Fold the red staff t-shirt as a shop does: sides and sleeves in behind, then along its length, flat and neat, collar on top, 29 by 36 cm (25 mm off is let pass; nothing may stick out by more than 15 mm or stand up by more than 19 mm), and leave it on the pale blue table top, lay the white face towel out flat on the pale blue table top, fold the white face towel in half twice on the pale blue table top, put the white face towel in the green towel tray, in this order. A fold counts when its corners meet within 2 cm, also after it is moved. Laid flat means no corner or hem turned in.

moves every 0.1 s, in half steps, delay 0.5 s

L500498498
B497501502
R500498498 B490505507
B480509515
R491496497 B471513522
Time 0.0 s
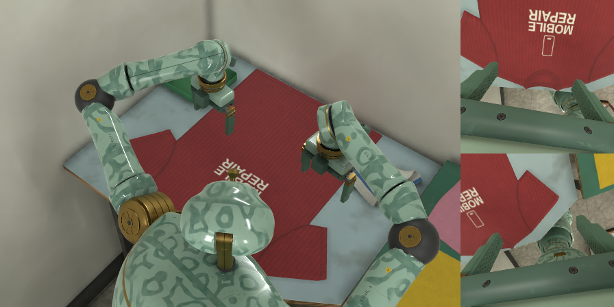C551 R551787462500600500569500427110e580740396 L485792519500600500569500427110e417754502

B462517528
B456520532
B452521536
B451521537
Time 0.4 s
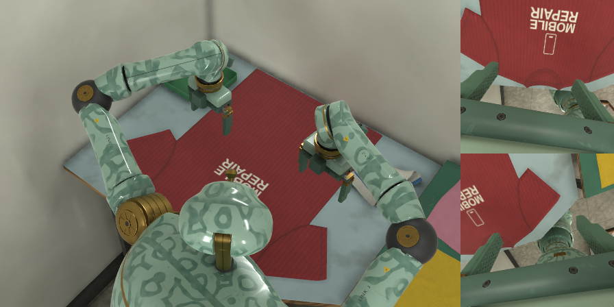C551 R546787462499600500570500429110e575740397 L479792518500600500570500429110e411754499

B452521536
B455520533
L502500500 B460518529
B468514524
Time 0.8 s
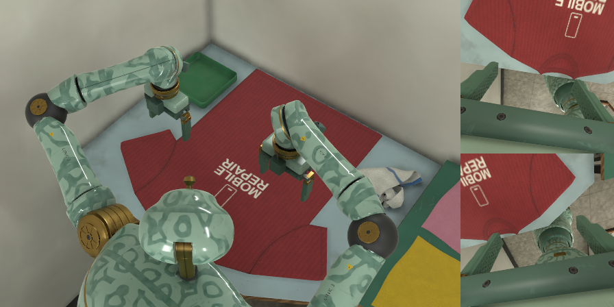C551 R520787462500600500576500435110e555740399 L448792511500600500576500435110e382754486

B477510517
B487506510
hold
hold
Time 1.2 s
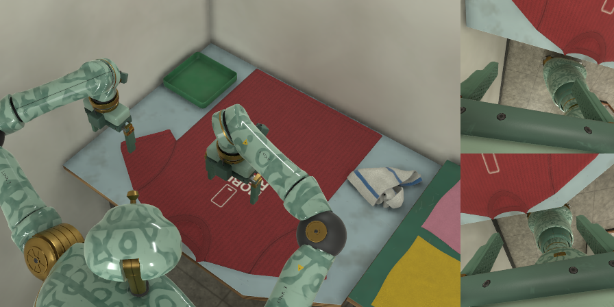C551 R492787458500600500582500443110e533740400 L415791500500600500582500443110e353754470

hold
hold
hold
hold
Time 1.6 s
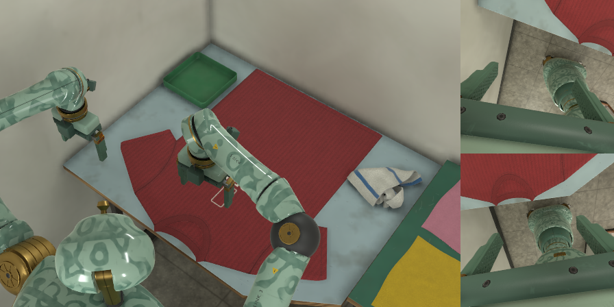C551 R482787456500600500584500446110e526740399 L404791496500600501584500446110e342754463

hold
R502502498500512500496 L502502500500512500496
R502506498500524500492 L504504499500526500492e504514510
R502512500500530500500 L508510499500532500500
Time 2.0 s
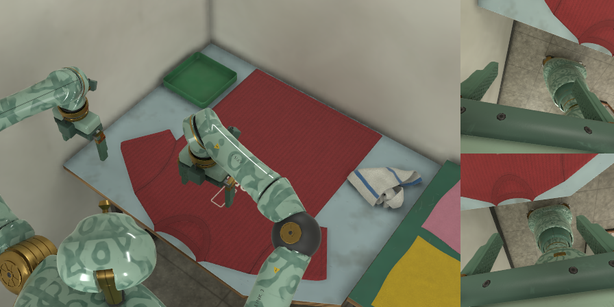C551 R483787456500600500584500446110e526740399 L405791496500600500584500446110e343754463

R504516499500532500496 L512516500500532500496e507524515
R506524499500532500500 L514522502500530500500
R506528499500532500496 L516528501500530500496
R508534499500532500500 L521532502500532500500
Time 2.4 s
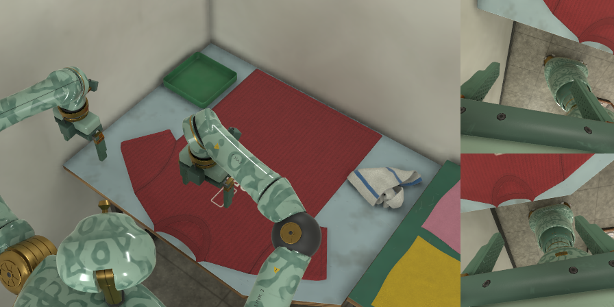C551 R483788456500600500579500439102e526741399 L405792496500600500579500439102e343755464

R510538498502530500496 L525534502500532498496
R510544496500530500500 L527538501500530498500
R510546498500530500496 L527542503500530500496
R512548498500530500500 L529544503500530500500
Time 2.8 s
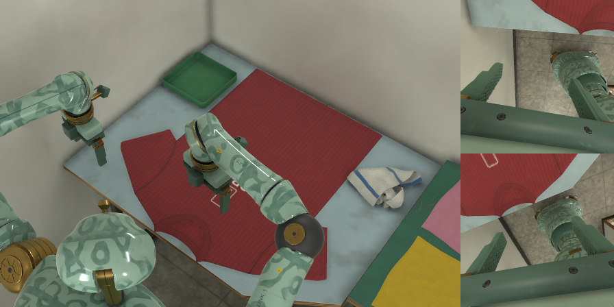C551 R484792456500600500563500423094e528744400 L408797497500600500563500423094e345759467

R512550498500530500496 L531546503502532500496
R514552498500532500500 L533548502502532498500
R512554498500532500496 L533550504500530498496
R512554498500530500500 L533550504500530500500
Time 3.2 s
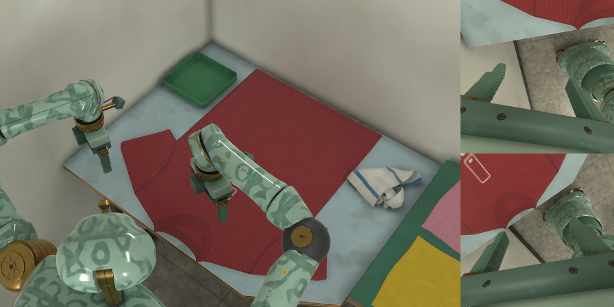C551 R486801456500600500545500410086e532749401 L413805497500600500544500410086e348762470

R514556498502530500496 L533550504500530500496
R514556498502532500500 L533550502502532498500
R514554498500530500496e514544502 L533550502502530498496
R512552498500530500500 L533550502500530500500
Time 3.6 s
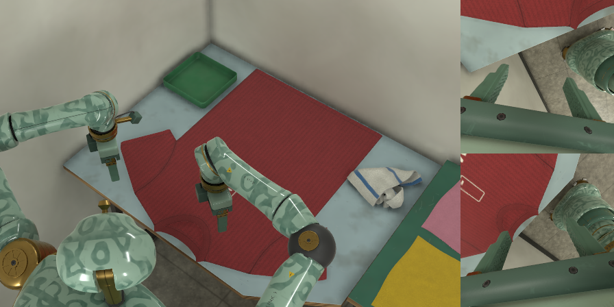C551 R488812456500600500523500403078e536756401 L420815498500600500523500403078e353765473

R512550498500530500496 L531548505500530500496
R512550498500532500500 L529544503500532498500
R510546498500530500496 L527542503502532498496
R510544498500530500500 L527538501502530500500
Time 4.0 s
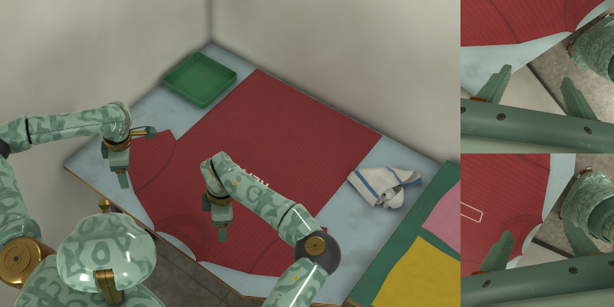C551 R491824456500600500501500400070e539764402 L427826499500600500501500400070e358769477

R510542498500530500496 L525538502500530500496
R510536498502532500500 L521532502500530500500
R508530499502532500496 L519528503500530498496e519512507
R506526499500530500500 L516522501502530498500
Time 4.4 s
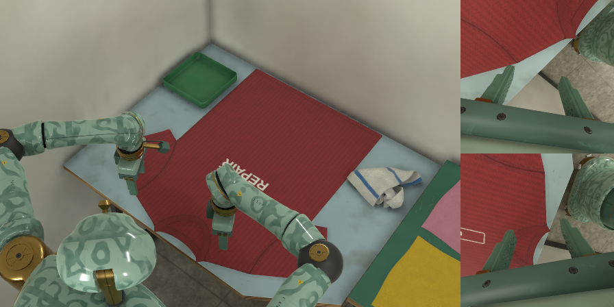C551 R493835455500600500479500402062e541772401 L433835500500600500478500402062e364774480

R504520499500530500496 L514518500502532500496
R502514498500530498500 L508512501502532500500
R502508498500528498500 L504508501500528500500
R500504498500518500500 L502504500500518500500
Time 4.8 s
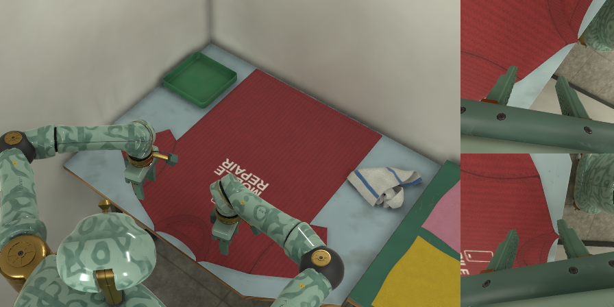C551 R495843455500600500457500410054e542777401 L438843501500600499458499409054e369777482

R500500500
hold
hold
hold
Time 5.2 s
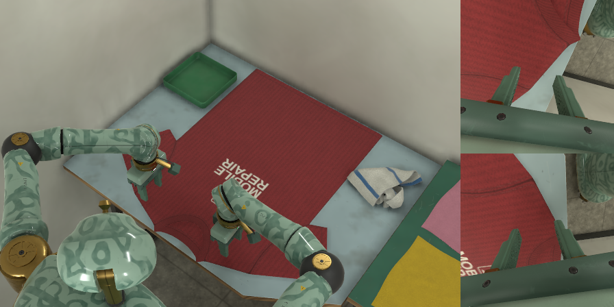C551 R496846455500600500439500421050e542780401 L440846501500600500439500421050e372780483

hold
L500498498
L498496498
hold
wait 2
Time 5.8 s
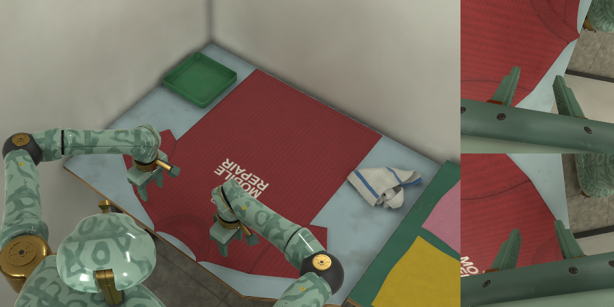C551 R496846455500600500437500423050e542781401 L440846501500600500436500423050e372780483

R498504498 L500504498
R498510500 L500512498
R498520500500502500500 L498522500
R498528500 L496528503
R496534501 L496534501
R494536501 L496538501500500498500
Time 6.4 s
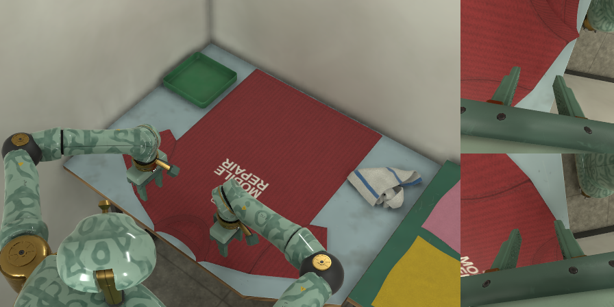C551 R496846455500600500437500423050e542781401 L440846501500600500436500423050e372780483

R494538503 L496540501
R496536503 L496538501
R496532501 L498532500
R498526498 L498526500
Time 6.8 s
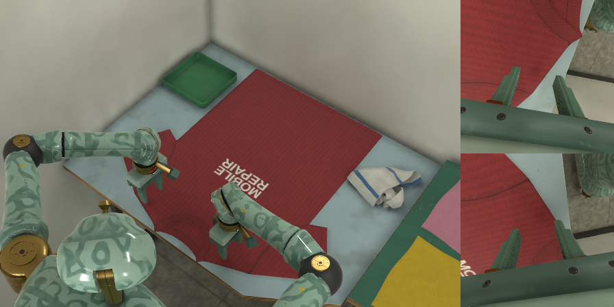C551 R496851455500600500436500423050e542784401 L440851502500600500436500423050e372783483

R498520498 L498518500
R500514500 L498514498
R500510500 L500510498
R500508500 L500510498
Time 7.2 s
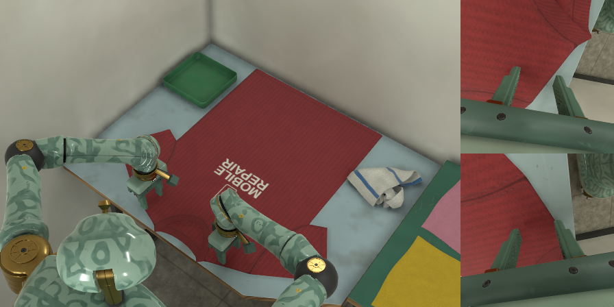C551 R495859456500600500436500423050e540789402 L439859502500600500436500423050e372787482

hold
hold
hold
R500506500 L500506498
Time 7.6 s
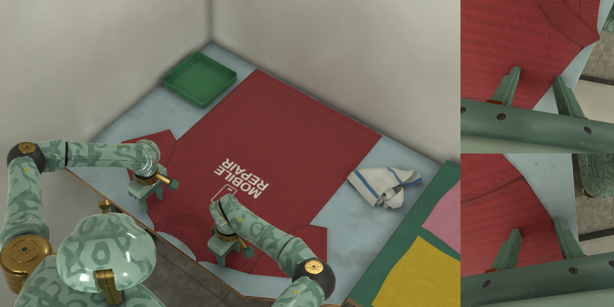C551 R494863456500600500436500423050e539791402 L439863502501600500436500423050e372788482

R500512500 L500504498
hold
L500504498
hold
hold
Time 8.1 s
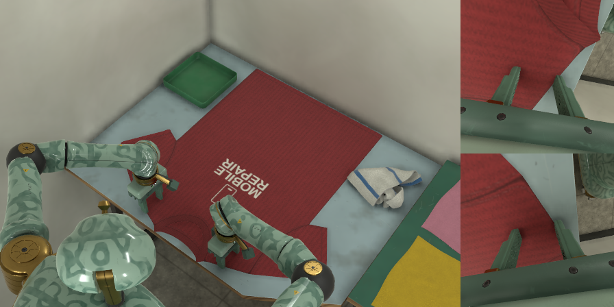C551 R494864456500600500436500423050e539792402 L439863502501600501436501423050e372788482

R500508500500500500495 L500504498498500500495
R500506500500500500490 L500504498498502500490
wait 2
R500506498498500500490 L498504498498500502490
R500506498498500500490 L498504498498500502490
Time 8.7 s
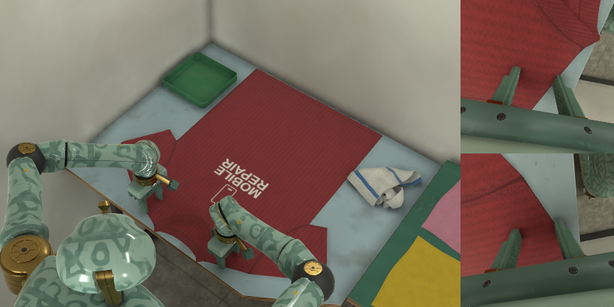C551 R494864456500600501436501423050e539792402 L439863502501600501436501423050e372788482

hold
hold
R500506498498500500494 L498504498500500500494
hold
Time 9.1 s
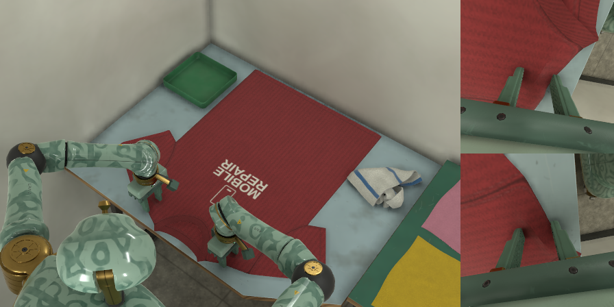C551 R494864456500600501436501423032e539792402 L439863502501600500436501423031e372788482

hold
hold
R500506498498500500492 L498504498498500500492
hold
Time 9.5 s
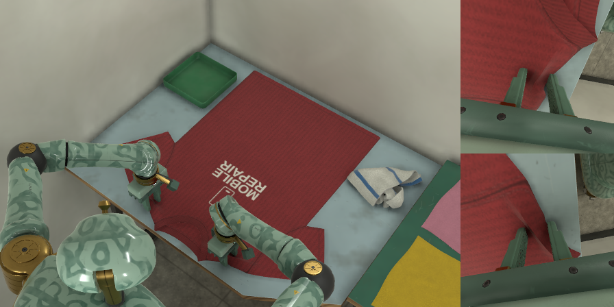C551 R494864456501600501436501423026e539792402 L439863502501600500436501423025e372788482

hold
hold
R499506496500500502492 L498504498498500502492
hold
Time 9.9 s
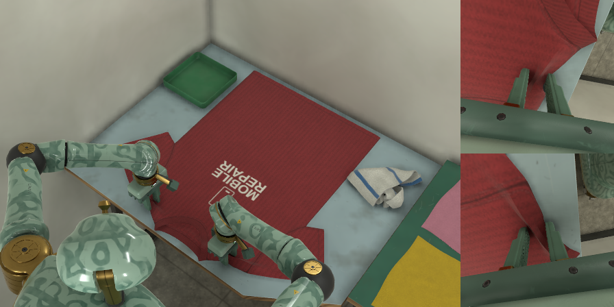C551 R494864456501600500436501423019e539791402 L439863502501600500436501423018e372788482

hold
R500506498
R500506498498500500495 L498504498500500500496
hold
hold
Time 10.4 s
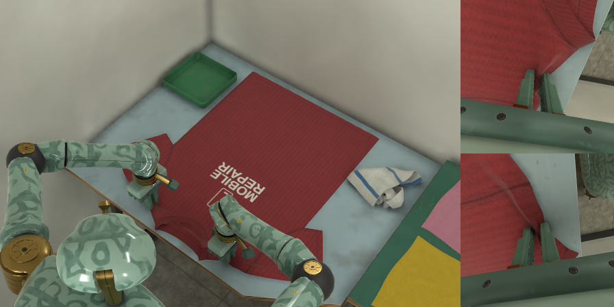C551 R494864456500600501436501423012e540792402 L439862502501600500436500423011e372788482

hold
hold
hold
hold
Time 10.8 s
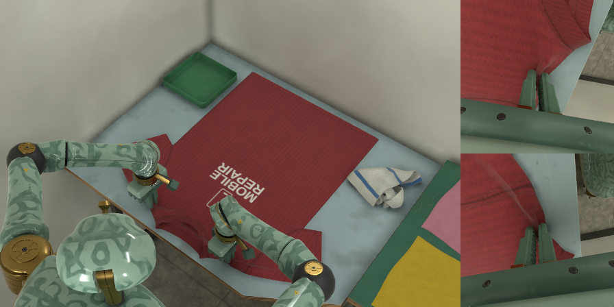C551 R494864456500600501436500423006e539792402 L439862502501600500436501423006e372788482

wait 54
R500500498 L498498498
R499494496 L498492498
R497482496 L498480498
R497468494 L497468496500498502500
R497460492 L497460494
R497456492498500498500 L497458494
R495456493 L495458495
R493458493 L493458495
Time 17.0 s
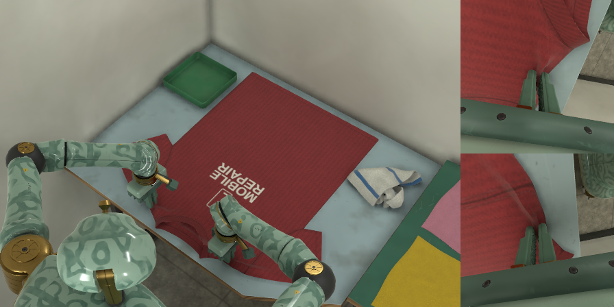C551 R494863456500600500436500423006e540791402 L439861502501600500436500423006e371787482

R494460491e504484497 L493458493
R494458489 L492456491
R489456486 L492456487
R487452484 L487454484
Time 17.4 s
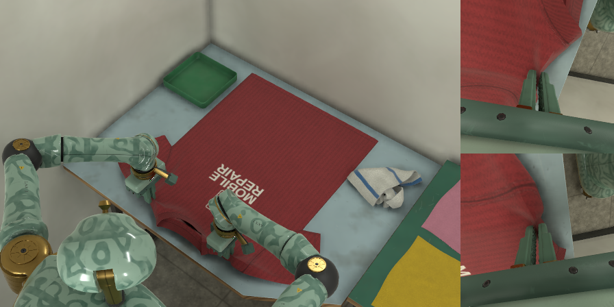C551 R494854455500600500436500423006e541785402 L438852501500600500437500423006e370783482

R485448482 L485450482
R484448480 L484448480
R484446476 L484446478
R481444475 L482444477e484466491
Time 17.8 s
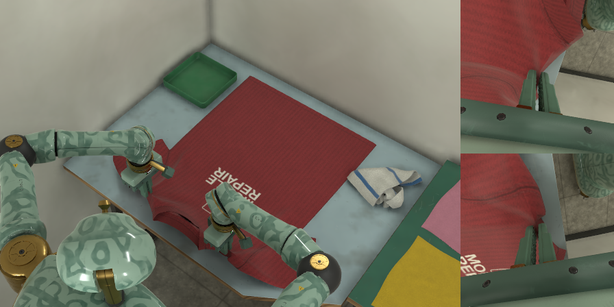C551 R492845453500600500436500423006e541781401 L436844499500600500437500423006e367779481

R479444475 L479442475498500502500
R479444473498500500490 L477442474
R479444473 L477444474
R479446473 L479446473
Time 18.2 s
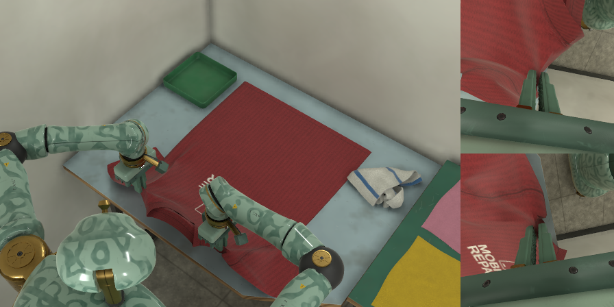C551 R489834449500600500436500423006e542774401 L433833495500600500436500423006e363774480

R477446472 L479446473
R477446474 L479446473
R479448473 L479448475
R481452473 L479450475
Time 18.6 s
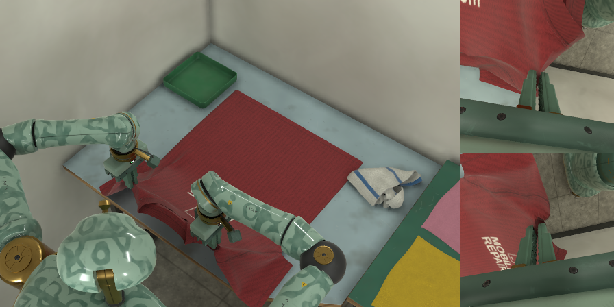C551 R485823444500600499436500423005e542767400 L429821490500600500436500423006e358768477

R481456475 L482454477
R482458477 L482458479
R484462480 L484462480
R485468482 L485468482
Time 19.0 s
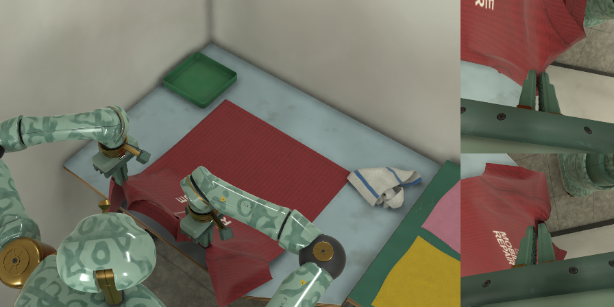C551 R480812439500600499436500423005e540760399 L425810485500600500436500423006e354764474

R487474484 L487472484
R490478488 L490478488
R494484491 L494484491
R497490494 L497488494
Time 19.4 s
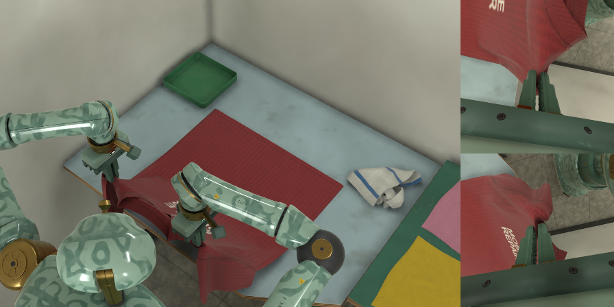C551 R477803434500600499436500423005e539755399 L421801481500600500436500423006e351761472

hold
R500498498
hold
hold
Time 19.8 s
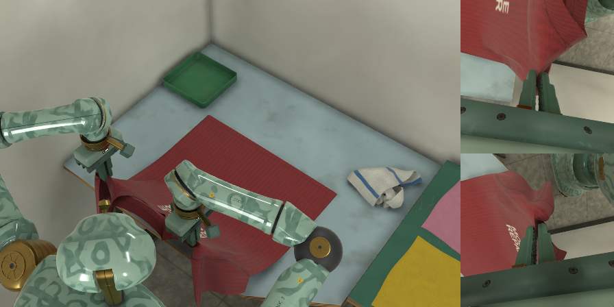C551 R475798432500600499436500423005e537752398 L419797478500600500436500423006e350759470

hold
hold
hold
hold
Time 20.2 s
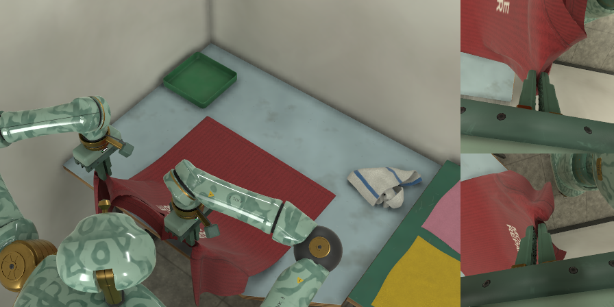C551 R474798432500600499436499423005e537752398 L419796478500600500436500423006e350759470

R500498498
R500494498 L498494498
R500488498e497490496 L498488498e500490498
R498480498e497476492 L499480496e499482496
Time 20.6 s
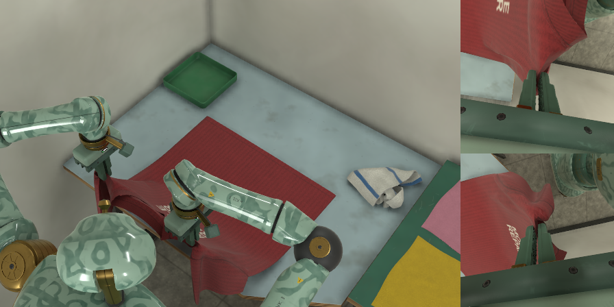C551 R475798432500600499436499423005e537752398 L419796478500600500436500423006e350759470

R497474496e494466489 L499474496e501474496
R499468496502500500500e494458487 L499468496e501470496
R500460500e493450483 L500460498502500500500e501462494
R500456498e491450483 L500456498e501460494
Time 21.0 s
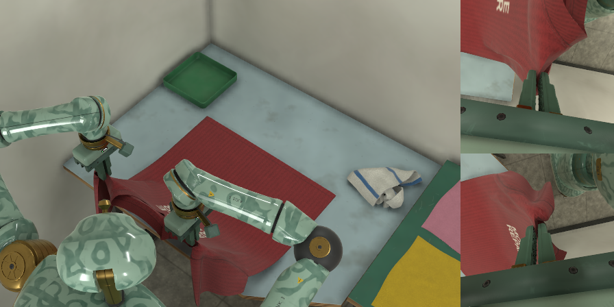C551 R475797431500600499436499423005e537751398 L419795478500600500436500423006e349758470

R500450498e491448485 L498452498e501458494
R500450498e491446485 L500450500e501454494
R500450498e489446486 L500450498e501452494
R500452498e491446485 L500452498e501452494
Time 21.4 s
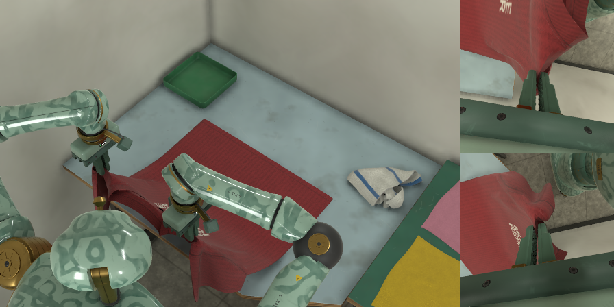C551 R474790431500600500436500423005e536743395 L419788477500600500436500423006e350752469

R500452500e491446485 L500452500e501452492
R500458500e492452489 L500458500e501456494
R500460498e492454489 L500458500e499458494
R500460498e492454491 L500458498e499458494
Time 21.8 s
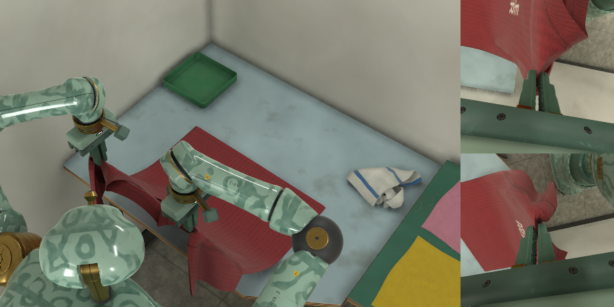C551 R474780431500600500436500423005e534732392 L419778477500600500436500423006e350742467

R500454498e492450489 L500454498e501454494
R500454500e492452491 L500454498e501454494
R500454500e492452491 L500456498e501454494
R500456500e492452491 L500456500e501456494
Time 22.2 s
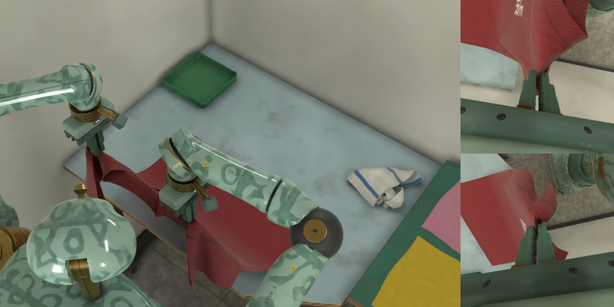C551 R474771431500600500436500423005e532721389 L419769478500600500436500423006e350733466

R500458498e494454491 L500458500e501458496
R500458498e495456493 L500458500e499458496
R500454498e495452493 L500454500e501454496
R500450500e492450491 L500450498e501452496
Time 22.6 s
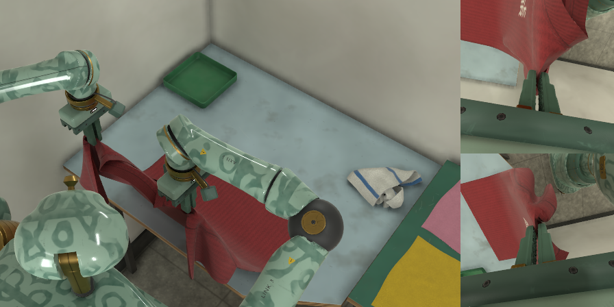C551 R474762431500600500436500423005e531711387 L419760477500600500436500423006e350723465

R500458498e495456493 L500458498e501458496
R500460498e495458495 L500462498e501460496
R502460500e495458495 L500460500e502460498
R502458500e495456495 L500458500e502458498
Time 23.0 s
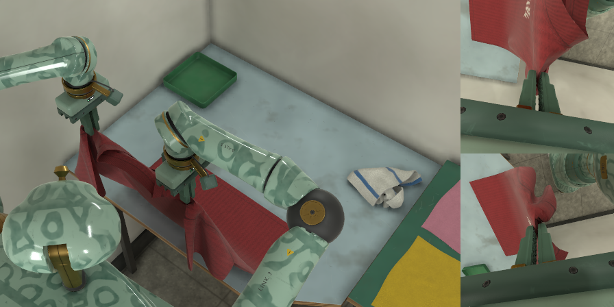C551 R474753431500600500436500423005e530701385 L419751478500600500436500423006e350714464

R500460498e495456495 L500458500e500458498
R500456498e495454495 L500456498e501456496
R500456500e495456495 L500456498e502458498
R500458500e495458497 L500458500e502460498
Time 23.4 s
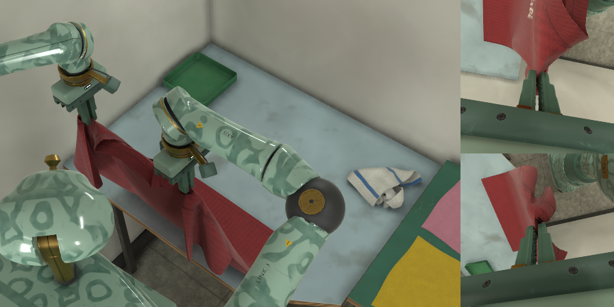C551 R474744431500600500436500423005e528692384 L419742478500600500436500423006e350705463

R500460500e495458497 L500460500e500460498
R500462498e497460496 L500462500e500460498
R500460498e497458496 L500460498e500460498
R500458498e497456496 L500458498e502458498
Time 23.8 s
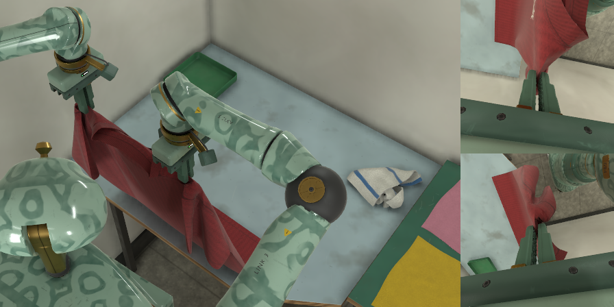C551 R474735431500600500436500423005e528683383 L419734477500600500436500423006e351697462

R500458500e497456496 L500458500e502458500
R500456500e497454496 L500456500e502456500
R500456500e497454496 L500456500e502456500
R500456498e497454496 L500456498e502456500
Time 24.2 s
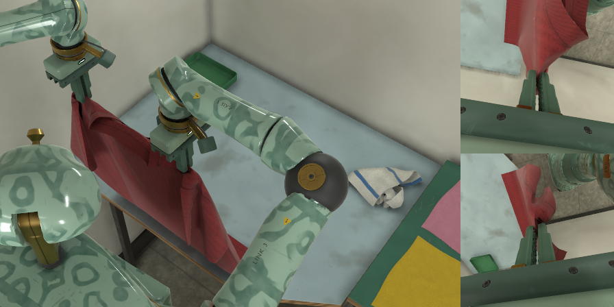C551 R474727431500600500436500423005e527674382 L419726478500600500436500423006e351688462

R500456498e497454496 L500456498e502458500
R502456498e498456498 L500456498e500458500
R502458498e498456498 L500456498e500458500
R500460498e498456498 L500460500e500458500
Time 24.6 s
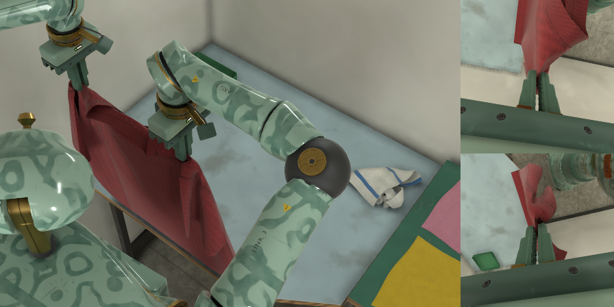C551 R474719432500600500436500423005e526665382 L419717478500600500436500423006e351679462

R500464500e498458500 L500464500e500460500
R500470500e500462500 L500470498e500466500
R500478498e500472500 L498478498e500476500
R500484498e500482498 L498486500
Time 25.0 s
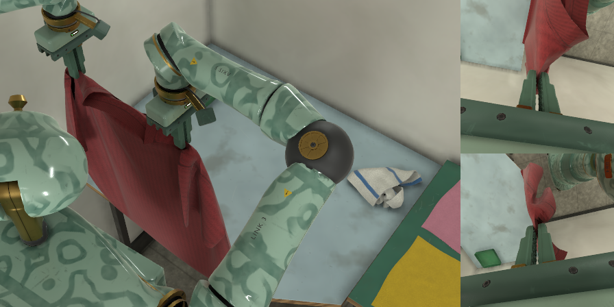C551 R474710431500600500436500423005e526656381 L419708478500600500436500423006e351671462

L500490500
hold
hold
L500498498
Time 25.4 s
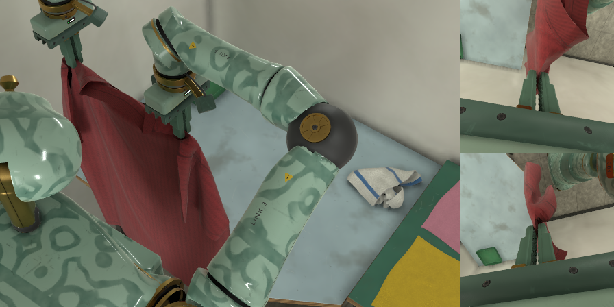C551 R474704431500600500436500423005e526648381 L419702478500600500436500423006e351664462

hold
hold
hold
hold
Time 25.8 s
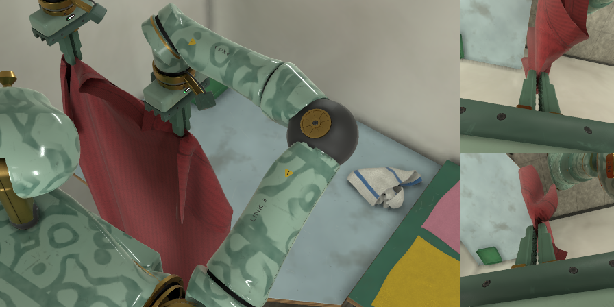C551 R474703432500600500436500423005e526647381 L419701478500600500436500423006e351663462

hold
hold
hold
hold
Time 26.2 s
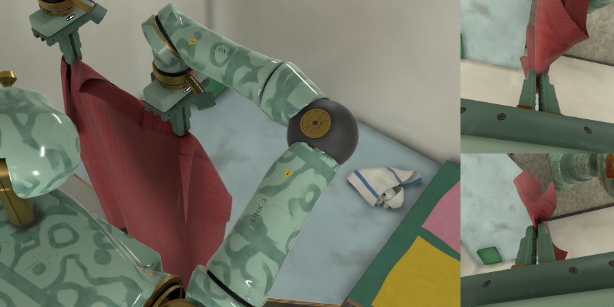C551 R474703431500600500436500423005e526647381 L419701478500600500436500423006e351663462

hold
hold
hold
hold
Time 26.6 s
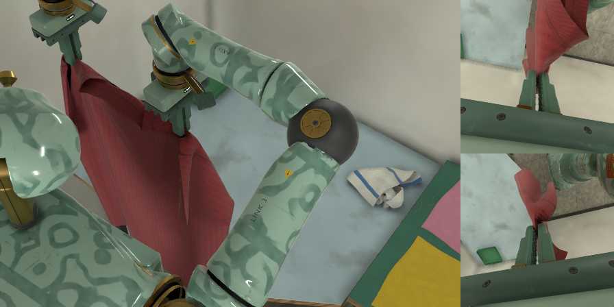C551 R474703432500600500436500423005e526647381 L419701478500600500436500423006e351663462

hold
hold
hold
hold
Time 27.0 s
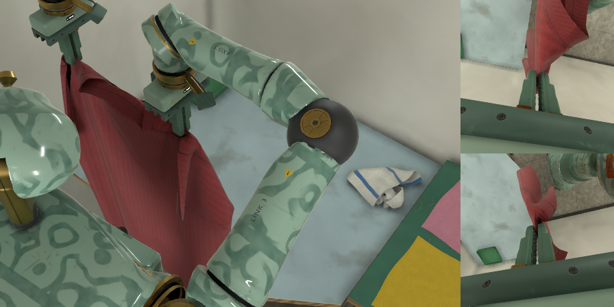C551 R474703432500600500436500423005e526647381 L419701478500600500436500423006e351663462

hold
hold
hold
hold
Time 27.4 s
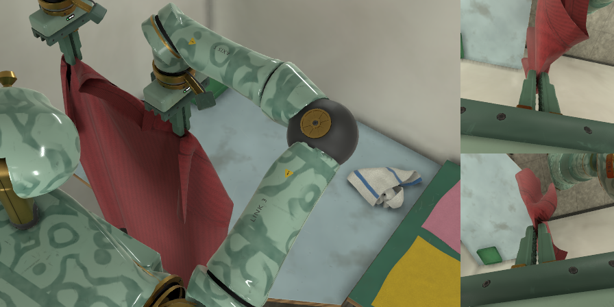C551 R474703432500600500436500423005e526647381 L419701478500600500436500423006e351663462

hold
hold
hold
hold
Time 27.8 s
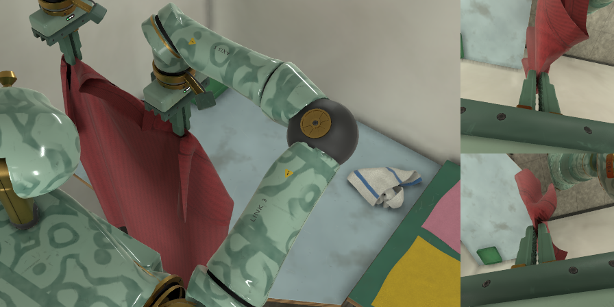C551 R474703432500600500436500423005e526647381 L419701478500600500436500423006e351663462

hold
hold
hold
hold
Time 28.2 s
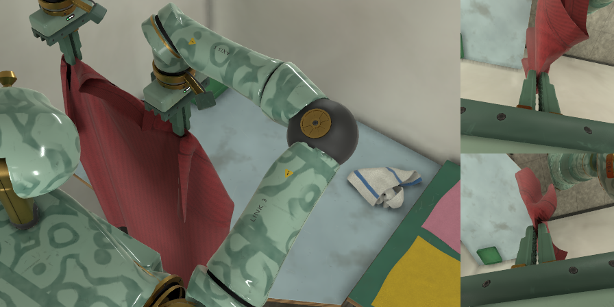C551 R474703432500600500436500423005e526647381 L419701478500600500436500423006e351663462

hold
R496500499 L494500499
R490502500 L490502500
R480504501 L480504501
R472506503 L474508503
R468510504 L468510504
R466512504 L466512504498500500500
R468514504 L468514504
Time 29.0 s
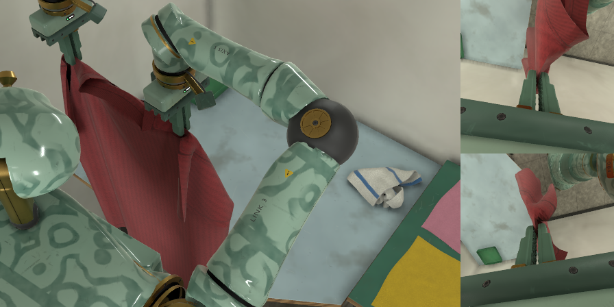C551 R474703432500600500436500423005e525647382 L418701478500600500436500423006e350663461

R472516503 L472516501
R480516501 L480516500
R486518500 L486518500
R494522499 L494522501
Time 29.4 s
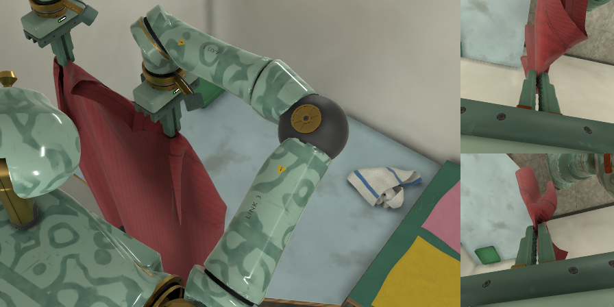C551 R468705432501600500436500423005e521648385 L413703479500600500436500423006e345666459

R500528500 L500526500502500500500
R505534503502500500500 L502534502
R505542503 L505542503504500497500
R505548505502500498500 L505548505
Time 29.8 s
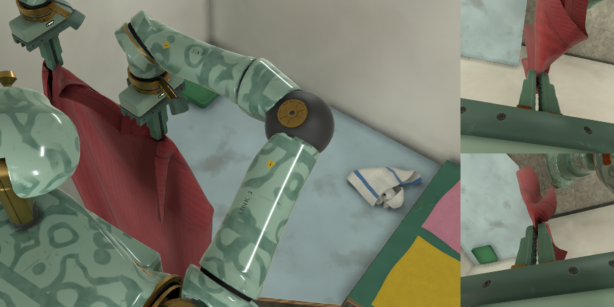C551 R463708433500600500436500423005e518650388 L407707479500600499436499423006e341669458

R507550505 L505550505
R508550509502500500500 L505550507502500498500
R510550508502500500500 L508550509
R510544508504500497500 L510544508504500497500
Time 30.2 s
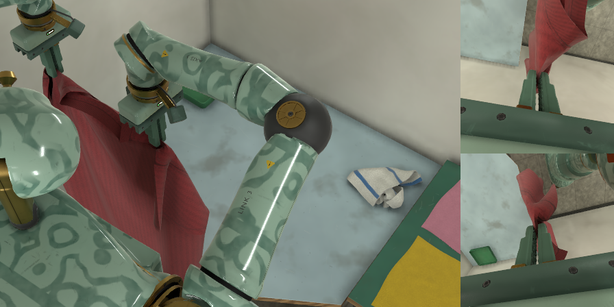C551 R463715434501600501436501423005e519654389 L407713480500600500436500423006e340673458

R510540508 L510538508
R508530511 L510530508
R508520511502500498500 L510522510502500500500
R512512512504500497500 L511512514504500497500
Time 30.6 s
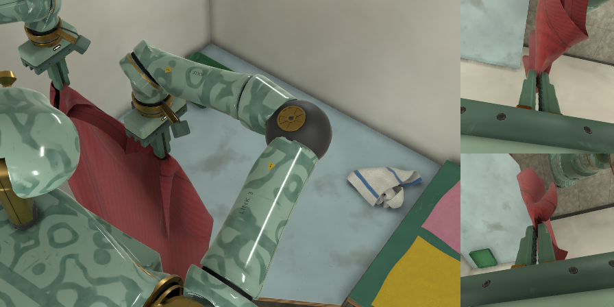C551 R464726435501600501436502423005e520660391 L408724481501600501437502423006e340677458

R515506516504500497500 L513506516504500497500
R518504521504500497500 L518502521504500497500
R521502527504500497500 L523502526506500497500
R526502530504500497500 L526502530505500495500
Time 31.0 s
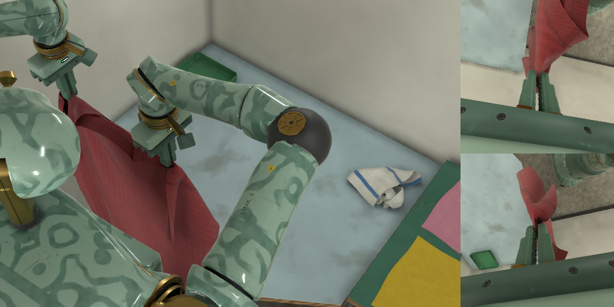C551 R466733438502600503436504423005e520664393 L410732483502600503437504423006e341679460

R530502533506500497500 L528502534
R531502537 L531502537504500497500
R533500539504500497500 L533502537506500497500
R533500539505500495500 L533502539506500497500
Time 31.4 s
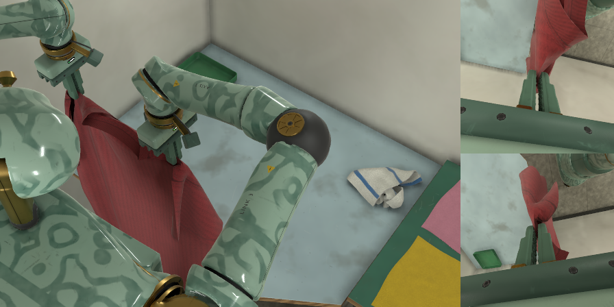C551 R469735441505600505436507423005e520664393 L414734488504600505437506423006e344680461

R531500539 L533500539506500497500
R531500537504500497500 L531500537505500495500
R531500535506500497500 L531500537
R528500534 L528500534504500497500
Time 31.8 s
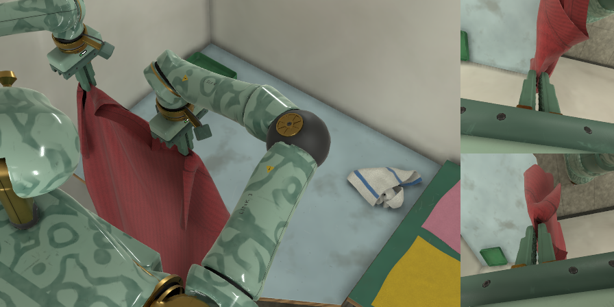C551 R475736449506600507436509423005e520665393 L420734495506600507437510423006e350681464

R526500530505500495500 L526500530506500497500e526498508
R523500524 L521500525506500497500e519496505
R518498521503500495500 L518498521506500497500
R513498514504500497500 L513498514506500497500
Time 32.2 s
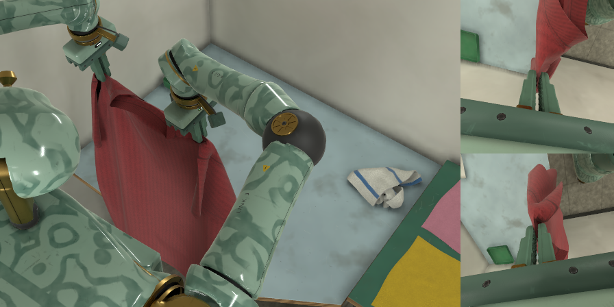C551 R482736457508599510437513424005e519666394 L426735503509599510437513423006e358682467

R508498509506500497500 L510498508505500495500
hold
L500498500
hold
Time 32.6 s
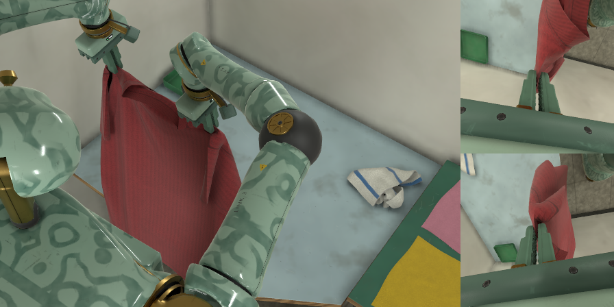C551 R487737463511599512437516424005e517668395 L432735509510599513437516424006e363681469

hold
hold
hold
hold
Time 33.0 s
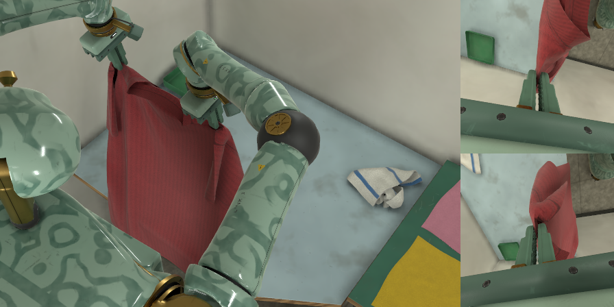C551 R489737465512598515437519425005e517668395 L433735511512598515438520424006e363682469

hold
R500498498
hold
hold
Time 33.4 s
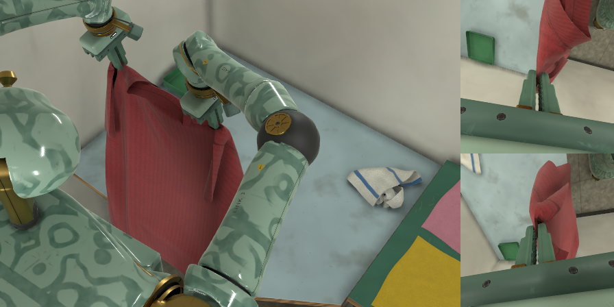C551 R489737465512598515437519425005e517668395 L433735511512598515438520424006e363682469

hold
R500498498
hold
hold
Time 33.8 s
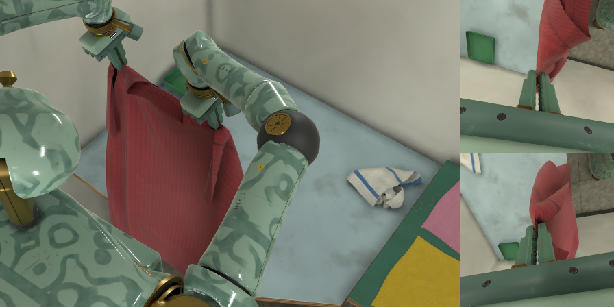C551 R489737465512598515437519425005e517668395 L433735511512598515438520424006e363682469

hold
hold
hold
hold
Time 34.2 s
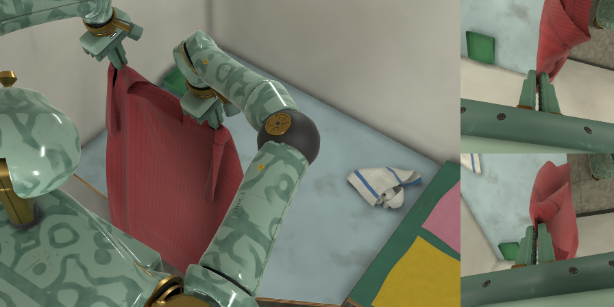C551 R489737465512598515437519425005e517668395 L433735511512598515438520424006e363682469

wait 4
R500498498
R497498496 L497498496 B501500500
R497498494 L495498493 B503500500
R495498493 L493498493 B505499500
R492500491 L492500491 B506499500
R492500489 L492500489 B507499500
R489500486 L489498486 B508499500
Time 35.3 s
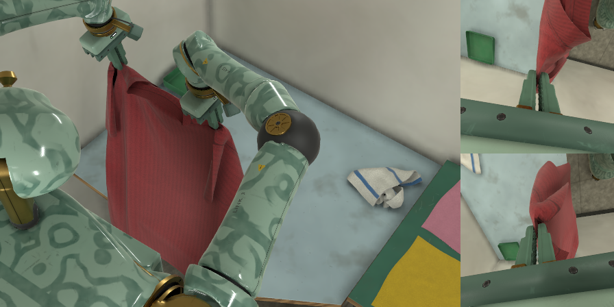C551 R489737465512598515437519425005e517668395 L433735511512598515438520424006e363682469

R487498484 L487498484 B509498500
R487498482 L485498482 B510498500
R486500480 L484498480 B512498501
R484500478 L484498480 B513498501
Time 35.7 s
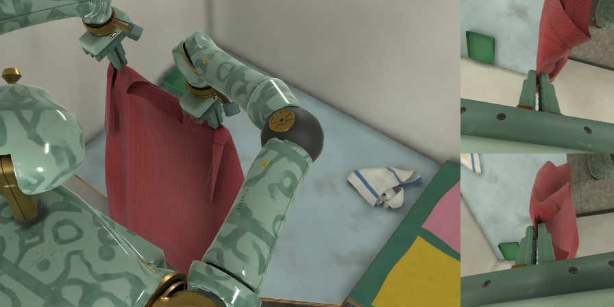C551 R489737465512598515437519425005e519667397 L433735511512598515438520424006e362682470

R482500479 L482500481 B514498500
R480500477 L480500479 B514498500
R479498475 L477498476 B515498500
R479498473 L479498473 B516498500
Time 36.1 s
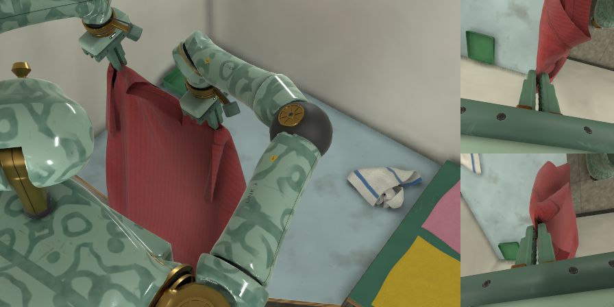C551 R489737465512598515437519425005e523666399 L433735511513598516438520424006e361682472

R479498473 L479498473 B517498500
R479500475 L477500474498500500500 B517497501
R477500476 L477500474 B517497501
R477500472 L477498472 B517497500
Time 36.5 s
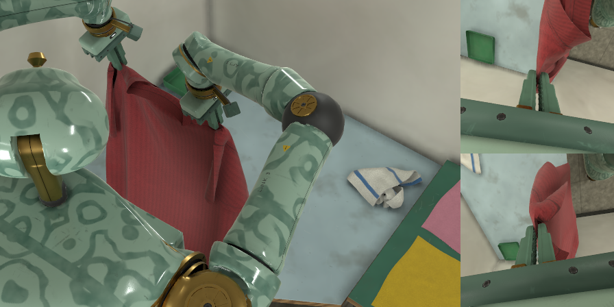C551 R488737465512598515437519424005e527665403 L433735511512598516438520424006e360682474

R476500470 L477496472 B518498500
R477498472 L477498472 B518498500
R477500474 L477500474 B517497500
R477500476498500498500 L477500476 B516497500
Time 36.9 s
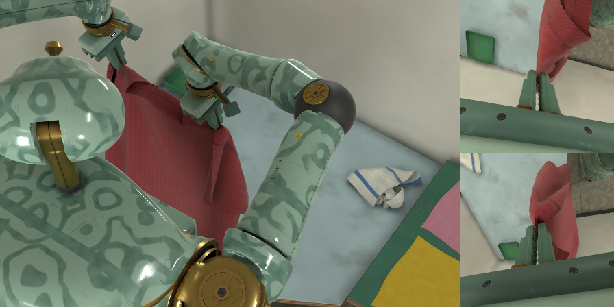C551 R489737465512598515437519424005e532664408 L433735511512598515438520424006e358682477

R479498473 L479498473 B516497501
R479498473 L479498473 B516498501
R479500473 L477498474 B516498500
R482500477 L480500477 B515498500
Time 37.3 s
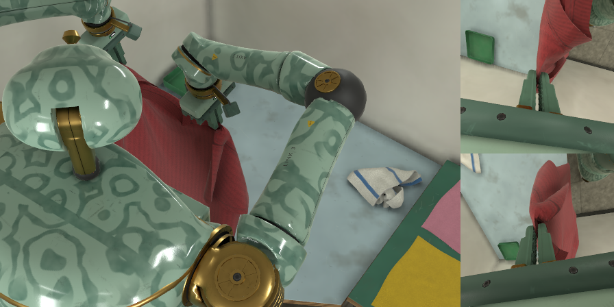C551 R488737465512598515437519424005e537663414 L433735511512598515438520424006e358682479

R482500479 L482500481 B514498500
R484498478e498504502 L484498478 B513498500
R484498478 L482498479 B512498500
R487500482 L485498482 B511498500
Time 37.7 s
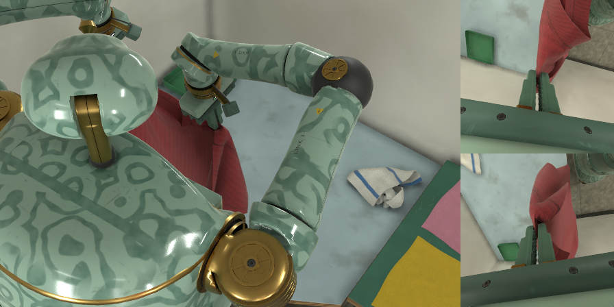C551 R488737465513598515438519424005e540662419 L432735511512598515438520424006e357683481

R487500484 L487498484 B510499500
R488498488 L490498488 B508499500
R490498490 L490500490 B507499501
R492498489 L490500490 B506499501
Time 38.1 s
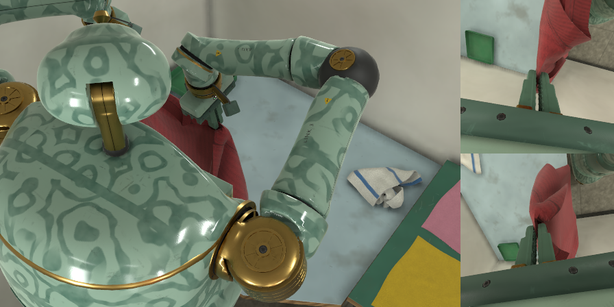C551 R489737465512598514438519424005e543662424 L433735511512598515438520424006e357683482

R494500491 L494498489 B505499500
R497500494
R497500496 L497498496 B501500500
R499498496
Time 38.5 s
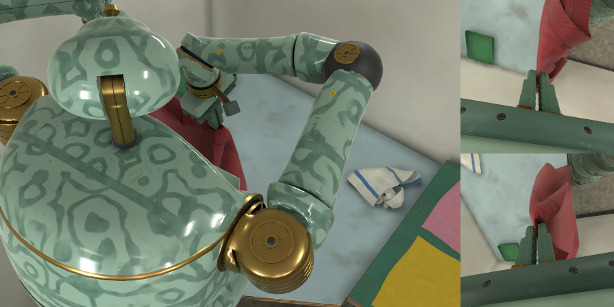C551 R488737466512598514438519424005e544662427 L433735511512598515438520424006e357683482

hold
hold
hold
hold
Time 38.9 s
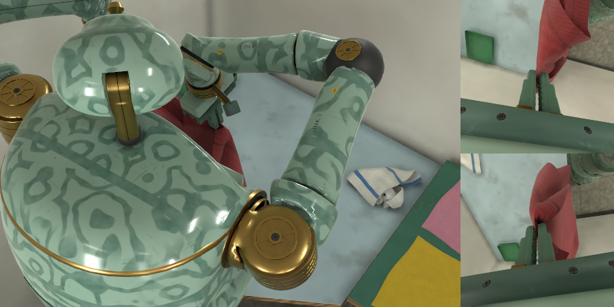C551 R489737465512598514438519424005e545662428 L433735511512598515438519424006e357683482

hold
hold
R502502502 L502502502
R507504507502500498500 L507504507502500498500
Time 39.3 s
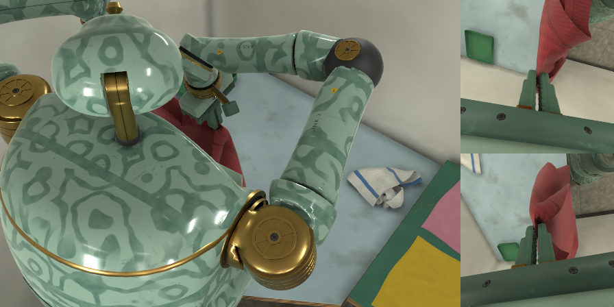C551 R488737465512598514438519424005e545662428 L432735511512598515438520424006e357683482

R515510516504500497500 L515510514
R520514521504500497500 L522514521504502497500
R525518526504500497500 L525518526
R528522530 L528520530
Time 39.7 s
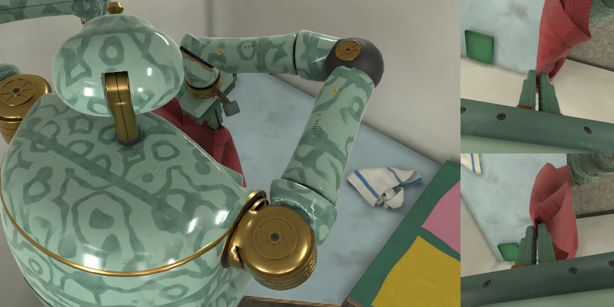C551 R488737465512598514438519424005e545662428 L432735511512598515438520424006e357683482

R528524532504500499500 L530522531504500497500
R530524531 L530524531
R528524530504500497500 L528524530504500497500
R525524528 L525524528
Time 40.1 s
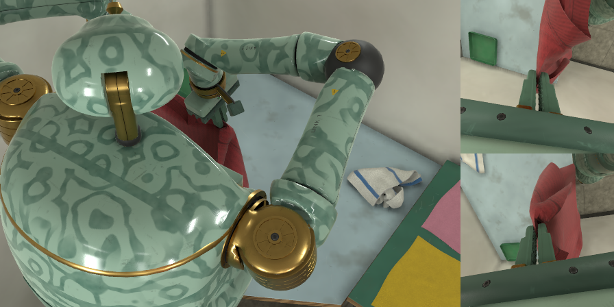C551 R492740469514598516438522424005e545664428 L436738515514598517438522425006e360684485

R523524526504500497500 L525524528504502497500
R523524526506500497500 L523526526504502497500
R523530526 L523528526506500497500
R523534528504500497500 L523532528
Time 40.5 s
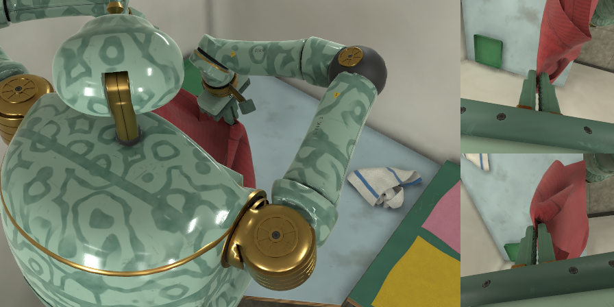C551 R498745476515597518438523425005e547667429 L442744522515597518438523425006e366685490

R526534530504500497500 L524534530504500497500
R526538530504500497500 L526538530504500497500
R524538530504500497500 L526538530506500497500
R526540530506500497500 L525540528504500497500
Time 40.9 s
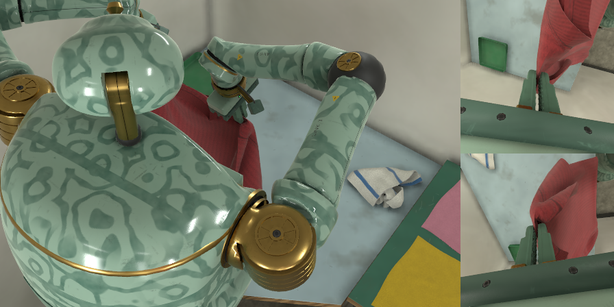C551 R503751482517597520439526425005e547671429 L447749528517597520438526426006e371688493

R526540530506500497500 L525540528504500497500
R526542530 L526542530504500497500e535518512
R524542530504500497500 L524542530506500497500e532516511
R523540528504500497500 L523540528506500497500
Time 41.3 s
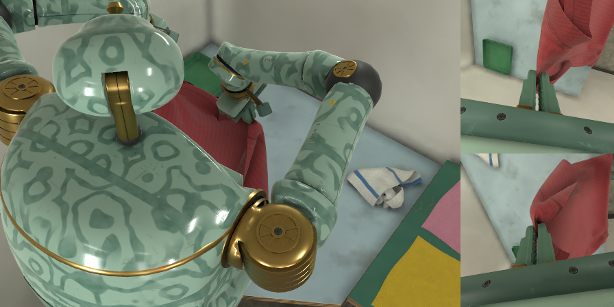C551 R508759488518596522439528426005e546677431 L453758535518596522439528426006e377692496

R523538526506500497500 L523540524504500497500
R523538524 L521538525503500495500
R521536525504500497500 L520536523
R518532523504498497500 L518534521504500497500
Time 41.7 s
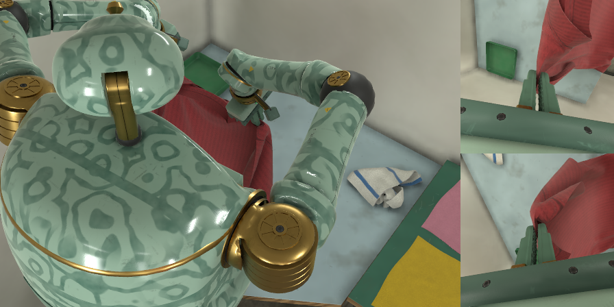C551 R514768495520595524439531427005e545684432 L458767541520595524439531427006e384695498

R516528520506500497500 L518530519506500497500
R515526518504500497500 L513526518
R513522514504500497500 L513520514504500497500
R508518511504500497500 L510516510504500497500
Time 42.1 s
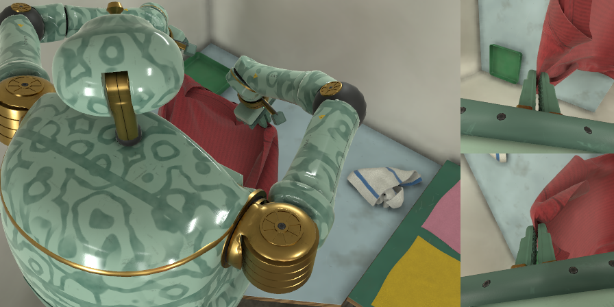C551 R518777500521594526440534428005e542691432 L462775546522594526440534428006e390700500

R505512507503500495500 L507510507504500497500
R505506503504500497500 L503506504504500497500
R502500502
R500498500502500500500 L500500500
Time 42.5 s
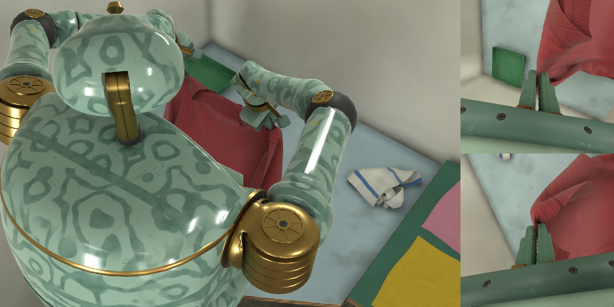C551 R521783504523593528440536428005e539697433 L466781550523593528440536428006e395704500

R500498500
hold
L500498498
hold
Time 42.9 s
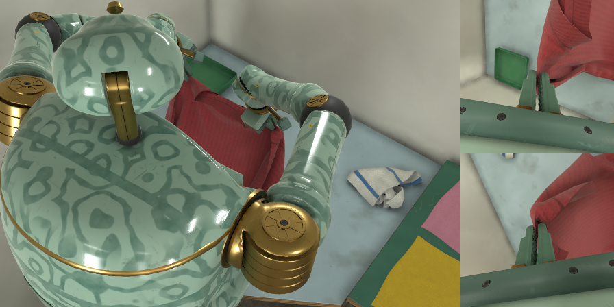C551 R522785505524592530441538429005e538699433 L467783551525592529441538429006e396705500

hold
hold
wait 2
Re504502499 Le498500502
R500498498
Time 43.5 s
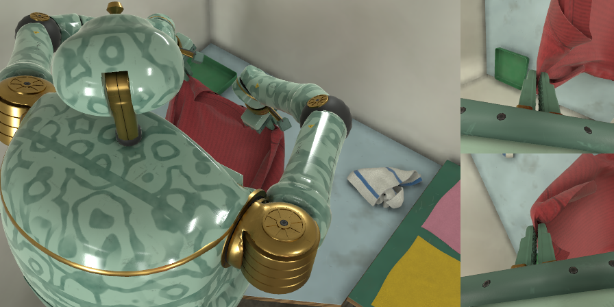C551 R522785505525592530441539429005e538699433 L467783551525592530441539429006e396705500

Re506504501 Le496506501
Re506502501 L500496500e494508501
Re506504501 Le494510501
Re506504501 Le494508501
Re506504501 Le494510501
R500498498e508506501 Le492514501
Re508506501 Le492514503
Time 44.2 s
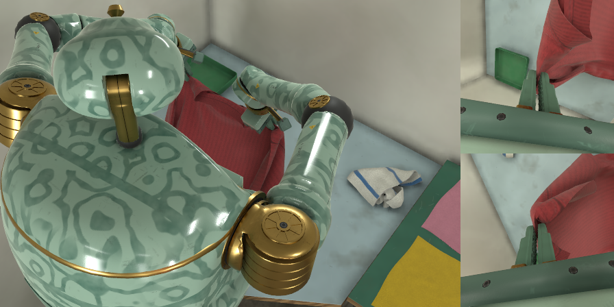C551 R522785505525592530441539429005e540699433 L467783551525592530441539429006e396706500

Re508508501 Le492516503
Re508508501 Le492516501
Re508508501 Le492518501
R500498498e508510501 Le492518503
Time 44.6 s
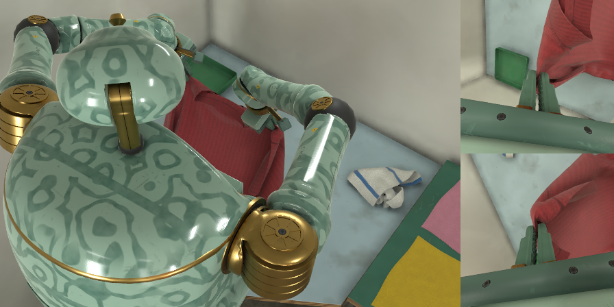C551 R522785505525592530441539429005e541700433 L467783551525592530441539429006e394709500

Re508510501 Le492520503
Re508512501 L500496500e492522501
Re508510499 L500496500e492522501
Re506512499 Le492522503
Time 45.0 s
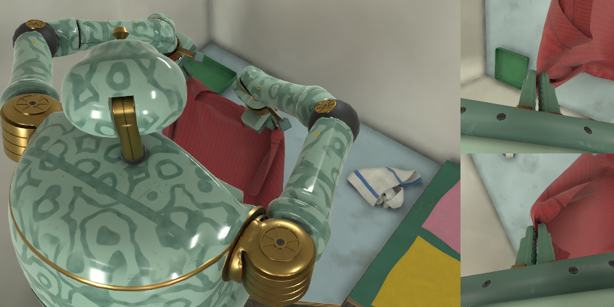C551 R522784505525592530441539429005e543702433 L467783551525592530441539429006e393712501

Re508514499 Le492524503
R500498498e508514499 Le492526503
Re508514499 Le494526503
Re506512499 Le494524503
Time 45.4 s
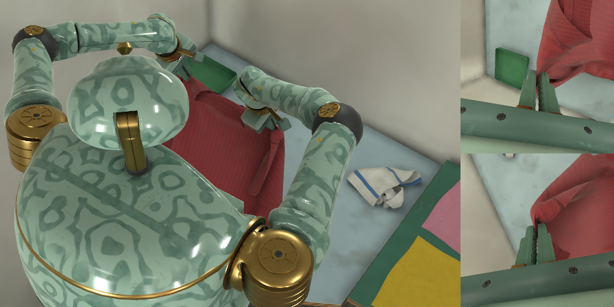C551 R522784505525592530441539429005e545704433 L467782551525592530441539429006e391716501

Re506512499 Le494524503
Re506516499 Le494526503
R500498498e506516499 Le496526503
Re504514499 L500498500e496524503
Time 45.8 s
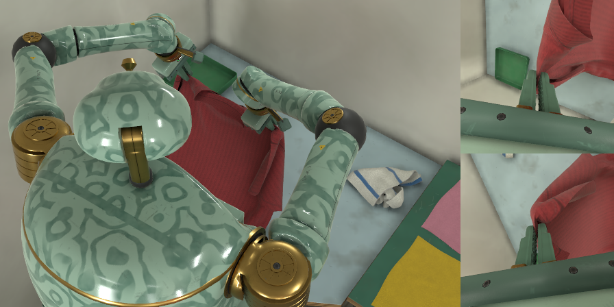C551 R522784505525592530441539429005e547707433 L467783551525592530441539429006e390722502

Re504512499 Le499524504
Re504514499 Le499524504
Re504514499 Le499524504
R500500498e504516499 L500498500e499524504
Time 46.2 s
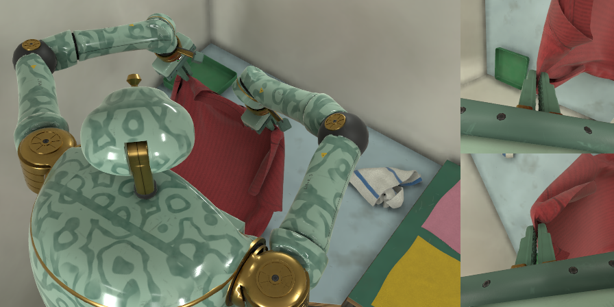C551 R522784505525592530441539429005e548710432 L467782551525592530441539429006e389727503

Re504516499 L500498500500498500500e499526504
Re504516499 Le499524504
Re502516500 Le499524504
Re502518500 Le499528506
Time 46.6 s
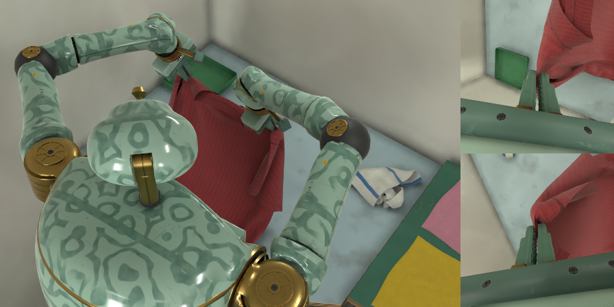C551 R522784505525592530441539429005e549713432 L467782551525592530441539429006e388732503

Re504518499 Le501530506
Re502516500 Le501526506
Re502518500 L500498498e501524506
R499500496e502520500 Le503528506
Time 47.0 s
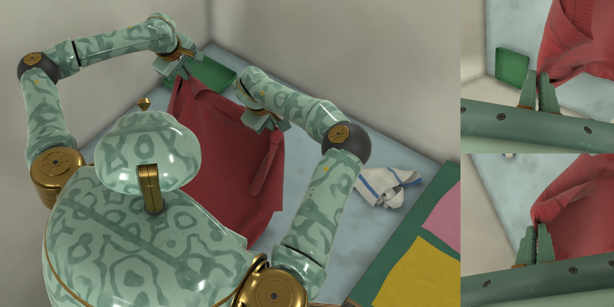C551 R522784505525592530441539429005e550716431 L467782551525592530442539429006e388737504

Re502520500 Le503530508
Re502520500 Le503530508
R500500498e502522500 Le505530507
Re502522500 Le505528507
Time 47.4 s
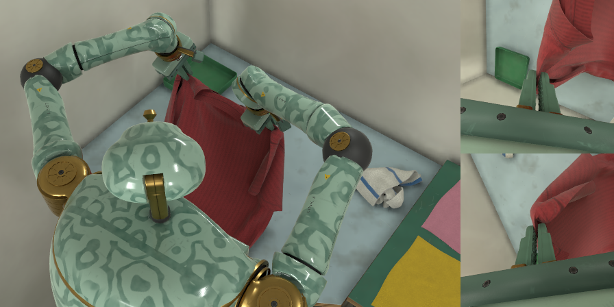C551 R522784505525592530441539429005e551720431 L467782551525592530441539429006e388743505

Re500520500 L500500500e505526507
Re500518500 Le505524507
Re500518502 Le505522507
Re500516502 Le505520507
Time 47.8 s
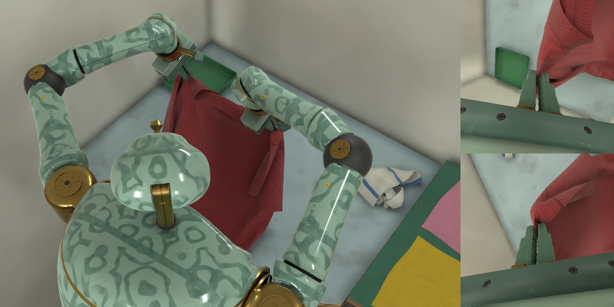C551 R522784505525592530441539429005e552725431 L467782551525592530441539429006e389749507

R500502498e500516502 Le505518507
R500502498e500514500 L500500500e505518505
Re498512500 L498500500500500502500e505516505
L500500500e505516505
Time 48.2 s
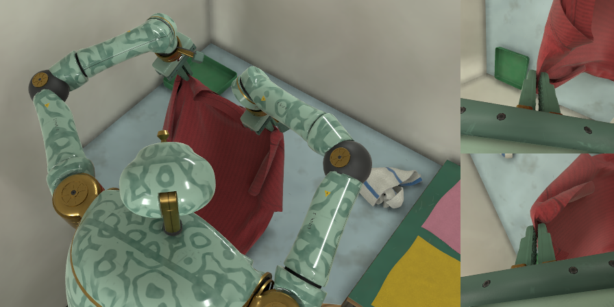C551 R522784505525592530441539429005e552728431 L467783551525592530441539429006e390754508

Re500512502 Le505512505
Re500510502 Le503510504
R500502498e498510502 Le503510504
Re498508502
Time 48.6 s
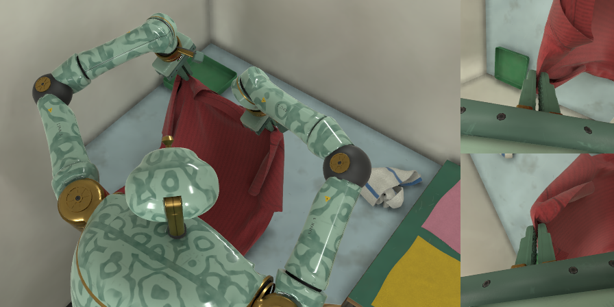C551 R522784505525592530441539429005e552731431 L467783551525592530441539429006e391758510

L500502498
hold
Re498504502 Le500506502
hold
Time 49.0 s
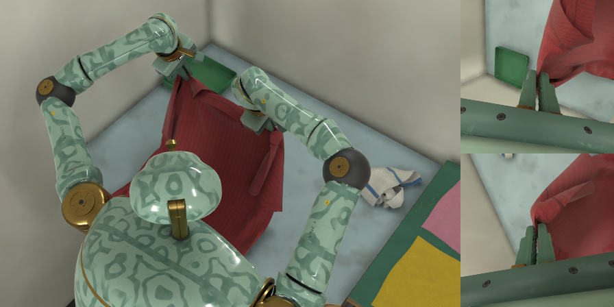C551 R522784505525592530441539429005e552733431 L467783551525592530441539429006e392760510

R500502500
L500498500
hold
hold
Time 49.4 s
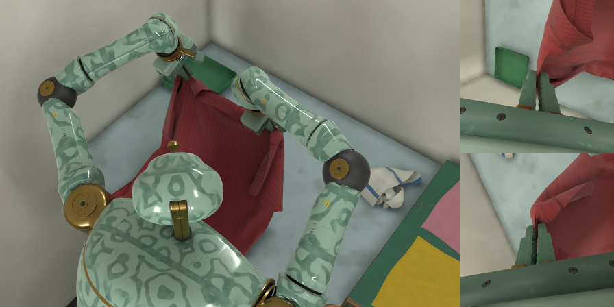C551 R522784505525592530441539429005e552734431 L467783551525592530441539429006e392761511

hold
hold
hold
hold
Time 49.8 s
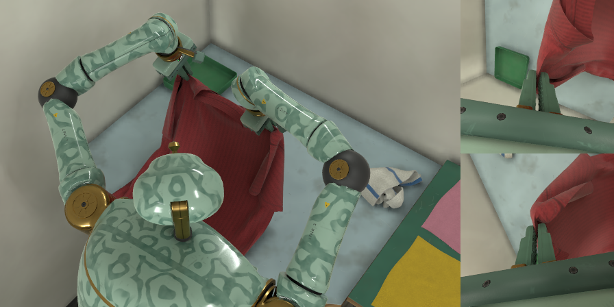C551 R522784505525592530441539429005e552735431 L467783551525592530441539429006e392761511

hold
R497500496 L497498496 B502500500
R495500493 L495498493 B504500500
R492498491 L492500491 B505499500
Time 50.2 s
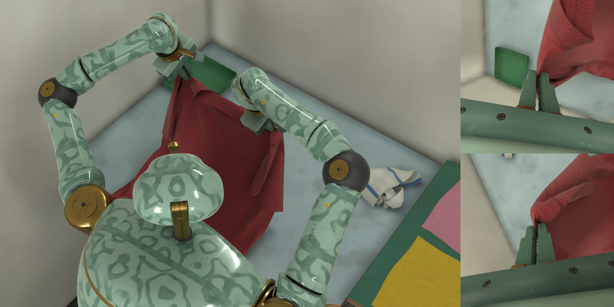C551 R522785505525592530441539429005e552735431 L467783551525592530441539429006e392761511

R490498490 L490500488 B507499500
R487498484 L487498484 B509499499
R487500482 L485498482 B511499499
R485500482 L483500483 B512498499
R484500478498500500500 L482500479 B513498500
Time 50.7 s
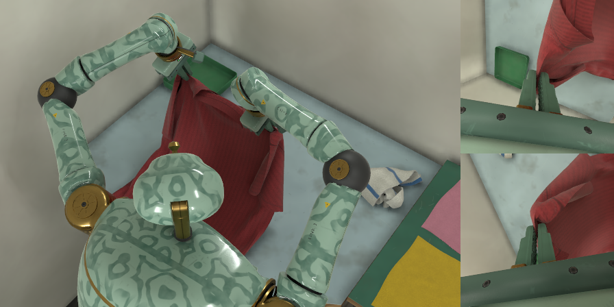C551 R522785505525592530441539429005e553734432 L467783551525592530441539429006e392762511

R481500475 L479498475 B514498500
R479500475 L479498475 B515499499
R477500476 L477500476 B516499499
R477500476 L477500474 B516498499
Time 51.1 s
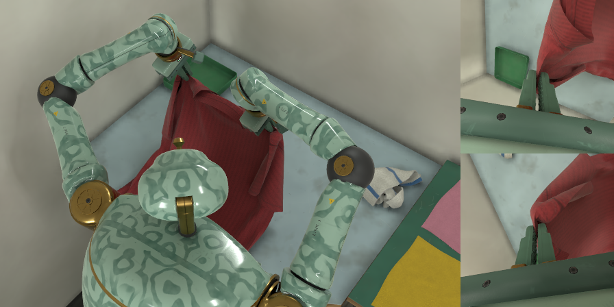C551 R522785505525592531441539429005e556733434 L467783551525592530441539429006e391762513

R479498473 L477498474 B517498499
R479498471 L477498472 B517498499
R477498474 L477498472 B517498499
R477502476 L477500476498498500500 B516498500
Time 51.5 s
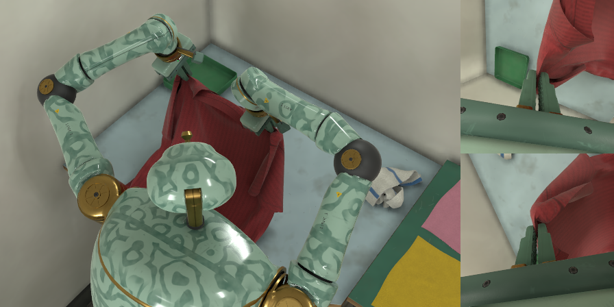C551 R522785505525592530441539429005e559732438 L467783551525592530441539429006e390763516

R479500473500498500500 L479498475 B516498500
R479498475 L479500475 B515498499
R482498477 L480500477 B515498499
R482500479 L482498477 B513498499
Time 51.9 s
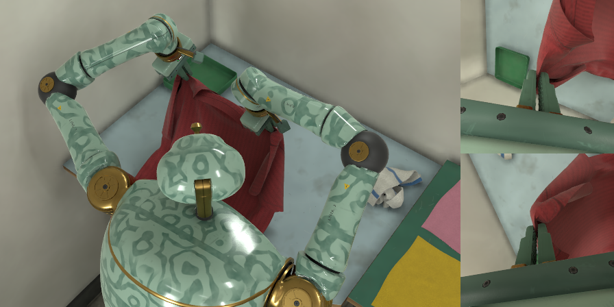C551 R522785505525592530441539429005e563730442 L467783551525592530441539430006e390764519

R484500480 L482498481 B512499500
R487500482 L485498482 B510499500
R487498486500500498500 L487498484 B509499500
R490500488 L490498488 B508499499
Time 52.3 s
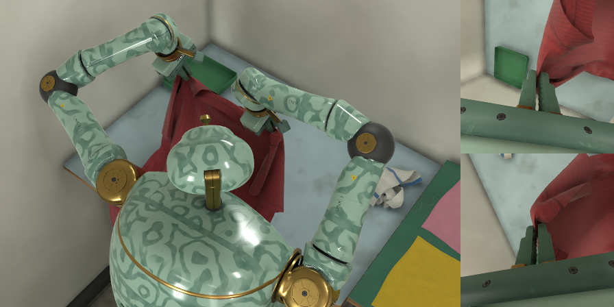C551 R522785505524592530441539429005e567729446 L467783551525592530441539429006e391765521

R492498491 L492498491 B506499499
R495498493 L495500495 B504500500
L497498494
hold
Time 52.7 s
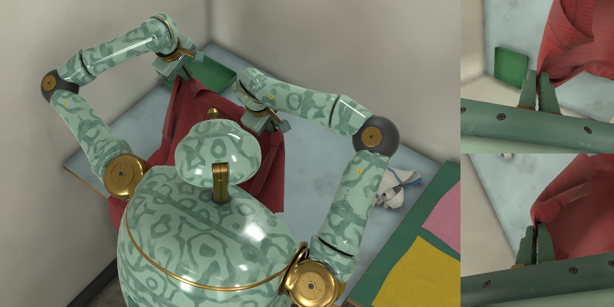C551 R522785505524592530441539429005e569728449 L467783551525592530441539429006e391766523

hold
hold
hold
L500500500
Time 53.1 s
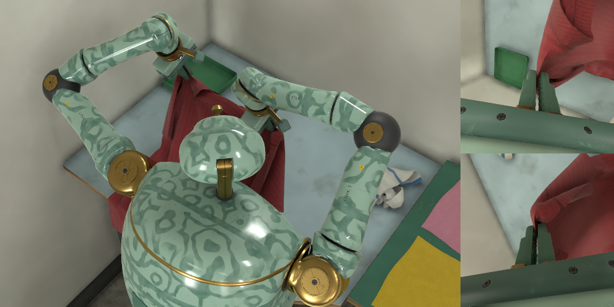C551 R522785505525592530441539429005e569728450 L467783552525592530441539429006e391766524

hold
hold
hold
hold
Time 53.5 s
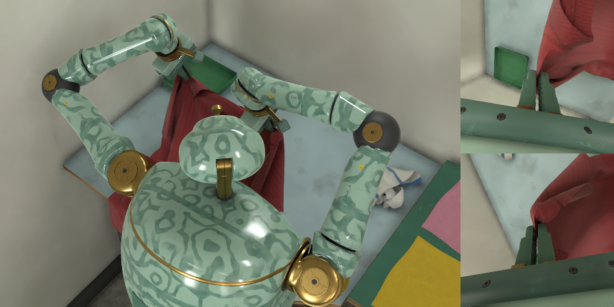C551 R522785505525592530441539429005e569728450 L467783552525592530441539429006e391766524

hold
R502502502502500500500 L502502502
R505506503 L505504503502500500500
R507510507504500501500 L508510509502500498500
R510516512 L510516512502500498500
R513522518504500501500 L513522516
R518526521 L518526521502500500500
R523530524504500501500 L521530525504500497500
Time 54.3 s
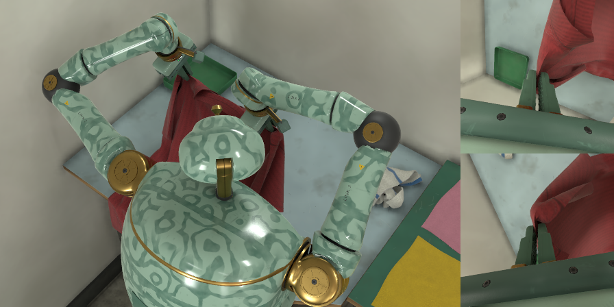C551 R523785506525592530441539429005e569728450 L467783552525592530441539429006e391766524

R525532528504500501500 L523534526
R526536530504500501500 L525536528
R528540532504500499500 L528540532502500500500
R531542535504500499500 L530542533504500497500
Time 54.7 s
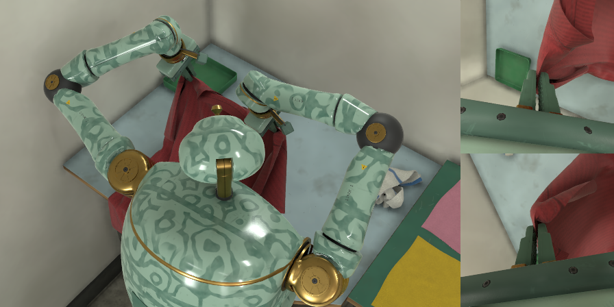C551 R525790509524591533441540430005e572731452 L470788556526592531441540429006e392768525

R531544537504500501500 L531544535
R531546537504500501500 L531546537
R531546537506500501500 L531546537502500498500
R533546537 L531546537504500497500
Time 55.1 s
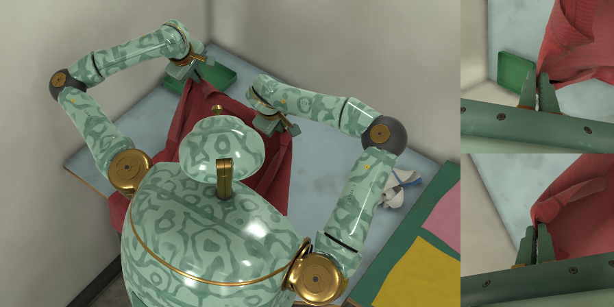C551 R531797516523591535440542431005e576737454 L475796562526591532442541430006e395770528

R533546537504500501500 L531546537
R533544539504500501500 L531546537
R531544537506500501500 L531546535504500497500
R531544535 L531544535
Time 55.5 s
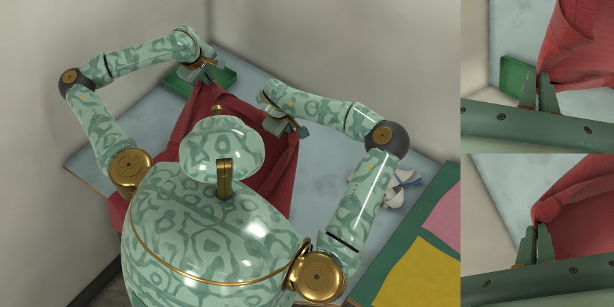C551 R537807524523590537440543433005e579744457 L482806570527591533442543430006e400773531

R528542534504500499500 L528540534e531510515
R526538532504500499500 L528536532
R523534528504500501500 L525534528504500497500
R523530524504500501500 L523532524
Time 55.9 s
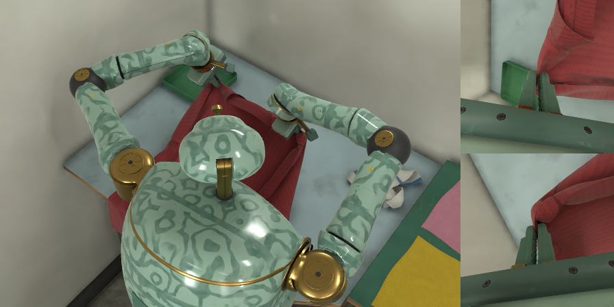C551 R544817531522589539439544434005e581751460 L488816578528590534443544431006e406776535

R522528522506500501500 L518528523504500497500
R516522520 L515522518
R513518514504500499500 L513518514
R508510509504500499500 L508512511504500497500
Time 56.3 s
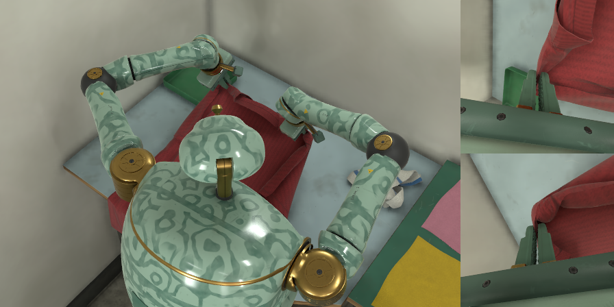C551 R549826538522589541439545435005e582758462 L494824584529589535443545431006e412779538

R505508505504500501500 L505506505
R503502504
hold
L500500500
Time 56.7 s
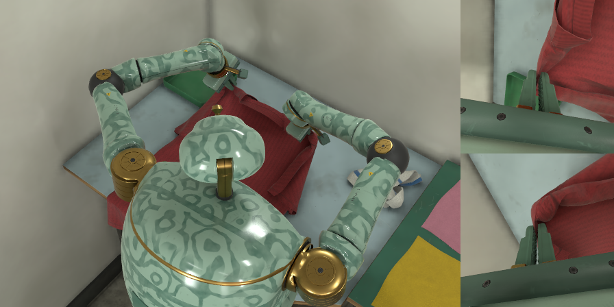C551 R553831542521587544439547436005e583763463 L498829589530589536443547432006e416782539

hold
hold
hold
hold
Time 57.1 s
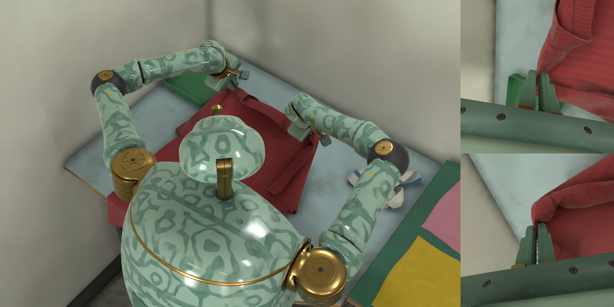C551 R554832543520587545439547437005e584764462 L498830589531588537444548433006e416782539

hold
R502502502504500499500 L502502502502500500500
R507508505506502501500 L505506507
R512516512 L510516512502500498500
R516522520504500501500 L516522520504500497500
R519528525506500501500 L520528523504500497500
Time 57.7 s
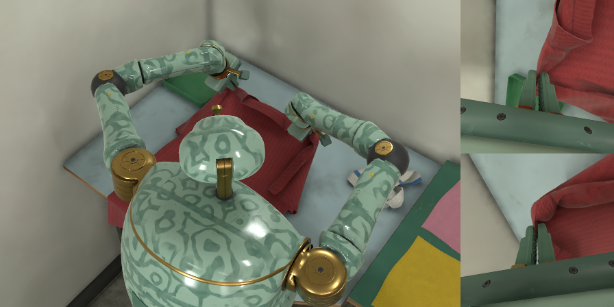C551 R554832543521587545439547437005e584764462 L499831589531588537444548433006e416782539

R523532526508500501500 L523532526504500497500
R525534528507500503500 L526534530
R528536530507500503500 L526536532504500497500
R526534532506502501500 L526534532504498497500
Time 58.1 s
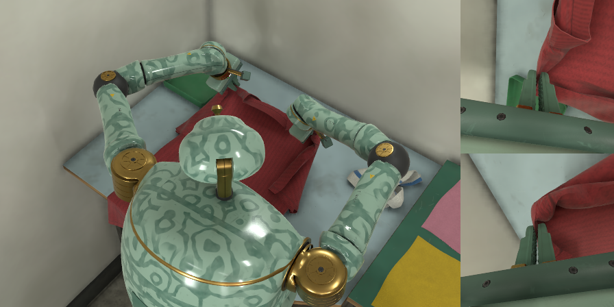C551 R556835546520586548438549439005e584767463 L501834592532587538444550433006e418784540

R526532530508502501500 L526532530504498497500
R523526528 L523526528504500497500
R523522524506500501500 L521522525504500497500
R518516523506500501500 L518518523506500499500
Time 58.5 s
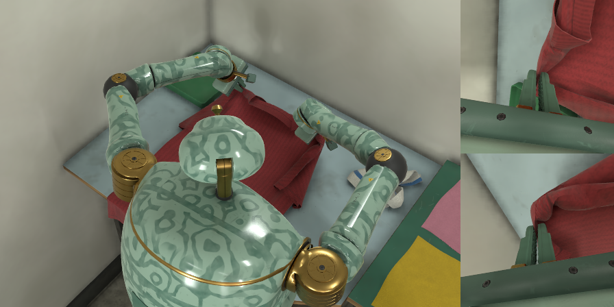C551 R561843552519584551437550441005e585775463 L506841598533586539445551434006e425788541

R516514522506502501500 L518514521
R516514522506502501500 L518512519504500497500
R518512521 L518512521
R518512521506500499500 L516512522504500497500
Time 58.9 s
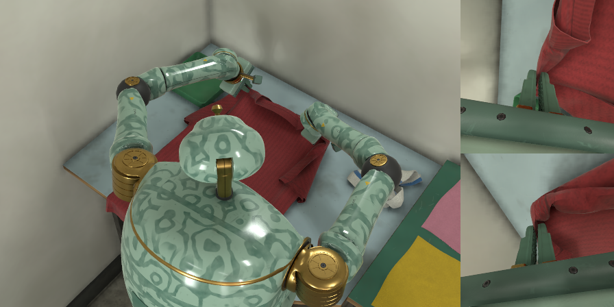C551 R566849558519582554436552443005e583781465 L511847604534585541446553435006e433792542

R518510521506500499500 L520510521504500497500
R518510521506500501500 L518510521504500497500
R518508519504502501500 L516510520504500497500
R515508518504502501500 L513508518504500497500
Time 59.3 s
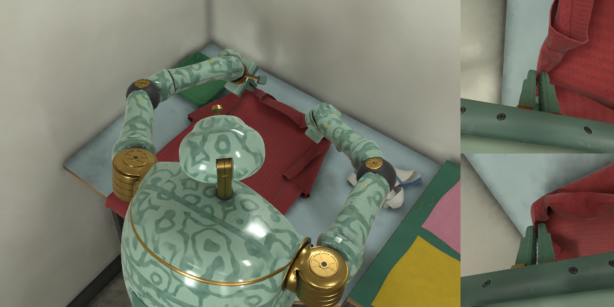C551 R570853562519580557435553446005e581786466 L514851609535583543447555436006e439794542

R511508516506502499500 L513506516
R511506514506500499500 L511506514504498497500
R510504510506500499500 L510504510
R507502507506502501500 L505502507504500499500
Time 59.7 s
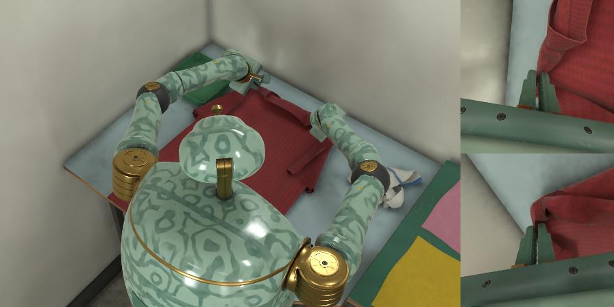C551 R574855567518578559435555448005e578790467 L518854613537582544448557437006e445797541

R503500504 L505500503504500497500
R502500502
hold
L500498500
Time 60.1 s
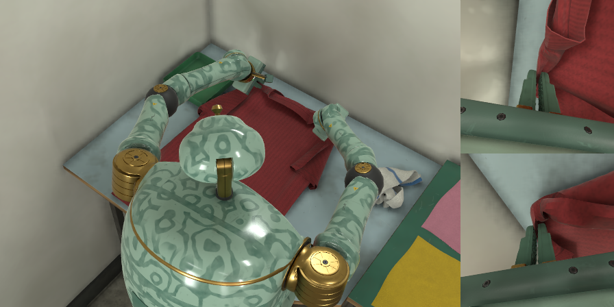C551 R576857570519576562435557450005e576793468 L520855616537581546449559438006e450798540

hold
hold
hold
hold
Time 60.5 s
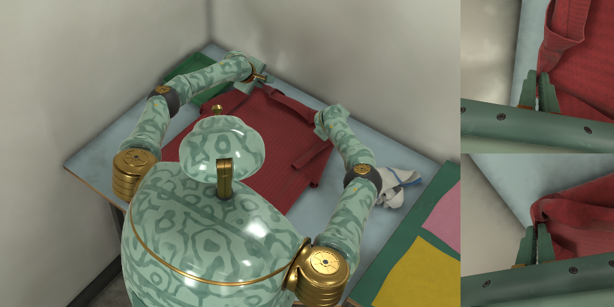C551 R577857571519575563434557451005e575793468 L521855617538580547449560438006e451798540

hold
R500498500502500500510 L500498500502500500504
R500496500502500500515 L500498502502500500514
R502496502502500498500 L502498502502502498500
R503496504504500497510 L504496501502502498510
R503496504 L502496502504500497500
R503496504502502498500 L503496504
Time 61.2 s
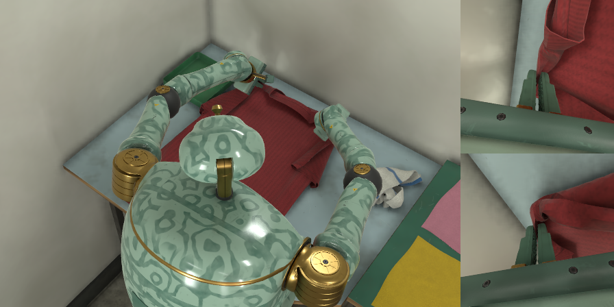C551 R577857571519575563434557452005e575793468 L521855617538579547450561439010e451798540

R505496505504502497500 L505498505504500497500
R505498507508502497500 L507496507505500495500
R510498510508502497500 L508498511507500495500
R512498512508502497500 L511496514507500495500
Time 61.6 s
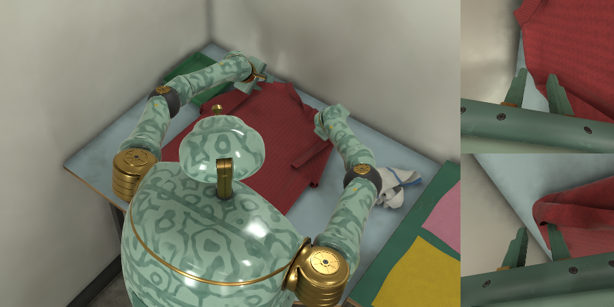C551 R577857571520574565435559453030e575794468 L522855618540578548450562440030e451799540

R513498516508504499500 L515498516507500495500
R513498518508504499500 L515498516505500495500
R513496518508502497500 L515498518505500495500
R513496516508502497500 L513496518507500495500
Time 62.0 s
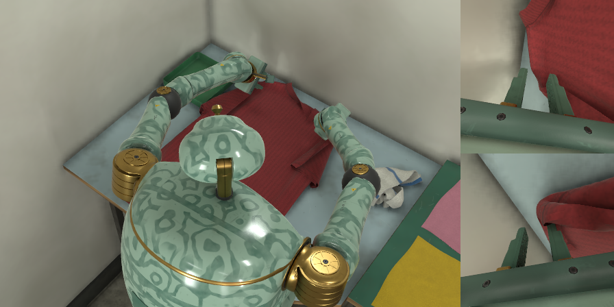C551 R579856573523571567435562456030e574794468 L523855619542575551452566442030e452799540

R513496514508504497500 L513496514507500495500
R510498512508504497500 L510498512507500495500
R508498509508502497500 L508498509507500495500
R505498505508502497500 L505498505508500497500
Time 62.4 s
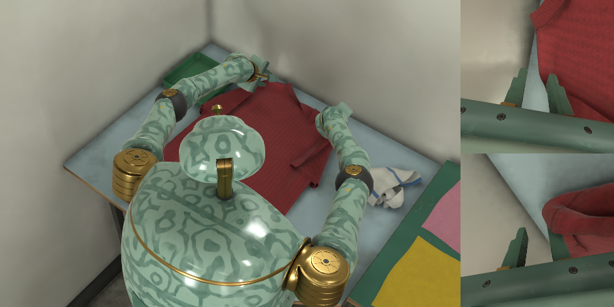C551 R582856577525567570435565460030e570797469 L526855623545572553454570445030e458800538

hold
hold
hold
hold
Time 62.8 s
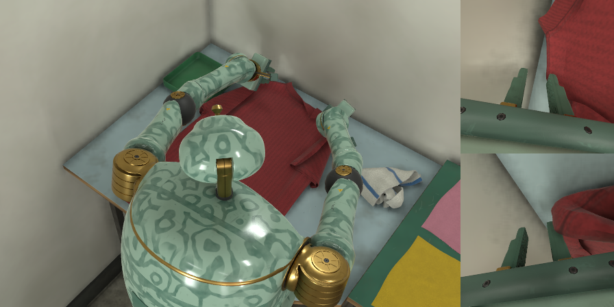C551 R584856579528563572436568465030e564799471 L529855626547567557457574448030e462802537

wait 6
R500492498 L498492498
R497482496498500500500 L497484496498500500500
R497470492 L495472493496500501500
R494460489496498501500 L492462489e466474516
R496450487 L490454488498500500500e458468517
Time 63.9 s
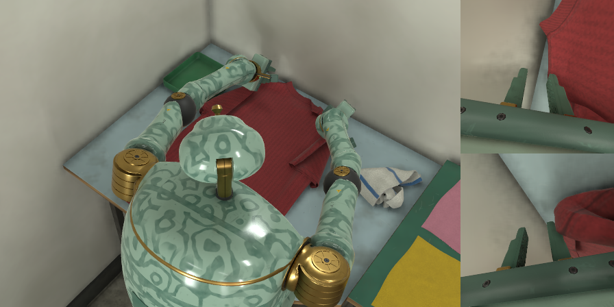C551 R584856580529561574436570467030e564800471 L529855626548566558457575450030e462802537

R493444485496498501500 L489448486498500502500
R491444481 L489448484496500503500
R490444479496500501500 L487448484
R490450479496500501500 L485452482496500501500
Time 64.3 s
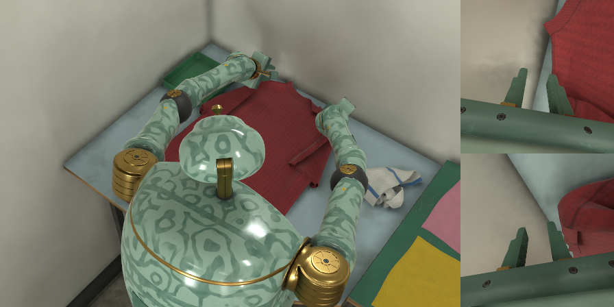C551 R584851579529562573436569466030e570795470 L528850625547567557457574448030e457799539

R488456480496498501500 L485456482
R488464476492498499500 L484466478494500503500
R487468472488498500503 L481468475493500505500
R484470464486498500500 L476470468491500508500
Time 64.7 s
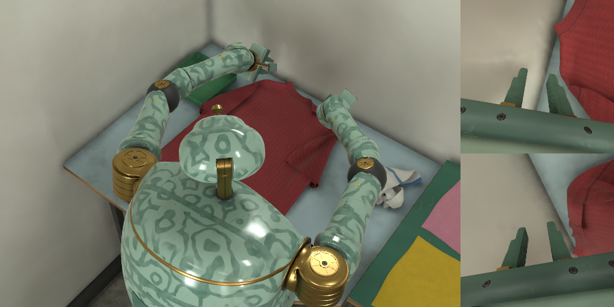C551 R582839575528564572436568464030e579785467 L526839622546569556456573447030e449793541

R480470457486498502500 L471472460489500508503
R479470447486498502500 L467470451489500508500
R475472441486498500500 L462472446491500508500
R472472436484498501500 L459472440491500508500
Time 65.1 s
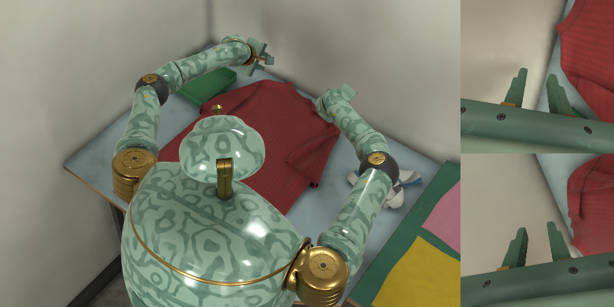C551 R580831571527568568437566459033e583777465 L522831618545571554455570445030e442788542

R470472432484498501500 L456474437489500508500
R469474428484498503500 L454472433489500508500e443472490
R469476426486500502503 L453474431489500508503e447472489
R468476422486500500500 L453474429489500508500e449476487
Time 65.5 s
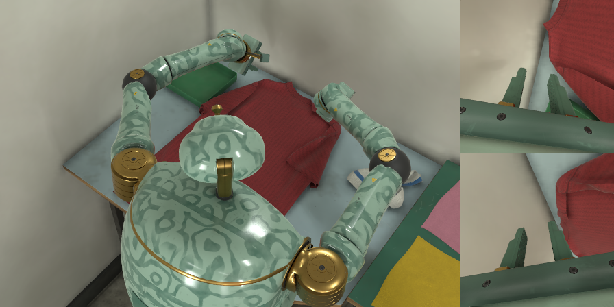C551 R575825561525574562437561452033e587769461 L516825609541577549451564440033e433784542

R466476423484498501500 L451476429489502508500e451480484
R466476425484498501500 L451476429489502508500
R466478425484498503500 L453478429489500508500
R469480426486498502500 L455480431489500508500
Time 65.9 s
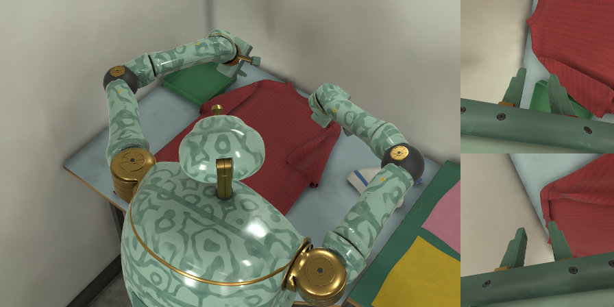C551 R569820547524580555437555446034e591760455 L506820596536582544448557436034e421779541

R471482430486498502500 L456480433489500508500
R472482434484498501500 L458482436489500508500
R473484438484498501503 L459484442489500508503
R474486444484498501500 L464486447489500508500
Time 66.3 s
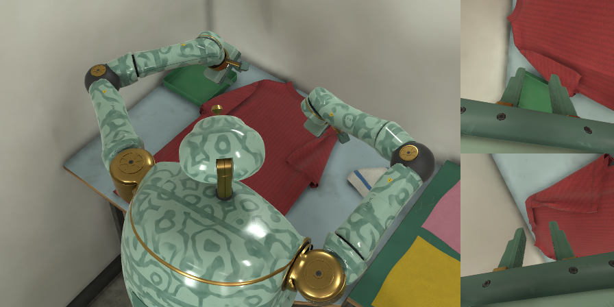C551 R562815531523586547438549439036e593752450 L497815581532586539445551433036e411775537

R477488451486500502500 L469488453489500508500
R481490459486500502500 L475490460489500508500
R486492466486498500500 L480492469489500508500
R490494475484498501500 L486494478490500510500
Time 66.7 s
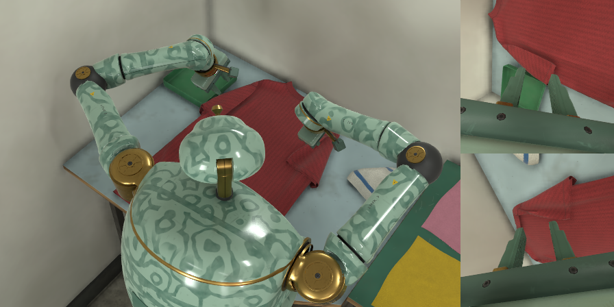C551 R556811517521590538438543434039e594746446 L488811569528590533443543430038e404773533

R493496485486498502500 L489496486491500508500
R497496492492498501500 L497496492495500505500
R497498496
hold
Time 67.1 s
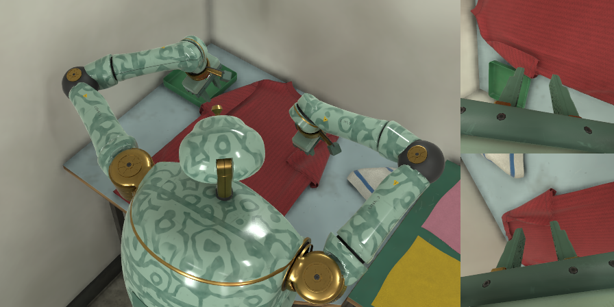C551 R553809508520593529439535429039e593743444 L482809560523594527441535427039e400772531

hold
hold
hold
R500500500
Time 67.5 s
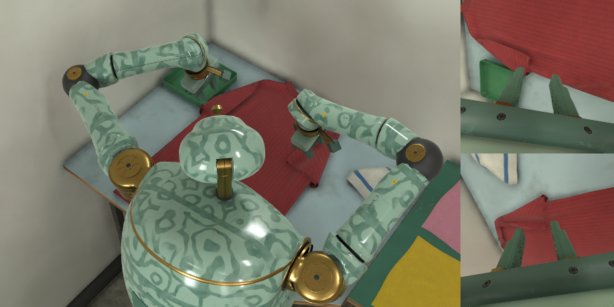C551 R552808506519595524439530426039e593742444 L481808558519595523440530426039e401771532

R502500500
R502500500
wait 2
R500500498498500500500 L498502500498488500500
R501500496496500503503 L499506504494474499503
R503500491496500503500 L501512508492466499500
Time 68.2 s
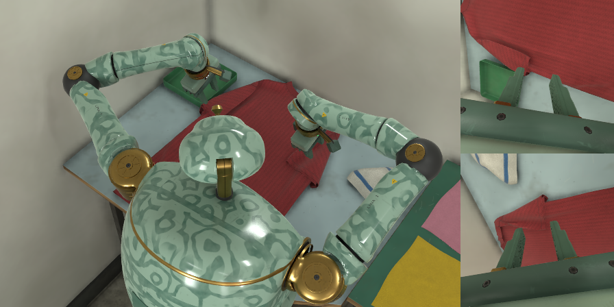C551 R552809507519595523439530426039e593742445 L481808558519595523440530426039e401770532

R504500487496500503500 L502518510492466499500
R505502483496500503500 L502522514494468499500
R505502481496500503500 L503526518494466499500
R506504479496500503500 L503532520494466499500
R508504476496500503500 L506536521494468499500e518502509
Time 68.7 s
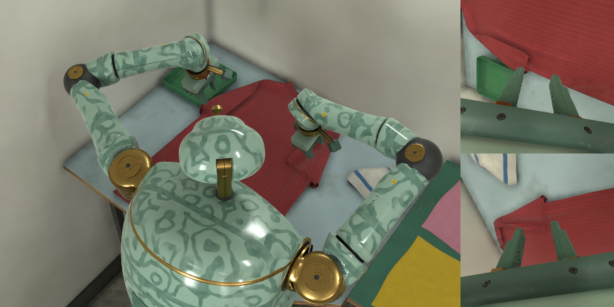C551 R552809506518596522439528426042e593743444 L481809559517596523449528419042e403770533

R510504474496502503500 L504540526494468499500e518504509
R509504472496502503500 L505540528494468499500e522504510
R509504470496500503500 L505544528494466499500
R509504470496500503500 L505546528494466499500
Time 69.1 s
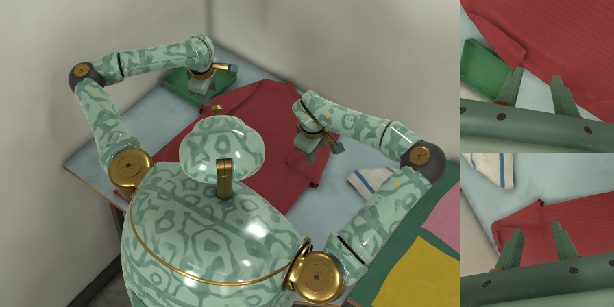C551 R553809503516597520439525425042e595743442 L482815562512597521470524408042e406771534

R511504470496500503500 L507546529494468499500
R511504470496500503500 L505546530494468499500
R511506470496500503500 L505546530494468499500
R509506468496500503500 L505546530494468499500
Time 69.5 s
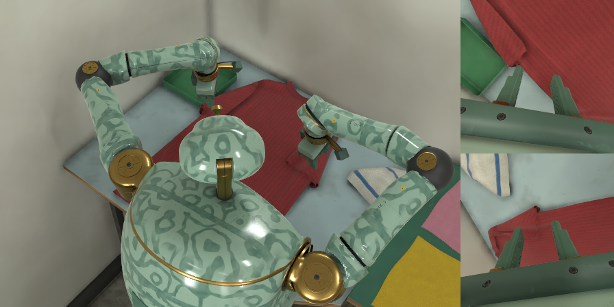C551 R555810497514597517437522425042e599744438 L483823568508598518493519402042e411772537

R509504470494500503500 L507546529494468499500
R509504472494500503503 L507542527494468499503
R509504472496500503500 L504540526494468499500
R507504472496500503500 L504538524494466499500
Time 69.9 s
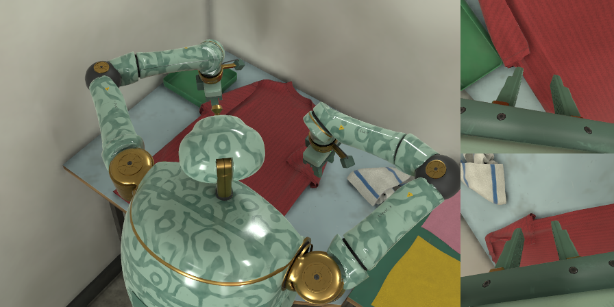C551 R557811491512598515437520425042e602745433 L484833574504599515517514402042e416775539

R506502477496500503500 L504532522494466499500
R507502481496500503500 L503530520494466499500
R505502483496500503500 L503524518494468499500
R505502485496500503500 L502520514494468499500
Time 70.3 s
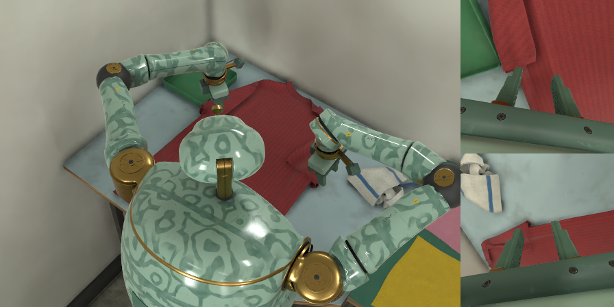C551 R559813485510599512437516424045e605746429 L486843580502600510539508408045e423778541

R502502489496500503500 L501512508494468499500
R501500494496500503500 L501508504494470499500
L500502502498480500500
L500500500
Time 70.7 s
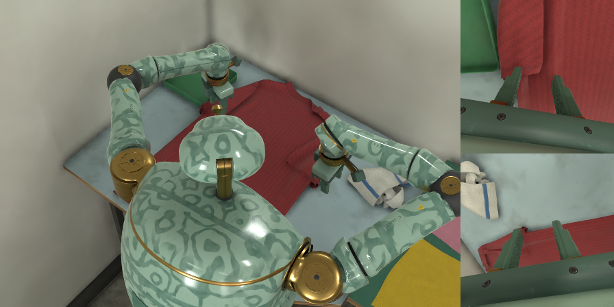C551 R561813481508599510437513424045e607747425 L486850585500600505560504420045e429781542

hold
hold
L500504500
L500510500
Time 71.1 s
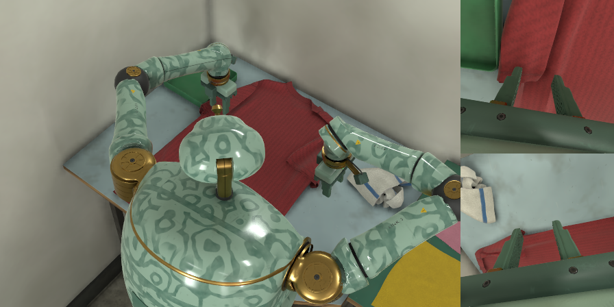C551 R561814479507600507436510423045e608747425 L487853587500600500576500435045e432782542

L498516500
L498520498
L498524500
L500524500500502498500
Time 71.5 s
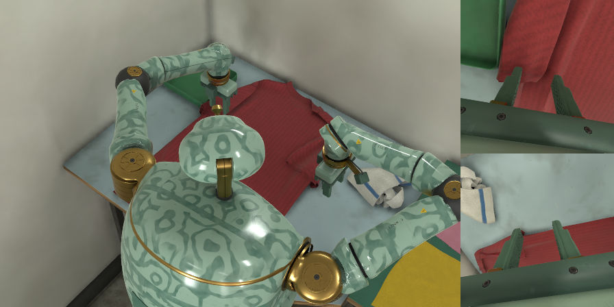C551 R561814479506600507436510423045e608747425 L487853587500600501577500436045e432782542

L500518500
L500512498
hold
L498502500
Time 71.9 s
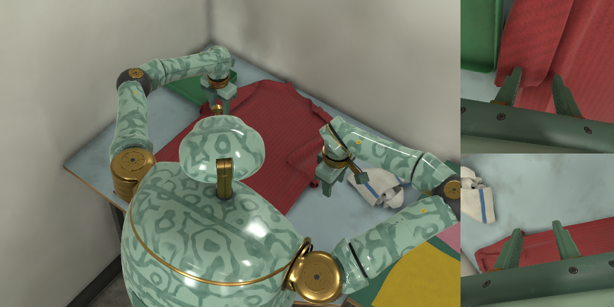C551 R561814479506600507436510423045e608747425 L487857587500600501577500436045e432785542

L498500500
hold
hold
hold
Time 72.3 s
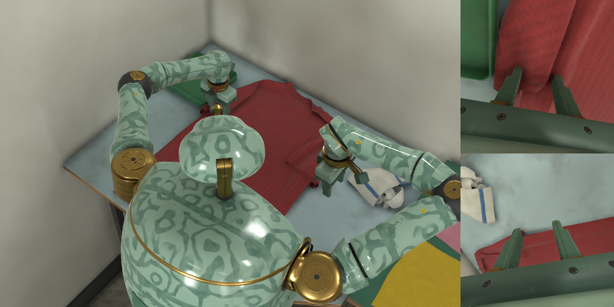C551 R561814479506600507436510423045e608747425 L487860587501600500576500436045e433786542

L500500500500500500490
L500500500500500500490
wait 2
L500498498500500500494
hold
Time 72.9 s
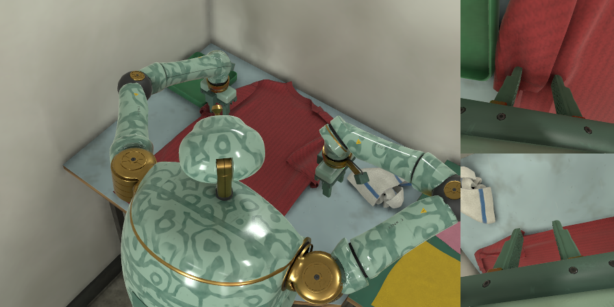C551 R561814479506600507436510423045e608747425 L487860587501600500576500436045e433786542

hold
L500500500
L500500500500500500492
hold
hold
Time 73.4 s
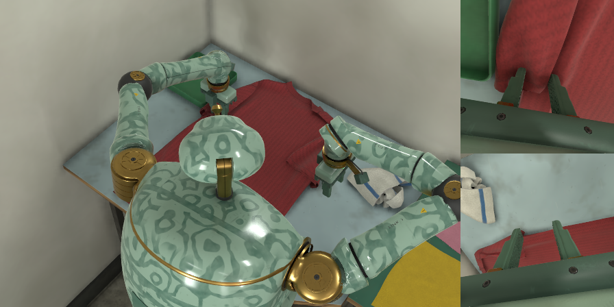C551 R561814479506600507436510423045e608747425 L487860587500600500576500436029e433786542

hold
L500500498500500500492
hold
hold
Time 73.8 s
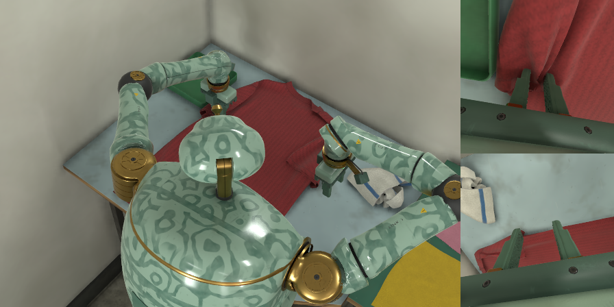C551 R561814479506600507436510423045e608747425 L487860587500600500576500436021e433786542

hold
L498498500500500500495
hold
hold
hold
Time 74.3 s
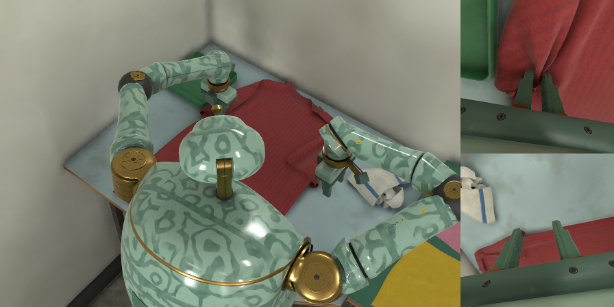C551 R561814479506600507436510423045e608747425 L487860587500600500576500435013e433786542

L500500500500500500495
hold
hold
hold
hold
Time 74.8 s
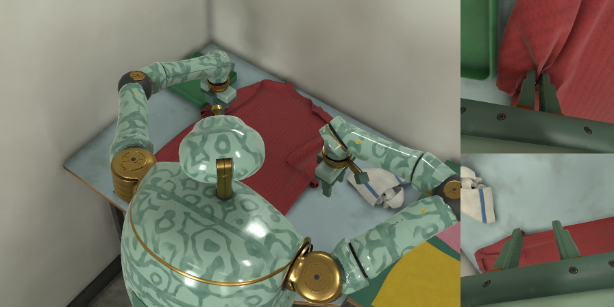C551 R561814479506600507436510423045e608747425 L487860587500600500576500435008e433786542

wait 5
L502494498500498500500
L502488498500496500500
L504478499500496500500e502482502
L506470499500496500500
L508466499500496500500
L508470499500496500500
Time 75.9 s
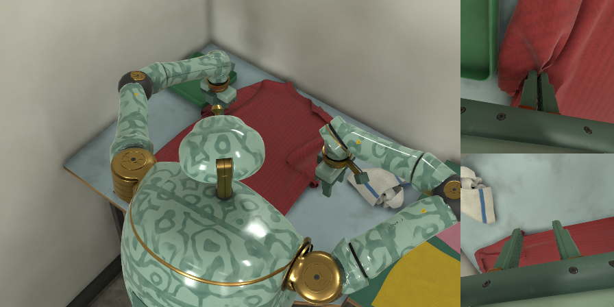C551 R561814479506600507436510423045e608747425 L487860587500600500576500436004e433786542

R500500498 L512474498500492500500
L517474495502488498500
L525474492502486498500
L531474491502486498500
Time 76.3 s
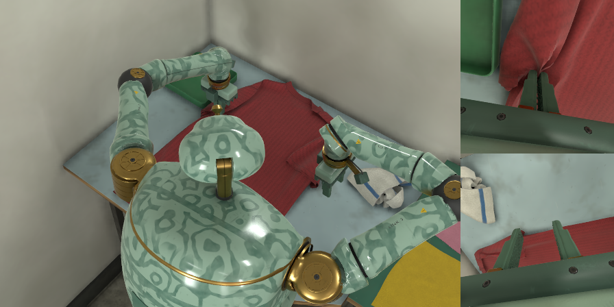C551 R561814479506600507436510423045e608747425 L488856587500600500578500438004e433783543

L539474489502486498500
L542474486502486498500
L544474486504486497500
L544476486504484497500
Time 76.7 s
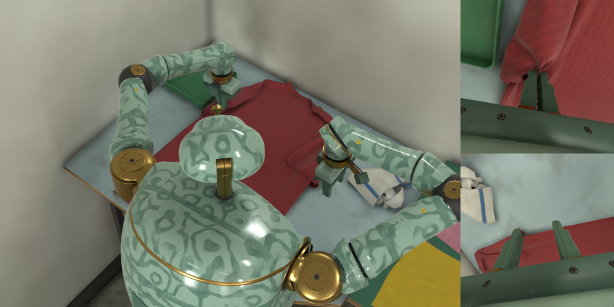C551 R561814479506600507436510423045e608747424 L491850586501600501582500443004e434780543

L544478484502484498500
L540480487501486496500
L536482488501486496500
L531486491502486498500
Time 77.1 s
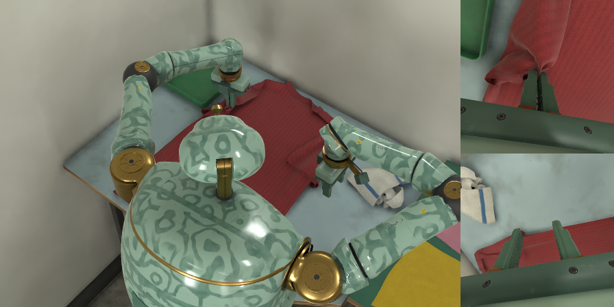C551 R561814479506600507436510423045e608747424 L499845584502600502588499452004e439777543

L521490492502486498500
L513492496504486497500
L506494497502490498500
hold
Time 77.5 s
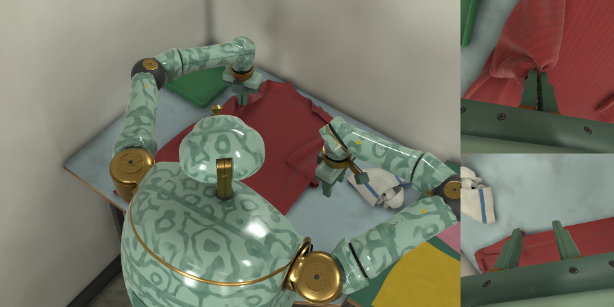C551 R561814479506600507436510423045e608747424 L508841581504600504592498461004e444775543

hold
hold
hold
hold
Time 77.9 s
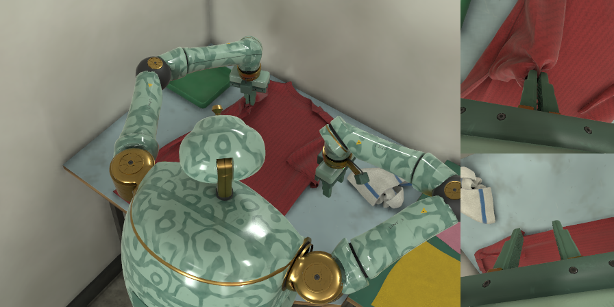C551 R561814479506600507436510423045e608747424 L512839580505600506596497471004e446774543

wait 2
L506500497502492498500
L511502496503486495500
L519504493503482495500
L525504492503482495500
L533506490503482493500e520494499
L539508489503482493500
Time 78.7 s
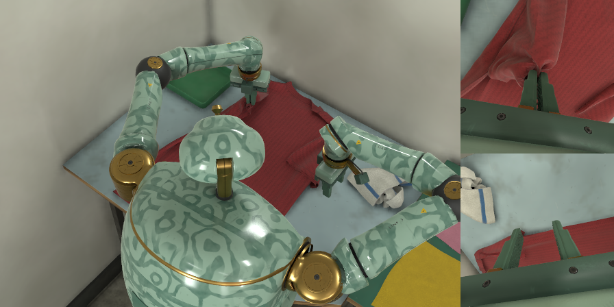C551 R561814479506600507436510423045e608747424 L512839580505600506596497472004e446774543

L542510486503482493500
L542510486503482493500
L542512486503482493500
L540512487503482493500
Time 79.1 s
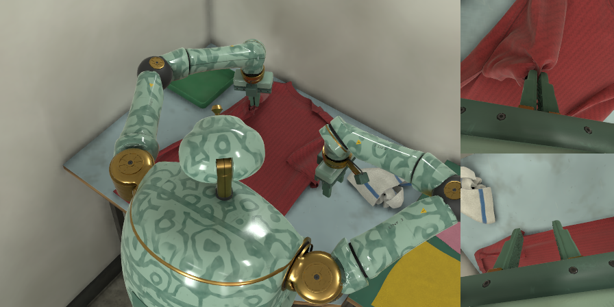C551 R561814479506600507436510423045e608747424 L516840578508599509599494484004e449773542

L539512489503482493500
L533512490503484495500
L529516491501486496500
L527518491501488494500
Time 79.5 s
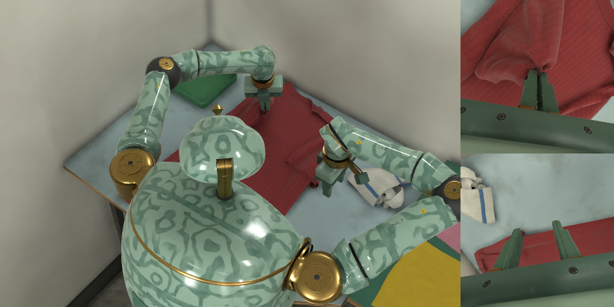C551 R561814479507600507436510423045e608748424 L525842576511599512599490497004e455774541

L527522491503488493500
L527526491503488495500
L527528491503490495500
L523528492501490494500
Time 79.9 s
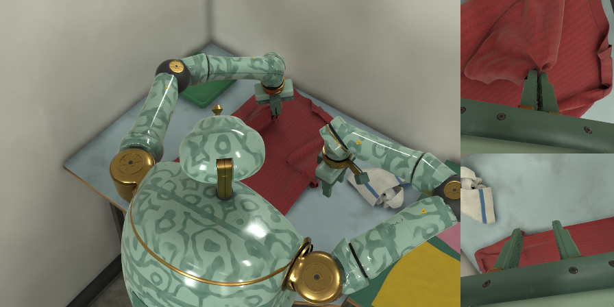C551 R561814479507600507436510423045e608748424 L533845574512598515599486509004e461775540

L519524495501490494500
L517522495501490494500
L513516496503490495500
L510510496503490495500
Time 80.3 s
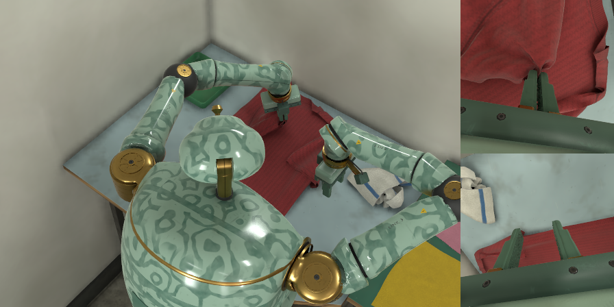C551 R561814479507600507436510423045e608748424 L539850572514597518597483517004e466779539

hold
L500500498500496498500
hold
hold
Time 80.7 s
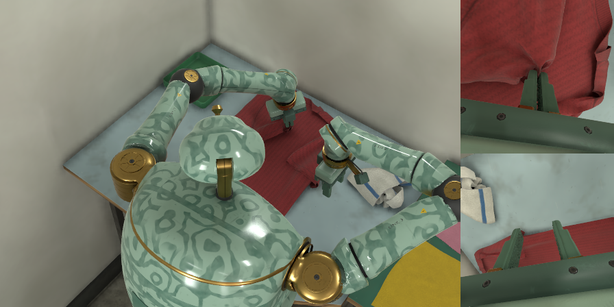C551 R561814479506600507436510423045e608748424 L543856571517597520595479524004e468781538

L500500500500500500510
L498502500500500500520
L498504500
L498504500500500500511
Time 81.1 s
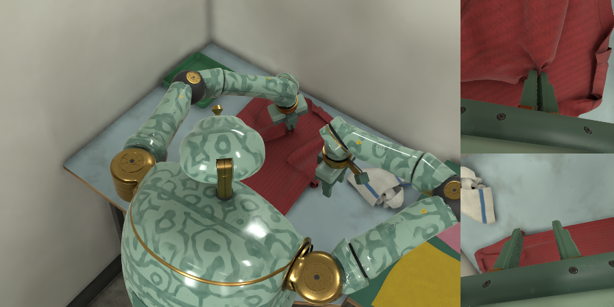C551 R561814479506600507436510423045e608748424 L544857571518596521593477528004e468782538

hold
L500502498500500500505
L500500498
L500496498500502500500
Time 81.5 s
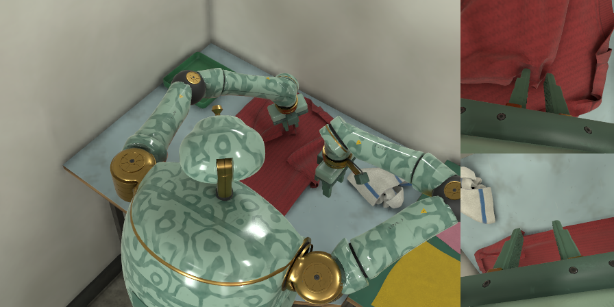C551 R561814479506600507436510423045e608748424 L543857571518596521593477528024e468782538

L501488496500504502500
L503478493499508504503
L504466489499510504500e508476499
L502458487499510504500
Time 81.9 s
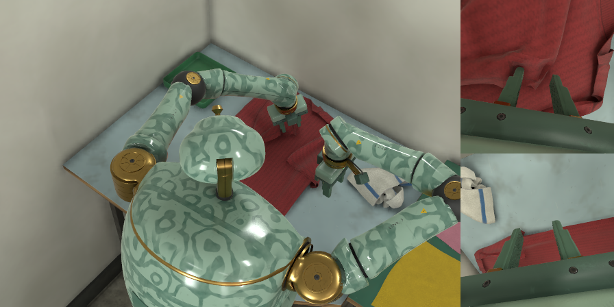C551 R561814479506600507436510423045e608748424 L543858571518596521593477528040e469782538

L502454486499510504500
L502456486499510504500
L502464489499510506500
L501474492499508504503
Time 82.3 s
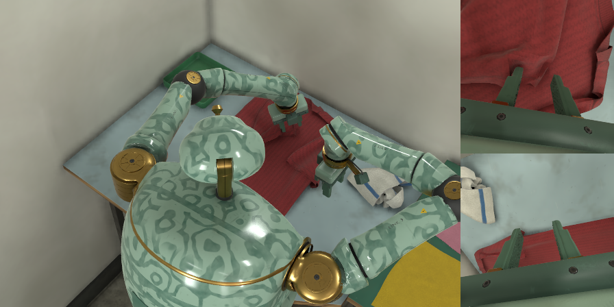C551 R561814479506600507436510423045e608748424 L544855570517597520595479524043e469780538

L501486496498506502500
L500494498
hold
hold
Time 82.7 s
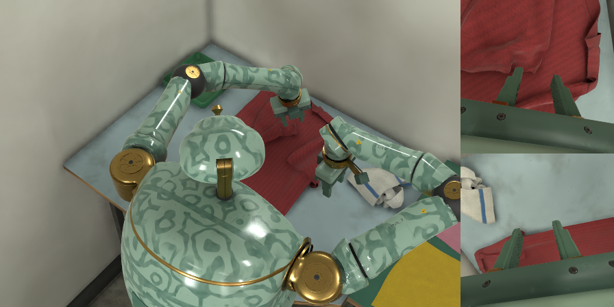C551 R561814479506600507436510423045e608748424 L544846567515597518597482517043e469775537

hold
hold
L499498494499512504500
L500498488499524506500
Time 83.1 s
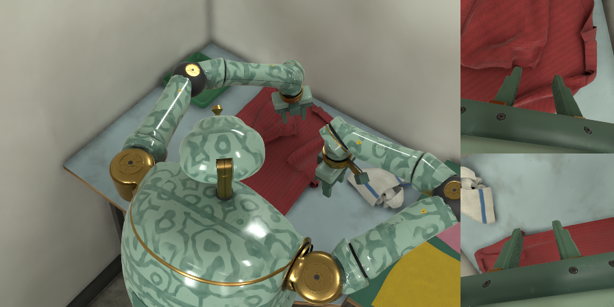C551 R561814479506600507436510423045e608748424 L545844567514598517598483514046e469774537

L500498480499530508500
L499498472497530509500
L500496465497530509500
L501494461497528509500
L501496459497528509500
L499496460497530509500
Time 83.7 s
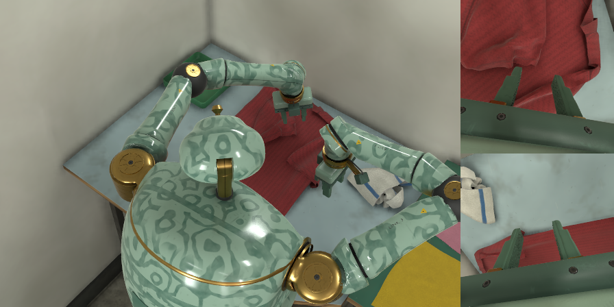C551 R561814479506600507436510423045e608748424 L545843565513598514599487501046e470774537

L498498464499530508500
L498498468499530506500
L497502470497528507500
L495506472495526505500
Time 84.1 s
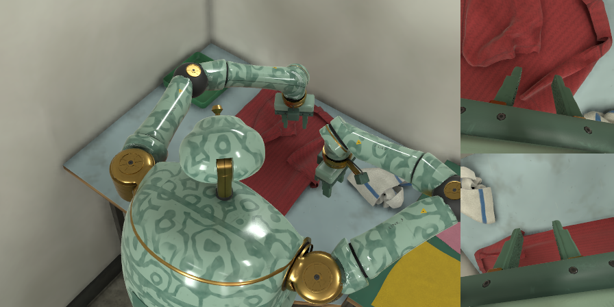C551 R561814479506600507436510423045e608748424 L545843557509599510598493480046e471774537

L496514474495524505500
L496520474497524505500
L496524474497524505500
L496526476497526505500
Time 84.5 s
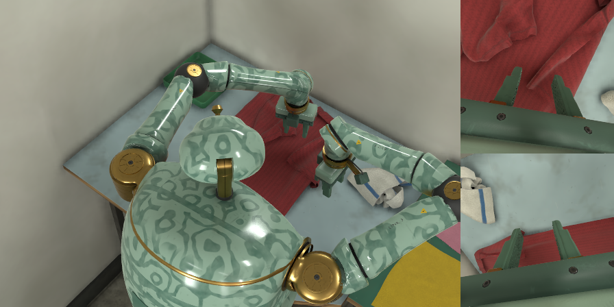C551 R561814479506600507436510423045e608748424 L545843550506600508591498460046e471774537

L494526479497524505500
L495522483497524505500
L498516486497524505500
L498512490496524503500
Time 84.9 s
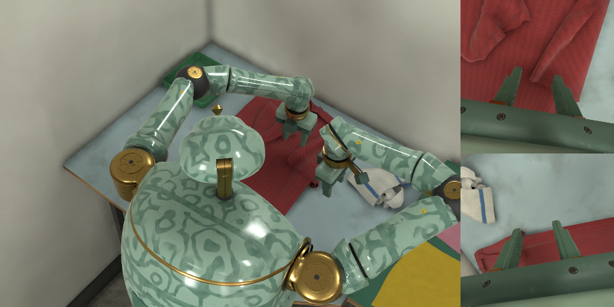C551 R561814479506600507436510423045e608748424 L544847545504600504583499444046e472777537

L499506494498514502500
hold
hold
L500498500500500500500
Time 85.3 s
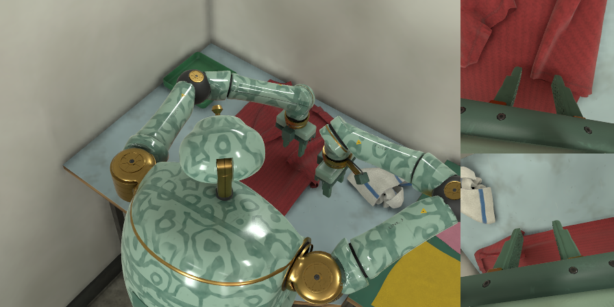C551 R561814479506600507436510423045e608748424 L543852542501600501571500430046e473781536

hold
hold
L500504498
L500508498e500498498
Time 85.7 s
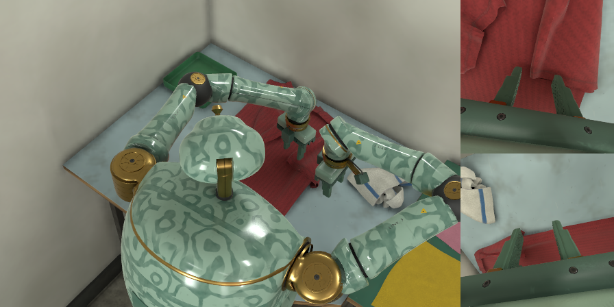C551 R561814479506600507436510423045e608748424 L543852541500600500567501426046e473782536

L500514498
L502518500
L502524498
L502524500500500498500
L502524498
L502522498
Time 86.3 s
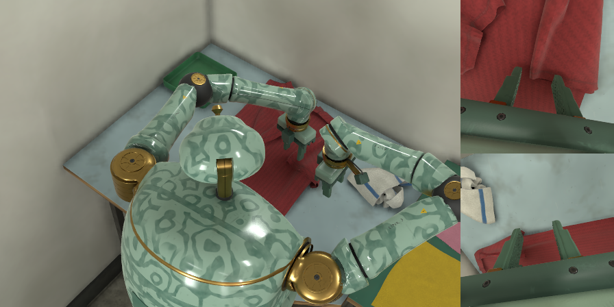C551 R561814479506600507436510423045e608747424 L543854541500600500567501426046e474782536

L502514498
L500510498
L500504498
hold
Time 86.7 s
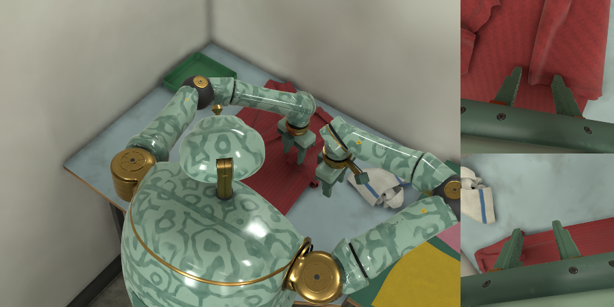C551 R561814479506600507436510423045e608747424 L544859541500600500567500426046e474785535

L500500500500502500497
L500500500500502500496
L500500498500500500500
L500500498500500500503
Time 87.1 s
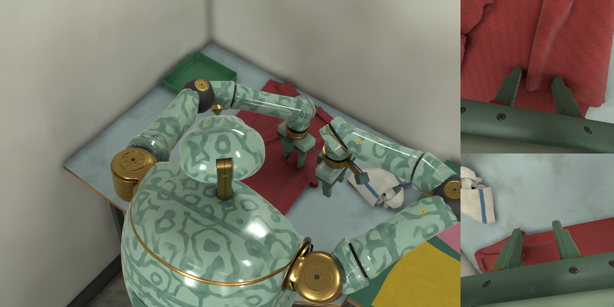C551 R561814479506600507436510423045e608747424 L544862541500600500567500426046e475787535

hold
hold
hold
L498500500500500500493
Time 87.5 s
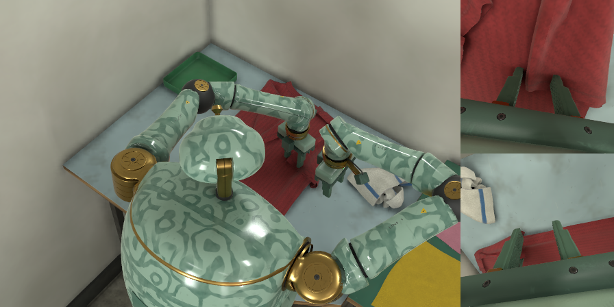C551 R561814479506600507436510423045e608747424 L544862541500600500566500425042e475787535

hold
hold
hold
hold
hold
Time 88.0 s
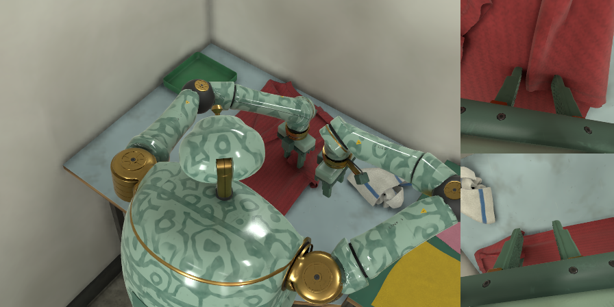C551 R561814479506600507436510423045e608747424 L544862541500600500566499425043e475787535

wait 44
L500500500500500500490
L500500500500500500490
hold
hold
L500500498502500500495
hold
L500500500500498500497
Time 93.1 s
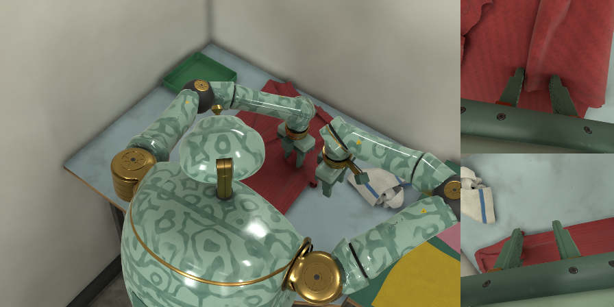C551 R561814479506600507436510423045e608747424 L544862541501600499566499425028e474787535

L498500500500500500490
L498500500500500502500
hold
hold
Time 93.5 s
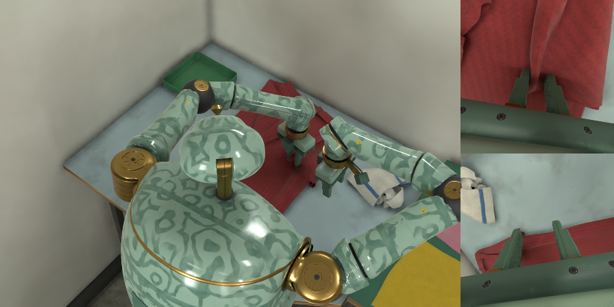C551 R561814479506600507436510423045e608747424 L544862540501600500566500425023e474787535

L500500500500500500496
hold
L500500498500500500497
hold
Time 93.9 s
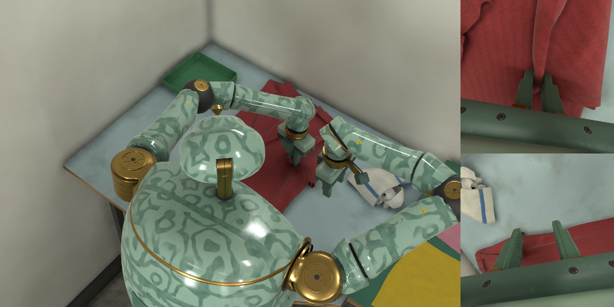C551 R561814479506600507436510423045e608747424 L544862541500600500567500425013e475787535

L500500500500500500504
L500500500500500500495
hold
hold
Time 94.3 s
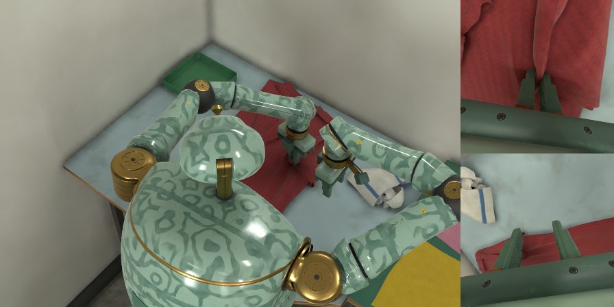C551 R561814479506600507436510423045e608747424 L544862541500600500567500425004e475787535

hold
hold
hold
hold
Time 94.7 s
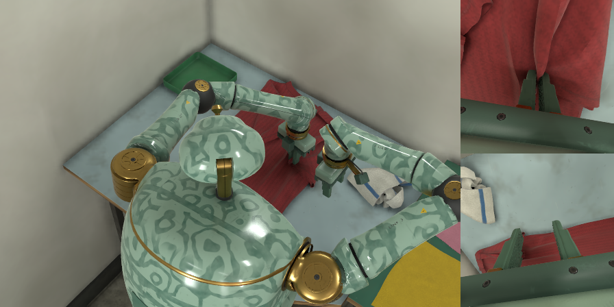C551 R561814479506600507436510423045e608747424 L544862541500600500567500425003e475787535

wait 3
L498494500
L498486500500502500500
L498476502
L499470504502504500500
L497468505
L497468507500504500500
L494472509500506500500
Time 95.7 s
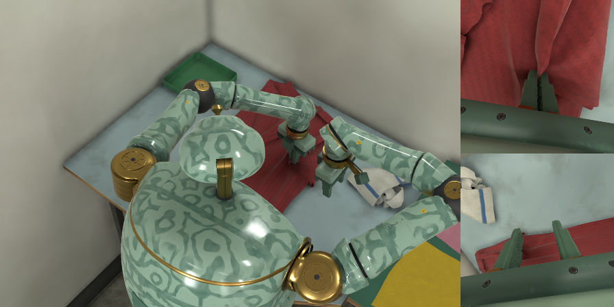C551 R561814479506600507436510423045e608747424 L544861541500600500566500425003e475786535

L492474514502510500500
L491474518504512497500
L488474522504514497500
L485474529502514500500
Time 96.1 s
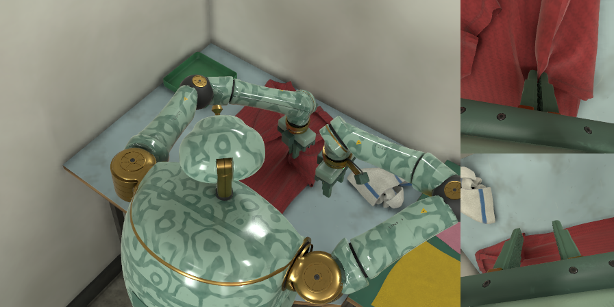C551 R561814479506600507436510423045e608747424 L543855542500600500564500423003e473783536

L483474531502512500500
L482476534504512499500
L482476534504512497500
L481478532504512497500
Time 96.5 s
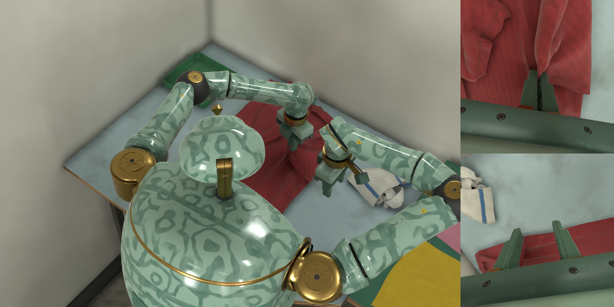C551 R561814479506600507436510423045e608747424 L542849546502600502558501419003e470780537

L483480529504512499500
L484484527504514499500
L488486522502514500500
L491490516502512498500
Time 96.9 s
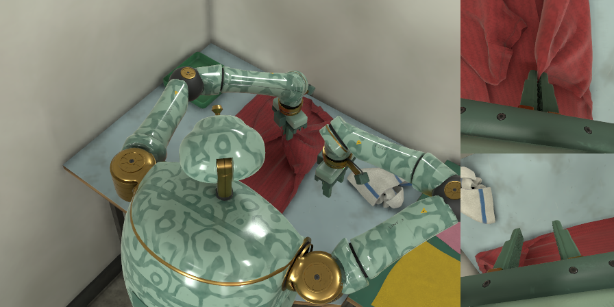C551 R561814479506600507436510423045e608747424 L538844552503600504550502414003e466779539

L494494509504510497500
L495496505502508500500
L498498502500504500500
hold
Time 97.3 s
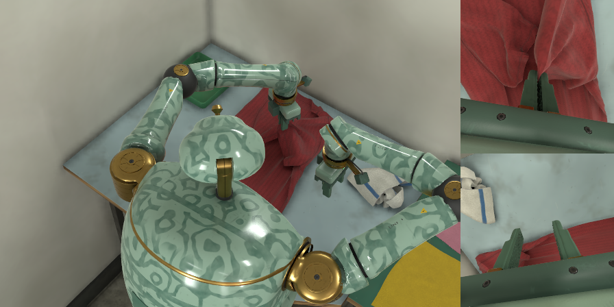C551 R561814479506600507436510423045e608747424 L535841558504600505542503409003e463778540

hold
L500498498
hold
L500498500502502500500
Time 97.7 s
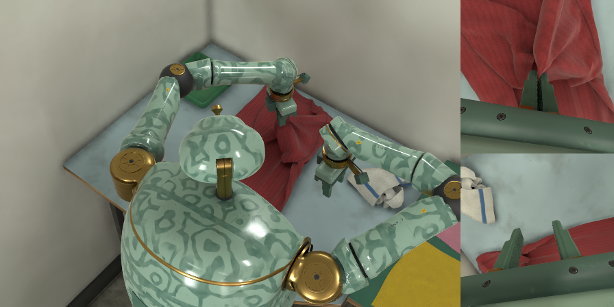C551 R561814479506600507436510423045e608747424 L534840560505600506537504407003e461778540

L499500504504508499500
L498502511506512497500
L497504519506514497500
L497506527506514497500
L497508531506514499500
L496508535506514497500
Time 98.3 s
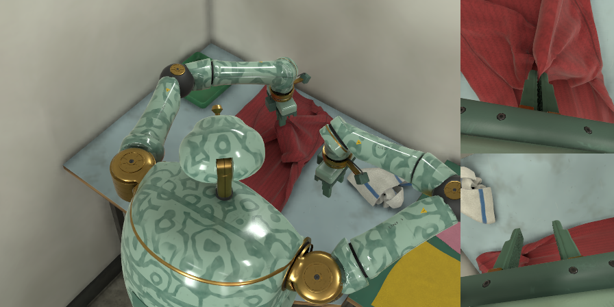C551 R561814479506600507436510423045e608747424 L534840560506600507535505406003e461778540

L496510535506514497500
L496510535508512497500
L499512529508514499500
L498512523506514499500
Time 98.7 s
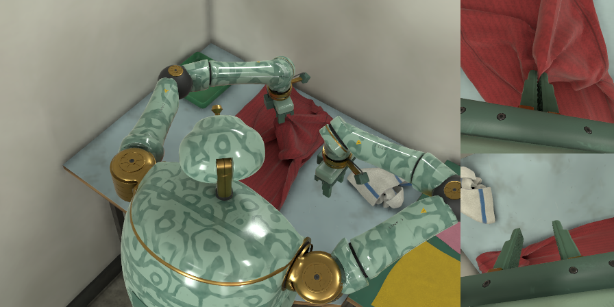C551 R561814479506600507436510423045e608747424 L534842565508599510526508404003e460780541

L499516518506512499500
L499520516506510497500
L501526516506510497500
L501528516506510497500
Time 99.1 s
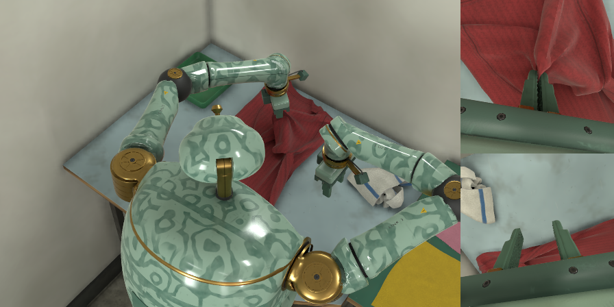C551 R561814479506600507436510423045e608747424 L533844572511599513516511402003e459783541

L500528512506510499500
L500524510506510499500e498508500
L499518506506510499500
L499512504506510499500
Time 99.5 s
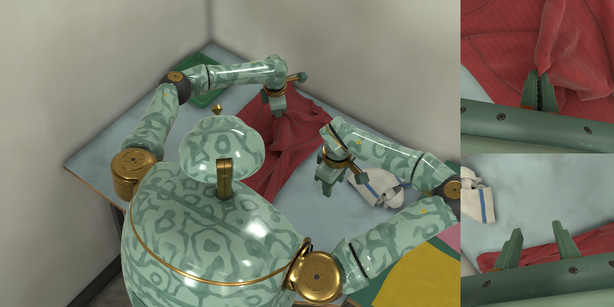C551 R561814479506600507436510423045e608747424 L533848576513598516509515401003e459786540

hold
hold
hold
L500502500500500500510
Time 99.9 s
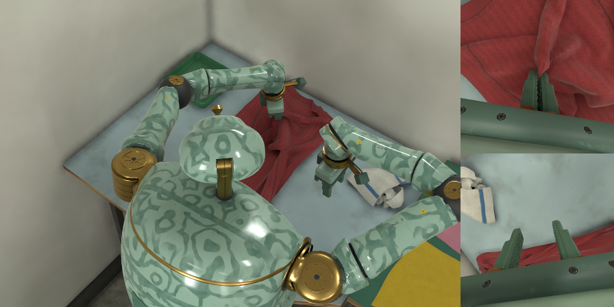C551 R561814479506600507436510423045e608748424 L533854579515597518502518402003e459789540

L500504500500500500520
L500506500
L500506500500498500512
L498506500
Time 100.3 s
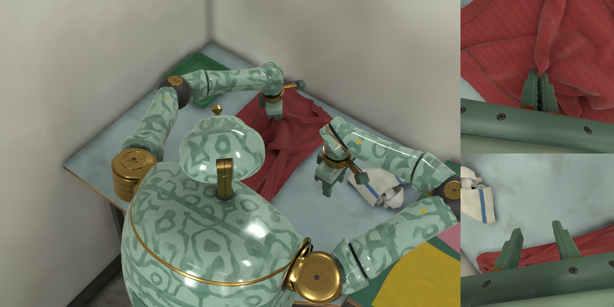C551 R561814479506600507436510423045e608748424 L533855579516597519499520402003e459789540

L498504500500500500505
hold
L498498500
L496492499498494500500
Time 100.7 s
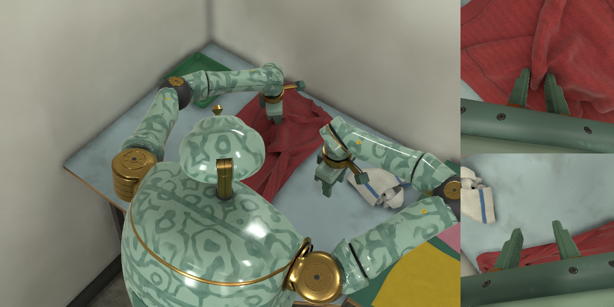C551 R561814479506600507436510423045e608748424 L533856579516597519500520402035e459790540

L491484497496488501503
L486476492494484499500
L484470489494484499500
L480464487494484501500
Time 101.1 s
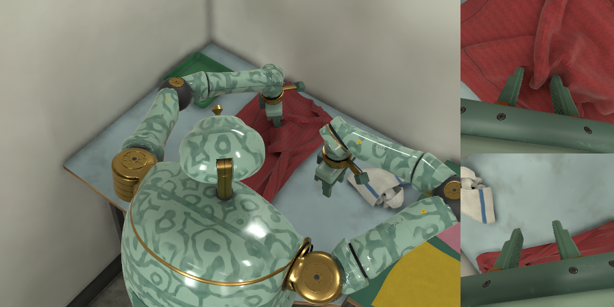C551 R561814479506600507436510423045e608748424 L533857579516597519500520402040e459791540

L477458486494484501500
L476456482494484501500
L475454482496484501504
L476456482496486501500
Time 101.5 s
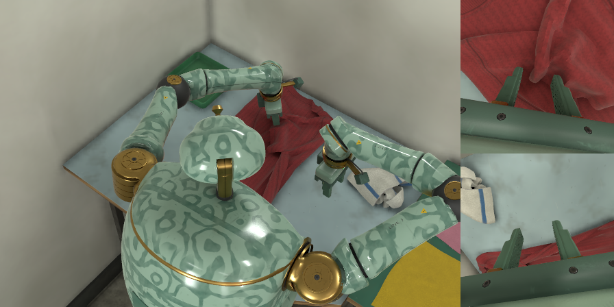C551 R561814479506600507436510423045e608748424 L531852578514597517509516402043e457788541

L477458484494484501500
L479462485494484499500
L483468487494484501503
L488476490494486501500
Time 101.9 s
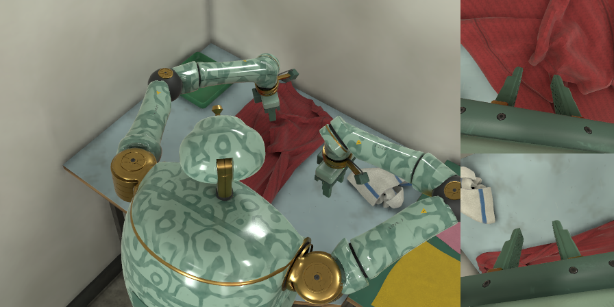C551 R561814479506600507436510423045e608748424 L526843575512598516521513403047e452782542

L493484493494486501500
hold
L498498498
hold
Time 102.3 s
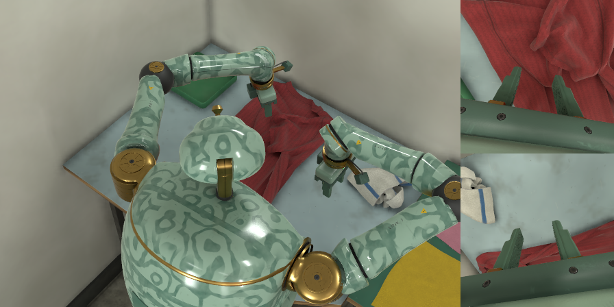C551 R561814479506600507436510423045e608748424 L522836572511599513532510406050e447777543

L500498498
hold
B494501500
B482503499
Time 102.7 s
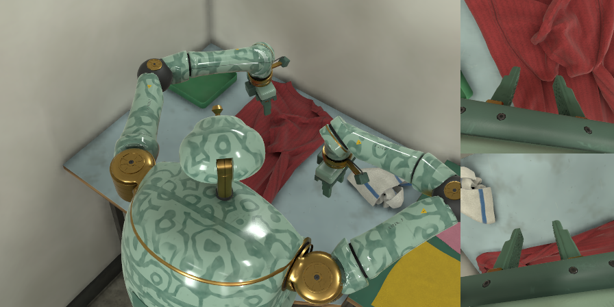C551 R561814479506600507436510423045e608748424 L521834571509599512537507407050e447776543

B469505499
B457507498
B447508498
B441509498
B436510498
B434511498
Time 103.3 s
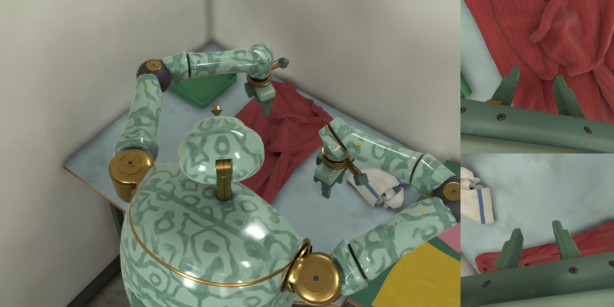C551 R559814476506600507436509423045e604748419 L518834568509599511537507407050e443776538

B435510498
B438510498
B445509498
B454507498
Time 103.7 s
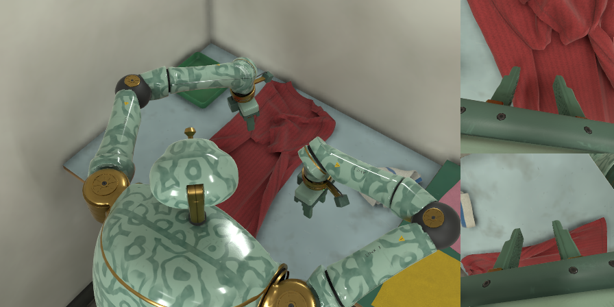C551 R544814458506600507436510424045e588748401 L504834551509599511537507407050e427776520

B465505499
B478503499
B490502500
hold
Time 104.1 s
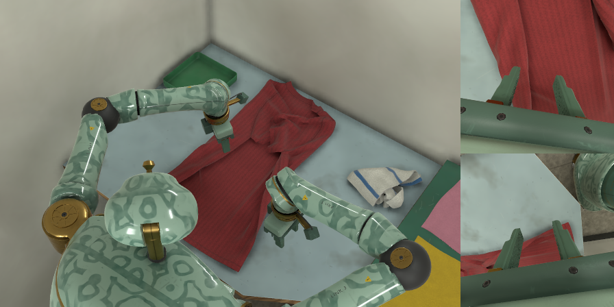C551 R525814438507600507435510424045e570748381 L486833531510599512536507407050e410776502

hold
hold
hold
R498502500500486500500 L495500497500496500500
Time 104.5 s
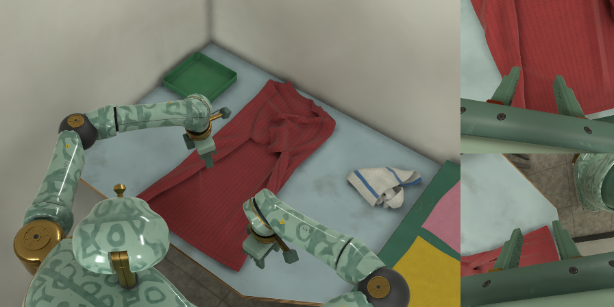C551 R517814428507599507435510425045e563748373 L478833521510599512536507407050e404776494

R496506503498472500500 L491502497498492500500
R495510505498466500500 L487504494496488503500
R494512509498466500500 L480504491496488503500
R490518512498466498500 L474508490496490501500
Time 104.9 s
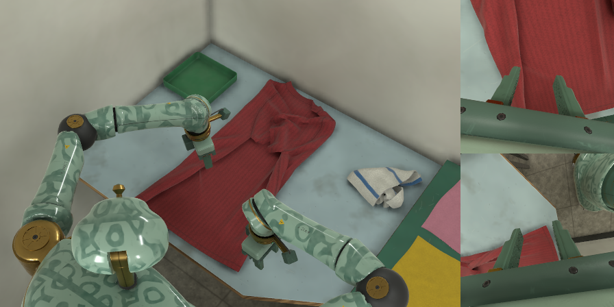C551 R517814428507600507435510424045e563748373 L478834521510599511536507407050e403776494

R488522514498466498500 L470510489496490501500
R485526519498468500500 L465512486496488501500
R485530521498468500500 L461512485498488502500
R485532521498466500500 L458512483498490502500
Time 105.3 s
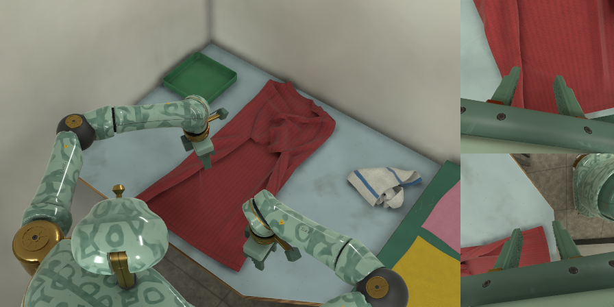C551 R516815429505600507450509414045e563749374 L476834520508599510541506409050e402775494

R483534521498466500500 L454514482496490503497
R482534524498468500500 L452516480496488501500
R480536526498468498500 L450516480496488501500
R480538526498466498500 L450516480496490503500
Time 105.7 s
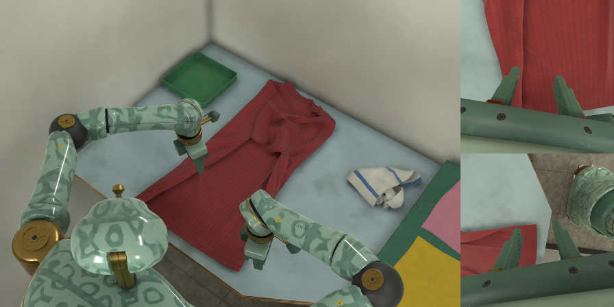C551 R514821433504600506472507404045e561751380 L469837518507599509549504413050e395776494

R480538526498466500500 L450516480496490503500
R482538525498466500500 L450518480496490503500
R482536525500466500500 L450516480496490501500
R482536524500466500500 L452516480496488501500
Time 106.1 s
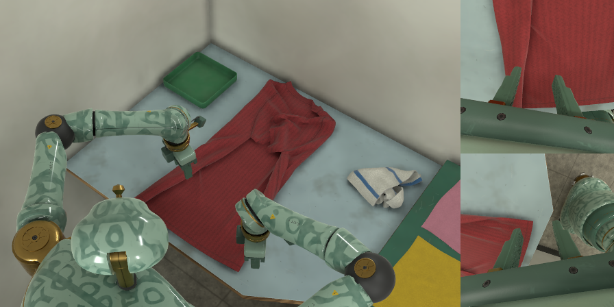C551 R510828438502600505496505400045e559754388 L460840514505600508555504417047e386777494

R482534524498468500500 L454516480496488503500
R485534521498468500500 L456514481496490503500
R485530521498466500500 L459512485496490503500
R485526517498466500500 L463512486496490501500
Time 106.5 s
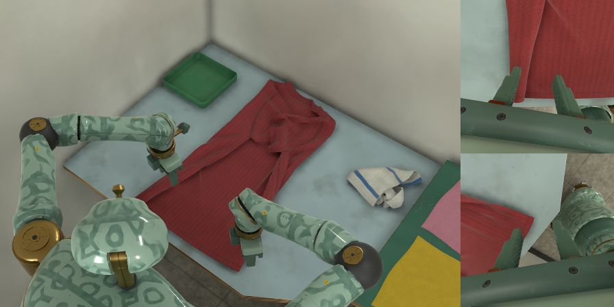C551 R506836443501600504521503402045e555759395 L450844511503600506561503421047e377778492

R487524517498466500500 L467510485496488501497
R490520514498468500500 L474508488496488503497
R494516511498468498500 L478506492496488503500
R495510507500466498500 L484504493496490503500
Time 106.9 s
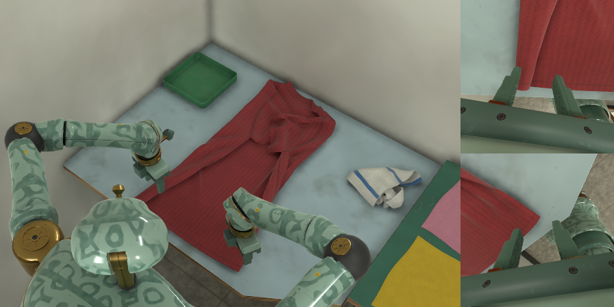C551 R503844448500600503544502410045e551763401 L440847507502600504567501426047e369779490

R495506505500468500500 L489502494498490500500
R496502501498480500500
hold
R500498500500500500500 L500500500
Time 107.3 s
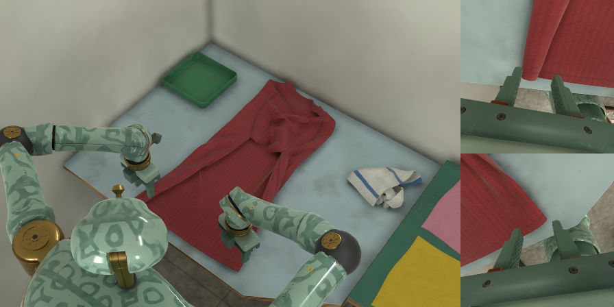C551 R500848452500600501564501423045e548765405 L434849505501600502573501432044e364780488

hold
hold
hold
R502502498 L500502500498500500504
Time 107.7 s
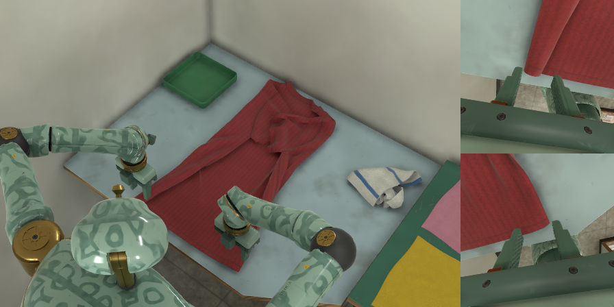C551 R500850452500600500577500436045e547765406 L432850504500600500577500436044e363780487

R502508498500500500497 L500508500498500500507
R502514498 L500516502
R502518498 L501522504500500500503
R504522497 L499526504
R504526497500500500497 L499528504502500500503
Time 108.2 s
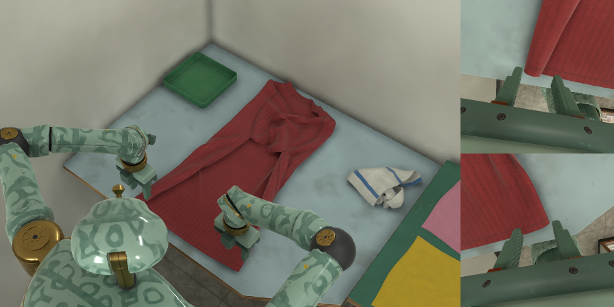C551 R500850452500600500577500436045e547765406 L432850504500600500577500436047e363780487

R504528499 L501528504
R504528499 L501526504500500500503
R504526497 L500520502
R504524497502500500496 L498514502
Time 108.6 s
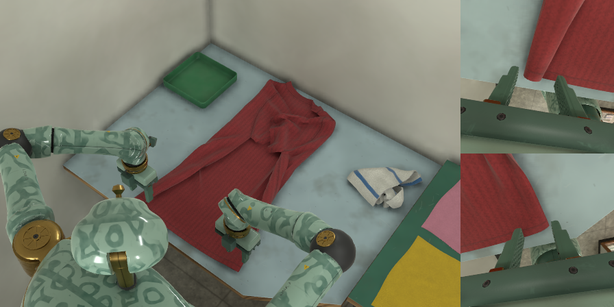C551 R500854452500600500577500436042e547768406 L432854505500600499577500436054e364782488

R502520498 L500508500
R502516500 L500504500
R500510500 L498500500
R500508500 L494500503
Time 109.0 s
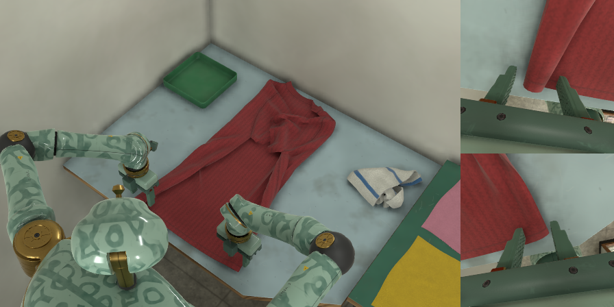C551 R501860452500600500577500436039e547771407 L432860506500600499577500436060e366784488

R500508498 L491500508
R500508498 L490500510
R500508498 L486498515
R500510498 L485498517
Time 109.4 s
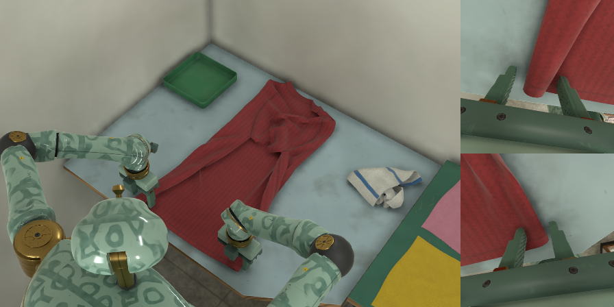C551 R501863452500600500577500436035e547774407 L432861506500600500577500436060e366785488

L483498517
L483500517
L483500519
L485500519
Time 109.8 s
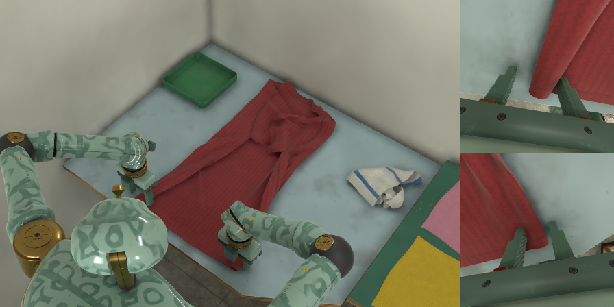C551 R501864452500600501577501436035e547774407 L430861508500600499577500436060e364785488

L487500517
L488500512
L492498510
L495498507
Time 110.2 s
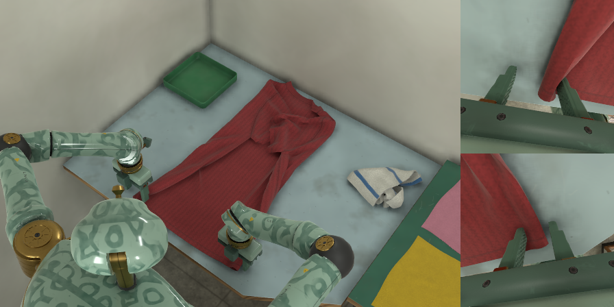C551 R501864452499600501577501436035e548774407 L426861512500600499577500436060e362785487

hold
L498500500
hold
hold
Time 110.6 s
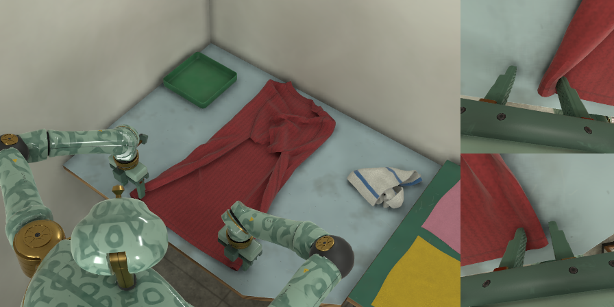C551 R501864452499600501577501436035e548774407 L424861514500600499577500436060e361785486

hold
hold
hold
hold
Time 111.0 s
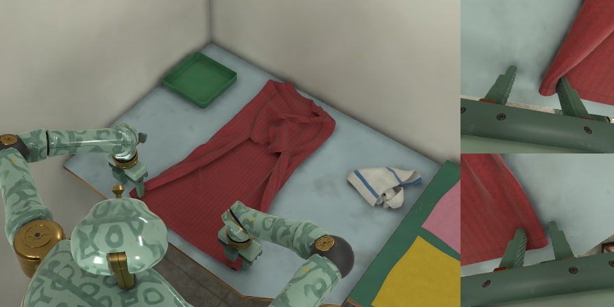C551 R501864452499600501577501436035e548774407 L423861515500600499577500436060e361785486

R500508498498500498492 L497498505
R500508498498500498483 L492494510
L490492512
R502506498498500498491 L490492510
L492494510
R504506497500500498495 L490496510
R504506497500500498495 L490496510
L491496508
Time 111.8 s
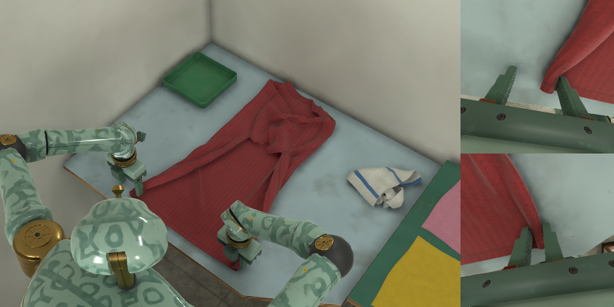C551 R501864452499600501577501436018e547774407 L422860516500600499577499436060e360784486

L495498505
hold
R502506498500500500490
hold
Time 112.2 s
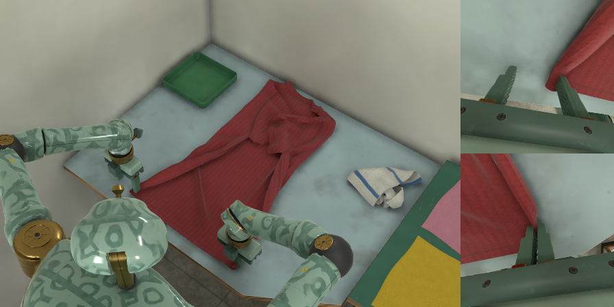C551 R501864452500600501577501436004e547774407 L420860518500600499577499436060e359784485

hold
R502506498498500498500
hold
L502500500
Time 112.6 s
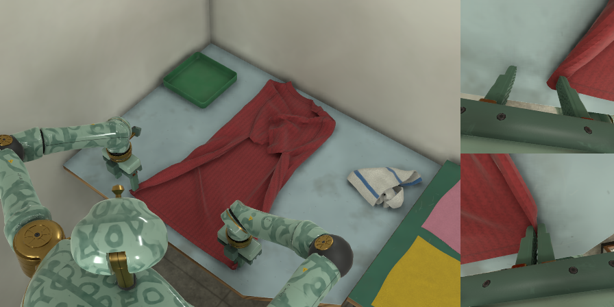C551 R501864452500600501577501436004e547774407 L419859519500600499577499436060e359784485

hold
L502500500
hold
hold
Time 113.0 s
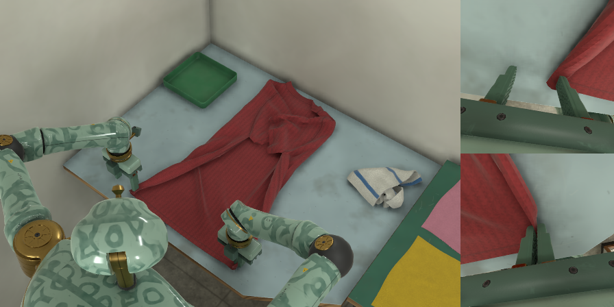C551 R501864452500600500577501436004e547774407 L419859519500600499577500436060e359784485

L504502497500500502492e505494503
L507506495500500502481e505494503
L509506492
L511506492500500500489
L510504490
L510502490500500500489
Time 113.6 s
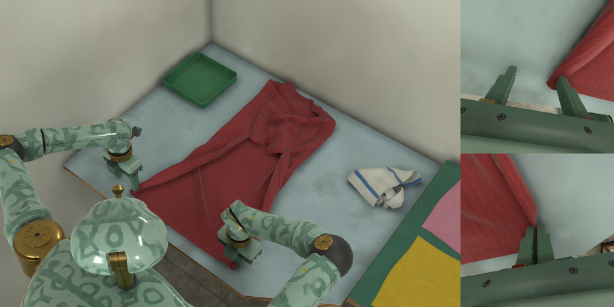C551 R501864452500600500577500436004e547774407 L420860519500600499577500436056e360784485

L509500492
L511500492500500500490
L511498492
L511498492500500500491
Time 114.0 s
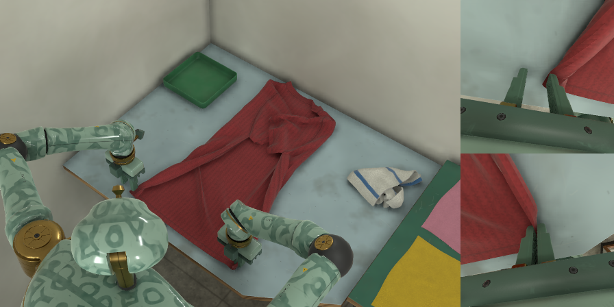C551 R501864452500600500577500436004e547774407 L422861517499600499577500436030e361784486

L509498492
L505500495
L504500497
hold
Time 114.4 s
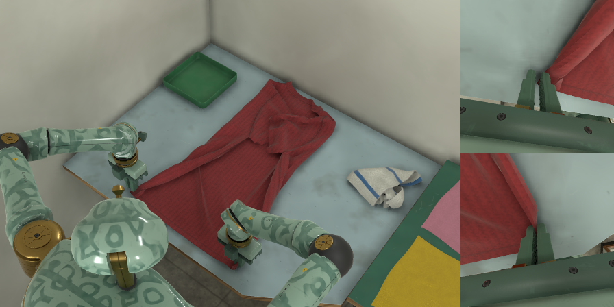C551 R501864452500600500577500436004e547774407 L424861516499600499577500436008e362784487

hold
hold
L500498500500500500510
L500494498500500498509
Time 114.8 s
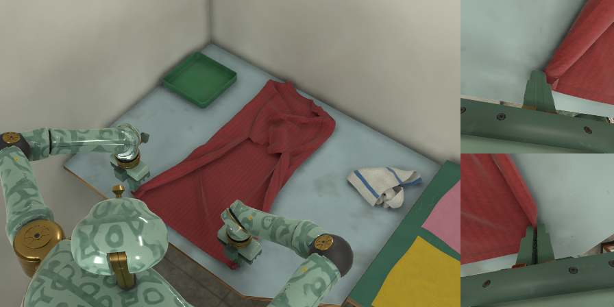C551 R501864452500600500577500436004e547774407 L425861515499600500577500436000e363784487

L502490498502500498517
L503484495
L505480493500500500510
L507482493
L509486492500500500506
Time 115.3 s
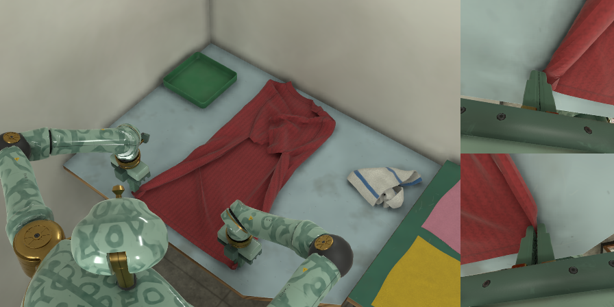C551 R501864452500600500577500436004e547774407 L425861514500600499577500436008e363784487

L512492490
L516496487500500500505
L518502487
L514504487
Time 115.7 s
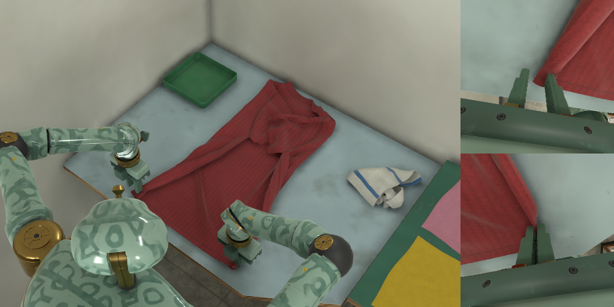C551 R501864452500600500577500436004e547774407 L426857513500600500577500436025e362783487

L509508492
L504510497
L500516500
L500518500
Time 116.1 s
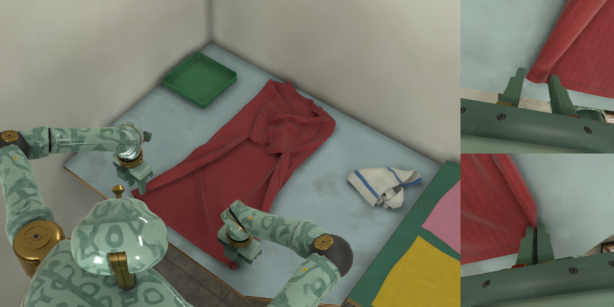C551 R501864452500600500577500436004e547774407 L429856511500600500577500436036e363782487

L500518498
L500512498
L500506500
hold
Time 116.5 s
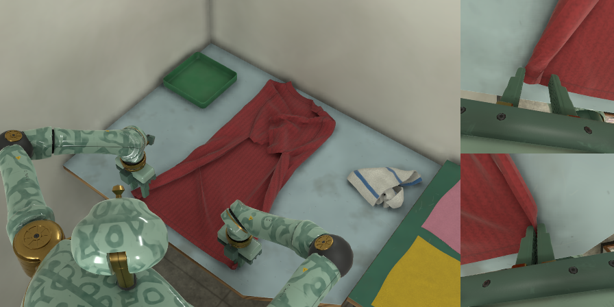C551 R501864452500600500577500436004e547774407 L430859510500600500577500436036e364783488

hold
hold
L500500500500500500491
L500502500500500500482
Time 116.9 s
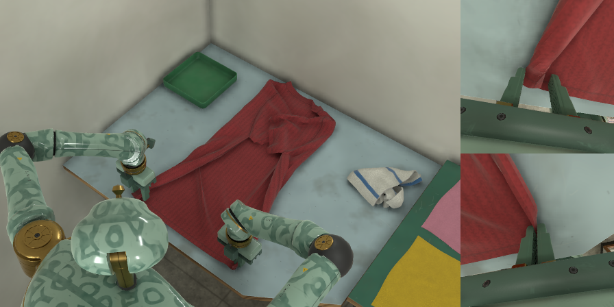C551 R501864452500600500577500436004e547774407 L430861510500600500577500436036e365785488

hold
hold
L500500498500500500491
hold
L500502500
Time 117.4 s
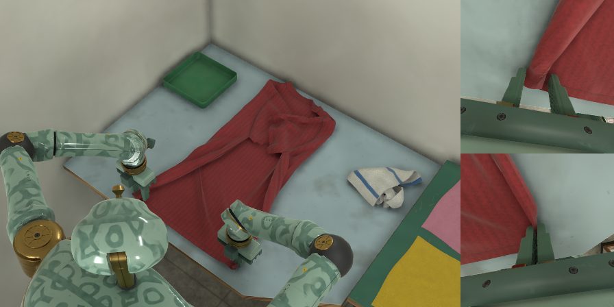C551 R501864452500600500577500436004e547774407 L430862510500600500577500436018e365785488

L500502502500500500495
L498500500500500500495
L498502500
hold
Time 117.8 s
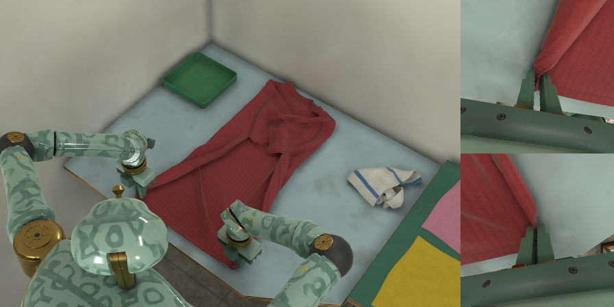C551 R501864452500600500577500436004e547774407 L430862510500600500577500436009e365785488

hold
hold
hold
R499502496 L500498500
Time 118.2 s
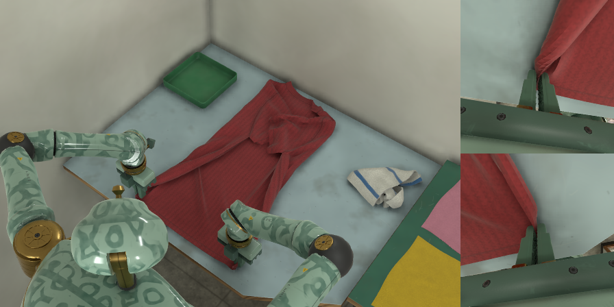C551 R501864452500600500577501436004e547774407 L430862510500600500577500436006e365785488

R497496496 L500494498
R496486499 L500490498
R492476499 L501484496
R490468500 L501480494
R488468500 L501480494
R488472502 L501484494
R488476502 L503488493
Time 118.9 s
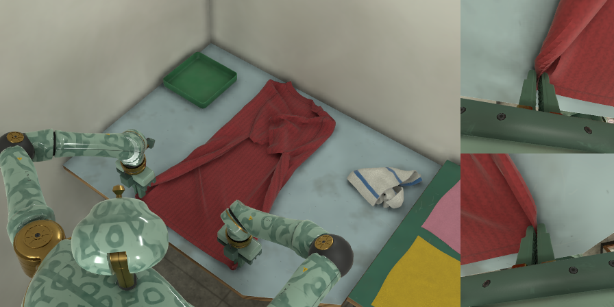C551 R501863452500600500577500436004e547773407 L430861510500600500577500436005e364784488

R485482505 L503492491
R481486505 L504492489
R479488510 L506494487
R476488512 L510496486
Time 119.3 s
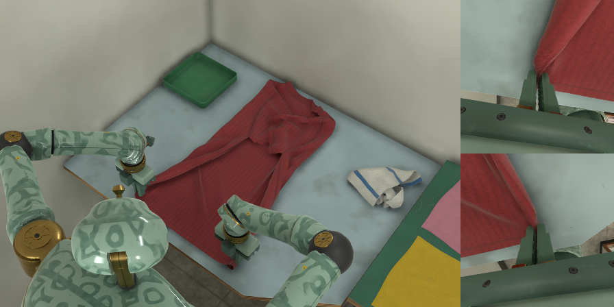C551 R499857452500600500577500436004e546770408 L430858509500600500577500436005e364783487

R472490515 L509496484
R472492515 L509496484
R472494515 L509498484498502500500
R476496512 L510498486
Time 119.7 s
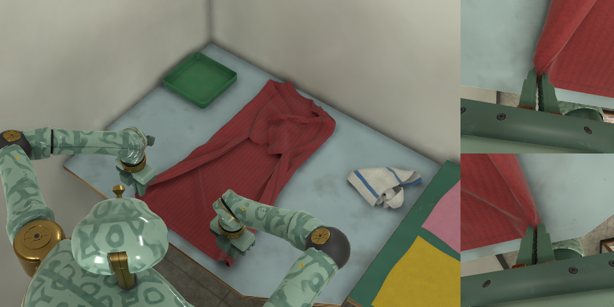C551 R496853454500600500577500436004e544768409 L431856507500600500577500436005e364782487

R478502512 L510500488500500500500
R478508512 L508502488
R478514514 L508506488
R478518514 L508508488
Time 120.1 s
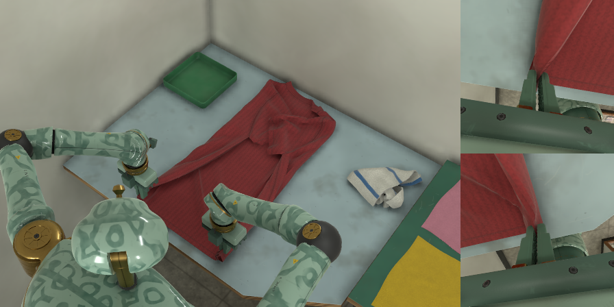C551 R490852457500600500577500436004e539768413 L433855505500600500577500436005e365782488

R480522514 L508510488
R480524512 L508510488
R482522511 L506508491
R486520511 L507508493
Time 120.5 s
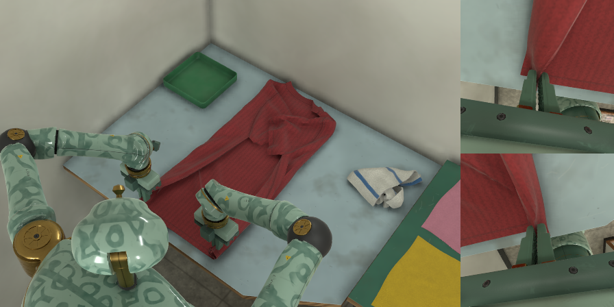C551 R486853460500600500577500436004e535770416 L435856502500600500577500436005e366782489

R489516506 L505506495
R492510503 L503504495
L500502498
R498500500
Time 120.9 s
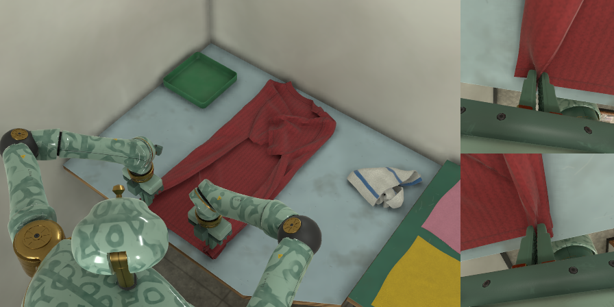C551 R481857463500600500577500436004e530773419 L436858500500600500577500436005e368783489

hold
hold
hold
hold
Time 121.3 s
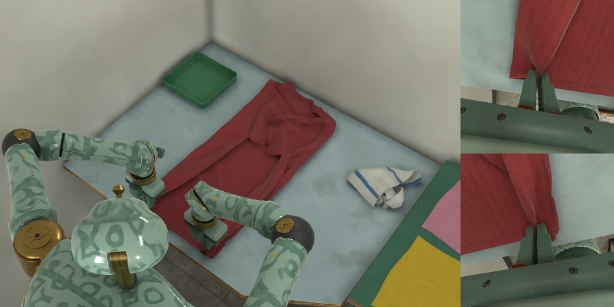C551 R480860464500600500577500436004e528775420 L437859499500600500577500436005e369784489

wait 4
R498500500 L501500496
R496500501 L505500493
R494500501 L506498491e513492504
R494498503 L508498490
R492498503 L512498488
R490498504 L512500486
R490500504 L512498486
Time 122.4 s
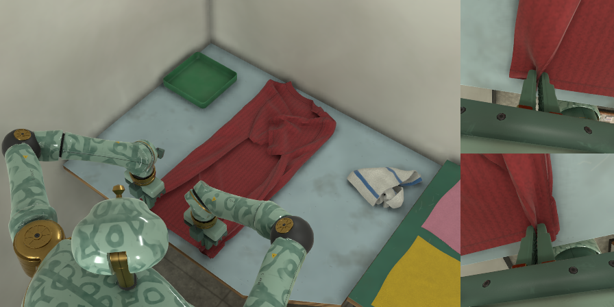C551 R479860464500600500577500436004e528776420 L437859499500600500577500436005e369784490

R492498501 L510498488
R494498501 L508498490
R496498499 L505498491
R495500497 L499498492
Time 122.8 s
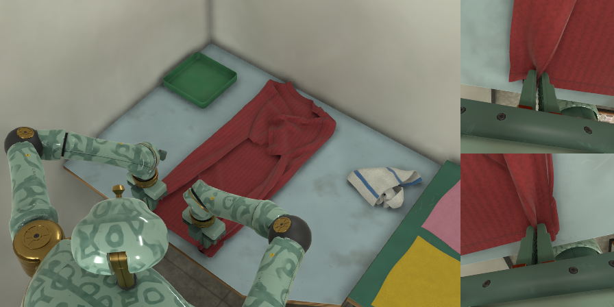C551 R478860465500600500577500436004e526776420 L440859497500600500577500436005e371783490

R495500495 L497500492
R492500491 L492500491
R490500488 L490500488
R487500484 L487498486
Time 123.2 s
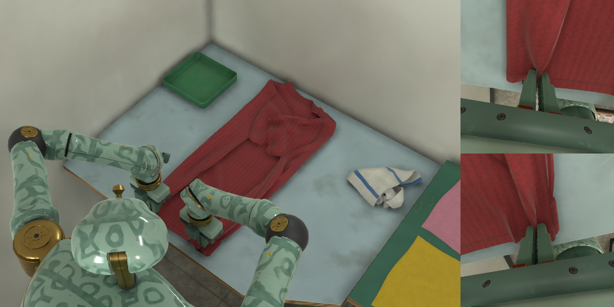C551 R477860466500600500577500436004e525776421 L442859495500600500577500436005e373783491

R487500482 L487500482
R484502480 L484500480498500502500
R484502478 L482500479
R482502477 L482500477
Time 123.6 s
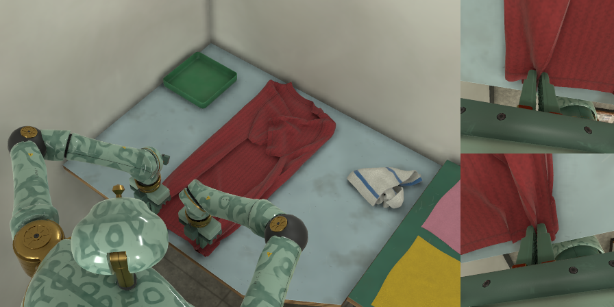C551 R476860464500600500577500436004e525776421 L441859493500600500577500436005e371783490

R482500477 L482500477
R479500475 L479500475
R479502475 L479500473
R479502475 L479502473
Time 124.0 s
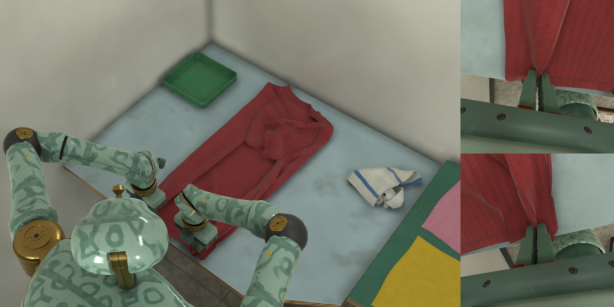C551 R472860461500600500577500436004e525775421 L438859490500600500577500436005e369783490

R481502475 L479502475
R481500475 L481500475
R481502475 L481500475
R482502477 L482500477
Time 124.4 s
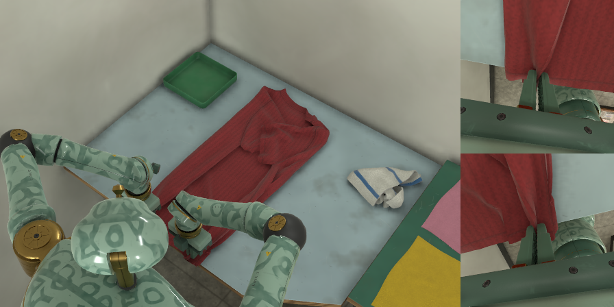C551 R469861456500600500577500436004e524775421 L434860485499600500577500436005e365783488

R482502479 L482500479
R484500480 L484500480
R487500482 L487500482
R489500486 L489500486
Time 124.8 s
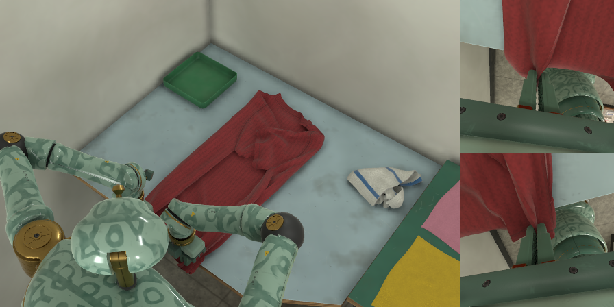C551 R465861451500600500577500436004e523775422 L430860480499600500577500436005e361784486

R490500488 L492500487
R492500491 L492500491
R495500495 L495500495
hold
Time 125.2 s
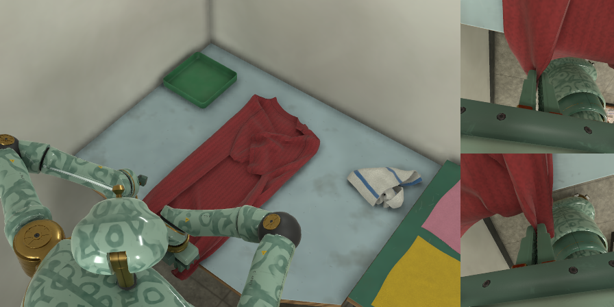C551 R461861447500600500577500436004e521775422 L426860476499600500577500436005e358784485

R500500498
hold
hold
hold
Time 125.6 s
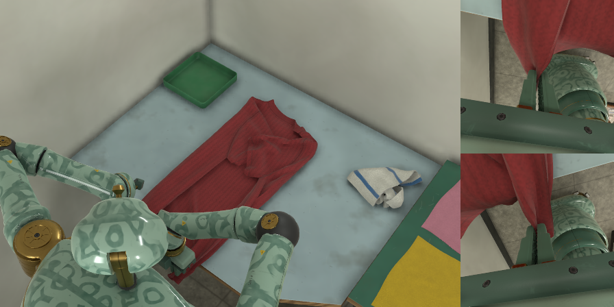C551 R459861445500600500577500436004e521775422 L425860474499600500577500436005e357784484

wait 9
R500502500 L500502500
R502506502 L502506502500500498500
R505512505 L505514505
R507518507 L507518507
R508522509 L508522509
R510526510 L510526510
R510526510 L508528511
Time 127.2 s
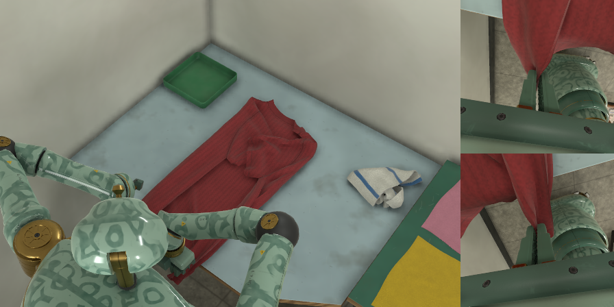C551 R459862445500600500577500436004e521776422 L425861474499600500577500436005e357785484

R510526510 L508526511
R508524511 L508524509
R508522509 L507522507
R507518505 L507518505502500498500
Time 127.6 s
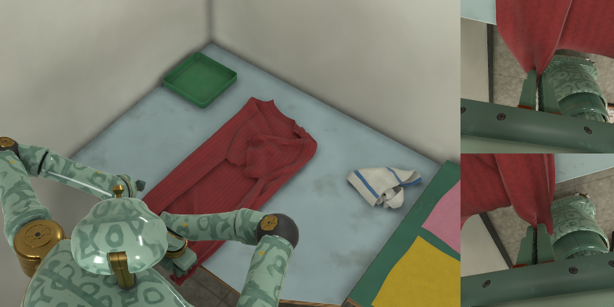C551 R461866447500600500577500436004e521779422 L426865476500600500577500436005e359786485

R505512503500498500510 L505512503502500498510
R502508502500498500507 L502506502500500500505
R500506500500500500508 L500504500500500500508
hold
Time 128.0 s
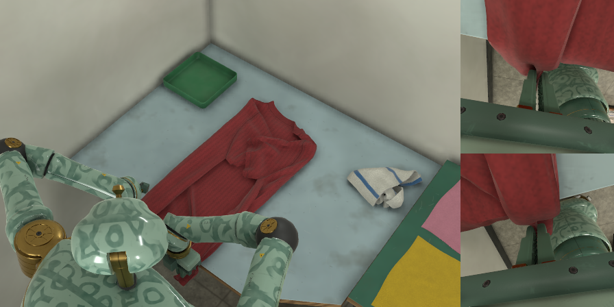C551 R463872449500600500577500436004e521782423 L428871478500600500577500436005e362789486

R500502500500500500510 L498502498500500500511
hold
R500500498 L500500500
R497492496 L500494498
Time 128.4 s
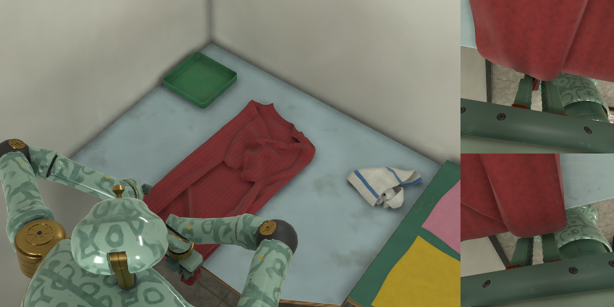C551 R464874450500600500577500437013e521784422 L429873479500600500577500436015e363790486

R495484495 L497486494
R494474491 L492474491
R492464487500500500503 L490466490500500500503
R491456485 L490458490
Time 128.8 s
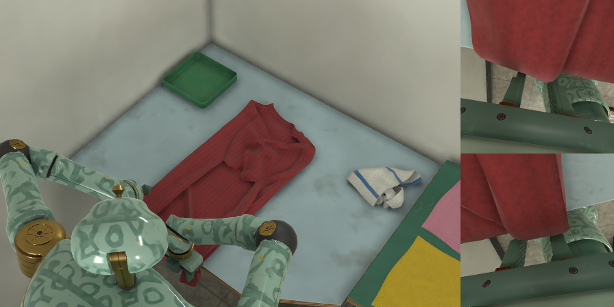C551 R464875450500600500577500436032e520784423 L428874479500600500577500436032e363790486

R493452485 L490456488
R494450489 L492452491
R497452492500502498500 L495454495
R503450495500506500500 L498452500500506500500
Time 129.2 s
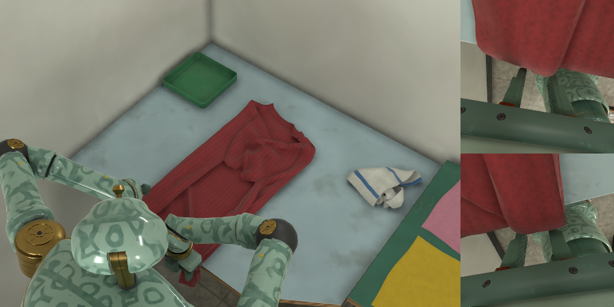C551 R463871449500600500577500437032e521780422 L428870478501600500577500436033e360788485

R510446500500510500500 L501448508500510500500
R517440505500514500500 L507442517500512500500e500470500
R522438508500514500500 L510440523500514502500
R524442510500514500500 L510442525500514502500
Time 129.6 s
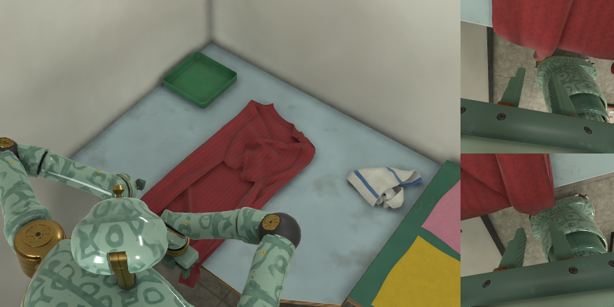C551 R461861446500600500577500436035e522774422 L426861476501600500577500436035e357784484

R524446510500514500500 L510446523500514500500
R518460509498514500500 L507460517500514500500
R513472506500512500500 L504472513500514500500
R507486503500508500500 L503486506
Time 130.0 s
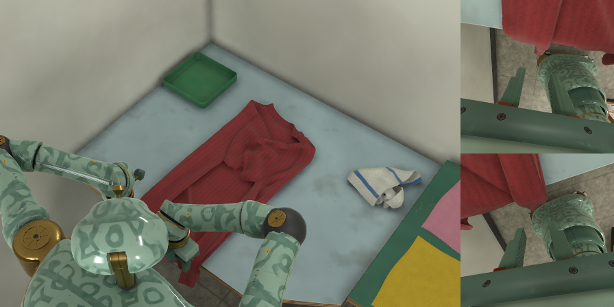C551 R464849447500600500572500430035e526766419 L426850478501600500572499431035e356779483

R502494500 L500494502
hold
hold
hold
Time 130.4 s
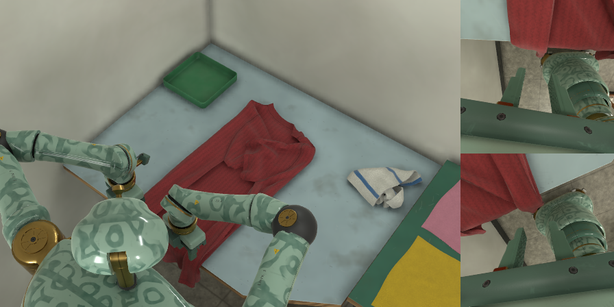C551 R468840449500600500565500424035e529761417 L428840482501600500564500424035e356776484

B502500500
B506500500
B511499500
B515499500
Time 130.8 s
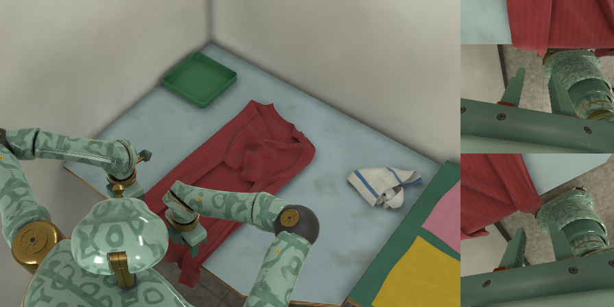C551 R469839449500600500563500422035e529760416 L428839483501600500563499422035e356776484

L502500500 B518499499
B521499499
B523499500
B525498500
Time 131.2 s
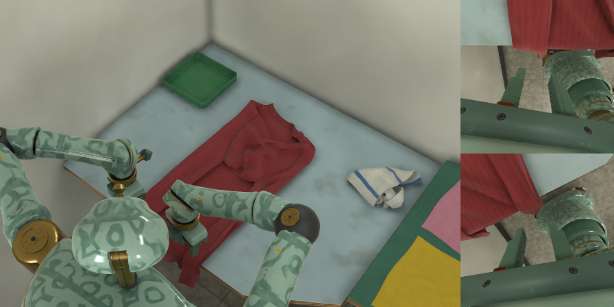C551 R470839451500600500563500422035e530760418 L430839484501600500563500422035e358776485

B526498499
B526498499
B525499500
B523499500
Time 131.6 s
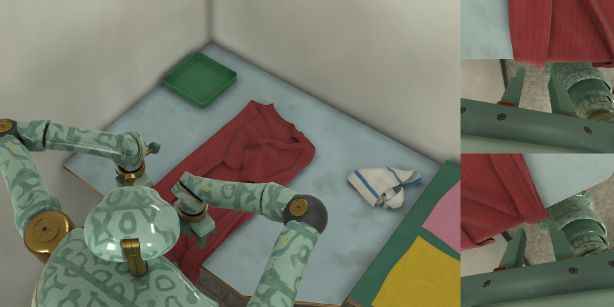C551 R475839457500600500563500422035e536761425 L435839491501600500563500422035e363776492

B521499499
B517499499
B513499500
B509499500
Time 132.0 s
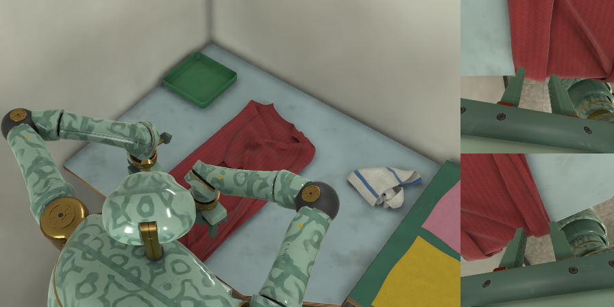C551 R482839466500600500563500422035e542761433 L442839500500600500562500422035e370776501

B505500500
hold
B501500500
B502500500
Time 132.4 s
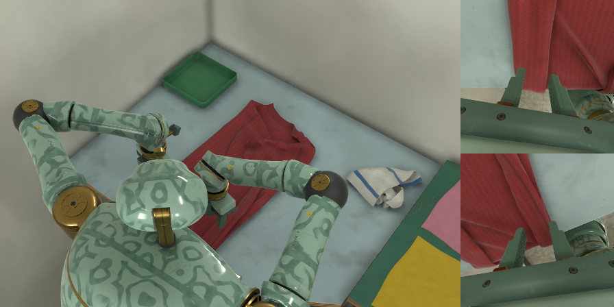C551 R487839472500600500563500422035e547761439 L447839506500600500562499422035e375776507

B504500500
B505500500
B505499500
B506499500
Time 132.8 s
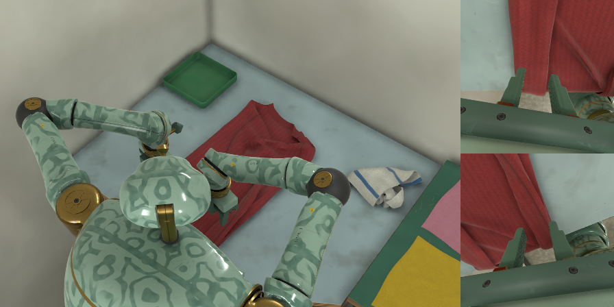C551 R488839473500600500563500422035e548761440 L447839507501600500562499422035e375776508

B507499500
B508500500
B509500500
B509500500
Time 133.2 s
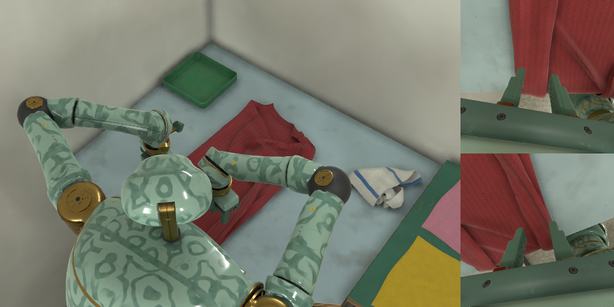C551 R489839474500600500563500422035e549761441 L448839508501600500562499422035e377776509

B510499499
B510499499
B511499500
B511500500
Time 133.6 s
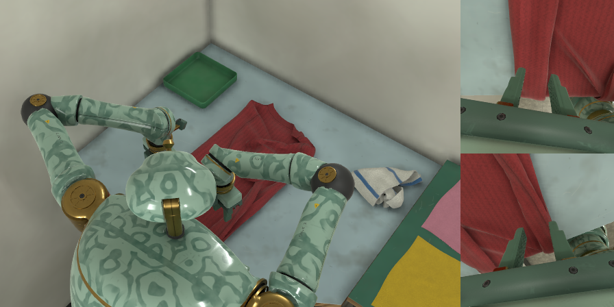C551 R491839477500600500563500422035e551761444 L450839511501600500562499422035e379776512

B511500500
B511499500
B511499500
B511499499
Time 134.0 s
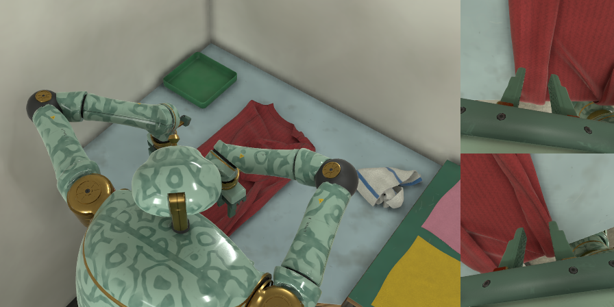C551 R494839480500600500562500422035e553761447 L453839514500600500562500422035e381776515

B511499499
B511499500
B510500500
B509500500
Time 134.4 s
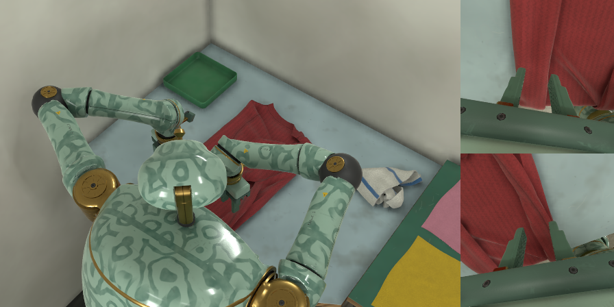C551 R496839484500600500562500422035e556761451 L456839517501600500562500422035e384776519

B508500500
B508499500
B507499500
B506500500
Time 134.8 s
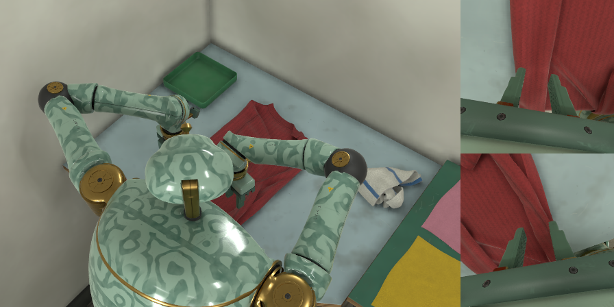C551 R499839487500600500562500422035e559761454 L459839521500600500562500422035e387776522

B505500500
B504500500
B503500500
B502500500
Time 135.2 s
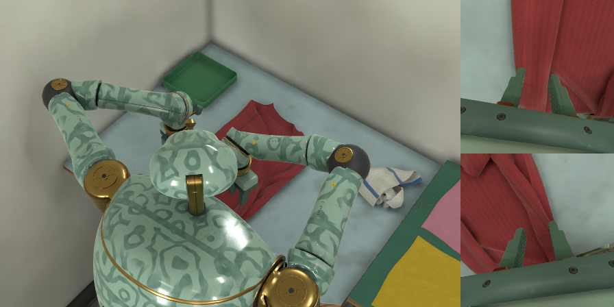C551 R501839490500600500562500422035e561761457 L461839524501600500562500422035e389776525

hold
hold
B501500500
hold
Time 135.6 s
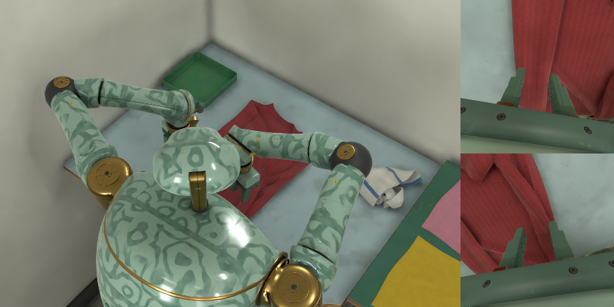C551 R502839491500600500562500422035e562761458 L462839525500600500562500422035e390776526

B502500500
hold
B502500500
B503499499
B504499499
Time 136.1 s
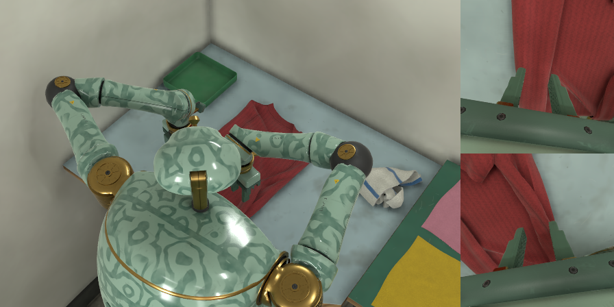C551 R502839491500600500562500422035e562761458 L462839525501600500562500422035e390776527

B503500500
B503500500
B504500500
B505500500
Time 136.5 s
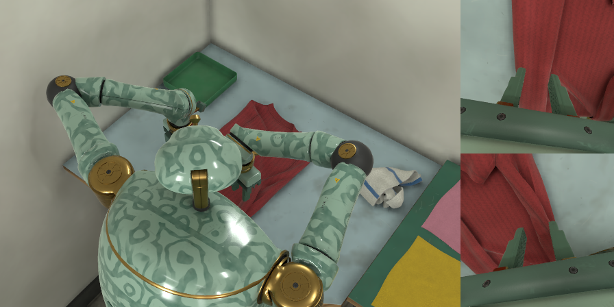C551 R503839492500600500562500422035e563761459 L463839526501600500562500422035e391776528

B505500500
B505500500
B505500500
B505499500
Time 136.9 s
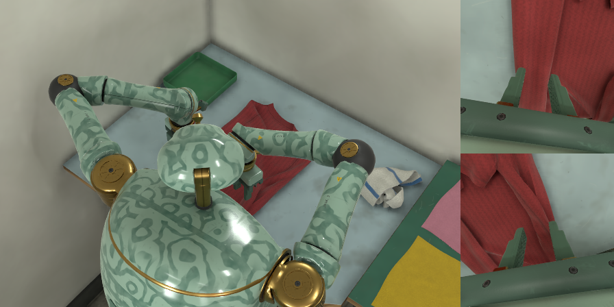C551 R504839493500600500562500422035e564761460 L464839527501600500562499422035e392776529

B505499500
B506500500
B506500500
B506500500
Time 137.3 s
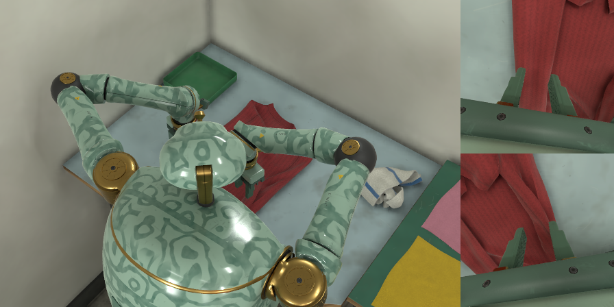C551 R505839495500600500562500422035e565761462 L465839529501600500562500422035e393776531

B505499500
B505499500
B506500500
B506500500
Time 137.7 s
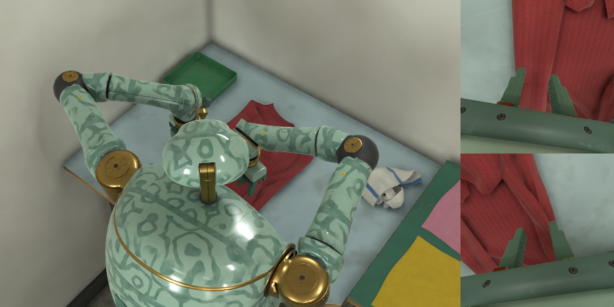C551 R507839496500600500562500422035e567761464 L467839530501600500562500422035e395776532

B506500499
B505499500
B505500500
B504500500
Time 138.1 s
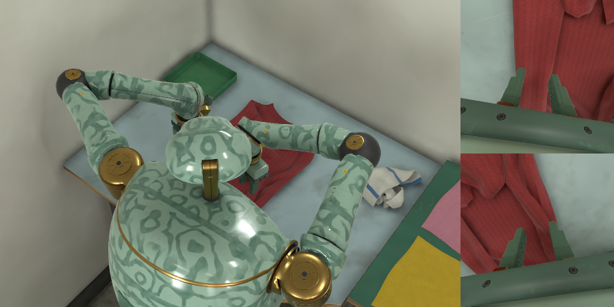C551 R508839498500600500562500422035e568761465 L468839532501600500562500422035e396776534

B504500500
B504499500
B504500500
B504500500
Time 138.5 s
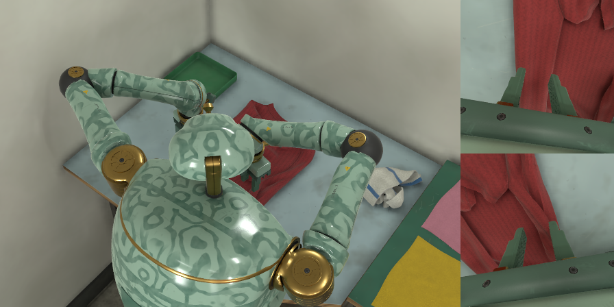C551 R510839500500600500562500422035e570761467 L470839534501600500562500422035e398776536

B504500500
B503500500
B502500499
B502500500
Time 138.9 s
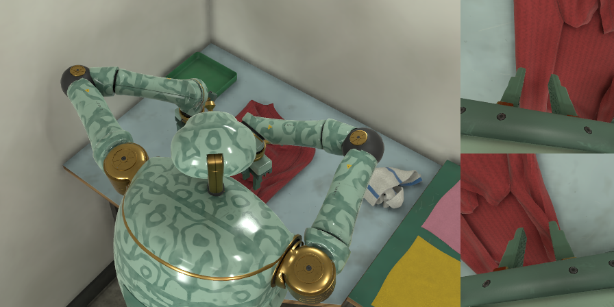C551 R511839501500600500562500422035e571761468 L471839535501600500562500421035e399776537

hold
B501500500
hold
hold
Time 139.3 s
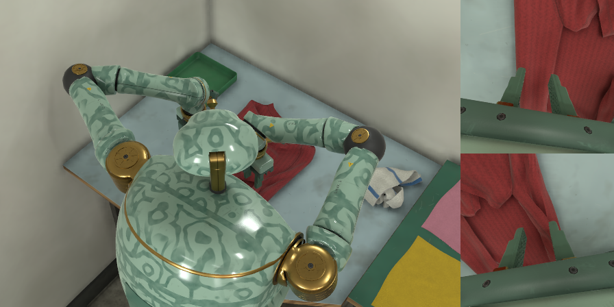C551 R512839503500600500562500422035e571761469 L471839537500600500562500421035e400776538

hold
hold
R502500502503510504497 L502500502500510500500
R505500505505522507495 L505500505502522500500
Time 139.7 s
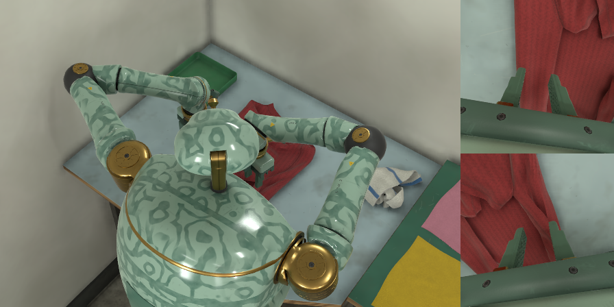C551 R512839503500600500562500422035e572761470 L472839537501600500562499421035e400776539

R508502513506528509500 L510500512502528500500
R511504518506528509500 L515502518502528500500
R517506526506528509500 L520504523502526500500
R519508529506528509495 L523504526502526500500
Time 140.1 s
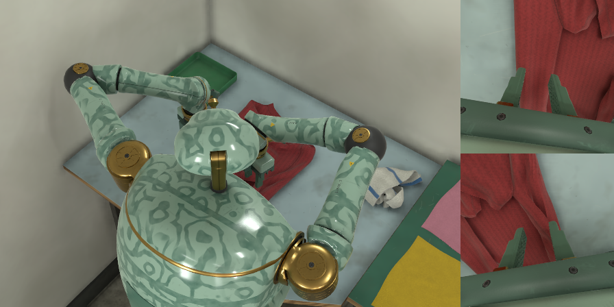C551 R512839503499600500560501420035e572761470 L472839537501600500560499420035e400776539

R522508535505526507500 L528504532502526500500
R523508539505526507500 L531506537502528500500
R528510544508528509500 L534508541502528500500
R530510545508528509495 L536508542502526500500
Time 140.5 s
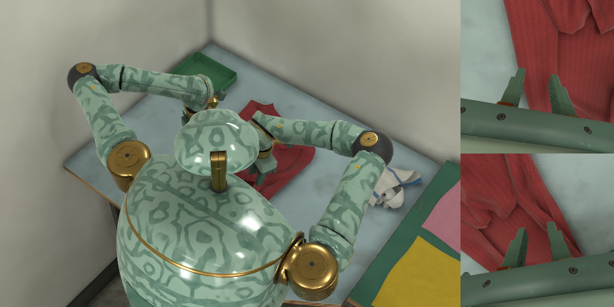C551 R514840507493600505543507410030e577764468 L475839541501600501543500410035e403776540

R531512547506528509500 L539506546502526500500
R531510551505526507500 L539506548502526500500
R534512553506526509500 L541508550502526500500
R534512553508528509495 L544508551502526500500
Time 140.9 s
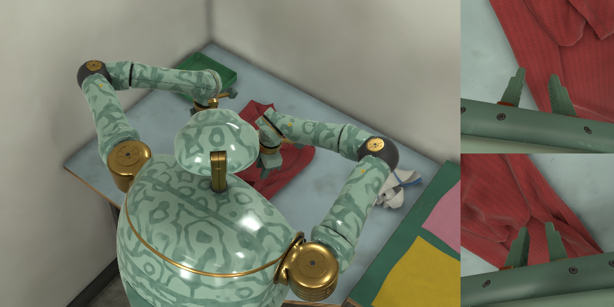C551 R520842515489599511523513404025e581768466 L481841548501600501525501403035e409777543

R534512553508528509500 L544508551504528497500
R534512555507528507500 L542508552504528497500
R534512553505526507500 L539506550502526500500
R533512551506526509495 L541506550502526500500
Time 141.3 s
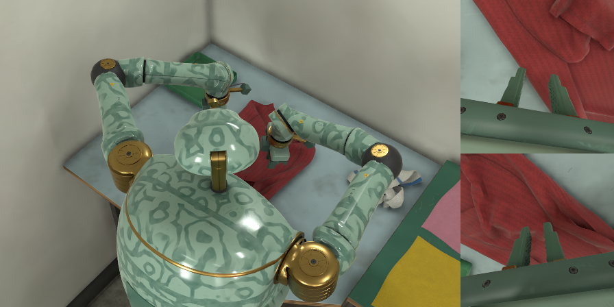C551 R526844526486598516503517402020e583773466 L489843558500600502506502400035e418779546

R533510549508528509500 L541506548504526499500
R531510547507528507500 L538508544504526499500
R528510544507528507500 L534506543504528499500
R525508540508526509500 L532504541504528499500
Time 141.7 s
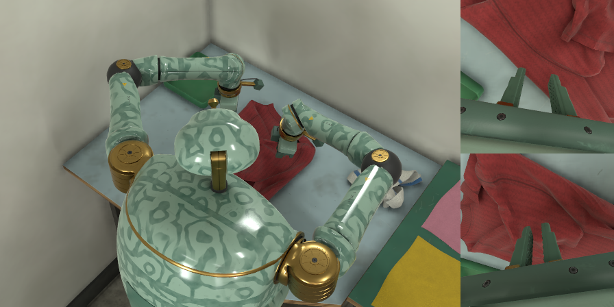C551 R534848537484596523483521404015e583778466 L498844569501600502486502401035e428782548

R523508537508528509500 L529504538504526499500
R520506533506528509497 L526504532504526499500
R517506526505528507500 L521502525502526500500
R514502522507526507495 L516502520502526500500
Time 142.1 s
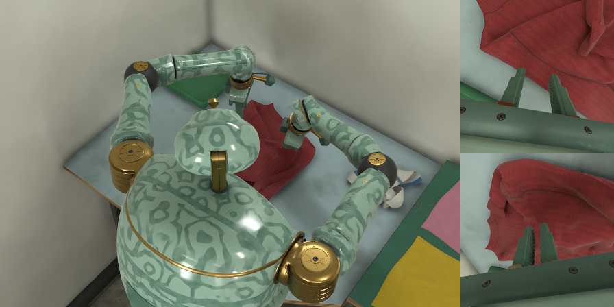C551 R540850547484594530463523410010e581783467 L506846578502600502467503406035e439785549

R509502515508526509500 L513500514502528500500
R506502509506526509500 L508500511504526499500e510498498
R503500504503518506500 L505498503502516500500
hold
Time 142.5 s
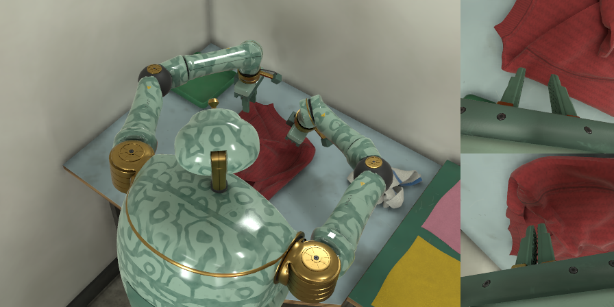C551 R545852554485592537444523420003e580786468 L511847585502600503450504414035e447787548

hold
hold
hold
L498498500
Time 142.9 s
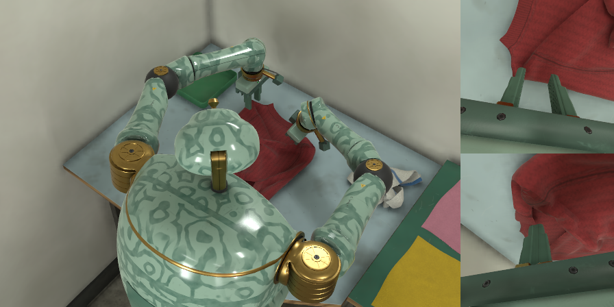C551 R546853556487589543430522432000e580788467 L513848587503600504436505423035e450787548

R498498498
hold
L498498498
R500498498
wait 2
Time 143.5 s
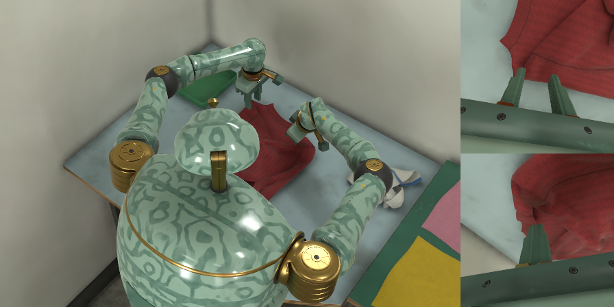C551 R546853556487589543430523432000e580788467 L513847587503600504436505423035e450787548

R498504498496498501500
R498510500492496501500
R496520501489496504500
R494528501489496504500
R492532499488496502500
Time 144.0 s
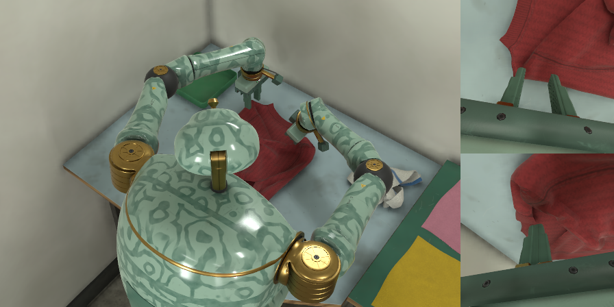C551 R546852556487589543430523432000e581788467 L513847587503600504436505423035e450787548

R494530501488496502500
R496524501488496502500
R498516500490496504500
R500506502
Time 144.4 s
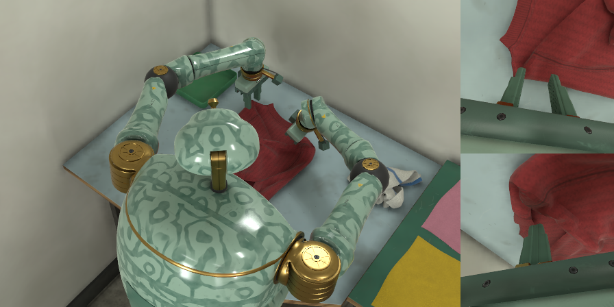C551 R546856556484591537431517429000e576790469 L513847587503600504436505423035e450787548

R505502503502500500500
R508498509506502497500
R512498512506502497500
R515496514506502497500
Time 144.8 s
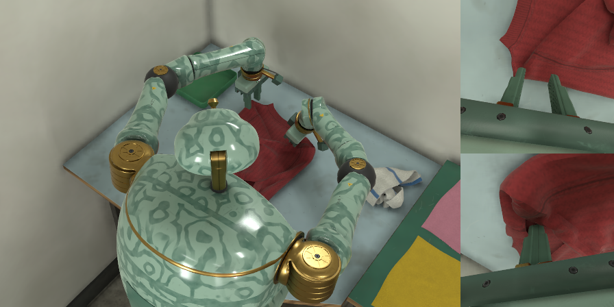C551 R545862556481594529434509426000e570793472 L513847587503600504436505423035e450787548

R515496514506502497500
R515496514510502496500
R514494512511504496500
R516492511513506496500
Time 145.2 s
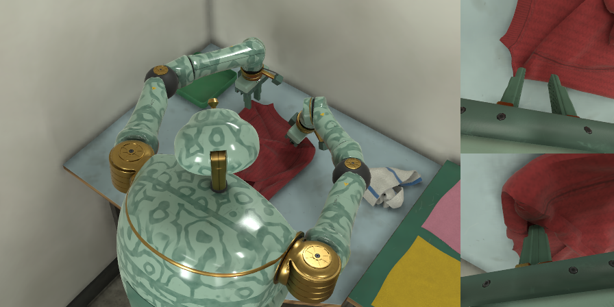C551 R546862558482594530433510426000e569794472 L513847587503600504436505423035e450787548

R516488511513506496500
R516490509511504496500
R514492512511504496500
R517496513511504496500
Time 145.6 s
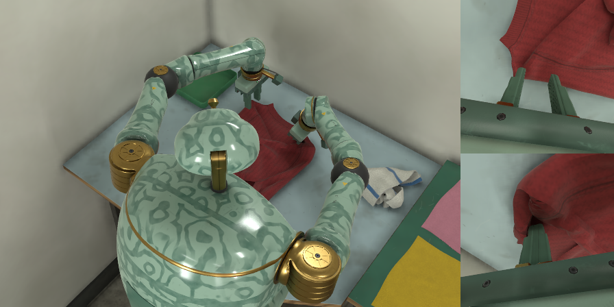C551 R549862561484592535433516428000e570794472 L513847587503600504436505423035e450787548

R519500513511504496500
R521502515511506496500
R521502517511506496500
R519500515511504496500
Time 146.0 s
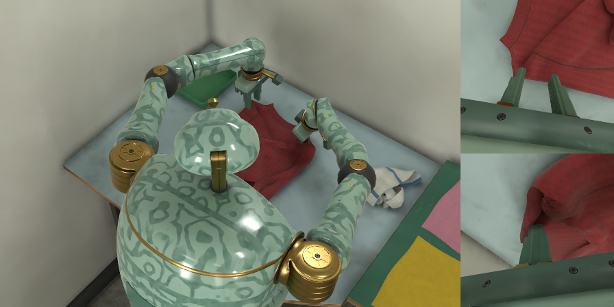C551 R552860563488590543431524432000e573793471 L513847587503600504436505423035e450787548

R517500513511504496500
R514500510510506496500
R509500506510506496500
R503500504
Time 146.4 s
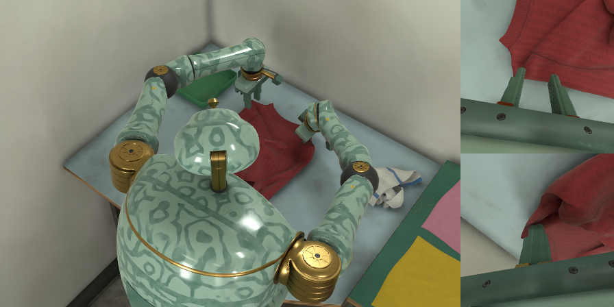C551 R556860566493586551429531437000e574795470 L513847587503600504436505423035e450787548

hold
hold
hold
R502494498
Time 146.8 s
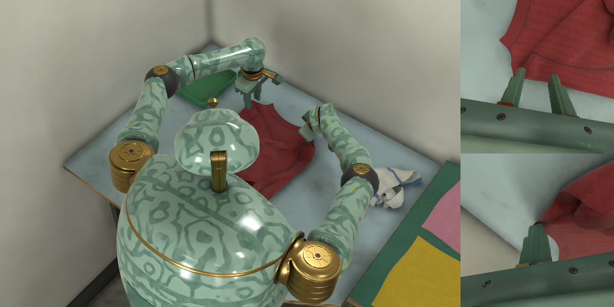C551 R560861569497582557428537442000e574796469 L513847587503600504436505423035e450787548

R501486496498498500500
R501478496
R501472494496498501500
R503468491
R502468489496498499500
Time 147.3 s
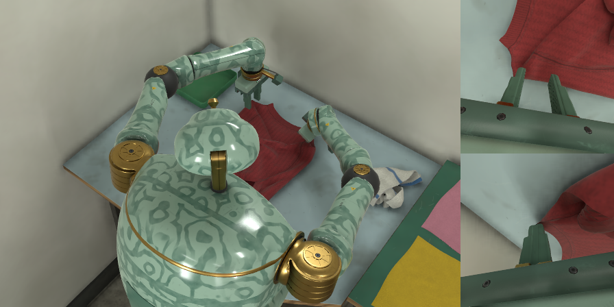C551 R560861569498581558428539443000e575796469 L513847587503600504436505423035e450787548

R504472489496498499500
R504478487494498501510
R502486486492498503508
R501490482487496504507
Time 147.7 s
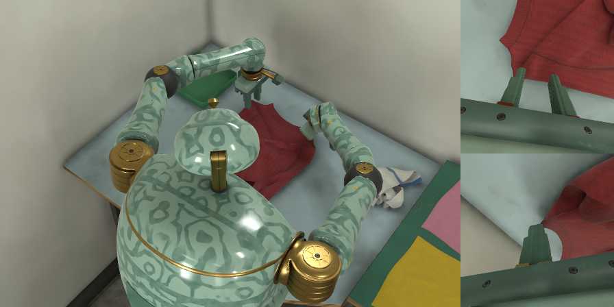C551 R560856569497582557428538441000e577792469 L513847587503600504436505423035e450787548

R500492478485494505500
R501492471485494505507
R500494465485494507500
R500494464485494507505
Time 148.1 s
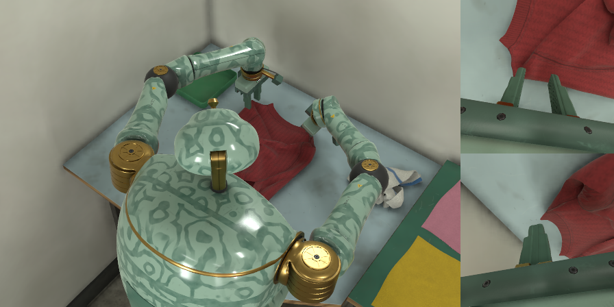C551 R561851566496584554429535439010e579789468 L513847587503600504436505423035e450787548

R496496464485494505500
R498496466485494505507
R499496470485494505500
R497496472485494507505
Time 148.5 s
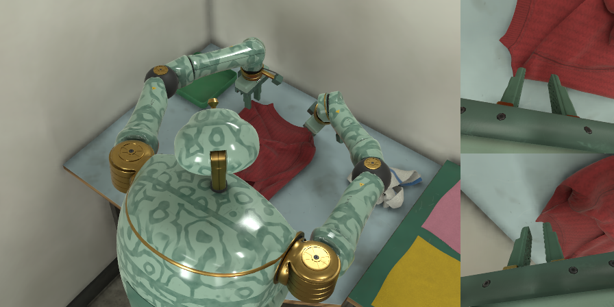C551 R562850561491589544430526433019e581786467 L513847587503600504436505423035e450787548

R499496480485494505500
R500496486485496505500
R497498492490496504500
hold
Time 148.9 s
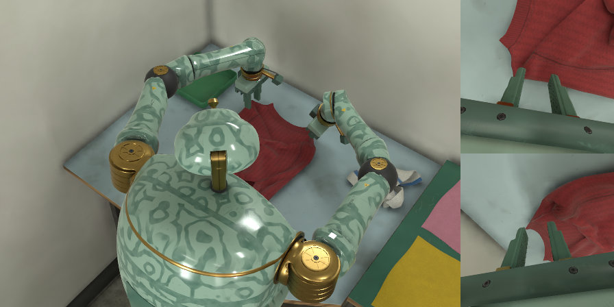C551 R561849554486593534432516428031e583784466 L513847587503600504436505423035e450787548

hold
hold
R497494496499492496500 L499498496500494500500
R497488492499484492500 L499498494500490500500
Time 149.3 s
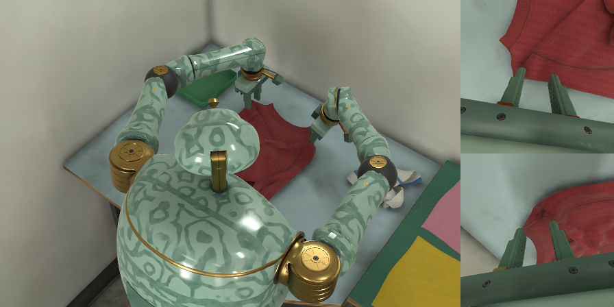C551 R561849551481595524435506425036e581784467 L513847587503600504436505423035e450787548

R491482485498478490500 L496496490500488500500
R489478482498478490500 L493496485500488500500
R488474476497478492500 L492496479498486500500
R485474474497480492500 L492498477498486500500
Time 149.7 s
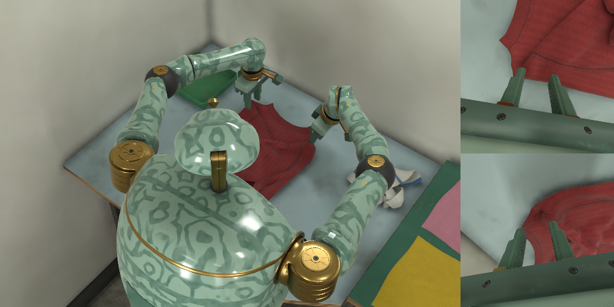C551 R561848550481596523437506423036e581784467 L513847587503600504437505422035e450787548

R483480473499480492500 L492498475498486500500
R481486473498478490500 L491496471498488500500
R479492471499474492500 L490494467498488500500
R475496472497472494500 L488494466498486500500
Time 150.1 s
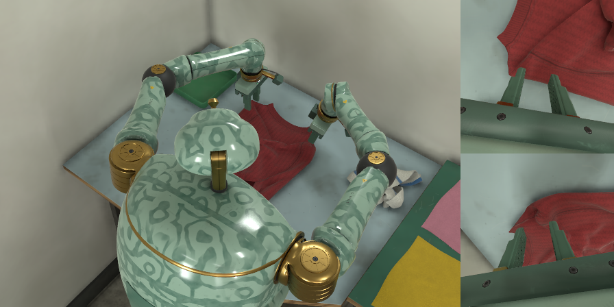C551 R559844547484597518450508414036e582779467 L512847585503600504444505417035e447786548

R470500469497472494500 L488494464498486500500
R466502465497472494503 L488494464498488500500
R461504460499472496500 L487496462498488500500
R456504459499472496500 L487496462498486500500
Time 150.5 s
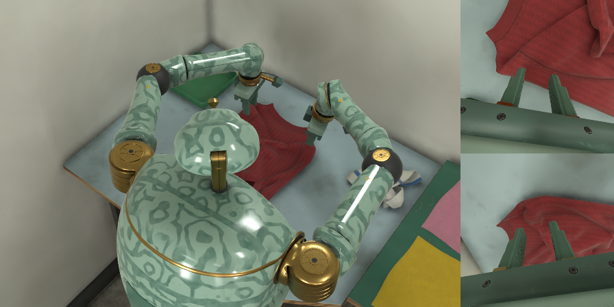C551 R555841542487598515465510407036e584775465 L510846579502600503452504412035e443785549

R452504456499472496500 L488496464498486502500
R450504456497472494500 L488494464498488502500
R447506454497472494500 L488494464498488500500
R445506453497470496500 L488494466498486500500
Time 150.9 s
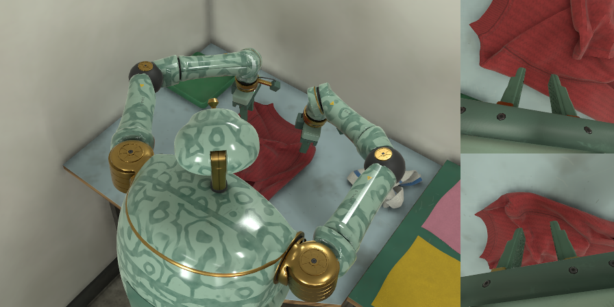C551 R548842535488599511485510402039e585773464 L508845572502600503461503408035e438784549

R443504451499470496500 L488496468498486500500
R445504453499472494500 L491496469498488500500
R445506453497472494500 L491496471498488500500
R445506455497472496500 L492496475498486500500
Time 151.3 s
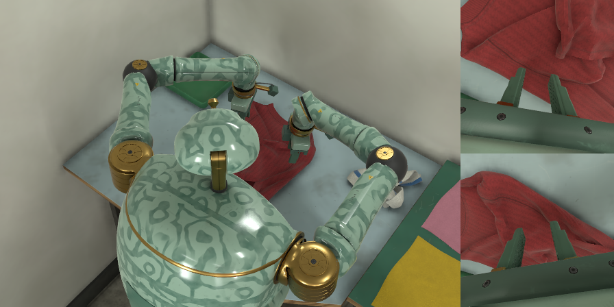C551 R538843526490599508506509401039e584771464 L506845564501600502470502405035e435782549

R448506456499472496500 L492496479498486500500
R450506456499470494500 L495498483498488500500
R454504459497472494500 L496498489500488500500
R455504463497472496503 L497498492500488502500
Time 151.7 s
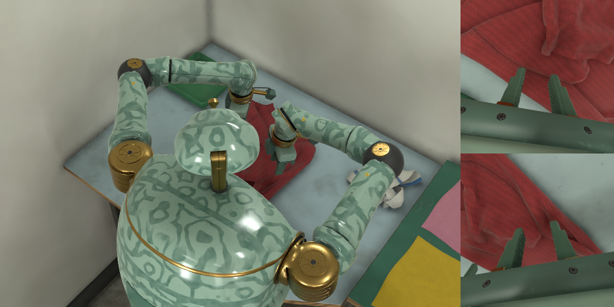C551 R526844516492600506527508404039e581769466 L503844558501600501479501402035e432781549

R460504468497472496500 L499498496500492502500
R465504472499470494500
R471504475499472494500
R476502480499472496500
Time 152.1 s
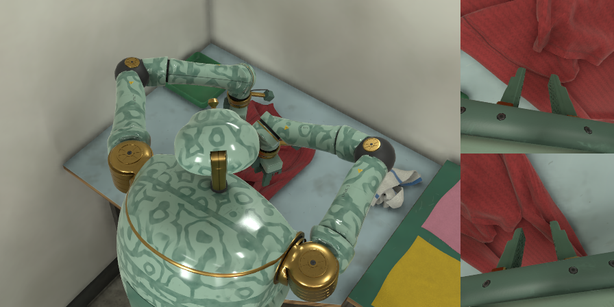C551 R515845508494600503546505412039e576768469 L502844555501600501489501401035e431780549

R483500487497472496500
R488500492497472496500
R493500495500482498500
hold
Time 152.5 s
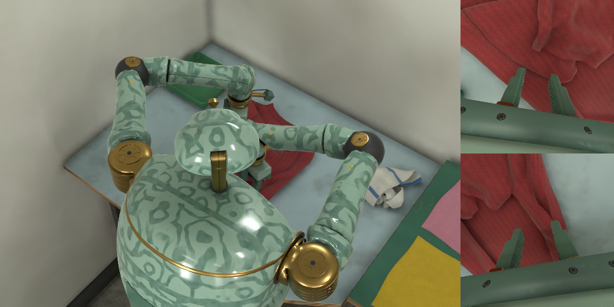C551 R508846502498600501564503423042e571766472 L502844554500600501492501400035e431779549

hold
hold
R500502498 L500502500
R497506496500500498497 L502506500
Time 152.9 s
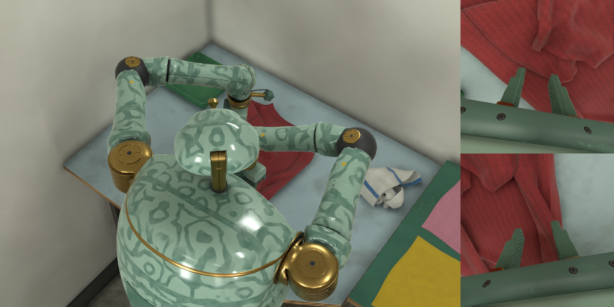C551 R505846500500600500576500436042e567765473 L502844555500600501492501400035e431779549

R497512494 L506512499
R495518495 L510516500500500498500
R493524493 L512522500
R493528493 L514526502
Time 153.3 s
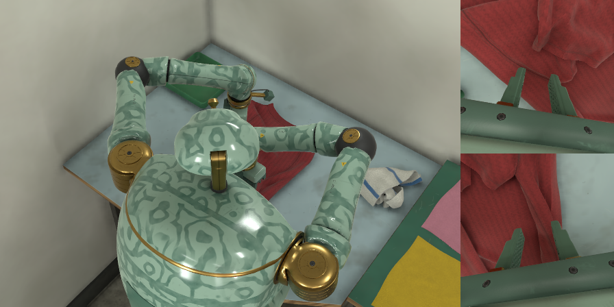C551 R505846500499600501577501436042e567765473 L502844555500600501492501400035e431780549

R492528491 L514526500
R490528492500502500496 L516528499500500500500
R490528492 L516528499
R492528491 L514526502
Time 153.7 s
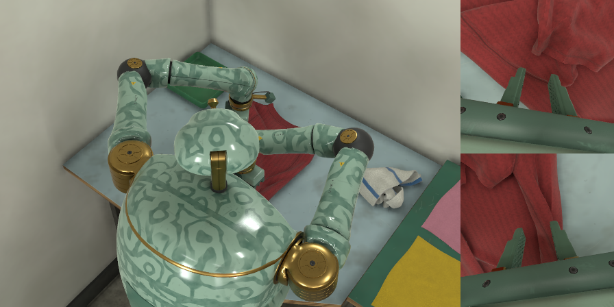C551 R504850499500600500577500436039e566767474 L504847555500600501492501400035e433782549

R492526491 L513524502
R493522493 L510520500
R495514497 L508514499
R497510496500500500497 L506508499
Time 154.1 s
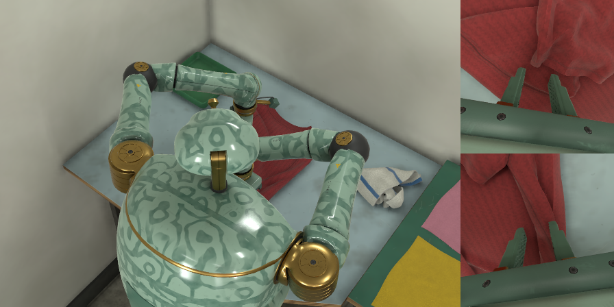C551 R502856497500600500576500435035e564771475 L507853555500600500492500400035e437785549

hold
hold
hold
hold
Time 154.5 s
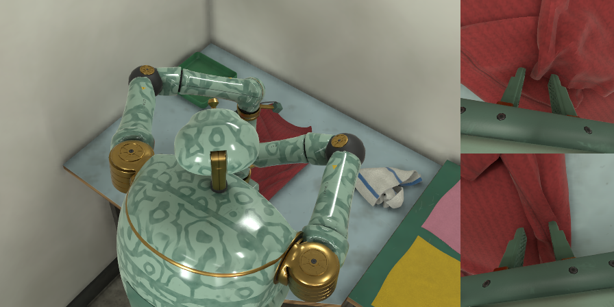C551 R501861496500600500576500435035e563774476 L510858555500600500492500400035e439788549

hold
R500500498500500500493 L500500500498500500491
R502502498500500500484 L500502500498500500482
L500502498500500500500
R502502498
hold
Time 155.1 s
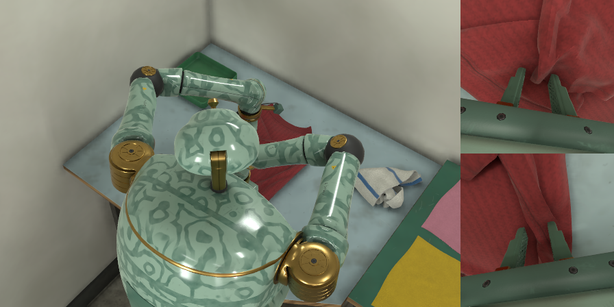C551 R501861496500600500576500435032e563775476 L510858555500600500492500400035e440788549

L500500500
R500500498500500500492 L500500500500500500491
R500500498500500500492
R500500500500500500503
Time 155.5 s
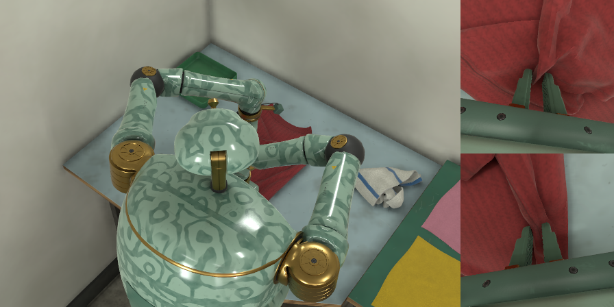C551 R501862496500600500576500435016e563775476 L510859555500600500492500400017e440788549

hold
hold
R500500498500500500495 L498498500500500500495
hold
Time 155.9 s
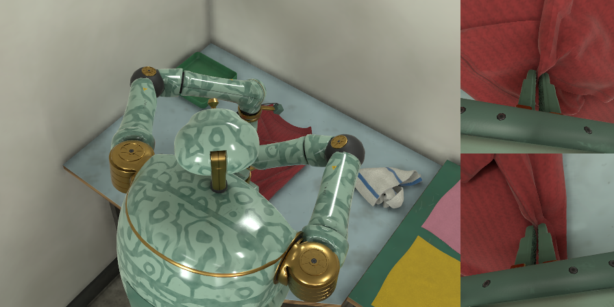C551 R501862495500600500576500435006e563775476 L510859555500600500492500400007e440789549

R502500498
hold
hold
hold
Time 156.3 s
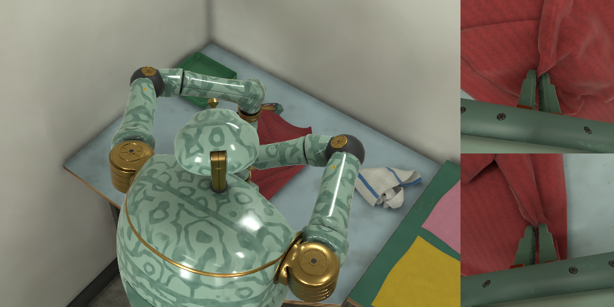C551 R501862495500600500576500435003e563775476 L510859555500600500492500400002e440789549

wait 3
R500494500 L500494500
R498490500 L500488500
R498482498500498500500 L500480500
R498478498 L500474502500502500500e500478502
R498474500 L502470502
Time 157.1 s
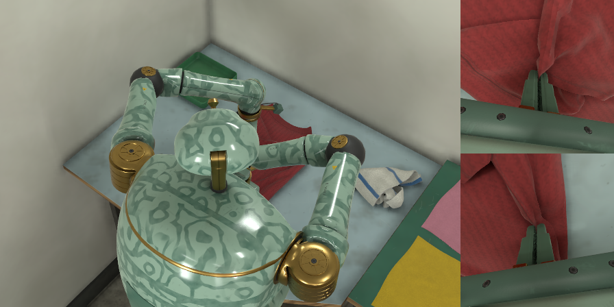C551 R501862495500600500576500435003e563775476 L510859555500600500492500400002e440788549

R496474501500500502500 L502470502500502500500
R496478501 L501476504
R494486501 L501482506502502500500
R492494503 L501492508
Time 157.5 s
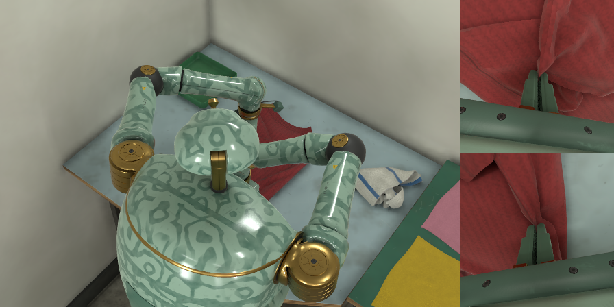C551 R501859495501600500577500436003e563773476 L510855556500600500492500400002e440786549

R491498506 L499496508500504500500
R489502508 L498500513500506500500
R488502510 L497500517500506500500
R486504511 L495500517500506500500
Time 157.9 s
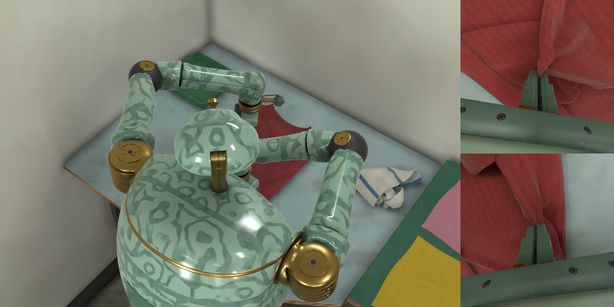C551 R501855496500600500577500436003e564770475 L510850557500600500491500400002e440783549

R486504511 L495498517500506500500
R489502506 L496498513502506500500
R493500505 L499498508502504500500
L501498504
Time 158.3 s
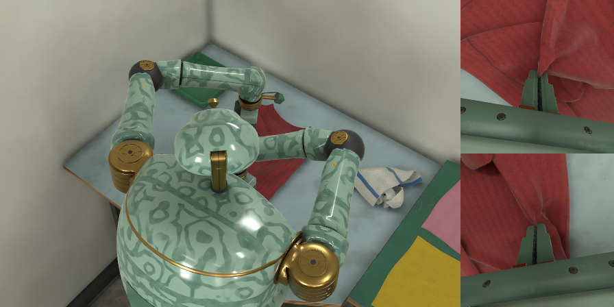C551 R498855498500600500577500436003e561771476 L510850559500600500487500401002e440783549

L500498502500502500500
R500500498
hold
hold
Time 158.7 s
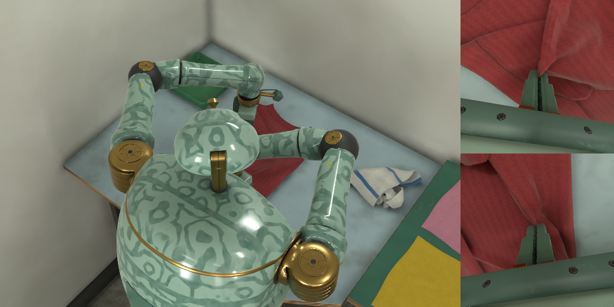C551 R496855500500600500577500436003e559772477 L510850562500600500483500401002e439784549

hold
R498502498 L500504498
R498506500 L500508500
R498510500 L498514500
R498512500 L498518502
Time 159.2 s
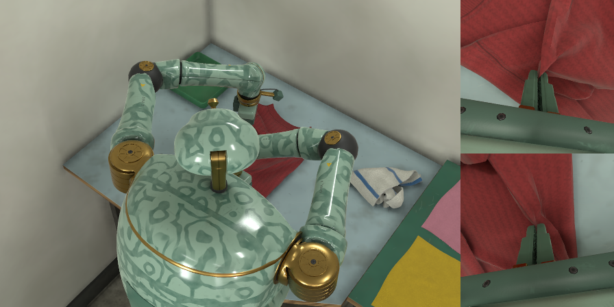C551 R496856500500600500577500436003e559772477 L510850562500600500482500402002e440784549

R496514501e496518503 L500522502
R496516503 L500522502
R496512503 L500518502
R494508503500498500510 L498510502500500502510
R492504503500500500508 L500504500500500502508
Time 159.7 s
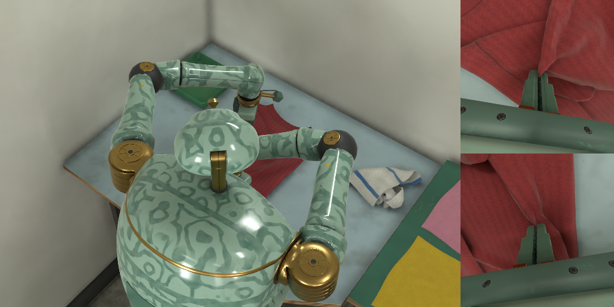C551 R496857500500600500577500436003e558773477 L509852563500600500482500402002e440785549

R493502505500500500509 L500500500500500500509
R491500506 L500500500
R489498508502500500520 L498500500500500500520
R488498510
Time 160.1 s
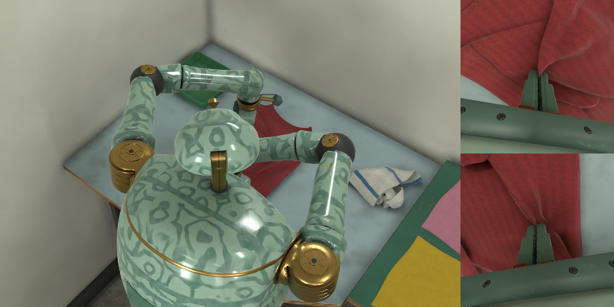C551 R495860500500600500577500436004e557776478 L510857563500600500482500402007e440788549

R488498510 L498498502
R486498511 L499494504502504500500
R486494513 L499488508502508500500
R488490510 L500480512500510500500
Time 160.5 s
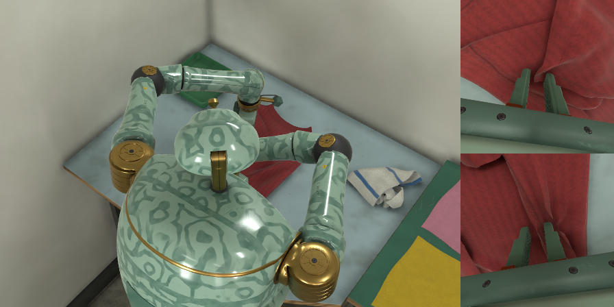C551 R493861502500600500577500436032e555777478 L509857563500600500482500402031e441788549

R492488510500500500500 L500472514500512500503
R499482506500504500500 L501468516500512500500
R509474503500508500503 L499466518500510500500
R518464501500510500500 L501466520500510500500
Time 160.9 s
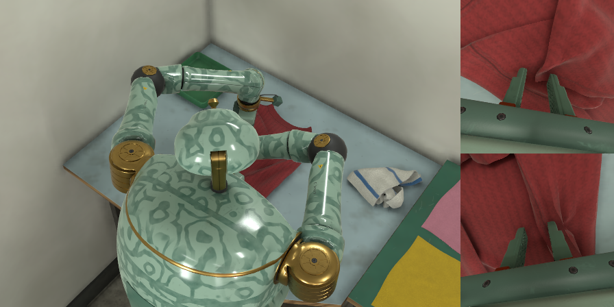C551 R491860504500600500577500436032e552777479 L509857564500600500481500402032e440787549

R524458500500510500500 L501470516500512500504
R526456499500510500500 L502478512500512500500
R526458497500510500500 L501484508500510500500
R520468499500510500500
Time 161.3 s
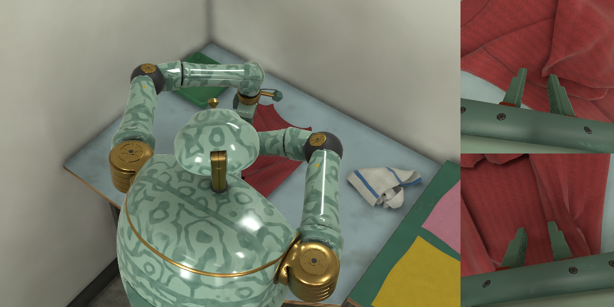C551 R490857506500600500576500435032e552775479 L509851568500600500473500404032e441785549

R514478500500510500500 L500496500
R508488499
hold
hold
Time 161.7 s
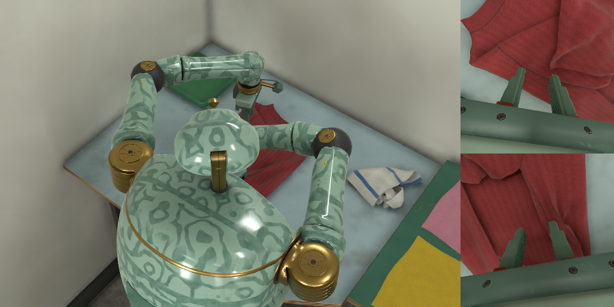C551 R495849506500600500571500429035e557769477 L509846571500600500465500406036e441783549

hold
R505498503500512502500 L500500500502504500500
R514496510502522502500 L500500502502508500500
R525494518503526504500 L501500506502508500500
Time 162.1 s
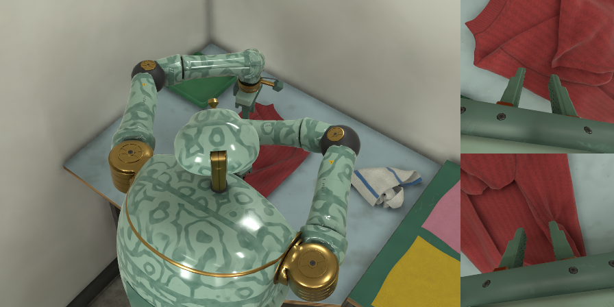C551 R498845506500600500567500426035e559767476 L510845571500600500464500407036e442783549

R535494524503526504500 L502502510502508500500
R544492531503526504500 L502504514502506498500
R551490536503526504500 L503504518502508498500
R556490541503524504500 L501506520502508500500
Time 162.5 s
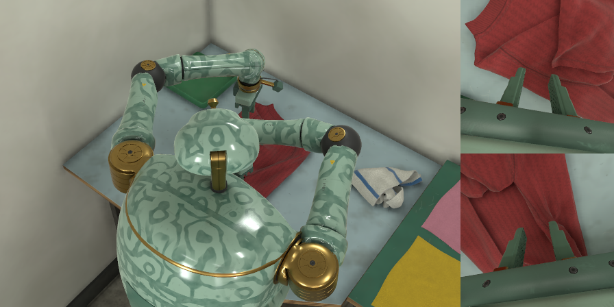C551 R499845507499600501561501421035e561767476 L510845571500600501461500408036e441783549

R561490544503526504500 L504506522502508500500
R561492544505526503500 L504506524502506500500
R558492543505526503500 L504506526502506500503
R554494539503524504500 L504506526502508500500
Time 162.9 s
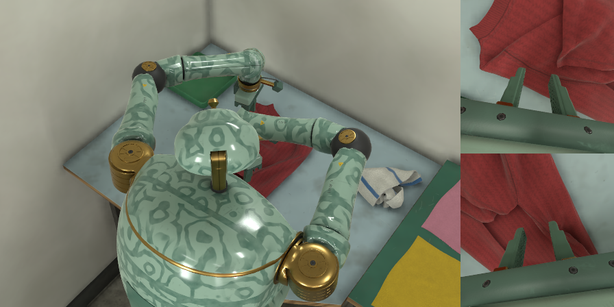C551 R508843513497600503545504411035e567767473 L510846574501600502457502410036e442784549

R549494538503526506500 L505506528502508498500
R545498535503526506500 L505508528502508498500
R543500535503526508500 L505508528502508500500
R543504535504526510500 L505506528502508500500
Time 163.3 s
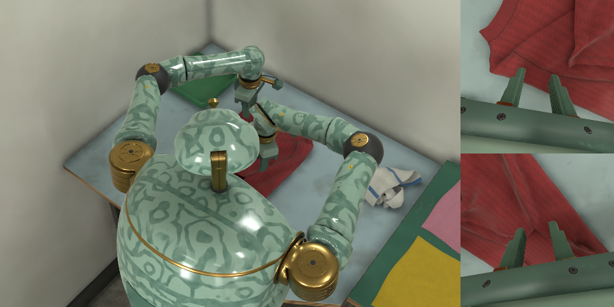C551 R520842522495600506528507404035e573768471 L511848579501600502452502412036e445786549

R543506535504526510500 L504506526502506500500
R545508535503526508500 L504506524502506500500
R543512537503526508500 L504506522502508500500
R545512539504526510500 L503506520502508498500
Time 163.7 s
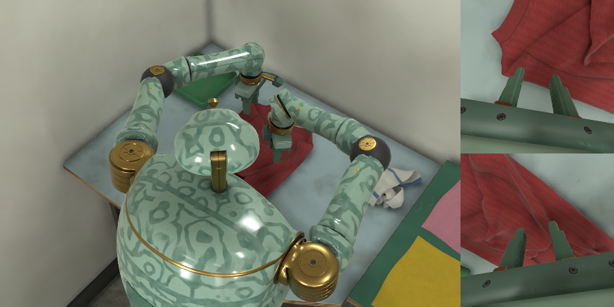C551 R530842530492599508509509401035e577770469 L512850585502600503447503415039e448788548

R543514537504526510500 L501504520502508498500
R543514535504526510500 L501502516504508499500
R540514534504526510500 L502502512504506499500
R538514534504526510500 L501502508502506500500
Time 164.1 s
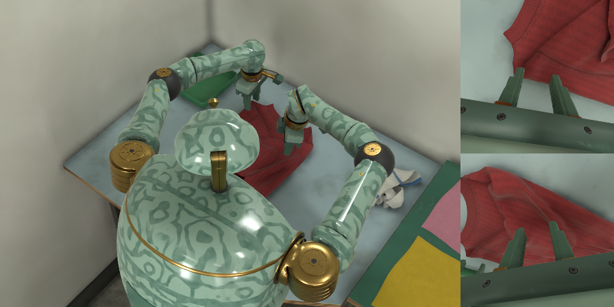C551 R539844538487598512489511401035e579775468 L513851590502600503442504418039e453789547

R534514531501526508500 L501500506502506500500
R531512529501526508500
R527510524504526510500 L500498500500502500500
R524510520504528510500
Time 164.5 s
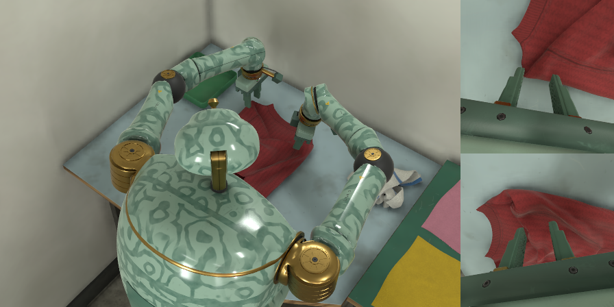C551 R549847545483597517470511405035e579780468 L513852594503600505438506422039e455790547

R521510515504528510500
R514506512503526508500
R509502506503524508500
R503500504501516506500
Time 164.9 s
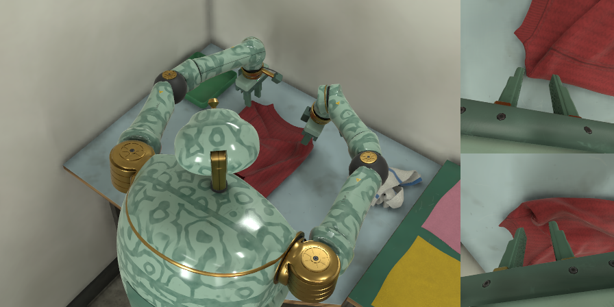C551 R555850551480596521452509413035e577784469 L513852595504600505436506424039e456791547

hold
hold
hold
R500502502502500500500 L500502500
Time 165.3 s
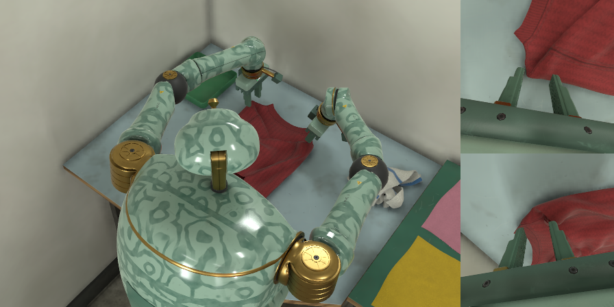C551 R559852554479594527436507424035e578787469 L514852595504600505436506424039e456791546

R499508508 L500508502
R500516512504498501500 L503514504498500500500
R498520514 L503518506
R500522512502500502500 L503520506
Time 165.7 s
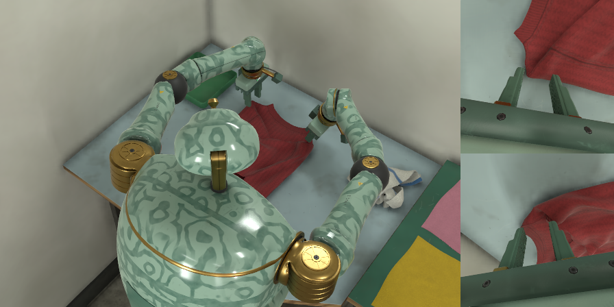C551 R559852554478594527433506426035e578787468 L514852595504600505436506424039e456791546

R500520510502500502500 L503520504500500500500
R501520506 L500518502
R498520500 L502516502
R500518498500500500500 L502516502498500502500
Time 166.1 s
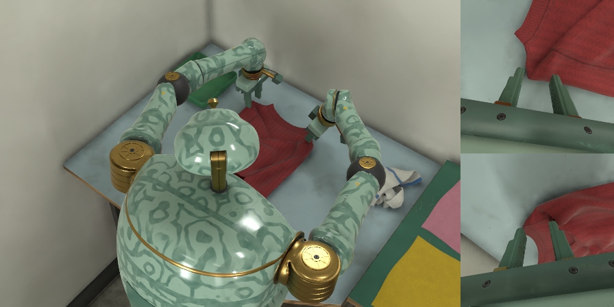C551 R559855557478593529434508425035e576790470 L514855596503600504436505423039e459792546

R500518498498498502500 L500516500
R498514498 L500512498
R498508498 L498508500
R498502498
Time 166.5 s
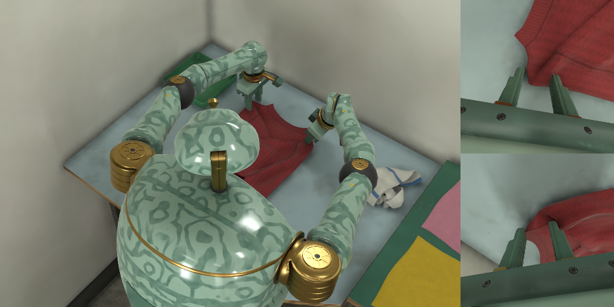C551 R559860558477593530434508425035e573793471 L515859596503600503436505423039e462794544

hold
hold
R500500500
hold
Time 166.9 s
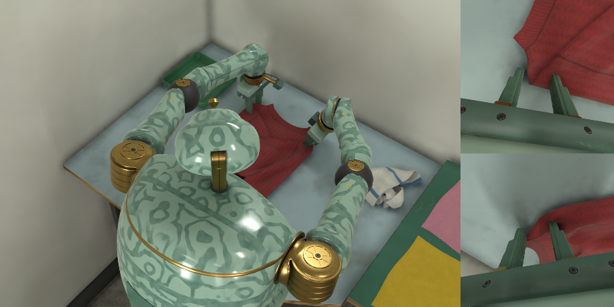C551 R559863558476593529435506425035e571795471 L515862596502600502436503423039e464795543

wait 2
R500502498500500500494 L498502498500500500492
R498504498500500500487 L498502498500500500484
L498504498
R498502498500500500490 L498504498500500500490
R498502498500500500490 L498504498500500500490
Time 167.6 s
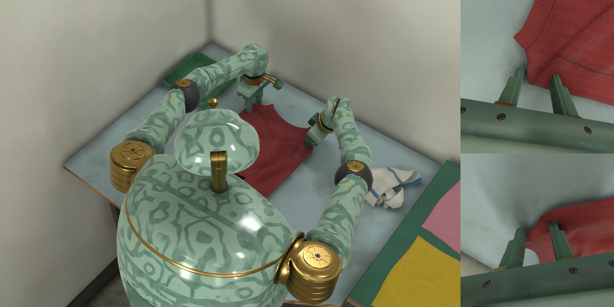C551 R559863558476593529435506425035e571795471 L515862596502600502436503423039e465795543

R500502498500500500496 L498502498500500500493
L497504496
R498502498
hold
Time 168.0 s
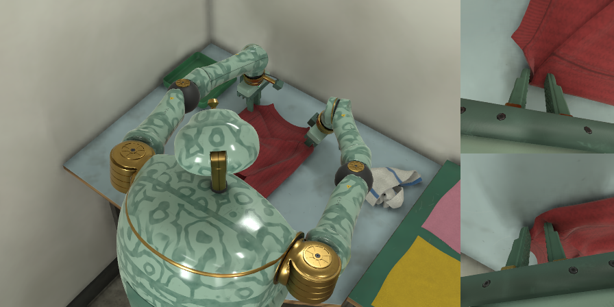C551 R558863557476593529435506425012e571795471 L514862596502600502436503423014e464795543

R500502498 L498502498
hold
R500502498500500500495
L498504498
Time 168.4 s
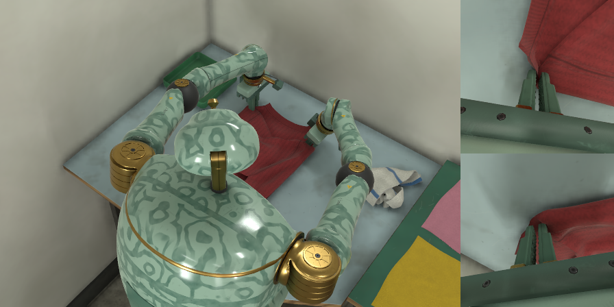C551 R558863557475593529435506425006e571795471 L514862596502600502436503423007e463795544

R500502498
hold
hold
hold
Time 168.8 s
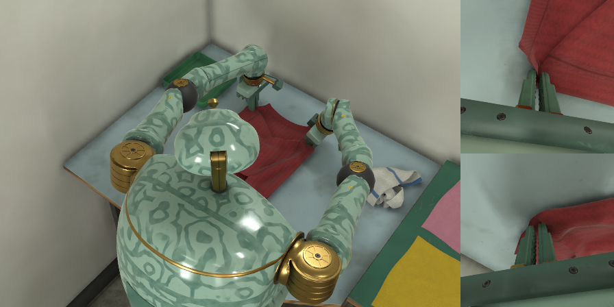C551 R558863557475593529435506425005e572795471 L514862596502600502436503423007e463795544

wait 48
R500494500498504498500
R500486500498508498510
R498476500498510500507
R498470500496510501500
R498472498496510501500
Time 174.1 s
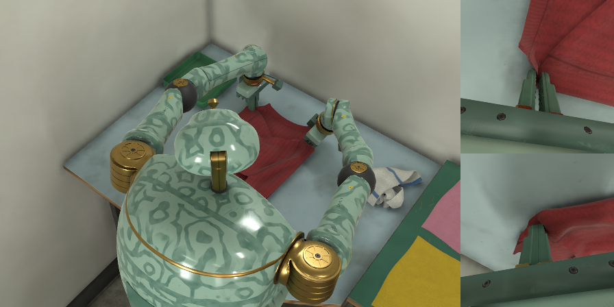C551 R558863557475592529435506425000e572795471 L514862596502600502436503423007e463796544

R498478500498510500506
R500488500498518500500
R498496502496524501507
R498500502496528499500
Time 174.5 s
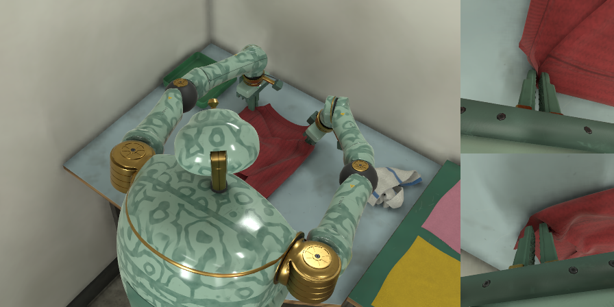C551 R558859557477593529430505429004e573792471 L514862596502600502436503423007e463796544

R498500502496530499505
R498498502496530501500
R498498502496530501504
R496500503496530501500
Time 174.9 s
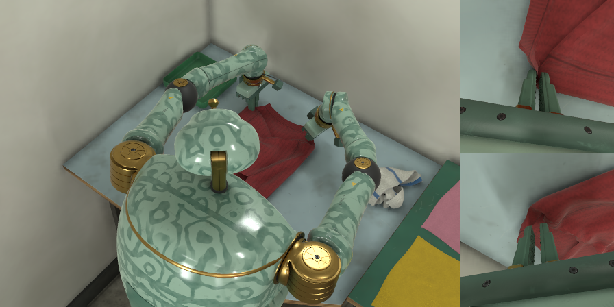C551 R558856557481594529422503438015e574790471 L514862596502600502436503423007e463796544

R499500504496530501505
R499500504496530501500
R499498504496530499505
R498498502498530498500
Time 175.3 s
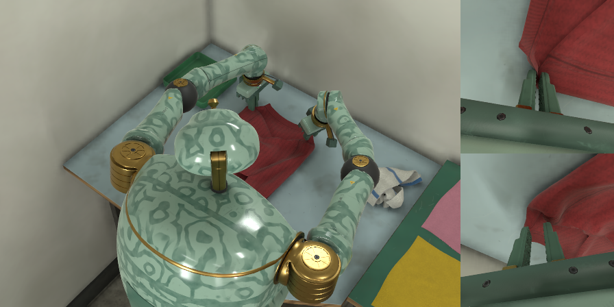C551 R557856558487595530410501456024e573789471 L514862596502600502436503423007e463796544

R498498502498530500504
R500500500496530501500
R500500500496528501500
R500502500498518498500
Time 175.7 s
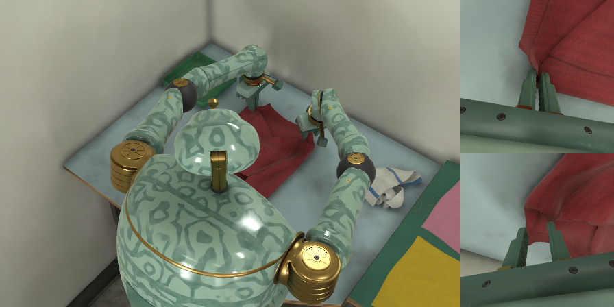C551 R557856559493596529403500477034e570788473 L514862596502600502436503423007e463796544

R498506500
R500512500500500500500
R500516500
R500520500
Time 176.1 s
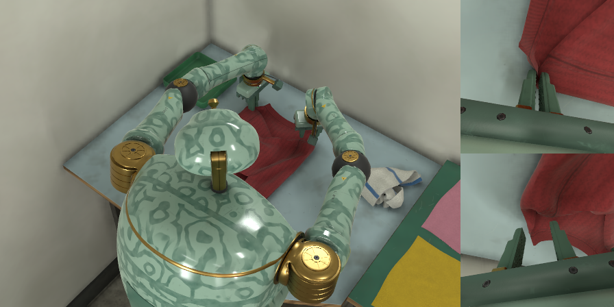C551 R557856559499596527400500498038e568788474 L514862596502600502436503423007e463795544

R500520500
R500518500
R500516500
R498514500
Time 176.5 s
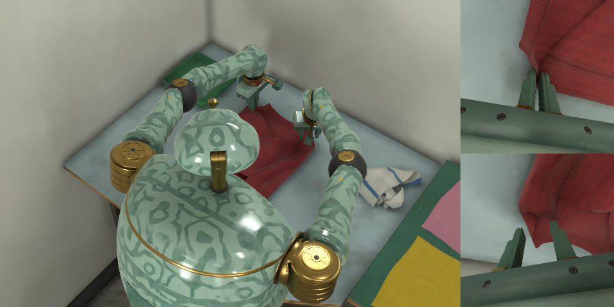C551 R557859559500596527400500501038e566789474 L514862596502600502436503423007e463796544

R498510500
R500506500
R500506498
hold
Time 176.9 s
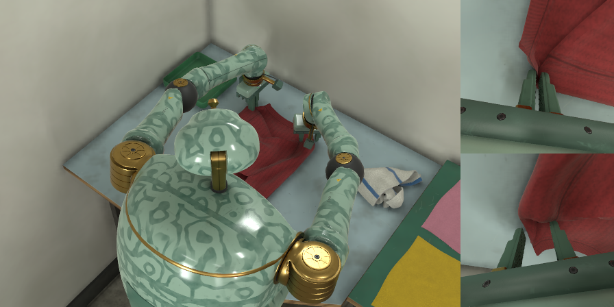C551 R557863559500596527400500501038e565792475 L514862596502600502436503423007e463795544

hold
R500506500500500500490 L498502498500500500500
hold
hold
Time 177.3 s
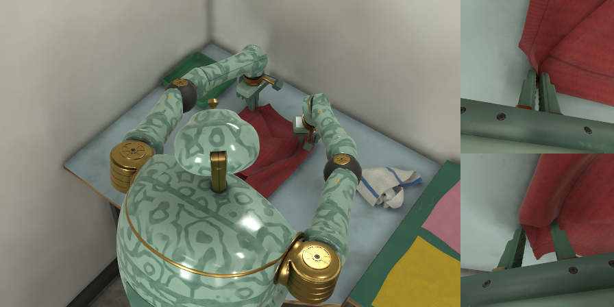C551 R557864559500596527400500501038e564792475 L514862596502600502436503423007e463796544

hold
R502506500500500498490
hold
R504506499500500498491
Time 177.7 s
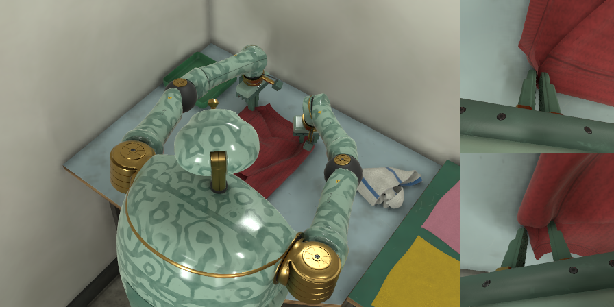C551 R557864559499596528400499500028e564792475 L514862596502600502436503423006e462796544

hold
R504506499500500498495
R504506499500502498495
hold
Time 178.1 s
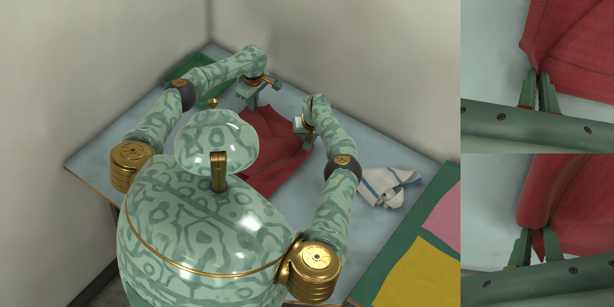C551 R557864559500596528400500500018e564792475 L514862595502600502436503423006e462796544

hold
hold
R504506499498500500490
hold
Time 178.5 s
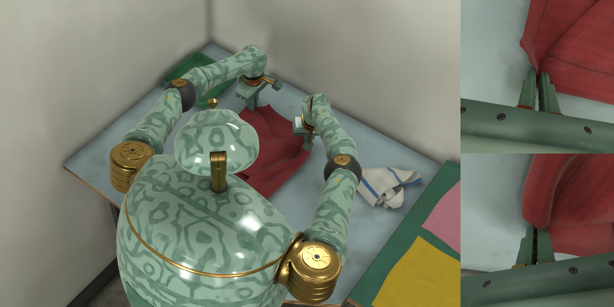C551 R557864559500596528400500501004e564792475 L514862595502600502436503423006e462796544

hold
hold
hold
R504500499504500497500 L500500500504500497500
R506494501508500497500 L500494502507500495500
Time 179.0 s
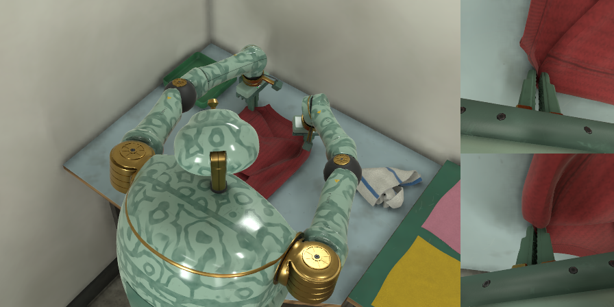C551 R557864559499596527400499501004e563793475 L514862596502600502436503423006e462796544

R508486501510500496500 L500486502509500494500
R507478503511500496500 L503480504509500492500e471484511
R505474503512500498500 L505476503507500493495
R507474505510500498500e525492490 L505476505509500492500
R509478506510500496500e519498491 L507480507511500492500
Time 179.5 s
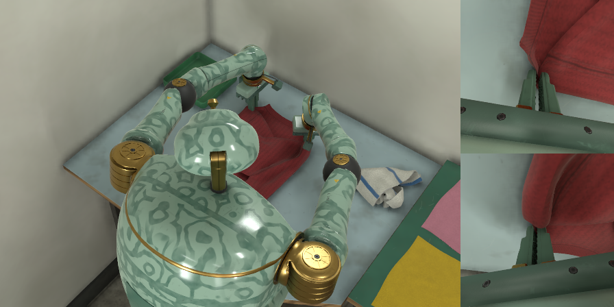C551 R557864559500596528400500501004e566792474 L514862596504600504436505424006e459795545

R510482510511500496500e516496489 L508482509510500490500
R512484512513498496500 L510484512510500490500
R515486514513498496500 L513486516512500490500
R517486517513498496500 L519486517512500490500
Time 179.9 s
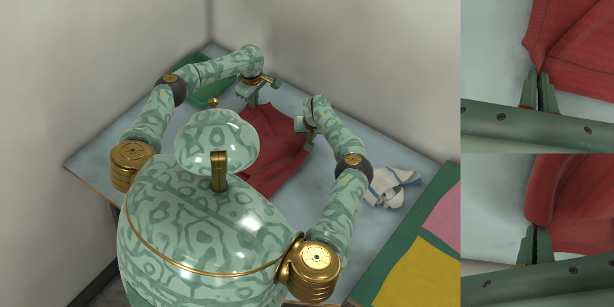C551 R558859560502593536400502501003e572789472 L515858597508599510436513424003e454793547

R520486519513500496500 L520486519512500490500
R522486521513500496500 L520486521514500489500
R520488523513500496500 L520486523514500489500
R520488523513498496500 L520486523512500490500
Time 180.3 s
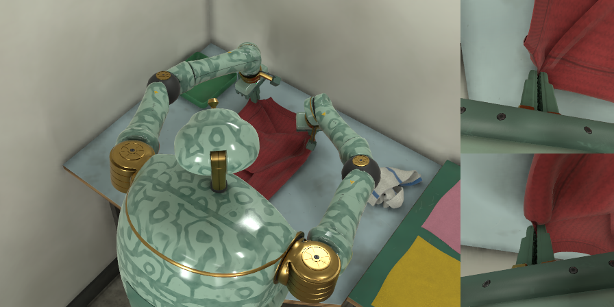C551 R561856562504590543400505500003e575789470 L517854599515597518438523425003e450792547

R518486521513498496500 L520486523512500490500
R520484519515500495500 L520486519512500490500
R517484517515500495500 L517484517512500490500
R515484516513498496500 L515484516514500489500
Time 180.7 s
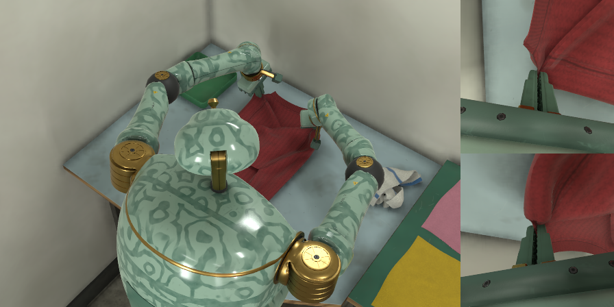C551 R565853567507585552400508500003e576789470 L521852603522594527440534428003e450792547

R513482514513498496500 L513482514512500490500
R510478510509500494500 L510480510508500490500
R510476508507500495500 L508476509507500493500
R508472509505500495500 L508470509507500495500
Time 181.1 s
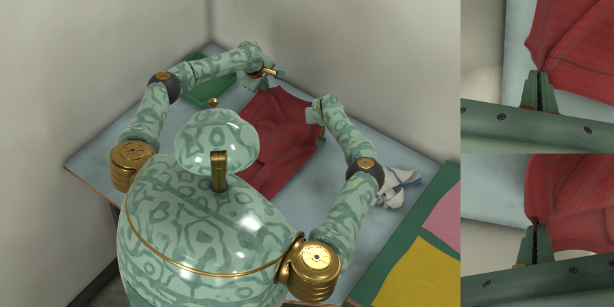C551 R569851571509580560401511501003e577789469 L525849608528590534442544431003e451792547

R507468507506498497500 L508468509506500497500
R507462507506498497500 L508464509506500497500
R507462507505500495500 L507462507505500495500
R505462507503500495500 L505462507505500495500
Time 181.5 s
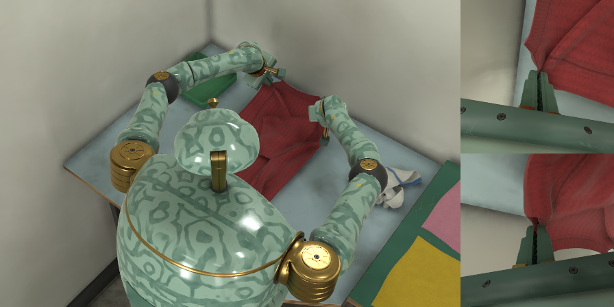C551 R571847574511574566401514501003e578789469 L528846611534585541446553435003e450792547

R505464507503500495500 L505462507505500495500
R505464505506500497500 L505464505507500495500
R505466503506498497500 L507466503507500495500
R505470503506498497500 L505472503505500495500
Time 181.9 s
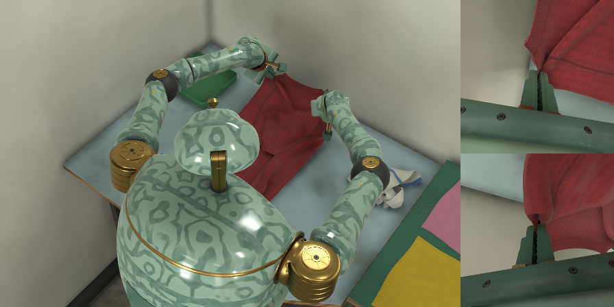C551 R573840576512572569401516500003e579786468 L529839613536582544447557437003e450790548

R505474503505500495500 L505474503505500495500
R502482502505500495500 L502482502506500497500
R500488500 L500488500506500497500
R500494500
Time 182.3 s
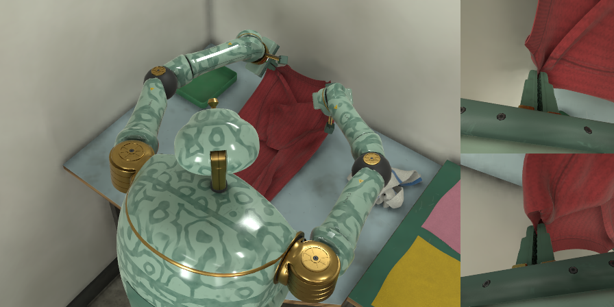C551 R574833577514569571402519501003e580782468 L530832614539579547450562439003e449787548

R500496500502500500500
L500498500
hold
hold
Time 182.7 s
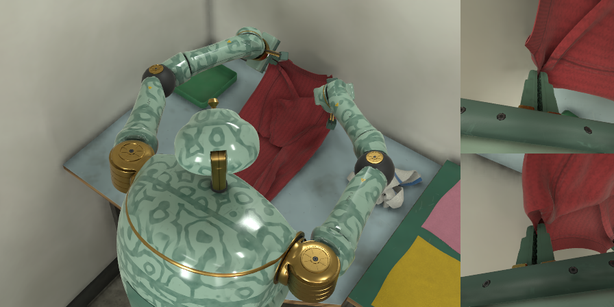C551 R575829578515566573402522501003e580781468 L531827615541576550451565442003e448786548

hold
L500498498
hold
hold
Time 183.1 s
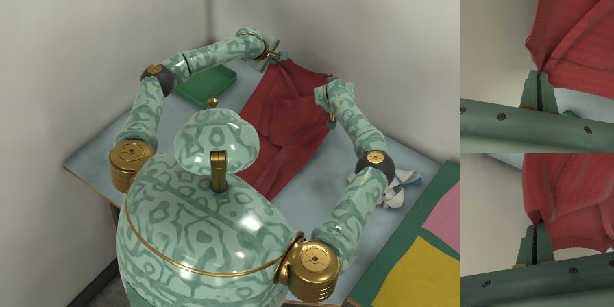C551 R575828578515566574402522501003e581781467 L531827615542575551452566442003e447787548

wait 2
R497500496497492492500 L497500496
R495502493491484485500 L495502493e490494502
R490506488489480482500 L490506488
R485508484489482482500 L485506484
R482510479491482483500 L480512479498502500500
R480512477491482483500 L477514476
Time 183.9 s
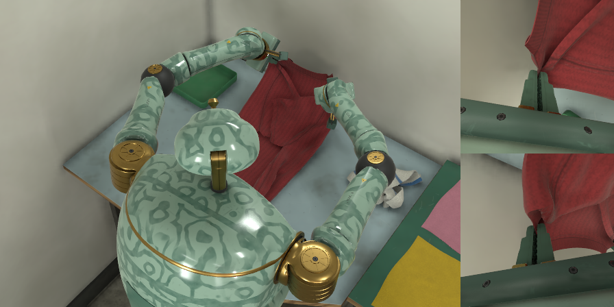C551 R575828578515566574403524499003e581780467 L531827615542575551452566442003e447787548

R479516473489480484500 L477516474498500500500
R477518472489480482500 L477516472
R474518470489482484500 L474516470
R472518470491482483500 L472518468
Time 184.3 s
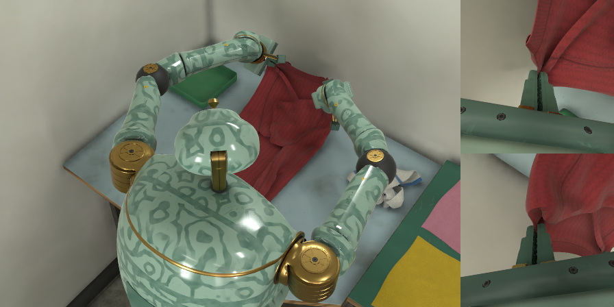C551 R572830575514570571408535484003e581778467 L529829612542575551452566442003e442786549

R472516470491482483500 L472518468
R474516470489480482500 L474516470498502500500
R475516472489480482500 L477516472
R477516474489482482500 L477516474498500500500
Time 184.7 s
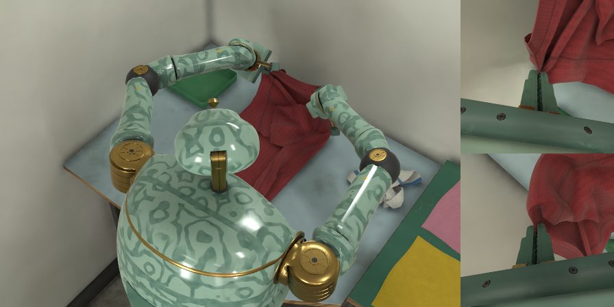C551 R567834570513573567416544469003e583776466 L524832606542576550451565442003e435788549

R480512479489482484500 L480512477
R485510482489482484500 L483508483
R490506488491482483500 L488506488
R492504491491482483500 L492506491
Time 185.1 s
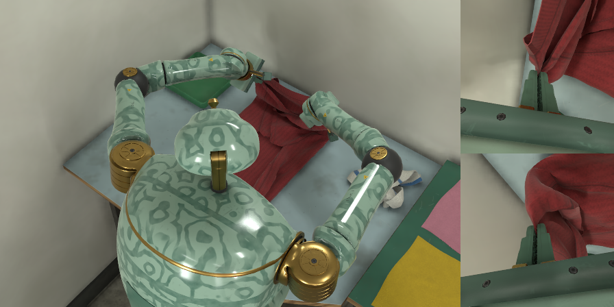C551 R562837564513576564427551454003e583774466 L518836601542576550451565442003e428789548

R495500495494488489500 L497502494
hold
hold
hold
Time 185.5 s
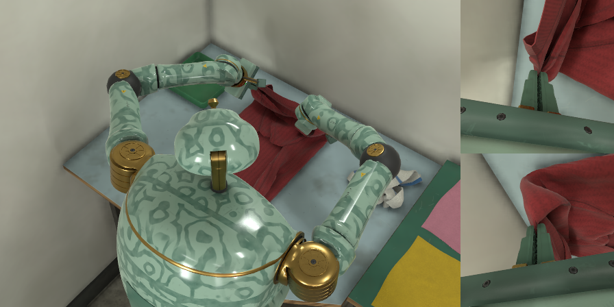C551 R559840560515579560441556442003e581772467 L515838597542576549451565442003e424790547

hold
B495500500
B484501500
R499496496500500500500 L497496496500500500500 B470503500
B457504500
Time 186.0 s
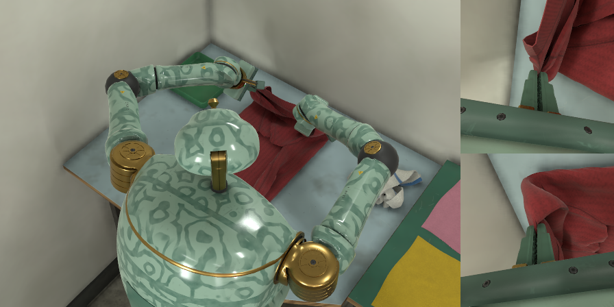C551 R558840560515579559447557437003e580771467 L515839596542576549451565441003e423790547

R495494495 B447505500
R497498496 B440505500
B436506500
B436506501
B438506501
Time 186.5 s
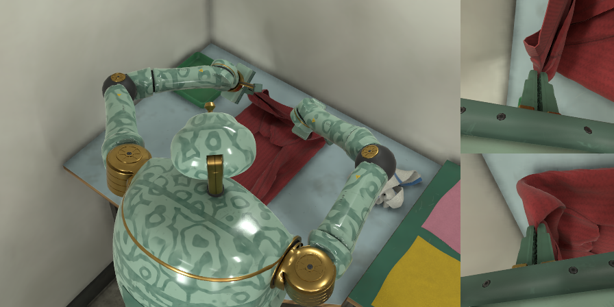C551 R553840554515580559446556437003e573771459 L510839590542577549451564441003e416790539

B444505500
B452504500
L502500500 B464503500
B478502500
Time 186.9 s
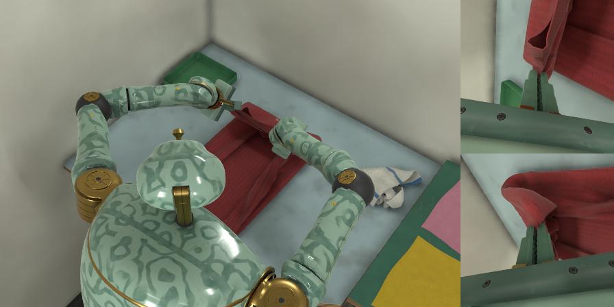C551 R536840534515580559446556437003e557771439 L493838571542576549451564441003e400790519

hold
hold
B500500500
hold
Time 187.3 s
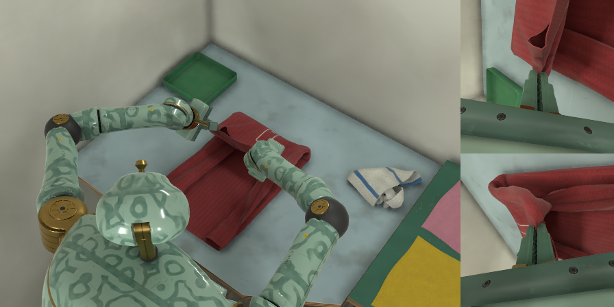C551 R522840517515579559447557437003e544771423 L478838553542576549451565441003e386790503

hold
hold
hold
hold
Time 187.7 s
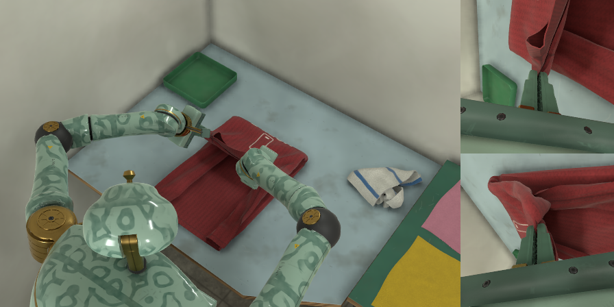C551 R520840515515580559446556437003e542771422 L476839551542577549451564441003e385790501

hold
hold
R497500496499496496500 L497500496
R495500495497490494500 L495500495
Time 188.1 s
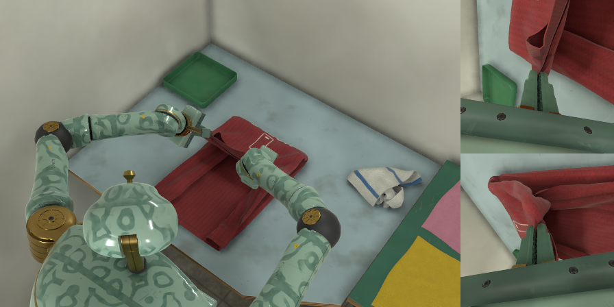C551 R520840514515580559446556437003e542771422 L476839551542576549451564441003e385790501

R492500489497488494500 L490500490
R489500486497490494500 L487500486
R484502480497490492500 L484502480
R480502477497488492500 L482502479
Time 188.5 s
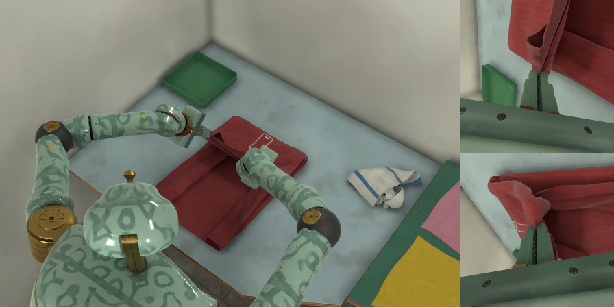C551 R520840514515580559447557437003e542771421 L476839551542576549451564441003e385790501

R479502475495488493500 L477502476
R479504473495488495500 L477504474
R475504472497488494500 L475504472
R475504472497488494500 L474506470
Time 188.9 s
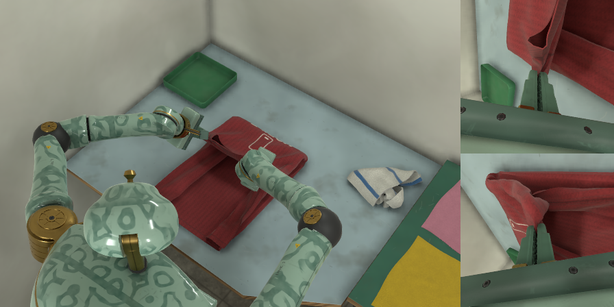C551 R518840512514580558454557432003e542769421 L474839549542576549451565441003e382790501

R474504470497490492500 L474504470
R474506470495490493500 L474506470
R474506470495488493500 L474506470
R477506472497488494500 L475506472
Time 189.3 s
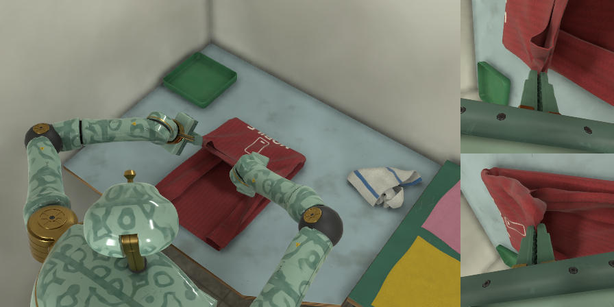C551 R513841507513581557463557427003e543767420 L470840544542576549451565441003e376791499

R477508474497488494500 L477506476
R479508475497490494500 L480506477498500502500
R480508477497490494500 L480510477
R482510477497490496500 L480512477
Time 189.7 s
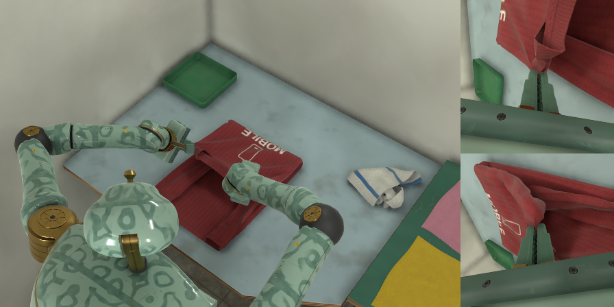C551 R508842501512582556472557423003e542765420 L464841538542576550451565442003e370791497

R482514477495492497500 L479514475498500500500
R479518475496492499500 L479516475
R479520475498492498500 L479518475498500502500
R479522475498492498500 L479520475498500502500
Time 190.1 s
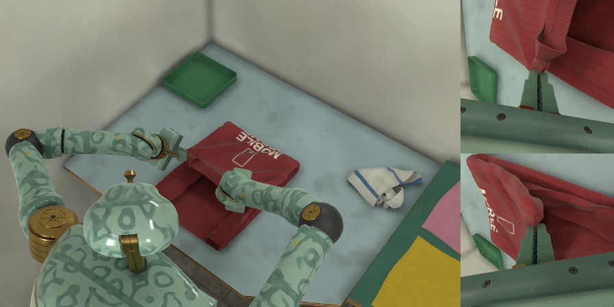C551 R503844496511582555480556420003e542763420 L460843533541577549451564441003e366791495

R482520477497492496500 L480520477498500502500
R482520479497490496500 L482520479496500503500
R485518482498490498500 L482518481
R487516484496492499500 L487514484
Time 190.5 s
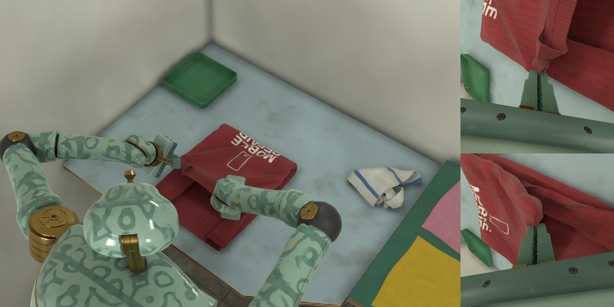C551 R499847491509584554487555417003e541764421 L456846528541577548450563441003e362791493

R492510487496492499500 L490512488498500500500
R492506491497492496500 L493506493
L497502496
hold
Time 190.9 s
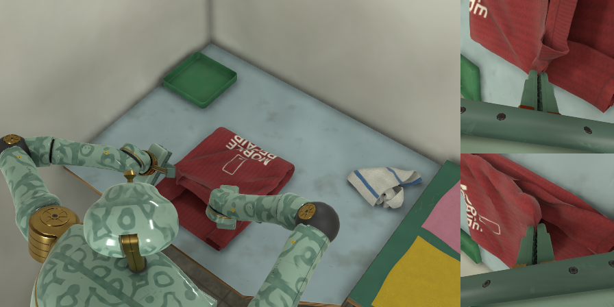C551 R495852487507584553493554416003e540766422 L452850524539579547449561440003e360792491

hold
hold
hold
hold
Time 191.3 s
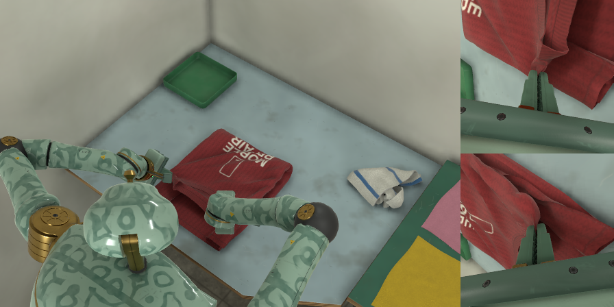C551 R493854485505585552498552415003e540766422 L450853522539579546449561439003e358792490

hold
hold
hold
R500500498
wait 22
R500500498 L498500498498500502500
R499500496498498500500 L497502496
R499502492 L495502493
R496504489498500500500 L492504491498500500500
R495506485 L492506489498500502500
R493506485498500500500 L492508487498500502500
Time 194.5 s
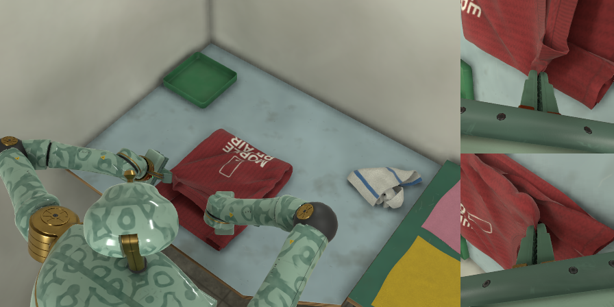C551 R493854485505585552498552415003e540766422 L450853522539580546449561439003e359792490

R495508485 L491508485
R493508483498500500500 L487508486498500502500
R493508483 L489510486
R493508483498500500500 L490510488498500502500
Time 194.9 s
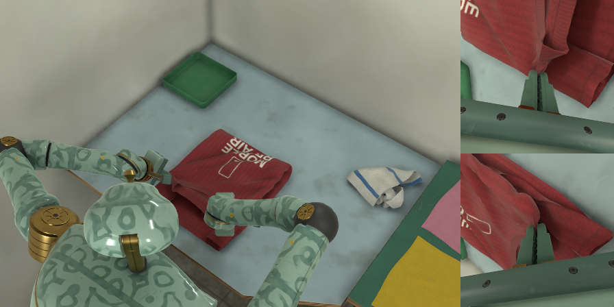C551 R493855483505586551499551414003e540767422 L449854520538581545448559438003e358792490

R495506485496500499500 L492508489
R498504488 L492506489498500500500
R499502492 L493504493498500502500
R499502492498500500500 L495502495498500502500
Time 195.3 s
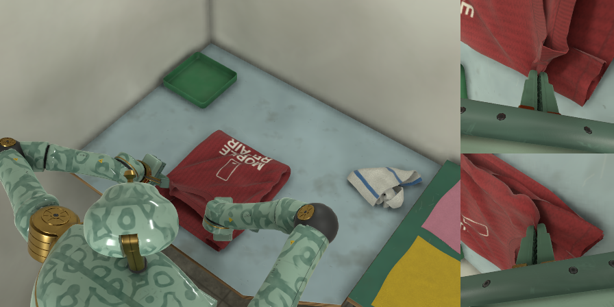C551 R492856480505587550498550413003e540767422 L447856518537582544447558438003e357792489

hold
R500500498
hold
hold
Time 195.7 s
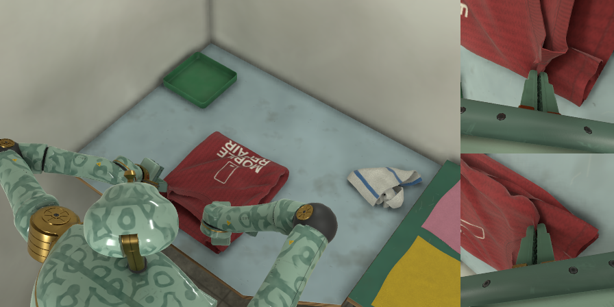C551 R491858478505587548499548413003e540768422 L445857516537582544447557437003e356793488

hold
hold
hold
hold
hold
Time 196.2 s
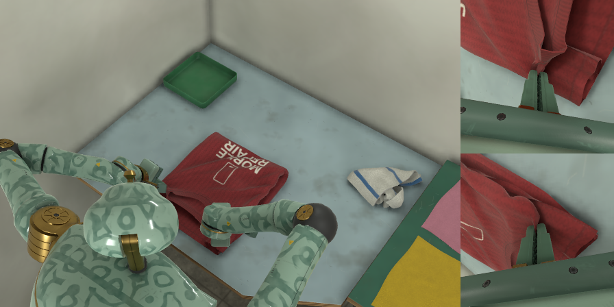C551 R491858477505588548498548412003e540768422 L445858515536583543446556437003e356793488

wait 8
R500498498498500500510 L500500500498500500510
R498498498496500501513 L500500498496498503513
R498496498496500501500 L500500498496498503500
R498496498496500501508e496490501 L500498500496500503508
R500494498496500501500 L498498500496500503500
R498496498494500501500 L498498498496500503500
R497496494492504501500 L497498494495500505500
R494496491490508502500 L495498493493500507500
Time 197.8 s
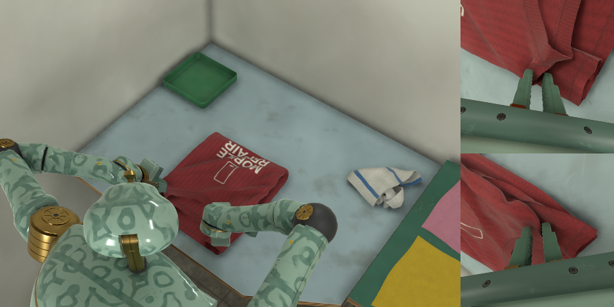C551 R490858477504589546498546411016e540767422 L445858515535584542446554436016e356793489

R493498483490510504500 L492498487491500508500
R490500479490510504500 L487498484491500508500
R490500475490510504500 L485498482493500505500
R487498474489510504500 L482498481493500507500e496488499
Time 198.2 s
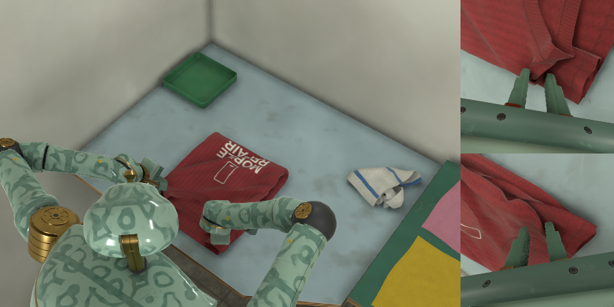C551 R490857476504591542497542409024e539766423 L445858515533586539445551434024e357792489

R489498473488512502500 L484500480491500508500
R490498477488512502500 L487498482491500508500
R493498483490510504500 L487500484491500508500
R494496489490510504500 L490496488491500508500
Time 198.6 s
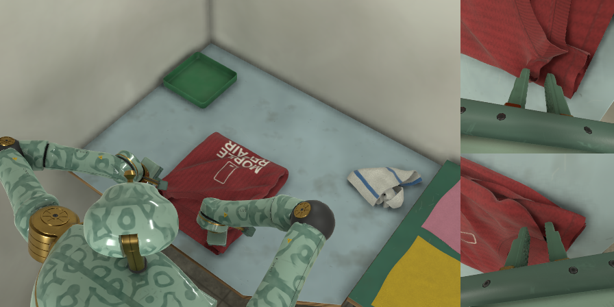C551 R488857473505593535489536407024e538766423 L442857512528590534443544431024e357791489

R497492494490512504500 L494492491491500508500
R496488499488514502497 L499486492491500506500
R494480503488514502500 L503478491493500505500
R493472505490514500500 L503470493493500507500
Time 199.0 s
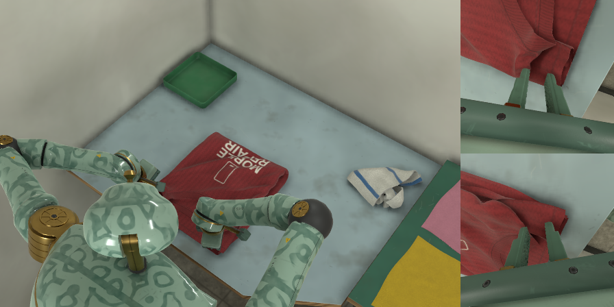C551 R486857468505596527481528406024e537765423 L439857508524593528441537429024e356790489

R491468506490514500500 L505468491493500507500
R491470506490514502500 L505468493491500508500
R492476503490514502500 L505474493491500508500
R496482503490514502500 L503482495493500507500
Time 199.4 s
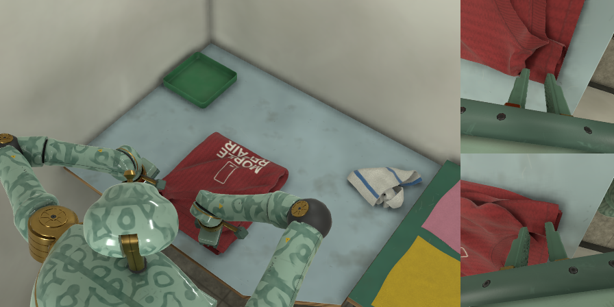C551 R486854468505598519472520406021e536765424 L439855507519595523439530427024e357788490

L502490498
R498496500498502500500 L500496498498500500500
hold
hold
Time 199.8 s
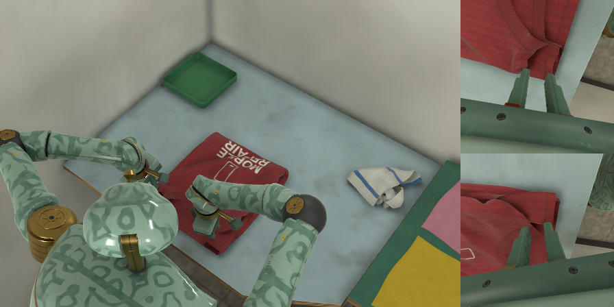C551 R484849469506599511462513408021e533763425 L440849505514597517438522425024e360786492

L500500500
hold
L500500500
L500502500
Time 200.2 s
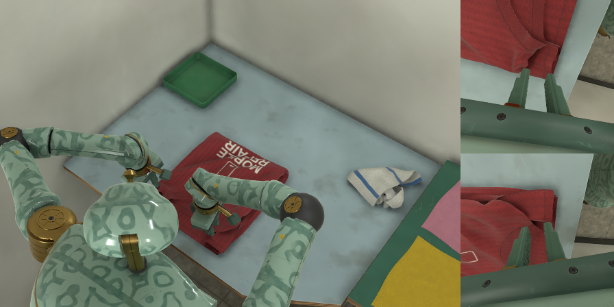C551 R484848470506599508459510409021e533762425 L440847505513598515437520425024e361786493

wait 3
R500498500498488500500 L502498500498488500500
R500498500498476500500 L506496501496476501497
R498496500498472500500 L513494504496470501500
R496494501498470498500 L517492507496468501496
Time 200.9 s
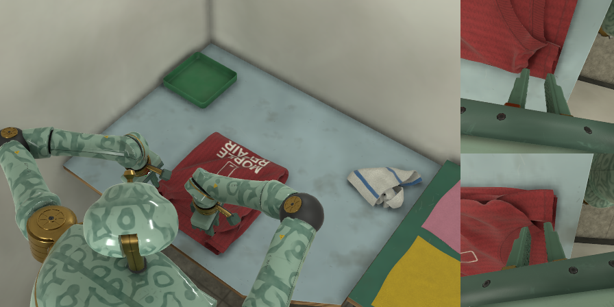C551 R484848470506599508459510409021e533762425 L440848505513598515437520425024e361786493

R494492501498470498500 L524490508496468501500
R494490501496470501503 L528488509496470501500
R494488503496470501500 L534486510496470501500
R496488503498472500500 L537484512496470499496
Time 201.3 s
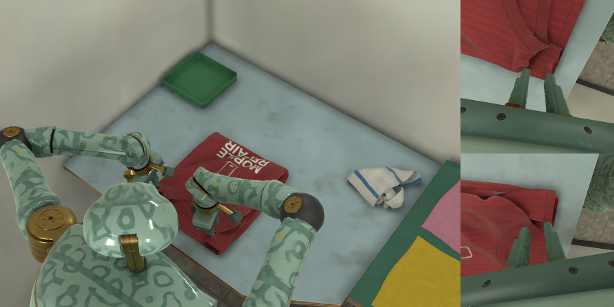C551 R484847470505600508472509405021e533762425 L441847505511598515448518416021e364786494

R494488503498472500500 L539484515496470499500
R492486503498470500500 L543482515496470501500
R490486504498470500500 L547482516496470501500
R492486503498470500500 L549480516496470501497
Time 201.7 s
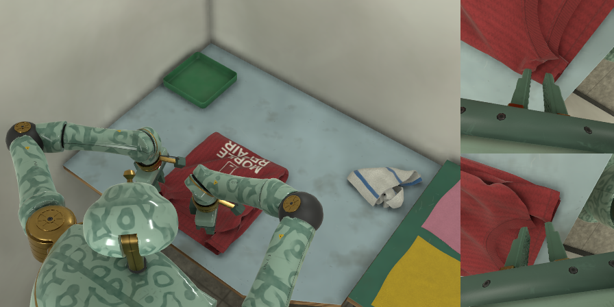C551 R483845470504600506493507400024e532761425 L447845507507599514469515406019e371785498

R492486503496470499500 L549480516496468499500e557478512
R492486503496472499503 L550480518498468498500
R490486504498472500500 L550478520498470498500
R492486503498470500500 L552478517496470501497
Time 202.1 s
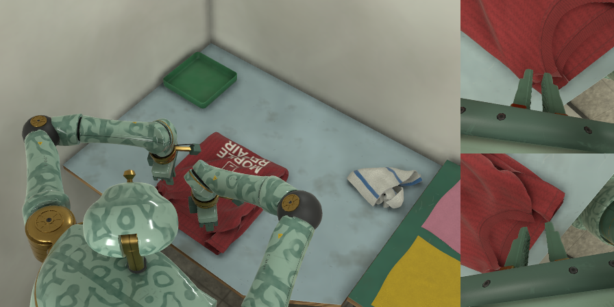C551 R481843471502600506515505401024e531760425 L456842511505599512490512401015e382783501

R492488503498470500500 L551480515496470501500
R492488503498470500500 L549480516498470498500
R494488503498470500500 L548480518498470498500
R494488501498472500500 L544482517496470499500
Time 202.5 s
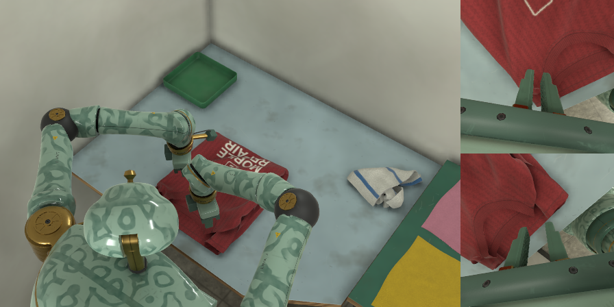C551 R480840472501600504535503406027e530759425 L467838514503600510513509401012e394779503

R494490501496472501503 L543482515496468499500
R496494501496470499500 L541484513498468498503
R496496501498470498500 L535486512498470500503
R498496500498472500500 L530486511496470501489
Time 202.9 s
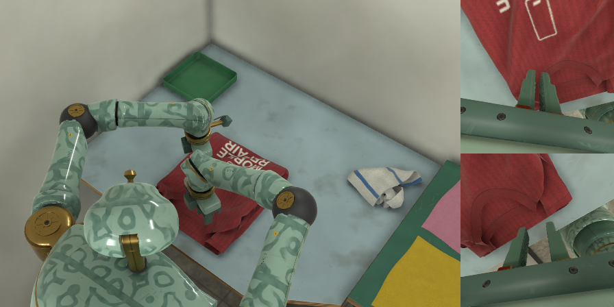C551 R478838473501600503555502416027e528758426 L477834518501600507534506406008e406776503

R500496500498482500500 L526488508496470499500
R500498498 L521490506496470499500
L513494506498470498500
L509496503498472498500
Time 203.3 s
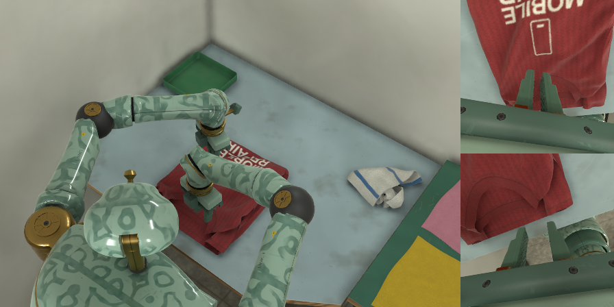C551 R478836473501600501571500430030e527757426 L486831521500600504554503416011e416773502

L504498499498482500500
R500500500
hold
hold
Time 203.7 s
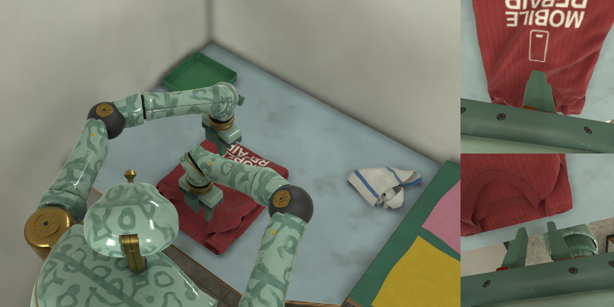C551 R477836473500600500577500436030e527757426 L490829522500600501571500430000e422772500

hold
hold
L500498498
L498496498
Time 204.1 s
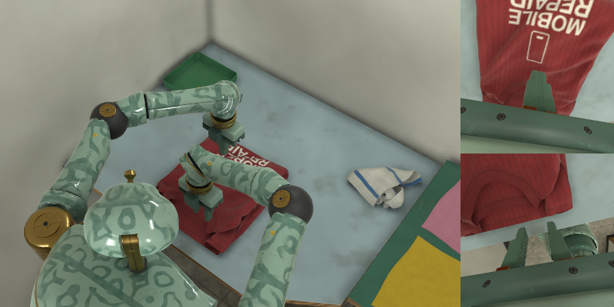C551 R478836474500600500577500436030e527757426 L491829522500600500577500436000e423771500

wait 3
R497504509507500495516 L505504503504500497522
R496508521513500492531 L512510510505500495540
R490516536516500489500 L520520521505500493540
R489524551516500487516 L528530530507500495535
R488530561514500487500 L534536535507500495500
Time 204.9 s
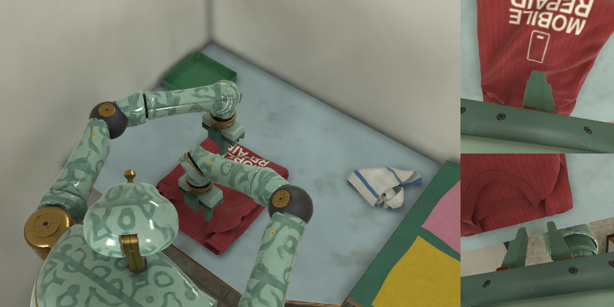C551 R478836474500600500577500436030e527757426 L491828522500600500576500436000e422771500

R485532568516500487515 L537540536507500495521
R487534565516500487500e447544520 L537540536509500492500
R488534559516500487516e460556515 L532542533509500492522
R492532546516500489500e474558513 L525540526509500492500
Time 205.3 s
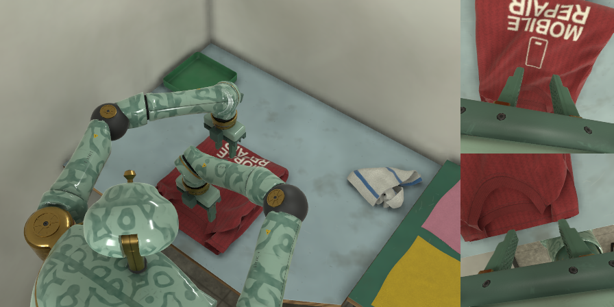C551 R476839479507599508576500436074e520759429 L494832526503600503576499436054e425774499

R493530532516498489500e489560508 L520536519507500495500
R497528517e499552504 L512532510506500497500
R499526506506500497500e502538502 L505532503
R502526502e502528500 L500532502
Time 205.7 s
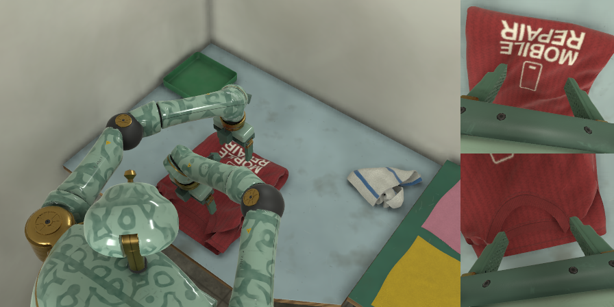C551 R474846493516597518576499435106e509768433 L501840533507600507577500436100e434781496

R502526500e502526500 L500534502
R502526500e500526500 L502532502
R500524500e500526500 L502532500
R500520500e498522500 L500528500
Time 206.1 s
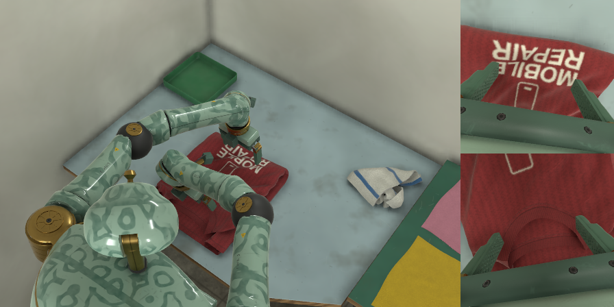C551 R473852498522594526577500436108e508778434 L504848536509599511577500436108e437786494

R500518500e500522498 L498524500
R500512500 L500516498
R500508498 L502510498
L500504500
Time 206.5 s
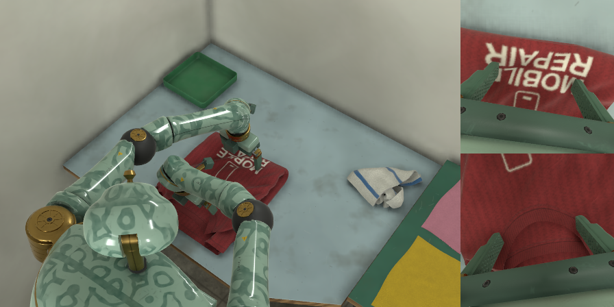C551 R473858499522594526576500435108e508783434 L505855537509599511577500436108e439790492

hold
R500500500
hold
hold
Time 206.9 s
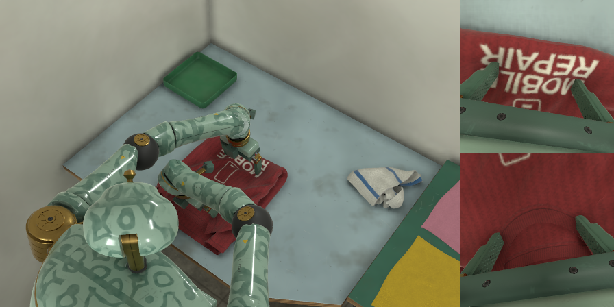C551 R473862499522594526576500436108e508786434 L505860537509599511577500436108e440792491

R500502498 L500502500
L500504500
R500504500 L500506498
R500504500
L500504500
hold
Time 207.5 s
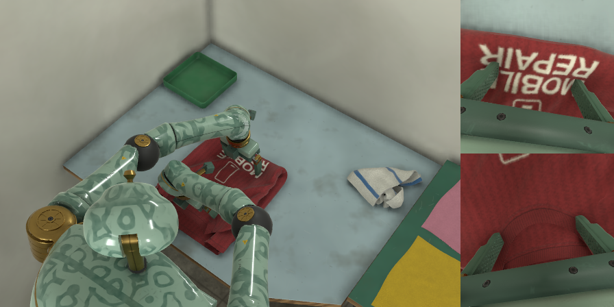C551 R473862499522594527576501436108e508787434 L505860537509599511577500436108e441792491

hold
hold
hold
R497502496 L502504502
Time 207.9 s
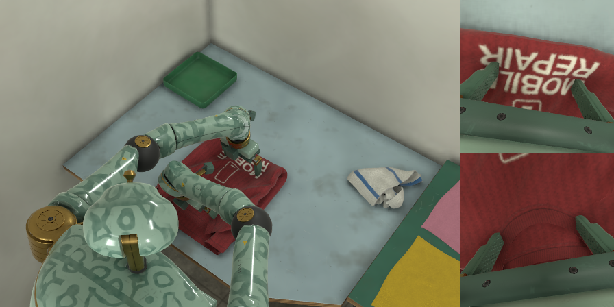C551 R473862499522594527576501436108e508787434 L505861537510599511577500436108e441792491

R495502493 L503504506
R494502491 L503502504
R494502491 L502502502
hold
hold
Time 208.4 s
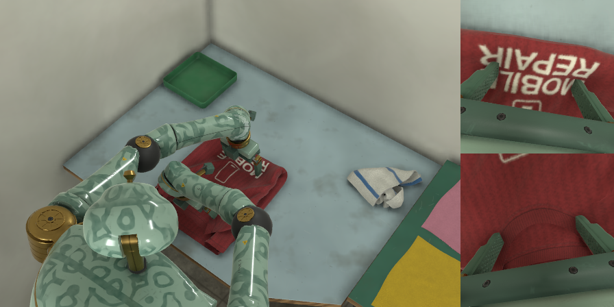C551 R473862499522594527576501435108e508787434 L505861537510599511577500436108e441793491

hold
R497502496 L500502502504500497500
R495502495 L503502504505500495500
R493502493 L505502505505500495500
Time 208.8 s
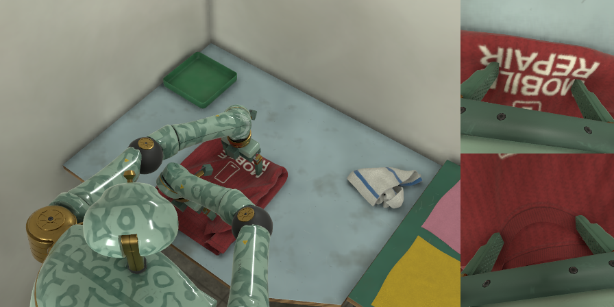C551 R472862498522594527576501435108e508787434 L505861538509599511577500436108e443793490

R492502491498498498500 L506502509505498495500
R492502489e500508500 L508502509507498495500
R492502489 L508502509507500495500e495494505
R495504493496500501500 L506502509507500495500
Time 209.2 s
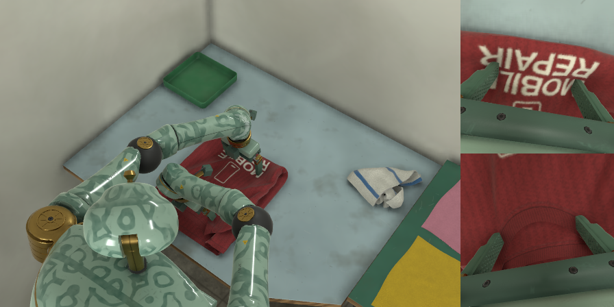C551 R472862497522594527576501435108e508787434 L505861538511599513576500435108e441793491

R495502495 L505502507505500495500
hold
hold
R497504496
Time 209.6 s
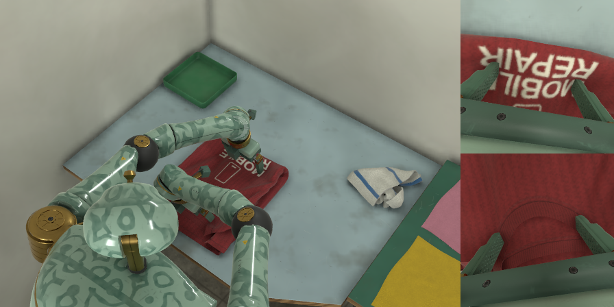C551 R471862496522594527576500436108e508787434 L507861539514598516577500436108e440792492

hold
hold
hold
hold
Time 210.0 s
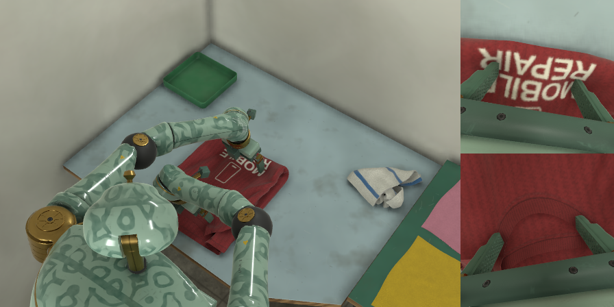C551 R471862495522594526576500435108e508787434 L507861540516597518576499435108e439792492

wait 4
L500504502502500500500
R497500496 L500502502
R497496496 L500496502502498500500
R497488496 L500490502
R497478496 L498480500
R497468496500498498500 L498470498
R498464498 L497464496502500500500
R501462496498498500500 L495462497
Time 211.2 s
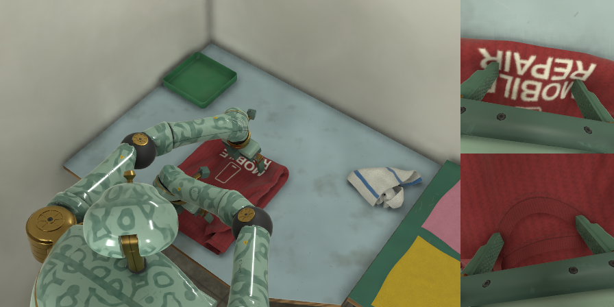C551 R470862495522594526576500435108e508787434 L507860540516597519577500436108e438791493

R510458490496500503500 L493460493500500502500
R521452482495500505500 L490454490498500502500
R536446471495500505500e555468490 L487450486
R548440463495500505500 L483444483498500502500
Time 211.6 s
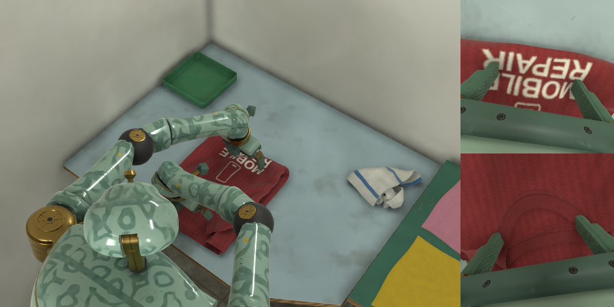C551 R470857495522594526577499436108e508783434 L507855540516597520577500436108e436788494

R559438455494500503500 L478440479496500503500
R564438450494500503500 L478438478
R568438447493502505500 L478440478e469456509
R564442450493502505500 L480446479496498503500
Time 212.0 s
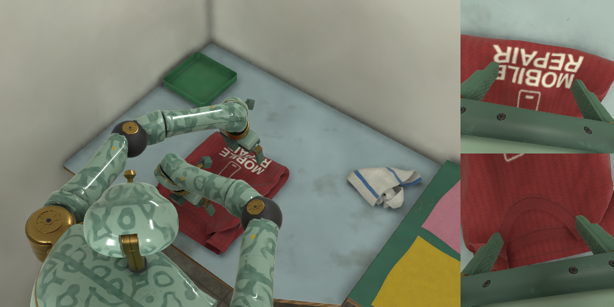C551 R474847492520595523577499437108e516776433 L505846538516597520577501436108e432782497

R561448453492500503500 L480450481
R548458461492500503500 L485460482
R534470474493500505500 L486470488498500502500
R521484482 L493484493
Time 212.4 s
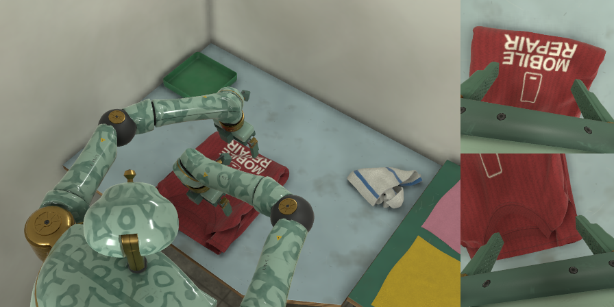C551 R487834482517596520577500437108e532767426 L501834534515597519577501436108e425774499

R511492492 L498492498
hold
hold
hold
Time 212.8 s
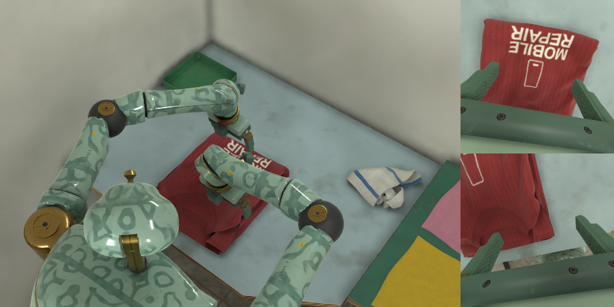C551 R497825474513598516577500437108e543761418 L498825531513598517577501437108e422769500

R500500498 L499500496
L497500494 B502500500
L493498493 B504500500
L490498492 B506499500
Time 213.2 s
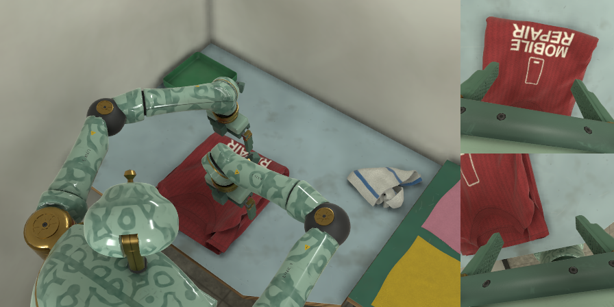C551 R498824473513598515577500437108e545760417 L497824531513598517577501436108e422768500

R500500500498500500500 L490500488 B508499500
L487500484 B510499500
L485500482 B511499500
L480500481498500500500 B513498500
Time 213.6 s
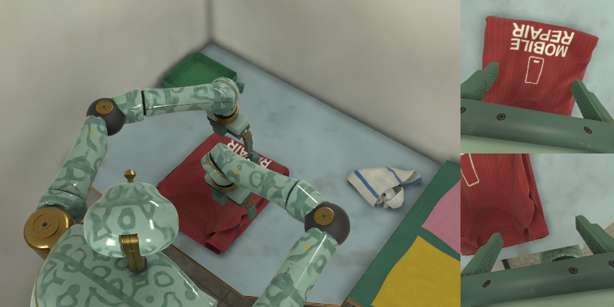C551 R499824474513598515577500437108e545760418 L497824530513598517577501436108e421768500

L480498477 B514498500
L480500477 B515498500
L479500475 B516498500
L477498474 B517498500
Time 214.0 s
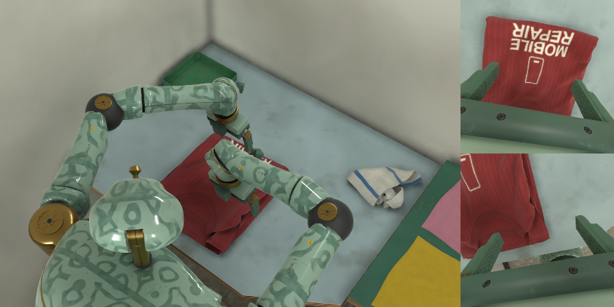C551 R501824477513598514577499437108e547760421 L497824531513598517577501436108e420767504

L477500474 B517498500
L477500476 B516498500
L479498475 B516498500
L480498477 B514498500
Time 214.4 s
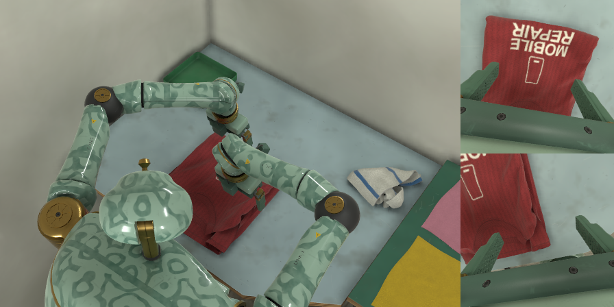C551 R505824481513598514577499437108e552760426 L497824531513598517577501436108e419766509

L482498479 B513498500
L482500481 B512498500
L485498482 B511499500
L487498486 B509499501
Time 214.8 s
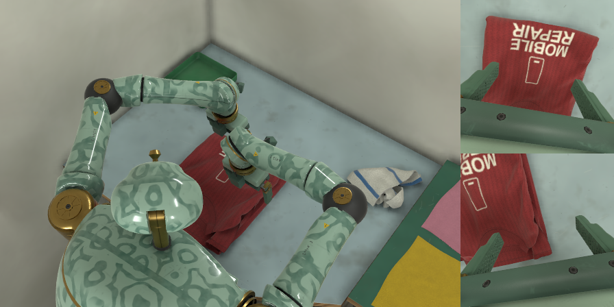C551 R510824486513598514577499437108e556760431 L497824531513598517577501437108e419765515

L490498492 B506499500
L495500493 B504499500
L497498494
hold
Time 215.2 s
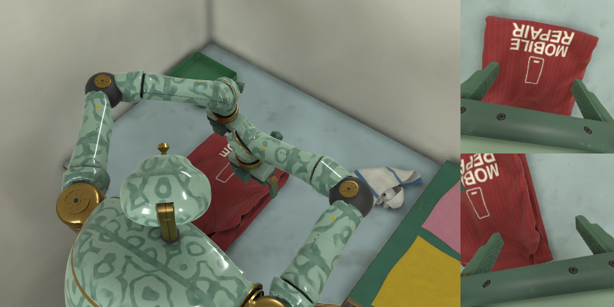C551 R514824490513598514577499437108e560760435 L498824531513598517577501436108e419764519

hold
L500500498
hold
hold
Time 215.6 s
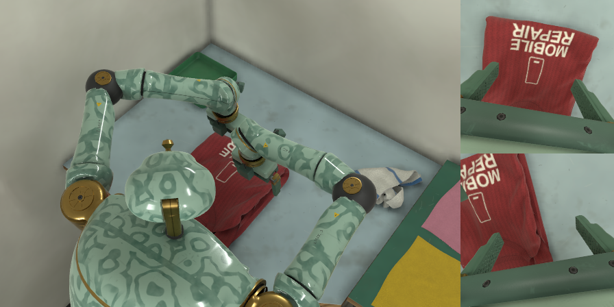C551 R515824492513598514577499437108e561760436 L498824531513598517577501436108e419764520

hold
R498500498500514502500 L498500500500514502500
R498502500501530504500 L496502501499530504500
R496508501501536504500 L492508503499536504500
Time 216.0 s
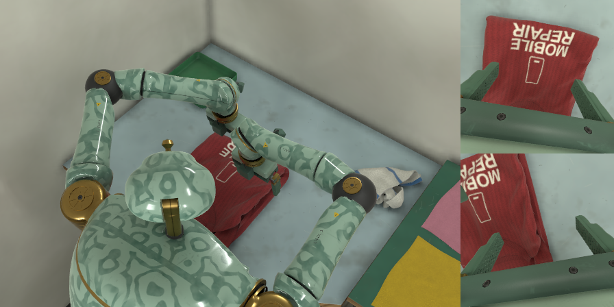C551 R515824492513598514577499437108e561760436 L497824531513598517577501436108e419764520

R494510501499536504500 L489510506499536504500
R492514501499536506500 L485514509501536506500
R492516503501536506500 L484516511501536506500
R492520503501536504500 L482520511499536506500
R488522502501536504500 L480522512499536504500
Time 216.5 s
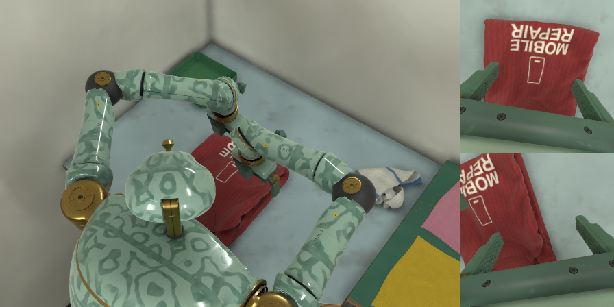C551 R515825492513598513568501427108e560761437 L497825531513598515568502427108e418766521

R486522502501536504500 L478524514499536504500
R489522504501536506500 L476526514499536504500
R489526504499536506500 L474526517501536506500
R489526506499536506500 L474528517501536506500
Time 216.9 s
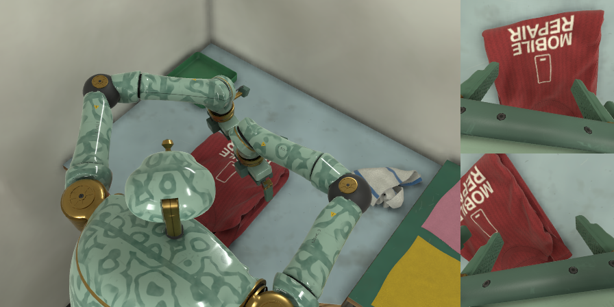C551 R513828493512599509547503412108e559765439 L494828533512599511547504412108e415770521

R487528504501536504500 L474528517501536504500
R487526504501536504500e491534508 L474528517499534504500
R487526504501536504500 L474526515499536506500
R489526504501536506500 L476524516501536506500
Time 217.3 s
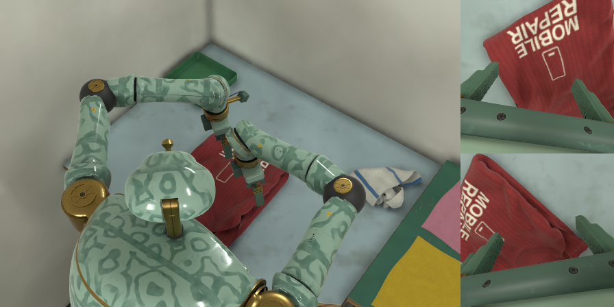C551 R511833493510599506522504403108e557770441 L489834536511599507522504403108e412775521

R489524504501536506500 L476524514501536506500
R490520504501534504500 L478524514499536504500
R490520502501534504500 L482522511499536504500
R490518502501536504500 L484518511501536506500
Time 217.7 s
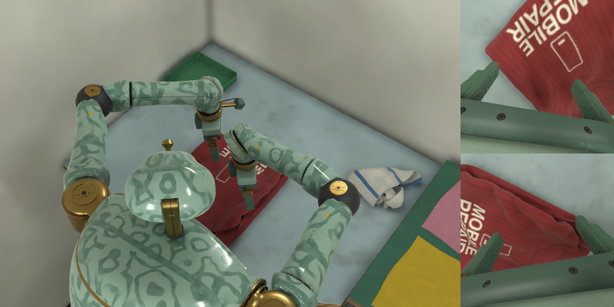C551 R508839495508600503496503400108e555776443 L484840540509600504496504400108e409780521

R492514501499536506500 L485514509501536506500
R494510501499536506500 L487512506499536506500
R496508501501536504500 L491508506499534504500
R498506500501534504500 L496504503501532504500
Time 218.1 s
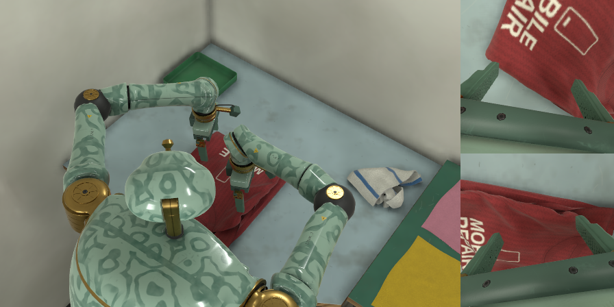C551 R506844496506600501470503405108e553782444 L479845543506600501470503405108e408783521

R498502500501522504500 L498502500501522504500
hold
hold
hold
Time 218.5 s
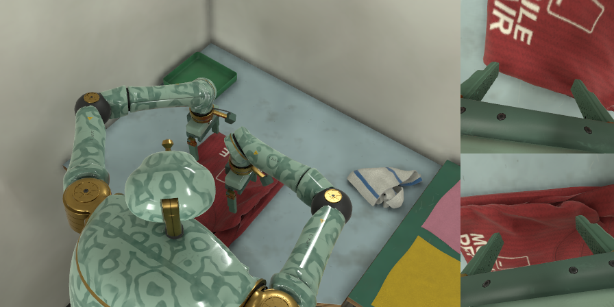C551 R505847496502600500446501416108e553785444 L476848545502600500446501416108e408785521

R500502498 L500502498
R502508498 L500506498
R502516500 L498512500
R500520502 L498516500
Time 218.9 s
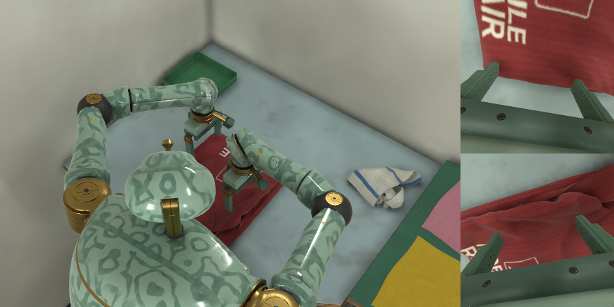C551 R504847496500600500435500424108e553787443 L476849546500600500435500424108e409786521

R500526500 L500520500
R500528500 L500524498
R502530502 L500526498
R502530502500498498500e496524499 L498526500502500498500
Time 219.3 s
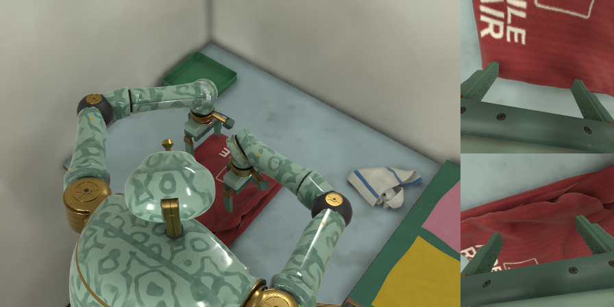C551 R505849496500600500435500424108e553788443 L476850546500600500436500423108e409787521

R500526500 L498522500
R500522500 L498518500
R500516500 L500512500
R500512500 L500510498
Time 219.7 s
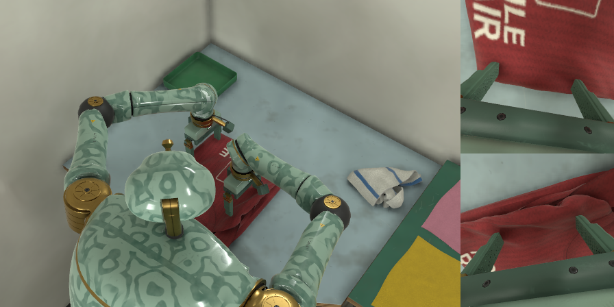C551 R505855497500600500435500424108e552791443 L476855546500600500436500423108e409789521

L500506498
hold
hold
hold
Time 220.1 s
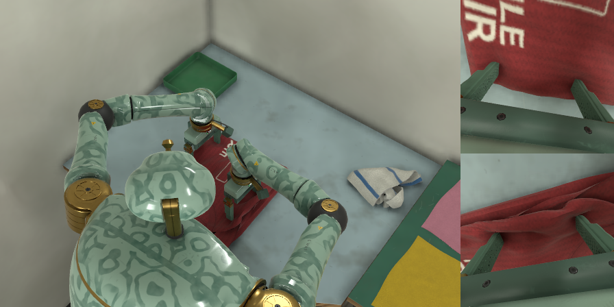C551 R505860497501600499436500423108e552795443 L476859546500600500436501423108e409792521

hold
R500502500
R500504500 L500502500
R501504496
R505502493
R507500493
R505500493
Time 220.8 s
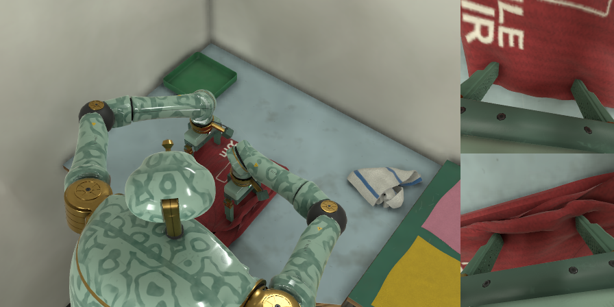C551 R505861497501600500436500423108e551795443 L476860546501600501436501423108e409792521

R505500491
R505502491
R506502491
R505500491
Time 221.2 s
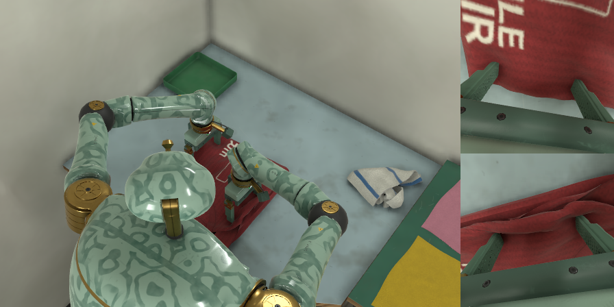C551 R506861496501600500436500423108e552796442 L476860546501600501436501423108e409792521

R505500491
R505500493
hold
hold
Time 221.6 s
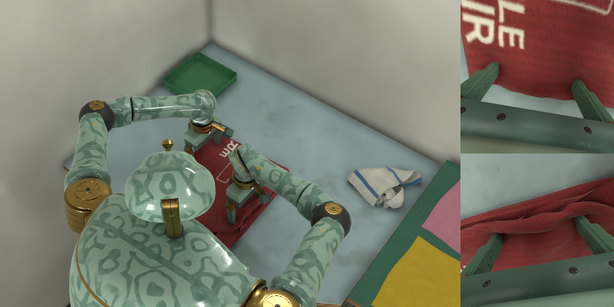C551 R507861494501600500436500423108e554796442 L476860546501600501436501423108e409792521

hold
hold
hold
hold
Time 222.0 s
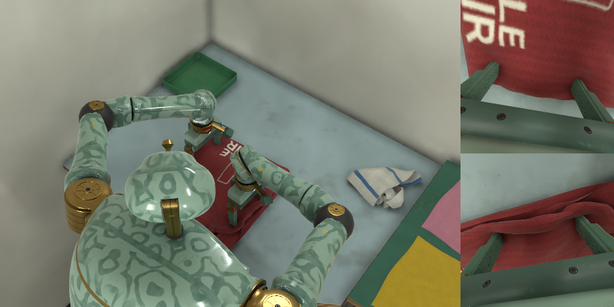C551 R507861493501600500436500423108e555796441 L476860546501600501436501423108e409792521

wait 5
R502496498 L498496498
R502488498 L498490498
R500478498 L500482500
R498470500 L500476500498500502500
R500464500502502502500 L500470498
R502462498500500502500 L500466498e498476502
R511458492500494500500 L495462495
R524454488500488500500 L490456492
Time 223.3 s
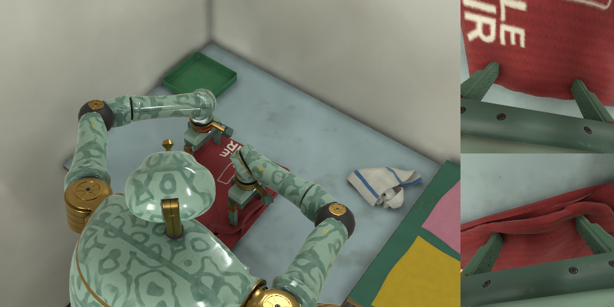C551 R508859493501600500436500423108e556794441 L476858546501600501436501423108e409791521

R543448476500484500500 L485448484
R557442468500482500500 L482442477
R570438461500482500500 L477440474
R574440459498484500500 L475442472
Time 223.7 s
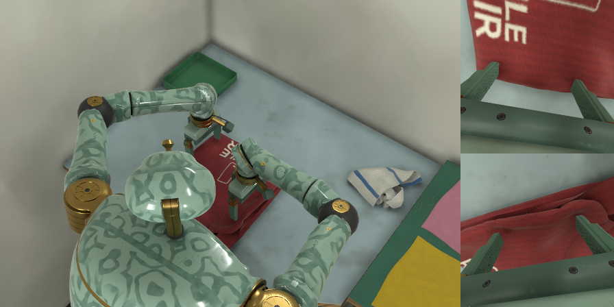C551 R508851493500600500437500422108e558789441 L475852546500600500436500424108e408787521

R574446461498484500500 L473446474498498500500
R569452464498484500500e548474447 L476450478
R552464471500484500500e532478460 L483462483
R533478480500484498500e519482472 L488476488
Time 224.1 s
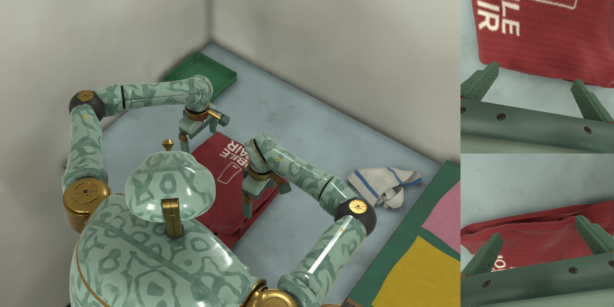C551 R520840487500600501447501415108e568781433 L472840542500600500436500424108e403781521

R517488491 L493488493
R506496497498496500500
hold
hold
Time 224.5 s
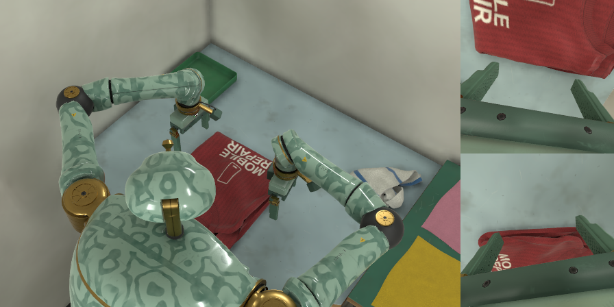C551 R533830480499600501457500410108e578775423 L467830537500600500436500423108e397776519

R502498498502490498495 L506502497500488500491
R506498497501480494490 L513506494500476500483
R513498496501474494500 L523510490500470500500
R517498493501472494495 L532514488500470500492
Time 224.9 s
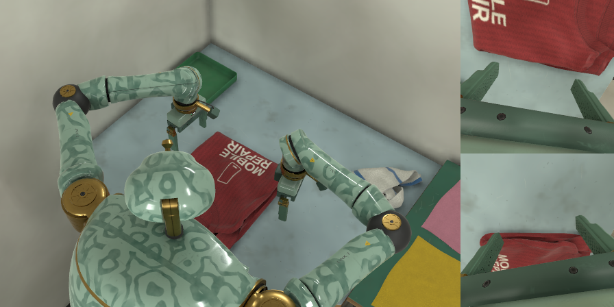C551 R535829479500600500461500408108e579773421 L466829536500600500436500423108e396775519

R523496492503472493500 L542520485500470500500
R527494491503474493495 L548526482500470502492
R531494491501474496500 L551530481500470500500
R534494488501474496496 L555532480502470500491
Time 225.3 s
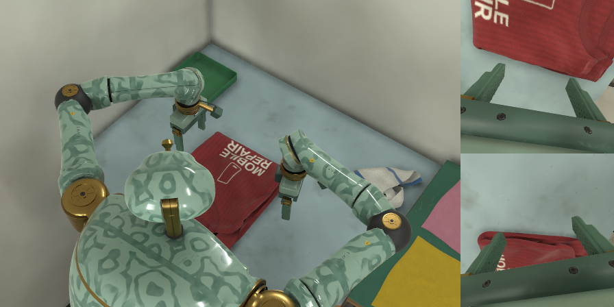C551 R537829478503600501472501404098e579771421 L469830535500600499447499415091e399775519

R536494488501474494500 L553532480502470500500
R540492487503474493495 L551532481500470500492
R540492487503474493500 L546534482500470498500
R542494486501474494495 L540534485500470498492
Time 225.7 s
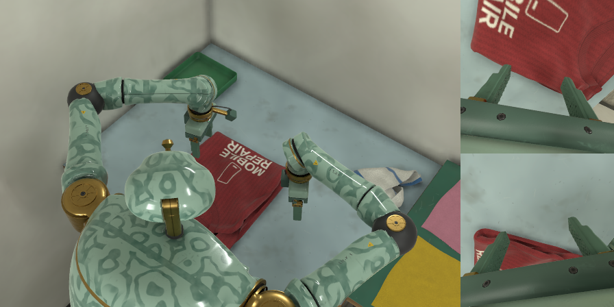C551 R542828477506600503492504400088e581769417 L479836532499600499467499405075e408776521

R542492486501474494500 L530532489502470500500
R542492486501474494495 L521530492500472500500
R542494485501474494500 L513530494500482500500
R540494487501474494495 L508532497
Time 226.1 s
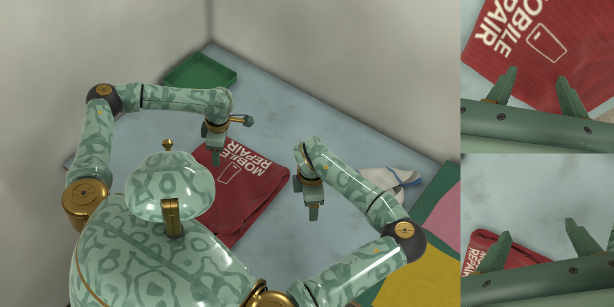C551 R550827474510599507511505401079e585767410 L489843528499600499489499401058e418778522

R538494487503474493500 L504536497
R534492488503474493495 L504536497
R530492489501474494500 L504534497
R529494491501474494496 L502530498
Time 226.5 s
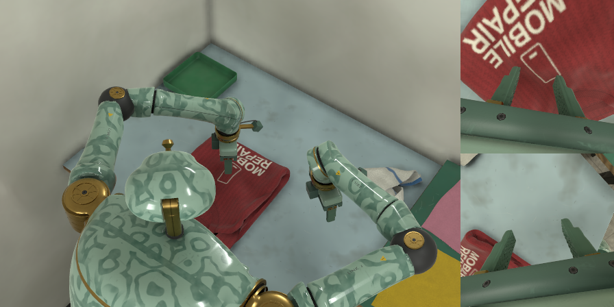C551 R559826471512599509530505405069e588765403 L494850527499600499508500400050e424781521

R525496494501474494500 L500526500
R521496494501472494495 L500518500
R513498496503472493500 L500512500
R508500497501476496500 L500512498
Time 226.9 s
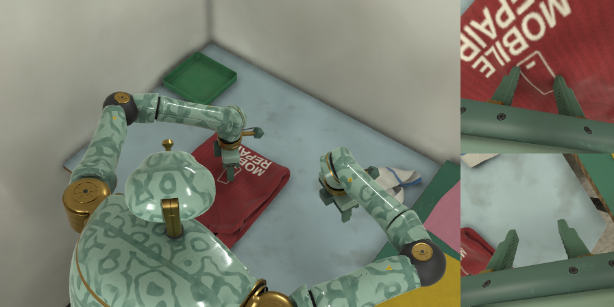C551 R567824469515598513548505413059e590764397 L495857526499600499508500400050e426785521

R504500499502486498500 L500512498500500500500
hold
hold
hold
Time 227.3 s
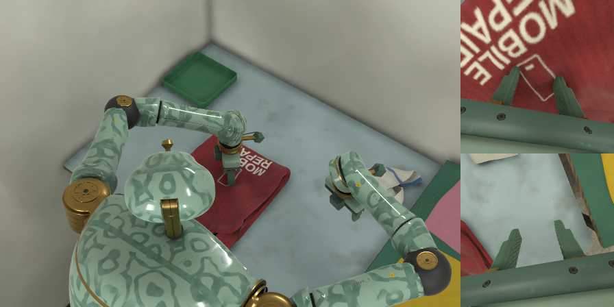C551 R571824467516597518565503424050e591763392 L496860526500600500508500400050e426787521

hold
R500500502
R503500504
hold
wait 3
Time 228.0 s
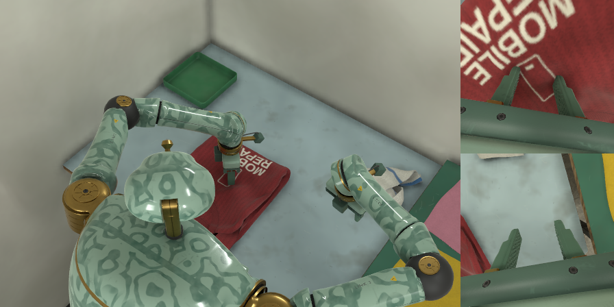C551 R571824467516597519569503428050e591764391 L496860526500600501508501400050e426787521

L498506500
L498500500
L498490500
L498480500498500500500
L498470500
L500466498498500500500
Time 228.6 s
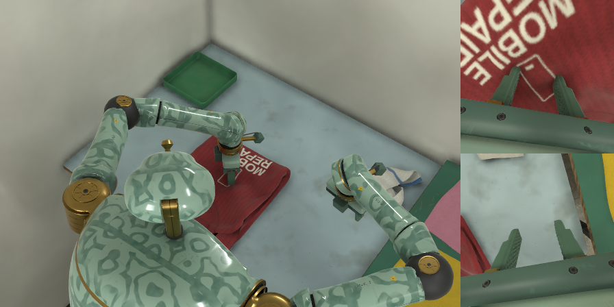C551 R572824467516597519569503428050e591764391 L496860526500600501508501400050e426787521

L505462493500496500500
L514460487502492498500e508468501
L527454479504492497500
L539448469504492497500
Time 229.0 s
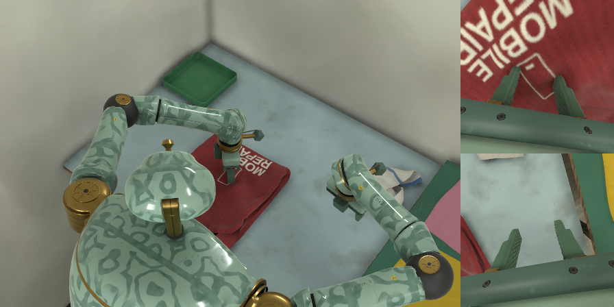C551 R572824468516597519569503428050e591764391 L495857526500600500508500400050e426785521

L550446461504492497500
L556444458501490496500
L556446458501492496500
L556448458504492497500
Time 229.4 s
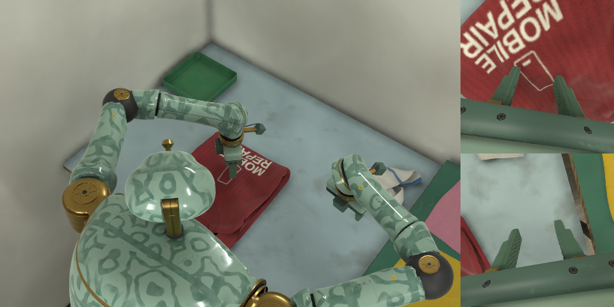C551 R572824468516597519569503428050e591764391 L498848524501600501512501401050e427779521

L552454458504492497500
L544460464503490495500
L534470474503490495500
L521480482504492497500
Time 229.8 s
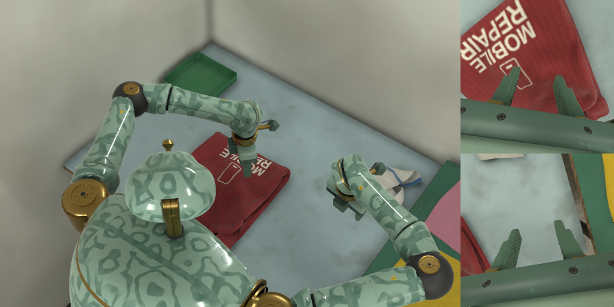C551 R572824468516597519569503428050e591764391 L509837516504600503518502402050e436772519

L510490490502496498500
hold
hold
hold
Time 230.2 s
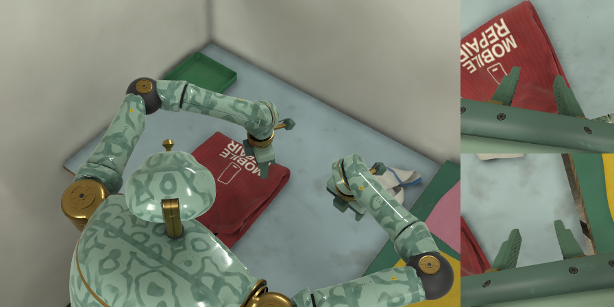C551 R572824468516597519569503428050e591764391 L519829508506600506525504403050e445766515

hold
L501504504500512502497
L503508508498526502495
L508516511499532504500
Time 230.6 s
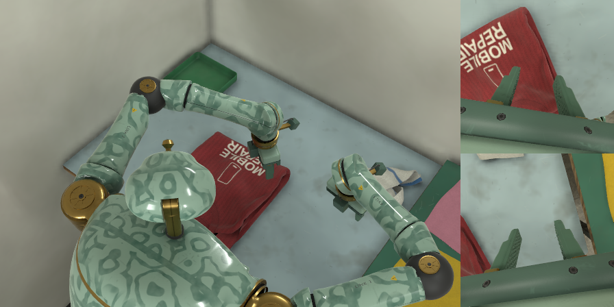C551 R572824468516597519569503428050e591764391 L520828507506600507527505404050e446765515

L511522516499532504497
L514530520499532504500
L516534522498532502500
L516536524498532502500
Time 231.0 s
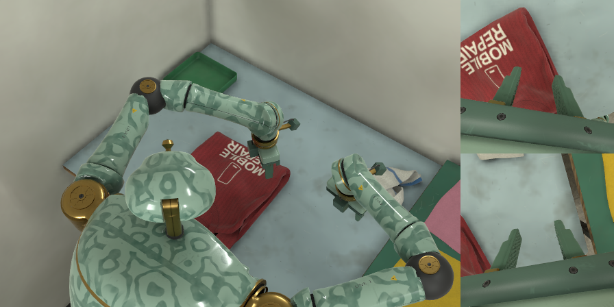C551 R572824468516597519569503428050e591764391 L521828508506600506518504402045e446767515

L515538526498532502495
L514540522498532502500
L514540520501532504500
L511536514501532504500
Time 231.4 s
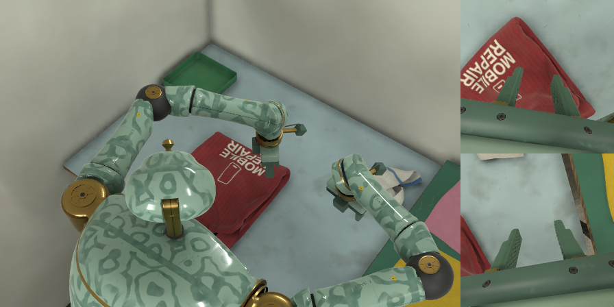C551 R572824468516597519569503428050e591764391 L523834512504600503495503400042e450773514

L508534511500530502500
L505534505500518500500
L502534502500506500497
L500534500
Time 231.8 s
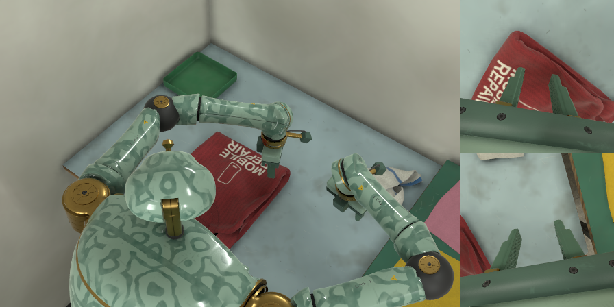C551 R572824468516597519569503428050e591764391 L527843517501600501472501404037e454781512

L500534500
L500534500
L500532500
L500524500
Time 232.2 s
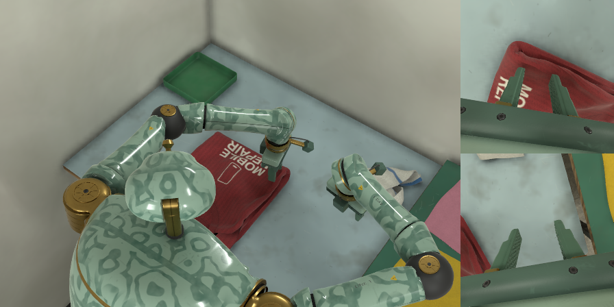C551 R572824468516597519569503428050e591764391 L528851519500600500459500409034e457787511

L500516500
L498508500
L498506500
hold
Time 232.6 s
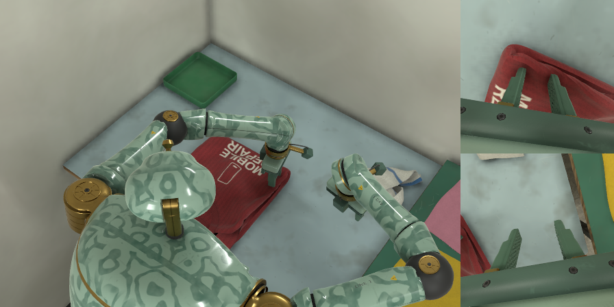C551 R572824468516597519569503428050e591764391 L528858519500600500459500409034e457791510

hold
hold
L500494498
L500488498
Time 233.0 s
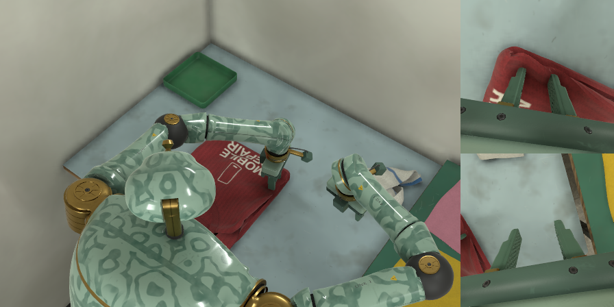C551 R572824468516597519569503428050e591764391 L528860519500600500459500409034e457793509

L500478500
L500468500
L500462498500502500500
L499462496500500500503
L499462496500488498500
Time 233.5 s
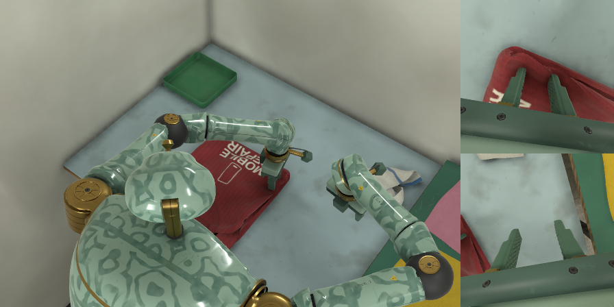C551 R572824468516597519569503428050e591764391 L528859519500600500459500409034e457792510

L497462494501474496500
L494460489501468496500e488462510
L495456485502468498503
L495452481502468498500
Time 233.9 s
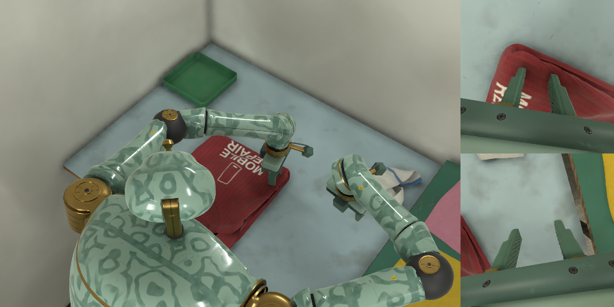C551 R572824468516597519569503428050e591764391 L528852519500600500458500409037e457788510

L494452479501468496500
L492454479501468496500
L492458479502468498503
L495462481502468498500
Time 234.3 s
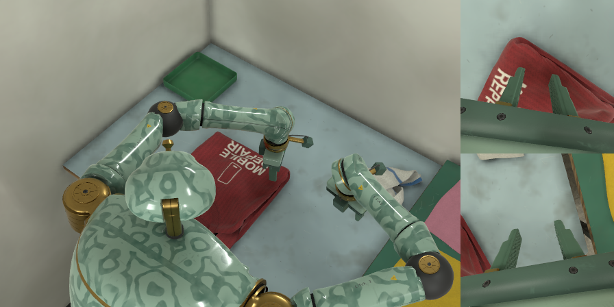C551 R572824468516597519569503428050e591764391 L527844517503600502478502403040e454781512

L495466483501468496500
L496476487501468496500
L497484492501470496500
L497492496502482498500
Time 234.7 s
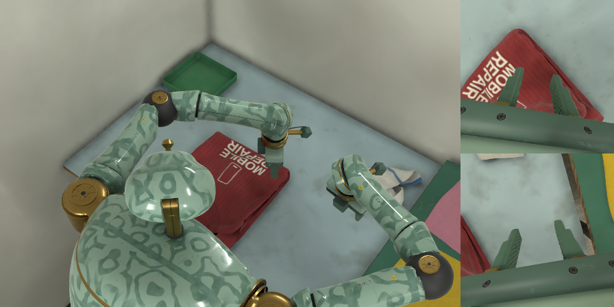C551 R572824468516597519569503428050e591764391 L526835512505600504501504400043e452773513

hold
hold
L500500498500500500500
hold
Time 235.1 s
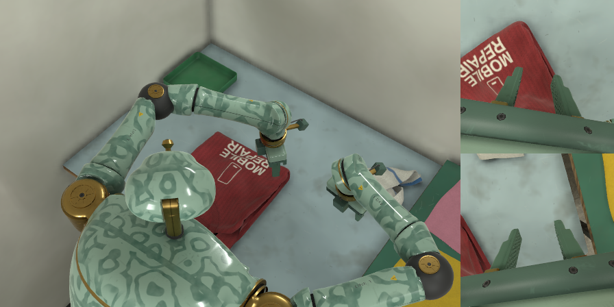C551 R572824468516597519569503428050e591764391 L526829510507600507524505403043e451768513

hold
hold
L500498500 B502500499
B505500498
B508500497
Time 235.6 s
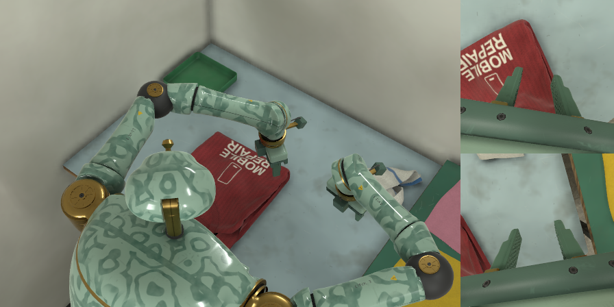C551 R572824468516597519569503428050e591764391 L525829510507599508527506404043e450767513

B511499496
B514499494
B517499493
B519499492
R498500500 B521499491
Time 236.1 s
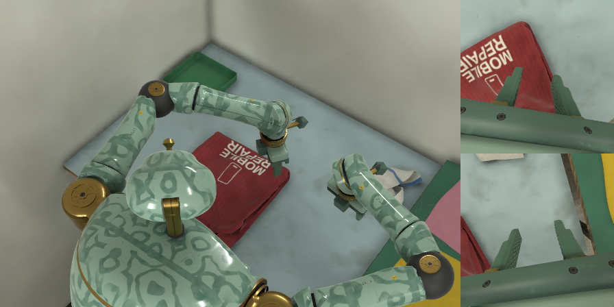C551 R573824468516597519569503428050e592764392 L527829511507599508526506404043e452767515

B523499491
B523499491
B523499491
B522499491
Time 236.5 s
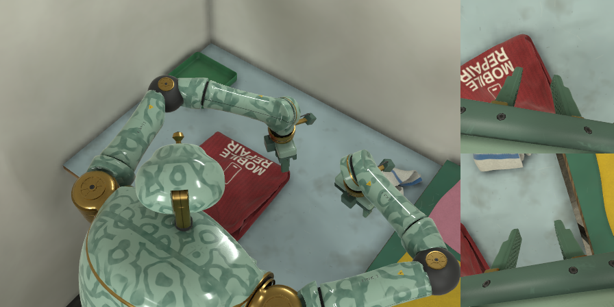C551 R579824471516597519568503426050e596764394 L534829514507599507524506403043e459767520

B521499491
B520499491
B518500492
B515500494
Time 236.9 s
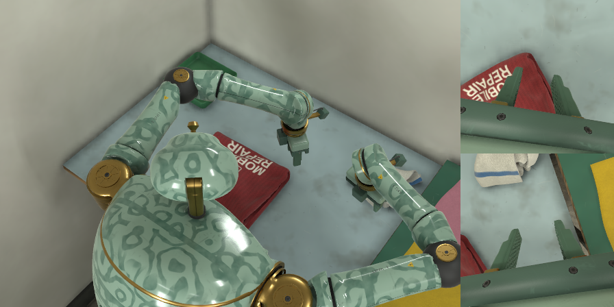C551 R587824476517597518566503425050e602764398 L543829520507599507522506403043e468767527

B512500495
B509499497
B506499498
hold
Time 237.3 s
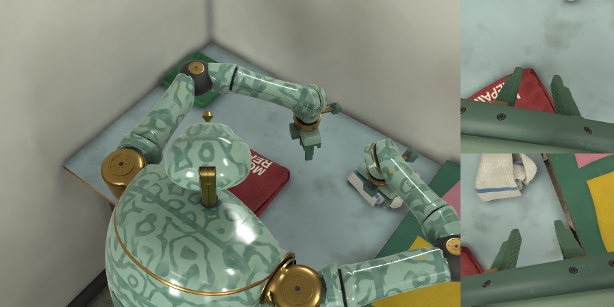C551 R594824479517597518564503423050e607764401 L551829524507599507519506402043e476767533

hold
hold
hold
hold
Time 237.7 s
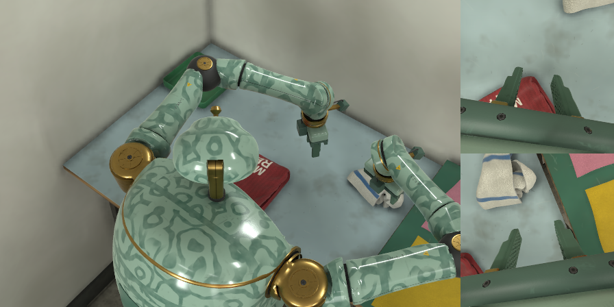C551 R597824481517597518563503422050e610764402 L555829526507599507518506402043e480767536

R500500500502512502500 L498498500499506496503
R498502502507526503497 L496498499497514492505
R499506504509532505500 L492498499496518490500
R497508507509532505500 L490498502496518490500
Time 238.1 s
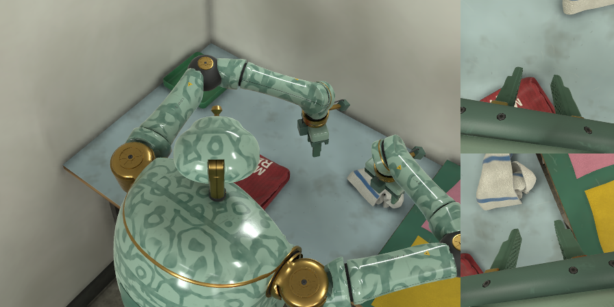C551 R597824481517597518563503422050e610764402 L555829526507599507518506402043e480767536

R499510508509532505500 L488498502496518490500
R498514511507530505500 L484498503497518492504
R498516514507532505500 L480496503497518492500
R499518516509532503496 L480496503496516490500
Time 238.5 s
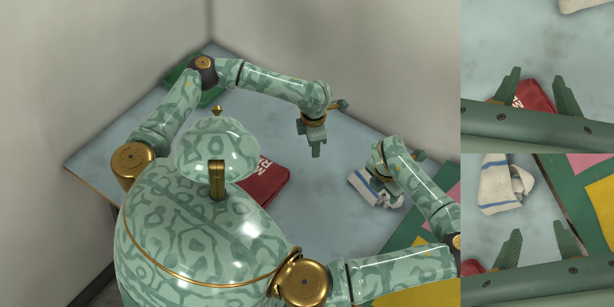C551 R597825481518597519551507414047e610765403 L554829527512599505511503401048e477769538

R499520516509532503500 L478496504496516490500
R499520516509530505500 L476498504496518490503
R499522518509532505500 L474496504496518490500
R499524518507532505500 L474498504497516492500
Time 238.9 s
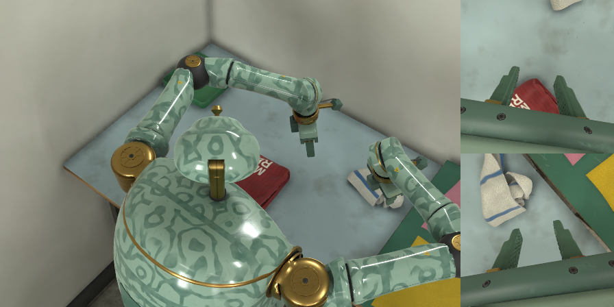C551 R597828484519596520530513405047e610768405 L551829527518598500498501400052e471772542

R497526519507530505500 L474496504497516492500
R498526521509530503496 L472496505496518490504
R498524521509532503500 L472496505496518490500
R498524521509532505500 L473496507496518490500
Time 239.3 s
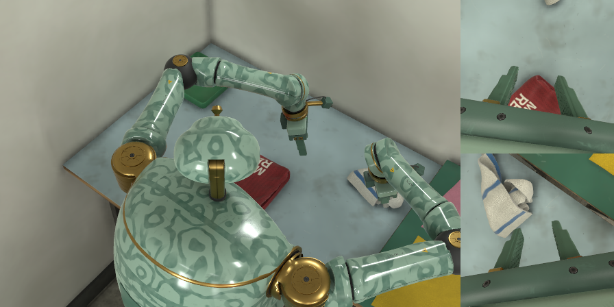C551 R597832487521596521507520402043e610771409 L546828528525597495485499401055e462775545

R499524518509530505500 L475496506495516493500
R499524518509530505500 L474496504497516492503
R499524518507532503500 L474496503496516490500
R497522519507532503497 L474496504496518490500
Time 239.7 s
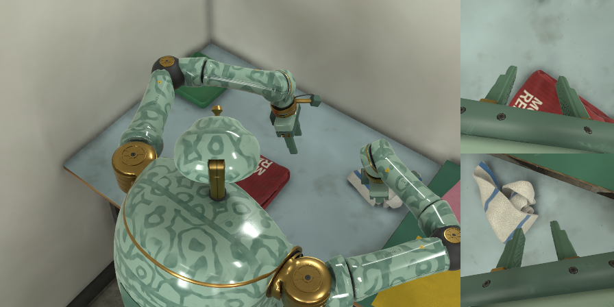C551 R597838492523595521484525404039e609775413 L541827530530595490473498404059e453778547

R499520516509532505500 L477498506497518492500
R498518514509530505500 L480498503497518492504
R500518512509530505500 L482496503496516490500
R498516513509532503497 L482496503496516490500
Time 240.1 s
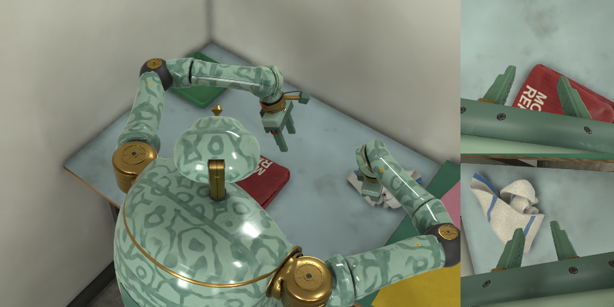C551 R597843496525595520462529412039e608780418 L536827531534592483461498408062e445781548

R498512511509532503500 L486498502496516490500
R497508509507532505500 L490498502497518492504
R501506504507532505500 L492498501497518492500
R500504502509528503500 L494498501497516492500
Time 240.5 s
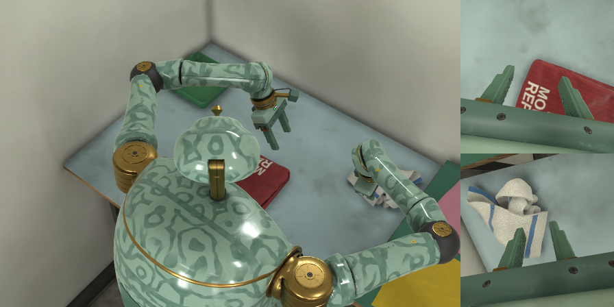C551 R597847499526594520442532425036e607784421 L531827532537590476450498414066e439784548

R498502500506518501500 L496500499497510494500
hold
R500498500
hold
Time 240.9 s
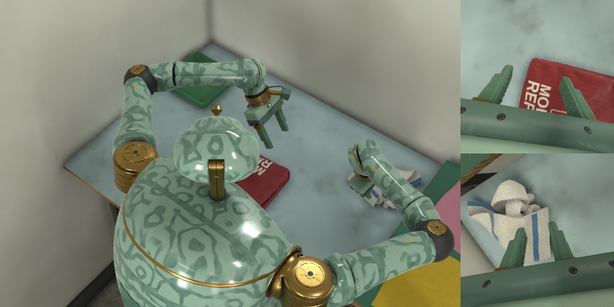C551 R597850501528594519425534442033e606787424 L529826533539587469439499421070e436786548

hold
R500502498 L500498500
R500506498
R500512498
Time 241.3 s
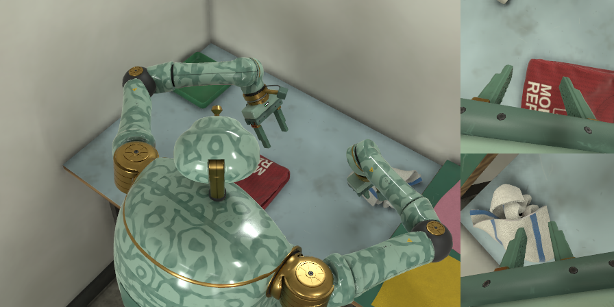C551 R597850501529594519421535449033e605788424 L528826533540585466435500424070e435787548

R500518500
R500522500
R500524500
R502524498
R502526498
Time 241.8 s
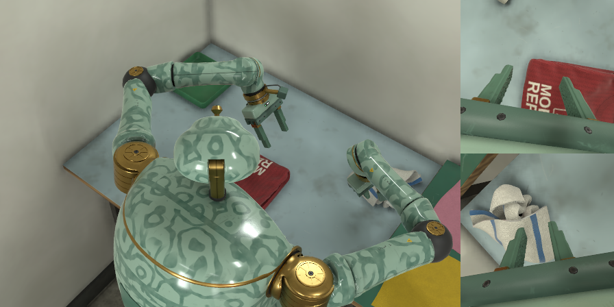C551 R597851501529594519421535449033e605788424 L529826533540585466436500423070e435787548

R500524498
R500520500
R500514500
R500508500
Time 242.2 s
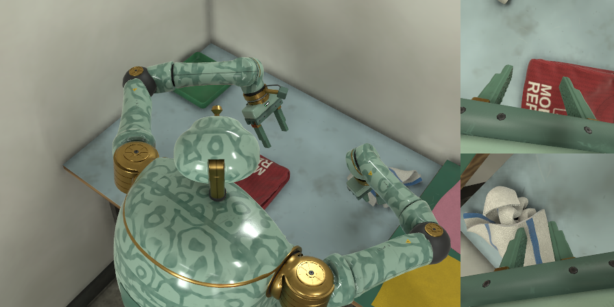C551 R597856501529594519421535449033e605791424 L529826533540585466436500423070e435787548

R500504498
hold
hold
R500500500498500502500
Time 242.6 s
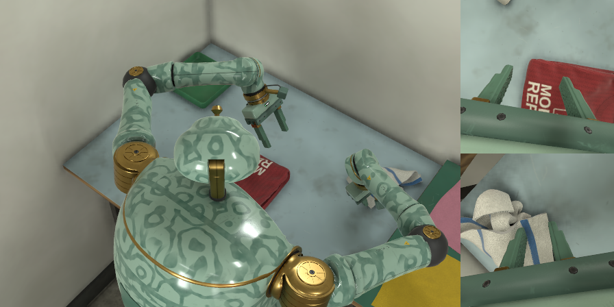C551 R597861501529594519421535449033e604794424 L529826533540585466436500423070e435787548

hold
R498500500500500500500
hold
hold
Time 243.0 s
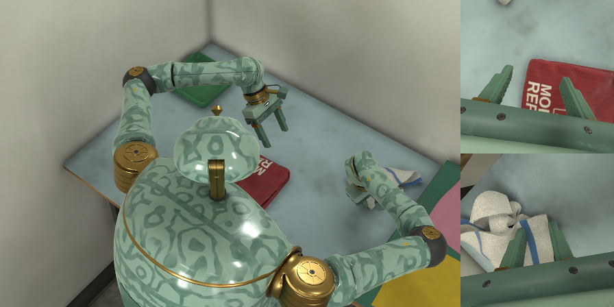C551 R597861501529594519421535449034e604794424 L529826533540585466436500423070e435787548

hold
hold
R500500498
hold
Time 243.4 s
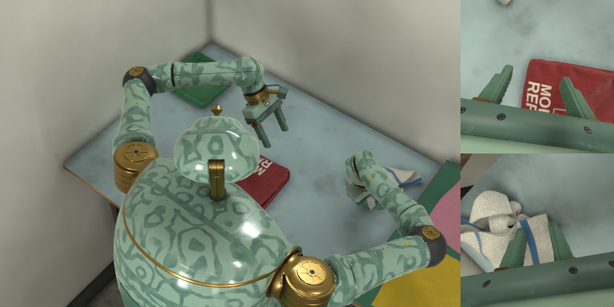C551 R597861501529594518421534449034e604794424 L529826533540585466436500423070e435787548

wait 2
R500500498500500500492
R500500498500500500485
R500502498
R500502500500500500491
R500502500500500500491
hold
R498500498500500500497
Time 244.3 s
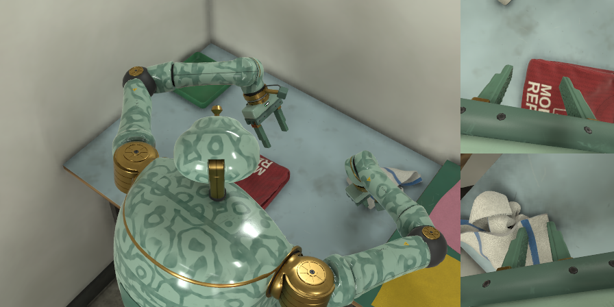C551 R597862501529594519421534449019e604794424 L529826533540585466436500423070e435787548

hold
R500500500500500500505
R500500500
hold
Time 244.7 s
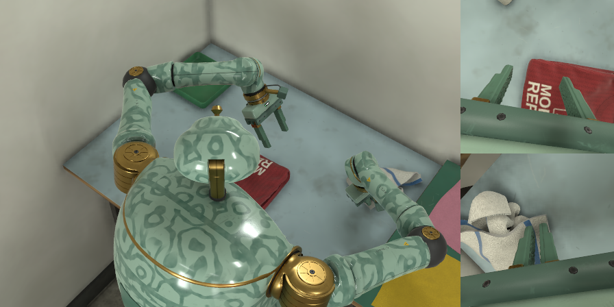C551 R597862501529594518421534449009e604794424 L529826533540585466436500423070e435787548

R498500498500500500495
hold
hold
R500498500
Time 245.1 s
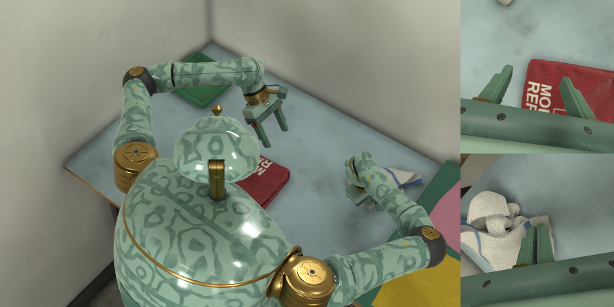C551 R597862501529594518421534449004e604795424 L529826533540585466436500423070e435787548

hold
hold
hold
R500492498498500502510
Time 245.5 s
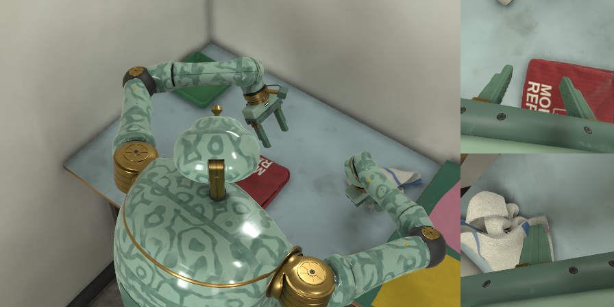C551 R597862501529594518421534449000e604795424 L529826533540585466436500423070e435787548

R498482498497500505507
R498476498497500507500
R496476499497500507509
R497482496494500511500
R495486497490500514520
R493490495489500516500
R491490495489500518510
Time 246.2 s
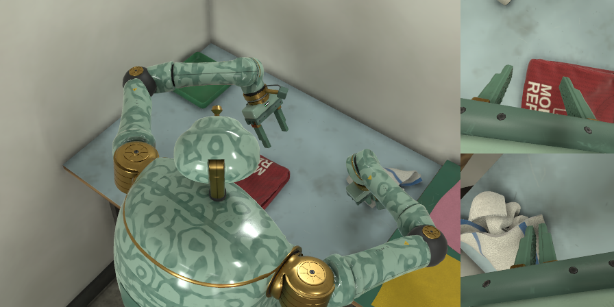C551 R597860501526595517420531448004e604793424 L529826533540585466436500423070e435787548

R493492493489500518500
R493492495489500518510
R493494495489500516500
R495496497491500516500
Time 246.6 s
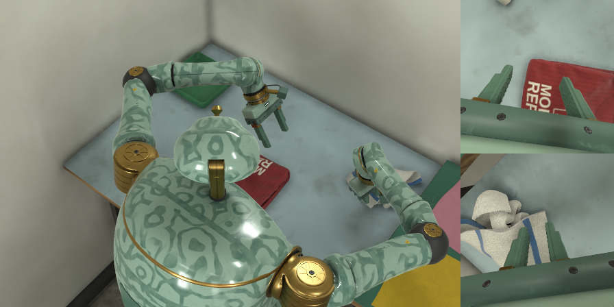C551 R596857500517598511418521447026e604791425 L529826533540585466436500423070e435787548

R498498498494500511500
hold
hold
hold
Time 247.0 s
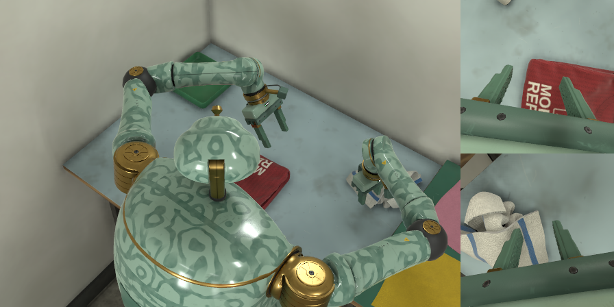C551 R594855499505600503416506446046e604790427 L529826533540585466436500423070e435787548

R500502498500500498500
R502508498501500496497
R500514500
R500518500501500496500
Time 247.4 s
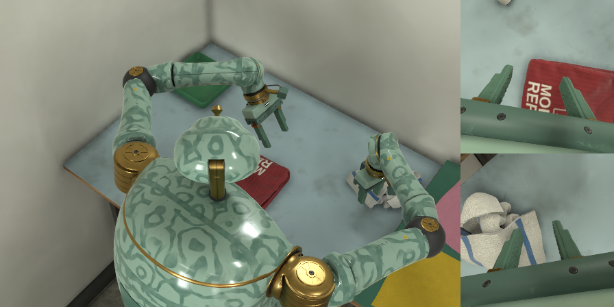C551 R594855499499600500416500446046e603790428 L529826533540585466436500423070e435787548

R500520500501500496500
R502522500503500495500
R502522500
R500520498502500498497
R500516500501500496500
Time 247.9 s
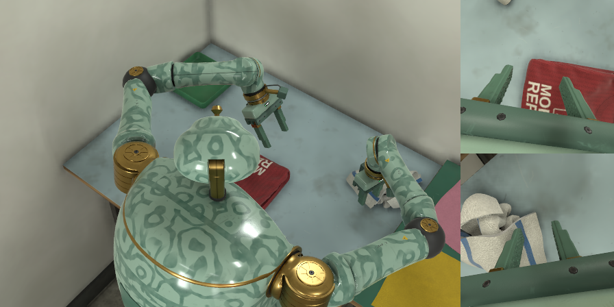C551 R594858499502600501416502446043e603791428 L529826533540585466436500423070e435787548

R500512500503500495500
hold
hold
hold
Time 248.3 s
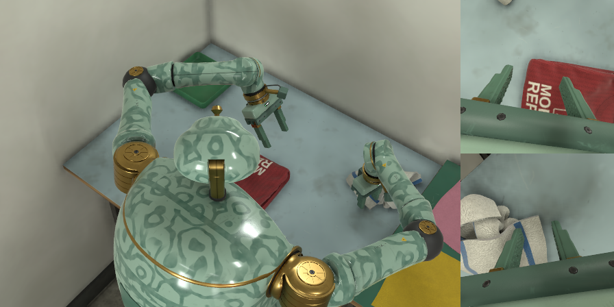C551 R595862499504600502416505446039e603794428 L529826533540585466436500423070e435787548

R500504498498500500492
hold
hold
hold
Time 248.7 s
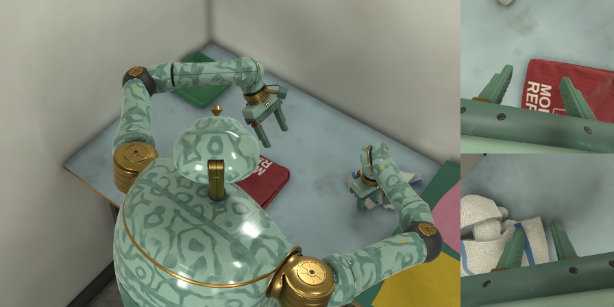C551 R595864499507600504416508446039e603794427 L529826533540585466436500423070e435787548

hold
hold
hold
hold
hold
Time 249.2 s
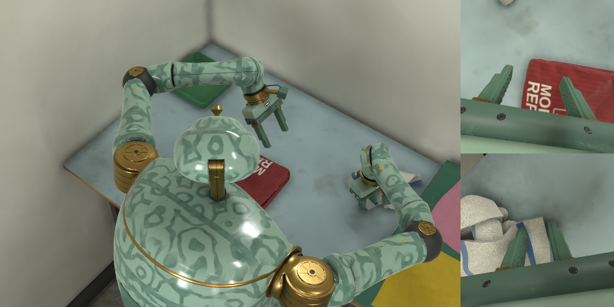C551 R595864499507600504416508446032e603795428 L529826533540585466436500423070e435787548

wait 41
R500502500500500502490
R500502500500500502490
R500502498500500500490
hold
hold
hold
R500500498498500502492
hold
hold
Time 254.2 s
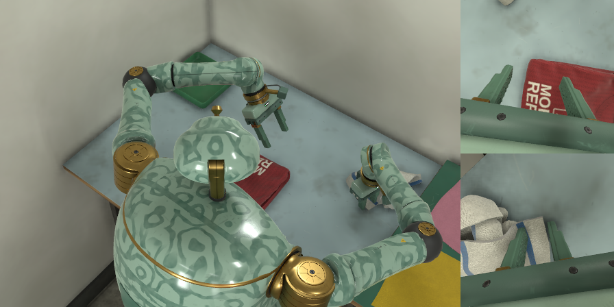C551 R595864499507600504416508446022e603795428 L529826533540585466436500423070e435787548

R500502498500500500500
R500502498500500500493
R500502498500500500493
hold
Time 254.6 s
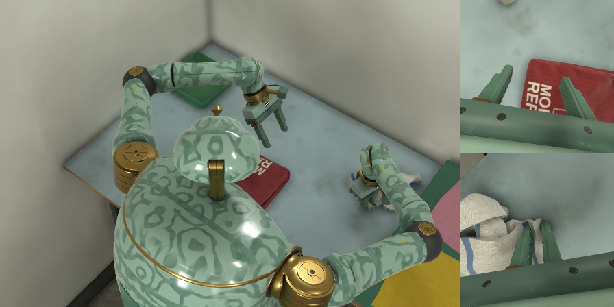C551 R595864499507600504416508446014e603794428 L529826533540585466436500423070e435787548

hold
hold
R498502498498500502490
hold
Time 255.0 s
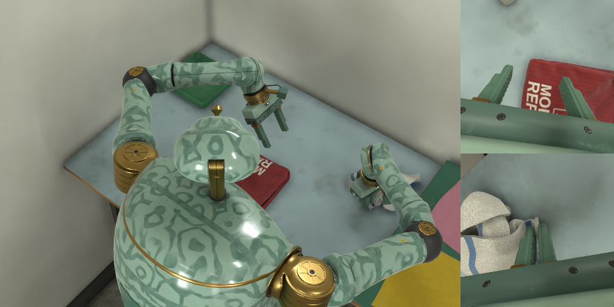C551 R595864499507600504416508446006e603794428 L529826533540585466436500423070e435787548

hold
hold
hold
R500498498
R500492500498500502500
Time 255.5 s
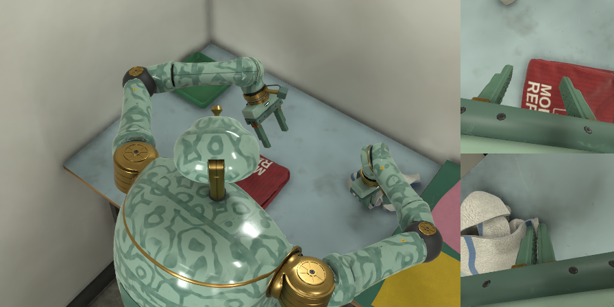C551 R595864499506600504416507446005e603794428 L529826533540585466436500423070e435787548

R500480500499498504500
R498470502499498504500
R498460502499498504500
R498454502497498505500
R500450502496498503500
R500448502496498503500
R500450502499496504500
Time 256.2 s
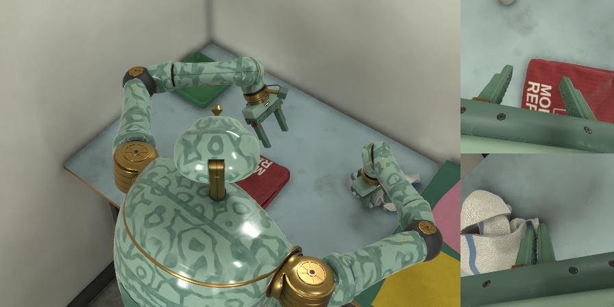C551 R595861499505600503417505445005e603793428 L529826533540585466436500423070e435787548

R498448500499496504500
R498448500498496502500e500478502
R496448499498496500500
R496446499500494500500
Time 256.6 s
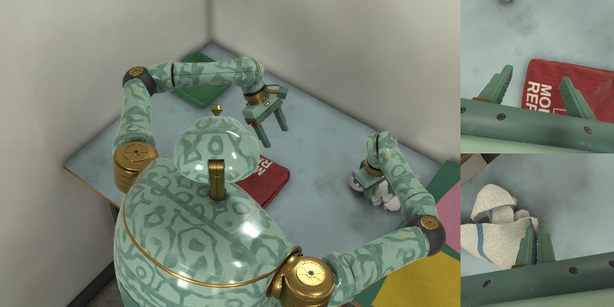C551 R595852500502600501418502444005e603787429 L529826533540585466436500423070e435787548

R495442497500494500500
R493438495500494500500
R493436495500494500500
R493434495500494500500
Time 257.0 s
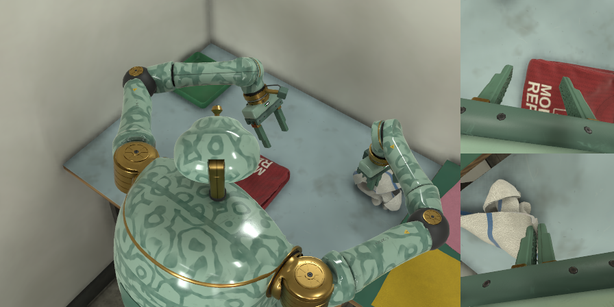C551 R595841501500600500419500441005e603782429 L529826533540585466436500423070e435787548

R493434493498494500500
R491432494498494500500
R490432492500494500500
R490434492500494502500
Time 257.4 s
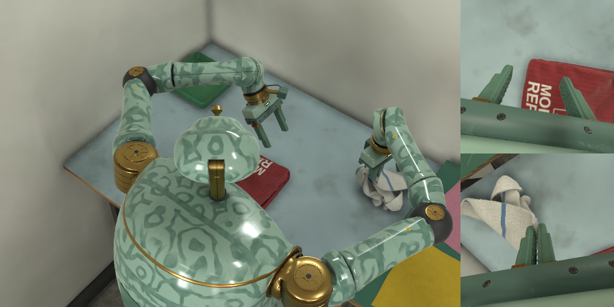C551 R594829500501600501422501438005e603774428 L529826533540585466436500423070e435787548

R492434489500494502500
R490436490500494500500
R490438490500494500500
R489438486498494500500
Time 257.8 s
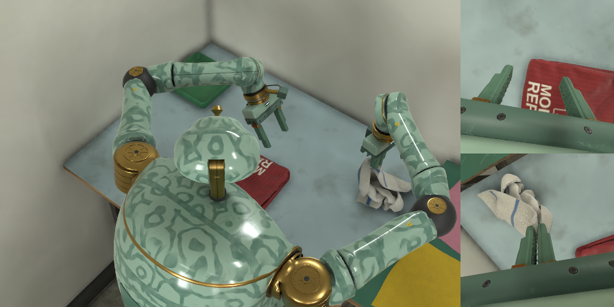C551 R592815499501600500424500435005e602765428 L529826533540585466436500423070e435787548

R489438482498494500500
R486434478500494500500
R485430474500494500500
R483430471500494500500
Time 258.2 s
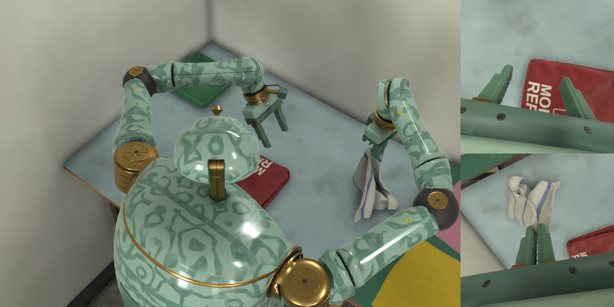C551 R591802497500600500427500432005e601757427 L529826533540585466436500423070e435787548

R483434471500494500500
R485442470500494500500
R487452474498494500500
R491464481498494500500
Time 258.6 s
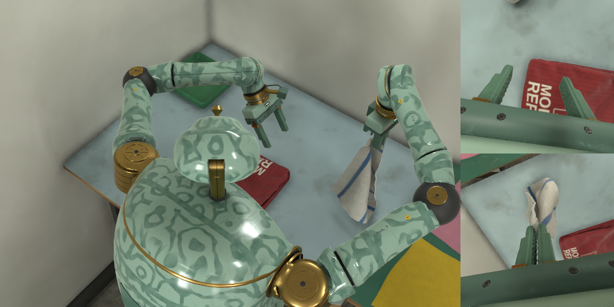C551 R588789494500600500430500429005e599749424 L529826533540585466436500423070e435787548

R492476487500494500500
R495488493
R499494496500498500500
R500498498
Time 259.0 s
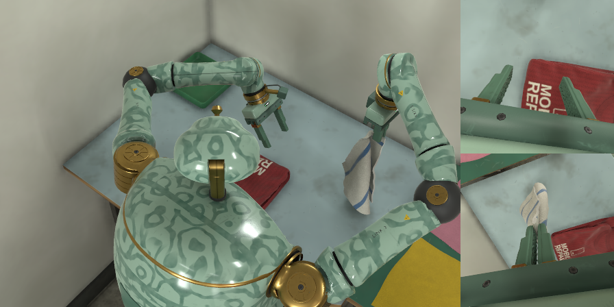C551 R585776488500600500433500426005e597741420 L529826533540585466436500423070e435787548

hold
hold
hold
hold
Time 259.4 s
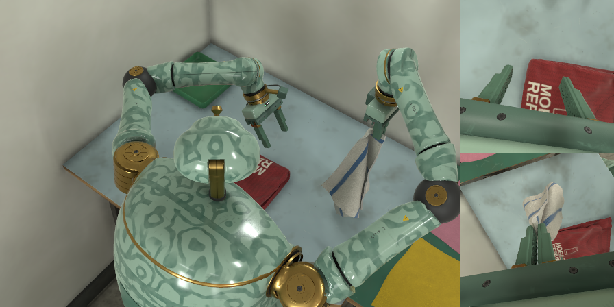C551 R584772486500600500435500424005e596739418 L529826533540585466436500423070e435787548

hold
hold
hold
hold
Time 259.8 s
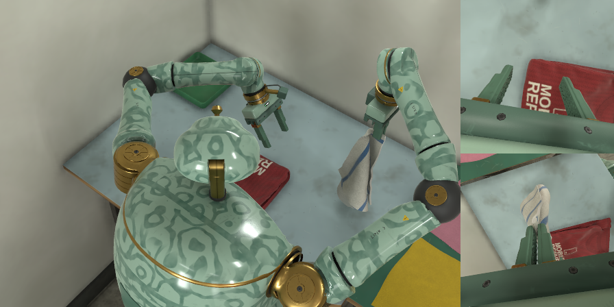C551 R584772486500600500435500424005e596739418 L529826533540585466436500423070e435787548

hold
hold
hold
hold
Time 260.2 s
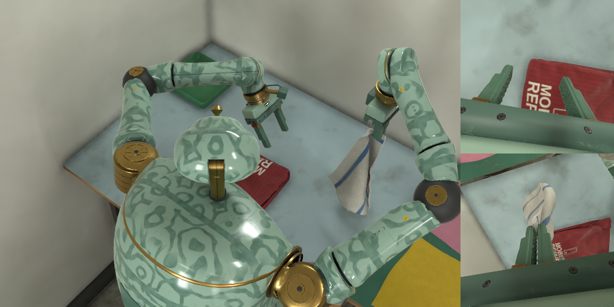C551 R584772486500600500435500424005e596739418 L529826533540585466436500423070e435787548

hold
hold
hold
hold
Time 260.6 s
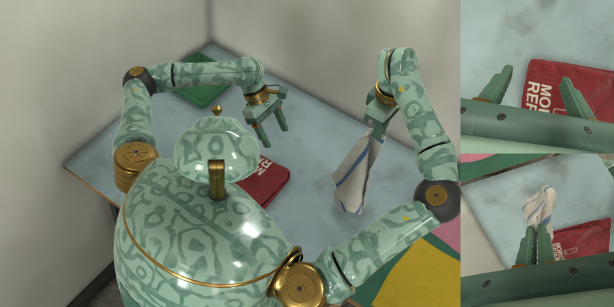C551 R584772486500600500435500424005e596739418 L529826533540585466436500423070e435787548

hold
hold
hold
hold
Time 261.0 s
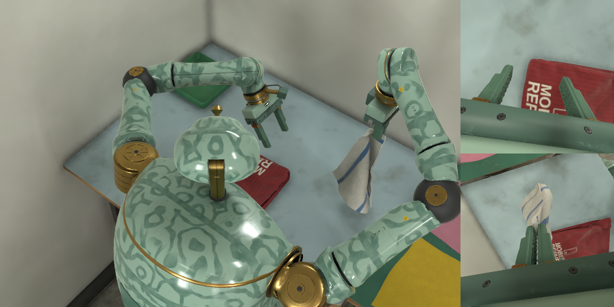C551 R584772486500600500435500424005e596739418 L529826533540585466436500423070e435787548

hold
hold
hold
hold
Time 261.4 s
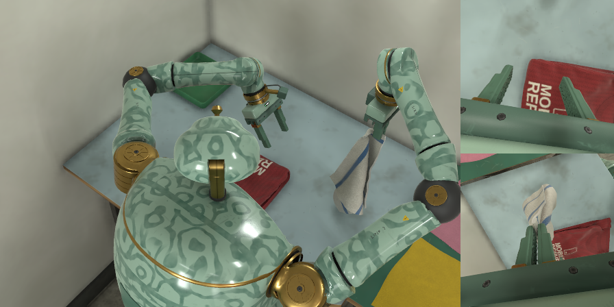C551 R584772486500600500435500424005e596739418 L529826533540585466436500423070e435787548

hold
hold
hold
hold
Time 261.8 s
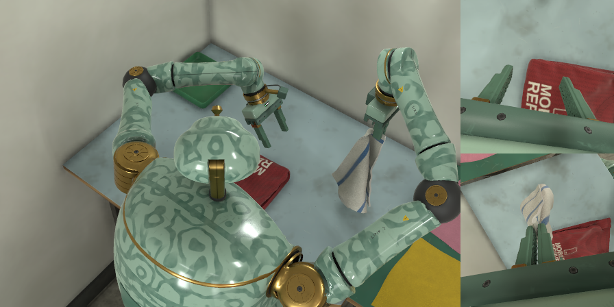C551 R584772486500600500435500424005e596739418 L529826533540585466436500423070e435787548

hold
hold
hold
hold
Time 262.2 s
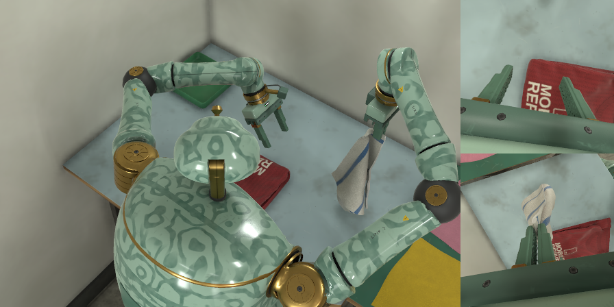C551 R584772486500600500435500424005e596739418 L529826533540585466436500423070e435787548

hold
hold
hold
hold
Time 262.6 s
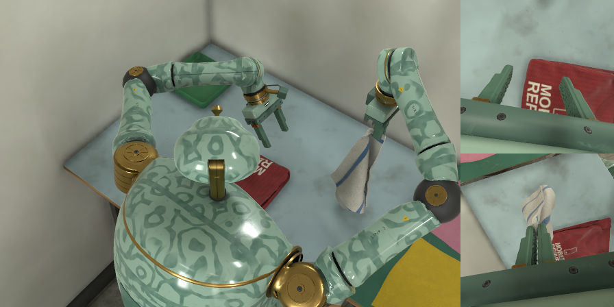C551 R584772486500600500435500424005e596739418 L529826533540585466436500423070e435787548

hold
hold
hold
hold
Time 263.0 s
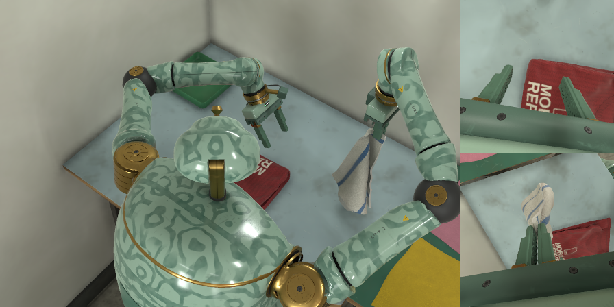C551 R584772486500600500435500424005e596739418 L529826533540585466436500423070e435787548

hold
hold
hold
hold
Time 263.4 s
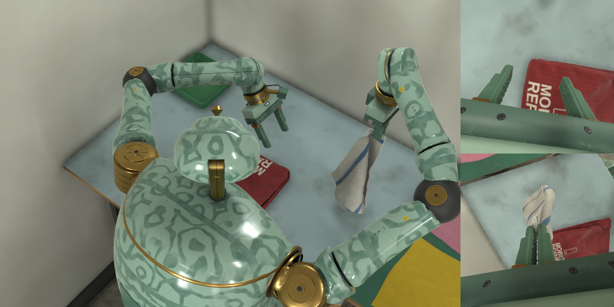C551 R584772486500600500435500424005e596739418 L529826533540585466436500423070e435787548

hold
hold
hold
hold
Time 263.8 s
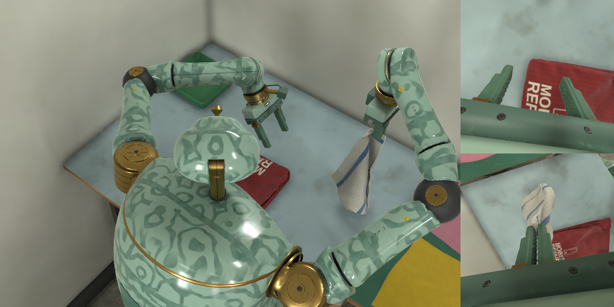C551 R584772486500600500435500424005e596739418 L529826533540585466436500423070e435787548

hold
hold
hold
hold
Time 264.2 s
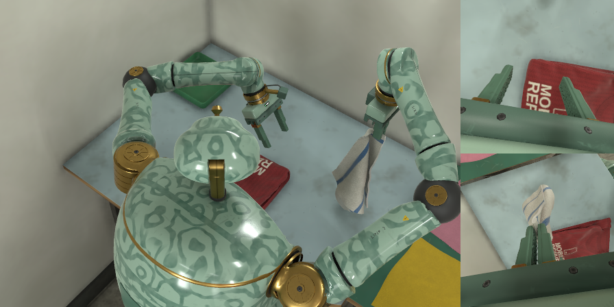C551 R584772486500600500435500424005e596739418 L529826533540585466436500423070e435787548

hold
hold
hold
hold
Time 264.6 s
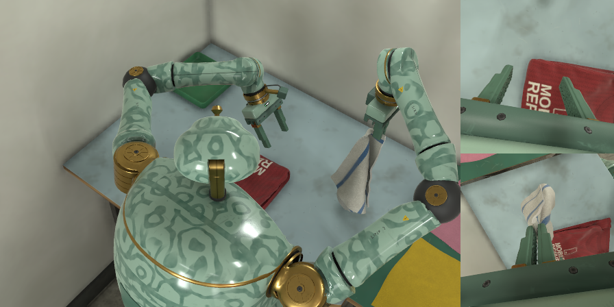C551 R584772486500600500435500424005e596739418 L529826533540585466436500423070e435787548

hold
hold
hold
hold
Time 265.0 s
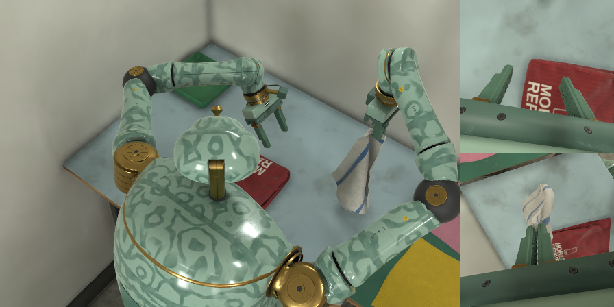C551 R584772486500600500435500424005e596739418 L529826533540585466436500423070e435787548

hold
hold
hold
hold
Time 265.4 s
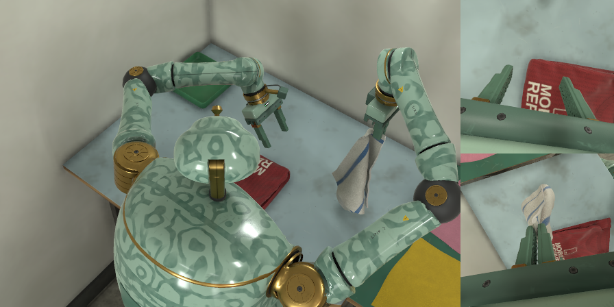C551 R584772486500600500435500424005e596739418 L529826533540585466436500423070e435787548

hold
hold
hold
hold
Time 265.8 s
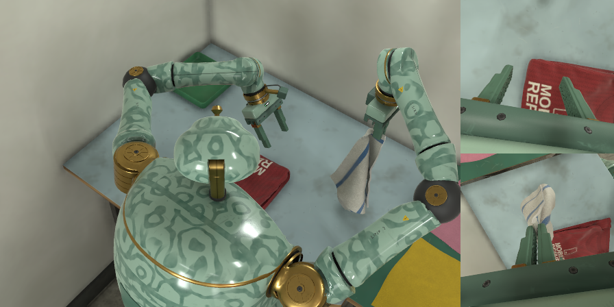C551 R584772486500600500435500424005e596739418 L529826533540585466436500423070e435787548

L500498498500500498496
L503498495495504495500
L507496493490508492497
L512494488486510488500
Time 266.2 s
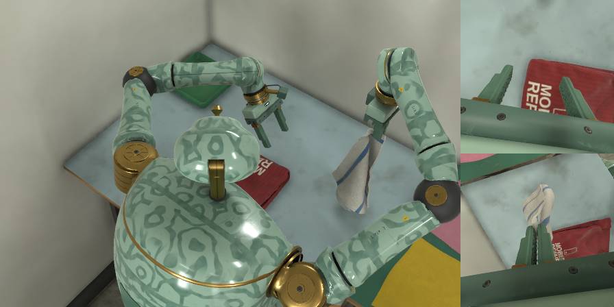C551 R584772486500600500435500424005e596739418 L529826533540585466436500423070e435787548

L519492482486510488497
L524490477486508488500
L530488472486508488497
L533486470486510488500
L537486467488510488497
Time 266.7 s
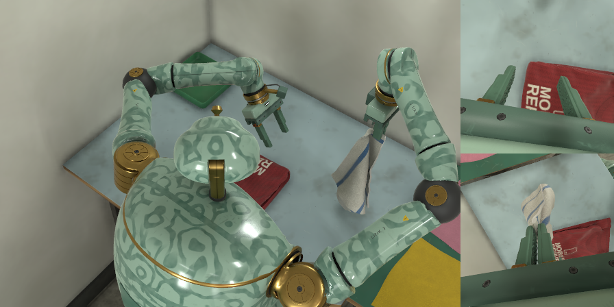C551 R584772486500600500435500424005e596739418 L530826532542582461433499426063e435790547

L540486464488508488500
L540484463486508488497
L540484463486510488500
L540484463486510488496e537512493
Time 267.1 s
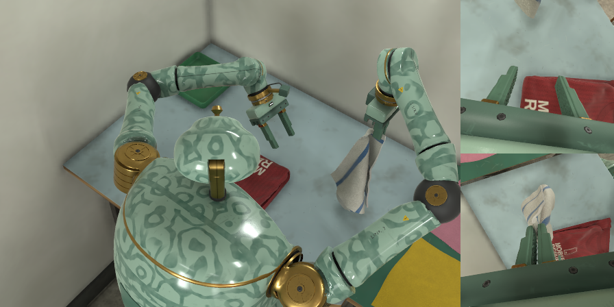C551 R584772486500600500435500424005e596739418 L535824527545573450428497431057e440793547

Re504508501 L540484464486508488500
L538484465486508488497
L535488467486510488500
L531488470487510486497
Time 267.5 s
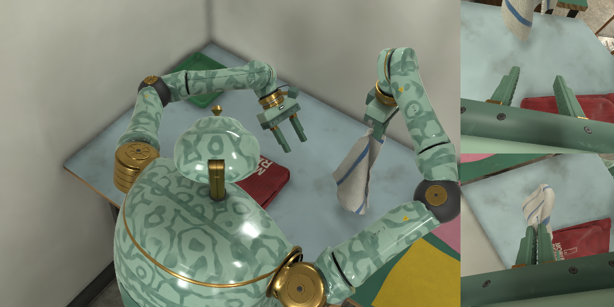C551 R584772486500600500435500424005e596739418 L543821520547564440423497436051e448797546

L528488475487508486500
L523490480486508488497
L516492485486510488500
L508496490488508490500
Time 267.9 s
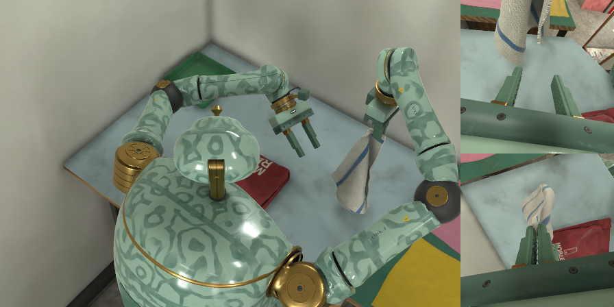C551 R584772486500600500435500424005e596740419 L552818512547554430418497442044e456800544

L503496495493504493500
hold
hold
L500500500
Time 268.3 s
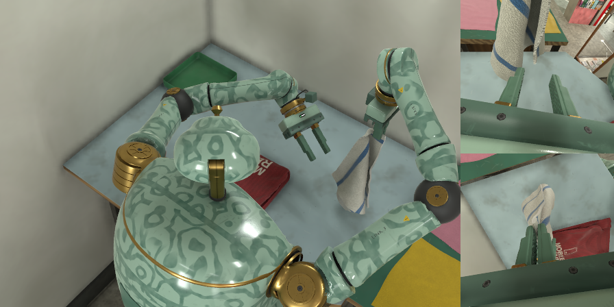C551 R584772486500600500435500424005e596740419 L557816508547542422414499448038e462805541

hold
hold
L501500494
L504502489500500500497
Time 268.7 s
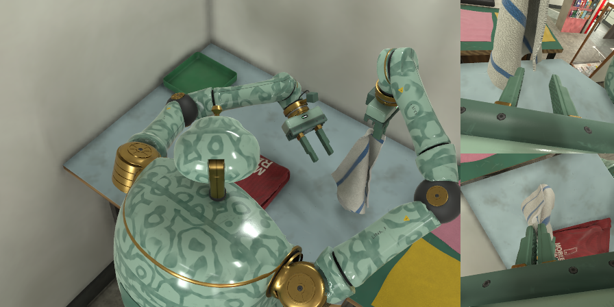C551 R584772486500600500435500424005e596740419 L558816507546536419413500451038e462806540

L509506482
L512510476
L517512469
L518514464
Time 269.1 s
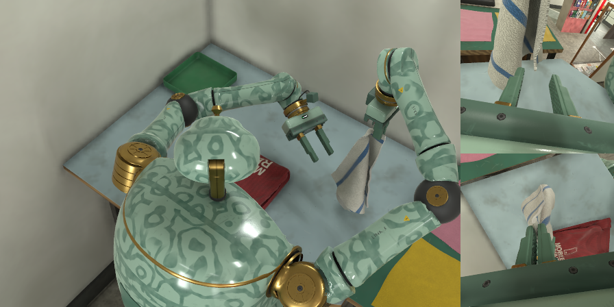C551 R584772486500600500435500424005e596740419 L558816507546536419413500451038e463806540

L518514464
L518514464500502500497
L517512469
L513510471500500500500
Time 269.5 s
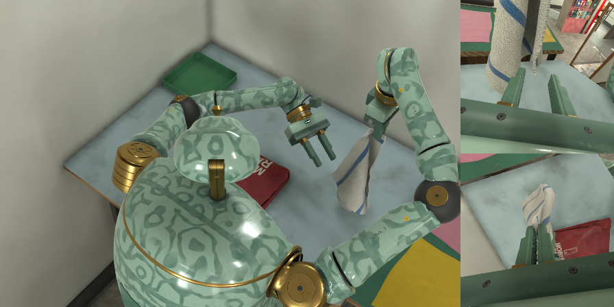C551 R584772486500600500435500424005e596740419 L561818502546536419413500451035e465808539

L508508478
L507504484
hold
hold
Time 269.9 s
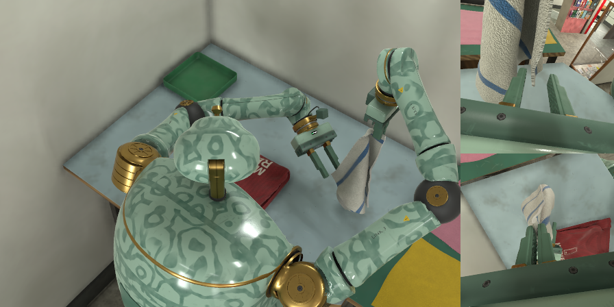C551 R584772486500600500435500424005e596740419 L565821495545536418412500452032e469810536

L498500500
L498500500500500500492
hold
hold
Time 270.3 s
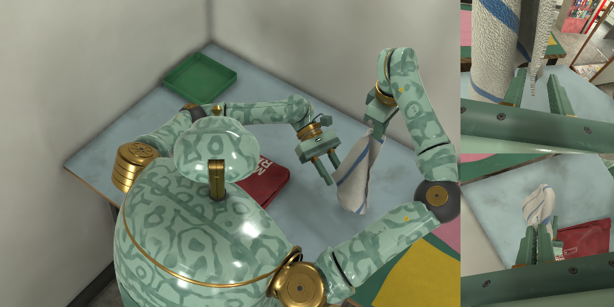C551 R584772486500600500435500424005e596740419 L567822492545536418413500451032e470811535

hold
L500498498500500500492
hold
hold
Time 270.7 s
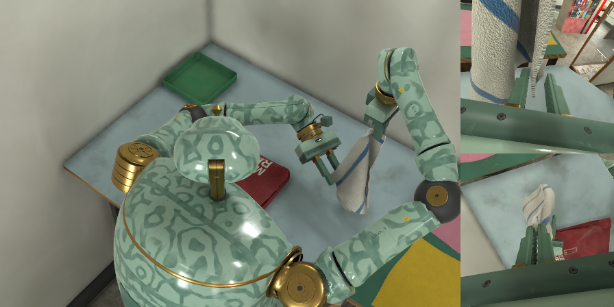C551 R584772486500600500435500424005e596740419 L567823492545536419413500451024e470811535

hold
hold
hold
L500500500500500500493
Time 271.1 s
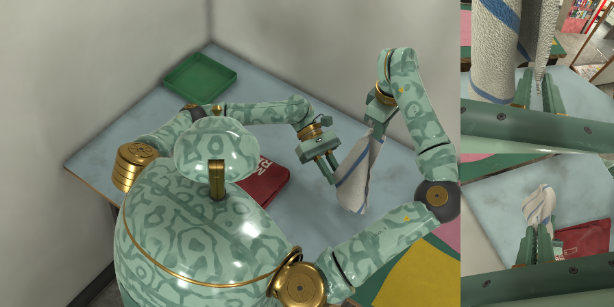C551 R584772486500600500435500424005e596740419 L567822492545536418413500451016e470811535

hold
hold
hold
hold
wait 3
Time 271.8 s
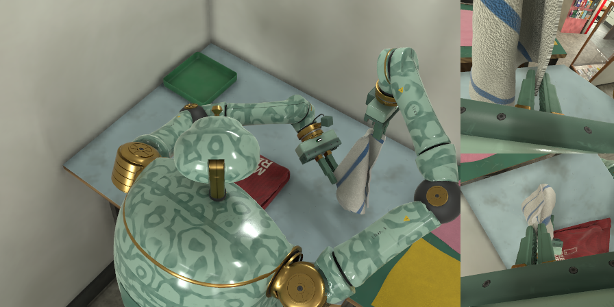C551 R584772486500600500435500424005e596740419 L567823492545536418413500451008e470811535

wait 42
L498498498500500500495
hold
hold
L500500500
hold
hold
hold
R500500500502498500500 L498496500509496503500
R504500501504498497500 L498492502515492505500
R506500501504500497500 L497488509520490509500
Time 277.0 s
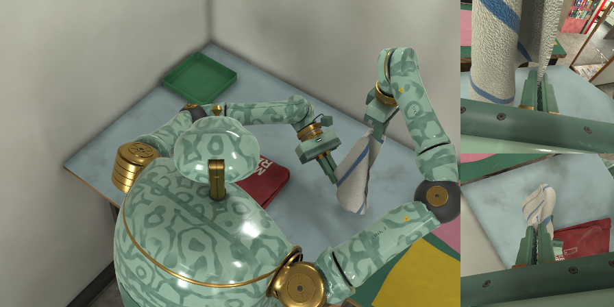C551 R584772486500600500435500424005e596740419 L567823492545536418413499451003e470811535

R510502500506500497500 L498484513520492509500
R514504502506500497500 L497478519522492508500
R517504503503500495500 L498474521522492508500
R517504505503500495500 L496472523520492509500
R519506505505498495500 L494470525520490509500
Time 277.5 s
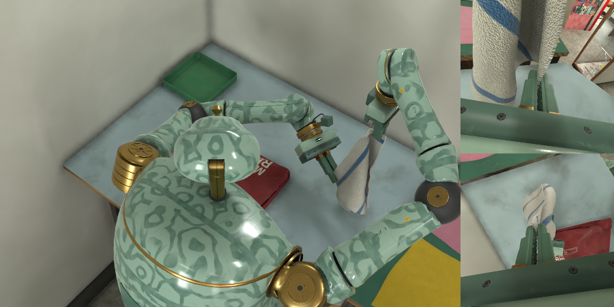C551 R585772486501600501436502424005e597740418 L567822492547543423414501448003e469807537

R521508504506498497500 L495468527520490509500
R521508504506500497500 L497466529522492508500
R523506504504500497500 L497464529520492509500
R523506506503500495500 L497464531520490509500
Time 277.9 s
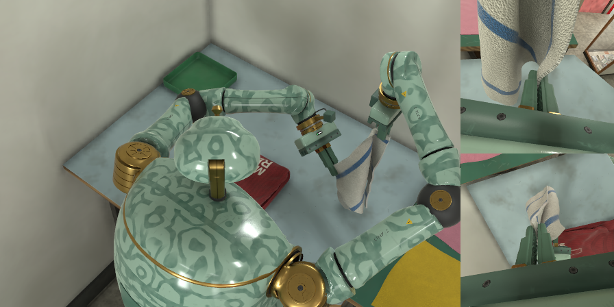C551 R588773487504600504435505424005e598741417 L566817496548557433418504443003e469798541

R521508506505500495500 L497466531520490509500
R519508507505500495500 L497468531522492508500
R519506505506500497500 L497472527522492508500
R519506505504500497500 L497472527520492509500
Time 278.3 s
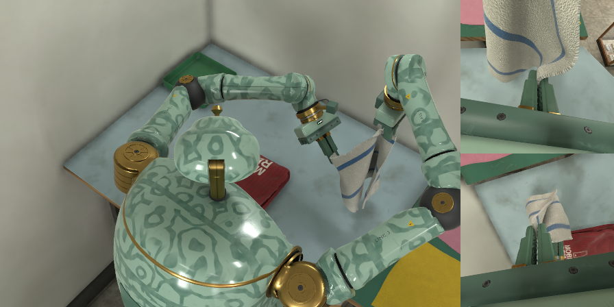C551 R592775488506600507436509424005e599743416 L566811502548569446421507439003e469787543

R517508503504500497500 L497474527520490509500
R517510505505498495500 L499476529518490509500
R517510505505498495500 L499476531518490511500
R517510507505500495500 L500474533518492511500
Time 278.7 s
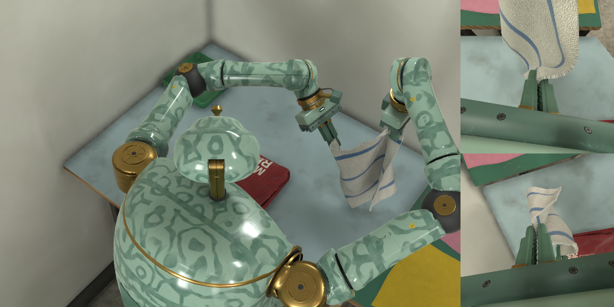C551 R597777489509599510436513424005e600745416 L565804509547578459425512435003e470776542

R517510507 L500474535518492511500
R517512507504500497500 L498474535518492509500
R517512507506500497500 L498474535518490509500
R517512507505500495500 L500474535520490511500
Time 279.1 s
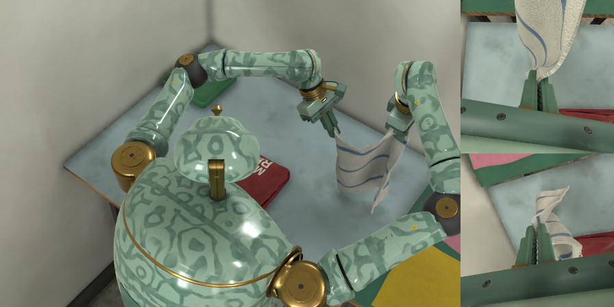C551 R601779490511599513437517424005e601747415 L565799515544586474428516432003e472767541

R517512505505500495500 L502474534520490511500
R517512505506500497500 L500476533518490511500
R515510505506500497500 L499480531518490511500
R513510506503500495500 L499480527518490511500
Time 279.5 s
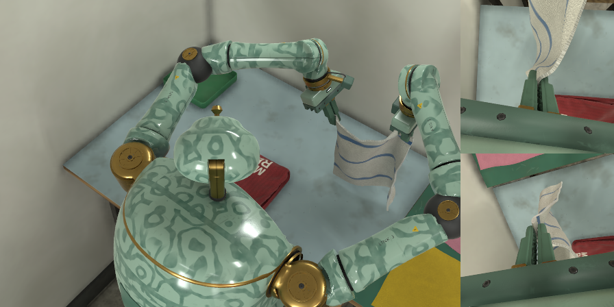C551 R605781492513598515437520425005e603749415 L565794522538591487431519430003e475760538

R509508505503500495500 L500484520518492509500
R507506503506500497500 L499486518518492509500
R506504501506500497500 L500490514518490511500
R504502501504500497500 L501492508518492509500
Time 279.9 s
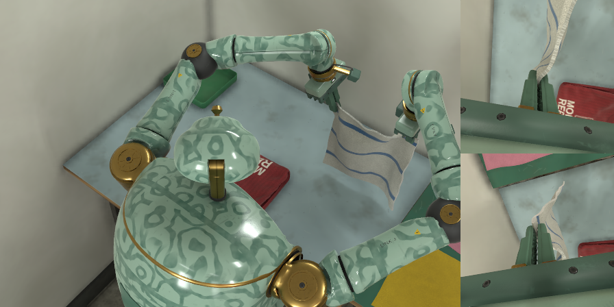C551 R608784493515597519438524426005e604751414 L565789529531595502434523428003e479753533

R502500500502500498500 L498496502513494506500
hold
hold
hold
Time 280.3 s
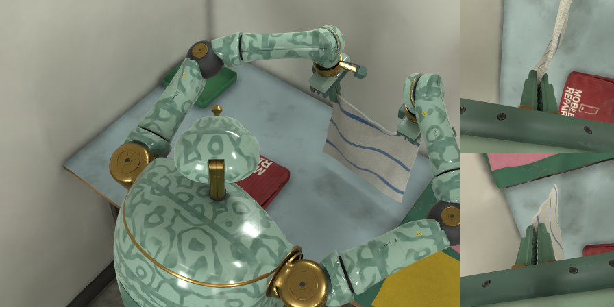C551 R610786494518596522438528426004e605753413 L565786534524596515437527427003e483749529

hold
hold
hold
hold
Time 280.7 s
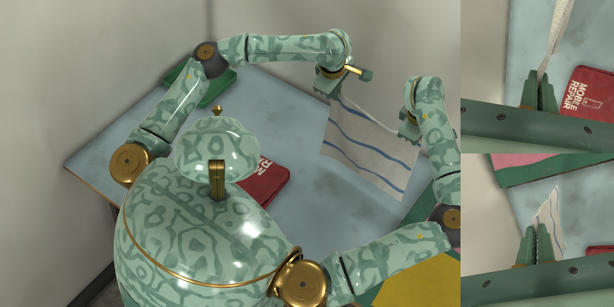C551 R611786495519596522439529427004e605753413 L565785534519595523439530427003e484748527

hold
hold
hold
hold
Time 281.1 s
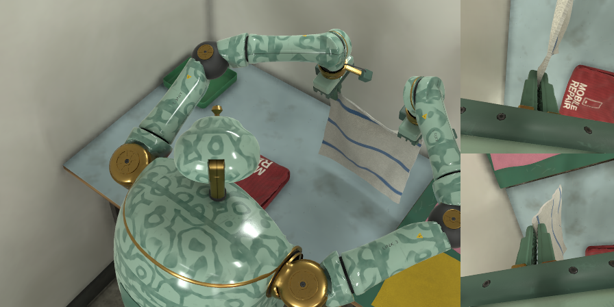C551 R611786495519596522439529427004e605753413 L565785534519595523438530427003e484748527

L500498500
hold
hold
hold
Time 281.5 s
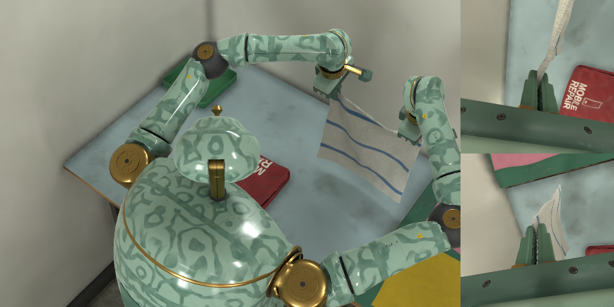C551 R611786495519596522439529427004e605753413 L565785534519595523438530427003e484748527

hold
hold
hold
hold
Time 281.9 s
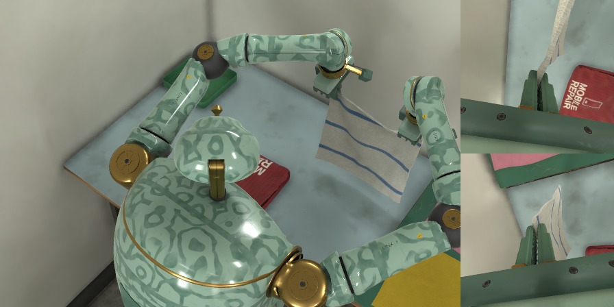C551 R611786495519596522439529427004e605753413 L565785535519595523438530427003e484748527

hold
hold
hold
hold
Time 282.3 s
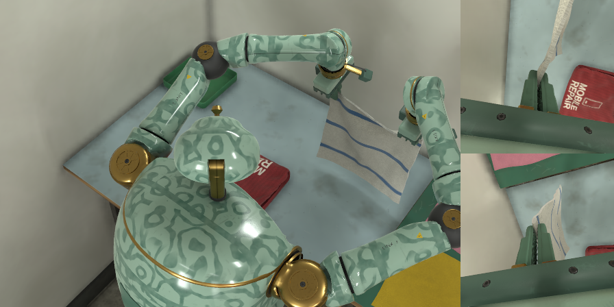C551 R611786495519596522439529427004e605753413 L565785535519595523438530427003e484748527

hold
hold
hold
hold
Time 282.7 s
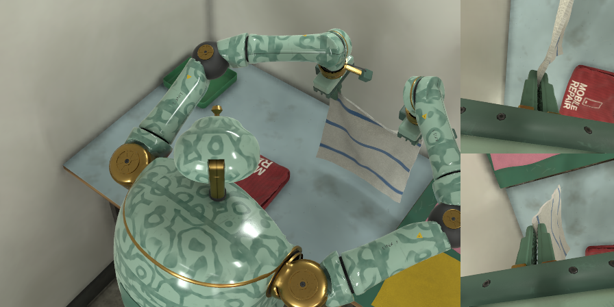C551 R611786495519596522439529427004e605753413 L565785535519595523438530427003e484748527

R500500500 L500502500
R502506500 L500506500
R504512501 L500512502
R509516503 L503516504
R509520503 L503522506498500500500
R509524503 L503524504
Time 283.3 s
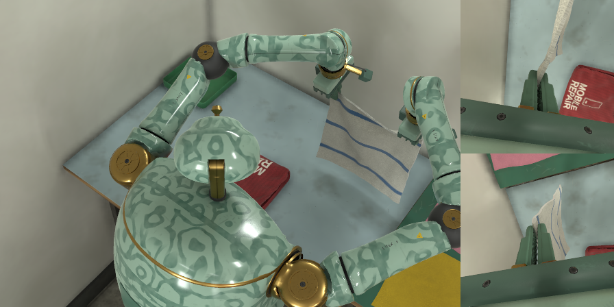C551 R611786495519596522439529427004e605753413 L565785535519595523438530427003e484748527

R507524503502500498500 L500524502
R504524501 L500524500e497506505
R497524496 L496526499
R494526491 L493524493
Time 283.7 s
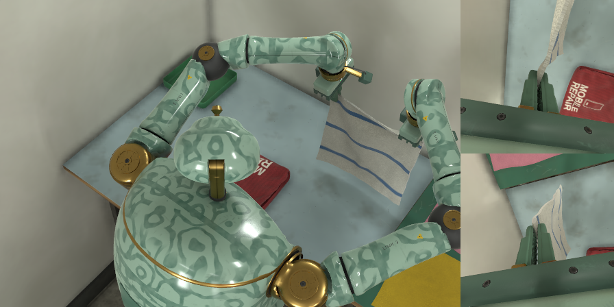C551 R613790495519596522439529427004e605755413 L566789535519596522438529427003e485750528

R489528486 L487528486
R485528482 L485528482
R482530481 L482530479
R482532479 L482532479
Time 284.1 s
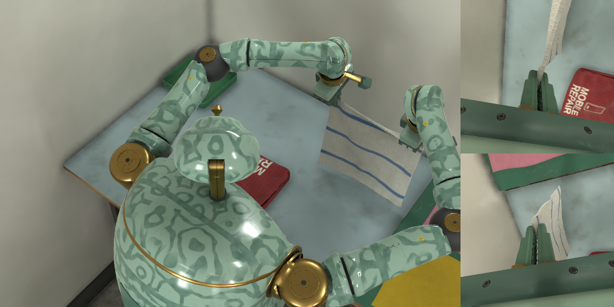C551 R613795495519595523439530427004e607758413 L566794536519596522438529427003e484752529

R482534477 L480532477
R482534477 L480532477
R482534477 L479534475
R479534475 L479536475
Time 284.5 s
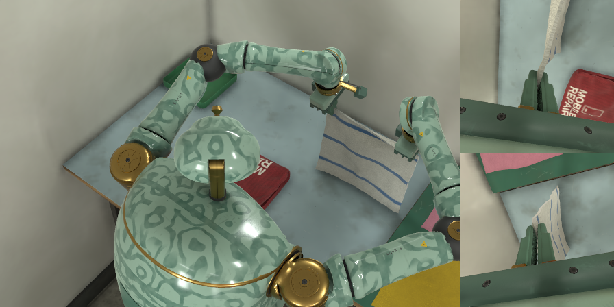C551 R611801492520595523439530427004e608762409 L563800533519596522439530427003e482754531

R479536473 L477536474
R477536472 L475536472
R477536472 L475536472
R477538472 L475536472
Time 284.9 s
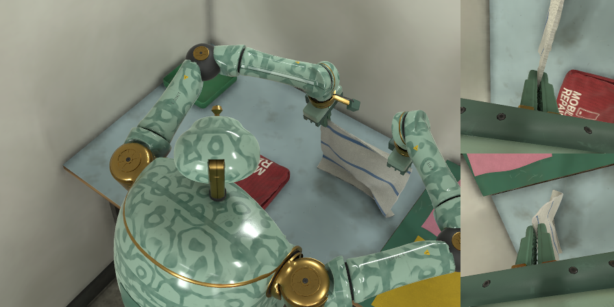C551 R607809488520595523439530427004e610766405 L560808528519595523439530427003e479756534

R477538472 L474536470498500500500
R476538470 L474536470
R476536470 L475536472
R477536472 L474538470
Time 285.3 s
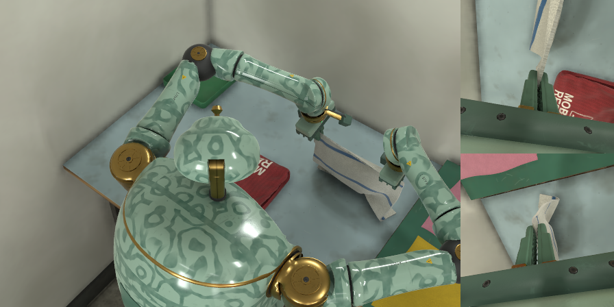C551 R602816482520595523439530427004e611770400 L555815523519595523439530427003e477758536

R477538472 L475536472
R477536474 L477534474
R477536472 L477536472
R479536473498502500500 L477536472
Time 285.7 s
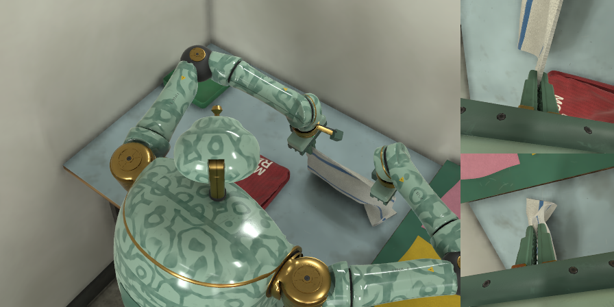C551 R597824476519595523439530427004e612774396 L550823517519596522439529427003e476760537

R479538473 L475536472
R477538474 L475536474498500502500
R477538472 L475536472
R479536471500500502500 L477536472
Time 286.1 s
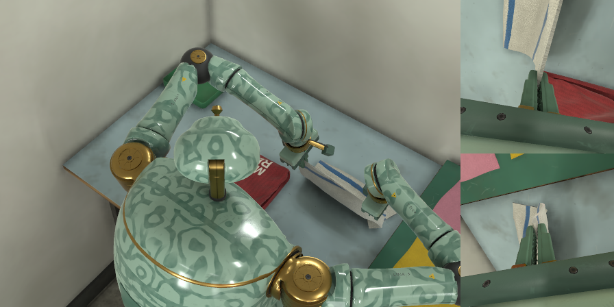C551 R593832471519595523439530427004e612777393 L545831511519596522439529427003e476763538

R479536471 L477536472
R479536473498500500500 L477536474498500500500
R479534475 L477534476
R480532477 L478530478
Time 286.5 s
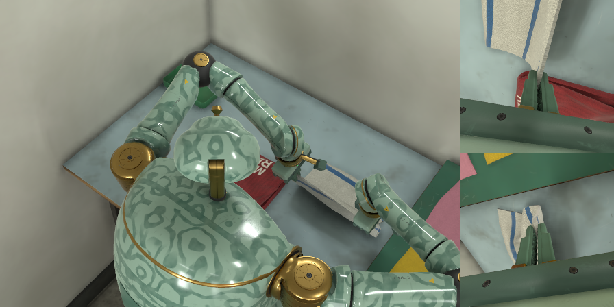C551 R588840465519596522438530427004e612781390 L540839506518596522438528427003e477766538

R482530477 L480528479
R484528478 L482526479
R487524482498500500500 L485524482498500502500
R487524482 L485524482
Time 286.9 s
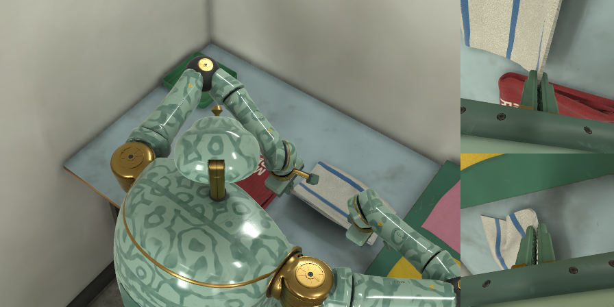C551 R584848460518596522438529427005e612785388 L536847500519596521438528426003e479770538

R485524482 L485524484
R487524482500500500500 L485522482
R489520486 L485520484498500500500
R490516488498500502500 L488518488
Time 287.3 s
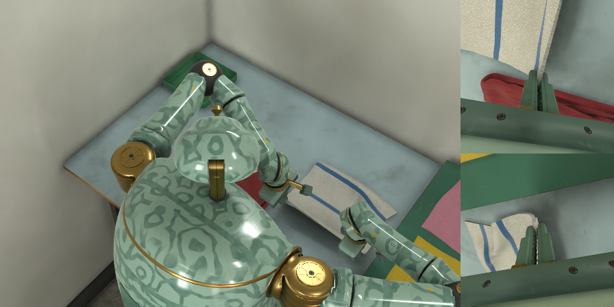C551 R580854456518596521438528427005e612788386 L533852496518596521438527426003e481774537

R492512489 L490512492
R495510493 L493508493500500502500
hold
R500500498
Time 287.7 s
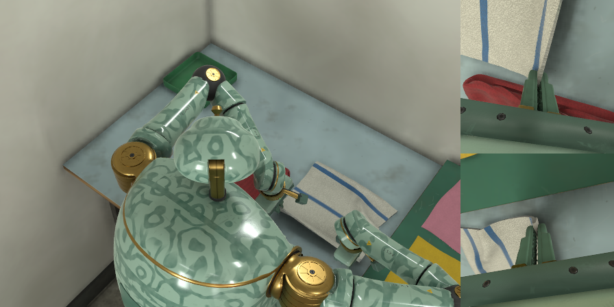C551 R577858452518596521438527426005e611791385 L530857493518596520438526426003e482777536

hold
hold
B499500500
B492500500
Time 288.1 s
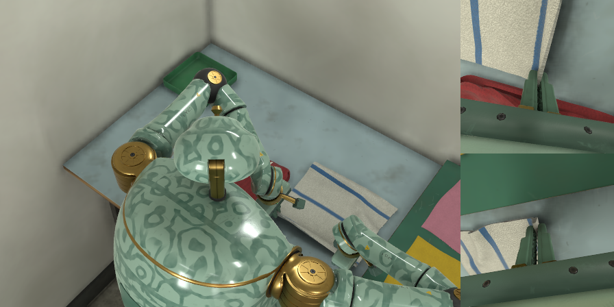C551 R576861451516597520438526426005e611792385 L529859491517597520438526426003e483778536

B482500500
B477500500
B484500499
hold
hold
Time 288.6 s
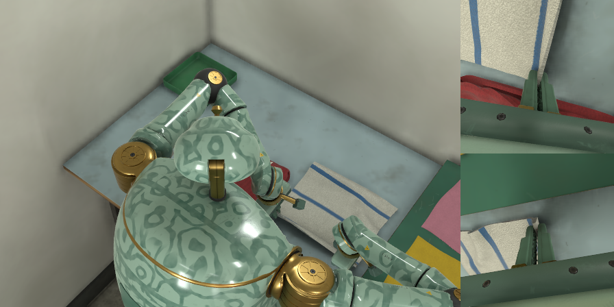C551 R576861451516597520438526426005e610792384 L528860491516597519438525426003e482778535

hold
hold
hold
hold
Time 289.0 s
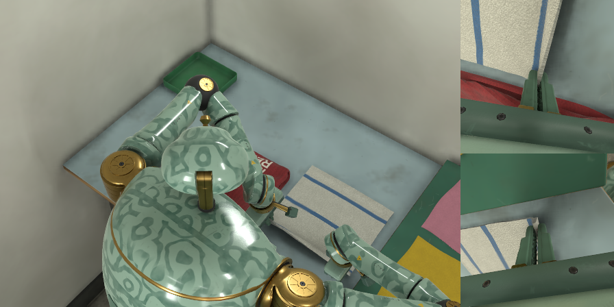C551 R571860445517596521438527426005e606792379 L524859485517597520438526426003e478778530

R500498500498500502513 L500500500498500502514
R498496498496500503531 L498496498496500503532
R498496498494500503500 L498494498496500503500
R498496498494500503518 L498496498496500503517
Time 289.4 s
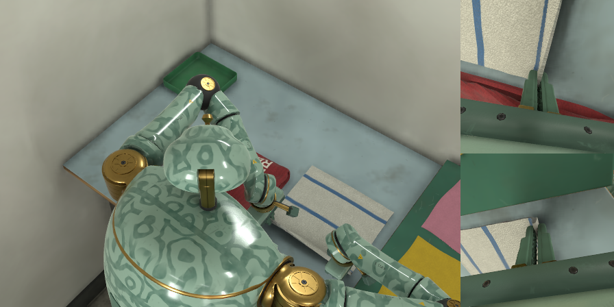C551 R571860445517596520438526426005e606792379 L524859486517597520438526426003e478778530

R495494497493500505500 L497494496495500505500
R495492495493500505517 L497492494493500505518
R495490495493500505500 L497490494493500505500
R495488495493500505500 L495488495493500505500
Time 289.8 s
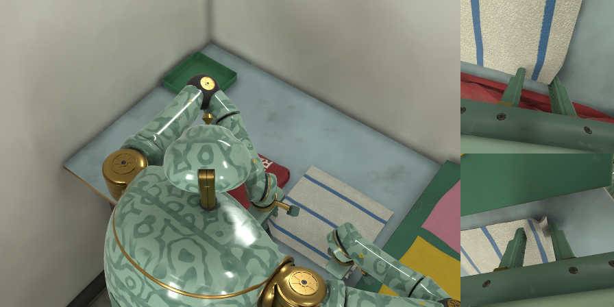C551 R571860445515597518437524426036e606791379 L524859486515597518437523426035e478778531

R498480498495500505500 L497482496495500505500
R500472500 L500474500496500503500
R503464504498500502500 L503466504498500502500
R503458506 L503458506498500502500
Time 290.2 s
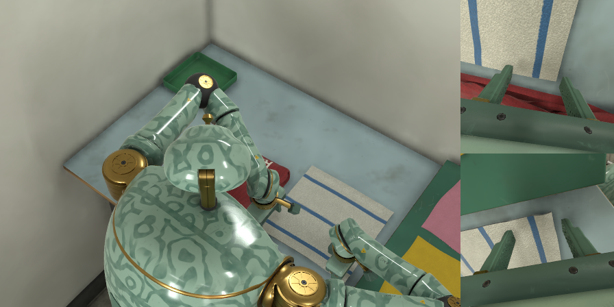C551 R571859444511598513436518425070e607790380 L523858485512598513436518425070e477777531

R505452507496500503500 L505454507498500502500
R505450507 L505454507498500502500
R505452507 L505456507498498502500
R503458506498500500500 L505460505
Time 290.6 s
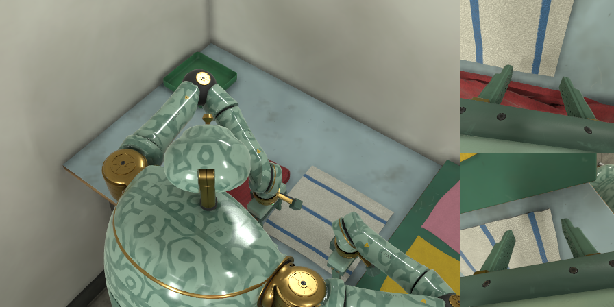C551 R571854444509599511436514424070e607788380 L523853485509599510436514424070e476774532

R503466506496500503500 L505470503498500502500
R503478504 L503480504
R502490502 L500490502498500500500
R500496500
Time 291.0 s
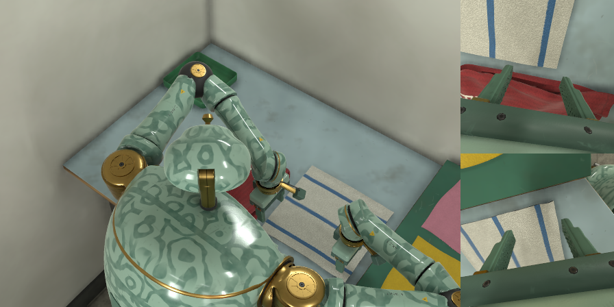C551 R572844446508599509436512424070e607783381 L524843486507599509436512424070e474767532

hold
hold
R503500504500500500497 L503500504500500502497
R505500507498500500500 L505500507498500502500
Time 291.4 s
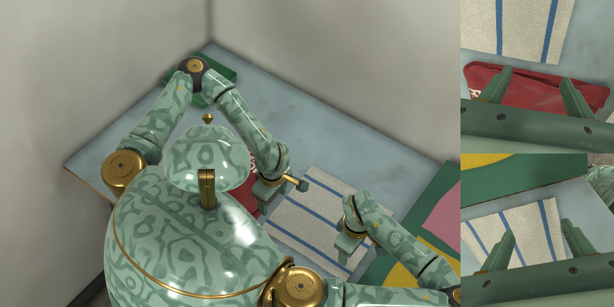C551 R573839447506600508436510424070e607780382 L525839487507599508436510424070e473764532

R511500514 L513500514
R516500522498500502496 L518500521498500500495
R521500527 L521500529
R526498532500500500497 L526500532
R529498538500500500500 L529500538
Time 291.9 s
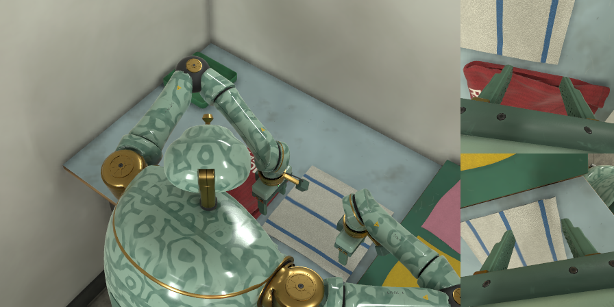C551 R573839447506600508436510424067e608780382 L525839487506600508436510424067e473764532

R534500541 L532500541498500500495
R534500545498500500500 L534500545
R534500545498500500495 L537500546
R534500545 L537500546500500500500
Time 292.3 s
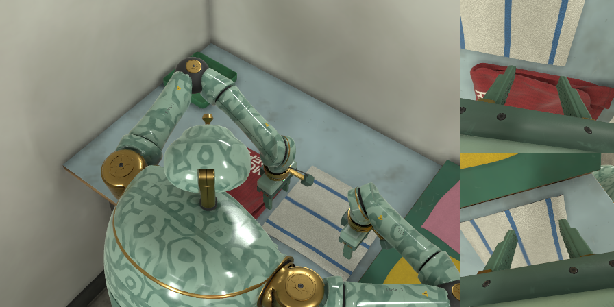C551 R577839452505600506436508424060e608780386 L529839492505600506436508424062e472766533

R536500544 L536500544500500500495
R536500544500498502500 L536502544500500500500
R534500543500498502495 L534502543500500500500
R531500539500500500500 L531502539500500500500
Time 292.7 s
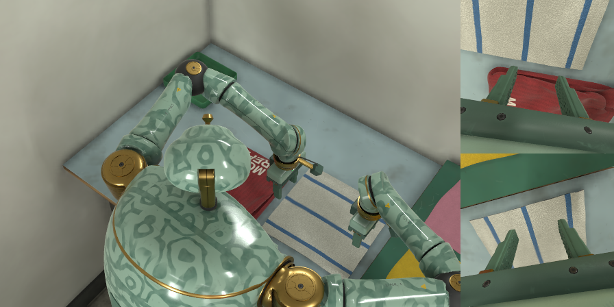C551 R584839461505600505436507424055e608780392 L536839501504600505436507424057e473769533

R529500536 L529502536500500500497
R526504532500500500500 L528504532500500500500
R524508532498500502500 L526506532
R524514532 L526512532498500500500
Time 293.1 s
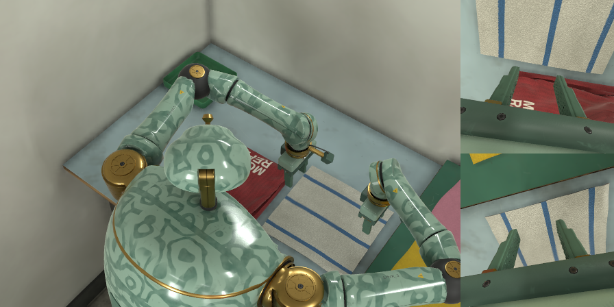C551 R591840470503600504436505423050e607780399 L544840510504600504436505424052e475772532

R524518534498500500497 L526518534
R526524534 L526522534500500502500
R524524532500500500500 L526522532500500502497
R524524530 L525522528
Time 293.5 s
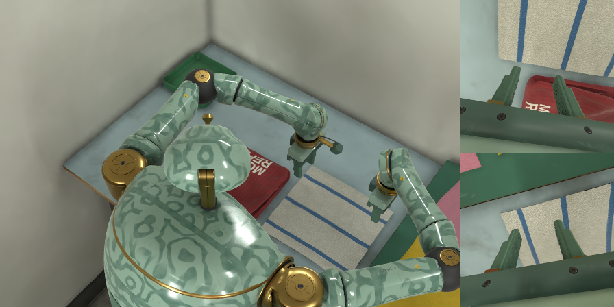C551 R598841477503600503436504423050e605780405 L550841518503600503436504424049e479775530

R521524529500500500500 L523524526500500500500
R519524525498500500500 L519522525
R516520522498500502497 L516518522498500500500
R511514514 L513512514
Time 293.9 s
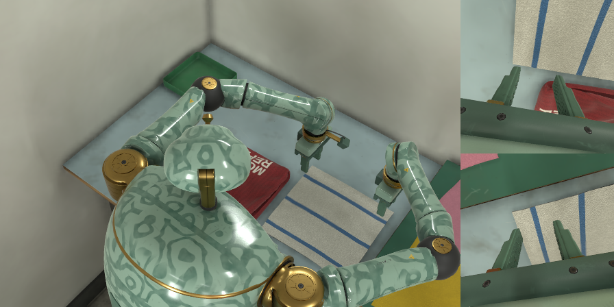C551 R603845485502600502436502423047e603782413 L555845525501600502435502424049e484780527

R505508507500500500500 L507508507
L503502504500500500500
R500500502
hold
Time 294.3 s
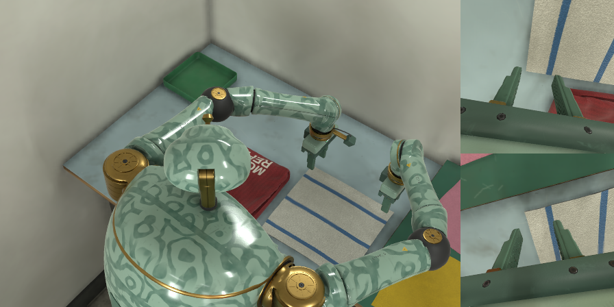C551 R607851490501600500436501423047e600785420 L559850531500600501435501424046e489785522

hold
R498502498 L500502500
R498506498498500502500 L498506498500500500497
R500512500 L498512498498500502500
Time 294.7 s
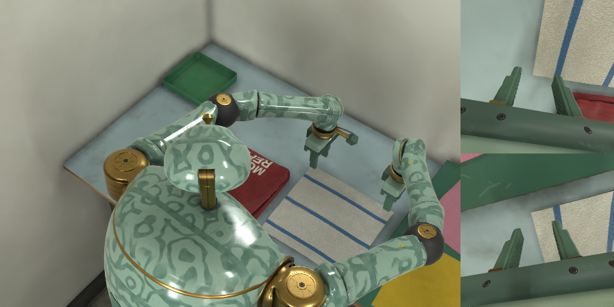C551 R609852492500600500436500423044e600786421 L561851532500600500435500424046e490786521

R500516502 L496518501
R498522502498500500500 L498522498
R496524501 L496524499498500500500
R496526501498500502500 L496526499
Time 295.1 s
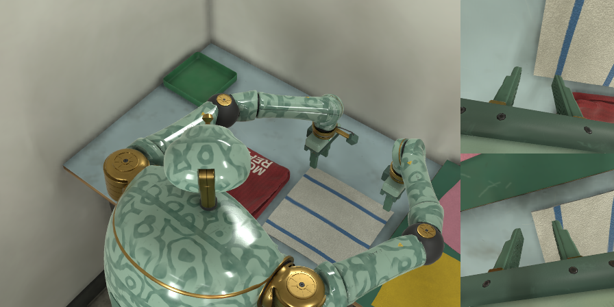C551 R609853492500600500436500423044e599786422 L561852532500600500435500424045e491786521

R500526500498500502500 L496526499498500502500
R498524502498500500500 L498522498
R498522500498502500500 L498520498
R498514500 L498514500498500500500
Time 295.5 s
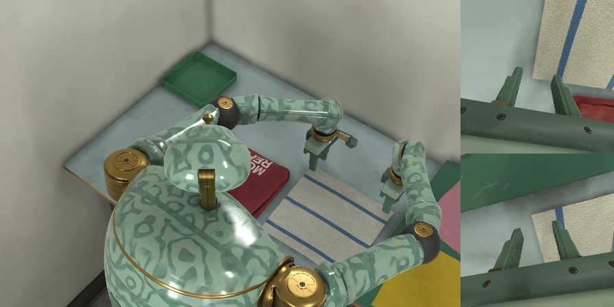C551 R608858492499600498436498423044e598788423 L560857532499600498435498424043e491789520

R500508500498500502500 L498510500
R498504500
hold
hold
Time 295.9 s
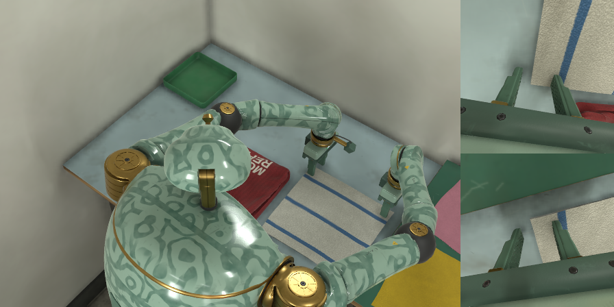C551 R608863493497600497436496424044e597791425 L560862532497600497435496424043e492792518

hold
R500502500
R500504500500500500490 L498504498500500500491
R497504496 L495504497
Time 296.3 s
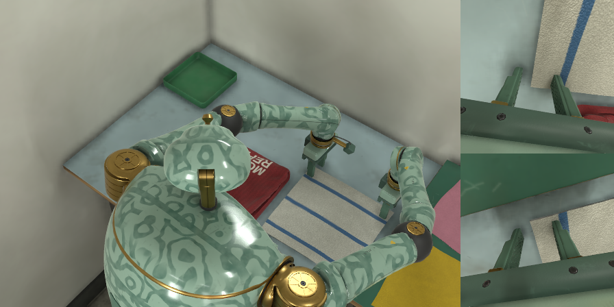C551 R608864493496600496436495424044e596792426 L560863532497600496436495424043e493793517

R495504495500500500481 L495504495500500500490
R495502493 L495504493
R494502491500500500472 L493504493500500500490
R495504493 L492504491
R495506493500500498492 L493506493500500500493
R494504491 L493504493
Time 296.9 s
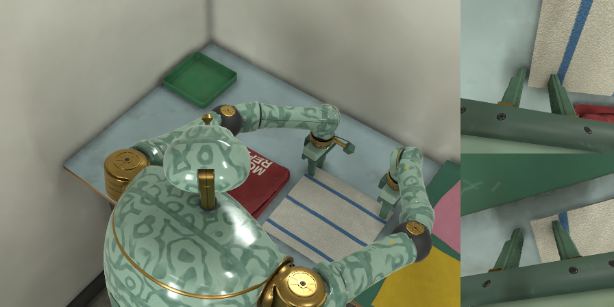C551 R608864493496600496436495424044e596792426 L559863532497600496436495424025e492793518

R494504491500500500495 L493504493
R494504491 L493506493
R495504493 L492504491
R497504494
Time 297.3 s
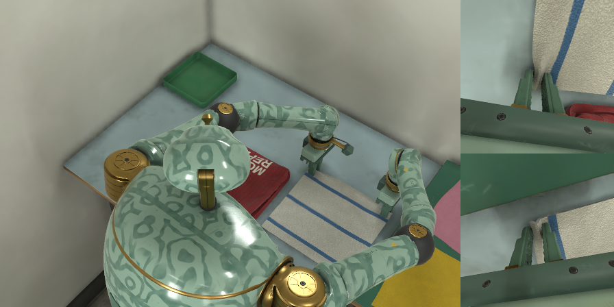C551 R607864491496600496436495424007e597792424 L558863530497600496435495424006e490793520

hold
hold
R499500496 L498500498502500500500
R497496494502502498500 L497496496
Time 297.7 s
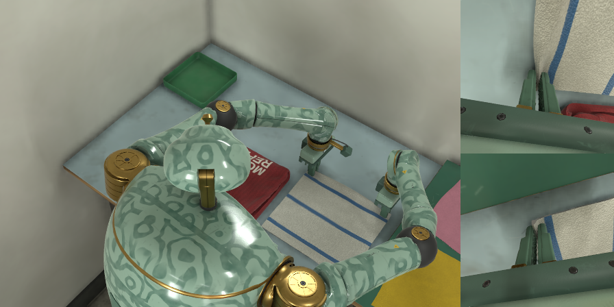C551 R606864490497600496436495423005e598792422 L557863529497600496436495424006e489792521

R497486494 L495488497502500500500
R497476494502500498500 L495478495504500497500
R495468493502500498500 L495470495e488472514
R494466491502500498500 L493468493
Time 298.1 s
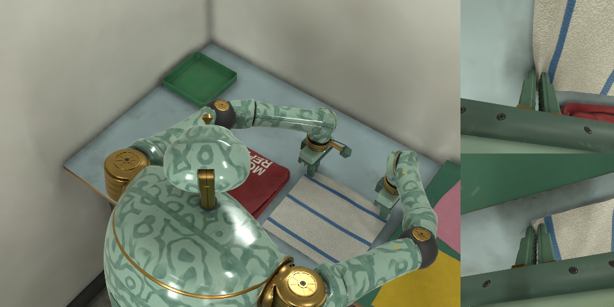C551 R605864490497600496436495423005e598792422 L557862529497600497436496424006e488792522

R494468491502500498500 L494468491502498498500
R495468493502500498500 L494470491
R492470491504500497500 L492470489504500497500
R490470488 L490470488
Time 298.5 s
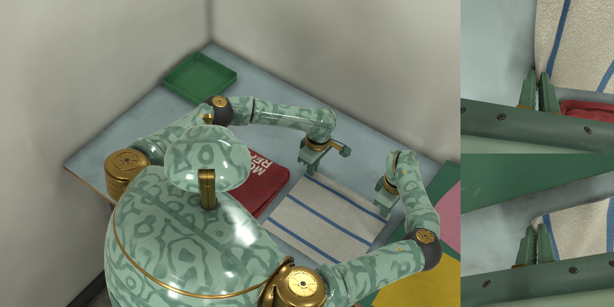C551 R605860489499600498435497424005e600789419 L556859528499600499435498424006e486789524

R489470484502500498500 L489470486
R487470484502500498500 L487468484502500498500
R487470482504500497500 L485468482504500497500
R484470478 L484470480
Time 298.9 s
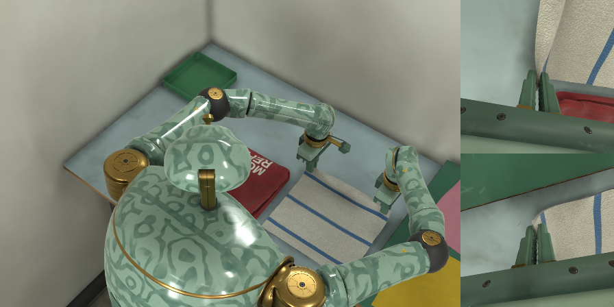C551 R603854487500600500435500424005e602786416 L555852526500600500436500423006e484784527

R484474476502500500500 L484474478502500500500
R484476478502500498500 L484478476502500498500
R482478477504500497500 L482480477504500497500
R481482475504500497500 L479482475504500497500
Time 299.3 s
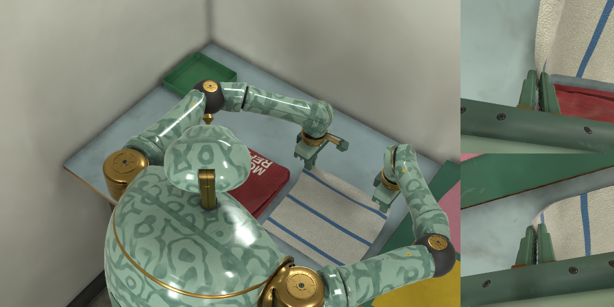C551 R601847484502600502435503424005e604783412 L553846523502600503436503423006e481779529

R481484473504500497500 L479482471
R479484471504500497500 L476484470502500498500
R476486470504500497500 L476486470504500497500
R476488468504500497500 L476488468504500497500
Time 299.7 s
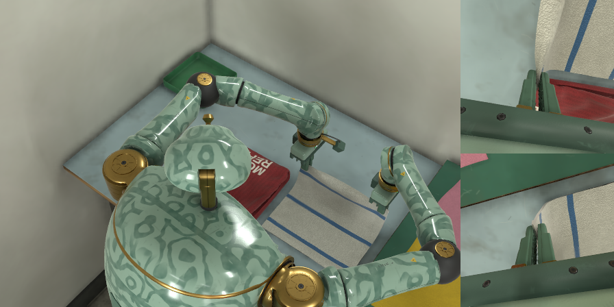C551 R598842479504600504436505424005e605780406 L549841519504600505436506423006e478775531

R476492468504500497500 L476490468504500497500
R476494470504500497500 L476494470504500497500
R478498469503500495500 L476498470504500497500
R478502467 L476502468504500497500
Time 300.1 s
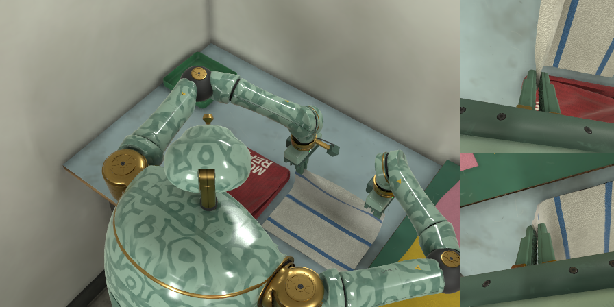C551 R593839474506600507436509424005e607779400 L545838513506600507436509424006e475771532

R476508468504500497500 L476506468504500497500
R476512468504500497500 L478510467504500497500
R476514470503500495500 L476512468504500497500
R478514469503500495500 L476514470504500497500
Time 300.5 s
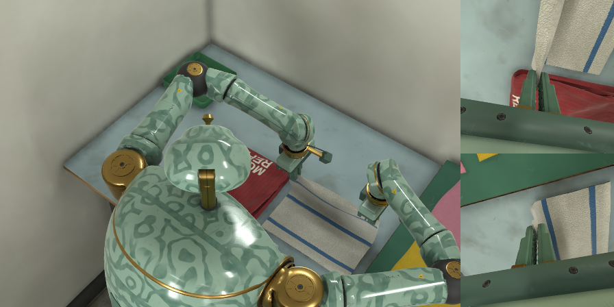C551 R589838467508599509436512424005e607779394 L540837506508599510436513424006e473769533

R479514471506500497500 L479516471504500497500
R481516473506500497500 L481516473504500497500
R483520474 L481518473
R484522476502500498500 L481520475502500500500
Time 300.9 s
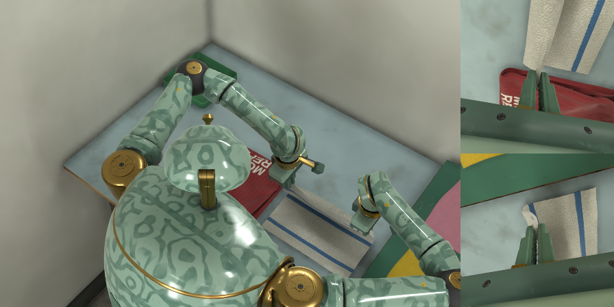C551 R584840461510599512436516425005e608780389 L536839500511599513437517424006e473767533

R484526476 L484526476502500500500
R484530476502500498500 L484530476502500498500
R484532478 L484532476
R484532478502500498500 L484530478
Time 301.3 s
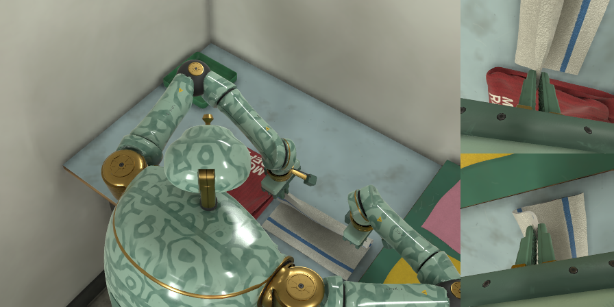C551 R580844455513598515437520425005e608782384 L532842494513598515437520425006e474768532

R487528482 L487528482502500500500
R489524486502500498500 L489524484
R492520489502500498500 L492518487502500498500
R495512493 L493512493502500498500
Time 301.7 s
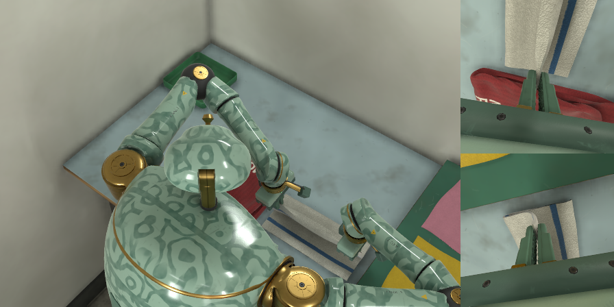C551 R576850451514598516437521425005e607785382 L528848489514598516437521425006e476771531

R497504496502500500500 L495506497
hold
R500500498
hold
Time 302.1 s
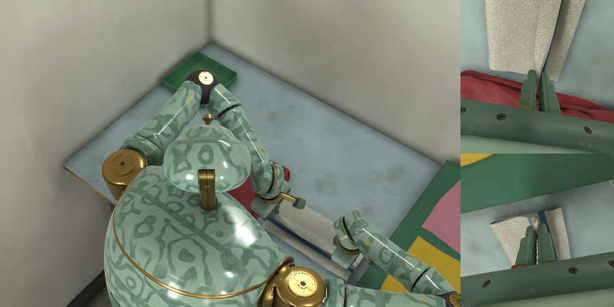C551 R574855448515597517437522425005e607788381 L526854486514597518438523425006e478774530

hold
R498502498 L500500500
R497504496 L498504498
R495508495 L498508498
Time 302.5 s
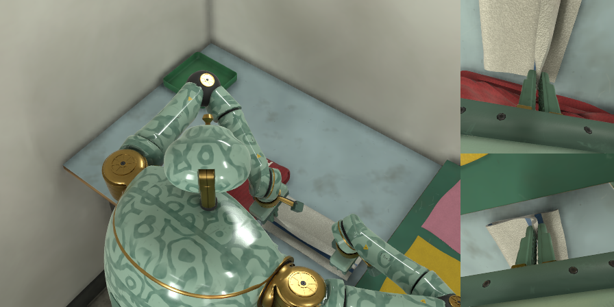C551 R574856447515597517437523426005e607789380 L526855486515597518438523425006e479775530

R493510493 L495510497
R493512493 L497512496
R493512493 L497512496502502500500
R495510495500500500500 L498510498
R495506495 L498506498
L498502498500500498500
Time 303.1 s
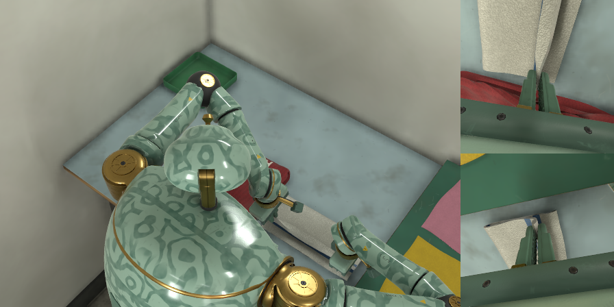C551 R573857446515597517437523426005e607790380 L526856485515597518438523425006e479776530

hold
R500500500
R500500500500500500500
R500500500498500500513 L500500500500500500511
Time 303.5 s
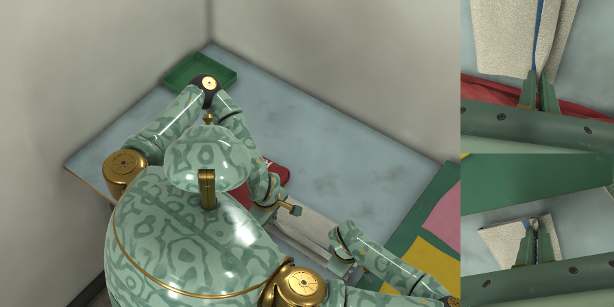C551 R572860445515597517437523426005e607791380 L525858485515597519437524426006e480777530

R500498500498500502500 L500498500498500502500
R498496500498500502531 L500498500496500503529
R498494498498500502500 L500496500495498505500
R498492498498500502540 L498496498495498505517
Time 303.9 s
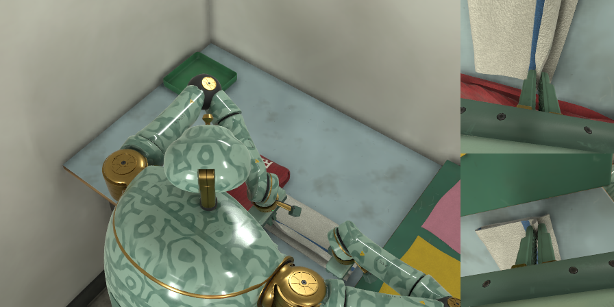C551 R572860445515597517437523426005e607791380 L525859485516597518437524426006e479778530

R497492496496500503519 L497492496495500505500
R497490494495500505526 L495492495494500503518
R495488495495500505500 L495488495494500503500
R495486495495500505500 L495486495497500505500
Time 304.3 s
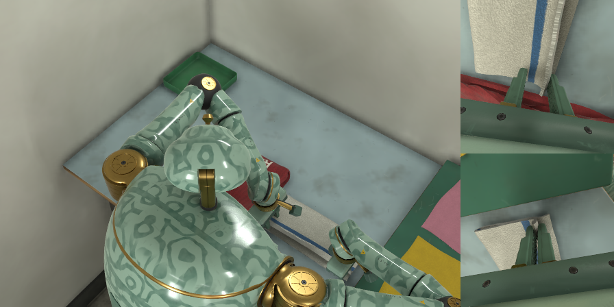C551 R571860445513598516437521425018e607791380 L525858485514598517437522426035e479778530

R498480498 L500480498497500505500
R500474500496500503500 L502474500
R503466504 L503466504
R503458506 L503458506498500500500
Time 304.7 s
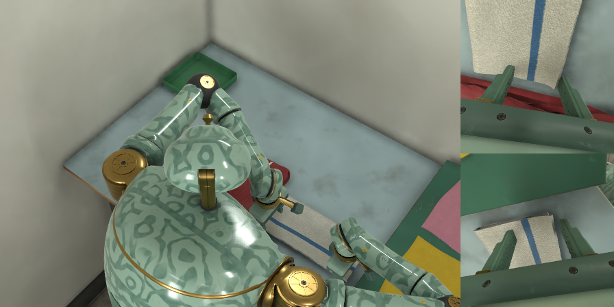C551 R571858444511599513436517425071e607790380 L525857484511599513437517424070e478777531

R505454505498500502500 L503454506496500503500
R505454505496500503500 L503452506
R505456507 L505454505498500502500
R503460508498500500500 L505460505
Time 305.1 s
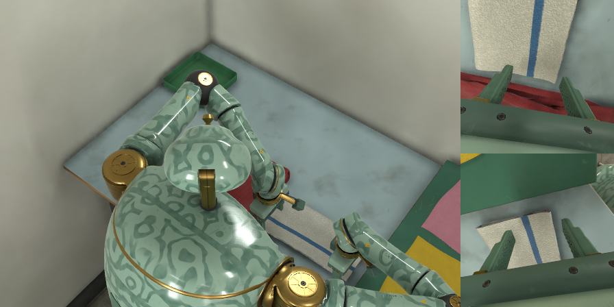C551 R571854444508599510436513424071e607787380 L525853484509599511436514424070e477773531

R503470506498500502500 L503470504498500502500
R502480502 L500480502
R502490500498500500500
hold
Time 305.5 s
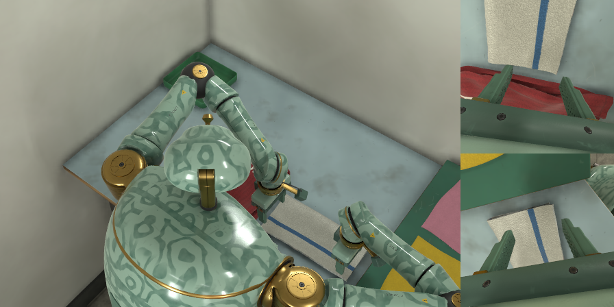C551 R572844445507599509436511424071e607783381 L525843485508599509436512424070e475766531

hold
hold
hold
R498506502500500500509 L504506497498500500510
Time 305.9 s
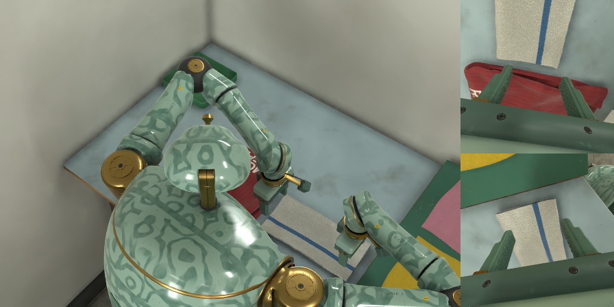C551 R573839446506600508436510424071e607780381 L526837486506599508436510424070e474763531

R499516506500500500519 L506516497498500500519
R500530510498500502500 L510530496498500500500
R500540510498500502510 L513540494498500500510
R500546512 L515546493
R500548514500500500510 L515548493498500500510
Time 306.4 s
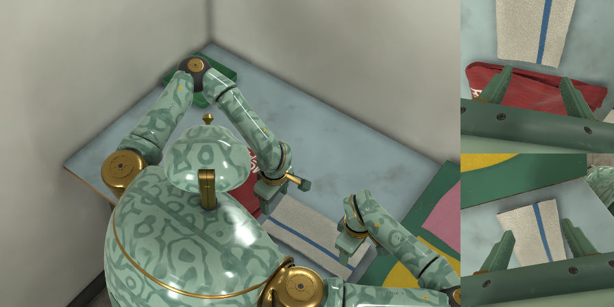C551 R573839446506600507436509424071e608781382 L526838486506599508436510424070e474763531

R498544513 L513544494
R499540508 L510540496
R499532506500500500500 L506532497500500500500
R498528502 L503528495
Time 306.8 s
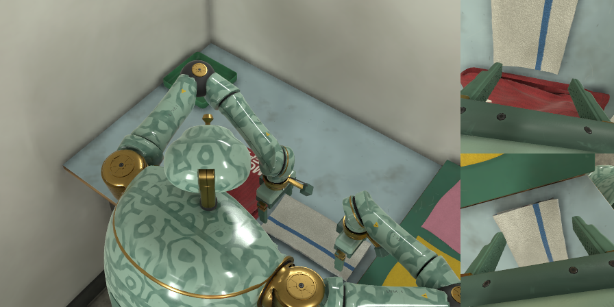C551 R573846449505600506436508424100e608784384 L528845485505600506436508424099e477770530

R498526502 L502526498
R498526500 L502526498
R498522500 L502522500
R500518500 L502518500
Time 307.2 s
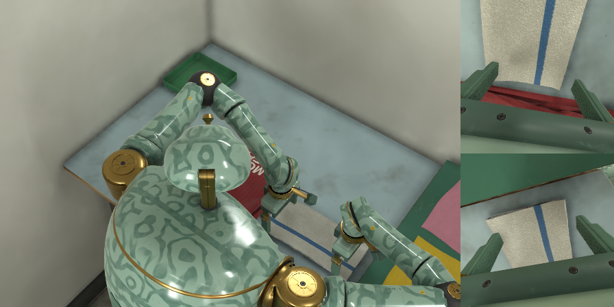C551 R573855451505600506436508424110e607789387 L531854484505600506436508423109e480776529

R500512500 L500512500
R498508500 L500508498
R498504500
hold
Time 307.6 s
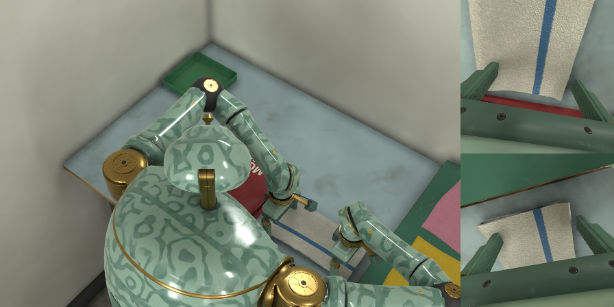C551 R573861451505600506436507424110e607792388 L532859484505600506436507423109e481780529

L498500500
hold
L500500500
R500500502 L502500502
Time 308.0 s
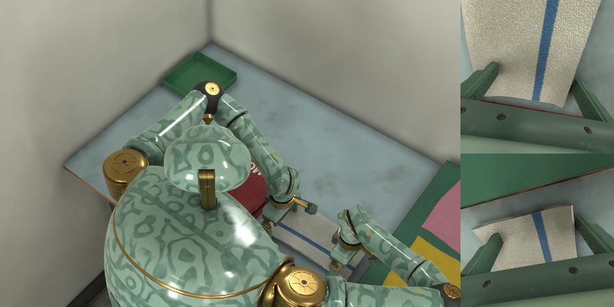C551 R573863451505600506436507424110e607793388 L532862484505600506436507423109e482782528

R503500504 L503500504
L503500506
R503500504 L505500505
R503500506 L505500505
R505500505 L505500505
R505500505 L505500507
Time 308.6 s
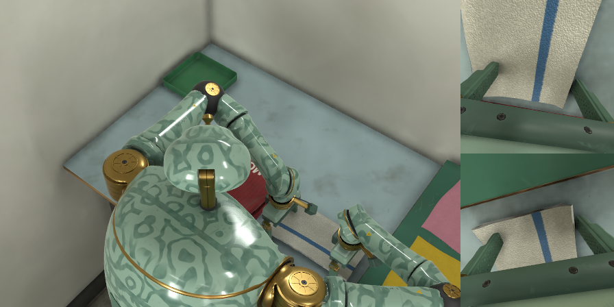C551 R573863452505600505436507424110e607793389 L532862484505600506436507423109e481782528

L505500507
R503500504 L505500505
R503500504 L505500503
R503500504 L503500504
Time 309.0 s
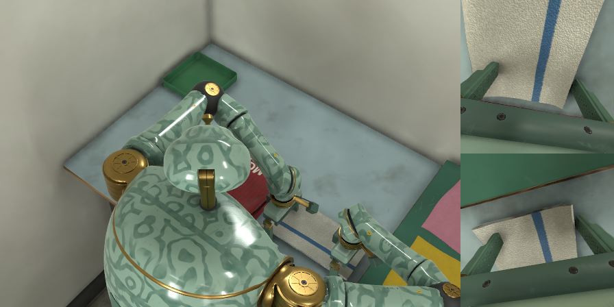C551 R573863452505600505436507424110e607792389 L533862485505600506436507424109e481782528

hold
hold
hold
R500494500 L498494498
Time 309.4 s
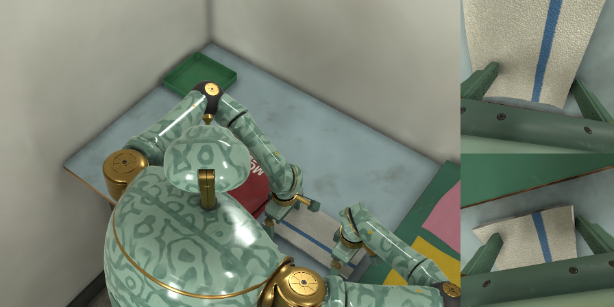C551 R574863453505600506436507424110e607792389 L534862486505600506436507423109e481782529

R500488498 L498488498
R499480496 L498480498
R497476494 L495476497
R497478494 L493478497
R497484494500500500485 L493482497500502500485
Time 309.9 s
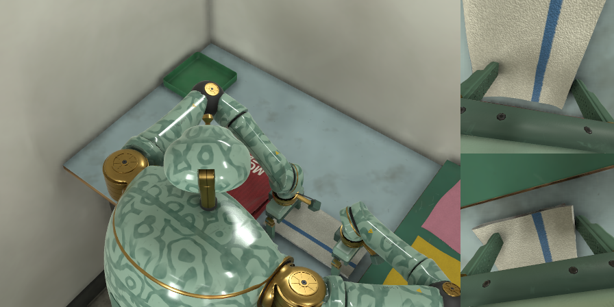C551 R574863453505600506436507424110e607792389 L534862487505600506436507423109e481782529

R496490490498500500500 L491490495498502502500
R496496487498500500472 L488496492498500502471
R497500480496500503500 L482500491496500503500
R496500474496500503485 L478500490496500503485
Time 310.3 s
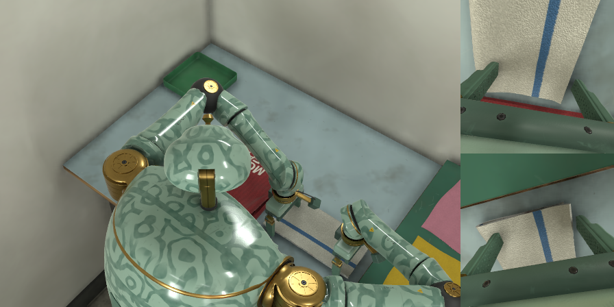C551 R574859453505600506436508424110e607790388 L534858486505600506436507423109e481779529

R493500471496500503500 L474500490496500503500
R491500469496500503485 L474498490496500503485
R493500473496500503500 L476498490496500503500
R494498475496500503486 L478500490497500505486
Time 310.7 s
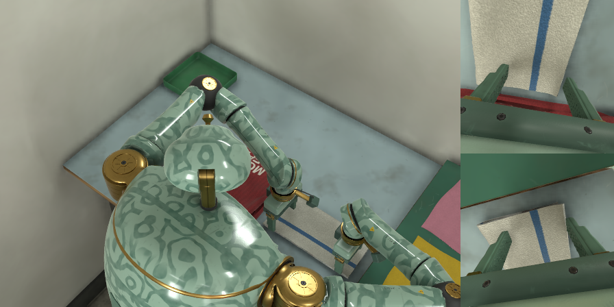C551 R574857451504600505436507424080e607790386 L532856485504600505436506424080e480778530

R495498481496500503500 L482500491
R496500487496500503500 L487500494498500502500
R497504492 L493502495
R499508496 L495508497
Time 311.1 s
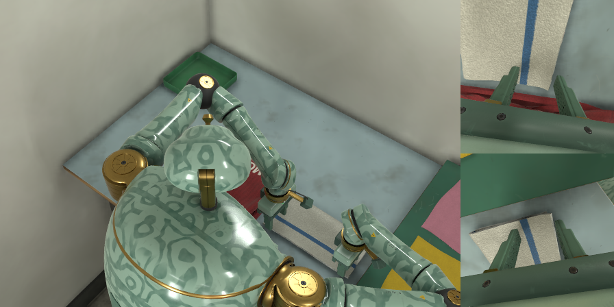C551 R572858445502600502436503424050e607789382 L527856483502600502435503424050e478777531

R500512498 L498512498
R500516498 L500516498
R498520498 L500518498
R498520498 L500518498
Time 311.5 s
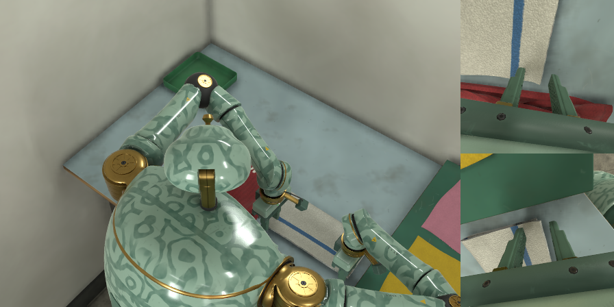C551 R571858441500600500436500424036e607789380 L523856482500600500435501424036e477778531

R498514500 L498514498
R500510500 L498510500
L500506500
R500506498
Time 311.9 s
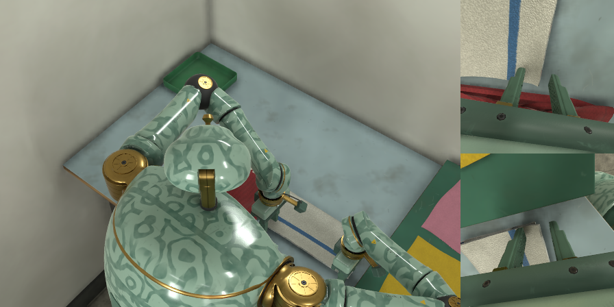C551 R571861441500600500435500424036e607791380 L523859481500600500435500424036e477780531

hold
hold
R500506502498500502493 L500504502498500502493
R503504504498500502486 L503504504498500502486
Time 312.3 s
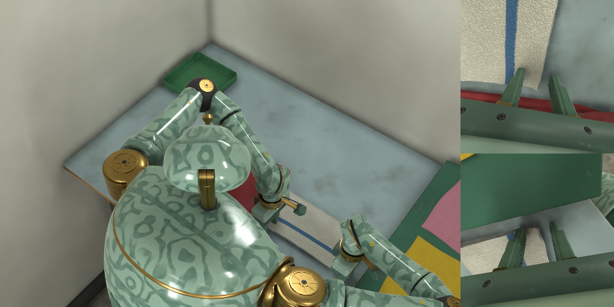C551 R571863441501600500436501424036e607792380 L523862481501600501435501424036e478781531

R505504503 L503504504
R505504503498500500490 L503504504498500500490
R505506505500500500490 L505504507500500500490
R505504503500500500496 L505504505500500500496
R505504505 L505504507
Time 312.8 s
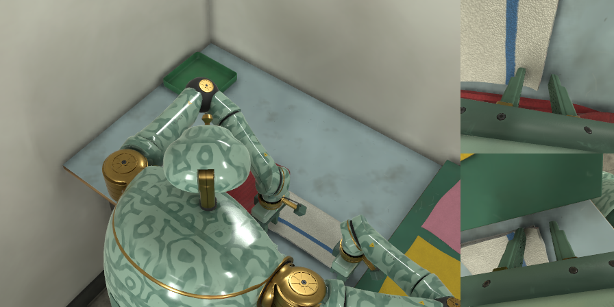C551 R571863442501600501436501424023e607792380 L524862482500600501435501424022e478781531

R505504505498500500500 L505504507
R507504507 L506504509
R507504507 L505504507
hold
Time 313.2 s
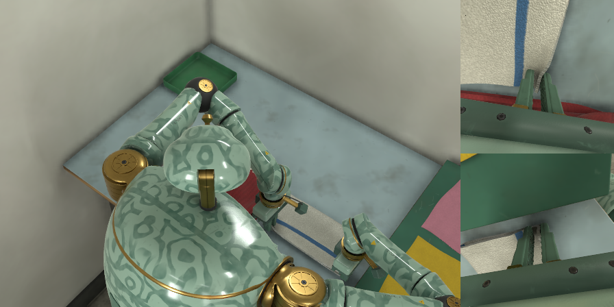C551 R572863442500600501436501424009e607792381 L524862483500600500435500424008e477782531

hold
hold
hold
L500502502
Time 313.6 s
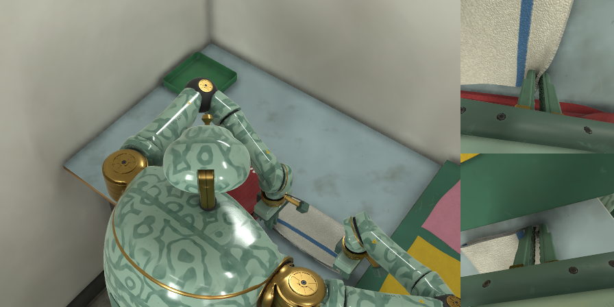C551 R573863443500600500436500423008e607792382 L525862484500600500435500424008e477782531

R500502502
R500498502 L501498504
R500494502 L503494504
R503488504502500498500 L503488506502500498500
R505480505502500498495e502484502 L503480506502500498495
R505474507502500498500 L505474507502500498500
R506468509502500498500 L508470509502500500500
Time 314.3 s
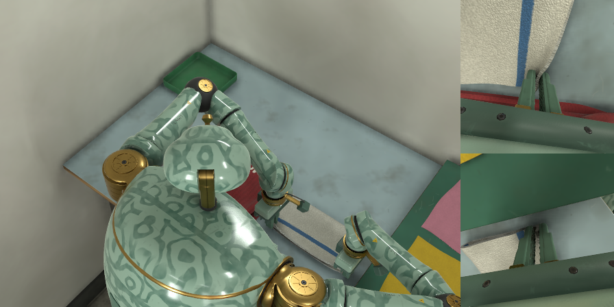C551 R573863444500600500436500423008e607791382 L525861484500600500435500424007e477781531

R508466511 L510468512504500499500
R508468513502500498500 L508468513504500497500
R508470513504500497500 L508470513
R508474511 L508474511502500498500
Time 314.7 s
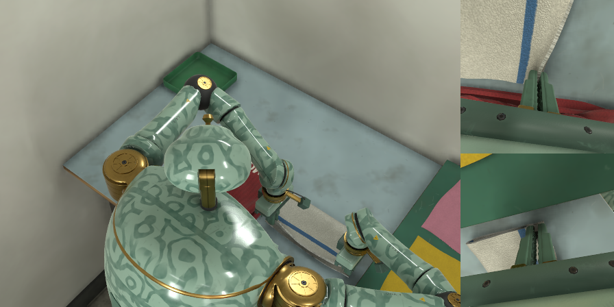C551 R574859445501600501436502423003e607789382 L526858485501600501435501424003e476779532

R508478509502500500500 L510478510
R508484509502502498500 L508484509504500497500
R506488511504500497500 L506490509
R506490511504500497500 L506490511504500497500
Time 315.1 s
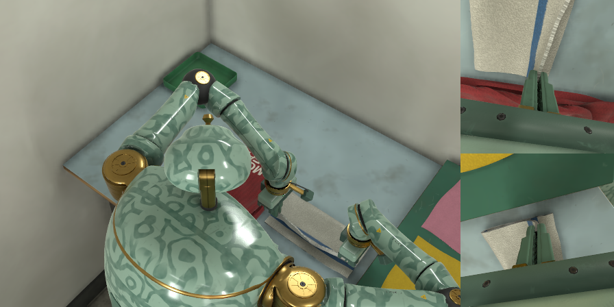C551 R576852448503600503436504423003e607786383 L528851488502600503436504424003e476774532

R508492511504500497500 L508490511
R508492509 L508492509504500497500
R506494509504500497500 L507494507
R503494508 L505496505504500497500
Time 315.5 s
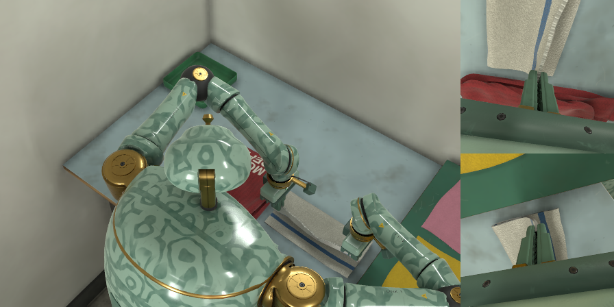C551 R578849450504600504436506424003e607784383 L530848490504600504436506424003e475771532

R503496504504500497500 L503498504
R500500500 L498502500504500497500
R497506496504500497500 L498506498
R495512493 L495510495502500498500
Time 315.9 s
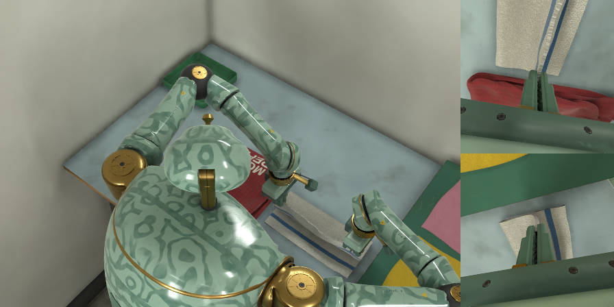C551 R579847452505600506436508424003e608784384 L532846492505600506436508424003e475770532

R494518491504500497500 L492516491502500498500
R492520491 L490520490504500497500
R490522492504500497500 L492522489504500497500
R492522489 L492520491504500497500e500520502
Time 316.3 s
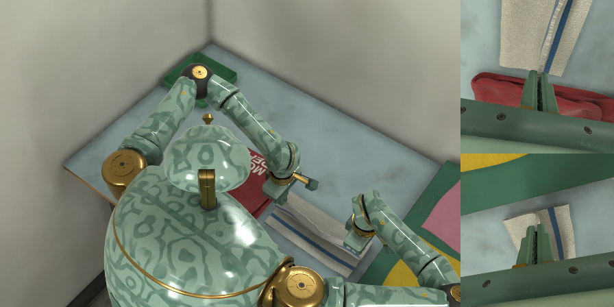C551 R580848452507599508436511424003e608784384 L532846492507599508436511424003e475770532

R492522489502500498500 L490520490e502520500
R492520491502500498500 L492520489502500498500
R492520491 L492522491
R492520491 L492522491
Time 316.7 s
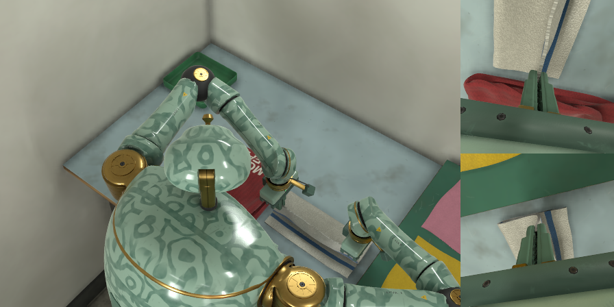C551 R578852451508599510436513424003e607786382 L530850491508599510436513424003e476772532

R492520491 L493520493
R495516493 L493516493
R495512495 L495510495
L497504496
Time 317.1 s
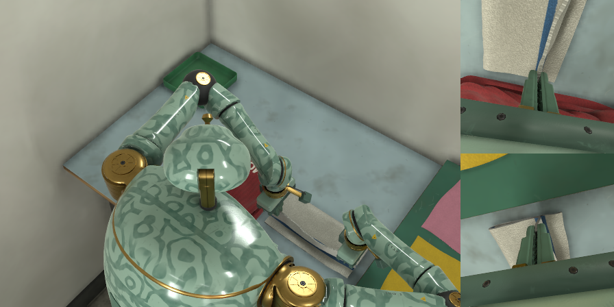C551 R577856449510599511436515425003e607788381 L529855489510599511436515424003e477776531

hold
hold
hold
hold
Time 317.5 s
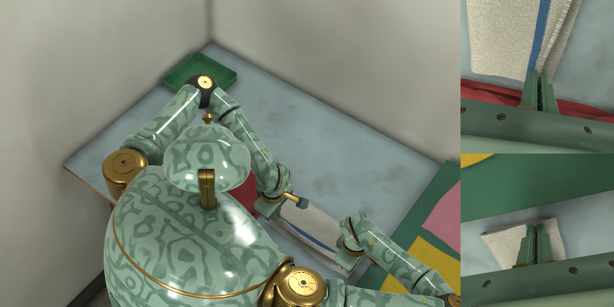C551 R576860447510599511436515425003e607790381 L528859488510599511436515424003e477779531

R500500500
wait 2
R500494502 L500496502
R503488504498500500500 L503490504498500502500
R505482505 L505482505
R505476507498500502500 L505476507
R508472509 L508472509
R508472509 L508472511498500500500
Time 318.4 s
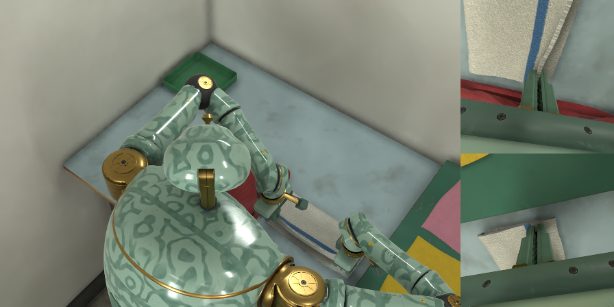C551 R575860447510599511436515425003e607790381 L528859487510599511436515424003e477779531

R508474509498500500500 L508474511498500502500
R508476511 L508478511
R508482509498500502500 L510482510
R507486507 L510486510
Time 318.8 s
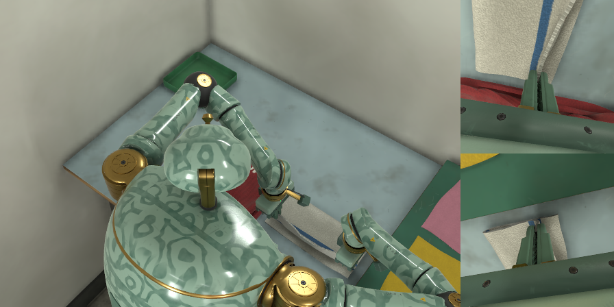C551 R577856449509599510436513424003e607788382 L529855489509599510436513424003e476775532

R505490507 L508488511
R505490507 L508490511
R505492507 L508492509
L505496505
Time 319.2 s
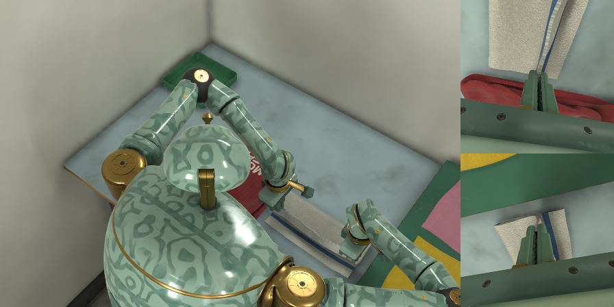C551 R578851451508599509436512424003e607785383 L530850491507599509436512424003e476772532

R500502500502500498500 L500502500
R495508497 L495508497502500498500
R493516493502500498500 L493516493
R492520489504500497500 L492522489502500498500
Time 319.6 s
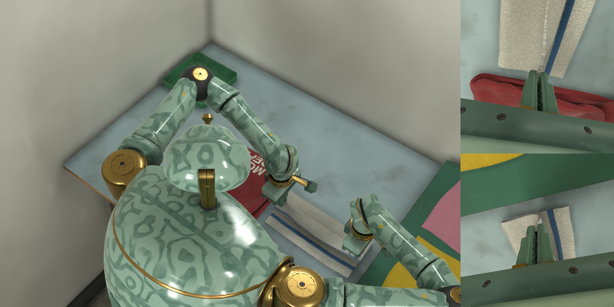C551 R580849452507599509436512424003e607784383 L532848493507599509436512424003e475772532

R492522489 L492524489
R492524489 L490522490502500498500
R492524491 L490522492
R492522491 L492522491502500500500
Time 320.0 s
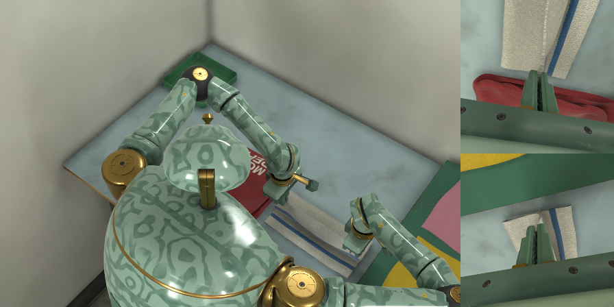C551 R580850452508599510436513424003e607785383 L532849493508599510436513424003e475773532

R492518491 L494518491
R494518491 L494516491
R495514493 L493514493
R495510497 L495512497
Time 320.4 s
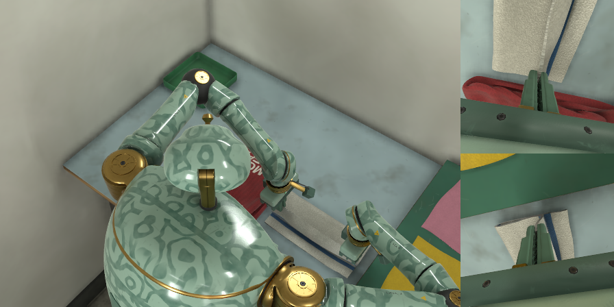C551 R578855450509599511436514424003e607788382 L531854492510599511436514424003e476776532

R498506498 L498506498
hold
hold
hold
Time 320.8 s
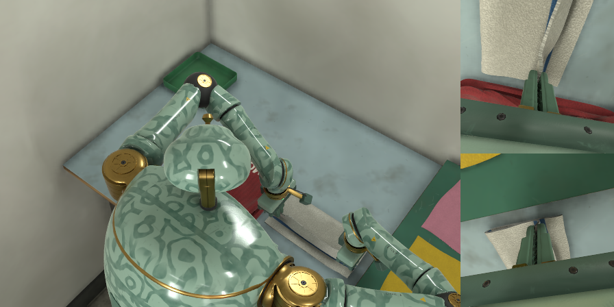C551 R577859449509599511436514424003e607790381 L530858490509599512436515424003e477778531

R500494500 L500494502
R500486502 L500488502498500500500
R503478504 L503478504
R505470505 L505470507
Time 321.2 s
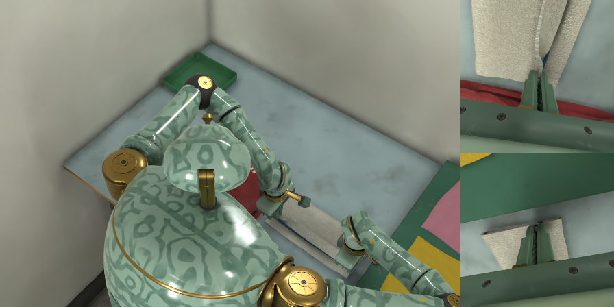C551 R576860448509599511436514424003e607790381 L529859490509599512436515424003e477779531

R506464509498500500500 L506464509498500502500
R506462509498500502500 L508464509
R506464511 L508464511
R508466511498500500500 L508466513498500500500
R510466512498500500500 L511468514
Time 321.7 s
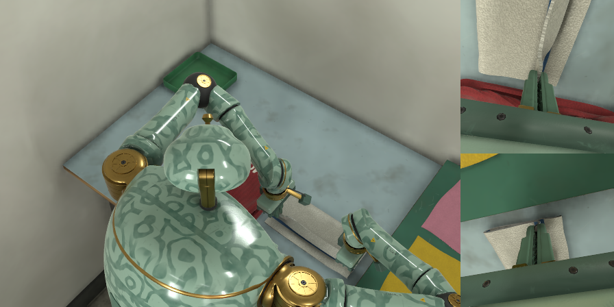C551 R577857449509599511436514424003e607788381 L530856490509599511436514424003e476776532

R513470514496500503500 L511470516496500503500
R515470518497500505500 L513470518
R516470522496500503500 L518470519496500503500
R516472524496500503500 L520472523496500503500
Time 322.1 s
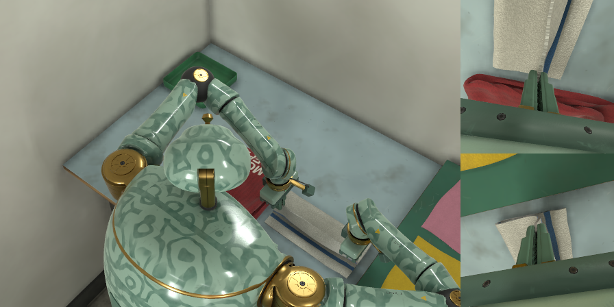C551 R578850451508599510436513424003e607785383 L531848492508599510436513424003e475771532

R519474525496500503500 L521476525497500505500
R521478525496500503500 L521480525
R521482525496500503500 L521482527496500503500
R521486527 L521486529
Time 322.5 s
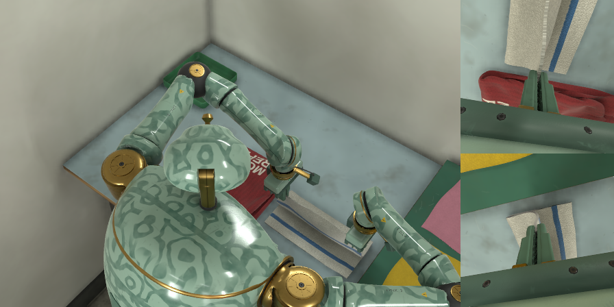C551 R581843454506600508436510424003e608782385 L534842496507600507436510424003e474768532

R524488530498500502500 L524490530498500502500
R526490534498500502500 L528492532498500502500
R528492534498500502500 L530492533
R528494534 L528494534498500500500
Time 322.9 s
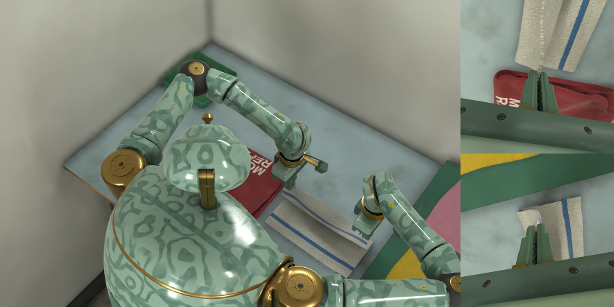C551 R586839460504600505436506424003e608779390 L538837501504600505436506424003e474767532

R526494530498500500500 L524494530498500502500
R518494523498500500500 L518496523496500503500
R511496514498500502500 L513496514
R503498504500500500500 L503498504502500498500
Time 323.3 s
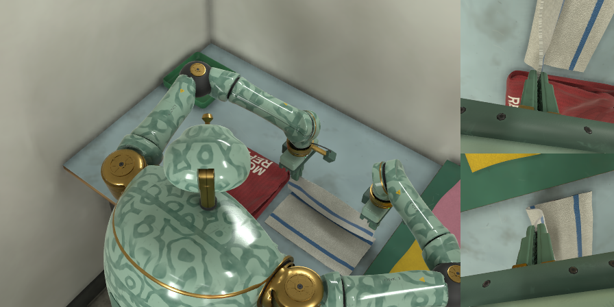C551 R591837466502600503435503424003e607778396 L544835508502600502436503424003e476768531

R497500494504500497500 L495498495505500495500
R490500488505500495500 L488500488505500495500
R485500482505500495500 L485500484505500495500
R484500480505500495500 L484502480506500497500
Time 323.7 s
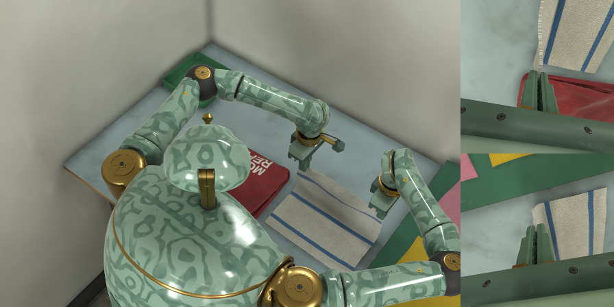C551 R596836472501600501435502424003e606777400 L548835513500600500435500424003e479770529

R484502478505500495500 L482502481506500497500
R482504479505500495500 L482504479504500497500
R480506477504500497500 L480504477504500497500
R480510477504500497500 L479508475504500497500
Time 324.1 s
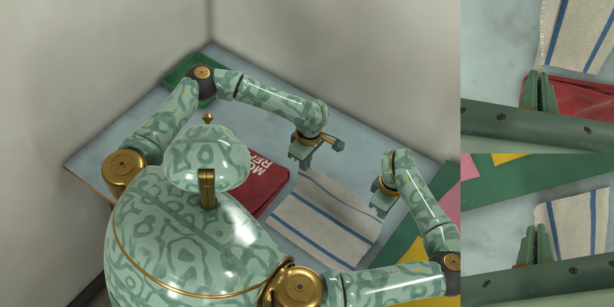C551 R595836471503600504436505424003e607778398 L547835512503600503435504424003e477769531

R479514473504500497500 L479512473503500495500
R477516472504500497500 L477516472504500497500
R477516472504500497500 L475518472504500497500
R479518475504500497500 L477516474504500497500
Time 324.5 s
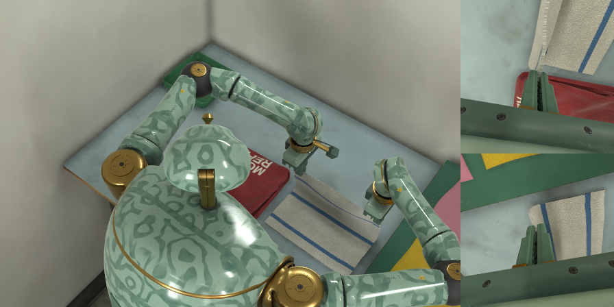C551 R591836467507600507436510424003e607778393 L544835508506600507436509424003e475768531

R482520477504500497500 L479518475504500497500
R482520477504500497500 L482520477
R482524477 L482524477502500498500
R482526479502500498500 L482524479502500498500
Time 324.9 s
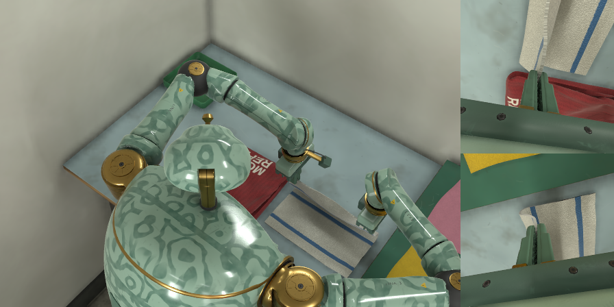C551 R587839461508599510436513424003e608780388 L540838503508599510436512424003e474768532

R482528481502500498500 L482526481504500497500
R484528480504500497500 L484528480
R487528482504500497500 L487528482504500497500
R489528484 L487528484
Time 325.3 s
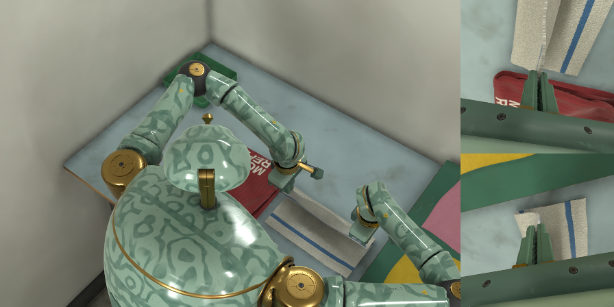C551 R583844456510599513436516425003e607783384 L536842498510599512436515424003e474769532

R490524488502500498500 L487524486502502498500
R490522490 L490522488
R492522491 L492520491
R495520493 L495520493
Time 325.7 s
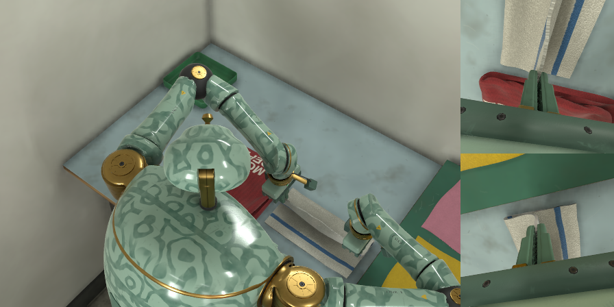C551 R580850453512598514437519425003e607786382 L532848494511598514437518425003e475772532

R495516493 L495518493
R495512495e500500502 L497514494
R497510496 L497508496
hold
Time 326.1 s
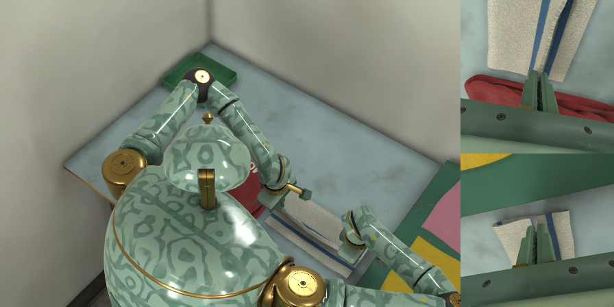C551 R578855450513598515437520425003e607789381 L530853491513598515436520425003e476775532

L500500498
hold
hold
R498498498 L498498498
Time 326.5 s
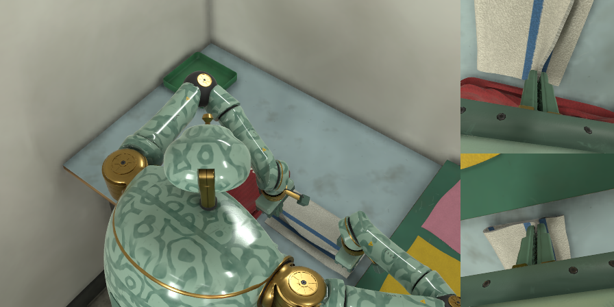C551 R577858449513598515437520425003e607789381 L530857490513598515436519425003e477777531

R495498495 L495498495
R495500493 L495498493
R495500493 L495500495
R495500493 L495500495
R495498493 L495500495
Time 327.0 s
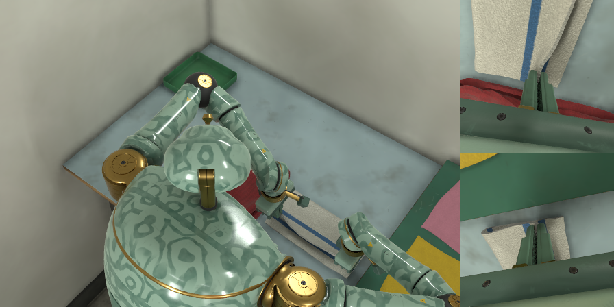C551 R577859449513598515437520425003e607789381 L529857490513598515436519425003e477777531

R495498493 L495498493
R495500495 L495498495
L495500497
L498500498
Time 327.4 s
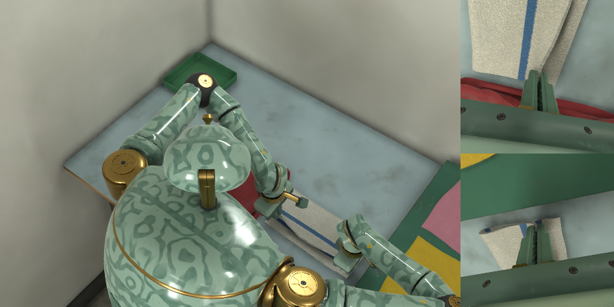C551 R576859448513598515437520425003e607789380 L529857489513598515436519425003e477777531

hold
hold
R497498496 L497498496
R495498495 L495500495
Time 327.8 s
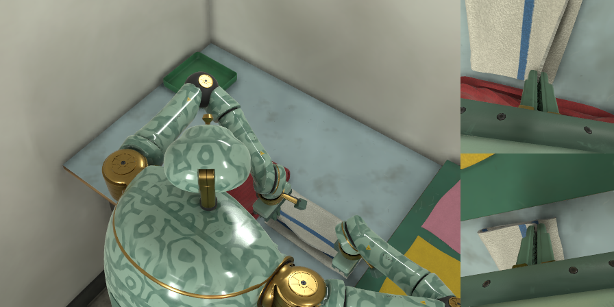C551 R575859447513598515437520425003e607790379 L528857488513598515436520425003e477777531

R495500493 L493500495
R495502493 L493500495
R495500495 L495500495
R497500494 L495500495
R497500496
hold
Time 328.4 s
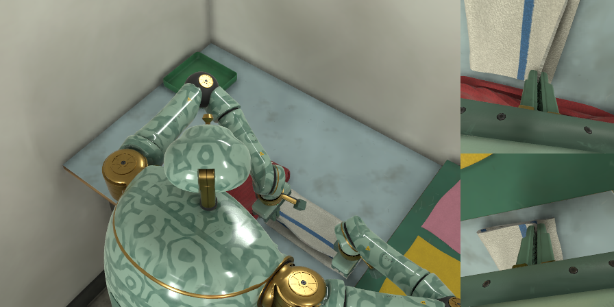C551 R574859446513598515437520425003e607790379 L527857487513598515436520425003e478777531

hold
hold
R500498500500500500512 L500498498500498500512
R500496500500500500527 L498498498500498502527
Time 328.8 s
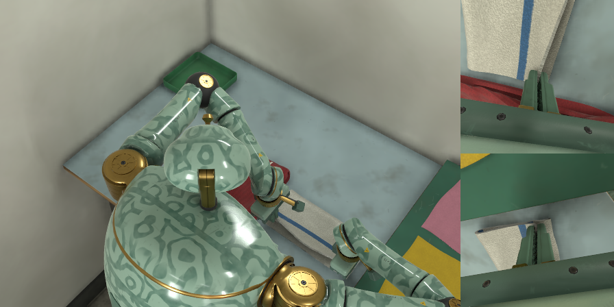C551 R574859445513598515437520425003e607790378 L526858486513598515436520425003e478777531

R500496498498498502500
R498496498498498502540 L500498498498500502512
R498494498498500502500 L500494498
R497492496496500503540 L497492496496500503513
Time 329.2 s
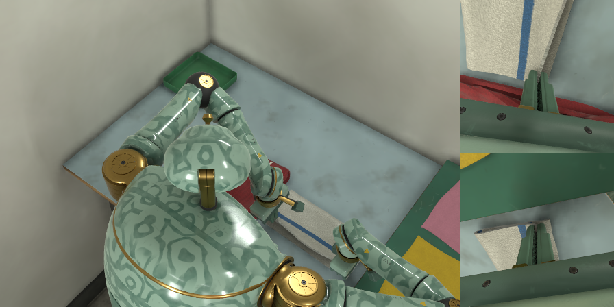C551 R573859445513598515437520425003e607790378 L526858486513598515437519425015e478777531

R497488496496500503514 L495488497
R498486498496500503500 L497486496496500503500
R498480498 L500480498
R500474500496500501500 L500472502496500503500
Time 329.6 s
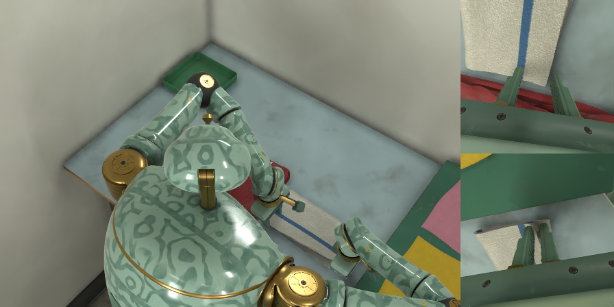C551 R573858445511598514437518424041e607789378 L526857486511598514437518425042e478776531

R503466504496500503500 L501464504
R505462505 L501458506498500502500
R505462505498500502500 L503456506498498502500
R505464505 L503460504496500503500
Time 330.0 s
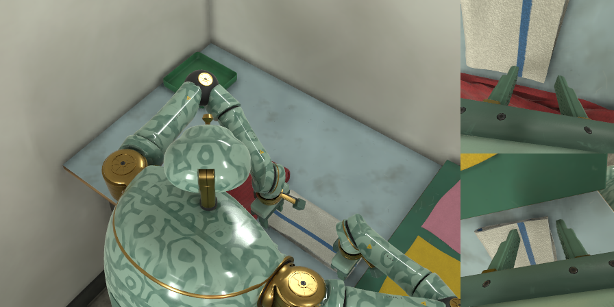C551 R573855444509599512437515424055e607788378 L526854485510599512436515424055e477774531

R503470506496500503500 L503470504496500503500
R501478504 L500480502
L500488502
R500496500
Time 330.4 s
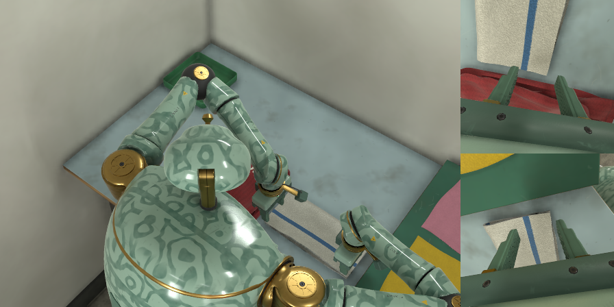C551 R574848445508599510437513424055e607784379 L526846486508599510436513424055e475768531

hold
hold
hold
R500500500500488500500 L496498501498500500500
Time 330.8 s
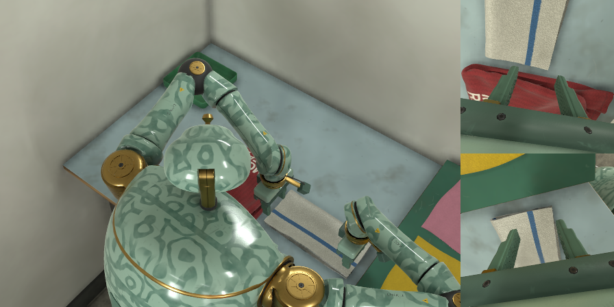C551 R574844446507599508436511424055e607782380 L526841487507599508436511424055e474765531

R500502500500474500500 L494498503496500501500
R500502502500468500500 L490496510496500499500
R502502502500466500497 L486494515496500499500
R503504504500466500500 L481490520496500499500
R505504503500468500500 L478488522496500499500
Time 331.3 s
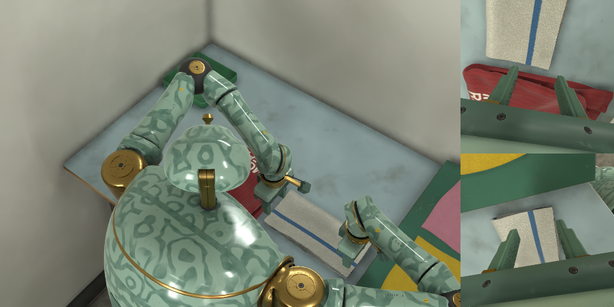C551 R575844446507599509439511422055e607782379 L526841487507599508436510424055e474765532

R505506503500468500500 L474488527
R505506503502466500500 L471486530498500498500
R505508505502466500500 L467486532496500499500
R505508505500468500497 L465484534
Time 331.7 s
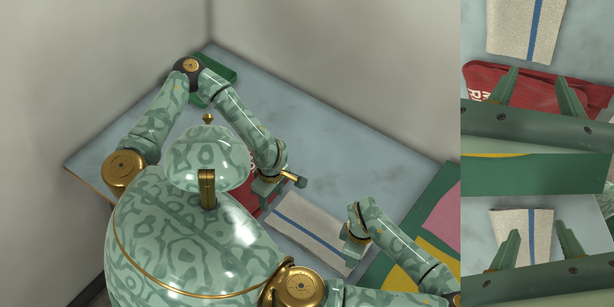C551 R575844447504599510459511409052e607782378 L523840490507600505436508423055e468766534

R503508508500468500497 L464484537496500501500
R505508505500468500500 L464482539496502501500
R507508505502466500500 L462482539496502499500
R507508505502466500500 L462484539496500499500
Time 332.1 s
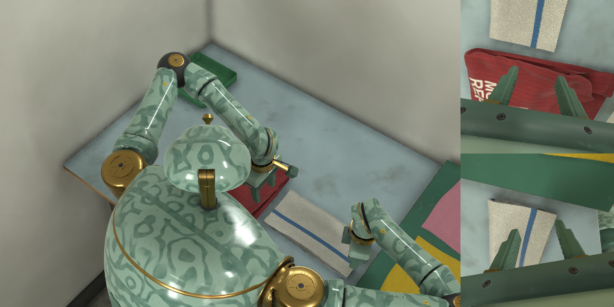C551 R576846447502599511482511402052e607782377 L518837496508600502436507423055e458765538

R505508507500468500500 L462484539
R505508507500468500500 L462484539498500500500
R505508507500468500500 L464484539496500499500
R505508505500468500497e501492506 L466484536
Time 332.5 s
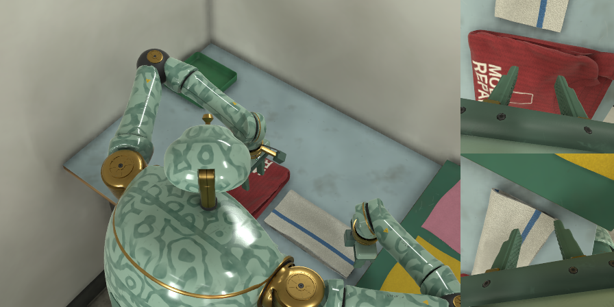C551 R577848449499599512506512401049e607782377 L510834504509600499436505424055e444765541

R505506505500466500500 L468484536498500498500
R505506505502466500500 L471486531496500501500
R505506503502466500500 L473488529496500501500
R503506504500468500500 L476488527496500499500
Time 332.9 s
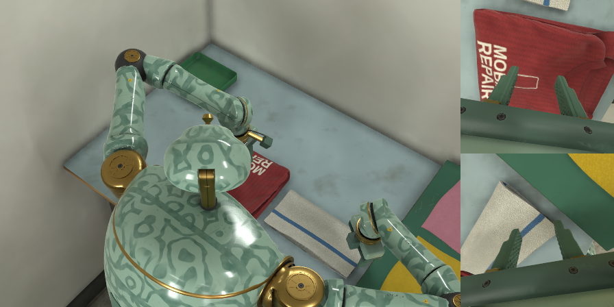C551 R579850450496599511529512405049e607782378 L502831513510599496436503423055e431766541

R503504504500468500500 L479490522
R503502504500468500497 L483492517498500498500
R502502500500466500500 L488494510496500501500
R502502500502470500500 L493496507496500501500
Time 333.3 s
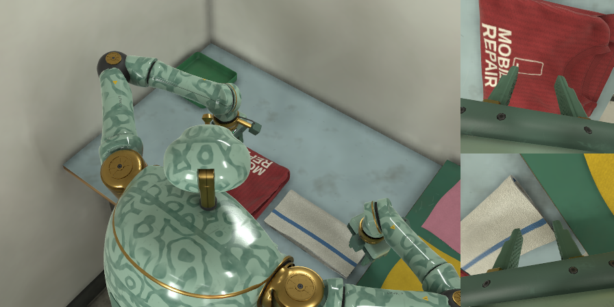C551 R580852451493599511551512415046e607781379 L496828520510599494436502423055e421767540

R500500500502480500500
L498498500
hold
hold
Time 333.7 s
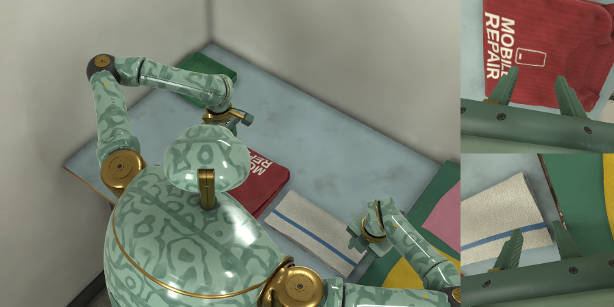C551 R580852452491599509570512429043e607781381 L492826523511599491436500423055e415768539

hold
hold
R500502500
R498506500
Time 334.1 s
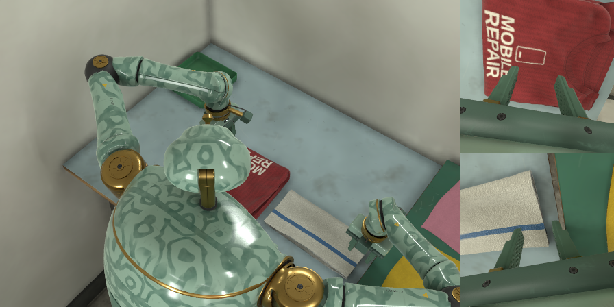C551 R580852452491599509576513436043e607780381 L492826524511599490436499423055e415768539

R498512500498500500500
R498518500498500500497
R498522500
R496524501
R496526501
R498526502
R498522502
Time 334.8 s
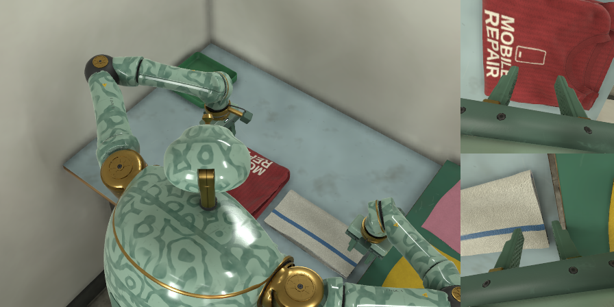C551 R580854452490599508576512436043e607781382 L492826524511599490436499423055e415768539

R498518502
R498514500500500498497
R498510500500500498497
hold
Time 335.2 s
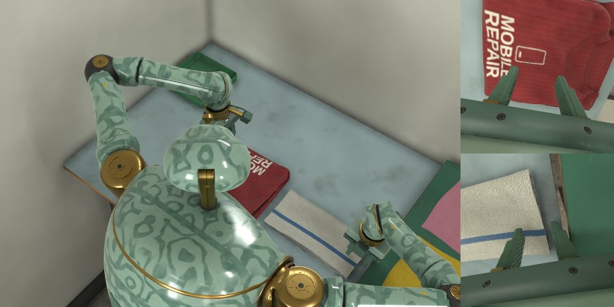C551 R580860453490599508576512436040e607784383 L492826524511599490436499423055e415768539

hold
hold
hold
R498504500500500502495
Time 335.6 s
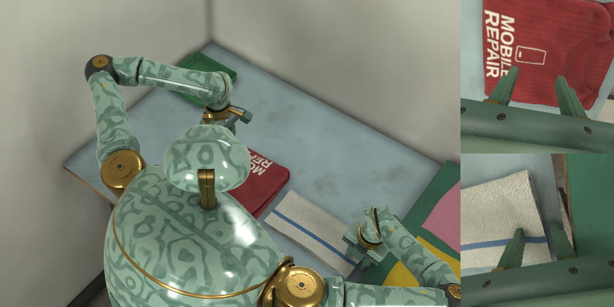C551 R579863453491599508576512436037e607785385 L492826524511599490436499423055e415768539

R496504501503500506489
R496504503505500505500
R496504503505500505491
R492504503503500504490
R492506503500500502494
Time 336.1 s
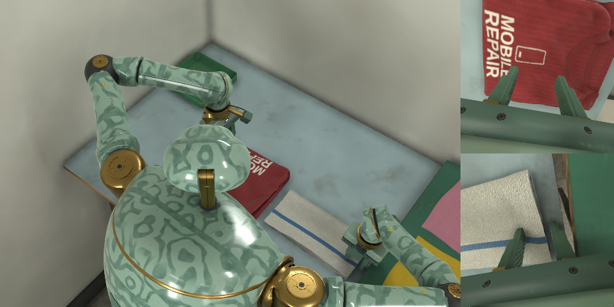C551 R579864453490599508576513436032e607786385 L492826524511599490436499423055e415768539

R492506503500500502500
R492504503500500502493
R492504503500500502493
R492506503500500502494
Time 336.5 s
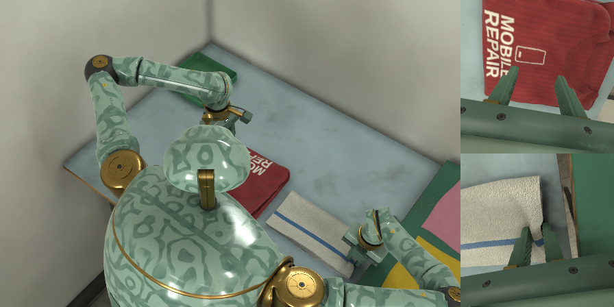C551 R578863454487598511575517436017e607786383 L492826524511599490436499423055e415768539

R494504503500500502494
R496504503500498502495
hold
R498504500500500500500
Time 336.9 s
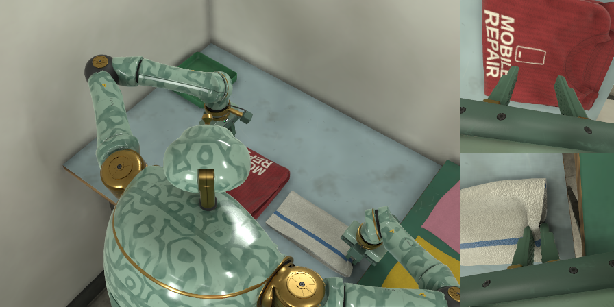C551 R577863455486598512575519436011e607787384 L492826524511599490436499423055e415768539

hold
hold
hold
L500500500
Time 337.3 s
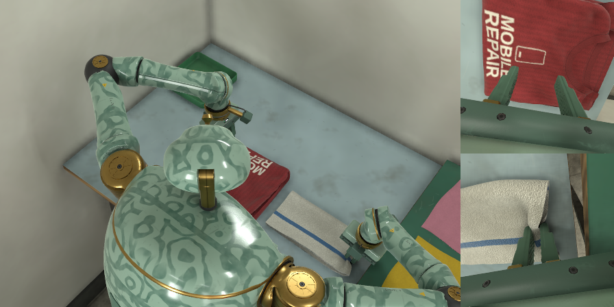C551 R577863455484598512575520437011e607787384 L492826524511599490436499423055e415768539

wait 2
R498500500
R498496500500500498500
R496488501497500496500
R496478501
R498470500497500496500
R498468500
R496468503498500498500
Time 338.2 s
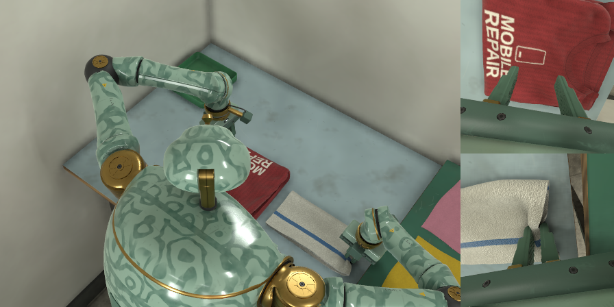C551 R577863455485598512575520437011e607787384 L492826524511599490436499423055e415769539

R496470503497500496500
R494470503497500496500
R493470505497500494500
R489468508495500495500
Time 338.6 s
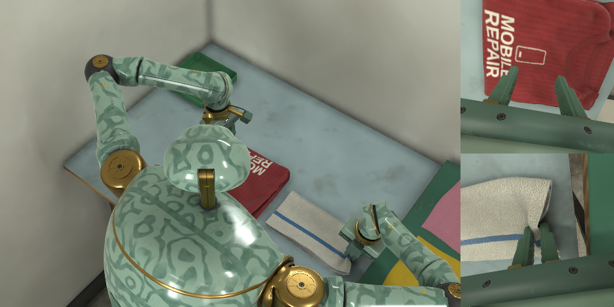C551 R576859456487599511575517436011e607784385 L492826524511599490436499423055e415768539

R486468511495500495500
R482468513495500495500
R480470516495500495500
R478472516495498495500
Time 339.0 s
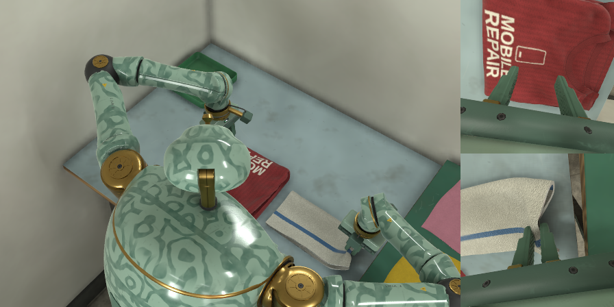C551 R575852457489599509576514436011e608781387 L492826524511599490436499423055e415768539

R478476516495500495500
R478480516495500493500
R477482518495500493500
R475484521492500491500
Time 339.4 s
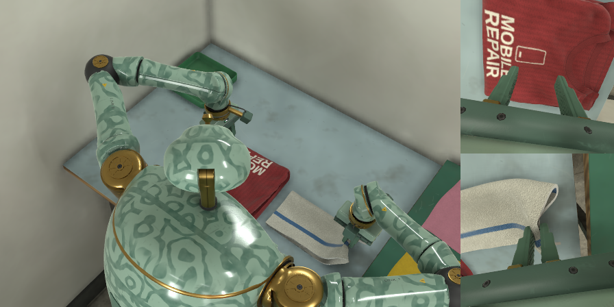C551 R572846459493600506576509436011e607777393 L492826524511599490436499423055e415768539

R474484523492500491500
R472486523494500491500
R470488524495500493500
R470492524495500493500
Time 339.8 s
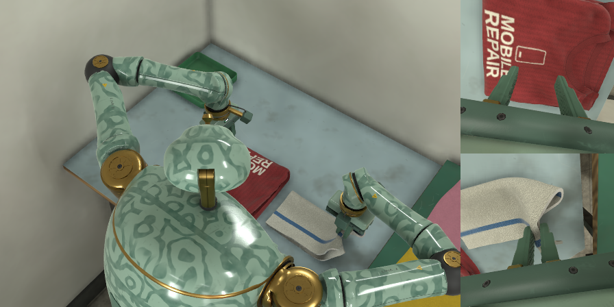C551 R568841463498600502577503436011e606773402 L492826524511599490436499423055e415768539

R470494526493500493500
R470498524495500493500
R470502524495500493500
R470506524495500493500
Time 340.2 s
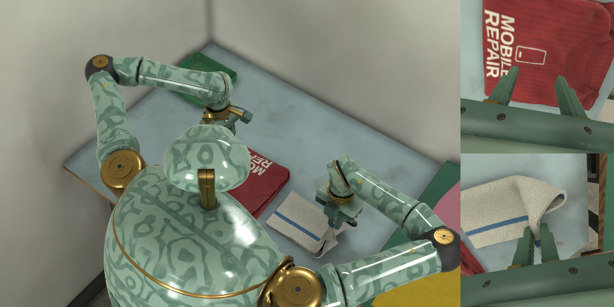C551 R563838468504600497576495436011e602770413 L492826524511599490436499423055e415768539

R470508526495500493500
R470512524497500494500
R472514523497500494500
R475514521495500495500
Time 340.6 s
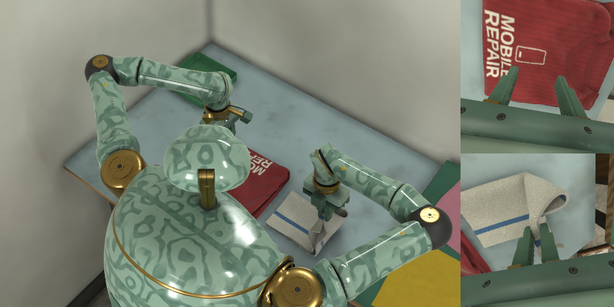C551 R556838473508599493576489436011e597768425 L492826524511599490436499423055e415768539

R477514518495500493500
R479516518497500494500
R479520518497500496500
R478524516497498496500
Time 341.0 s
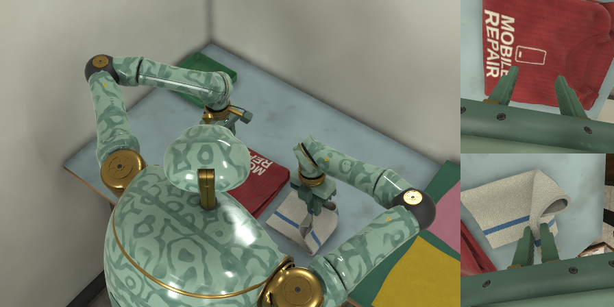C551 R550840478513599489575483436011e591769434 L492826524511599490436499423055e415768539

R480528516497498496500
R482528515497500496500
R482530513
R484528511499500496500
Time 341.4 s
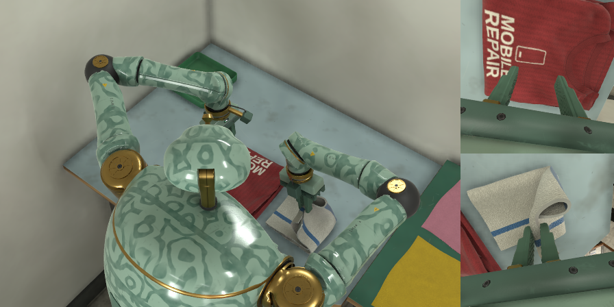C551 R546843482517597486574478437011e585770442 L492826524511599490436499423055e415768539

R488524510499500496500
R491516508497500496500
R495510505497500496500
hold
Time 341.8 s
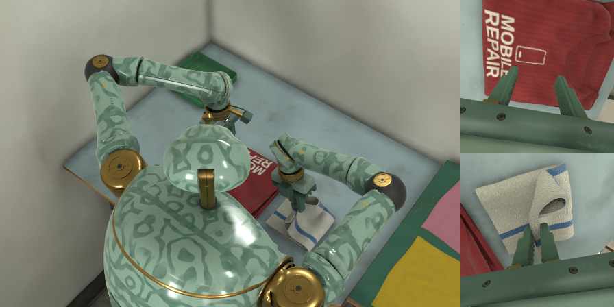C551 R542849486520597483574474438011e579774447 L492826524511599490436499423055e415768539

R498502500
hold
hold
hold
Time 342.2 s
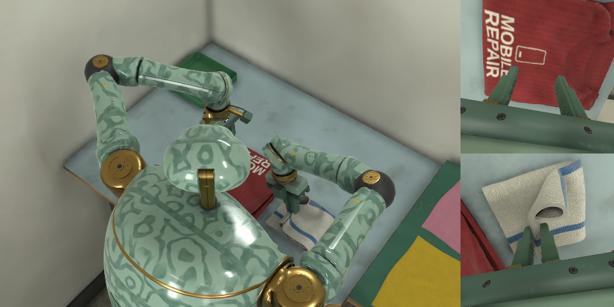C551 R539854488522596481573471438011e575776450 L492826524511599490436499423055e415768539

R498498500497500496500
R494498503495500495500
R491500506493500493500
R487500508495500493500
R487500508495500493500
R487500508495500493500
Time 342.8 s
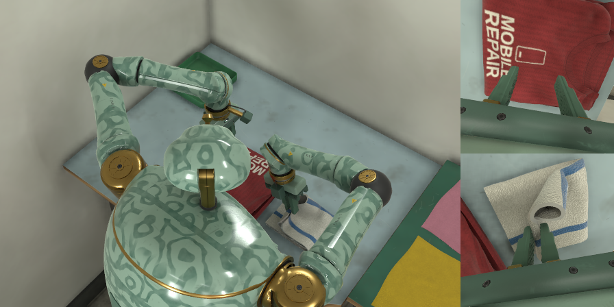C551 R539855488523596481573470439011e574776451 L492826524511599490436499423055e415768539

R489502508495500493500
R491504506495500493500
R493506505495500493500
R492508503495500493500
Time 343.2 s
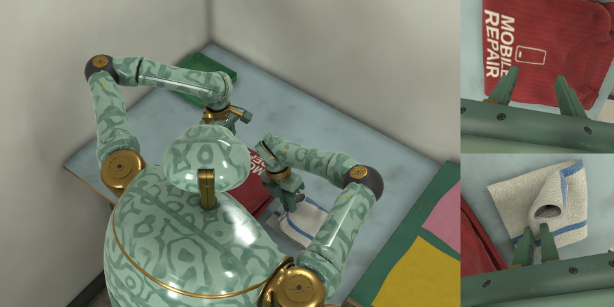C551 R537855490527593477571464440011e568776455 L492826524511599490436499423055e415768539

R494506503495500493500
R496504503495500493500
hold
hold
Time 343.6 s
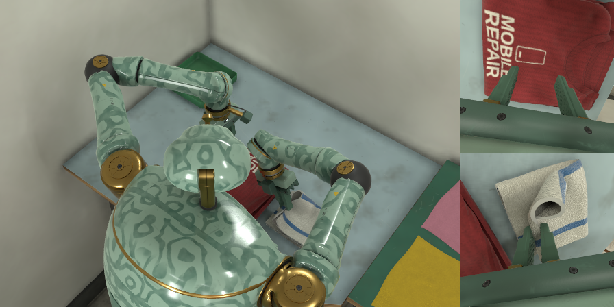C551 R535855491532591473570458442011e562776458 L492826524511599490436499423055e415768539

hold
R500498498503500504510
R498496498505500507521
R498494500506500509500
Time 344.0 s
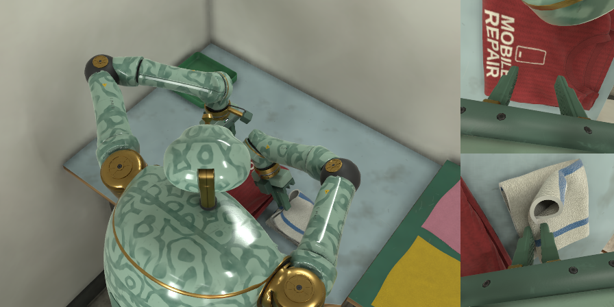C551 R534857492537588469567452443011e557777460 L492826524511599490436499423055e415768539

R498492500508500509509
R498490500508500509500
R498488500510500510509
R498484500510500512500
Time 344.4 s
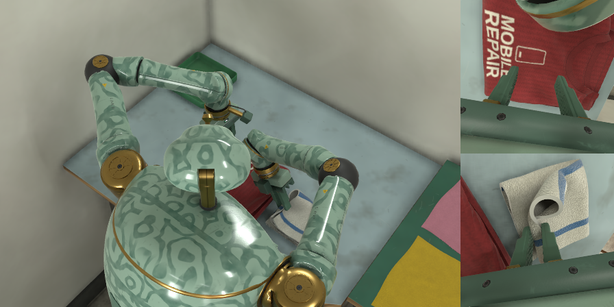C551 R534857492535589470568454443032e559777459 L492826524511599490436499423055e415768539

R496480501511500514500
R498474498510500512500
R497470496510500510500
R497466494508500511500
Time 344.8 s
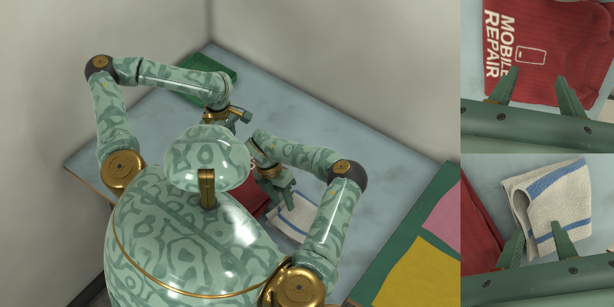C551 R534855492529592475571462441050e564776457 L492826524511599490436499423055e415768539

R499462494508500511500
R499462494508500511500
R501464492508500511500
R505466483508500509500e536496471
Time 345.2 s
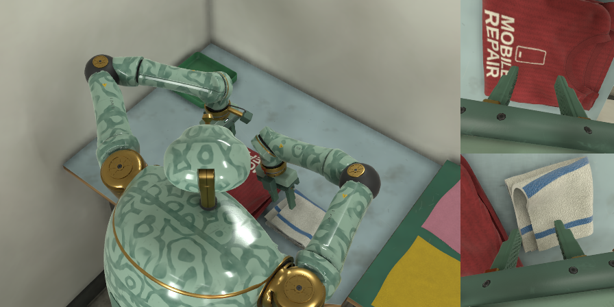C551 R533850492521596483574473438050e571774453 L492826524511599490436499423055e415769539

R512468474508500509500e539494467
R519470460506500509500e545492458
R528470450505500507500e551488446
R531470448505500507500
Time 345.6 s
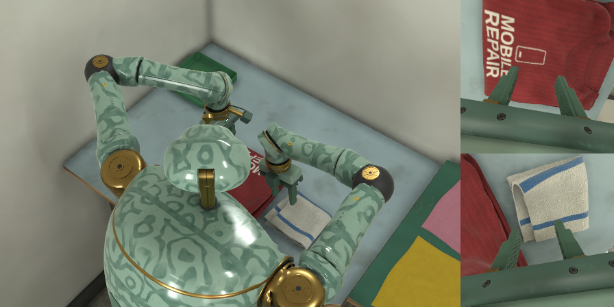C551 R533843491513598489575483437050e577771448 L492826524511599490436499423055e415769539

R530474450505500507500
R523482459506500509500
R517488471505500507500
hold
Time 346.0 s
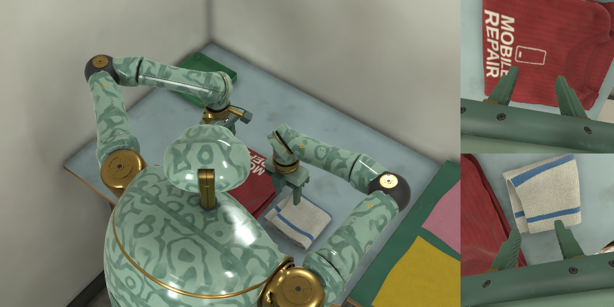C551 R536836485507600494576491436050e587769439 L492826524511599490436499423055e415769539

R501498496500500502500
hold
hold
R496504501500500502496
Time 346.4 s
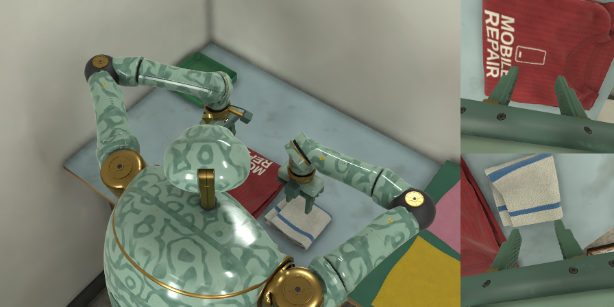C551 R542832476501600499577499436050e595769428 L492826524511599490436499423055e415768539

R490510504502500502493
R484518511503500504500
R476526514503500504497
R471534517503500504500
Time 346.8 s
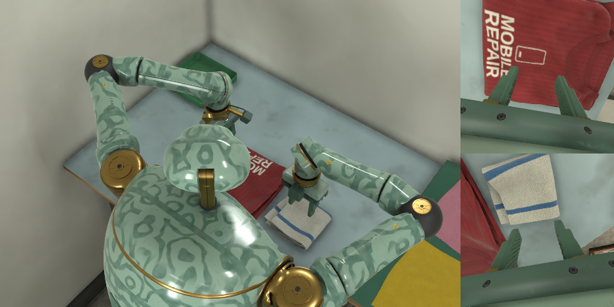C551 R542831475500600500577500436050e596769427 L492826524511599490436499423055e415768539

R467540520505500503496
R465542522505500503500
R467544522505500503497
R469544520503500504500
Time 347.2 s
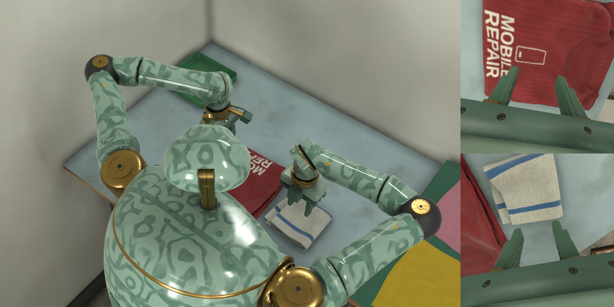C551 R540834477498600501577502436040e595772429 L492826524511599490436499423055e415768539

R472540515503500504497
R478536512505500503500
R487532508505500503500
R493528505
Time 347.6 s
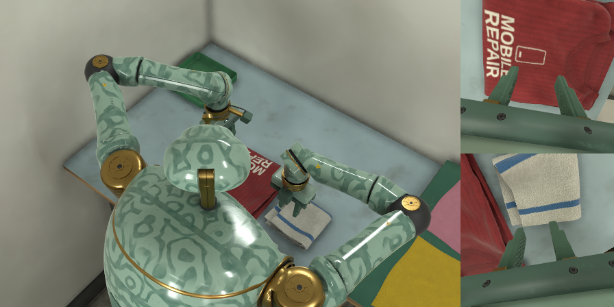C551 R533843481496600503576506436033e591778435 L492826524511599490436499423055e415768539

R498522500
R498520500
R500522500
R500522498e500522498
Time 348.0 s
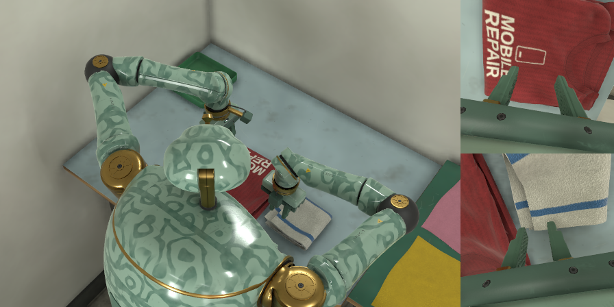C551 R528851484493600506576509436030e588785438 L492826524511599490436499423055e415768539

R500518500
R500516500
R500512500
R500510498
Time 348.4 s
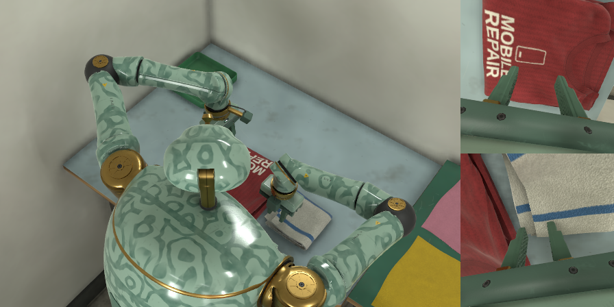C551 R527856485493600506576510436030e588788438 L492826524511599490436499423055e415768539

R500508500
hold
hold
hold
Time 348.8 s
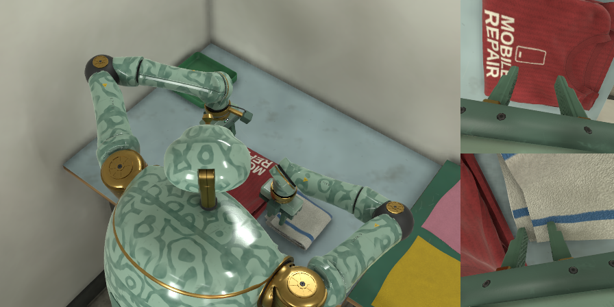C551 R528860485493600506576510436030e588791438 L492826524511599490436499423055e415769539

R502504498500500502492
R503504495500500502490
R503504495500500500490
R503502495500500500490
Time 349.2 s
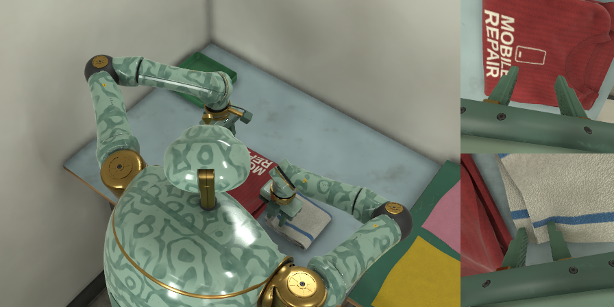C551 R527861485493600506576509436030e587791438 L492826524511599490436499423055e415769539

R503502495500500500490
R503502495500500500497
R503502495
R505502495500500500495
R505502495
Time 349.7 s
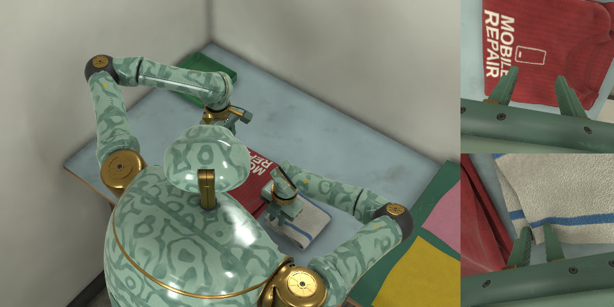C551 R528861484493600506576509436011e588791438 L492826524511599490436499423055e415769539

R505502495
hold
hold
hold
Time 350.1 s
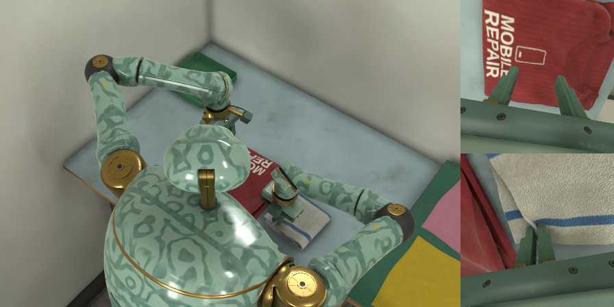C551 R529861484493600506576509436003e589791437 L492826524511599490436499423055e415769539

R502496498
R500492498
R498490500
R496490503
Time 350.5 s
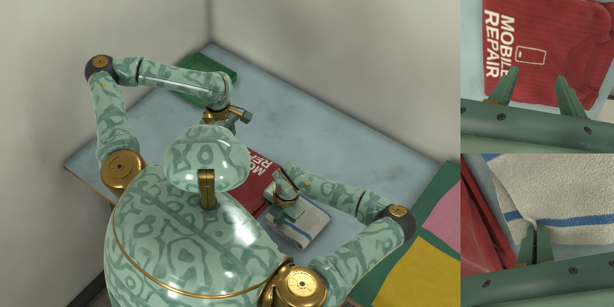C551 R529861483492600506576510436003e589791436 L492826524511599490436499423055e415769539

R495492505
R493494505
R493498505
R493498505
R492500503
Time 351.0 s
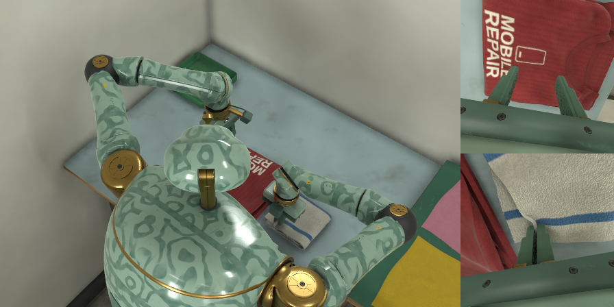C551 R529859483493600506576510436003e589790437 L492826524511599490436499423055e415769539

R494500503
hold
hold
hold
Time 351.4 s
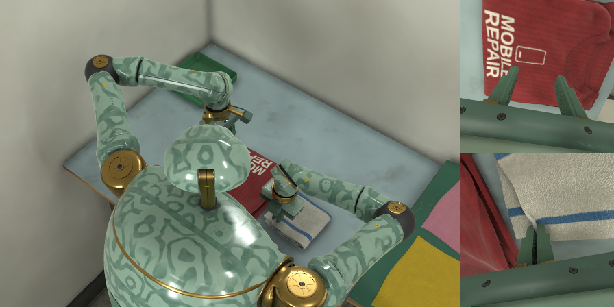C551 R528859484493600506576509436003e588789438 L492826524511599490436499423055e415769539

R498498500497500496500
R498498502495500493500
R499498504492500489500
R499498504492500489512
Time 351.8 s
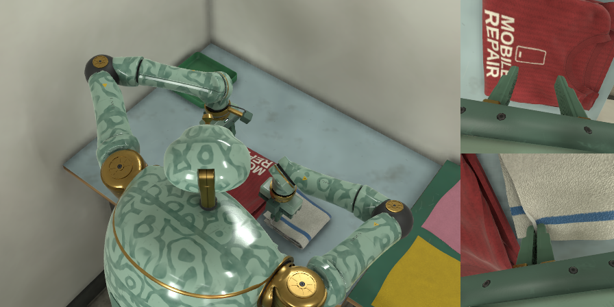C551 R527859485493600506576510436003e587789439 L492826524511599490436499423055e415769539

R498496502492500489500
R498496500492500489527
R498494500492500489500
R498492500492500489504
R498488500
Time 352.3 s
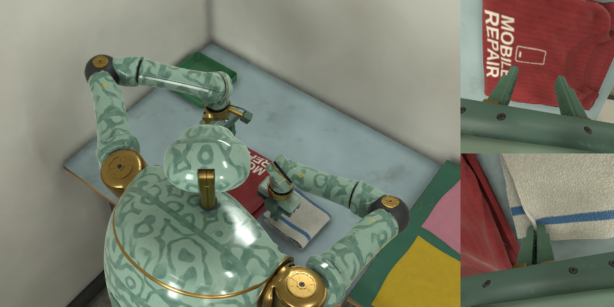C551 R527858486498600502577503436003e584787443 L492826524511599490436499423055e415769539

R498486500498500498504
R498480502
R497478505500500500503
R497476505
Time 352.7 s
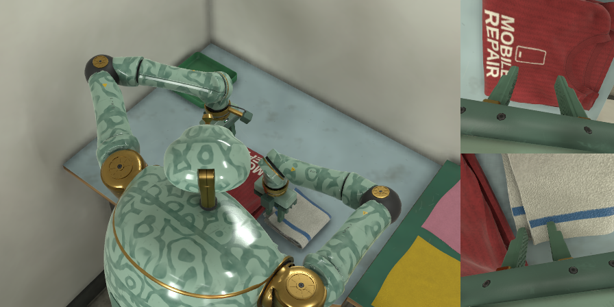C551 R527858486505600496576493436034e579784447 L492826524511599490436499423055e415769539

R496476503500500500504
R498480502
R498488502
hold
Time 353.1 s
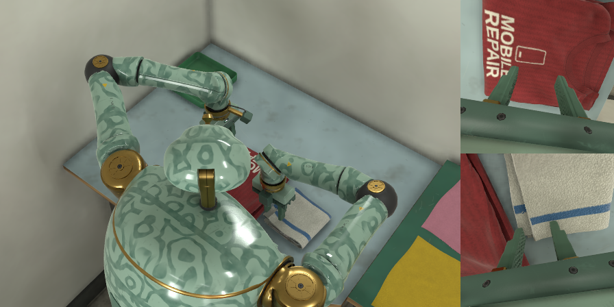C551 R526854487507600494576491436041e578781448 L492826524511599490436499423055e415769539

R500498500
hold
R500498498
R500500498500500500496
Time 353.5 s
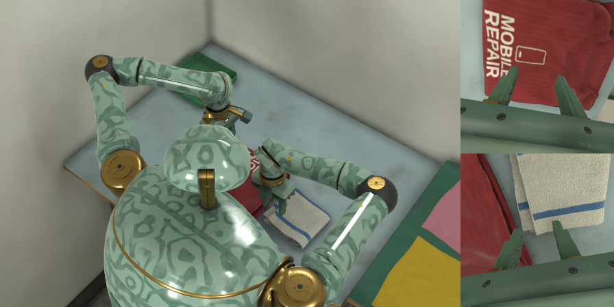C551 R526850488507600494576491436045e578779448 L492826524511599490436499423055e415769539

R500502498505500505500
R502506498508500511495
R503512495511500514500
R503516495511500514496
R501518494511500514500
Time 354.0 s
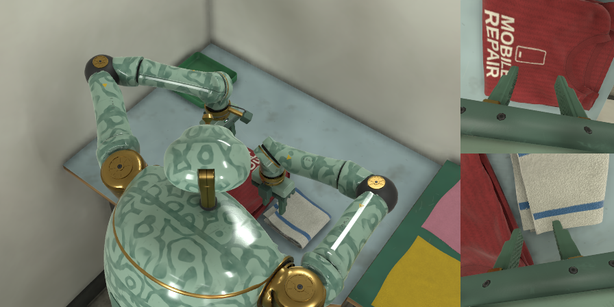C551 R526850488507600494576491436041e578779448 L492826524511599490436499423055e415769539

R501518496510500512500
R500518498507500507500
R500518498e505524491
R498518500e501520496
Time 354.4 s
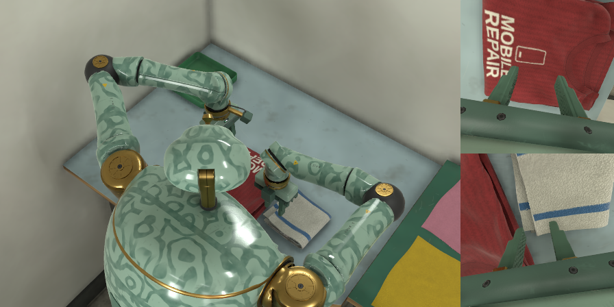C551 R526852487498600501576502436032e583783444 L492826524511599490436499423055e415769539

R500520500
R500518500
R500516500
R500512498
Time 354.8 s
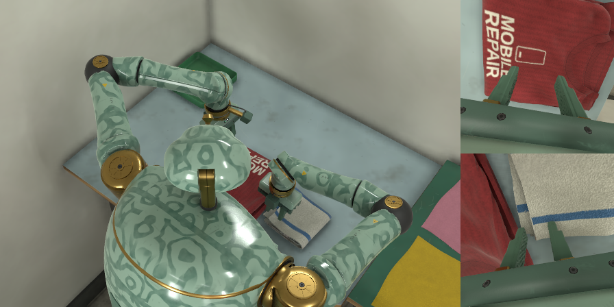C551 R526856487493600506576509436032e587788440 L492826524511599490436499423055e415769539

R500508498
R500506500
hold
hold
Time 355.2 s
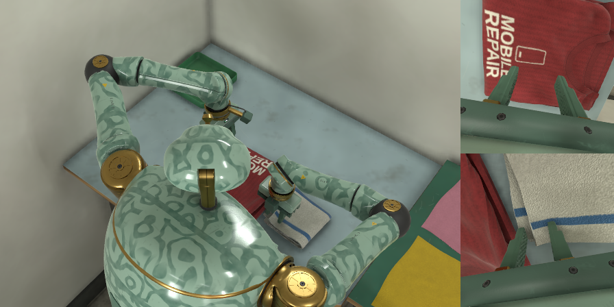C551 R527860487493600506576509436032e586791440 L492826524511599490436499423055e415769539

hold
R503502495500500502492
R507502493500500502490
R509504492500500500495
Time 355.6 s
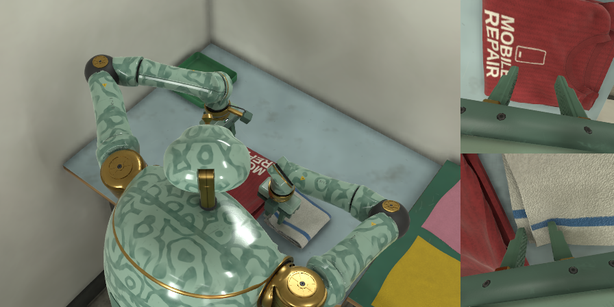C551 R526861487493600506576509436032e586791440 L492826524511599490436499423055e415768539

R510504490500500500490
R510502490
R510502490500500500496
R510502490500500500500
R510502490
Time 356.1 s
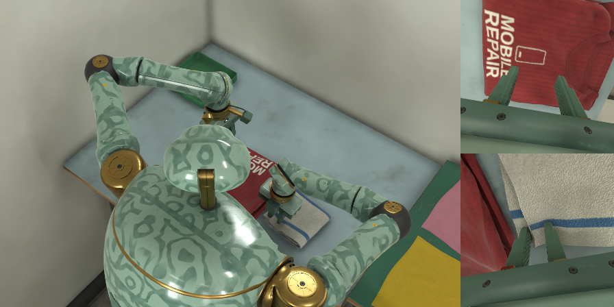C551 R527861486493600506576510436019e587791439 L492826524511599490436499423055e415769539

R510502490
R510502490
R509502492
R507502493
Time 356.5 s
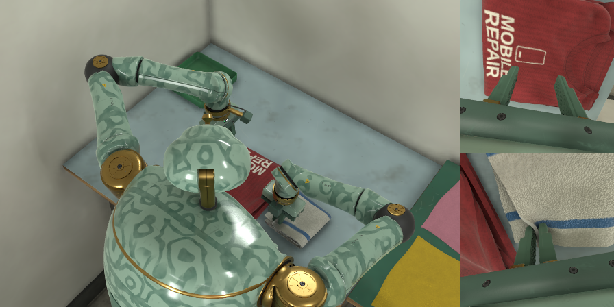C551 R529861484492600506576510436007e589791437 L492826524511599490436499423055e415769539

hold
hold
R502502498
hold
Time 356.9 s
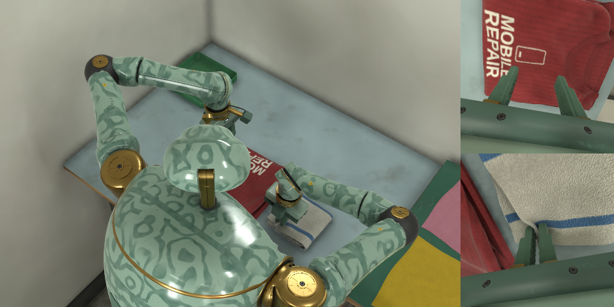C551 R531861483492599506576510436007e590791435 L492826524511599490436499423055e415769539

hold
R502498498497500494500
R502494498492500491500
R502486498490500490500
R502480498490500490500
R502474500492500487500
R502472498492500489495
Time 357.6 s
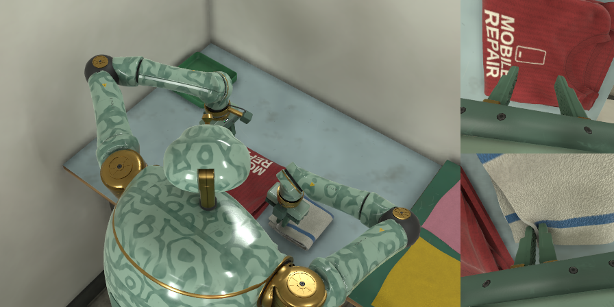C551 R532861482492600506576510436007e590790435 L492826524511599490436499423055e415769539

R502470498492502489500
R502472498492502489500
R504472497490500490500
R506472497490500490500
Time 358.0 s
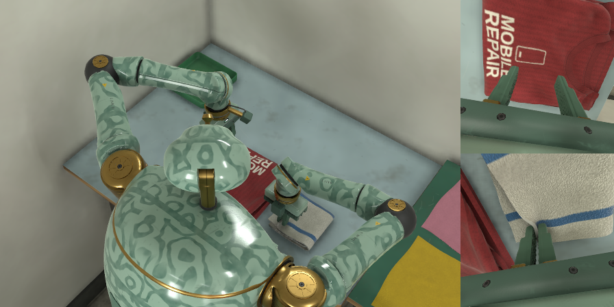C551 R532858482500600500577500436006e587785440 L492826524511599490436499423055e415769539

R507472495490500490500
R507472493492500487500
R508472490492500487500
R507476493490500490500
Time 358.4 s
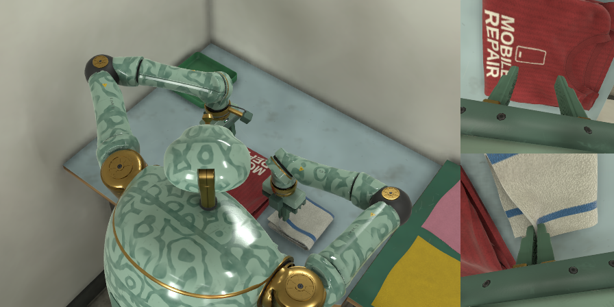C551 R533852482508600494576490435003e584779443 L492826524511599490436499423055e415768539

R507480495490500490500
R504486497492500489500
R500492498494500491500
R496496501495500495500
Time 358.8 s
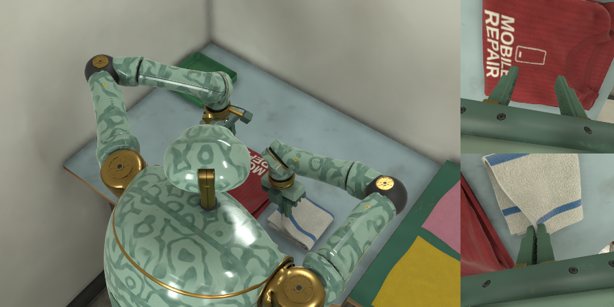C551 R534846481516598487575480437003e581772446 L492826524511599490436499423055e415768539

R495496505495500497500
R493498505497500496500
R493498505497500496500
R492498503497500496500
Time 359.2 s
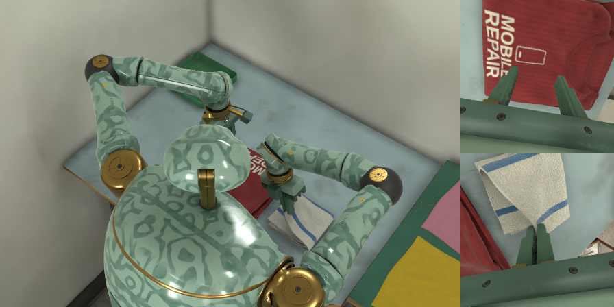C551 R535843480523596481573471438003e577768448 L492826524511599490436499423055e415768539

hold
hold
hold
hold
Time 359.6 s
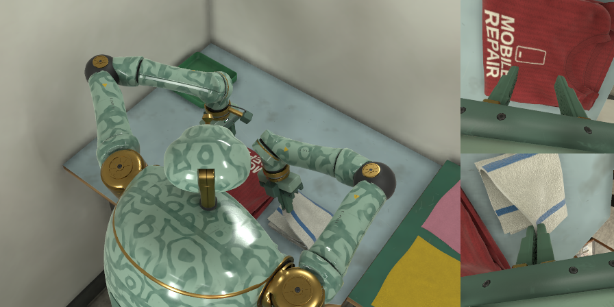C551 R534842481525594479572467439003e574768450 L492826524511599490436499423055e415768539

R498502500
R496504503500500498500
R493508505497500496500
R491512508
R489516508497498496500
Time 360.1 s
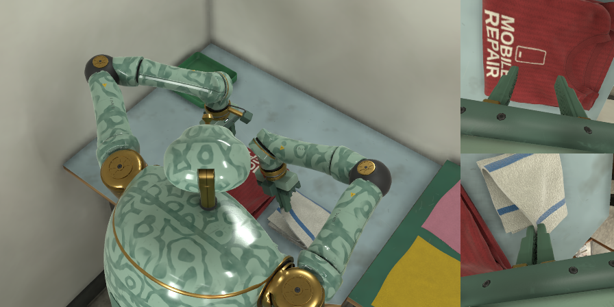C551 R534842481526594478572465439003e573767451 L492826524511599490436499423055e415768539

R489516508
R489516508500500498500
R491516506500500498500
R492518503
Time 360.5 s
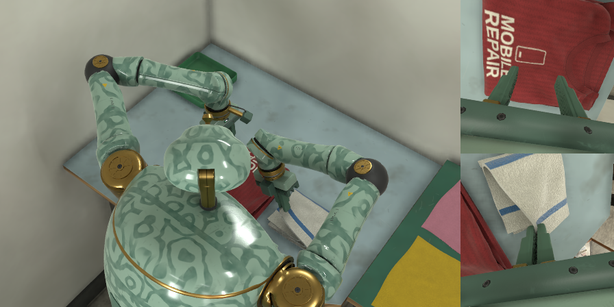C551 R532844483528593476571464440003e570768453 L492826524511599490436499423055e415768539

R494518503
R496518503e495518505
R496518503e497522505
R496520501
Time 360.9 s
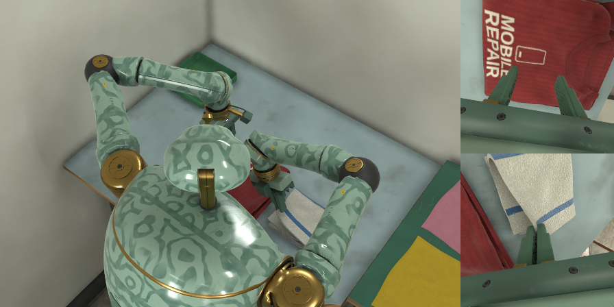C551 R530847484529592476571462441003e567771455 L492826524511599490436499423055e415768539

R496518501
R498518500
R498516500
R500514500
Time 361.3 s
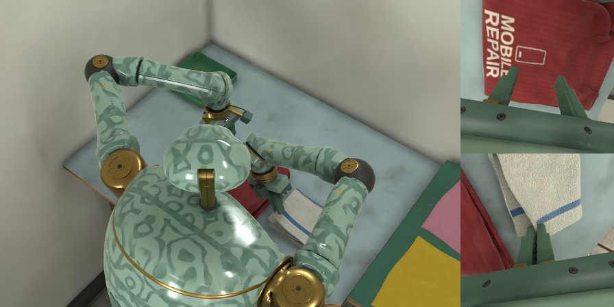C551 R529852485530592475571461441003e566774456 L492826524511599490436499423055e415769539

R500510500
R500506498
hold
hold
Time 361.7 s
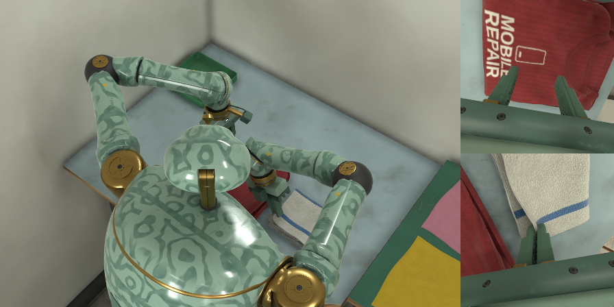C551 R529855485530592475571461441003e565777457 L492826524511599490436499423055e415769539

hold
R500498500502500502512
R498496500505502505527
R498496498505502507500
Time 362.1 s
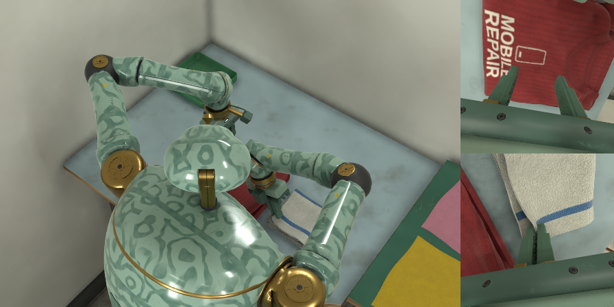C551 R529857485530592476571462441003e565778457 L492826524511599490436499423055e415769539

R498494498505500507507
R496490501505500507500
R496488503505500507508
R496484503508500509500
R498482500508500509500
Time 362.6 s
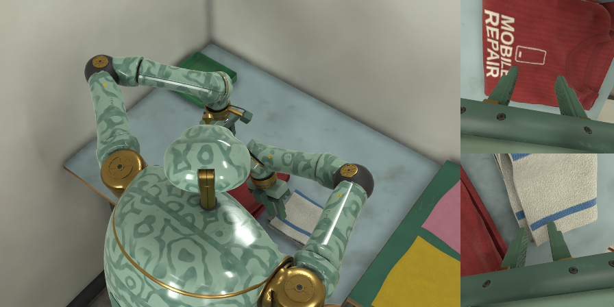C551 R529857485527594478571465439030e567778456 L492826524511599490436499423055e415769539

R500478498508500509500
R501474494508500511500
R505470491508500511500
R508468488508500511500
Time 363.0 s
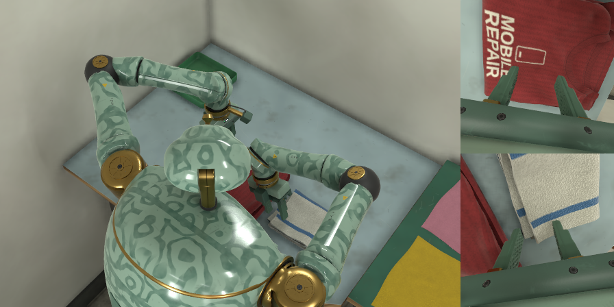C551 R528854486521596482573472438045e570778454 L492826524511599490436499423055e415769539

R508468486508500511500
R506472487508500511500
R506478489508500511500
R505484491508500511500
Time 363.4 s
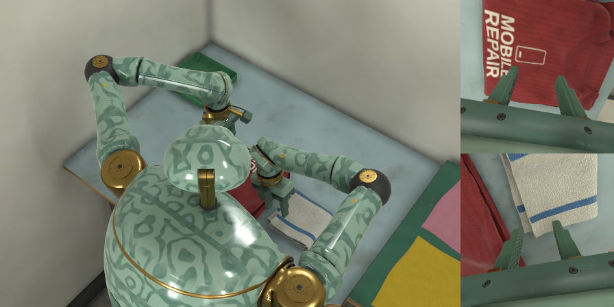C551 R528849485514598488575481436045e576776450 L492826524511599490436499423055e415769539

hold
R500498498502500502500
hold
hold
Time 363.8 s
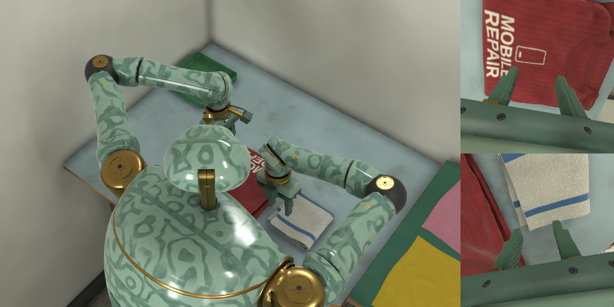C551 R530843483507600494576491436045e583774444 L492826524511599490436499423055e415769539

B500500499
B503500493
B509500481
B514501470
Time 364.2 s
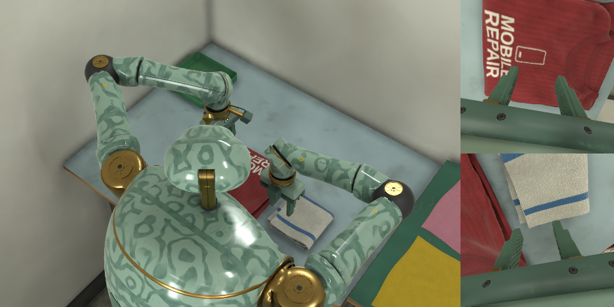C551 R530842482504600497576495435045e585775442 L492826524511599490436499423055e415769539

B516501466
B515501469
B511500478
hold
hold
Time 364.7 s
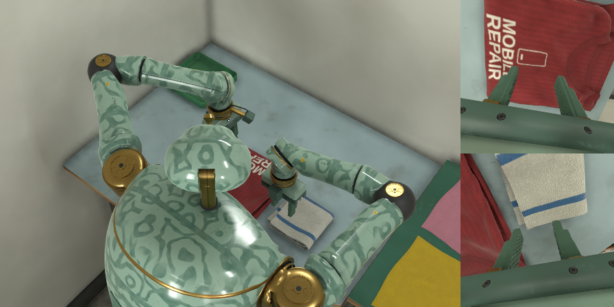C551 R534842481504600497574494433045e588775439 L497826525511599490433500426055e423769544

hold
hold
hold
hold
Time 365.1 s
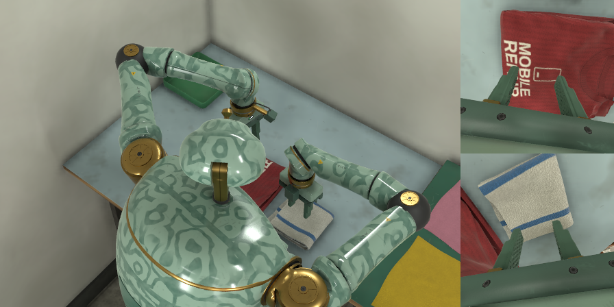C551 R543843481504600496568495427045e593775434 L510826527509599489427499431055e435769550

hold
R503496495502500502500 L502500498500486502500
R509492492505500503500 L505500495501474504497
R516488487505500505500 L509500492501468504500
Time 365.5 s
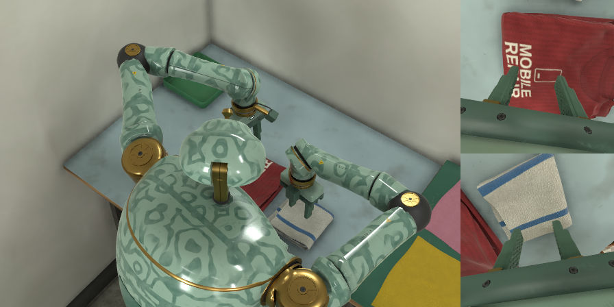C551 R543842481504600496568495427045e593775434 L509826526510599489428499431055e434769550

R521484482505500505500 L512500490501466504500
R527480479505500505500 L516502487501466504500
R528480477505500505500 L522500484501466504500
R530482474503500506500 L525500481501468504500
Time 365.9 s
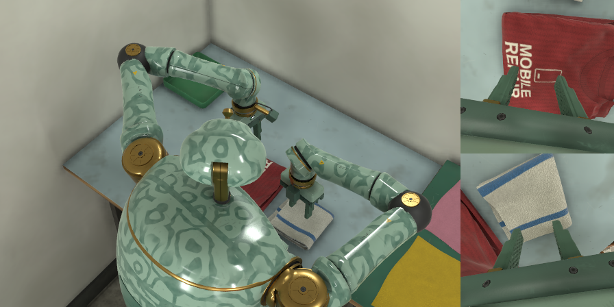C551 R543842480503600497568496427045e594775433 L510826526509599490432499427055e435768550

R530482474505500505500 L527502479501468504500
R532484474505502507500 L531504478501466504500
R534488472507502507500 L533504478501466504497
R539490469507502507500 L534504476501468504500
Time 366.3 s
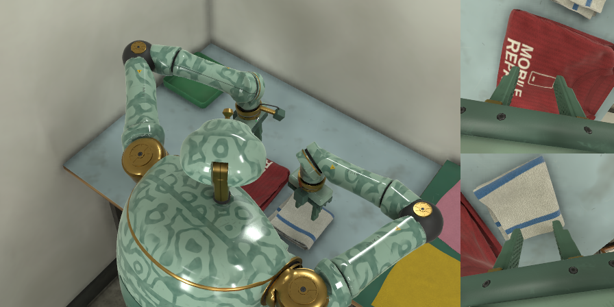C551 R548839477499600501569501427045e600773424 L513827524509599492452498412052e440765550

R543490468507502505500 L536502475503468504500
R547488465507504505500 L538502473503466504500
R548488463507504507500 L538504473501466504500
R550490461507502507500 L536506473501468504500
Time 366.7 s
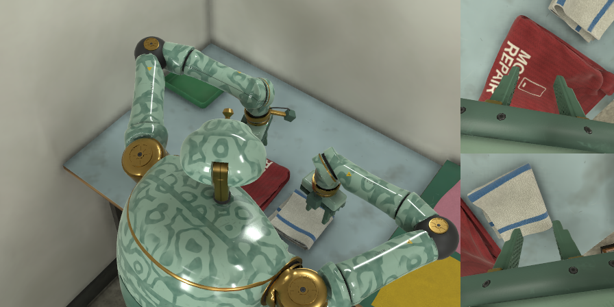C551 R555835471495600505568507427045e605773412 L519827520508600495474497403050e450762550

R552490458507502507500 L536504473501468504497
R552490458509502506500 L536504475501468504500
R554490460509504505500 L536506475500466502500
R554490460507504505500 L536506475500466502500
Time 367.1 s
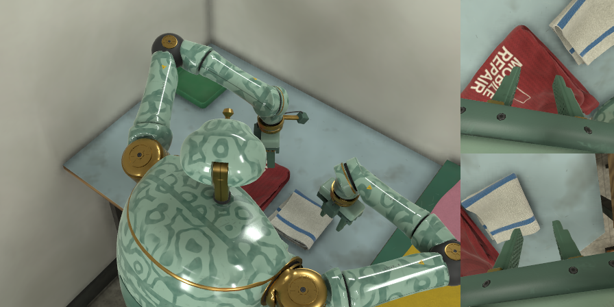C551 R564833464491599511566514426045e609774396 L527828515505600498498498400049e462758547

R550492463507502507500 L533504478501468504500
R548492463507502507500 L531506478501466504500
R546492463507504505500 L529506481503466504500
R539494469507504505500 L527506481503468504500
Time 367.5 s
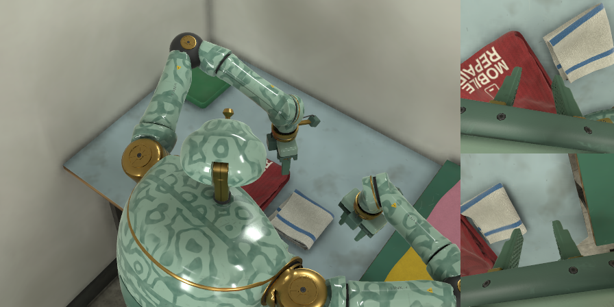C551 R575831456486598517564522426045e609775378 L535829510503600499522498402046e474755543

R534494474507502507500 L527508483503470504500
R531496478509502506500 L529512481503470506500
R525496481509504505500 L529514481503470506500
R518496485507504505500 L529516481503468506500
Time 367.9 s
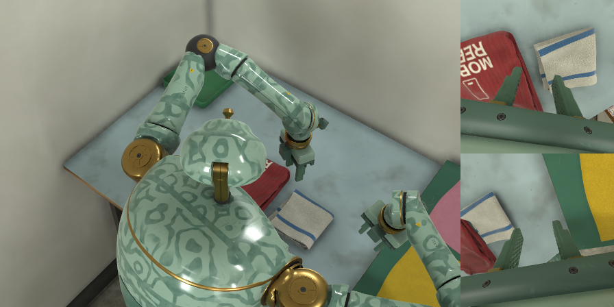C551 R586830448483596523561528426045e606777363 L542831505500600500545500411046e483752538

R511496492507502505500 L529518483503468504500
R506498497 L531520480503470504500
L531522480503470506500
L529522481503470506500
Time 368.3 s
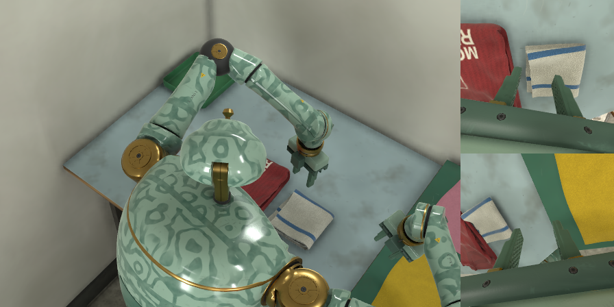C551 R593829443479594529558535427045e603778354 L548833501496600502564504423046e492752531

L529522481503468506500
L529522483505468503500e534528474
L527522483505470503500e529540483
L526522483503470504500e526542485
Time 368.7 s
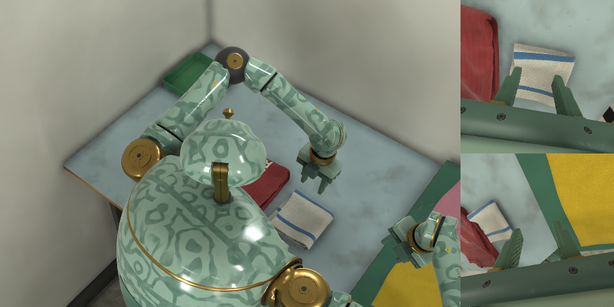C551 R595829441477592532556540427045e602779351 L554837497492600502579508439046e501753524

L524520484503470506500e524542484
L522516486503468506500e520538484
L518516487503468504500e518532485
L514514489503470504500e515522483
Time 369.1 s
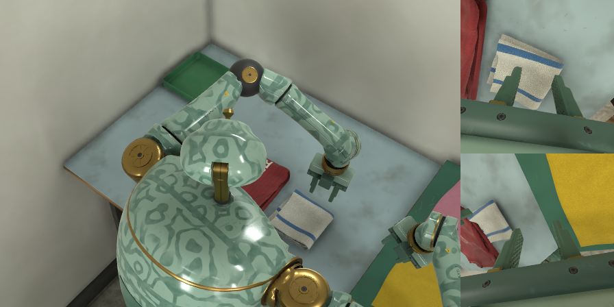C551 R595828441477592532556540427045e602779351 L560842493487599502591513460046e508759518

L513510492503470506500e513522483
L509506494503470506500e510526490
L505504495503472506500
L502502498502482502500
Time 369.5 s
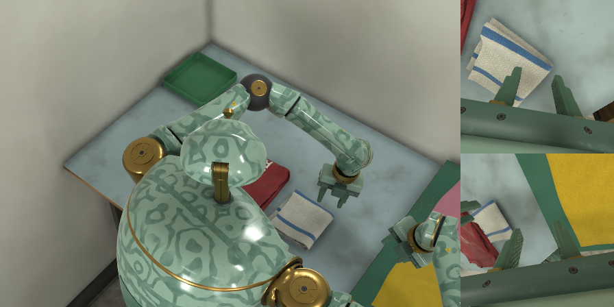C551 R595829441477592532556540427045e602779351 L565846490483598501597517481046e513767515

hold
L498500500500498500500
hold
hold
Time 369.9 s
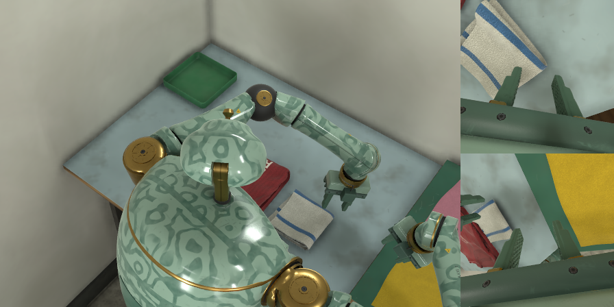C551 R595829441477592532556540427045e602779351 L568848488479598498598521503046e515771512

L500502500
L498506500
L498514500
L496520501
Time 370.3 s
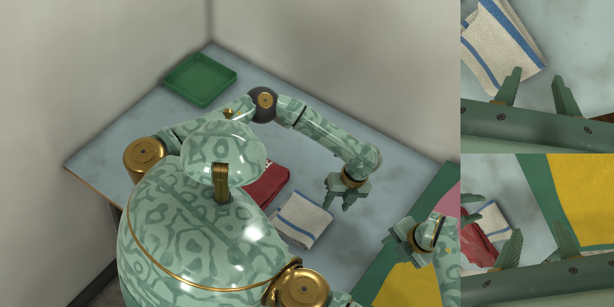C551 R595829441477592532556540427045e602779351 L568849488478598498597522509046e515771512

L496526499
L496528499
L498530498
L498528500
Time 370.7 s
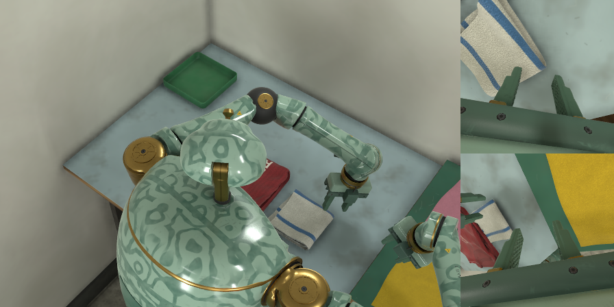C551 R595829441477592532556540427045e602779351 L568850488478598498597522509046e515772512

L496526499
L496522499
L498516500502502498500
L498510500
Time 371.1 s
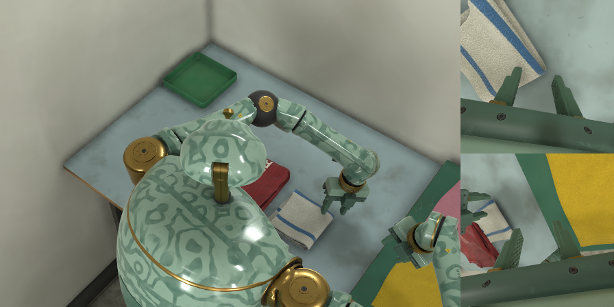C551 R595829441477592532556540427045e602779351 L567855488478597498597522509046e516776512

L498506500
hold
hold
L496504501500500500492
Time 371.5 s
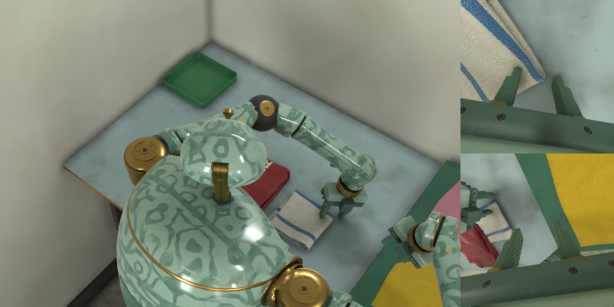C551 R595829441477592532556540427045e602779351 L567861488478598498597522509046e516779512

L494504499500500500484
L492502499
L492502499500500500490
L492504499500500500490
L492504499500500500490
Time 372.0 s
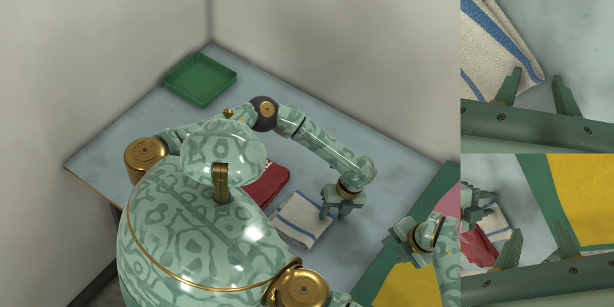C551 R595829441477592532556540427045e602779351 L567861488479598498597521508046e516779512

L492504499
L494504499500500500493
L492504499
L492504499500500500495
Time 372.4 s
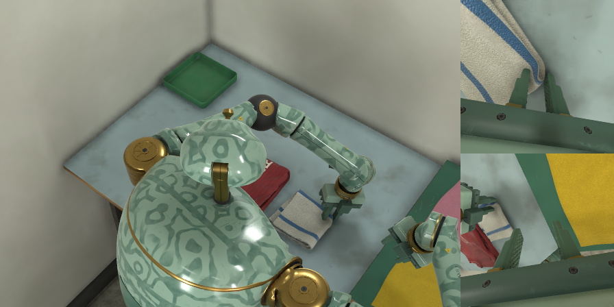C551 R595829441477592532556540427045e602779351 L565861488478598498597522508021e515778513

L492504499
L492504499
hold
hold
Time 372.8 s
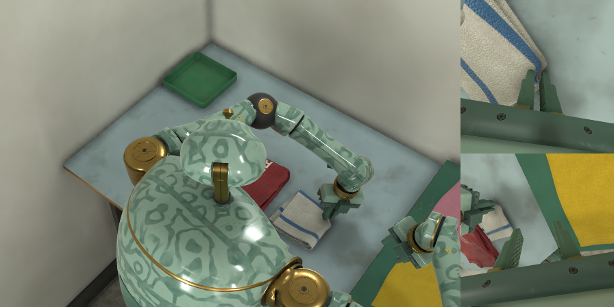C551 R595829441477592532556540427045e602779351 L564861488478598499597522508009e515778514

L496504499
hold
hold
hold
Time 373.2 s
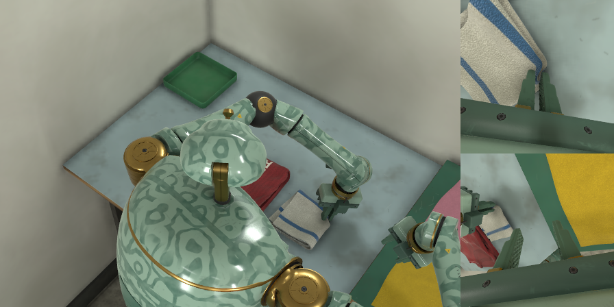C551 R595829441477592532556540427045e602779351 L563861488479598499597522508008e514777514

L496500499500500498500
L494494499
L489486498499498496500
L487478496
L487470496499500496500
L485464497499500496500
L485460497
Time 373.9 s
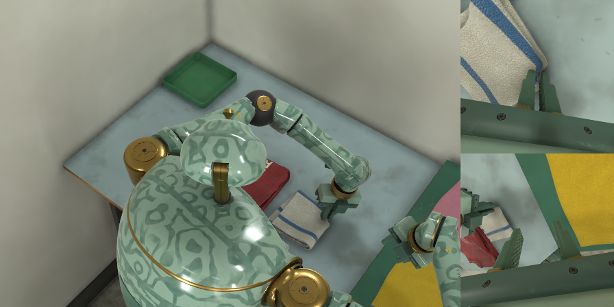C551 R595829441477592532556540427045e602779351 L563860488480598499598521508008e514776515

L485460497500498498500
L487460496500500498500
L489462498499500496500
L491464497499500496500
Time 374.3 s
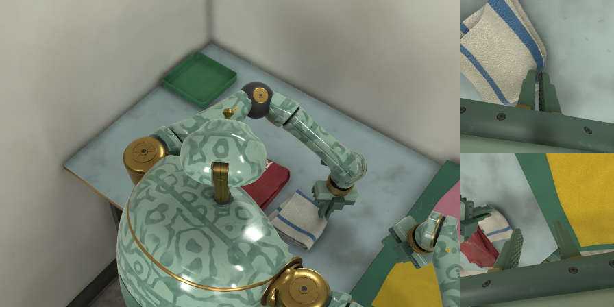C551 R595829441477592532556540427045e602779351 L560854487483598498598517509008e511771518

L493464497501500496500
L493462497501500496500
L493462495
L493460497499500496500
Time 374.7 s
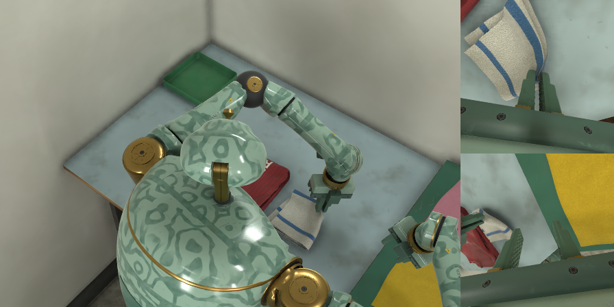C551 R595829441477592532556540427045e602779351 L558846487485599498598515509008e508764521

L495460497499500496500
L496458499501500494500
L495460497501500496500
L496460499501500496500
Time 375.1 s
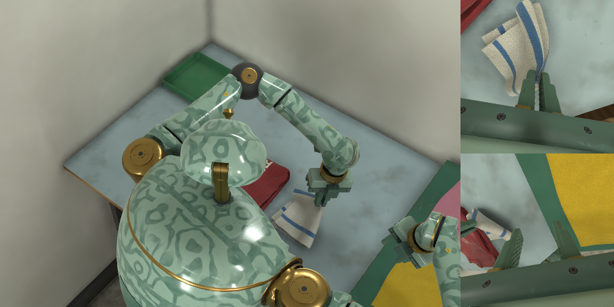C551 R595829441477592532556540427045e602779351 L557839486488599499599512509008e505758522

L496460499499500496500
L496462499499500496500
L498462498501500496500
L502462500501508496500
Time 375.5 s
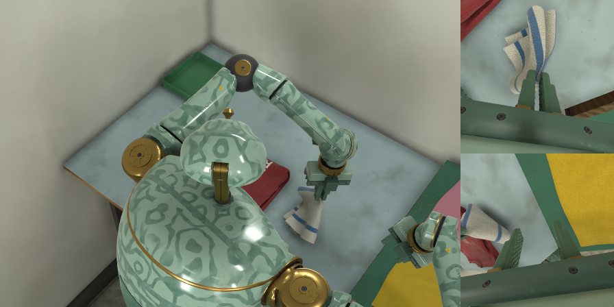C551 R595829441477592532556540427045e602779351 L556830486491600499599509509008e502753522

L504460501499516496500
L507462503499520496500
L509462503499522494500
L511468502501522494500
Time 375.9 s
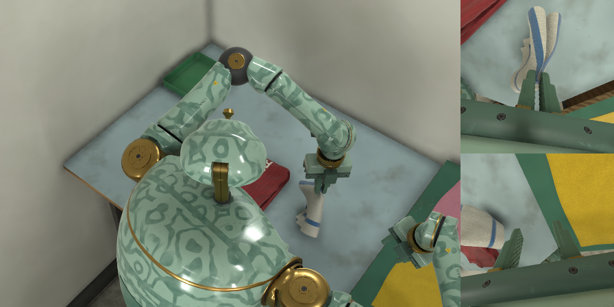C551 R595829441477592532556540427045e602779351 L555822485494600499599506509008e499747522

L509478505501522496500
L507490507502526500500
L508496509503532504500
L508498509505534505500
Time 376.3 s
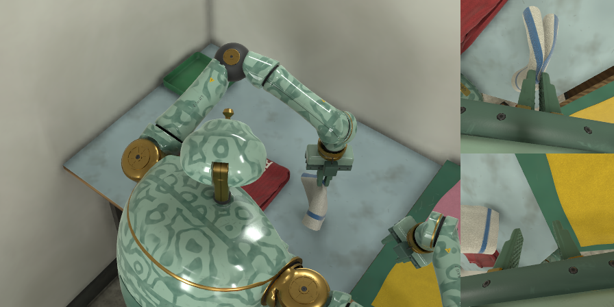C551 R595829441477592532556540427045e602779351 L556815486498600499600502495007e497745523

L508500509507534505500
L508500511507534505500
L510500512507534505500
L511498514507534505500
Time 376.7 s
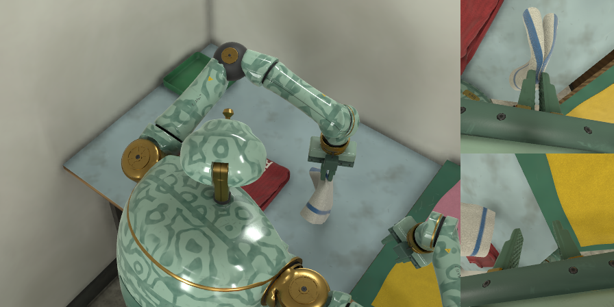C551 R595829441477592532556540427045e602779351 L558812487498600501597502477007e498746523

L511500514507534505500
L511498514505532505500
L511500514505532507500
L511500514507534507500
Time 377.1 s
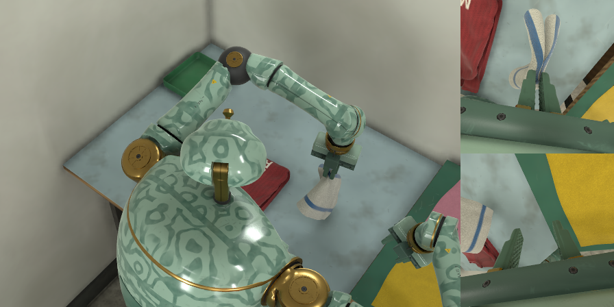C551 R595829441477592532556540427045e602779351 L560812490495600506589507454007e501748522

L510500512507534505500
L510498512507534505500
L510498512505534505500
L510498512505534505500
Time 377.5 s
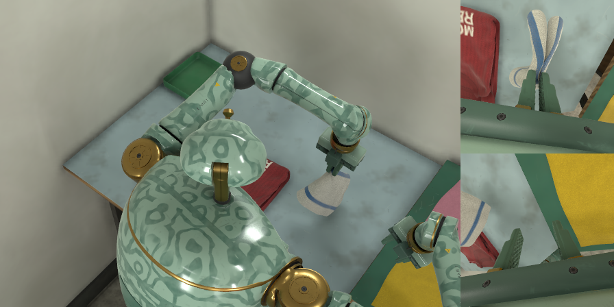C551 R595829441477592532556540427045e602779351 L563812493493599512575513435007e503751520

L510498510507534505500
L508498509507534505500
L505500507507534505500
L506500509505532505500
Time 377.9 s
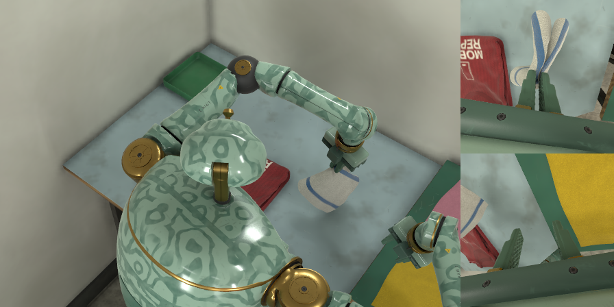C551 R595829441477592532556540427045e602779351 L565812496493598518556519420007e505753519

L505500507505534505500
L503498504507534505500
L500498502507532505500e501512504
L500498500505520503500
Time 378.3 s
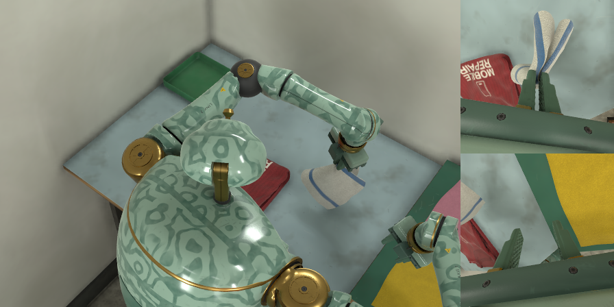C551 R595829441477592532556540427045e602779351 L567812498494597524535524409007e507755519

hold
hold
hold
hold
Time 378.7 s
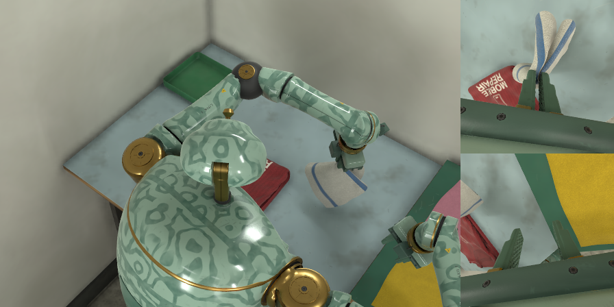C551 R595828441477592532556540427045e602779351 L568812499497596529512529405007e507758519

hold
hold
hold
hold
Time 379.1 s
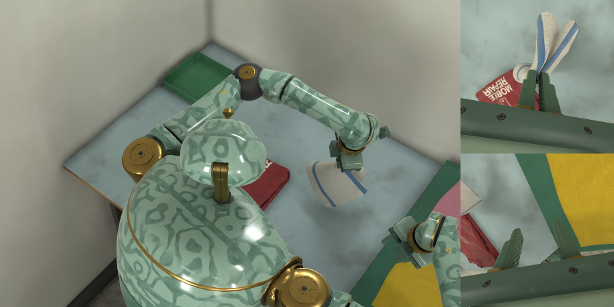C551 R595829441477592532556540427045e602779351 L568812499497595530509530405007e507758519

hold
hold
hold
hold
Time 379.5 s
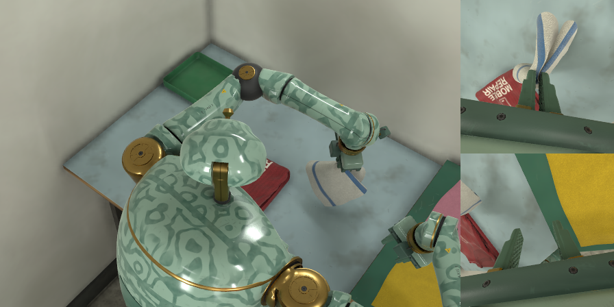C551 R595829441477592532556540427045e602779351 L568812499497595530509530405007e507758519

hold
hold
hold
hold
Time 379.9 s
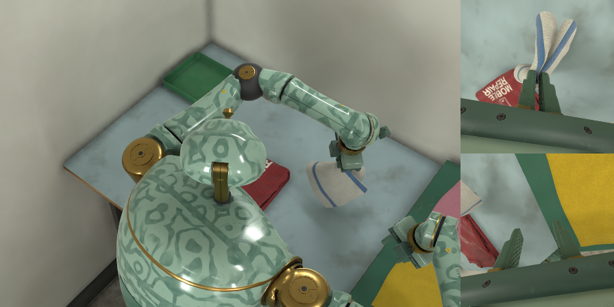C551 R595829441477592532556540427045e602779351 L568812499497595530509530405007e507758519

hold
L501500506508502497500
L502502514515502493500
L506502525519502493500
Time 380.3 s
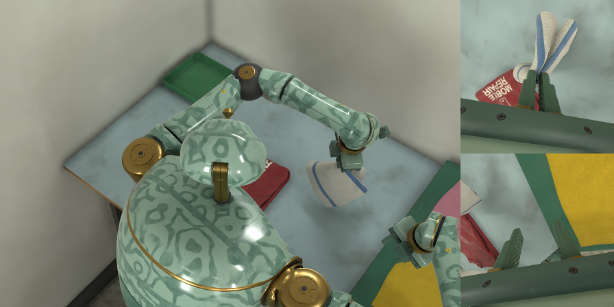C551 R595829441477592532556540427045e602779351 L568812499497595530509530405007e507758519

L510504535521502490500
L514506544521504490500
L517508548521504490500
L517508548521502490500
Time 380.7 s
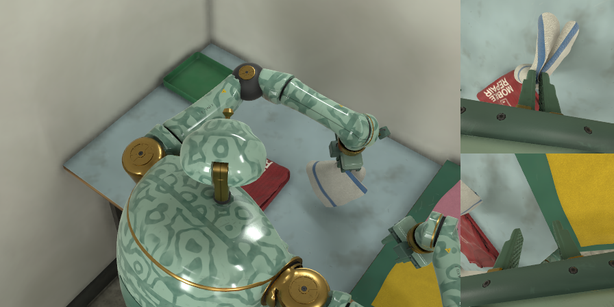C551 R595829441477592532556540427045e602779351 L569812500499594534509534406007e507758519

L517508548521502490500e496522513
L514508544521502490500
L513510540521502490500
L509510529521502490500
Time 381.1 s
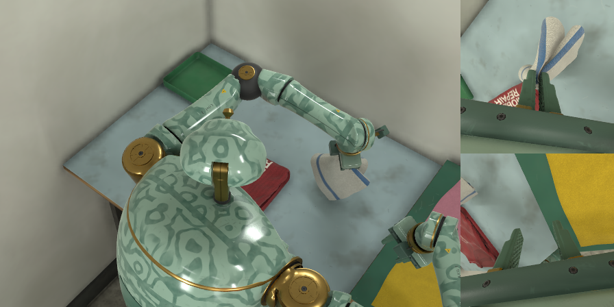C551 R595829441477592532556540427045e602779351 L571813509506588547510547412007e507759520

L505512517519502491500
L501516508513502494500
L498518500508500497500
L497522494506500499500
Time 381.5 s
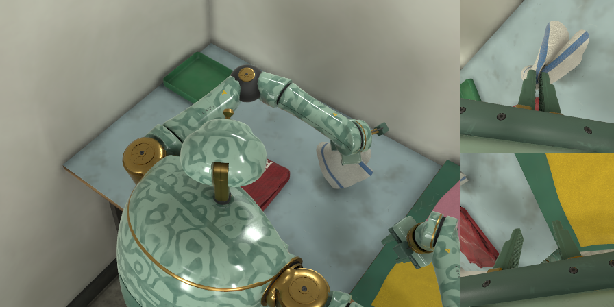C551 R595829441477592532556540427045e602779351 L575816519512580559513558420007e506763522

L496524490
L496524490504500499500
L497522492
L499518492504500499500
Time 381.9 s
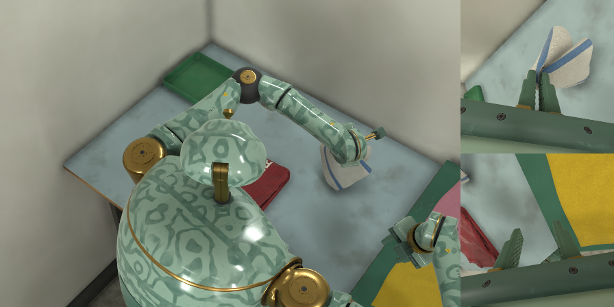C551 R595829441477592532556540427045e602779351 L576819521516573566515565425007e507766523

L499514494504500499500
hold
L498500500
L498498500
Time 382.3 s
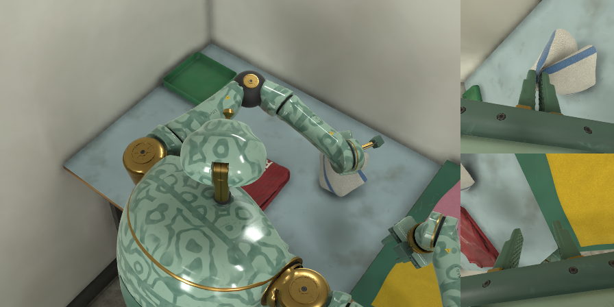C551 R595829441477592532556540427045e602779351 L575824519517571568516567427007e508768522

hold
hold
hold
hold
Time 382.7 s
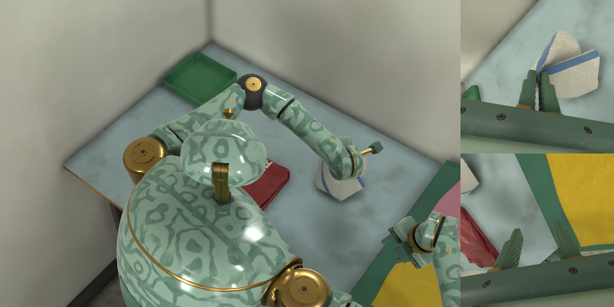C551 R595829441477592532556540427045e602779351 L575826519517570569516568428007e509769521

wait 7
L497498494
L492498489500502502500
L486498480498502502500
L483498474498502502500
L480498467498502502500
L477500461499504504500
L474498458
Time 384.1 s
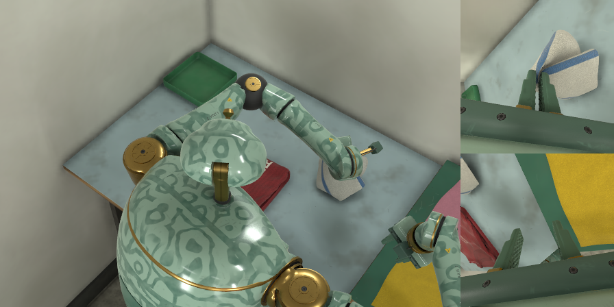C551 R595829441477592532556540427045e602779351 L575826518517570569515568428007e509768521

L474498458498502502500
L477498459496502503500
L479500459497502505500e508494486
L480504457497504505500e508494486
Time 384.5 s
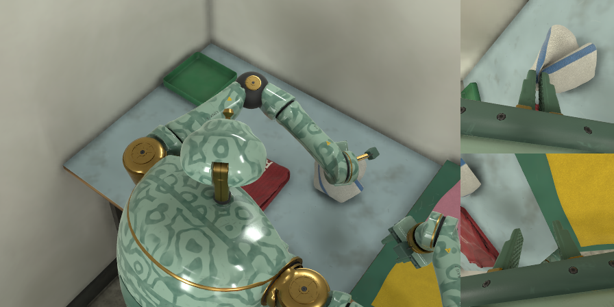C551 R595829441477592532556540427045e602779351 L571826511517571568512567427007e509766519

L480510457497506505500e509496484
L480516453495506505500e511502484
L481520451495506505500
L483526450493506505500
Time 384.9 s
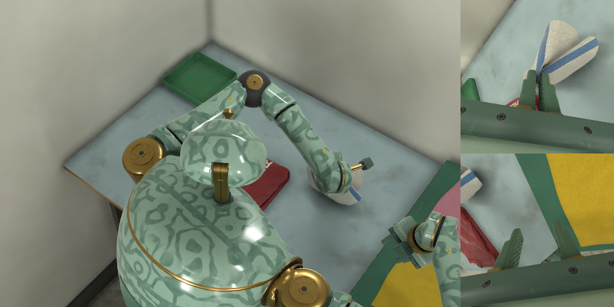C551 R595829441477592532556540427045e602779351 L566826502517573566510566425007e511762517

L486524456493506505500
L488520466492506503500
L492514477494506503500
L496506489496504503500
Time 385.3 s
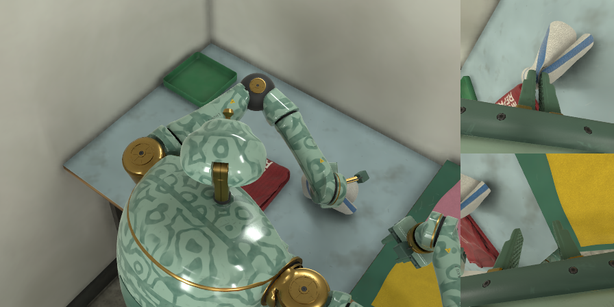C551 R595829441477592532556540427045e602779351 L562829493518576563504563423007e513763513

hold
hold
hold
hold
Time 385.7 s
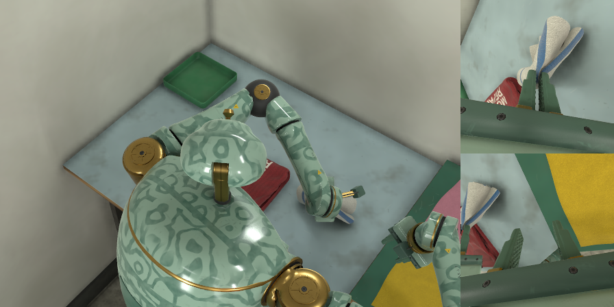C551 R595829441477592532556540427045e602779351 L560833485518579559500560420006e515765511

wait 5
L497504496496500501500
L496508490492500501500
L495512485490502504500
L495518481492502503500
L492524477492500503500
L491526473492500503500
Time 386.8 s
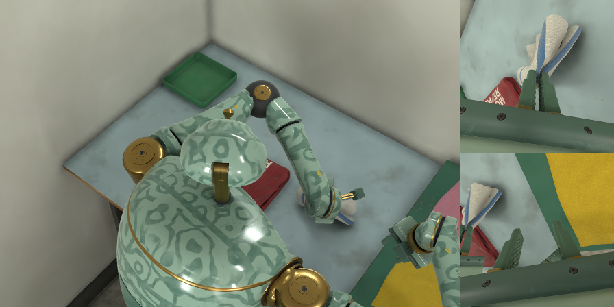C551 R595829441477592532556540427045e602779351 L560834485518579558499559419006e515765511

L491528473490500502500
L491528473490500502500e504530499
L492528477490500502500
L492528479492502503500
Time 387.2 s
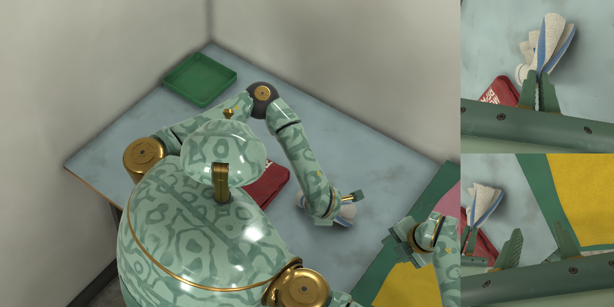C551 R595829441477592532556540427045e602779351 L559837482517583553497554416006e515768511

L493528483492502503500
L496528487490500502500
L496528489490500502500
L496530489490500502500
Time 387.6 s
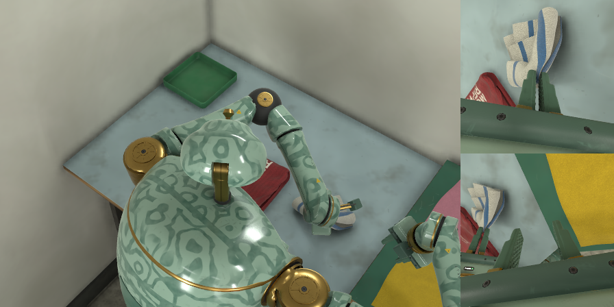C551 R595828441477592532556540427045e602779351 L557843477515586548497549413006e517774510

L496530489492500501500
L496530489492500501500
L496526490492500503500
L497522492492500503500
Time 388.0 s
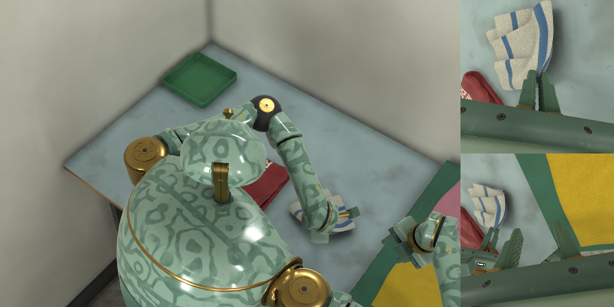C551 R595829441477592532556540427045e602779351 L556849473513589543495544410006e517779511

L497516494492500501500
L497512496492500501500e490524512
L500506498494500501500
hold
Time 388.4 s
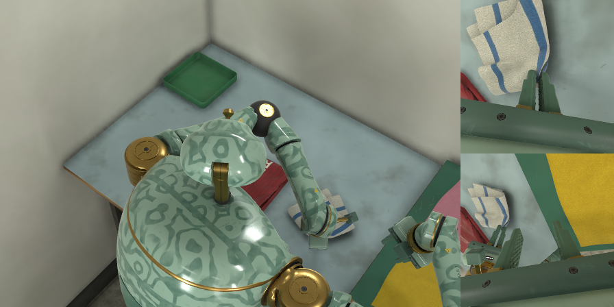C551 R595829441477592532556540427045e602779351 L556855471512592538495539408006e516785511

hold
hold
L498500500498512500500
L500500500498522500500
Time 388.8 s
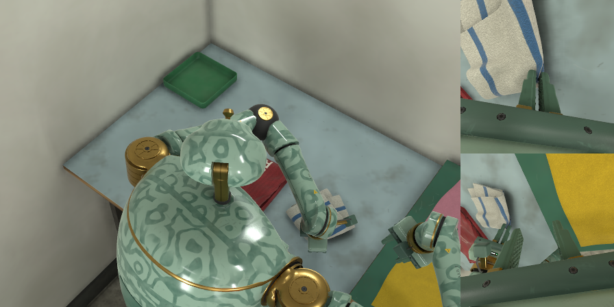C551 R595828441477592532556540427045e602779351 L555859470510594533494534406006e515789512

L500500500498528500500
L502500502498528502500
L502498502498528502500
L503500504498528500500
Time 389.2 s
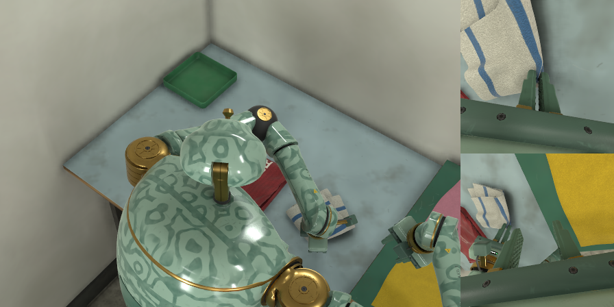C551 R595829441477592532556540427045e602779351 L555859470511594532491533406006e515789513

L505500503498528500500
L505500503498528500500
L505500503498528500500
L505500503498528500500
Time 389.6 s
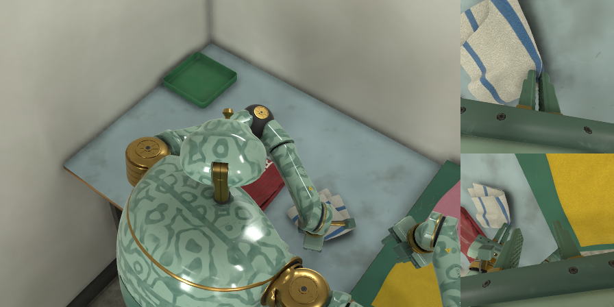C551 R595829441477592532556540427045e602779351 L556859471516594529473532409006e512791516

L505500505498528502500
L505500505498528502500e482520515
L505500505498528500500
L505500505498528500500
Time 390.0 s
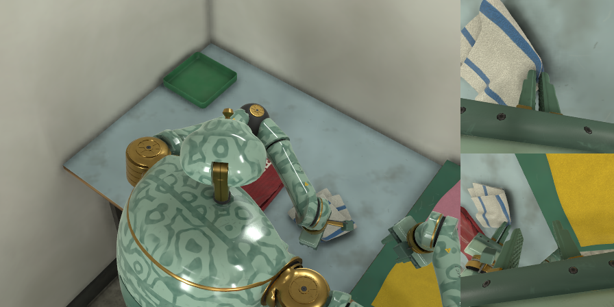C551 R595829441477592532556540427045e602779351 L557859472521595524455531416006e510794519

L505498507498528500500
L505500507498526502500
L503500508500524502500
L506500509500524500500
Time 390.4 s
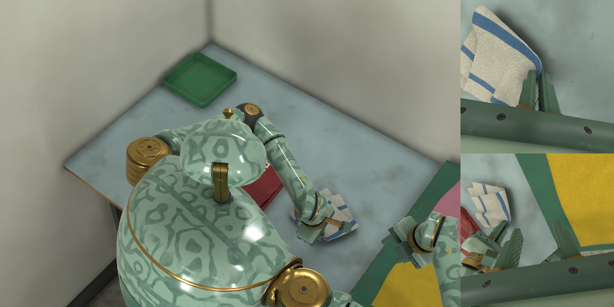C551 R595829441477592532556540427045e602779351 L558859473524595518439529426006e506797522

L506500511500524500500
L506500513500524502500
L506498513500526502500
L506498513498526502500
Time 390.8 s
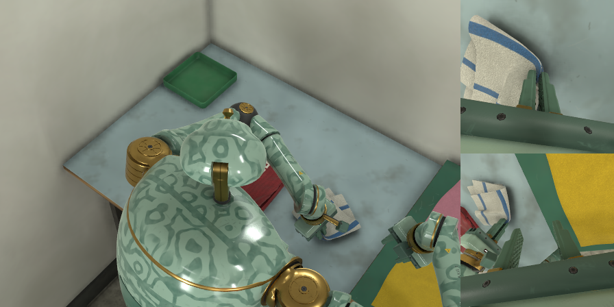C551 R595829441477592532556540427045e602779351 L559859474525596513426528439006e503799525

L504500511498524500500
L504500511500524500500
L504500511500524500500
L506500511500524502500
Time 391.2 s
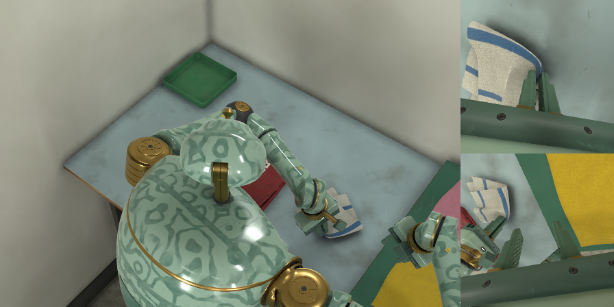C551 R595829441477592532556540427045e602779351 L560859477526596509416527453006e500800528

L504500510500524502500
L503500508500524502500
L501500506500526502500
L501500504500524500500
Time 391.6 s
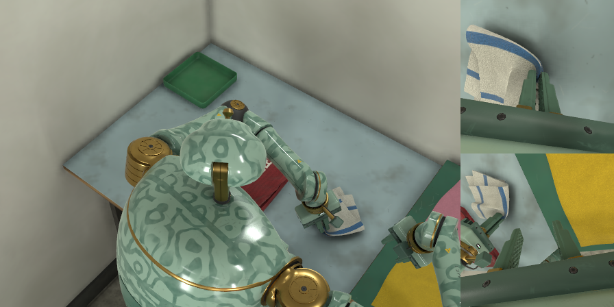C551 R595829441477592532556540427045e602779351 L561859479526596503409526468006e498801530

L500500502500514500500
hold
hold
hold
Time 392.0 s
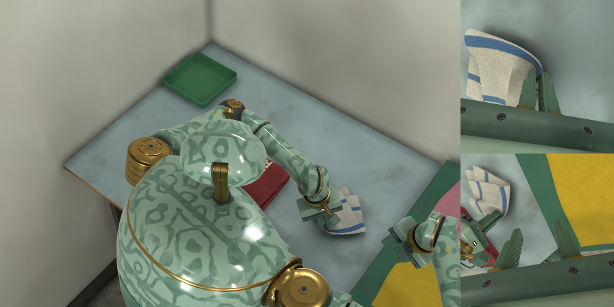C551 R595829441477592532556540427045e602779351 L562859481525597499404524484006e496802531

L497500496500490500500
L495500495500480502500
L494500491501476504500
L492500487501474504500
L489500484500474502500
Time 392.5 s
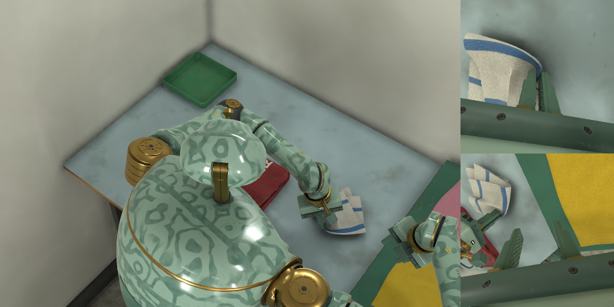C551 R595829441477592532556540427045e602779351 L562859481524597497403524490006e496802531

L484500480502474502500
L484500476500474502500
L484500476501474504500
L484500476501474504500
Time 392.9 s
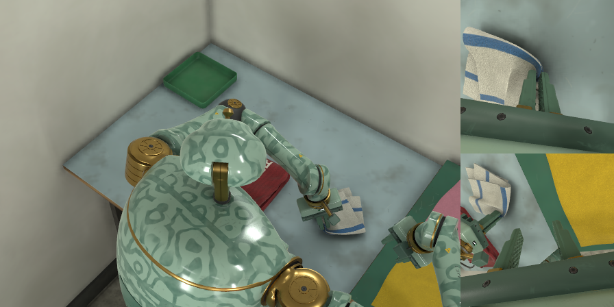C551 R595829441477592532556540427045e602779351 L562859480523597501405523477006e498801530

L481500475501474504500
L481502473500472502500
L483500474500472502500
L484500478501474504500
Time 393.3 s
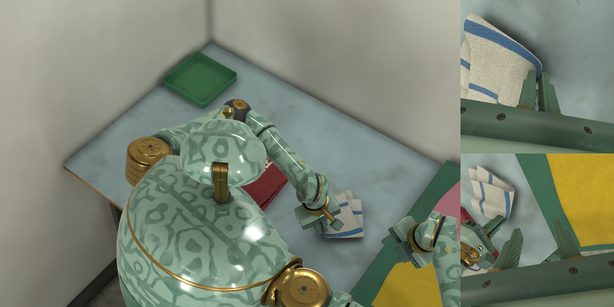C551 R595829441477592532556540427045e602779351 L559859476522597506411522460006e501799527

L484502480501474504500e517494483
L487502482500474502500e517496481
L489500486500474502500e515492483
L492500489501474504500
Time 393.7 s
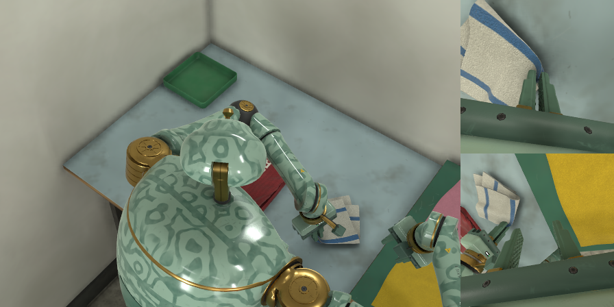C551 R595829441477592532556540427045e602779351 L555859471519598510420521443006e505796524

L495502493501474504507
L497500496500484502500
hold
hold
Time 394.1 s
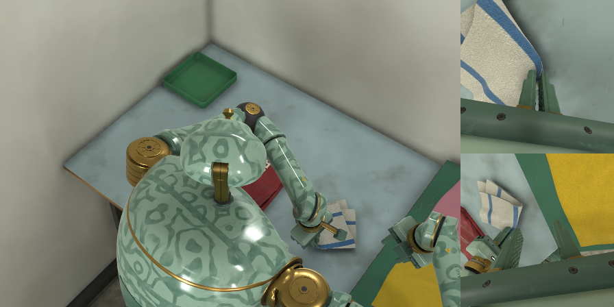C551 R595829441477592532556540427045e602779351 L553859467515598514432520430006e509794520

L500500500500500500513
hold
L500500500500500500514
hold
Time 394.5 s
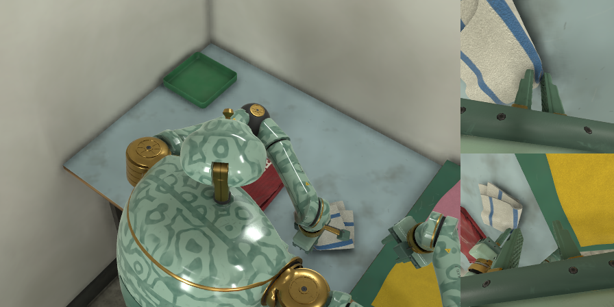C551 R595829441477592532556540427045e602779351 L552859466511598516442520421013e511792518

L498498500
L498490498498500500500
L498478498496500503500
L496466499495500505500
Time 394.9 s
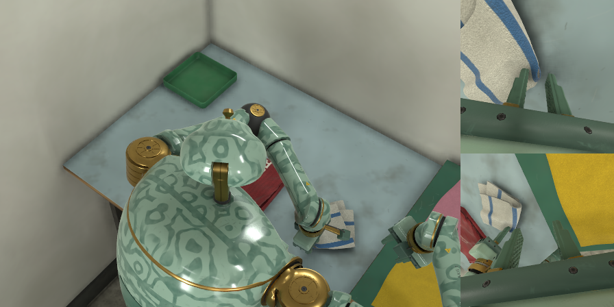C551 R595829441477592532556540427045e602779351 L552859466511598516442520421038e511793518

L494460501495502505500
L495460505496512503500
L494460509498522502500
L489460516499528504500
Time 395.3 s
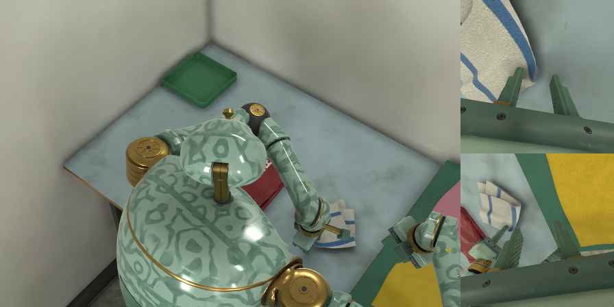C551 R595829441477592532556540427045e602779351 L552858465511598515442519421040e511791519

L486458523499530506500
L485456529501532504500e477486528
L484458533501530504500
L482462538501530504500
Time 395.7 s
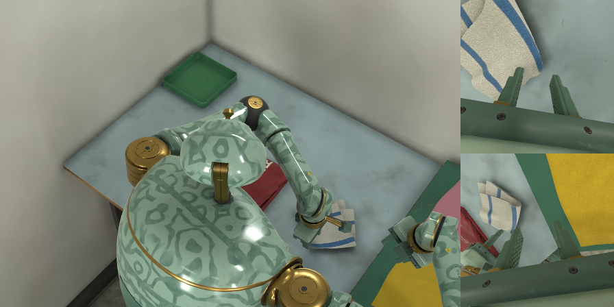C551 R595829441477592532556540427045e602779351 L551850466509599512437515424040e509786521

L480466538499530504500
L480470536499530504500
L482476536501530504500
L482482536500530502500
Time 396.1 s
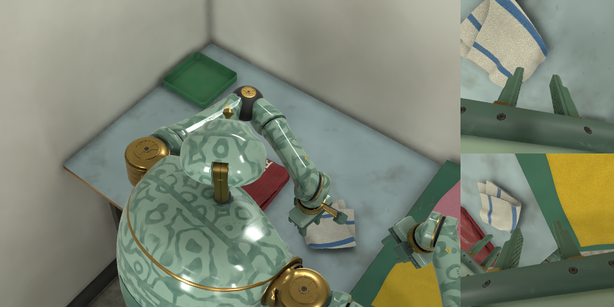C551 R595829441477592532556540427045e602779351 L548841471508599510422512439040e504783527

L480486538500532500500
L479488542500534498500
L477488545499534496497e449524531
L476490547497534496497e444528530
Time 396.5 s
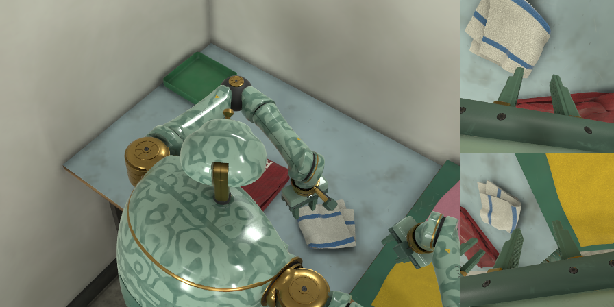C551 R595828441477592532556540427045e602779351 L544835479507599507410510457040e497781534

L476490547498532498500e442526528
L476492547500532498500
L478492547500534498500
L479494544499534496500
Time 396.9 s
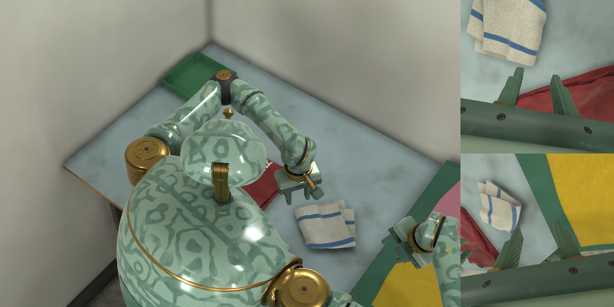C551 R595829441477592532556540427045e602779351 L540832487509599505403510480040e488784540

L481494542499534496500
L482494536499532496500
L484494527498532498500
L491496520498534498500
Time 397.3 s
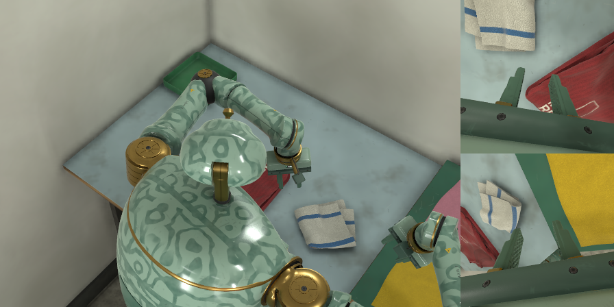C551 R595828441477592532556540427045e602779351 L535830497512599502401512503037e476789546

L494500513500532498500
L497500507500520498500
hold
hold
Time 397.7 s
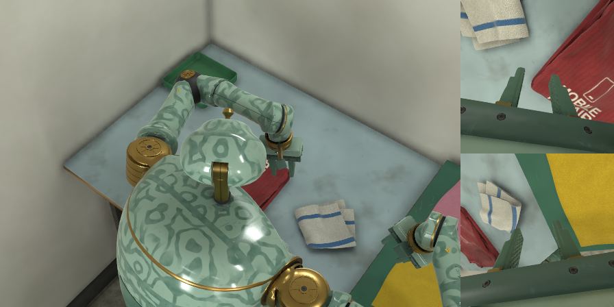C551 R595829441477592532556540427045e602779351 L531829506514599498405514527037e467793548

hold
R497502507496508499500
R493504516489518498497
R489506530487522498500
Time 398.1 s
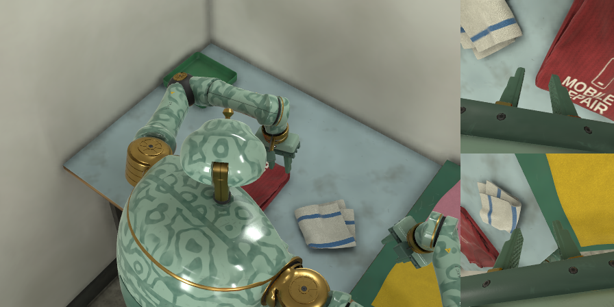C551 R595829441477592532556540427045e602779351 L530829508514599494411515544037e464795548

R485508543487520496500
R483514554487520496500
R480516562487520496500
R478518569487520496500
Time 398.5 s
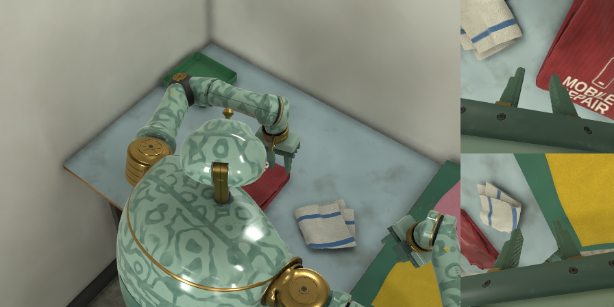C551 R594829442480593531552537423042e603778354 L530829508514599494411515543037e464795548

R476518573487522496496
R477520575489522496500
R476520573489520496496
R480520569489520496500
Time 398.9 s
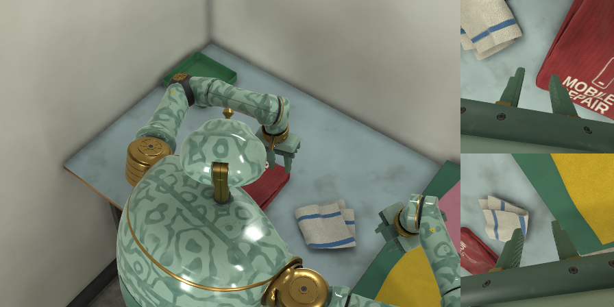C551 R591832453486596524541528413042e608778368 L530829508514599494411515543037e464795548

R481520564487520496500
R485522555487520496500
R488522545489520496500
R492522534493516497500
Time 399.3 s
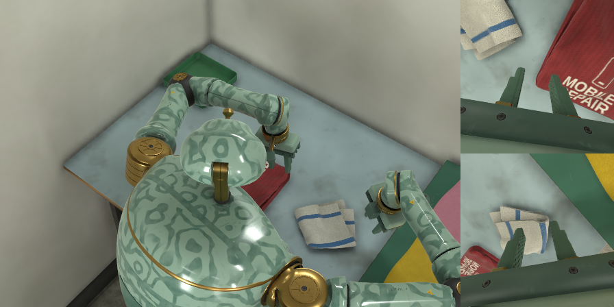C551 R587836469491598517527519406037e610778390 L530829508514599494411515543037e464795548

R493524528496512499500
R495528527496512499500
R495530527497512496500
R496532523497510496500
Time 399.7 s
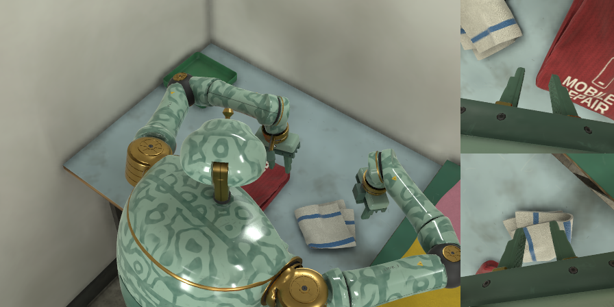C551 R583841481495600508513509401037e607779407 L530829508514599494411515543037e464795548

R495532519497510496500
R497528517496512499500
R497524515496512499500
R498518511498510498500
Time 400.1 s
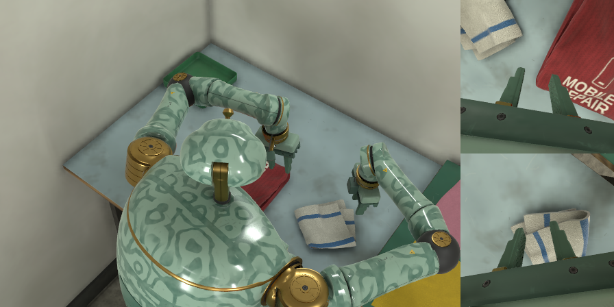C551 R582847487497600505505505400037e604782415 L530829508514599494411515543037e464795548

R499512506497508496500
R501506504498506498500
hold
hold
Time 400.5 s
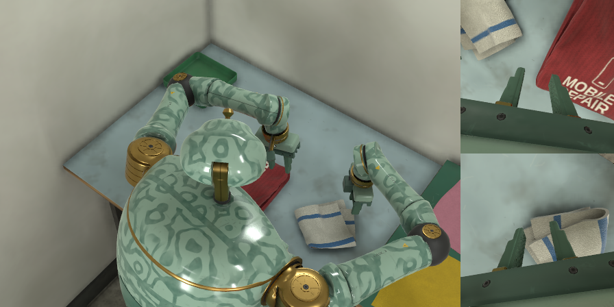C551 R582853491499600502496502400037e601785421 L530829508514599494411515543037e464795548

R500498498
hold
hold
R498502498
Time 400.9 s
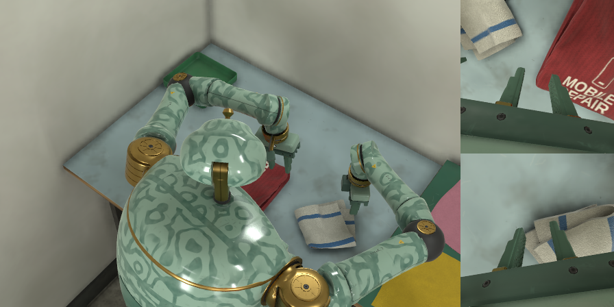C551 R582855492500600500492500400037e600786423 L530829508514599494411515543037e464795548

R498506498498500500500
R500514500
R500518500496500499500
R498522498
R498522498498500500500
R498522500498500500500
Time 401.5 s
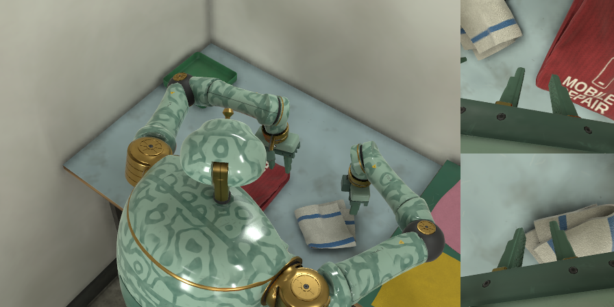C551 R582856491500600500492500400037e600786423 L530829508514599494411515543037e464795548

R498520500496500501500
R498516500
R500510500498500498500
R500506500
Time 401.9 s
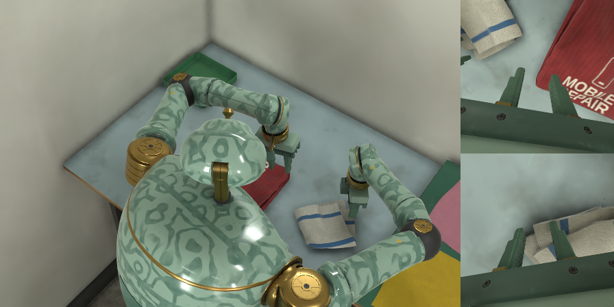C551 R581860491500600498492498400037e599788425 L530829508514599494411515543037e464795548

hold
hold
R501504496500500500493
R501504494500500500487
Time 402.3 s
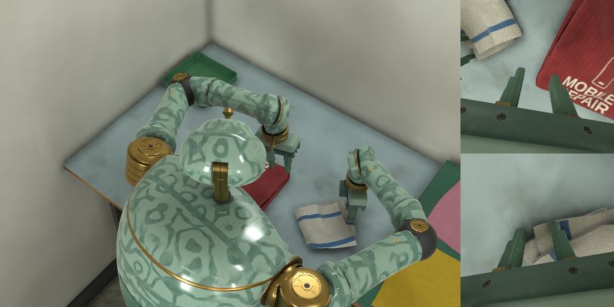C551 R581863492500600495492495400037e598790426 L530829508514599494411515543037e464795548

R501504494
R501504494502500500492
R503504491
R503504491502500500494
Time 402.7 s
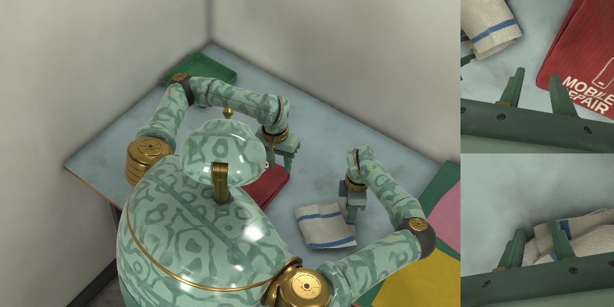C551 R581863491500600495492495400031e598790427 L530829508514599494411515543037e464795548

R501504492
R501504494500500498497
R501504492
R501504492
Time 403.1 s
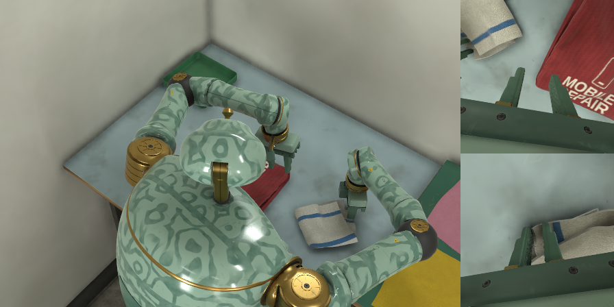C551 R581863490499600495493495400016e599790425 L530829508514599494411515543037e464795548

R500504490
R501504492
R501504494
hold
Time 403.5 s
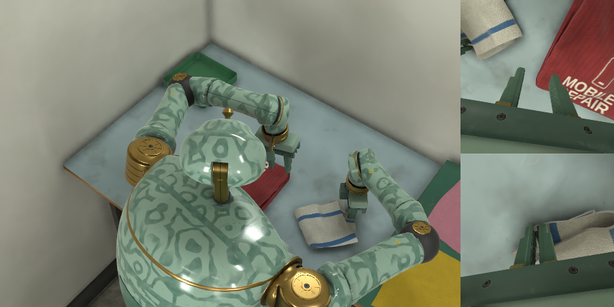C551 R581863489500600495493495400007e599789424 L530829508514599494411515543037e464795548

hold
hold
hold
hold
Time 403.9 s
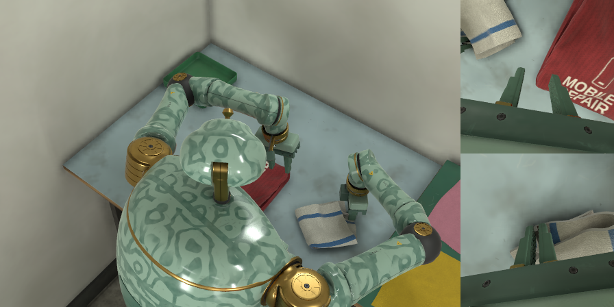C551 R581863488500600495493495400007e600789423 L530829508514599494411515543037e464795548

R501500496
R499496494502500500500
R499492494
R499484496502500502500
R499478496502500502495
R497476494504500499500
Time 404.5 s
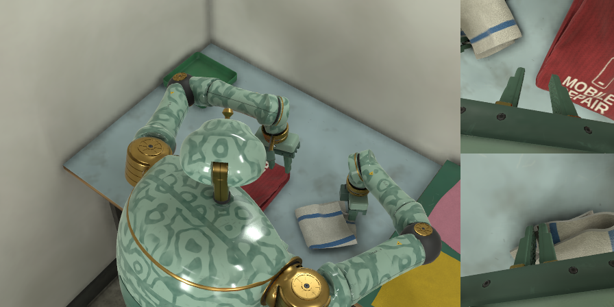C551 R582863488500600495493495400007e600789423 L530829508514599494411515543037e464795548

R497478494
R499480496502500500500
R500484498502502502500
R498490498
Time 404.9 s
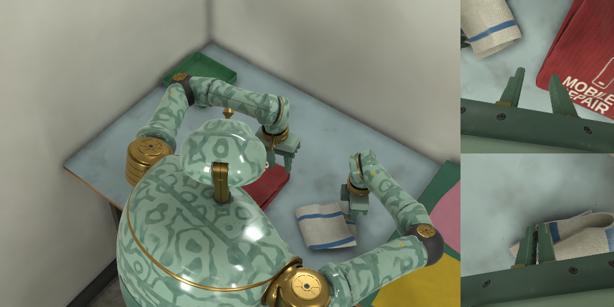C551 R581860487499600497493497400003e601788421 L530829508514599494411515543037e464795548

R498494498502500500500
hold
hold
hold
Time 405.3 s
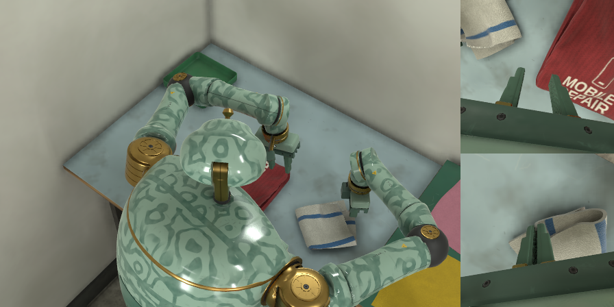C551 R581856486500600499492499400003e602786420 L530829508514599494411515543037e464795548

R497496496504500499500 L500498500502504500500
R495492495508500501500 L502500500502508498497
R492486489512500500500 L506500499502512498500
R489482486512500500500 L508500501502512500500
R487478484512500500500 L512500500502510500500
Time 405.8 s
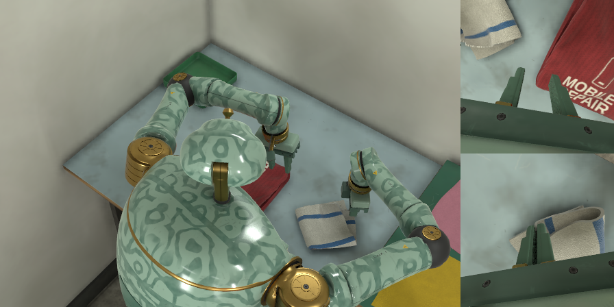C551 R581856486500600500492500400003e602785419 L530829508514599494411515543037e464795548

R483476483510500500500 L514502502502510498500
R482476479510500500500 L516502501502510498500
R482478479510500500500 L516502501502512500500
R482480479511500502500 L518502499502512500500
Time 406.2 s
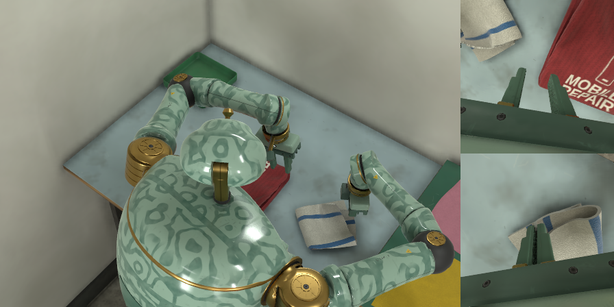C551 R580853485500600507492507401003e604785414 L532829508514599494415515550034e465795548

R482484479510500500500 L518504501502512500500
R480488479510500500500 L520504500502514500500e521516490
R478490479510500500500 L524506500502518500500
R478494478510500500500 L530508497502520500500
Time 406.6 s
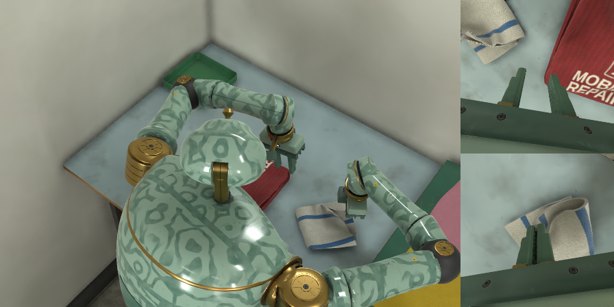C551 R576848481500599515492515401003e607784408 L535829509515599494419515556034e468797547

R475494476510500500500 L536510498504522499500
R473494476510500500500 L540510497504522499500
R473494476510500500500 L544512498502522500500
R476496480510500500500 L546514496502522502500
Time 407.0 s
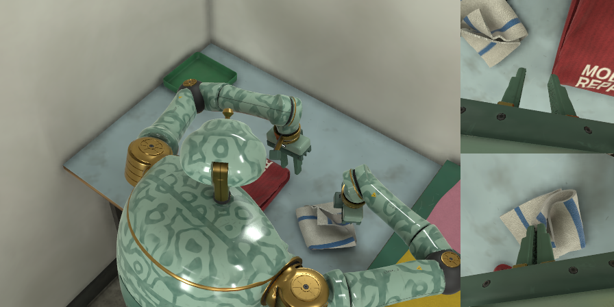C551 R572845477500597522492522403003e608784402 L539830509514599494425515565034e472799545

R481496483510498500500 L546516496502522502500
R485496486508498501500 L546518494504520499500
R488498490508500501500 L546518494504522499500
R493498495506500501500 L544518494502522500500
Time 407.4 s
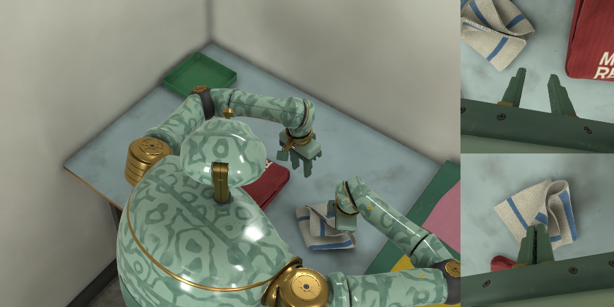C551 R567844472500595530492530405003e609785397 L548833508512599493436513576034e480802541

L541518493502522500500
L535518494502520500500
L531516492504520499500
L527518491504516499500
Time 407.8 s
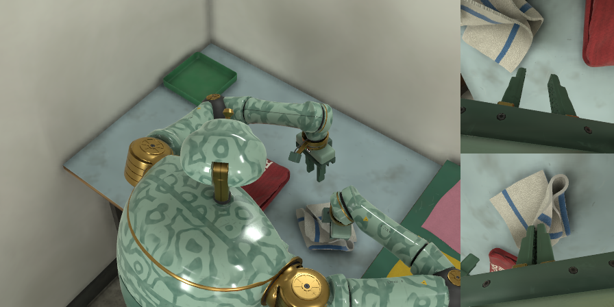C551 R564844469500593536492536407003e609787394 L557837507510599493449511585034e488805536

L527520489502512502500e525516469
L525524490502510502500
L525524492502510502500
L523526492502508502500
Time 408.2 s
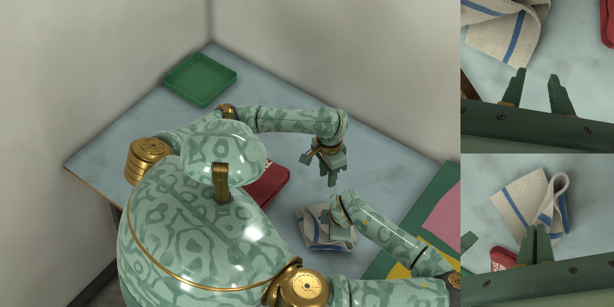C551 R564844469499593537492537407003e609787393 L565841506508599493463509592034e495807529

L521526490502508502500
L519524491502510502500
L517518493503510504500
L511514496503510504500
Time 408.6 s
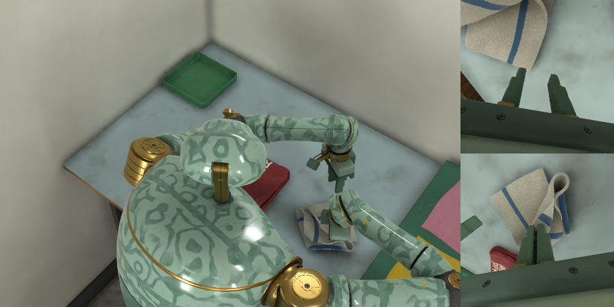C551 R564844469499593537492537407003e609787393 L571846504505600494471507595034e500810523

L508508497502508502500
L502504498
L500500498500502500500
hold
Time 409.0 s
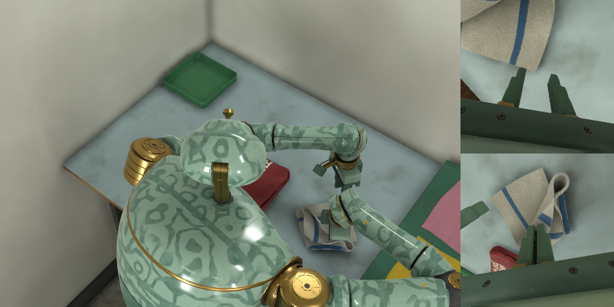C551 R564844469499593537492537407003e609787393 L575851503502600495477505597034e504812518

hold
hold
hold
L500502500
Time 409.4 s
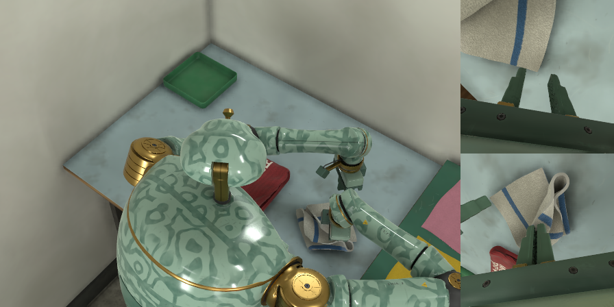C551 R564844469499593537492537407003e609787393 L576852502501600496481504598034e505812516

L500508500
L498516498
L498522498
L498526498
L498526500
L498526500
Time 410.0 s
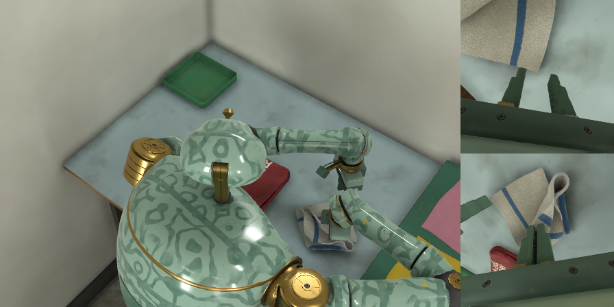C551 R564844469499593537492537407003e609787393 L576853502501600496481504598034e505812516

L498524500
L498516498502500500500
L498510498
L500506498
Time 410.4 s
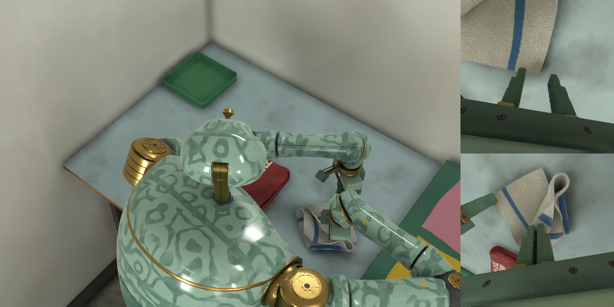C551 R564844469499593537492537407003e609787393 L575858502501600496481504598034e505815515

hold
hold
L500502498500500500493
L499502496500500500487
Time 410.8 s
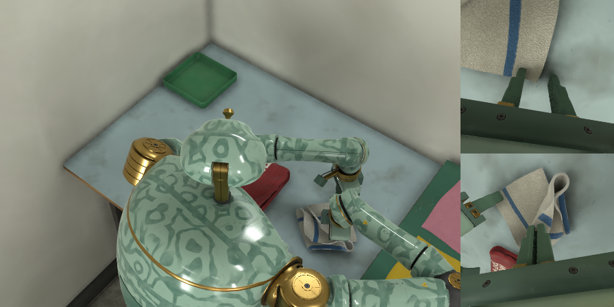C551 R564843469499593537492537407003e609787393 L575862502501600496481504598034e504817514

L499502494
L499502494500500500494
L501502492
L501502494500500500494
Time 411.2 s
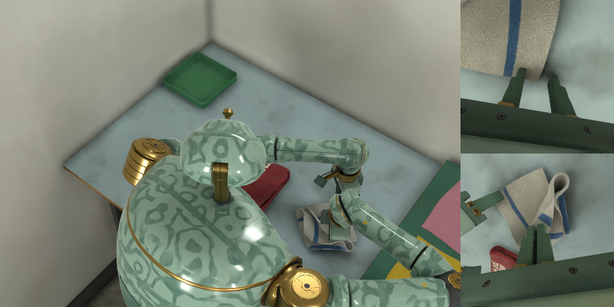C551 R564844469499593537492537407003e609787393 L575862502501600496481504598028e504817514

L501502494
L499502494500500500497
L499502492
L501502492
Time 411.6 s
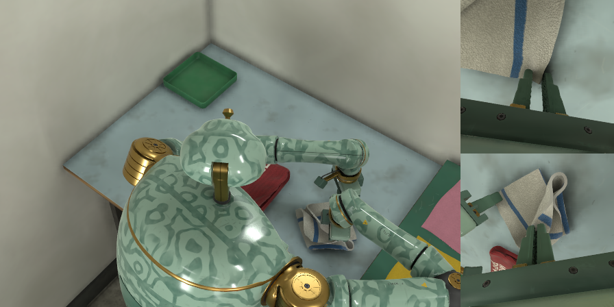C551 R564844469499593537492537407003e609787393 L575862501501600496481504598015e504817513

L501502492
L501502492
R500500500
hold
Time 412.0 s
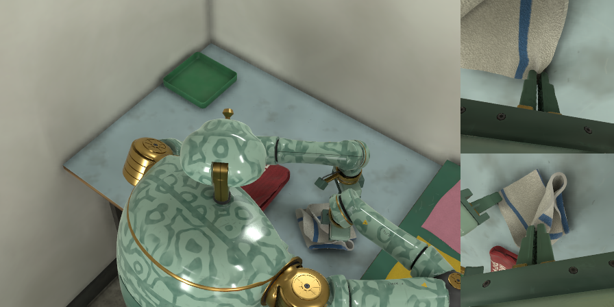C551 R564844469499593537492537407003e609787393 L576862500501600496481504598005e504817513

hold
hold
hold
L500500498502500500500
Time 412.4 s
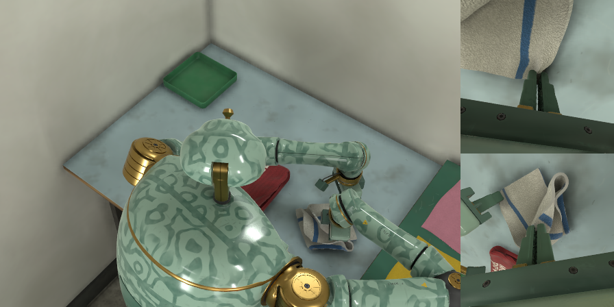C551 R564844469499593537492537407003e609787393 L576862499501600496481504598005e505817513

L500496498
L497488496502500500500
L497482496
L497478496502500502500
L498478498
L497478496502500500500
L498480498504500499500
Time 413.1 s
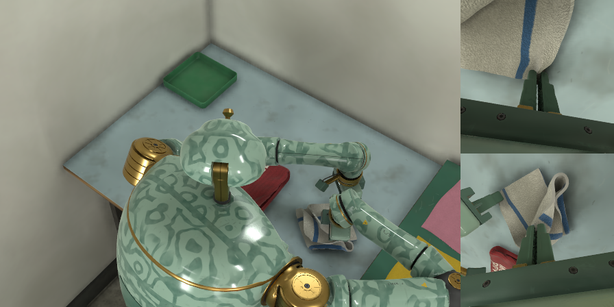C551 R564844469499593537492537407003e609787393 L576861498501600497481503598004e505816513

L498484498
L498488498502500502500
hold
hold
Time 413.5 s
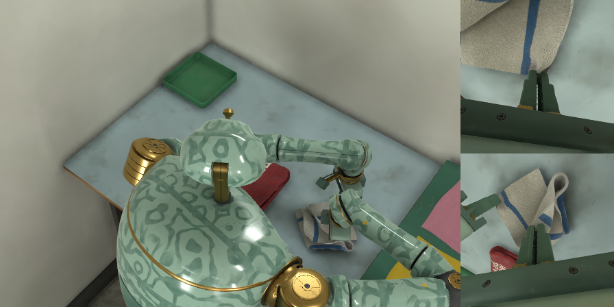C551 R564844469499593537492537407003e609787393 L575857498501600498481502598004e506814514

hold
R500498498500502498500 L498496500500488500500
R502494498500506498500 L496492501500478498500
R506490497498506500500 L494486503500474498500
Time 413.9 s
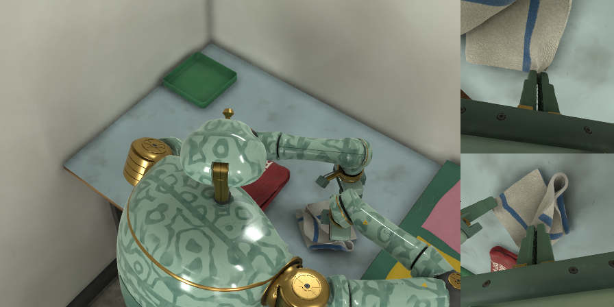C551 R564844469499593537492537407003e609787393 L575855498500600500481500598004e506813514

R508488497498506500500 L491482506502474498500
R510484496498506498500 L489476508502474500500
R511480496498506498500 L488472510500472500500
R513476496498506500500 L486468513500472498500e493486519
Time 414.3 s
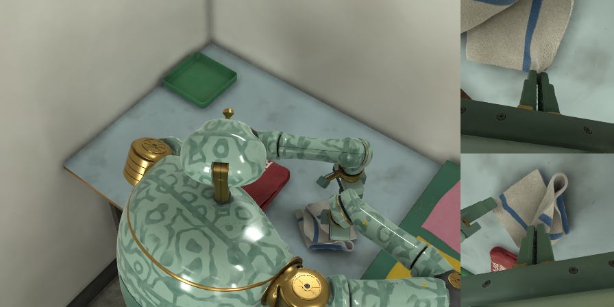C551 R564843469501593537491537407003e609787393 L575854498501600500474500596004e506812515

R515476495498506500500 L486466513502474498500
R517474495498508498500 L486464511502474500500
R518472497498508498500 L484462513500474500500
R518472497498506498500 L484462513500474500500
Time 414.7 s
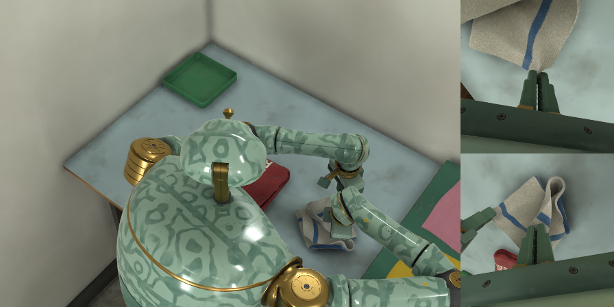C551 R566840468503594535487535407003e609784393 L573849499502600501455500589004e505809519

R518472497498506500500 L484462513500474500500
R518472497498506500500 L486464511500474498500
R516472497500506498500 L486466513500472498500
R516472499500508498500 L486466513502470498500
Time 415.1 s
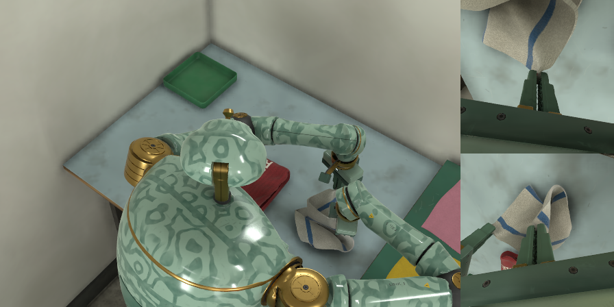C551 R570835467505594533483534407003e610781391 L570842502503600502439500579004e503805523

R516472501500510500500 L486466513502468498500
R519472503498512500500 L488468512501468496500
R521472504498510500500 L488468512499468494500
R524468508498510500500 L488466514501468494500
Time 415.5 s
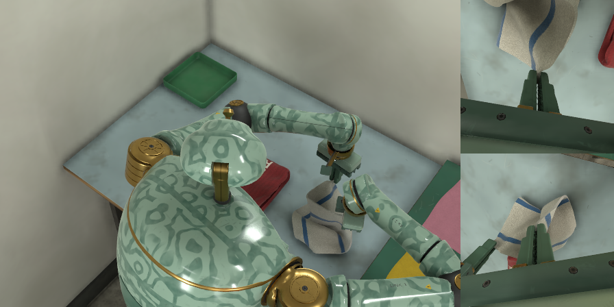C551 R574829467506595532479533408003e610778389 L567835505504600503425501566004e500798528

R523468506500510500500 L488466514501468496500
R524466508500512498500 L488466514501468496500
R524468510500512498500 L488464514499468496500
R524466512498510500500 L489464516499468496500
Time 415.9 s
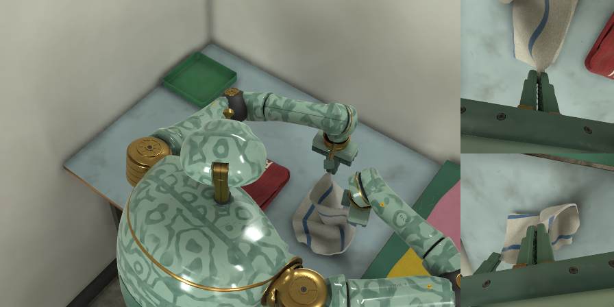C551 R578824467509595531473532409003e610774389 L565828507506600505412503547004e498792533

R526466512498510500500 L491466516501468496500
R526466512500510500500 L490466514501468496500
R524468512500512498500 L490466514501466494500e487472508
R522468512500512498500 L490466514501468494500
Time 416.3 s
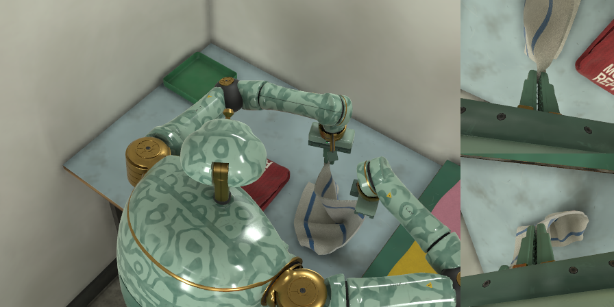C551 R583817469511595529466531412003e609771389 L563821510509599507404506526004e495784536

R522468512500510498500 L490466514501468496500
R520470511500510500500 L490466514501468496500
R518472511500510500500 L492468512501468496500
R518470511498510500500 L492468512501470494500
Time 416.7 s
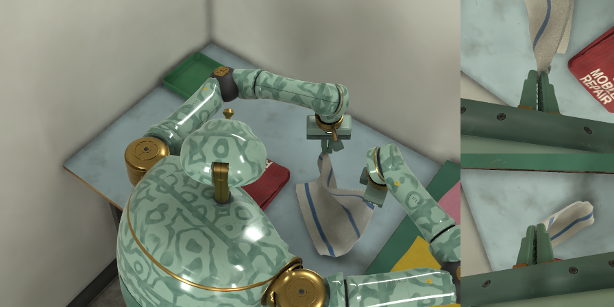C551 R589811472513595527459530414003e609767391 L561814514510599510401510502004e492777538

R519470513500508500500 L492466512499474494500
R516470511500508500500 L490464512499476494500
R516468511500506500500 L492462512499476494495
R517466513500506500500 L492460512501476492500
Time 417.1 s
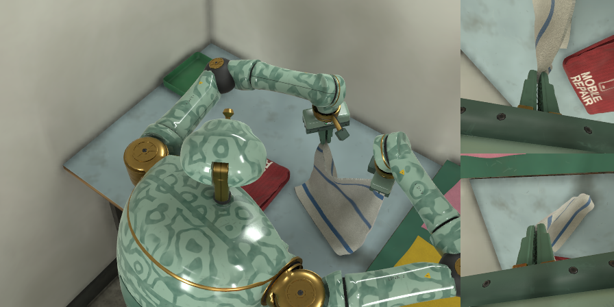C551 R593805474515595526453530417003e608763393 L559807516511598513403514479004e490770539

R517468513500508500500 L490462512501476492500
R517470513500508500500 L490464512499476494500
R516470511500506500500 L492464512499476494500
R514472512500506500500 L494466511499476494500
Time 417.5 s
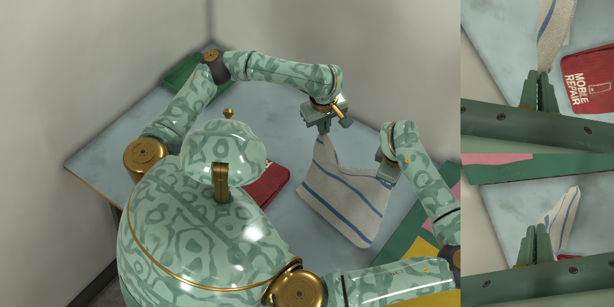C551 R597798477516596524449529419003e607760395 L557800519513598515409518462003e487764539

R512474510500506500500 L494468509499476494500
R510478508500508500500 L493474507501476494500
R509482506500508500500 L495478505501476492500
R507488505500508500500 L496484503501476492500
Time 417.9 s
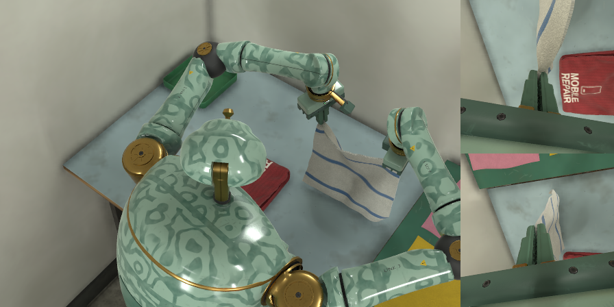C551 R601792480517596523444529422003e605756398 L556792522515597517418522447003e483757539

R503492504500506500500 L498488502499476494500
R502494502 L498494502499484496500
hold
hold
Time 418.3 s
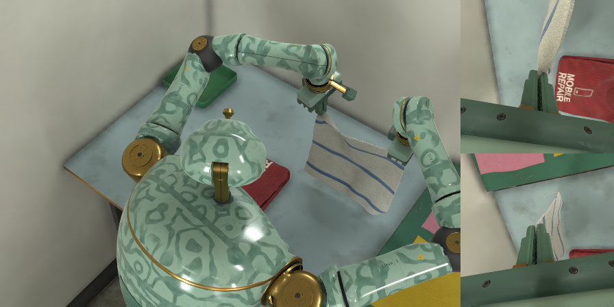C551 R603788482518596522441528425003e604753401 L555787523517597520430526434003e481752539

hold
hold
hold
hold
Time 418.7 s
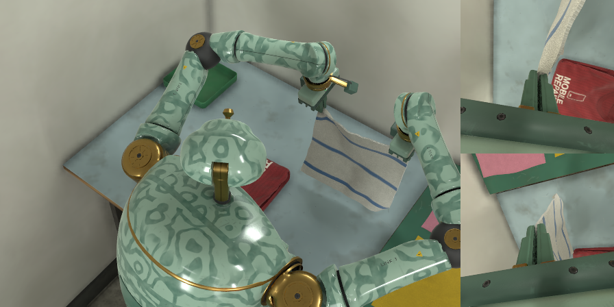C551 R604787482519596521439528426003e603752402 L555785524518596521439528426002e480750538

hold
hold
hold
hold
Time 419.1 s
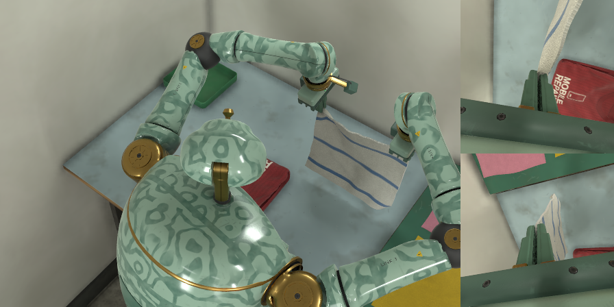C551 R604787482519596521439528426003e603752402 L555785524518596521439528426002e480750538

R498502498500502502500 L500502498
R498506498 L498506498
R498514498 L498514498
R496518499 L495518497e503520508
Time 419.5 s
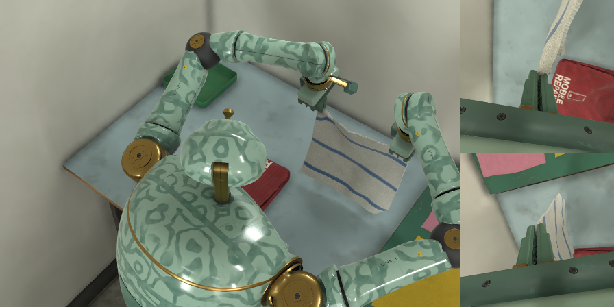C551 R604787482519596521439528426003e603752402 L555785524518596521439528426002e480750538

R495522497498500500500 L495522497e501520508
R495522497 L495522497500502500500
R495524497 L495524497
R495520495 L495522495
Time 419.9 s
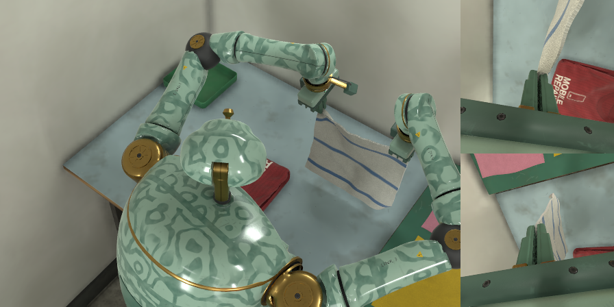C551 R604788482518596521438528427003e603753401 L554787524518596521439528426002e480751539

R495518493 L495520493
R492516491 L492516491
R490516488 L489514486
R487516482500500502500 L485514484
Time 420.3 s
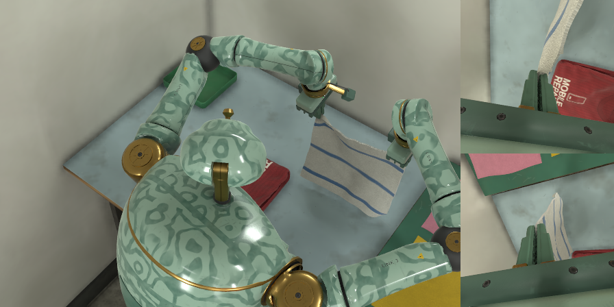C551 R603793482518596521438527426003e604756401 L554792523518596521438528427002e480755540

R484516480 L482516481
R482516481 L482516481
R482516481 L482516481
R484516478 L482516481
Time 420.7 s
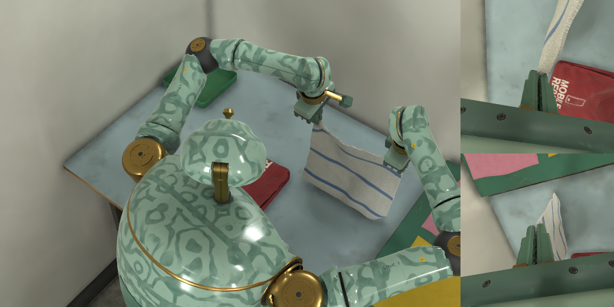C551 R602797480518596521438527427003e605758399 L552796521518596521438528427002e479757541

R484518478 L484518478498500500500
R484518480 L484518480
R485518482498500500500 L485518482498500502500
R485520482 L485518482
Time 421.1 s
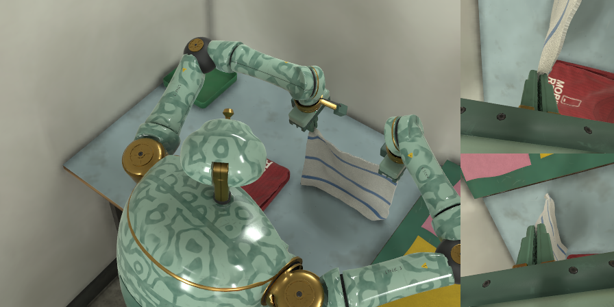C551 R598801476517596521438527427003e607760396 L549799518518596522438528427002e478757542

R485522482 L484520480
R484522480498500502500 L482522481
R484520480 L482522479498500500500
R484520480 L482520479
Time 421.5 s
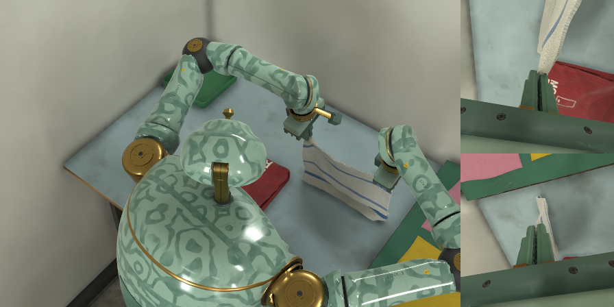C551 R595804472517596521438527426003e607762393 L546803514518596521438527426002e477758543

R482522481 L482520481
R482522479498500500500 L482522481498498502500
R482522479 L482522481
R484520478498500502500 L482520479498500502500
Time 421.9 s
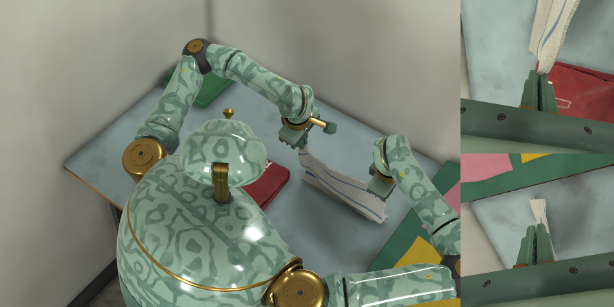C551 R592809469516597520438526426003e608765391 L543808510517596520438527426002e477760543

R482522479498500502500 L482520479
R482522479 L482520477498500500500
R482522477498502500500 L480522477496500503500e506518501
R482520477496502503500 L480522479e503516504
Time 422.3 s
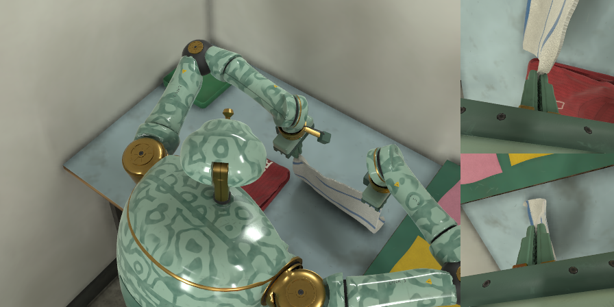C551 R589814465516597519438525426003e609767388 L539813506516597520438525426002e477761543

R482520479496500503500 L482520479e504510501
R482520479 L482520479498500500500
R484520480 L482520479
R484520480498500502500 L482518481498500502500
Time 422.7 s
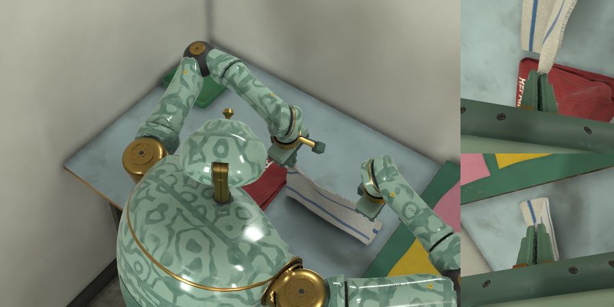C551 R585818460515597518437524426003e609769386 L536817502515597518437524426002e478763544

R482520481 L484518480498500502500
R484518480 L484518480
R484520480498500500500 L482520479
R484520480 L482520481498500500500
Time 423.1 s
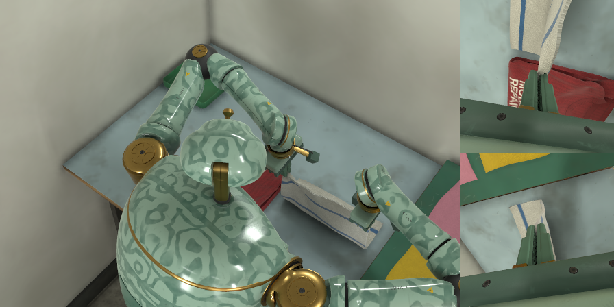C551 R582823456514597517437522426003e609772384 L532822497515597517437523426002e479765544

R482520481 L482520481
R484520480 L483520483498500502500
R487518484498500502500 L485516482
R487514486 L487514486
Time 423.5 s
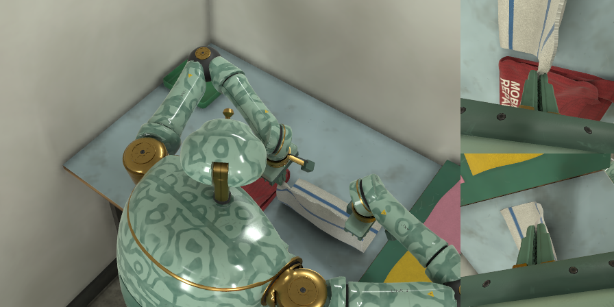C551 R578827452513598516437521425003e609774382 L529826493514598517437522426002e480766543

R492508489 L492510489498498500500
R495506493 L495506493
hold
R498500498
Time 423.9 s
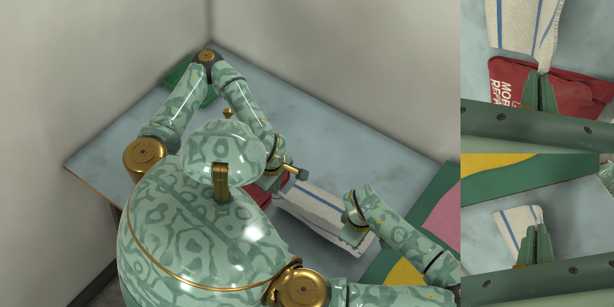C551 R575831448513598515437520425003e609776381 L526830490513598516437521425002e482768543

hold
hold
hold
hold
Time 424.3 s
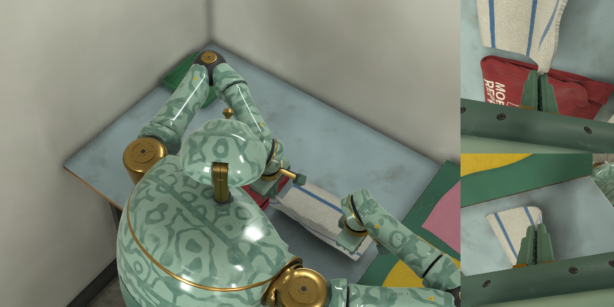C551 R574833447512598515437519425003e609777380 L525832488513598515437520425002e483769542

R500500502498500500500 L500500502498500502500
R503500506496500503500 L501500504496500503500
R504500511494498503500 L501500508496498503500
R507500515494498503500 L504500511496498503500
R507502519496498503500 L507502517494498503500
R510502521496500503500 L507502519494498503500
R512502522496498503500 L507502519497498505500
R512502524496498503500 L507502519497498505500
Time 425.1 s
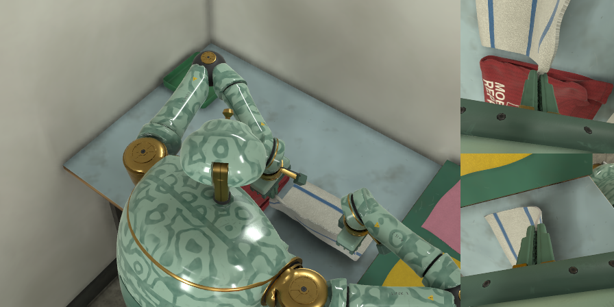C551 R574833448511598514437518424003e610777382 L525832489512598514437518425002e482770543

R512502522496498503500 L509504519496498503500
R510504523494498503500 L510504521494498503500
R512504522495498505500 L510504521494498503500
R512504522495498505500 L511504518495498505500e489520508
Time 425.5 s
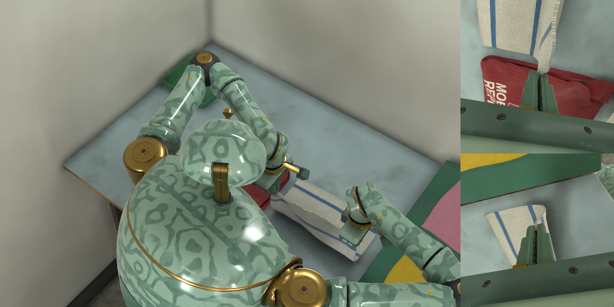C551 R576833452509599510437514423003e610777386 L526832493509599510438514423002e479772545

R514506522495498505500 L511506518495498505500e494520503
R514508522495498505500 L512508520495498505500
R514508524495498505500 L512510520493498505500
R514510524493500505500 L514512520493498505500
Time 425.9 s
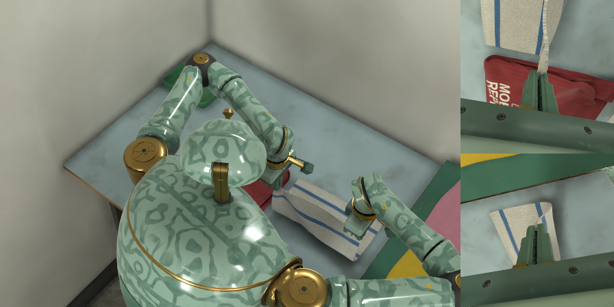C551 R579834457507600507439509422003e610777390 L528833497506600507438510422002e476774546

R514512524493500505500 L514512520494498503500
R516512522495498505500 L514512520494498503500
R514512522495498505500 L514512520495498505500
R514512520495498505500 L513512518493498505500
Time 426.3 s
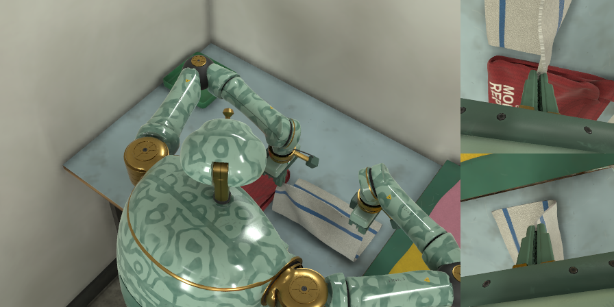C551 R582836462503600503439504421003e609777394 L531835501502600503439504421002e475777547

R514512520494498503500 L511514518495498505500
R513514518496498503500 L511514518496500503500
R511514516496500503500 L511516516496500503500
R511516516497500505500 L511516514496498503500
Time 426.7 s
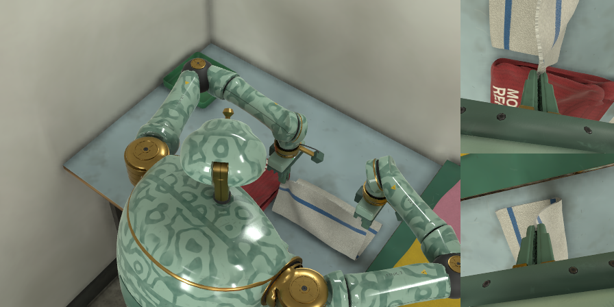C551 R585839466499600498440498420003e609778400 L534837505499600499440498420002e475780547

R511516516497498505500 L511516514496498503500
R511518516496498503500 L511518516496498503500
R511518514496498503500 L511518514494500503500
R511518514496500503500 L510518512496500503500
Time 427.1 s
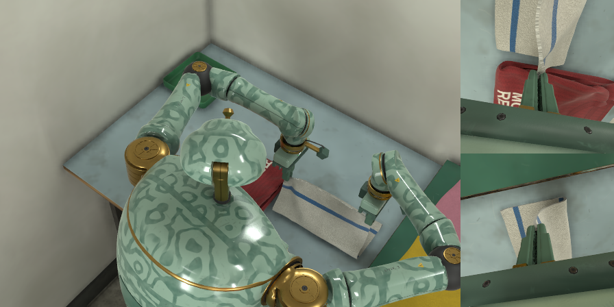C551 R588842471496600494441493420003e608779404 L536841509495600495440493420002e476783546

R508516513496500503500 L510516510497498505500
R508516511496498503500 L508516509497498505500
R508516509496498503500 L506516509496500503500
R508516509496500503500 L506516509496500501500
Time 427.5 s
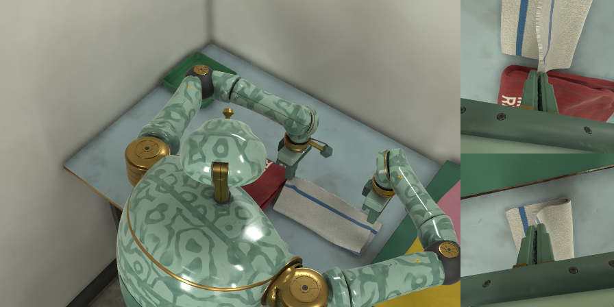C551 R591846474493599492442489419003e606781409 L539844513493599492442489419002e477786546

R506516509496500503500 L508518509
R506516509 L507518507498500502500
R505516507498500502500 L505516507498500502500
R505514505498500502500 L505514505496500503500
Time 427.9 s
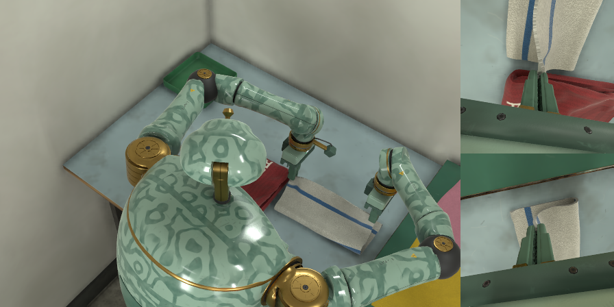C551 R593849477491599489443485419003e605783412 L541848515490599489443485419002e478789545

R503510506496500503500 L503510504
R503506504 L502506502498500502500
hold
hold
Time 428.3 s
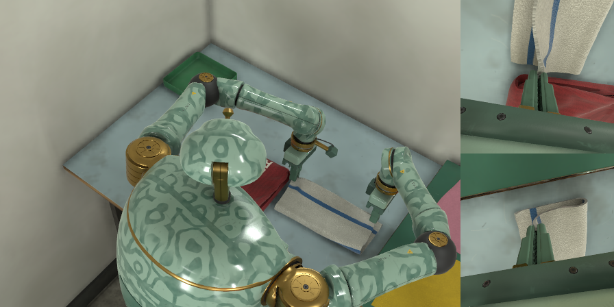C551 R594853479489598487443483419003e604785416 L542852517489599487443483420002e480791544

hold
hold
R497496496 L498496498
R495492495 L495492495
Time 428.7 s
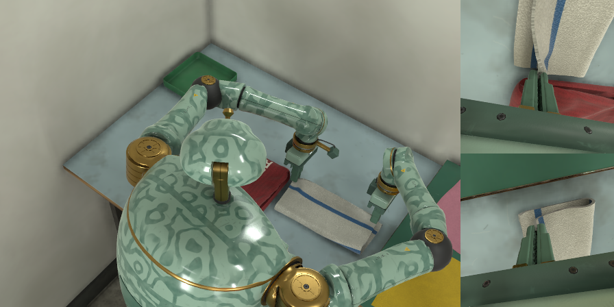C551 R595855480488598485444480420003e603786417 L543854518487598485443481420002e481792543

R492486491502500498500 L492484491502500498500
R489480486504500497500 L488480488
R487476484 L487476484502500498500
R487476482502500500500 L487476482502500500500
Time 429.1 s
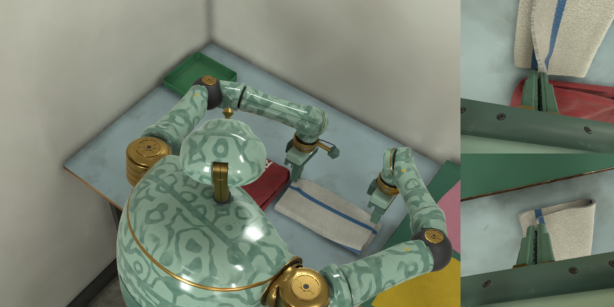C551 R595855479488598485444480420003e603786417 L543854518487598485443481420002e481792543

R485476482502500500500 L487476484502498500500
R485478482502500500500 L485478484502500498500
R485476482504500497500 L485476482504500497500
R484478480503500495500 L484476480504500497500
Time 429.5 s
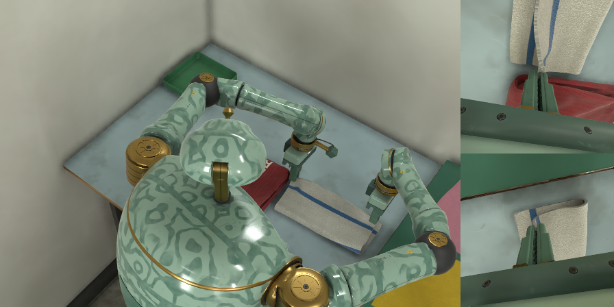C551 R593852477489599487443483419003e605784414 L541850515489598487443483420002e479790545

R484478476505500495500 L484476478506500497500
R481478475506500497500 L482476479505500495500
R484476476506500497500 L482478479505500495500
R484480480503500495500 L484480480504500497500
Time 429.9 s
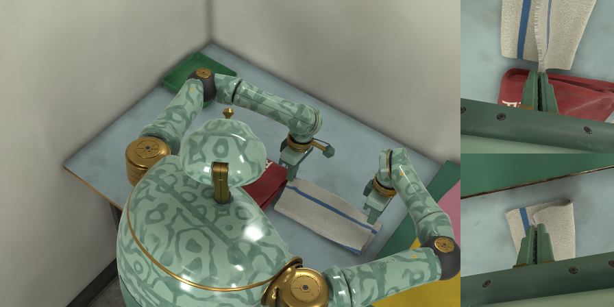C551 R590847474490599489443485419003e606781409 L538846512491599489443486419002e477786546

R487484486503500495500 L489484486504500497500
R492490489504500497500 L494490489504500497500
R497496496502500500500 L499496496
R503504504498500502500 L503504504498500500500
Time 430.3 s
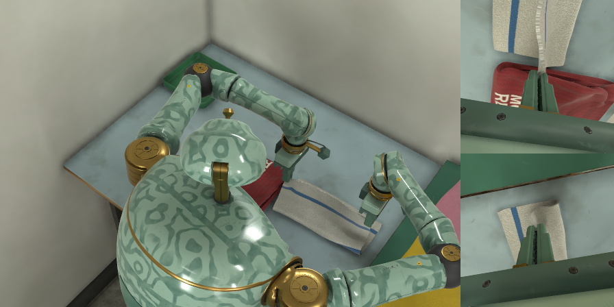C551 R587842469494600493442491419003e608779403 L535841508494600493442491419002e475783547

R508510513496500503500 L506510511496500503500
R511516516496500503500 L511516516496500503500
R514518520496500503500 L514518520496500503500
R516520520496500503500 L516520520496500503500
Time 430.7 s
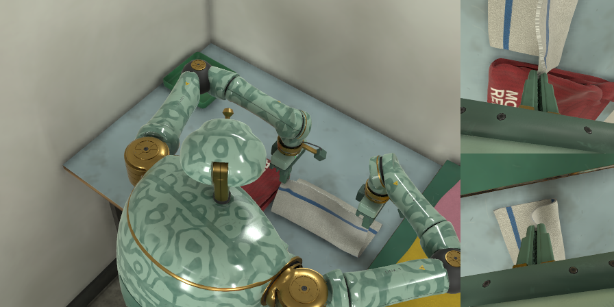C551 R585840467496600495442494419003e608778401 L534839506496600495442494419002e475781547

R516520522496500503500 L516520522496500503500
R516522522496500503500 L516522522496500503500
R514520520496500503500 L513522518496500503500
R511518514496500503500 L511518514496500503500
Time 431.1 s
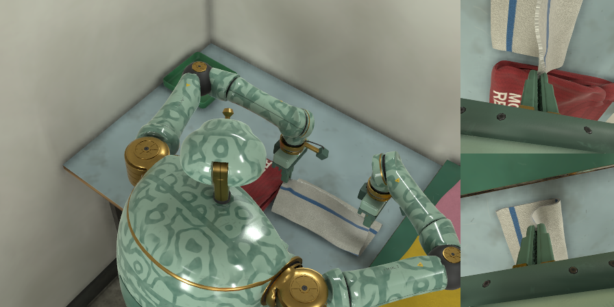C551 R588843470493599492442490419003e608779405 L536842509494599492442490419002e476783546

R508516511496500503500 L508516511496500503500
R508514509498500502500 L508514509
R506514509498500502500 L507514507498500502500
R505514507498500502500 L505514505496500503500
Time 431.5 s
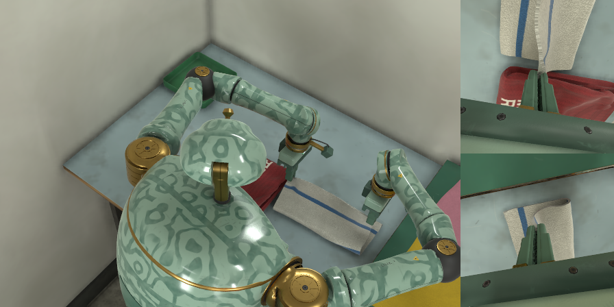C551 R591848474491599489443486419003e606782410 L539846513491599489443486419002e477787546

R505514505496500503500 L505514505
R505512505 L505512505498498502500
R505512505496500503500 L505512505498500502500
R505512505 L503512506496500503500
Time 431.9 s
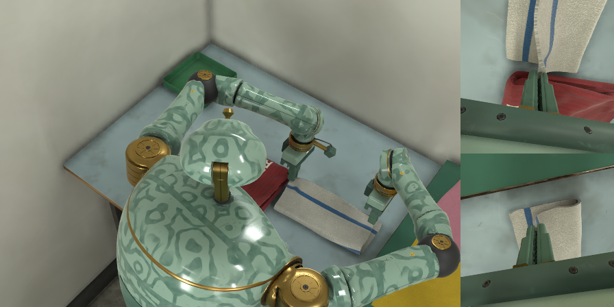C551 R593851477489599487443483420003e605783413 L541850515489599487443484420002e479789545

R503512506 L503514506
R503512508498500500500 L505514505
R505514507 L505514505
R505514505 L505514505498500502500
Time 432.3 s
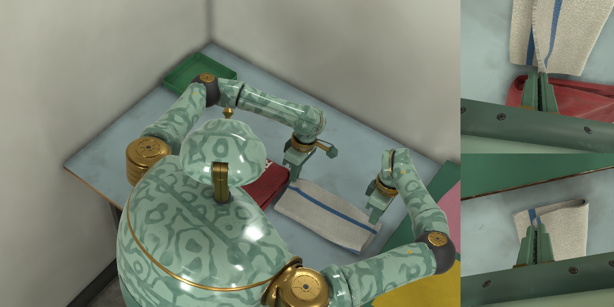C551 R594854478487598485443481420003e604785416 L542853517488598485443481420002e480791544

R505510503498500502500 L503512506
R503506504 L502508502
hold
hold
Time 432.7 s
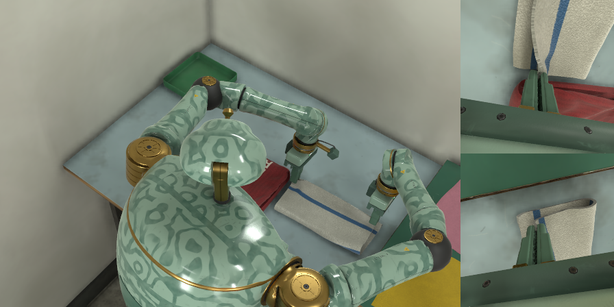C551 R595857479487598484443479420003e603786418 L543856518487598484444479420002e481793543

hold
hold
R500498500500500500510 L500498500500500500510
R500498500502500500520 L500498500500500500520
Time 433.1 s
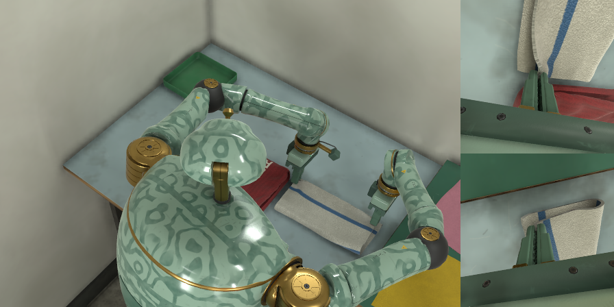C551 R596859480485597483444478420003e602787420 L544858519486598483444478420002e482794542

R500498500502500498500
R500498500502500498511 L498498500500500498511
L498498500502500498500
R500496500502500500511 L500498500502500498511
hold
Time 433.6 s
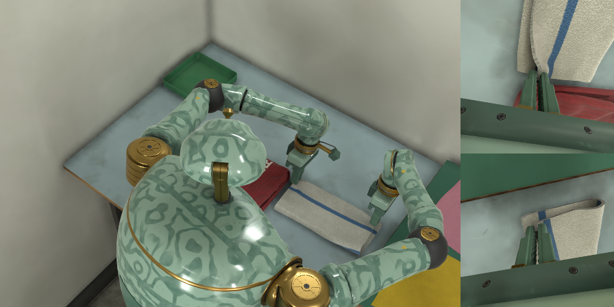C551 R596859480486597483444478420023e602787419 L544858519486598483444478420022e482794542

R500496498502500498500 L500496500
R500490498504500497500 L498492500504500497500
R500480498504500497500e506496489 L498484500506500497500
R498468498505500495500e508490486 L500474498506500497500
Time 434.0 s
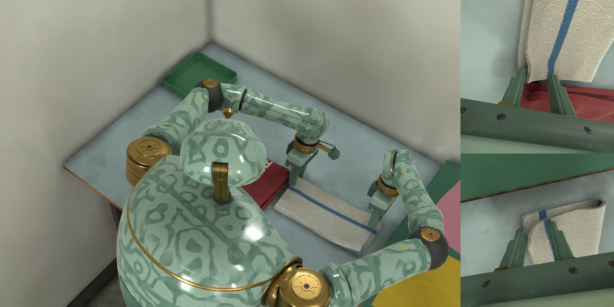C551 R596859481487598484443479420044e602787419 L544858519487598484444479420044e481794543

R498460498505500495500 L500466498505500495500
R500454500505500495500 L498458500505500495500
R498454498505500495500 L498456500505500495500
R498466498505500495500 L500460498506500497500
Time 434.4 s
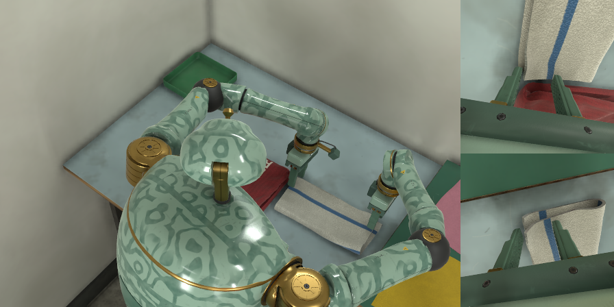C551 R596857480488598486443482420045e603787417 L544857519488598486443481420044e481793543

R500476498506498497500 L500464498505502495500
R500488498504486499500 L496468503503508493500
R498496498504472499500 L494472509503512493500
R498500498506466499500 L487474517503516493500
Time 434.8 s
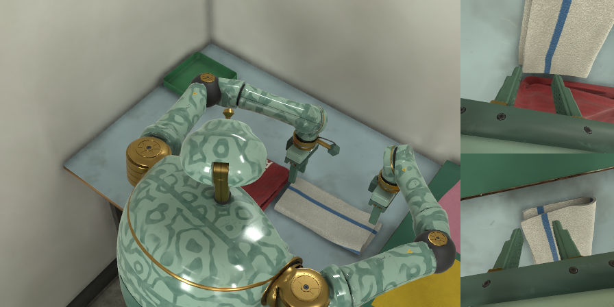C551 R596849481492599490443487419045e604782415 L544849519491599489443486419044e479788545

R499502496506466501500 L483474521503518491500
R501502494506466501500 L479474528503518491500
R499502492504464501500 L477476530503516491500
R497502492504464501500 L474478535503516491500
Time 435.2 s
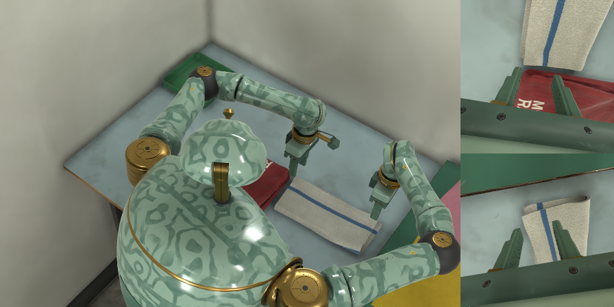C551 R596845480494600493448491415045e605780413 L543842519495600493439491421044e477784546

R497504492506464501500 L474480537503518491500
R499506492506464501500 L474480537503518491500
R498506490506466499497 L474482535503516491500
R498504490506466499500 L475486533503516491500
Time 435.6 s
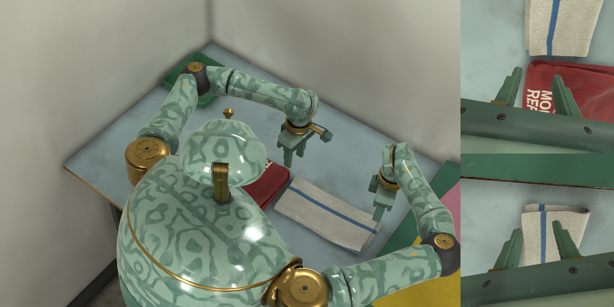C551 R596845479495600496471495405045e606780410 L540837524500600495430497429044e470783549

R498504490504466501500 L481490528503516491500
R499506492504464501500 L484490525503516493500
R499506492506464501500 L486492525503514495500
R498504490506466501500 L484494525501512496500
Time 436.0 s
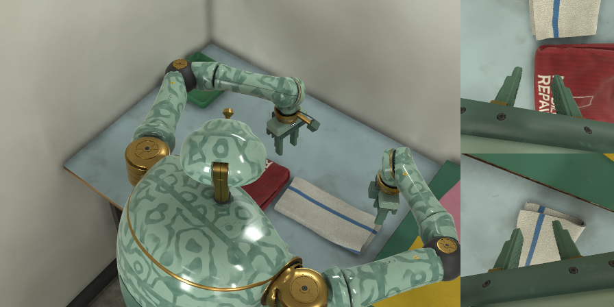C551 R596847478495600499497499400044e607780408 L535833532506600496422503438044e460783551

R498504490504466501500 L484494525501510496500
R499504492504464499500 L486492525502510498500
R499504492506464499500 L488494522504510497500
R499504492506466501500 L487494520503510495500
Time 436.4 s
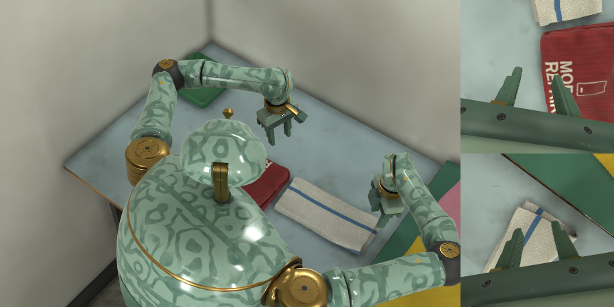C551 R595848476495600501522502402042e608780405 L531831538511599497415508448044e453784551

R499504492506466501500 L489494518501512496500
R499502494506464501500 L491496518502512498500
R499502496504464501500 L493498516502510498500
R499500496504466501500 L494498511503510495500
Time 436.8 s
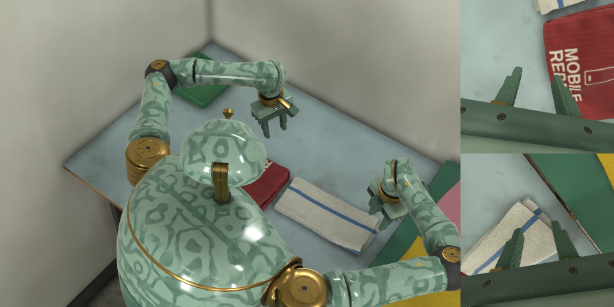C551 R595849475494600504546506411042e608780402 L528830543513599497412511455044e449785552

R500500498506468499500 L495498507503510495500
R500498498504480499500
L500498498500502500500
hold
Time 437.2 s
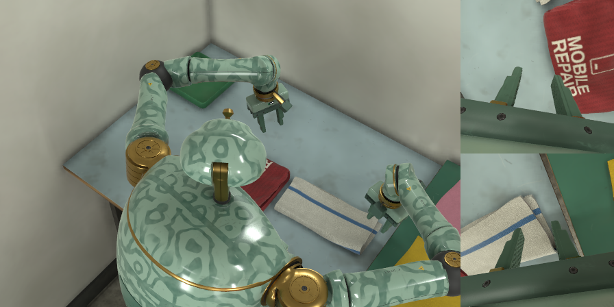C551 R595850473492599507567510426042e609780400 L526829547516599498408513462044e446786552

R498500500500500500500
hold
R498504500
R498508498
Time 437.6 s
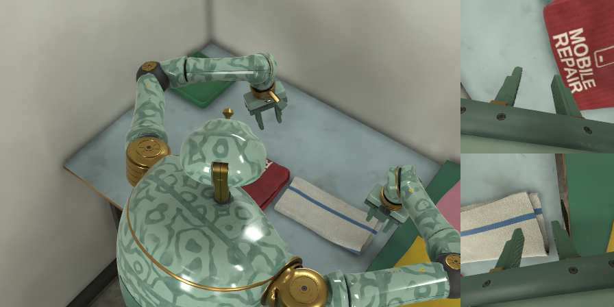C551 R595850473491599508579512440042e609779399 L525829549518598498407516467044e444786551

R498516498
R498522500
R496526501
R496530501
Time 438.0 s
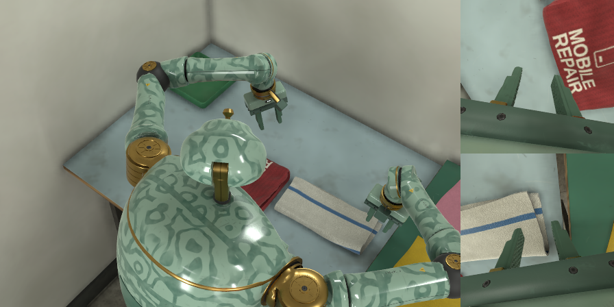C551 R595850473491599508579512440042e609780399 L525829549517598498407516467044e444786551

R496532501
R496530501
R496528501
R496524501
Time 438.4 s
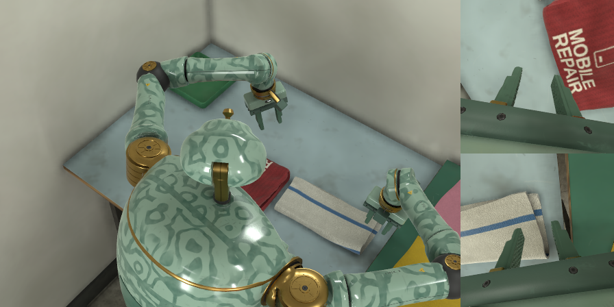C551 R594854473491599508579512440042e609782400 L525829549517598498407516467044e444786551

R498518500
R498512500
hold
R500502498
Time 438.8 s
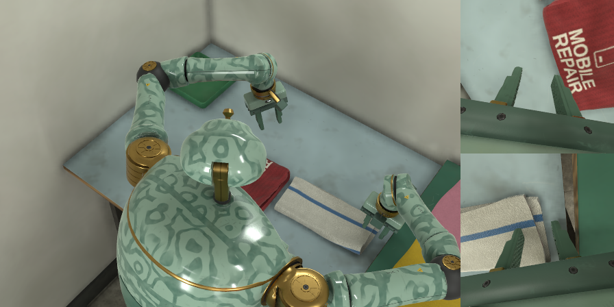C551 R594860473491599508579512440042e608786401 L525829549517598498407516467044e444786551

hold
hold
R498502500500498500492
R496502503500498500485
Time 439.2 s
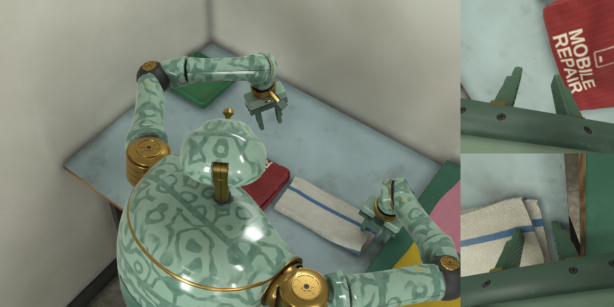C551 R593864474491599508579512440042e608787401 L525829549517598498407516467044e444786551

R494500503
R494502503498500500490
R492502503498500500490
R494502503500500498495
R494502503
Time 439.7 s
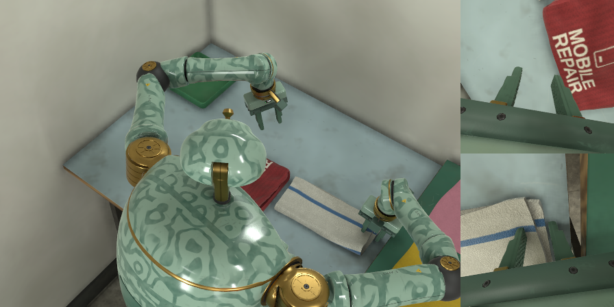C551 R593864474490599508580513441027e608787401 L525829549517598498407516467044e444786551

R494502503500500500495
R492502503
R492502503
R492502503
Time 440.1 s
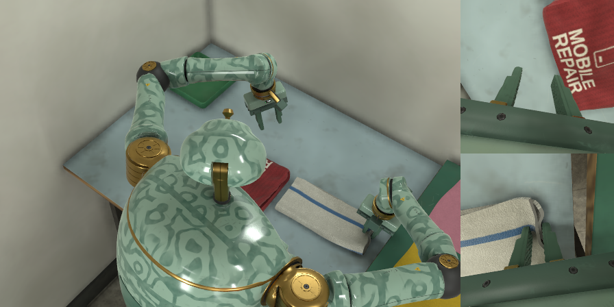C551 R592863475491599508579512441013e608787403 L525829549517598498407516467044e444786551

R494502503
hold
R498502500
R498502500
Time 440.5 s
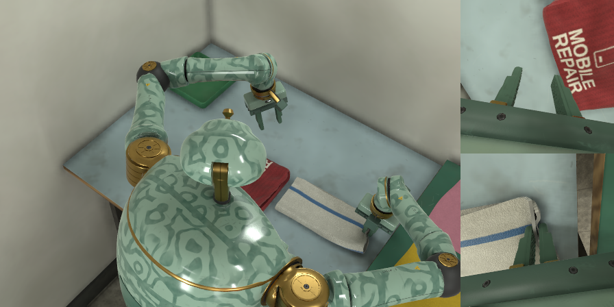C551 R591863476491599508579512441008e608787403 L525829549517598498407516467044e444786551

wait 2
R498498500
R496494501
R494486501500500498500
R494480501
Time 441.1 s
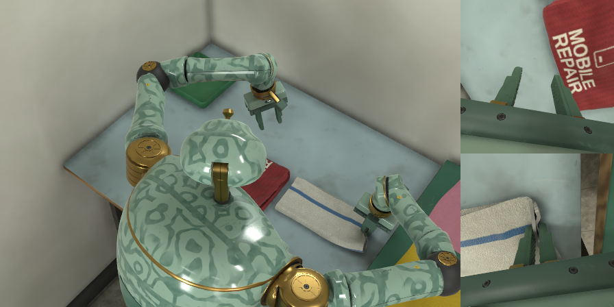C551 R590863476491599508579512441008e607787404 L525829549517598498407516467044e444786551

R494474503
R494472503498502500500
R496472503
R496476503500500498500
R496482501500500498500
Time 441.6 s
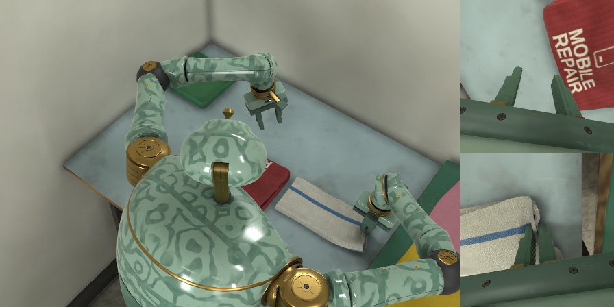C551 R589861476491599507580511441007e607786404 L525829549517598498407516467044e444786551

R496488501
R498494500
hold
hold
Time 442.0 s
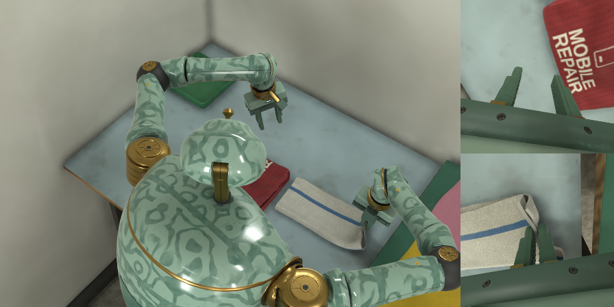C551 R589856477492599507579511440007e607783405 L525829549517598498407516467044e444786551

R498494500
R494490503500500502500
R491484506502500502500
R489480506502500502500
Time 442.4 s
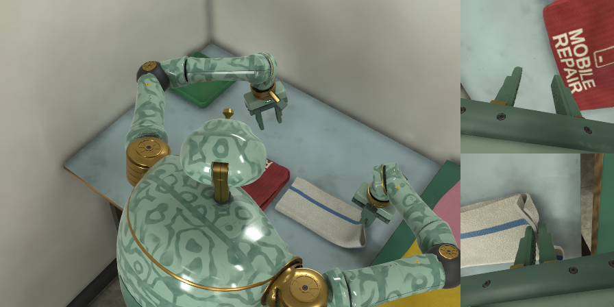C551 R588854477492599506579510440007e607782405 L525829549517598498407516467044e444786551

R485474509502500502500
R484470511
R482468511500500502500
R480470514503498504500
R480472514
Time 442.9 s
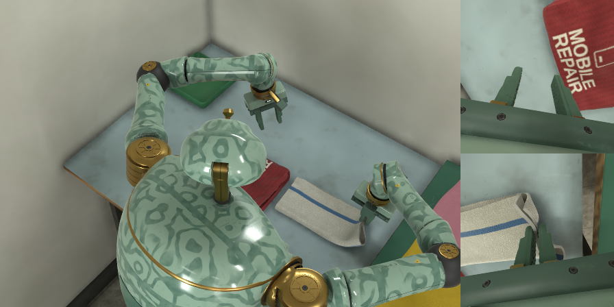C551 R587852478491599507579511440007e607781406 L525829549517598498407516467044e444786551

R482476511
R480478512498502498500
R480482514497502496500
R478482516495502495500
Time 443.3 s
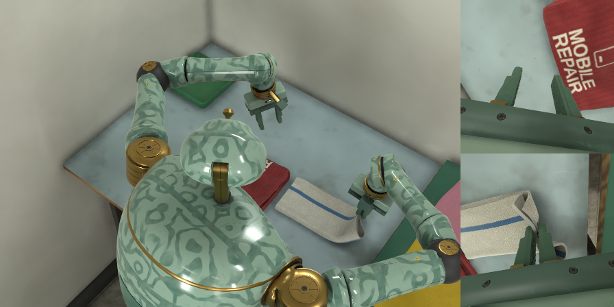C551 R584846481490599508579513440007e607778408 L525829549517598498407516467044e444786551

R476482516495500493500
R474484517495500493500
R474484515495500495500
R474486517495502495500
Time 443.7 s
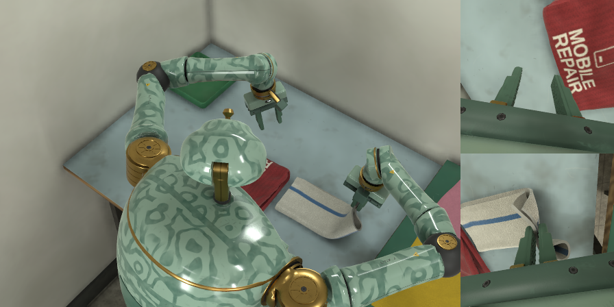C551 R580841484490599508579513440007e606775411 L525829549517598498407516467044e444786551

R474488517495502493500
R474492517495502493500
R476494516495502493500
R476498516495500495500
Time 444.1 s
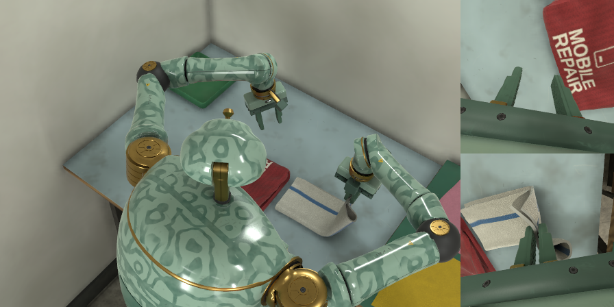C551 R575838487494600505579507439007e602772418 L525829549517598498407516467044e444786551

R474500517495500495500
R474500517495500493500
R474502517497500492500e476502535
R474502517497500492500
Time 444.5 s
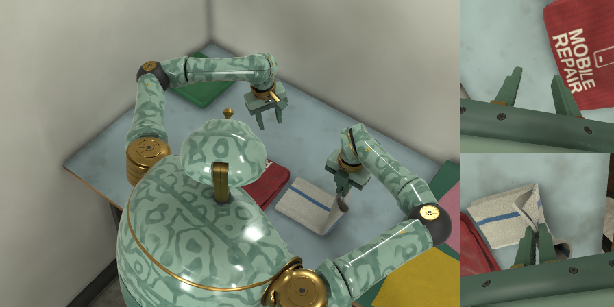C551 R570836491499600501578501438007e598769426 L525829549517598498407516467044e444786551

R474504517495500493500
R477504518495502493500
R476506516495502495500
R478506514495500495500
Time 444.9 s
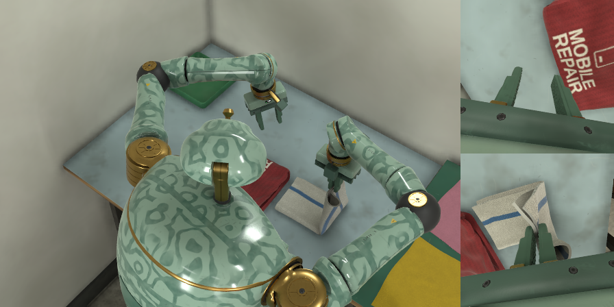C551 R565836495504600497578495438007e593768433 L525829549517598498407516467044e444786551

R478506514495500493500
R480506514497500492500
R480508514497500492500
R482512513495500495500
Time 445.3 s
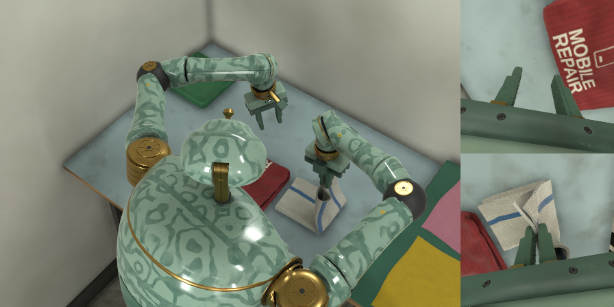C551 R560837499508599493578489438007e587768440 L525829549517598498407516467044e444786551

R482516513495500495500
R484516511495502493500
R484516511497500492500
R484518511497500492500
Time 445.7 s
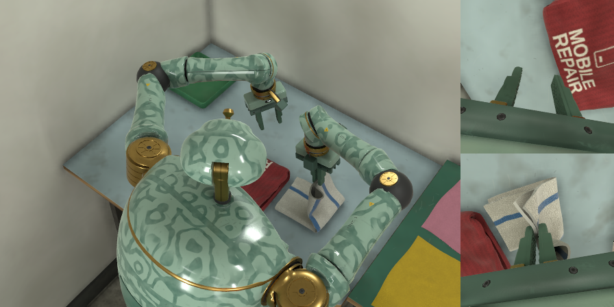C551 R556839502513599490577483438007e581768446 L525829549517598498407516467044e444786551

R483518509495500493500
R487518508495502493500
R489516508495500495500
R489516508497500494500
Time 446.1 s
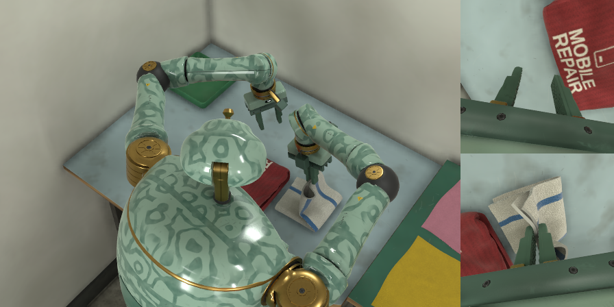C551 R552842504517597485576477439007e575770451 L525829549517598498407516467044e444786551

R489516506497500494500
R489518506
R491518506497502496500
R493516505497502494500
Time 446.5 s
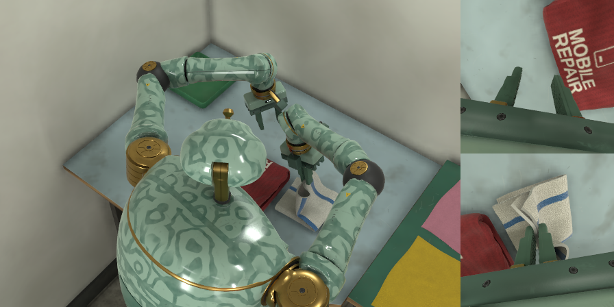C551 R549846507522596482574471439007e568773455 L525829549517598498407516467044e444786551

R492512503497500494500
R494510503497500494500
R496506503
R498502500500500498500
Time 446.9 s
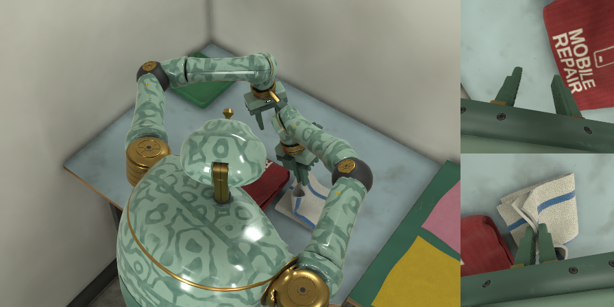C551 R547850508525595479573468440007e563775458 L525829549517598498407516467044e444786551

R500500498
hold
hold
R500500500
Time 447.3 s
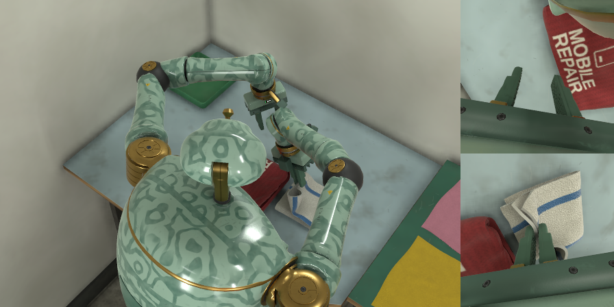C551 R546853509528593477571463440007e559777460 L525829549517598498407516467044e444786551

R498502500498500500500
R496504503
R494506503
R492506503
R494506503
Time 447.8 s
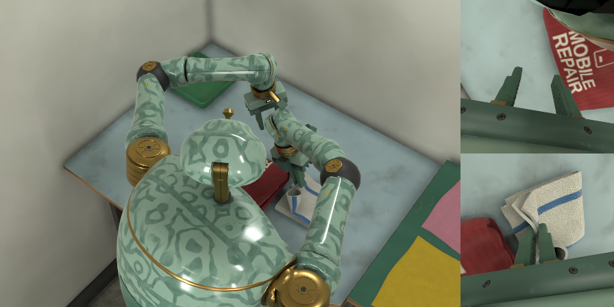C551 R546853509529593477571463440007e559777460 L525829549517598498407516467044e444786551

R494506503
R496506503
R496508501
R496508501e496518503
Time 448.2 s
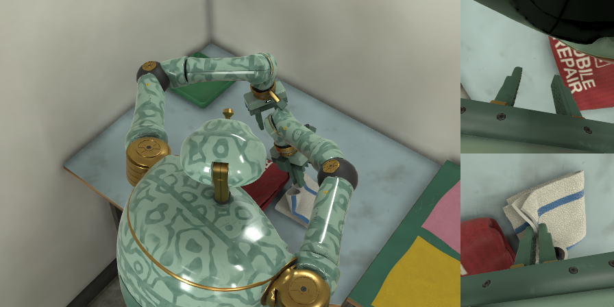C551 R545854510528593476571463441007e557779460 L525829549517598498407516467044e444786551

R496506503e498518500 Le500508498
Re500514500
R498502500
hold
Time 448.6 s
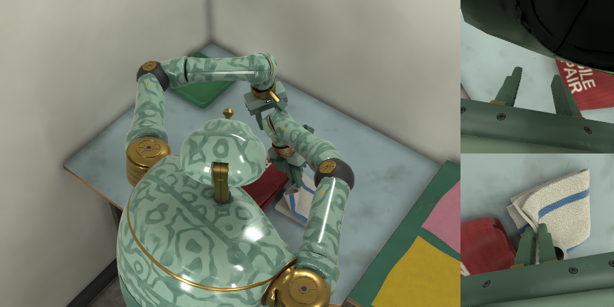C551 R544856510528593476571463441007e555780461 L525829549517598498407516467044e444786551

hold
hold
R500498498500500500503
R500498498500500500513
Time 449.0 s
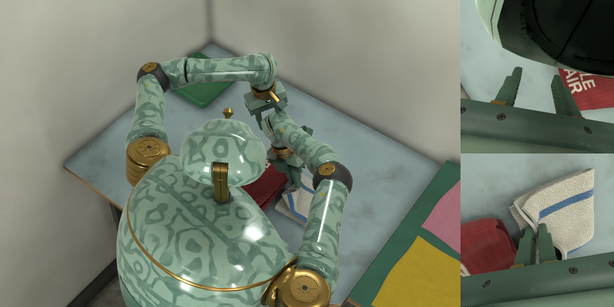C551 R544857511528593476571463441007e555783461 L525829549517598498407516467044e444787551

hold
R500498498502500502510
R500496498
R500496498502500500510
R500496500
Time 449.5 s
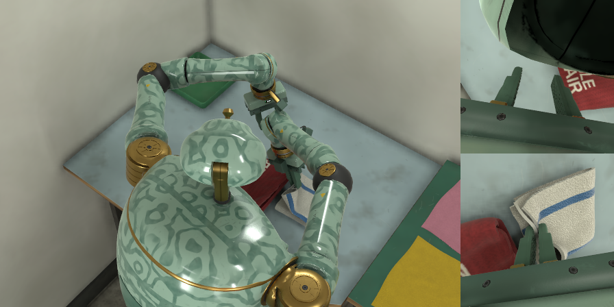C551 R544857511528593476571463441020e555783461 L525829549517598498407516467044e444787551

R500494500502500502500
R500488498503500504500
R499482496503500506500
R500472498505500505500
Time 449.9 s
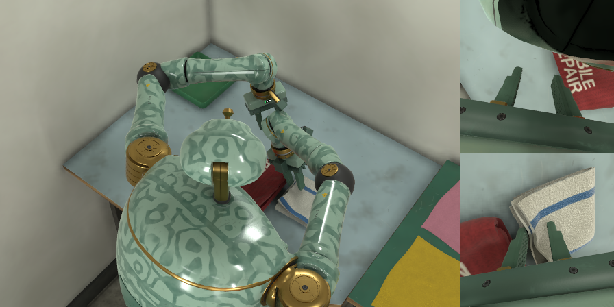C551 R544857511528593477572464440040e556783460 L525829549517598498407516467044e444787551

R500466498505500505500
R499460496505500507500
R499458496505500507500
R499460496505500505500
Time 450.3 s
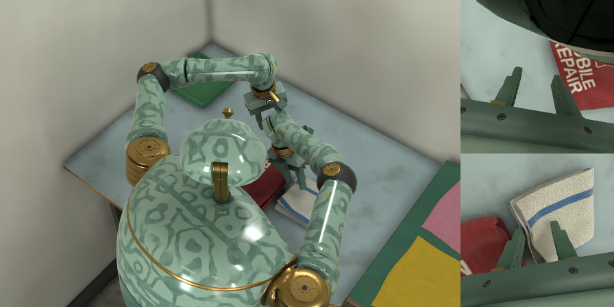C551 R544855511527594478572466440040e559781460 L525829549517598498407516467044e444787551

R499466496503502506500
R503470491505502507500
R509476484508502511500
R516478477508502511500
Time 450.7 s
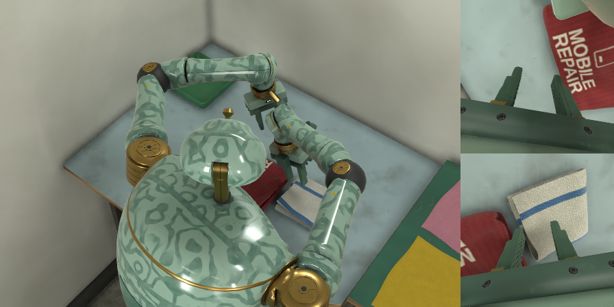C551 R544848510522596482574471439040e564776457 L525829549517598498407516467044e444787551

R523480470508504511500
R528480463508502511500
R531482458508502511500
R535484455508502511500
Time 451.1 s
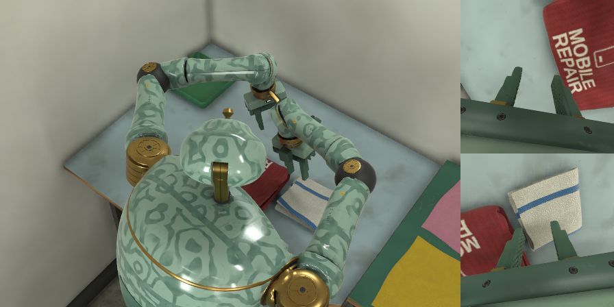C551 R544841509518597486574477437040e570772454 L525829549517598498407516467044e444787551

R536484453508504511500e562506438
R536486453508504511500e560510435
R535490455508504511500e552510436
R534492453508504511500e549512433
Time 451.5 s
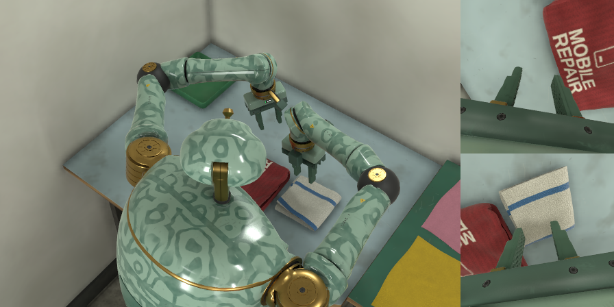C551 R549837503510599492574487434040e583771445 L525829549517598498407516467044e444787551

R534492449510504510500
R537494445510504508500
R540494440508504509500
R542494438508504511500
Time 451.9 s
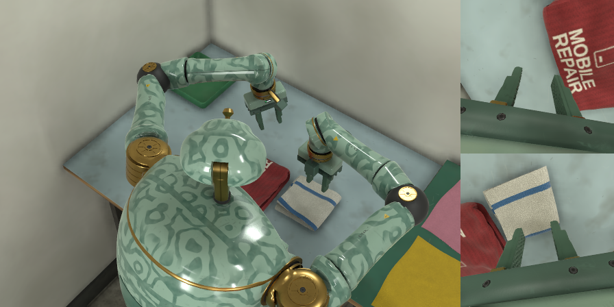C551 R557834493502600499573498432040e595772431 L525829549517598498407516467044e444787551

R542494438510504510500
R542496438510506510500
R538496440510506508500
R532496450508506509500
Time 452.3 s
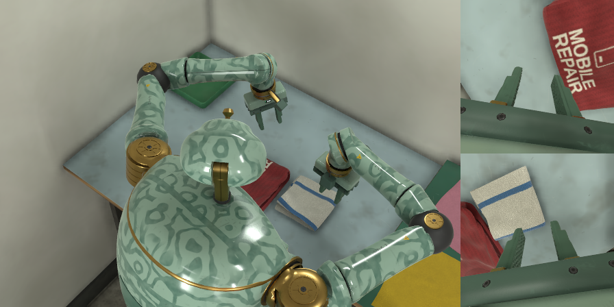C551 R565833483495600506571508430040e604774415 L525829549517598498407516467044e444787551

R527496457510504510500
R521498468510504510500
R515498479508504509500
R506498491505504505500
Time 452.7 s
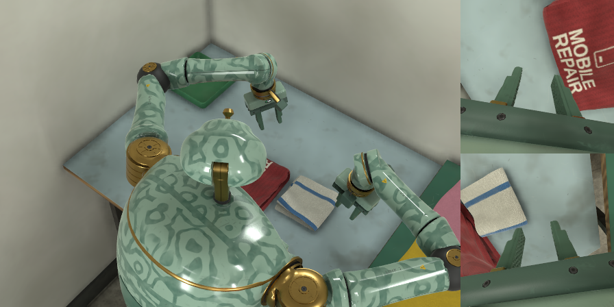C551 R573832470488598514568518428040e609777394 L525829549517598498407516467044e444787551

hold
hold
hold
L501500494500494502497
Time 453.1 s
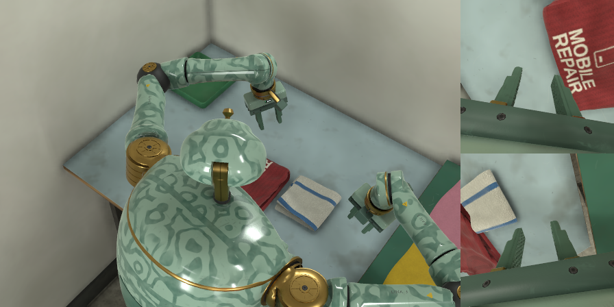C551 R579831461482596521564528428040e610780380 L525829549517598498407516467044e444787551

L504504487499488504493
L506506475499486504500
L508510464499486504497
L512512451499484504500
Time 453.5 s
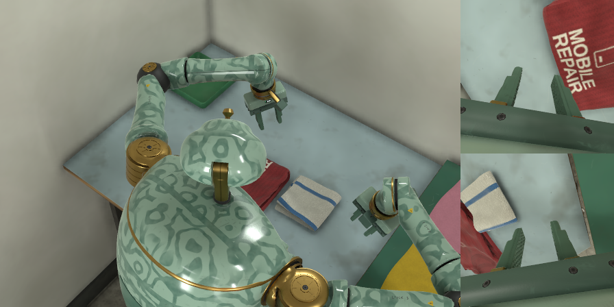C551 R579831461481595523562530428040e609780379 L525829549517598498407516467044e444787551

L515516445499484504496
L516518438499486504500
L515520436497486507497
L517518434497484507500
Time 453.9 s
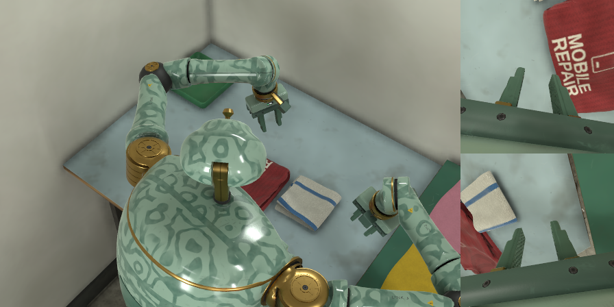C551 R579831461481596523562530428040e609780379 L526830545515599499409513460034e447787551

L517520434499484504496
L515522436499486504500
L512522439497486505496
L511520447497484505500
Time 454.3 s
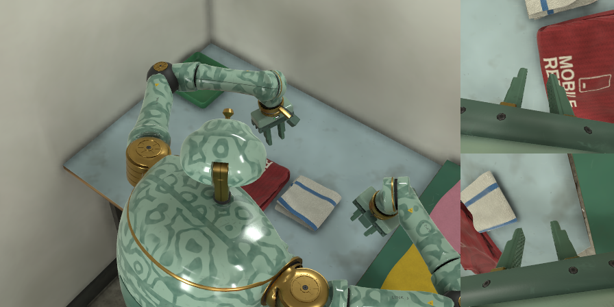C551 R579831461481596523562530428040e609780379 L529834534512599499414510450027e454787551

L508518454499484504500
L505518460499488504500
L504518463501490504500
L504518465501490504500
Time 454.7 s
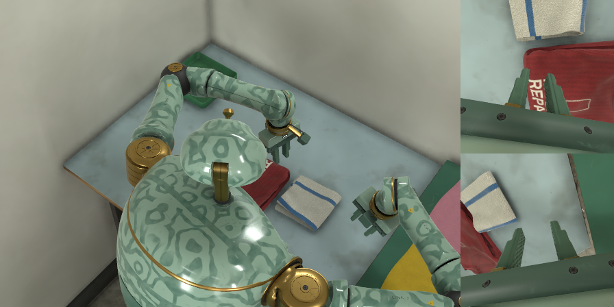C551 R579831461481596523562530428040e609780379 L533838520508600499420506441019e464787550

L502516467501490504497
L503518471499490504500
L501518473499490504500
L500518480501490504500
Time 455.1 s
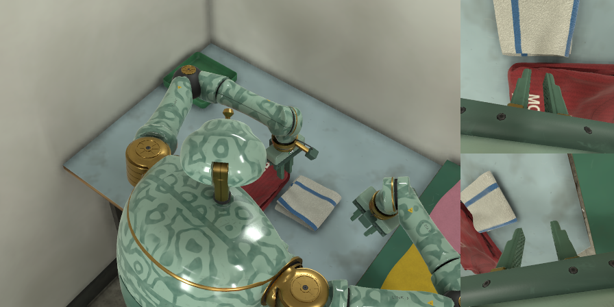C551 R579831461481596523562530428040e609780379 L535842511505600499426503433019e471788548

L500518486501490504500
L499520492
L497520496
L498520498
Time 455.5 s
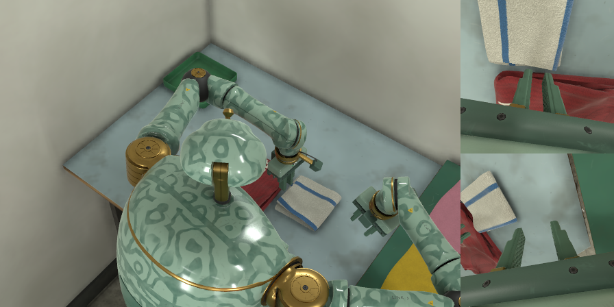C551 R579831461481596523562530428040e609780379 L535846505502600500431501427016e476789546

L498522498
L500524498500500500497
L498522498500500500509
L498518500
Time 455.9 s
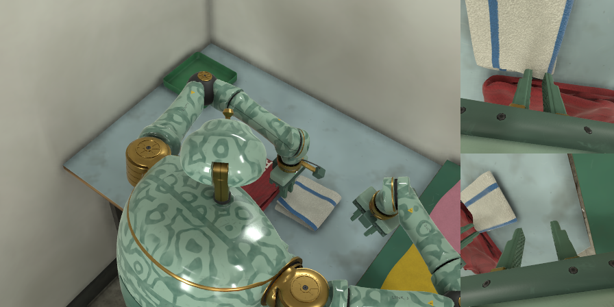C551 R579831461481596523562530428040e609780379 L535851502500600500435500424016e478791545

L498516498
L500512500
L500508500
hold
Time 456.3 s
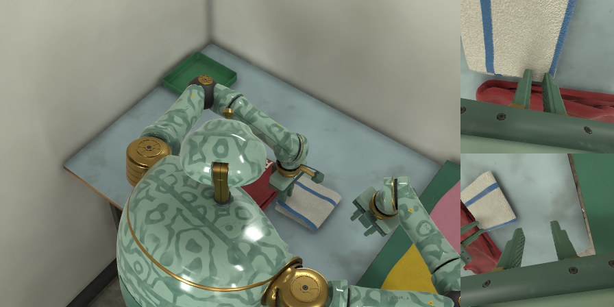C551 R579831461481596523562530428040e609780379 L535855502500600500436500424014e478794544

L500500498500500500503
L500496500
L500490502
L503482504
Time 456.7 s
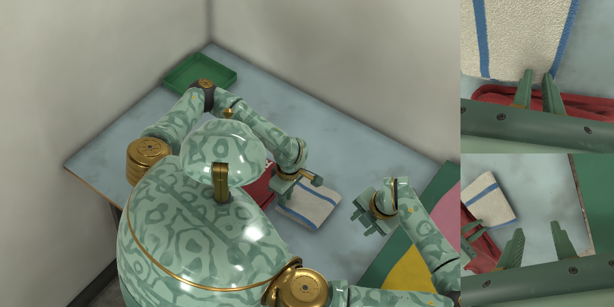C551 R579831461481596523562530428040e609780379 L535858502500600500436500424016e477796544

L505474505500500500503
L505470505
L503468506
L503468506
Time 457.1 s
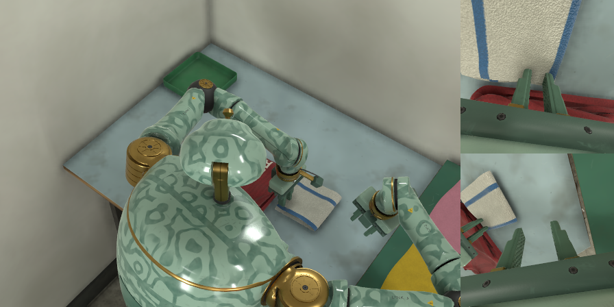C551 R579831461481596523562530428040e609780379 L535858502500600500436500424018e477796544

L503472506500500500503
L503478504
L502486502
L502492500
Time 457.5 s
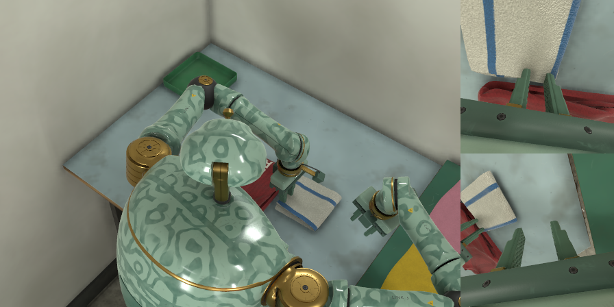C551 R579831461481596523562530428040e609780379 L536853503500600500436500424021e478792545

hold
hold
hold
L503500504498498502504
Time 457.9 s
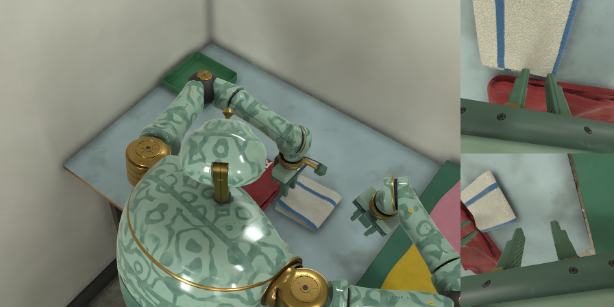C551 R579831461481596523562530428040e609780379 L537848504500600500435500424024e478788545

L507500505495498505507
L512500508493498505500
L517502513493498505503
L521502517493498505500
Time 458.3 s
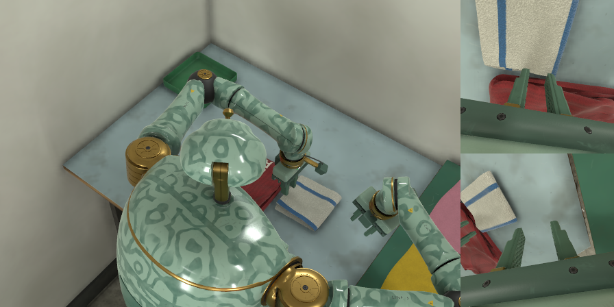C551 R579831461481596523562530428040e609780379 L537847504500600500435500424024e478788545

L525504518493498507503
L528504519493498507500
L530504521493498505503
L528504519493498505500
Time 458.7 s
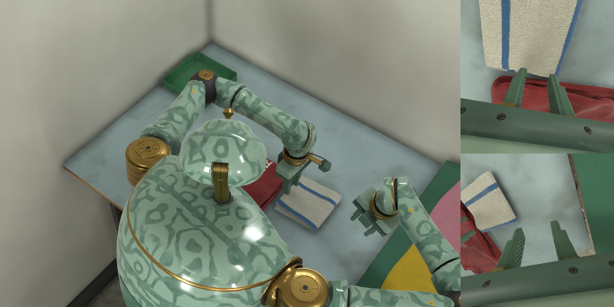C551 R579831461481596523562530428040e609780379 L539848506496600495437494423034e479788545

L526504520493498505503
L524504518493498505500
L521504515495498505500
L516506511497498505500
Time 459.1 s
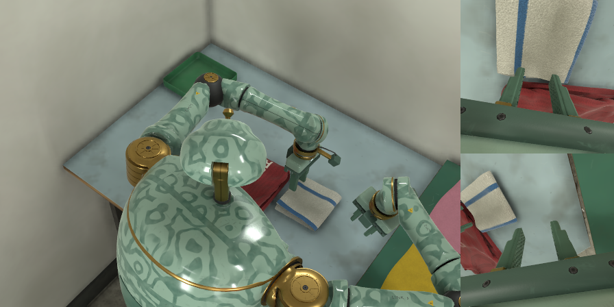C551 R579831461481596523562530428040e609780379 L545849510491599489438486423040e483789542

L514508512496500503500
L514510512496500503500
L514512512496500503500
L512512508496500503500
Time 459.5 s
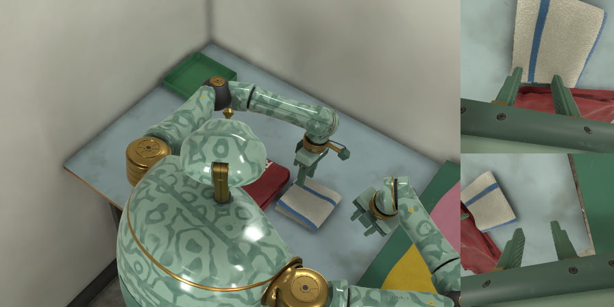C551 R579831461481596523562530428040e609780379 L550850514487598484440479423043e488790540

L509510506498500502500
L507508505498500502500
L505506503496500503500
L502502502
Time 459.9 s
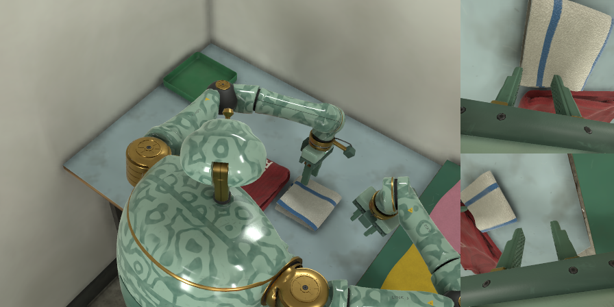C551 R579831461481596523562530428040e609780379 L553852516484597481441475423043e491792537

hold
L500498500
hold
hold
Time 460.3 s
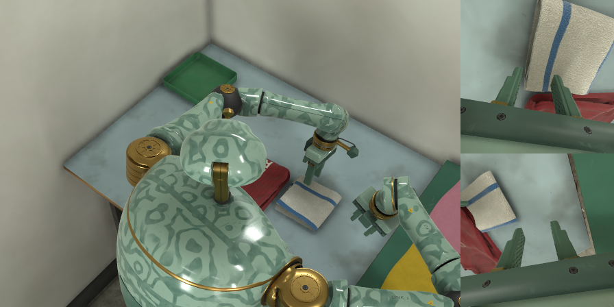C551 R579831461481596523562530428040e609780379 L555854517482596479441472424043e493793536

L500502500
L500504498
L498508498
L498510498
L498514498502500500500
L500516498
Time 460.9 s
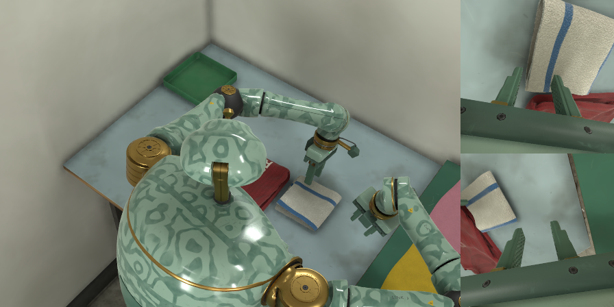C551 R579831461481596523562530428040e609780379 L555854517482596478442472424043e494794535

L500516498
L498516498
L498514498
L498512498
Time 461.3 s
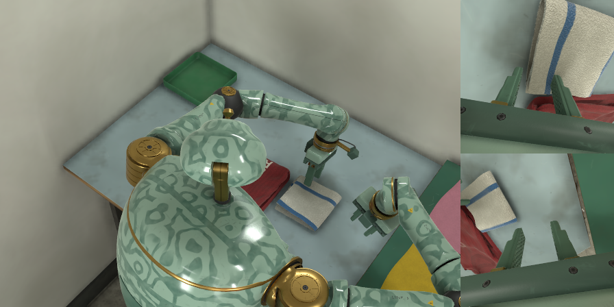C551 R579831461481596523562530428040e609780379 L555856517482596479442472424043e494795535

L500510498
L500506498
L500504498
hold
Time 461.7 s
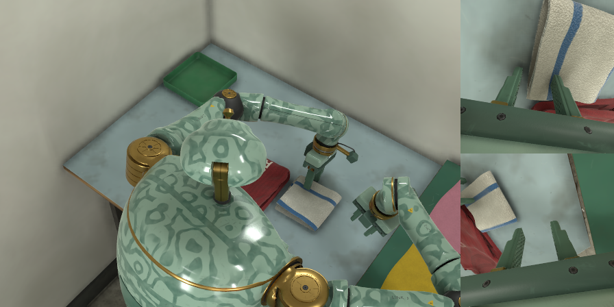C551 R579831461481596523562530428040e609780379 L555860517482596479442472424043e494797534

hold
L498504498498500500497
L498504498496500503495
L497504496494500503500
L497504496494500503497
L497504494495500505500
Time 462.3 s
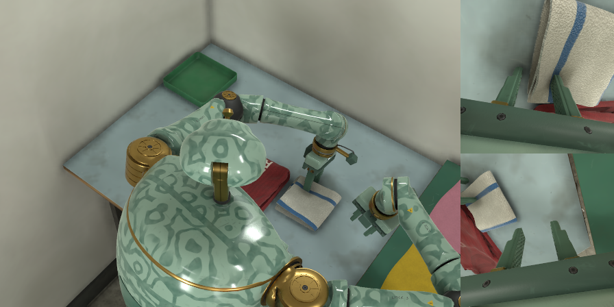C551 R579831461481596523562530428040e609780379 L555861517482596479442473424043e494798534

L497504494495500505497
L495504495493500505500
L495504495493500505497
L495506493
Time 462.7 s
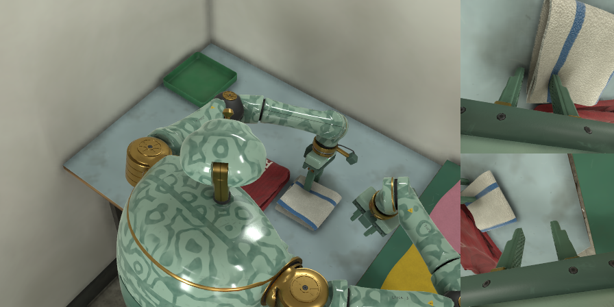C551 R579831461481596523562530428040e609780379 L555861517481595477442470424036e494798534

L495504493497500505496
L495504493495500505500
L495504495495500505497
L495504493495502505500
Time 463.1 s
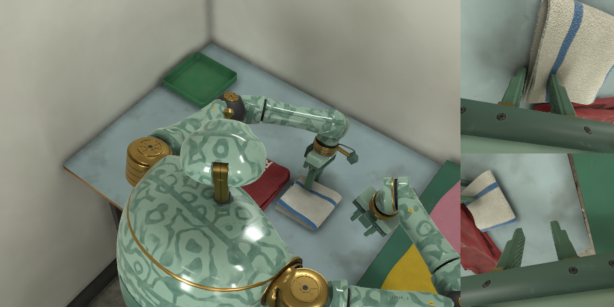C551 R579831461481596523562530428040e609780379 L555861516478594473443465425031e495798533

L495504495496502503497
L495504495494500503500
L495502497495500505500
hold
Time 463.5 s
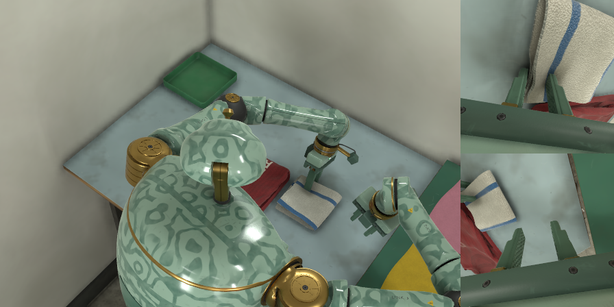C551 R579831461481596523562530428040e609780379 L554861516476593471444462426026e496798532

L495504497
hold
hold
hold
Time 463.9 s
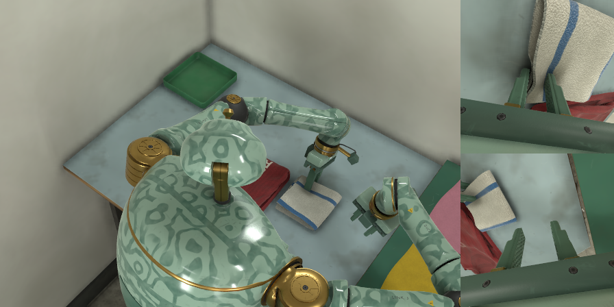C551 R579831461481596523562530428040e609780379 L554861515474591468445459428024e497799531

L495504495500500500495
L493502495498500502490
L493502493498500502490
L495500495500500502497
L493500495
L493500495500500500496
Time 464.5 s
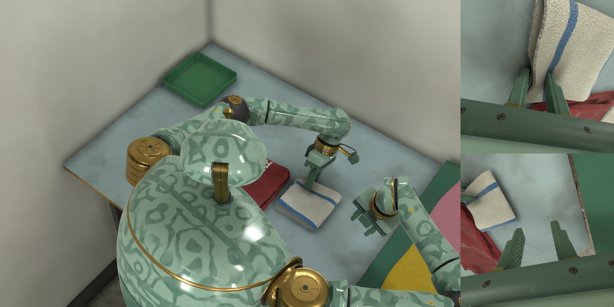C551 R579831461481596523562530428040e609780379 L554861515474591468445458428024e497799531

L495500495
L495500497
hold
hold
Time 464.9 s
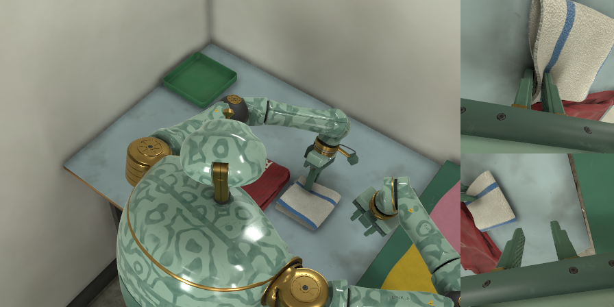C551 R579831461481596523562530428040e609780379 L553861514473591467445458428013e497798532

L498502500498500502497
L498502500498500502497
hold
hold
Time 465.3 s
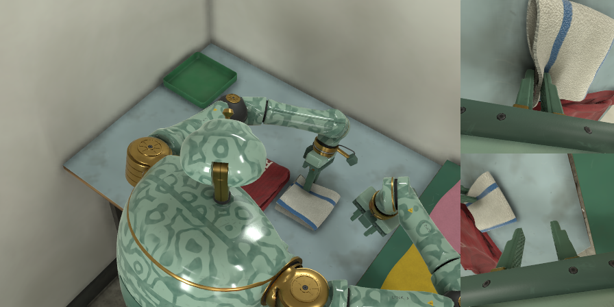C551 R579831461481596523562530428040e609780379 L552860514473591467445458428011e496798532

L498500498502500500495
hold
hold
hold
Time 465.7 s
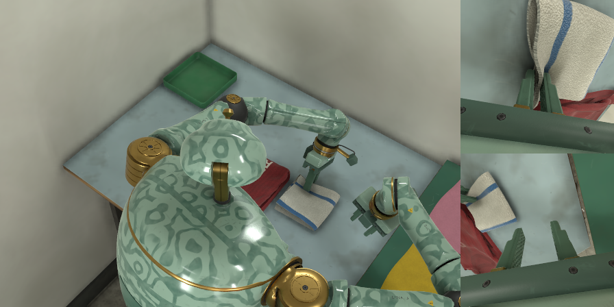C551 R579831461481596523562530428040e609780379 L552860514472590467446457428010e496798532

hold
L498500500
hold
hold
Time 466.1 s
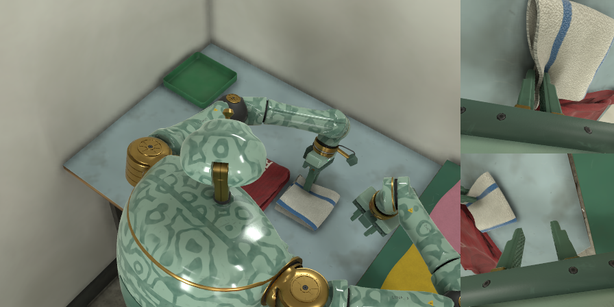C551 R579831461481596523562530428040e609780379 L552860514473590467445457428009e496798532

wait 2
L498498498502500498500
L498494498504500497500
L496488499503500495500
L495484497503500495500
L495480495505500495500
L495478495506502497500
L497476494506502497500
L497474494504500497500
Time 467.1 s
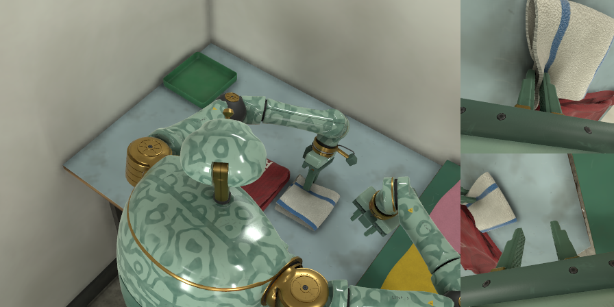C551 R579831461481596523562530428040e609780379 L552859513474592469445460427009e495798533

L495478495503500495500
L495482495503500495500
L497486496505500495500
L500488498
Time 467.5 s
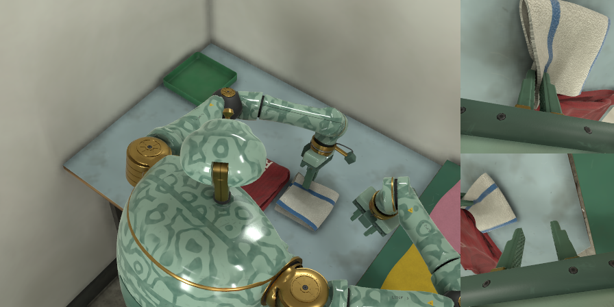C551 R579831461481596523562530428040e609780379 L551855512477593473443464426008e493795536

hold
L498498498502500500500
hold
hold
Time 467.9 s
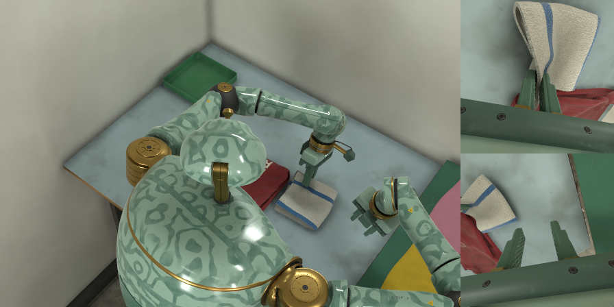C551 R579831461481596523562530428040e609780379 L551851512480595476442469425008e491792537

L500502502496500501500
L503506504494500503500
L503512504495500505500
L503516506495500505500
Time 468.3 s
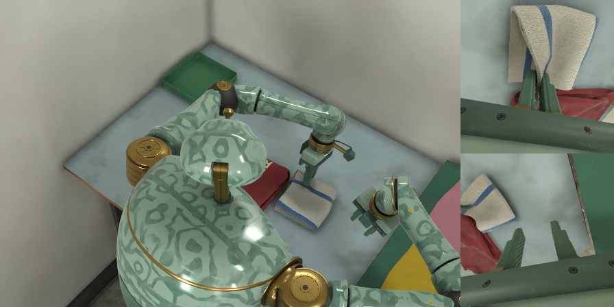C551 R579831461481596523562530428040e609780379 L551851511481596477442470424007e491792538

L505518505495500505500
L505516505496500503500
L503516504496500503500
L500514502496500503500
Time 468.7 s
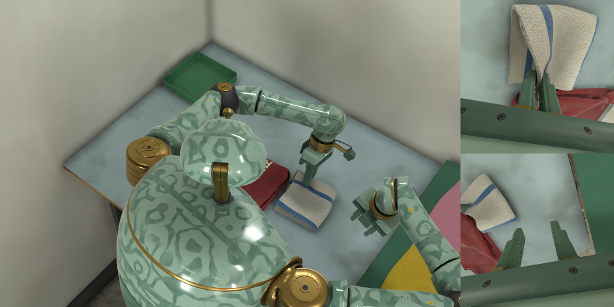C551 R579831461481596523562530428040e609780379 L551852512479594475442467425007e492793537

L500514502
L502512502498500502500
L502510502496500503500
L500506502496500503505
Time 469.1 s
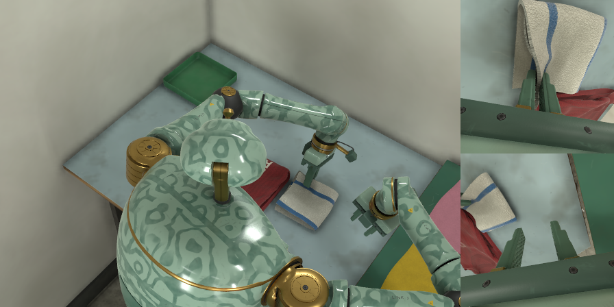C551 R579831461481596523562530428040e609780379 L552856513476593471443463427007e494795535

L502502502502500498500
L505500505505500495512
L505500507507500495500
L508500509507500495512
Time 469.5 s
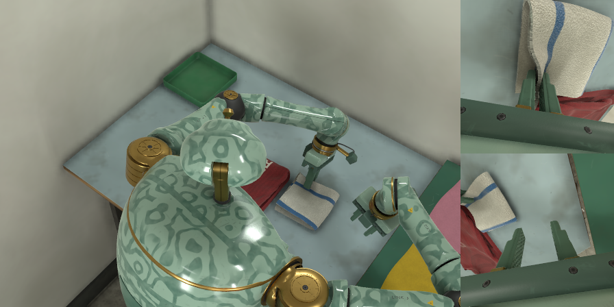C551 R579831461481596523562530428040e609780379 L552858514474592469444460427007e495797533

L508498511507500495500
L508498511507500495513
L508498511507500493500
L508500509507500493512
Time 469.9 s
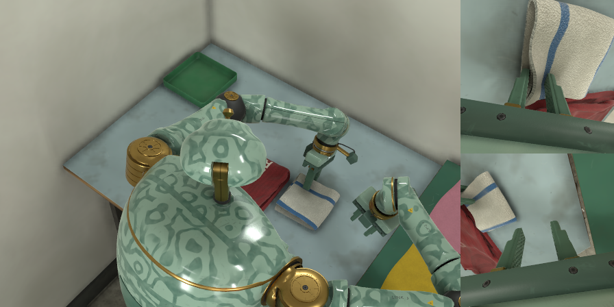C551 R579831461481596523562530428040e609780379 L553859515476593471443463426024e495797533

L505500507507500495500
L503498504505500495500
L500494500505500495500
L498490498
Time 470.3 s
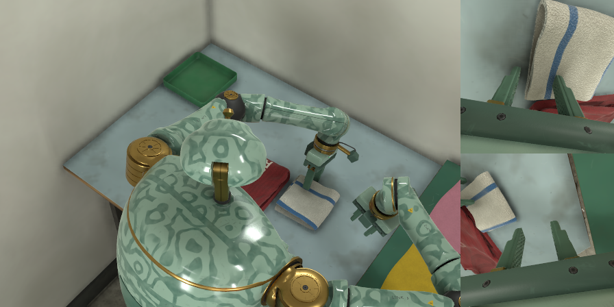C551 R579831461481596523562530428040e609780379 L555859517480595476442469425049e495797534

L495488495
L495490493502500498500
L495494493
L493496493
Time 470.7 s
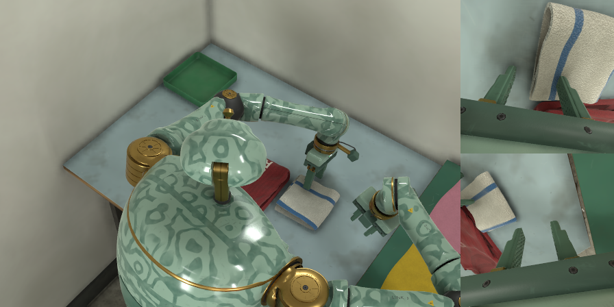C551 R579831461481596523562530428040e609780379 L556859518484597480441475423061e494796535

L493498493
L492500491
L492502491
L493502493
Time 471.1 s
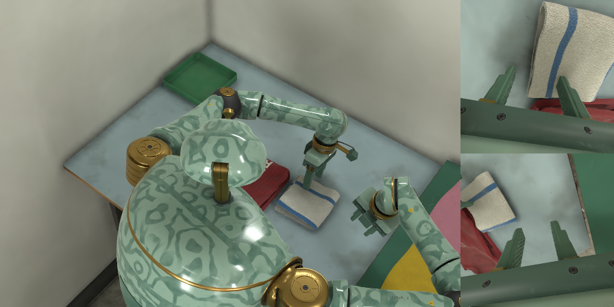C551 R579831461481596523562530428040e609780379 L555857517485597482440477423061e492795536

L495500495
L497500496
hold
hold
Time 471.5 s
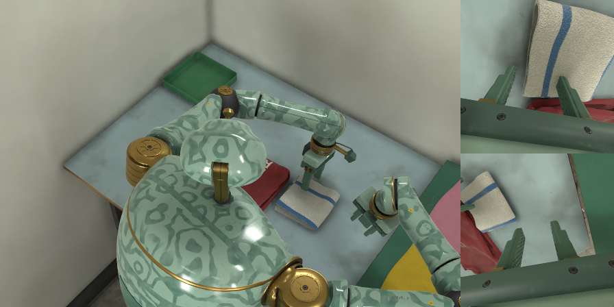C551 R579831461481596523562530428040e609780379 L554857516485597482440477423061e491796537

L498500498
L498502498
L498506498
L500510498
L500512498
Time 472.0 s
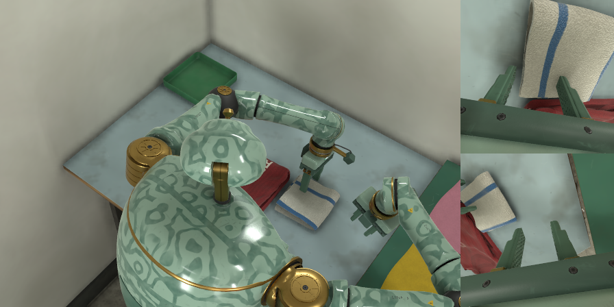C551 R579831461481596523562530428040e609780379 L553857515485597482440477423061e491796537

L498512498502500500500
L498510498
L498510498
L500508498
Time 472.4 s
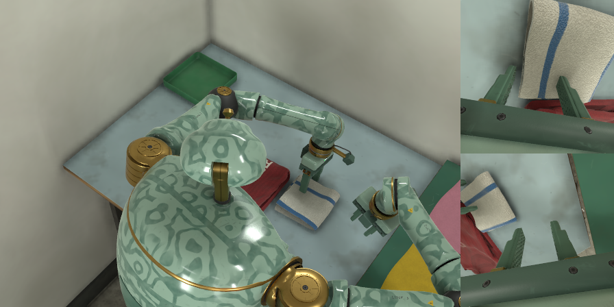C551 R579831461481596523562530428040e609780379 L553859515485597482440477423061e491796537

L500506498
hold
hold
R500500500 L497506496498500502497
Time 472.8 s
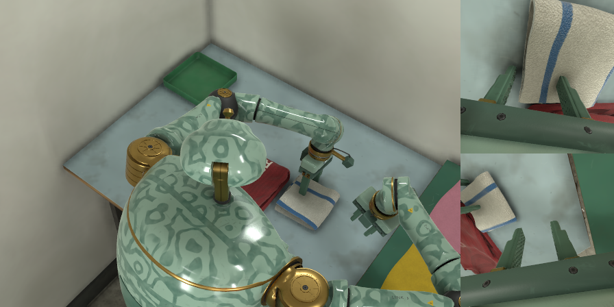C551 R579831461481596523562530428040e609780379 L553861515485597483440477423061e491798536

L497506496498500502494
hold
L497506494498500502497
L495506493
L495506493498500502495
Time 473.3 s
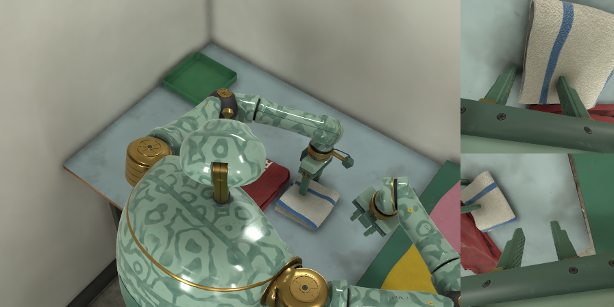C551 R579831461481596523562530428040e609780379 L553861515486598483441478423060e491798536

L494506491496500503500
L495506493496500503497
L493506493494500503500
L493506493495500505495
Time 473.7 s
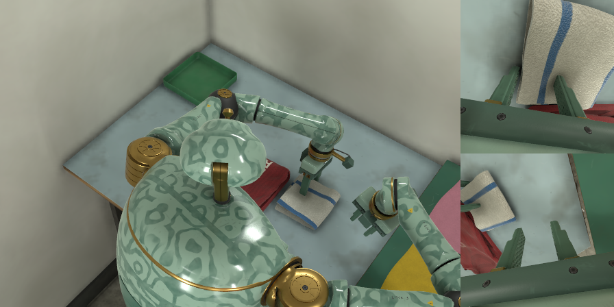C551 R579831461481596523562530428040e609780379 L553861514485597483441477422053e491798536

L492506491495500505500
L493506493495500505496
L492506491495500505500
L493506493495500507496
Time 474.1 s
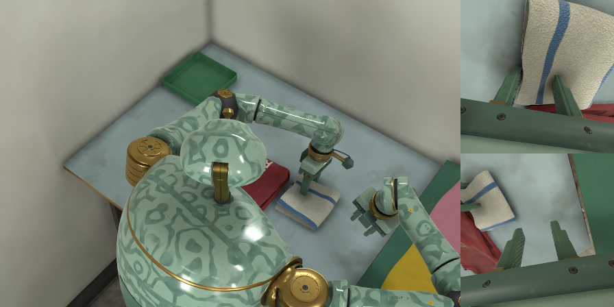C551 R579831461481596523562530428040e609780379 L553861514485597481441476423046e491798536

L492506491493502507500
L492506491493502505495
L492506491493500505500
L493506495495500505500
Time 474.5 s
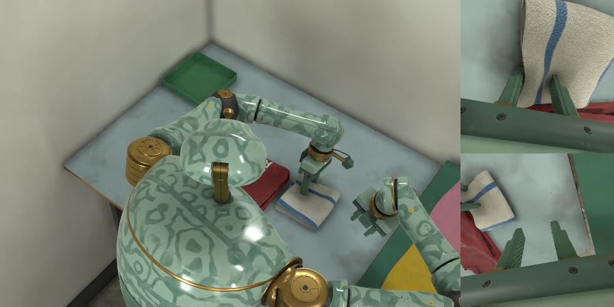C551 R579831461481596523562530428040e609780379 L552861513483596479442472423039e491798536

L493506495497500505500
hold
hold
L493506495497502505497
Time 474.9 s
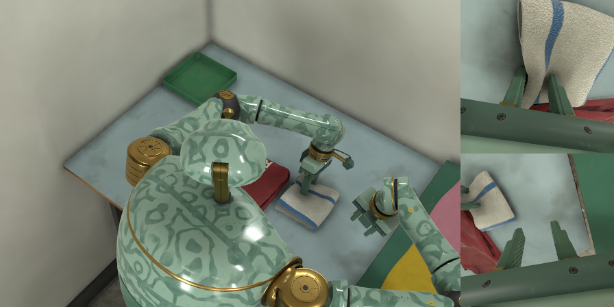C551 R579831461481596523562530428040e609780379 L551861512480595475443468425032e492798535

L491506494495502505492
L491506494497500505500
L491504494497500505497
L490504492495500505500
L490504492495502505494
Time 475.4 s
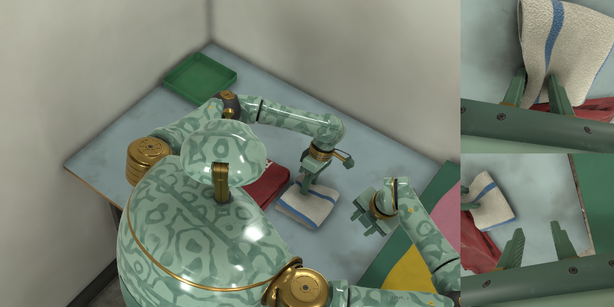C551 R579831461481596523562530428040e609780379 L551861512479594474443466425031e492798535

L493504493
L495502495498500502495
L495502495
L495502495500500502494
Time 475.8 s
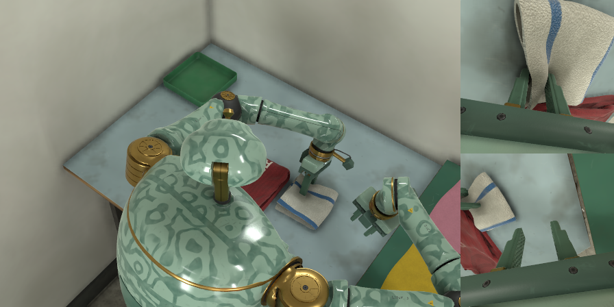C551 R579831461481596523562530428040e609780379 L550861511476593472444463426024e493799535

hold
L497502496
L497502496498500500500
L497502496498500500492
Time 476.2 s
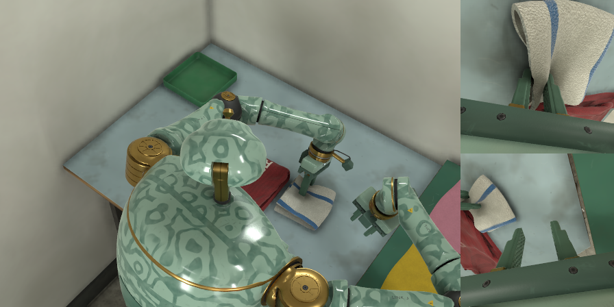C551 R579831461481596523562530428040e609780379 L549861510475592470444461427018e493799535

L498500498
hold
hold
L498502498500500500494
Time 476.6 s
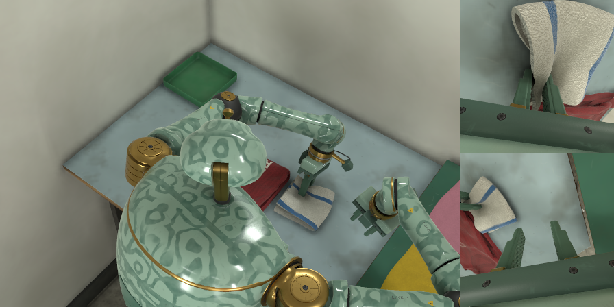C551 R579831461481596523562530428040e609780379 L549861510474592470444460427016e493799535

hold
hold
hold
hold
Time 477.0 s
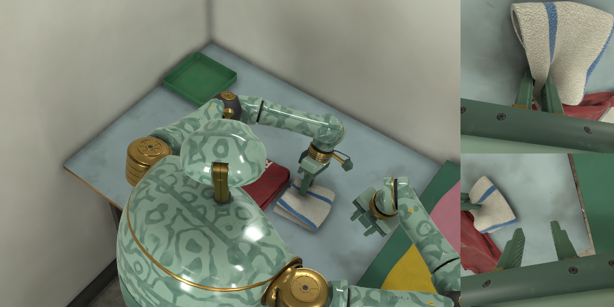C551 R579831461481596523562530428040e609780379 L549861510474591469445460427012e493799535

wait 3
L498498498502502498500
L497494496504502497500
L497490496504500497500
L497484496504500497500
L497480496503500495500
L497478494503500495500
L495476495504500497495
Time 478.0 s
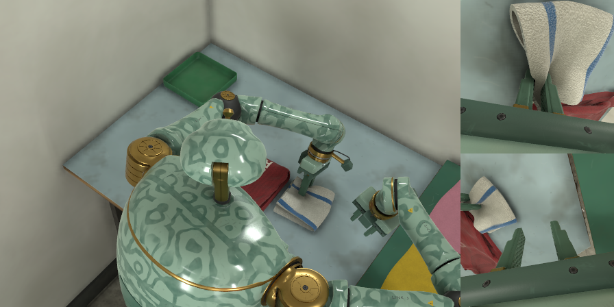C551 R579831461481596523562530428040e609780379 L549860510474592471444461427011e492798535

L497476496504500497495
L497478496504500497495
L497480496503500495500
L497484496503500495500
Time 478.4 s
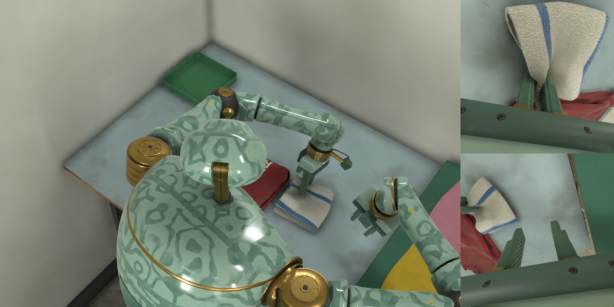C551 R579831461481596523562530428040e609780379 L548857509477594473443465426010e491796537

L498488498504500497500
hold
L500498500
hold
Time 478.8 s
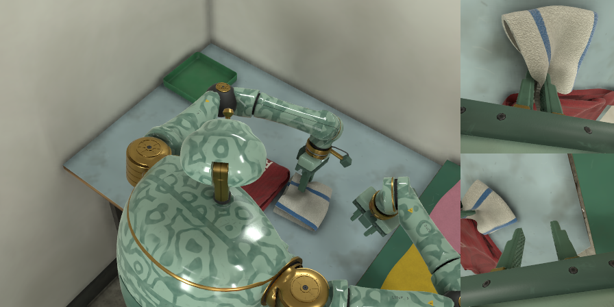C551 R579831461481596523562530428040e609780379 L548852508479595476442468425010e489793538

hold
L500500498502500498500
hold
hold
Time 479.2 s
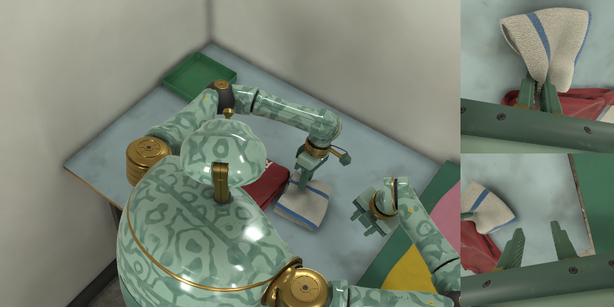C551 R579831461481596523562530428040e609780379 L548851508480595477442470424010e489792539

L498498500
hold
hold
L498496498502500498500
L495492495504500497500
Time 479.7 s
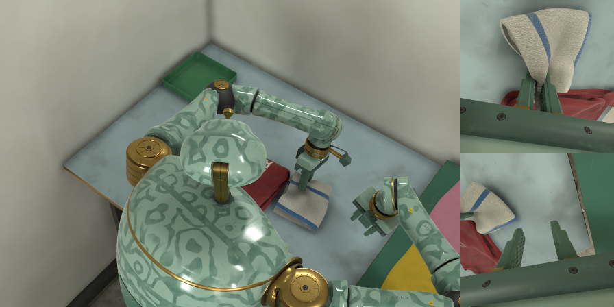C551 R579831461481596523562530428040e609780379 L548851508481596478442471424010e489792539

L492486491506500497500
L490482490506500497500
L489478486505500495500
L487474486505500495500
L485472484505500495500
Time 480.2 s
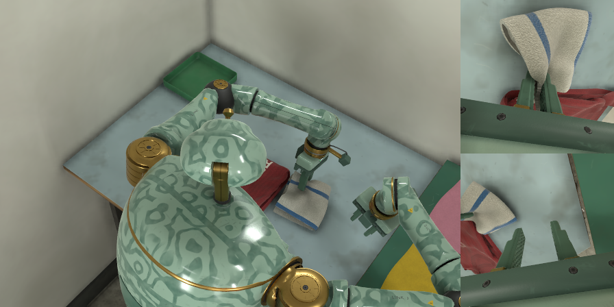C551 R579831461481596523562530428040e609780379 L547850508482596479441472424010e488791539

L485472484
L487472486504502497500
L490472490506500497500
L490474490507500495500
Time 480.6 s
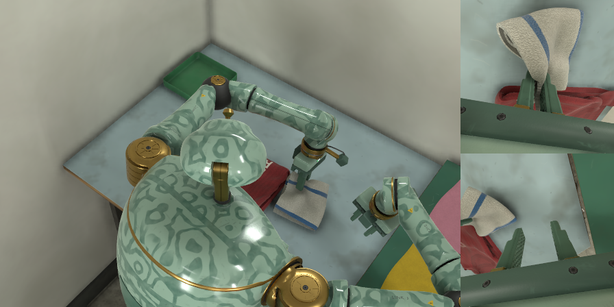C551 R579831461481596523562530428040e609780379 L545846505485597483441477423010e487788541

L492476491507500495500
L492476491507500495500
L492476491507500495500
L493474493507500493500
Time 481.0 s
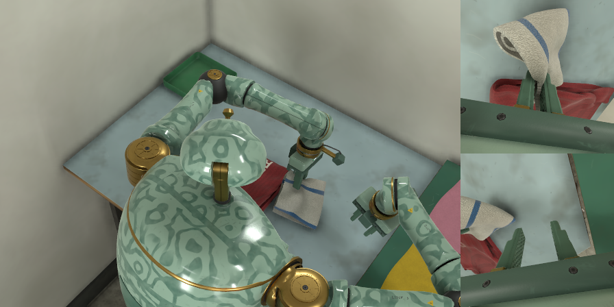C551 R579831461481596523562530428040e609780379 L543840502488598486440481422010e485784542

L495474493507500493500
L497474494507500495500
L497476496507500495500
L498476500505498495500
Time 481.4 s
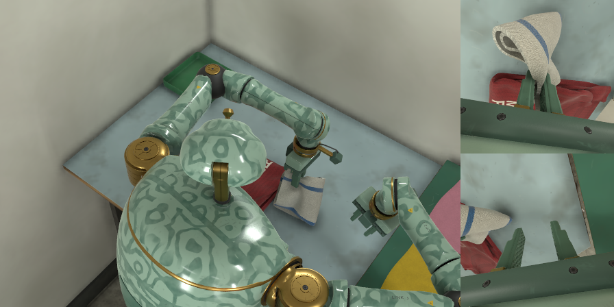C551 R579831461481596523562530428040e609780379 L541835501492599491439488421009e484780543

L496476503505496495500
L497474507506494497500
L497474509506494497500
L498474511504494497500
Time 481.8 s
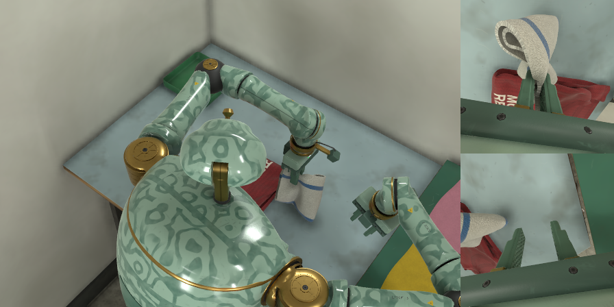C551 R579831461481596523562530428040e609780379 L541830500496600496439494421009e484775543

L496476511503494495500
L496478511505494495500
L498482511506494497500
L497488507506494497500e492496503
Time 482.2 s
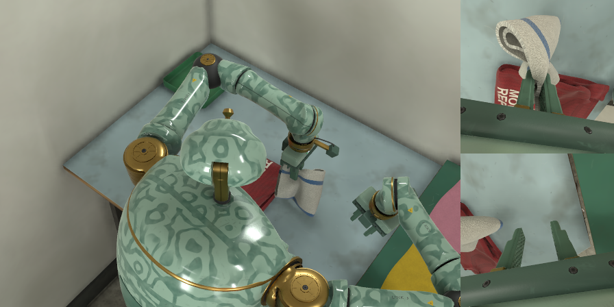C551 R579831461481596523562530428040e609780379 L540825501499600499442498419009e482771543

L499490504506492497500
L498494502
hold
L498500500500500498500
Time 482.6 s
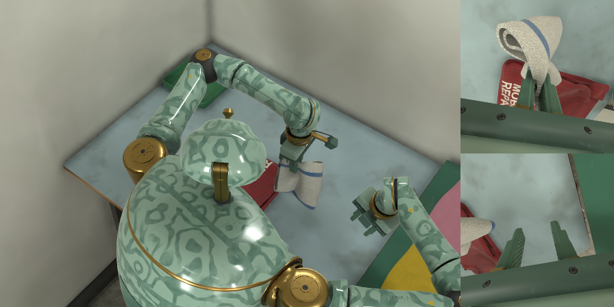C551 R579831461481596523562530428040e609780379 L540821503501600502445502416009e480767543

hold
hold
hold
hold
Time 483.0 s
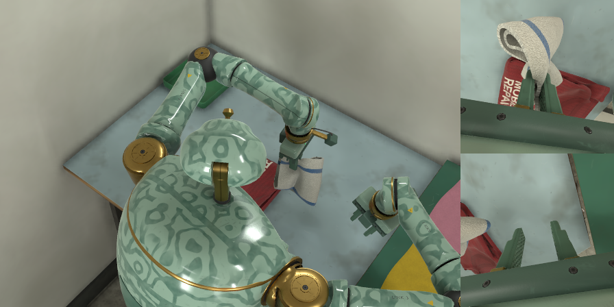C551 R579831461481596523562530428040e609780379 L540820504502600504448505415009e480767544

hold
hold
hold
hold
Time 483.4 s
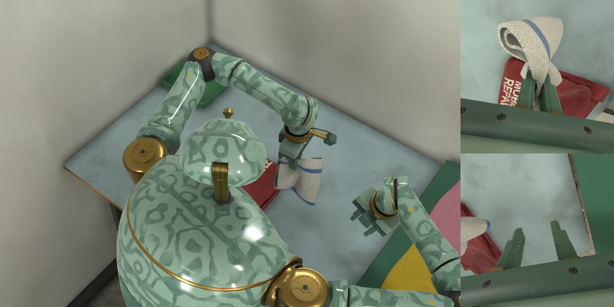C551 R579831461481596523562530428040e609780379 L539820504503600503448505415009e479767544

hold
hold
hold
L500498498500498500500
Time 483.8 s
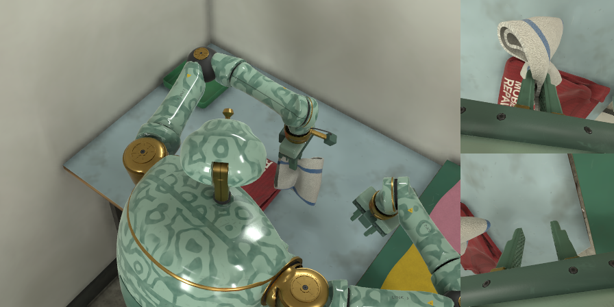C551 R579831461481596523562530428040e609780379 L539820504503600504448505415009e479767544

L498498500502492500500
L497498505502484498500
L494496509500480498500
L492494514500480498500
L491494516502480498500
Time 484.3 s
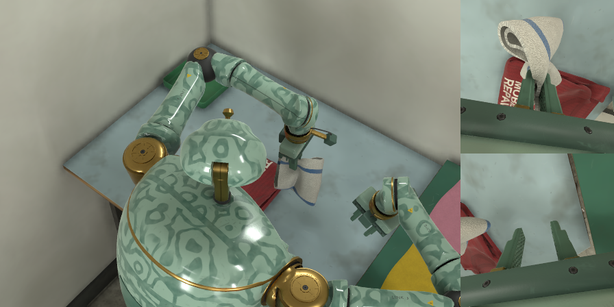C551 R579831461481596523562530428040e609780379 L539820504503600503448504415009e479767544

L487492520502480498500
L484492523500480498500
L484490527500478500500
L483490529500478500500
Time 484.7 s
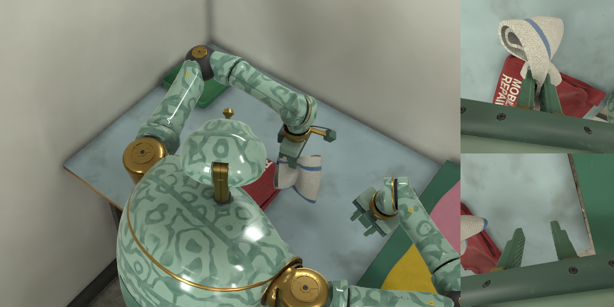C551 R579831461481596523562530428040e609780379 L539819505503600504459505409009e477765544

L483490531500480498500
L481492532500480498500
L481492532502480498500
L481492532502480500500
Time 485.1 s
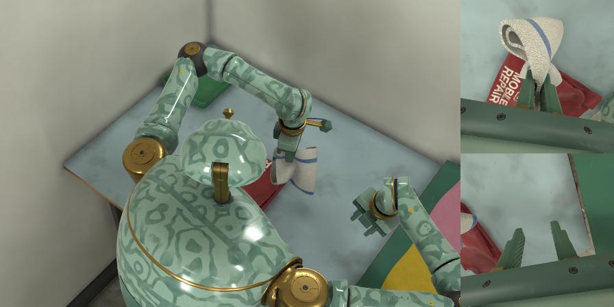C551 R579831461481596523562530428040e609780379 L536818510504600505472506404009e472764546

L481492532502480500500
L482494534500478498500
L482494534500478498500
L483494531502476498500
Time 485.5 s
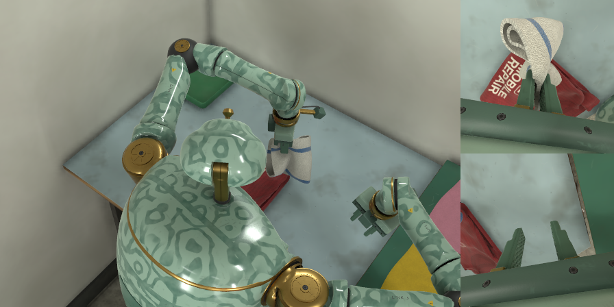C551 R579831461481596523562530428040e609780379 L532816517505600505487506401009e466762548

L483496531501474496500
L484498533501472494500
L482498534501472494500
L480496536501472496500
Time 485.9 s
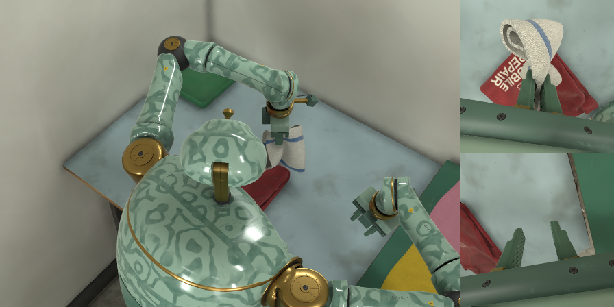C551 R579831461481596523562530428040e609780379 L528815524505600506501506400009e459762549

L480496536501472496500
L480496538499472496500
L480498538499472494500
L481498540501472494500
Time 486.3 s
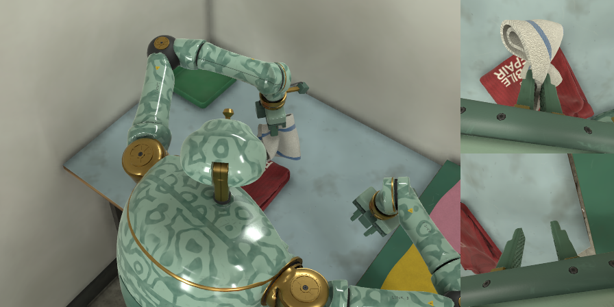C551 R579831461481596523562530428040e609780379 L525815531507599508520506402009e453762549

L481498542501472496500
L481496542501472496500
L479496542501472496500
L479498542501472494500
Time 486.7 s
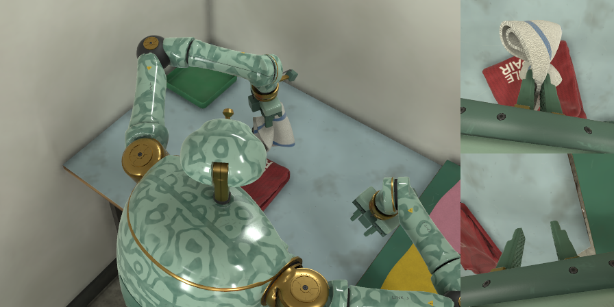C551 R579831461481596523562530428040e609780379 L521814539509599509540504408009e446763550

L481498542501472494500
L481498542501472496500
L481498542501472496500
L481498542501472494500
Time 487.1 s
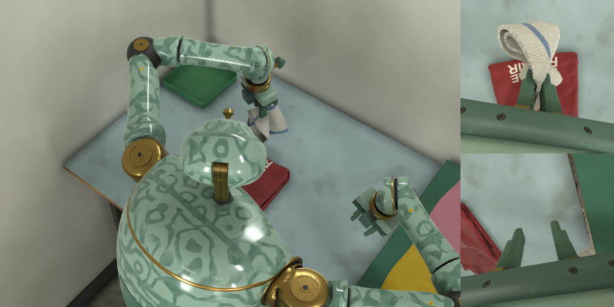C551 R579831461481596523562530428040e609780379 L517814548511599511557503418009e439764550

L481498540501472494500
L481498542501474494500
L483498542501474492500
L483500542500474490500
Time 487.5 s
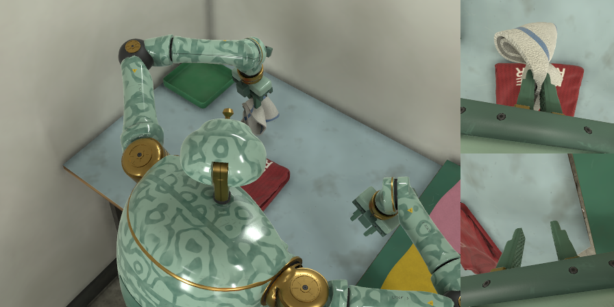C551 R579831461481596523562530428040e609780379 L513814557512598514572501431009e434765549

L481500542500474490500
L481500544500474490500
L483500544500474490500
L484500546500476490500
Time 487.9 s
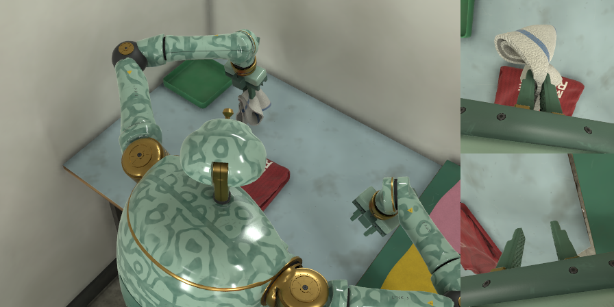C551 R579831461481596523562530428040e609780379 L509814566514598516584497445009e430766548

L481500544500476490500
L481502544500474488500
L483502544502474487500
L483502544502474489500
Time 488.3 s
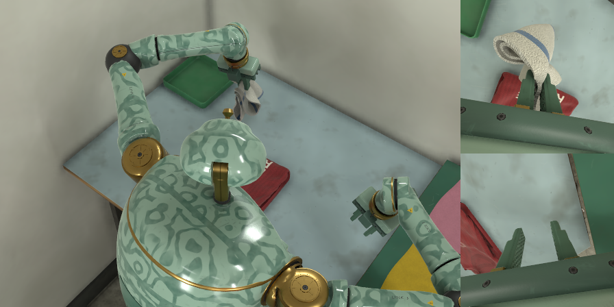C551 R579831461481596523562530428040e609780379 L505814575518597519592491462009e426768548

L483502544500474490500
L483502544500474490500
L485502543500474490500
L485502541500476490500
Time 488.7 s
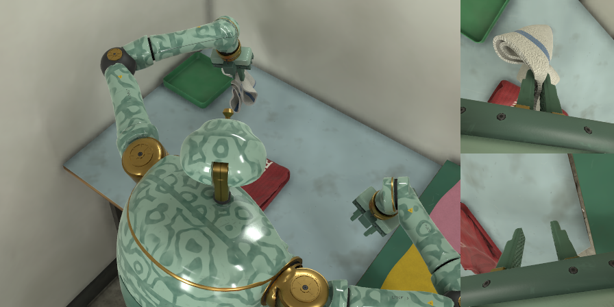C551 R579831461481596523562530428040e609780379 L502815584522595522596483478009e423770547

L485502541500476490500
L487502539500474490500
L486502537500474488500
L488502537500476488500
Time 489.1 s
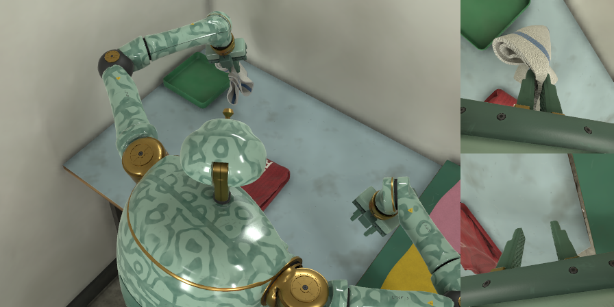C551 R579831461481596523562530428040e609780379 L498816593524594526597477496009e421772547

L487502539500480488500
L487504541500482488500
L485506541500482486500
L485508541500480486500
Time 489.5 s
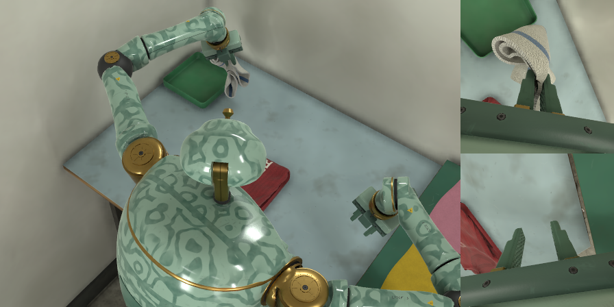C551 R579831461481596523562530428040e609780379 L496816602526592530594469513009e421773547

L485508541500480486500
L487508543500480486500
L487508543500482486500
L487510541498482488500
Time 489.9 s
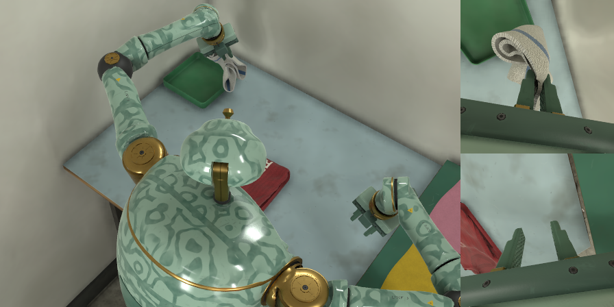C551 R579831461481596523562530428040e609780379 L493818610529590533589461526009e421774547

L488508539500482488500
L490510536500480488500
L490508534500480486500
L489508530498480486500
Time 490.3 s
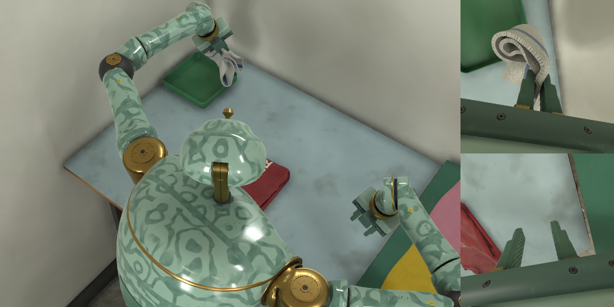C551 R579831461481596523562530428040e609780379 L490820619533587536580454538009e422775547

L491506528500482486500
L494504521500482486500e502498502
L495504517500482486500
L496502513498480486500
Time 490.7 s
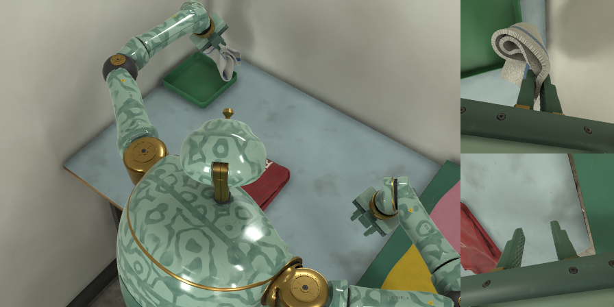C551 R579831461481596523562530428040e609780379 L488822627535585540570448548009e424777548

L495502507498482488500
L498498502499488492500
hold
L500498500
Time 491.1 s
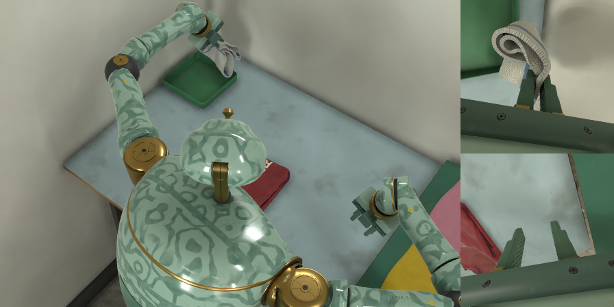C551 R579831461481596523562530428040e609780379 L487823632538581544558442557009e425777548

hold
hold
hold
hold
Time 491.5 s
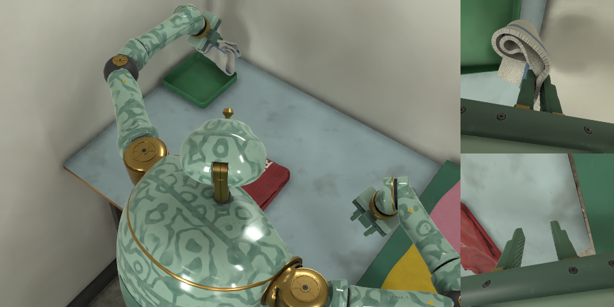C551 R579831461481596523562530428040e609780379 L486824633539580546550440563009e424777548

L500500500504500497500
L502502502505500495500
L503506506505500493500
L506510509507500493500
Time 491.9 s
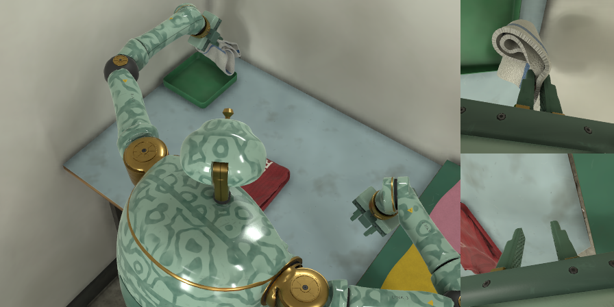C551 R579831461481596523562530428040e609780379 L486824633539580546550440563009e424778548

L506514513507500495500
L509516515507500495500
L509518515507500495500
L510518512507498493500
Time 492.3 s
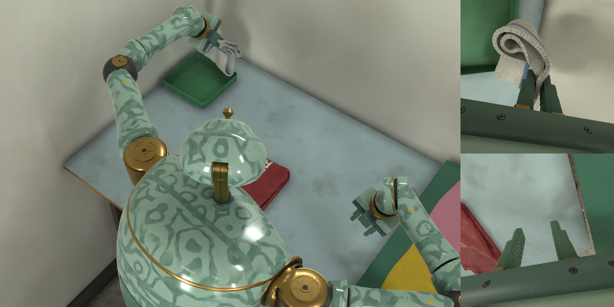C551 R579831461481596523562530428040e609780379 L487825634541578548548437561009e423778548

L508518511507498493500
L506518511507500495500
L503518508507500495500
L503516506507500495500
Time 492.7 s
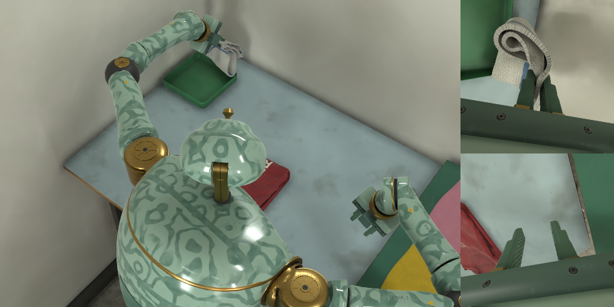C551 R579831461481596523562530428040e609780379 L489828637544574551546433558009e425780548

L500514502
L498514498
L497514494498500500500
L495514493
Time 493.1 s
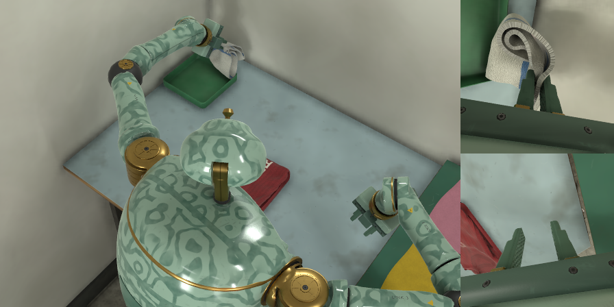C551 R579831461481596523562530428040e609780379 L490833639546570555543428555009e426783549

L495514493498500500500
L492516491
L492516489498500500500
L490514490498500502500
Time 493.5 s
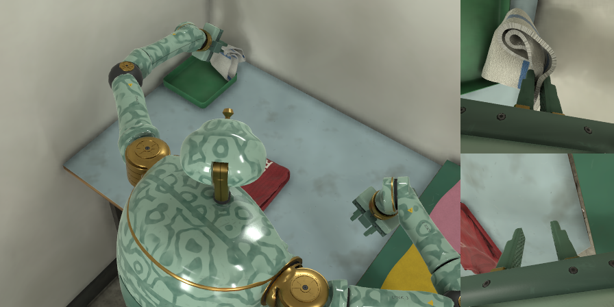C551 R579831461481596523562530428040e609780379 L490836639547569556543427554009e426784549

L490512490
L492512489498500500500
L490514488496500503500
L487512486495500505500
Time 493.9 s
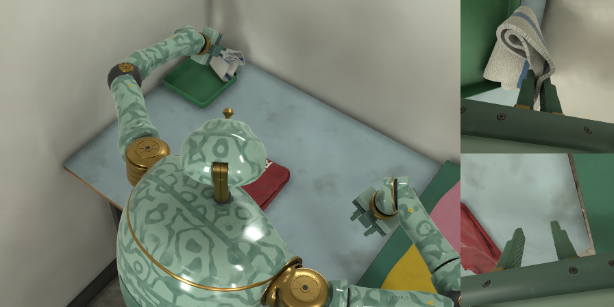C551 R579831461481596523562530428040e609780379 L489839637546570555543428555009e425785548

L485514482493500505500
L484514480493500505500
L484514478493500505500
L484512480493500505500
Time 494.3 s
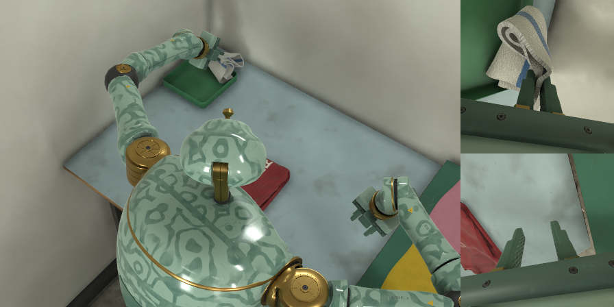C551 R579831461481596523562530428040e609780379 L487842635545571554544430556009e423785548

L485510482491500506500
L487508484491500508500
L492506487493500507500
L494504491493500505500
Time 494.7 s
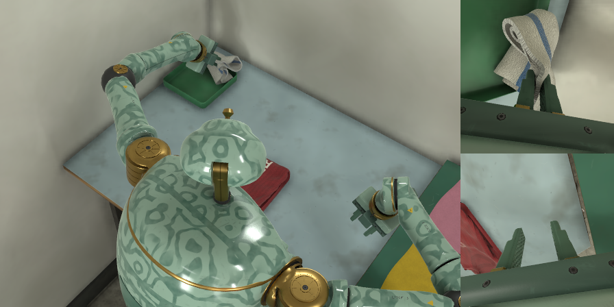C551 R579831461481596523562530428040e609780379 L484845632542575550547434559009e421785547

L497500494494500503500
hold
hold
hold
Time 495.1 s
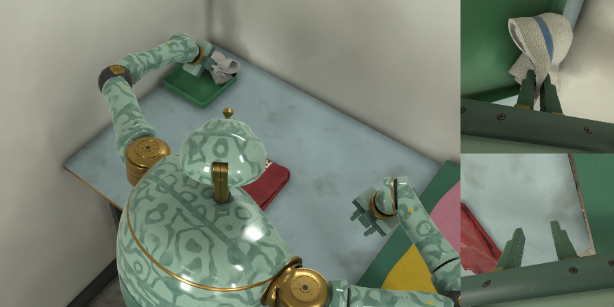C551 R579831461481596523562530428040e609780379 L481847628539580546550440562009e419785546

L498500498498500502500
L495498495496500503500
L494498491496500503500
L492496489497500505500
L490498488497500505500
L487498486496500503500
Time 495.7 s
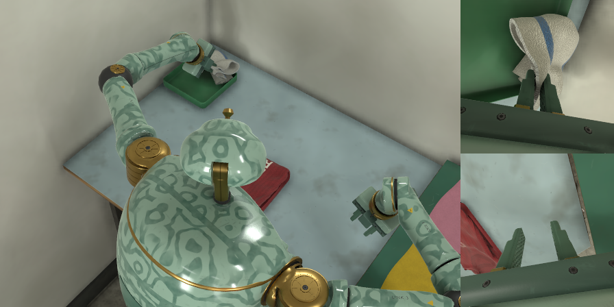C551 R579831461481596523562530428040e609780379 L481847628538581544551442564009e420785546

L485498484496500503500
L487496484496500503500
L489496486496500503500
L489498486495500505500
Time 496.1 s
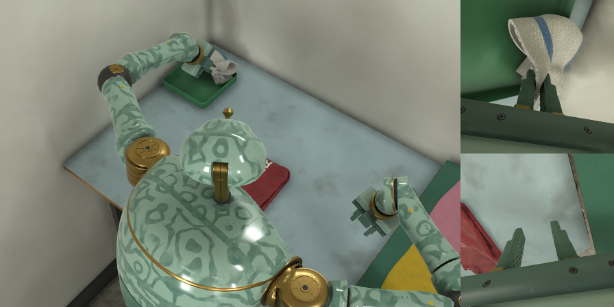C551 R579831461481596523562530428040e609780379 L480847626536583543552444565009e419784546

L490500488495500505500
L489500486495500505500
L489502486495500505500
L487504486493500505500
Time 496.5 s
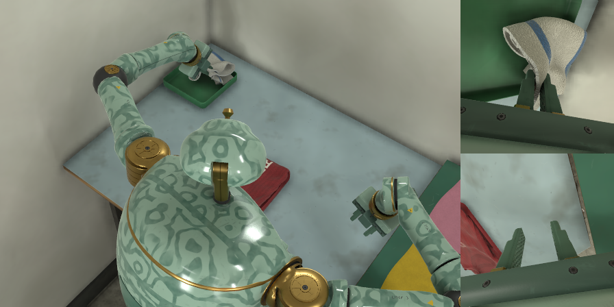C551 R579831461481596523562530428040e609780379 L477847623534584541553446566009e415783545

L488506488493500505500
L490506488493500505500
L492506487493500505500
L492506489495500505500
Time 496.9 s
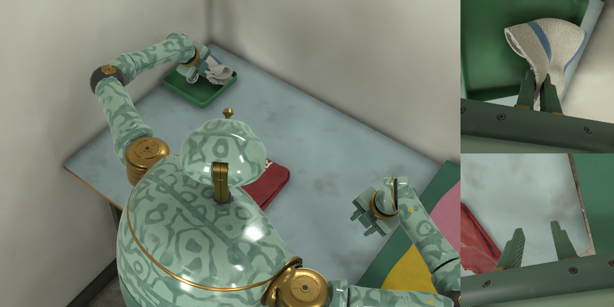C551 R579831461481596523562530428040e609780379 L475847621532587539555450567009e414783544

L492504491495500505500
L495502493495500505500
hold
hold
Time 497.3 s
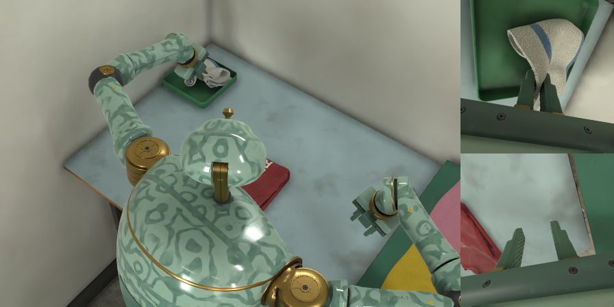C551 R579831461481596523562530428040e609780379 L473848618529589535556455569009e414783544

hold
hold
L498500500496494501500e507492503
L496502501494490499500
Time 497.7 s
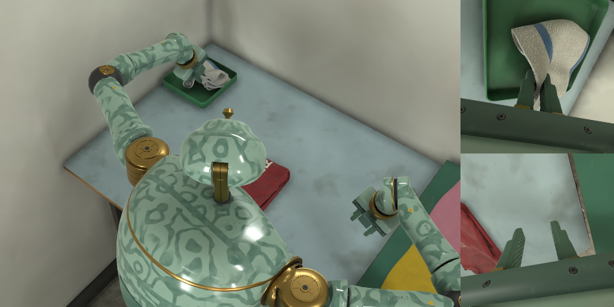C551 R579831461481596523562530428040e609780379 L472849617526591532557459571009e414783544

L496502503494488499500
L494506503494488499500
L494506503494488499500
L494508503494488499500
L494508503494488499500
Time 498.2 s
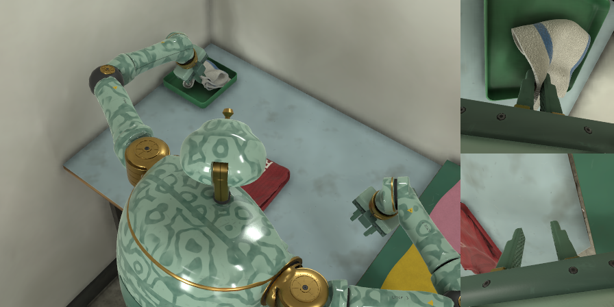C551 R579831461481596523562530428040e609780379 L472849617526592531556460573009e415782544

L494508503494488499500
L494508503494488499500
L496508503494488499500
L498508500498492498500
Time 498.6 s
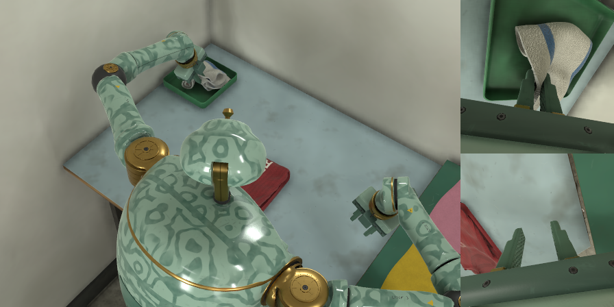C551 R579831461481596523562530428040e609780379 L471851618524593529549463579009e416782545

L500508500
L500510500
L502510500
L502510502
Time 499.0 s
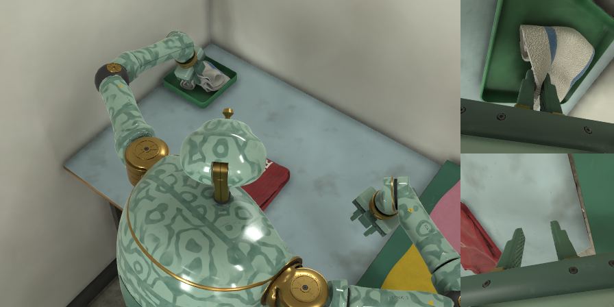C551 R579831461481596523562530428040e609780379 L470853618522594527542466584009e418783546

L502510502500500498500
L502510500
L504510499502502500500
L504510501
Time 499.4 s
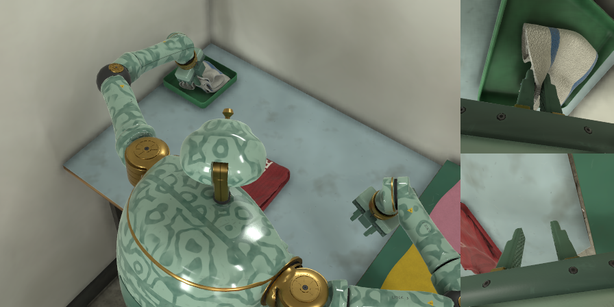C551 R579831461481596523562530428040e609780379 L470855619522594527540466585009e419784546

L504510499
L502510500
L502508498500500500500
L502508498
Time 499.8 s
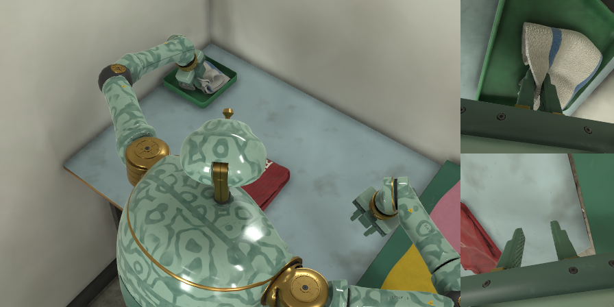C551 R579831461481596523562530428040e609780379 L470857619523593527540465585009e420784546

hold
hold
hold
L497504496500506500500
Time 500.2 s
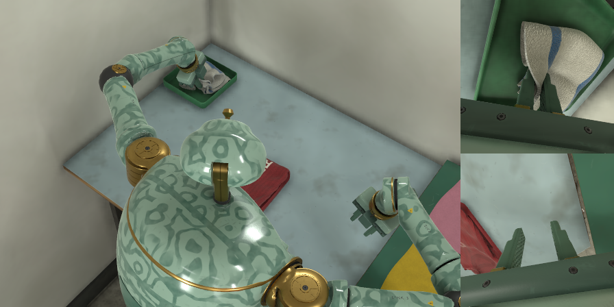C551 R579831461481596523562530428040e609780379 L471858619523593529541464584009e420785547

L497502496500510502500
L497498494502510502500
L497494494502510502500
L495492493504510501500
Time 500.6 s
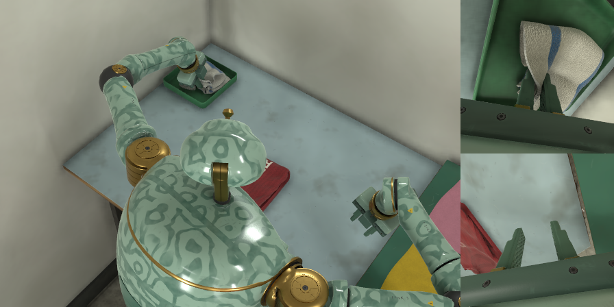C551 R579831461481596523562530428040e609780379 L471858619523593529541463584009e420785547

L495490493504512501500
L495490495504512501500
L495492495504510501500
L495496495504510501500
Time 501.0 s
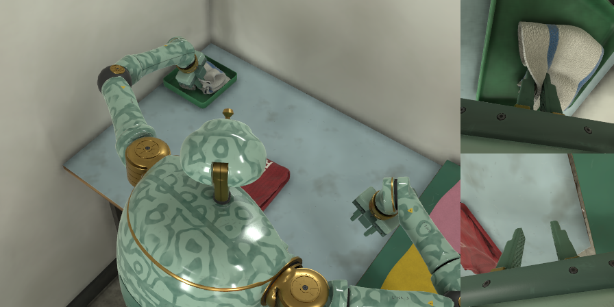C551 R579831461481596523562530428040e609780379 L471857619525592529546462580009e418784546

L497498494506510501500
L497500492506510501500
L495500493506508501500
L495500493506508501500
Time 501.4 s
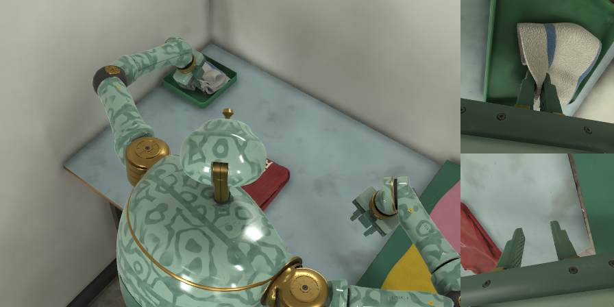C551 R579831461481596523562530428040e609780379 L470855618526592530552460575009e416784545

L497500494506510501500
L497500494506510501500
L497500496506508499500
L500502498
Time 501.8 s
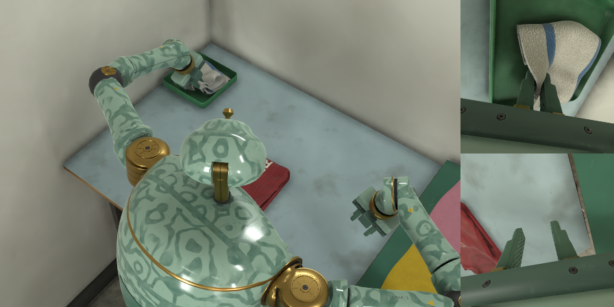C551 R579831461481596523562530428040e609780379 L469855616528591532557458570009e413784544

L502504500
L502506502
L502508502
L500508502
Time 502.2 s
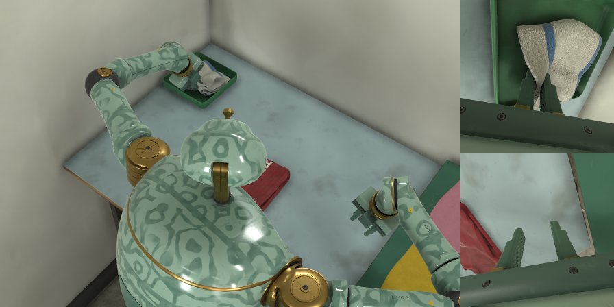C551 R579831461481596523562530428040e609780379 L469856616529589534561455565009e411784542

L500506500
hold
hold
hold
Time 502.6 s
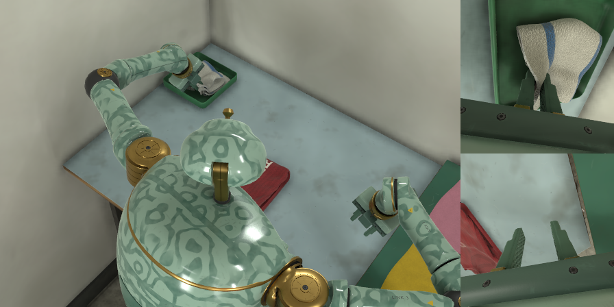C551 R579831461481596523562530428040e609780379 L469857616530589535562454564009e411784543

L498500500498500502507
L498500500497500505510
L500500498495500507504
L500498498495500505500
L497498496495500505507
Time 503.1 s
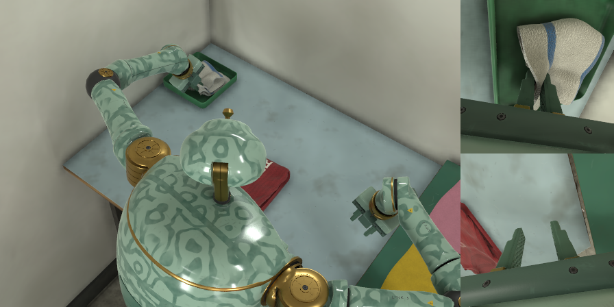C551 R579831461481596523562530428040e609780379 L469858616530589535562454564009e412785543

L495498497495500505511
L497498496495500505500
L497498496493500505506
L497498496493500507500
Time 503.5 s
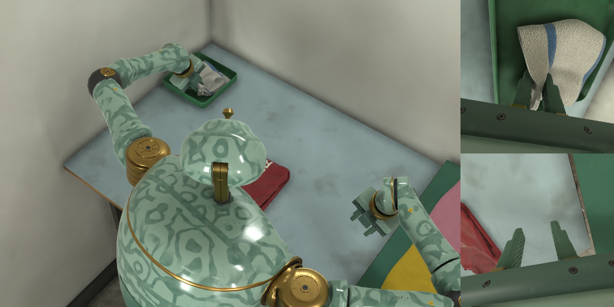C551 R579831461481596523562530428040e609780379 L469858616527591532563458566015e413785544

L497496496493500507504
L497496496493500505500
L497496496493500505500
L498494498
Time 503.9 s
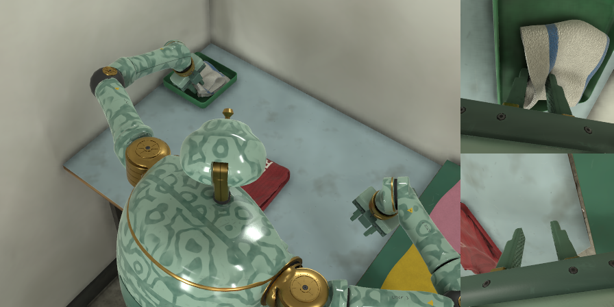C551 R579831461481596523562530428040e609780379 L468858615523593528564464567032e415784544

L498490498498500502500
L497482496
L497476496498500500503
L500472498
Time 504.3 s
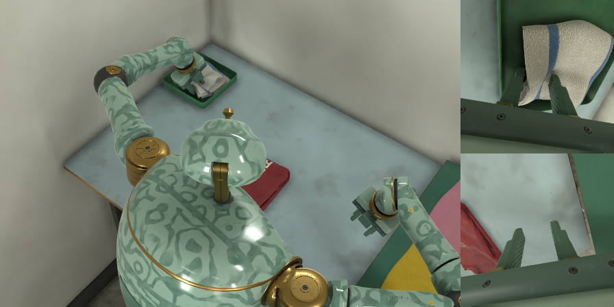C551 R579831461481596523562530428040e609780379 L468857615519595523566470569036e417784545

L498472498498500502500
L498472498
L500472498
L500474500
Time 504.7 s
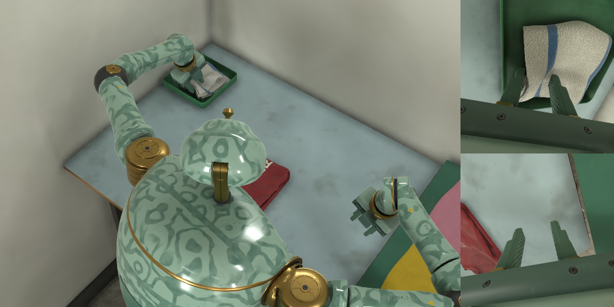C551 R579831461481596523562530428040e609780379 L468854614518596522566471569037e417783545

L500474500498500500500
L500474500498500502500
L502472500498500502500e507488505
L502472502e507488505
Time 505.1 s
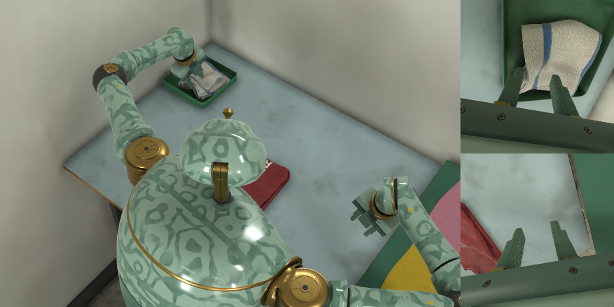C551 R579831461481596523562530428040e609780379 L467848614517596521567473569039e416782545

L500476502498500500500e504488501
L500482500498500500500
L500488500498500502500
hold
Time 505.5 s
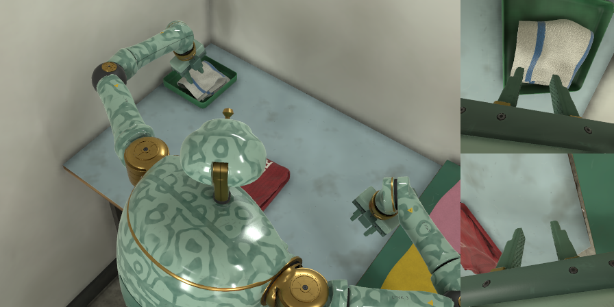C551 R579831461481596523562530428040e609780379 L468843614517597520567474570039e416780545

L500498500
hold
hold
L499500496503510504503
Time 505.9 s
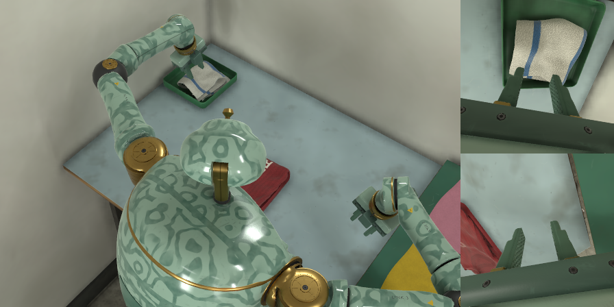C551 R579831461481596523562530428040e609780379 L468839614516597519567475570039e417778546

L499500492505522505507
L498500486505528507500
L495500483505528507503
L496500478505528507500
L496500474505528507504
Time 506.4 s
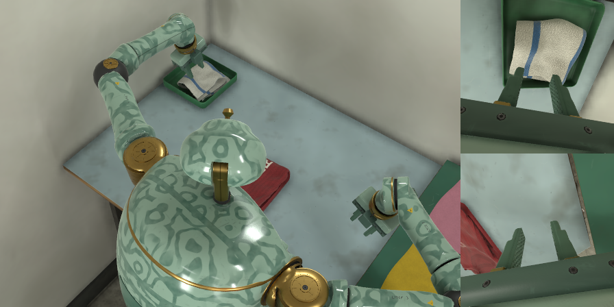C551 R579831461481596523562530428040e609780379 L468839614515597519569476568042e417778546

L495502470506528509500
L494502468505528507503
L494502467505528507500
L494502465505528507504
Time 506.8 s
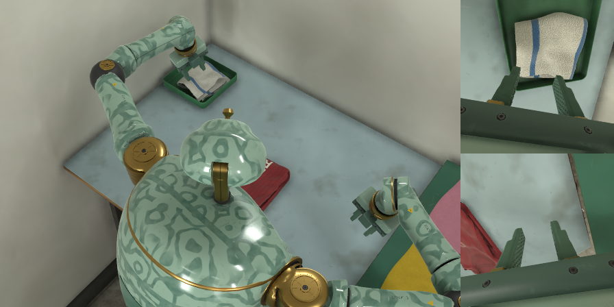C551 R579831461481596523562530428040e609780379 L467839611514597520582477552049e414779544

L493504463505528507500
L494502465505528507504
L494502467505528507500
L494502467505526507503
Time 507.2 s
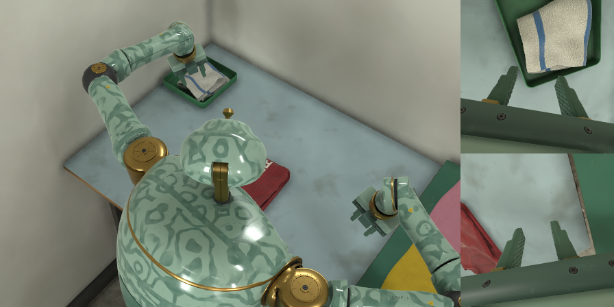C551 R579831461481596523562530428040e609780379 L466840605513597522592480533056e409779542

L494502468505526507500
L495502472505528507504
L496502476505528507500
L497502480505528507504
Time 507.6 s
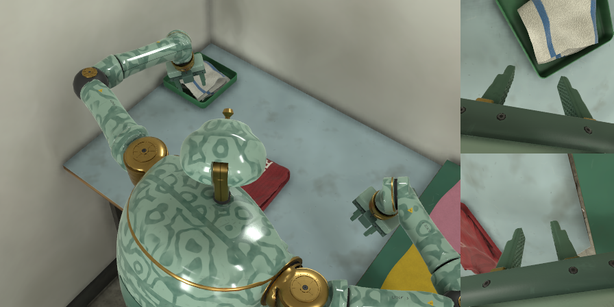C551 R579831461481596523562530428040e609780379 L465840598512596524598485512064e404780538

L498500486505528507500
L498500490505526507500
L499500494505516505500
hold
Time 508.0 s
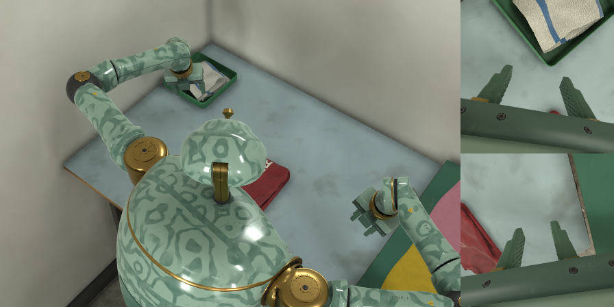C551 R579831461481596523562530428040e609780379 L464841592512596525599490492071e400781535

hold
hold
L501498504499506504494
L503500508498510511488
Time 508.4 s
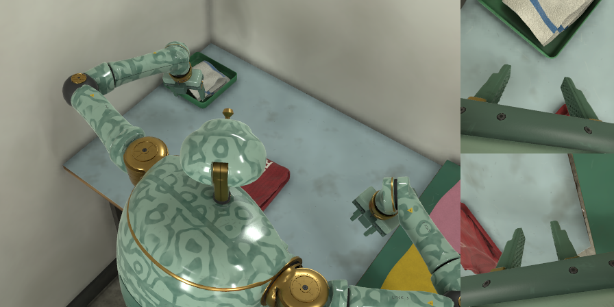C551 R579831461481596523562530428040e609780379 L464841590511596527597496475075e398781534

L506500513498512513500
L509502519498512513494
L512502522498512513500
L515502526498512514494
L515504530498514514500
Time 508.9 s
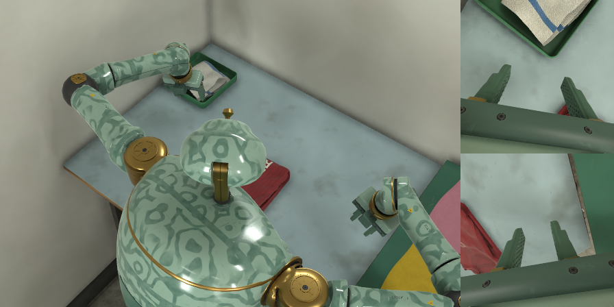C551 R579831461481596523562530428040e609780379 L464841590510596527596497473063e400781536

L516504532498514513494
L515504530500512512500
L515502530500512512495e542494521
L515504526500514514500e542494519
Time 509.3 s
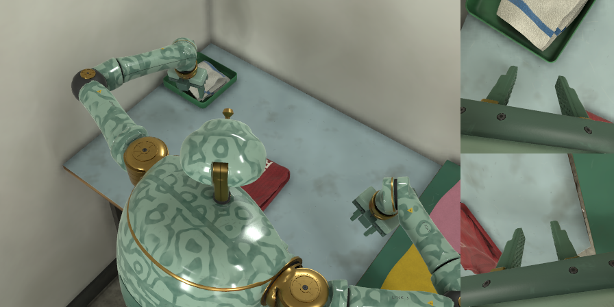C551 R579831461481596523562530428040e609780379 L466842594503597524593506464051e407780540

L512504524498512513500e542494517
L511506518498510511500
L509508517497510509500
L509512517497510509500
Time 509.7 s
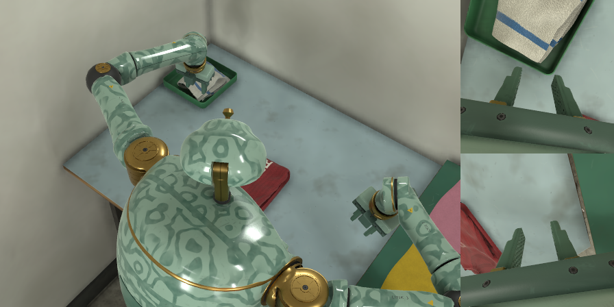C551 R579831461481596523562530428040e609780379 L469843601496597523588514455040e416780545

L511512518495508509497
L511512516495508509500
L511514514495510509500
L508514513497510509500
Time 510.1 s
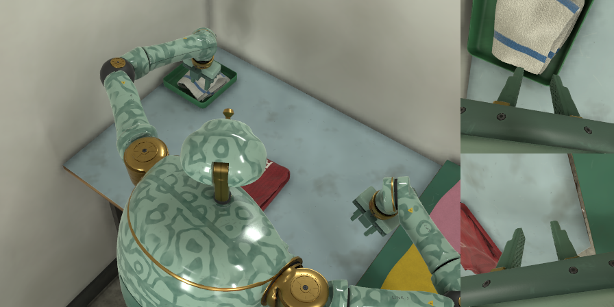C551 R579831461481596523562530428040e609780379 L472844606490597522583520448040e424779548

L508510511497510509500
L503508508497508509500
L503504504495508509500
hold
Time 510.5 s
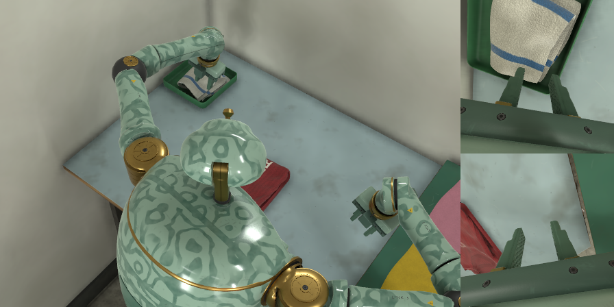C551 R579831461481596523562530428040e609780379 L474847609485597519578523442037e432780550

L500500500500502502500
hold
hold
L500500500
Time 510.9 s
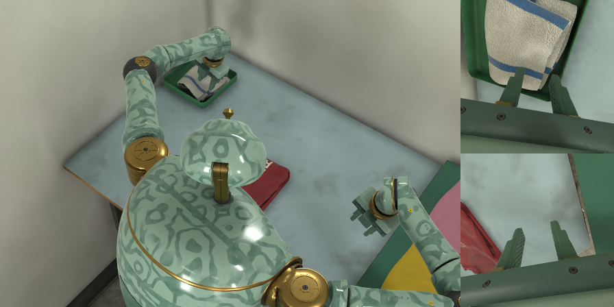C551 R579831461481596523562530428040e609780379 L476850611480596518572526436037e438782551

L500504500498500498500
L500510498
L500514498497500496500
L500518498
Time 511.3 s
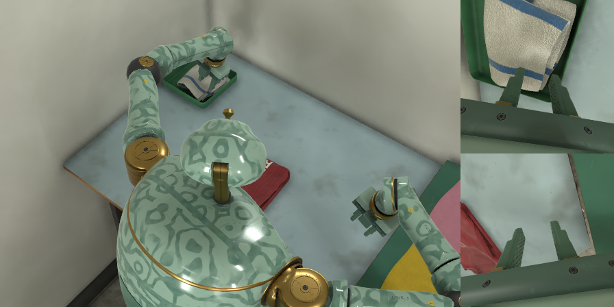C551 R579831461481596523562530428040e609780379 L476850611479596517571527435037e438782551

L498520500
L500522500500500498500
L500522498497500496500
L500518498
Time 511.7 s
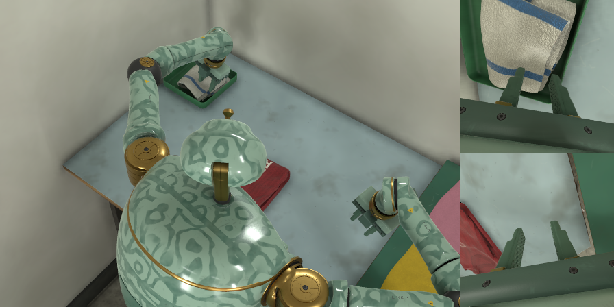C551 R579831461481596523562530428040e609780379 L476852611480597516571525434037e439783551

L498516498497500496500
L500512498497500496497
L500508498497500496508
hold
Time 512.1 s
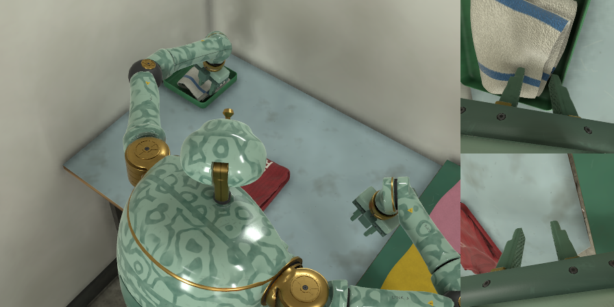C551 R579831461481596523562530428040e609780379 L476856611482597515571523434037e439785551

L500500500500500500500
hold
hold
hold
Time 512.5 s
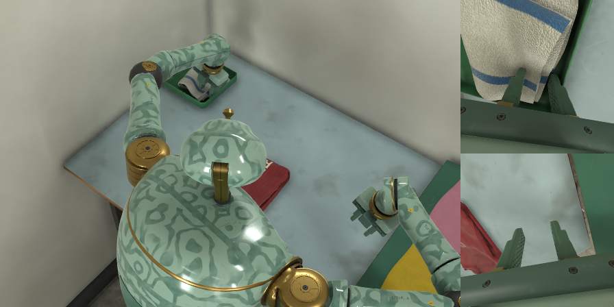C551 R579831461481596523562530428040e609780379 L476859611484598513572521434036e439786551

hold
L498500500500500500493
L496500503500500500490
L494500503500500500493
L494500503500500500490
L494500503
L496502503500502498492
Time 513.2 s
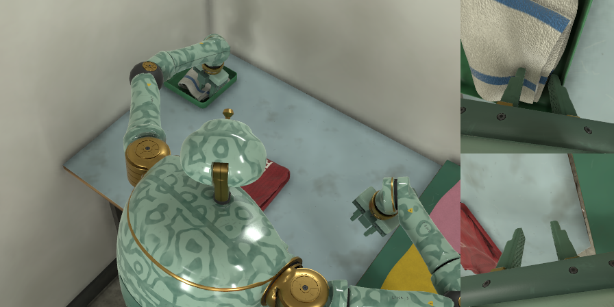C551 R579831461481596523562530428040e609780379 L476859611483598513572521434029e440786551

L494502503
L492502503500500500495
L492502503
L492504503
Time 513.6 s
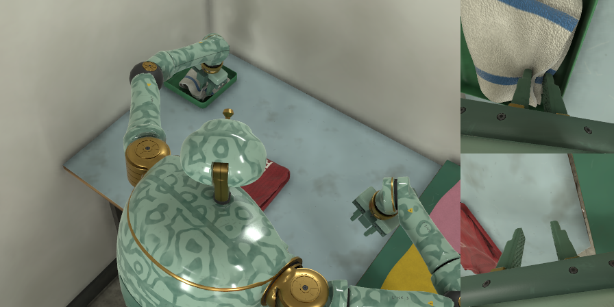C551 R579831461481596523562530428040e609780379 L475859612483598513572521434018e440786551

L492504503
L493504505
L492504503
hold
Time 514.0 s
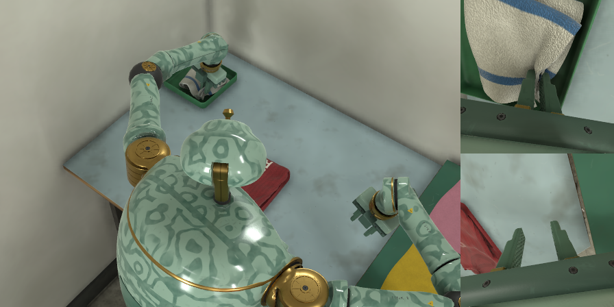C551 R579831461481596523562530428040e609780379 L474859613484598513572521433008e439786551

hold
hold
L496504501
hold
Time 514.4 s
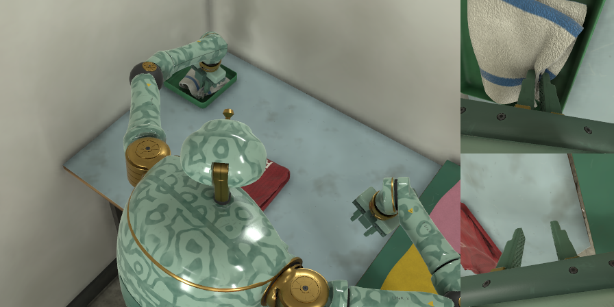C551 R579831461481596523562530428040e609780379 L474859613484598513572521433008e440786551

hold
L496502501
L494498501500500502500
L494492501
L494488501502500502500
L494482503502500502500
L494478503
L496476503500500502500
L496478503502500502500
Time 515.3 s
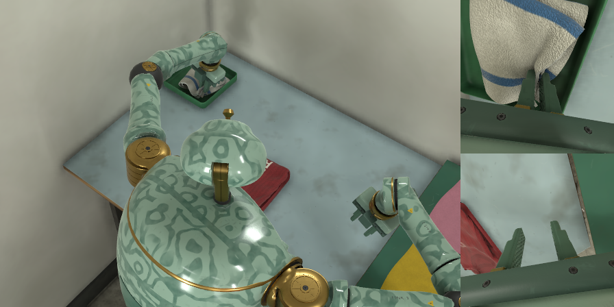C551 R579831461481596523562530428040e609780379 L473858614483598513572521434008e439786551

L496480503502500502500
L494482501
L496486501500500502500
L498490500
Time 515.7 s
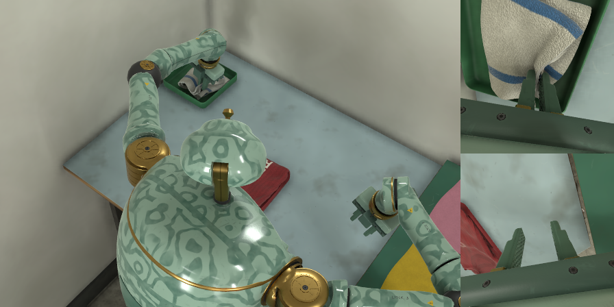C551 R579831461481596523562530428040e609780379 L472854614483597514571522434008e438784551

hold
hold
hold
L498496500502500502500
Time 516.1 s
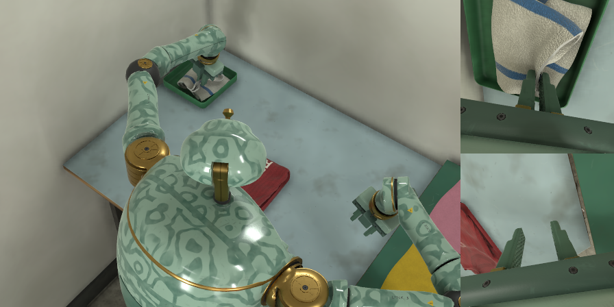C551 R579831461481596523562530428040e609780379 L471851615482597515571524434008e437783551

L496492503505500503500
L493486505505500505500
L491482508505498505500
L490478510505498505500
L486478511
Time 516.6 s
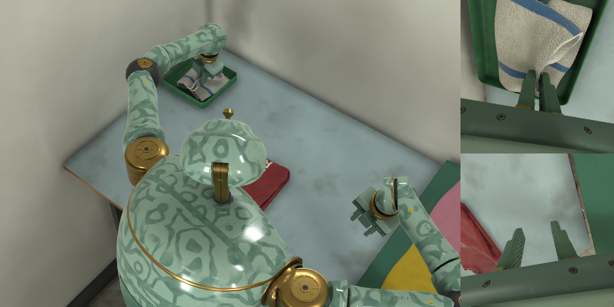C551 R579831461481596523562530428040e609780379 L471850615481597515571524434008e437783551

L484476511505500503500
L484476513505498505500
L486478513505498505500
L488482512505500503500e502488502
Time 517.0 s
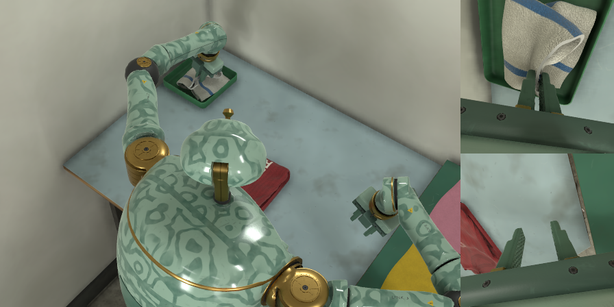C551 R579831461481596523562530428040e609780379 L470847616478596519571529435008e437782551

L486484513505500503500
L484484513505498503500
L482488515505498505500
L483488517505498505500
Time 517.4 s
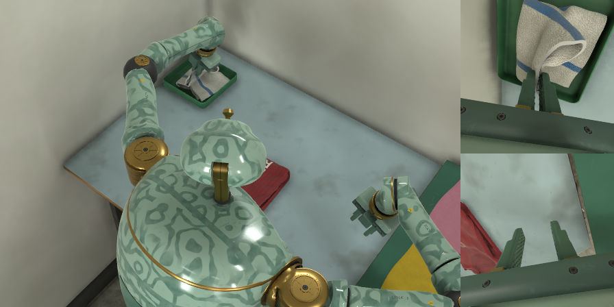C551 R579831461481596523562530428040e609780379 L467842619475594521570533437008e437780551

L482488515505498503500
L482488515505498503500
L482488515505498503500
L486490513505500505500
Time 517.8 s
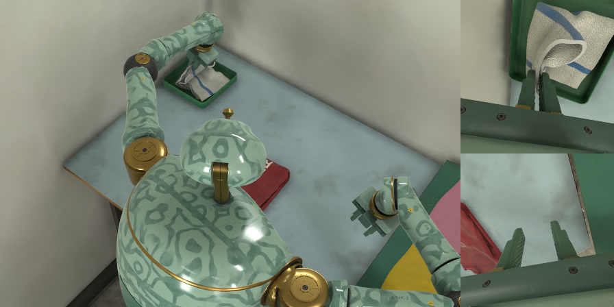C551 R579831461481596523562530428040e609780379 L464839622472593524570536438008e437779551

L489494508505500505500
L493496505505498503500
hold
L498498500
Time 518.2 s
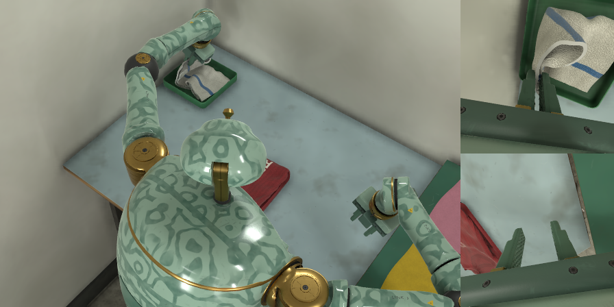C551 R579831461481596523562530428040e609780379 L460837625469592526570540440008e438778551

hold
hold
hold
L498496500
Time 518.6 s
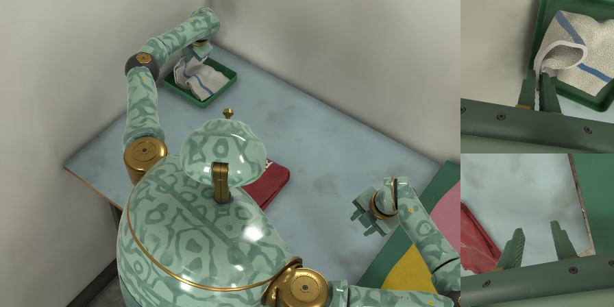C551 R579831461481596523562530428040e609780379 L459836627467590528569544442008e438778551

L498494500
L498490500
L498486500500502498500
L498482500
L498480500502500498500
L496478501
L496476501
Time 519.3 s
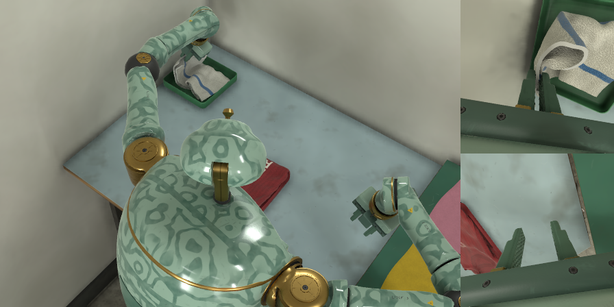C551 R579831461481596523562530428040e609780379 L458835627467590528569544442008e438778551

L496474503500502498500
L496474503
L496474503
L496474501502500500500
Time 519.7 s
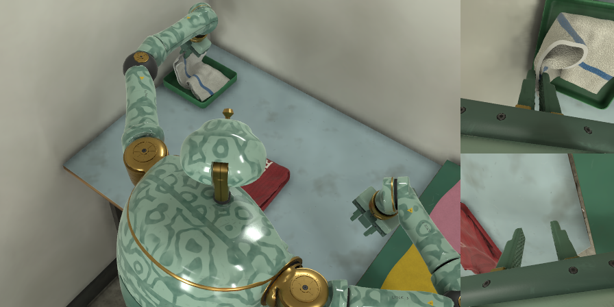C551 R579831461481596523562530428040e609780379 L458831627468590529569543442008e436777551

L498476500502500498500
L496478501
L496480503
L498484502
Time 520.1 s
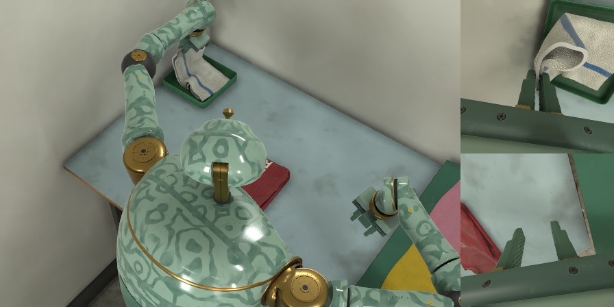C551 R579831461481596523562530428040e609780379 L457826628470591529569542441008e436775551

L498488500500502498500
L498492498
hold
L500498500
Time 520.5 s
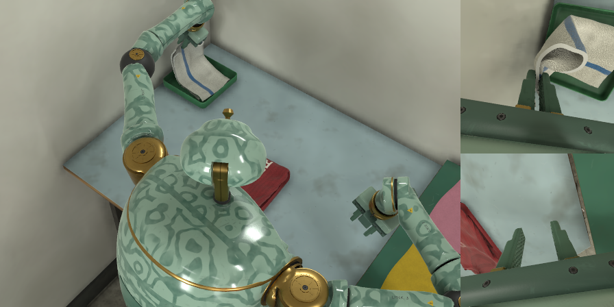C551 R579831461481596523562530428040e609780379 L457822628471591529570542442008e435774550

hold
hold
hold
L498500498502500502500
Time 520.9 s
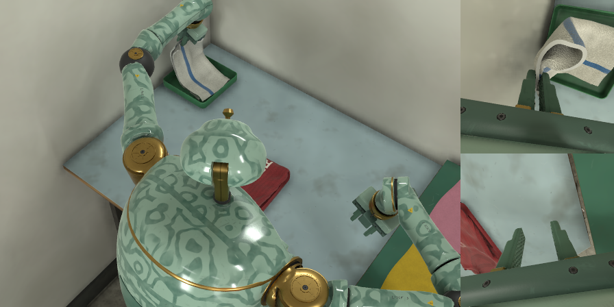C551 R579831461481596523562530428040e609780379 L456820628472591529570541441008e435773550

L498502500505498503500
L498506502505498503500
L498510502503500504500
L496514503503500504500
L497516505503500506500
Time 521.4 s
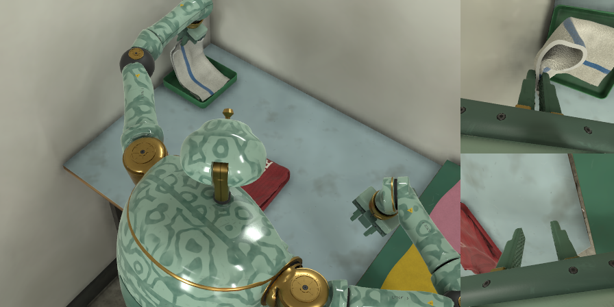C551 R579831461481596523562530428040e609780379 L457821629471591530569541441008e435773550

L495518505503500506500
L495518505503500504500
L497518505505498503500
L497518505505498503500
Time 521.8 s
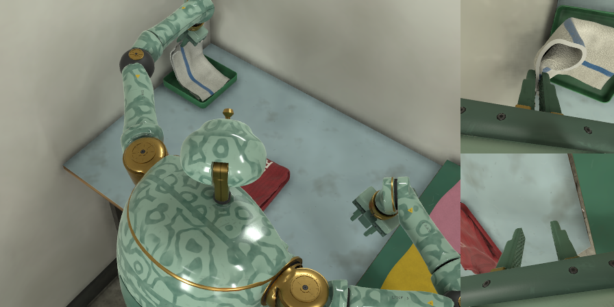C551 R579831461481596523562530428040e609780379 L456823629469590532569544442008e435774550

L499520504503500504500
L499520504503500506500
L498518502
L500516500503500504500
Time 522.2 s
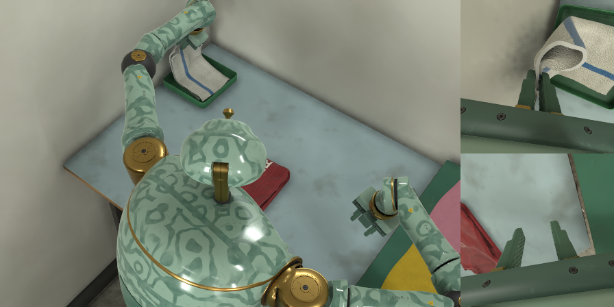C551 R579831461481596523562530428040e609780379 L455827630466588534568548444007e436776551

L500512500e507500503
L504510499500500500500e509500503
L507510495498500498500e506498501
L509512492
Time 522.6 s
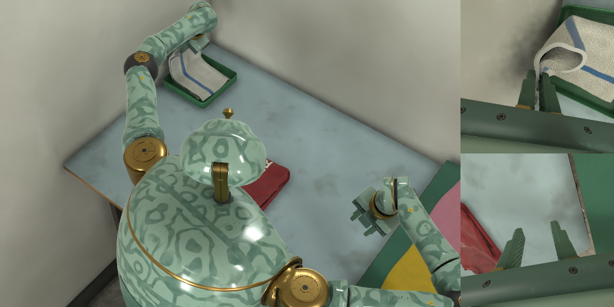C551 R579831461481596523562530428040e609780379 L455831631463586535566551445007e437778551

L512510490496500499500
L514512489
L516510487
L516510487498500500500
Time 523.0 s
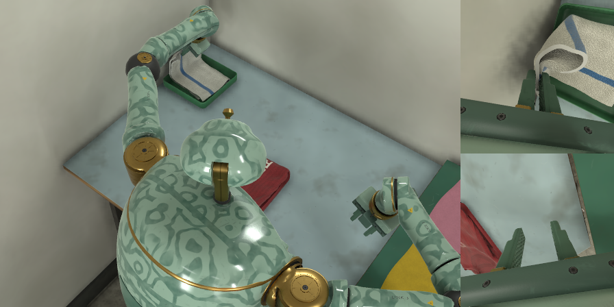C551 R579831461481596523562530428040e609780379 L456834631462586535566551445007e438778551

L514512487496500499500
L514512487496500499500
L514512487496500499500
L516512487495500497500
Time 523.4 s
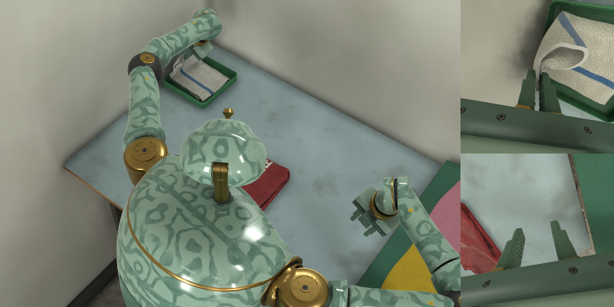C551 R579831461481596523562530428040e609780379 L459836629463587533566550444007e440779551

L514514487
L516514487497502496500
L516514485497502496500
L516514485497500496500
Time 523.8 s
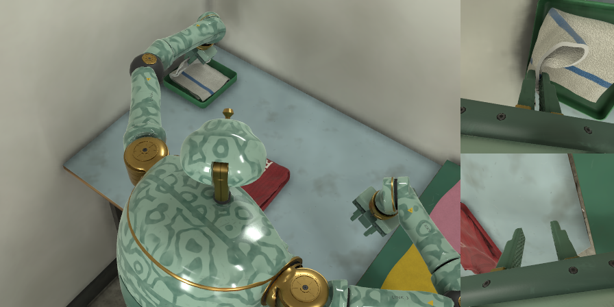C551 R579831461481596523562530428040e609780379 L462839627463588531566548443007e441779551

L514514485497500496500
L514514487497500496500
L512514488495500497500
L512514490495500497500
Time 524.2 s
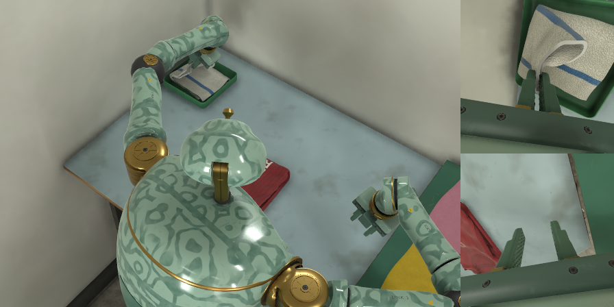C551 R579831461481596523562530428040e609780379 L465842624466589529567545441007e441780551

L510514490497500496500
L510514490497500496500
L510516490
L510516490
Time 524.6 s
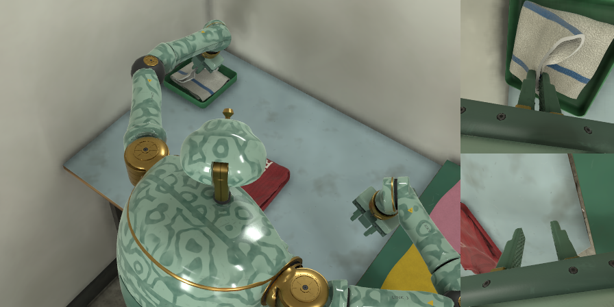C551 R579831461481596523562530428040e609780379 L468845622468591527568542440007e442781552

L508516490499500496500
L507512493497500496500
L505510493
L505506495498500498500
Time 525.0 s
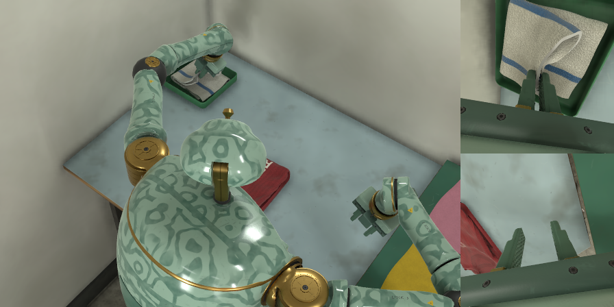C551 R579831461481596523562530428040e609780379 L471849620469592525569540439007e443783552

hold
hold
hold
L500500498
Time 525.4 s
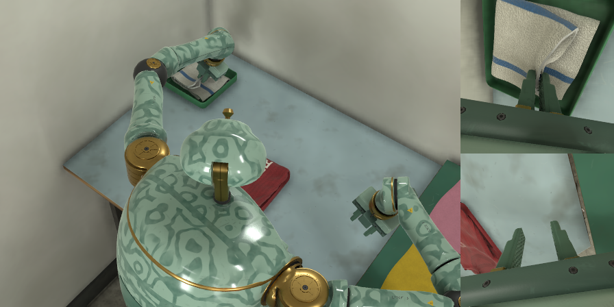C551 R579831461481596523562530428040e609780379 L472852618471592524569538439007e443784551

L502500498502502500500
L503500495502502502500
L503500493
L505500493500500502500
L505500493502500502500
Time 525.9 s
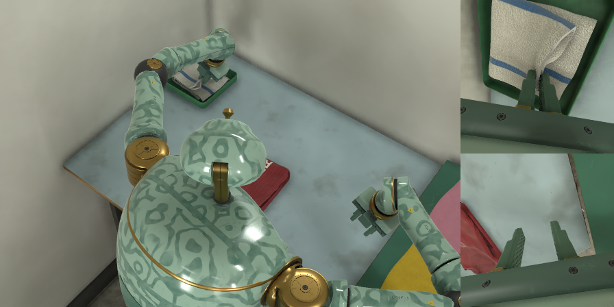C551 R579831461481596523562530428040e609780379 L473852618471593524570537439007e443784551

L505502495502500502500
L503502495500500502500
L503504495500500502500
L503504495
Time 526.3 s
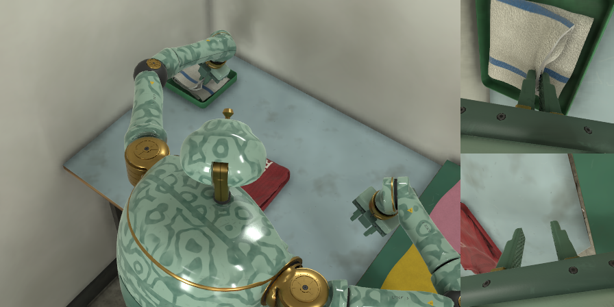C551 R579831461481596523562530428040e609780379 L474853617470592525569539439007e443784551

L503506495
L501506496500500502500
L502508498
L502508498502502502500
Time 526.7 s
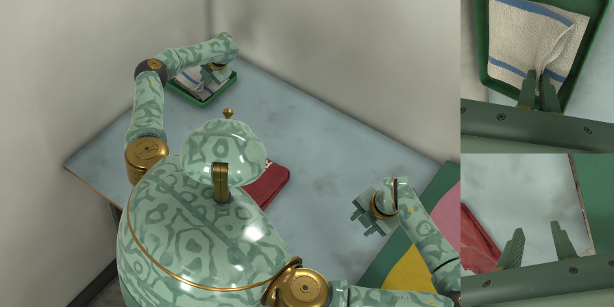C551 R579831461481596523562530428040e609780379 L475853616469591526568541439007e443784551

L502508498
L501508496
L502506498500500502500
hold
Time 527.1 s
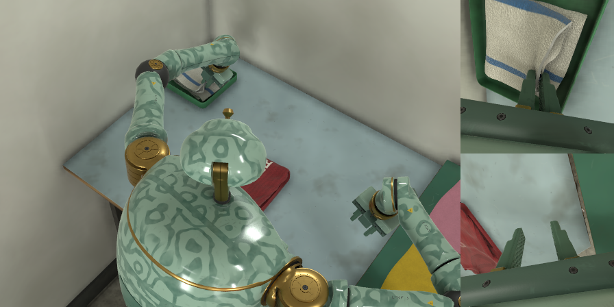C551 R579831461481596523562530428040e609780379 L475855616468591527568542439007e444785551

hold
hold
L500498498500498500505
L500498500500498498511
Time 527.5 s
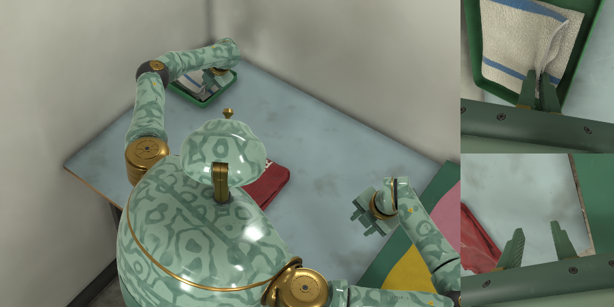C551 R579831461481596523562530428040e609780379 L476857615467590528567543439007e444786551

hold
L498498500500500498508
hold
L498498498500500498509
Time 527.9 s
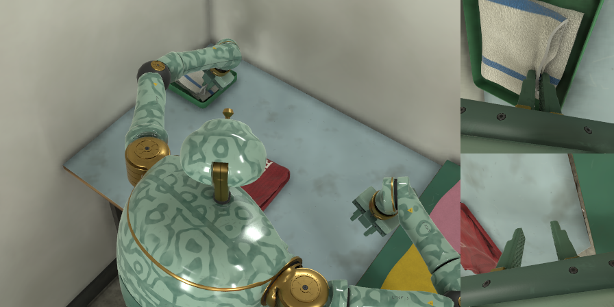C551 R579831461481596523562530428040e609780379 L476857615467590528567543440013e445786551

L500496498
L500494500498500498500
L500490500497500496500
L500486498497500496500
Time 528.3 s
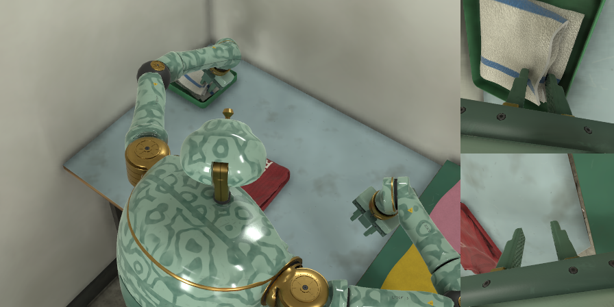C551 R579831461481596523562530428040e609780379 L476856615468591527568542440026e444786551

L500476498497500496500
L500468498497498496504
L500464498497498496500
L499466496497500496500
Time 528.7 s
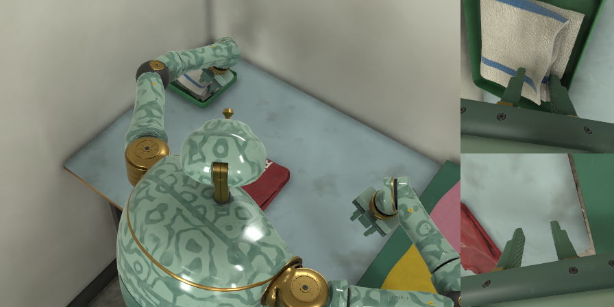C551 R579831461481596523562530428040e609780379 L476856615469592526568540439035e444785551

L499470496495500497500
L499474496497500496505
L499480492499498494500e486484498
L498484486501498494506
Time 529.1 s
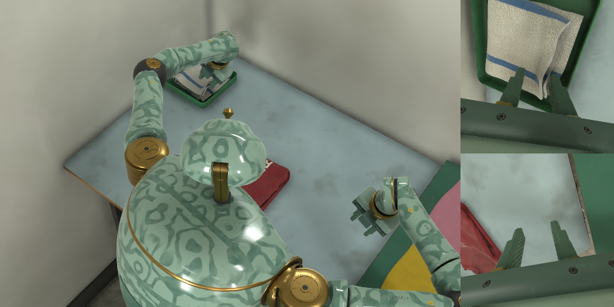C551 R579831461481596523562530428040e609780379 L476850615472593524570537439039e442783551

L494488479503498491500
L493490473503496491504
L490490467503496491500
L489490461501496494505
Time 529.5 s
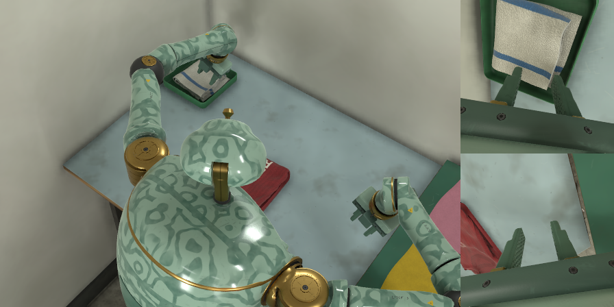C551 R579831461481596523562530428040e609780379 L476845614475594523571534438044e439780551

L489490459501498492500
L489492459503498491505
L489494459503496491500
L489494461501496492505
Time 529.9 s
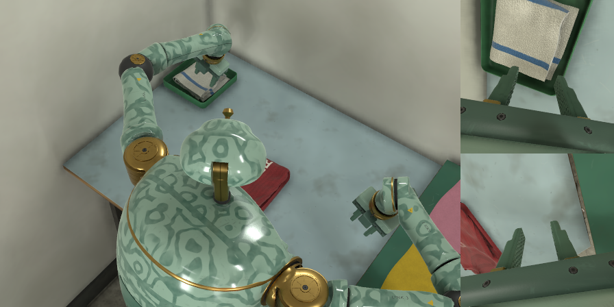C551 R579831461481596523562530428040e609780379 L475842609479595524574531441054e431778550

L492494467501496492500
L493494471503496491506
L494496479503496491500
L494498487501498494500
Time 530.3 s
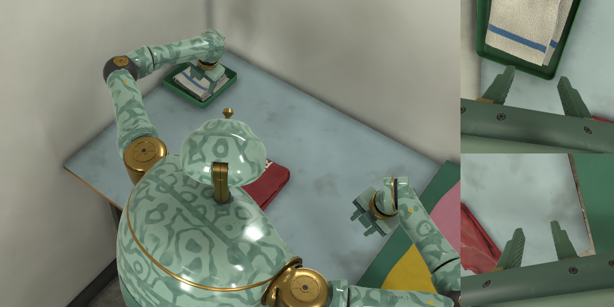C551 R579831461481596523562530428040e609780379 L472841601484595526577528443064e421778547

L497500494
L499500496500500498500
hold
hold
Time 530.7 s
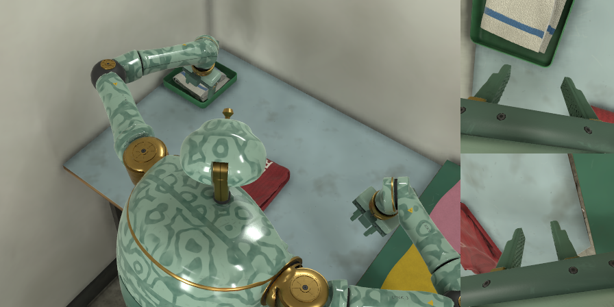C551 R579831461481596523562530428040e609780379 L471840595489596527580524446075e414778544

R500498498500500500506 L500496498500500500503
R500498498500500498511 L501492496498502500506
R500496498 L504484489
R497492496498500498506 L505478483498502498504
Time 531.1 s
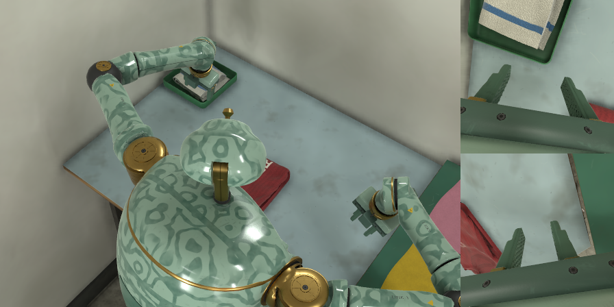C551 R579831461481596523562530428040e609780379 L470840594491596527581523446075e413779544

R499490496 L506474479498502498500
R499490494500500498505 L508470476498502498503
R501488494 L509468472
R501486492500500498505 L511466470498502500503
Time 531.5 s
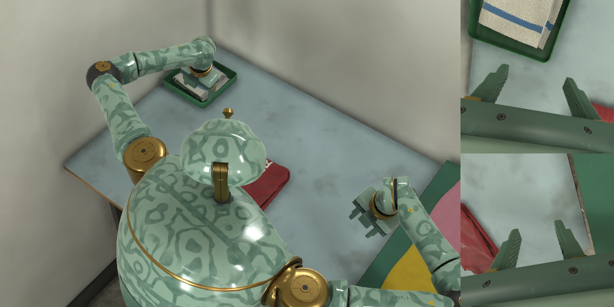C551 R579831461482596523563529428051e609780379 L471838593491596527580523445081e413778544

R501484492 L511466470498504500500
R499486492500500498506 L513466469498504498504
R499484492499500496500 L511468470
R501484492497500496505 L511472468498502498500
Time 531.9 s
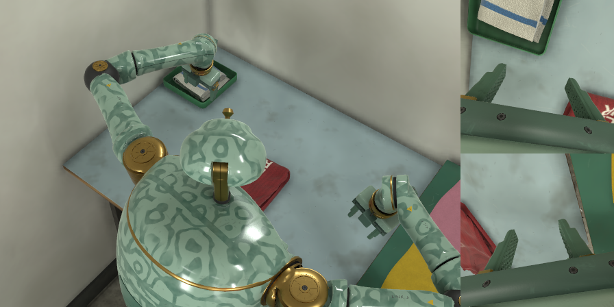C551 R579829460483596522563528427062e609779379 L473833588493596526580521444088e412777543

R501482492 L513474467
R501484492500500498505 L513474467498502498504
R501484492 L516472463496502499500
R499482492500500498506 L517472456496502499500
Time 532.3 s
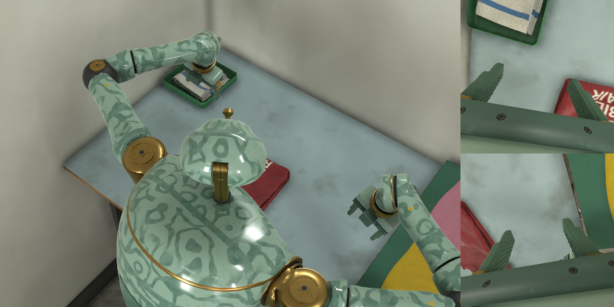C551 R579826458485596521563526427073e609777378 L475826582494597525579520442095e411776543

R499484492 L518474454498502498500
R499484492498500498505 L518472452497502496504
R501484492 L520472452495502497500
R501484494500498498506 L520474454
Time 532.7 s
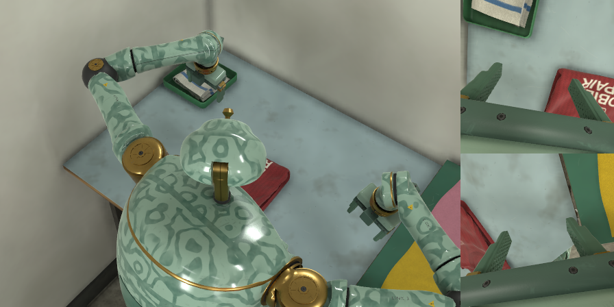C551 R579822457486597521564525427083e609775377 L478820575496597523578518440099e411775543

R501488494500500498500 L519478458498502498500
R499490494500500498505e500498498 L517478458497502496504e508480501
R499490494500500498500 L514482465495502497500
R499492496498500498505 L511484472
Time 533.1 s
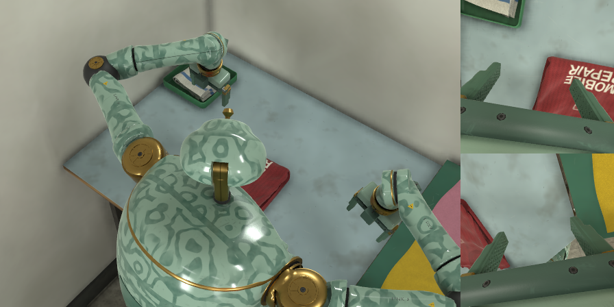C551 R579819455487597520564523427094e609773376 L482815565498598522578515439103e413772543

R500494498498500498500 L508490478496502499500
R500496498500500498500 L505492485497502496500
R500498498
hold
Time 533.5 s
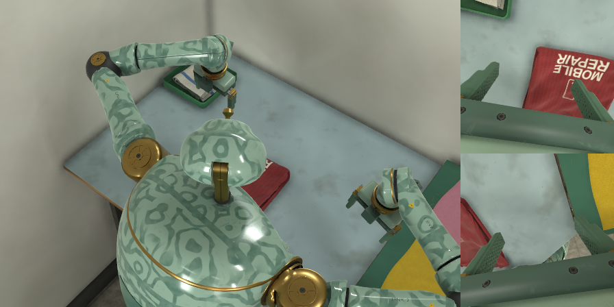C551 R579817454488597520564523427105e609772376 L486810557500598520577513437107e415769544

hold
hold
hold
hold
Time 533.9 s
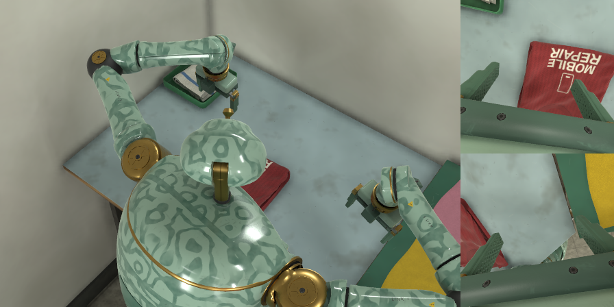C551 R579816454489598519565521427110e609772376 L487809554502598518577510436107e415768544

hold
hold
hold
hold
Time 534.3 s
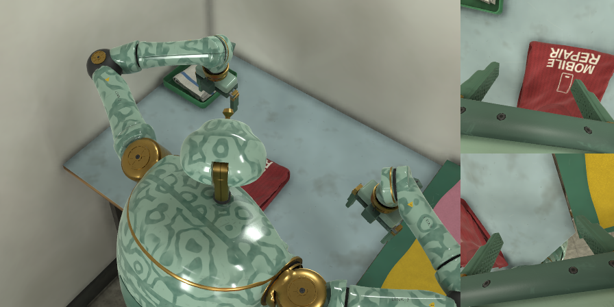C551 R579816454489598519565521427110e609772376 L487809554502598518577510436107e415768544

hold
hold
hold
hold
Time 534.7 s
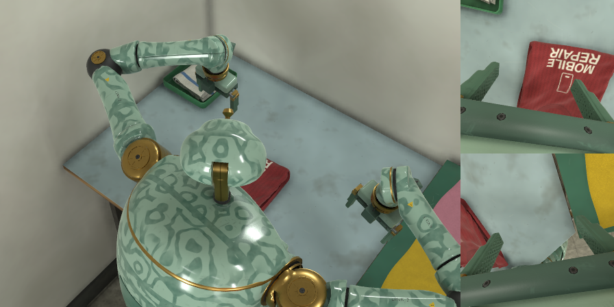C551 R579816454489598519565521427110e609772376 L487809554502598518577510436107e415768544

hold
hold
hold
hold
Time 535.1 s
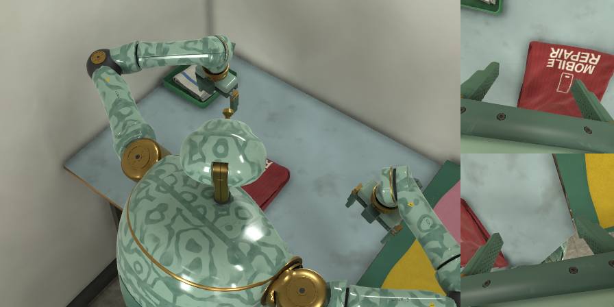C551 R579816454489598519565521427110e609772376 L487809554502598518577510436107e415768544

done
